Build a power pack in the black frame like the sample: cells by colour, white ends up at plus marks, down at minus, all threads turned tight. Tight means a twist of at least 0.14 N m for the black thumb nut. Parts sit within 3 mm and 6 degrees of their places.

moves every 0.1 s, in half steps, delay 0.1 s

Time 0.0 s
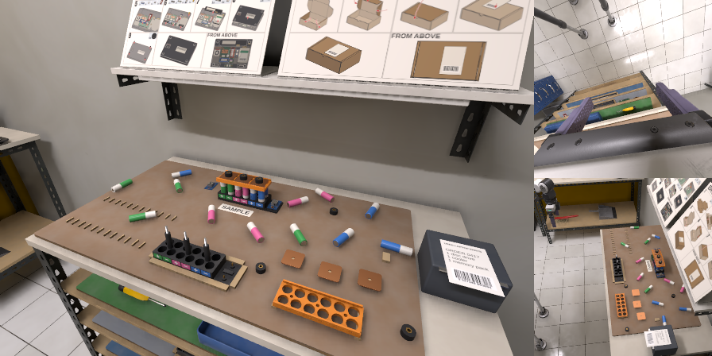C529 R370550297500600501411500545110e305516238

hold
B503500500
B511501501
B522503503
B533504504
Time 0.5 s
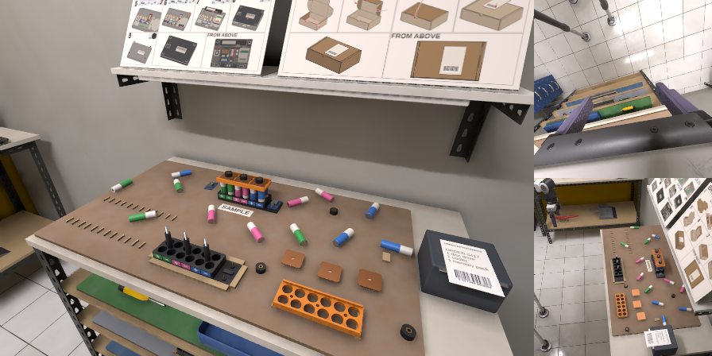C529 R371550299500600501411500545110e306516239

B542505505
B550506506
B557507507
B563507507
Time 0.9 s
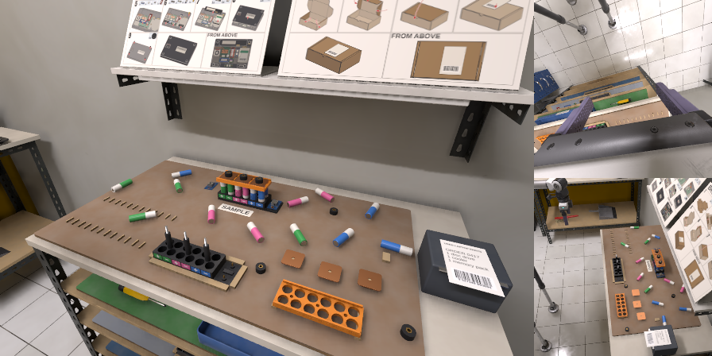C529 R375550317500600501410500543110e310516255

B566508507
B567508507
B566508508
B564508508
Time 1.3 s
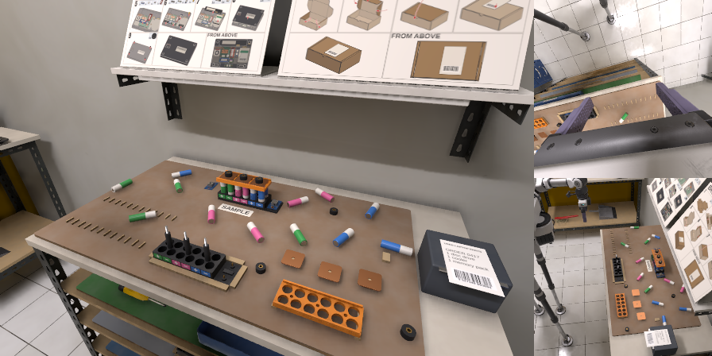C529 R381550345500600501409500541110e318516280

B559507507
B553506506
B546505505
B537505504
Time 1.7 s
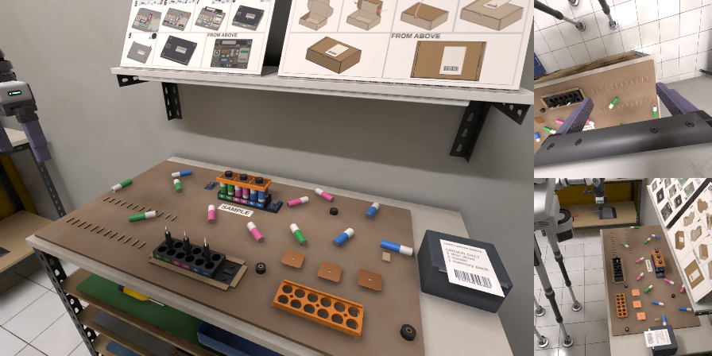C529 R386550369500600501408500540110e324516304

B527503503
B517502502
hold
hold
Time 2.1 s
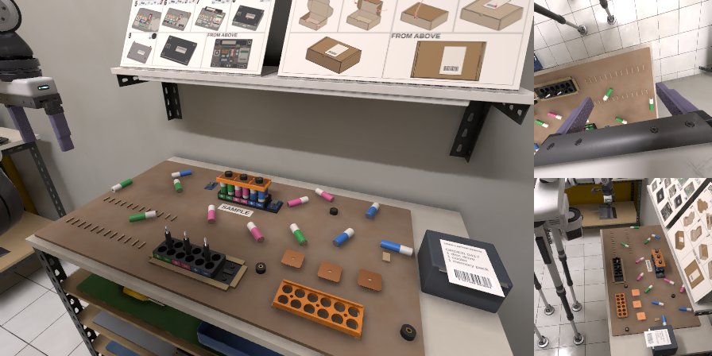C529 R388550379500600501408500539110e327516315

hold
hold
hold
hold
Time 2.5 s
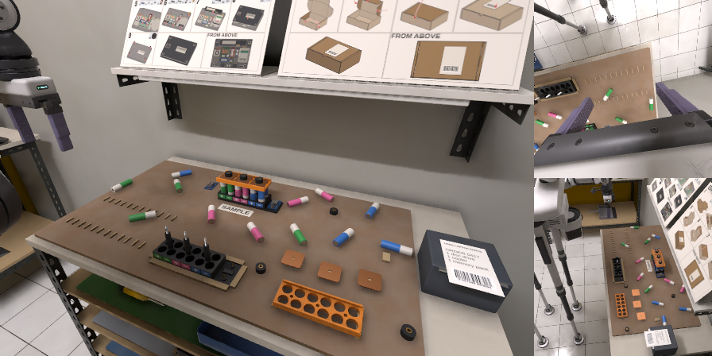C529 R388550379500600501408500539110e327516315

hold
R500498500
R500490500e500490500
R500474500e500474500
R500458500e500460500
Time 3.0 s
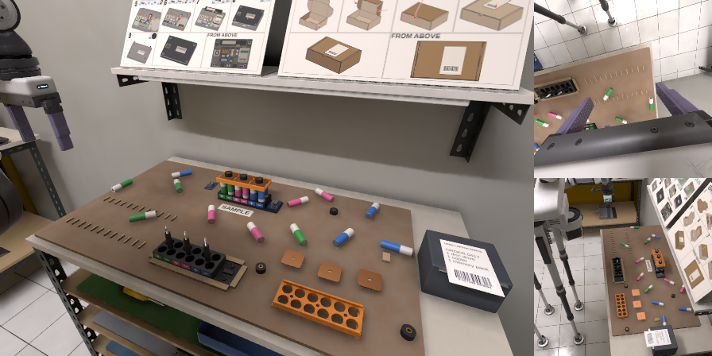C529 R388549379500600501408500539110e327516316

R500448500e501454502
R500450500e501454502
R500456500e500456500
R500458500e500456500
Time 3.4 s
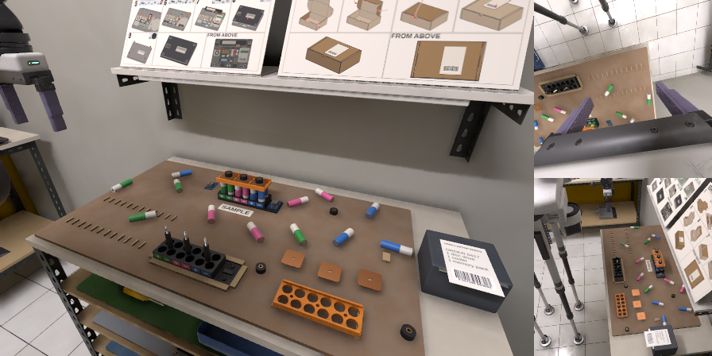C529 R388539379500600501408500539110e328506316

R500464500e499460498
R500478500e499472498
Re499486498
R500500500
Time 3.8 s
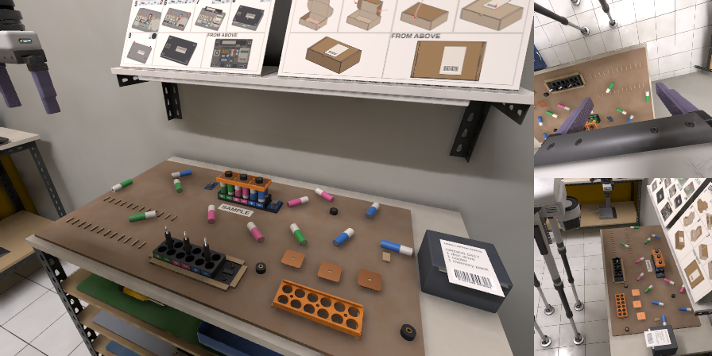C529 R388532379500600501408500539110e327498316

hold
hold
hold
R509504500500488500460
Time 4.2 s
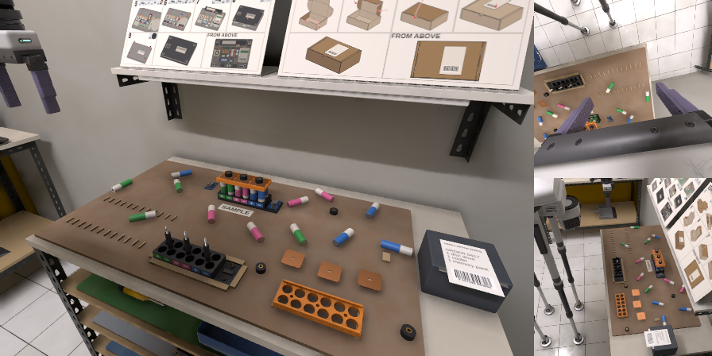C529 R388532379500600501408500539110e327498315

R520512498500474500460
R538520495500454500460
R554528495500438500500
R565532493501428502460
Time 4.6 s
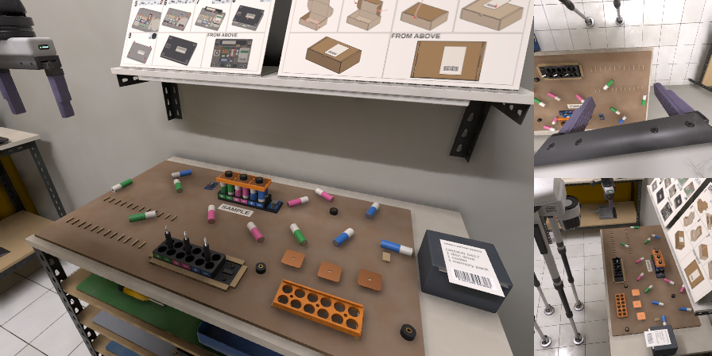C529 R394535378500600501401500514096e328494316

R571532492500422500460e518472545
R576532492500420500460e513498568
R578532493500420500465e514516586
R581530493502420499500e522518593
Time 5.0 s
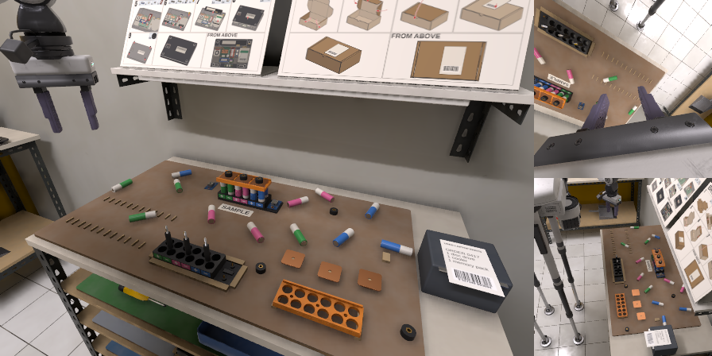C529 R409542376499600500409499459044e333488326

R585530491502420499500e532516599
R589530491500420500500e541514606
R591532490499420498500e550518605
R594532491498420492500e552514588
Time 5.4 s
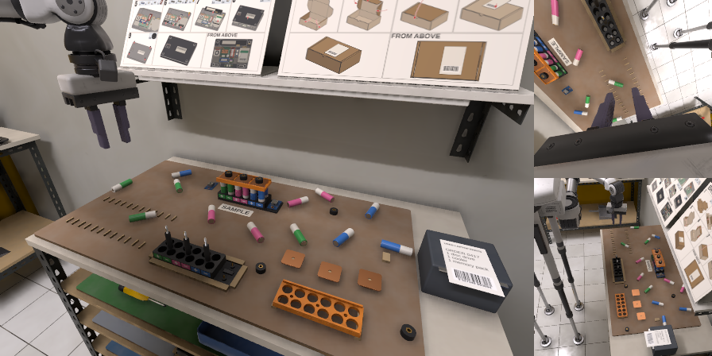C529 R428549374499600500447499415031e340491347

R595530490498422485500e552494565
R595530490499422482500e549506562
R596532492502422478500e547514559
R598536495505422476500e553512557
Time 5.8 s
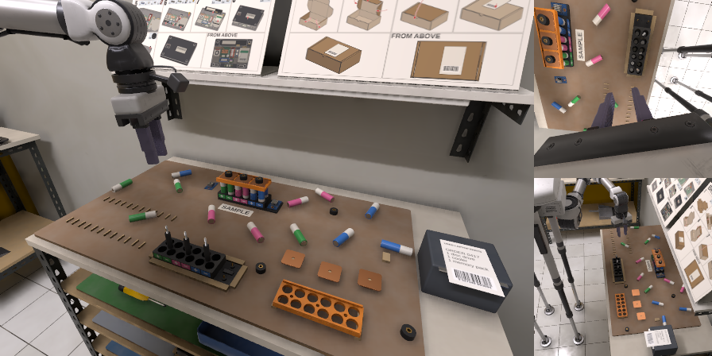C529 R448556372509600501502500400031e351492364

R595536497508422477500e561512560
R593538498511424478500e575500561
R590540500513424479500e595514568
R585542500517422481500e621516572
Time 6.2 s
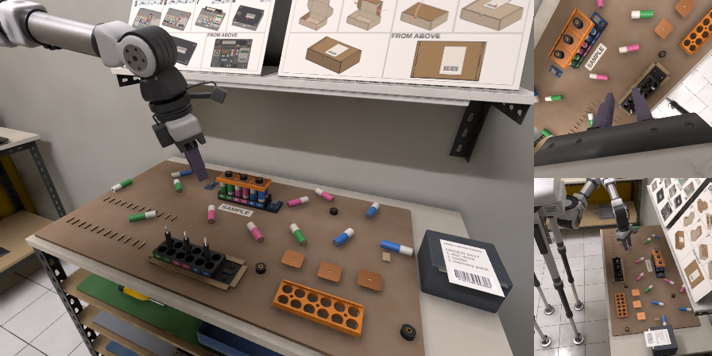C529 R469564371521597515556501417031e366493377

R579546502518422483500
R573548503522424486500
R565552502524424489500
R555556504524422493500
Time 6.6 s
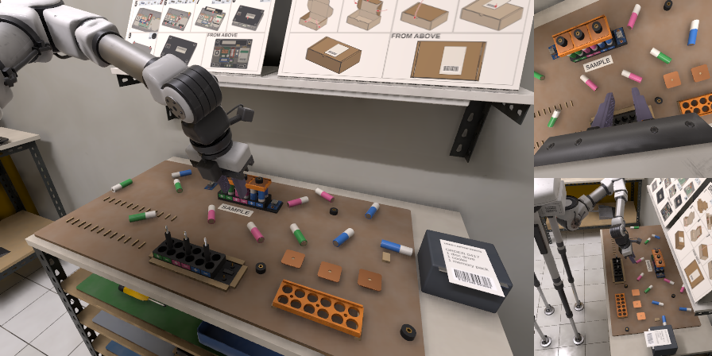C529 R485574371516591539592501460031e396495391

R545562502523422496500
R535564501524426498500e655548494
R525566500523432501500e634552482
R513558499520442503500
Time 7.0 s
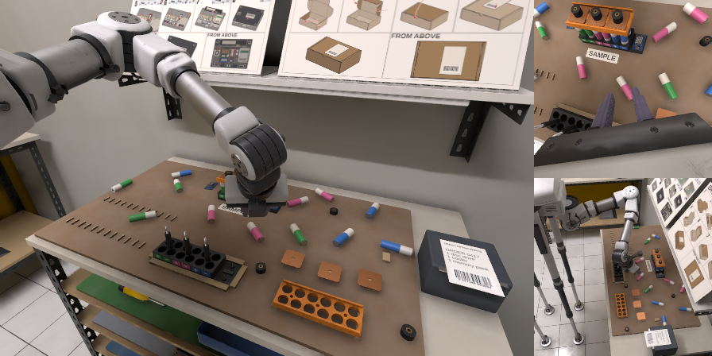C529 R494588371491582556599501515031e432504393

R505548497514454504500
R501530497508470502500e540526489
R500518500505484502500e526504490
Re514494492
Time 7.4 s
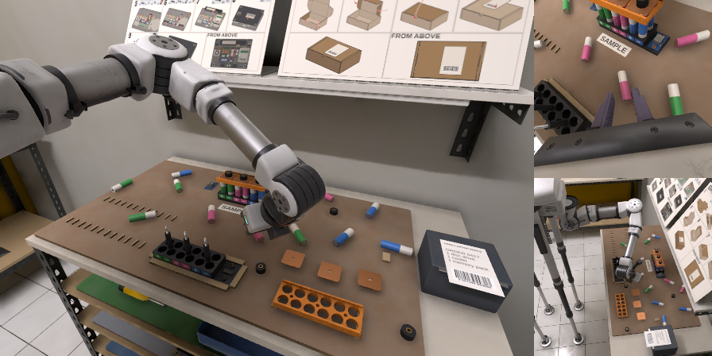C529 R496597371472577558590500543031e449513390

R502502499500498500500
hold
hold
R500510500
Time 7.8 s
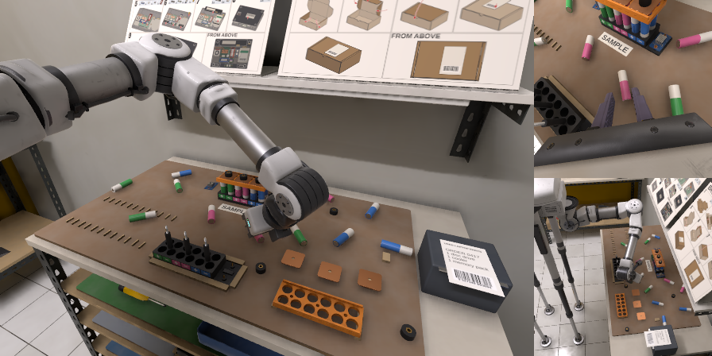C529 R496598371471576558589500545031e451513389

R503522501
R503532501
R503536501
R503528501
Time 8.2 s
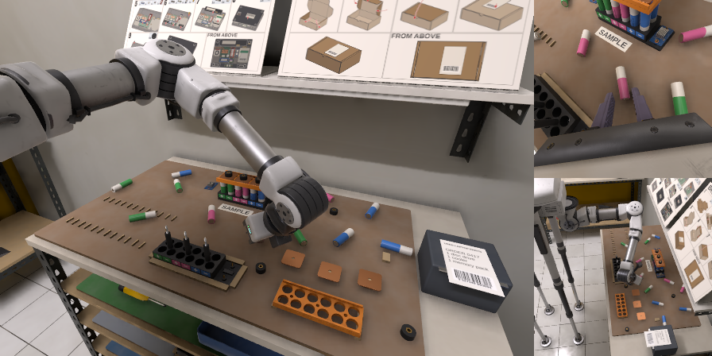C529 R496603371471576558589500545031e452515388

R502516499499500498481
hold
hold
R500500500
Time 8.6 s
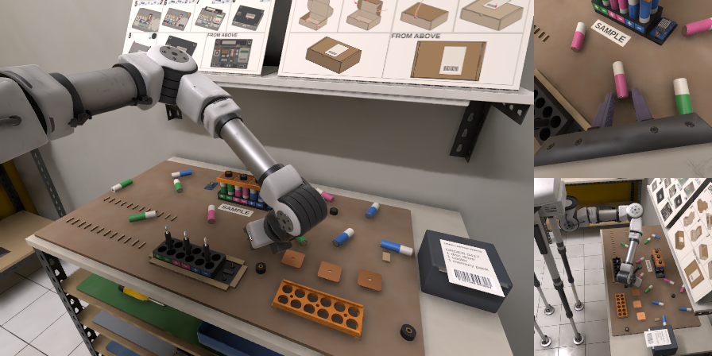C529 R497606371471577557589500545023e452518388

hold
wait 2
R497494499497500499500
R493484495491502496500
R479466487474502487500
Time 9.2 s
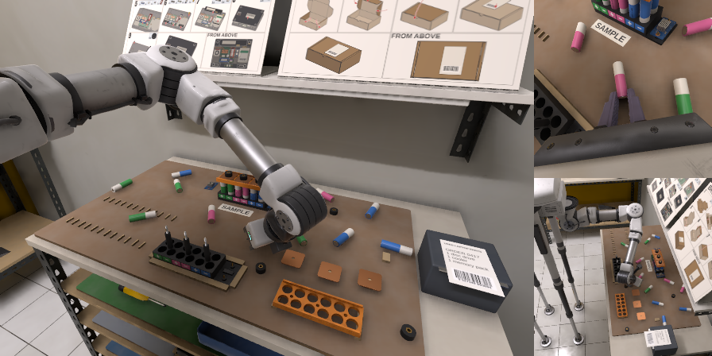C529 R496605371471577557589500545017e452517389

R462450478459502480500
R446436466444502474500
R435424458435504470500
R429416455431504467500
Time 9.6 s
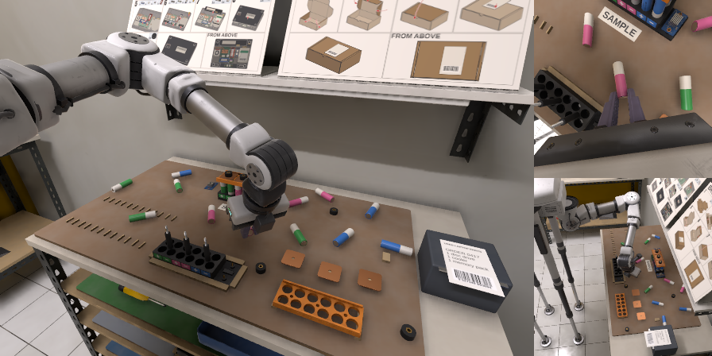C529 R489596366484593533590500543017e428511395

R426414454431504467500e278536476
R428420453433504471500e304562457
R432430456437504473500
R441450464453504481500
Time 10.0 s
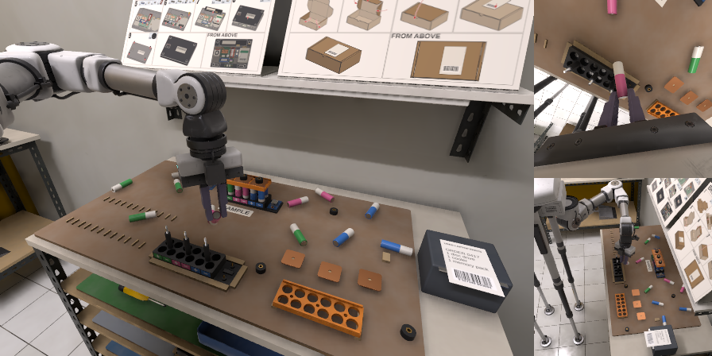C529 R473578357507599486592500540017e383517391

R450470473470502487500
R464488481484502495500
R478498489
hold
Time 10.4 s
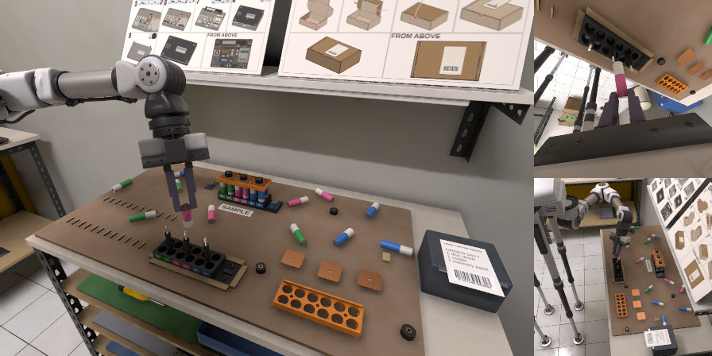C529 R463570351516591462592500539017e363527382

R497500499500500500500
R498500501
hold
R500500500499500498500
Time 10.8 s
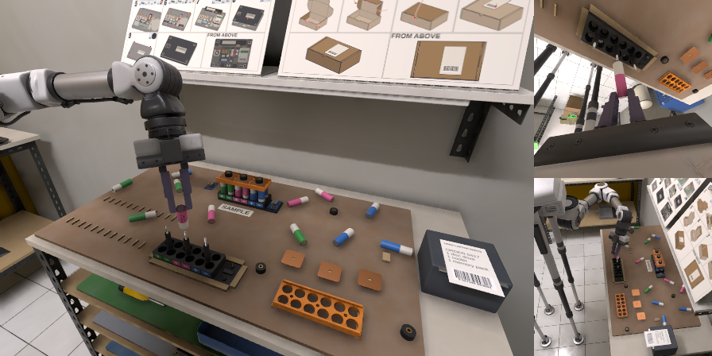C529 R461571350516591461592500538017e362527381

R500502500490500494500
R499502503479500491500
R497506504462500485500
R498514505450500480500
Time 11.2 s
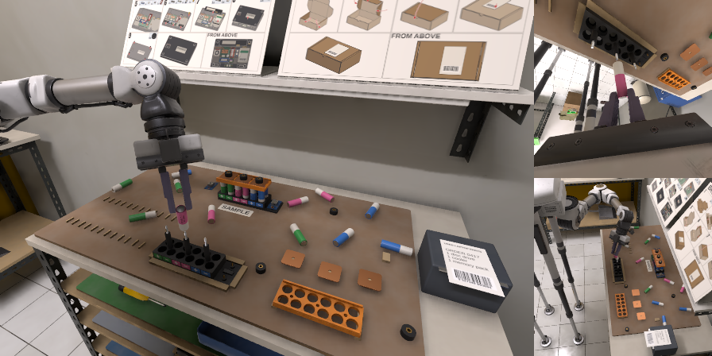C529 R461571351519587454592500538017e360531379

R498536505455500482500e485596460
R499556503471500489500e493578467
R498566501486500496500
R500564500
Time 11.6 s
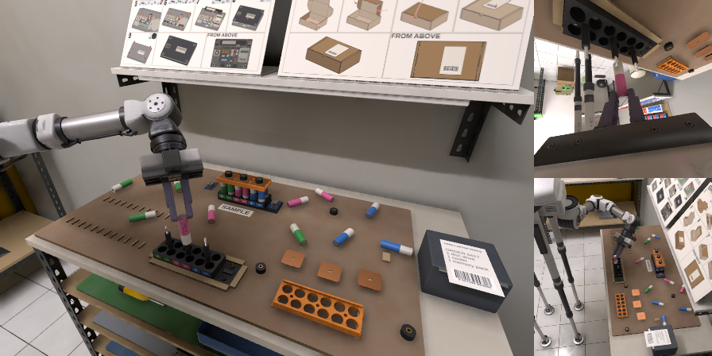C529 R461578352529566430592500538017e357550371

R501550502
R500536500
R500522500
R500514500
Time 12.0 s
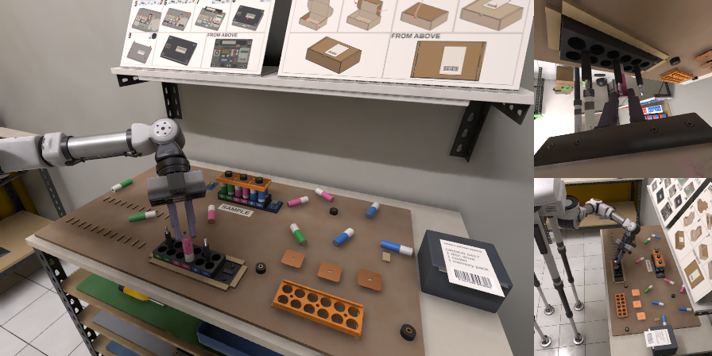C529 R461589352529565429592501538017e357554369

hold
hold
R500500500
hold
R500500500499500498510
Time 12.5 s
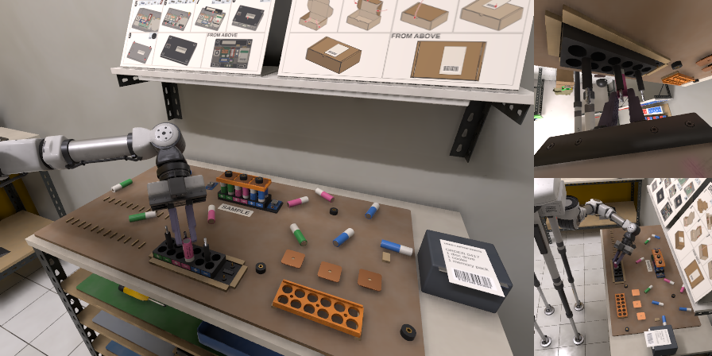C529 R461591352529565430592501538017e357555369

R500500500499500498507
hold
hold
hold
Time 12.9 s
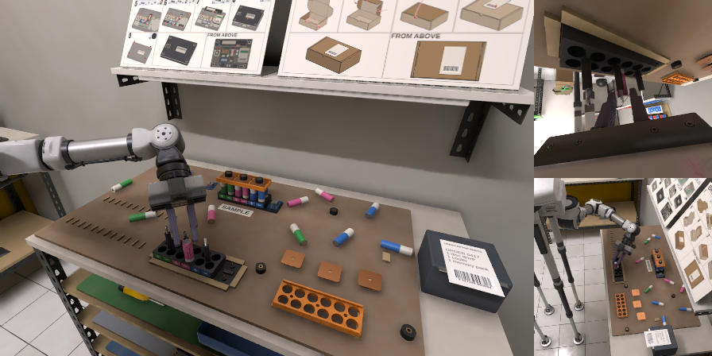C529 R461591352529565429592500538027e357555368

hold
R500498500
R497486504
R496478505500502500500
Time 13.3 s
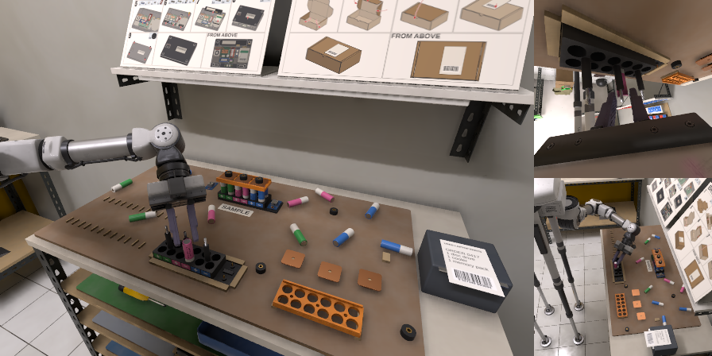C529 R461591352529565429592500538024e357555368

R497484504e497464515
Re495436524
R500498500e497418527
Re500416525
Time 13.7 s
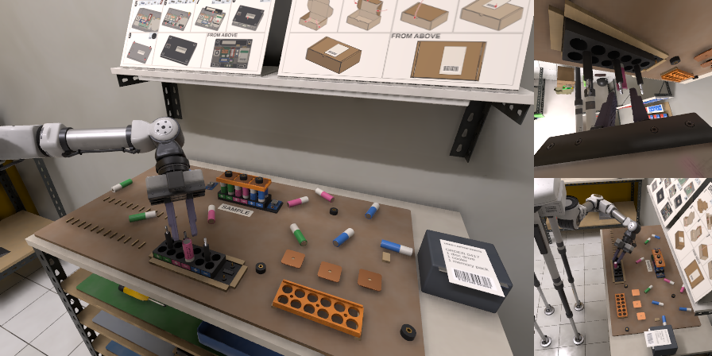C529 R460588352528565429593500537024e356548372

Re506422522
Re509422520
Re513424518
hold
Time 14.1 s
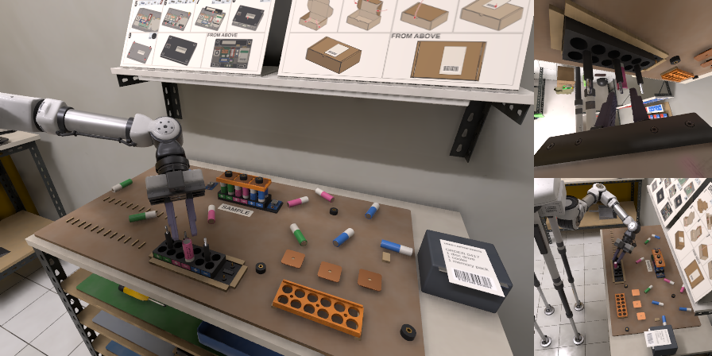C529 R460588352528565429593500537024e357530377

Re519426514
Re530408517
Re534416515
Re531434510
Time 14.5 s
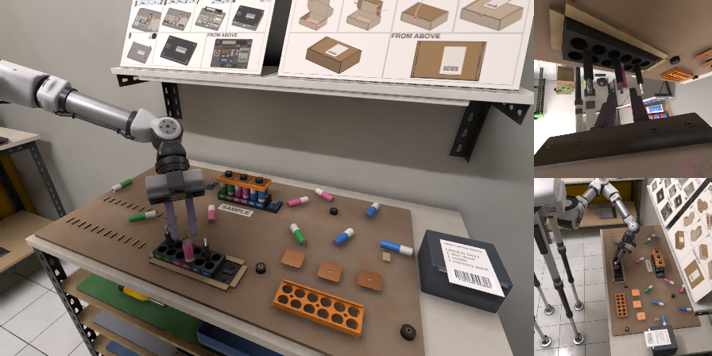C529 R460588352528565429593500537024e362514380

R488486507500510500507e526442506
R469462515500528500500e519458501
R445448529501550497500
R420454541501568497500
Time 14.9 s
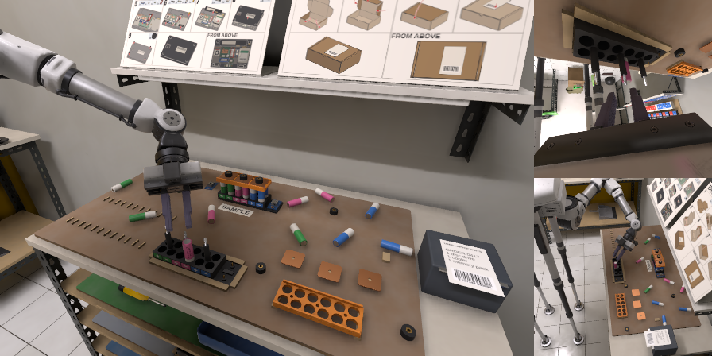C529 R456583355518565426597500524031e367502381

R405468551509574500500
R399482557521570497500e499472489
R406496557536560491500e472468470
R419506557553550484500e449454446
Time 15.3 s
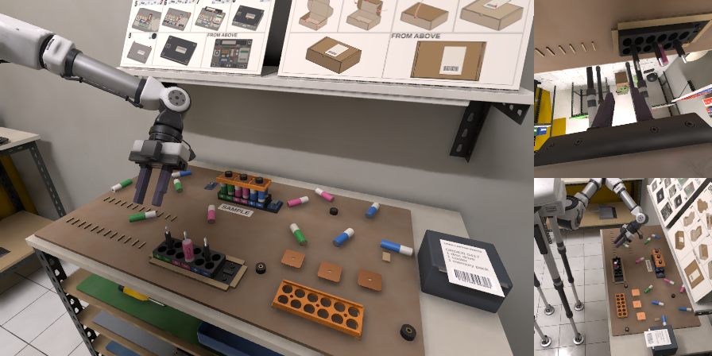C529 R436577366483573434596498474031e369496380

R433514556560546476500
R441518554560544468500
R446522551557542463500
R451526548554540458500
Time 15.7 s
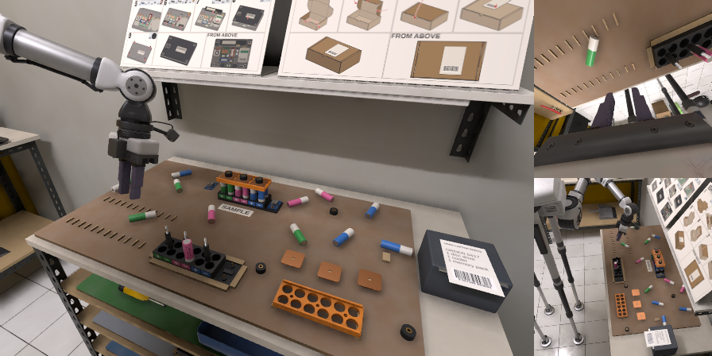C529 R422580378485596477582499442031e355488366

R459532546550540454500
R465536540548540450500
R475542533541540447500
R484546525536540445500
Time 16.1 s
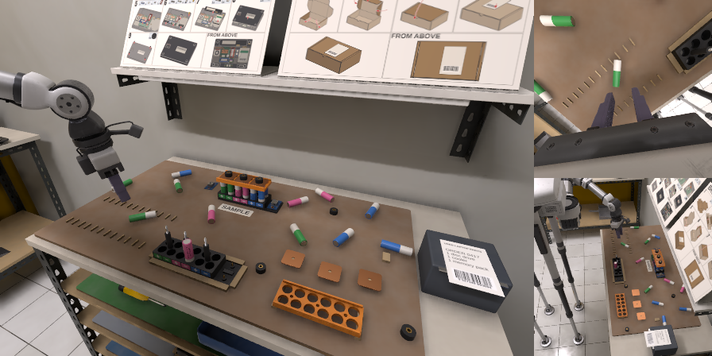C529 R414587387519597512560499420031e333497338

R490546519532536450500
R495542512525528459500
R501534506516520468500
R502522503510514481500e499542473
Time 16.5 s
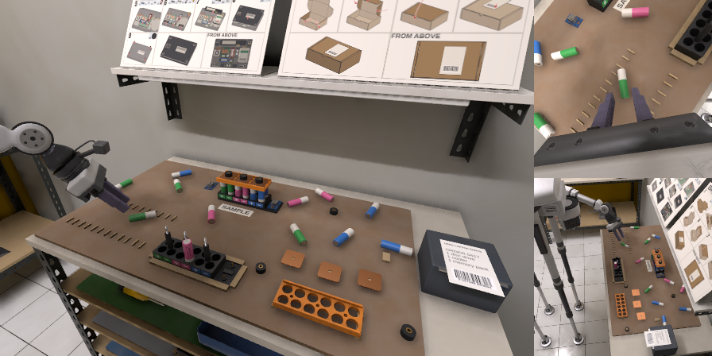C529 R412596390554581522539500408031e324522312

R501510502504508491500e499508494
hold
hold
R501510497
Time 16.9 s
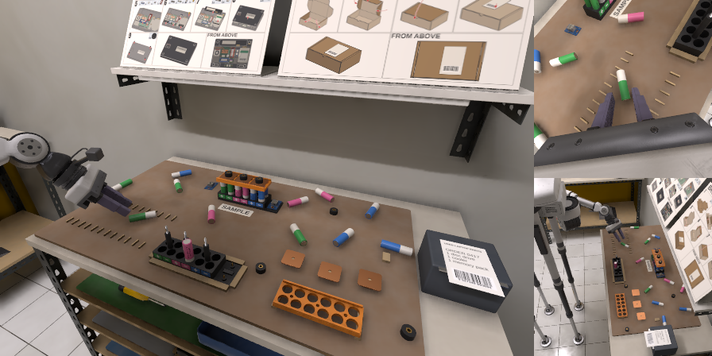C529 R412598391560577522534500406031e324528309

R501522497500498500500
R500532500
R500536500500496500500
R500528500
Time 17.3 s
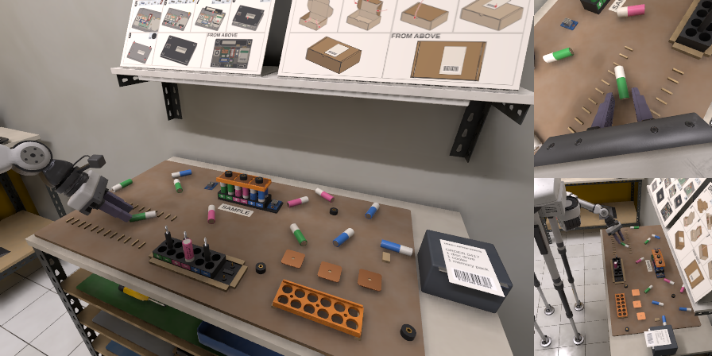C529 R412603390560577523536500407031e324530309

R500514500500500500481
R500506500
hold
hold
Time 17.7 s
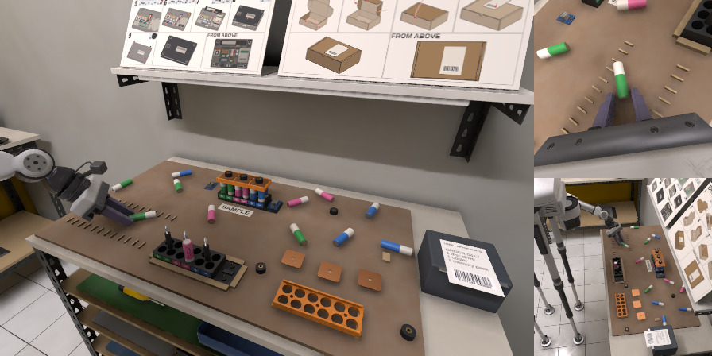C529 R412606391560576524536500407022e324532309

hold
hold
R502500499498498501500
R502492499497496504500
R502480503497492506500
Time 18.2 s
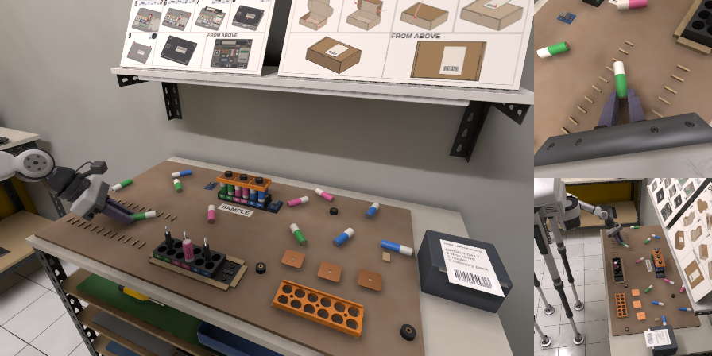C529 R412606390559577524537500407017e324532309

R508460514492478514500e501462531
R512446521488464523500e502452552
R522444522482456529500e509442585
R532448521477448529500
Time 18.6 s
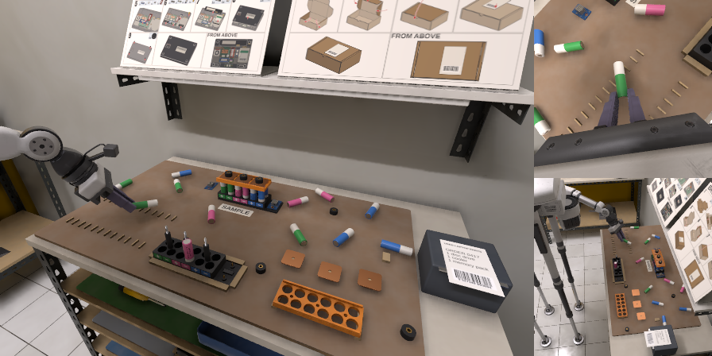C529 R414597393544586528554499416017e324523316

R543448515474444531500
R552452498468440529500
R558456477462436526500
R560458452459434521500
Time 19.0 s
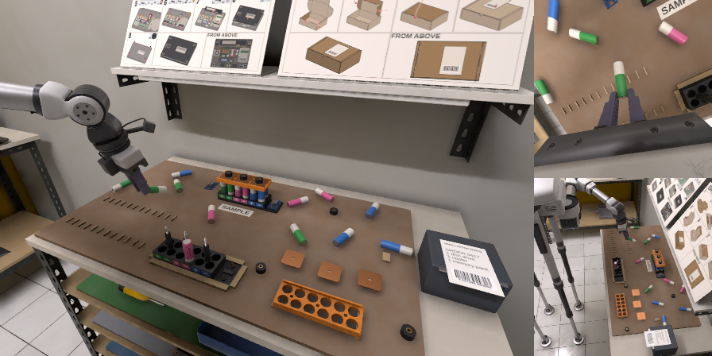C529 R424586395514597520584499445017e332511345

R560458427457434517500
R557458406456434511500
R557460393455434505500
R556464388454436500500
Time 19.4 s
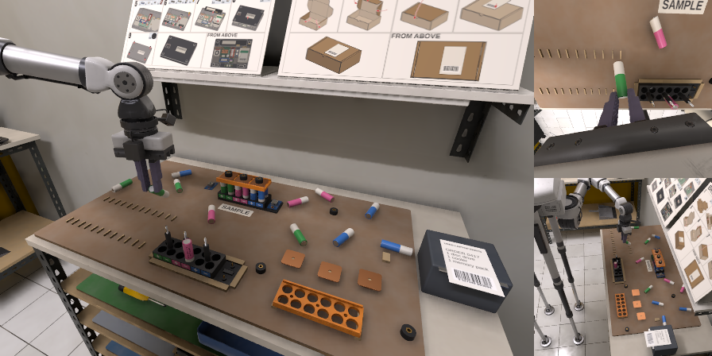C529 R437577378500600491600499492017e348503366

R554470396459442496500
R548478418466452492500
R539486444473462492500
R526494469483476494500
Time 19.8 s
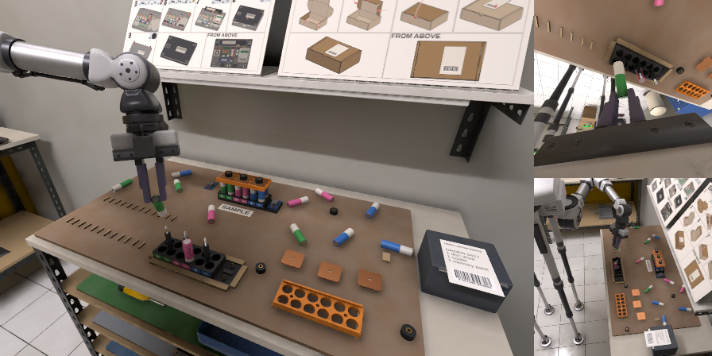C529 R447571358511593466595500530017e352503370

R515498485491488496500
hold
R502500499499498498500
hold
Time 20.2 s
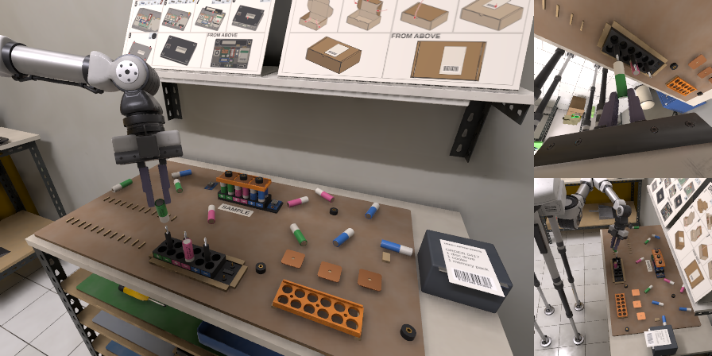C529 R450571355516591461592500538017e351505370

hold
R500500500491500496500
R499502503477500492500
R497508504459500484500
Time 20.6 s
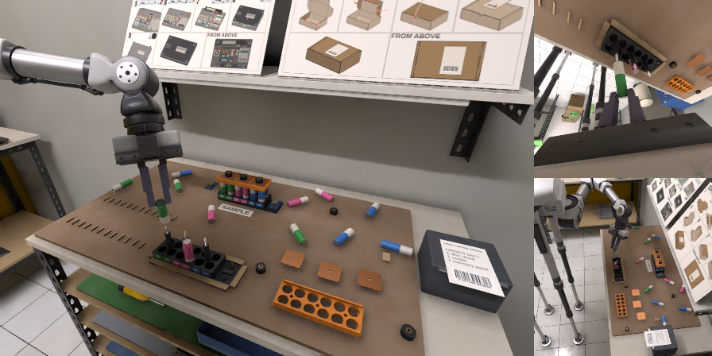C529 R450571355518588457592500539017e351506369

R497514506450500480500
R498534505458500482500
R499556503473500488500
R500566500485500494500
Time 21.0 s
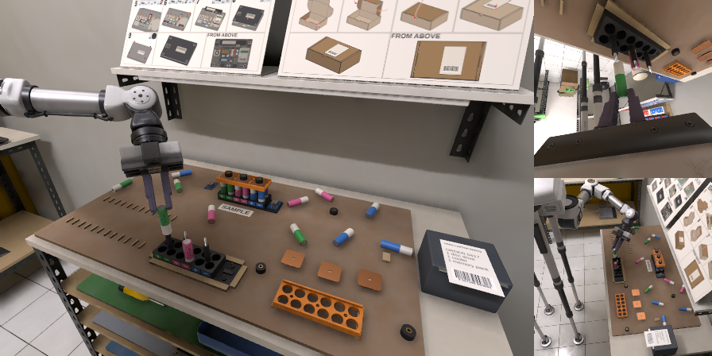C529 R450576356528568432592500539017e348524368

R498564501
R500552500
R500536500
R500522500
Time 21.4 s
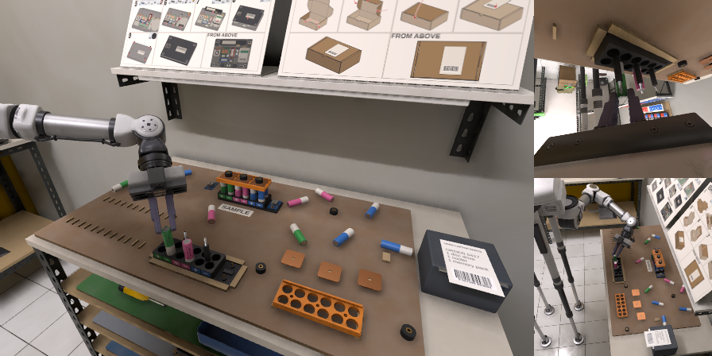C529 R450589356529564429592501539017e349533368

R500514500e499512498
hold
hold
hold
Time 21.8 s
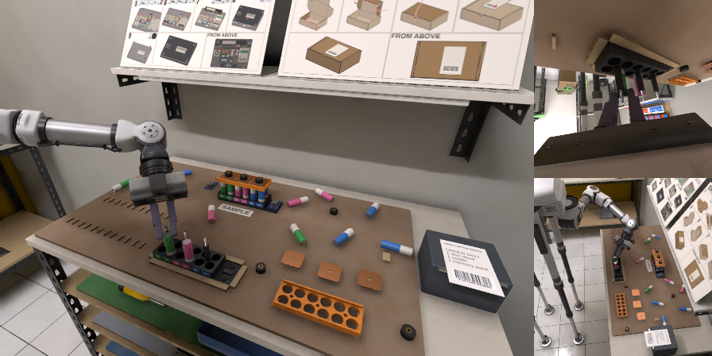C529 R450591356529565429592501539017e349535368

hold
R500500500500500500510
R500500500500500500507
hold
hold
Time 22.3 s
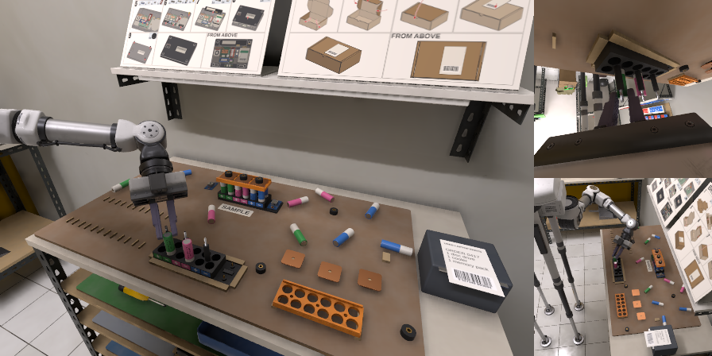C529 R450591356529565430592501539024e349535368

R500498500
R499490503
R498478505503504501507
R498464508511514503500
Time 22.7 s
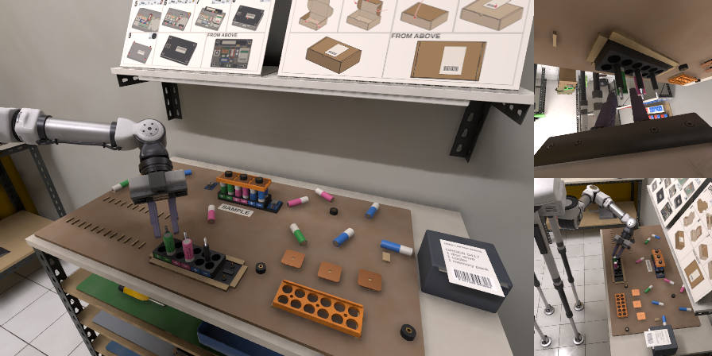C529 R449590357529565430592501539024e349534368

R499456510521528504500
R501460511531542506500
R505470513537554505500
R514478517540560503500
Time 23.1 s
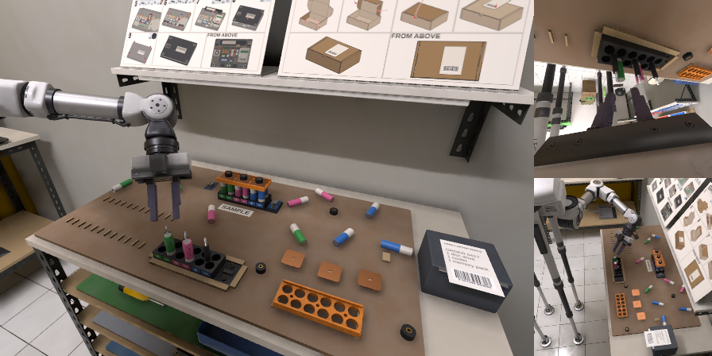C529 R450581359510578438599499515031e354524375

R522484522543560499500e572454547
R530492525543560494500
R537498525542560488500
R543502528540560482500
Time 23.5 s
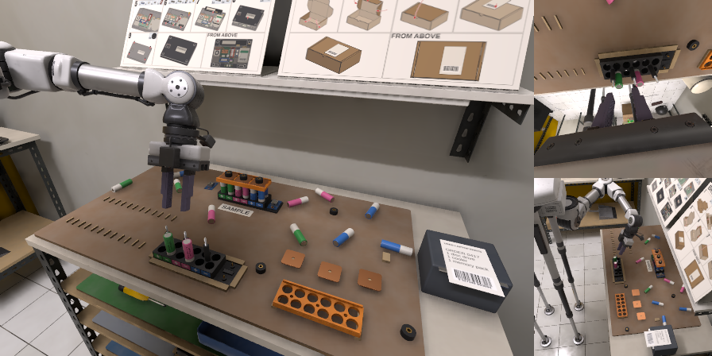C529 R455578363490593466595499470031e369514385

R548506528538560478500
R555510529535560476500
R560512529533560472500
R563514527530560467500
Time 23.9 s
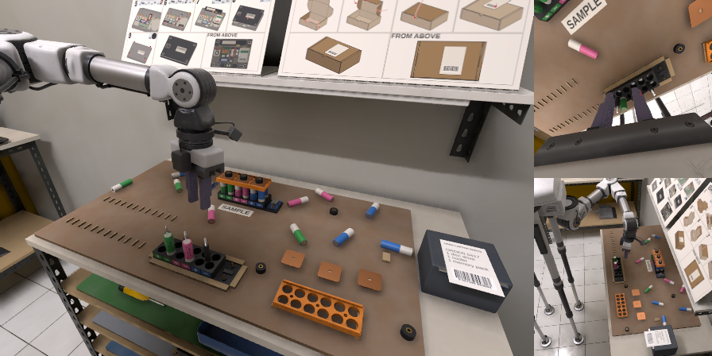C529 R466580370497600496572499430031e379510389

R564516524525560463500
R566520523519560460500
R567522522516560459500
R568522519510562460500
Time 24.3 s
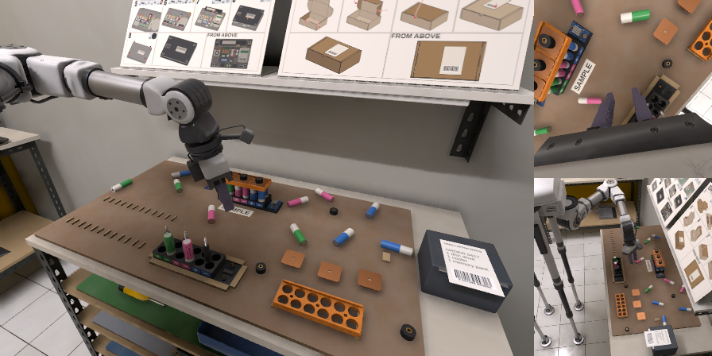C529 R480584374526596508533499406031e378516389

R569522516505564463500
R568526515500566472500
R565528514498570485500
R561530514499574494500
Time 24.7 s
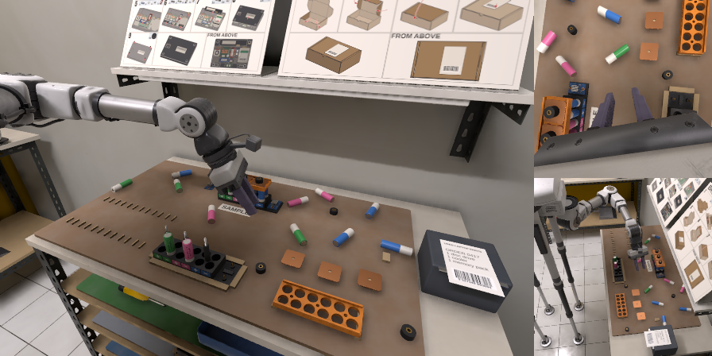C529 R495589378548588493485500401031e376529388

R558528513498574497500e580540524
R554526511499576498500
R550524511499576498500
R545520511499572498500
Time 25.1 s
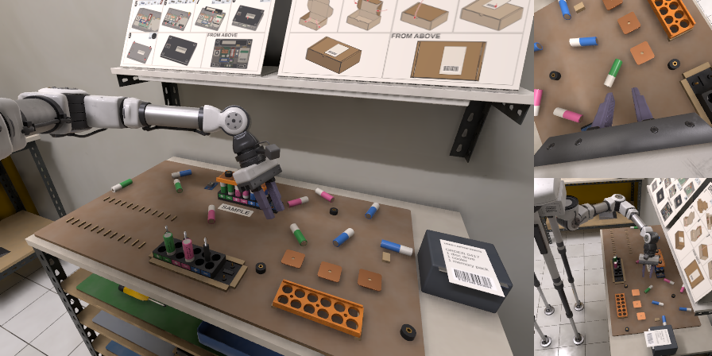C529 R507595381538587467435499424031e392536393

R538516511502566499500
R530512508502556499500
R523508508502544499500
R513504507500528500500
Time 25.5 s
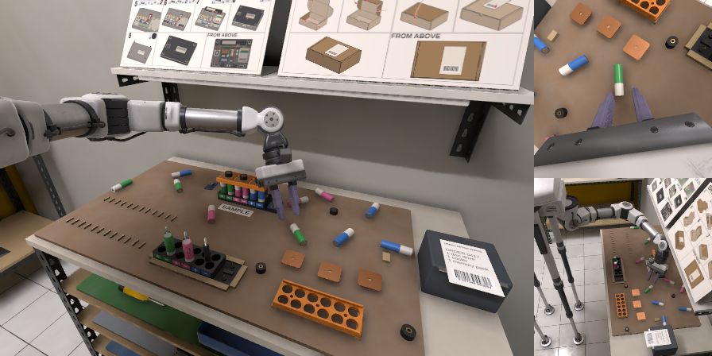C529 R515598383520587454408500460031e412539396

R506502503500514500500
R503502501502506499500
R500500500
R498500501500500500500
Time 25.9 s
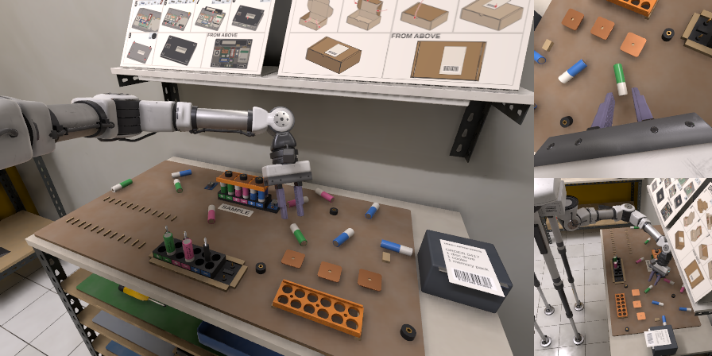C529 R516598383515587452405500470031e419539395

hold
R500502500
R502510499
R503520501
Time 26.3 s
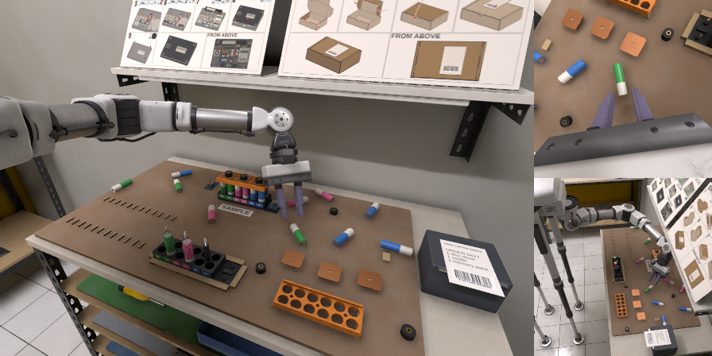C529 R516599383515587452405500470031e418539395

R503532501
R503536501
R503528501
R501516502500498500481
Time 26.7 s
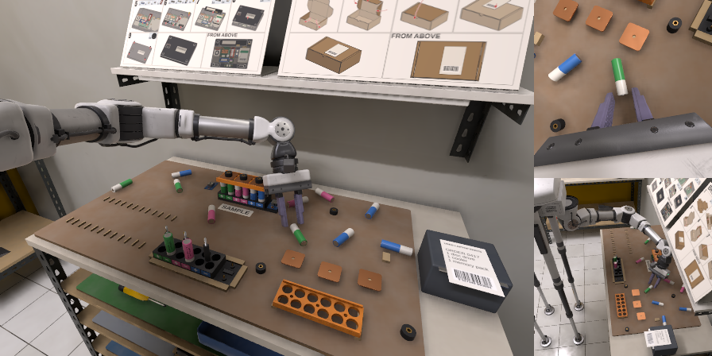C529 R517605384515587452405500470031e420542395

hold
hold
hold
hold
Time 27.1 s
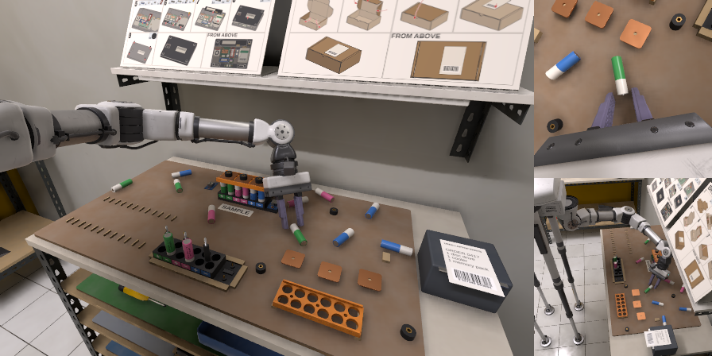C529 R517606384516586452405500469023e420543394

hold
hold
R496496497501498502500
R489488497504492503500
R473476492512478505500
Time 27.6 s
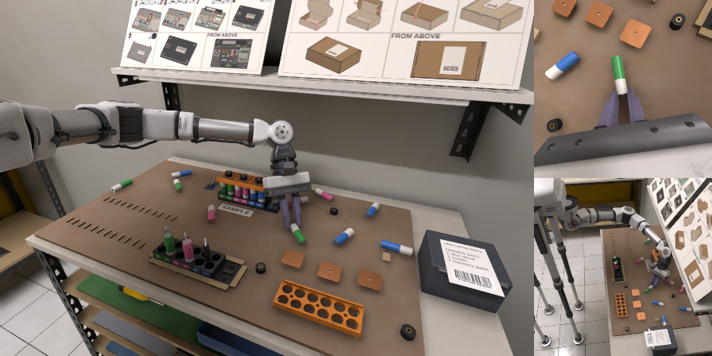C529 R516606384516587453405500469017e419543395

R452466488519464510500
R429458480525452516500
R413454475527444519500
R401452471526440522500
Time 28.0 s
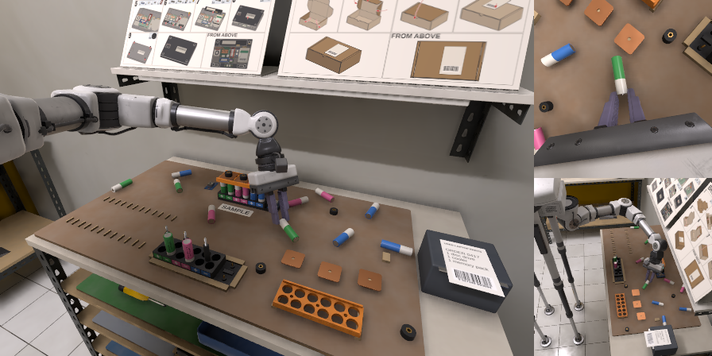C529 R507599381519593469416499446017e406533396

R396450469524440526500e436412488
R394450466519440530500
R394450466516442532500
R393450464513442532500
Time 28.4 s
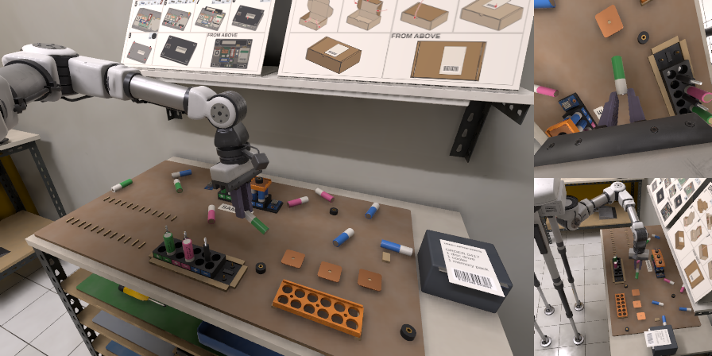C529 R485589374510599494447500415017e391514394

R390450463510440534500
R389452461506440536500
R394454458503440537500e474460478
R404462460498440538500e472492486
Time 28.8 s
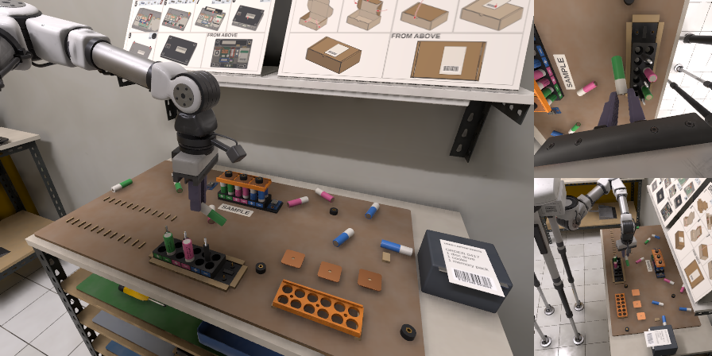C529 R461579366487599501488500401017e384497388

R416470465495444535500
R436478472492456527500
R456486479493466520500
R474492487496478514500
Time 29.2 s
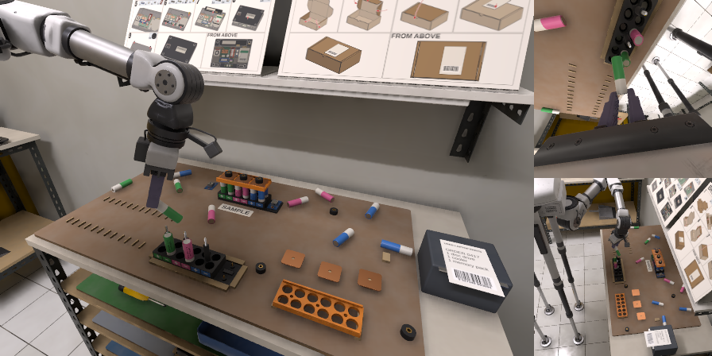C529 R443572359466593490528500404017e378494384

R487496493498488508500
hold
hold
R500500500
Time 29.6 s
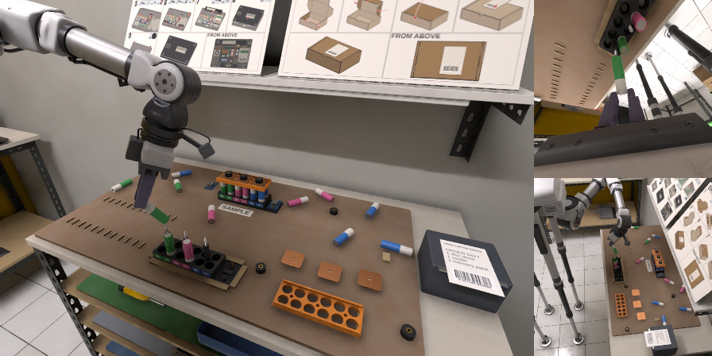C529 R439571357461591484538500408017e377492383

hold
R500500500498500501500
R503500501498502508500
R504500503495504519500
R508498502490510535500
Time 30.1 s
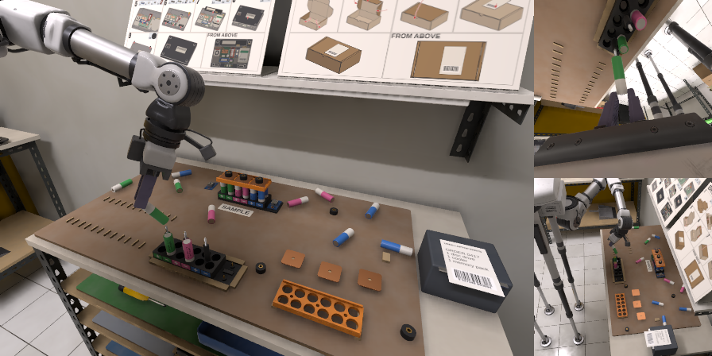C529 R439572357457589483538500407017e379492384

R512498505484516550500
R515500506484518557500
R515508506483516555500e634526526
R510528506487512542500e611524514
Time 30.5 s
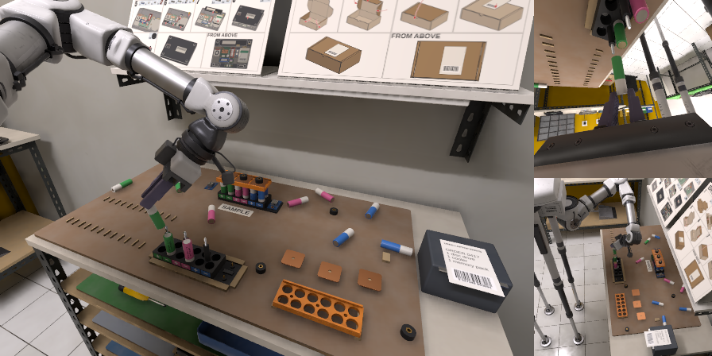C529 R442572358426565481527502404017e403495392

R506548503493508525500e578536509
R503560501497504511500e544546510
R500560500e532532505
R500548500e527502499
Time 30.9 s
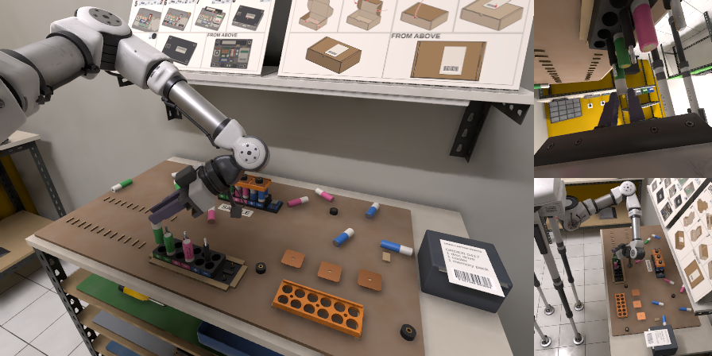C529 R443582359415550481522501402017e421503394

R500534500e521500497
R500522500
R500512500
hold
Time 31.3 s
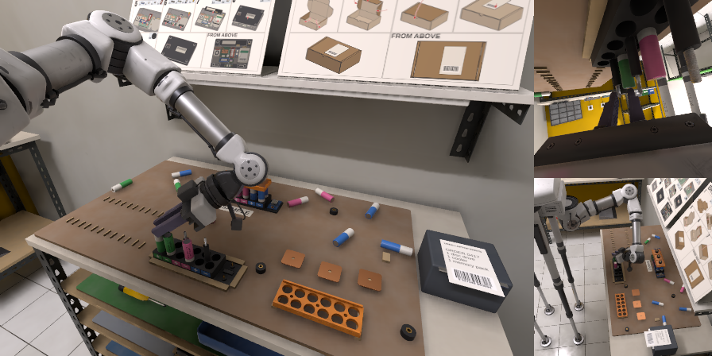C529 R443589359416551481522501402017e425504394

hold
R500500500
hold
R500500500500500500510
R500500500500500500507
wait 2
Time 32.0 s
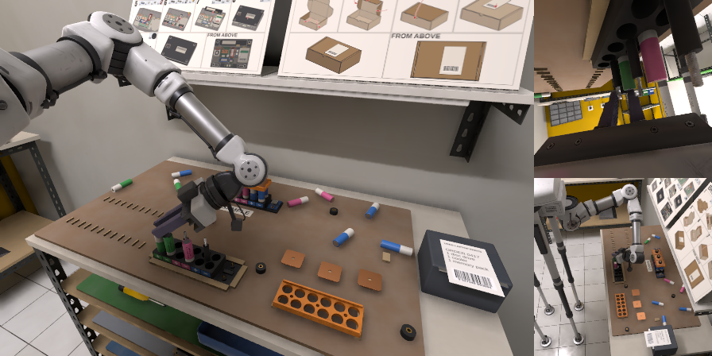C529 R443589359416551481522501402017e425505394

R502498499
R503488501502498499500
R505478504502494495507
R507470512505482484500
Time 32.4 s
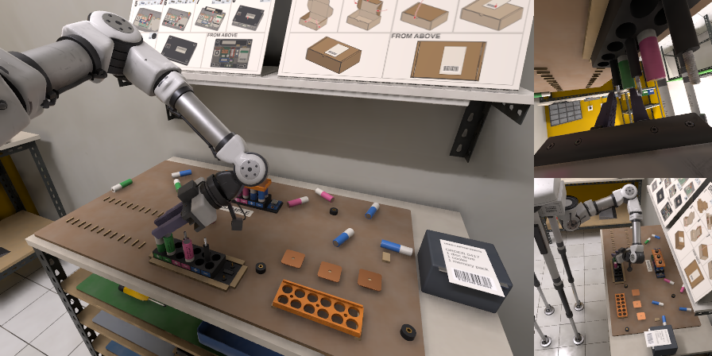C529 R443588359416551481523501403024e425504394

R506468519508470470500
R502480533516456459500e377456484
R499494547525448454500e346482479
R497506559529444454500e337514472
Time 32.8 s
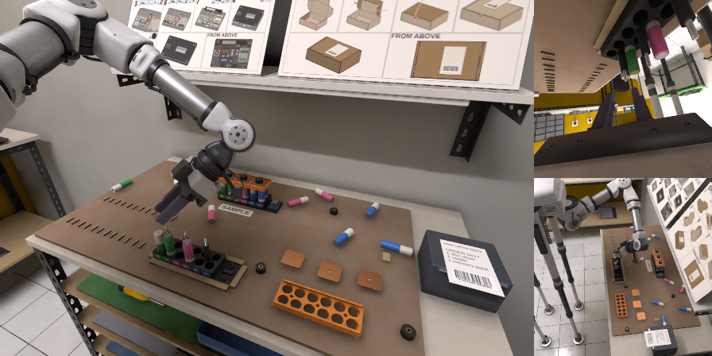C529 R445583363434568469543501410031e408495392

R497514568535444455500e348522462
R495520576539444460500
R491524583542444465500
R490528588548444471500
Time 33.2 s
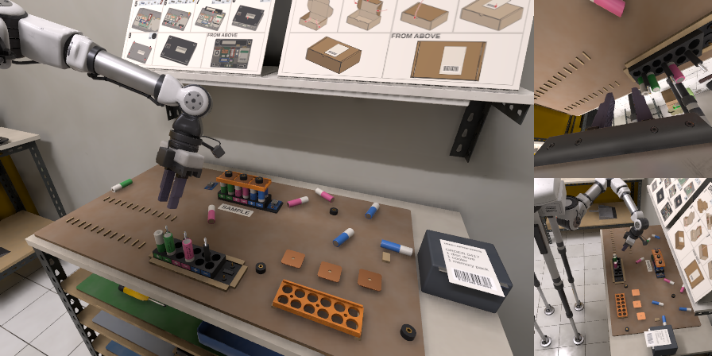C529 R444585378474592470576501435031e376497385

R487530592551444476500e434496457
R486532593553444480500e442524466
R483532592554444486500e459532480
R480530591555444492500e485520494
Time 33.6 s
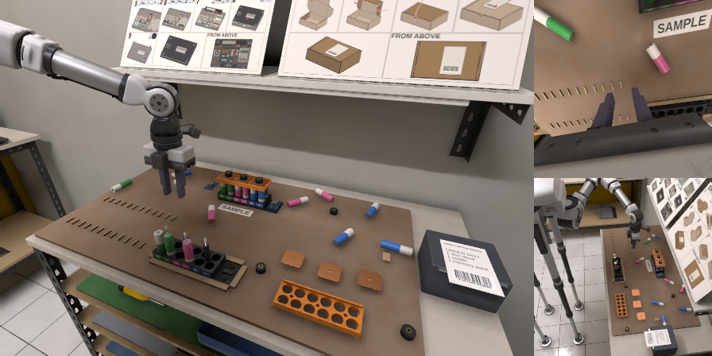C529 R441591397499600501596501473031e361498375

R478526588556444498500e509516511
R479520581558444504500e525524527
R478516572553448509500
R480512559545456511500
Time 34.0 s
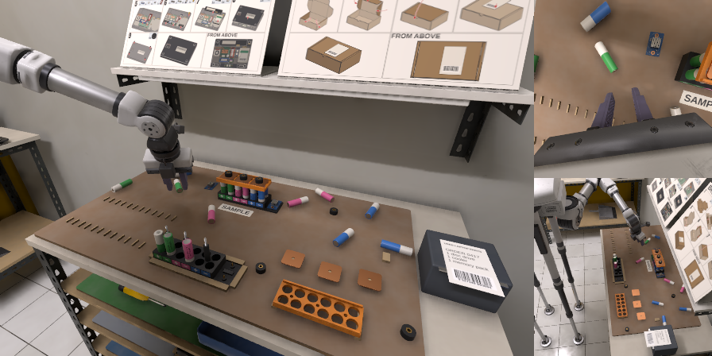C529 R436596416494592539599500515031e361502377

R485506543535466510500
R490502526523476508500
R493502513513486507500
hold
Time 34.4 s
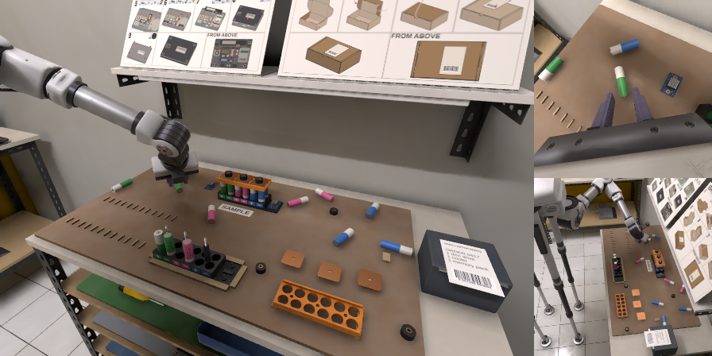C529 R433598426476578557592499540031e368509383

hold
R500500500
hold
R500502500
R500510500
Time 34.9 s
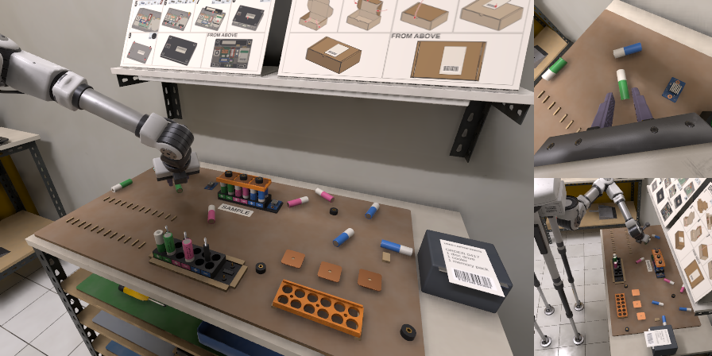C529 R433598426473577559591499542031e370509384

R500520500
R500530500
R502536499
R500528500
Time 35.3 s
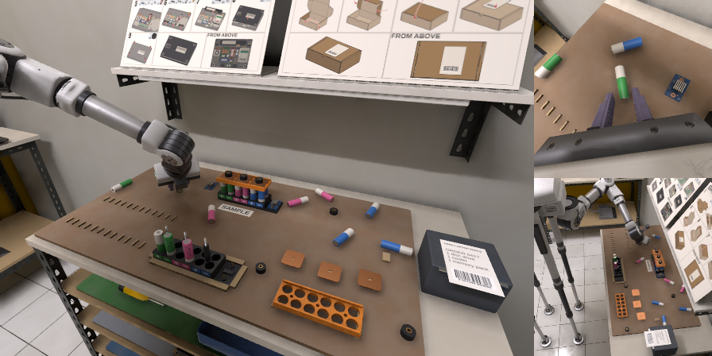C529 R433603426473577559591499542031e370512385

R500516500500500500481
R500506500
hold
hold
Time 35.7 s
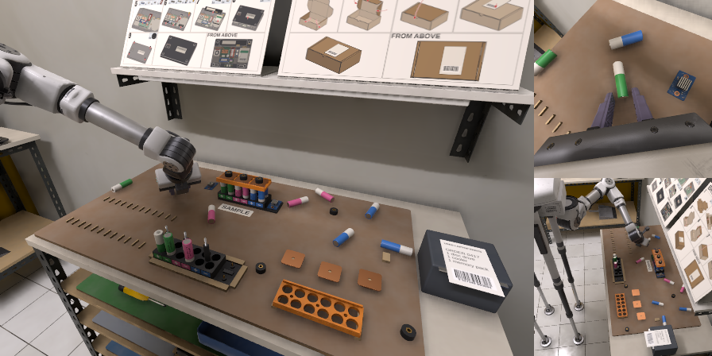C529 R433606426473576559591500542028e371515386

hold
hold
hold
R503494498497504499500
R506486490492510498500
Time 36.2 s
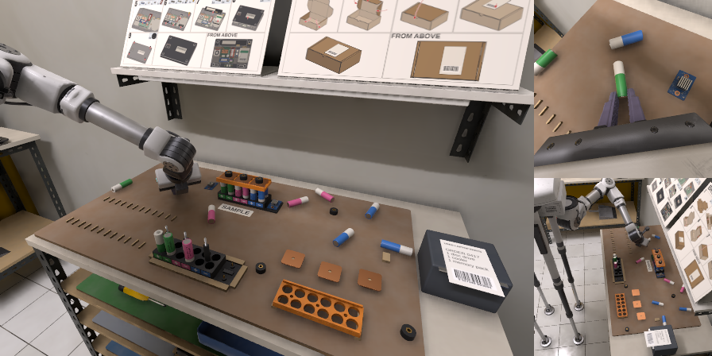C529 R433606426473577558591500542017e371515386

R513474470483526494500e474456478
R523466446470542492500
R530460426461554492500
R533458412456562495500
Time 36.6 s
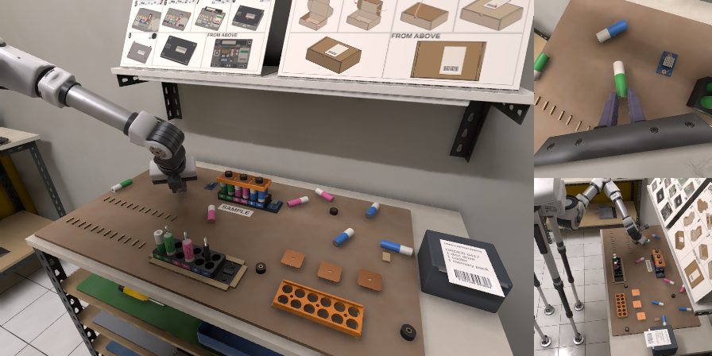C529 R436600418489586549598501520017e366507382

R535454403452566500500e461466460
R532450397452566504500e474478471
R531450396453566510500e495486491
R528448395454566517500e514504513
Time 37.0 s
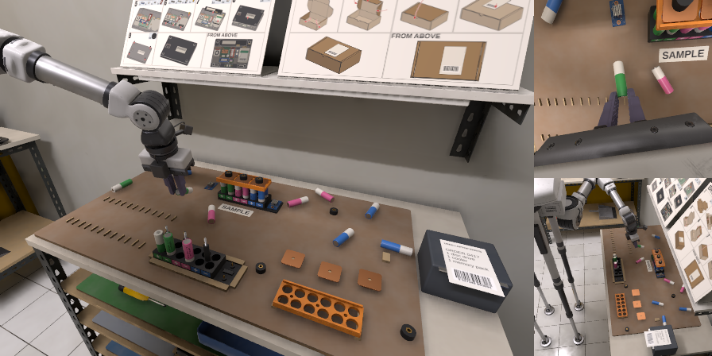C529 R443590397504598519596501472017e359497373

R525448397455568523500e533506530
R522448400459568525500
R517450408464564529500
R515452416468560534500
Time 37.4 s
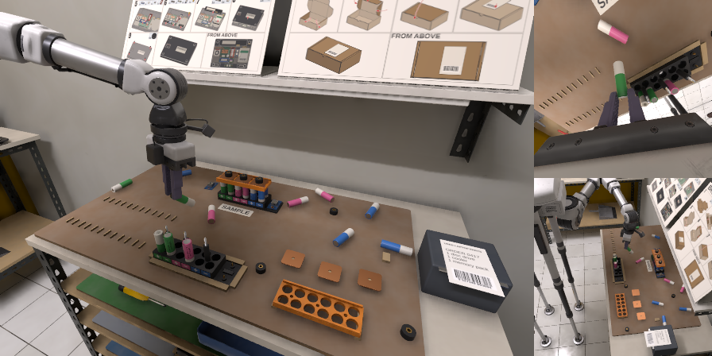C529 R448579376489599490571501430017e365496378

R511460434475552530500
R508470452482542526500
R504480470489526518500
R500488484494514510500
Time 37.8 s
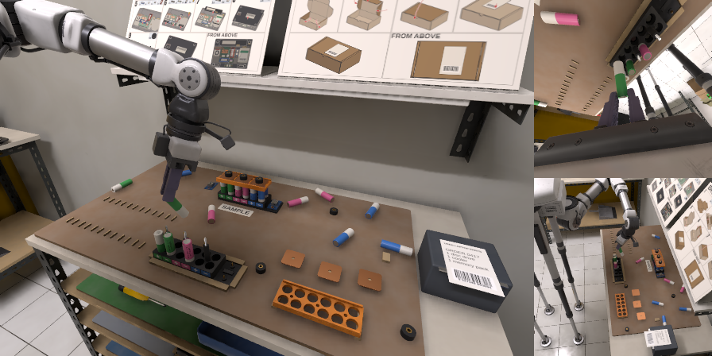C529 R450572363464592484542500409017e384492386

R499496494
hold
R502500499500500500500
hold
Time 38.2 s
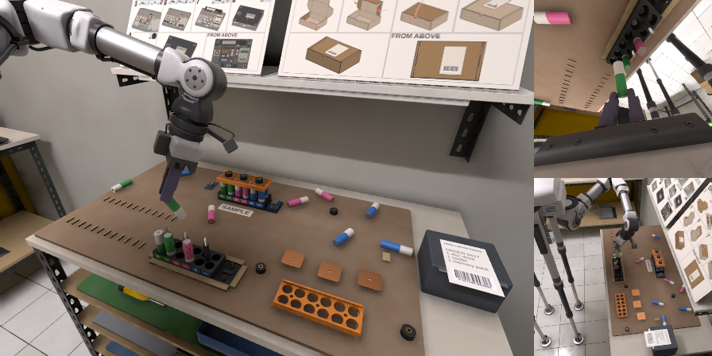C529 R450571362461591483539500408017e387492387

hold
R501500502496500509500
R501502502492500523500
R504508503486500540500
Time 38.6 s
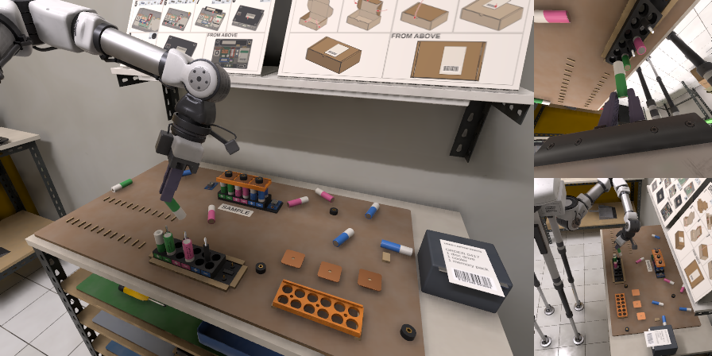C529 R450571362457588482539500408017e389492388

R506516503480500550500
R505534502482500542500
R503554501489502529500
R502564499494502515500e552532510
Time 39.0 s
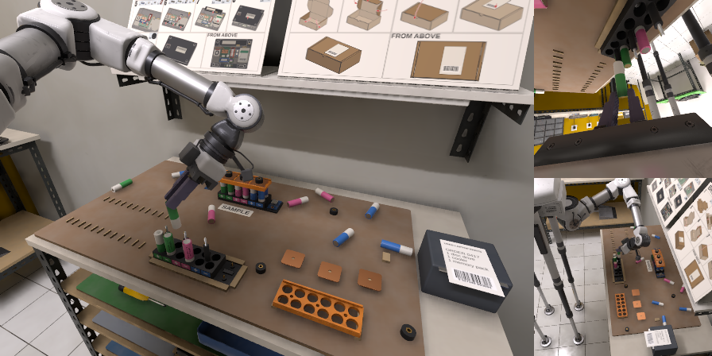C529 R451576362432568472539501408017e408498394

R502564499e537516505
R500552500e520514503
R500538500
R500524500
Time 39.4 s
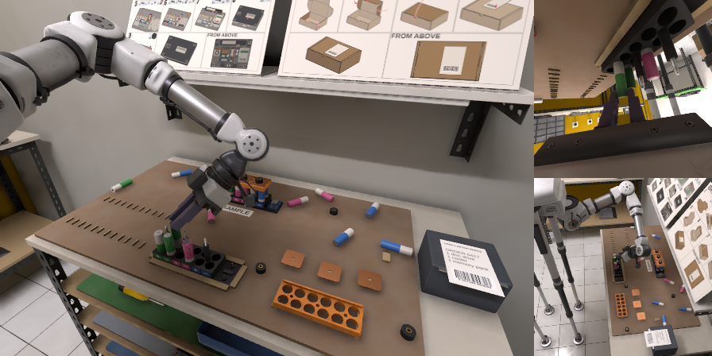C529 R451589362429565471538501408017e416504395

R500514500
hold
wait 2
R500500500500500500510
R500500500500500500507
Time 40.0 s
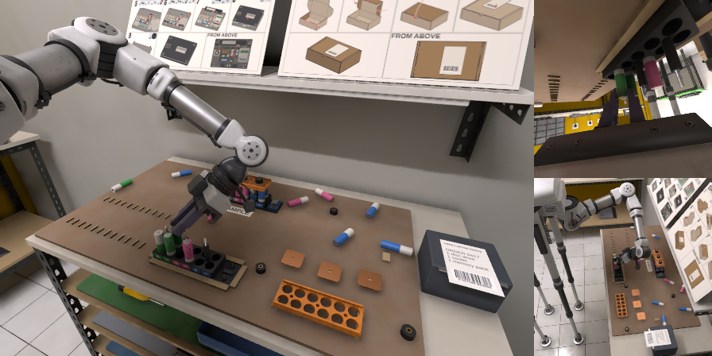C529 R451591362430565471538501408017e417507396

hold
hold
hold
hold
R503492501
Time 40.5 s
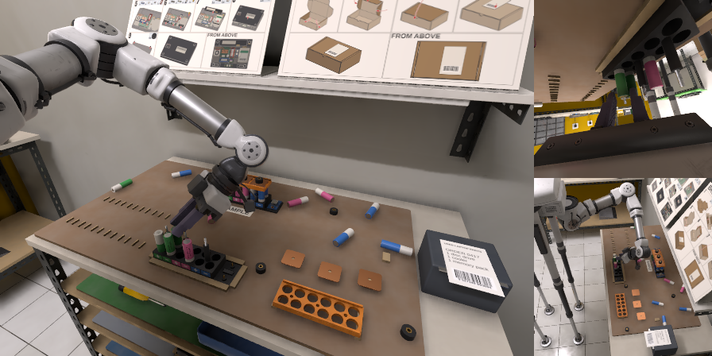C529 R451591362430565471538501408024e417507396

R505480502501498497500
R517462502505496488507
R536444503512492473500
R566446507521488456500
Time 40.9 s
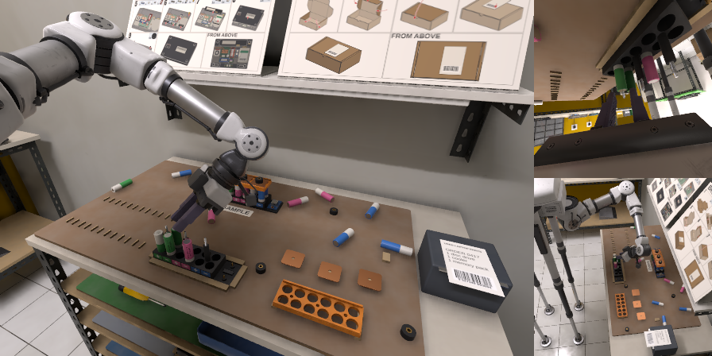C529 R453587362432568471540501408024e415503395

R598466507528486443500e463472491
R623492507530486439500e479510503
R637516508531484441500e513522507
R643534509531486446500e538518506
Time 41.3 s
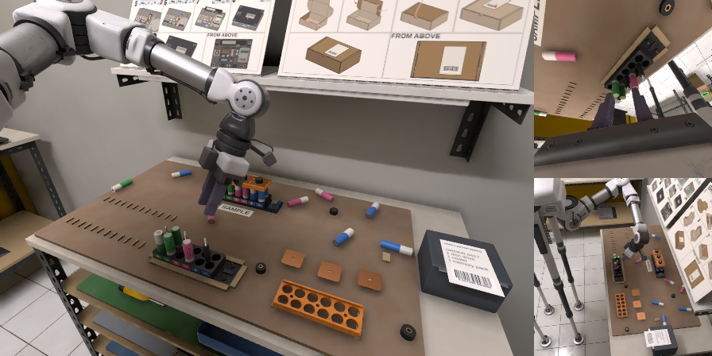C529 R472579364466592482548501412031e409497393

R643542509533486449500e556516505
R640548509533486449500
R638550510534486451500
R635548511537486452500
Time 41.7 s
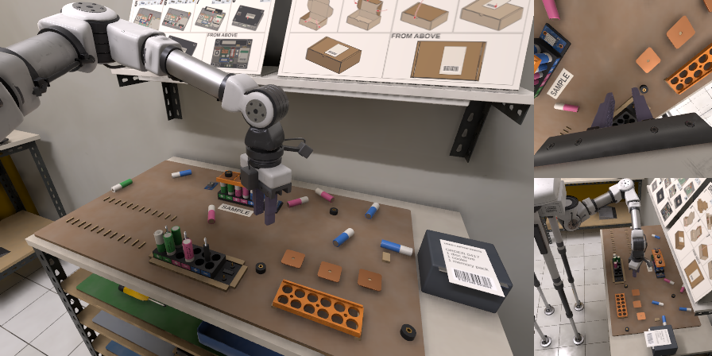C529 R503587365504600504557501418031e420500394

R632546511539486451500
R618538510538488453500
R595526511535490460500
R566516507526492469500
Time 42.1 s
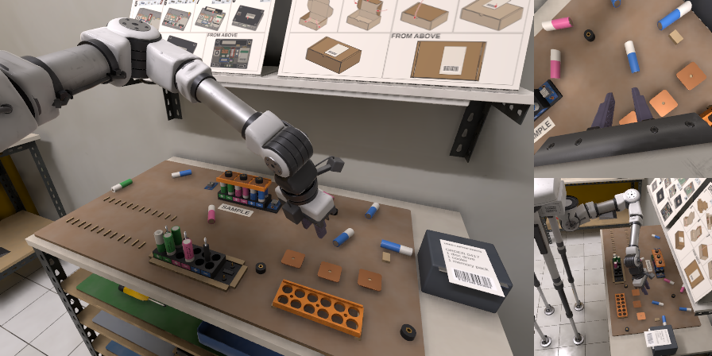C529 R530596368535588531565500424031e438508392

R539510504516494480500
R520504503509496491500
R507502501
R500502500502500499500
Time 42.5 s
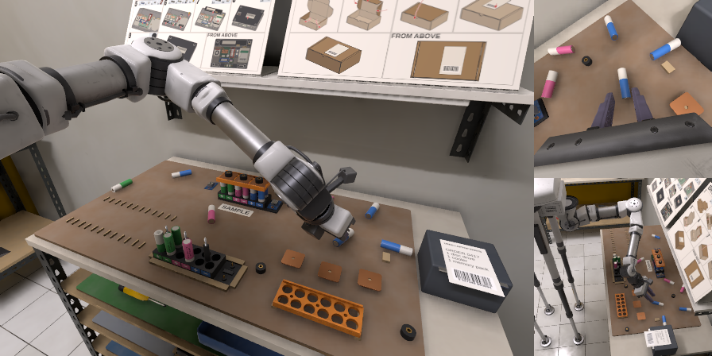C529 R540598368547577543569499427031e446514391

hold
hold
R500510500
R502522499
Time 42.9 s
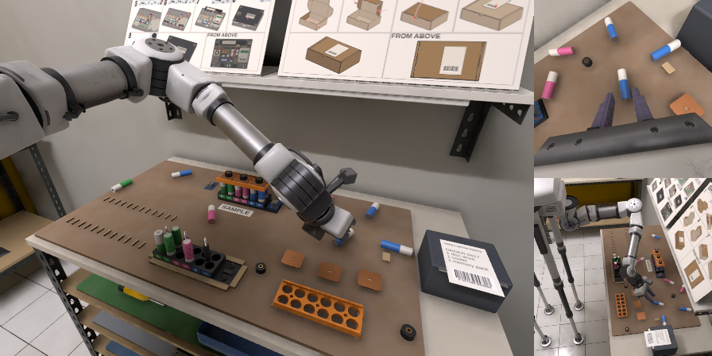C529 R540598368547576544569499427031e446515391

R502532499500502500500
R502536499
R502528499
R502516499500502500481
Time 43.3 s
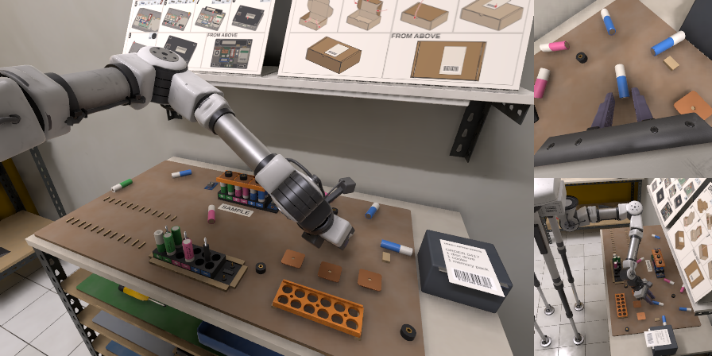C529 R540604368547576544568499427031e447519391

hold
R500502500500500500500
hold
hold
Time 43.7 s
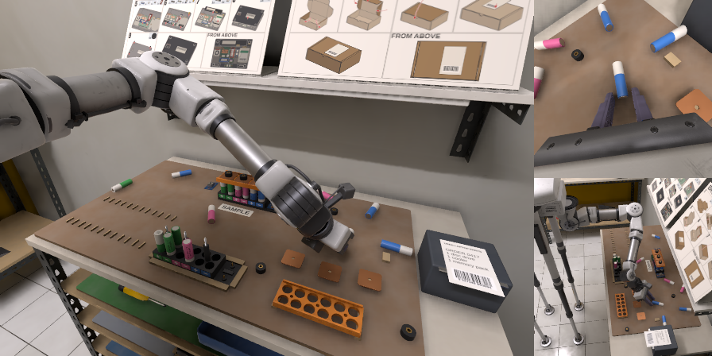C529 R541606368548576544568500426031e448520390

R502502499
hold
R497494499498498501500
R490484499496494505500
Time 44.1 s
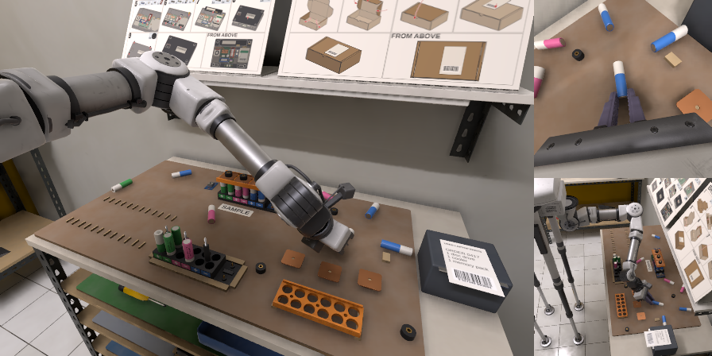C529 R541606368548576544568500427017e448520391

R468464495486480512500
R442448487477468520500e481458504
R418440477467458523500e469454506
R402438472462452526500
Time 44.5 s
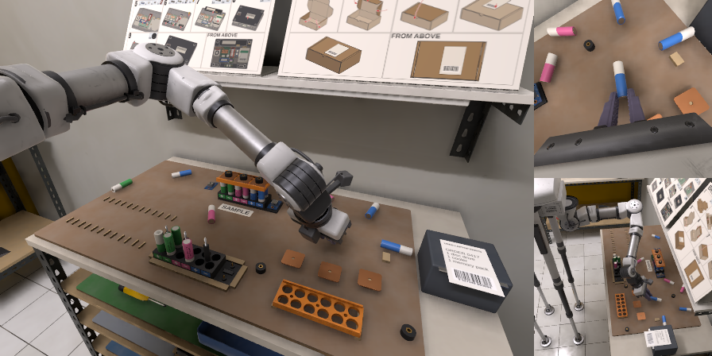C529 R534599367535584541577499436017e445515391

R393440468458450523500
R388444464458450519500
R385446463456450516500
R386448461454450512500
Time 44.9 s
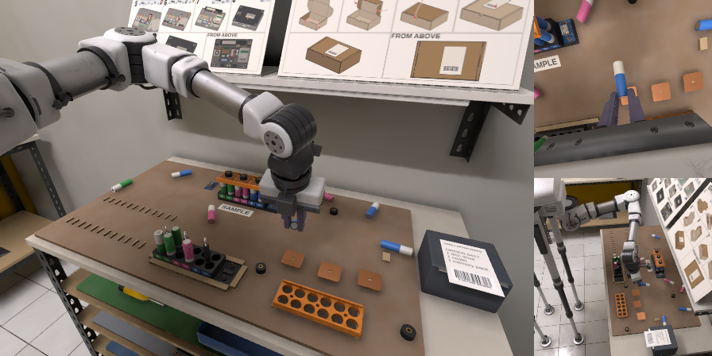C529 R512586360509597522595498468017e432509394

R388452460451450507500
R391456460451450502500
R402462463453450499500
R417468466456452495500
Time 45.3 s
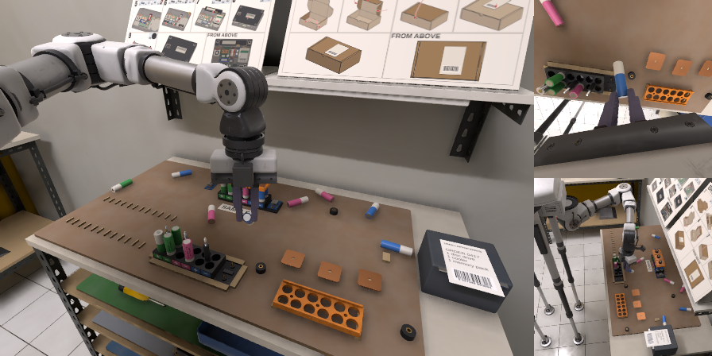C529 R488576352502599489600498505017e405512396

R439478472462460494500
R459486480471470493500
R475492489481480495500e442536478
R488496495489488497500
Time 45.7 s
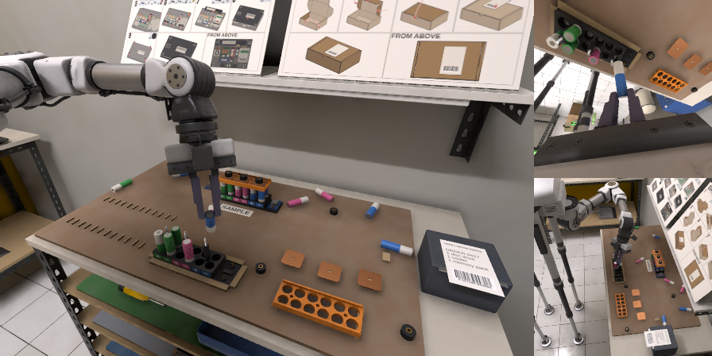C529 R474571347513593465594499534017e379520390

R495500498
hold
hold
hold
R500500500490500494500
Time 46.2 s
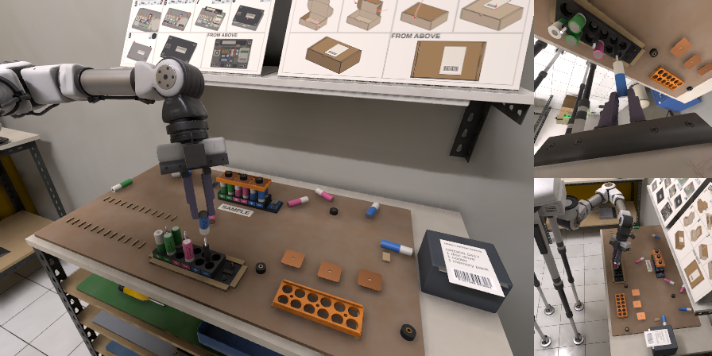C529 R473571346517591461592500539017e375523388

R498502501476500490500
R497506504459500484500
R498514505450500480500
R497536504456500483500
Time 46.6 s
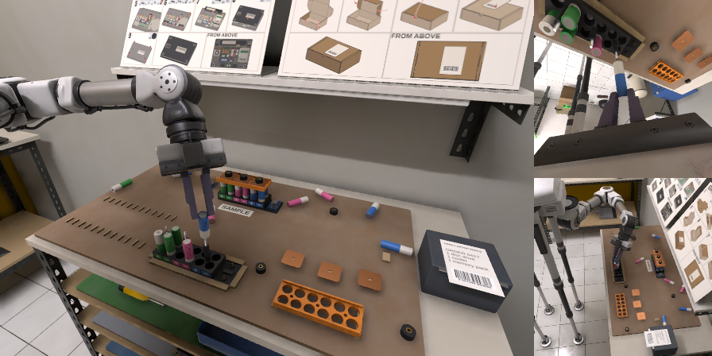C529 R472571346522582447592500539017e369533385

R499556503473500488500
R498564501487500493500e493558474
R500564500e497540483
R500552500e501524490
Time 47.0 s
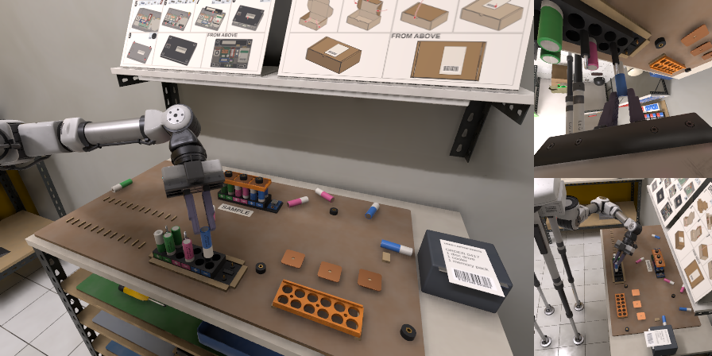C529 R472582347529565430592500539017e365551377

R500538500
R498524501
R500512500
R501506502
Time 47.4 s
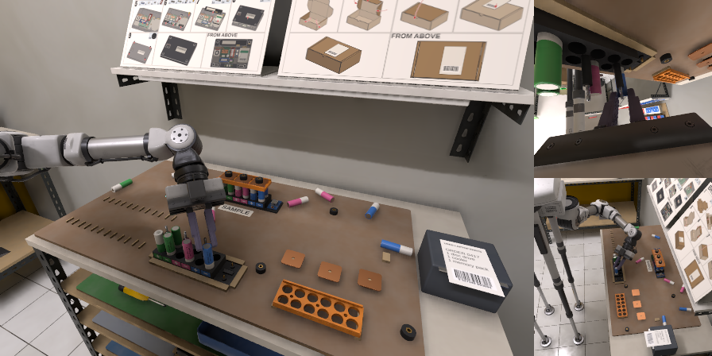C529 R472591347529565430592500539017e365555376

hold
R500500500
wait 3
R500500500500500500510
R500500500500500500507
hold
hold
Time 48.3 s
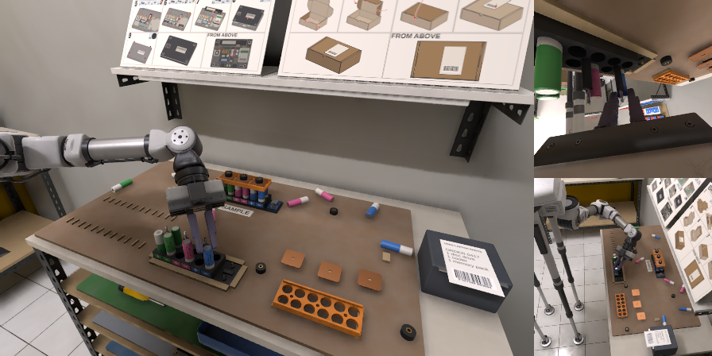C529 R472591347529565430592500539017e365555376

hold
hold
R498494501
R497482504501502502500
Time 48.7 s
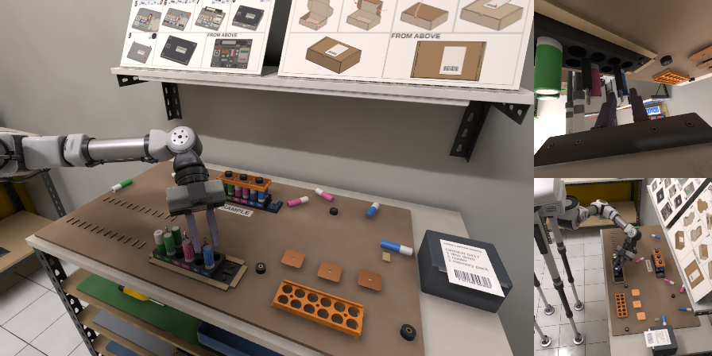C529 R472591347529565430592500539024e365555376

R489470518508508502507
R477460536519520505500
R461466561533534509500
R447482585547546510500
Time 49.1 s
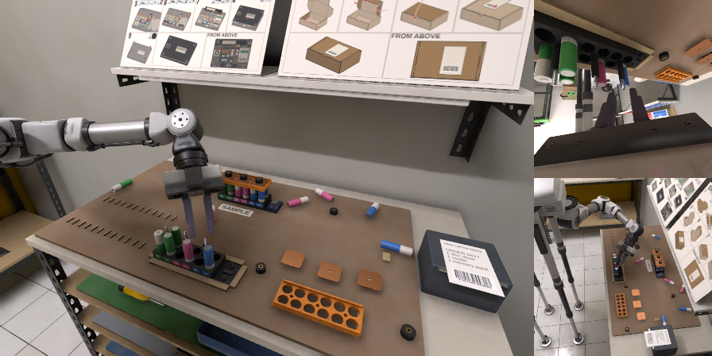C529 R468584353520573434596500529024e366548379

R438498606552550507500e507424521
R433508618552550503500e490444503
R432514623552548498500
R433520625550544495500
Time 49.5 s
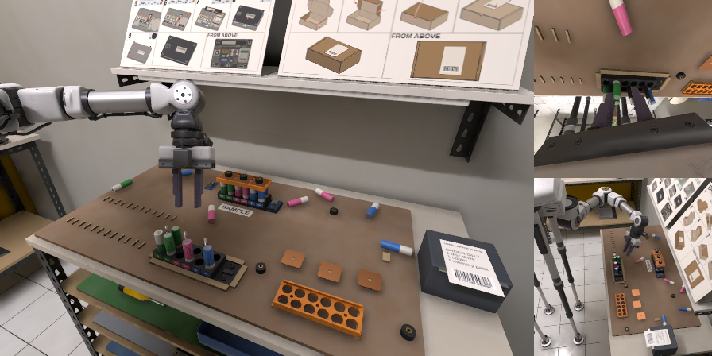C529 R455584376498593463600499493031e367532384

R435526626545544491500
R437528625543542487500
R439530624543542483500
R440530623543542478500
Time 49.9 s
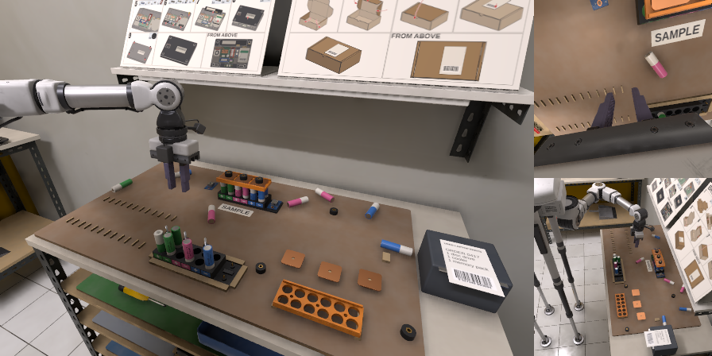C529 R442589403499600496592499462031e358528377

R442530622541544475500
R446528620541546470500
R449526618540546466500
R452524612537546463500
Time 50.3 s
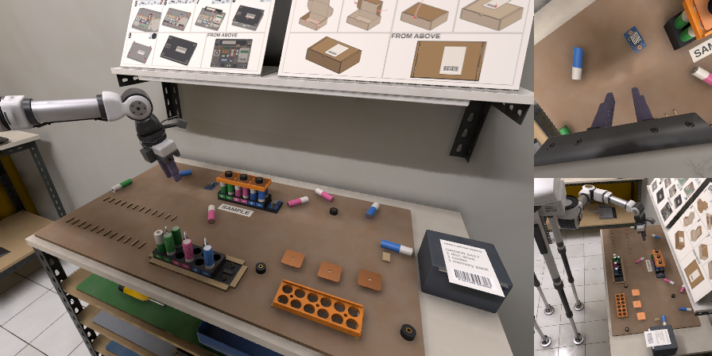C529 R430595428521595522574499433031e345534364

R458518597532542464500
R466512579527536466500
R476508555519526473500
R485504531511514482500
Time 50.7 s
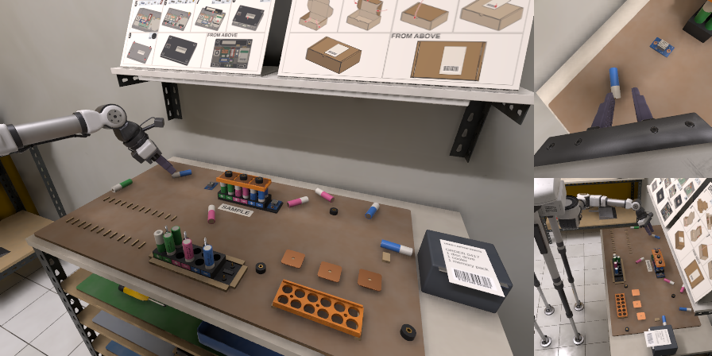C529 R421598448551581530551500414031e341548354

R494502515505508493500
hold
hold
hold
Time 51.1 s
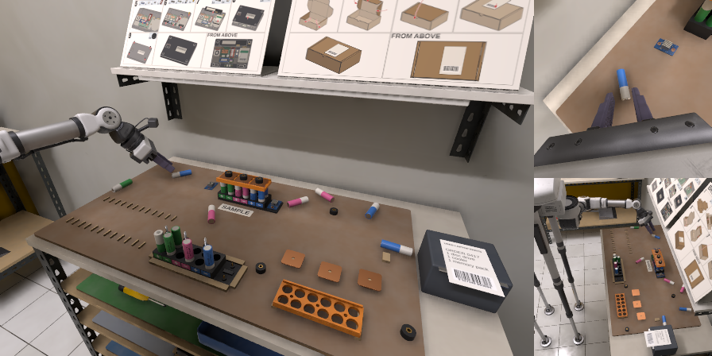C529 R420598450557577530547500412031e343552354

hold
R500510500
R500520500500498500500
R501532497
R501536497500498500500
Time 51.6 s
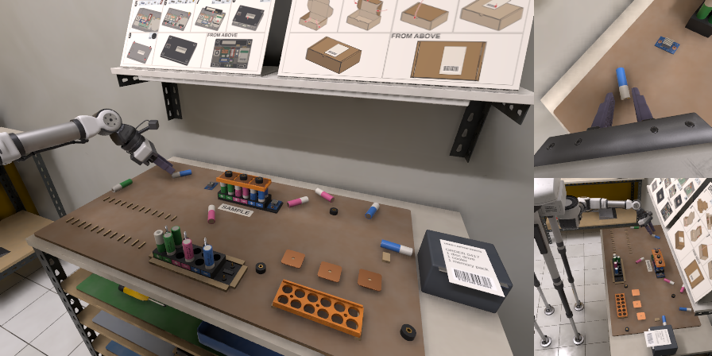C529 R420600450556577530547500412031e343553354

R500528500
R500514500500498500481
R500506500
hold
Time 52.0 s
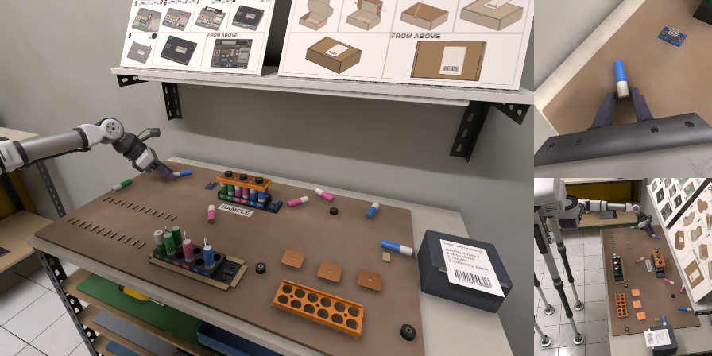C529 R420606450556577531548500412031e344556353

hold
hold
hold
R503502496
R505496493498502501500
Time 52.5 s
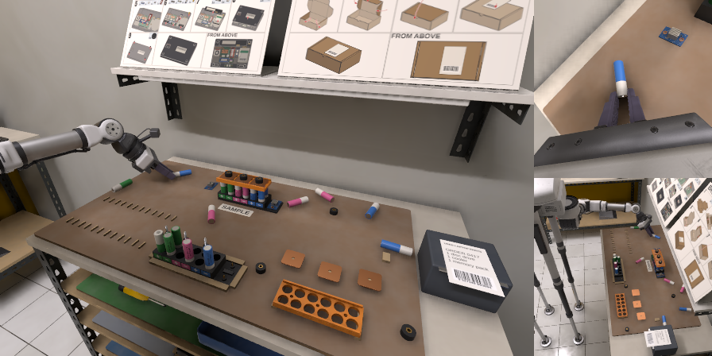C529 R420606450556577532549500413017e343556353

R509488483496502505500
R519476460493502513500e488472502
R530466431489502522500e482450505
R539462407485502527500e484434512
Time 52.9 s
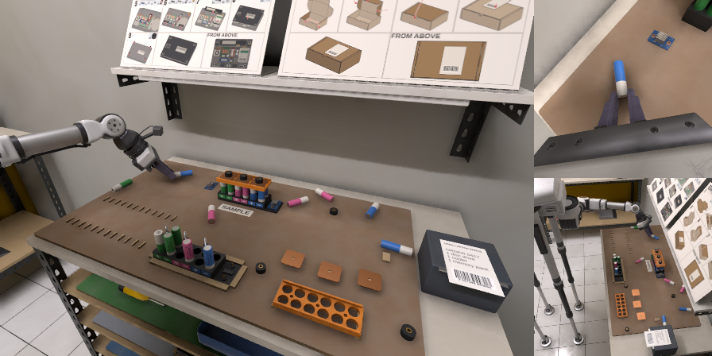C529 R423602444551581528548500412017e342553353

R545462397483502530500e496430525
R549462390483504530500
R550460389483504530500
R550460389483504530500
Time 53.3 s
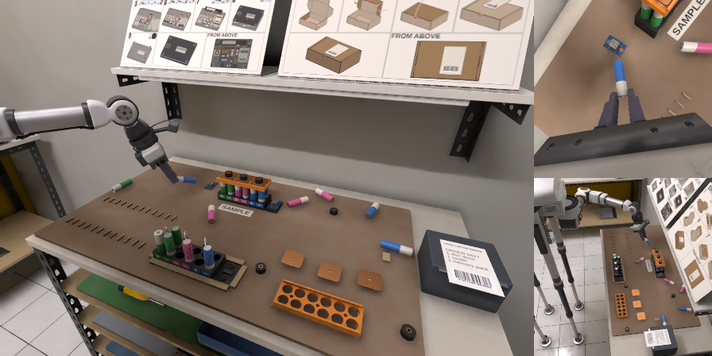C529 R433594421532593517546500411017e340539357

R550458389484504529500
R550458389486504528500
R549458390484504529500
R550460389484504529500
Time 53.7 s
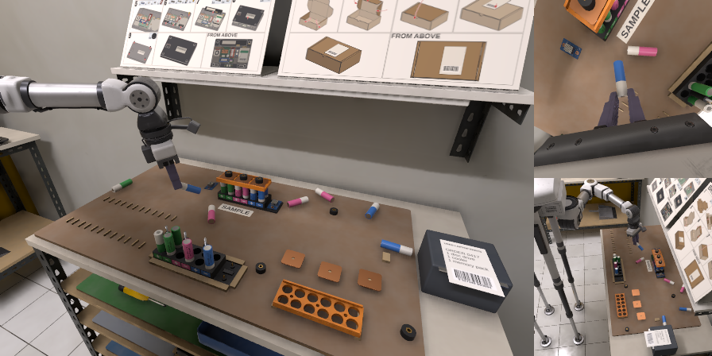C529 R443585398512599507544501410017e348524368

R550460389484502529500
R552460388484502529500
R550462389484504529500
R549466392484504532500
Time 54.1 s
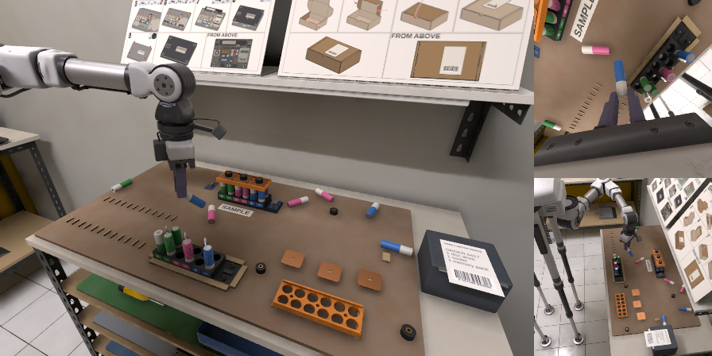C529 R454577374490599496542501409017e367513383

R546470398484504532500e639478551
R539476414484504529500e624488536
R529484433489502525500e604496522
R519490457492500518500e567498513
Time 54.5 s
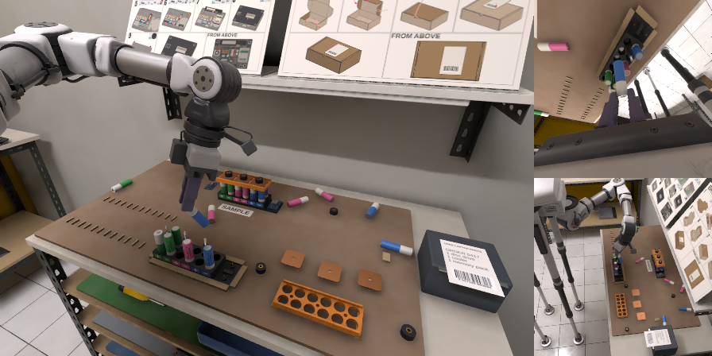C529 R462572354468594486539500408017e395507394

R510496476494502510500
R503498489
hold
hold
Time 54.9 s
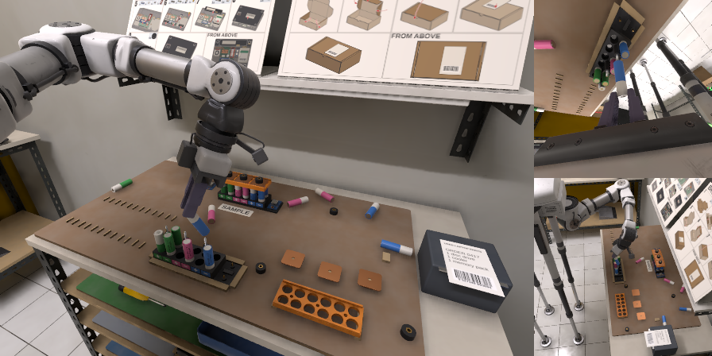C529 R464571349461591484538500408017e405507395

hold
R503502501498502508500
R503502501495508519500e547478499
R504504503490514535500e582464495
R504506503487518546500e610466488
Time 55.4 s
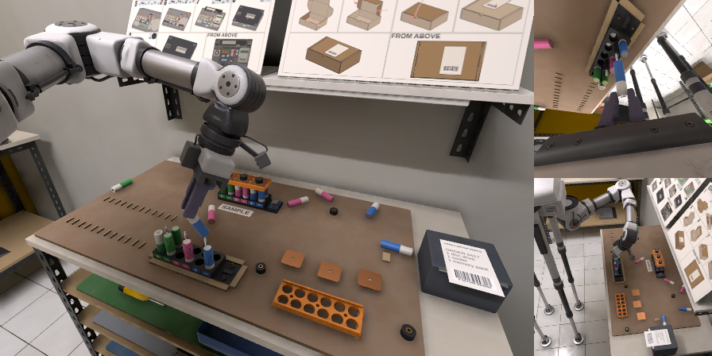C529 R465571349455588483536501407017e409505395

R505520502487518546500e609492489
R505538502490516535500e593508489
R503556501495510519500e566514491
R501564502499504507500e539526496
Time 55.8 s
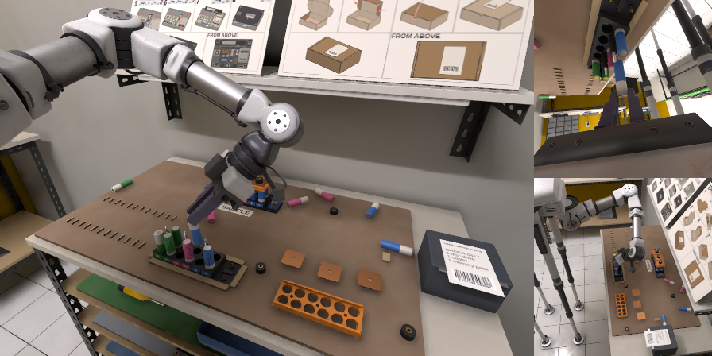C529 R466576349428567484524502403017e431503393

R500558500e517530502
R500544500e506524503
R500526500
R500512500
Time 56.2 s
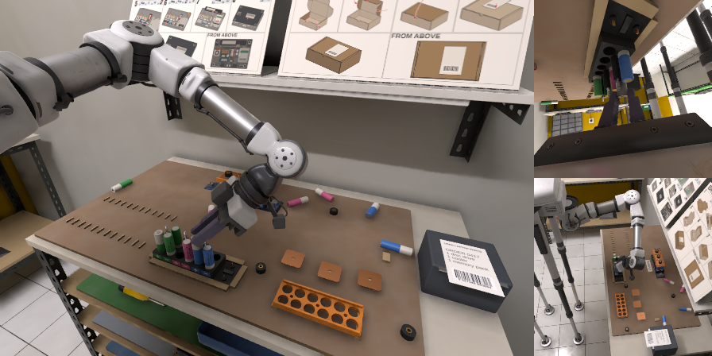C529 R465588350425565485522502402017e437508393

hold
R500502500
hold
hold
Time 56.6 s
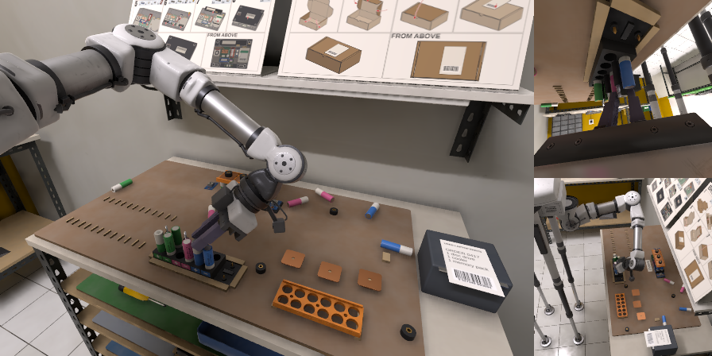C529 R466589350426565485522502402017e437509393

R500500500498500501510
R500500500498500501507
hold
hold
hold
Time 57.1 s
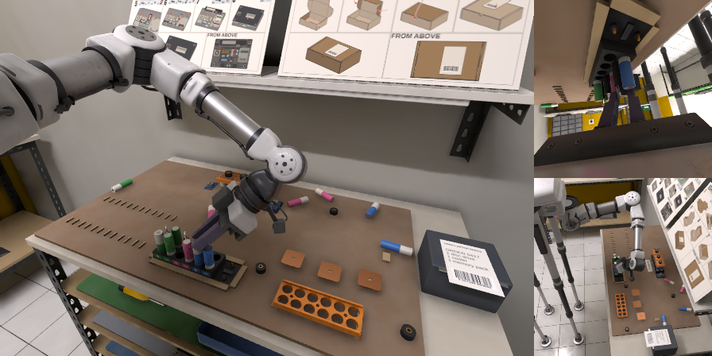C529 R466589350425565484522502402017e437509393

hold
R501498502
R505490502501496497500
R512482505502492495507
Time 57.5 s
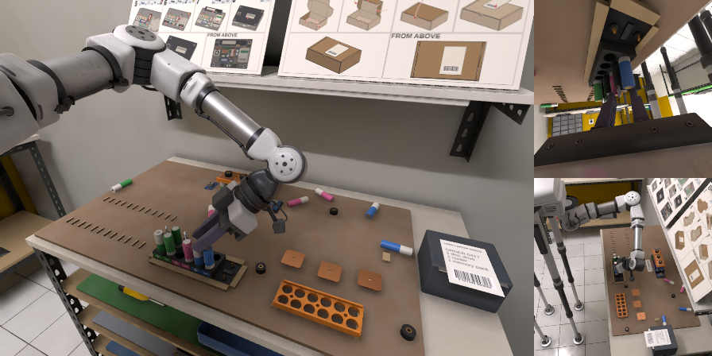C529 R466589350425565484522502402024e437509393

R527480512505480484500
R543482519508466470500
R556490530515452462500
R566498541522444458500
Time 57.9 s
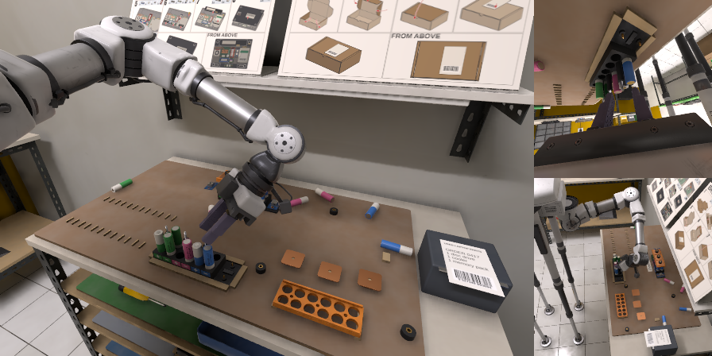C529 R471585352437574476536501407031e431505394

R578506548529442458500
R581508555533442461500
R585508562538440465500
R588508567542440469500e502472492
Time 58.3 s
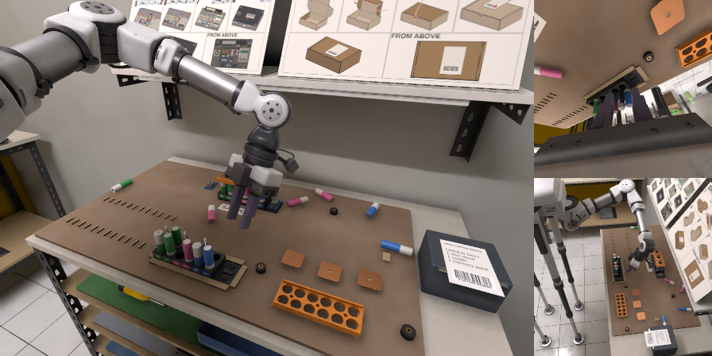C529 R487586362474593474572501430031e420499394

R588510572545442475500e519492496
R588512575547442478500e540490494
R587512577550442483500e562502493
R585512578553442489500e585510489
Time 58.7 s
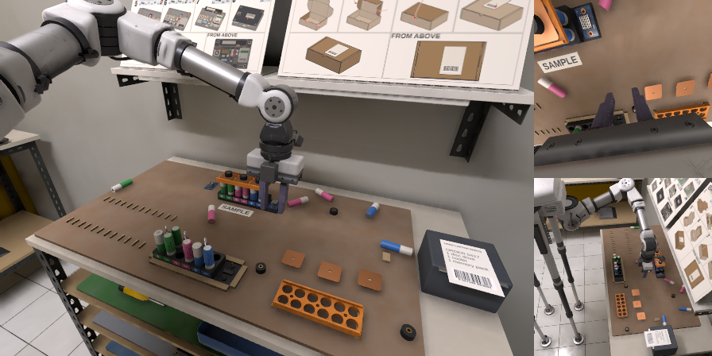C529 R506588377499600500595501468031e424496392

R582514576554440495500e611510477
R577512576554440502500
R572514572553440509500
R568514568551442513500
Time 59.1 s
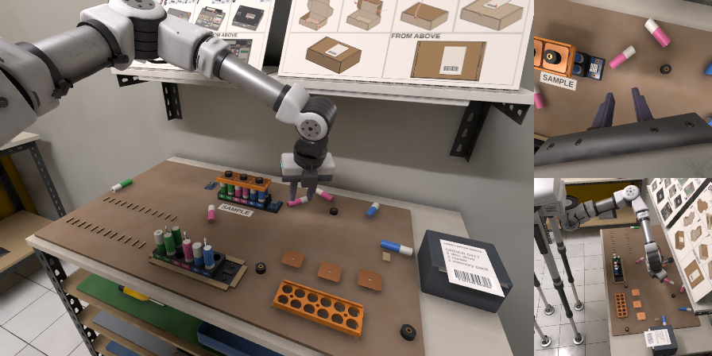C529 R523590394495593536599500512031e445498388

R566518560539448512500
R563520554526456510500
R557524548516470507500
R552526540509484504500
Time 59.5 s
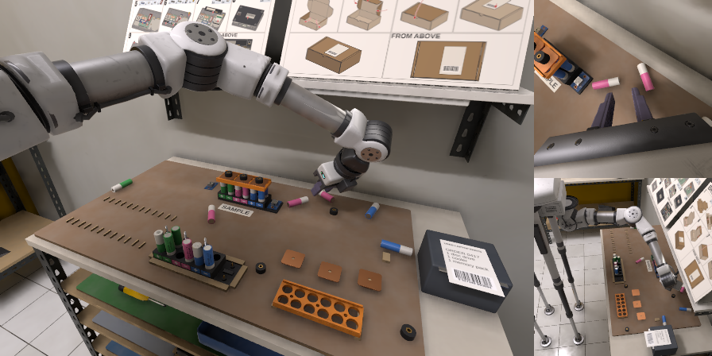C529 R538593407470579553587500549031e472511375

R537522530504494503500
R521514518
R511506508
hold
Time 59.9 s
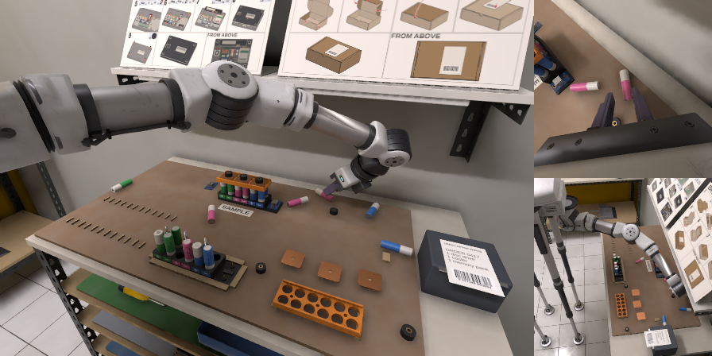C529 R546598414464577553583500556031e483524365

hold
hold
R500510500
R501522502
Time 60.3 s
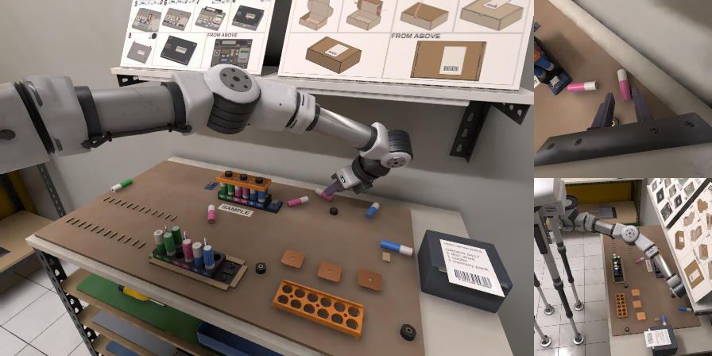C529 R547598414465577554583499556031e484524364

R503532501
R503536501
R502528499
R502516499500500500481
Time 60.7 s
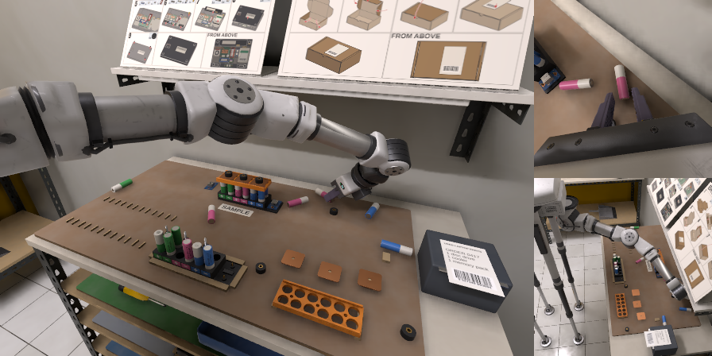C529 R547604415465577554583499556031e485529362

hold
R500504500
hold
hold
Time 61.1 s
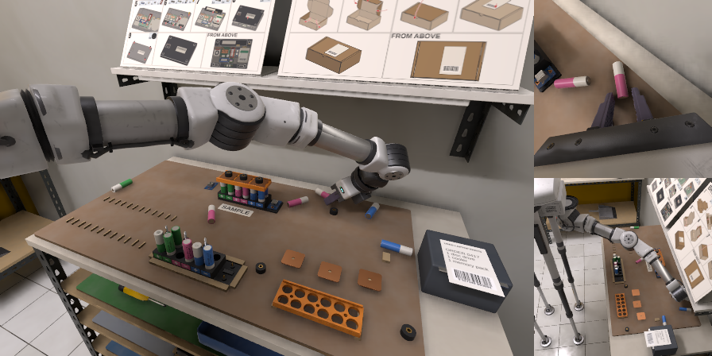C529 R547605415465577554583499556028e486531361

hold
R500502500
R496494497
R489484492
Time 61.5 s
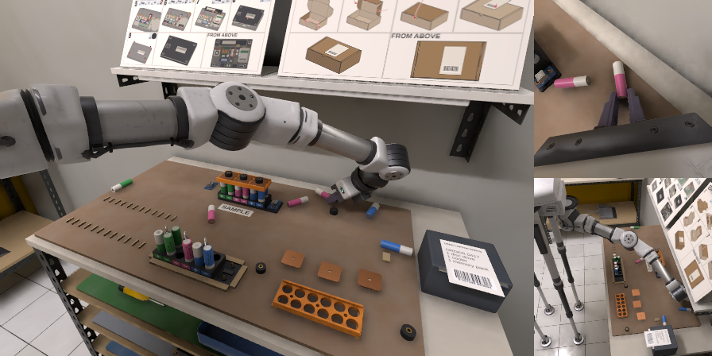C529 R547605414465577554583499556017e486531361

R470466483499502498500
R452454472499506498500
R440452467496516497500
R438460459489526497500
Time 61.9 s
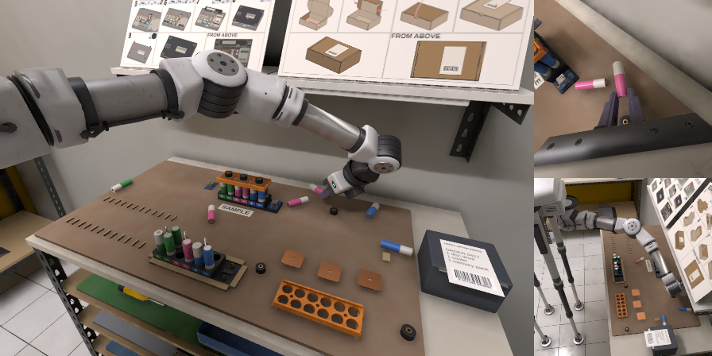C529 R540598410468577555585498552017e478519370

R433464455484534495500
R424466446473546492500
R415466438463558491500e347442563
R408466430458562494500e334464556
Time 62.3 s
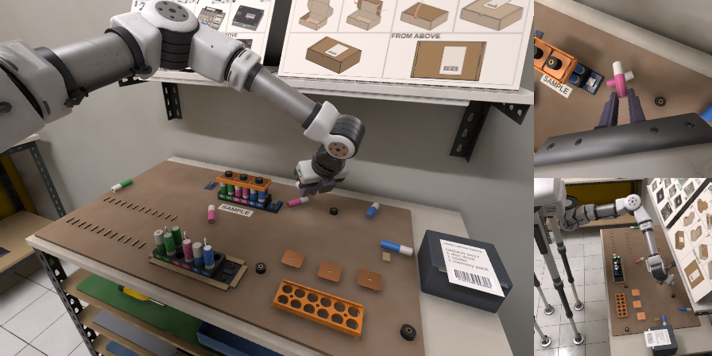C529 R525591399488586549597500525017e457501383

R406468427455564498500e339480540
R405468425455564502500e345508530
R401468425457564508500e355522519
R397470427458564515500
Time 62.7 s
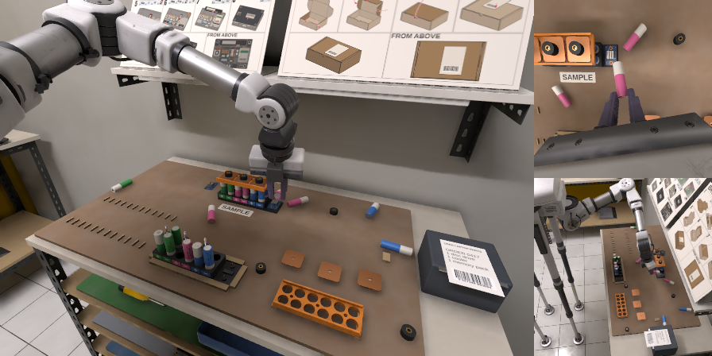C529 R504584384505598522598500478017e422496393

R397470427458564519500
R398468429460564523500
R401468434462562526500
R405470441467560530500
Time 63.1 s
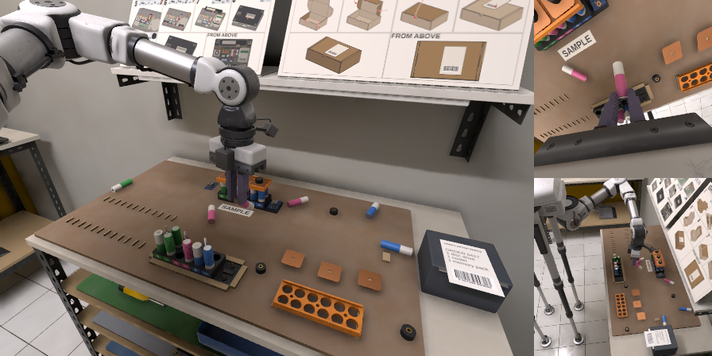C529 R482578369493600493577501436017e401498393

R413470448474558531500
R429474459479550528500
R447480470485538522500
R468486484491524517500
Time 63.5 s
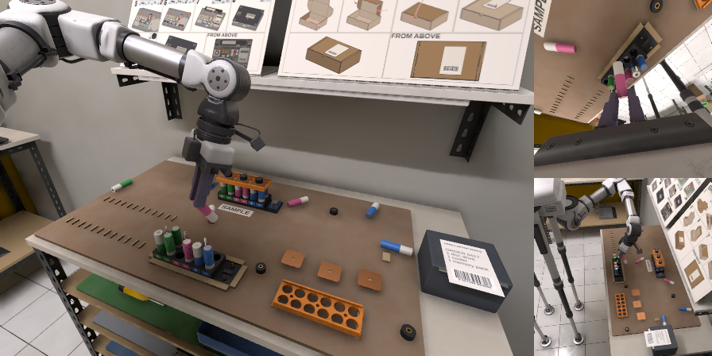C529 R465572359468593484547500412017e398498392

R483492491496514509500
R494496497497506504500
hold
R500500500
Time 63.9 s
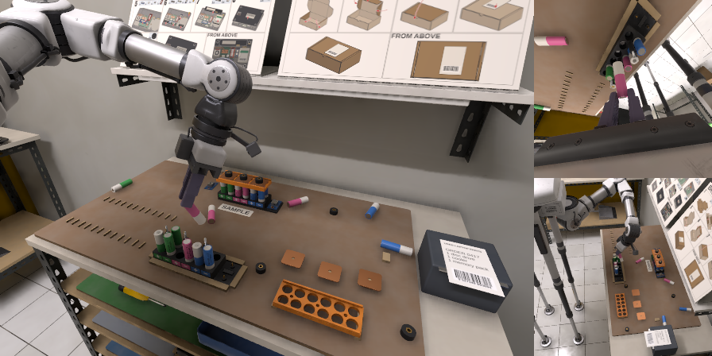C529 R461571357461591484539500408017e399497392

hold
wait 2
R500500500496500509500
R503502501490500524500
R505508502483500539500
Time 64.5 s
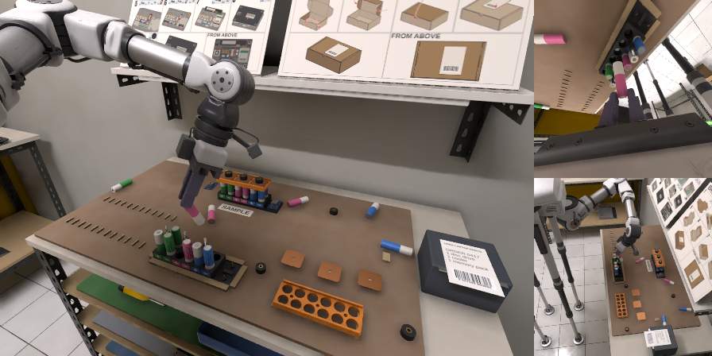C529 R461571357457589482539500408017e401497392

R505516502480500550500e598524511
R505536502483502544500e592520505
R505556502488502527500e573528503
R503564501493500513500e550518499
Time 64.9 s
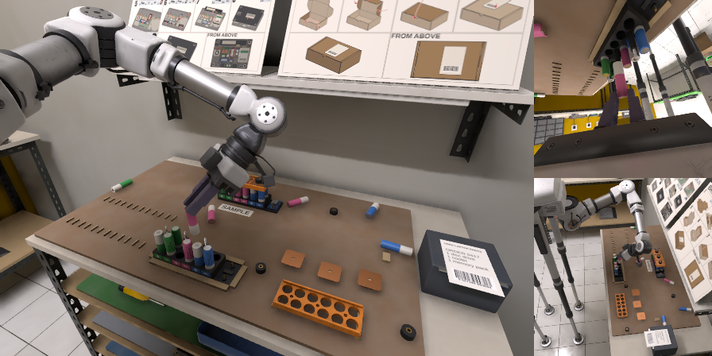C529 R462577357432568472538500408017e419502394

R500564500e531508499
R500550500
R500536500
R500524500
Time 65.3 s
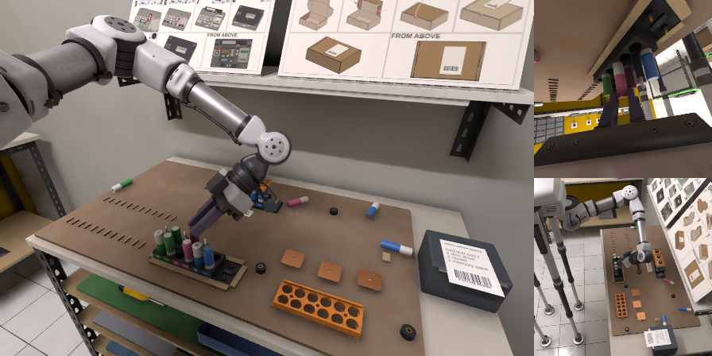C529 R462589357430565471539500408017e427506394

R500514500
R500506500
hold
hold
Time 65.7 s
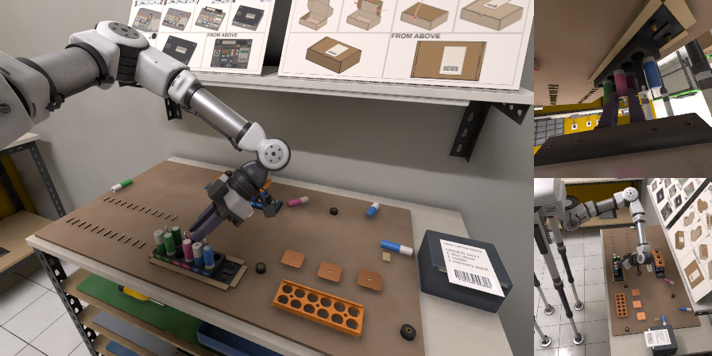C529 R462592357430565471539500408017e428508395

R500500500500500500510
R500500500500500500507
hold
hold
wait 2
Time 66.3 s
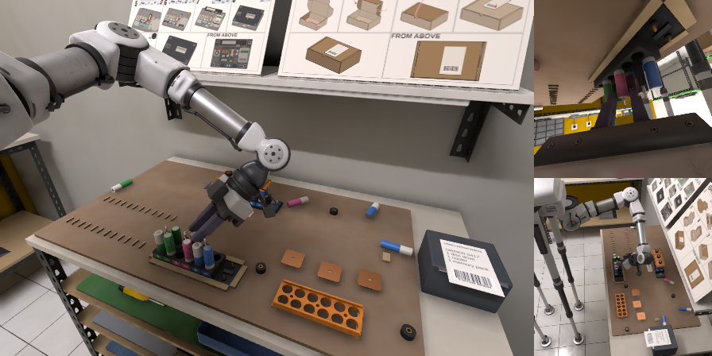C529 R462592357430565471539500408024e428508395

R500498500
R501488502
R498474505500500500507
R481460520500498500500
R460454534502496499500
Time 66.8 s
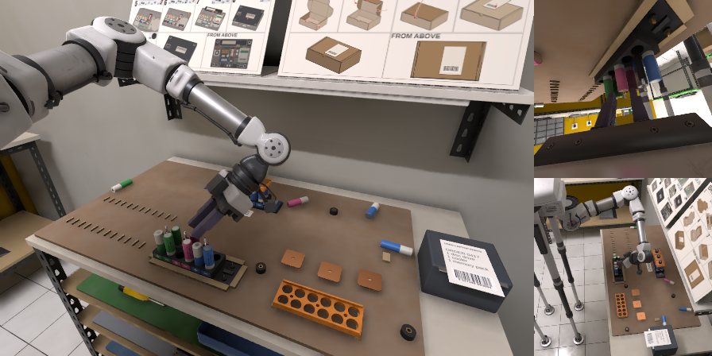C529 R462588358430565471539500408024e427506395

R433468552506490490500
R414486564511484478500
R407504571519478464500
R408516572526476456500
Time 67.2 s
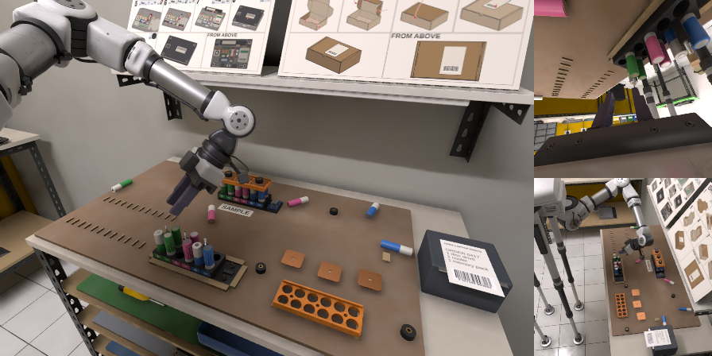C529 R447582370441575469547500412031e407497393

R409524574529476454500
R408528577532478455500e328490411
R408528577535478455500e327528395
R409528579536476457500e344544386
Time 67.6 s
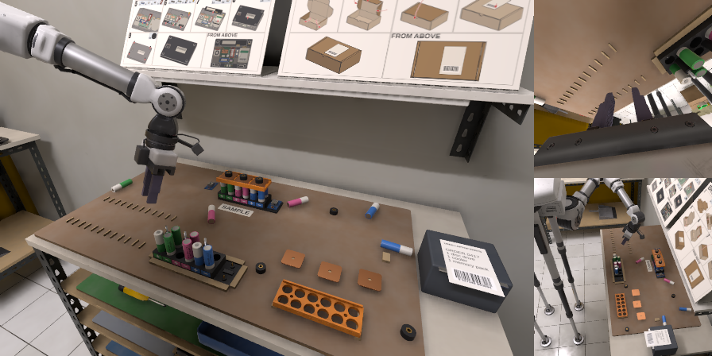C529 R427587387475595481562500421031e369490378

R407528580538476461500e370542378
R407528580540476461500
R408528581543476462500
R407526584546476463500
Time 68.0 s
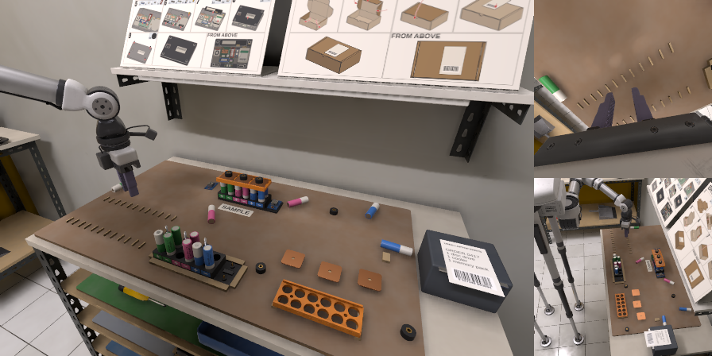C529 R407593404506600507575500433031e339500353

R408522581548474464500
R412518577548474466500
R428514563543478474500
R445510549535482480500
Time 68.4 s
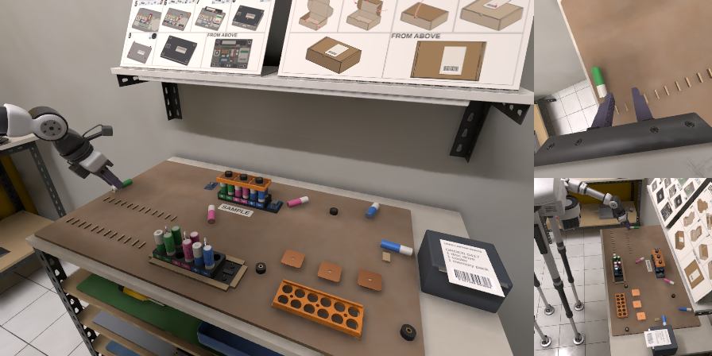C529 R388597421526587542585500448031e326515327

R466506533524488486500
R480502518514494492500
hold
hold
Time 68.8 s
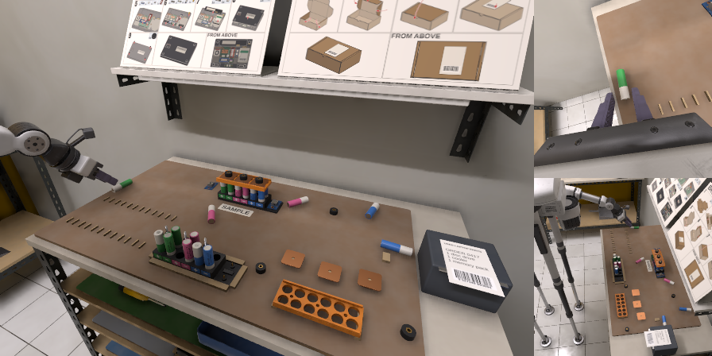C529 R382598427529577557589500454031e324525317

hold
hold
R500510500
R502522499500498500500
R502532499
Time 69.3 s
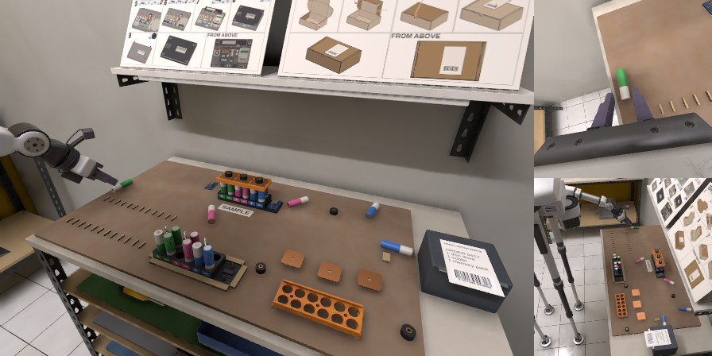C529 R382598427529577557589500454031e324526317

R502536499
R500528500
R498516501500500500481
hold
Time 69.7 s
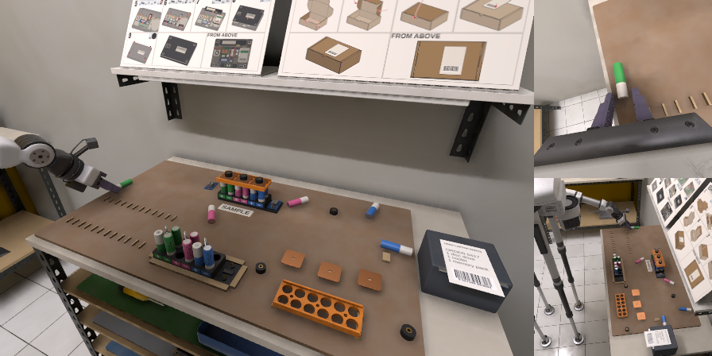C529 R382605427529577557589500455031e324531317

R502502499
hold
hold
R502502499499500498500
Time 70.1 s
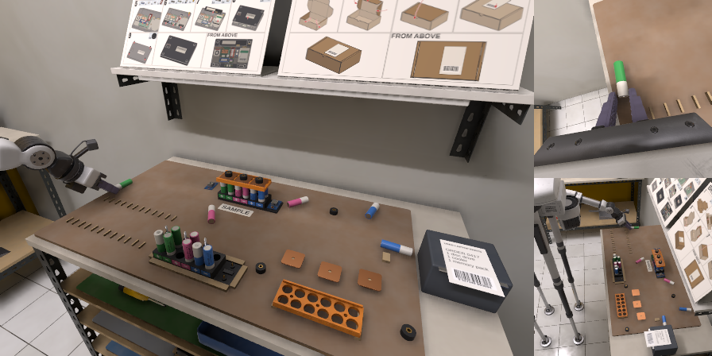C529 R381606427529576558589501455018e325532317

R502502499
R506496494497498499500
R513486486492494502500
R534472467482484508500
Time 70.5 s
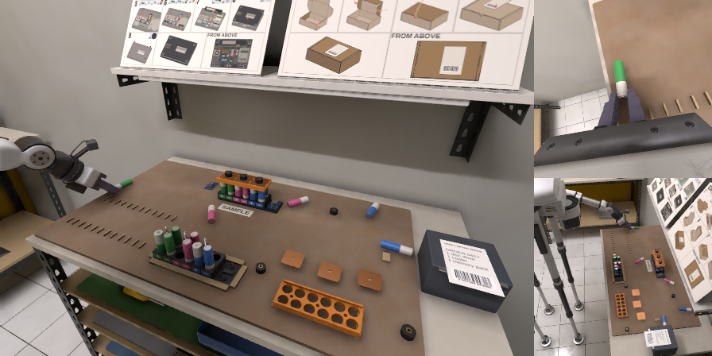C529 R382605426529577557590500455017e325532317

R556462444470474512500
R573456425459468514500
R583456415455466514500
R590456411456466511500
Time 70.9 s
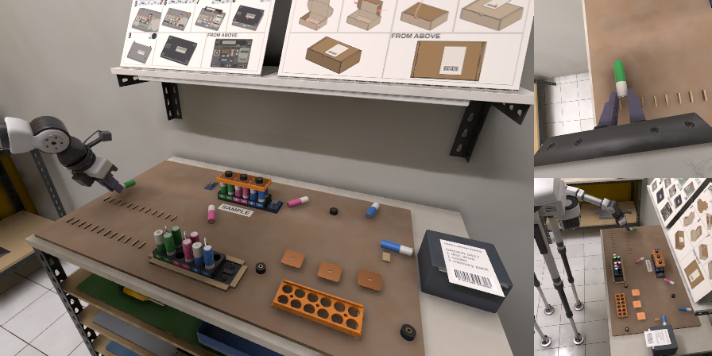C529 R393598415514589544596499471017e325526324

R591454408456468507500e536450601
R592452407455468505500e540458599
R595452408455468502500e548474597
R596452409455468498500e552484588
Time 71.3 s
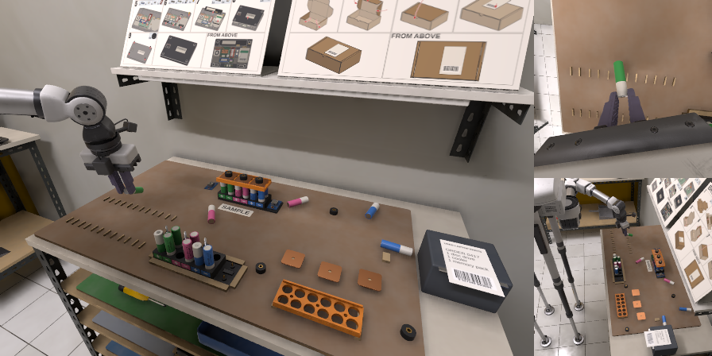C529 R412589396501599515600499496017e332516345

R598450408454468496500
R596450409455468493500
R592452414456468490500
R579458428461470488500
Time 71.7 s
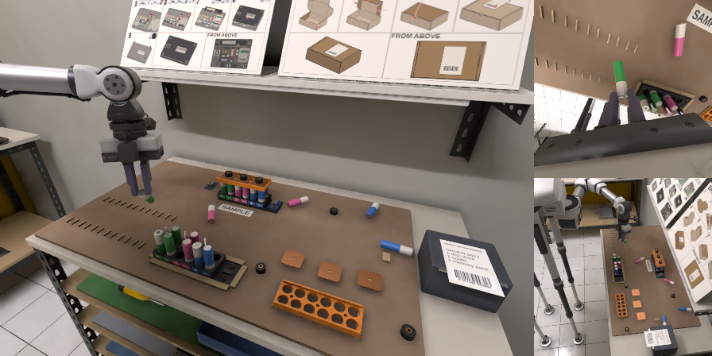C529 R432578377503599484598500520017e343513362

R564466443468476488500
R543478462477484492500
R525488479488490495500
R511494491494496497500
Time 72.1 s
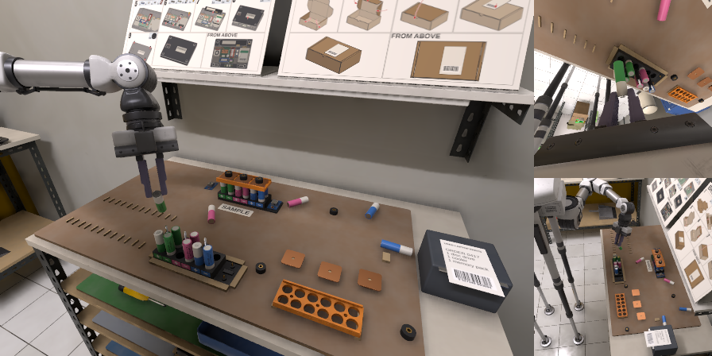C529 R446571364514592463593500537017e348516368

hold
hold
hold
R501502502491498496500
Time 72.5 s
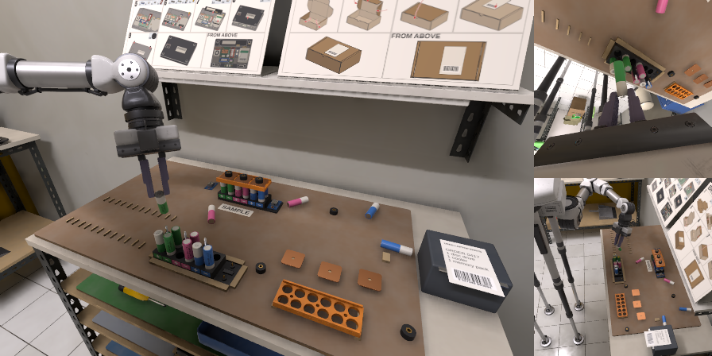C529 R447571363516591461592500539017e348516369

R499504503479498491500e495544496
R497508504461500483500
R496514505450500480500
R498536505456500483500
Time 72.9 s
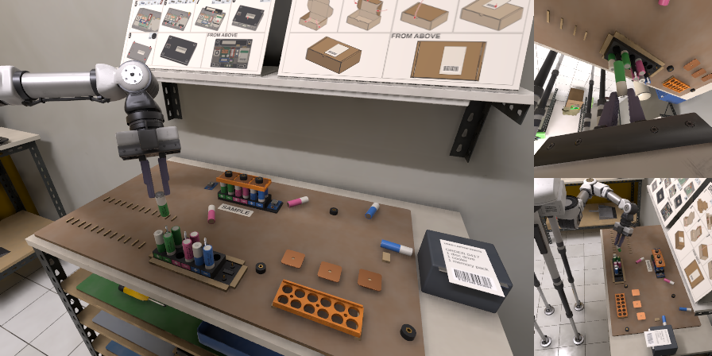C529 R447572363522582447592500539017e347525368

R500556504471500489500
R500566500485500494500
R498564501
R498550501
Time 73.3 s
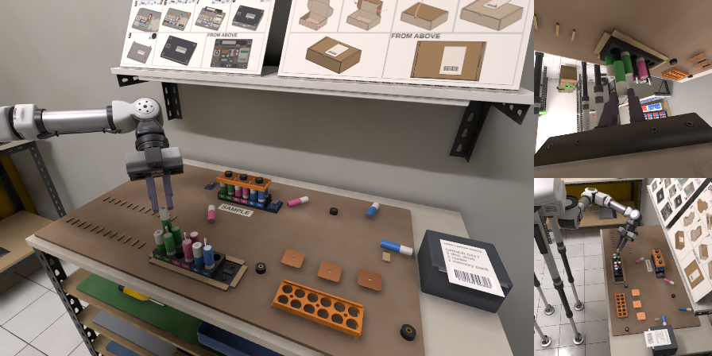C529 R447582364529564429592501539017e348539366

R500536500e503522496
R500524500
R500514500
hold
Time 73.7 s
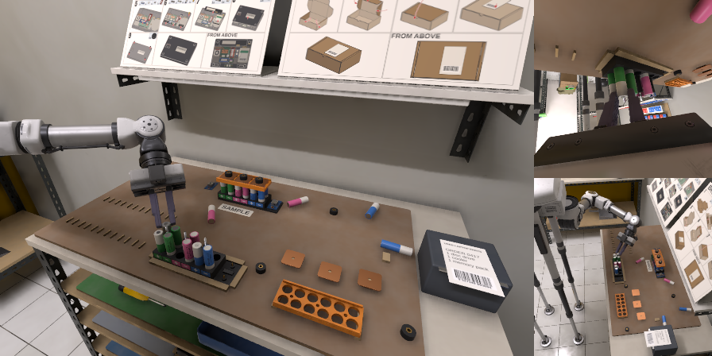C529 R446591364529565429592501539017e349544366

R500502500
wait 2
R500500500500500500510
R500500500500500500507
hold
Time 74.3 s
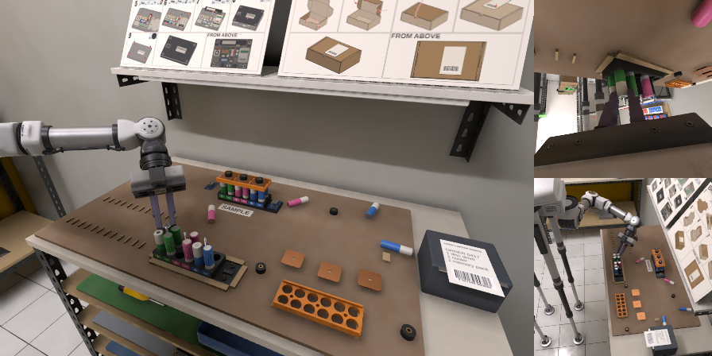C529 R446592364529565430592501539017e349544365

hold
R500498500
R499486503
R502474503502502499500
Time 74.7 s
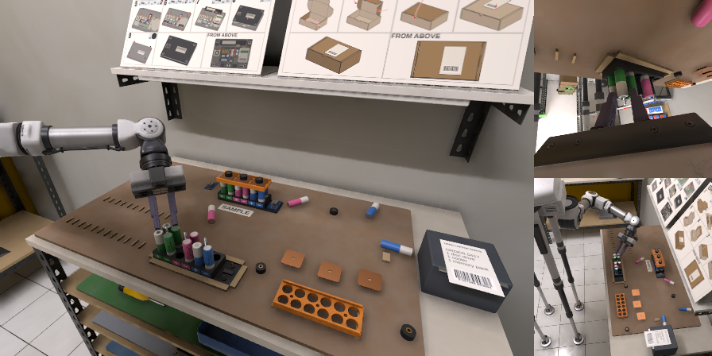C529 R446591364529565430592501539024e349544365

R517466509508506502500
R536466514516512505507
R566484520530520508500
R594506525541528511500
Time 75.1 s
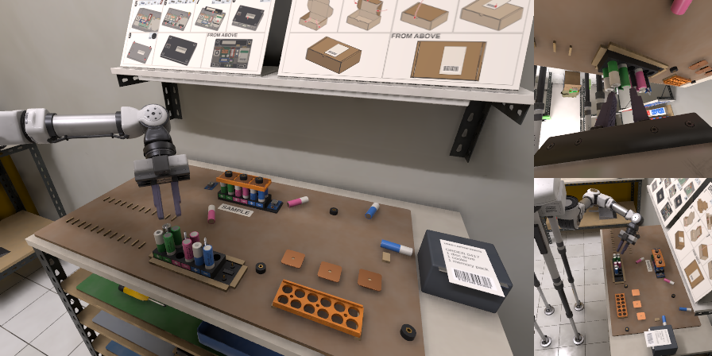C529 R450585366525569432594500535024e352539371

R611518530545530511500
R619520532546530509500e646460581
R620522534546530504500
R623522534545530502500
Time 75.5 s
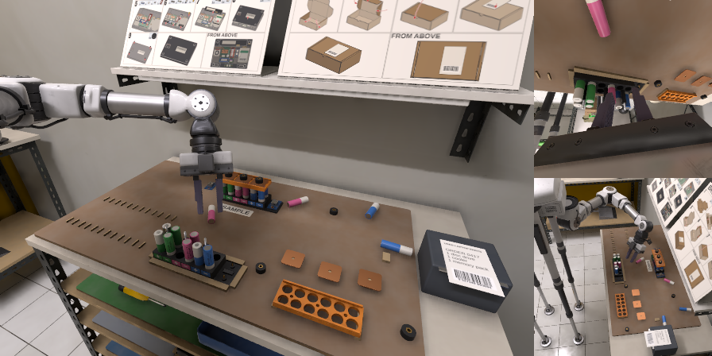C529 R472587372506589454599500514031e379529390

R623520534546528500500
R624520533545528498500
R625518535545528495500
R628518536544528493500
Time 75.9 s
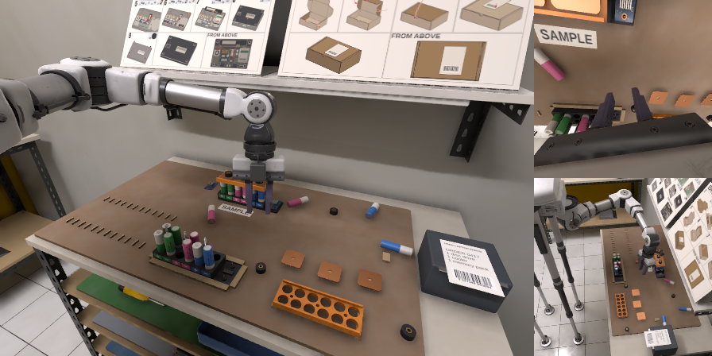C529 R499591379499599485600500491031e410521397

R628518536544526489500
R628516536543528487500
R630516535544530484500
R630514535545530482500
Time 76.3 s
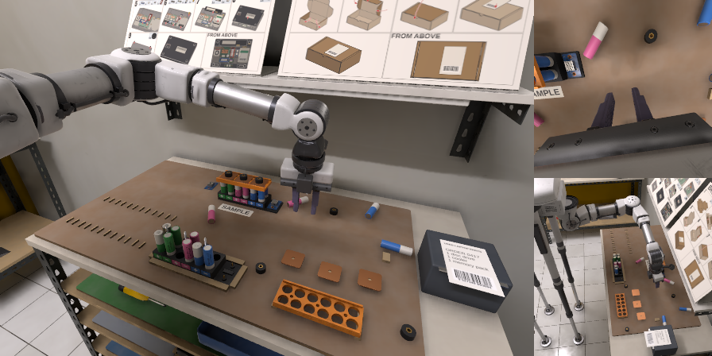C529 R527595386506598516596499471031e437518394

R627514534544528480500
R620512534541528479500
R601508528537526479500
R579506522529522482500
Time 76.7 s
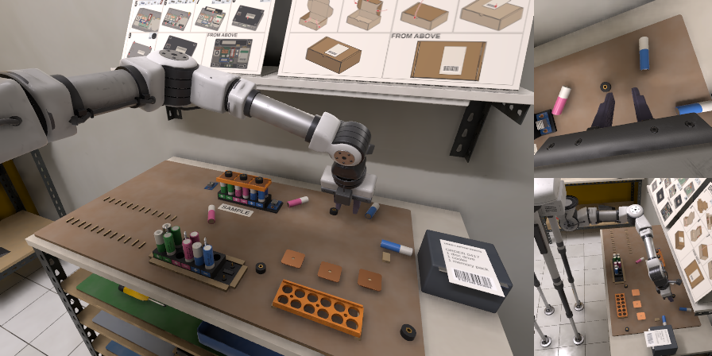C529 R555597392525587542587499450031e456519387

R549506514518514487500
R526504510511508491500
hold
R500502504
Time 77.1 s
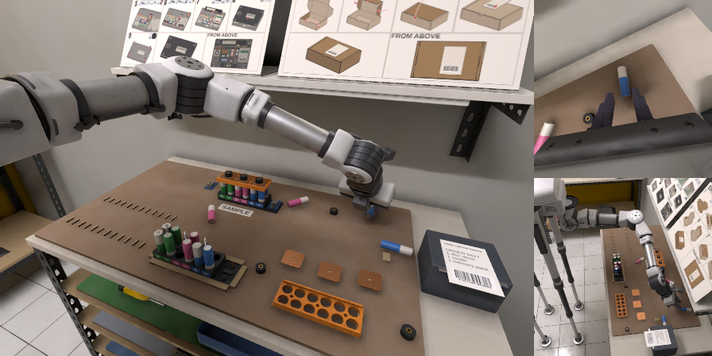C529 R567598394538577551580499440031e461522384

hold
hold
hold
R501510502
R503522501
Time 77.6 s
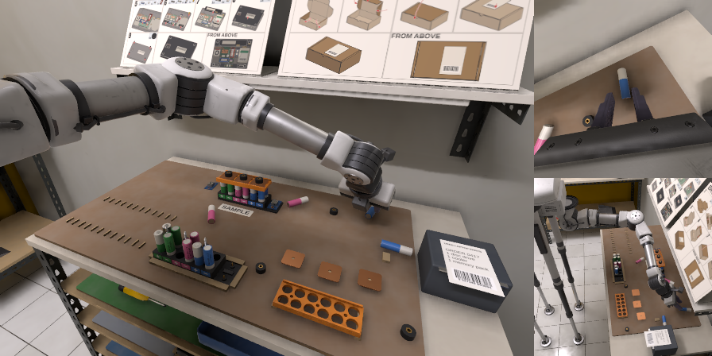C529 R567598395539576551580499440031e461522384

R503532501500502500500
R503536501500504500500
R503526501
R502516499500500500481
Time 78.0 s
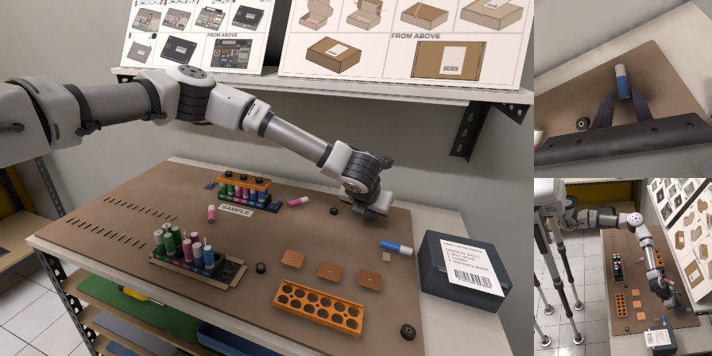C529 R568604395540576551579499439031e462526383

hold
hold
hold
hold
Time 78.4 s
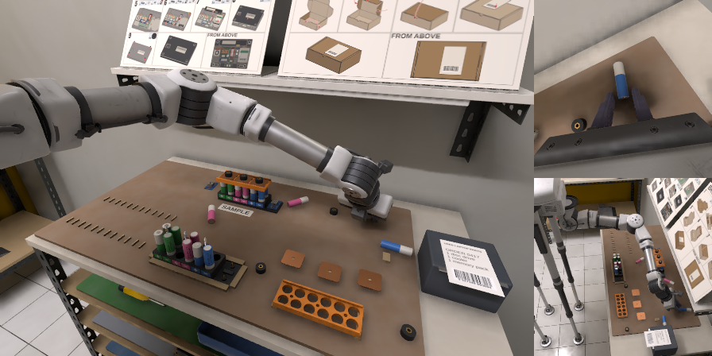C529 R568605395540576551579499439031e462527383

hold
R501502497
R495496496
R484488493
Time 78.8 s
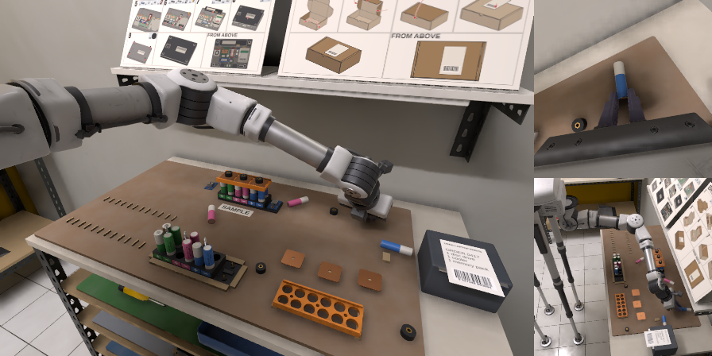C529 R568605395540576551579500439017e462527383

R459472484500502500500
R430462473499504503500
R407458461491508508500
R392460451483512514500e414444535
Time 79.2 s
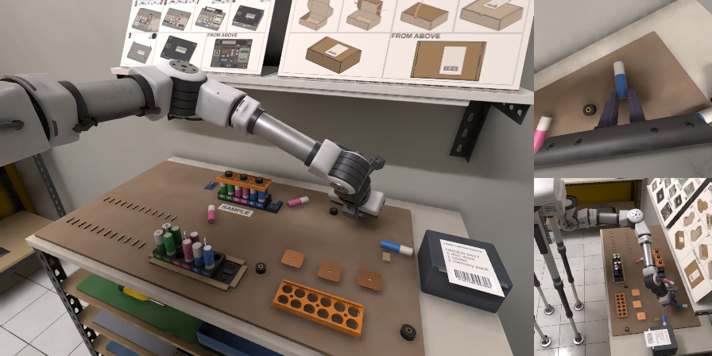C529 R559600391540577550578500438017e455522387

R385462445474516524500e416440526
R381464443469520531500e417442519
R381462443467522535500
R381462443466520537500
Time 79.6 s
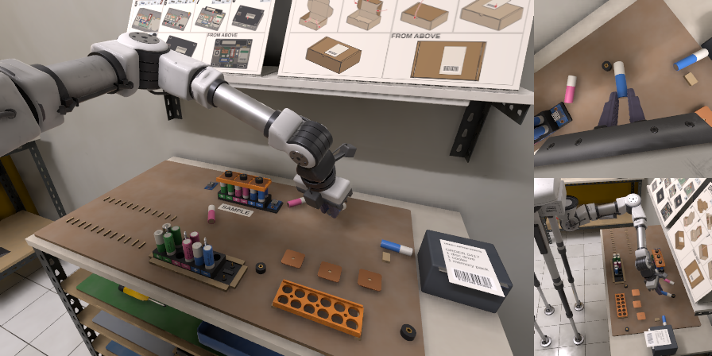C529 R535592380532589532571500429017e437510393

R380460441468520536500
R378458442469520538500
R376458443471522542500
R377456445472522543500
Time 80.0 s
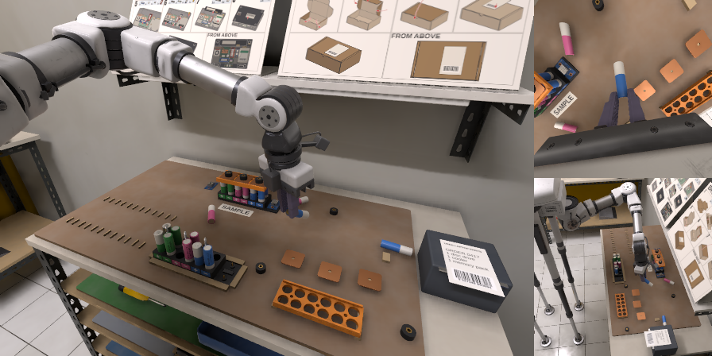C529 R510584368510599508560500420017e422502394

R381456447472520543500
R388458451473520542500
R405464457479518540500
R425470469484516532500
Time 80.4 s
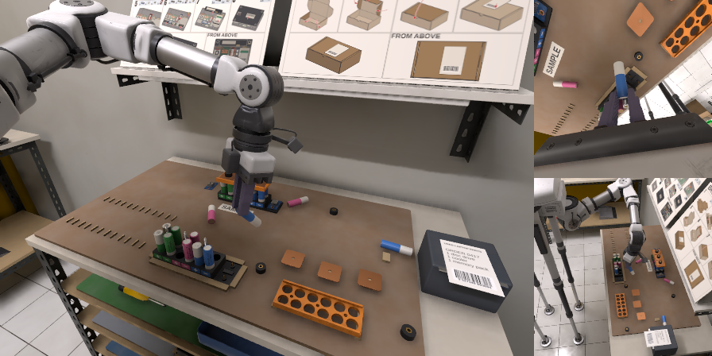C529 R484575357480597489547500411017e413498394

R452480479489510522500
R474488490493506513500
R489494497
R497498499
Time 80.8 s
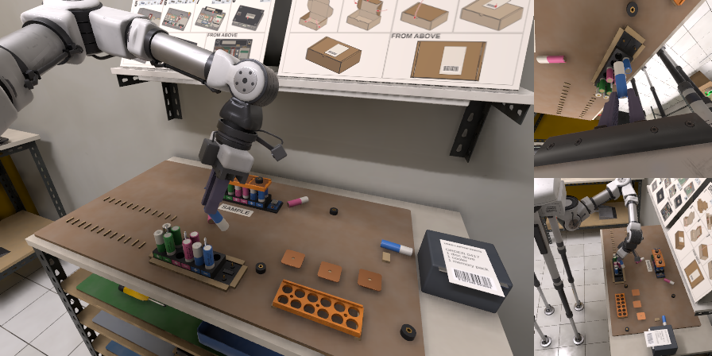C529 R473571352462591484539500408017e413496393

hold
hold
hold
R500502500497500511500
R501504502490500524500
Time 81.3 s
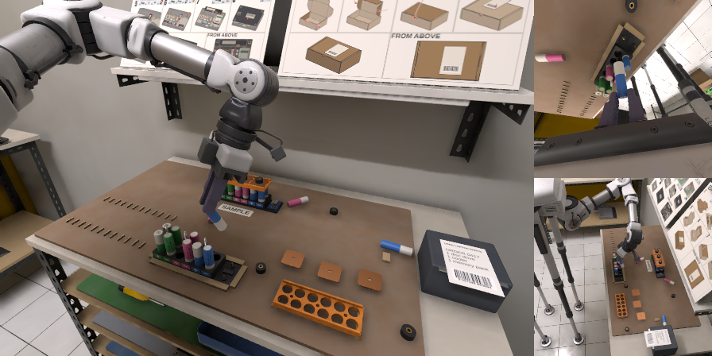C529 R472571352462591484539500408017e413496393

R505508502483500539500
R505514502480500550500
R505536502483500544500e585532496
R504556503491500528500e570530493
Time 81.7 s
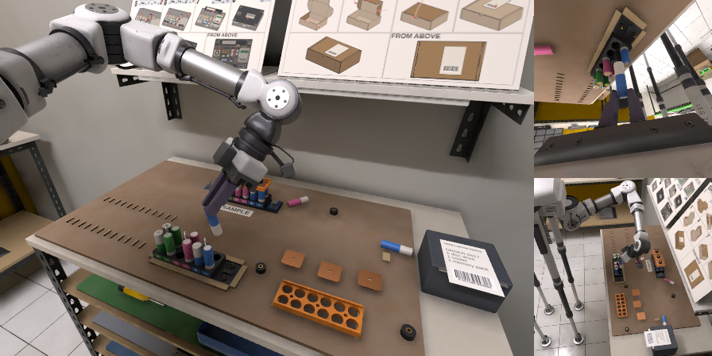C529 R473573353439575475539500408017e426502394

R501564502496500514500e540534498
R500564500
R500552500
R500536500
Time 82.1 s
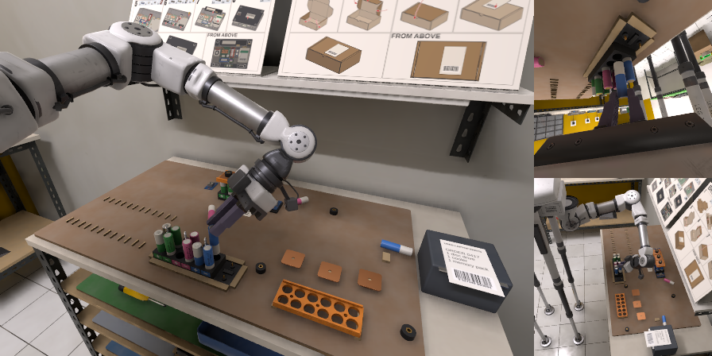C529 R473586353429565471539502408017e436509393

R500524500
R500514500
R500506500
hold
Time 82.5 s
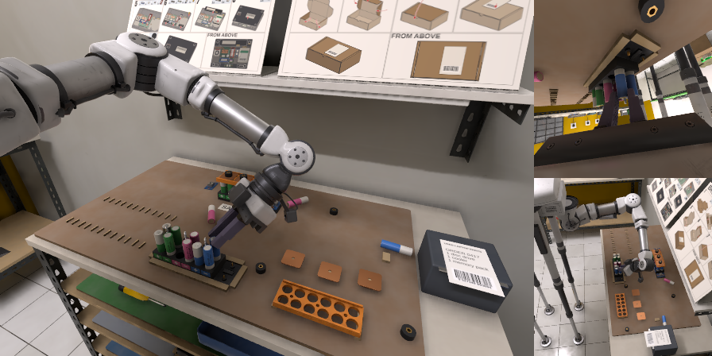C529 R473591353430565471539502408017e437513393

hold
R500500500500500500510
R500500500500500500507
hold
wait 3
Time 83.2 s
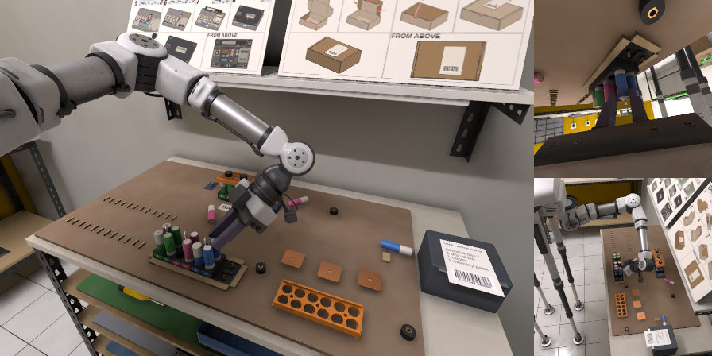C529 R473592353430565471539502408024e437513393

R500498500
R501490502
R503480505499504498500
R502472512500516496500
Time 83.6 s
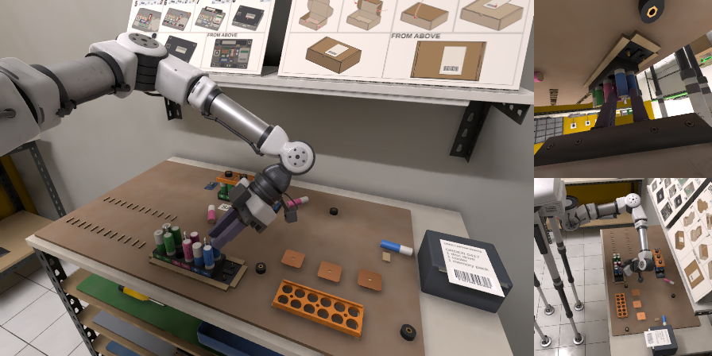C529 R474591353430565471539502408024e437512393

R499468523501530490507
R493480536503546485500e500436488
R485496552503560480500e493434488
R483506560499568478500
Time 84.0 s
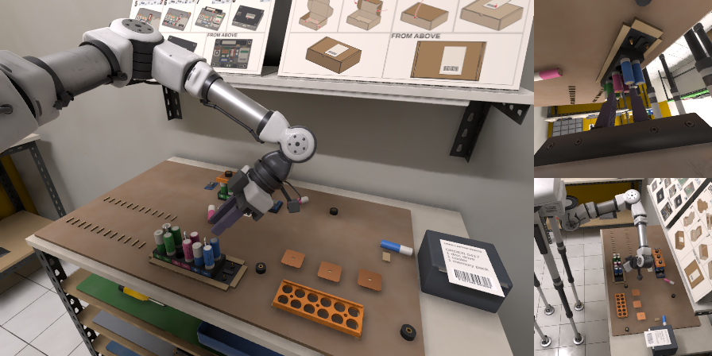C529 R473585358430570487519500402024e437504392

R482514563496568477500
R483522564496568477500e441494510
R483526564494568478500e426500512
R484528562488568479500
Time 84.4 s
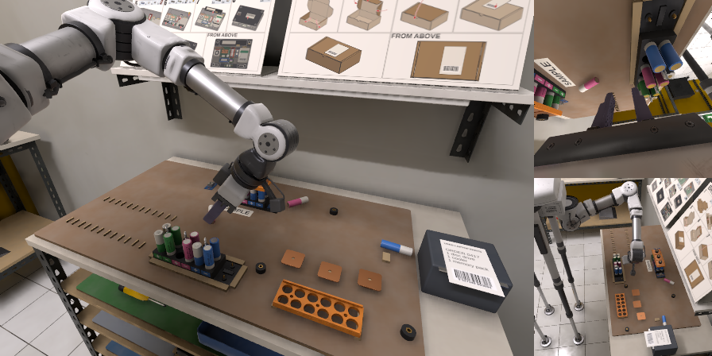C529 R469588371445581518468500405031e429498392

R486530561487568480500
R485530559486568483500
R485528554482568485500
R488524548481566487500
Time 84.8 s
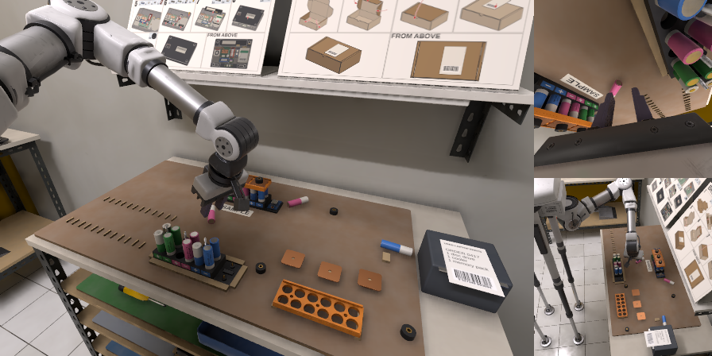C529 R466594385471590532426500433031e410497393

R489522541482560489500
R491516533484550493500
R492512523488538495500
R496506514492524498500
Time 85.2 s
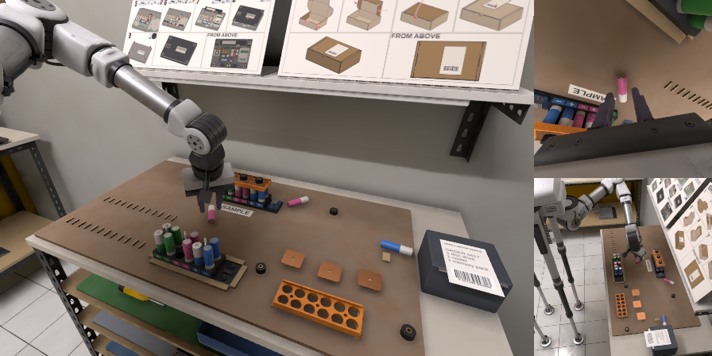C529 R464599394491595529404500471031e392497391

R498504508495514498500
hold
hold
hold
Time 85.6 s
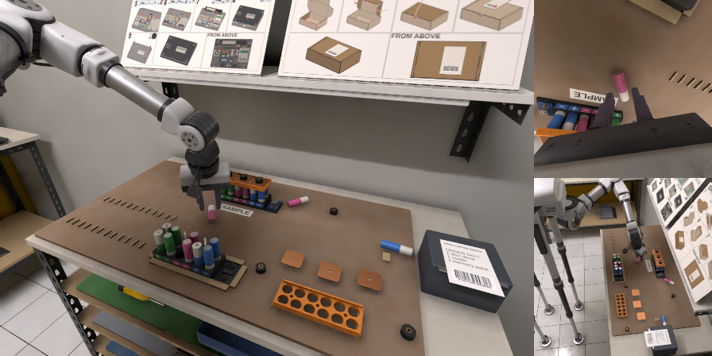C529 R463600396496597526401501483031e388497389

hold
hold
R501500497
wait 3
R500508500
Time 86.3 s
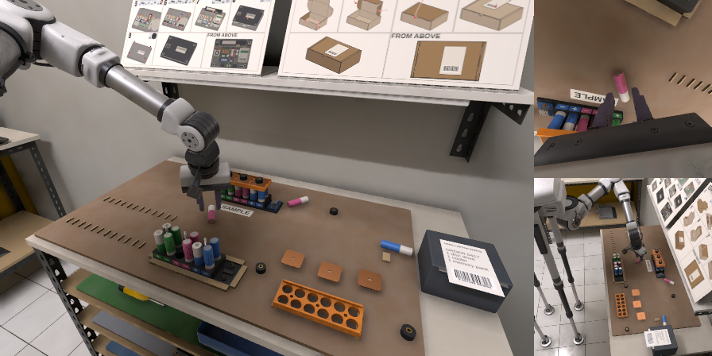C529 R463600395496597526401501483031e388497389

R500516500
R501524502
R501528502
R501522502
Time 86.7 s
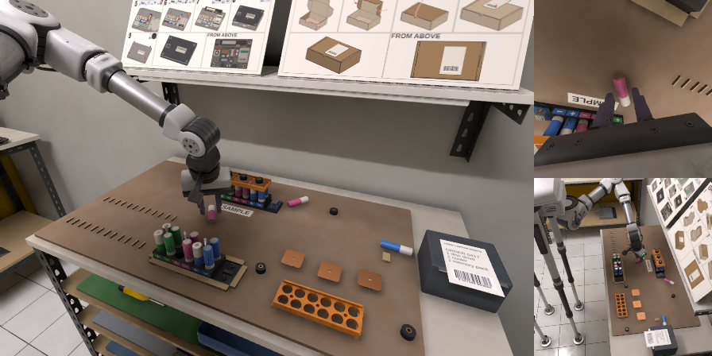C529 R463604395496597525401501483031e389500390

R501512502500500500482
hold
hold
hold
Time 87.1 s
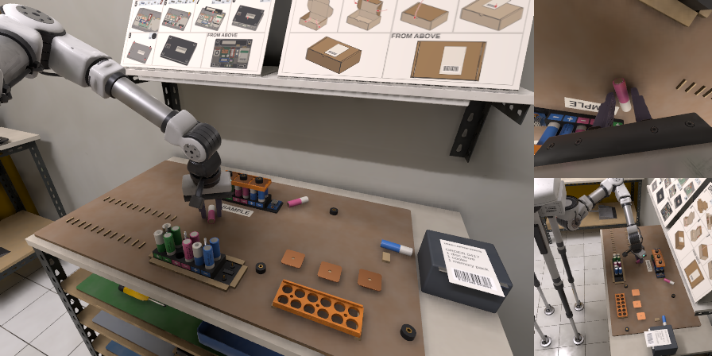C529 R463606396496597525401500483021e390502391

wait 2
R502498499500500500495
R501492497500498500500
R500484496502490499500
R499476487502474499500
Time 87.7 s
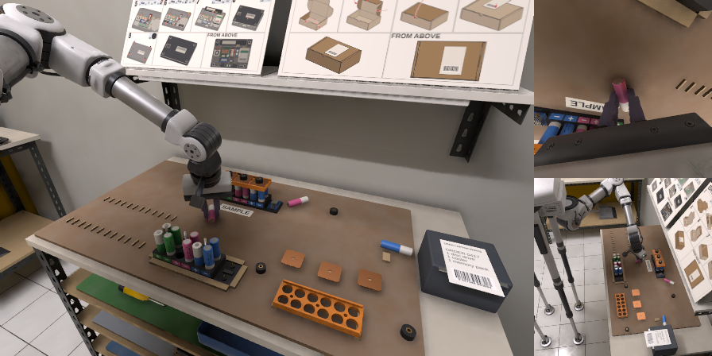C529 R464605395496597525402500482017e390501391

R499474478501458502500
R500488468499446503500
R501506465500440500500
R502520471500452500500
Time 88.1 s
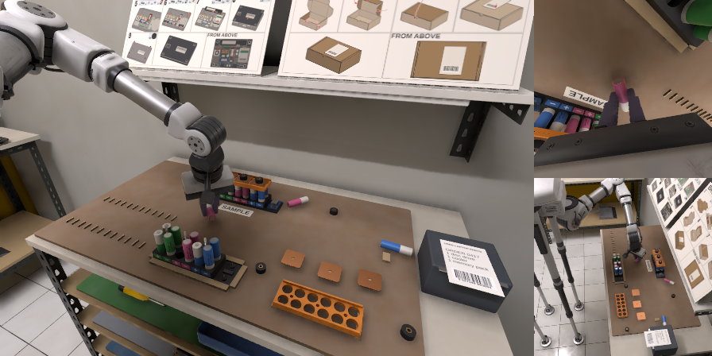C529 R463601391489596524410500455017e392501392

R502522483500470500500
R501518493500486500500
R499510498
R500504500
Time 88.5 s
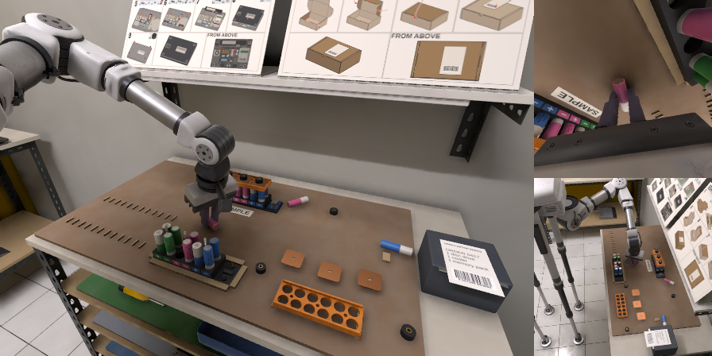C529 R464605387483597520425500434017e396505394

hold
hold
R500500500500500500514
hold
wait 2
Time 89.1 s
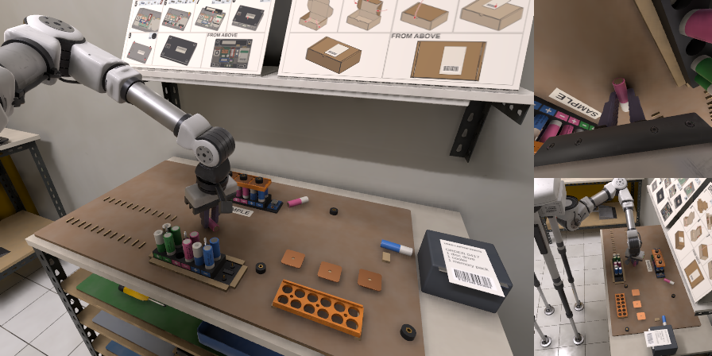C529 R464606387483597520425500434017e397506394

hold
hold
R500498500499500498500
R498492501496500497500
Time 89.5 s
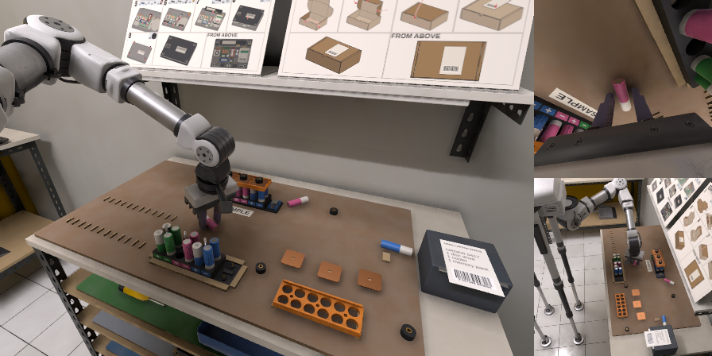C529 R464606387483597520425501434031e397506394

R498482501492500493500
R495468503481500483500
R492460507468500472500
R488468511456500463500
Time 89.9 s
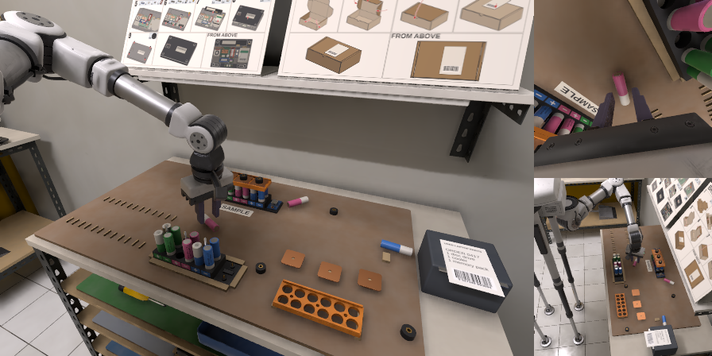C529 R463601387492599510425500434031e389504392

R486484517450500457500
R487498519450500455500
R488506516453500457500
R491504512463500466500
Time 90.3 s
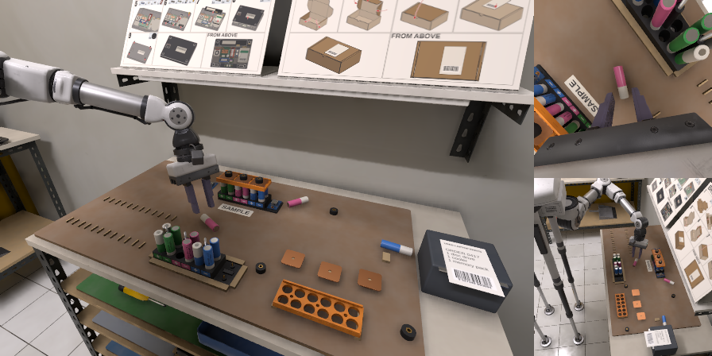C529 R460598391522594475425500434031e365515383

R493502508472500474500
R496500505482500485500
R497500502491500491500
hold
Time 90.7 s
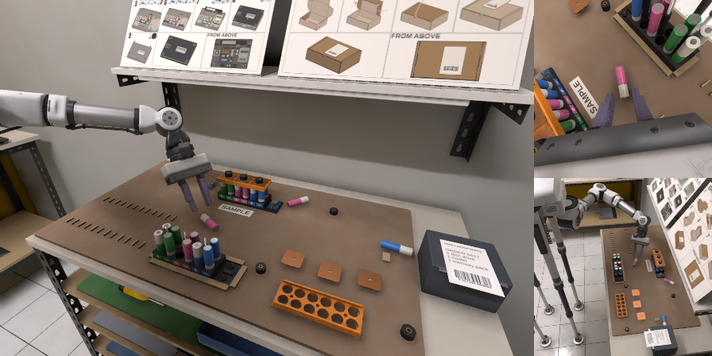C529 R459598392537583458425500434031e358530377

R500500500
hold
hold
R500510500
R500522500
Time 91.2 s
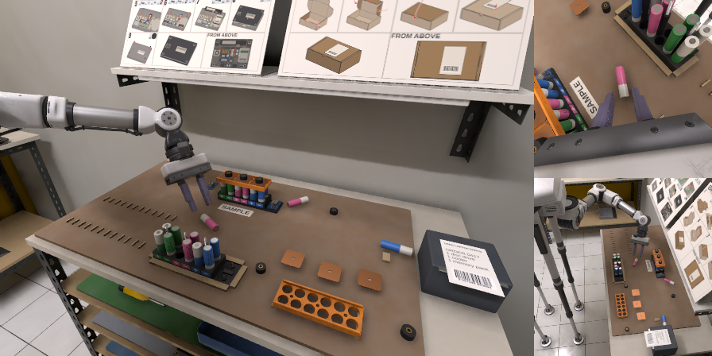C529 R458598392538582458425500434031e358531377

R500532500
R500536500
R500528500
R502516499498500501481
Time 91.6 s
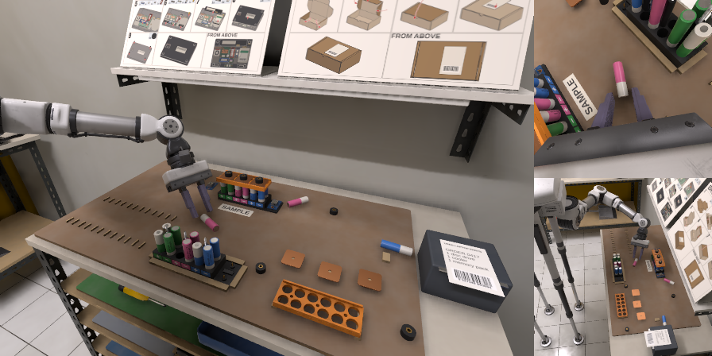C529 R458604393538582458425500434031e358534377

hold
R500502500
hold
hold
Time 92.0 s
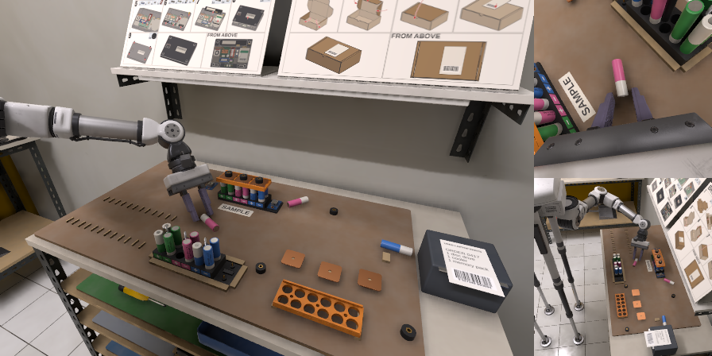C529 R459606392538582457425500434031e359535377

R499502498500500500500
R499500498
R498494497501496502500
R499484494504490507500
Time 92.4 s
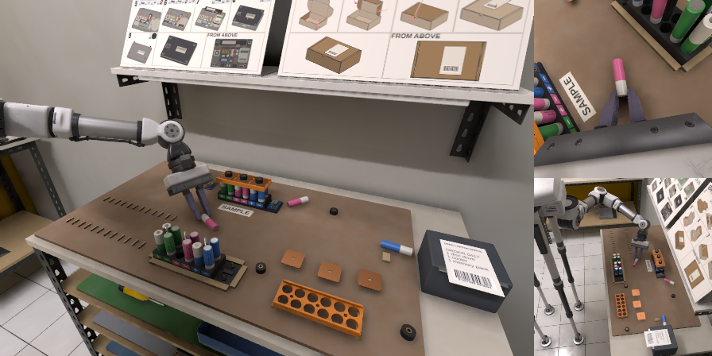C529 R459606393538582458425500434017e359535377

R498466480513478515500
R498452467521462525500
R494438453524450535500e497372495
R490430441525444541500e528352500
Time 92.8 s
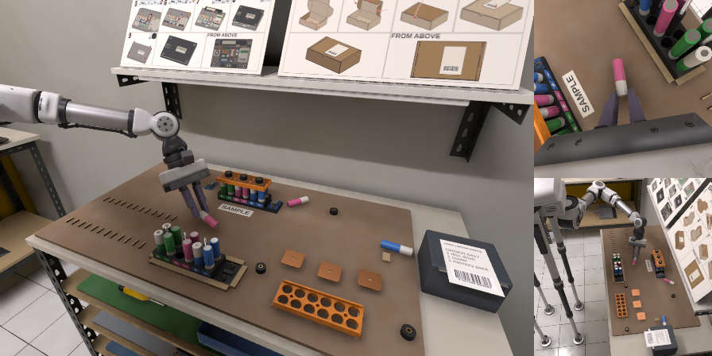C529 R458600389535589471437499422017e356523376

R489424431521440546500e552362507
R487422424516440549500e560422521
R486426425510440550500e572466535
R486432425505438550500e587484545
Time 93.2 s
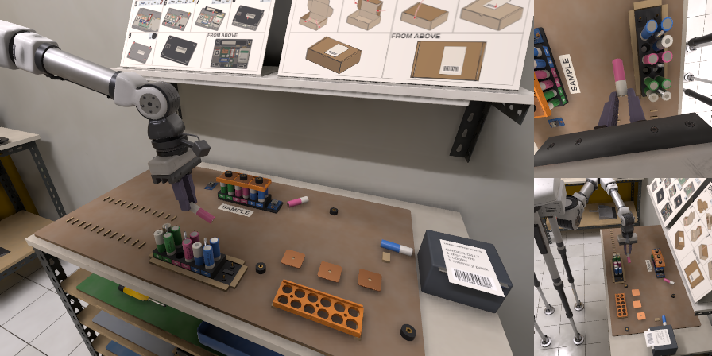C529 R456584374510599497475499403017e365497378

R487444427499440551500e596498549
R488458433495444549500e594494541
R491478448493452541500e579488527
R493492463490462531500
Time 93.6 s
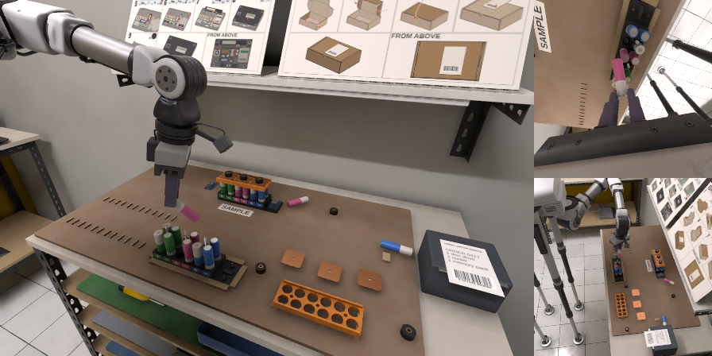C529 R453572359475597495519500402017e383493387

R496500477493476520500
R498502488495486512500
hold
hold
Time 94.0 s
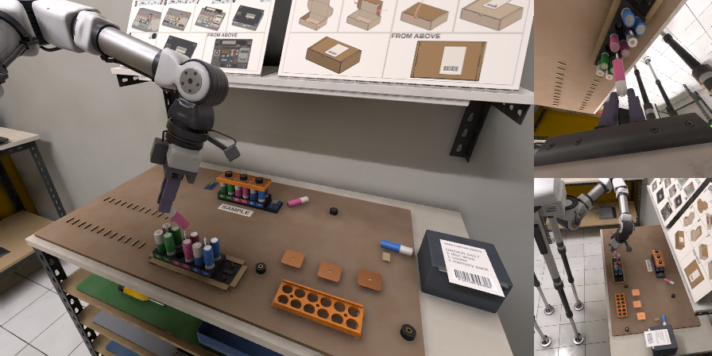C529 R452571353461591485538501408017e392492389

hold
R503500501496502509500
R503500501494508522500
R506502503489514541500
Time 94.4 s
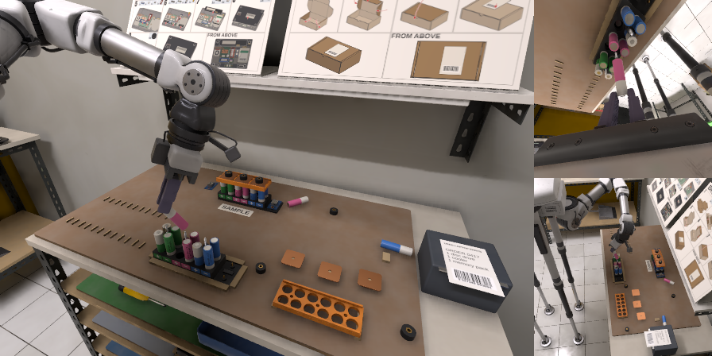C529 R452571353459590483538500408017e394493389

R510504506483518555500
R512516505483518555500
R509534504488516544500e611540506
R504554503493510525500e580526499
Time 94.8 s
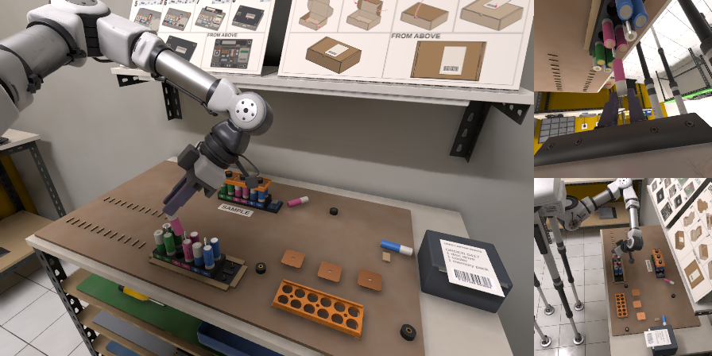C529 R454573354429568481527502404017e417498394

R500566500497504511500e547530501
R500562500
R500548500
R500528500
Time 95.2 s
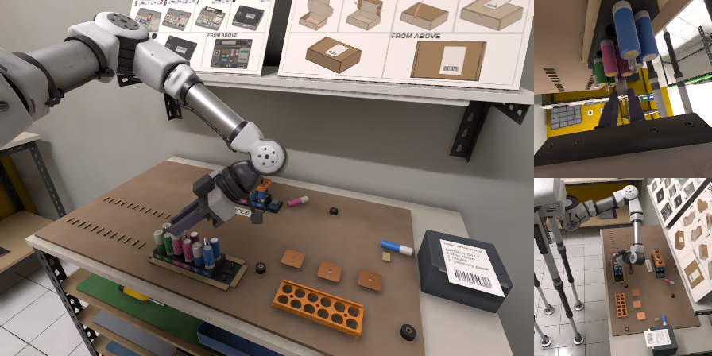C529 R454585354420557482522501403017e430505394

R502514499
R502506499
R500502500
hold
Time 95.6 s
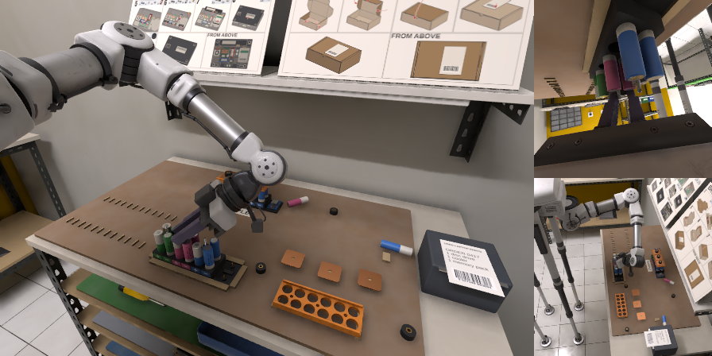C529 R454590354420558483522502403017e431508394

hold
hold
R500500500500500500510
R500500500500500500507
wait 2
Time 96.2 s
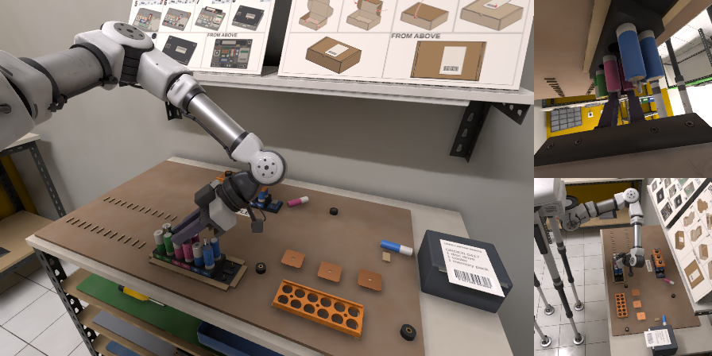C529 R454590354420558483522501403019e430508394

R501498502
R502486503501500497500
R504472507502500495507
R502448520504500482500
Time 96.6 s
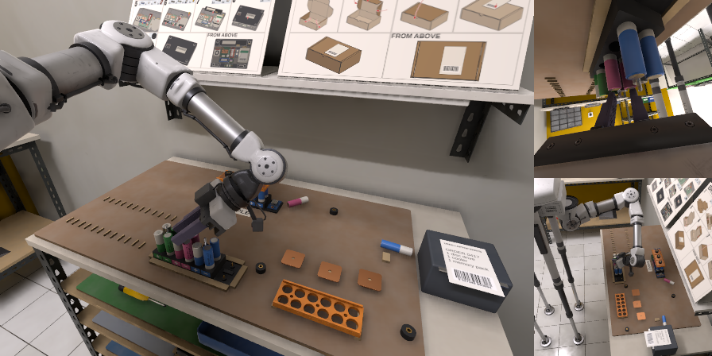C529 R455589354421558483522501403024e430507394

R502432536505500465500
R507436549512498448500
R514450554516496434500e353456479
R525470553519494427500e342500481
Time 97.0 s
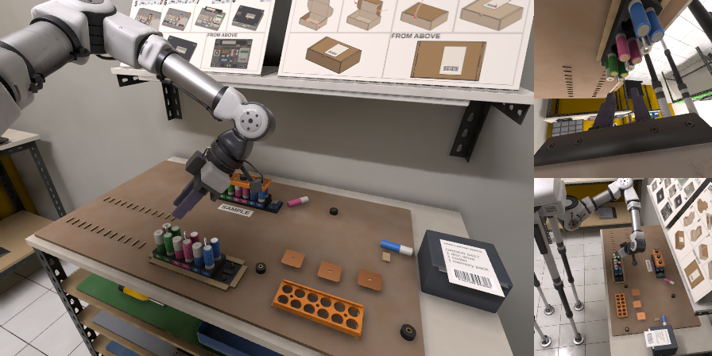C529 R456576361438577486523501403031e413493392

R535488549520494425500e351522476
R543498545520496425500e370532469
R552504540520496425500
R562512536521494424500
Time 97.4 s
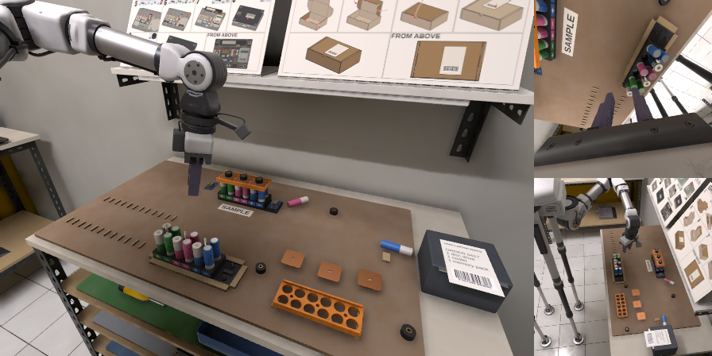C529 R463572372488599497527501404031e382496387

R571518536524494425500
R583524534525494426500
R596528529523492427500e466634492
R608536522520492438500
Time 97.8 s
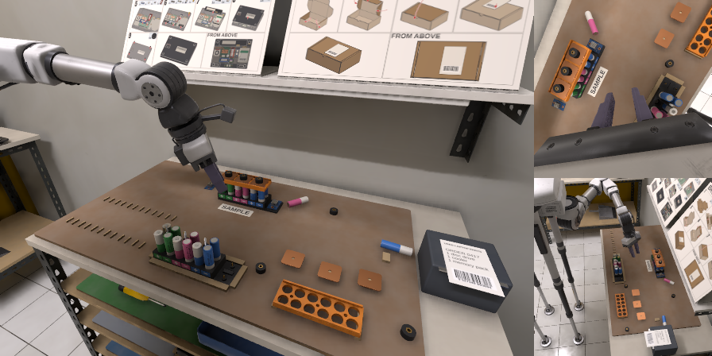C529 R477575380541590515531501405031e364512381

R617544517515492453500
R620554510507492480500
R617562508497492506500
R603566509486492533500
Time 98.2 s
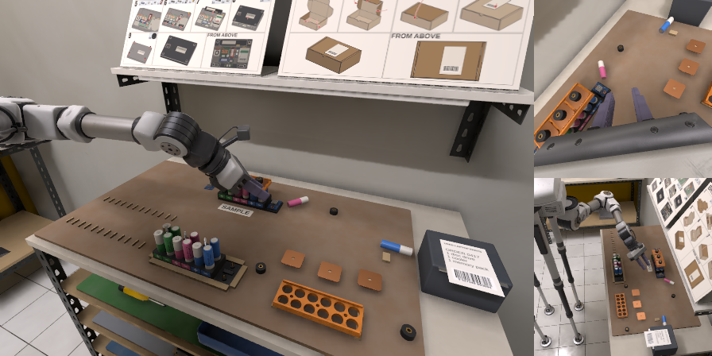C529 R501583384567569526537500407031e373541385

R587562513476490555500
R568552524471490567500
R548540537469492568500
R523528561471492558500
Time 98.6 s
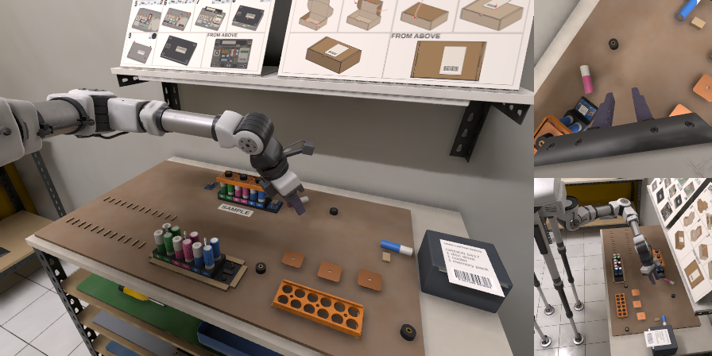C529 R521595388537591518543500410031e410536396

R500518578475492546500
R484512578484494529500
R478506567492496514500
R481502547497498506500
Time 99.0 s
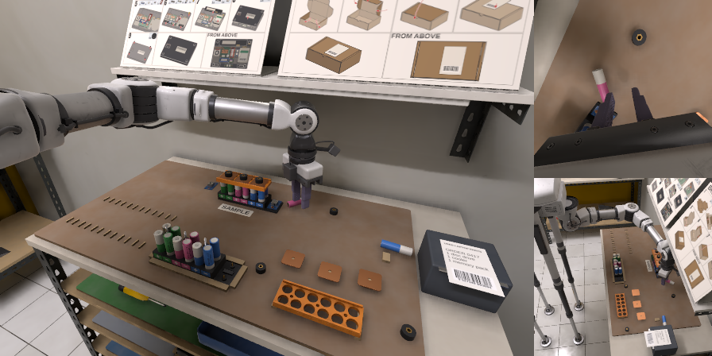C529 R522600403503600502547500412031e431532395

R488502527
R495502512
hold
hold
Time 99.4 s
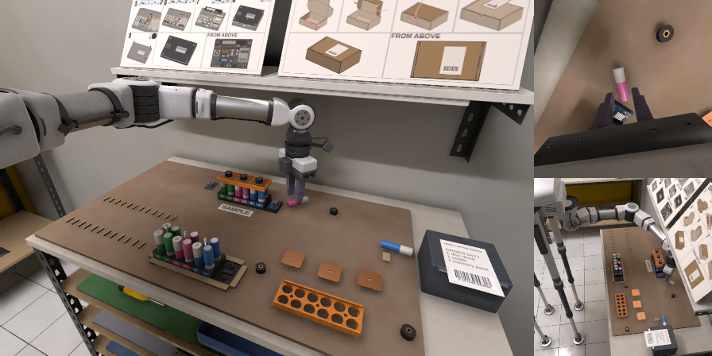C529 R520600410500600500548500412031e431531395

R501508502
R503516501
R502524499500502500500
R502528499
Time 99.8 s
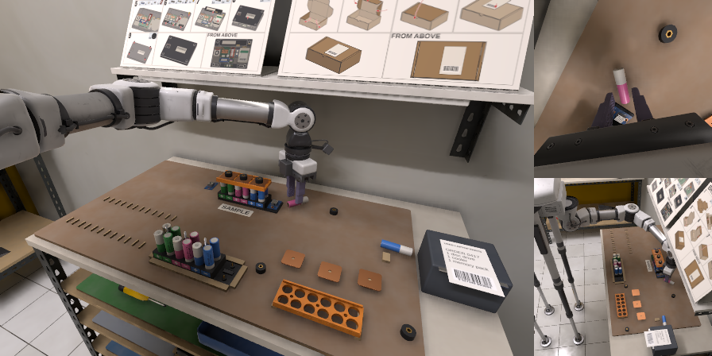C529 R520603410500600500548500412031e431532395

R502522499500502500500
R502512499500502500481
hold
R500502500
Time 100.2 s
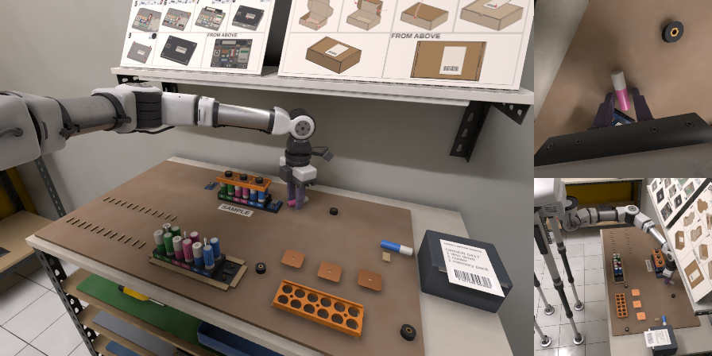C529 R520607410500600500547500412031e432534395

hold
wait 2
R500500500
R500494500500502500500
R501486497500508500500
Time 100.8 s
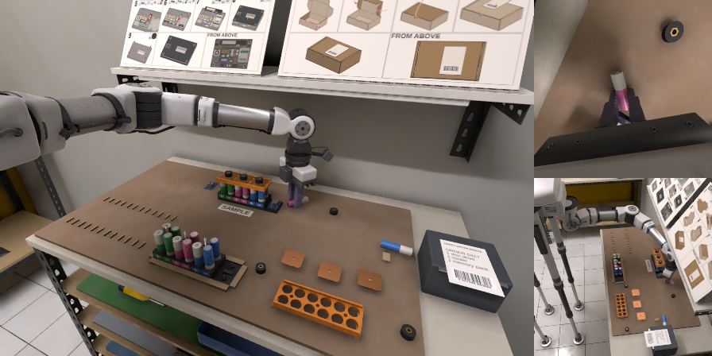C529 R520607410500600500546500411017e432534395

R504476486502524499500
R504472475503542496500
R498480460500558496500
R489492449500566496500
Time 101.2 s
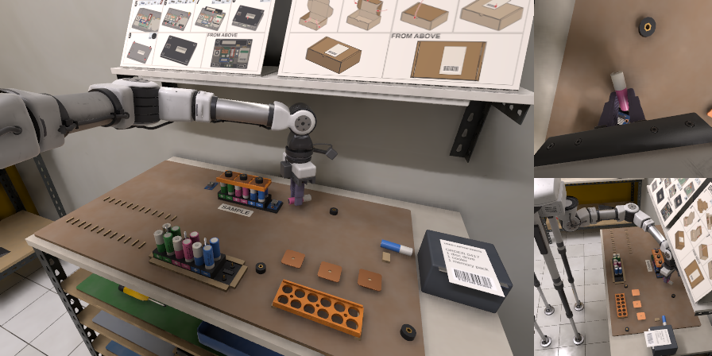C529 R521602406502600501525501403017e431532395

R472502442500570496500
R455506440499572498500e450506505
R436506451499572503500
R425506464500570504500
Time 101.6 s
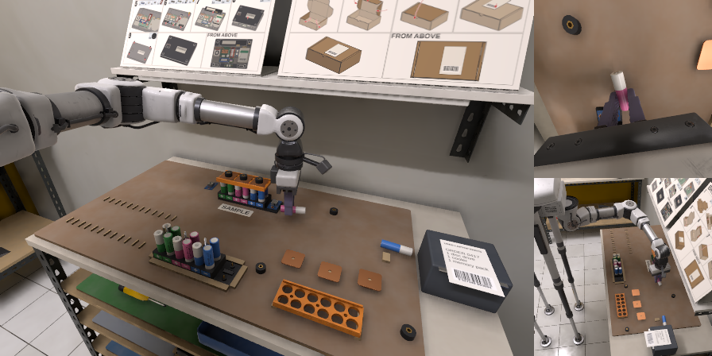C529 R513602393504600500473501404017e423532396

R423506481500568504500
R430508493500562504500
R449514503500546504500
R472518507501528502500
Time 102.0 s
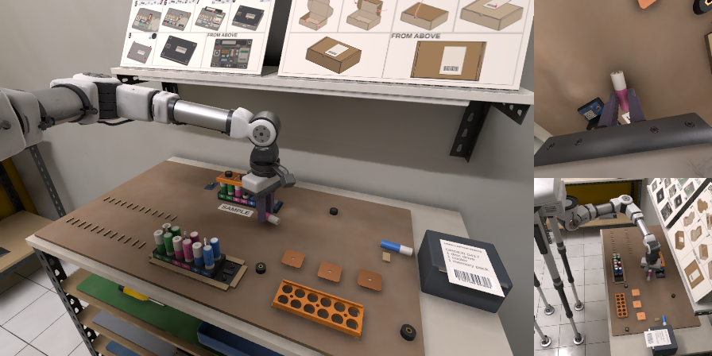C529 R498604390501600500431501427017e409530397

R487514505501514502500
R497510502
hold
hold
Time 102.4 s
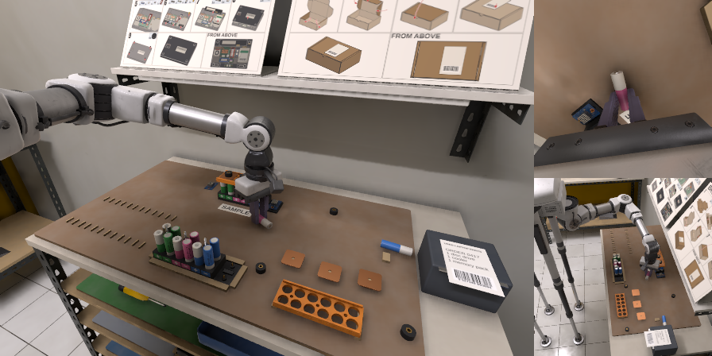C529 R495607391500600500425500434017e407530396

hold
R500500500499500498514
hold
R500500500500500500500
hold
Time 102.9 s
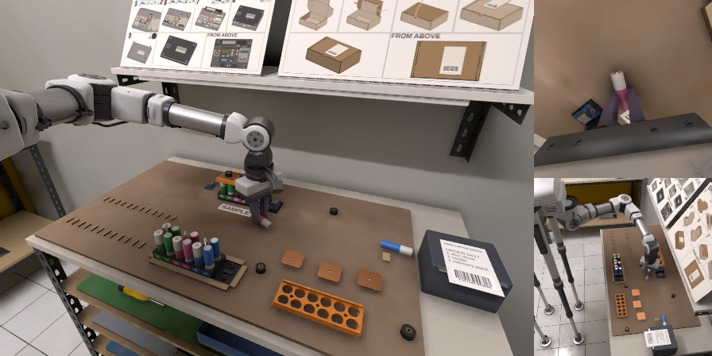C529 R495607391501600500425501434017e406530396

hold
hold
R500494500
R501484497500498500500
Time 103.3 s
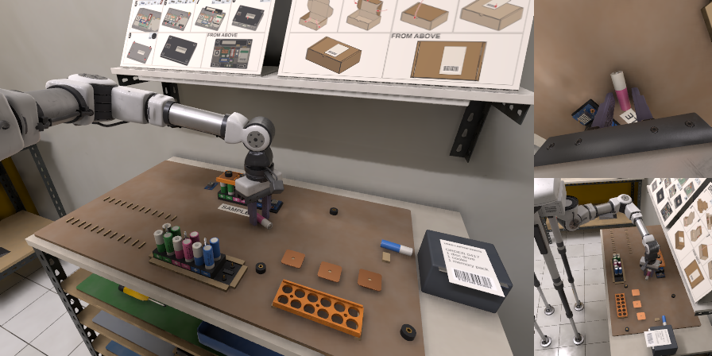C529 R495607391500600500425500434031e407530396

R503470496499488498500
R506458494499472498500
R509462491498454497500
R510474490496438493500e490506499
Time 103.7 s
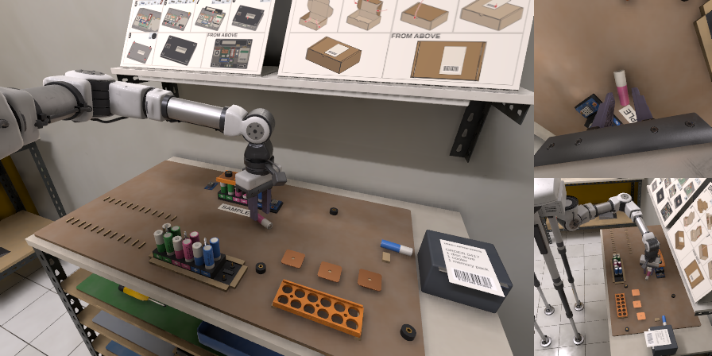C529 R496601390501600500432501427031e406528397

R510486490494428490500e480516497
R511492491495426487500e479522496
R512496493497424486500e475520496
R512498493498424485500
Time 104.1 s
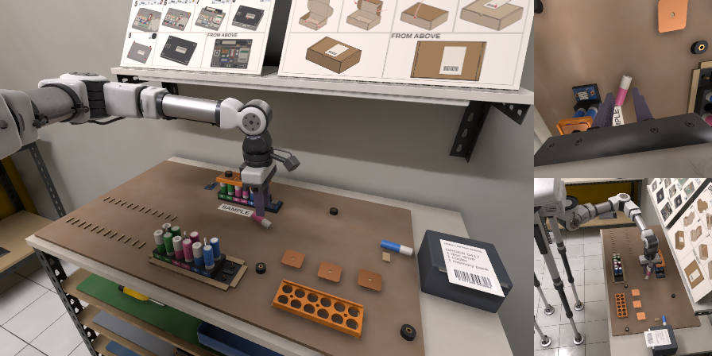C529 R498597388509600499476501403031e403530396

R511500496500424484500
R511502496503424485500
R510504494506424485500
R510504497508426486500e505526497
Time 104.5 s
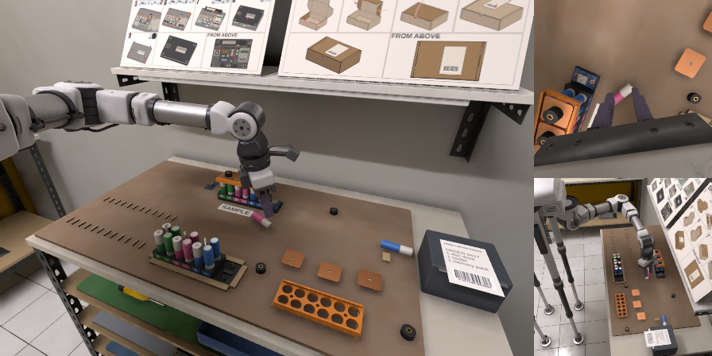C529 R501597387520598507531500405031e400534395

R508504498511426487500
R508504498512424489500
R505504497513424490500
R503504498514424492500
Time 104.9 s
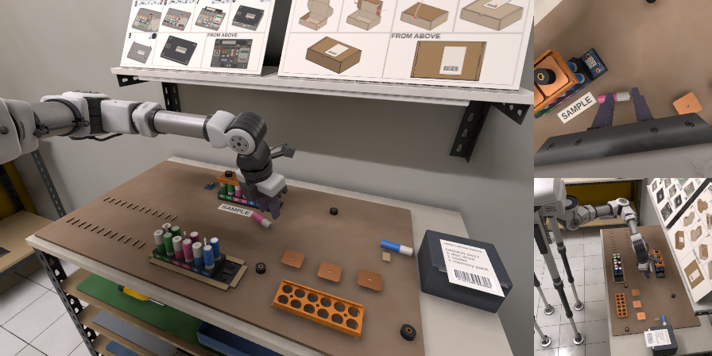C529 R503597386520595525577500436031e403539395

R501504497515424494500
R501504497514424497500e571510499
R500504496515424498500e583468504
R497502495516424500500e594428504
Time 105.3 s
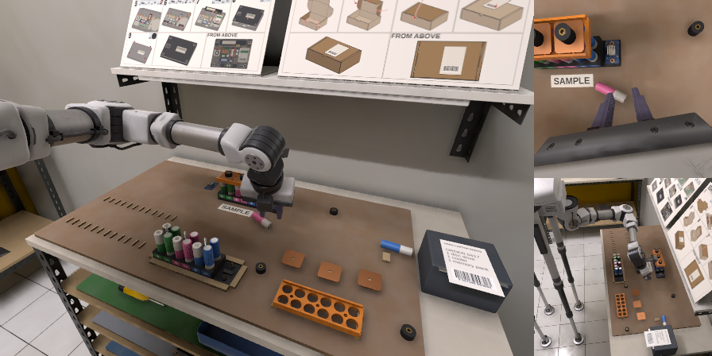C529 R503598386506591542599500487031e416543395

R495498496515426503500e593422498
R497498495514428504500e586432491
R496498493512438505500
R496498493510450506500
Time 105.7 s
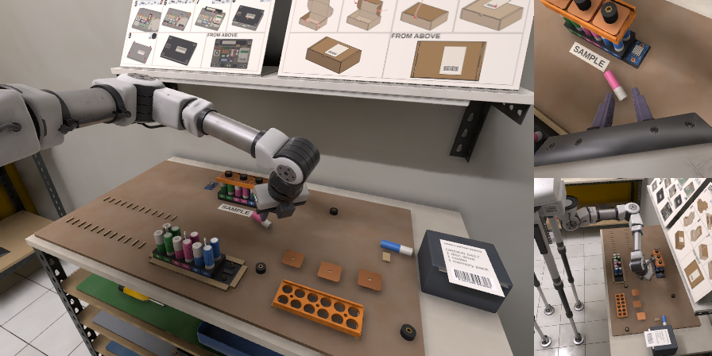C529 R503599384479585548591500541031e435528394

R497500495506464503500
R499498498504478503500
R499498498501490502500
R501500497500496500500
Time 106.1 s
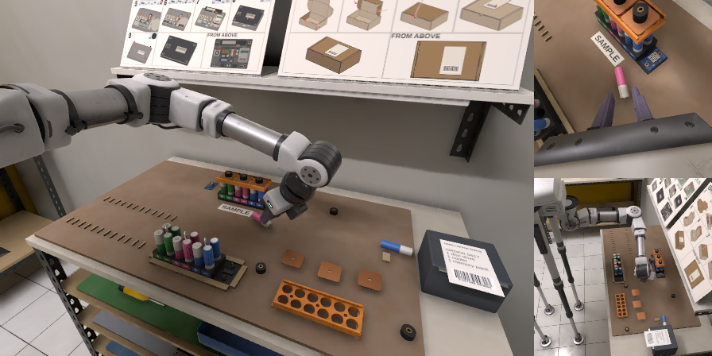C529 R502598384464582544576499565031e442530392

hold
R500500500
hold
R500506500
R500514500e508492498
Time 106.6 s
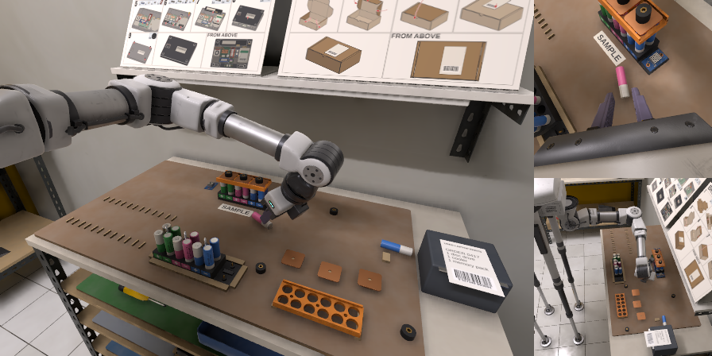C529 R502598383463582543575499566031e442530392

R502526499e514486497
R502534499500498500500e518488495
R500532500e518486495
R500520500e510486497
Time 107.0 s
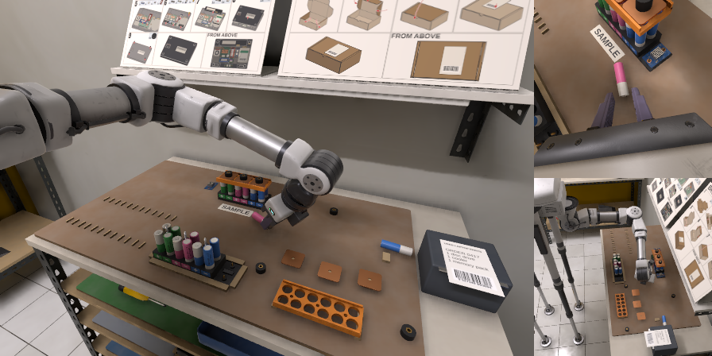C529 R502603383462582543575499567031e445528391

R500510500500500500481e510488497
Re502496499
hold
hold
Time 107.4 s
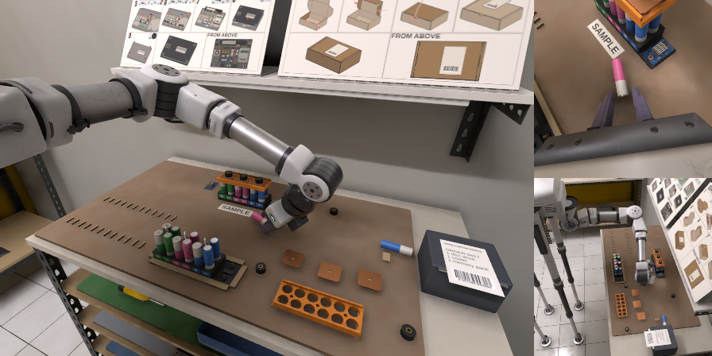C529 R502606383462582543574499567031e447526391

hold
hold
R500498500499500498500
R495490498495502496500
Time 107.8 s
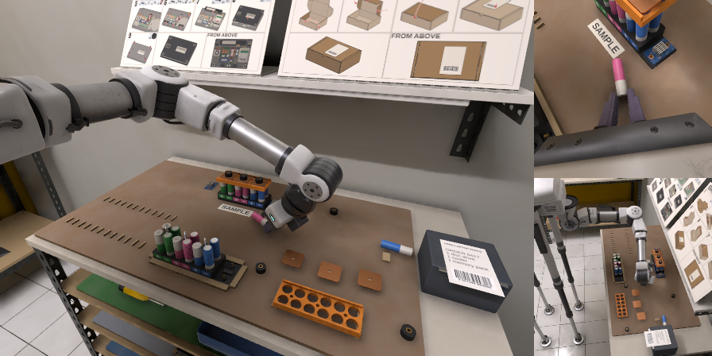C529 R502606383462582543574499567017e446526391

R478474489487506489500
R456456474474512478500
R435444461463514470500
R418436452455516468500
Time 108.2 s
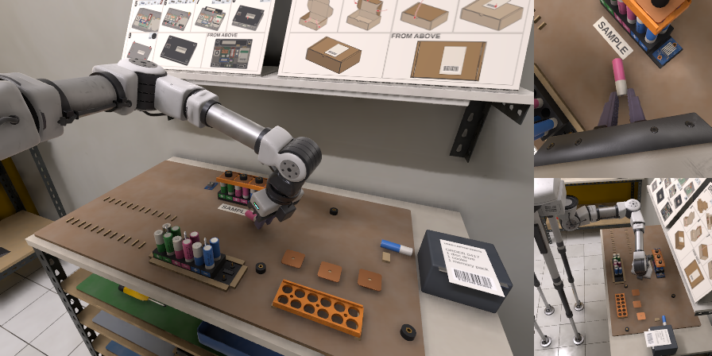C529 R496599379475591533579499562017e435523395

R411434447451518466500
R409432443449518467500
R410432442449518471500
R414432445449518474500
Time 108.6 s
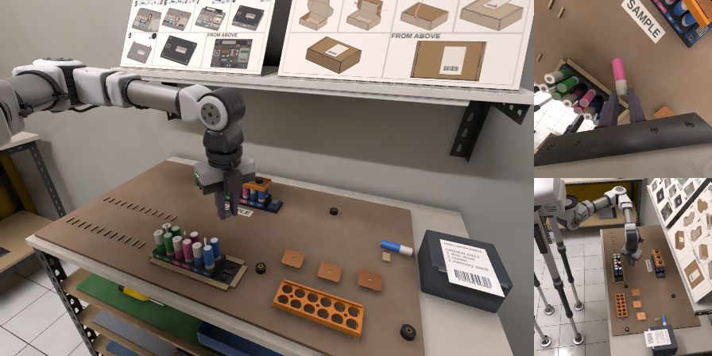C529 R477585368501600501586499551017e395522395

R422438452452518476500e360554434
R436448460459514480500
R454464471467512486500
R473478481479508491500
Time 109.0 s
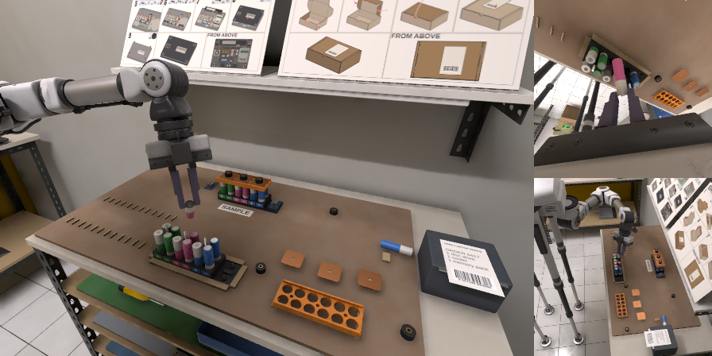C529 R461573359515594469591499542017e365532382

R488490491488504495500
R496496497
hold
R500500500
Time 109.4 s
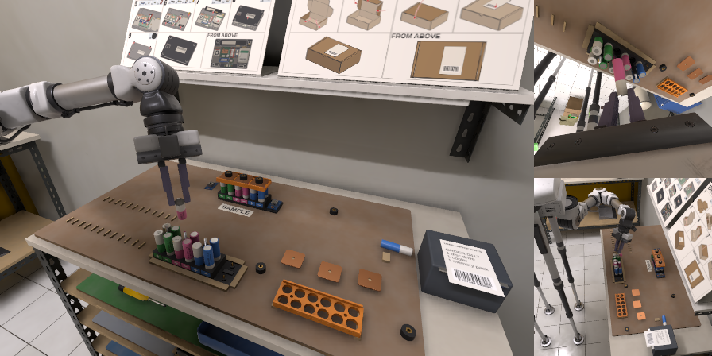C529 R459571357517591461592499539017e360535378

hold
R498500501495498498500
R499500503485494494500
R498502505472490486500
R497502506454484475500
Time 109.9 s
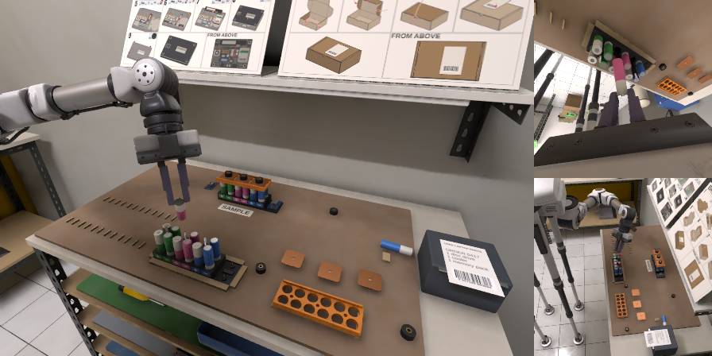C529 R459571357519588457591500541017e359537377

R496510509448480472500
R496524509452482476500
R498544505468488484500e491576448
R499564503484494493500e500558463
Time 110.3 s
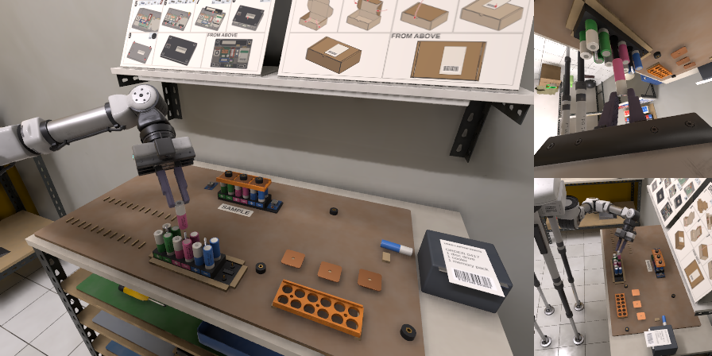C529 R458574359540564434585500552017e352555364

R499568503
R500554500
R500536500
R500522500
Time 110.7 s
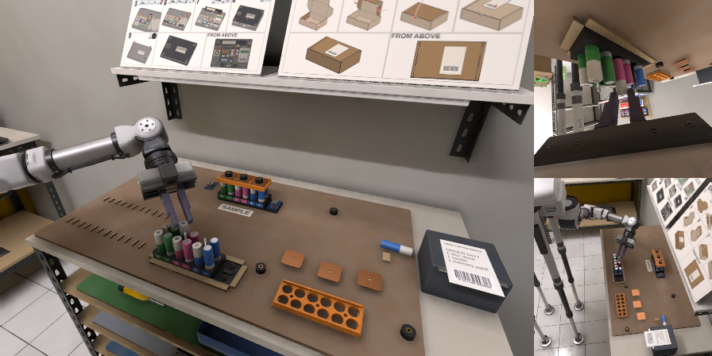C529 R458587359544558431584501555017e352564358

R500510500
hold
R500500500
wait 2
R500500500500500500510
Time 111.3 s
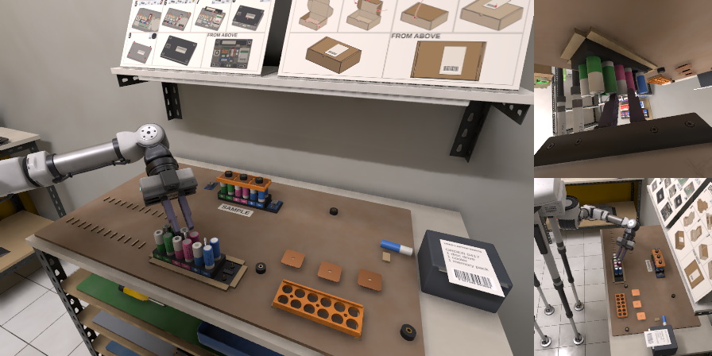C529 R458590359544558431584501555017e352565358

R500500500500500500507
hold
hold
R501494502
R502484503
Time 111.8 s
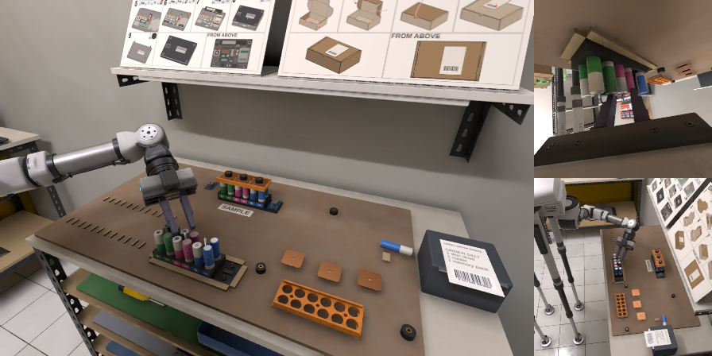C529 R458590359544558431584501554024e352565358

R517472506506496503507
R543464508514490508500e520474539
R573468507521486513500e542466563
R601480508523484517500e567456586
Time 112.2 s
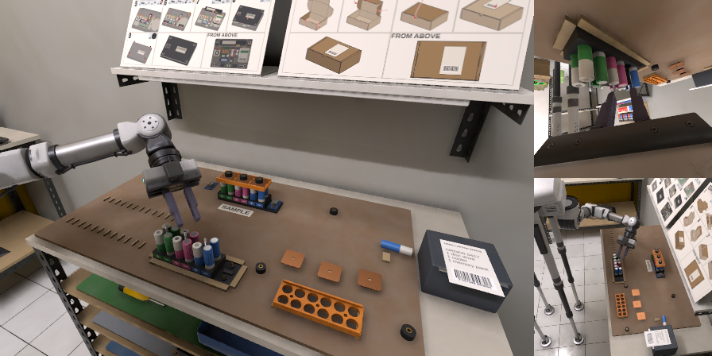C529 R462584361544563436582501557031e354561363

R618492505524484519500e589450597
R622502505521484518500e609450592
R624508504520486516500e622452583
R624512504519486517500e631454571
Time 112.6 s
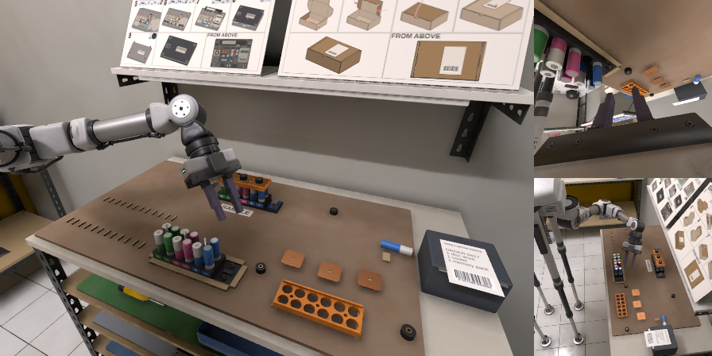C529 R486582362541578452575501566031e373551382

R622514505518486515500e639456555
R622518505518486515500e644458541
R621520503516486516500e650462526
R621522503516488516500
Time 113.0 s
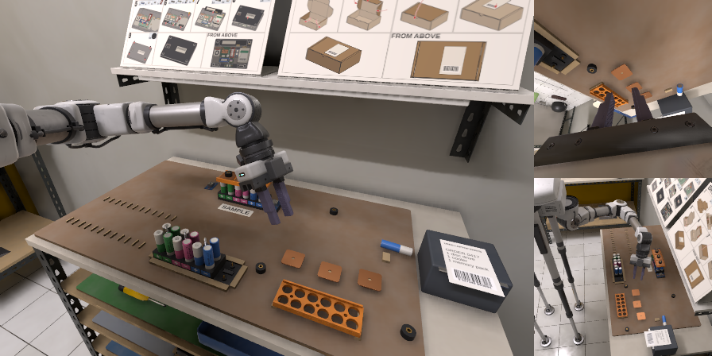C529 R512584362535588467568500573031e402542394

R620524506517488518500
R619526507517486518500
R618528505515486519500
R618532505516486521500
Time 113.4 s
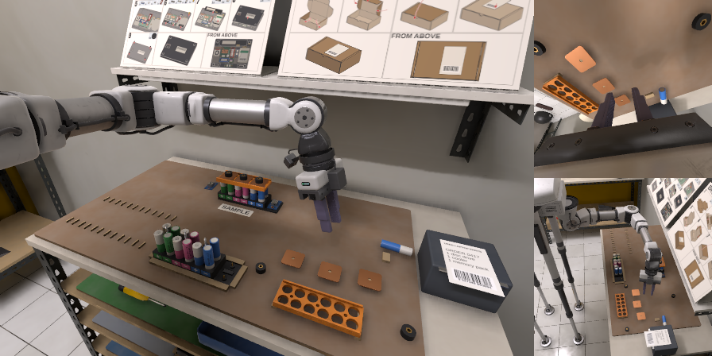C529 R538589362525595480562500579031e435534394

R613534505516486521500
R606534505517486522500
R590532505516486521500
R574528505513488518500
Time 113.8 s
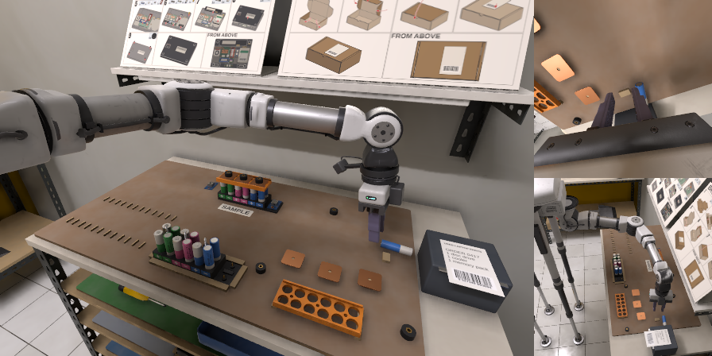C529 R562596363511599492553501585031e466530380

R550522507510490513500
R528516505508494509500
R512508505
R504504503501498502500
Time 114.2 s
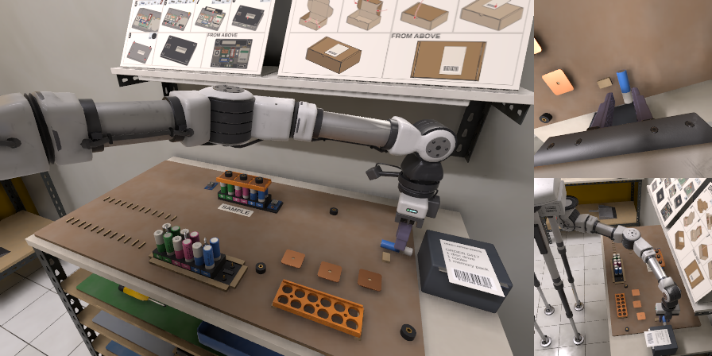C529 R574600363501600499547500588031e483531364

hold
hold
hold
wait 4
R501506502
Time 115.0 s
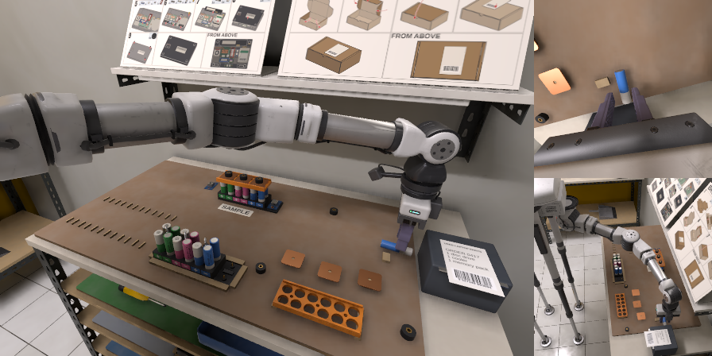C529 R574601363500600500547500588031e484531362

R503516501
R504524500500498500500
R504528500
R503522498
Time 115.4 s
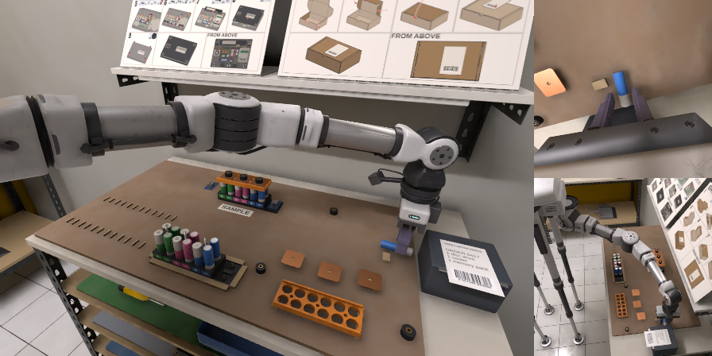C529 R575604364500600500546500589031e485533361

R502512499502500499481
hold
hold
hold
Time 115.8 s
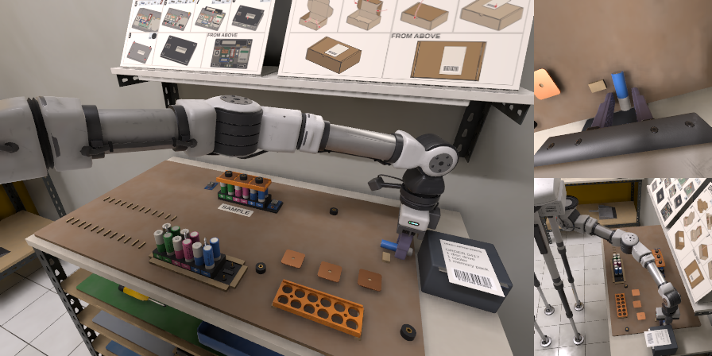C529 R575607363501600501546499589030e486534360

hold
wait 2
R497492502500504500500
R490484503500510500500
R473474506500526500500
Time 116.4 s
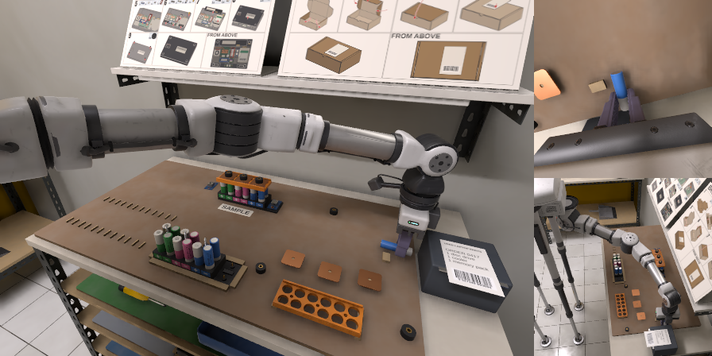C529 R575606363501600501547499588017e485534361

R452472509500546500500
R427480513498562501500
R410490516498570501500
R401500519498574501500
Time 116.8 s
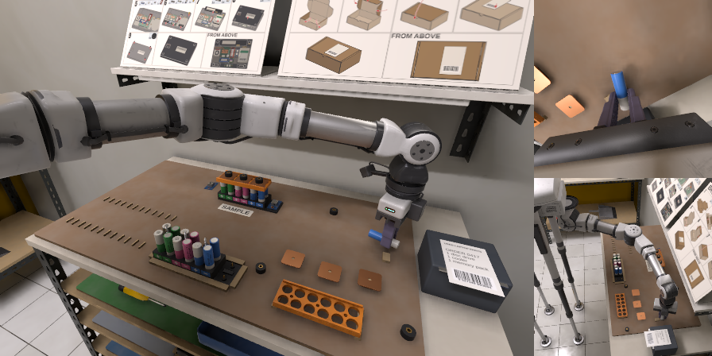C529 R565601365501600501572499570018e475530372

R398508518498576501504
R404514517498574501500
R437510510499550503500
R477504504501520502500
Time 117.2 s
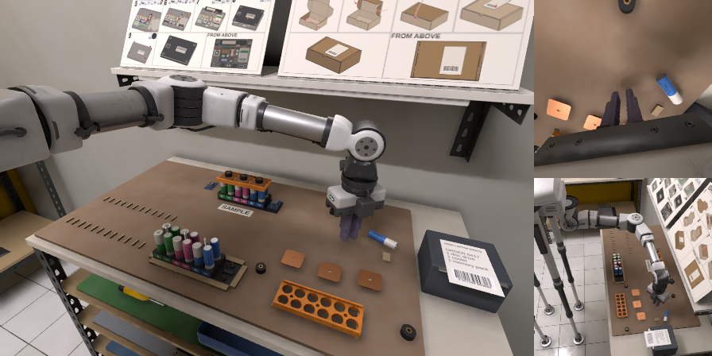C529 R544602369501600500598499522012e456529386

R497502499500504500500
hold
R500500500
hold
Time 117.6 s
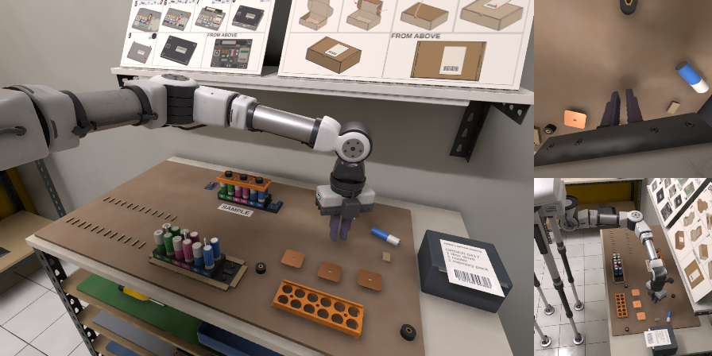C529 R541603370501600500599499513012e453529388

R507498501503496501519
R518496504505488502500
R541490507509474504500
R569482512517456506500
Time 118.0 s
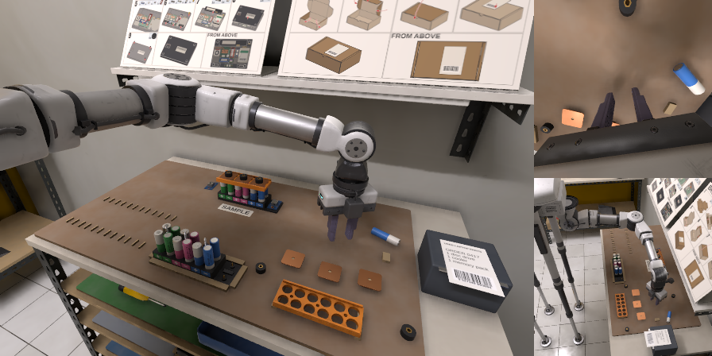C529 R543602370500600502599499517031e455529387

R587478513521446509500
R593482514521444509500
R582490511518450508500
R564500508516458507500
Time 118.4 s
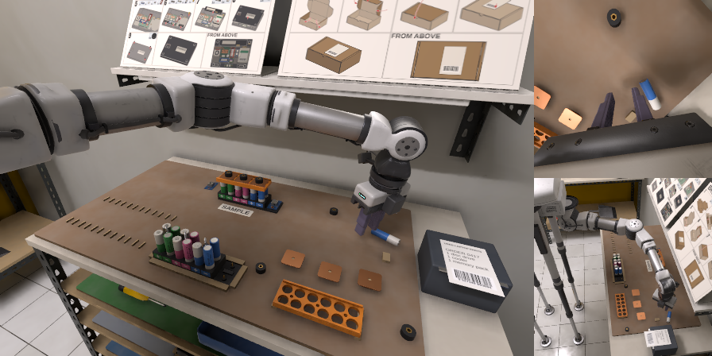C529 R560598373492599513586500551031e476526372

R541508504511470508500
R522510502507482505500
R508506502
R502502503502498499500
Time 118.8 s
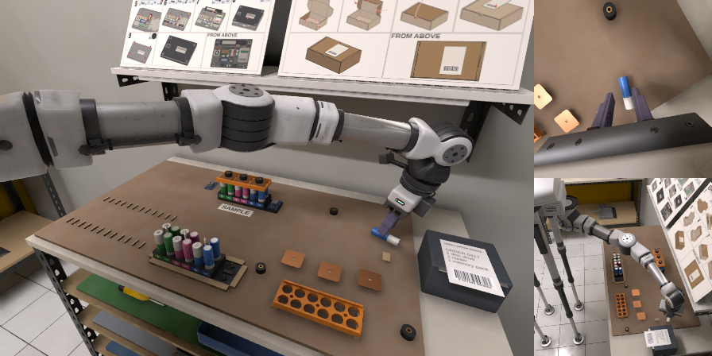C529 R570599374483597518572500570031e491529354

R501502502
hold
hold
hold
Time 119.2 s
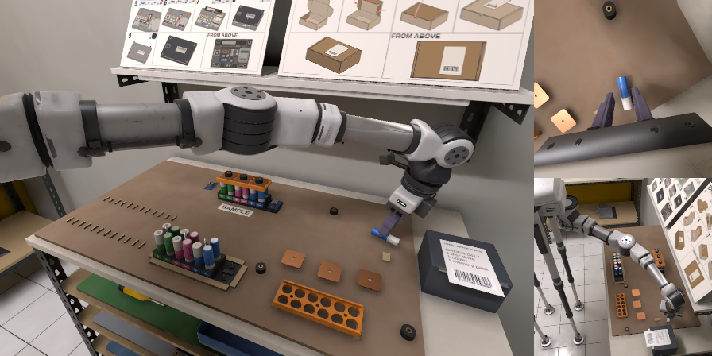C529 R570600374483597519571499570031e491530353

R500508500
R503516501
R504524500
R503528498500498500500
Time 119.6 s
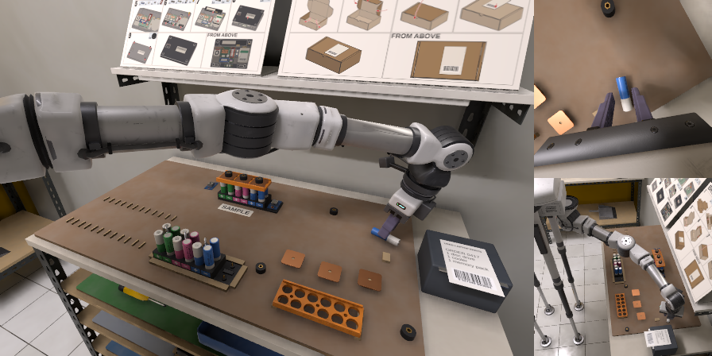C529 R570602374483597519571499570031e492531352

R502522499
R501512502500500500481
hold
hold
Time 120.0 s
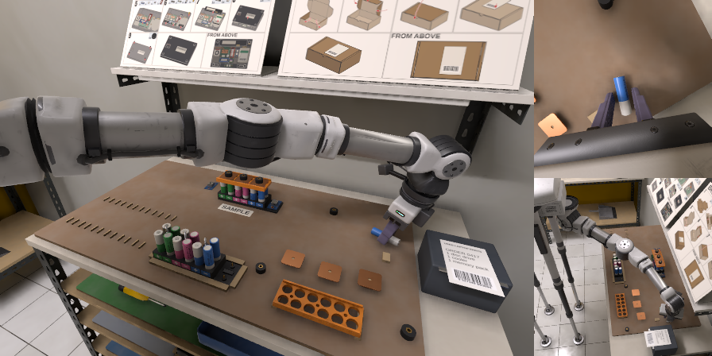C529 R571606374483597518571499571031e493533349

hold
hold
hold
hold
R497492499500504500500
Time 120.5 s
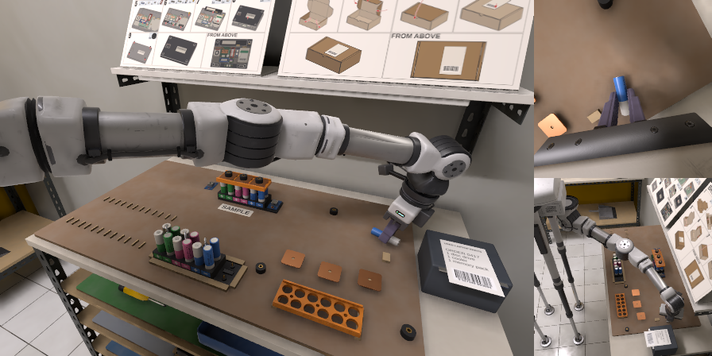C529 R571606374483597519571499571017e493533349

R493484499500510500500
R479476500500524500500
R463472500500540500500
R444480499498554501500
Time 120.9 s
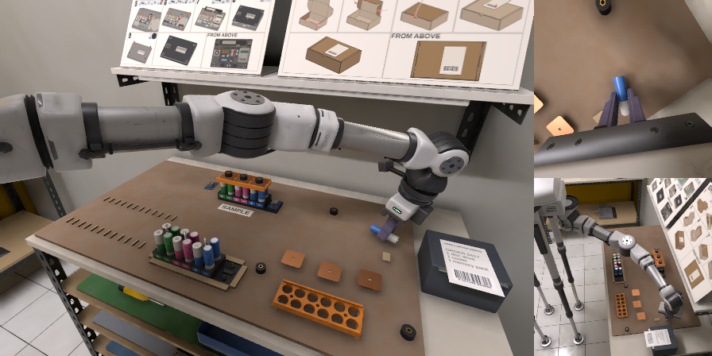C529 R569603374484597521577499564017e489531356

R432494497498566501500
R426508495498570501500
R428514494500568500500
R446518494500554500500
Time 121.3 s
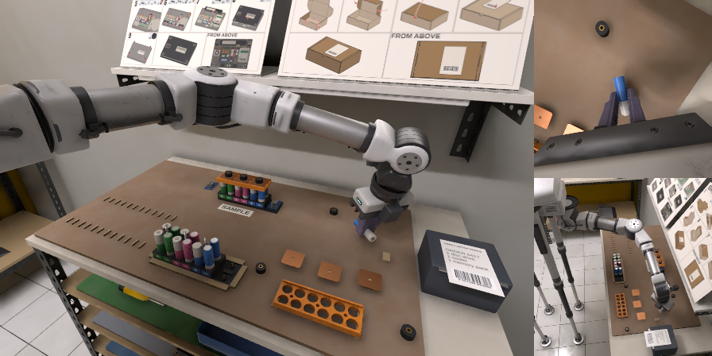C529 R556601373495597526597499523017e472524376

R466520496499536503500
R485518497499518503500
R495512498
R500506500
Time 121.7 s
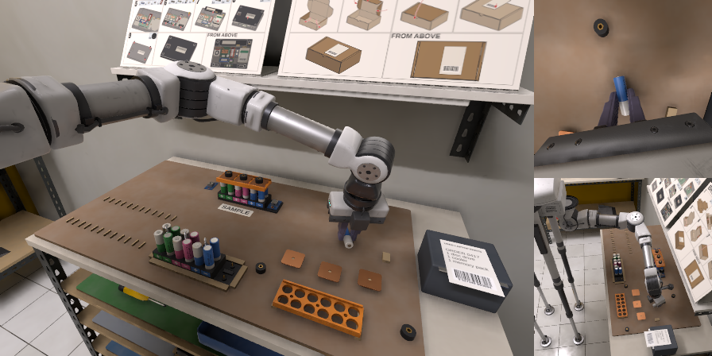C529 R547605373502597526600500494017e463524383

R500502500500500500500
hold
hold
R501500502500500500514
hold
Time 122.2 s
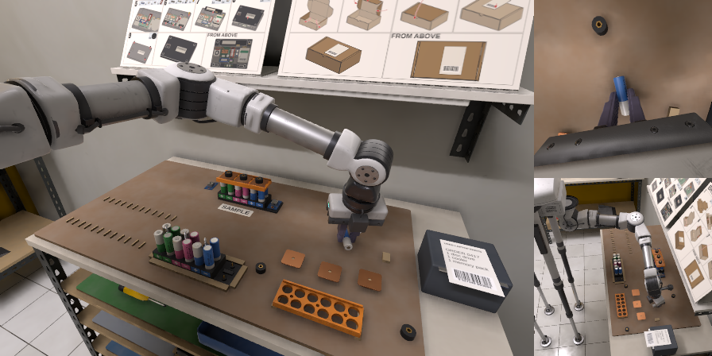C529 R547606372502597526600500493017e463524383

R500500500
hold
R500498500
R500490500502500499500
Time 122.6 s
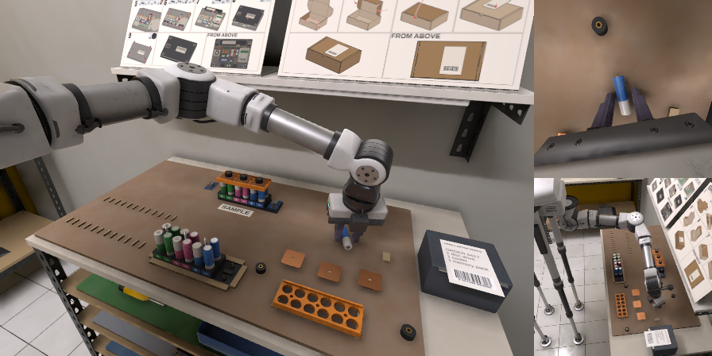C529 R547606373502597526600500493031e463524383

R501482497506500499500
R500472491520500498500
R498468480536500498500
R499484473540500498500
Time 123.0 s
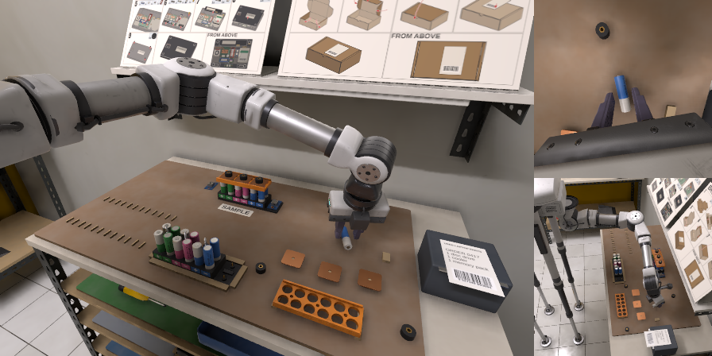C529 R547602372503595532600499493031e464521382

R499506469537500497500
R498516476527500499500
R500512484513500499500
R500506491504500500500
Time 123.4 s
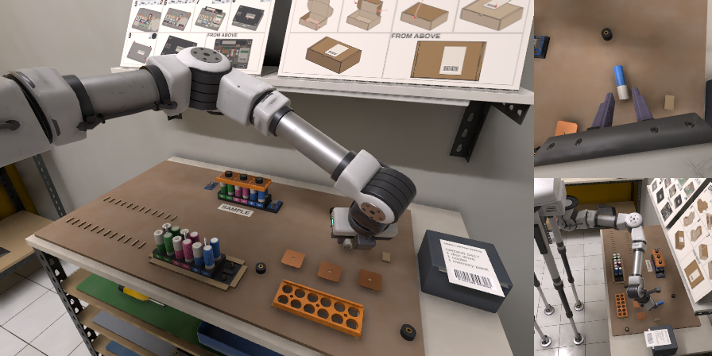C529 R547602366505583556600499493031e472518376

hold
hold
hold
R500504500
R500510500500498500500
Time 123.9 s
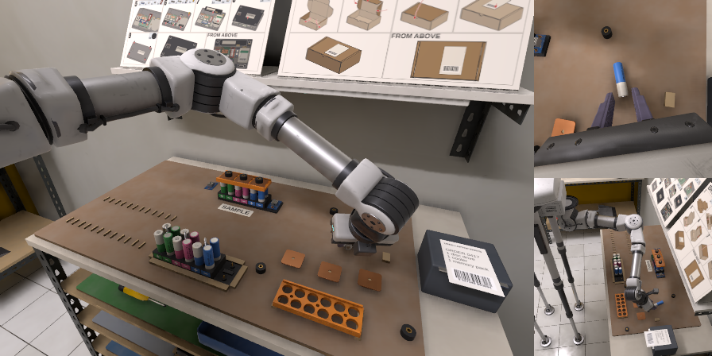C529 R547602365505582557600499493031e473518375

R500514500
R498514501
R498510501
R500508500500500500481
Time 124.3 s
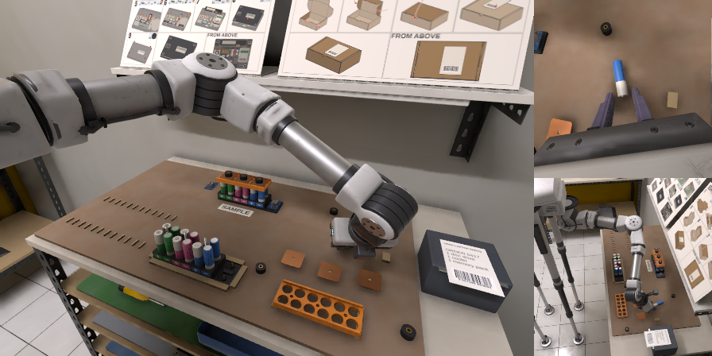C529 R546605365504582557600499494031e474520374

hold
hold
hold
hold
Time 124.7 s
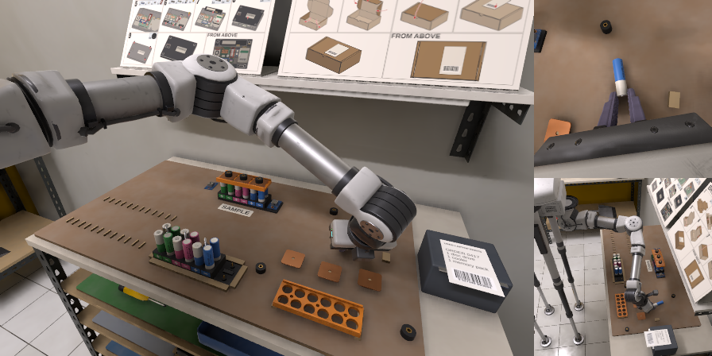C529 R546606365504582557600499494017e474521374

hold
R500500500
R496494500497498499500
R485486497493496499500
R459472493482492501500
R430464489470488501500
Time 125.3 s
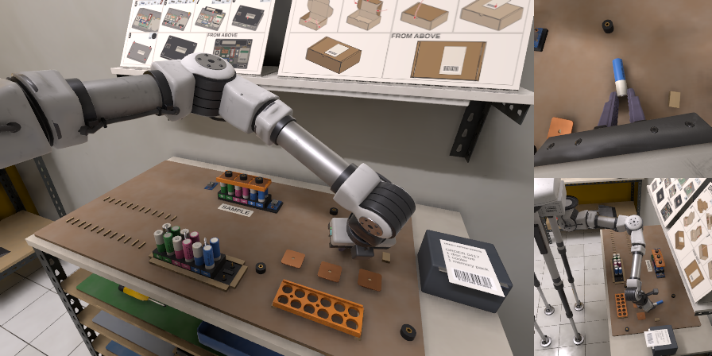C529 R545605365504583555600499496017e472520376

R407456486463484500500
R392456483458482498500
R386454481456482499500
R384452480457482497500
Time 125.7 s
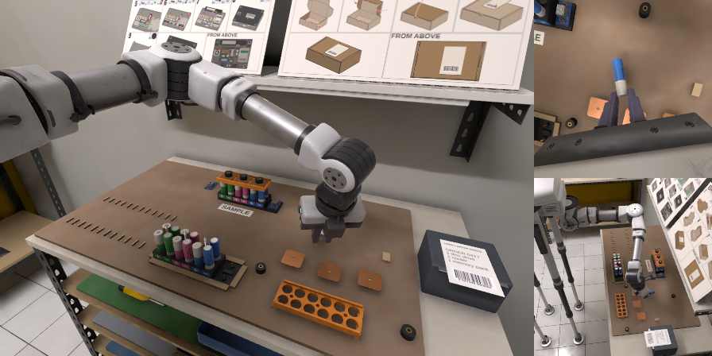C529 R527596362500594533600498506017e453516388

R384452480459482496500
R386452481459482496500
R388452480458482494500
R390452479458482491500
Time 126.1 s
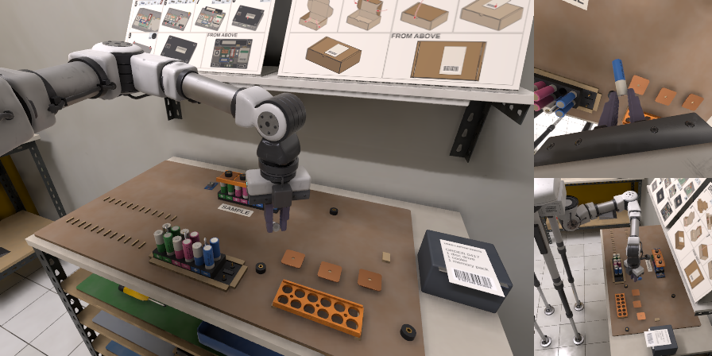C529 R502586358501600503598499520017e422515396

R392452480460482490500e335538480
R401454482462482489500
R419462486466484489500
R439470489472488491500
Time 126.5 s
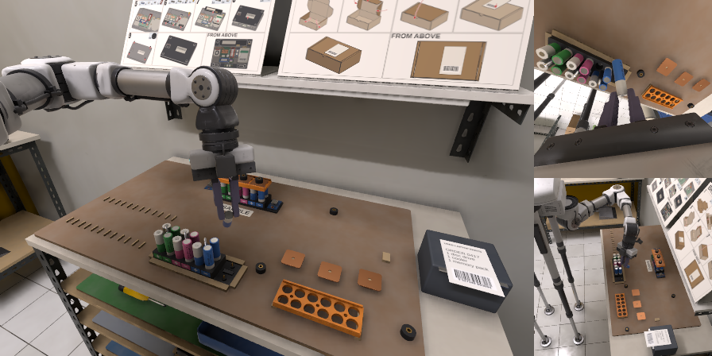C529 R480576354510596475594499533017e387522393

R461480492481494495500
R479488496489496497500
R492496498
hold
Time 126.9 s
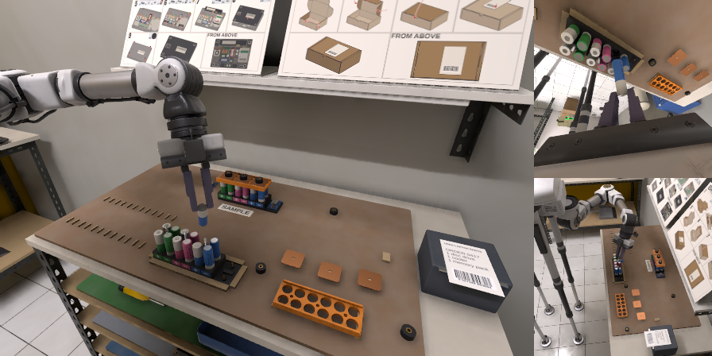C529 R470571352516591462592499539017e371527386

hold
R498500501491496496500
R497500504481492490500
R496502509464486481500
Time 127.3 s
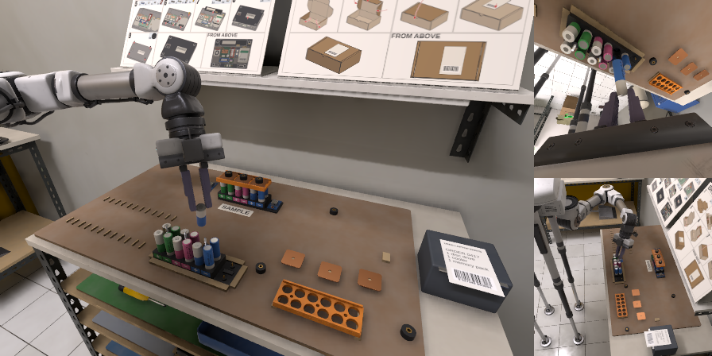C529 R470571352518590460592500540017e370529385

R495504512451480475500
R497516511452480476500e456608438
R498534508462486482500e471592445
R498556505478492489500e485562460
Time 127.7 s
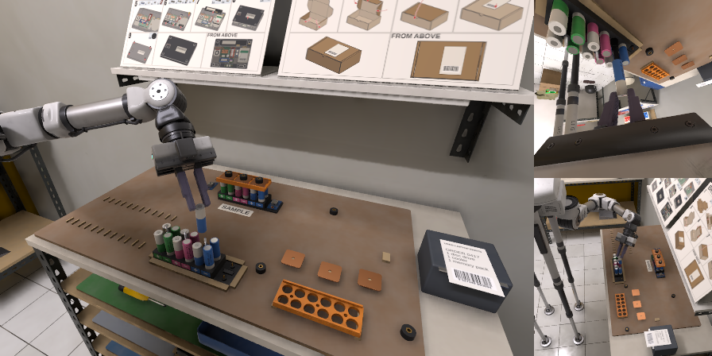C529 R469573355537569438586500551017e359547374

R499568503e492542473
R500560500
R500544500
R498526501
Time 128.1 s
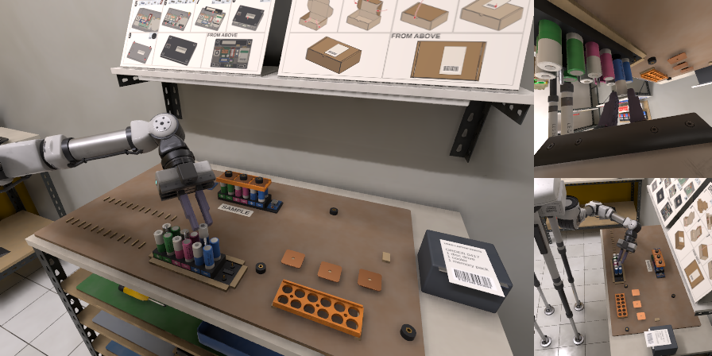C529 R469585355543561433584501554017e358558368

R498514501500500500500
R500506500
hold
hold
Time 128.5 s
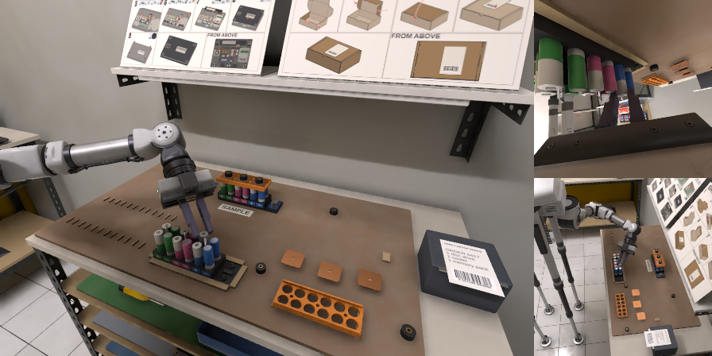C529 R469589355543561433584501554017e358559367

R500500500500500500510
R500500500500500500507
hold
hold
R500498500
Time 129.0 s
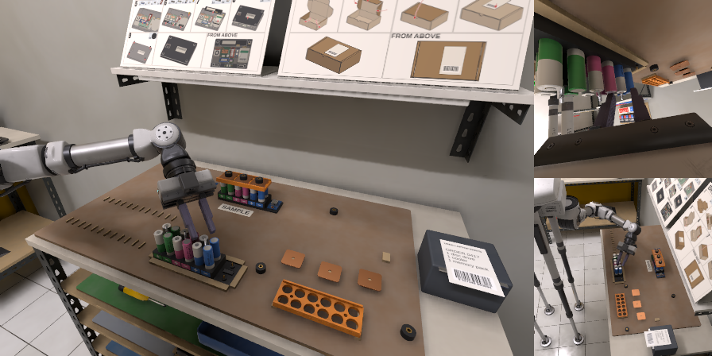C529 R469589355543561433584501554027e358559367

R498488505
R496476514504496503534
R490464540514488508500
R486462570523480517500
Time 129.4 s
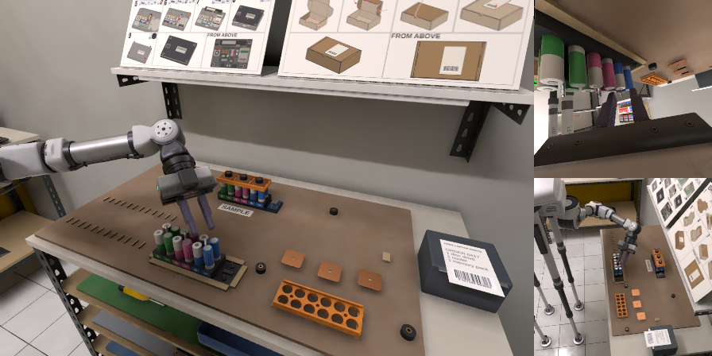C529 R468587357543562434583501555024e357558368

R477482598534470527500e486422519
R466512615537464534500e485420515
R454536618537464537500e491426512
R447550614533466539500e498440513
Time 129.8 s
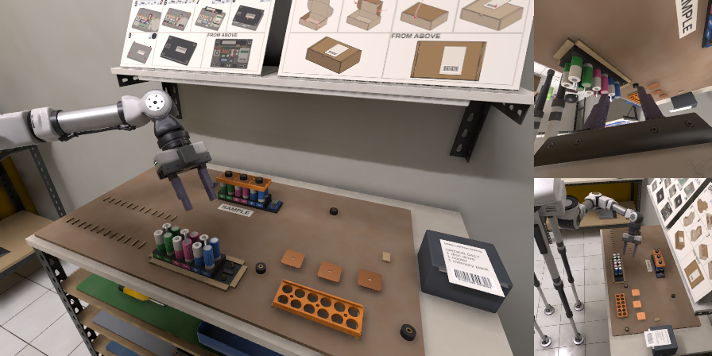C529 R463583376541582459570501571057e354542372

R445554615528466537500
R450552615523466533500
R464546619519470530500
R481538621517472530500
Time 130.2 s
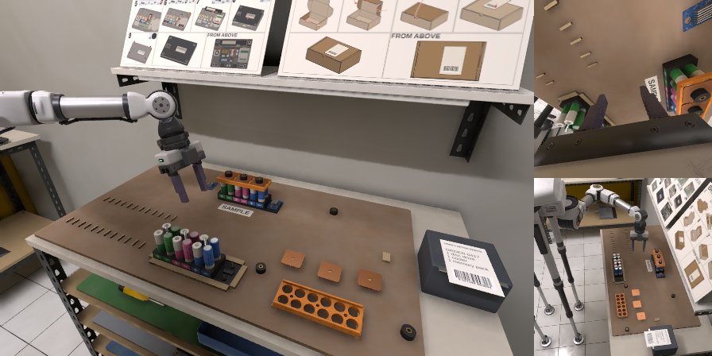C529 R452594401523596486550500587058e355531375

R499530617512476525500
R513526610509482520500
R520522589507486517500
R521516566505490513500
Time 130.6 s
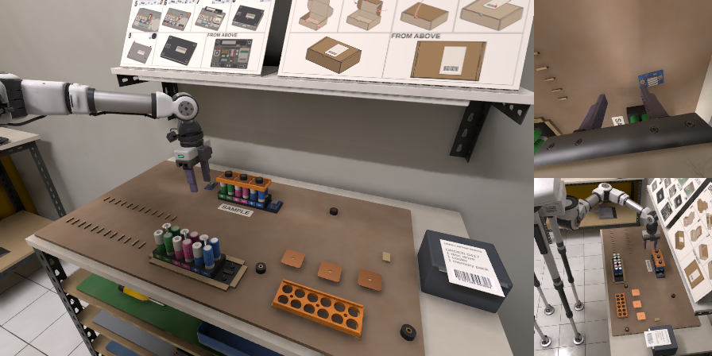C529 R451600426507600498534500594058e369527385

R516510541502494508500
R509506525
hold
hold
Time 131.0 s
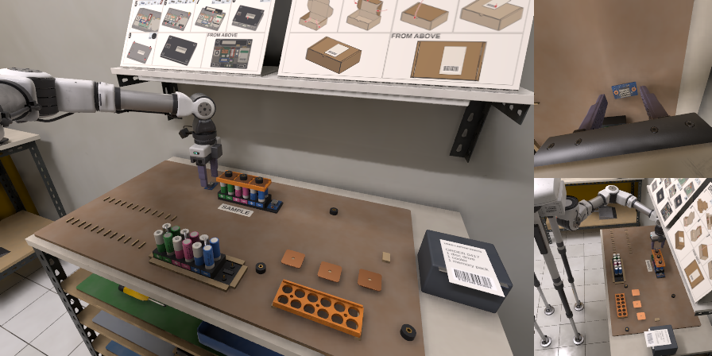C529 R455603437500600500529500596058e379527390

hold
hold
R500506500
R502512499
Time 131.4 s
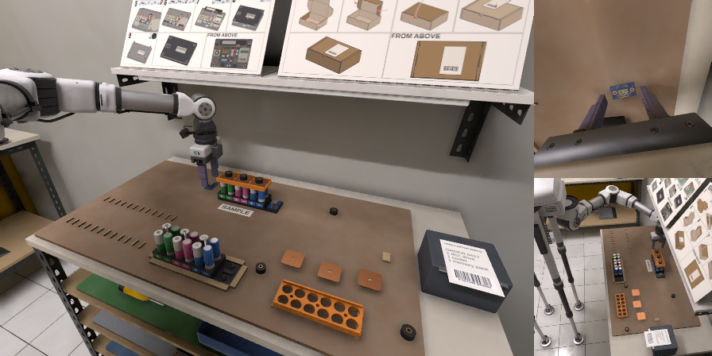C529 R455603437500600500529500596058e379527390

R502518499500502500500
R502520499
R500516500
R501510502500500500484
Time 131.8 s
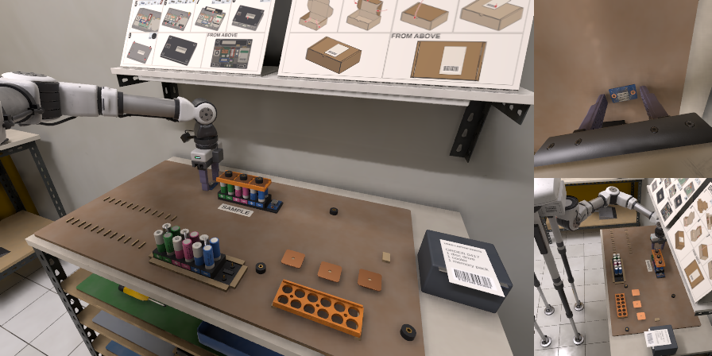C529 R455607437500600500530500595058e379529390

hold
hold
hold
hold
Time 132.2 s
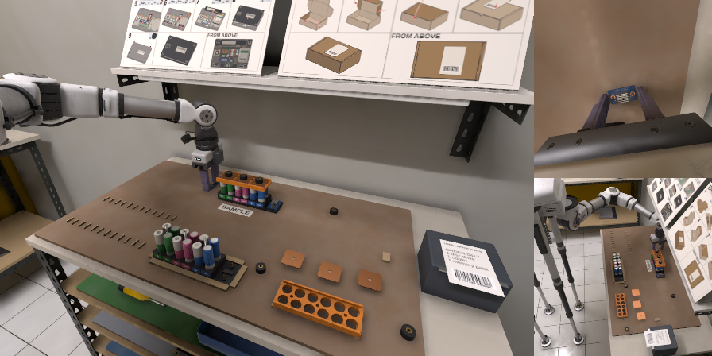C529 R455607437500600500530500596046e380529390

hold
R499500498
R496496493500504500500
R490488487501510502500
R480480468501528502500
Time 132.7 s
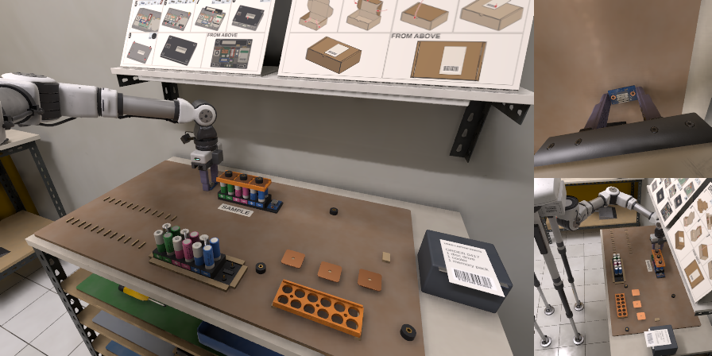C529 R455607436500600500532500595046e379529390

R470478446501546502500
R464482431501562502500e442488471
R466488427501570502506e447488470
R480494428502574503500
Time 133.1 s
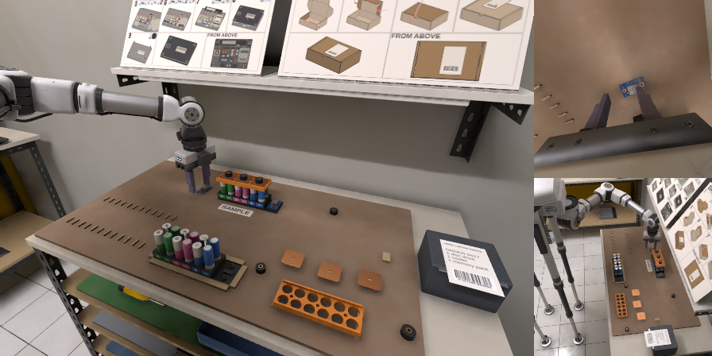C529 R448603424499600502564499577046e370525386

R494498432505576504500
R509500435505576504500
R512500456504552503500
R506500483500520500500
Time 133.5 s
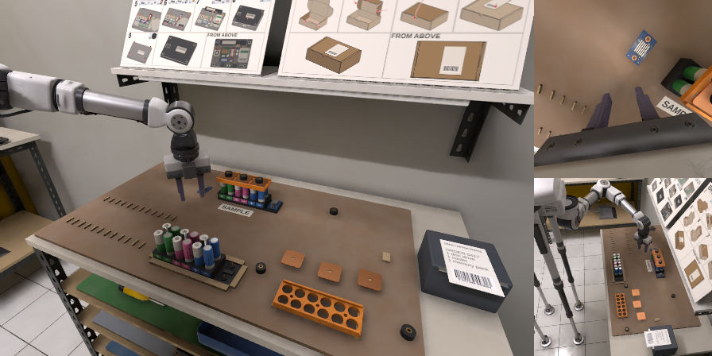C529 R448602410498600507595499532042e364521382

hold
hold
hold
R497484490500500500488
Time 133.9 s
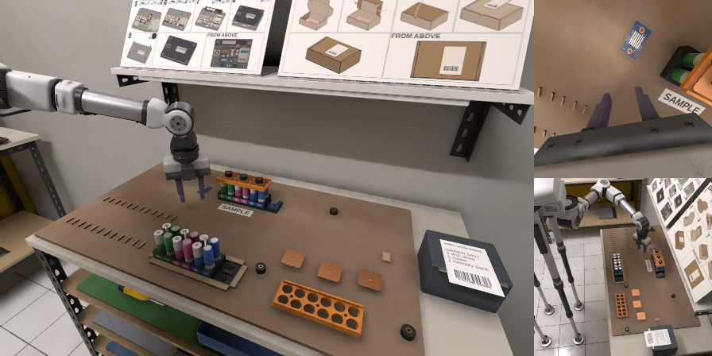C529 R448602409499600507596499529042e364521382

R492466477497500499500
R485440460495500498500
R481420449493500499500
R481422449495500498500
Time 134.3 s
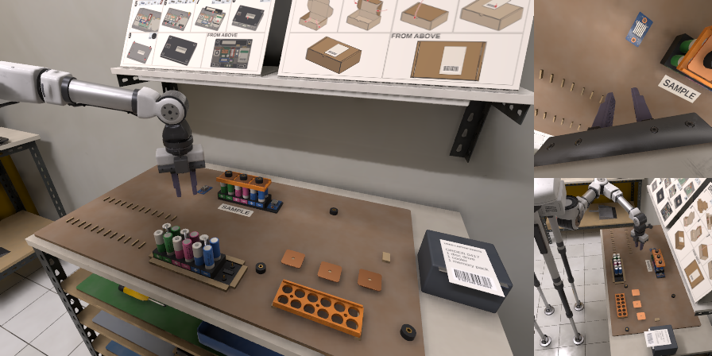C529 R446593403500600504596499528030e361517380

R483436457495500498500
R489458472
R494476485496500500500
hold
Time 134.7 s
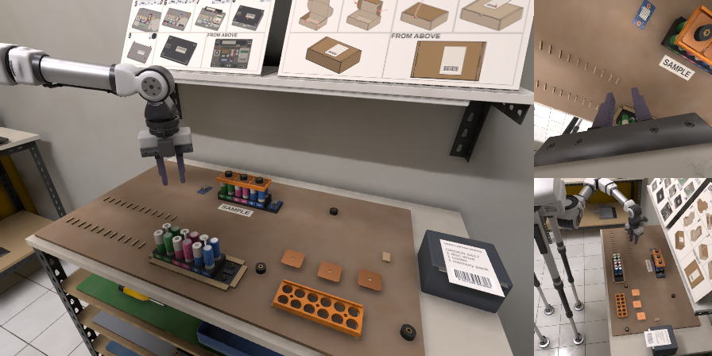C529 R442581395500600501596499529030e355509374

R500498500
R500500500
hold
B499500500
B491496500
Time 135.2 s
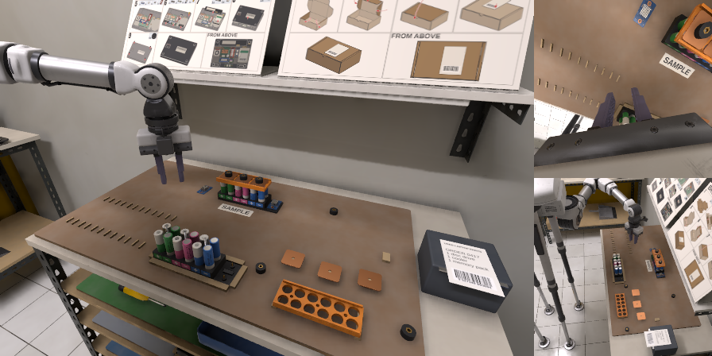C529 R442580395500600500596500529030e355509374

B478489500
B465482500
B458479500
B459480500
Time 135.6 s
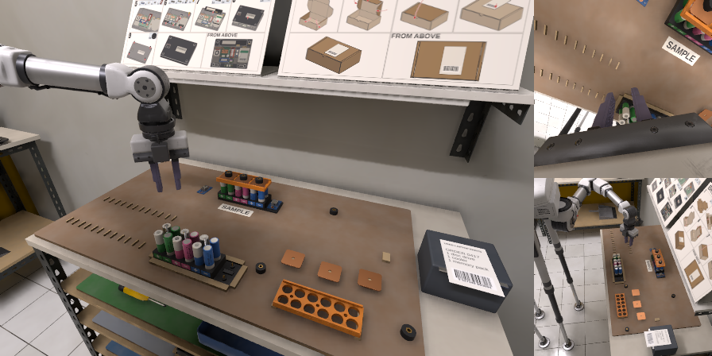C529 R443580383500600500596500528030e355509365

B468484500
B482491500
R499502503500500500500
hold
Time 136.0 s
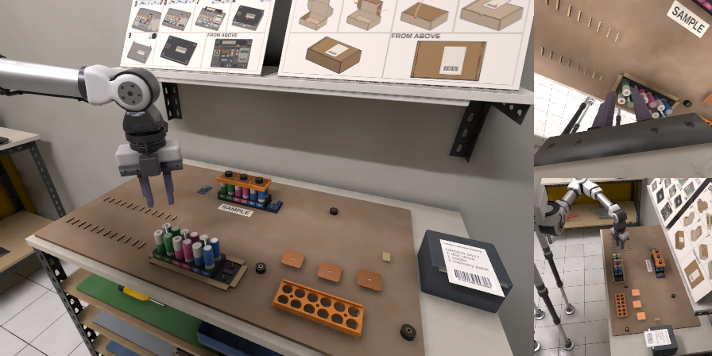C529 R444580369500600501596500528030e357509349

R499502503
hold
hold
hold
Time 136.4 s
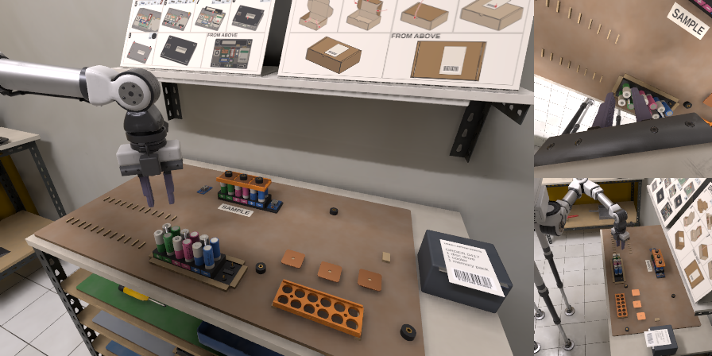C529 R444580370500600500596500529030e356509349

R499502503500500500528
R501510513500496500500
R503520530500488500500
R507536562503476501500
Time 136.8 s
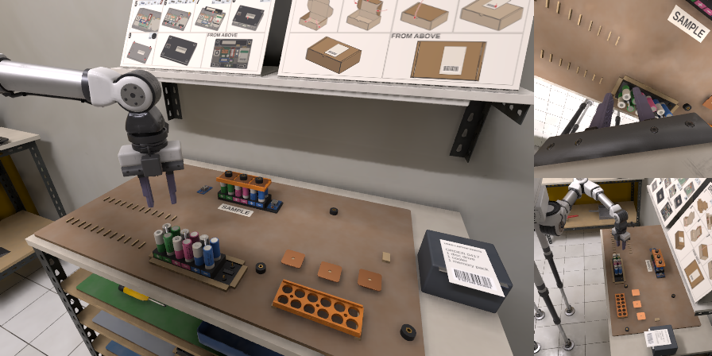C529 R444581372500600500595500531042e357509350

R507546590504464503500
R508548608504450503500
R510546616503440501500
R513544617502436499500
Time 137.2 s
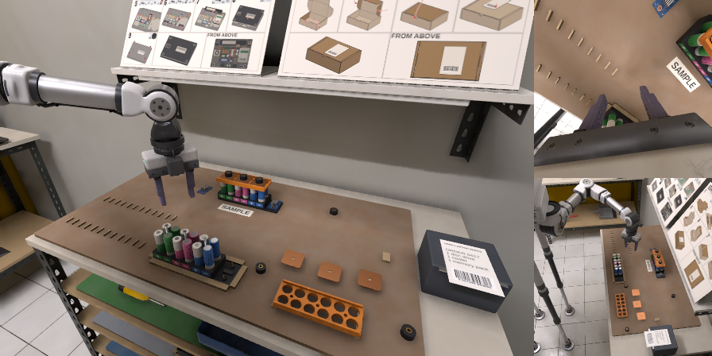C529 R446591392499600502582500558058e363514356

R514542616500438500500
R516538615499450498500
R517534608501464497500
R514526591501478497500
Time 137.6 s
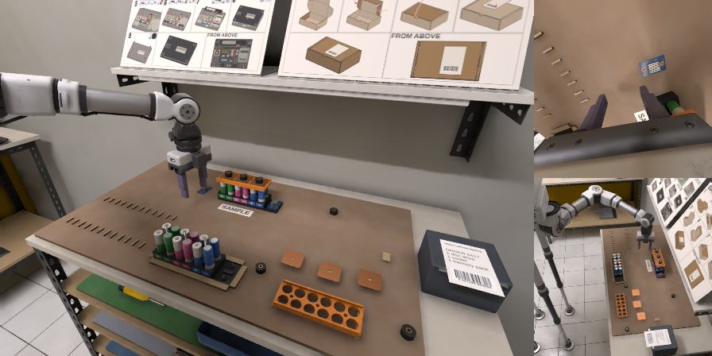C529 R449599416499600500552500585058e376521364

R512516571502488499500
R508508546502496499500
R505504525
R501500511
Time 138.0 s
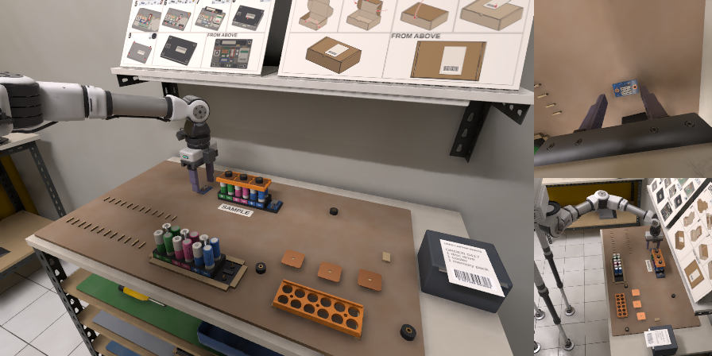C529 R451603429500600500546500589058e387526368

R500500504
hold
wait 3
R500504500
R500512500
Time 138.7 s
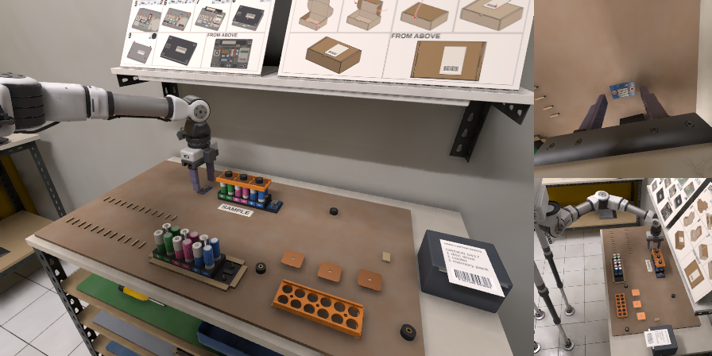C529 R451603430500600501546499589058e387526368

R500518500
R500520500
R500516500
R500510500500498500484
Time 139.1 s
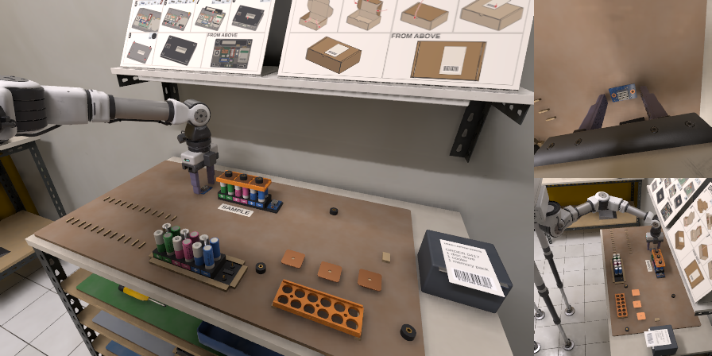C529 R451606430500600501546499589058e388528368

R500504500
R500502500500500500500
hold
hold
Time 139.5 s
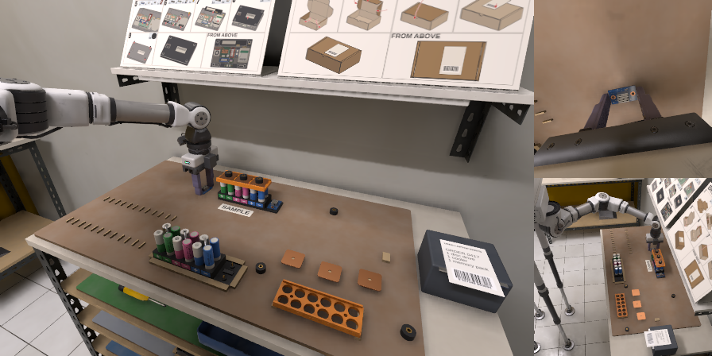C529 R451607431500600501545499589046e388528368

R497496495
R491490489500506500500
R484482472501518502500
R480478452503534505500e454482483
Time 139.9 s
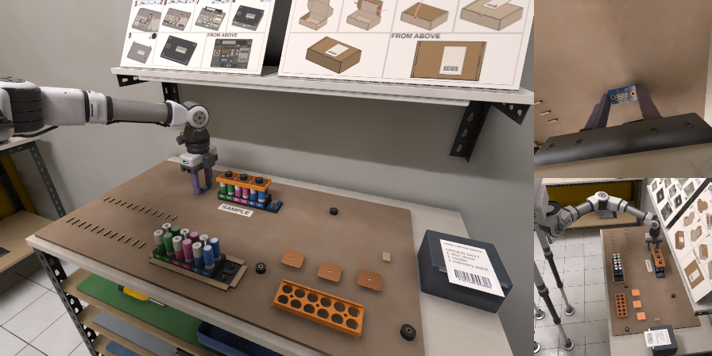C529 R450606429500600501548499588046e387528368

R484476435504552507500
R495474425507566508500
R509472417508572507500
R520468413508572507500
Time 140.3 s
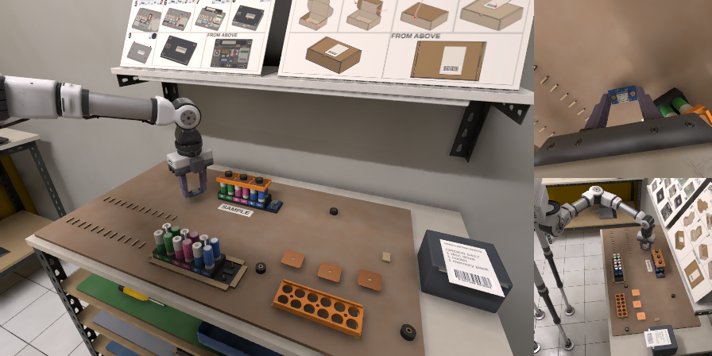C529 R448601414496600507579499561046e376522364

R532464413510572506500
R541464413512572505500
R551464414510574501500
R556466416507574501500
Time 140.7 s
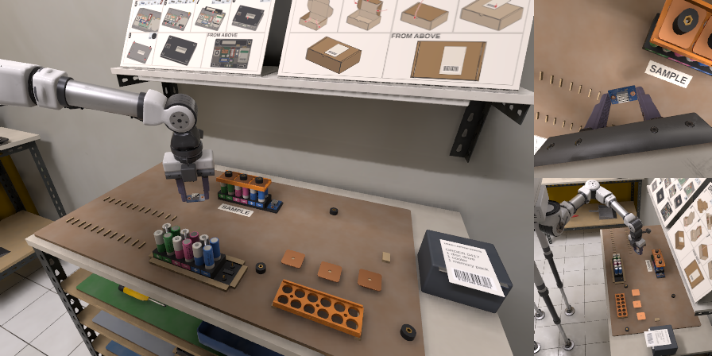C529 R455593395499599517599500511046e372514361

R559468421504574500500
R562472426502574499500
R562478431497572502500
R560482434495572503500
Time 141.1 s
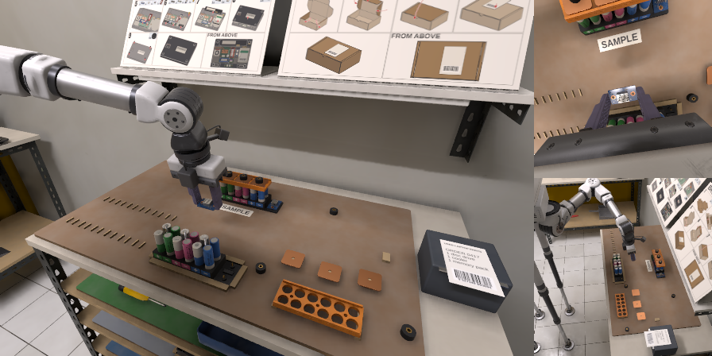C529 R468586378509598518590500457046e374509362

R554490440493574504500
R550498447492574507500
R542506451491572509500
R535514455492572511500
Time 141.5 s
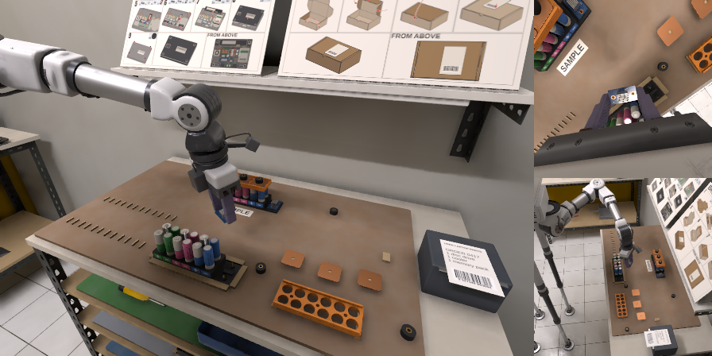C529 R479585366511599508554501416046e383508365

R524526457495574512500e546522517
R515534457496574514500e546520516
R503542457499570510500
R494544457499564507500
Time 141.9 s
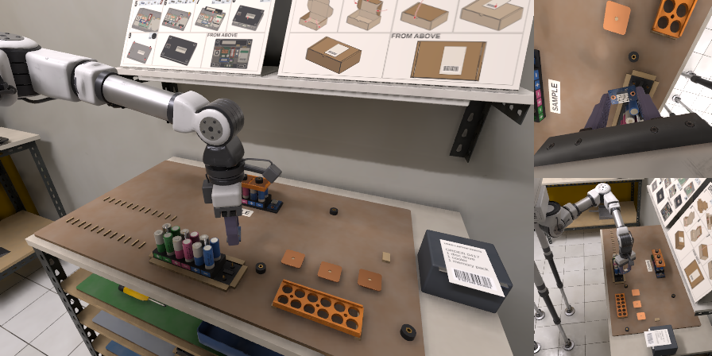C529 R484591356504600501503500400046e393512369

R489542460500554504500
R489536467499542503500
R491526475501526502500
R495514487500514500500
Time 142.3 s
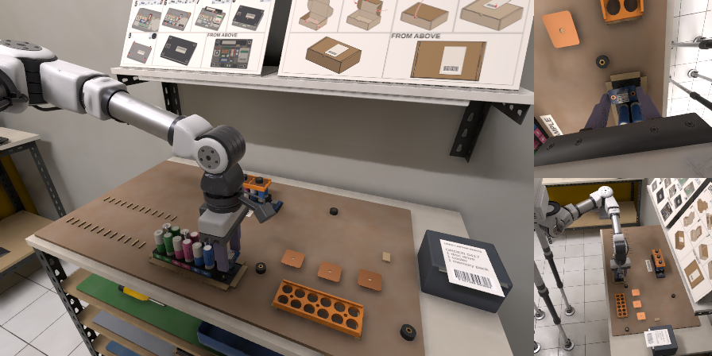C529 R482600348501600500466500406046e397515370

R497506495500506500500
hold
hold
hold
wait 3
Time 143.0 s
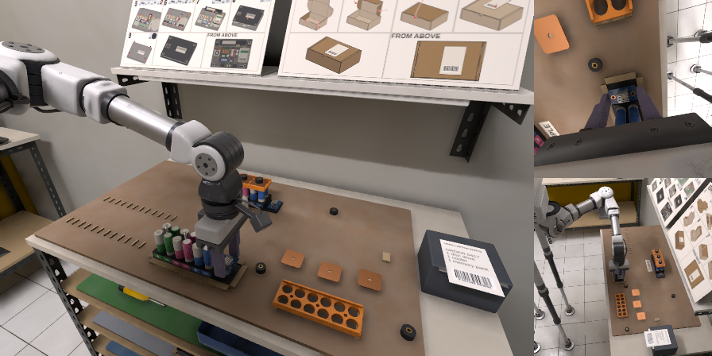C529 R481601347500600500463500407046e398515371

R501500502
hold
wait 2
R500504500
R500510500
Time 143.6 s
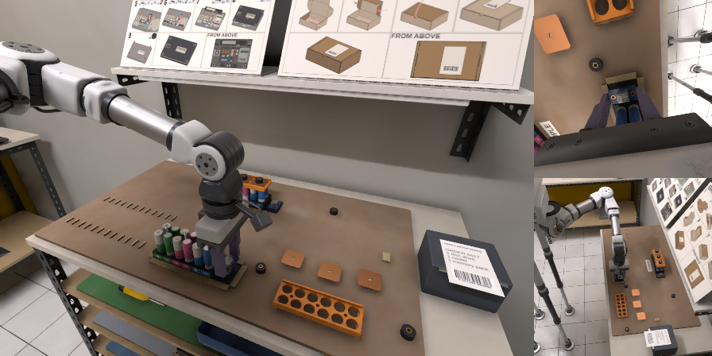C529 R481601347500600500463501407046e398515371

R499518498
R499520498500502500500
R500518500
R500512500
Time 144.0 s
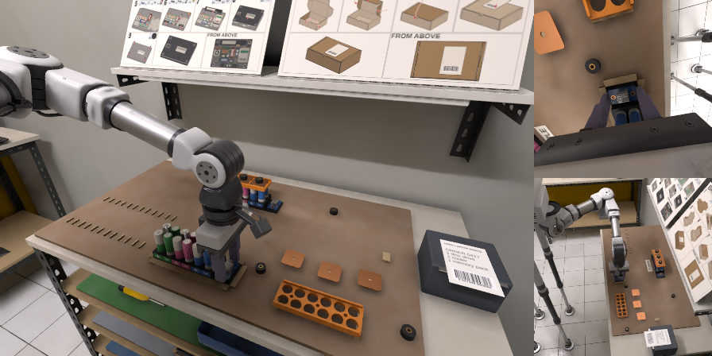C529 R481604347500600500462500408046e398517371

R500506500
hold
hold
R500502500500500500510
R500502500500500500508
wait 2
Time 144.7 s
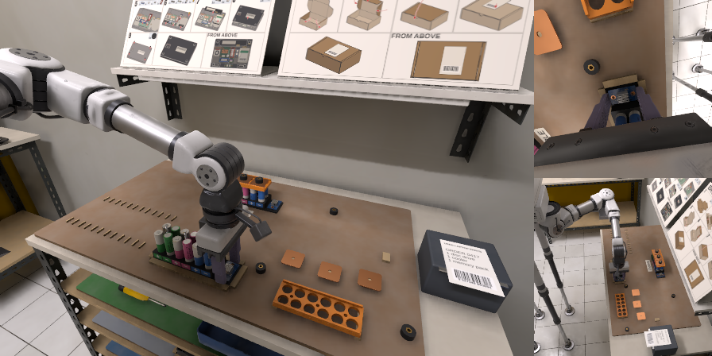C529 R481605347500600500462501408047e398518371

hold
hold
R503496498
R509488495
R529480486500500500514
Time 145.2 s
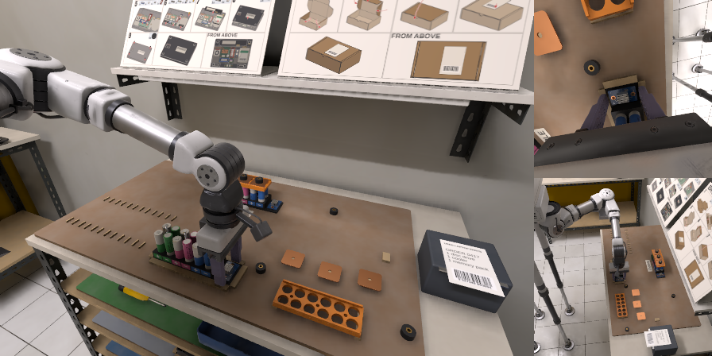C529 R481605347500600500462501408054e399518371

R557474475
R584472462
R602476452
R609480448
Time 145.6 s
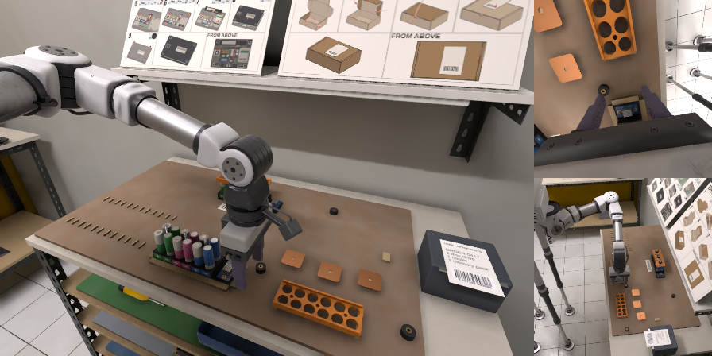C529 R495600341500600500462500408068e411517372

R605486450
R594496454
R576506464500498500500
R553510475
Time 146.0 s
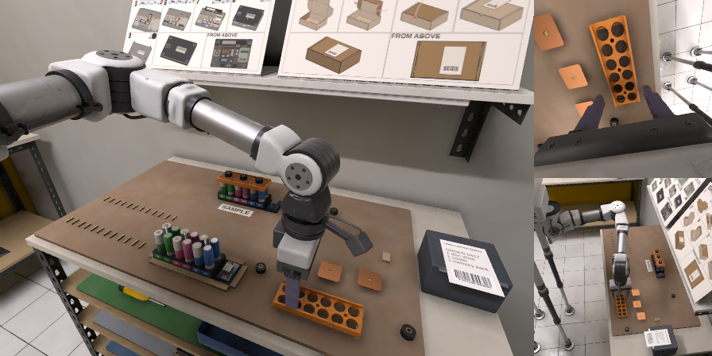C529 R517598330500600500462500407068e436518370

R529510486
R513506495
hold
R502500499
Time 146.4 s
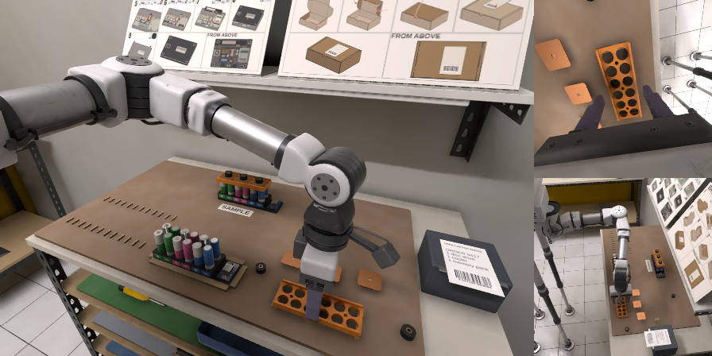C529 R522599327500600500463500407068e444520368

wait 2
R500508500
R500516500
R502524499
R504526500
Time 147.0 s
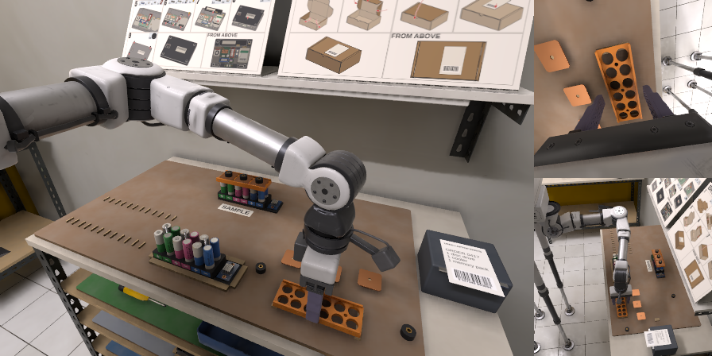C529 R523601327500600500463500407068e444521368

R502520499
R500512500499500498482
hold
hold
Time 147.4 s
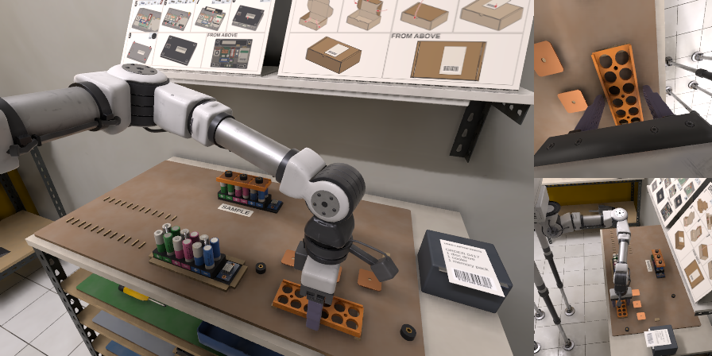C529 R523605327501600500463500407068e445523368

hold
R500498500
R497488502
R490474506e487492505
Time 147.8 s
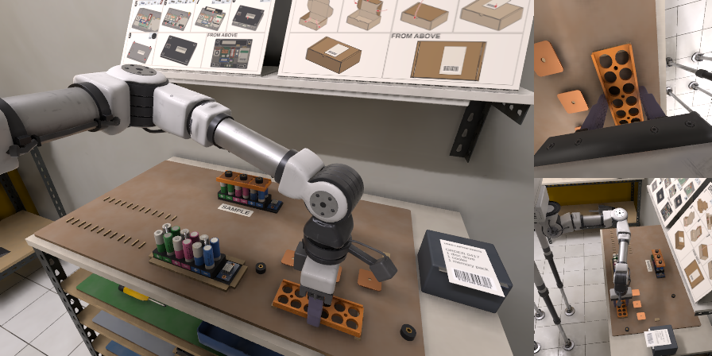C529 R523605327501600500463500407054e445523368

R469452515
R446434523
R421430535
R403434543
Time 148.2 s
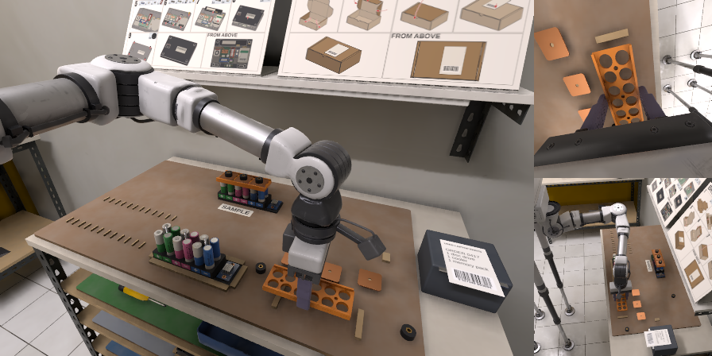C529 R517596330501600500463500407054e437518370

R391446547
R386458550
R382470552
R382478552
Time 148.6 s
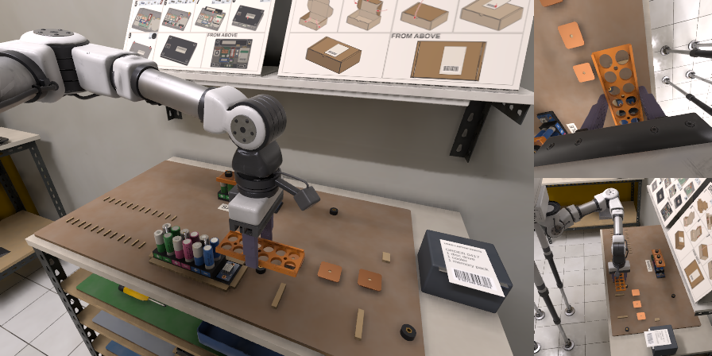C529 R494584340501600500463500407054e410510372

R384490551e368496464
R392500549
R411510541
R433518531
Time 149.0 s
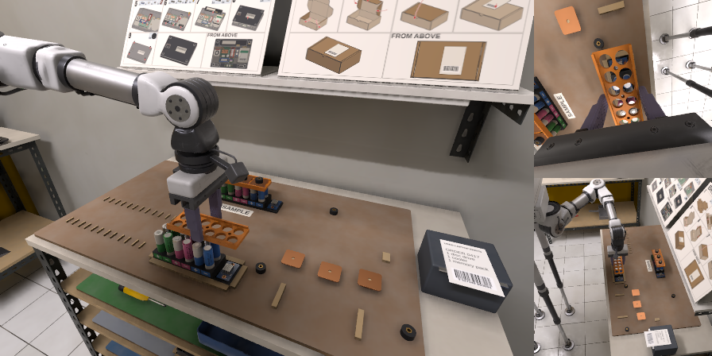C529 R470581351501600500463500407054e381508364

R458518519
R478512510
R490506503
hold
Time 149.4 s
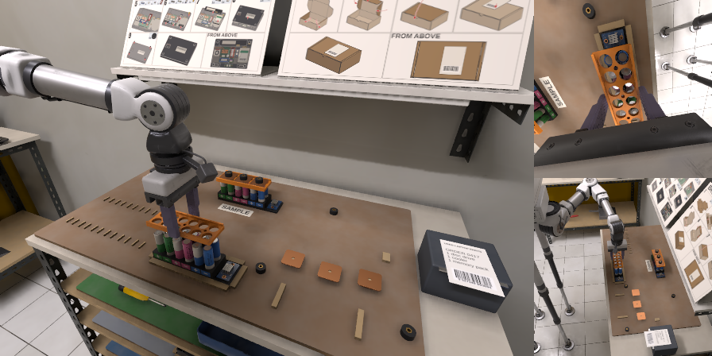C529 R459584356501600500463500407054e370509359

hold
hold
R500504500
R500510500
R501516502
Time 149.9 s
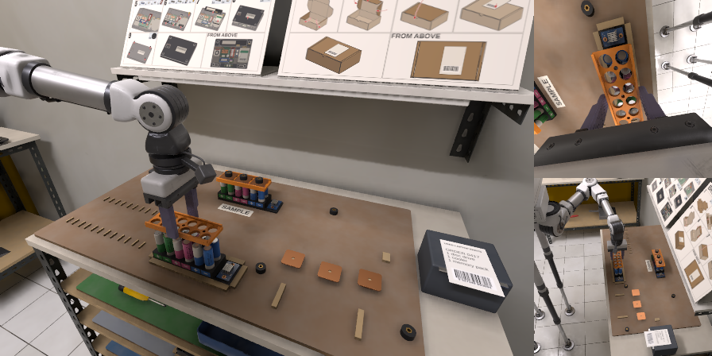C529 R459585356501600500463500407054e370509359

R503522501
R502524499
R500522500
R500516500
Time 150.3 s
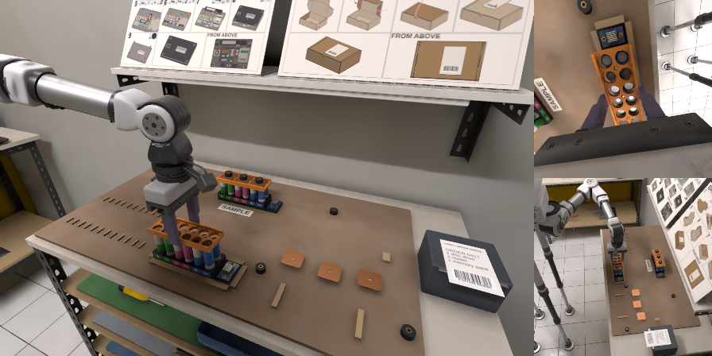C529 R459589356501600500463500407054e370511360

R500510500
R500506500
hold
hold
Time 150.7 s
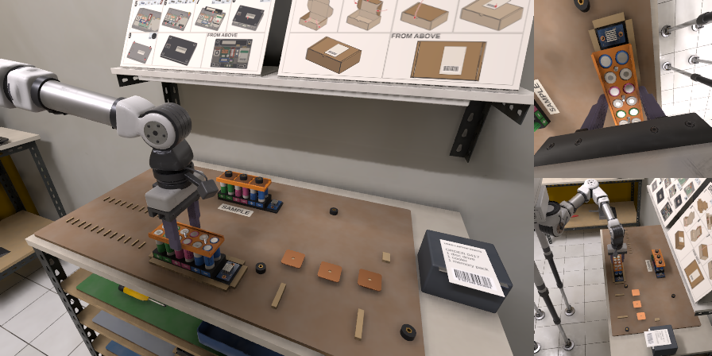C529 R459592356501600500463500407054e371513360

R500500500499500498510
R500500500499500498508
hold
hold
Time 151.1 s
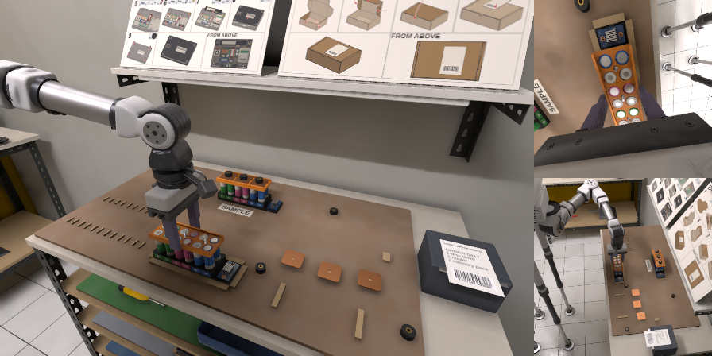C529 R459592356501600500463500407056e370513360

R500498500
R500488500500498500500
R504474500501494502493
R519464501501478502500
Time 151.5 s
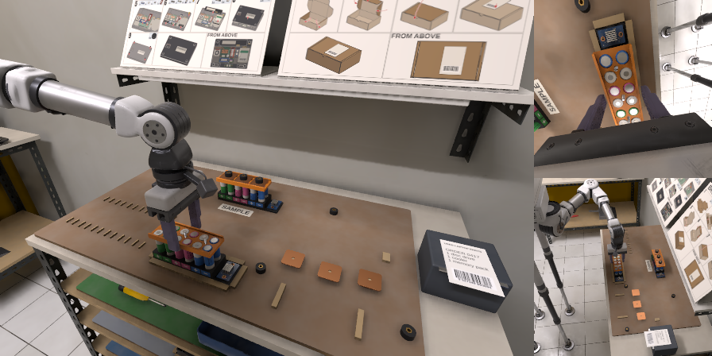C529 R459591356501600500463500407062e370512360

R538460502500458500500
R563474501500440500500
R582496500500428500500
R598520500500422500500e601518542
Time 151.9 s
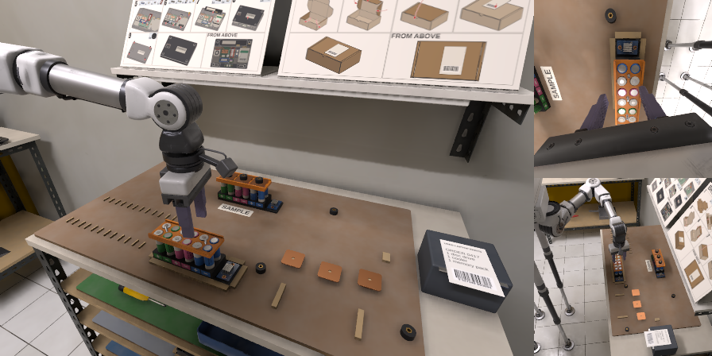C529 R467584356501600500491500400055e378509363

R607534502502420499500
R610544500500420500500
R610550500500422500500
R604548501500424500500
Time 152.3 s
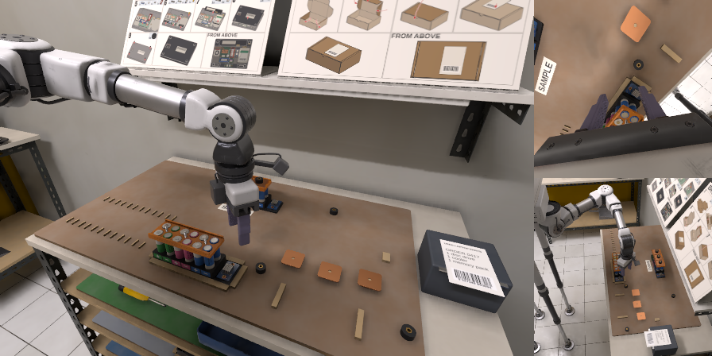C529 R489590356501600500547500412055e401513371

R595544502502426499500
R574534502502438499500
R555522499502452499500
R532512500502468499500
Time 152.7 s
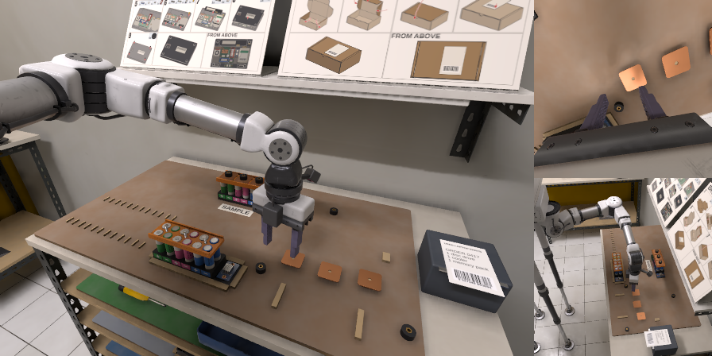C529 R509599356500600500585500448055e422520372

R519508501500482500500
hold
hold
hold
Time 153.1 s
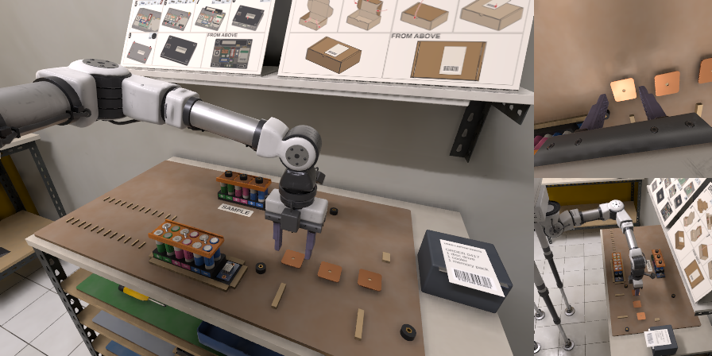C529 R514601356500600500593500462055e428522372

R500506500
R500512500
R502518499
R502522499
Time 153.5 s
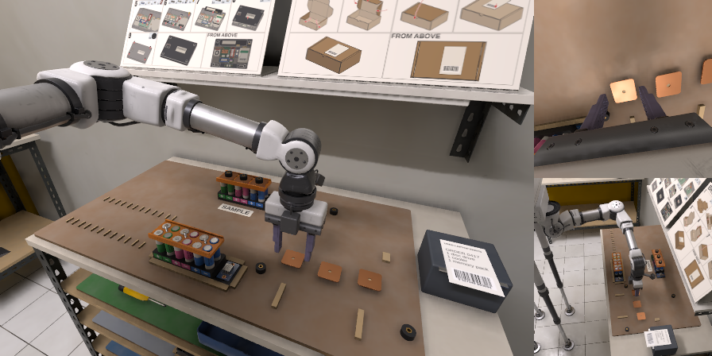C529 R514603356500600500592500462055e428522372

R502518499502498499500
R500510500502498499484
R500504500500500500500
hold
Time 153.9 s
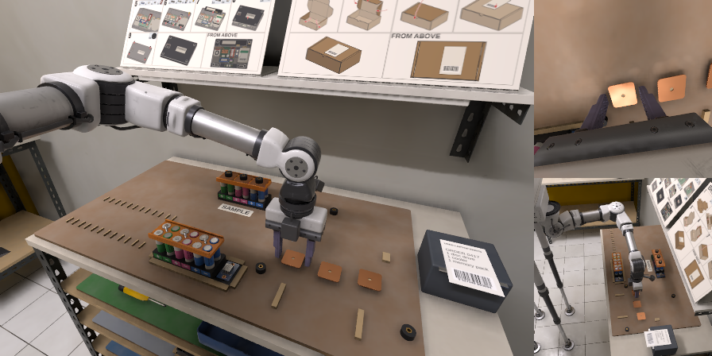C529 R515606356500600501593500463055e428524372

hold
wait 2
R499498498
R495488498
R486474499
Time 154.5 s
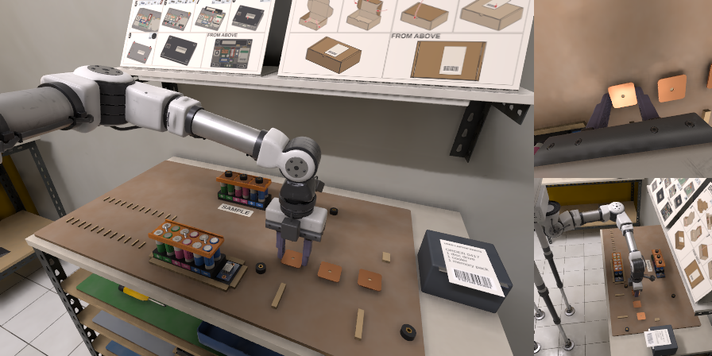C529 R515606356500600501593500462042e428524372

R461450496
R434430493
R408424492e402458500
R392430487
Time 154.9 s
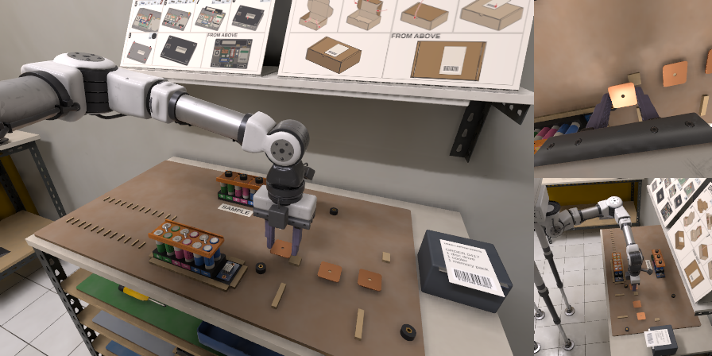C529 R506596355501600501593500462042e419518372

R383444488
R383458488
R399482488
R421502489
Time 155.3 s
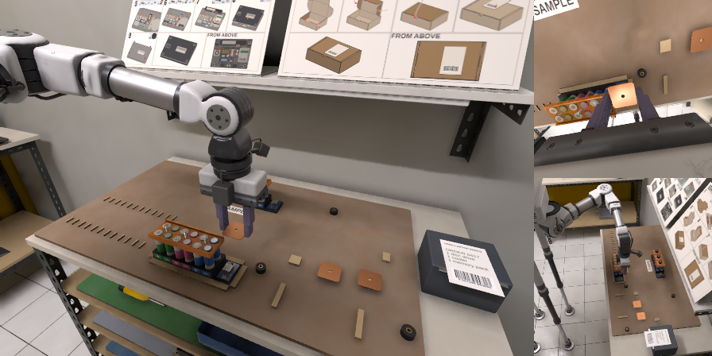C529 R482584353501600501593500462042e394510369

R449512494
R474512499
R490508499
hold
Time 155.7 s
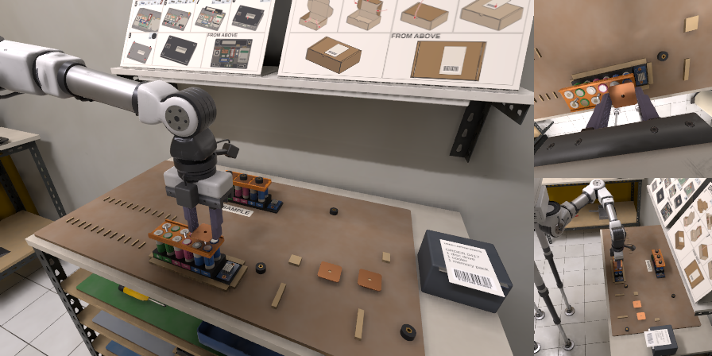C529 R470585352500600501593500462042e383509365

hold
hold
R501504502
R501510502
R502516499499502498500
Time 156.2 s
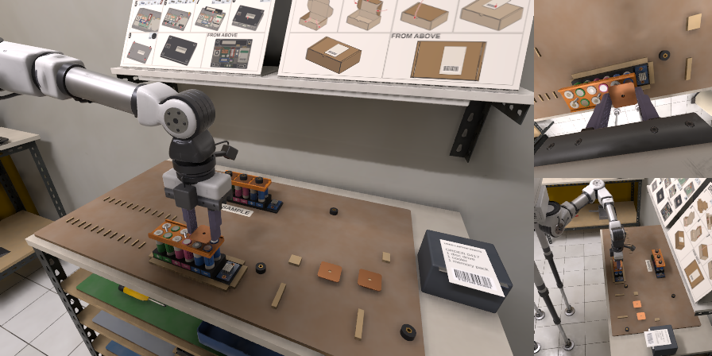C529 R470586352500600501593500462042e382509365

R502520499
R500516500
R500510500
hold
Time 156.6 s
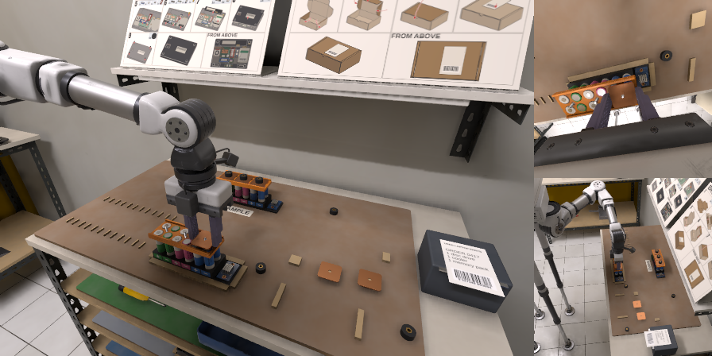C529 R470589352501600500592499462042e382512366

R500502500
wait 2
R500500500500500500510
R500500500500500500509
hold
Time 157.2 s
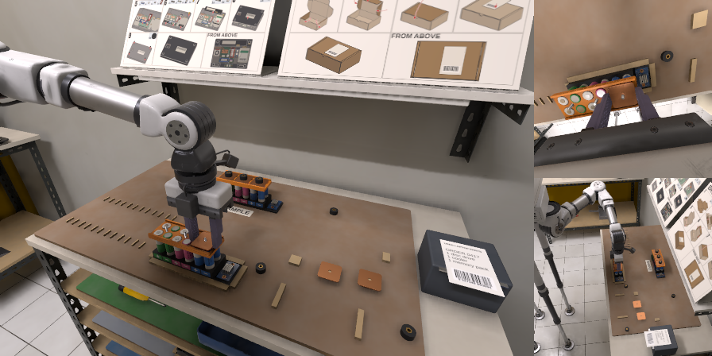C529 R470590352501600500592499462042e383512366

hold
hold
hold
R500498500
R504490500
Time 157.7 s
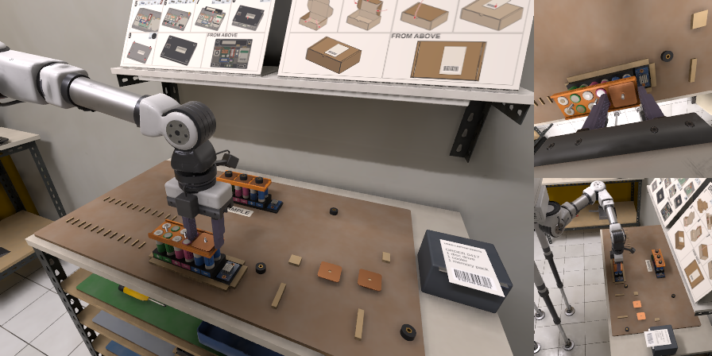C529 R470590352501600500592499462051e383512366

R513480499501500502504
R537470497
R564468496
R589482496
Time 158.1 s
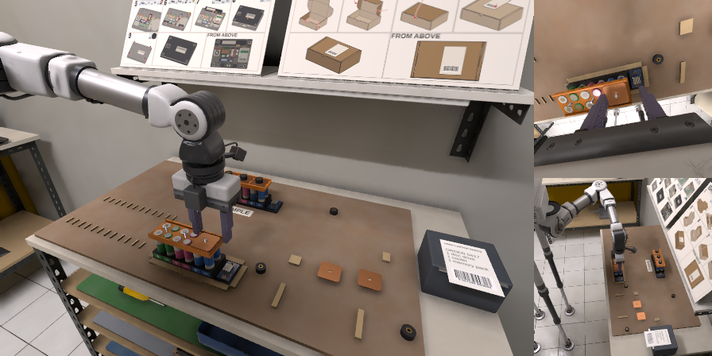C529 R476585351500600501592500462055e387510367

R607498495
R615514493
R614526491
R611534493
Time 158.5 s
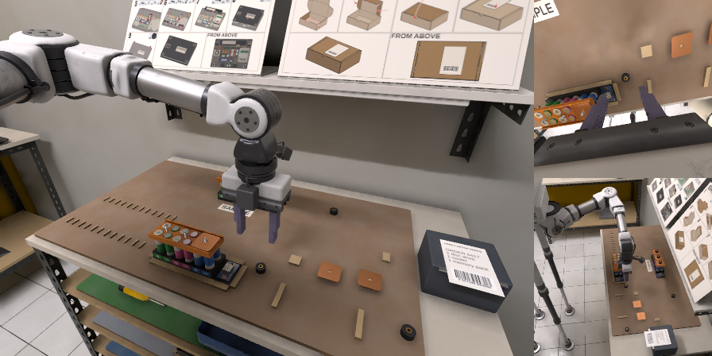C529 R499585350500600500592500462055e409511372

R609540494e604540497
R603544495e600544490
R591546495e590534484
R571542497
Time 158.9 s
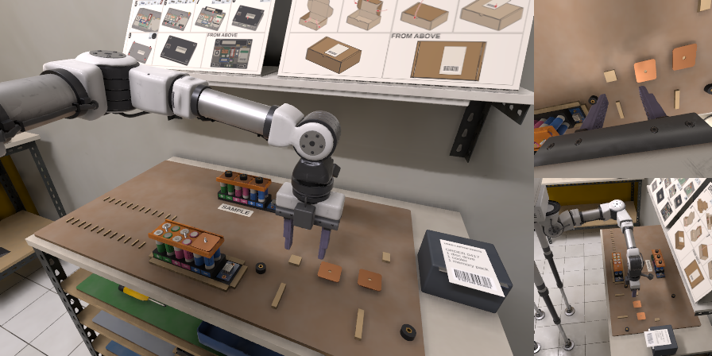C529 R521594348500600500592500462055e433518371

R554534497501498497500
R532524500
R516516500
hold
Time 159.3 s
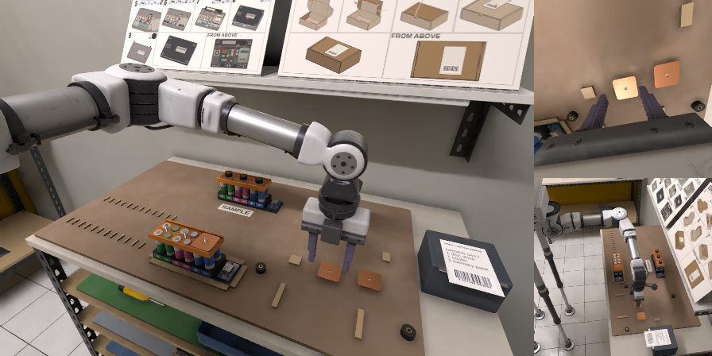C529 R531601348500600500593500462055e445523368

hold
R500500500
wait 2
R500506500
R502512499
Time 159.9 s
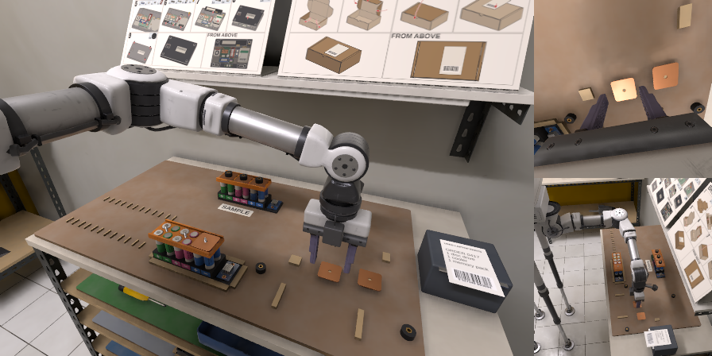C529 R532601348501600501593499462055e445523368

R503518501
R503522501
R502518499
R501510497500500500484
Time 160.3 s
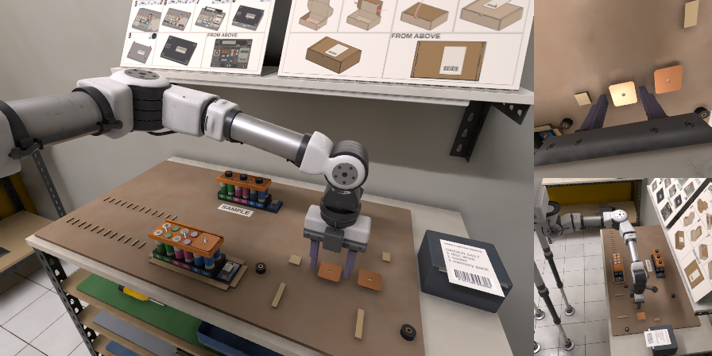C529 R532605348501600500593500462055e446525367

R500504500
hold
hold
R500498500
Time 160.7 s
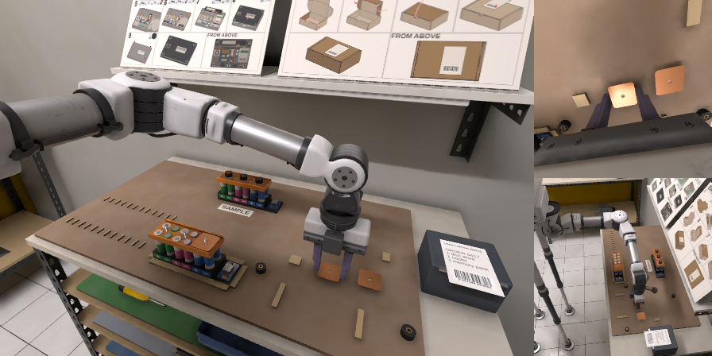C529 R533606348501600500593499462042e446526367

R496492500
R485480502
R457464506
R428450511498500501500
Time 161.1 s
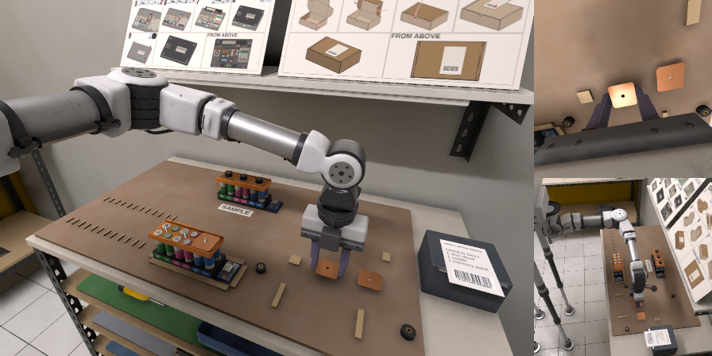C529 R530603348501600501593499462042e445525368

R403446515
R388450517
R380456519
R377460518
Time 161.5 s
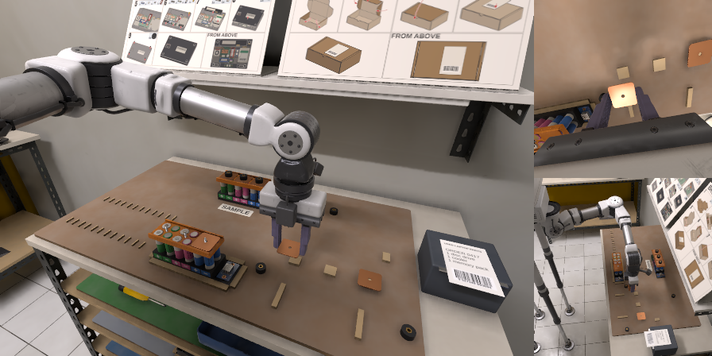C529 R509592351501600500593499462042e425517372

R376464519
R375468518e369480479
R373474519
R374480520
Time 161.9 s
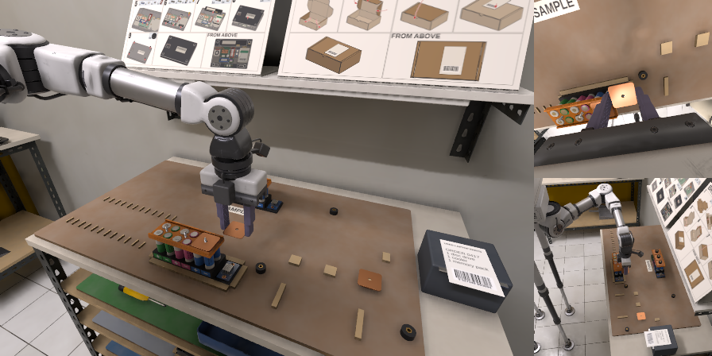C529 R482585355501600500593499462042e397510370

R378488520
R385496516
R405506514
R426514512
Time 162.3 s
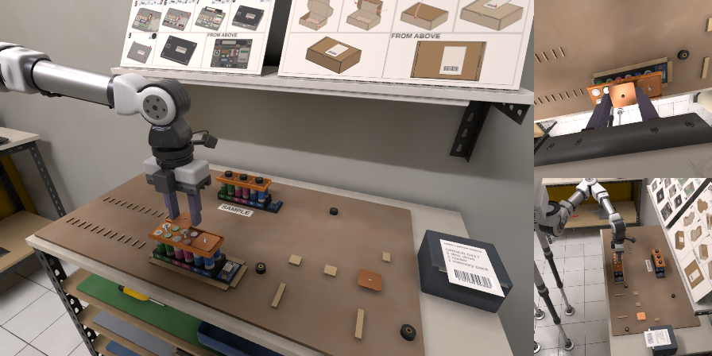C529 R457583359501600500593499462042e370507359

R454514508
R477510504
R491506500
hold
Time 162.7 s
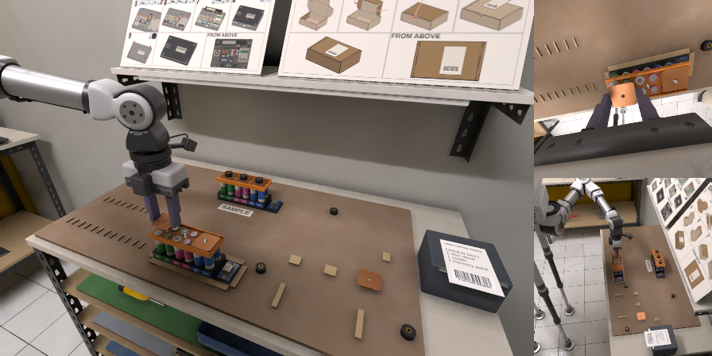C529 R448585361500600500593500462042e360508352

hold
hold
R501504502
R501508502
R500516500
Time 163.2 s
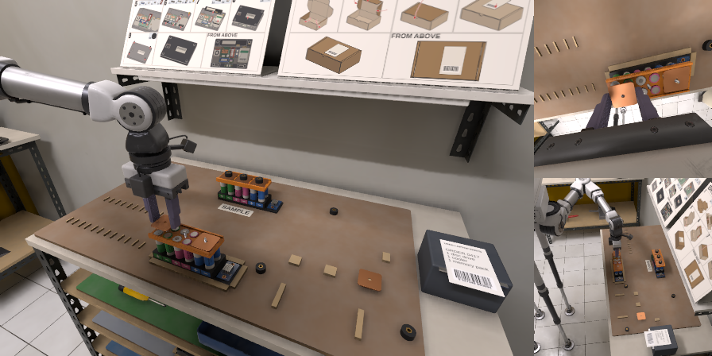C529 R448586361500600500593500462042e360508352

R500520500
R500516500
R500510500
hold
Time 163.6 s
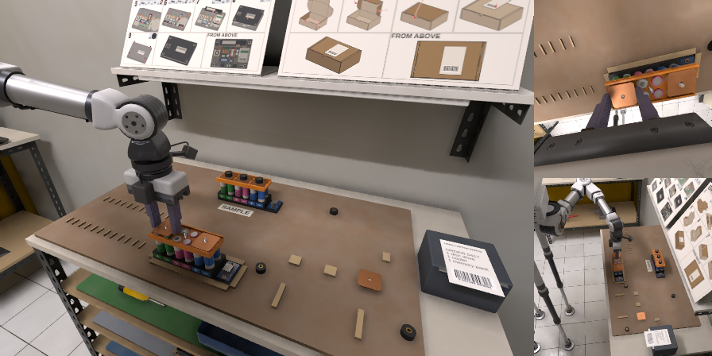C529 R448590361500600500593500462042e360510353

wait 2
R500500500500502500510
R500500500500502500509
R500500500500500500500
hold
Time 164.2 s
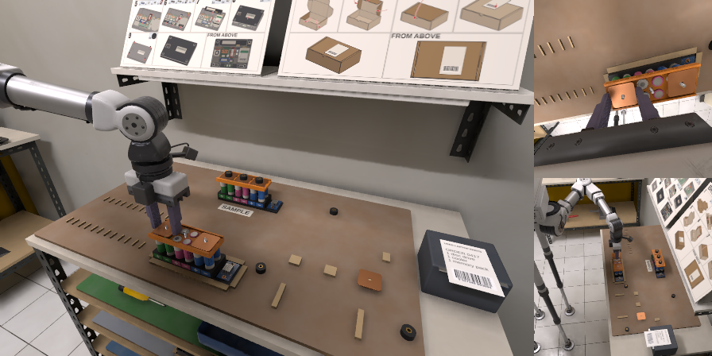C529 R448590361500600500592500461046e360510353

R502494499
R504482500
R519464496500500500504
R543450492
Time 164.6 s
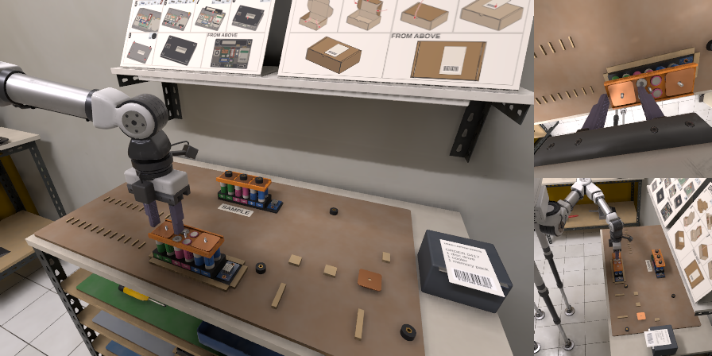C529 R448588361500600500592500462051e360509353

R574452488
R597470485
R613490480e611504559
R619508479e623514555
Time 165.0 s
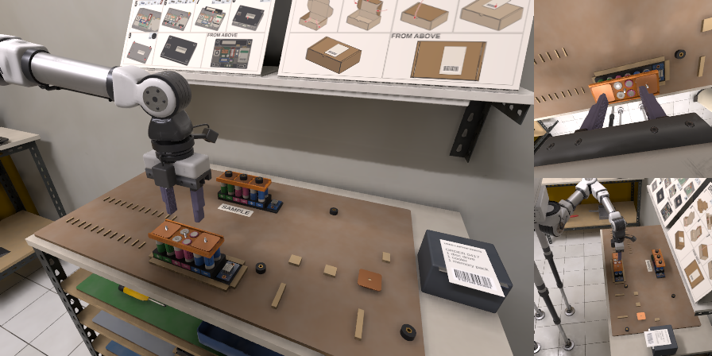C529 R463579358500600500592500462055e374505360

R619520479500498500500e624516545
R617526480e623520534
R617528480
R616532481
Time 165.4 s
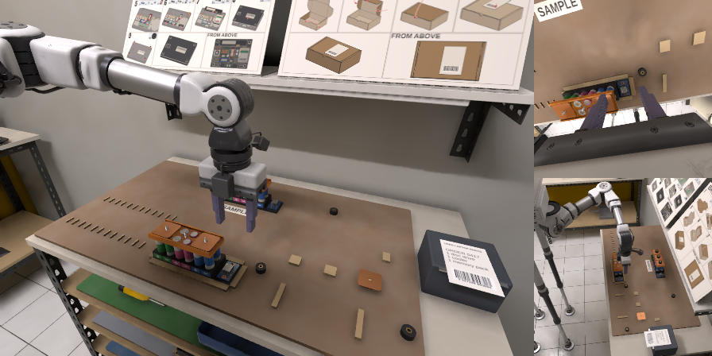C529 R488582354500600500593500463055e401509370

R616536481
R616538481
R616538481
R614540482
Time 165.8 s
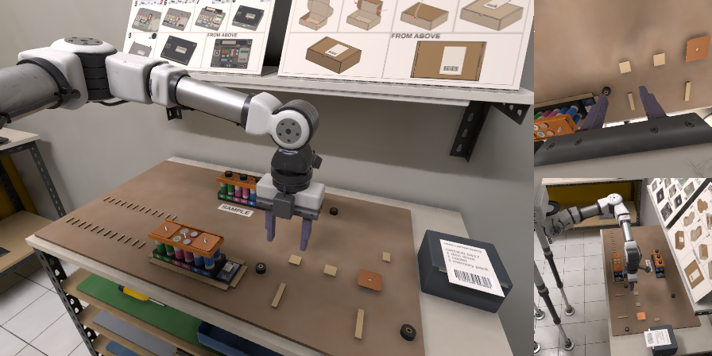C529 R513590349500600500593500463055e428514371

R611538481
R607534481
R592526485
R575518490
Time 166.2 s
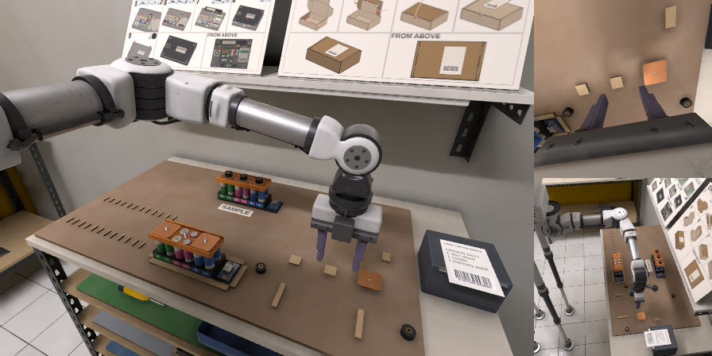C529 R537598345500600500593500463055e451521365

R554512495
R533506498501498497500
R515502498
hold
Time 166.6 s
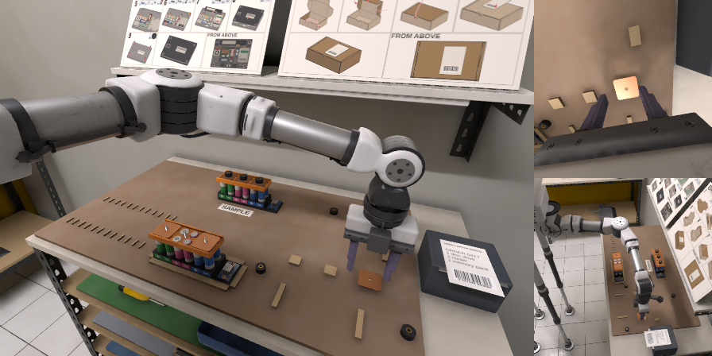C529 R550601343500600500593500463055e463524359

hold
hold
R501508502
R503514501500502500500
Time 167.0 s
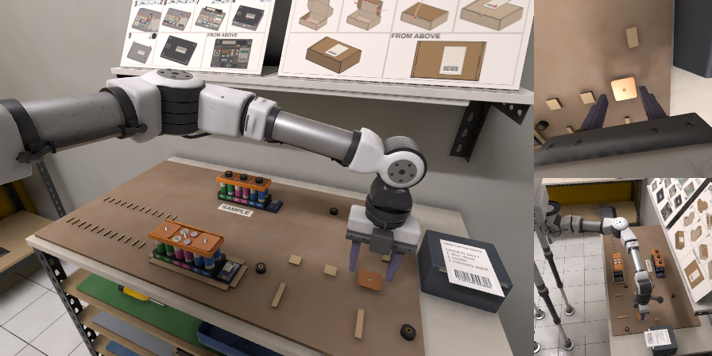C529 R550601343501600500593499463055e463524359

R504520500
R504522500
R502516499
R500510500500500500484
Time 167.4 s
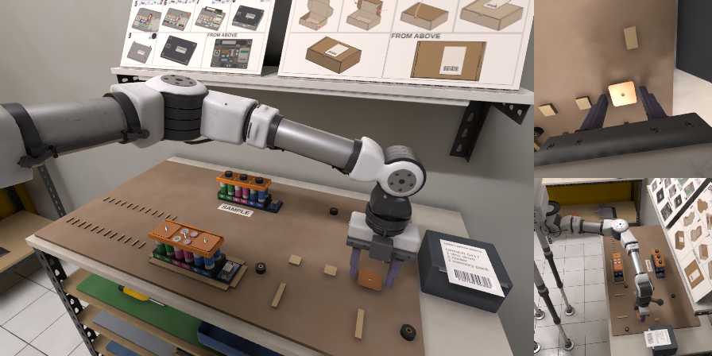C529 R551605343501600500593499463055e464526358

hold
hold
hold
hold
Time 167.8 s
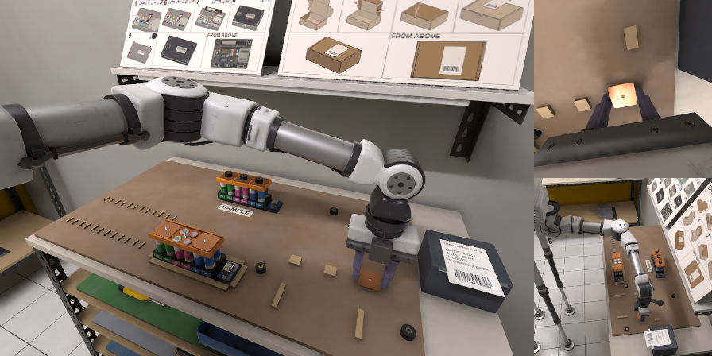C529 R551606343501600500593499463042e464527358

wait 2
R494494501
R483486503
R458478507
R431470511
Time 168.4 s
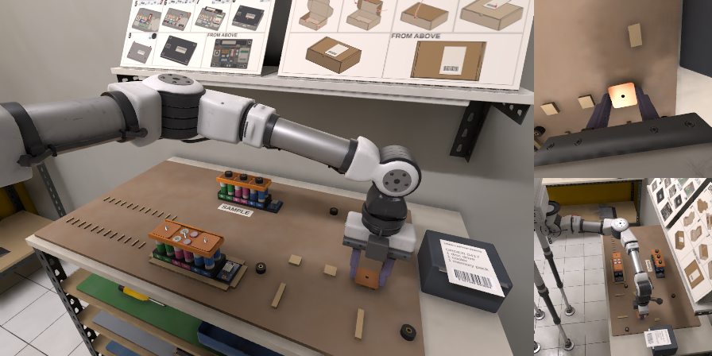C529 R549604343501600500593499463042e462526359

R407466513
R391464515e401472540
R385464516501500502500e387472536
R384464517
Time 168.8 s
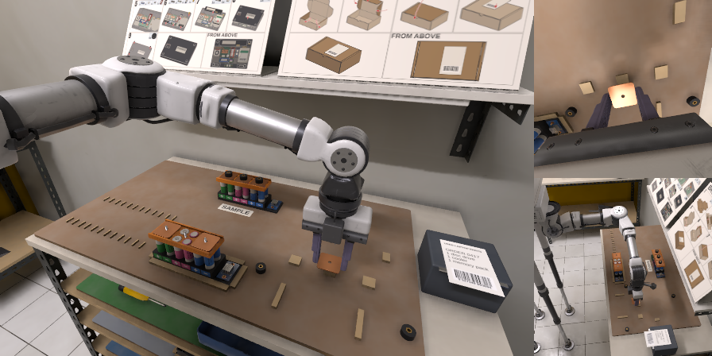C529 R528597346501600500593499463042e445520368

R384462517
R383464515
R383466515
R384468517
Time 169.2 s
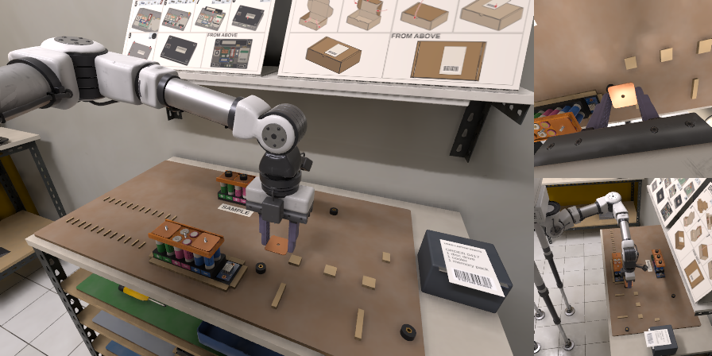C529 R503589350501600501593500463042e420513372

R382472518498502501500
R381476516
R387484515e377488466
R396494515e391496460
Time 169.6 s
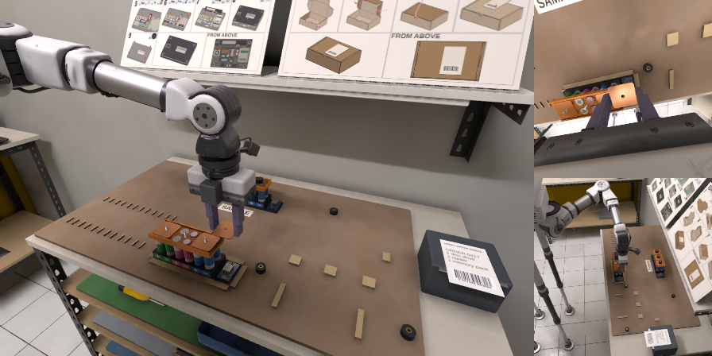C529 R478584353501600501592499462042e393507368

R416504513
R434510509
R460510506
R479508503
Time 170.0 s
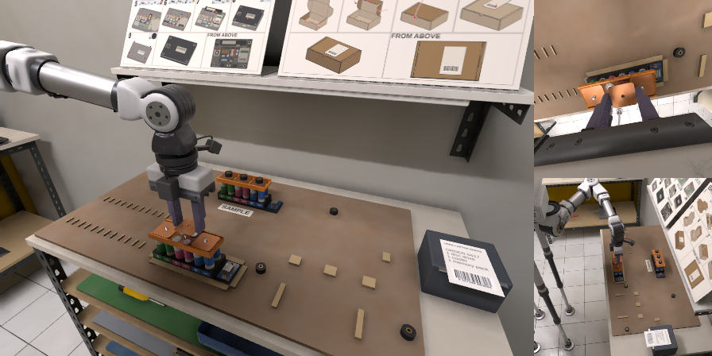C529 R461585356501600500592500462042e373507361

R492506502
hold
R500500500
hold
R500500500
R500504500
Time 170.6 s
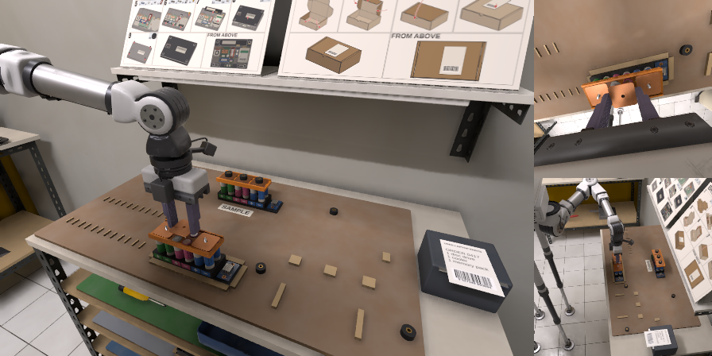C529 R459585356500600500592500462042e371507359

R500508500
R500514500
R501516502
R501514502498500501500
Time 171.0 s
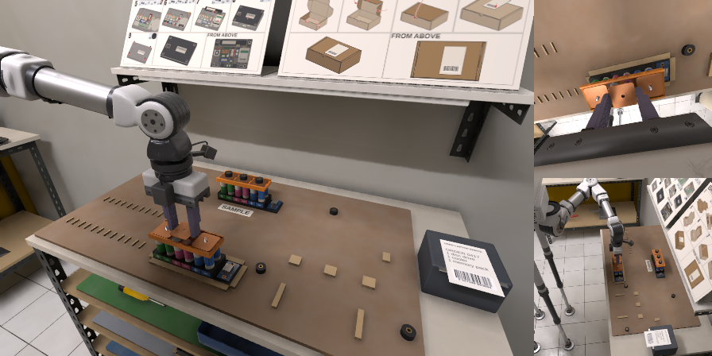C529 R459588356500600500592500462042e371508359

R500510500
hold
hold
hold
R500500500500500500510
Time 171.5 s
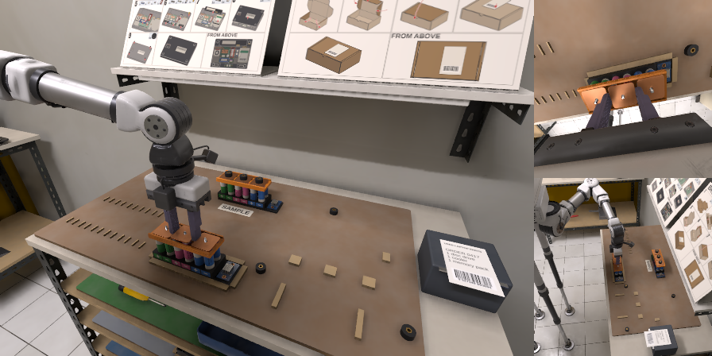C529 R459589356500600500592500462042e371509360

R500500500500500500509
hold
hold
R502492499
R506480499
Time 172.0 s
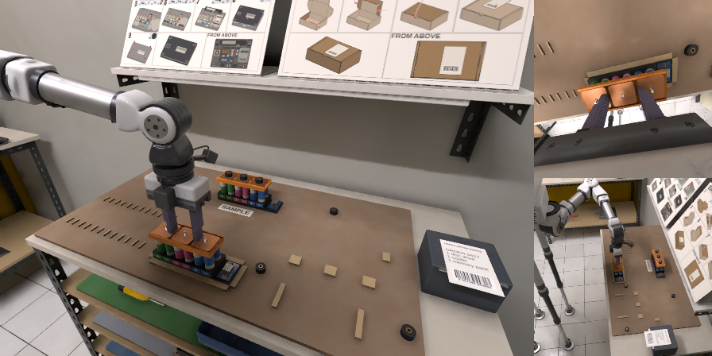C529 R459589356500600500592500462051e371509360

R523464492500504500484
R547450481500508500500
R573452471500516500500
R596470462500526500500
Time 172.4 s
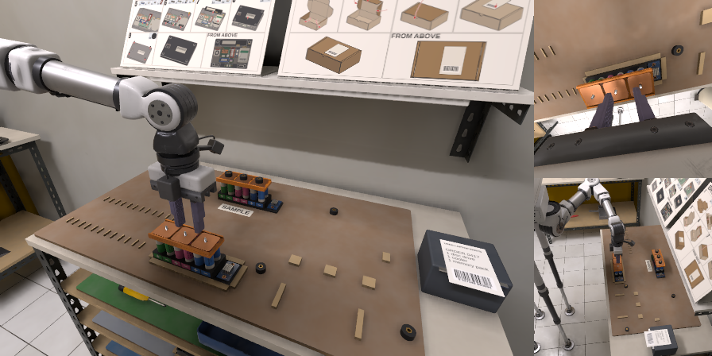C529 R464582354500600500591500459035e376506362

R609488457500532500500
R614504454499534498500
R614514454499534498500
R612520455502532499500
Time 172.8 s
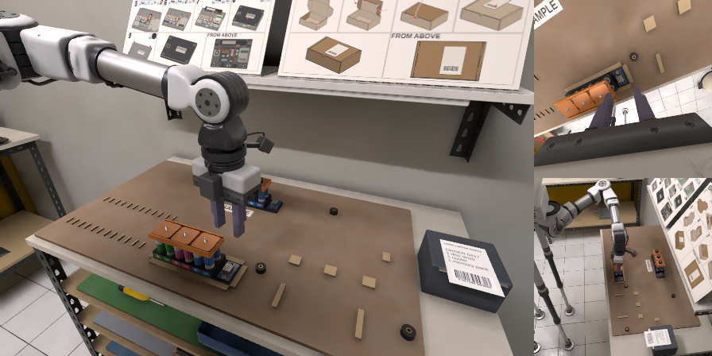C529 R487579345500600500580500440035e401505370

R612524455502530499500e631530505
R612530455499530498500e623534495
R611534456499532498500e622532484
R611534456501532497500
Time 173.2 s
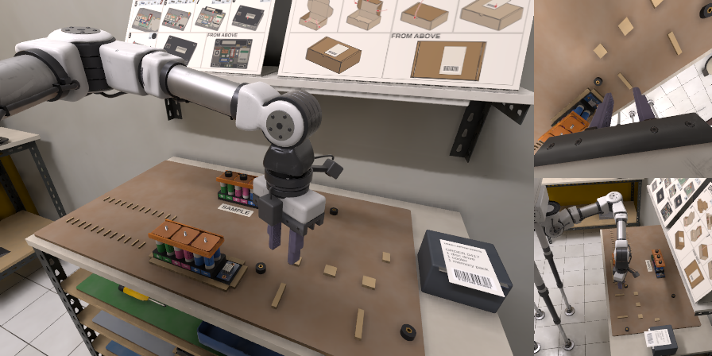C529 R511584335500600500564500423035e429510371

R611536456502532499500
R610542459500532500500
R606544461499534498500
R600544462501536497500
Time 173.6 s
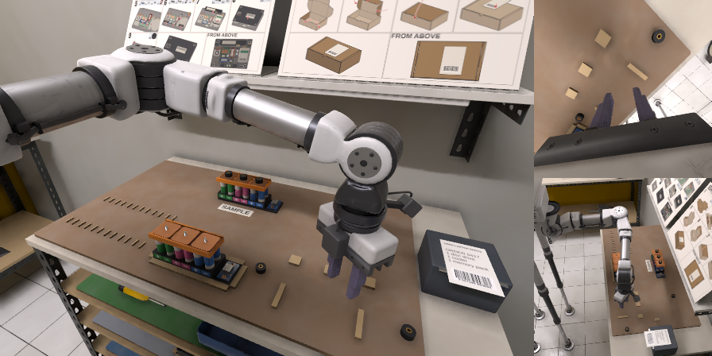C529 R535592326499600500544500410035e455517364

R586540465501534497500
R569534475501530497500
R547526485499522498500
R527516492499514498500
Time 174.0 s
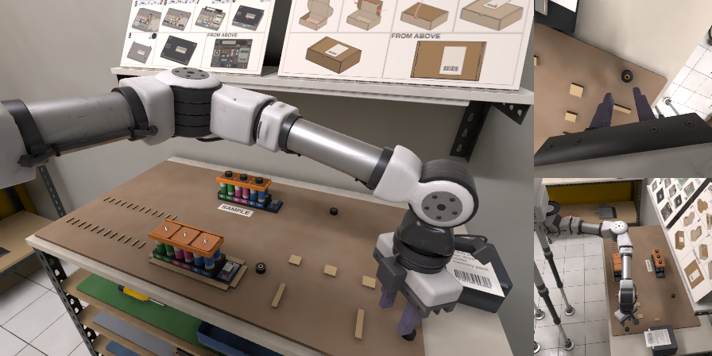C529 R553600318500600500520500402035e472524353

R514508497
R506502499
hold
hold
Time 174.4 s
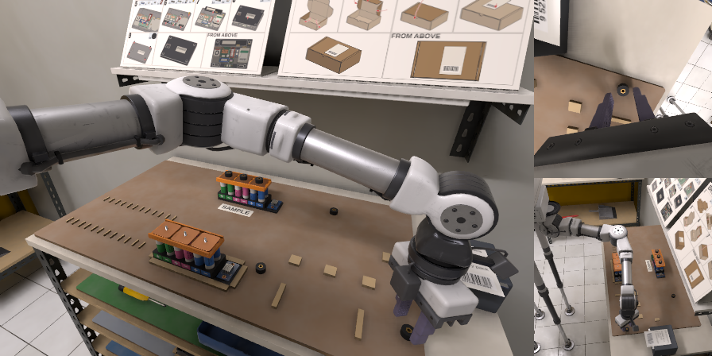C529 R557602317501600500514500401035e475526350

hold
R501504502
R503510501
R504516500
R504518500
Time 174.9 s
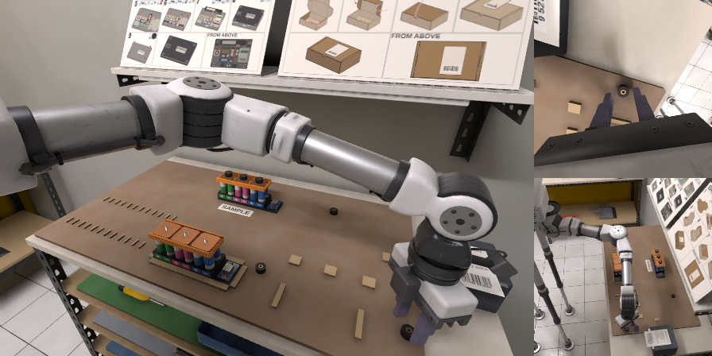C529 R558603317501600500514500401035e475526350

R502514499
R500508500500502500480
hold
hold
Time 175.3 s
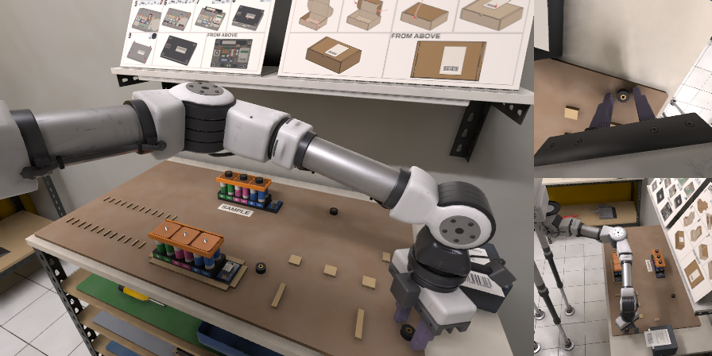C529 R558606317501600500514500401035e476528349

hold
hold
hold
R499500498500498500500
R494494501500494500500
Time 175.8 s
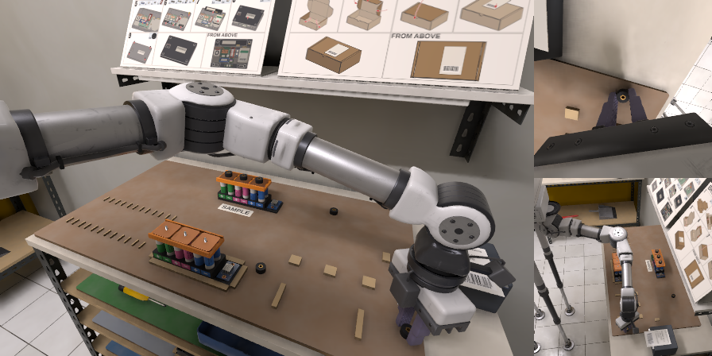C529 R558606317501600500514500401021e476528349

R485486506500488500500
R460476518500470500500
R432468529501450502500
R407462538501436502500
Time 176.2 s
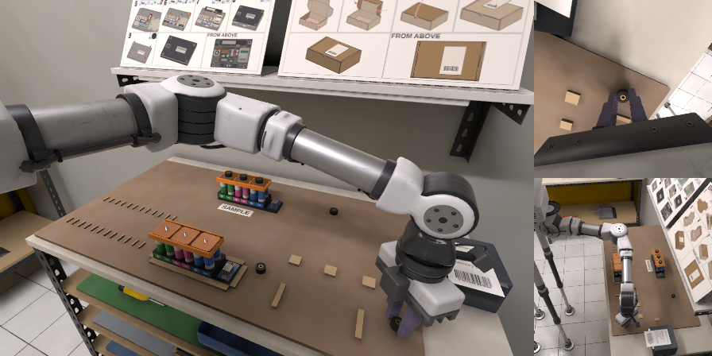C529 R552603319501600500530500405021e472526353

R393462542500428500500
R385460544500426500500
R383460545499426503500e382468548
R381460546499428503500e379472538
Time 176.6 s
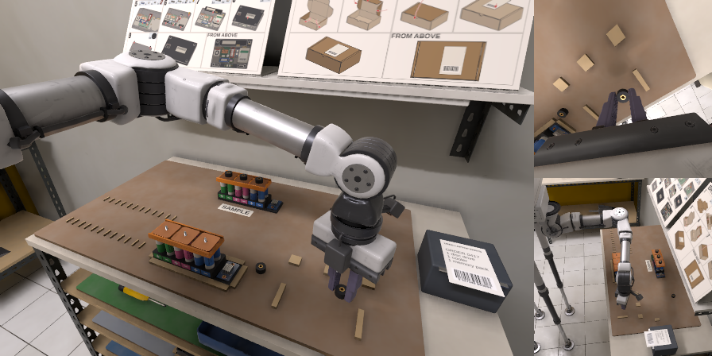C529 R529594328502600501574499432021e452518365

R381460546498432501500
R381462546500432500500
R381466546501430502500
R381472546499428503500
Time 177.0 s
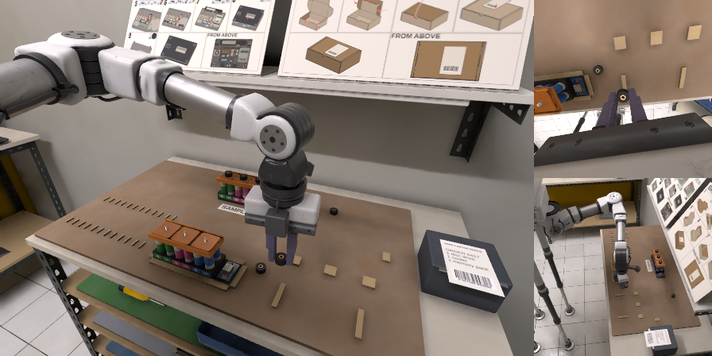C529 R504586338501600501597499478021e424511372

R383478545498426501500
R393486542498426501500
R406496537498428501500
R429506528501438502500e423496477
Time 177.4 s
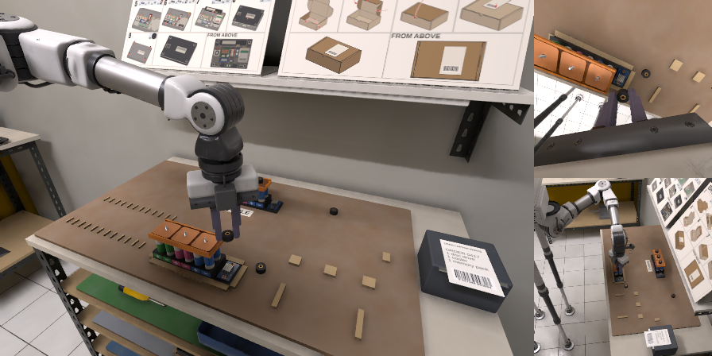C529 R480582348501600500595499532021e396505369

R452510520501452502500
R474510510500468500500
R487506505500482500500
R495504503
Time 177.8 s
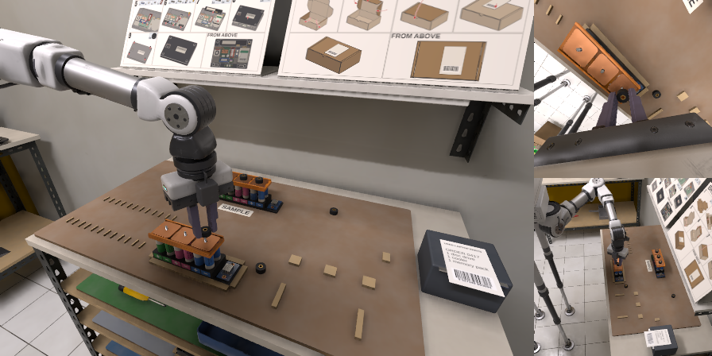C529 R471584351501600500580499560021e383505365

hold
hold
hold
R502504499
R502508499
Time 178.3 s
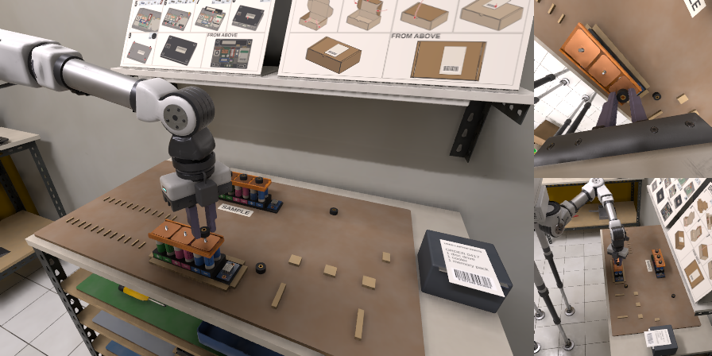C529 R470584352500600501579499561021e383505365

R500514500
R500516500
R500514500
R500510500
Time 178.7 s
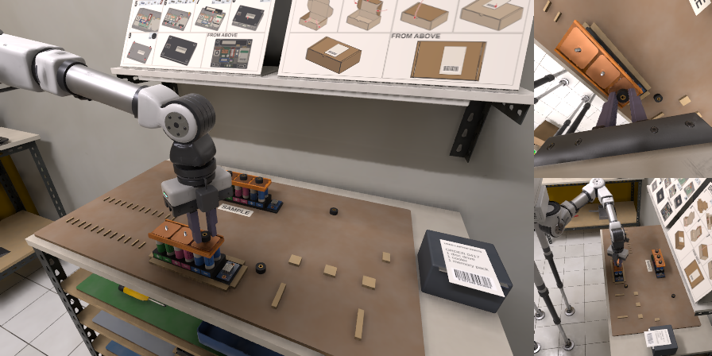C529 R470587352500600500579499561021e383506365

hold
hold
R500502500500546500500
R500502500500592500500
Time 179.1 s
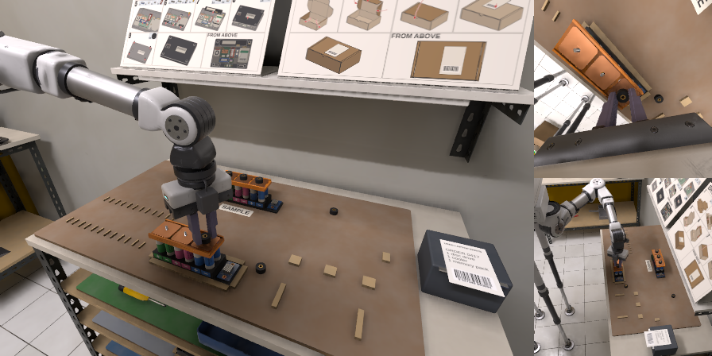C529 R470588352501600500581499558021e383507365

R500502500500610500500
R500502500500612500500
R500502500500614500500
R500502500500614500500
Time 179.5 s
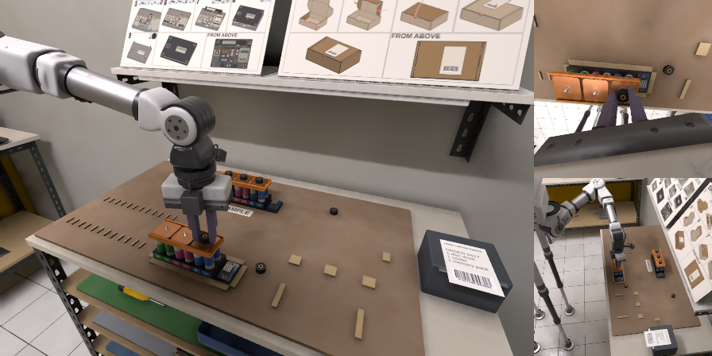C529 R470588352501600501598499482021e383507365

R500502500500614500500
R500502500500614500500
R500502500500614500500
R500502500500608500500
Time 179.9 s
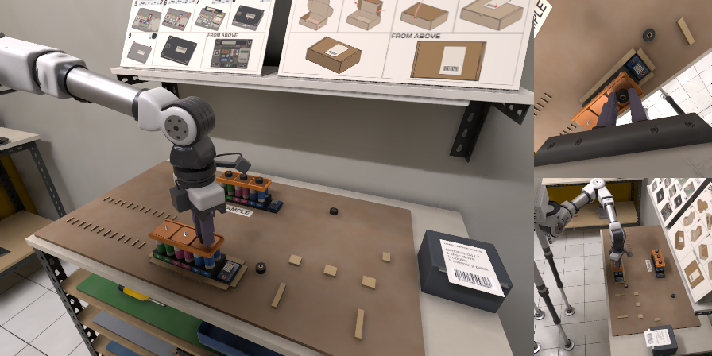C529 R470588352501600501553500415021e383507365

R500502500500582500500
R498502501500554500500e500508500
R498502501500542500500
R498502501500538500500
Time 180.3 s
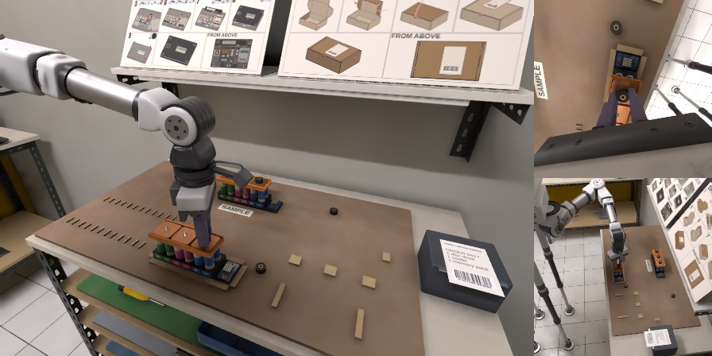C529 R470588352501600500501500400021e383508365

R500502500500538500500
R500502500500544500500
R498502501500568500500
R498502501500596500500
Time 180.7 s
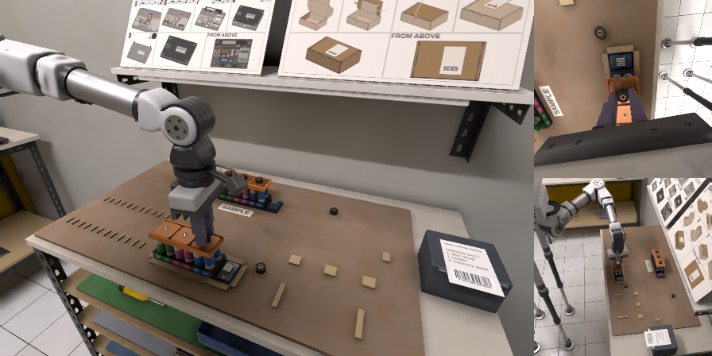C529 R470588351501600500469501405021e383508365

R498502501500610500500
R500502500500612500500
R501502502500612500500
R501502502500608500500
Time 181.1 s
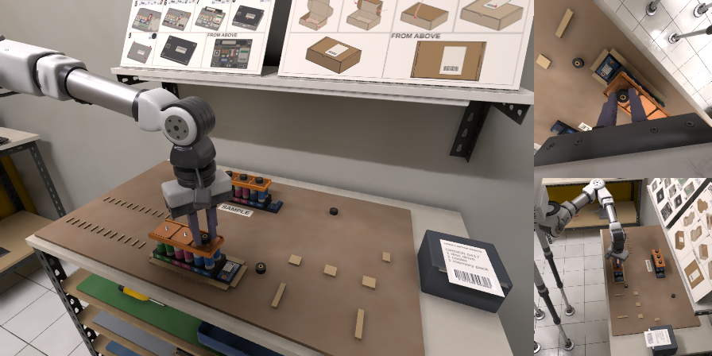C529 R470588351501600500411501455021e383508365

R501502502500584500500
R501502502500556500500
R501502502500540500500
R501502502500538500500
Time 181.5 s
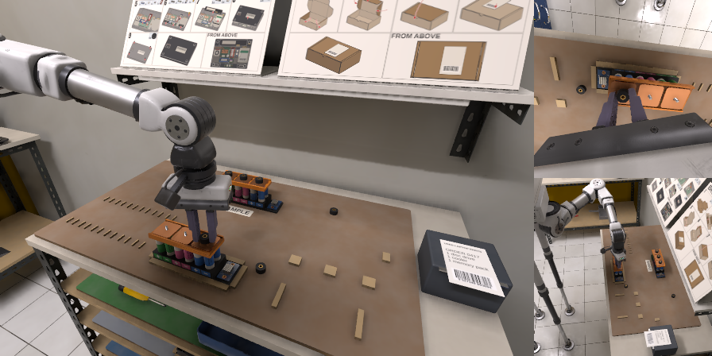C529 R470588351500600500400500509021e383508365

R501502502500538500500
R501502502500542500500
R501502502500568500500
R501502502500596500500
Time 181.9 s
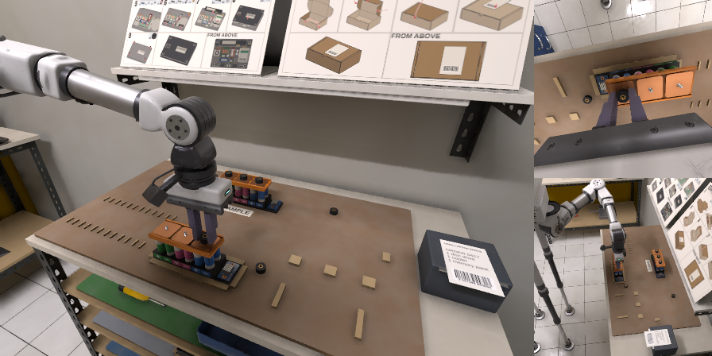C529 R470588352500600500408500539021e383508365

R501502502500610500500
R500502500500608500500
R500502500500582500500
R500502500500556500500
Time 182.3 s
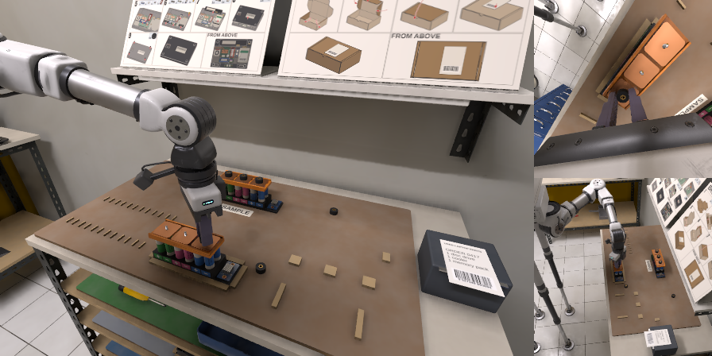C529 R470588352500600500460500592021e383508366

R500502500500542500500
R500502500499538498500
R500502500499538498500
R500502500500534500510
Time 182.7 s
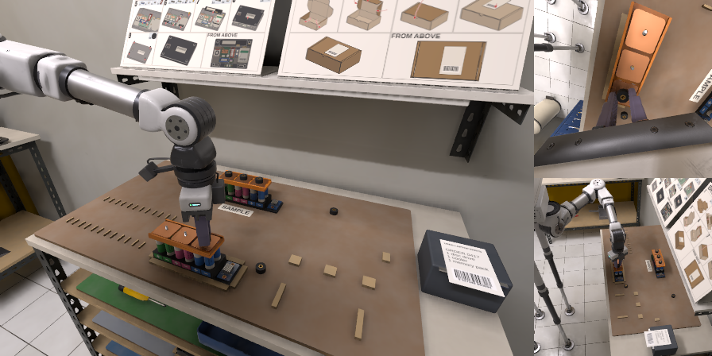C529 R470588352501600500490500600021e383508365

R500502500500518500506
R500502500500500500500
R500502500500482500500e503508501
R500502500500468500500
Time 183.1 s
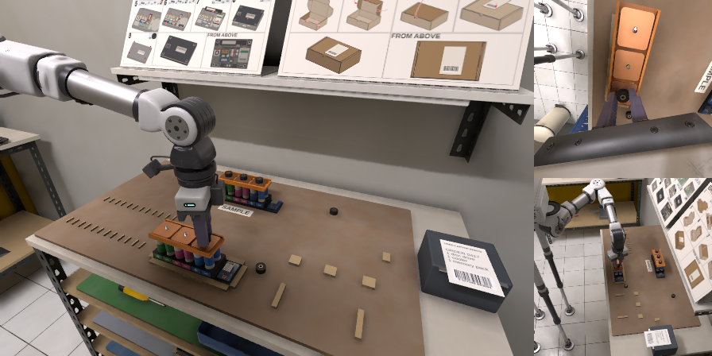C529 R470588352500600500499500600029e383508365

R500500500500462500500
R500500500500462500500
R500500500500464500500
R500500500500458500500
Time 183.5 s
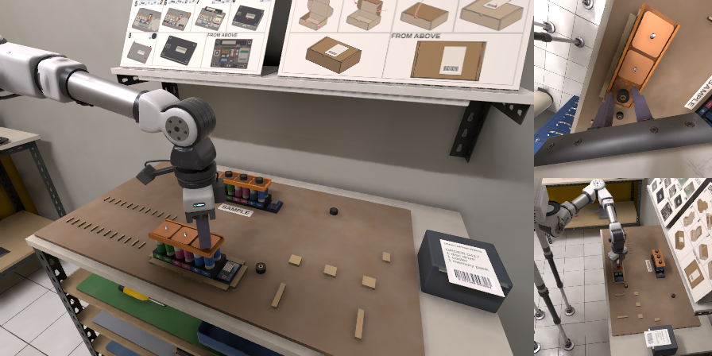C529 R470588352501600500472500596027e383509366

R500498500500428500500
R500498500500398500500
R500500500500384500500
R500500500500380500500
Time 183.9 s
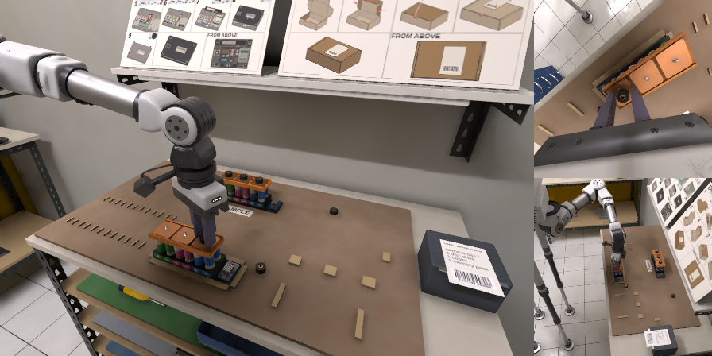C529 R470588352501600500423500564027e383509365

R500500500500378500500e500504500
R500500500500378500500
R500500500500380500500
R500500500500380500500
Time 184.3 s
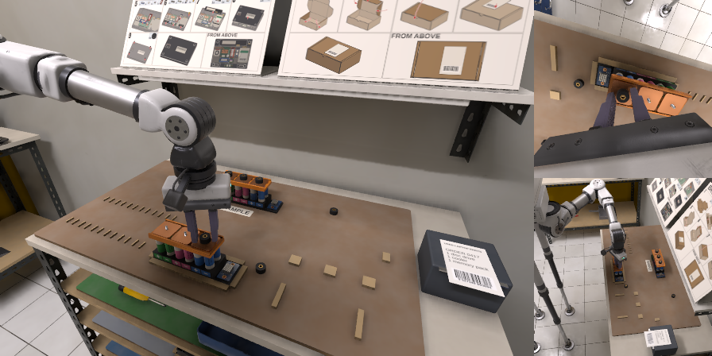C529 R470588352501600500402501479027e383509365

R500500500500378500500
R500500500500378500500
R500500500500380500500e500502500
R500500500500380500500
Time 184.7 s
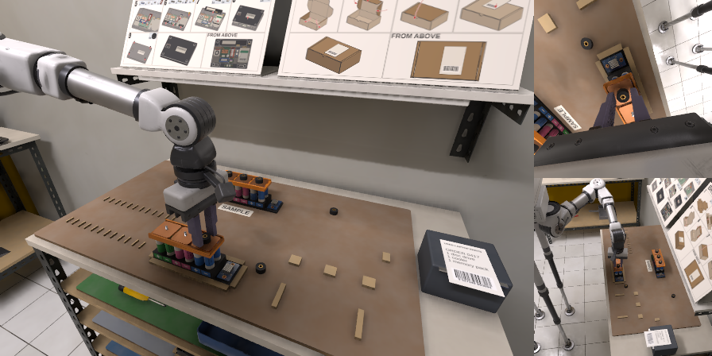C529 R470588352500600500455500411027e383508365

R500500500500378500500
R500500500500378500500
R500500500500380500500
R500500500500380500500e500502500
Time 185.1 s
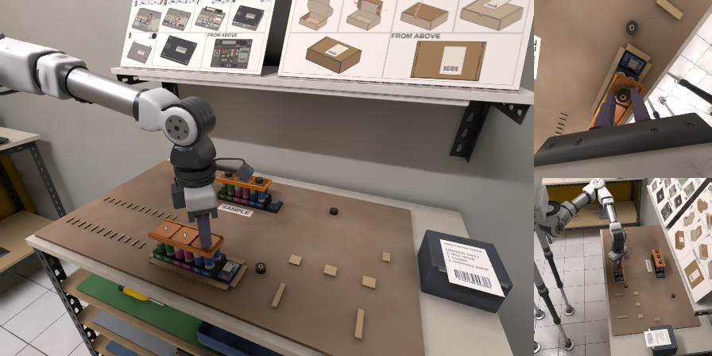C529 R470588352501600500542500409027e383507365

R500500500501380502500
R500500500501378502500
R500500500500378500500
R500500500502380499500
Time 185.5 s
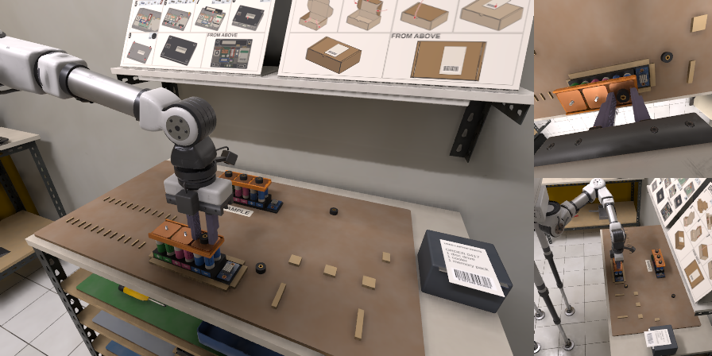C529 R470588352500600500597500476027e384507365

R500500500500380500500e500502500
R500500500500380500490
R500500500500378500500
R500500500500386500500
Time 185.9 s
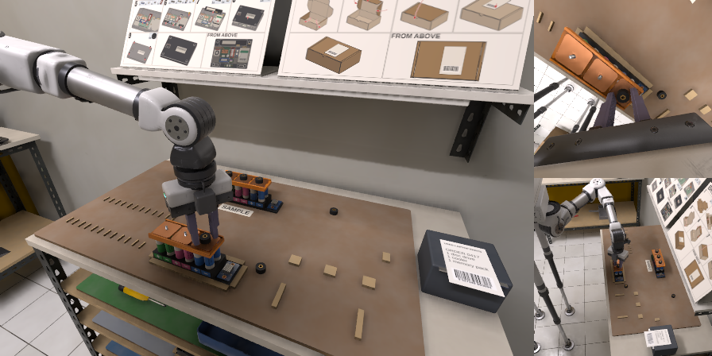C529 R470588352501600500580499560027e383507365

R500500500500428500500
hold
hold
hold
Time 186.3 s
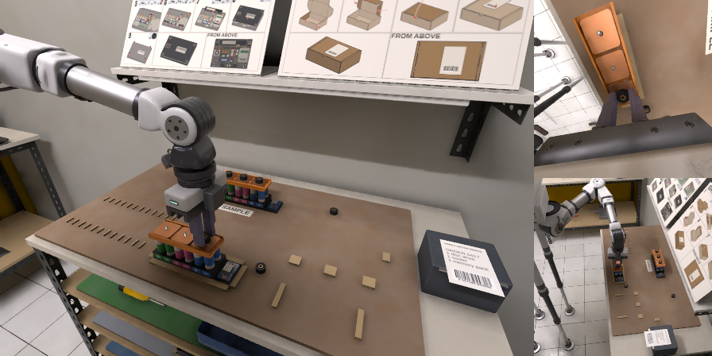C529 R470588352501600500547499588021e384506365

R500500500500500500500
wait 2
R500500500500550500500
R500500500500600500500
R500500500500620500500
R500500500500614500500e498510501
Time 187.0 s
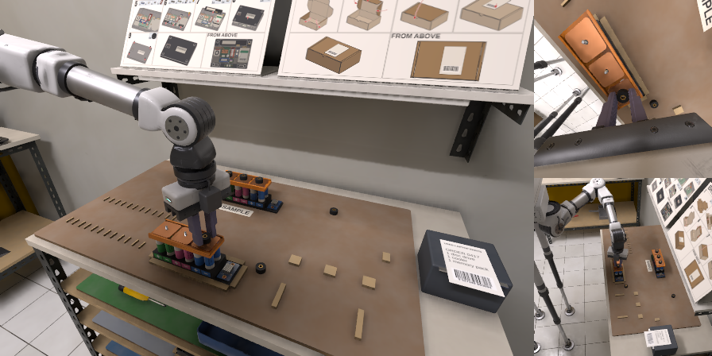C529 R470588352501600500575499566021e384506365

R500500500500588500500
R500500500500558500500
R500500500500542500500
R500500500500540500500
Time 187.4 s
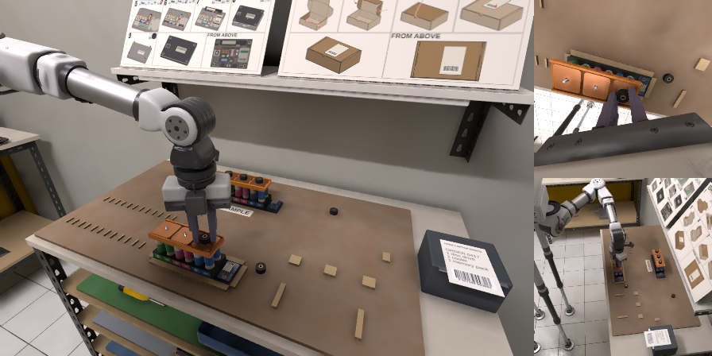C529 R470588352501600500600499506021e383507365

R500500500500540500500
R500500500500546500500
R500500500500572500500
R500500500500602500500
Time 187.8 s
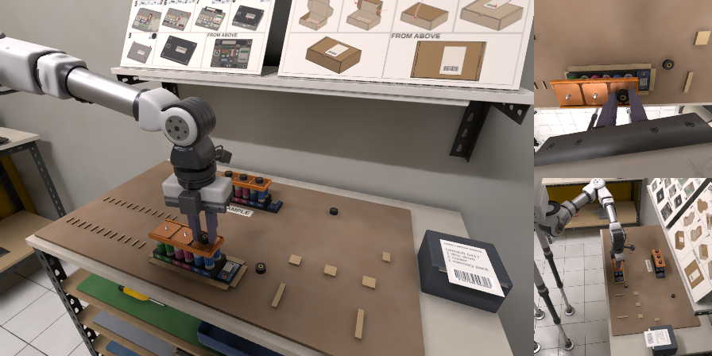C529 R470588352501600500597500475021e383507365

R500500500500618500500
R500500500500620500500
R500500500500620500500
R500500500500622500500
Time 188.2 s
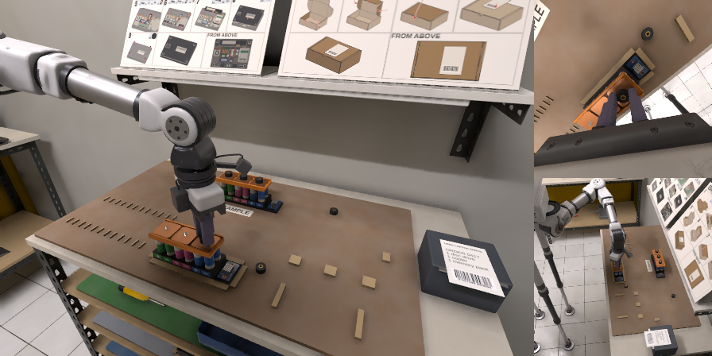C529 R470588352501600500549500413021e383507365

R500500500500622500500e496506500
R500500500500622500500
R500500500500620500500
R498500501500616500500
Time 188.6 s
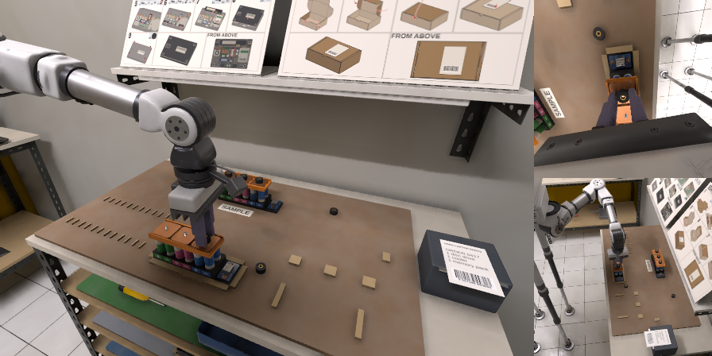C529 R470588351501600500462501408021e383508365

R498500501500588500500
R500500500500558500500
R500500500500542500500
R500500500500540500500
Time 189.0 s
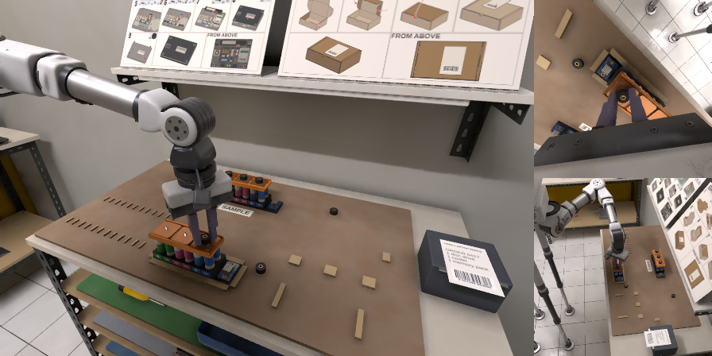C529 R470588351501600500413501451021e383508365

R500500500500540500500
R500500500500546500500
R500500500500572500500
R500500500500602500500
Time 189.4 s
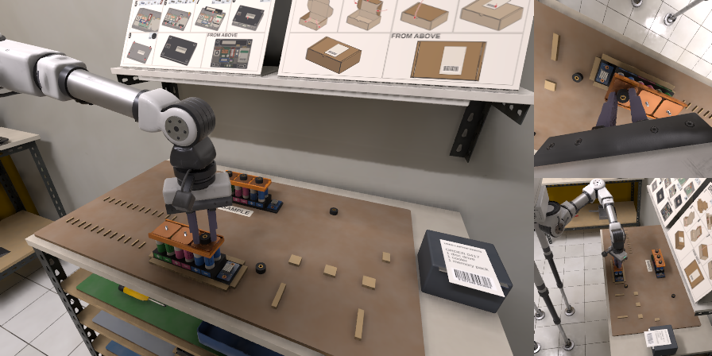C529 R470588351501600500402501480021e383508365

R501500502500618500500
R501500502500622500500e498508501
R500500500500620500500
R500500500500620500500
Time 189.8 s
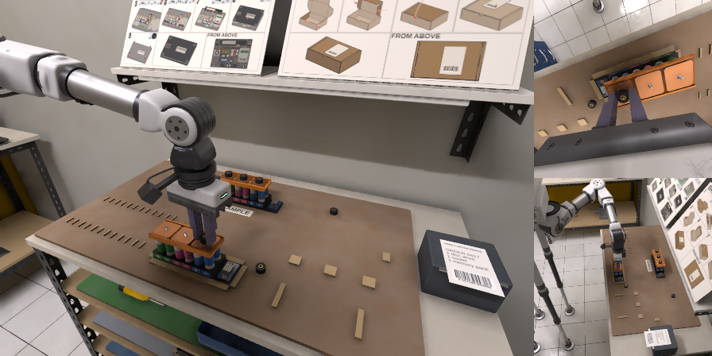C529 R470588351501600500418500558021e383509365

R500500500500622500500
R500500500500612500510
R500500500500568500506
R500500500500512500500
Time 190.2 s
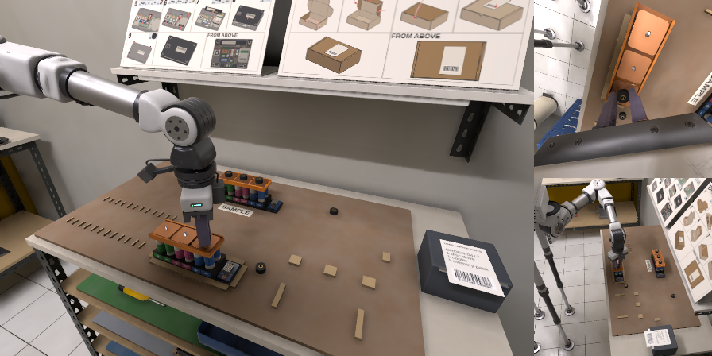C529 R470588352500600500491500600021e383509366

R500500500500454500500
R500500500500410500500
R500500500500388500500
R500500500500380500500e500504500
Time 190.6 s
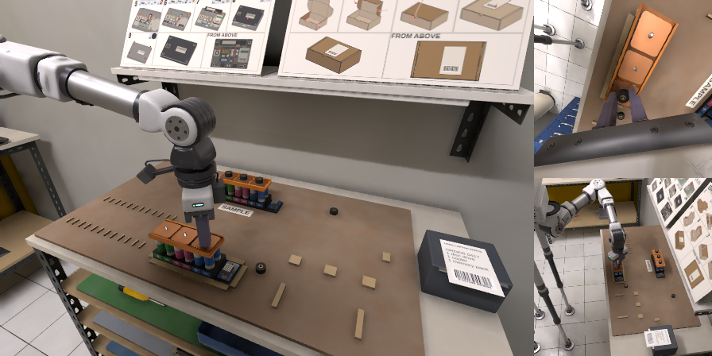C529 R470588352500600500468500595021e383509365

R501500502500378500500
R501500502500380500500
R500500500500380500500
R499500498500378500500
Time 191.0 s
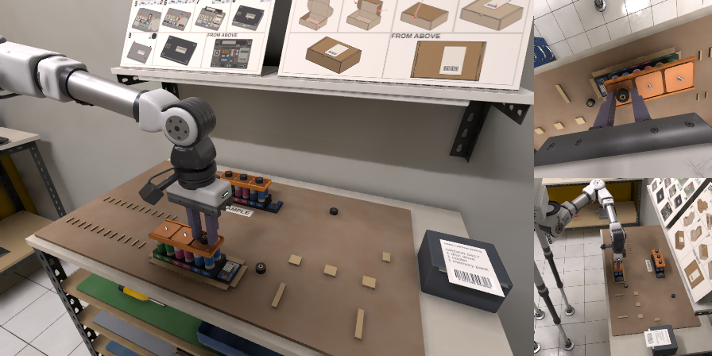C529 R470588352501600500406500535027e383509366

R500500500500378500500
R500500500500380500500e500504500
R500500500500380500500
R500500500500378500500
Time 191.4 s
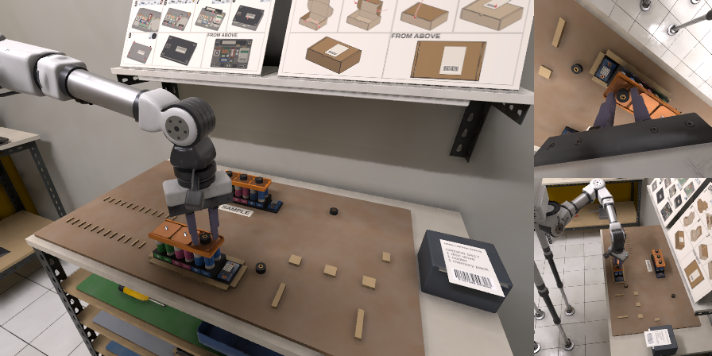C529 R470588352501600500414501448027e383508365

R500500500500378500500
R500500500500380500500
R500500500500380500500
R500500500500380500500
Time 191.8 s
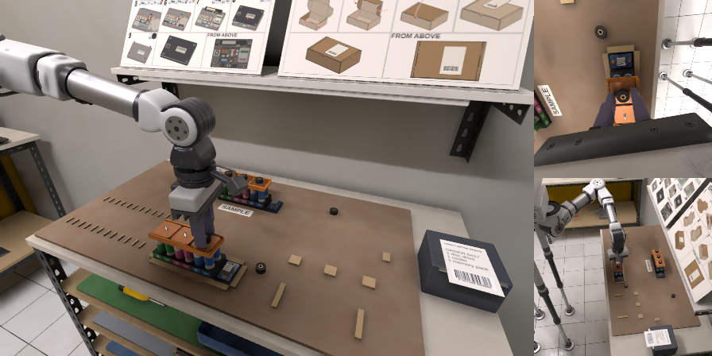C529 R470588352501600500487500401027e383508365

R500500500500378500500e500502500
R500500500500378500500
R500500500500380500500
R500500500500380500500
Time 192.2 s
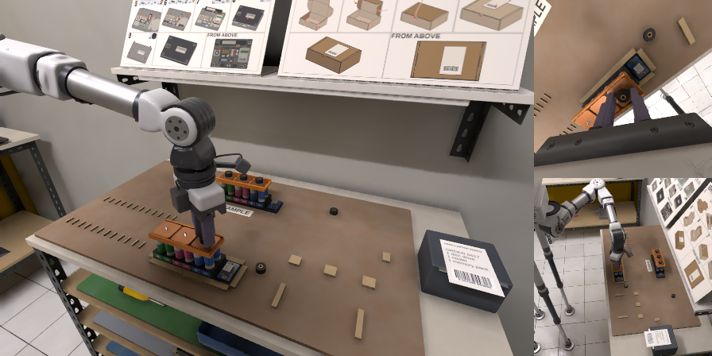C529 R470588352501600500569500428027e383508365

R500500500500378500500
R500500500500378500500e504500500
R500500500501380502500
R502500499500380500490
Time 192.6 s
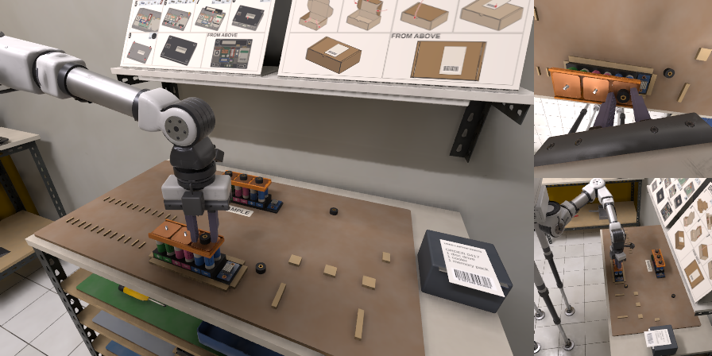C529 R470588352501600500600499509027e383507365

R500500500500380500500
R500500500500386500500e498504501
R500500500500428500500
R500500500500474500500
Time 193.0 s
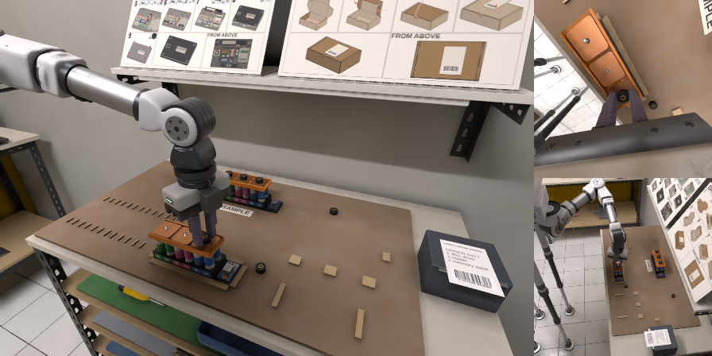C529 R470588352500600500557499582021e384506365

hold
hold
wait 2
R500500500500546500500
R500500500500592500500
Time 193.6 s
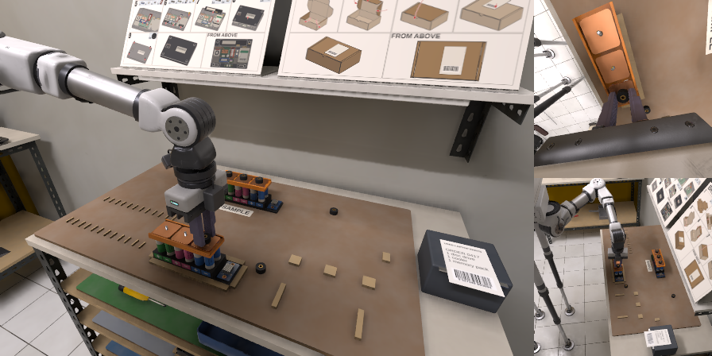C529 R470588352500600500547499588021e383507365

R500500500500610500500
R500500500500612500500
R500500500500612500500
R500500500500612500500
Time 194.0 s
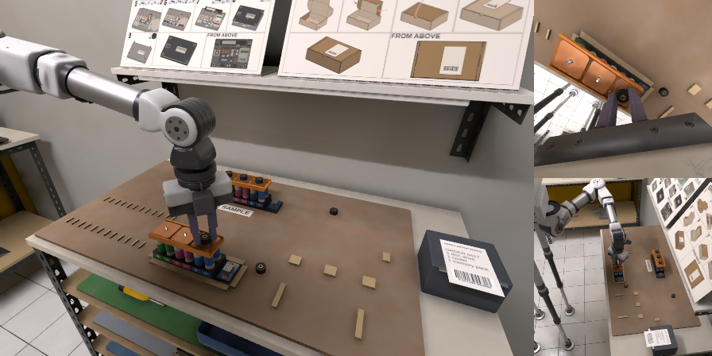C529 R470588352501600501594499533021e383507365

R500500500500614500500
R500500500500614500500
R500500500500612500500e500506500
R500500500500612500500
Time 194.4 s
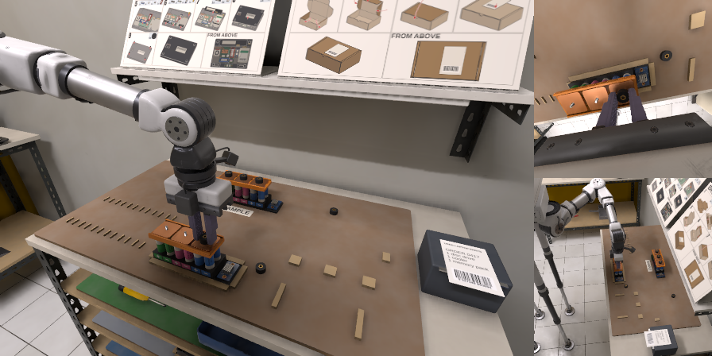C529 R470589352501600501588500452021e383507365

R500500500500612500500
R500500500500612500500
R500500500500612500500
R500500500500612500500
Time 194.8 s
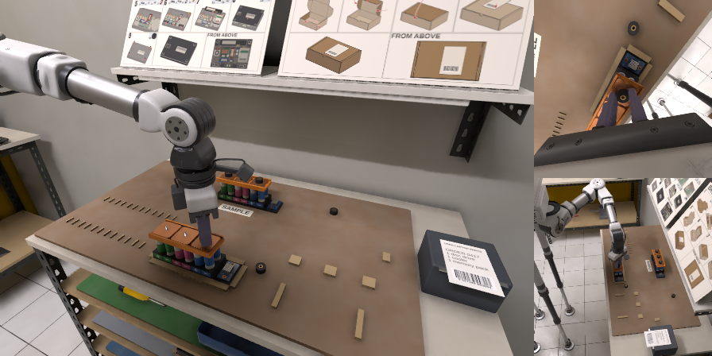C529 R470589352501600500524500403021e383508365

R500500500500612500500
R500500500500612500500e498510501
R500500500500612500500
R500500500500614500500
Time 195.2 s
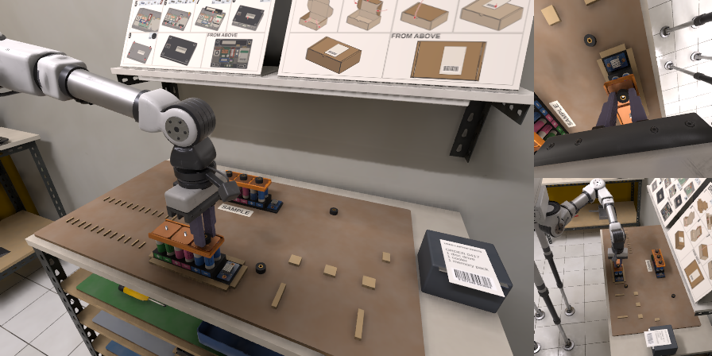C529 R470589351501600500444501417021e383508365

R500500500500614500500
R500500500500612500500
R500500500500612500500
R500500500500612500500
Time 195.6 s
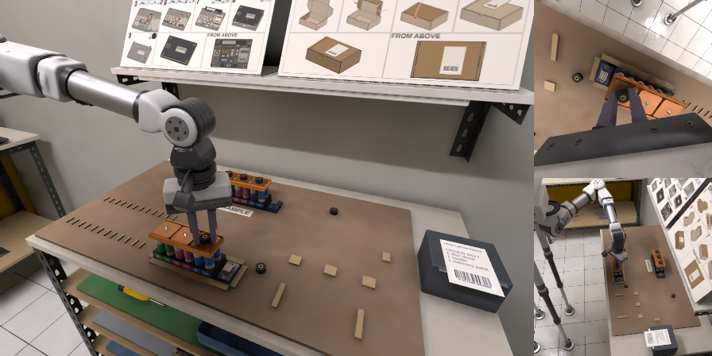C529 R470589351501600500401501486021e383509366

R500500500500612500500
R500500500500612500500
R500500500500612500500
R500500500500612500500
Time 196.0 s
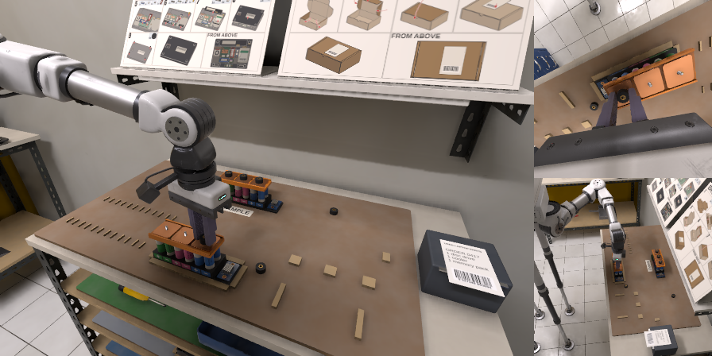C529 R470589351501600500423500563021e383508366

R500500500500612500500e500506500
R500500500500604500510
R500500500500564500506
R500500500500512500500
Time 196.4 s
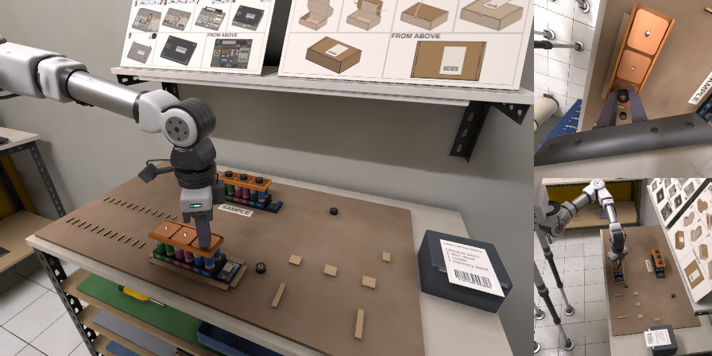C529 R470589352500600500492500600021e383509366

R500500500500452500500
R500500500500410500500
R500500500500388500500
R500500500500382500500
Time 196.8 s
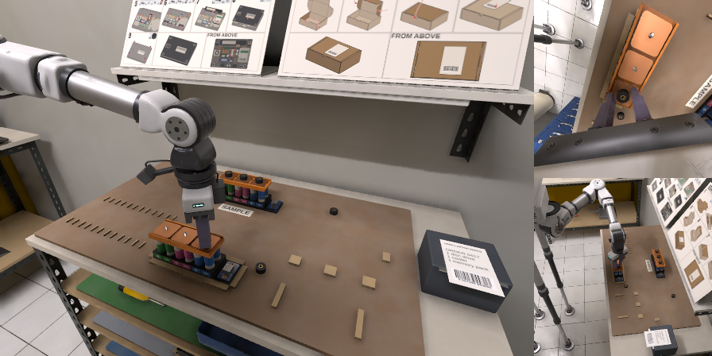C529 R470589352500600500468500595027e383509365

R500500500500380500500e500502500
R500500500500378500500
R500500500500378500500
R500500500500378500500
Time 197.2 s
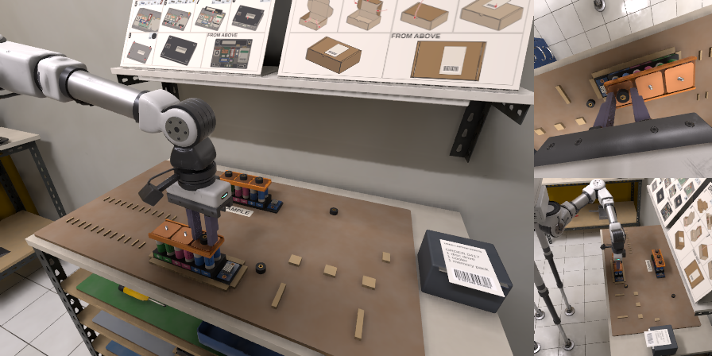C529 R470589352501600500406500535027e383509365

R500500500500380500500e500502500
R500500500500380500500
R500500500500378500500
R500500500500378500500
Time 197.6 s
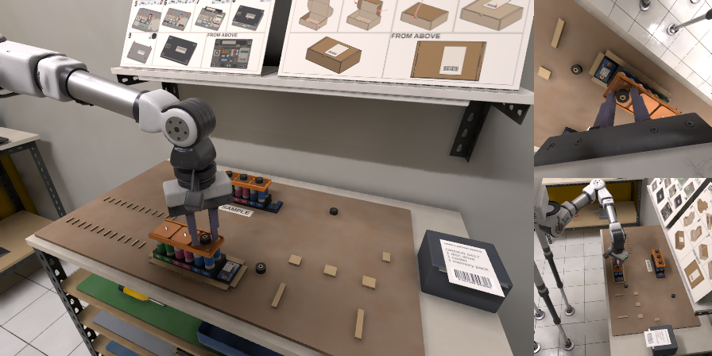C529 R470589352500600500414501449027e383508365

R500500500500380500500
R500500500500380500500e500504500
R500500500500380500500
R500500500500378500500
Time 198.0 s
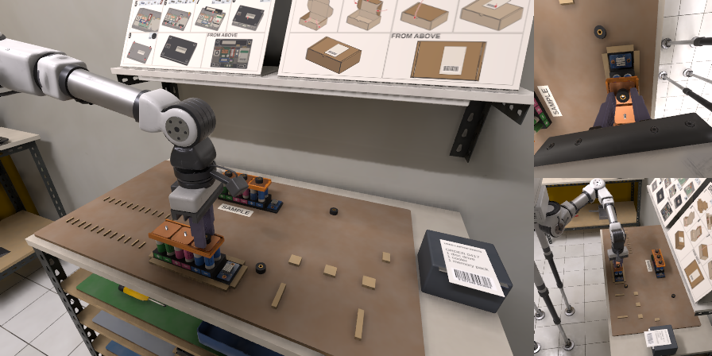C529 R470589352500600500486500401027e383508365

R500500500500378500500
R500500500500380500500
R500500500501380502500e501502502
R500500500501378502500
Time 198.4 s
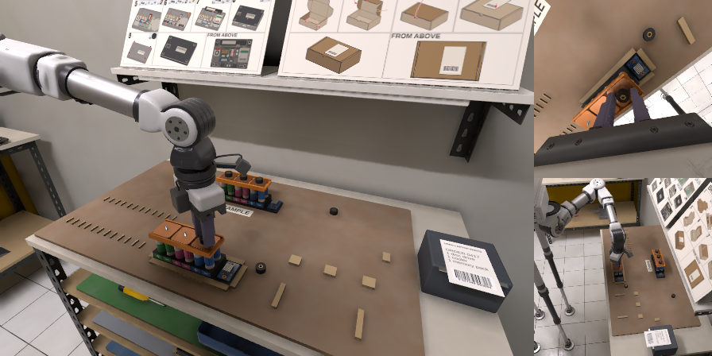C529 R470589352501600500569499428027e383507365

R500500500500378500500
R500500500500380500500
R500500500500380500500
R500500500500378500490
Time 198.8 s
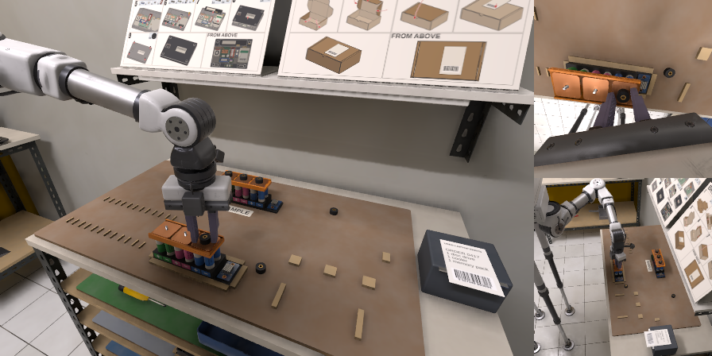C529 R470589352500600500600500509027e383507365

R500500500500378500500e500502500
R500500500501388502500
R500500500501430502500
R500500500500474500500
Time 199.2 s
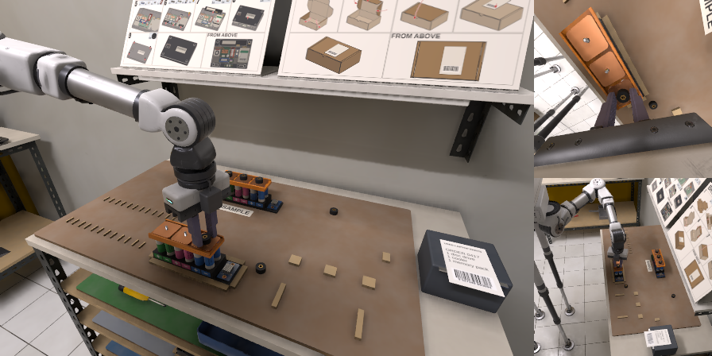C529 R470589352500600500557500582021e383507365

hold
hold
hold
hold
R500500500500550500500
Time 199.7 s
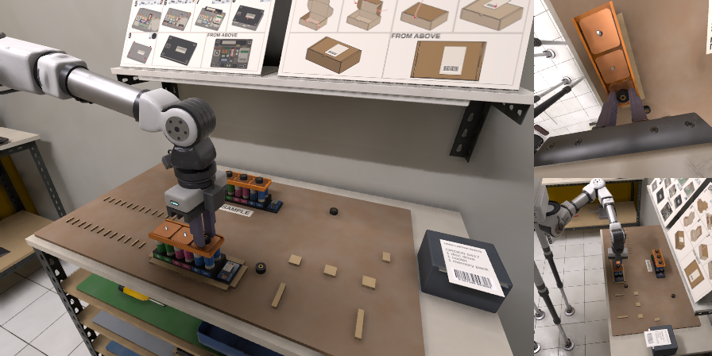C529 R470589352500600500547500588021e383507365

R500500500500600500500
R500500500500618500500
R500500500500620500500
R500500500500622500500
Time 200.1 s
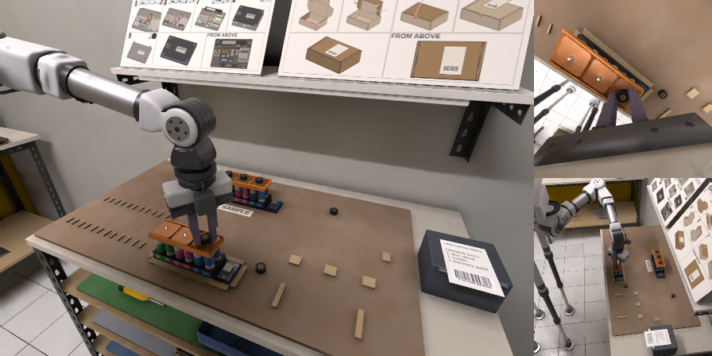C529 R470589352500600500592500538021e384507365

R500500500500622500500
R500500500500620500500
R500500500500620500500e496506500
R500500500500620500500
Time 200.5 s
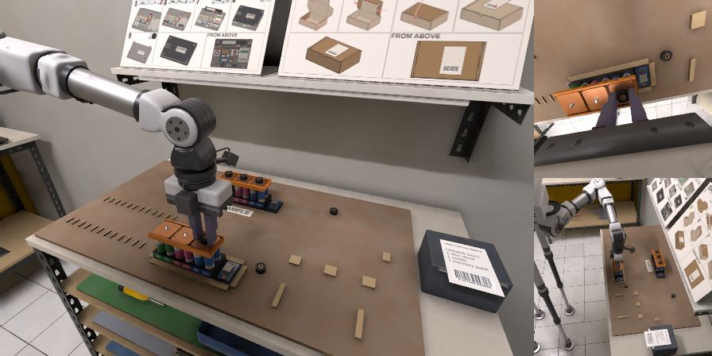C529 R470589352500600501588500452021e384507365

R500500500500622500500
R500500500500622500500
R500500500500622500500
R500500500500620500500
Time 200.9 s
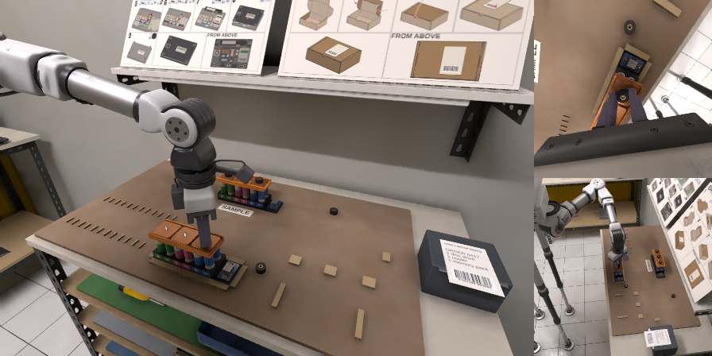C529 R470589352501600501517501401021e383508365

R500500500500620500500
R500500500500622500500e500506500
R500500500500622500500
R500500500500620500500
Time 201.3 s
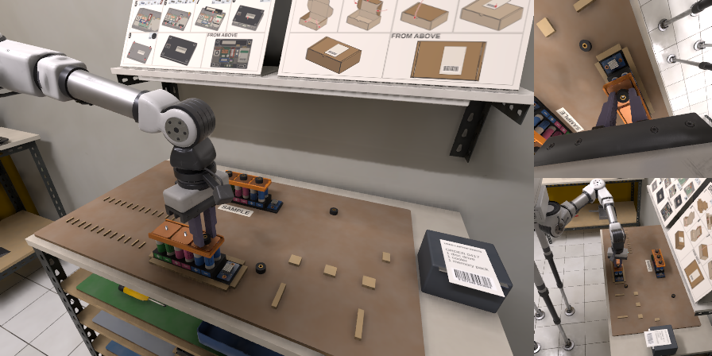C529 R470589352501600501433501426021e383508365

R500500500500620500500
R500500500500622500500
R500500500500622500500
R500500500500620500500
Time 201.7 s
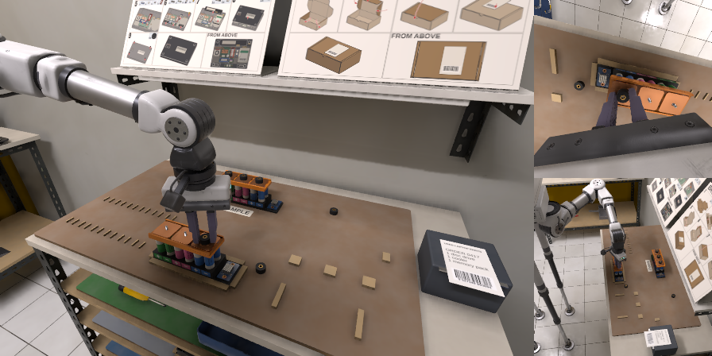C529 R470589351501600500400501506021e383508365

R500500500500620500500
R500500500500622500500e503508501
R500500500500622500500
R500500500500620500500
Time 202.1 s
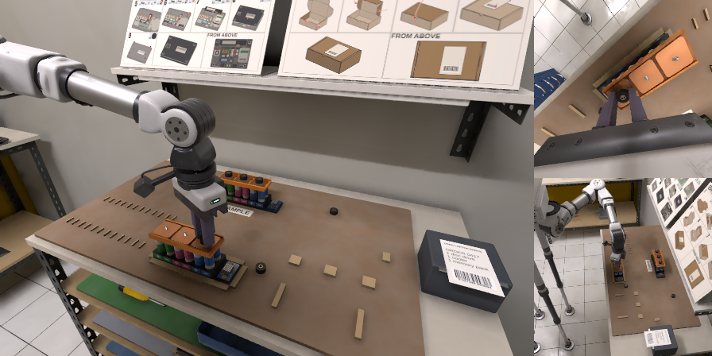C529 R470589352501600500442500582021e383509365

R500500500500612500510
R500500500500568500506
R500500500500512500500
R500500500500454500500
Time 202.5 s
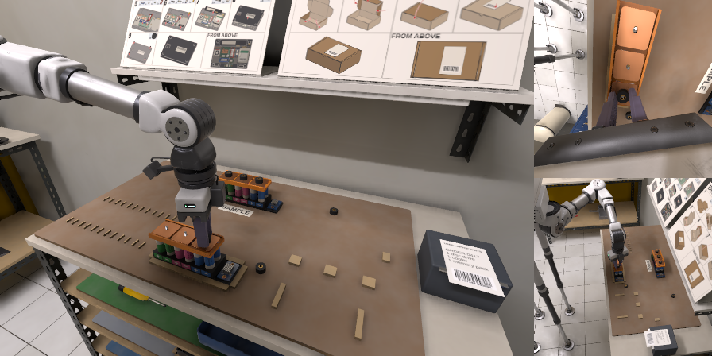C529 R470589352501600500501500600021e383509366

R500500500500414500500
R500500500500392500500
R500500500500384500500
R500500500500382500500e500504500
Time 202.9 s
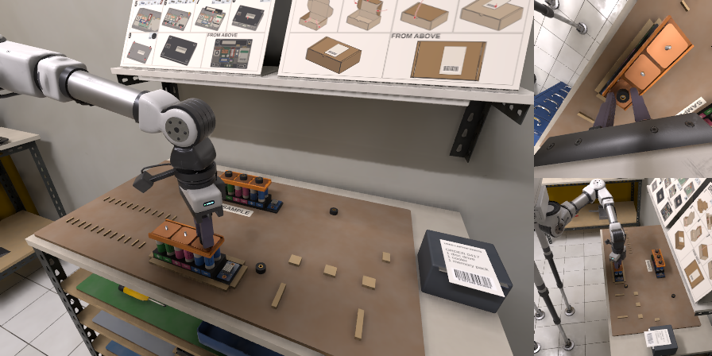C529 R470589352501600500441500580027e383508365

R500500500500382500500
R500500500500384500500
R500500500500384500500
R500500500500382500500
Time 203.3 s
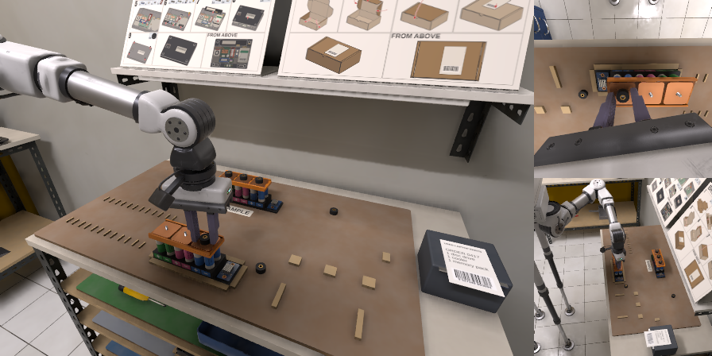C529 R470589352501600500400501507027e383509365

R500500500500382500500
R500500500500382500500e500502500
R500500500500382500500
R500500500500384500500
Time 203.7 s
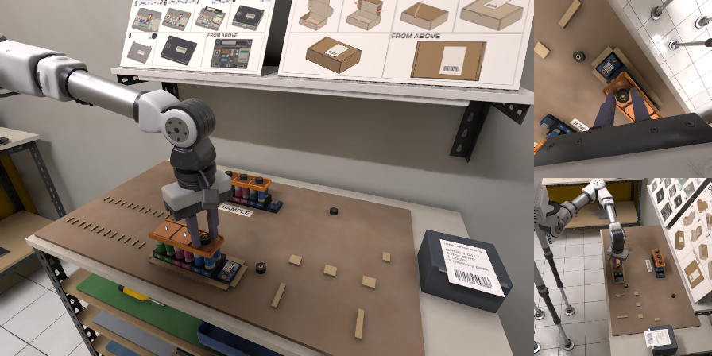C529 R470589352501600500431501428027e383508365

R500500500500384500500
R500500500500382500500
R500500500500382500500e498504501
R500500500500382500500
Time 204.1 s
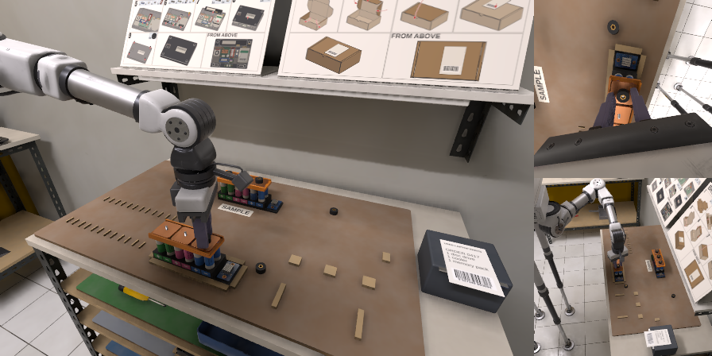C529 R470589352500600500511500401027e383508365

R500500500500382500500
R500500500500384500500
R500500500500384500483
R500500500500382500500
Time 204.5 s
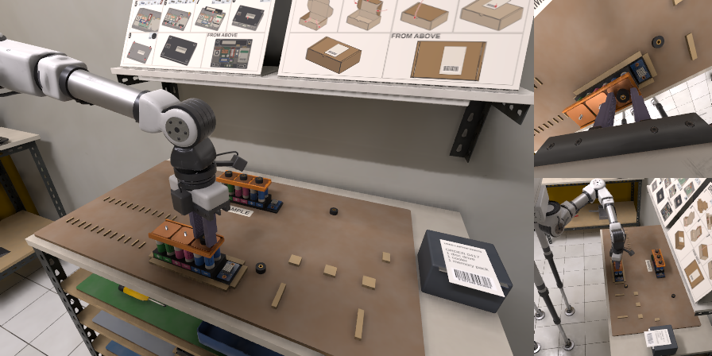C529 R470589352501600500583500444027e383508366

R500500500500390500500
R500500500501430502500
hold
R500500500500496500500
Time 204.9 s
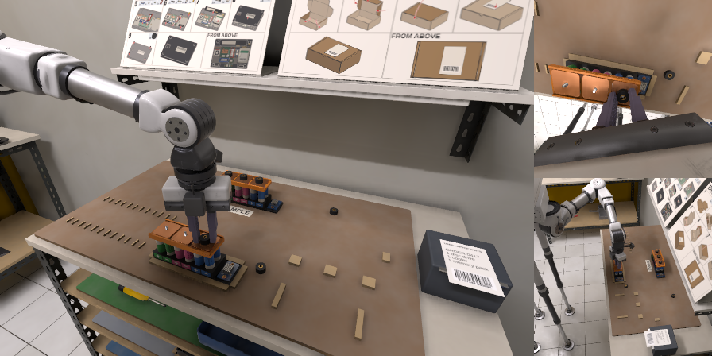C529 R470589352500600500600500504021e383507365

hold
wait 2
R500500500500550500500e500506500
R500500500500598500500
R500500500500616500500
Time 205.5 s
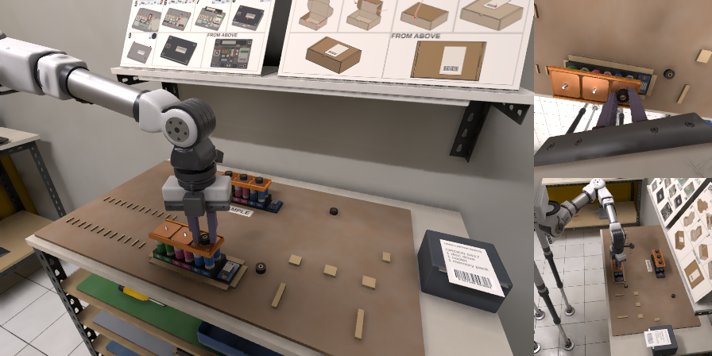C529 R470589352501600500600499491021e383507365

R500500500500612500500
R500500500500586500500
R500500500500556500500
R500500500500542500500
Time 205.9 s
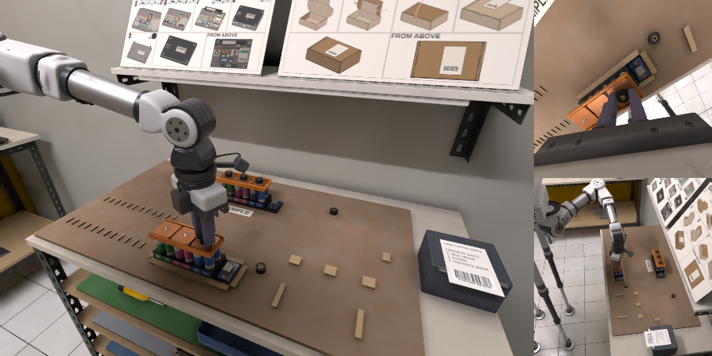C529 R470589352501600500565500424021e383508365

R500500500500540500500
R500500500500538500500
R500500500500544500500
R500500500500572500500
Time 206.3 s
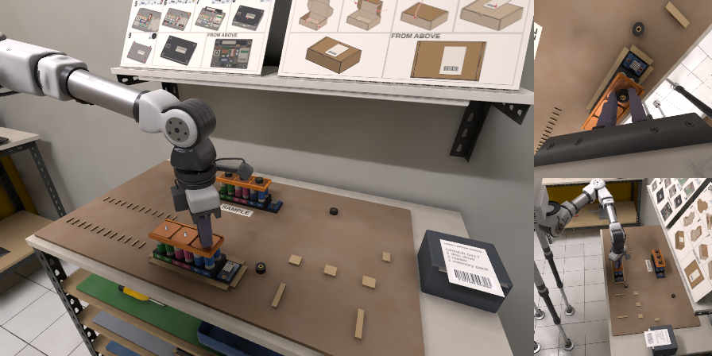C529 R470589352501600500539500408021e383508365

R500500500500600500500
R500500500500614500500
R500500500500618500500e498510501
R500500500500618500500
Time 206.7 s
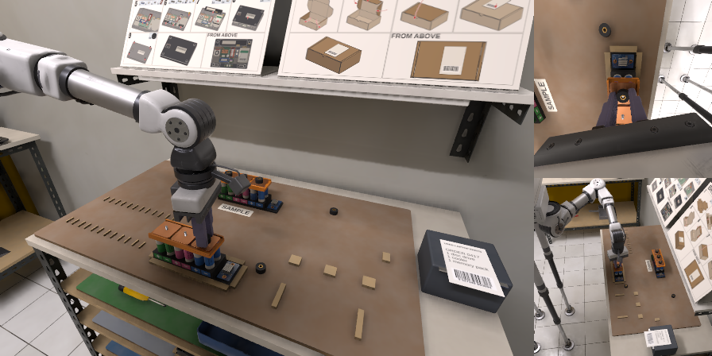C529 R470589352501600501474501404021e383508365

R500500500500612500500
R500500500500586500500
R500500500500556500500
R500500500500542500500
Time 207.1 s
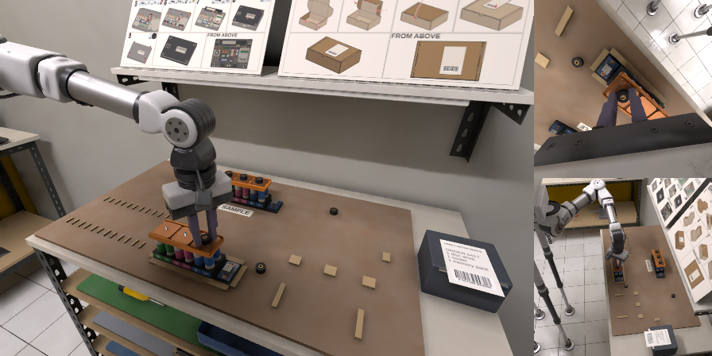C529 R470589352501600501414501450021e383509366

R500500500500540500500
R500500500500538500500
R500500500500544500500
R500500500500572500500
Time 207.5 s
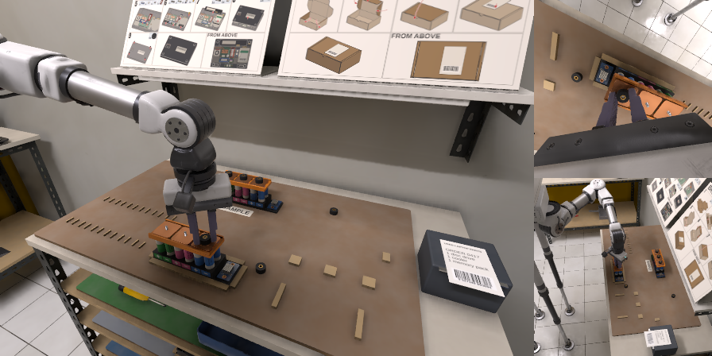C529 R470589352501600500402501478021e383509366

R500500500500594500500
R500500500500582500500
R500500500500556500500
R500500500500490500500
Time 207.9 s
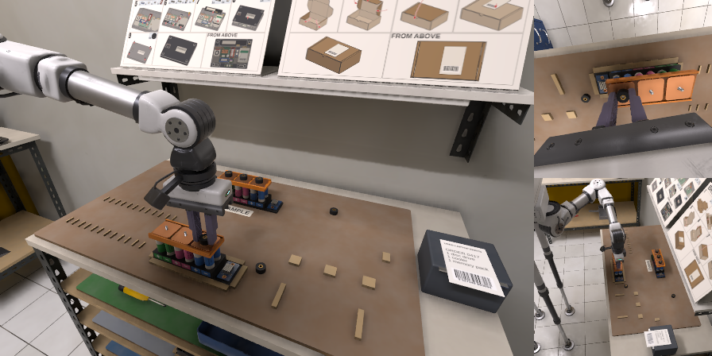C529 R470589352501600500406501534021e383508366

hold
hold
hold
hold
R500500500500516500500
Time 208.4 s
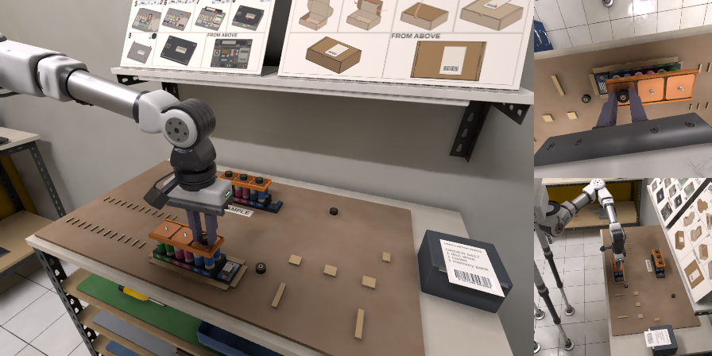C529 R470589352501600500405501530021e383508366

R500500500500534500500
R500500500500542500500
R500500500500544500500
R500500500500544500500
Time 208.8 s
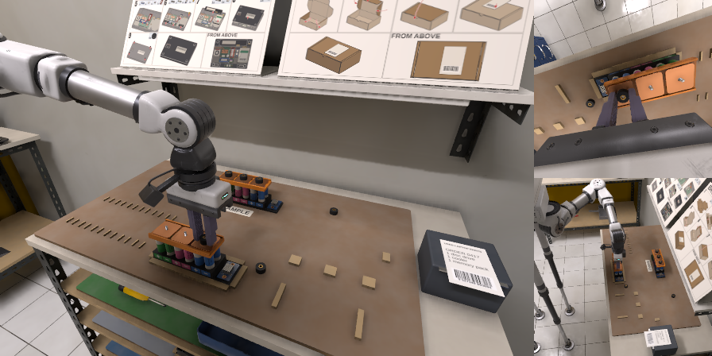C529 R470589352501600500412500548021e383508366

R500500500500540500500
R500500500500526500500
hold
hold
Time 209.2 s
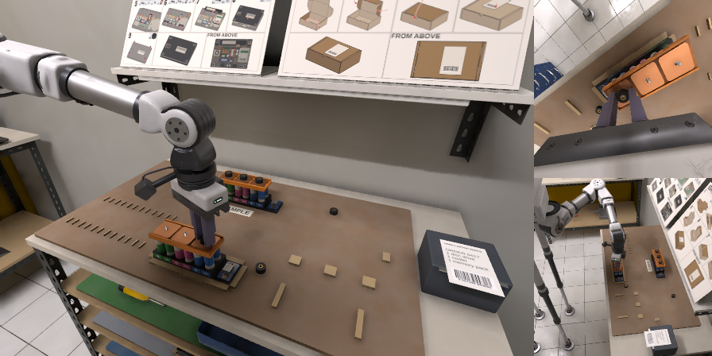C529 R470589352501600500428500569021e383508366

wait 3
R499500498
hold
hold
R499500498500520500500
R499500498500542500500
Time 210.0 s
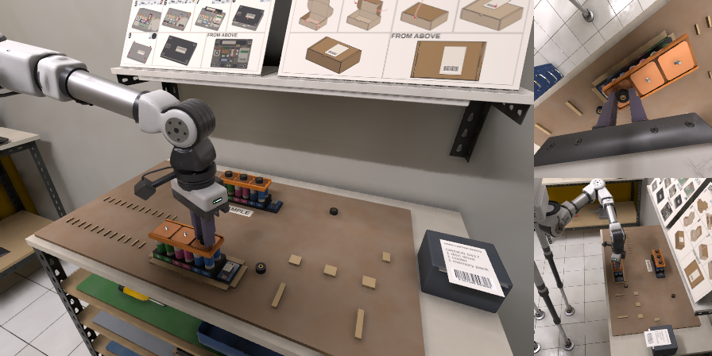C529 R470589351501600500429500571021e383508365

R502500499500550500500
R502500499500548500500
R502500499500532500500
hold
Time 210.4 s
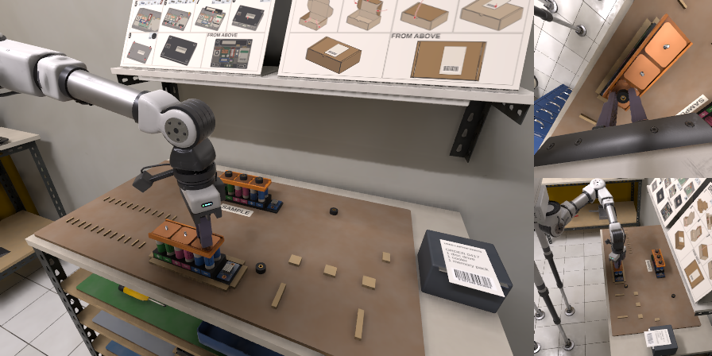C529 R470589351501600501456500590020e383508366

hold
R502500499500502500510
R502500499500500500508
hold
hold
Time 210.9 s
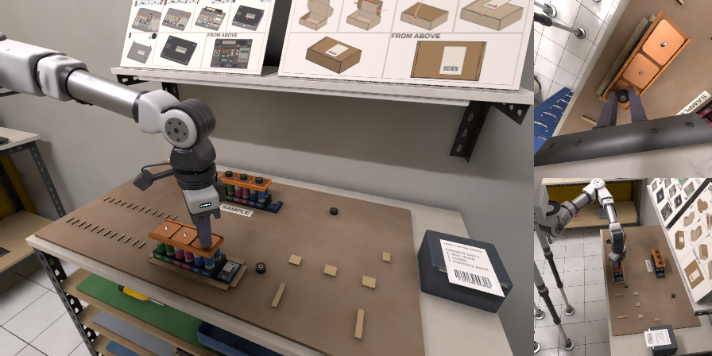C529 R470589351500600501458500591020e383508366

hold
hold
hold
R500492500500496500500
R503482501500488500507
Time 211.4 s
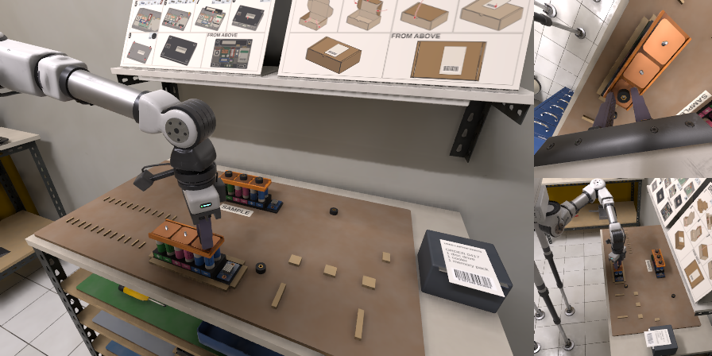C529 R470589351500600500458500591028e384508366

R507472501500470500500
R513470499500452500500
R520474498500438500500
R525482500500430500500
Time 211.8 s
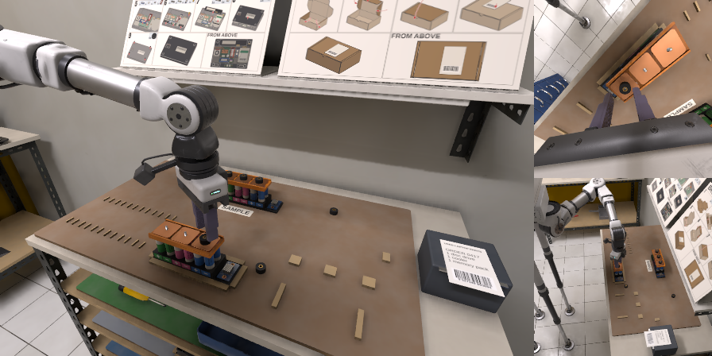C529 R472583351501600501435500576035e384505365

R530492499500428500500
R531500499500426500500
R533506498500426500500
R536510498499426498500
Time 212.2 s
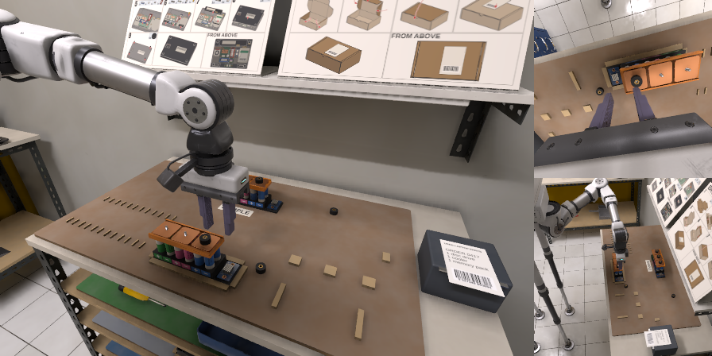C529 R479582351500600500405500532035e391503367

R538516499499426498500
R537522497500426500500
R537526497500426500500e541516511
R536530498500426500500
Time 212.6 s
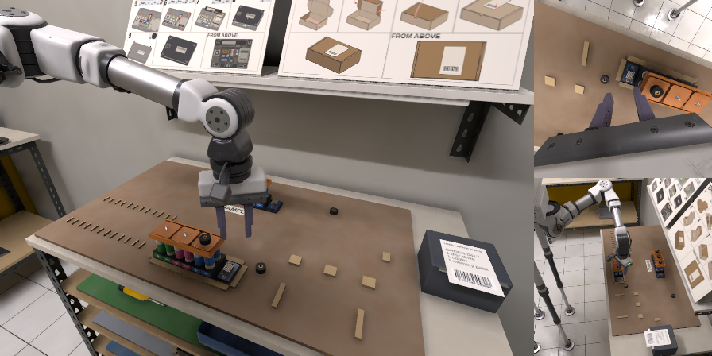C529 R487585350500600500403500478035e400503369

R534536499500424500500
R531540499500426500500
R527544499502430499500
R521546497502434499500
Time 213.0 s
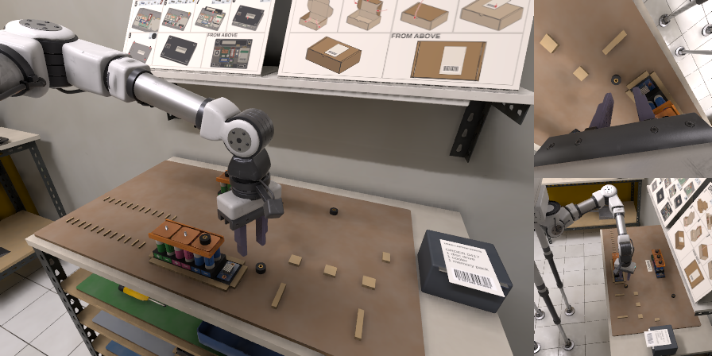C529 R494594350500600500429500430035e409508371

R515540498500446500500
R510532501500458500500
R506522499500474500500
R504512500500486500500
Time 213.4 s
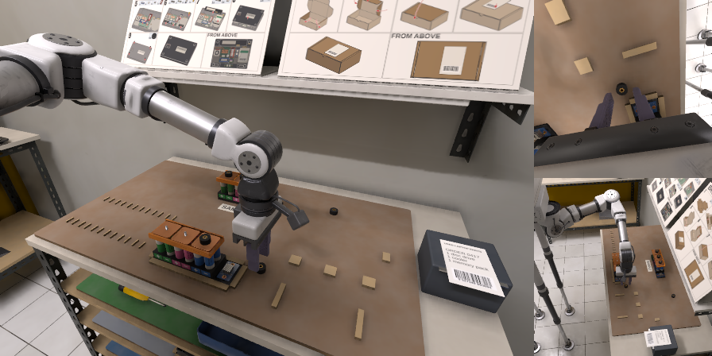C529 R497602350500600500459500409035e414512372

hold
hold
hold
R500504500
R500510500
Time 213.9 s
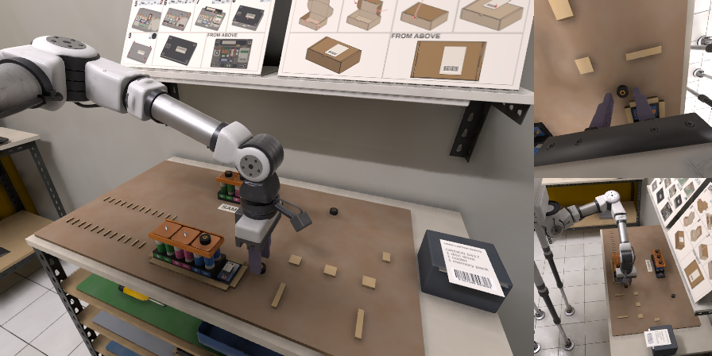C529 R497603350500600500463500407035e415513372

R500516500
R500518500
R502514499
R502508499502500499480
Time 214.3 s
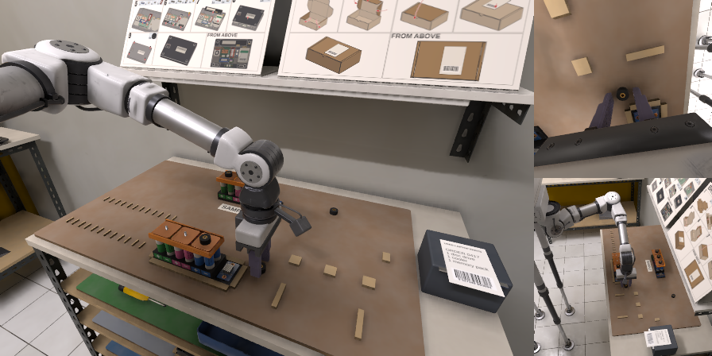C529 R497606350500600500462500407035e415515372

R500502500
hold
hold
hold
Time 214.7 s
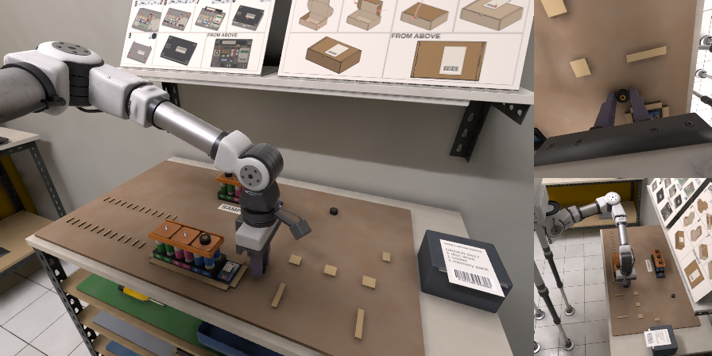C529 R497607350501600501462501407021e416516372

hold
R500498500500498500500
R498490501500496500500
R494478501500490500500
R481454504500472500500
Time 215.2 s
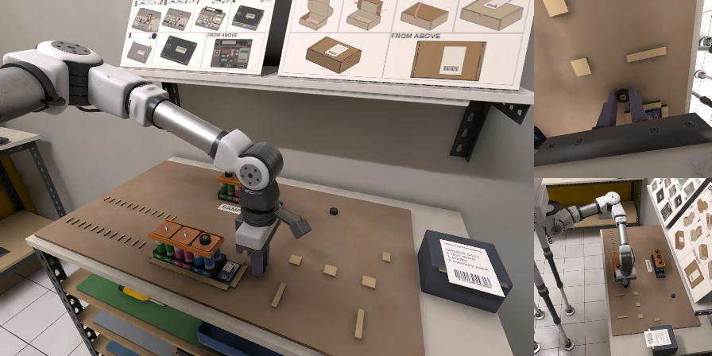C529 R497606350501600501464501407021e415515372

R469432506500452500500
R452426509500436500500
R437430510498426501500
R426440512498424501500
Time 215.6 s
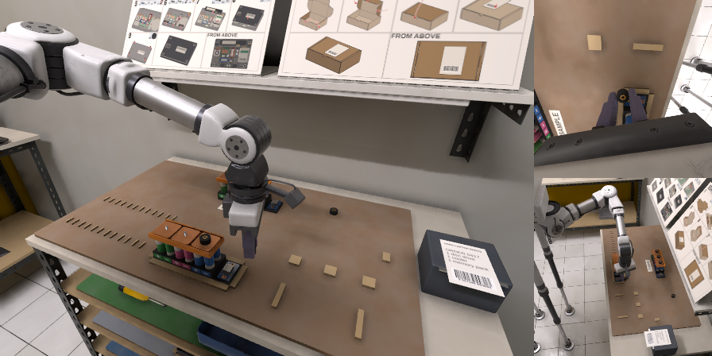C529 R491593351501600501495501400021e406507371

R422452512500424500500e411466472
R419466511500424500500e412472467
R422478512498424501500
R430492510498426501500
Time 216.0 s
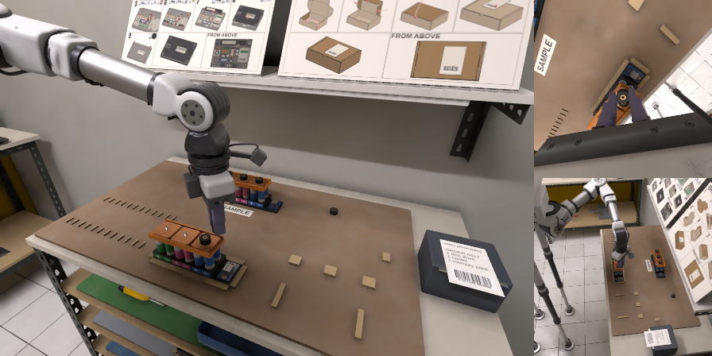C529 R474582354501600501550500413021e387499365

R440502508500430500500
R456512507501440502500
R471516505501454502500
R486514503500472500500
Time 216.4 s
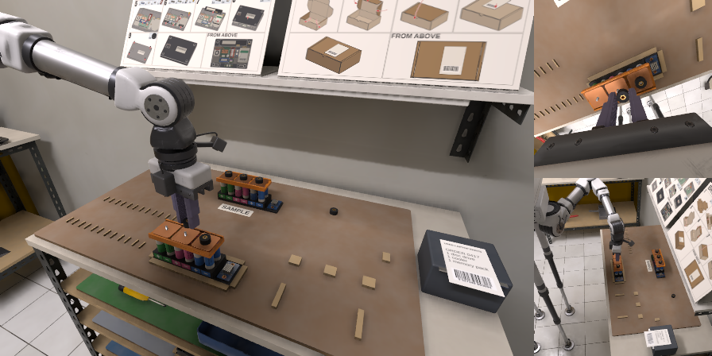C529 R461582355501600501586500449021e375495358

R494510501500484500500
hold
hold
R500500500
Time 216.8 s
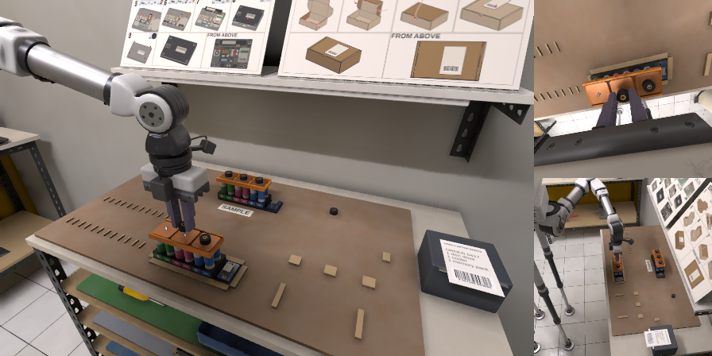C529 R459584356500600501593500463021e374495358

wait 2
R500504500
R500508500
R500514500
R500518500
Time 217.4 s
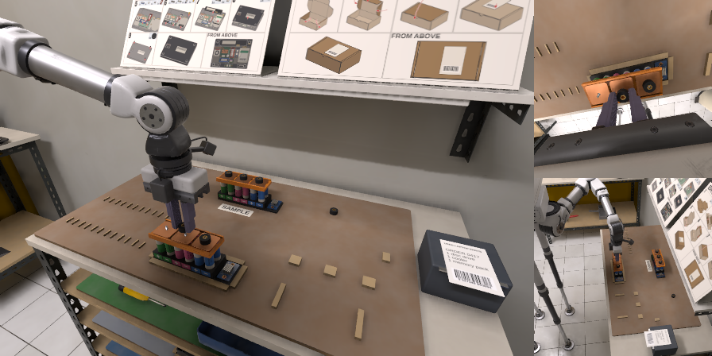C529 R459585356500600501593500462021e374496358

R500514500
R500508500
R500504500
hold
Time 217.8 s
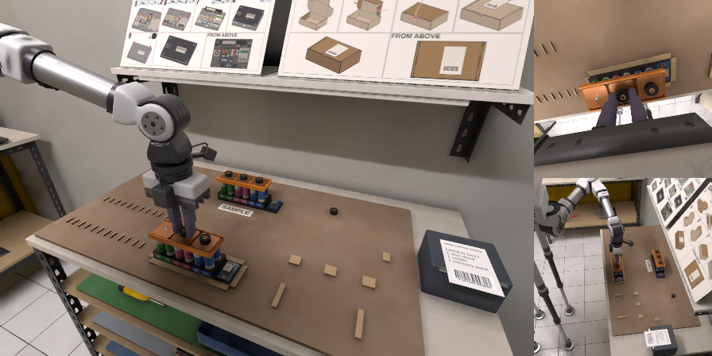C529 R459588356500600501593500462021e374497359

hold
R499502498500548500500
R499502498500594500500
R499502498498612501500
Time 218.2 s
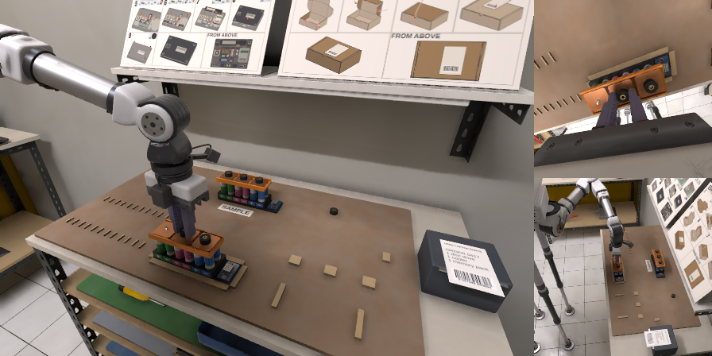C529 R459588356500600501581500442021e374498359

R499502498498616501500
R499502498498616501500
R499502498500616500500
R500502500498616501500
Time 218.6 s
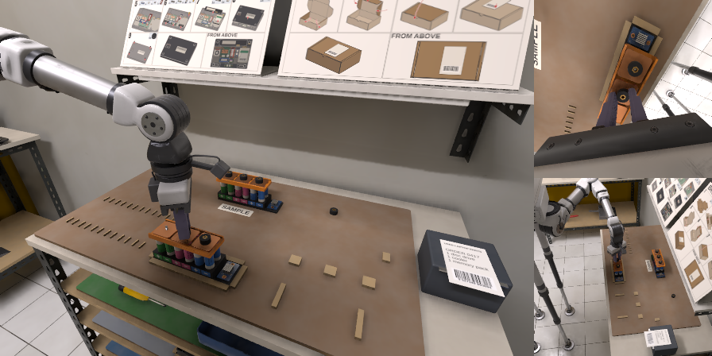C529 R459588356500600501511501401021e374499359

R500502500498616501500
R500502500500616500500
R500502500500614500500
R500502500498614501500
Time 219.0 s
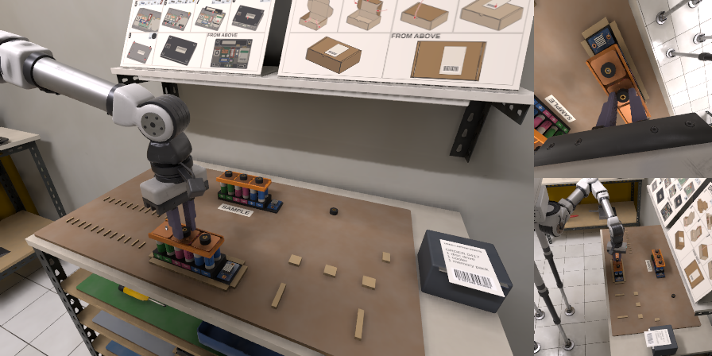C529 R459588356501600501432501426021e373500359

R500502500498616501500
R500502500500616500500
R500502500500616500500
R500502500498616501500
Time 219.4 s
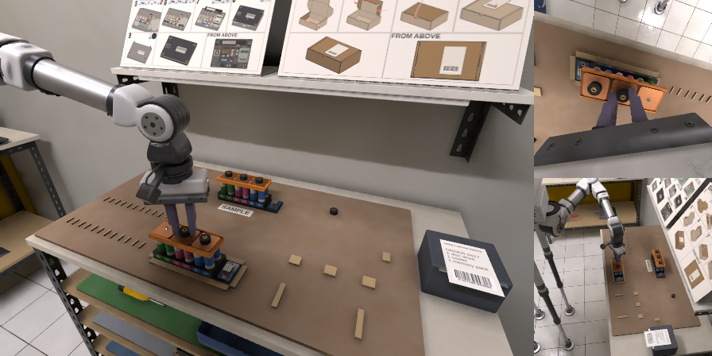C529 R459588356501600501400501502021e373501359

R500502500498614501500
R500502500500614500500
R500502500500616500500
R500502500500616500500
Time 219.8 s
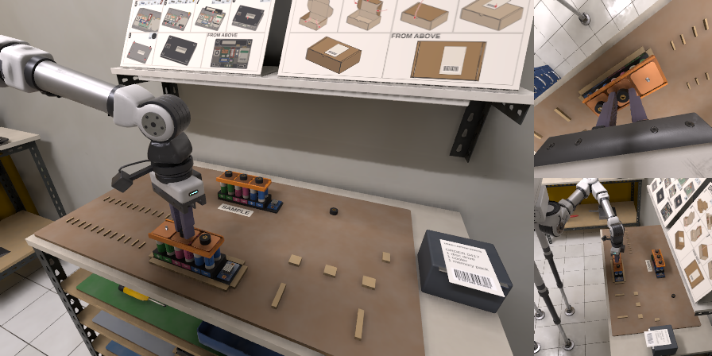C529 R459588356501600500435500576021e373502359

R500502500500608500510
R500502500500566500506
hold
hold
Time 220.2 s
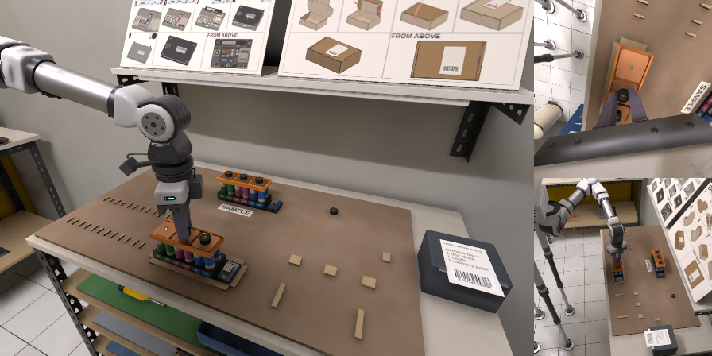C529 R459588356500600501491500600021e372503359

R500502500500498500500
R500500500500496500500
R500500500500488500500
R500500500500452500500
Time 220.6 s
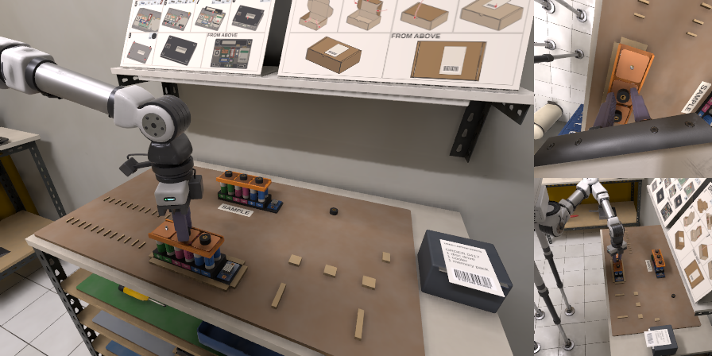C529 R459588356500600500488500599027e373503359

R500500500500412500500e496504500
R498498501500390500500
R498500501500382500500
R500500500500378500500
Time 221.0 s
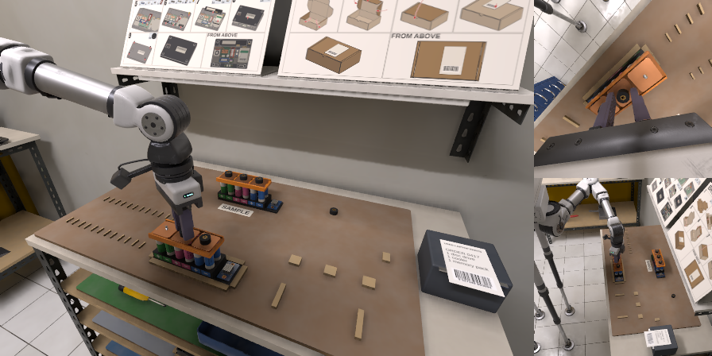C529 R459588356500600500431500572027e372503359

R500500500500378500500
R500500500500380500500
R500500500500380500500
R500498500500378500500
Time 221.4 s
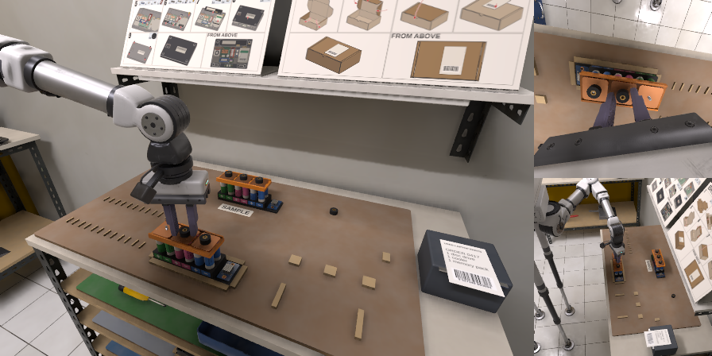C529 R459588356501600500400501491027e373502359

R500498500500378500500
R500500500500380500500
R502500499500380500500
R502500499500378500500
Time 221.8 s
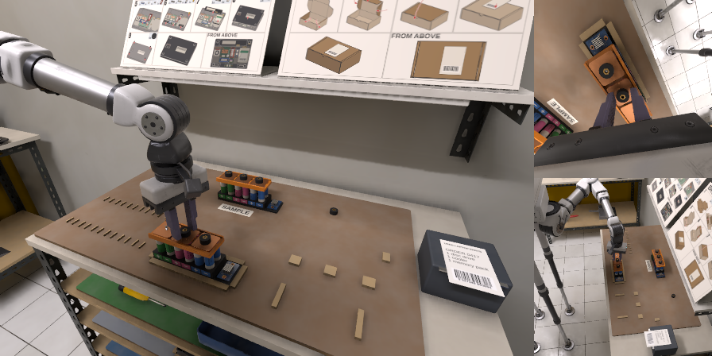C529 R459588356500600500445501416027e373501359

R500500500500378500500
R500500500500380500500
R500500500500380500500e500500500
R500500500500380500500
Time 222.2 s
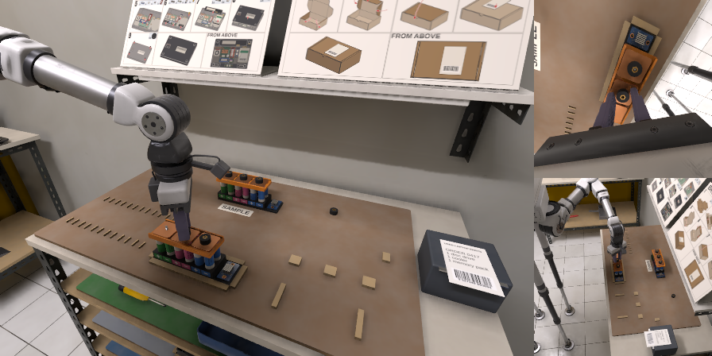C529 R459588356500600500531500405027e374499359

R500500500500378500500
R500500500501378502500
R500500500501380502500
R500500500500380500500
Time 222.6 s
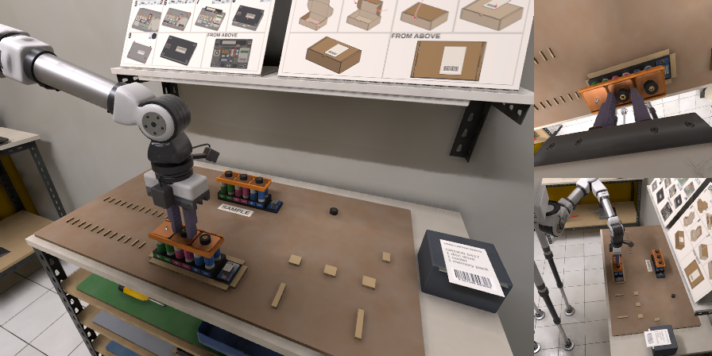C529 R459588356500600500594500465027e374498359

R500500500500378500500
R500500500500378500500
R500500500500380500490
R500500500500380500500e503494498
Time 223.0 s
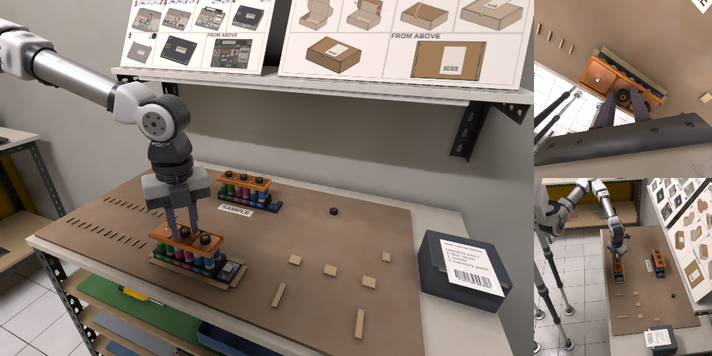C529 R459588356500600500586500552027e375495359

R500500500501388502500
R500500500501428502500
hold
R500500500500496500500
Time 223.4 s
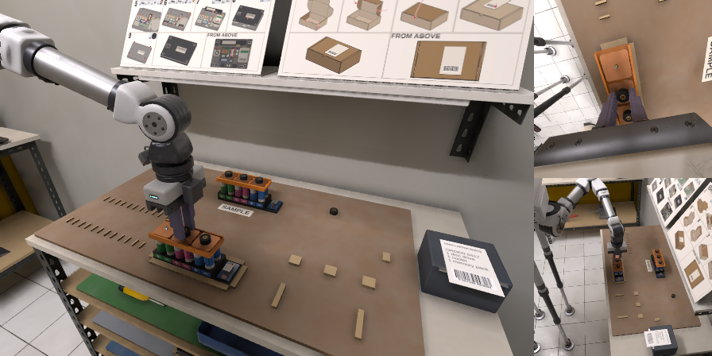C529 R459588356500600500537500593021e376493358

hold
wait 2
R500500500500550500500
R500500500500600500500
R500500500499618498500
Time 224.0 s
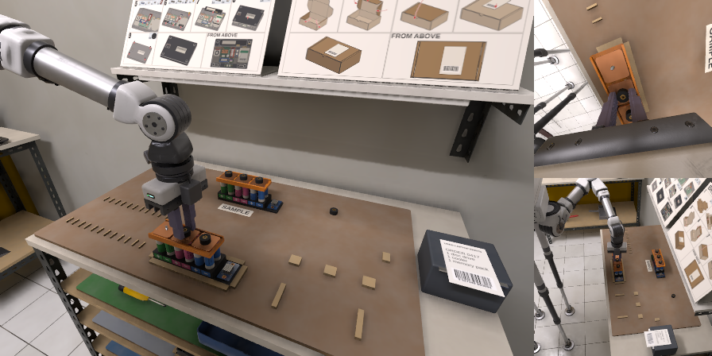C529 R459588356500600500558500581021e376494358

R500500500499620498500
R500500500500620500500
R500500500500620500500
R500500500500622500500
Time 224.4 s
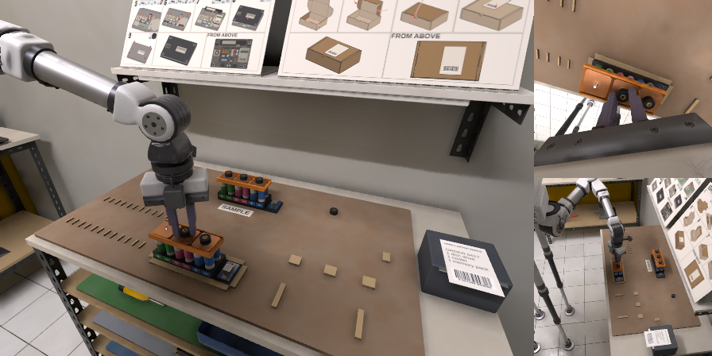C529 R459588356500600500600500506021e375496359

R500500500500616500500
R500500500500588500500
R500500500500558500500
R500500500500544500500
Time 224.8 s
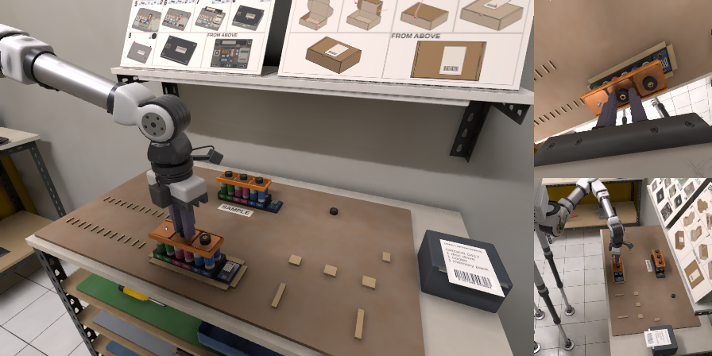C529 R459588356500600501578500438021e374498359

R500500500500540500500
R500500500500538500500
R500500500500544500500
R500500500500574500500
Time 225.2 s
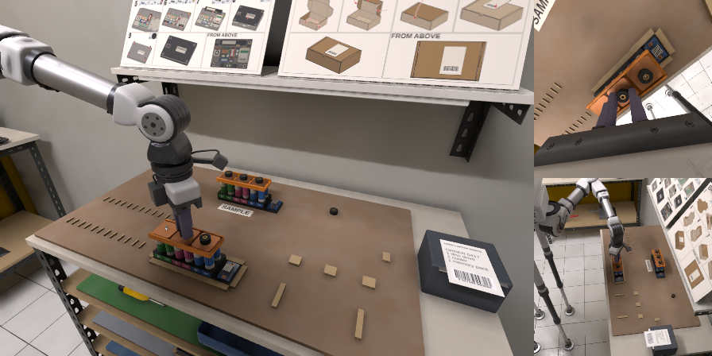C529 R459588356500600501556500417021e374498359

R500500500500602500500
R500500500498616501500
R500500500498620501500
R500500500500622500500
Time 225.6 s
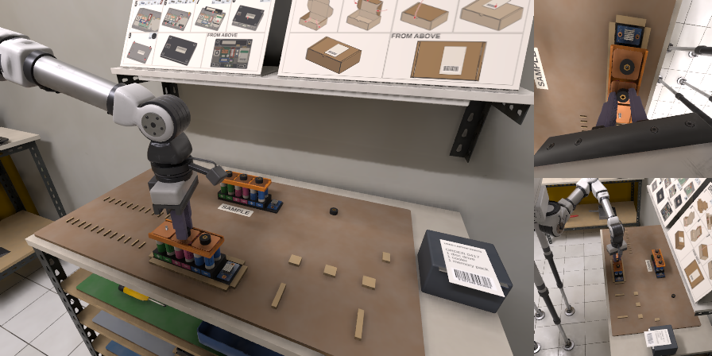C529 R459588356500600501485501401021e374499359

R500500500499622498500
R500500500497620499500
R500500500500620500500
R500500500500622500500
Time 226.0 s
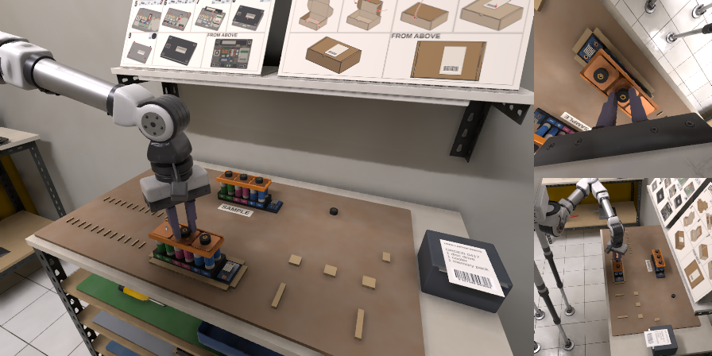C529 R459588356501600500413501450021e373501359

R500500500500622500500
R499500498500620500500
R499500498500620500500
R499500498500620500500
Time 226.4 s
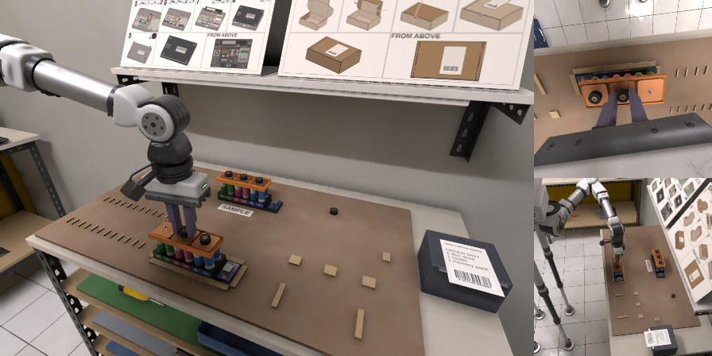C529 R459588356501600500407500537021e373502359

R500500500500622500500
R500500500500622500500
R499500498500612500510
R499500498500570500506
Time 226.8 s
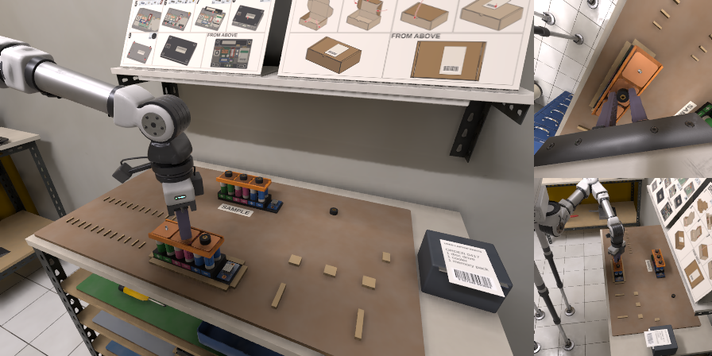C529 R459588356501600500470500595021e372503359

hold
hold
R500500500500496500500
R501500502500494500500
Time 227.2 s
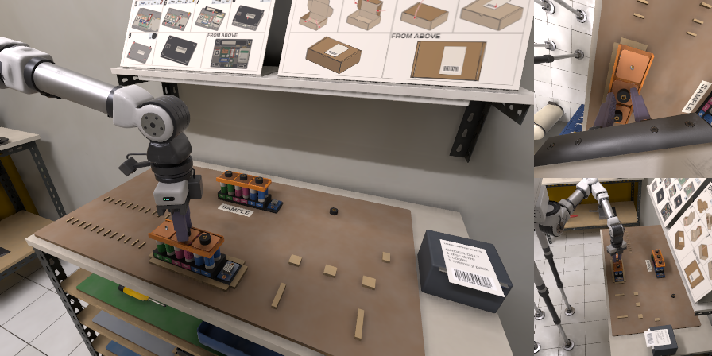C529 R459588356501600500490500600027e372503359

R501500502500488500500
R500500500500452500500
R500500500500412500500e500504500
R500500500500390500500
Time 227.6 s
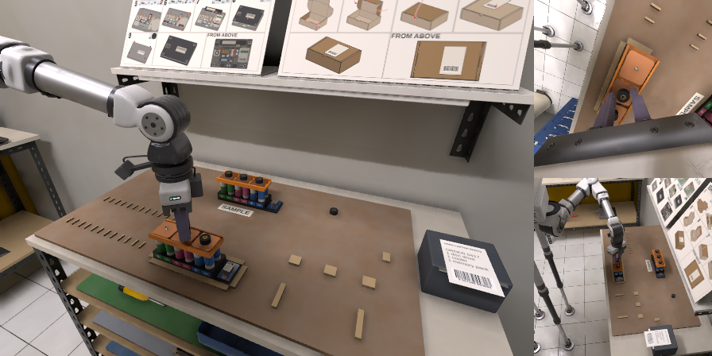C529 R459588356500600500465500594027e372503359

R500500500500382500500
R500500500500378500500
R500500500500378500500
R500500500500380500500
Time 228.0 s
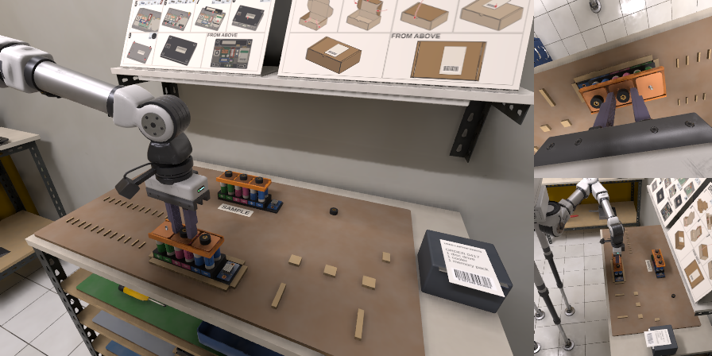C529 R459588356501600500406500533027e373503359

R500500500500380500500
R500500500500378500500
R500500500500378500500
R500500500500380500500
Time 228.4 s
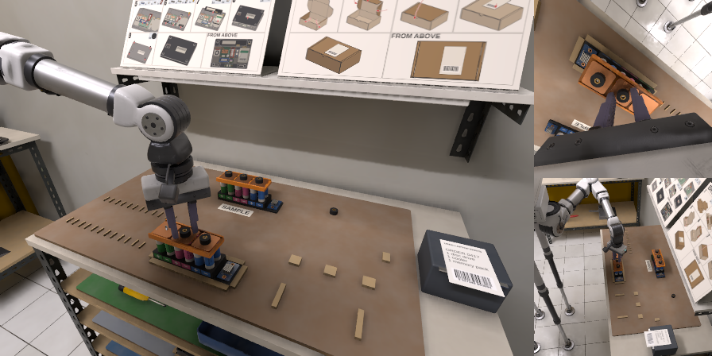C529 R459588356500600501415501447027e373501359

R500500500500380500500e500500500
R500500500500378500500
R500500500500378500500
R500500500500380500500
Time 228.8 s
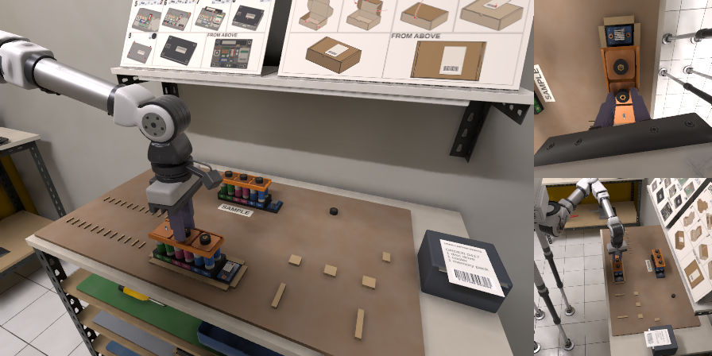C529 R459588356500600500489500401027e373500359

R500500500500380500500
R500500500500380500500
R500500500500378500500
R500500500501378502500e501498502
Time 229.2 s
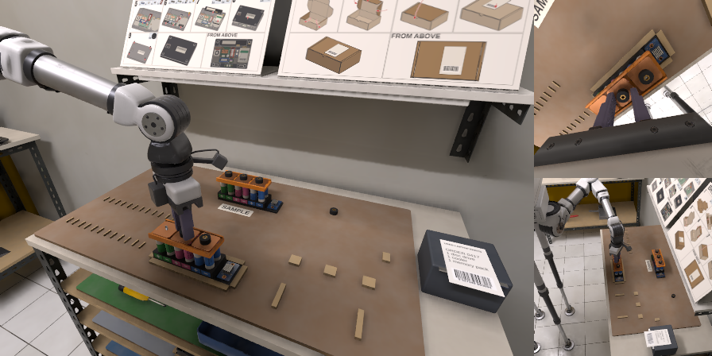C529 R459588356501600500570500429027e374498359

R500500500501380502500
R500500500500380500500
R500500500500378500500
R500500500500378500500
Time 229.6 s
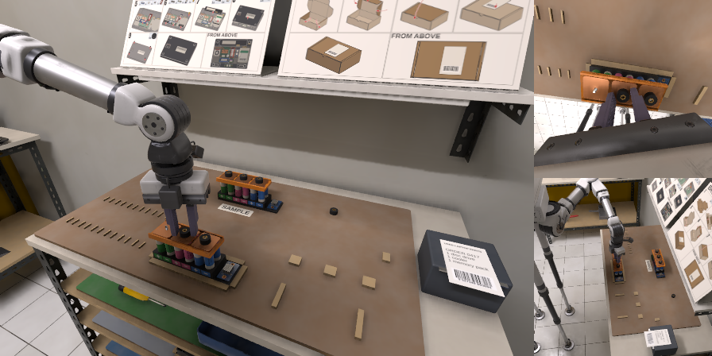C529 R459588356501600500599500510027e374498359

R500500500501380502490
R500500500501380502500
R500500500500388500500
R500500500500428500500
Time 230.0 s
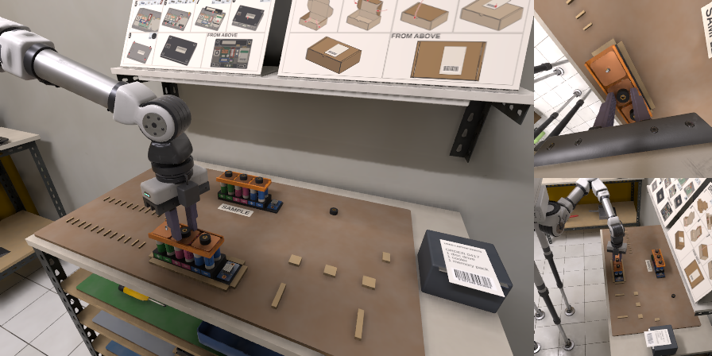C529 R459588356500600500555500584025e376495359

hold
R500500500500496500500
hold
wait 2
R500500500500550500500
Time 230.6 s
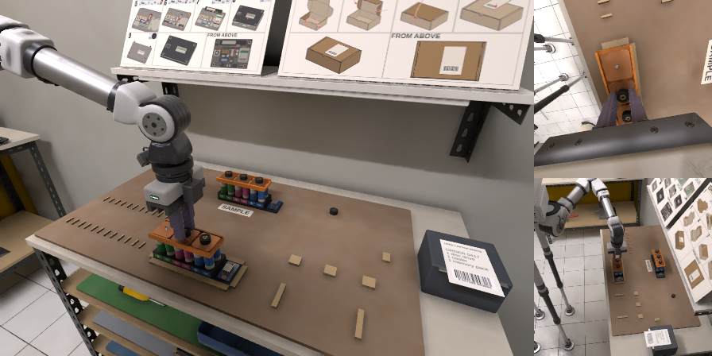C529 R459588356500600500536500593021e376494358

R500500500500600500500
R500500500500620500500
R500500500500620500500
R500500500500620500500
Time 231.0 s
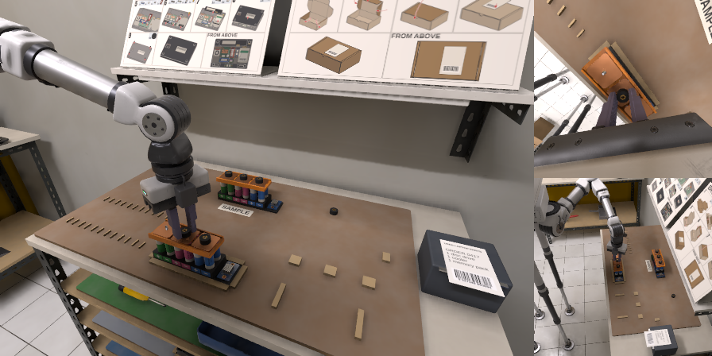C529 R459588356500600500581500559021e375495359

R500500500500620500500
R500500500500622500500
R500500500500622500500
R500500500500622500500
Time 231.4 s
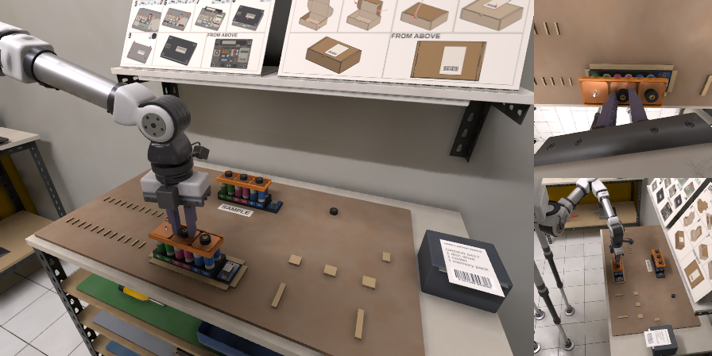C529 R459588356500600501596500474021e375497359

R500500500500620500500e494516501
R500500500498620501500
R500500500498622501500
R500500500500622500500
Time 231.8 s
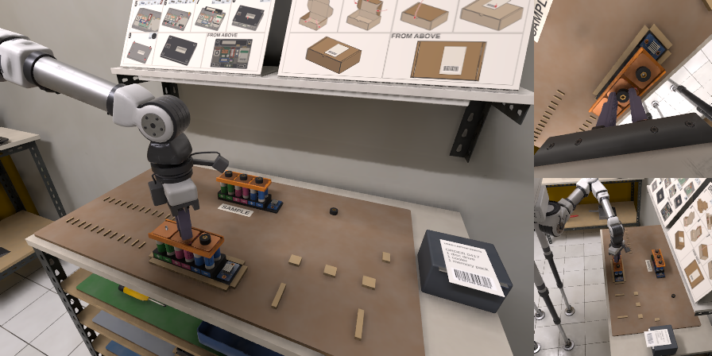C529 R459588356500600501540500408021e374500359

R500500500499620498500
R500500500499620498500
R500500500500622500500
R500500500500622500500
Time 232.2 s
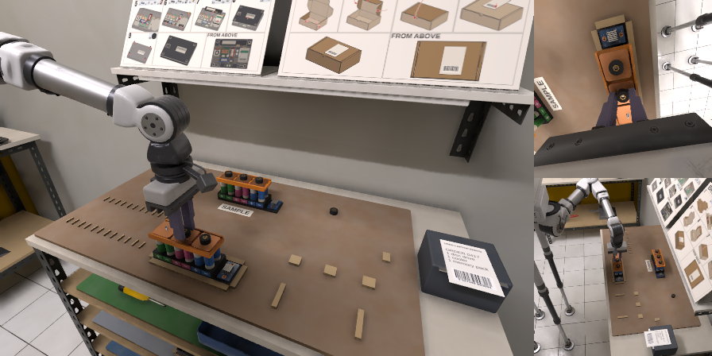C529 R459589356501600500453501412021e373501359

R500500500500620500500
R500500500500620500500
R500500500500622500500
R500500500500622500500
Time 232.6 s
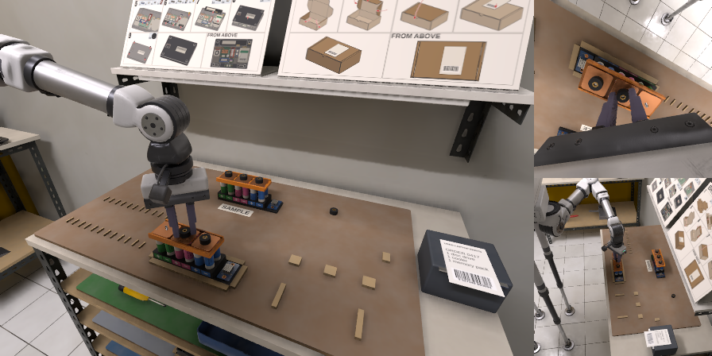C529 R459589356501600500402501481021e373502359

R500500500500622500500
R500500500500620500500
R500500500500620500500
R500500500500622500500
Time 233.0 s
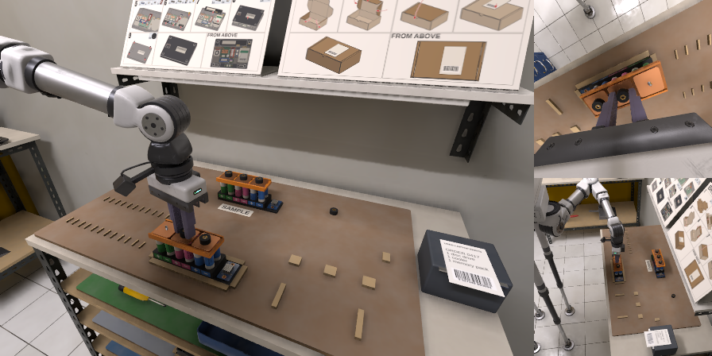C529 R459589356501600500424500565021e372503359

R500500500500612500510
R500500500500568500506
R500500500500512500500
R500500500500454500500
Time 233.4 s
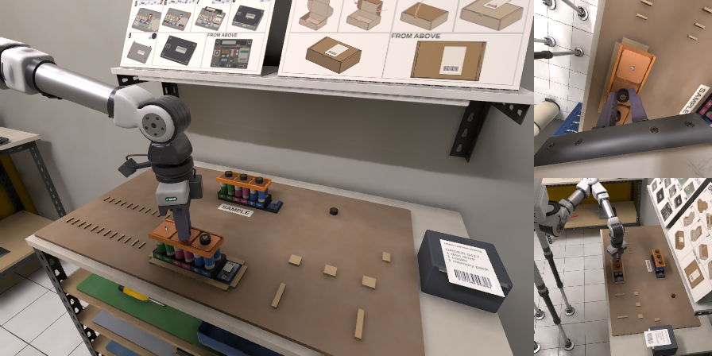C529 R459589356500600500488500599025e372503359

R500500500500410500500
R500500500500388500500
R500500500500380500500
R500500500500378500500e500502500
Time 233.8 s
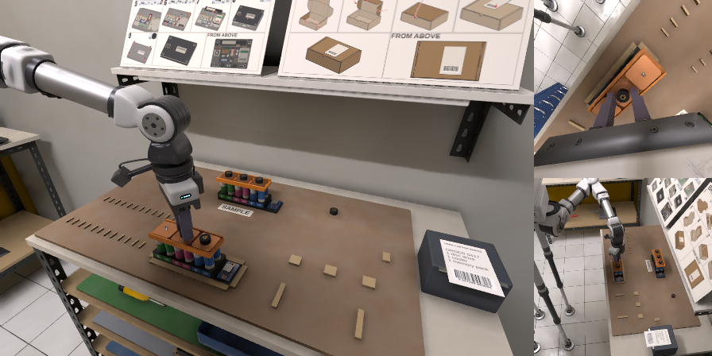C529 R459589356501600500438500578027e373503359

R499500498500380500500
R500500500500380500500
R500500500500378500500
R500500500500378500500
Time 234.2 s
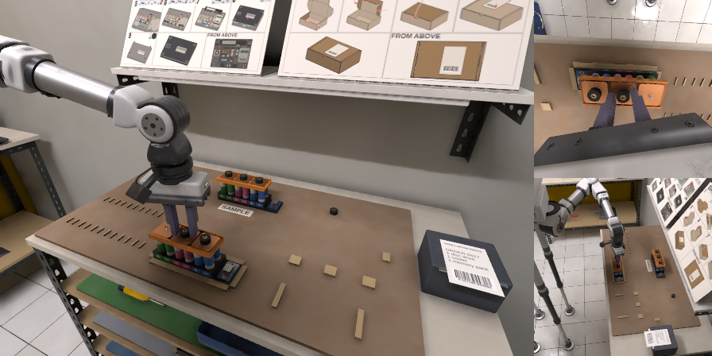C529 R459589356501600500400501501027e373502359

R500500500500380500500
R500500500500380500500
R500500500500380500500
R500500500500378500500
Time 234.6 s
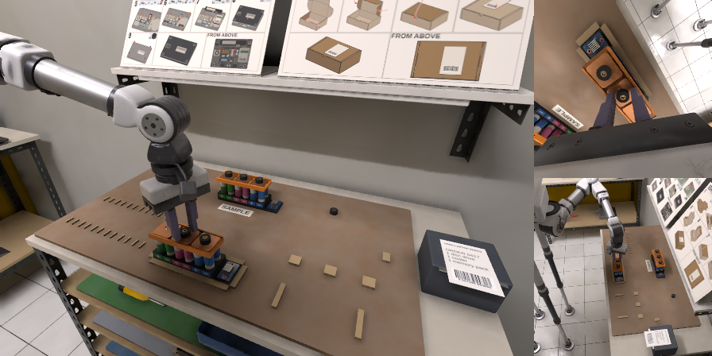C529 R459589356500600500437501422027e373501359

R500500500500378500500
R500500500500380500500
R500500500500380500500e500500500
R500500500500378500500
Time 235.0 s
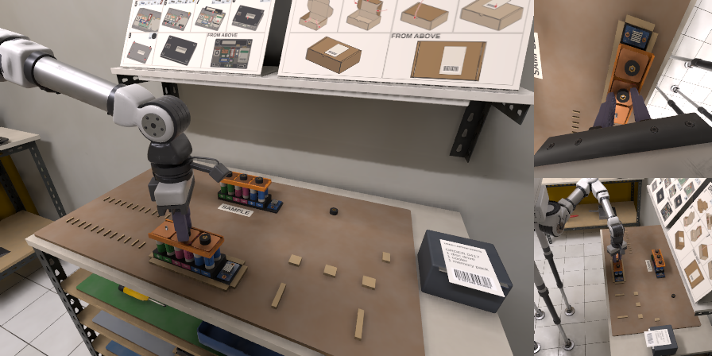C529 R459589356500600500521500402027e374499359

R500500500500378500500
R500500500500380500500
R500500500500380500500
R500500500501380502500
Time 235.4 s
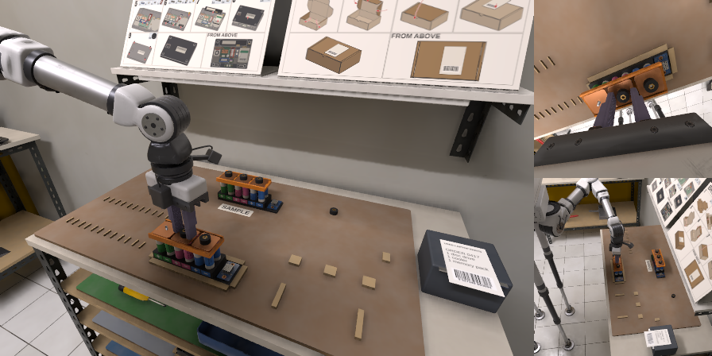C529 R459589356501600500590500456027e374498359

R500500500501378502500
R500500500500378500500
R500500500500380500490
R500500500500380500500e502496499
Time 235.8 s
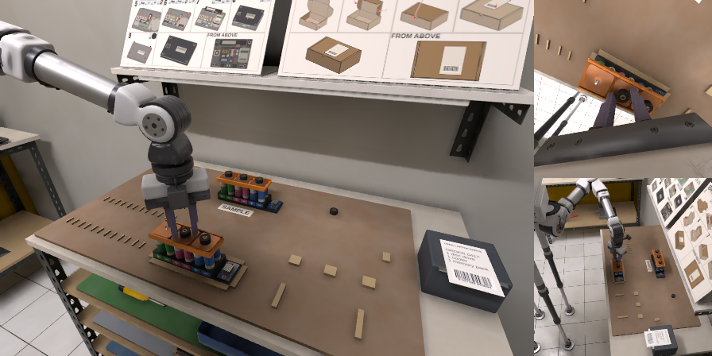C529 R459589356500600500590500543027e375496359

R500500500500386500500
R500500500500428500500
R500500500500474500500
hold
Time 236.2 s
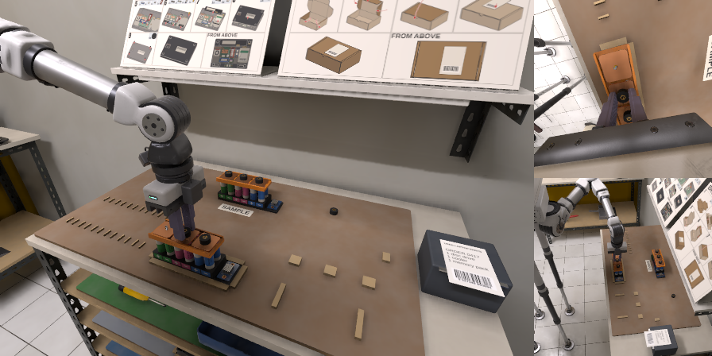C529 R459589356500600500537500593021e375495359

hold
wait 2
R500500500500550500500
R500500500500600500500
R500500500500620500500
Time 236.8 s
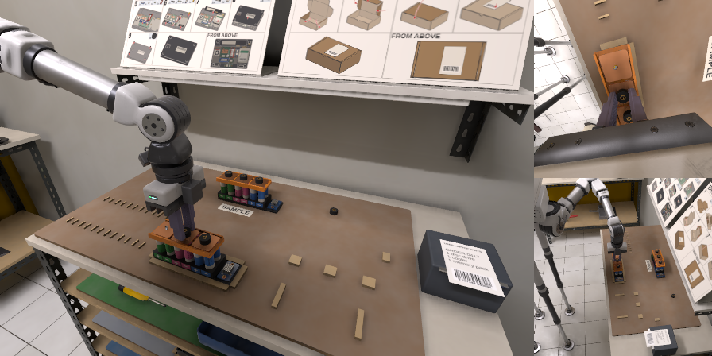C529 R459589356500600500548500588021e375495359

R500500500500620500500
R500500500500620500500
R500500500500620500500
R500500500500622500500
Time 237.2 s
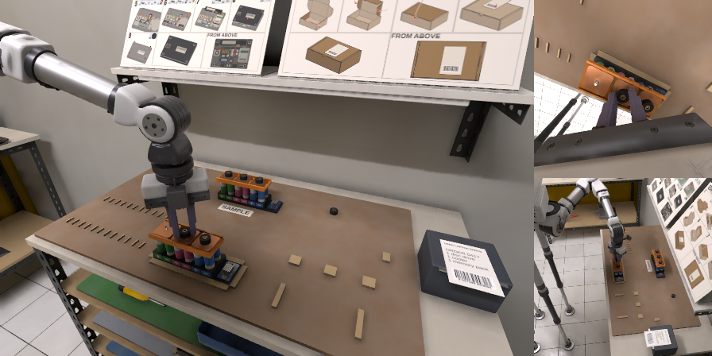C529 R459589356500600500598500518021e375497359

R500500500500622500500
R500500500500620500500
R500500500500620500500
R500500500500622500500
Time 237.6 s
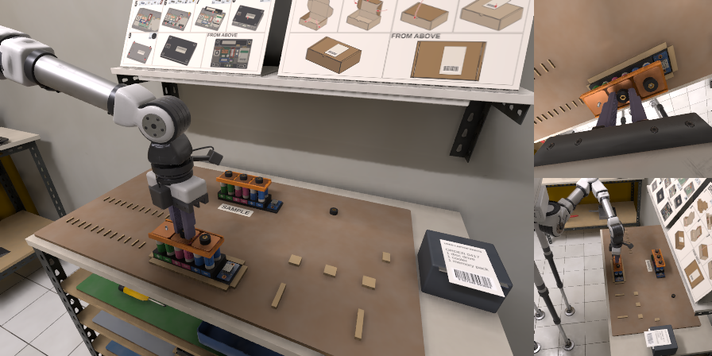C529 R459589356500600501576500435021e374498359

R500500500500622500500
R500500500498622501500
R500500500498620501500
R500500500500620500500
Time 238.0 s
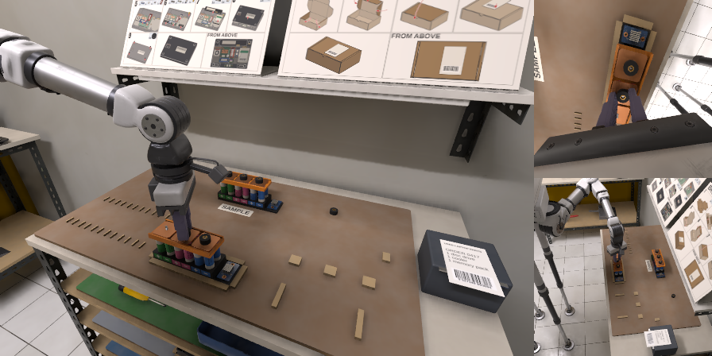C529 R459589356500600501496501400021e374500359

R500500500499622498500
R500500500497622499500
R500500500500620500500
R500500500500620500500
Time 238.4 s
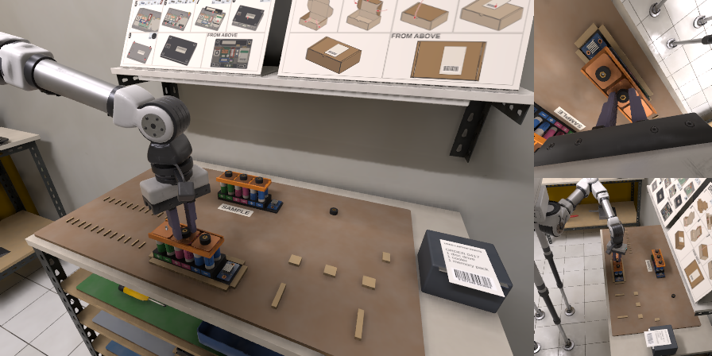C529 R459589356501600500419501441021e373501359

R500500500500622500500
R500500500500622500500
R500500500500620500500
R500500500500620500500
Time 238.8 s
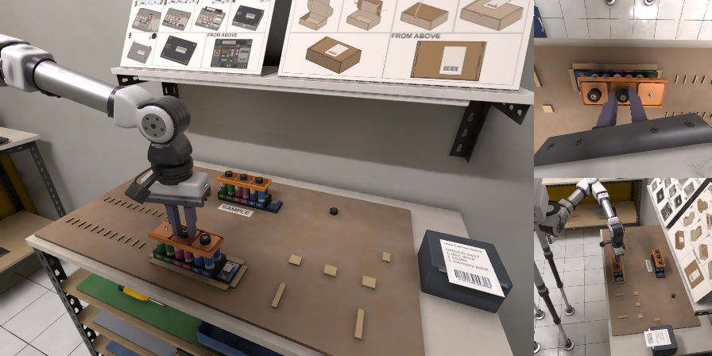C529 R459589356501600500404500526021e373502359

R500500500500622500500
R500500500500622500500
R500500500500612500510
R500500500500568500506
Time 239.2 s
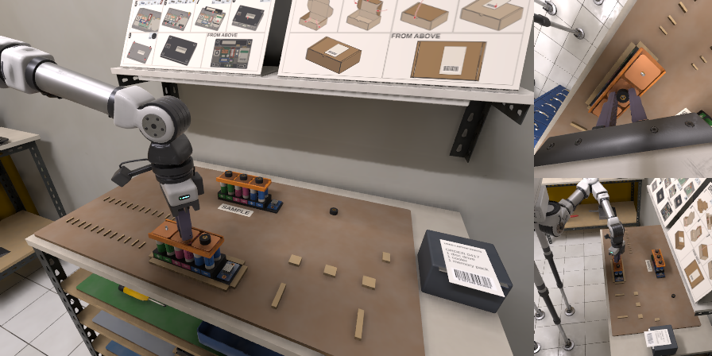C529 R459589356500600500460500592021e373503359

R500500500500512500500e498508501
R500500500500452500500
R500500500500410500500
R500500500500388500500
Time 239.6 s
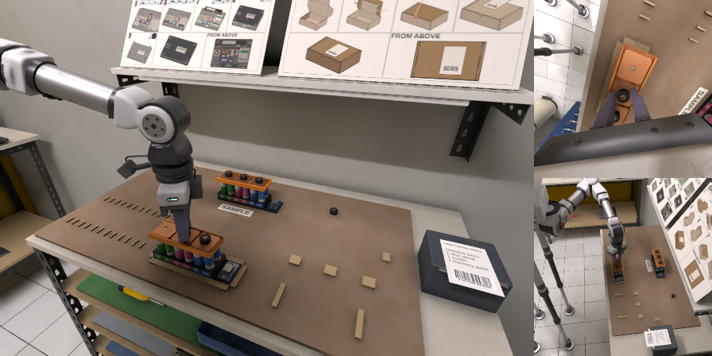C529 R459589356500600500474500597027e372504360

R500500500500382500500
R500500500500380500500
R500500500500378500500
R500500500500378500500
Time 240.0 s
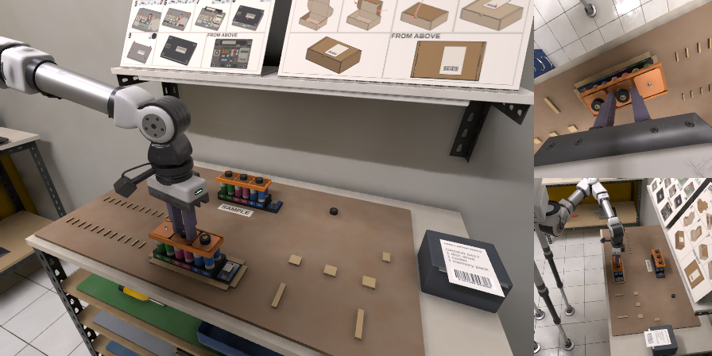C529 R459589356500600500410500544027e373503360

R500500500500380500500
R500500500500380500500
R500500500500378500500
R500500500500378500500
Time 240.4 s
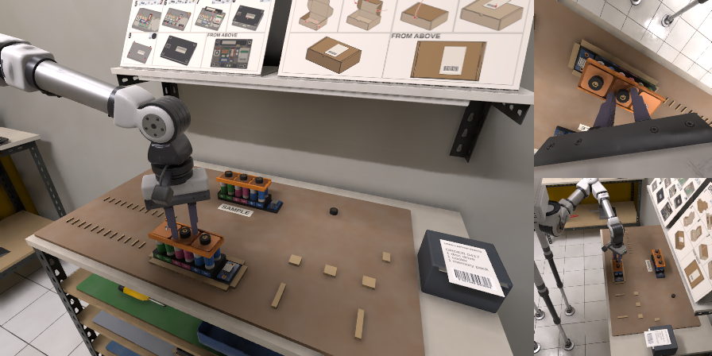C529 R459589356500600500410501457027e373502359

R500500500500380500500
R500500500500380500500
R500500500500380500500e497500499
R500500500500378500500
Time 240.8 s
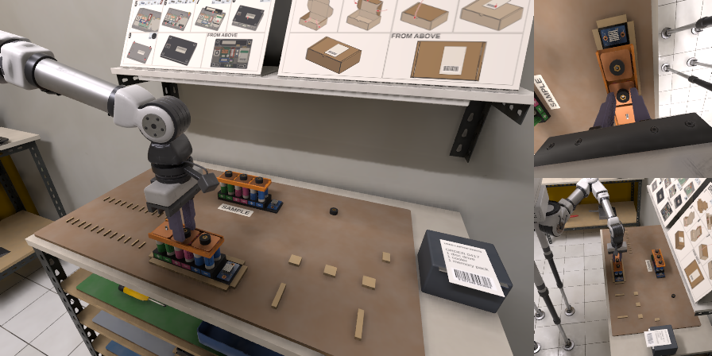C529 R459589356501600500477500403027e373500359

R500500500500378500500
R500500500501380502500
R499500498501380502500
R500500500500378500500
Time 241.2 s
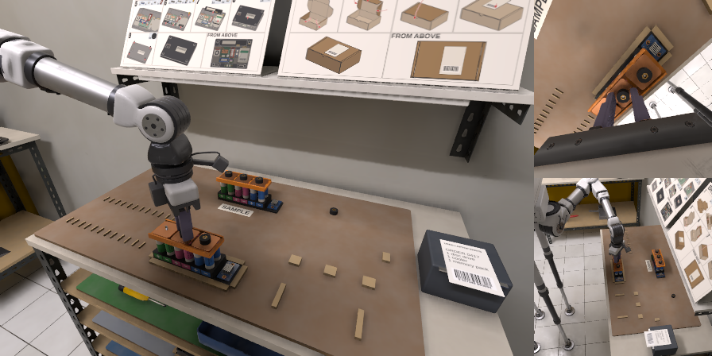C529 R459589356500600500562500421027e374499359

R500500500500378500500
R500500500500380500500
R500500500502380499500e503494498
R500500500500378500500
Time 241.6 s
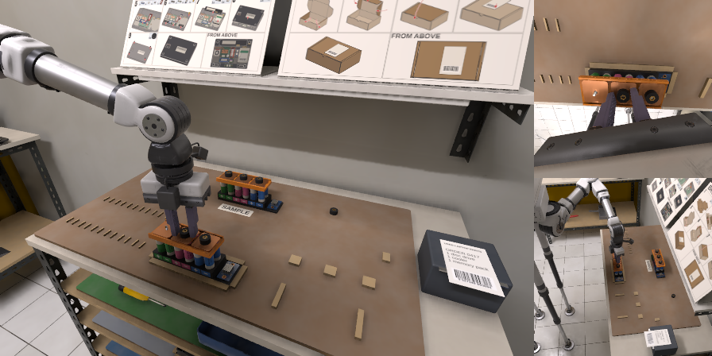C529 R459589356500600500600500499027e375497359

R500500500500378500490
R500500500501380502500
R500500500500388500500
R500500500500428500500e500500500
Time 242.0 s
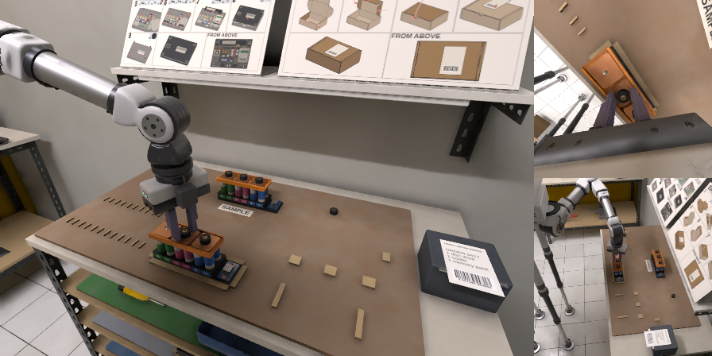C529 R459589356500600500563500578027e375495359

hold
hold
R500500500500500500500
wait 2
R500500500500546500490
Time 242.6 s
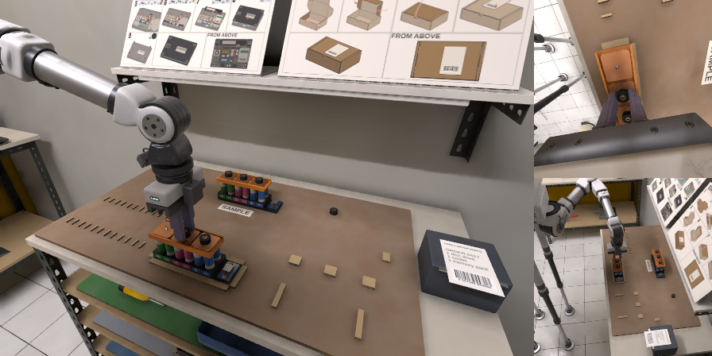C529 R459589356500600500535499594021e375495359

R500500500500594500500
R500500500500612500500
R500500500500612500500
R500500500500612500500
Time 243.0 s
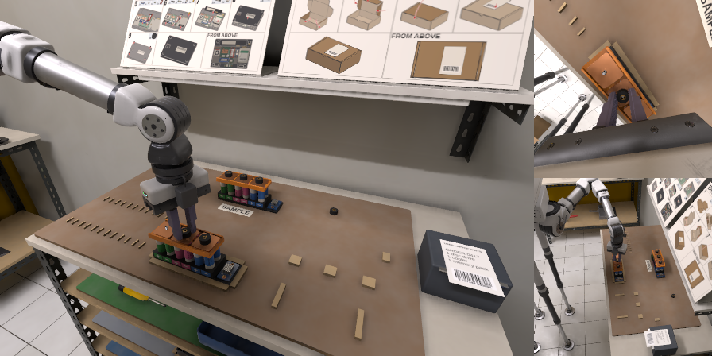C529 R459589356500600501579499562020e375496359

R500500500500612500500
R500500500500612500500
R500500500500608500500
R500500500500582500500
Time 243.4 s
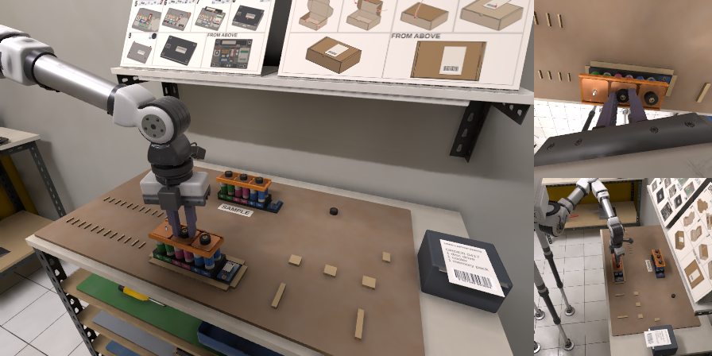C529 R459589356501600501599500484020e374498359

R500500500500554500500
R500500500500540500500
R500500500500536500500
R500500500500536500500
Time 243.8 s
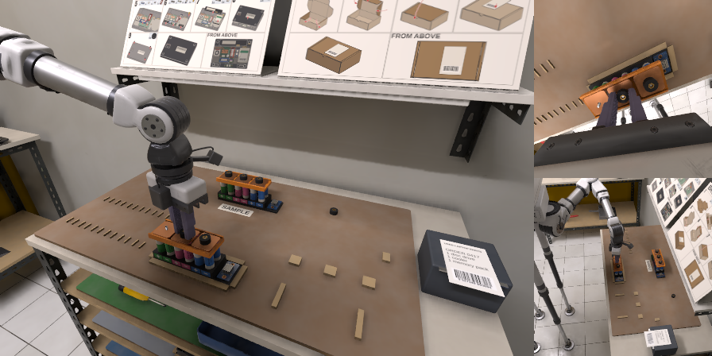C529 R459589356501600501580500440020e374499359

R500500500500542500500
R500500500500568500500
R500500500500590500500
R500500500500578500500
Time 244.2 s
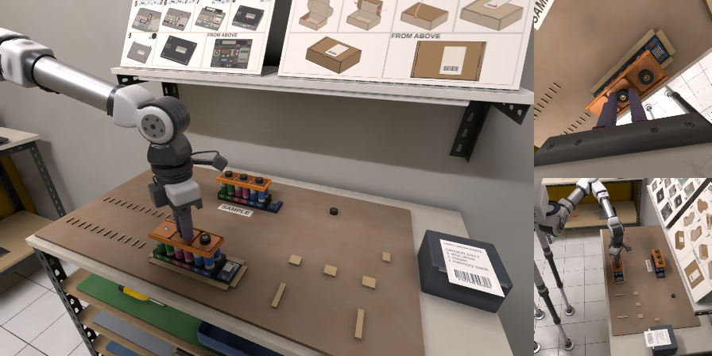C529 R459589356501600501553500415020e374499359

R500500500500554500500
R500500500500540500500
R500500500500538500500
R500500500500538500500
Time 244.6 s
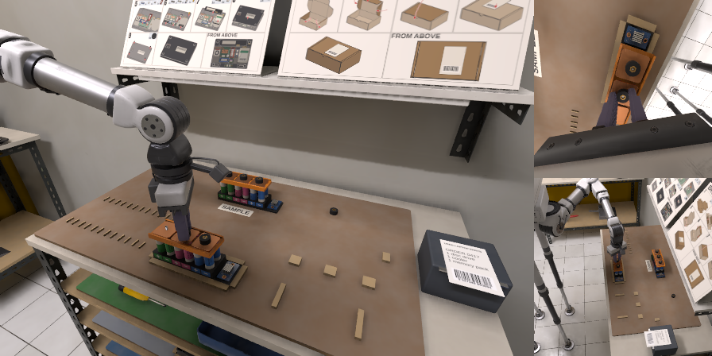C529 R459589356501600501510501400020e373500359

R500500500500542500500
R500500500500566500500e498510501
R500500500500594500500
R500500500500610500500
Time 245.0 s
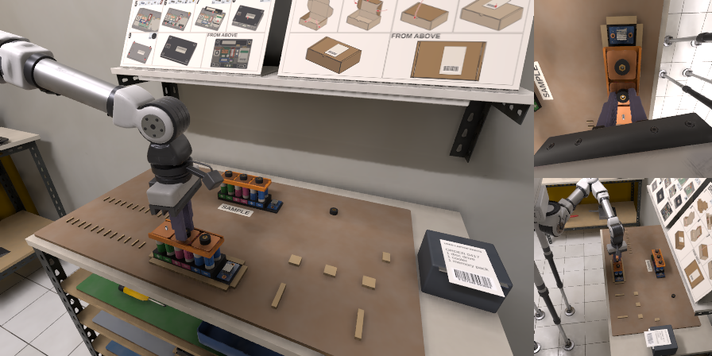C529 R459589356501600501473501404020e373501359

R500500500500612500500
R500500500500612500500
R500500500500608500500
R500500500500462500500
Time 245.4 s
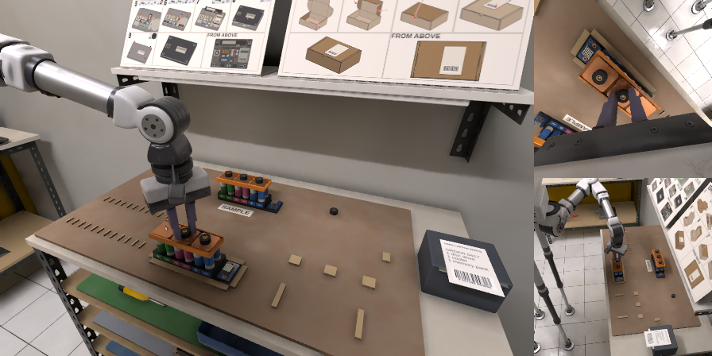C529 R459589356501600500411501454020e373502359

hold
hold
hold
hold
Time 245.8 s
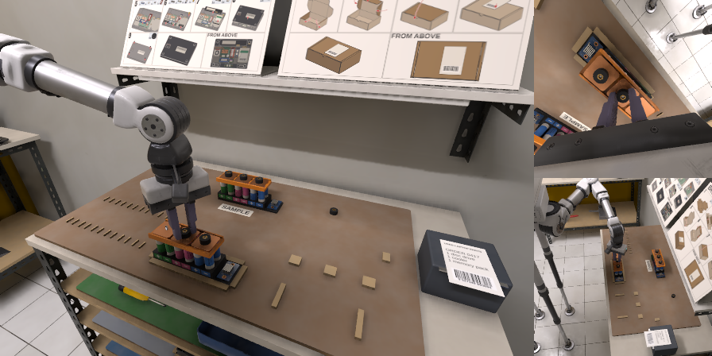C529 R459589356501600500420501440020e373501359

hold
R500500500500518500500
R500500500500534500500
R500500500500542500500
R500500500500544500500
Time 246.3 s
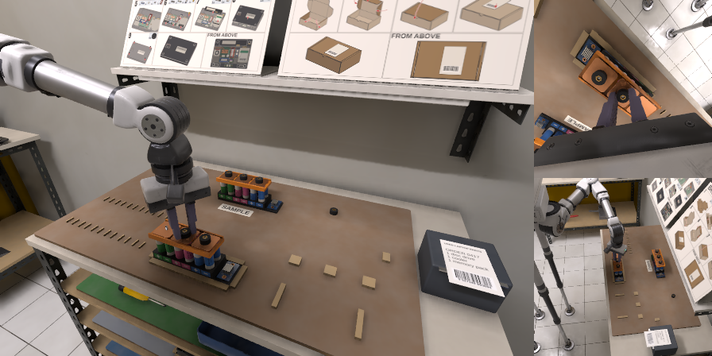C529 R459589356501600500414501450020e373502359

R500500500500544500500
R500500500500540500500
R500500500500526500500
hold
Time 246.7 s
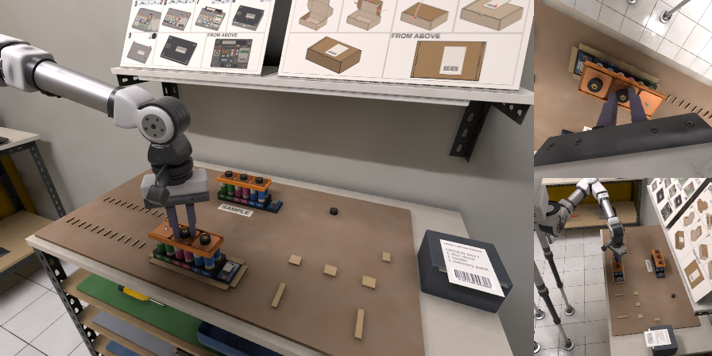C529 R459589356501600500402501478020e373502359

hold
R500500500500502500510
R500500500500502500508
hold
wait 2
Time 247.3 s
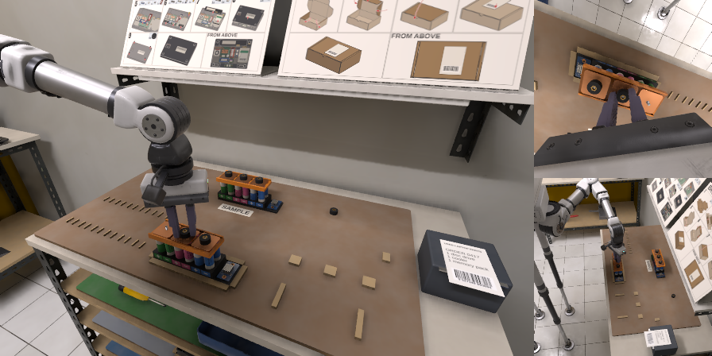C529 R459589356501600500402501482024e373502359

hold
R500498500
R502488499500498500500
R506474494500496500507
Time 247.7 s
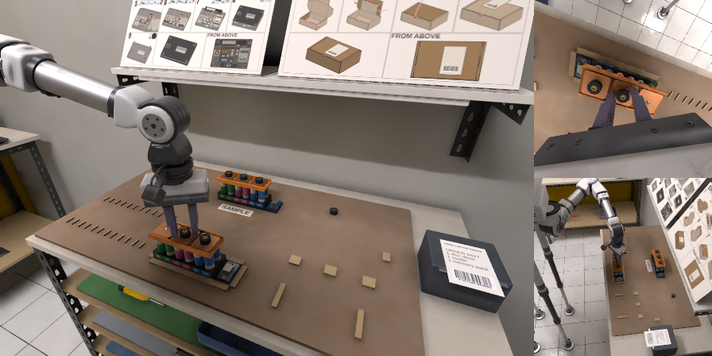C529 R459589356501600500401501483028e373502359

R525460484500484500500
R546456476497468499500
R568472478494450497500
R580496487491434496500
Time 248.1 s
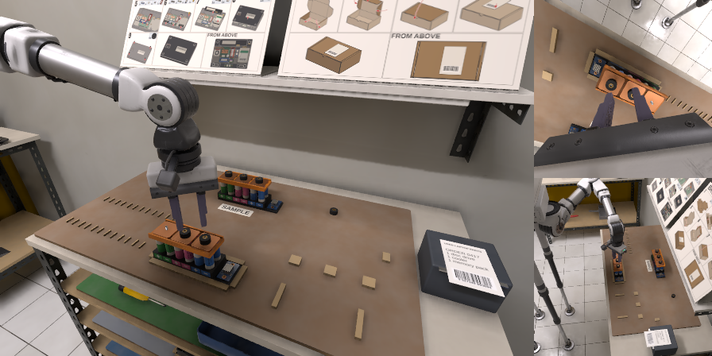C529 R466581352501600499406501466035e377498360

R588520506490424494500
R589538528491422491500
R591548548493420492500
R594552562496420493500
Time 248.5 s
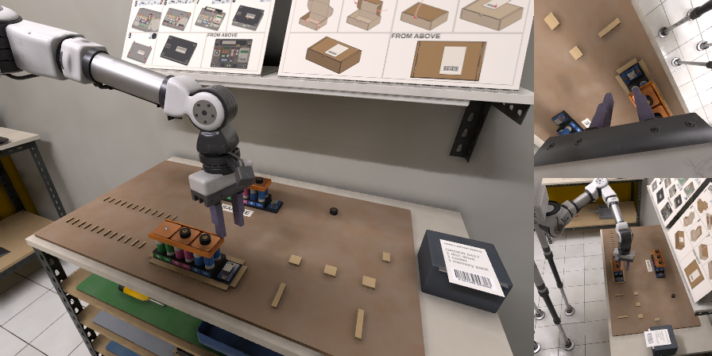C529 R485586355508599494438500421035e392501367

R596550572501422497500
R597546579503424501500
R598538580502426503500
R599530582501428506500
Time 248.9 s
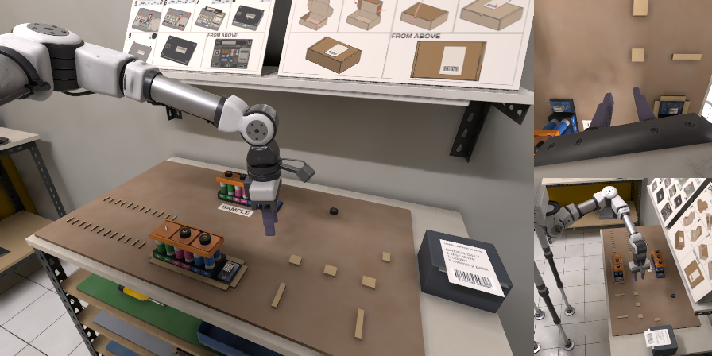C529 R506596370511599499491500400035e410509372

R599524582499430510500
R600518579499434510500
R595514575499442510500
R590510571499448507500
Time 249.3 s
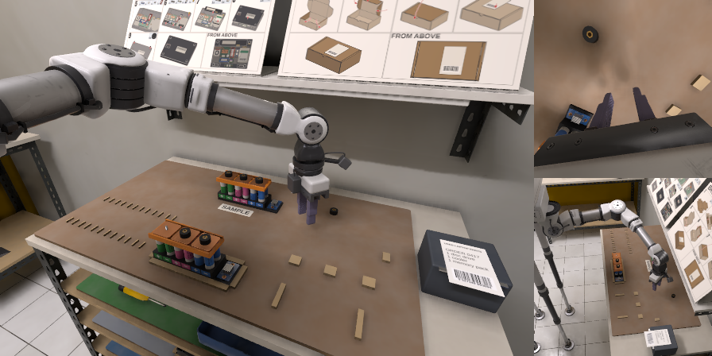C529 R527600387504600501540499408035e436516370

R577508560500462504500
R564508549501478502500
R543506536501490502500
R526504522
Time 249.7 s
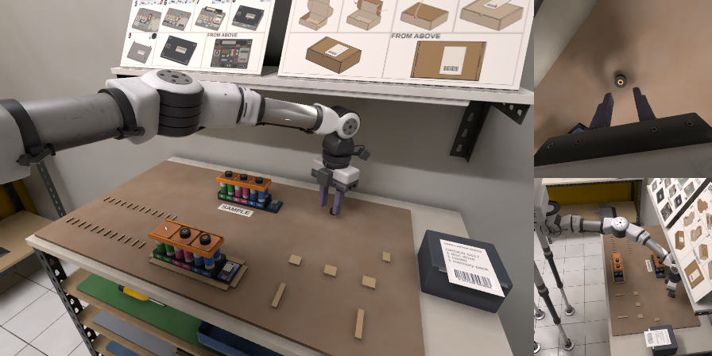C529 R543602399500600500561500421035e461525360

R511502512502500499500
hold
hold
hold
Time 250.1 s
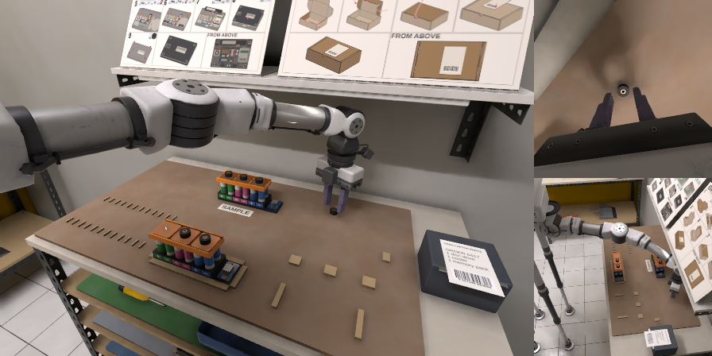C529 R545602401500600500562500421035e468528355

R500506500
R501510502
R503516501
R503518501
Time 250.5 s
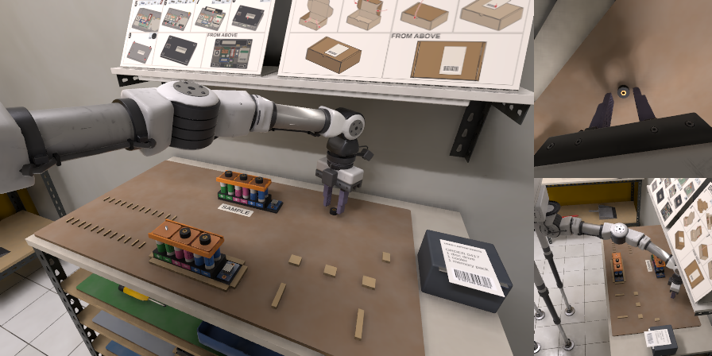C529 R545604401500600500562500421035e468528355

R502514499
R500508500500500500480
hold
hold
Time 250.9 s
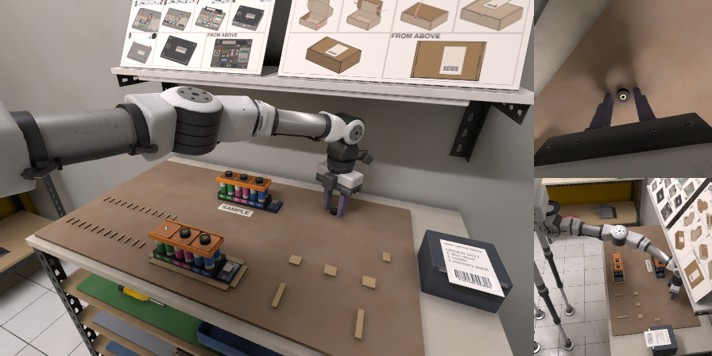C529 R546606401500600500562500421035e470530354

hold
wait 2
R500498500
R497494495
R490488487500496500500
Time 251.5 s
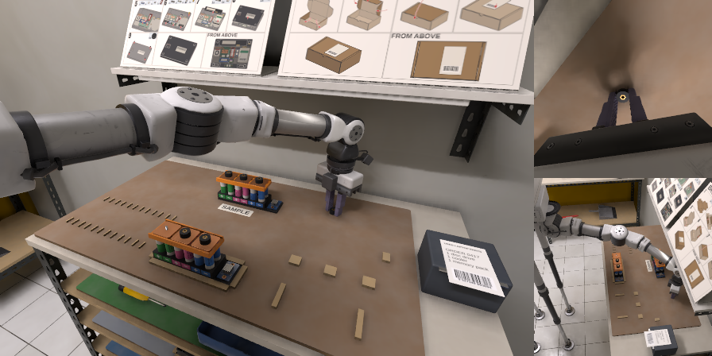C529 R546606401500600500562500421021e470530354

R475484468500490500500
R461482451500484500500
R440482435500474500500
R419480421498464501500
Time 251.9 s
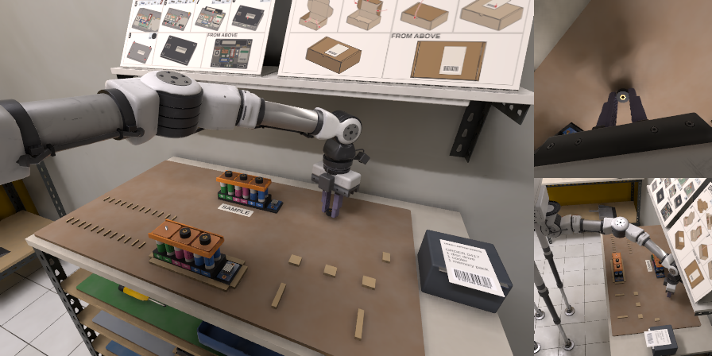C529 R541603394501600501567500426021e458524362

R404478423498454501500
R392476434497444502500
R385474454497436502500
R381470475496430500500
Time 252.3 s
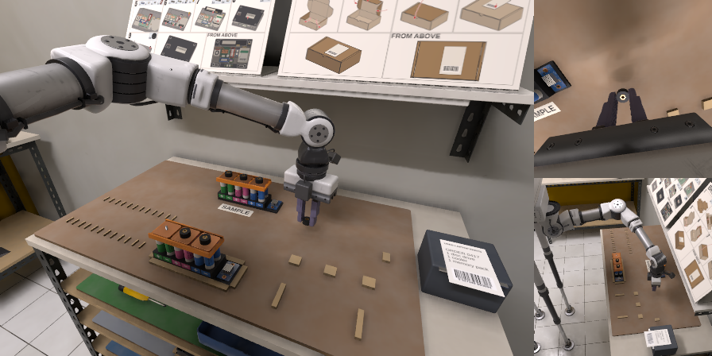C529 R521599379501600501587500451021e436512370

R380466491496426500500
R384464501497422502500
R386464502497422502500
R387464495498422501500e388466476
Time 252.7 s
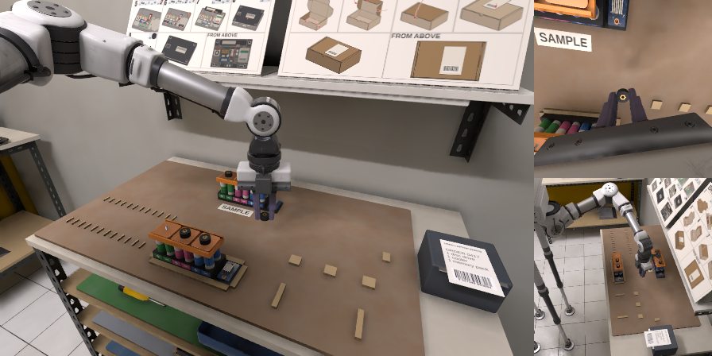C529 R496592376501600499600499503021e412500370

R389466482501422502500e385480471
R390470468501422502500e384494464
R391478458502424503500e387496458
R395486451502428503500e391506453
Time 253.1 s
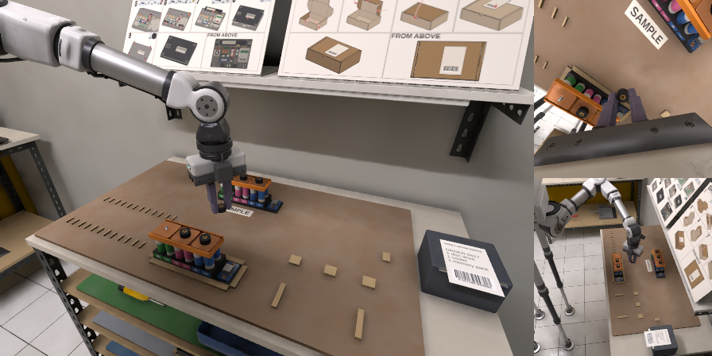C529 R472585372502600499582499557021e387495363

R409496452501438502500e411500451
R427502460500450500500e433494455
R449506474499464503500
R470506487499478503500
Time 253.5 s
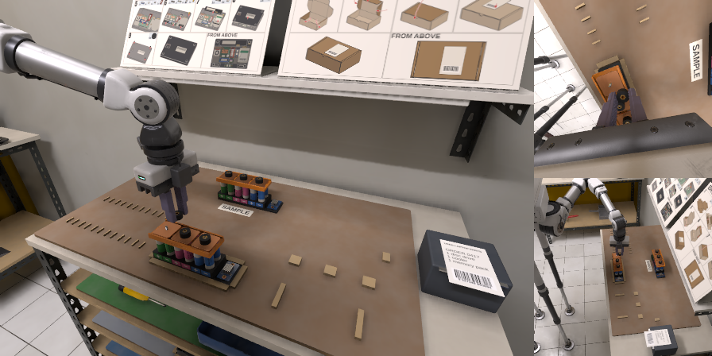C529 R452584363501600501548499588021e367494353

R485504494500490500500
hold
hold
hold
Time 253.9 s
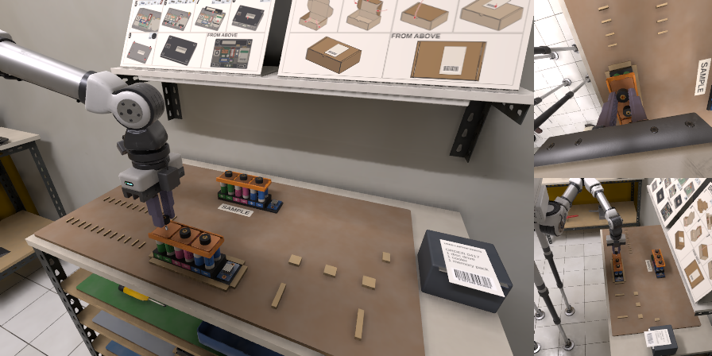C529 R448584361501600501538499592021e364493350

R501504502
R500508500
R502514499
R502518499
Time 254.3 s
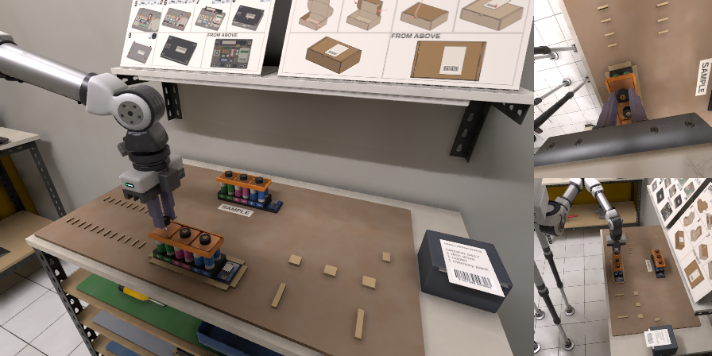C529 R448586361500600501538499592021e364494351

R501514502
R500508500
R500504500
hold
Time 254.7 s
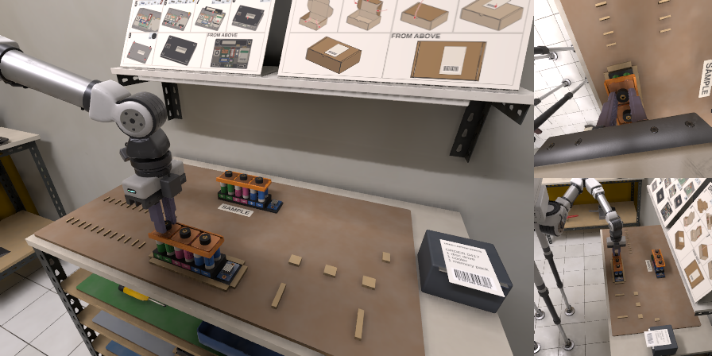C529 R448588361500600501538499592021e364495352

hold
R500500500500548500500
R500500500500596500500
R500500500500616500500
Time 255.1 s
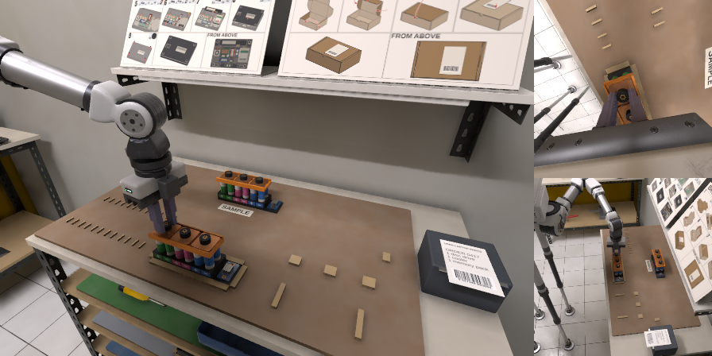C529 R448588361500600501559499581021e364496352

R500500500500618500500
R500500500500618500500
R500500500500618500500
R498500501500618500500
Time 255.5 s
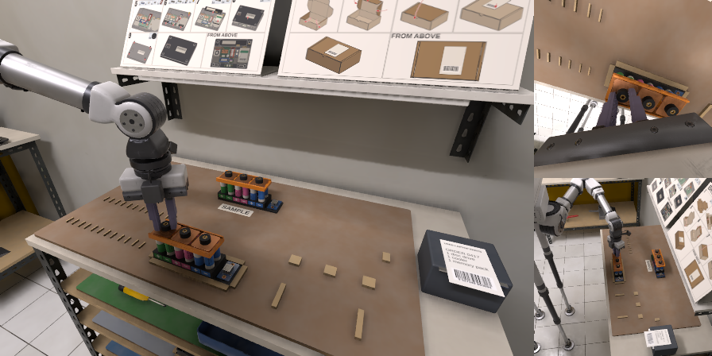C529 R448588361501600501600499507021e364497352

R500500500500612500500
R500500500500584500500
R501500502500556500500
R501500502500542500500
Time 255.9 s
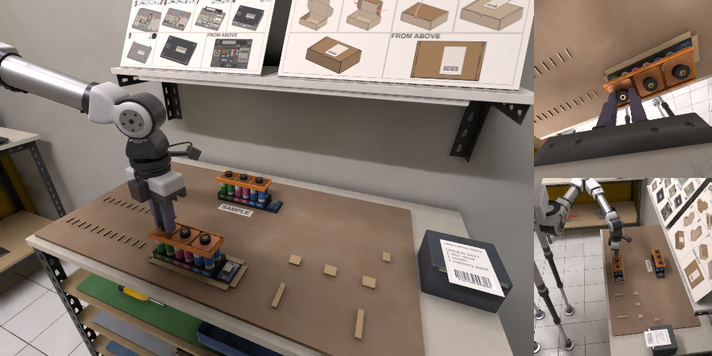C529 R448588361501600500580500440021e363499352

R500500500500540500500
R500500500500538500500
R500500500500544500500
R501500502500570500500
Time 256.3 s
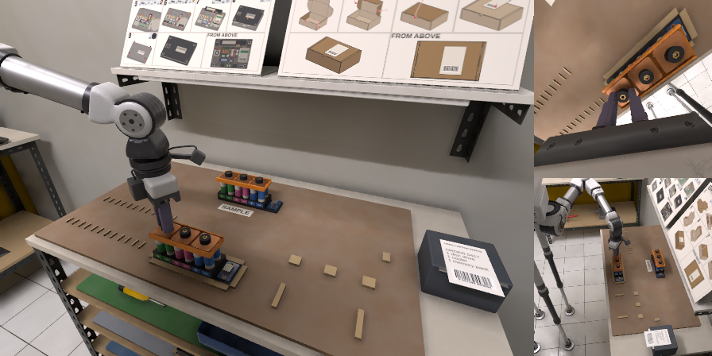C529 R448588361501600500559500419021e363499352

R501500502500600500500
R501500502500614500500
R501500502502618499500
R501500502500618500500
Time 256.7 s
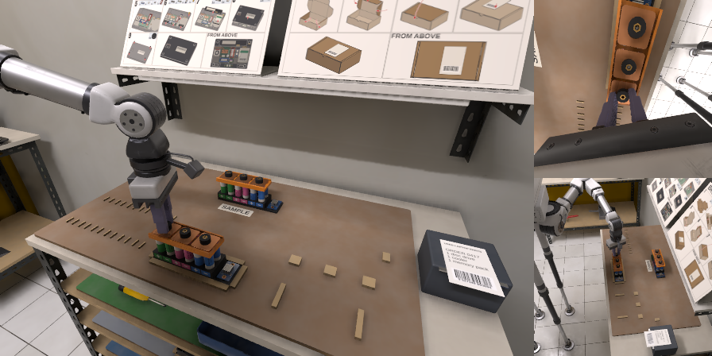C529 R448588361500600500490500400021e362500352

R501500502500618500500
R501500502500618500500
R503500501500618500500
R503500501500618500500
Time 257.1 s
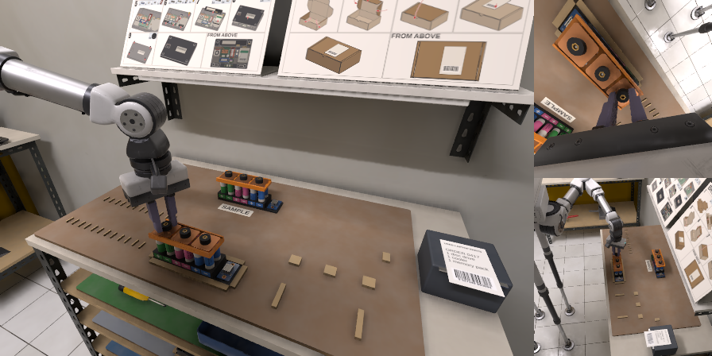C529 R448588361500600500417501444021e362501352

R502500499500618500500
R502500499500618500500
R502500499500618500500
R502500499500618500500
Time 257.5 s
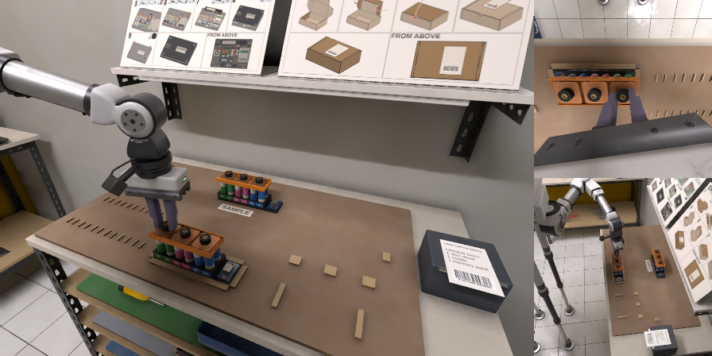C529 R448588361500600501404500527021e362502352

R500500500500618500500
R500500500500618500500
R500500500500608500510
R500500500500564500506
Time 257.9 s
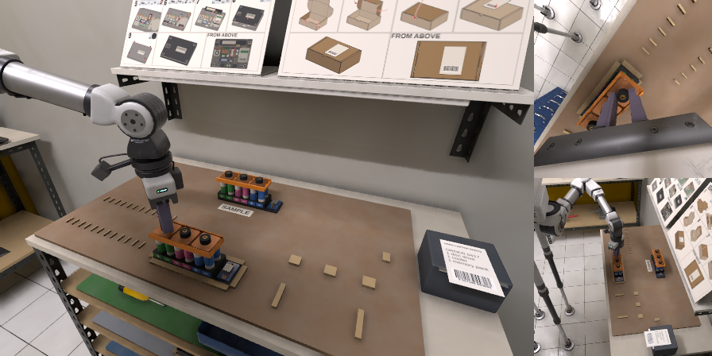C529 R448589361500600501459500591021e362503352

R500500500500512500500
R500500500500454500500e497504499
R500500500500410500500
R500500500500388500500
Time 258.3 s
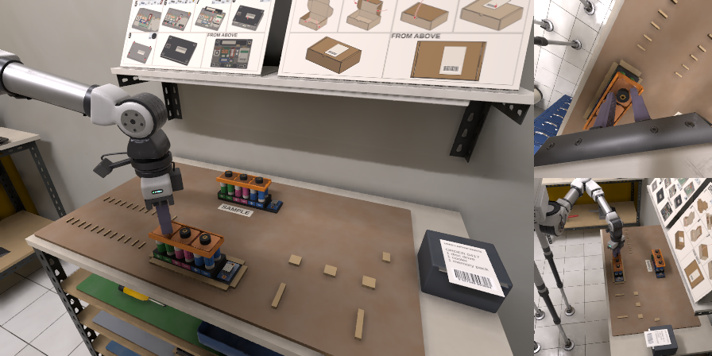C529 R448589361501600501454500589027e362503352

R500500500500382500500
R500500500500380500500
R500500500500378500500
R499500498500378500500
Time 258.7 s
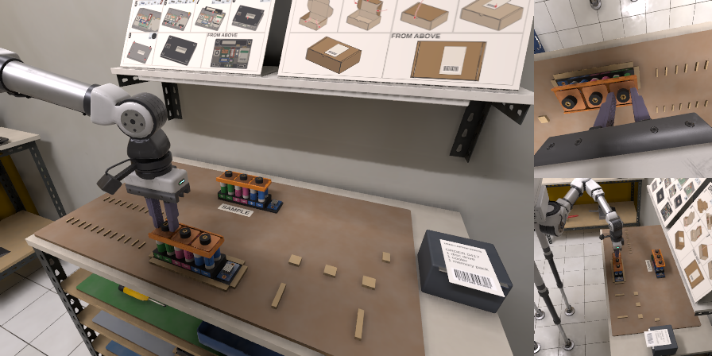C529 R448588361500600501402500521027e362502352

R499498498500378500500e497502499
R500498500500380500500
R500500500500380500500
R500502500500378500500
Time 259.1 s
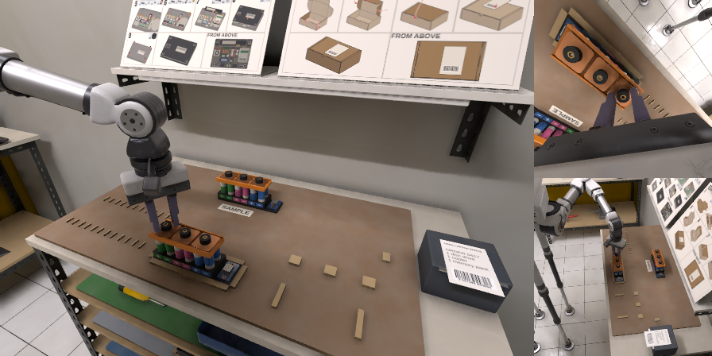C529 R448588361500600501422501437027e362502352

R500500500500378500500
R500500500502380499500
R500500500502380499500
R500500500500378500500
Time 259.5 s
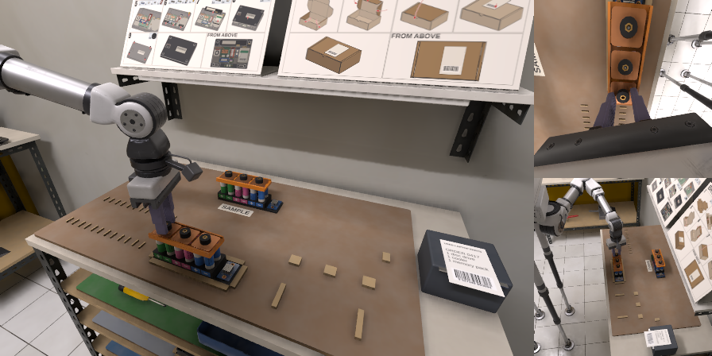C529 R448588361500600501501501400027e363500352

R500500500500378500500
R500500500500380500500
R500500500500380500500
R500500500500378500500e500498500
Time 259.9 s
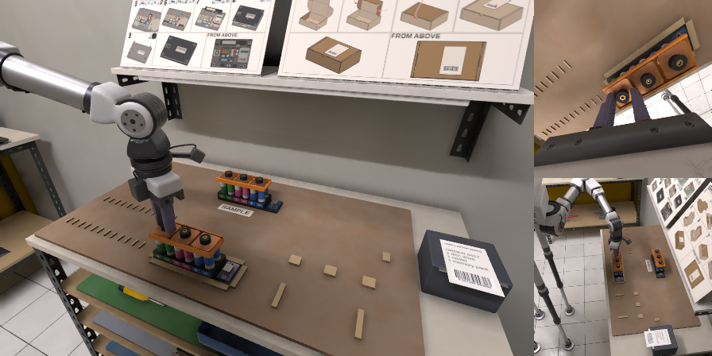C529 R448588361500600501579500438027e363499352

R500500500500378500500
R500500500500380500500
R500500500500380500500
R500500500500380500500
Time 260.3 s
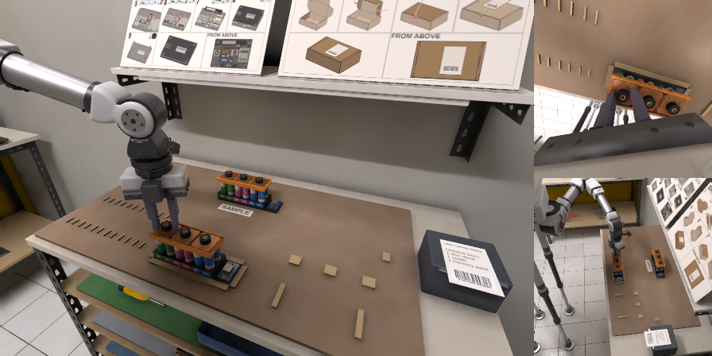C529 R448588361500600500597500523027e364498352

R498500501500378500490
R500500500500378500500e502494499
R500500500500388500500
R500500500500430500500
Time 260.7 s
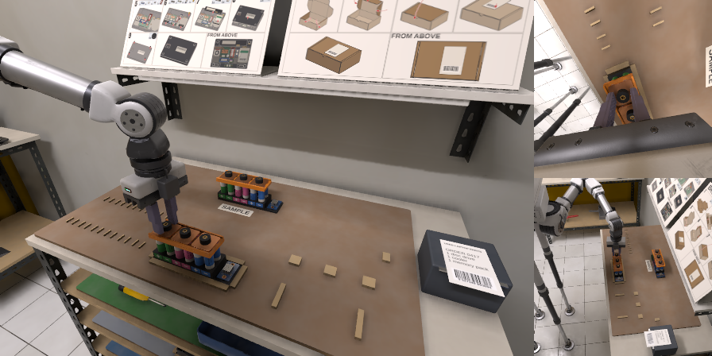C529 R448588361501600500543500590027e364496352

R500500500500474500500
hold
hold
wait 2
R500500500500550500500
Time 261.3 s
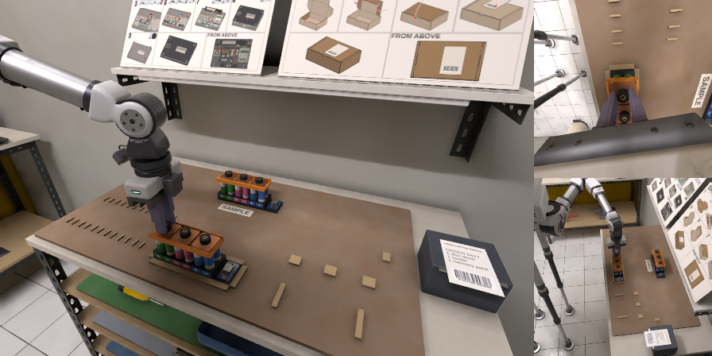C529 R448588361501600500523500597021e365495352

R500500500500598500500
R500500500500618500500
R500500500500620500500
R500500500500622500500
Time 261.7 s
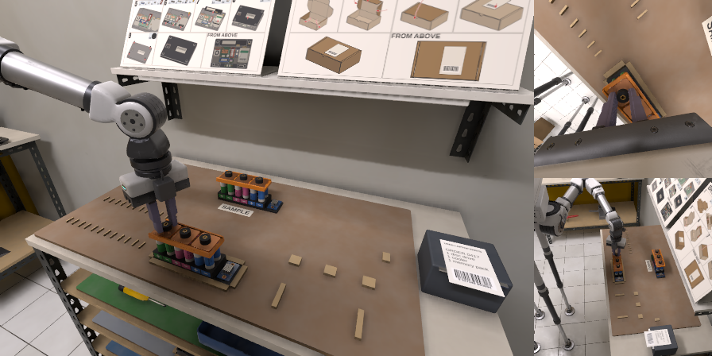C529 R448588361500600500580499561021e364496352

R500500500500622500500
R500500500500620500500
R500500500500620500500
R500500500500622500500
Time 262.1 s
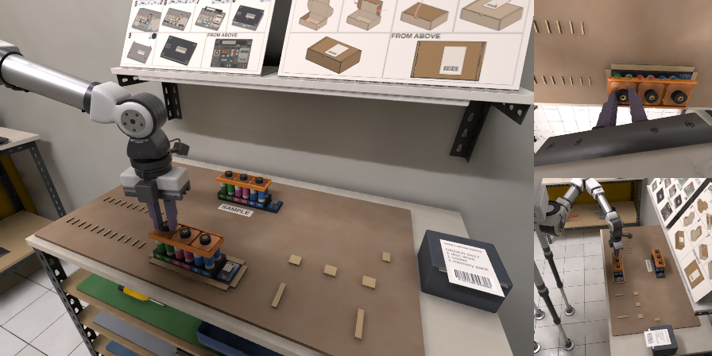C529 R448588361500600500597500476021e364498352

R500500500500622500500
R500500500500620500500
R500500500500614500500
R500500500500588500500
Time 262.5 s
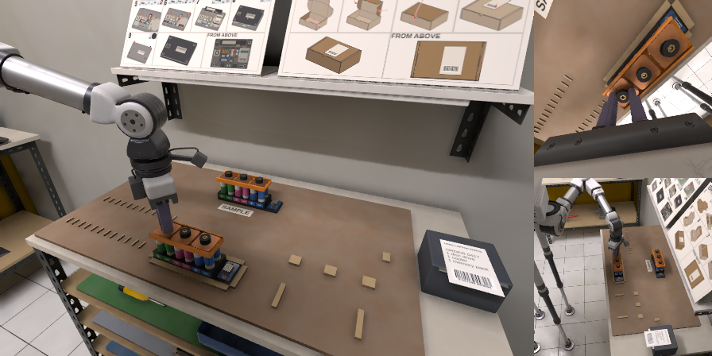C529 R448589361500600501542500409021e363499352

R500500500500558500500
R500500500500544500500
R500500500500540500500
R500500500500540500500
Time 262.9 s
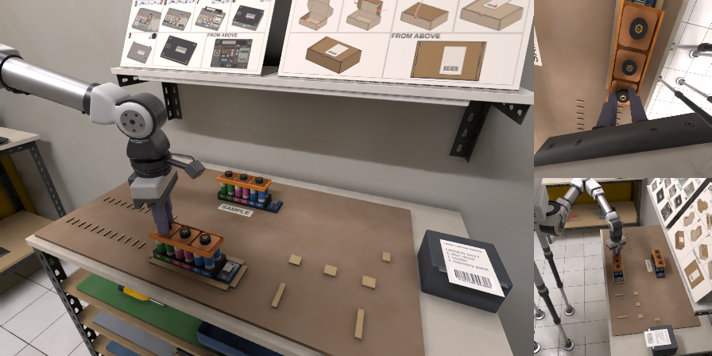C529 R448589361500600501499501400021e363500352

R500500500500546500500
R500500500500572500500
R500500500500602500500
R500500500500618500500
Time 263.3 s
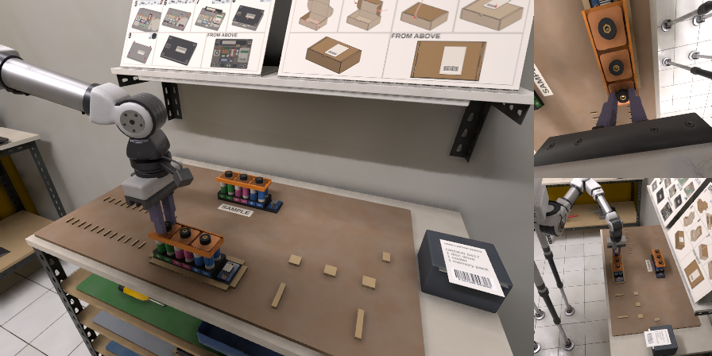C529 R448589361500600501455501411021e363500352

R500500500500620500500e496512500
R500500500500620500500
R500500500500622500500
R500500500500622500500
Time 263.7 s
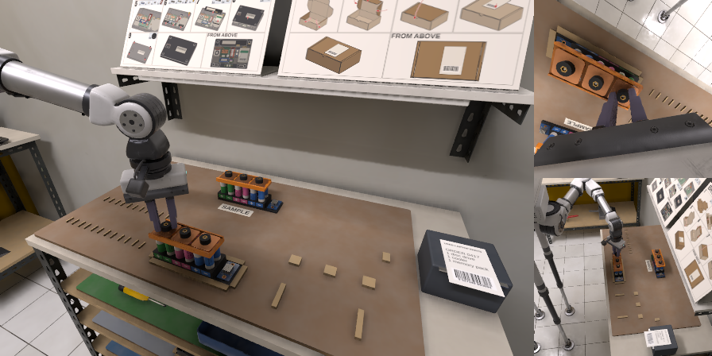C529 R448589361501600501402501479021e362502352

R500500500500620500500
R500500500500620500500
R500500500500622500500
R500500500500622500500
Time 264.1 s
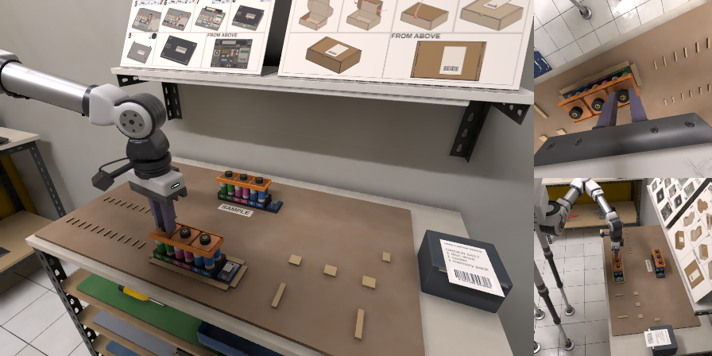C529 R448589361501600501423500563021e362503352

R500500500500612500510
R500500500500566500506
R500500500500512500500
R500500500500454500500
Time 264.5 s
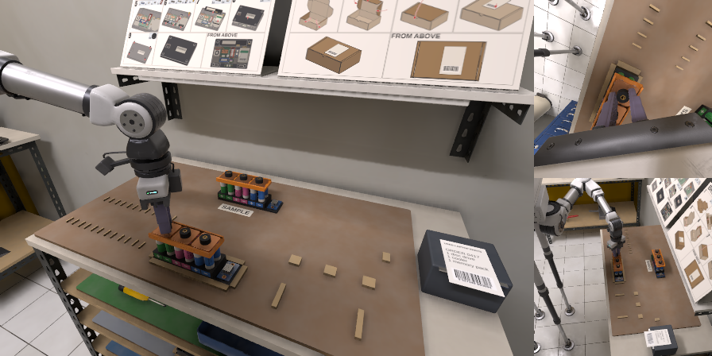C529 R448589361501600500474500597026e361503352

R500500500500410500500
R500500500500388500500e500502500
R500500500500382500500
R500500500500380500500
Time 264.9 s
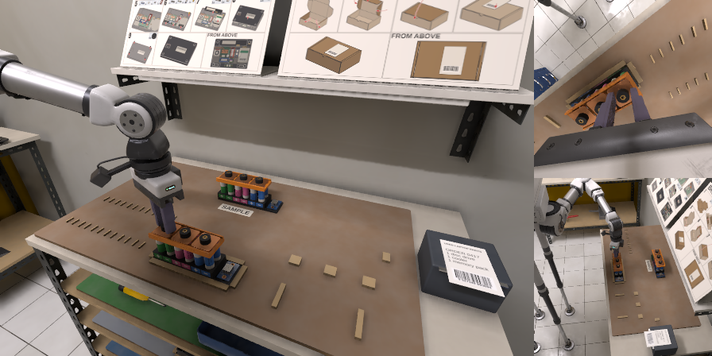C529 R448589361501600501421500561027e362503352

R500500500500378500500
R500500500500378500500
R500500500500380500500
R500500500499380498500
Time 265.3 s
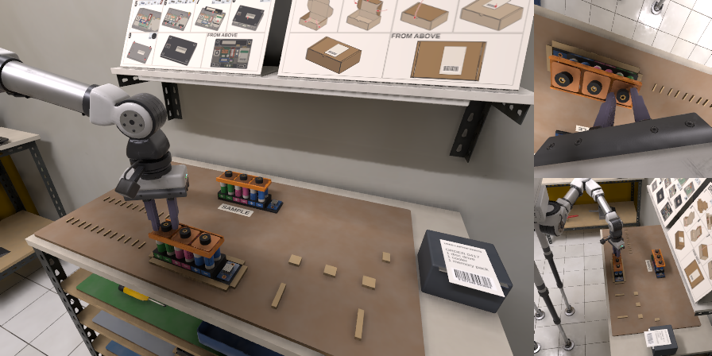C529 R448589361500600501403501476027e362502352

R500500500499378498500
R500500500500378500500
R502500499500380500500
R502500499500380500500
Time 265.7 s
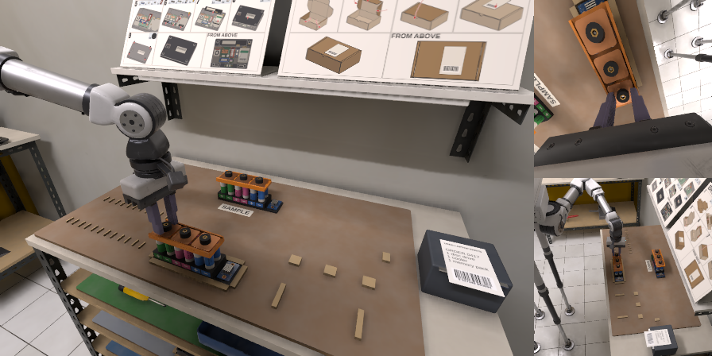C529 R448589361501600501459501409027e362501352

R500498500500378500500e500500500
R498498501500378500500
R500500500500380500500
R500500500500380500500
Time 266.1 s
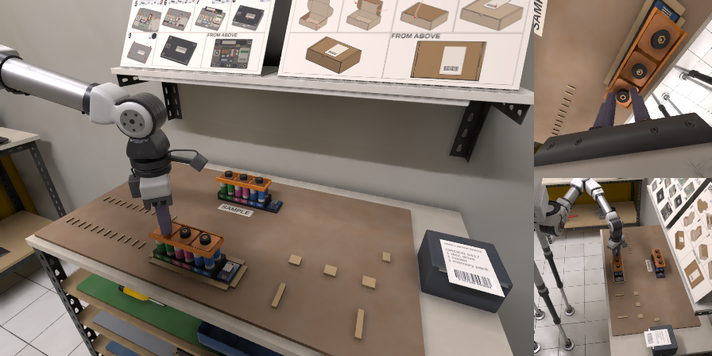C529 R448588361500600501545500411027e363500352

R500500500500378500500
R500500500500378500500
R500500500500380500500
R500500500500380500500
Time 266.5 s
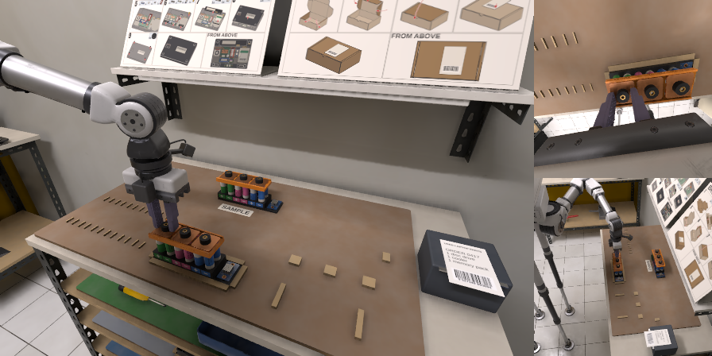C529 R448588361500600501598500480027e363498352

R500500500500378500500
R500500500500378500500e500498500
R500500500500380500490
R500500500500380500500
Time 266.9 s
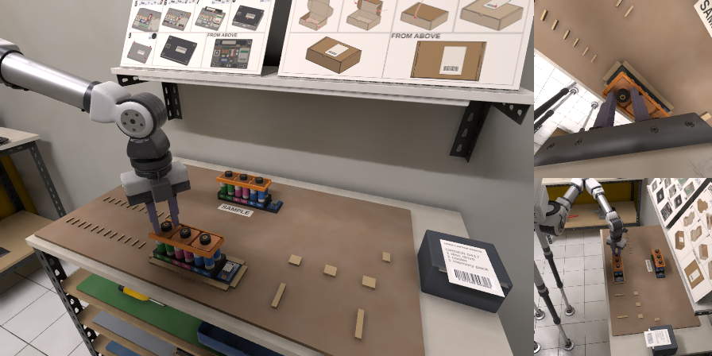C529 R448588361501600500577499564027e364497352

R500500500500388500500
R500500500500428500500
hold
R500500500500496500500
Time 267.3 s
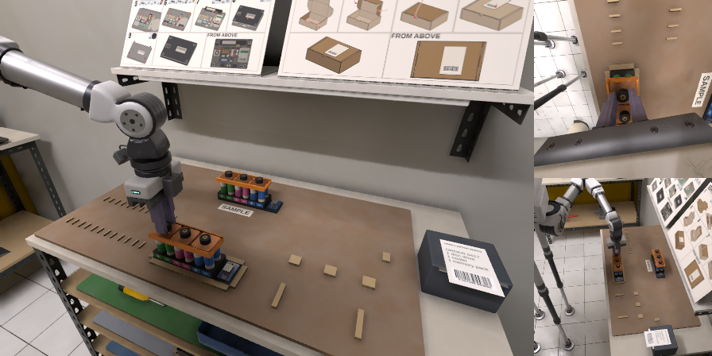C529 R448588361501600500523499597021e364495352

hold
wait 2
R500500500500546500500
R500500500500592500500
R500500500500612500500
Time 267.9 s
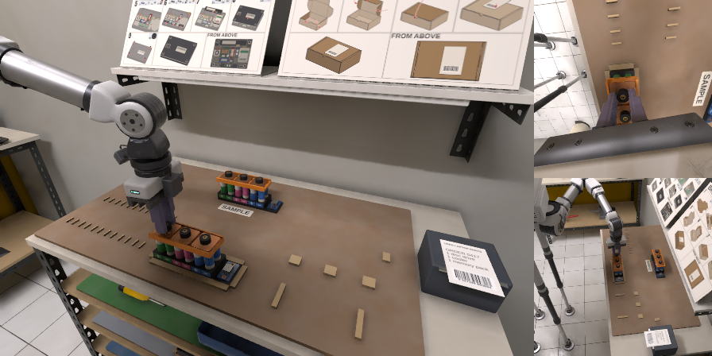C529 R448588361501600500534499594021e364496352

R500500500500612500500
R500500500500612500500
R500500500500612500500
R500500500500612500500
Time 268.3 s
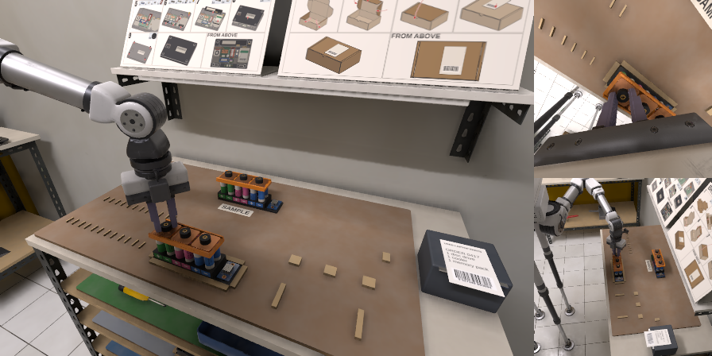C529 R448588361500600500592499538021e364497352

R500500500500612500500
R500500500500614500500
R500500500500614500500
R500500500500612500500
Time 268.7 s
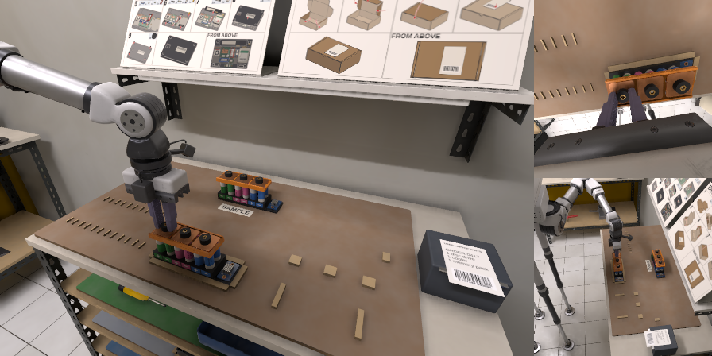C529 R448588361500600500590500457021e363498352

R500500500500606500500
R500500500500582500500
R500500500500554500500
R500500500500540500500
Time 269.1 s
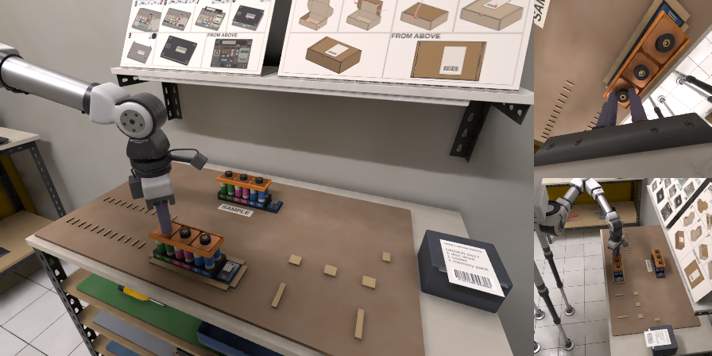C529 R448588361500600501538500407021e363499352

R500500500500538500500
R500500500500538500500
R500500500500542500500
R500500500500566500500
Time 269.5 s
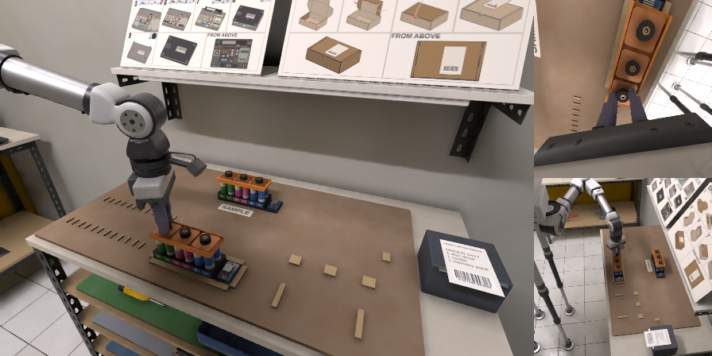C529 R448589361500600501509501400021e363500352

R500500500500594500500
R500500500500610500500
R500500500500612500500
R500500500500612500500
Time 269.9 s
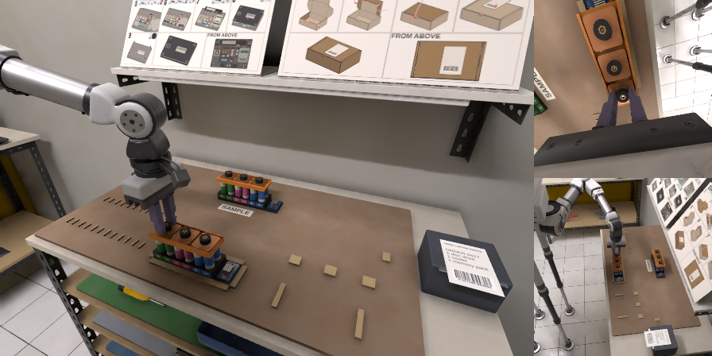C529 R448589361500600501449501414021e362500352

R500500500500612500500e496512500
R500500500500612500500
R500500500500614500500
R500500500500614500500
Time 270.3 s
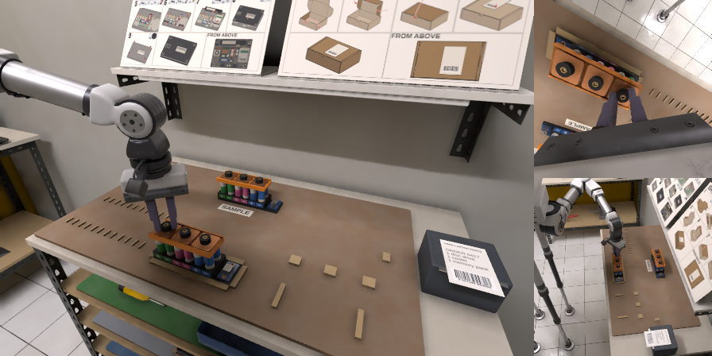C529 R448589361501600501402501480021e362502352

R500500500500612500500
R500500500500612500500
R500500500500612500500
R500500500500612500500
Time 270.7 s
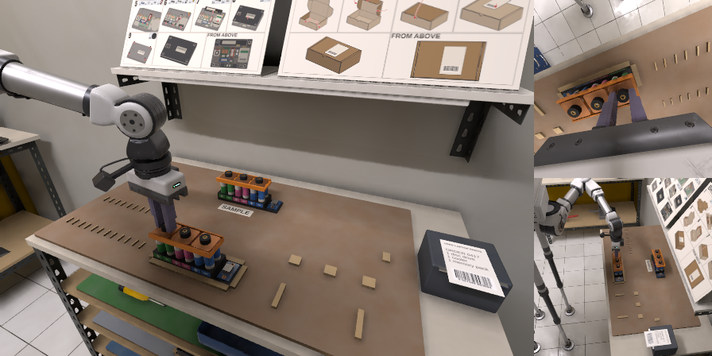C529 R448589361501600501420500559021e362503352

R500500500500604500510
R500500500500562500506
R500500500500510500500
R500500500500454500500
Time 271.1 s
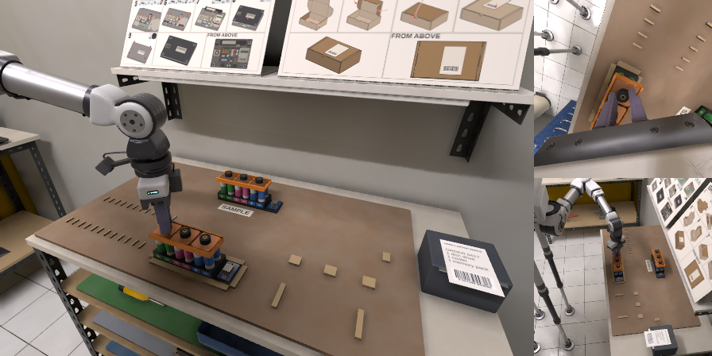C529 R448589361501600500475500597025e362503352

R500500500500410500500
R500500500500388500500
R500500500500382500500
R500500500500380500500e500504500
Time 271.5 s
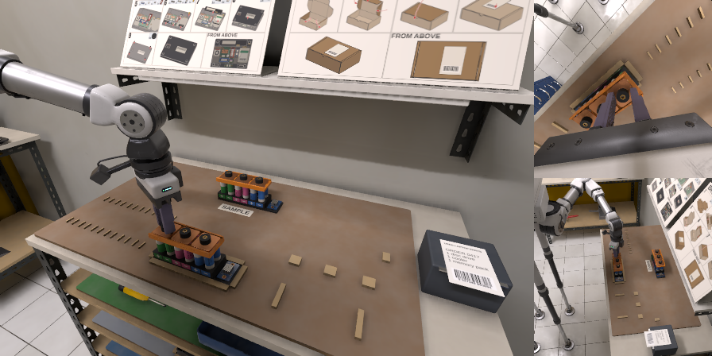C529 R448589361501600501428500569027e362502352

R500500500500378500500
R500500500500378500500
R500500500500380500500
R500500500500380500500
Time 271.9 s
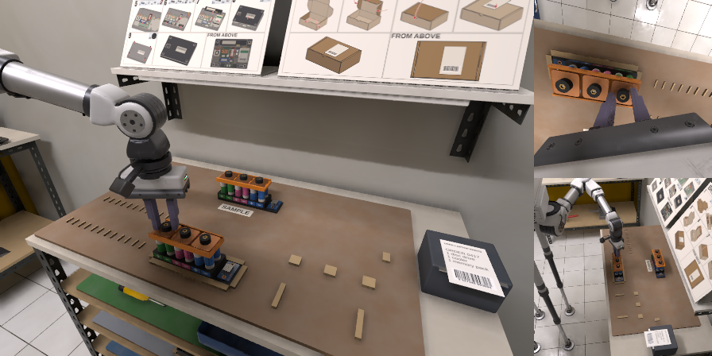C529 R448589361500600501401501487027e362502352

R500500500499378498500
R500500500499378498500
R500500500500380500500
R500500500500380500500
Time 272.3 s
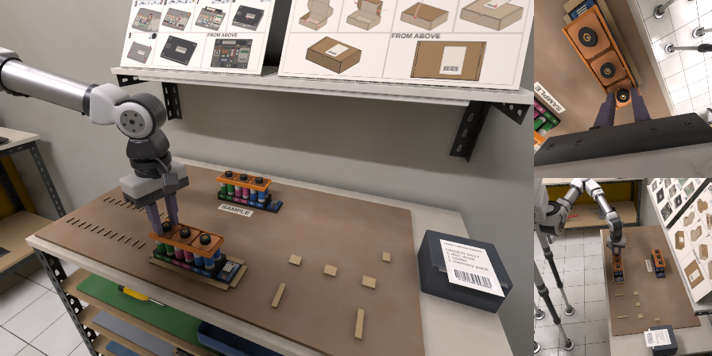C529 R448589361501600500448501414027e362501352

R500500500500380500500e503500501
R500500500500378500500
R500500500500378500500
R500500500500380500500
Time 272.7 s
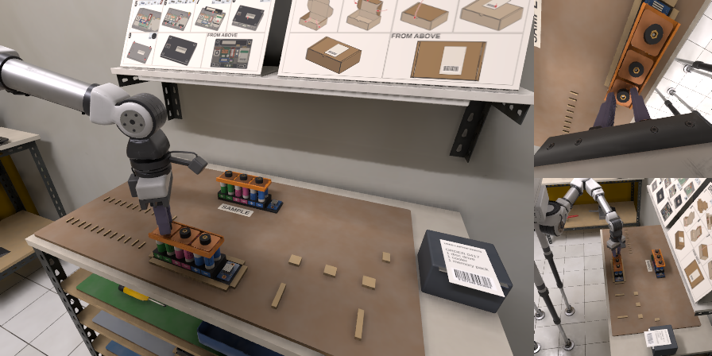C529 R448589361501600501534500406027e363500352

R500500500500380500500
R500500500500378500500
R500500500500378500500
R500500500500380500500
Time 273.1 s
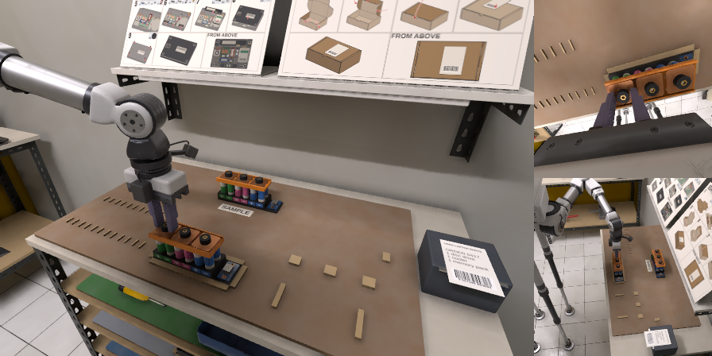C529 R448589361501600501595500468027e363499352

R499500498500380500500e504496500
R499500498500378500500
R500500500500378500490
R500500500500380500500
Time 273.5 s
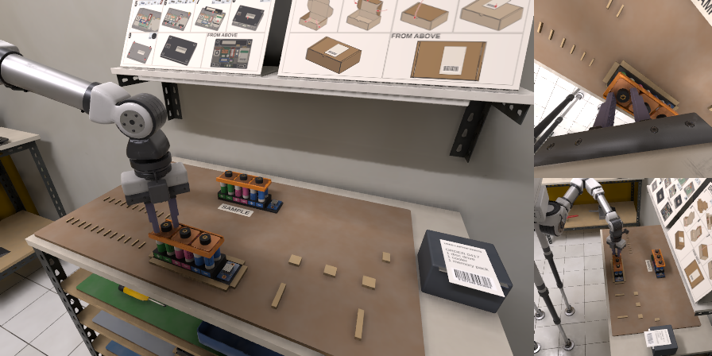C529 R448589361501600501584499554027e364497352

R500500500500388500500
R500500500500428500500
hold
hold
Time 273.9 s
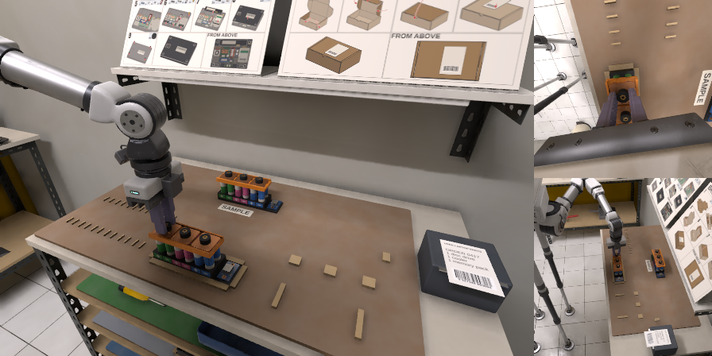C529 R448589361501600501525499597021e364495352

R500500500500500500500
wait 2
R500500500500550500500
R500500500500600500500e497514502
R500500500500620500500
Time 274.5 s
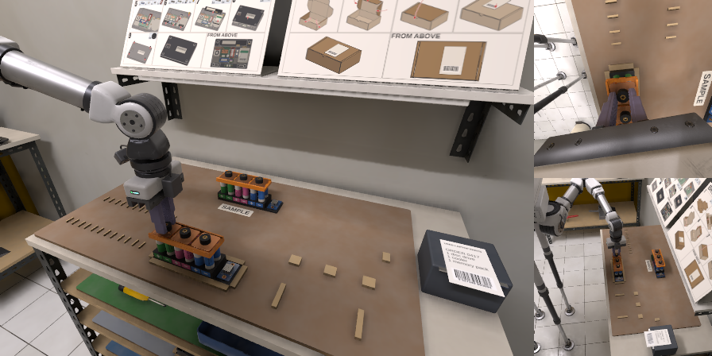C529 R448589361501600501536499593021e364495352

R500500500500614500500
R500500500500588500500
R500500500500558500500
R500500500500544500500
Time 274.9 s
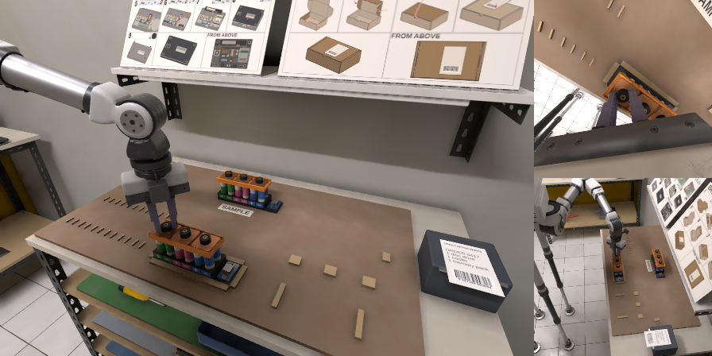C529 R448589361500600501592499540021e364498352

R500500500500540500500
R500500500500540500500
R500500500500544500500
R500500500500572500500
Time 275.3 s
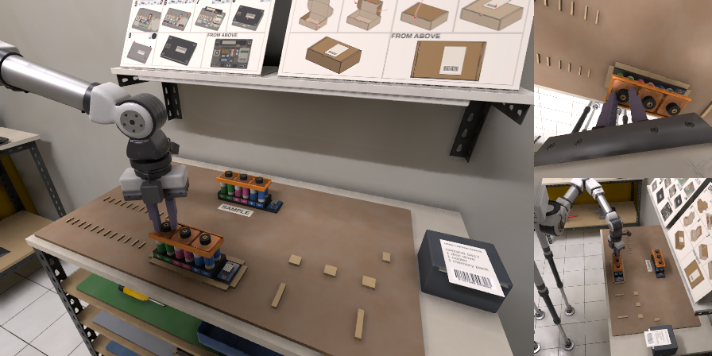C529 R448589361501600501600499509021e363498352

R500500500500602500500
R500500500500618500500
R500500500500622500500
R500500500500622500500
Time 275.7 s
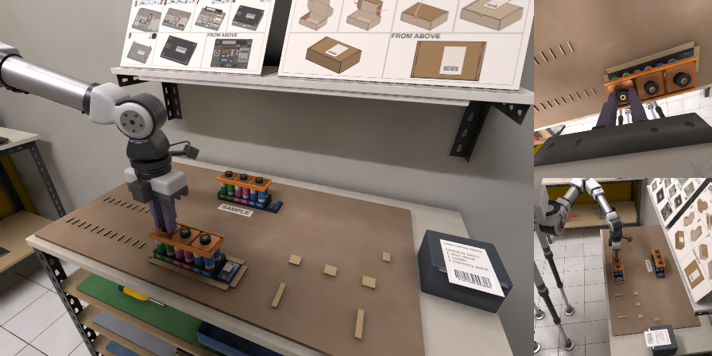C529 R448589361501600501583500445021e363499352

R500500500500620500500
R500500500500620500500
R500500500500622500500
R500500500500622500500
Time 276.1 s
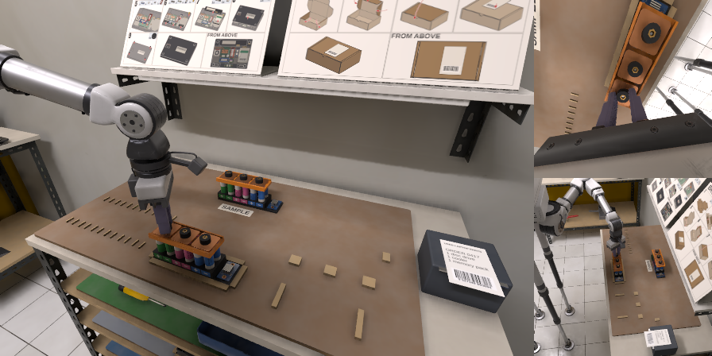C529 R448589361501600501509501400021e363500352

R500500500500620500500
R500500500500620500500
R500500500500616500500
R500500500500588500500
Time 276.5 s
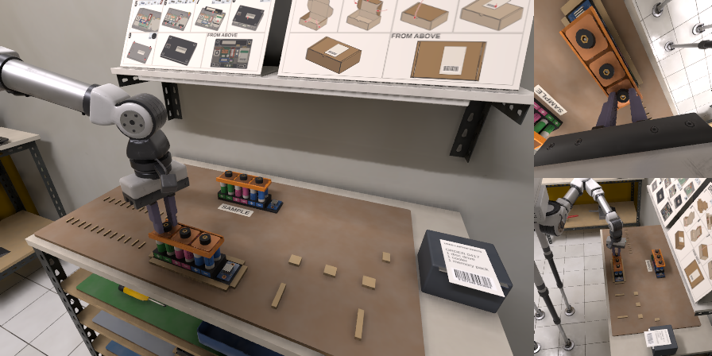C529 R448589361501600501428501431021e362501352

R500500500500558500500
R500500500500544500500e496512500
R500500500500540500500
R500500500500540500500
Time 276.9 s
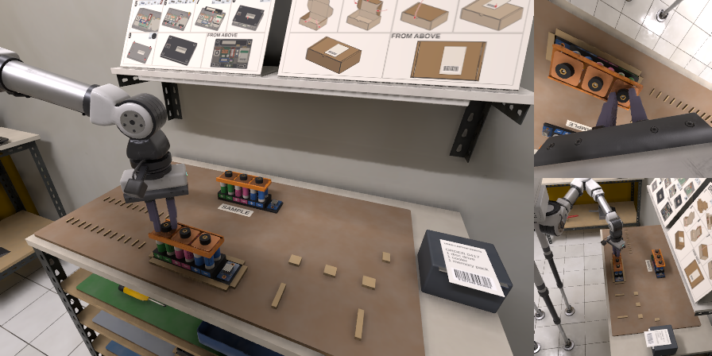C529 R448589361501600500403501475021e362502352

R500500500500546500500
R500500500500572500500
R500500500500602500500
R500500500500618500500
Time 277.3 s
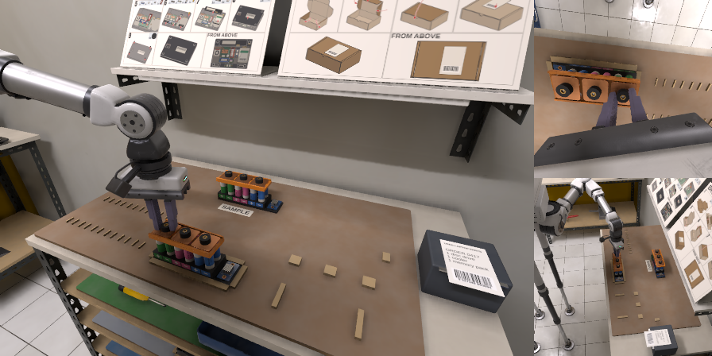C529 R448589361501600500401500515021e362503352

R500500500500620500500
R500500500500620500500
R500500500500614500510
R500500500500572500506
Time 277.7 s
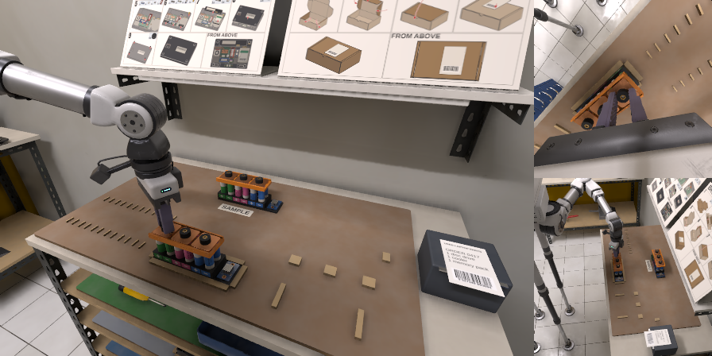C529 R448589361500600500448500586021e362503352

hold
R500500500500500500500
hold
R500500500500496500500
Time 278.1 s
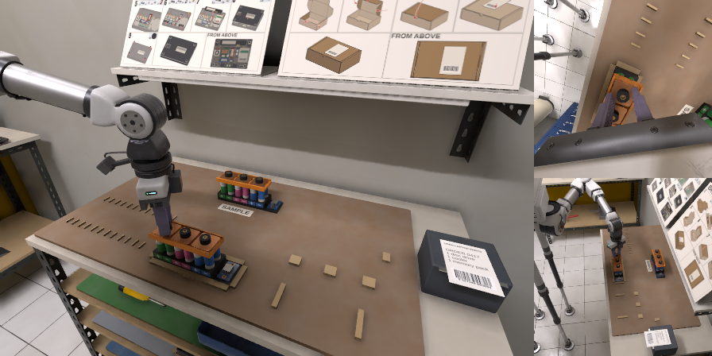C529 R448589361500600501477500597031e362503352

R500500500500490500500
R500500500500456500500
R500500500500418500500
R500500500500398500500
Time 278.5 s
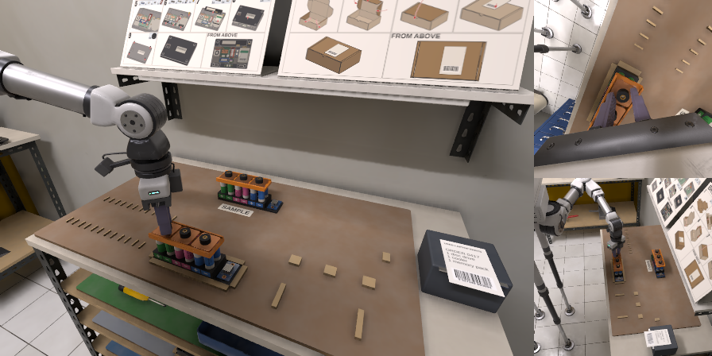C529 R448589361500600501463500593027e362503352

R500500500500392500500
R500500500500390500500
R500500500500390500500
R500500500500390500500
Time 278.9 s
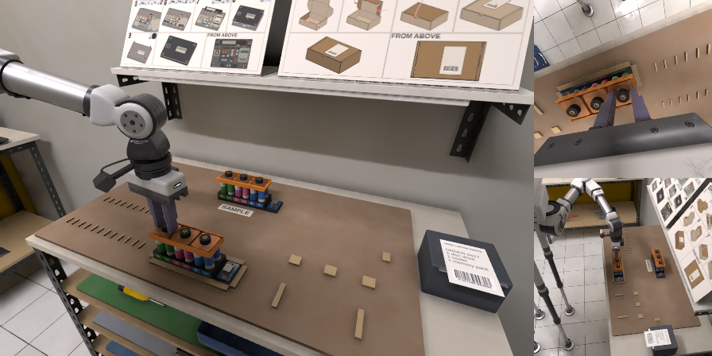C529 R448589361500600501408500540027e362502352

R500500500500388500500
R500500500500388500500e497504499
R500500500500390500500
R500500500500390500500
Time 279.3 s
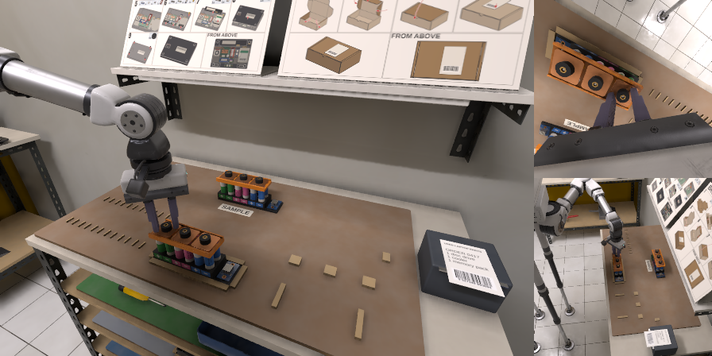C529 R448589361500600501409501459027e362502352

R500500500500390500500
R500500500500390500500
R500500500500388500500
R500500500502388499500
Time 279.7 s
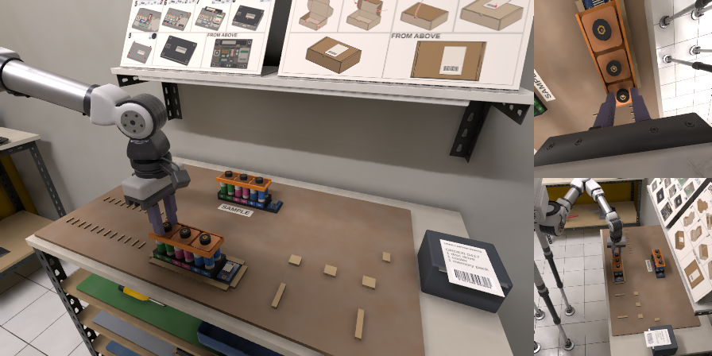C529 R448589361500600500467500406027e362501352

R500500500502390499500
R500500500500390500500
R500500500500388500500e501502502
R500500500500388500500
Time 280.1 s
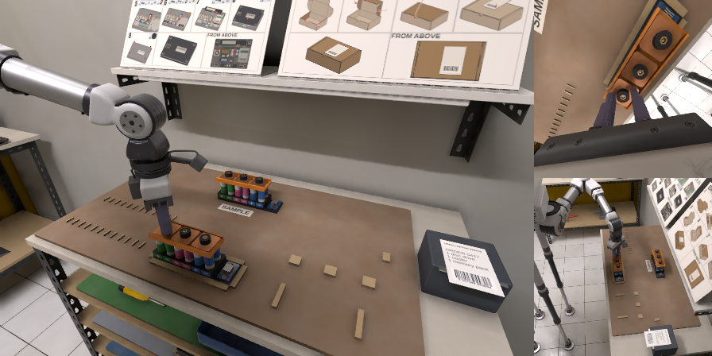C529 R448589361501600501547501412027e363500352

R500500500500390500483
R500500500500390500500
R500500500500396500500
R500500500500434500500
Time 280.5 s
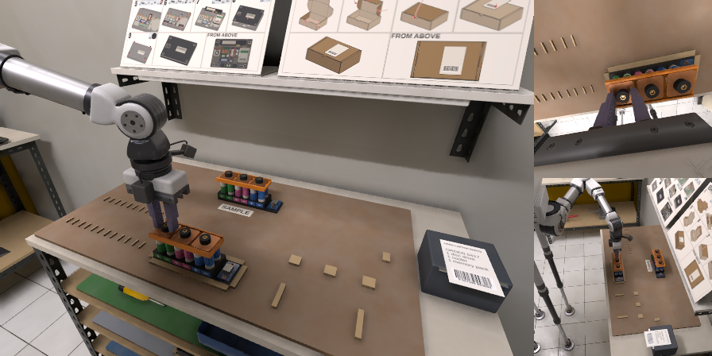C529 R448589361500600501597500474027e363499352

hold
hold
R500500500500500500500
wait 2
R500500500500546500500
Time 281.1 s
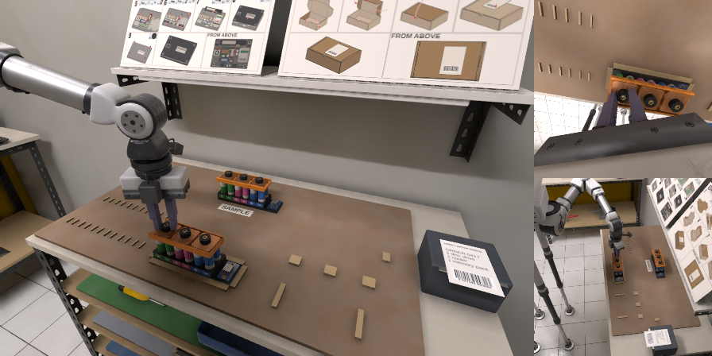C529 R448589361500600501600500503021e363499352

R500500500500592500500
R500500500500610500500
R500500500500610500500
R500500500500610500500
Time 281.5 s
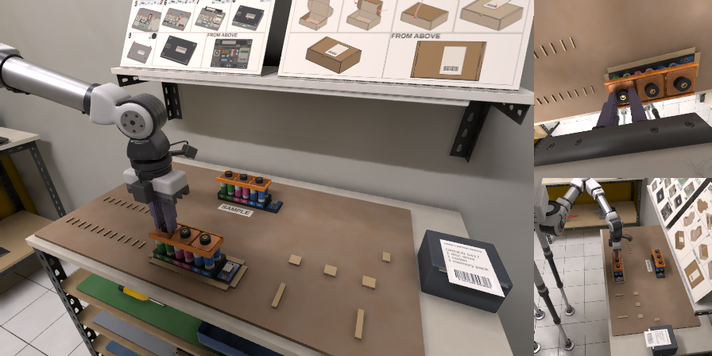C529 R448589361500600501588500452021e363499352

R500500500500610500500
R500500500500610500500
R500500500500612500500
R500500500500612500500
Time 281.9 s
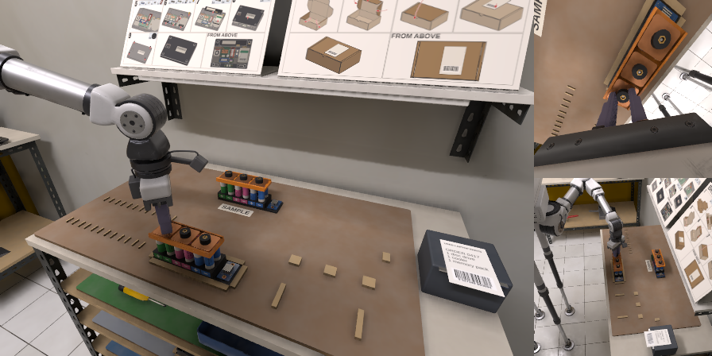C529 R448589361501600501525501403021e363500352

R500500500500610500500
R500500500500610500500
R500500500500612500500
R500500500500612500500
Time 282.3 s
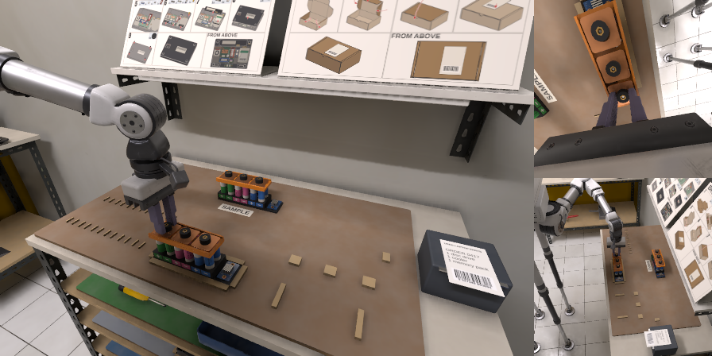C529 R448589361501600501446501416021e362501352

R500500500500496500500
hold
hold
hold
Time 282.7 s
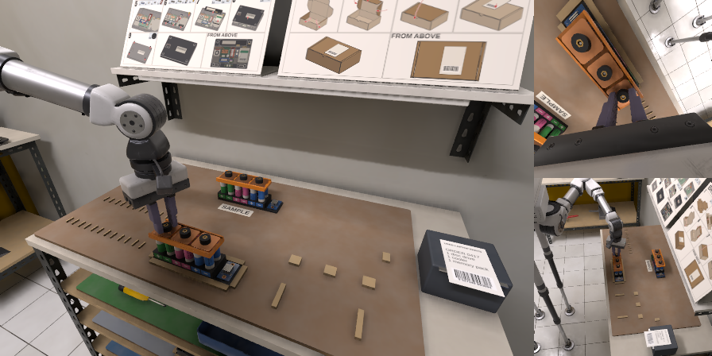C529 R448589361501600501431501427021e362501352

hold
R500500500500516500500
R500500500500534500500
R500500500500542500500
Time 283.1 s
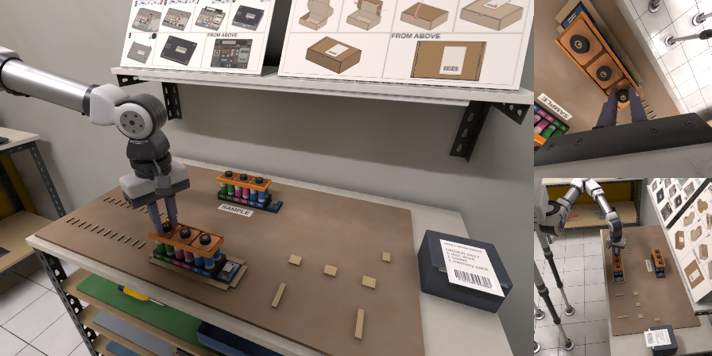C529 R448589361501600501426501433021e362501352

R500500500500544500500
R500500500500544500500
R500500500500540500500
R500500500500526500500
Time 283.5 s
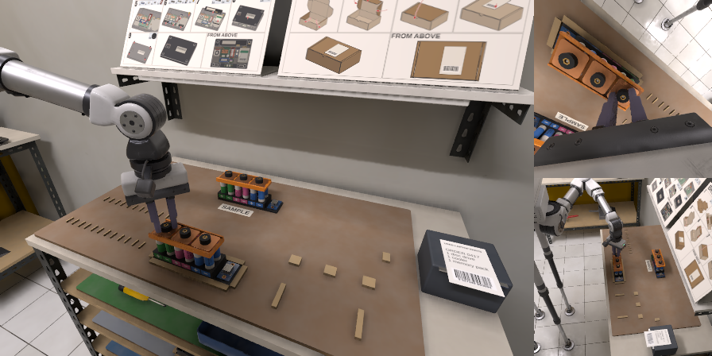C529 R448589361501600501409501459021e362501352

hold
hold
R500500500500502500510
R500500500500502500507
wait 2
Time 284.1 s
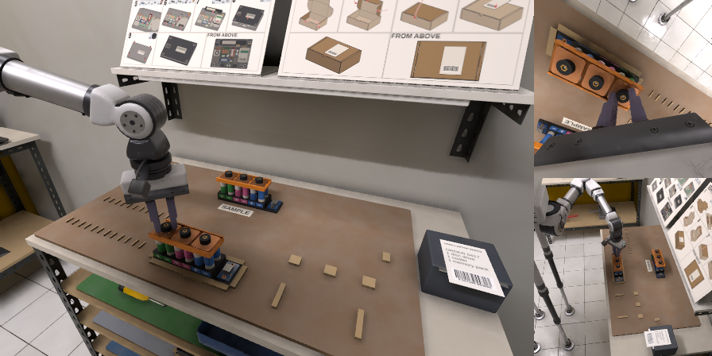C529 R448589361501600500406501465021e362501352

hold
hold
R500498500
R499490498
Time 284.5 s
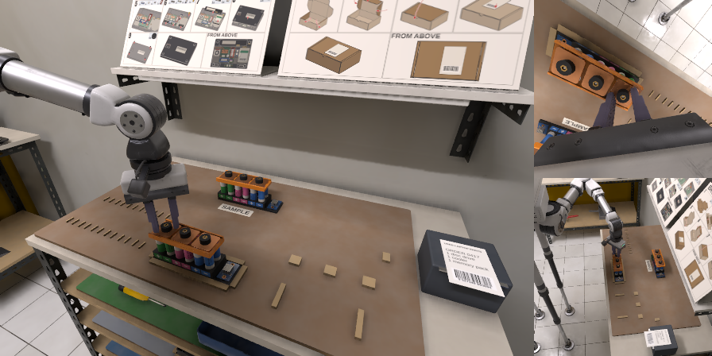C529 R448589361501600500406501466028e362501352

R497476495500500500540
R495452487500500500540
R490430478500498500540
R489420472500498500540e477466467
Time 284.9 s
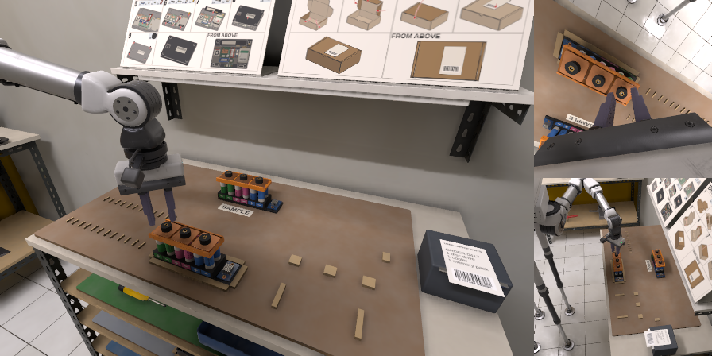C529 R447581359501600501406501466028e361498350

R488420470500500500540e470494471
R489432472498500501530e475508480
R491448480
R495466487
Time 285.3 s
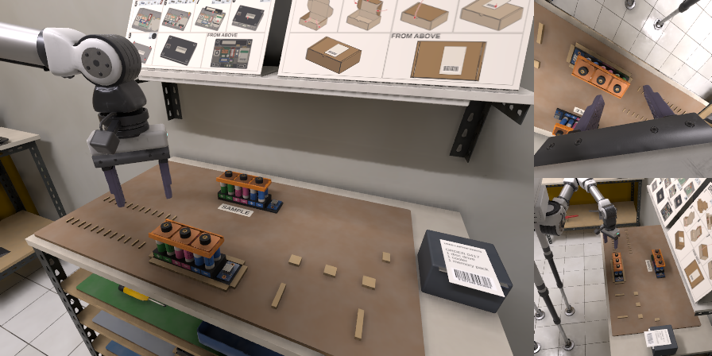C529 R445565353501600501406501465070e355495344

R498482492
R498494497
hold
R500500500
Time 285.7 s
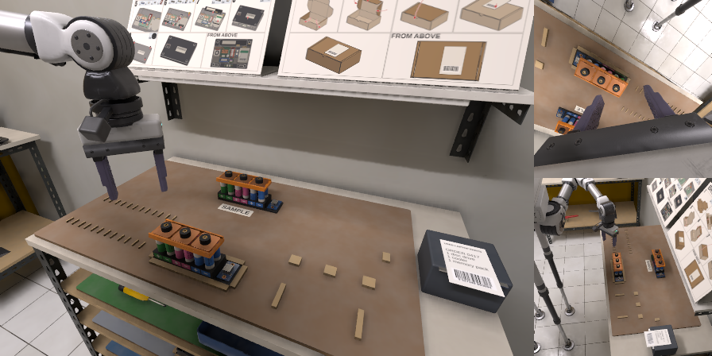C529 R444562351500600500406501465070e354493342

hold
hold
hold
hold
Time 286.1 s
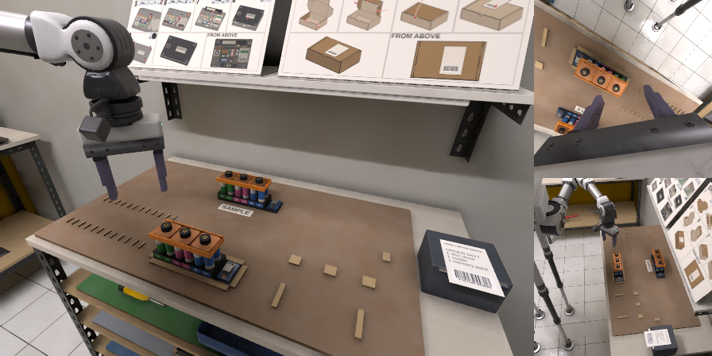C529 R444562351500600500406500465070e354493342

hold
hold
hold
hold
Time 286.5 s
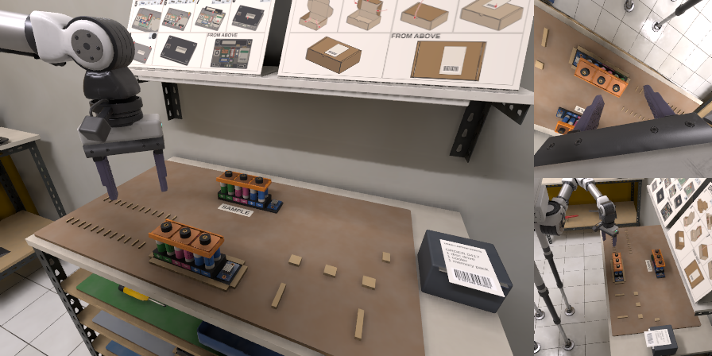C529 R444562351500600500406501465070e354493342

done
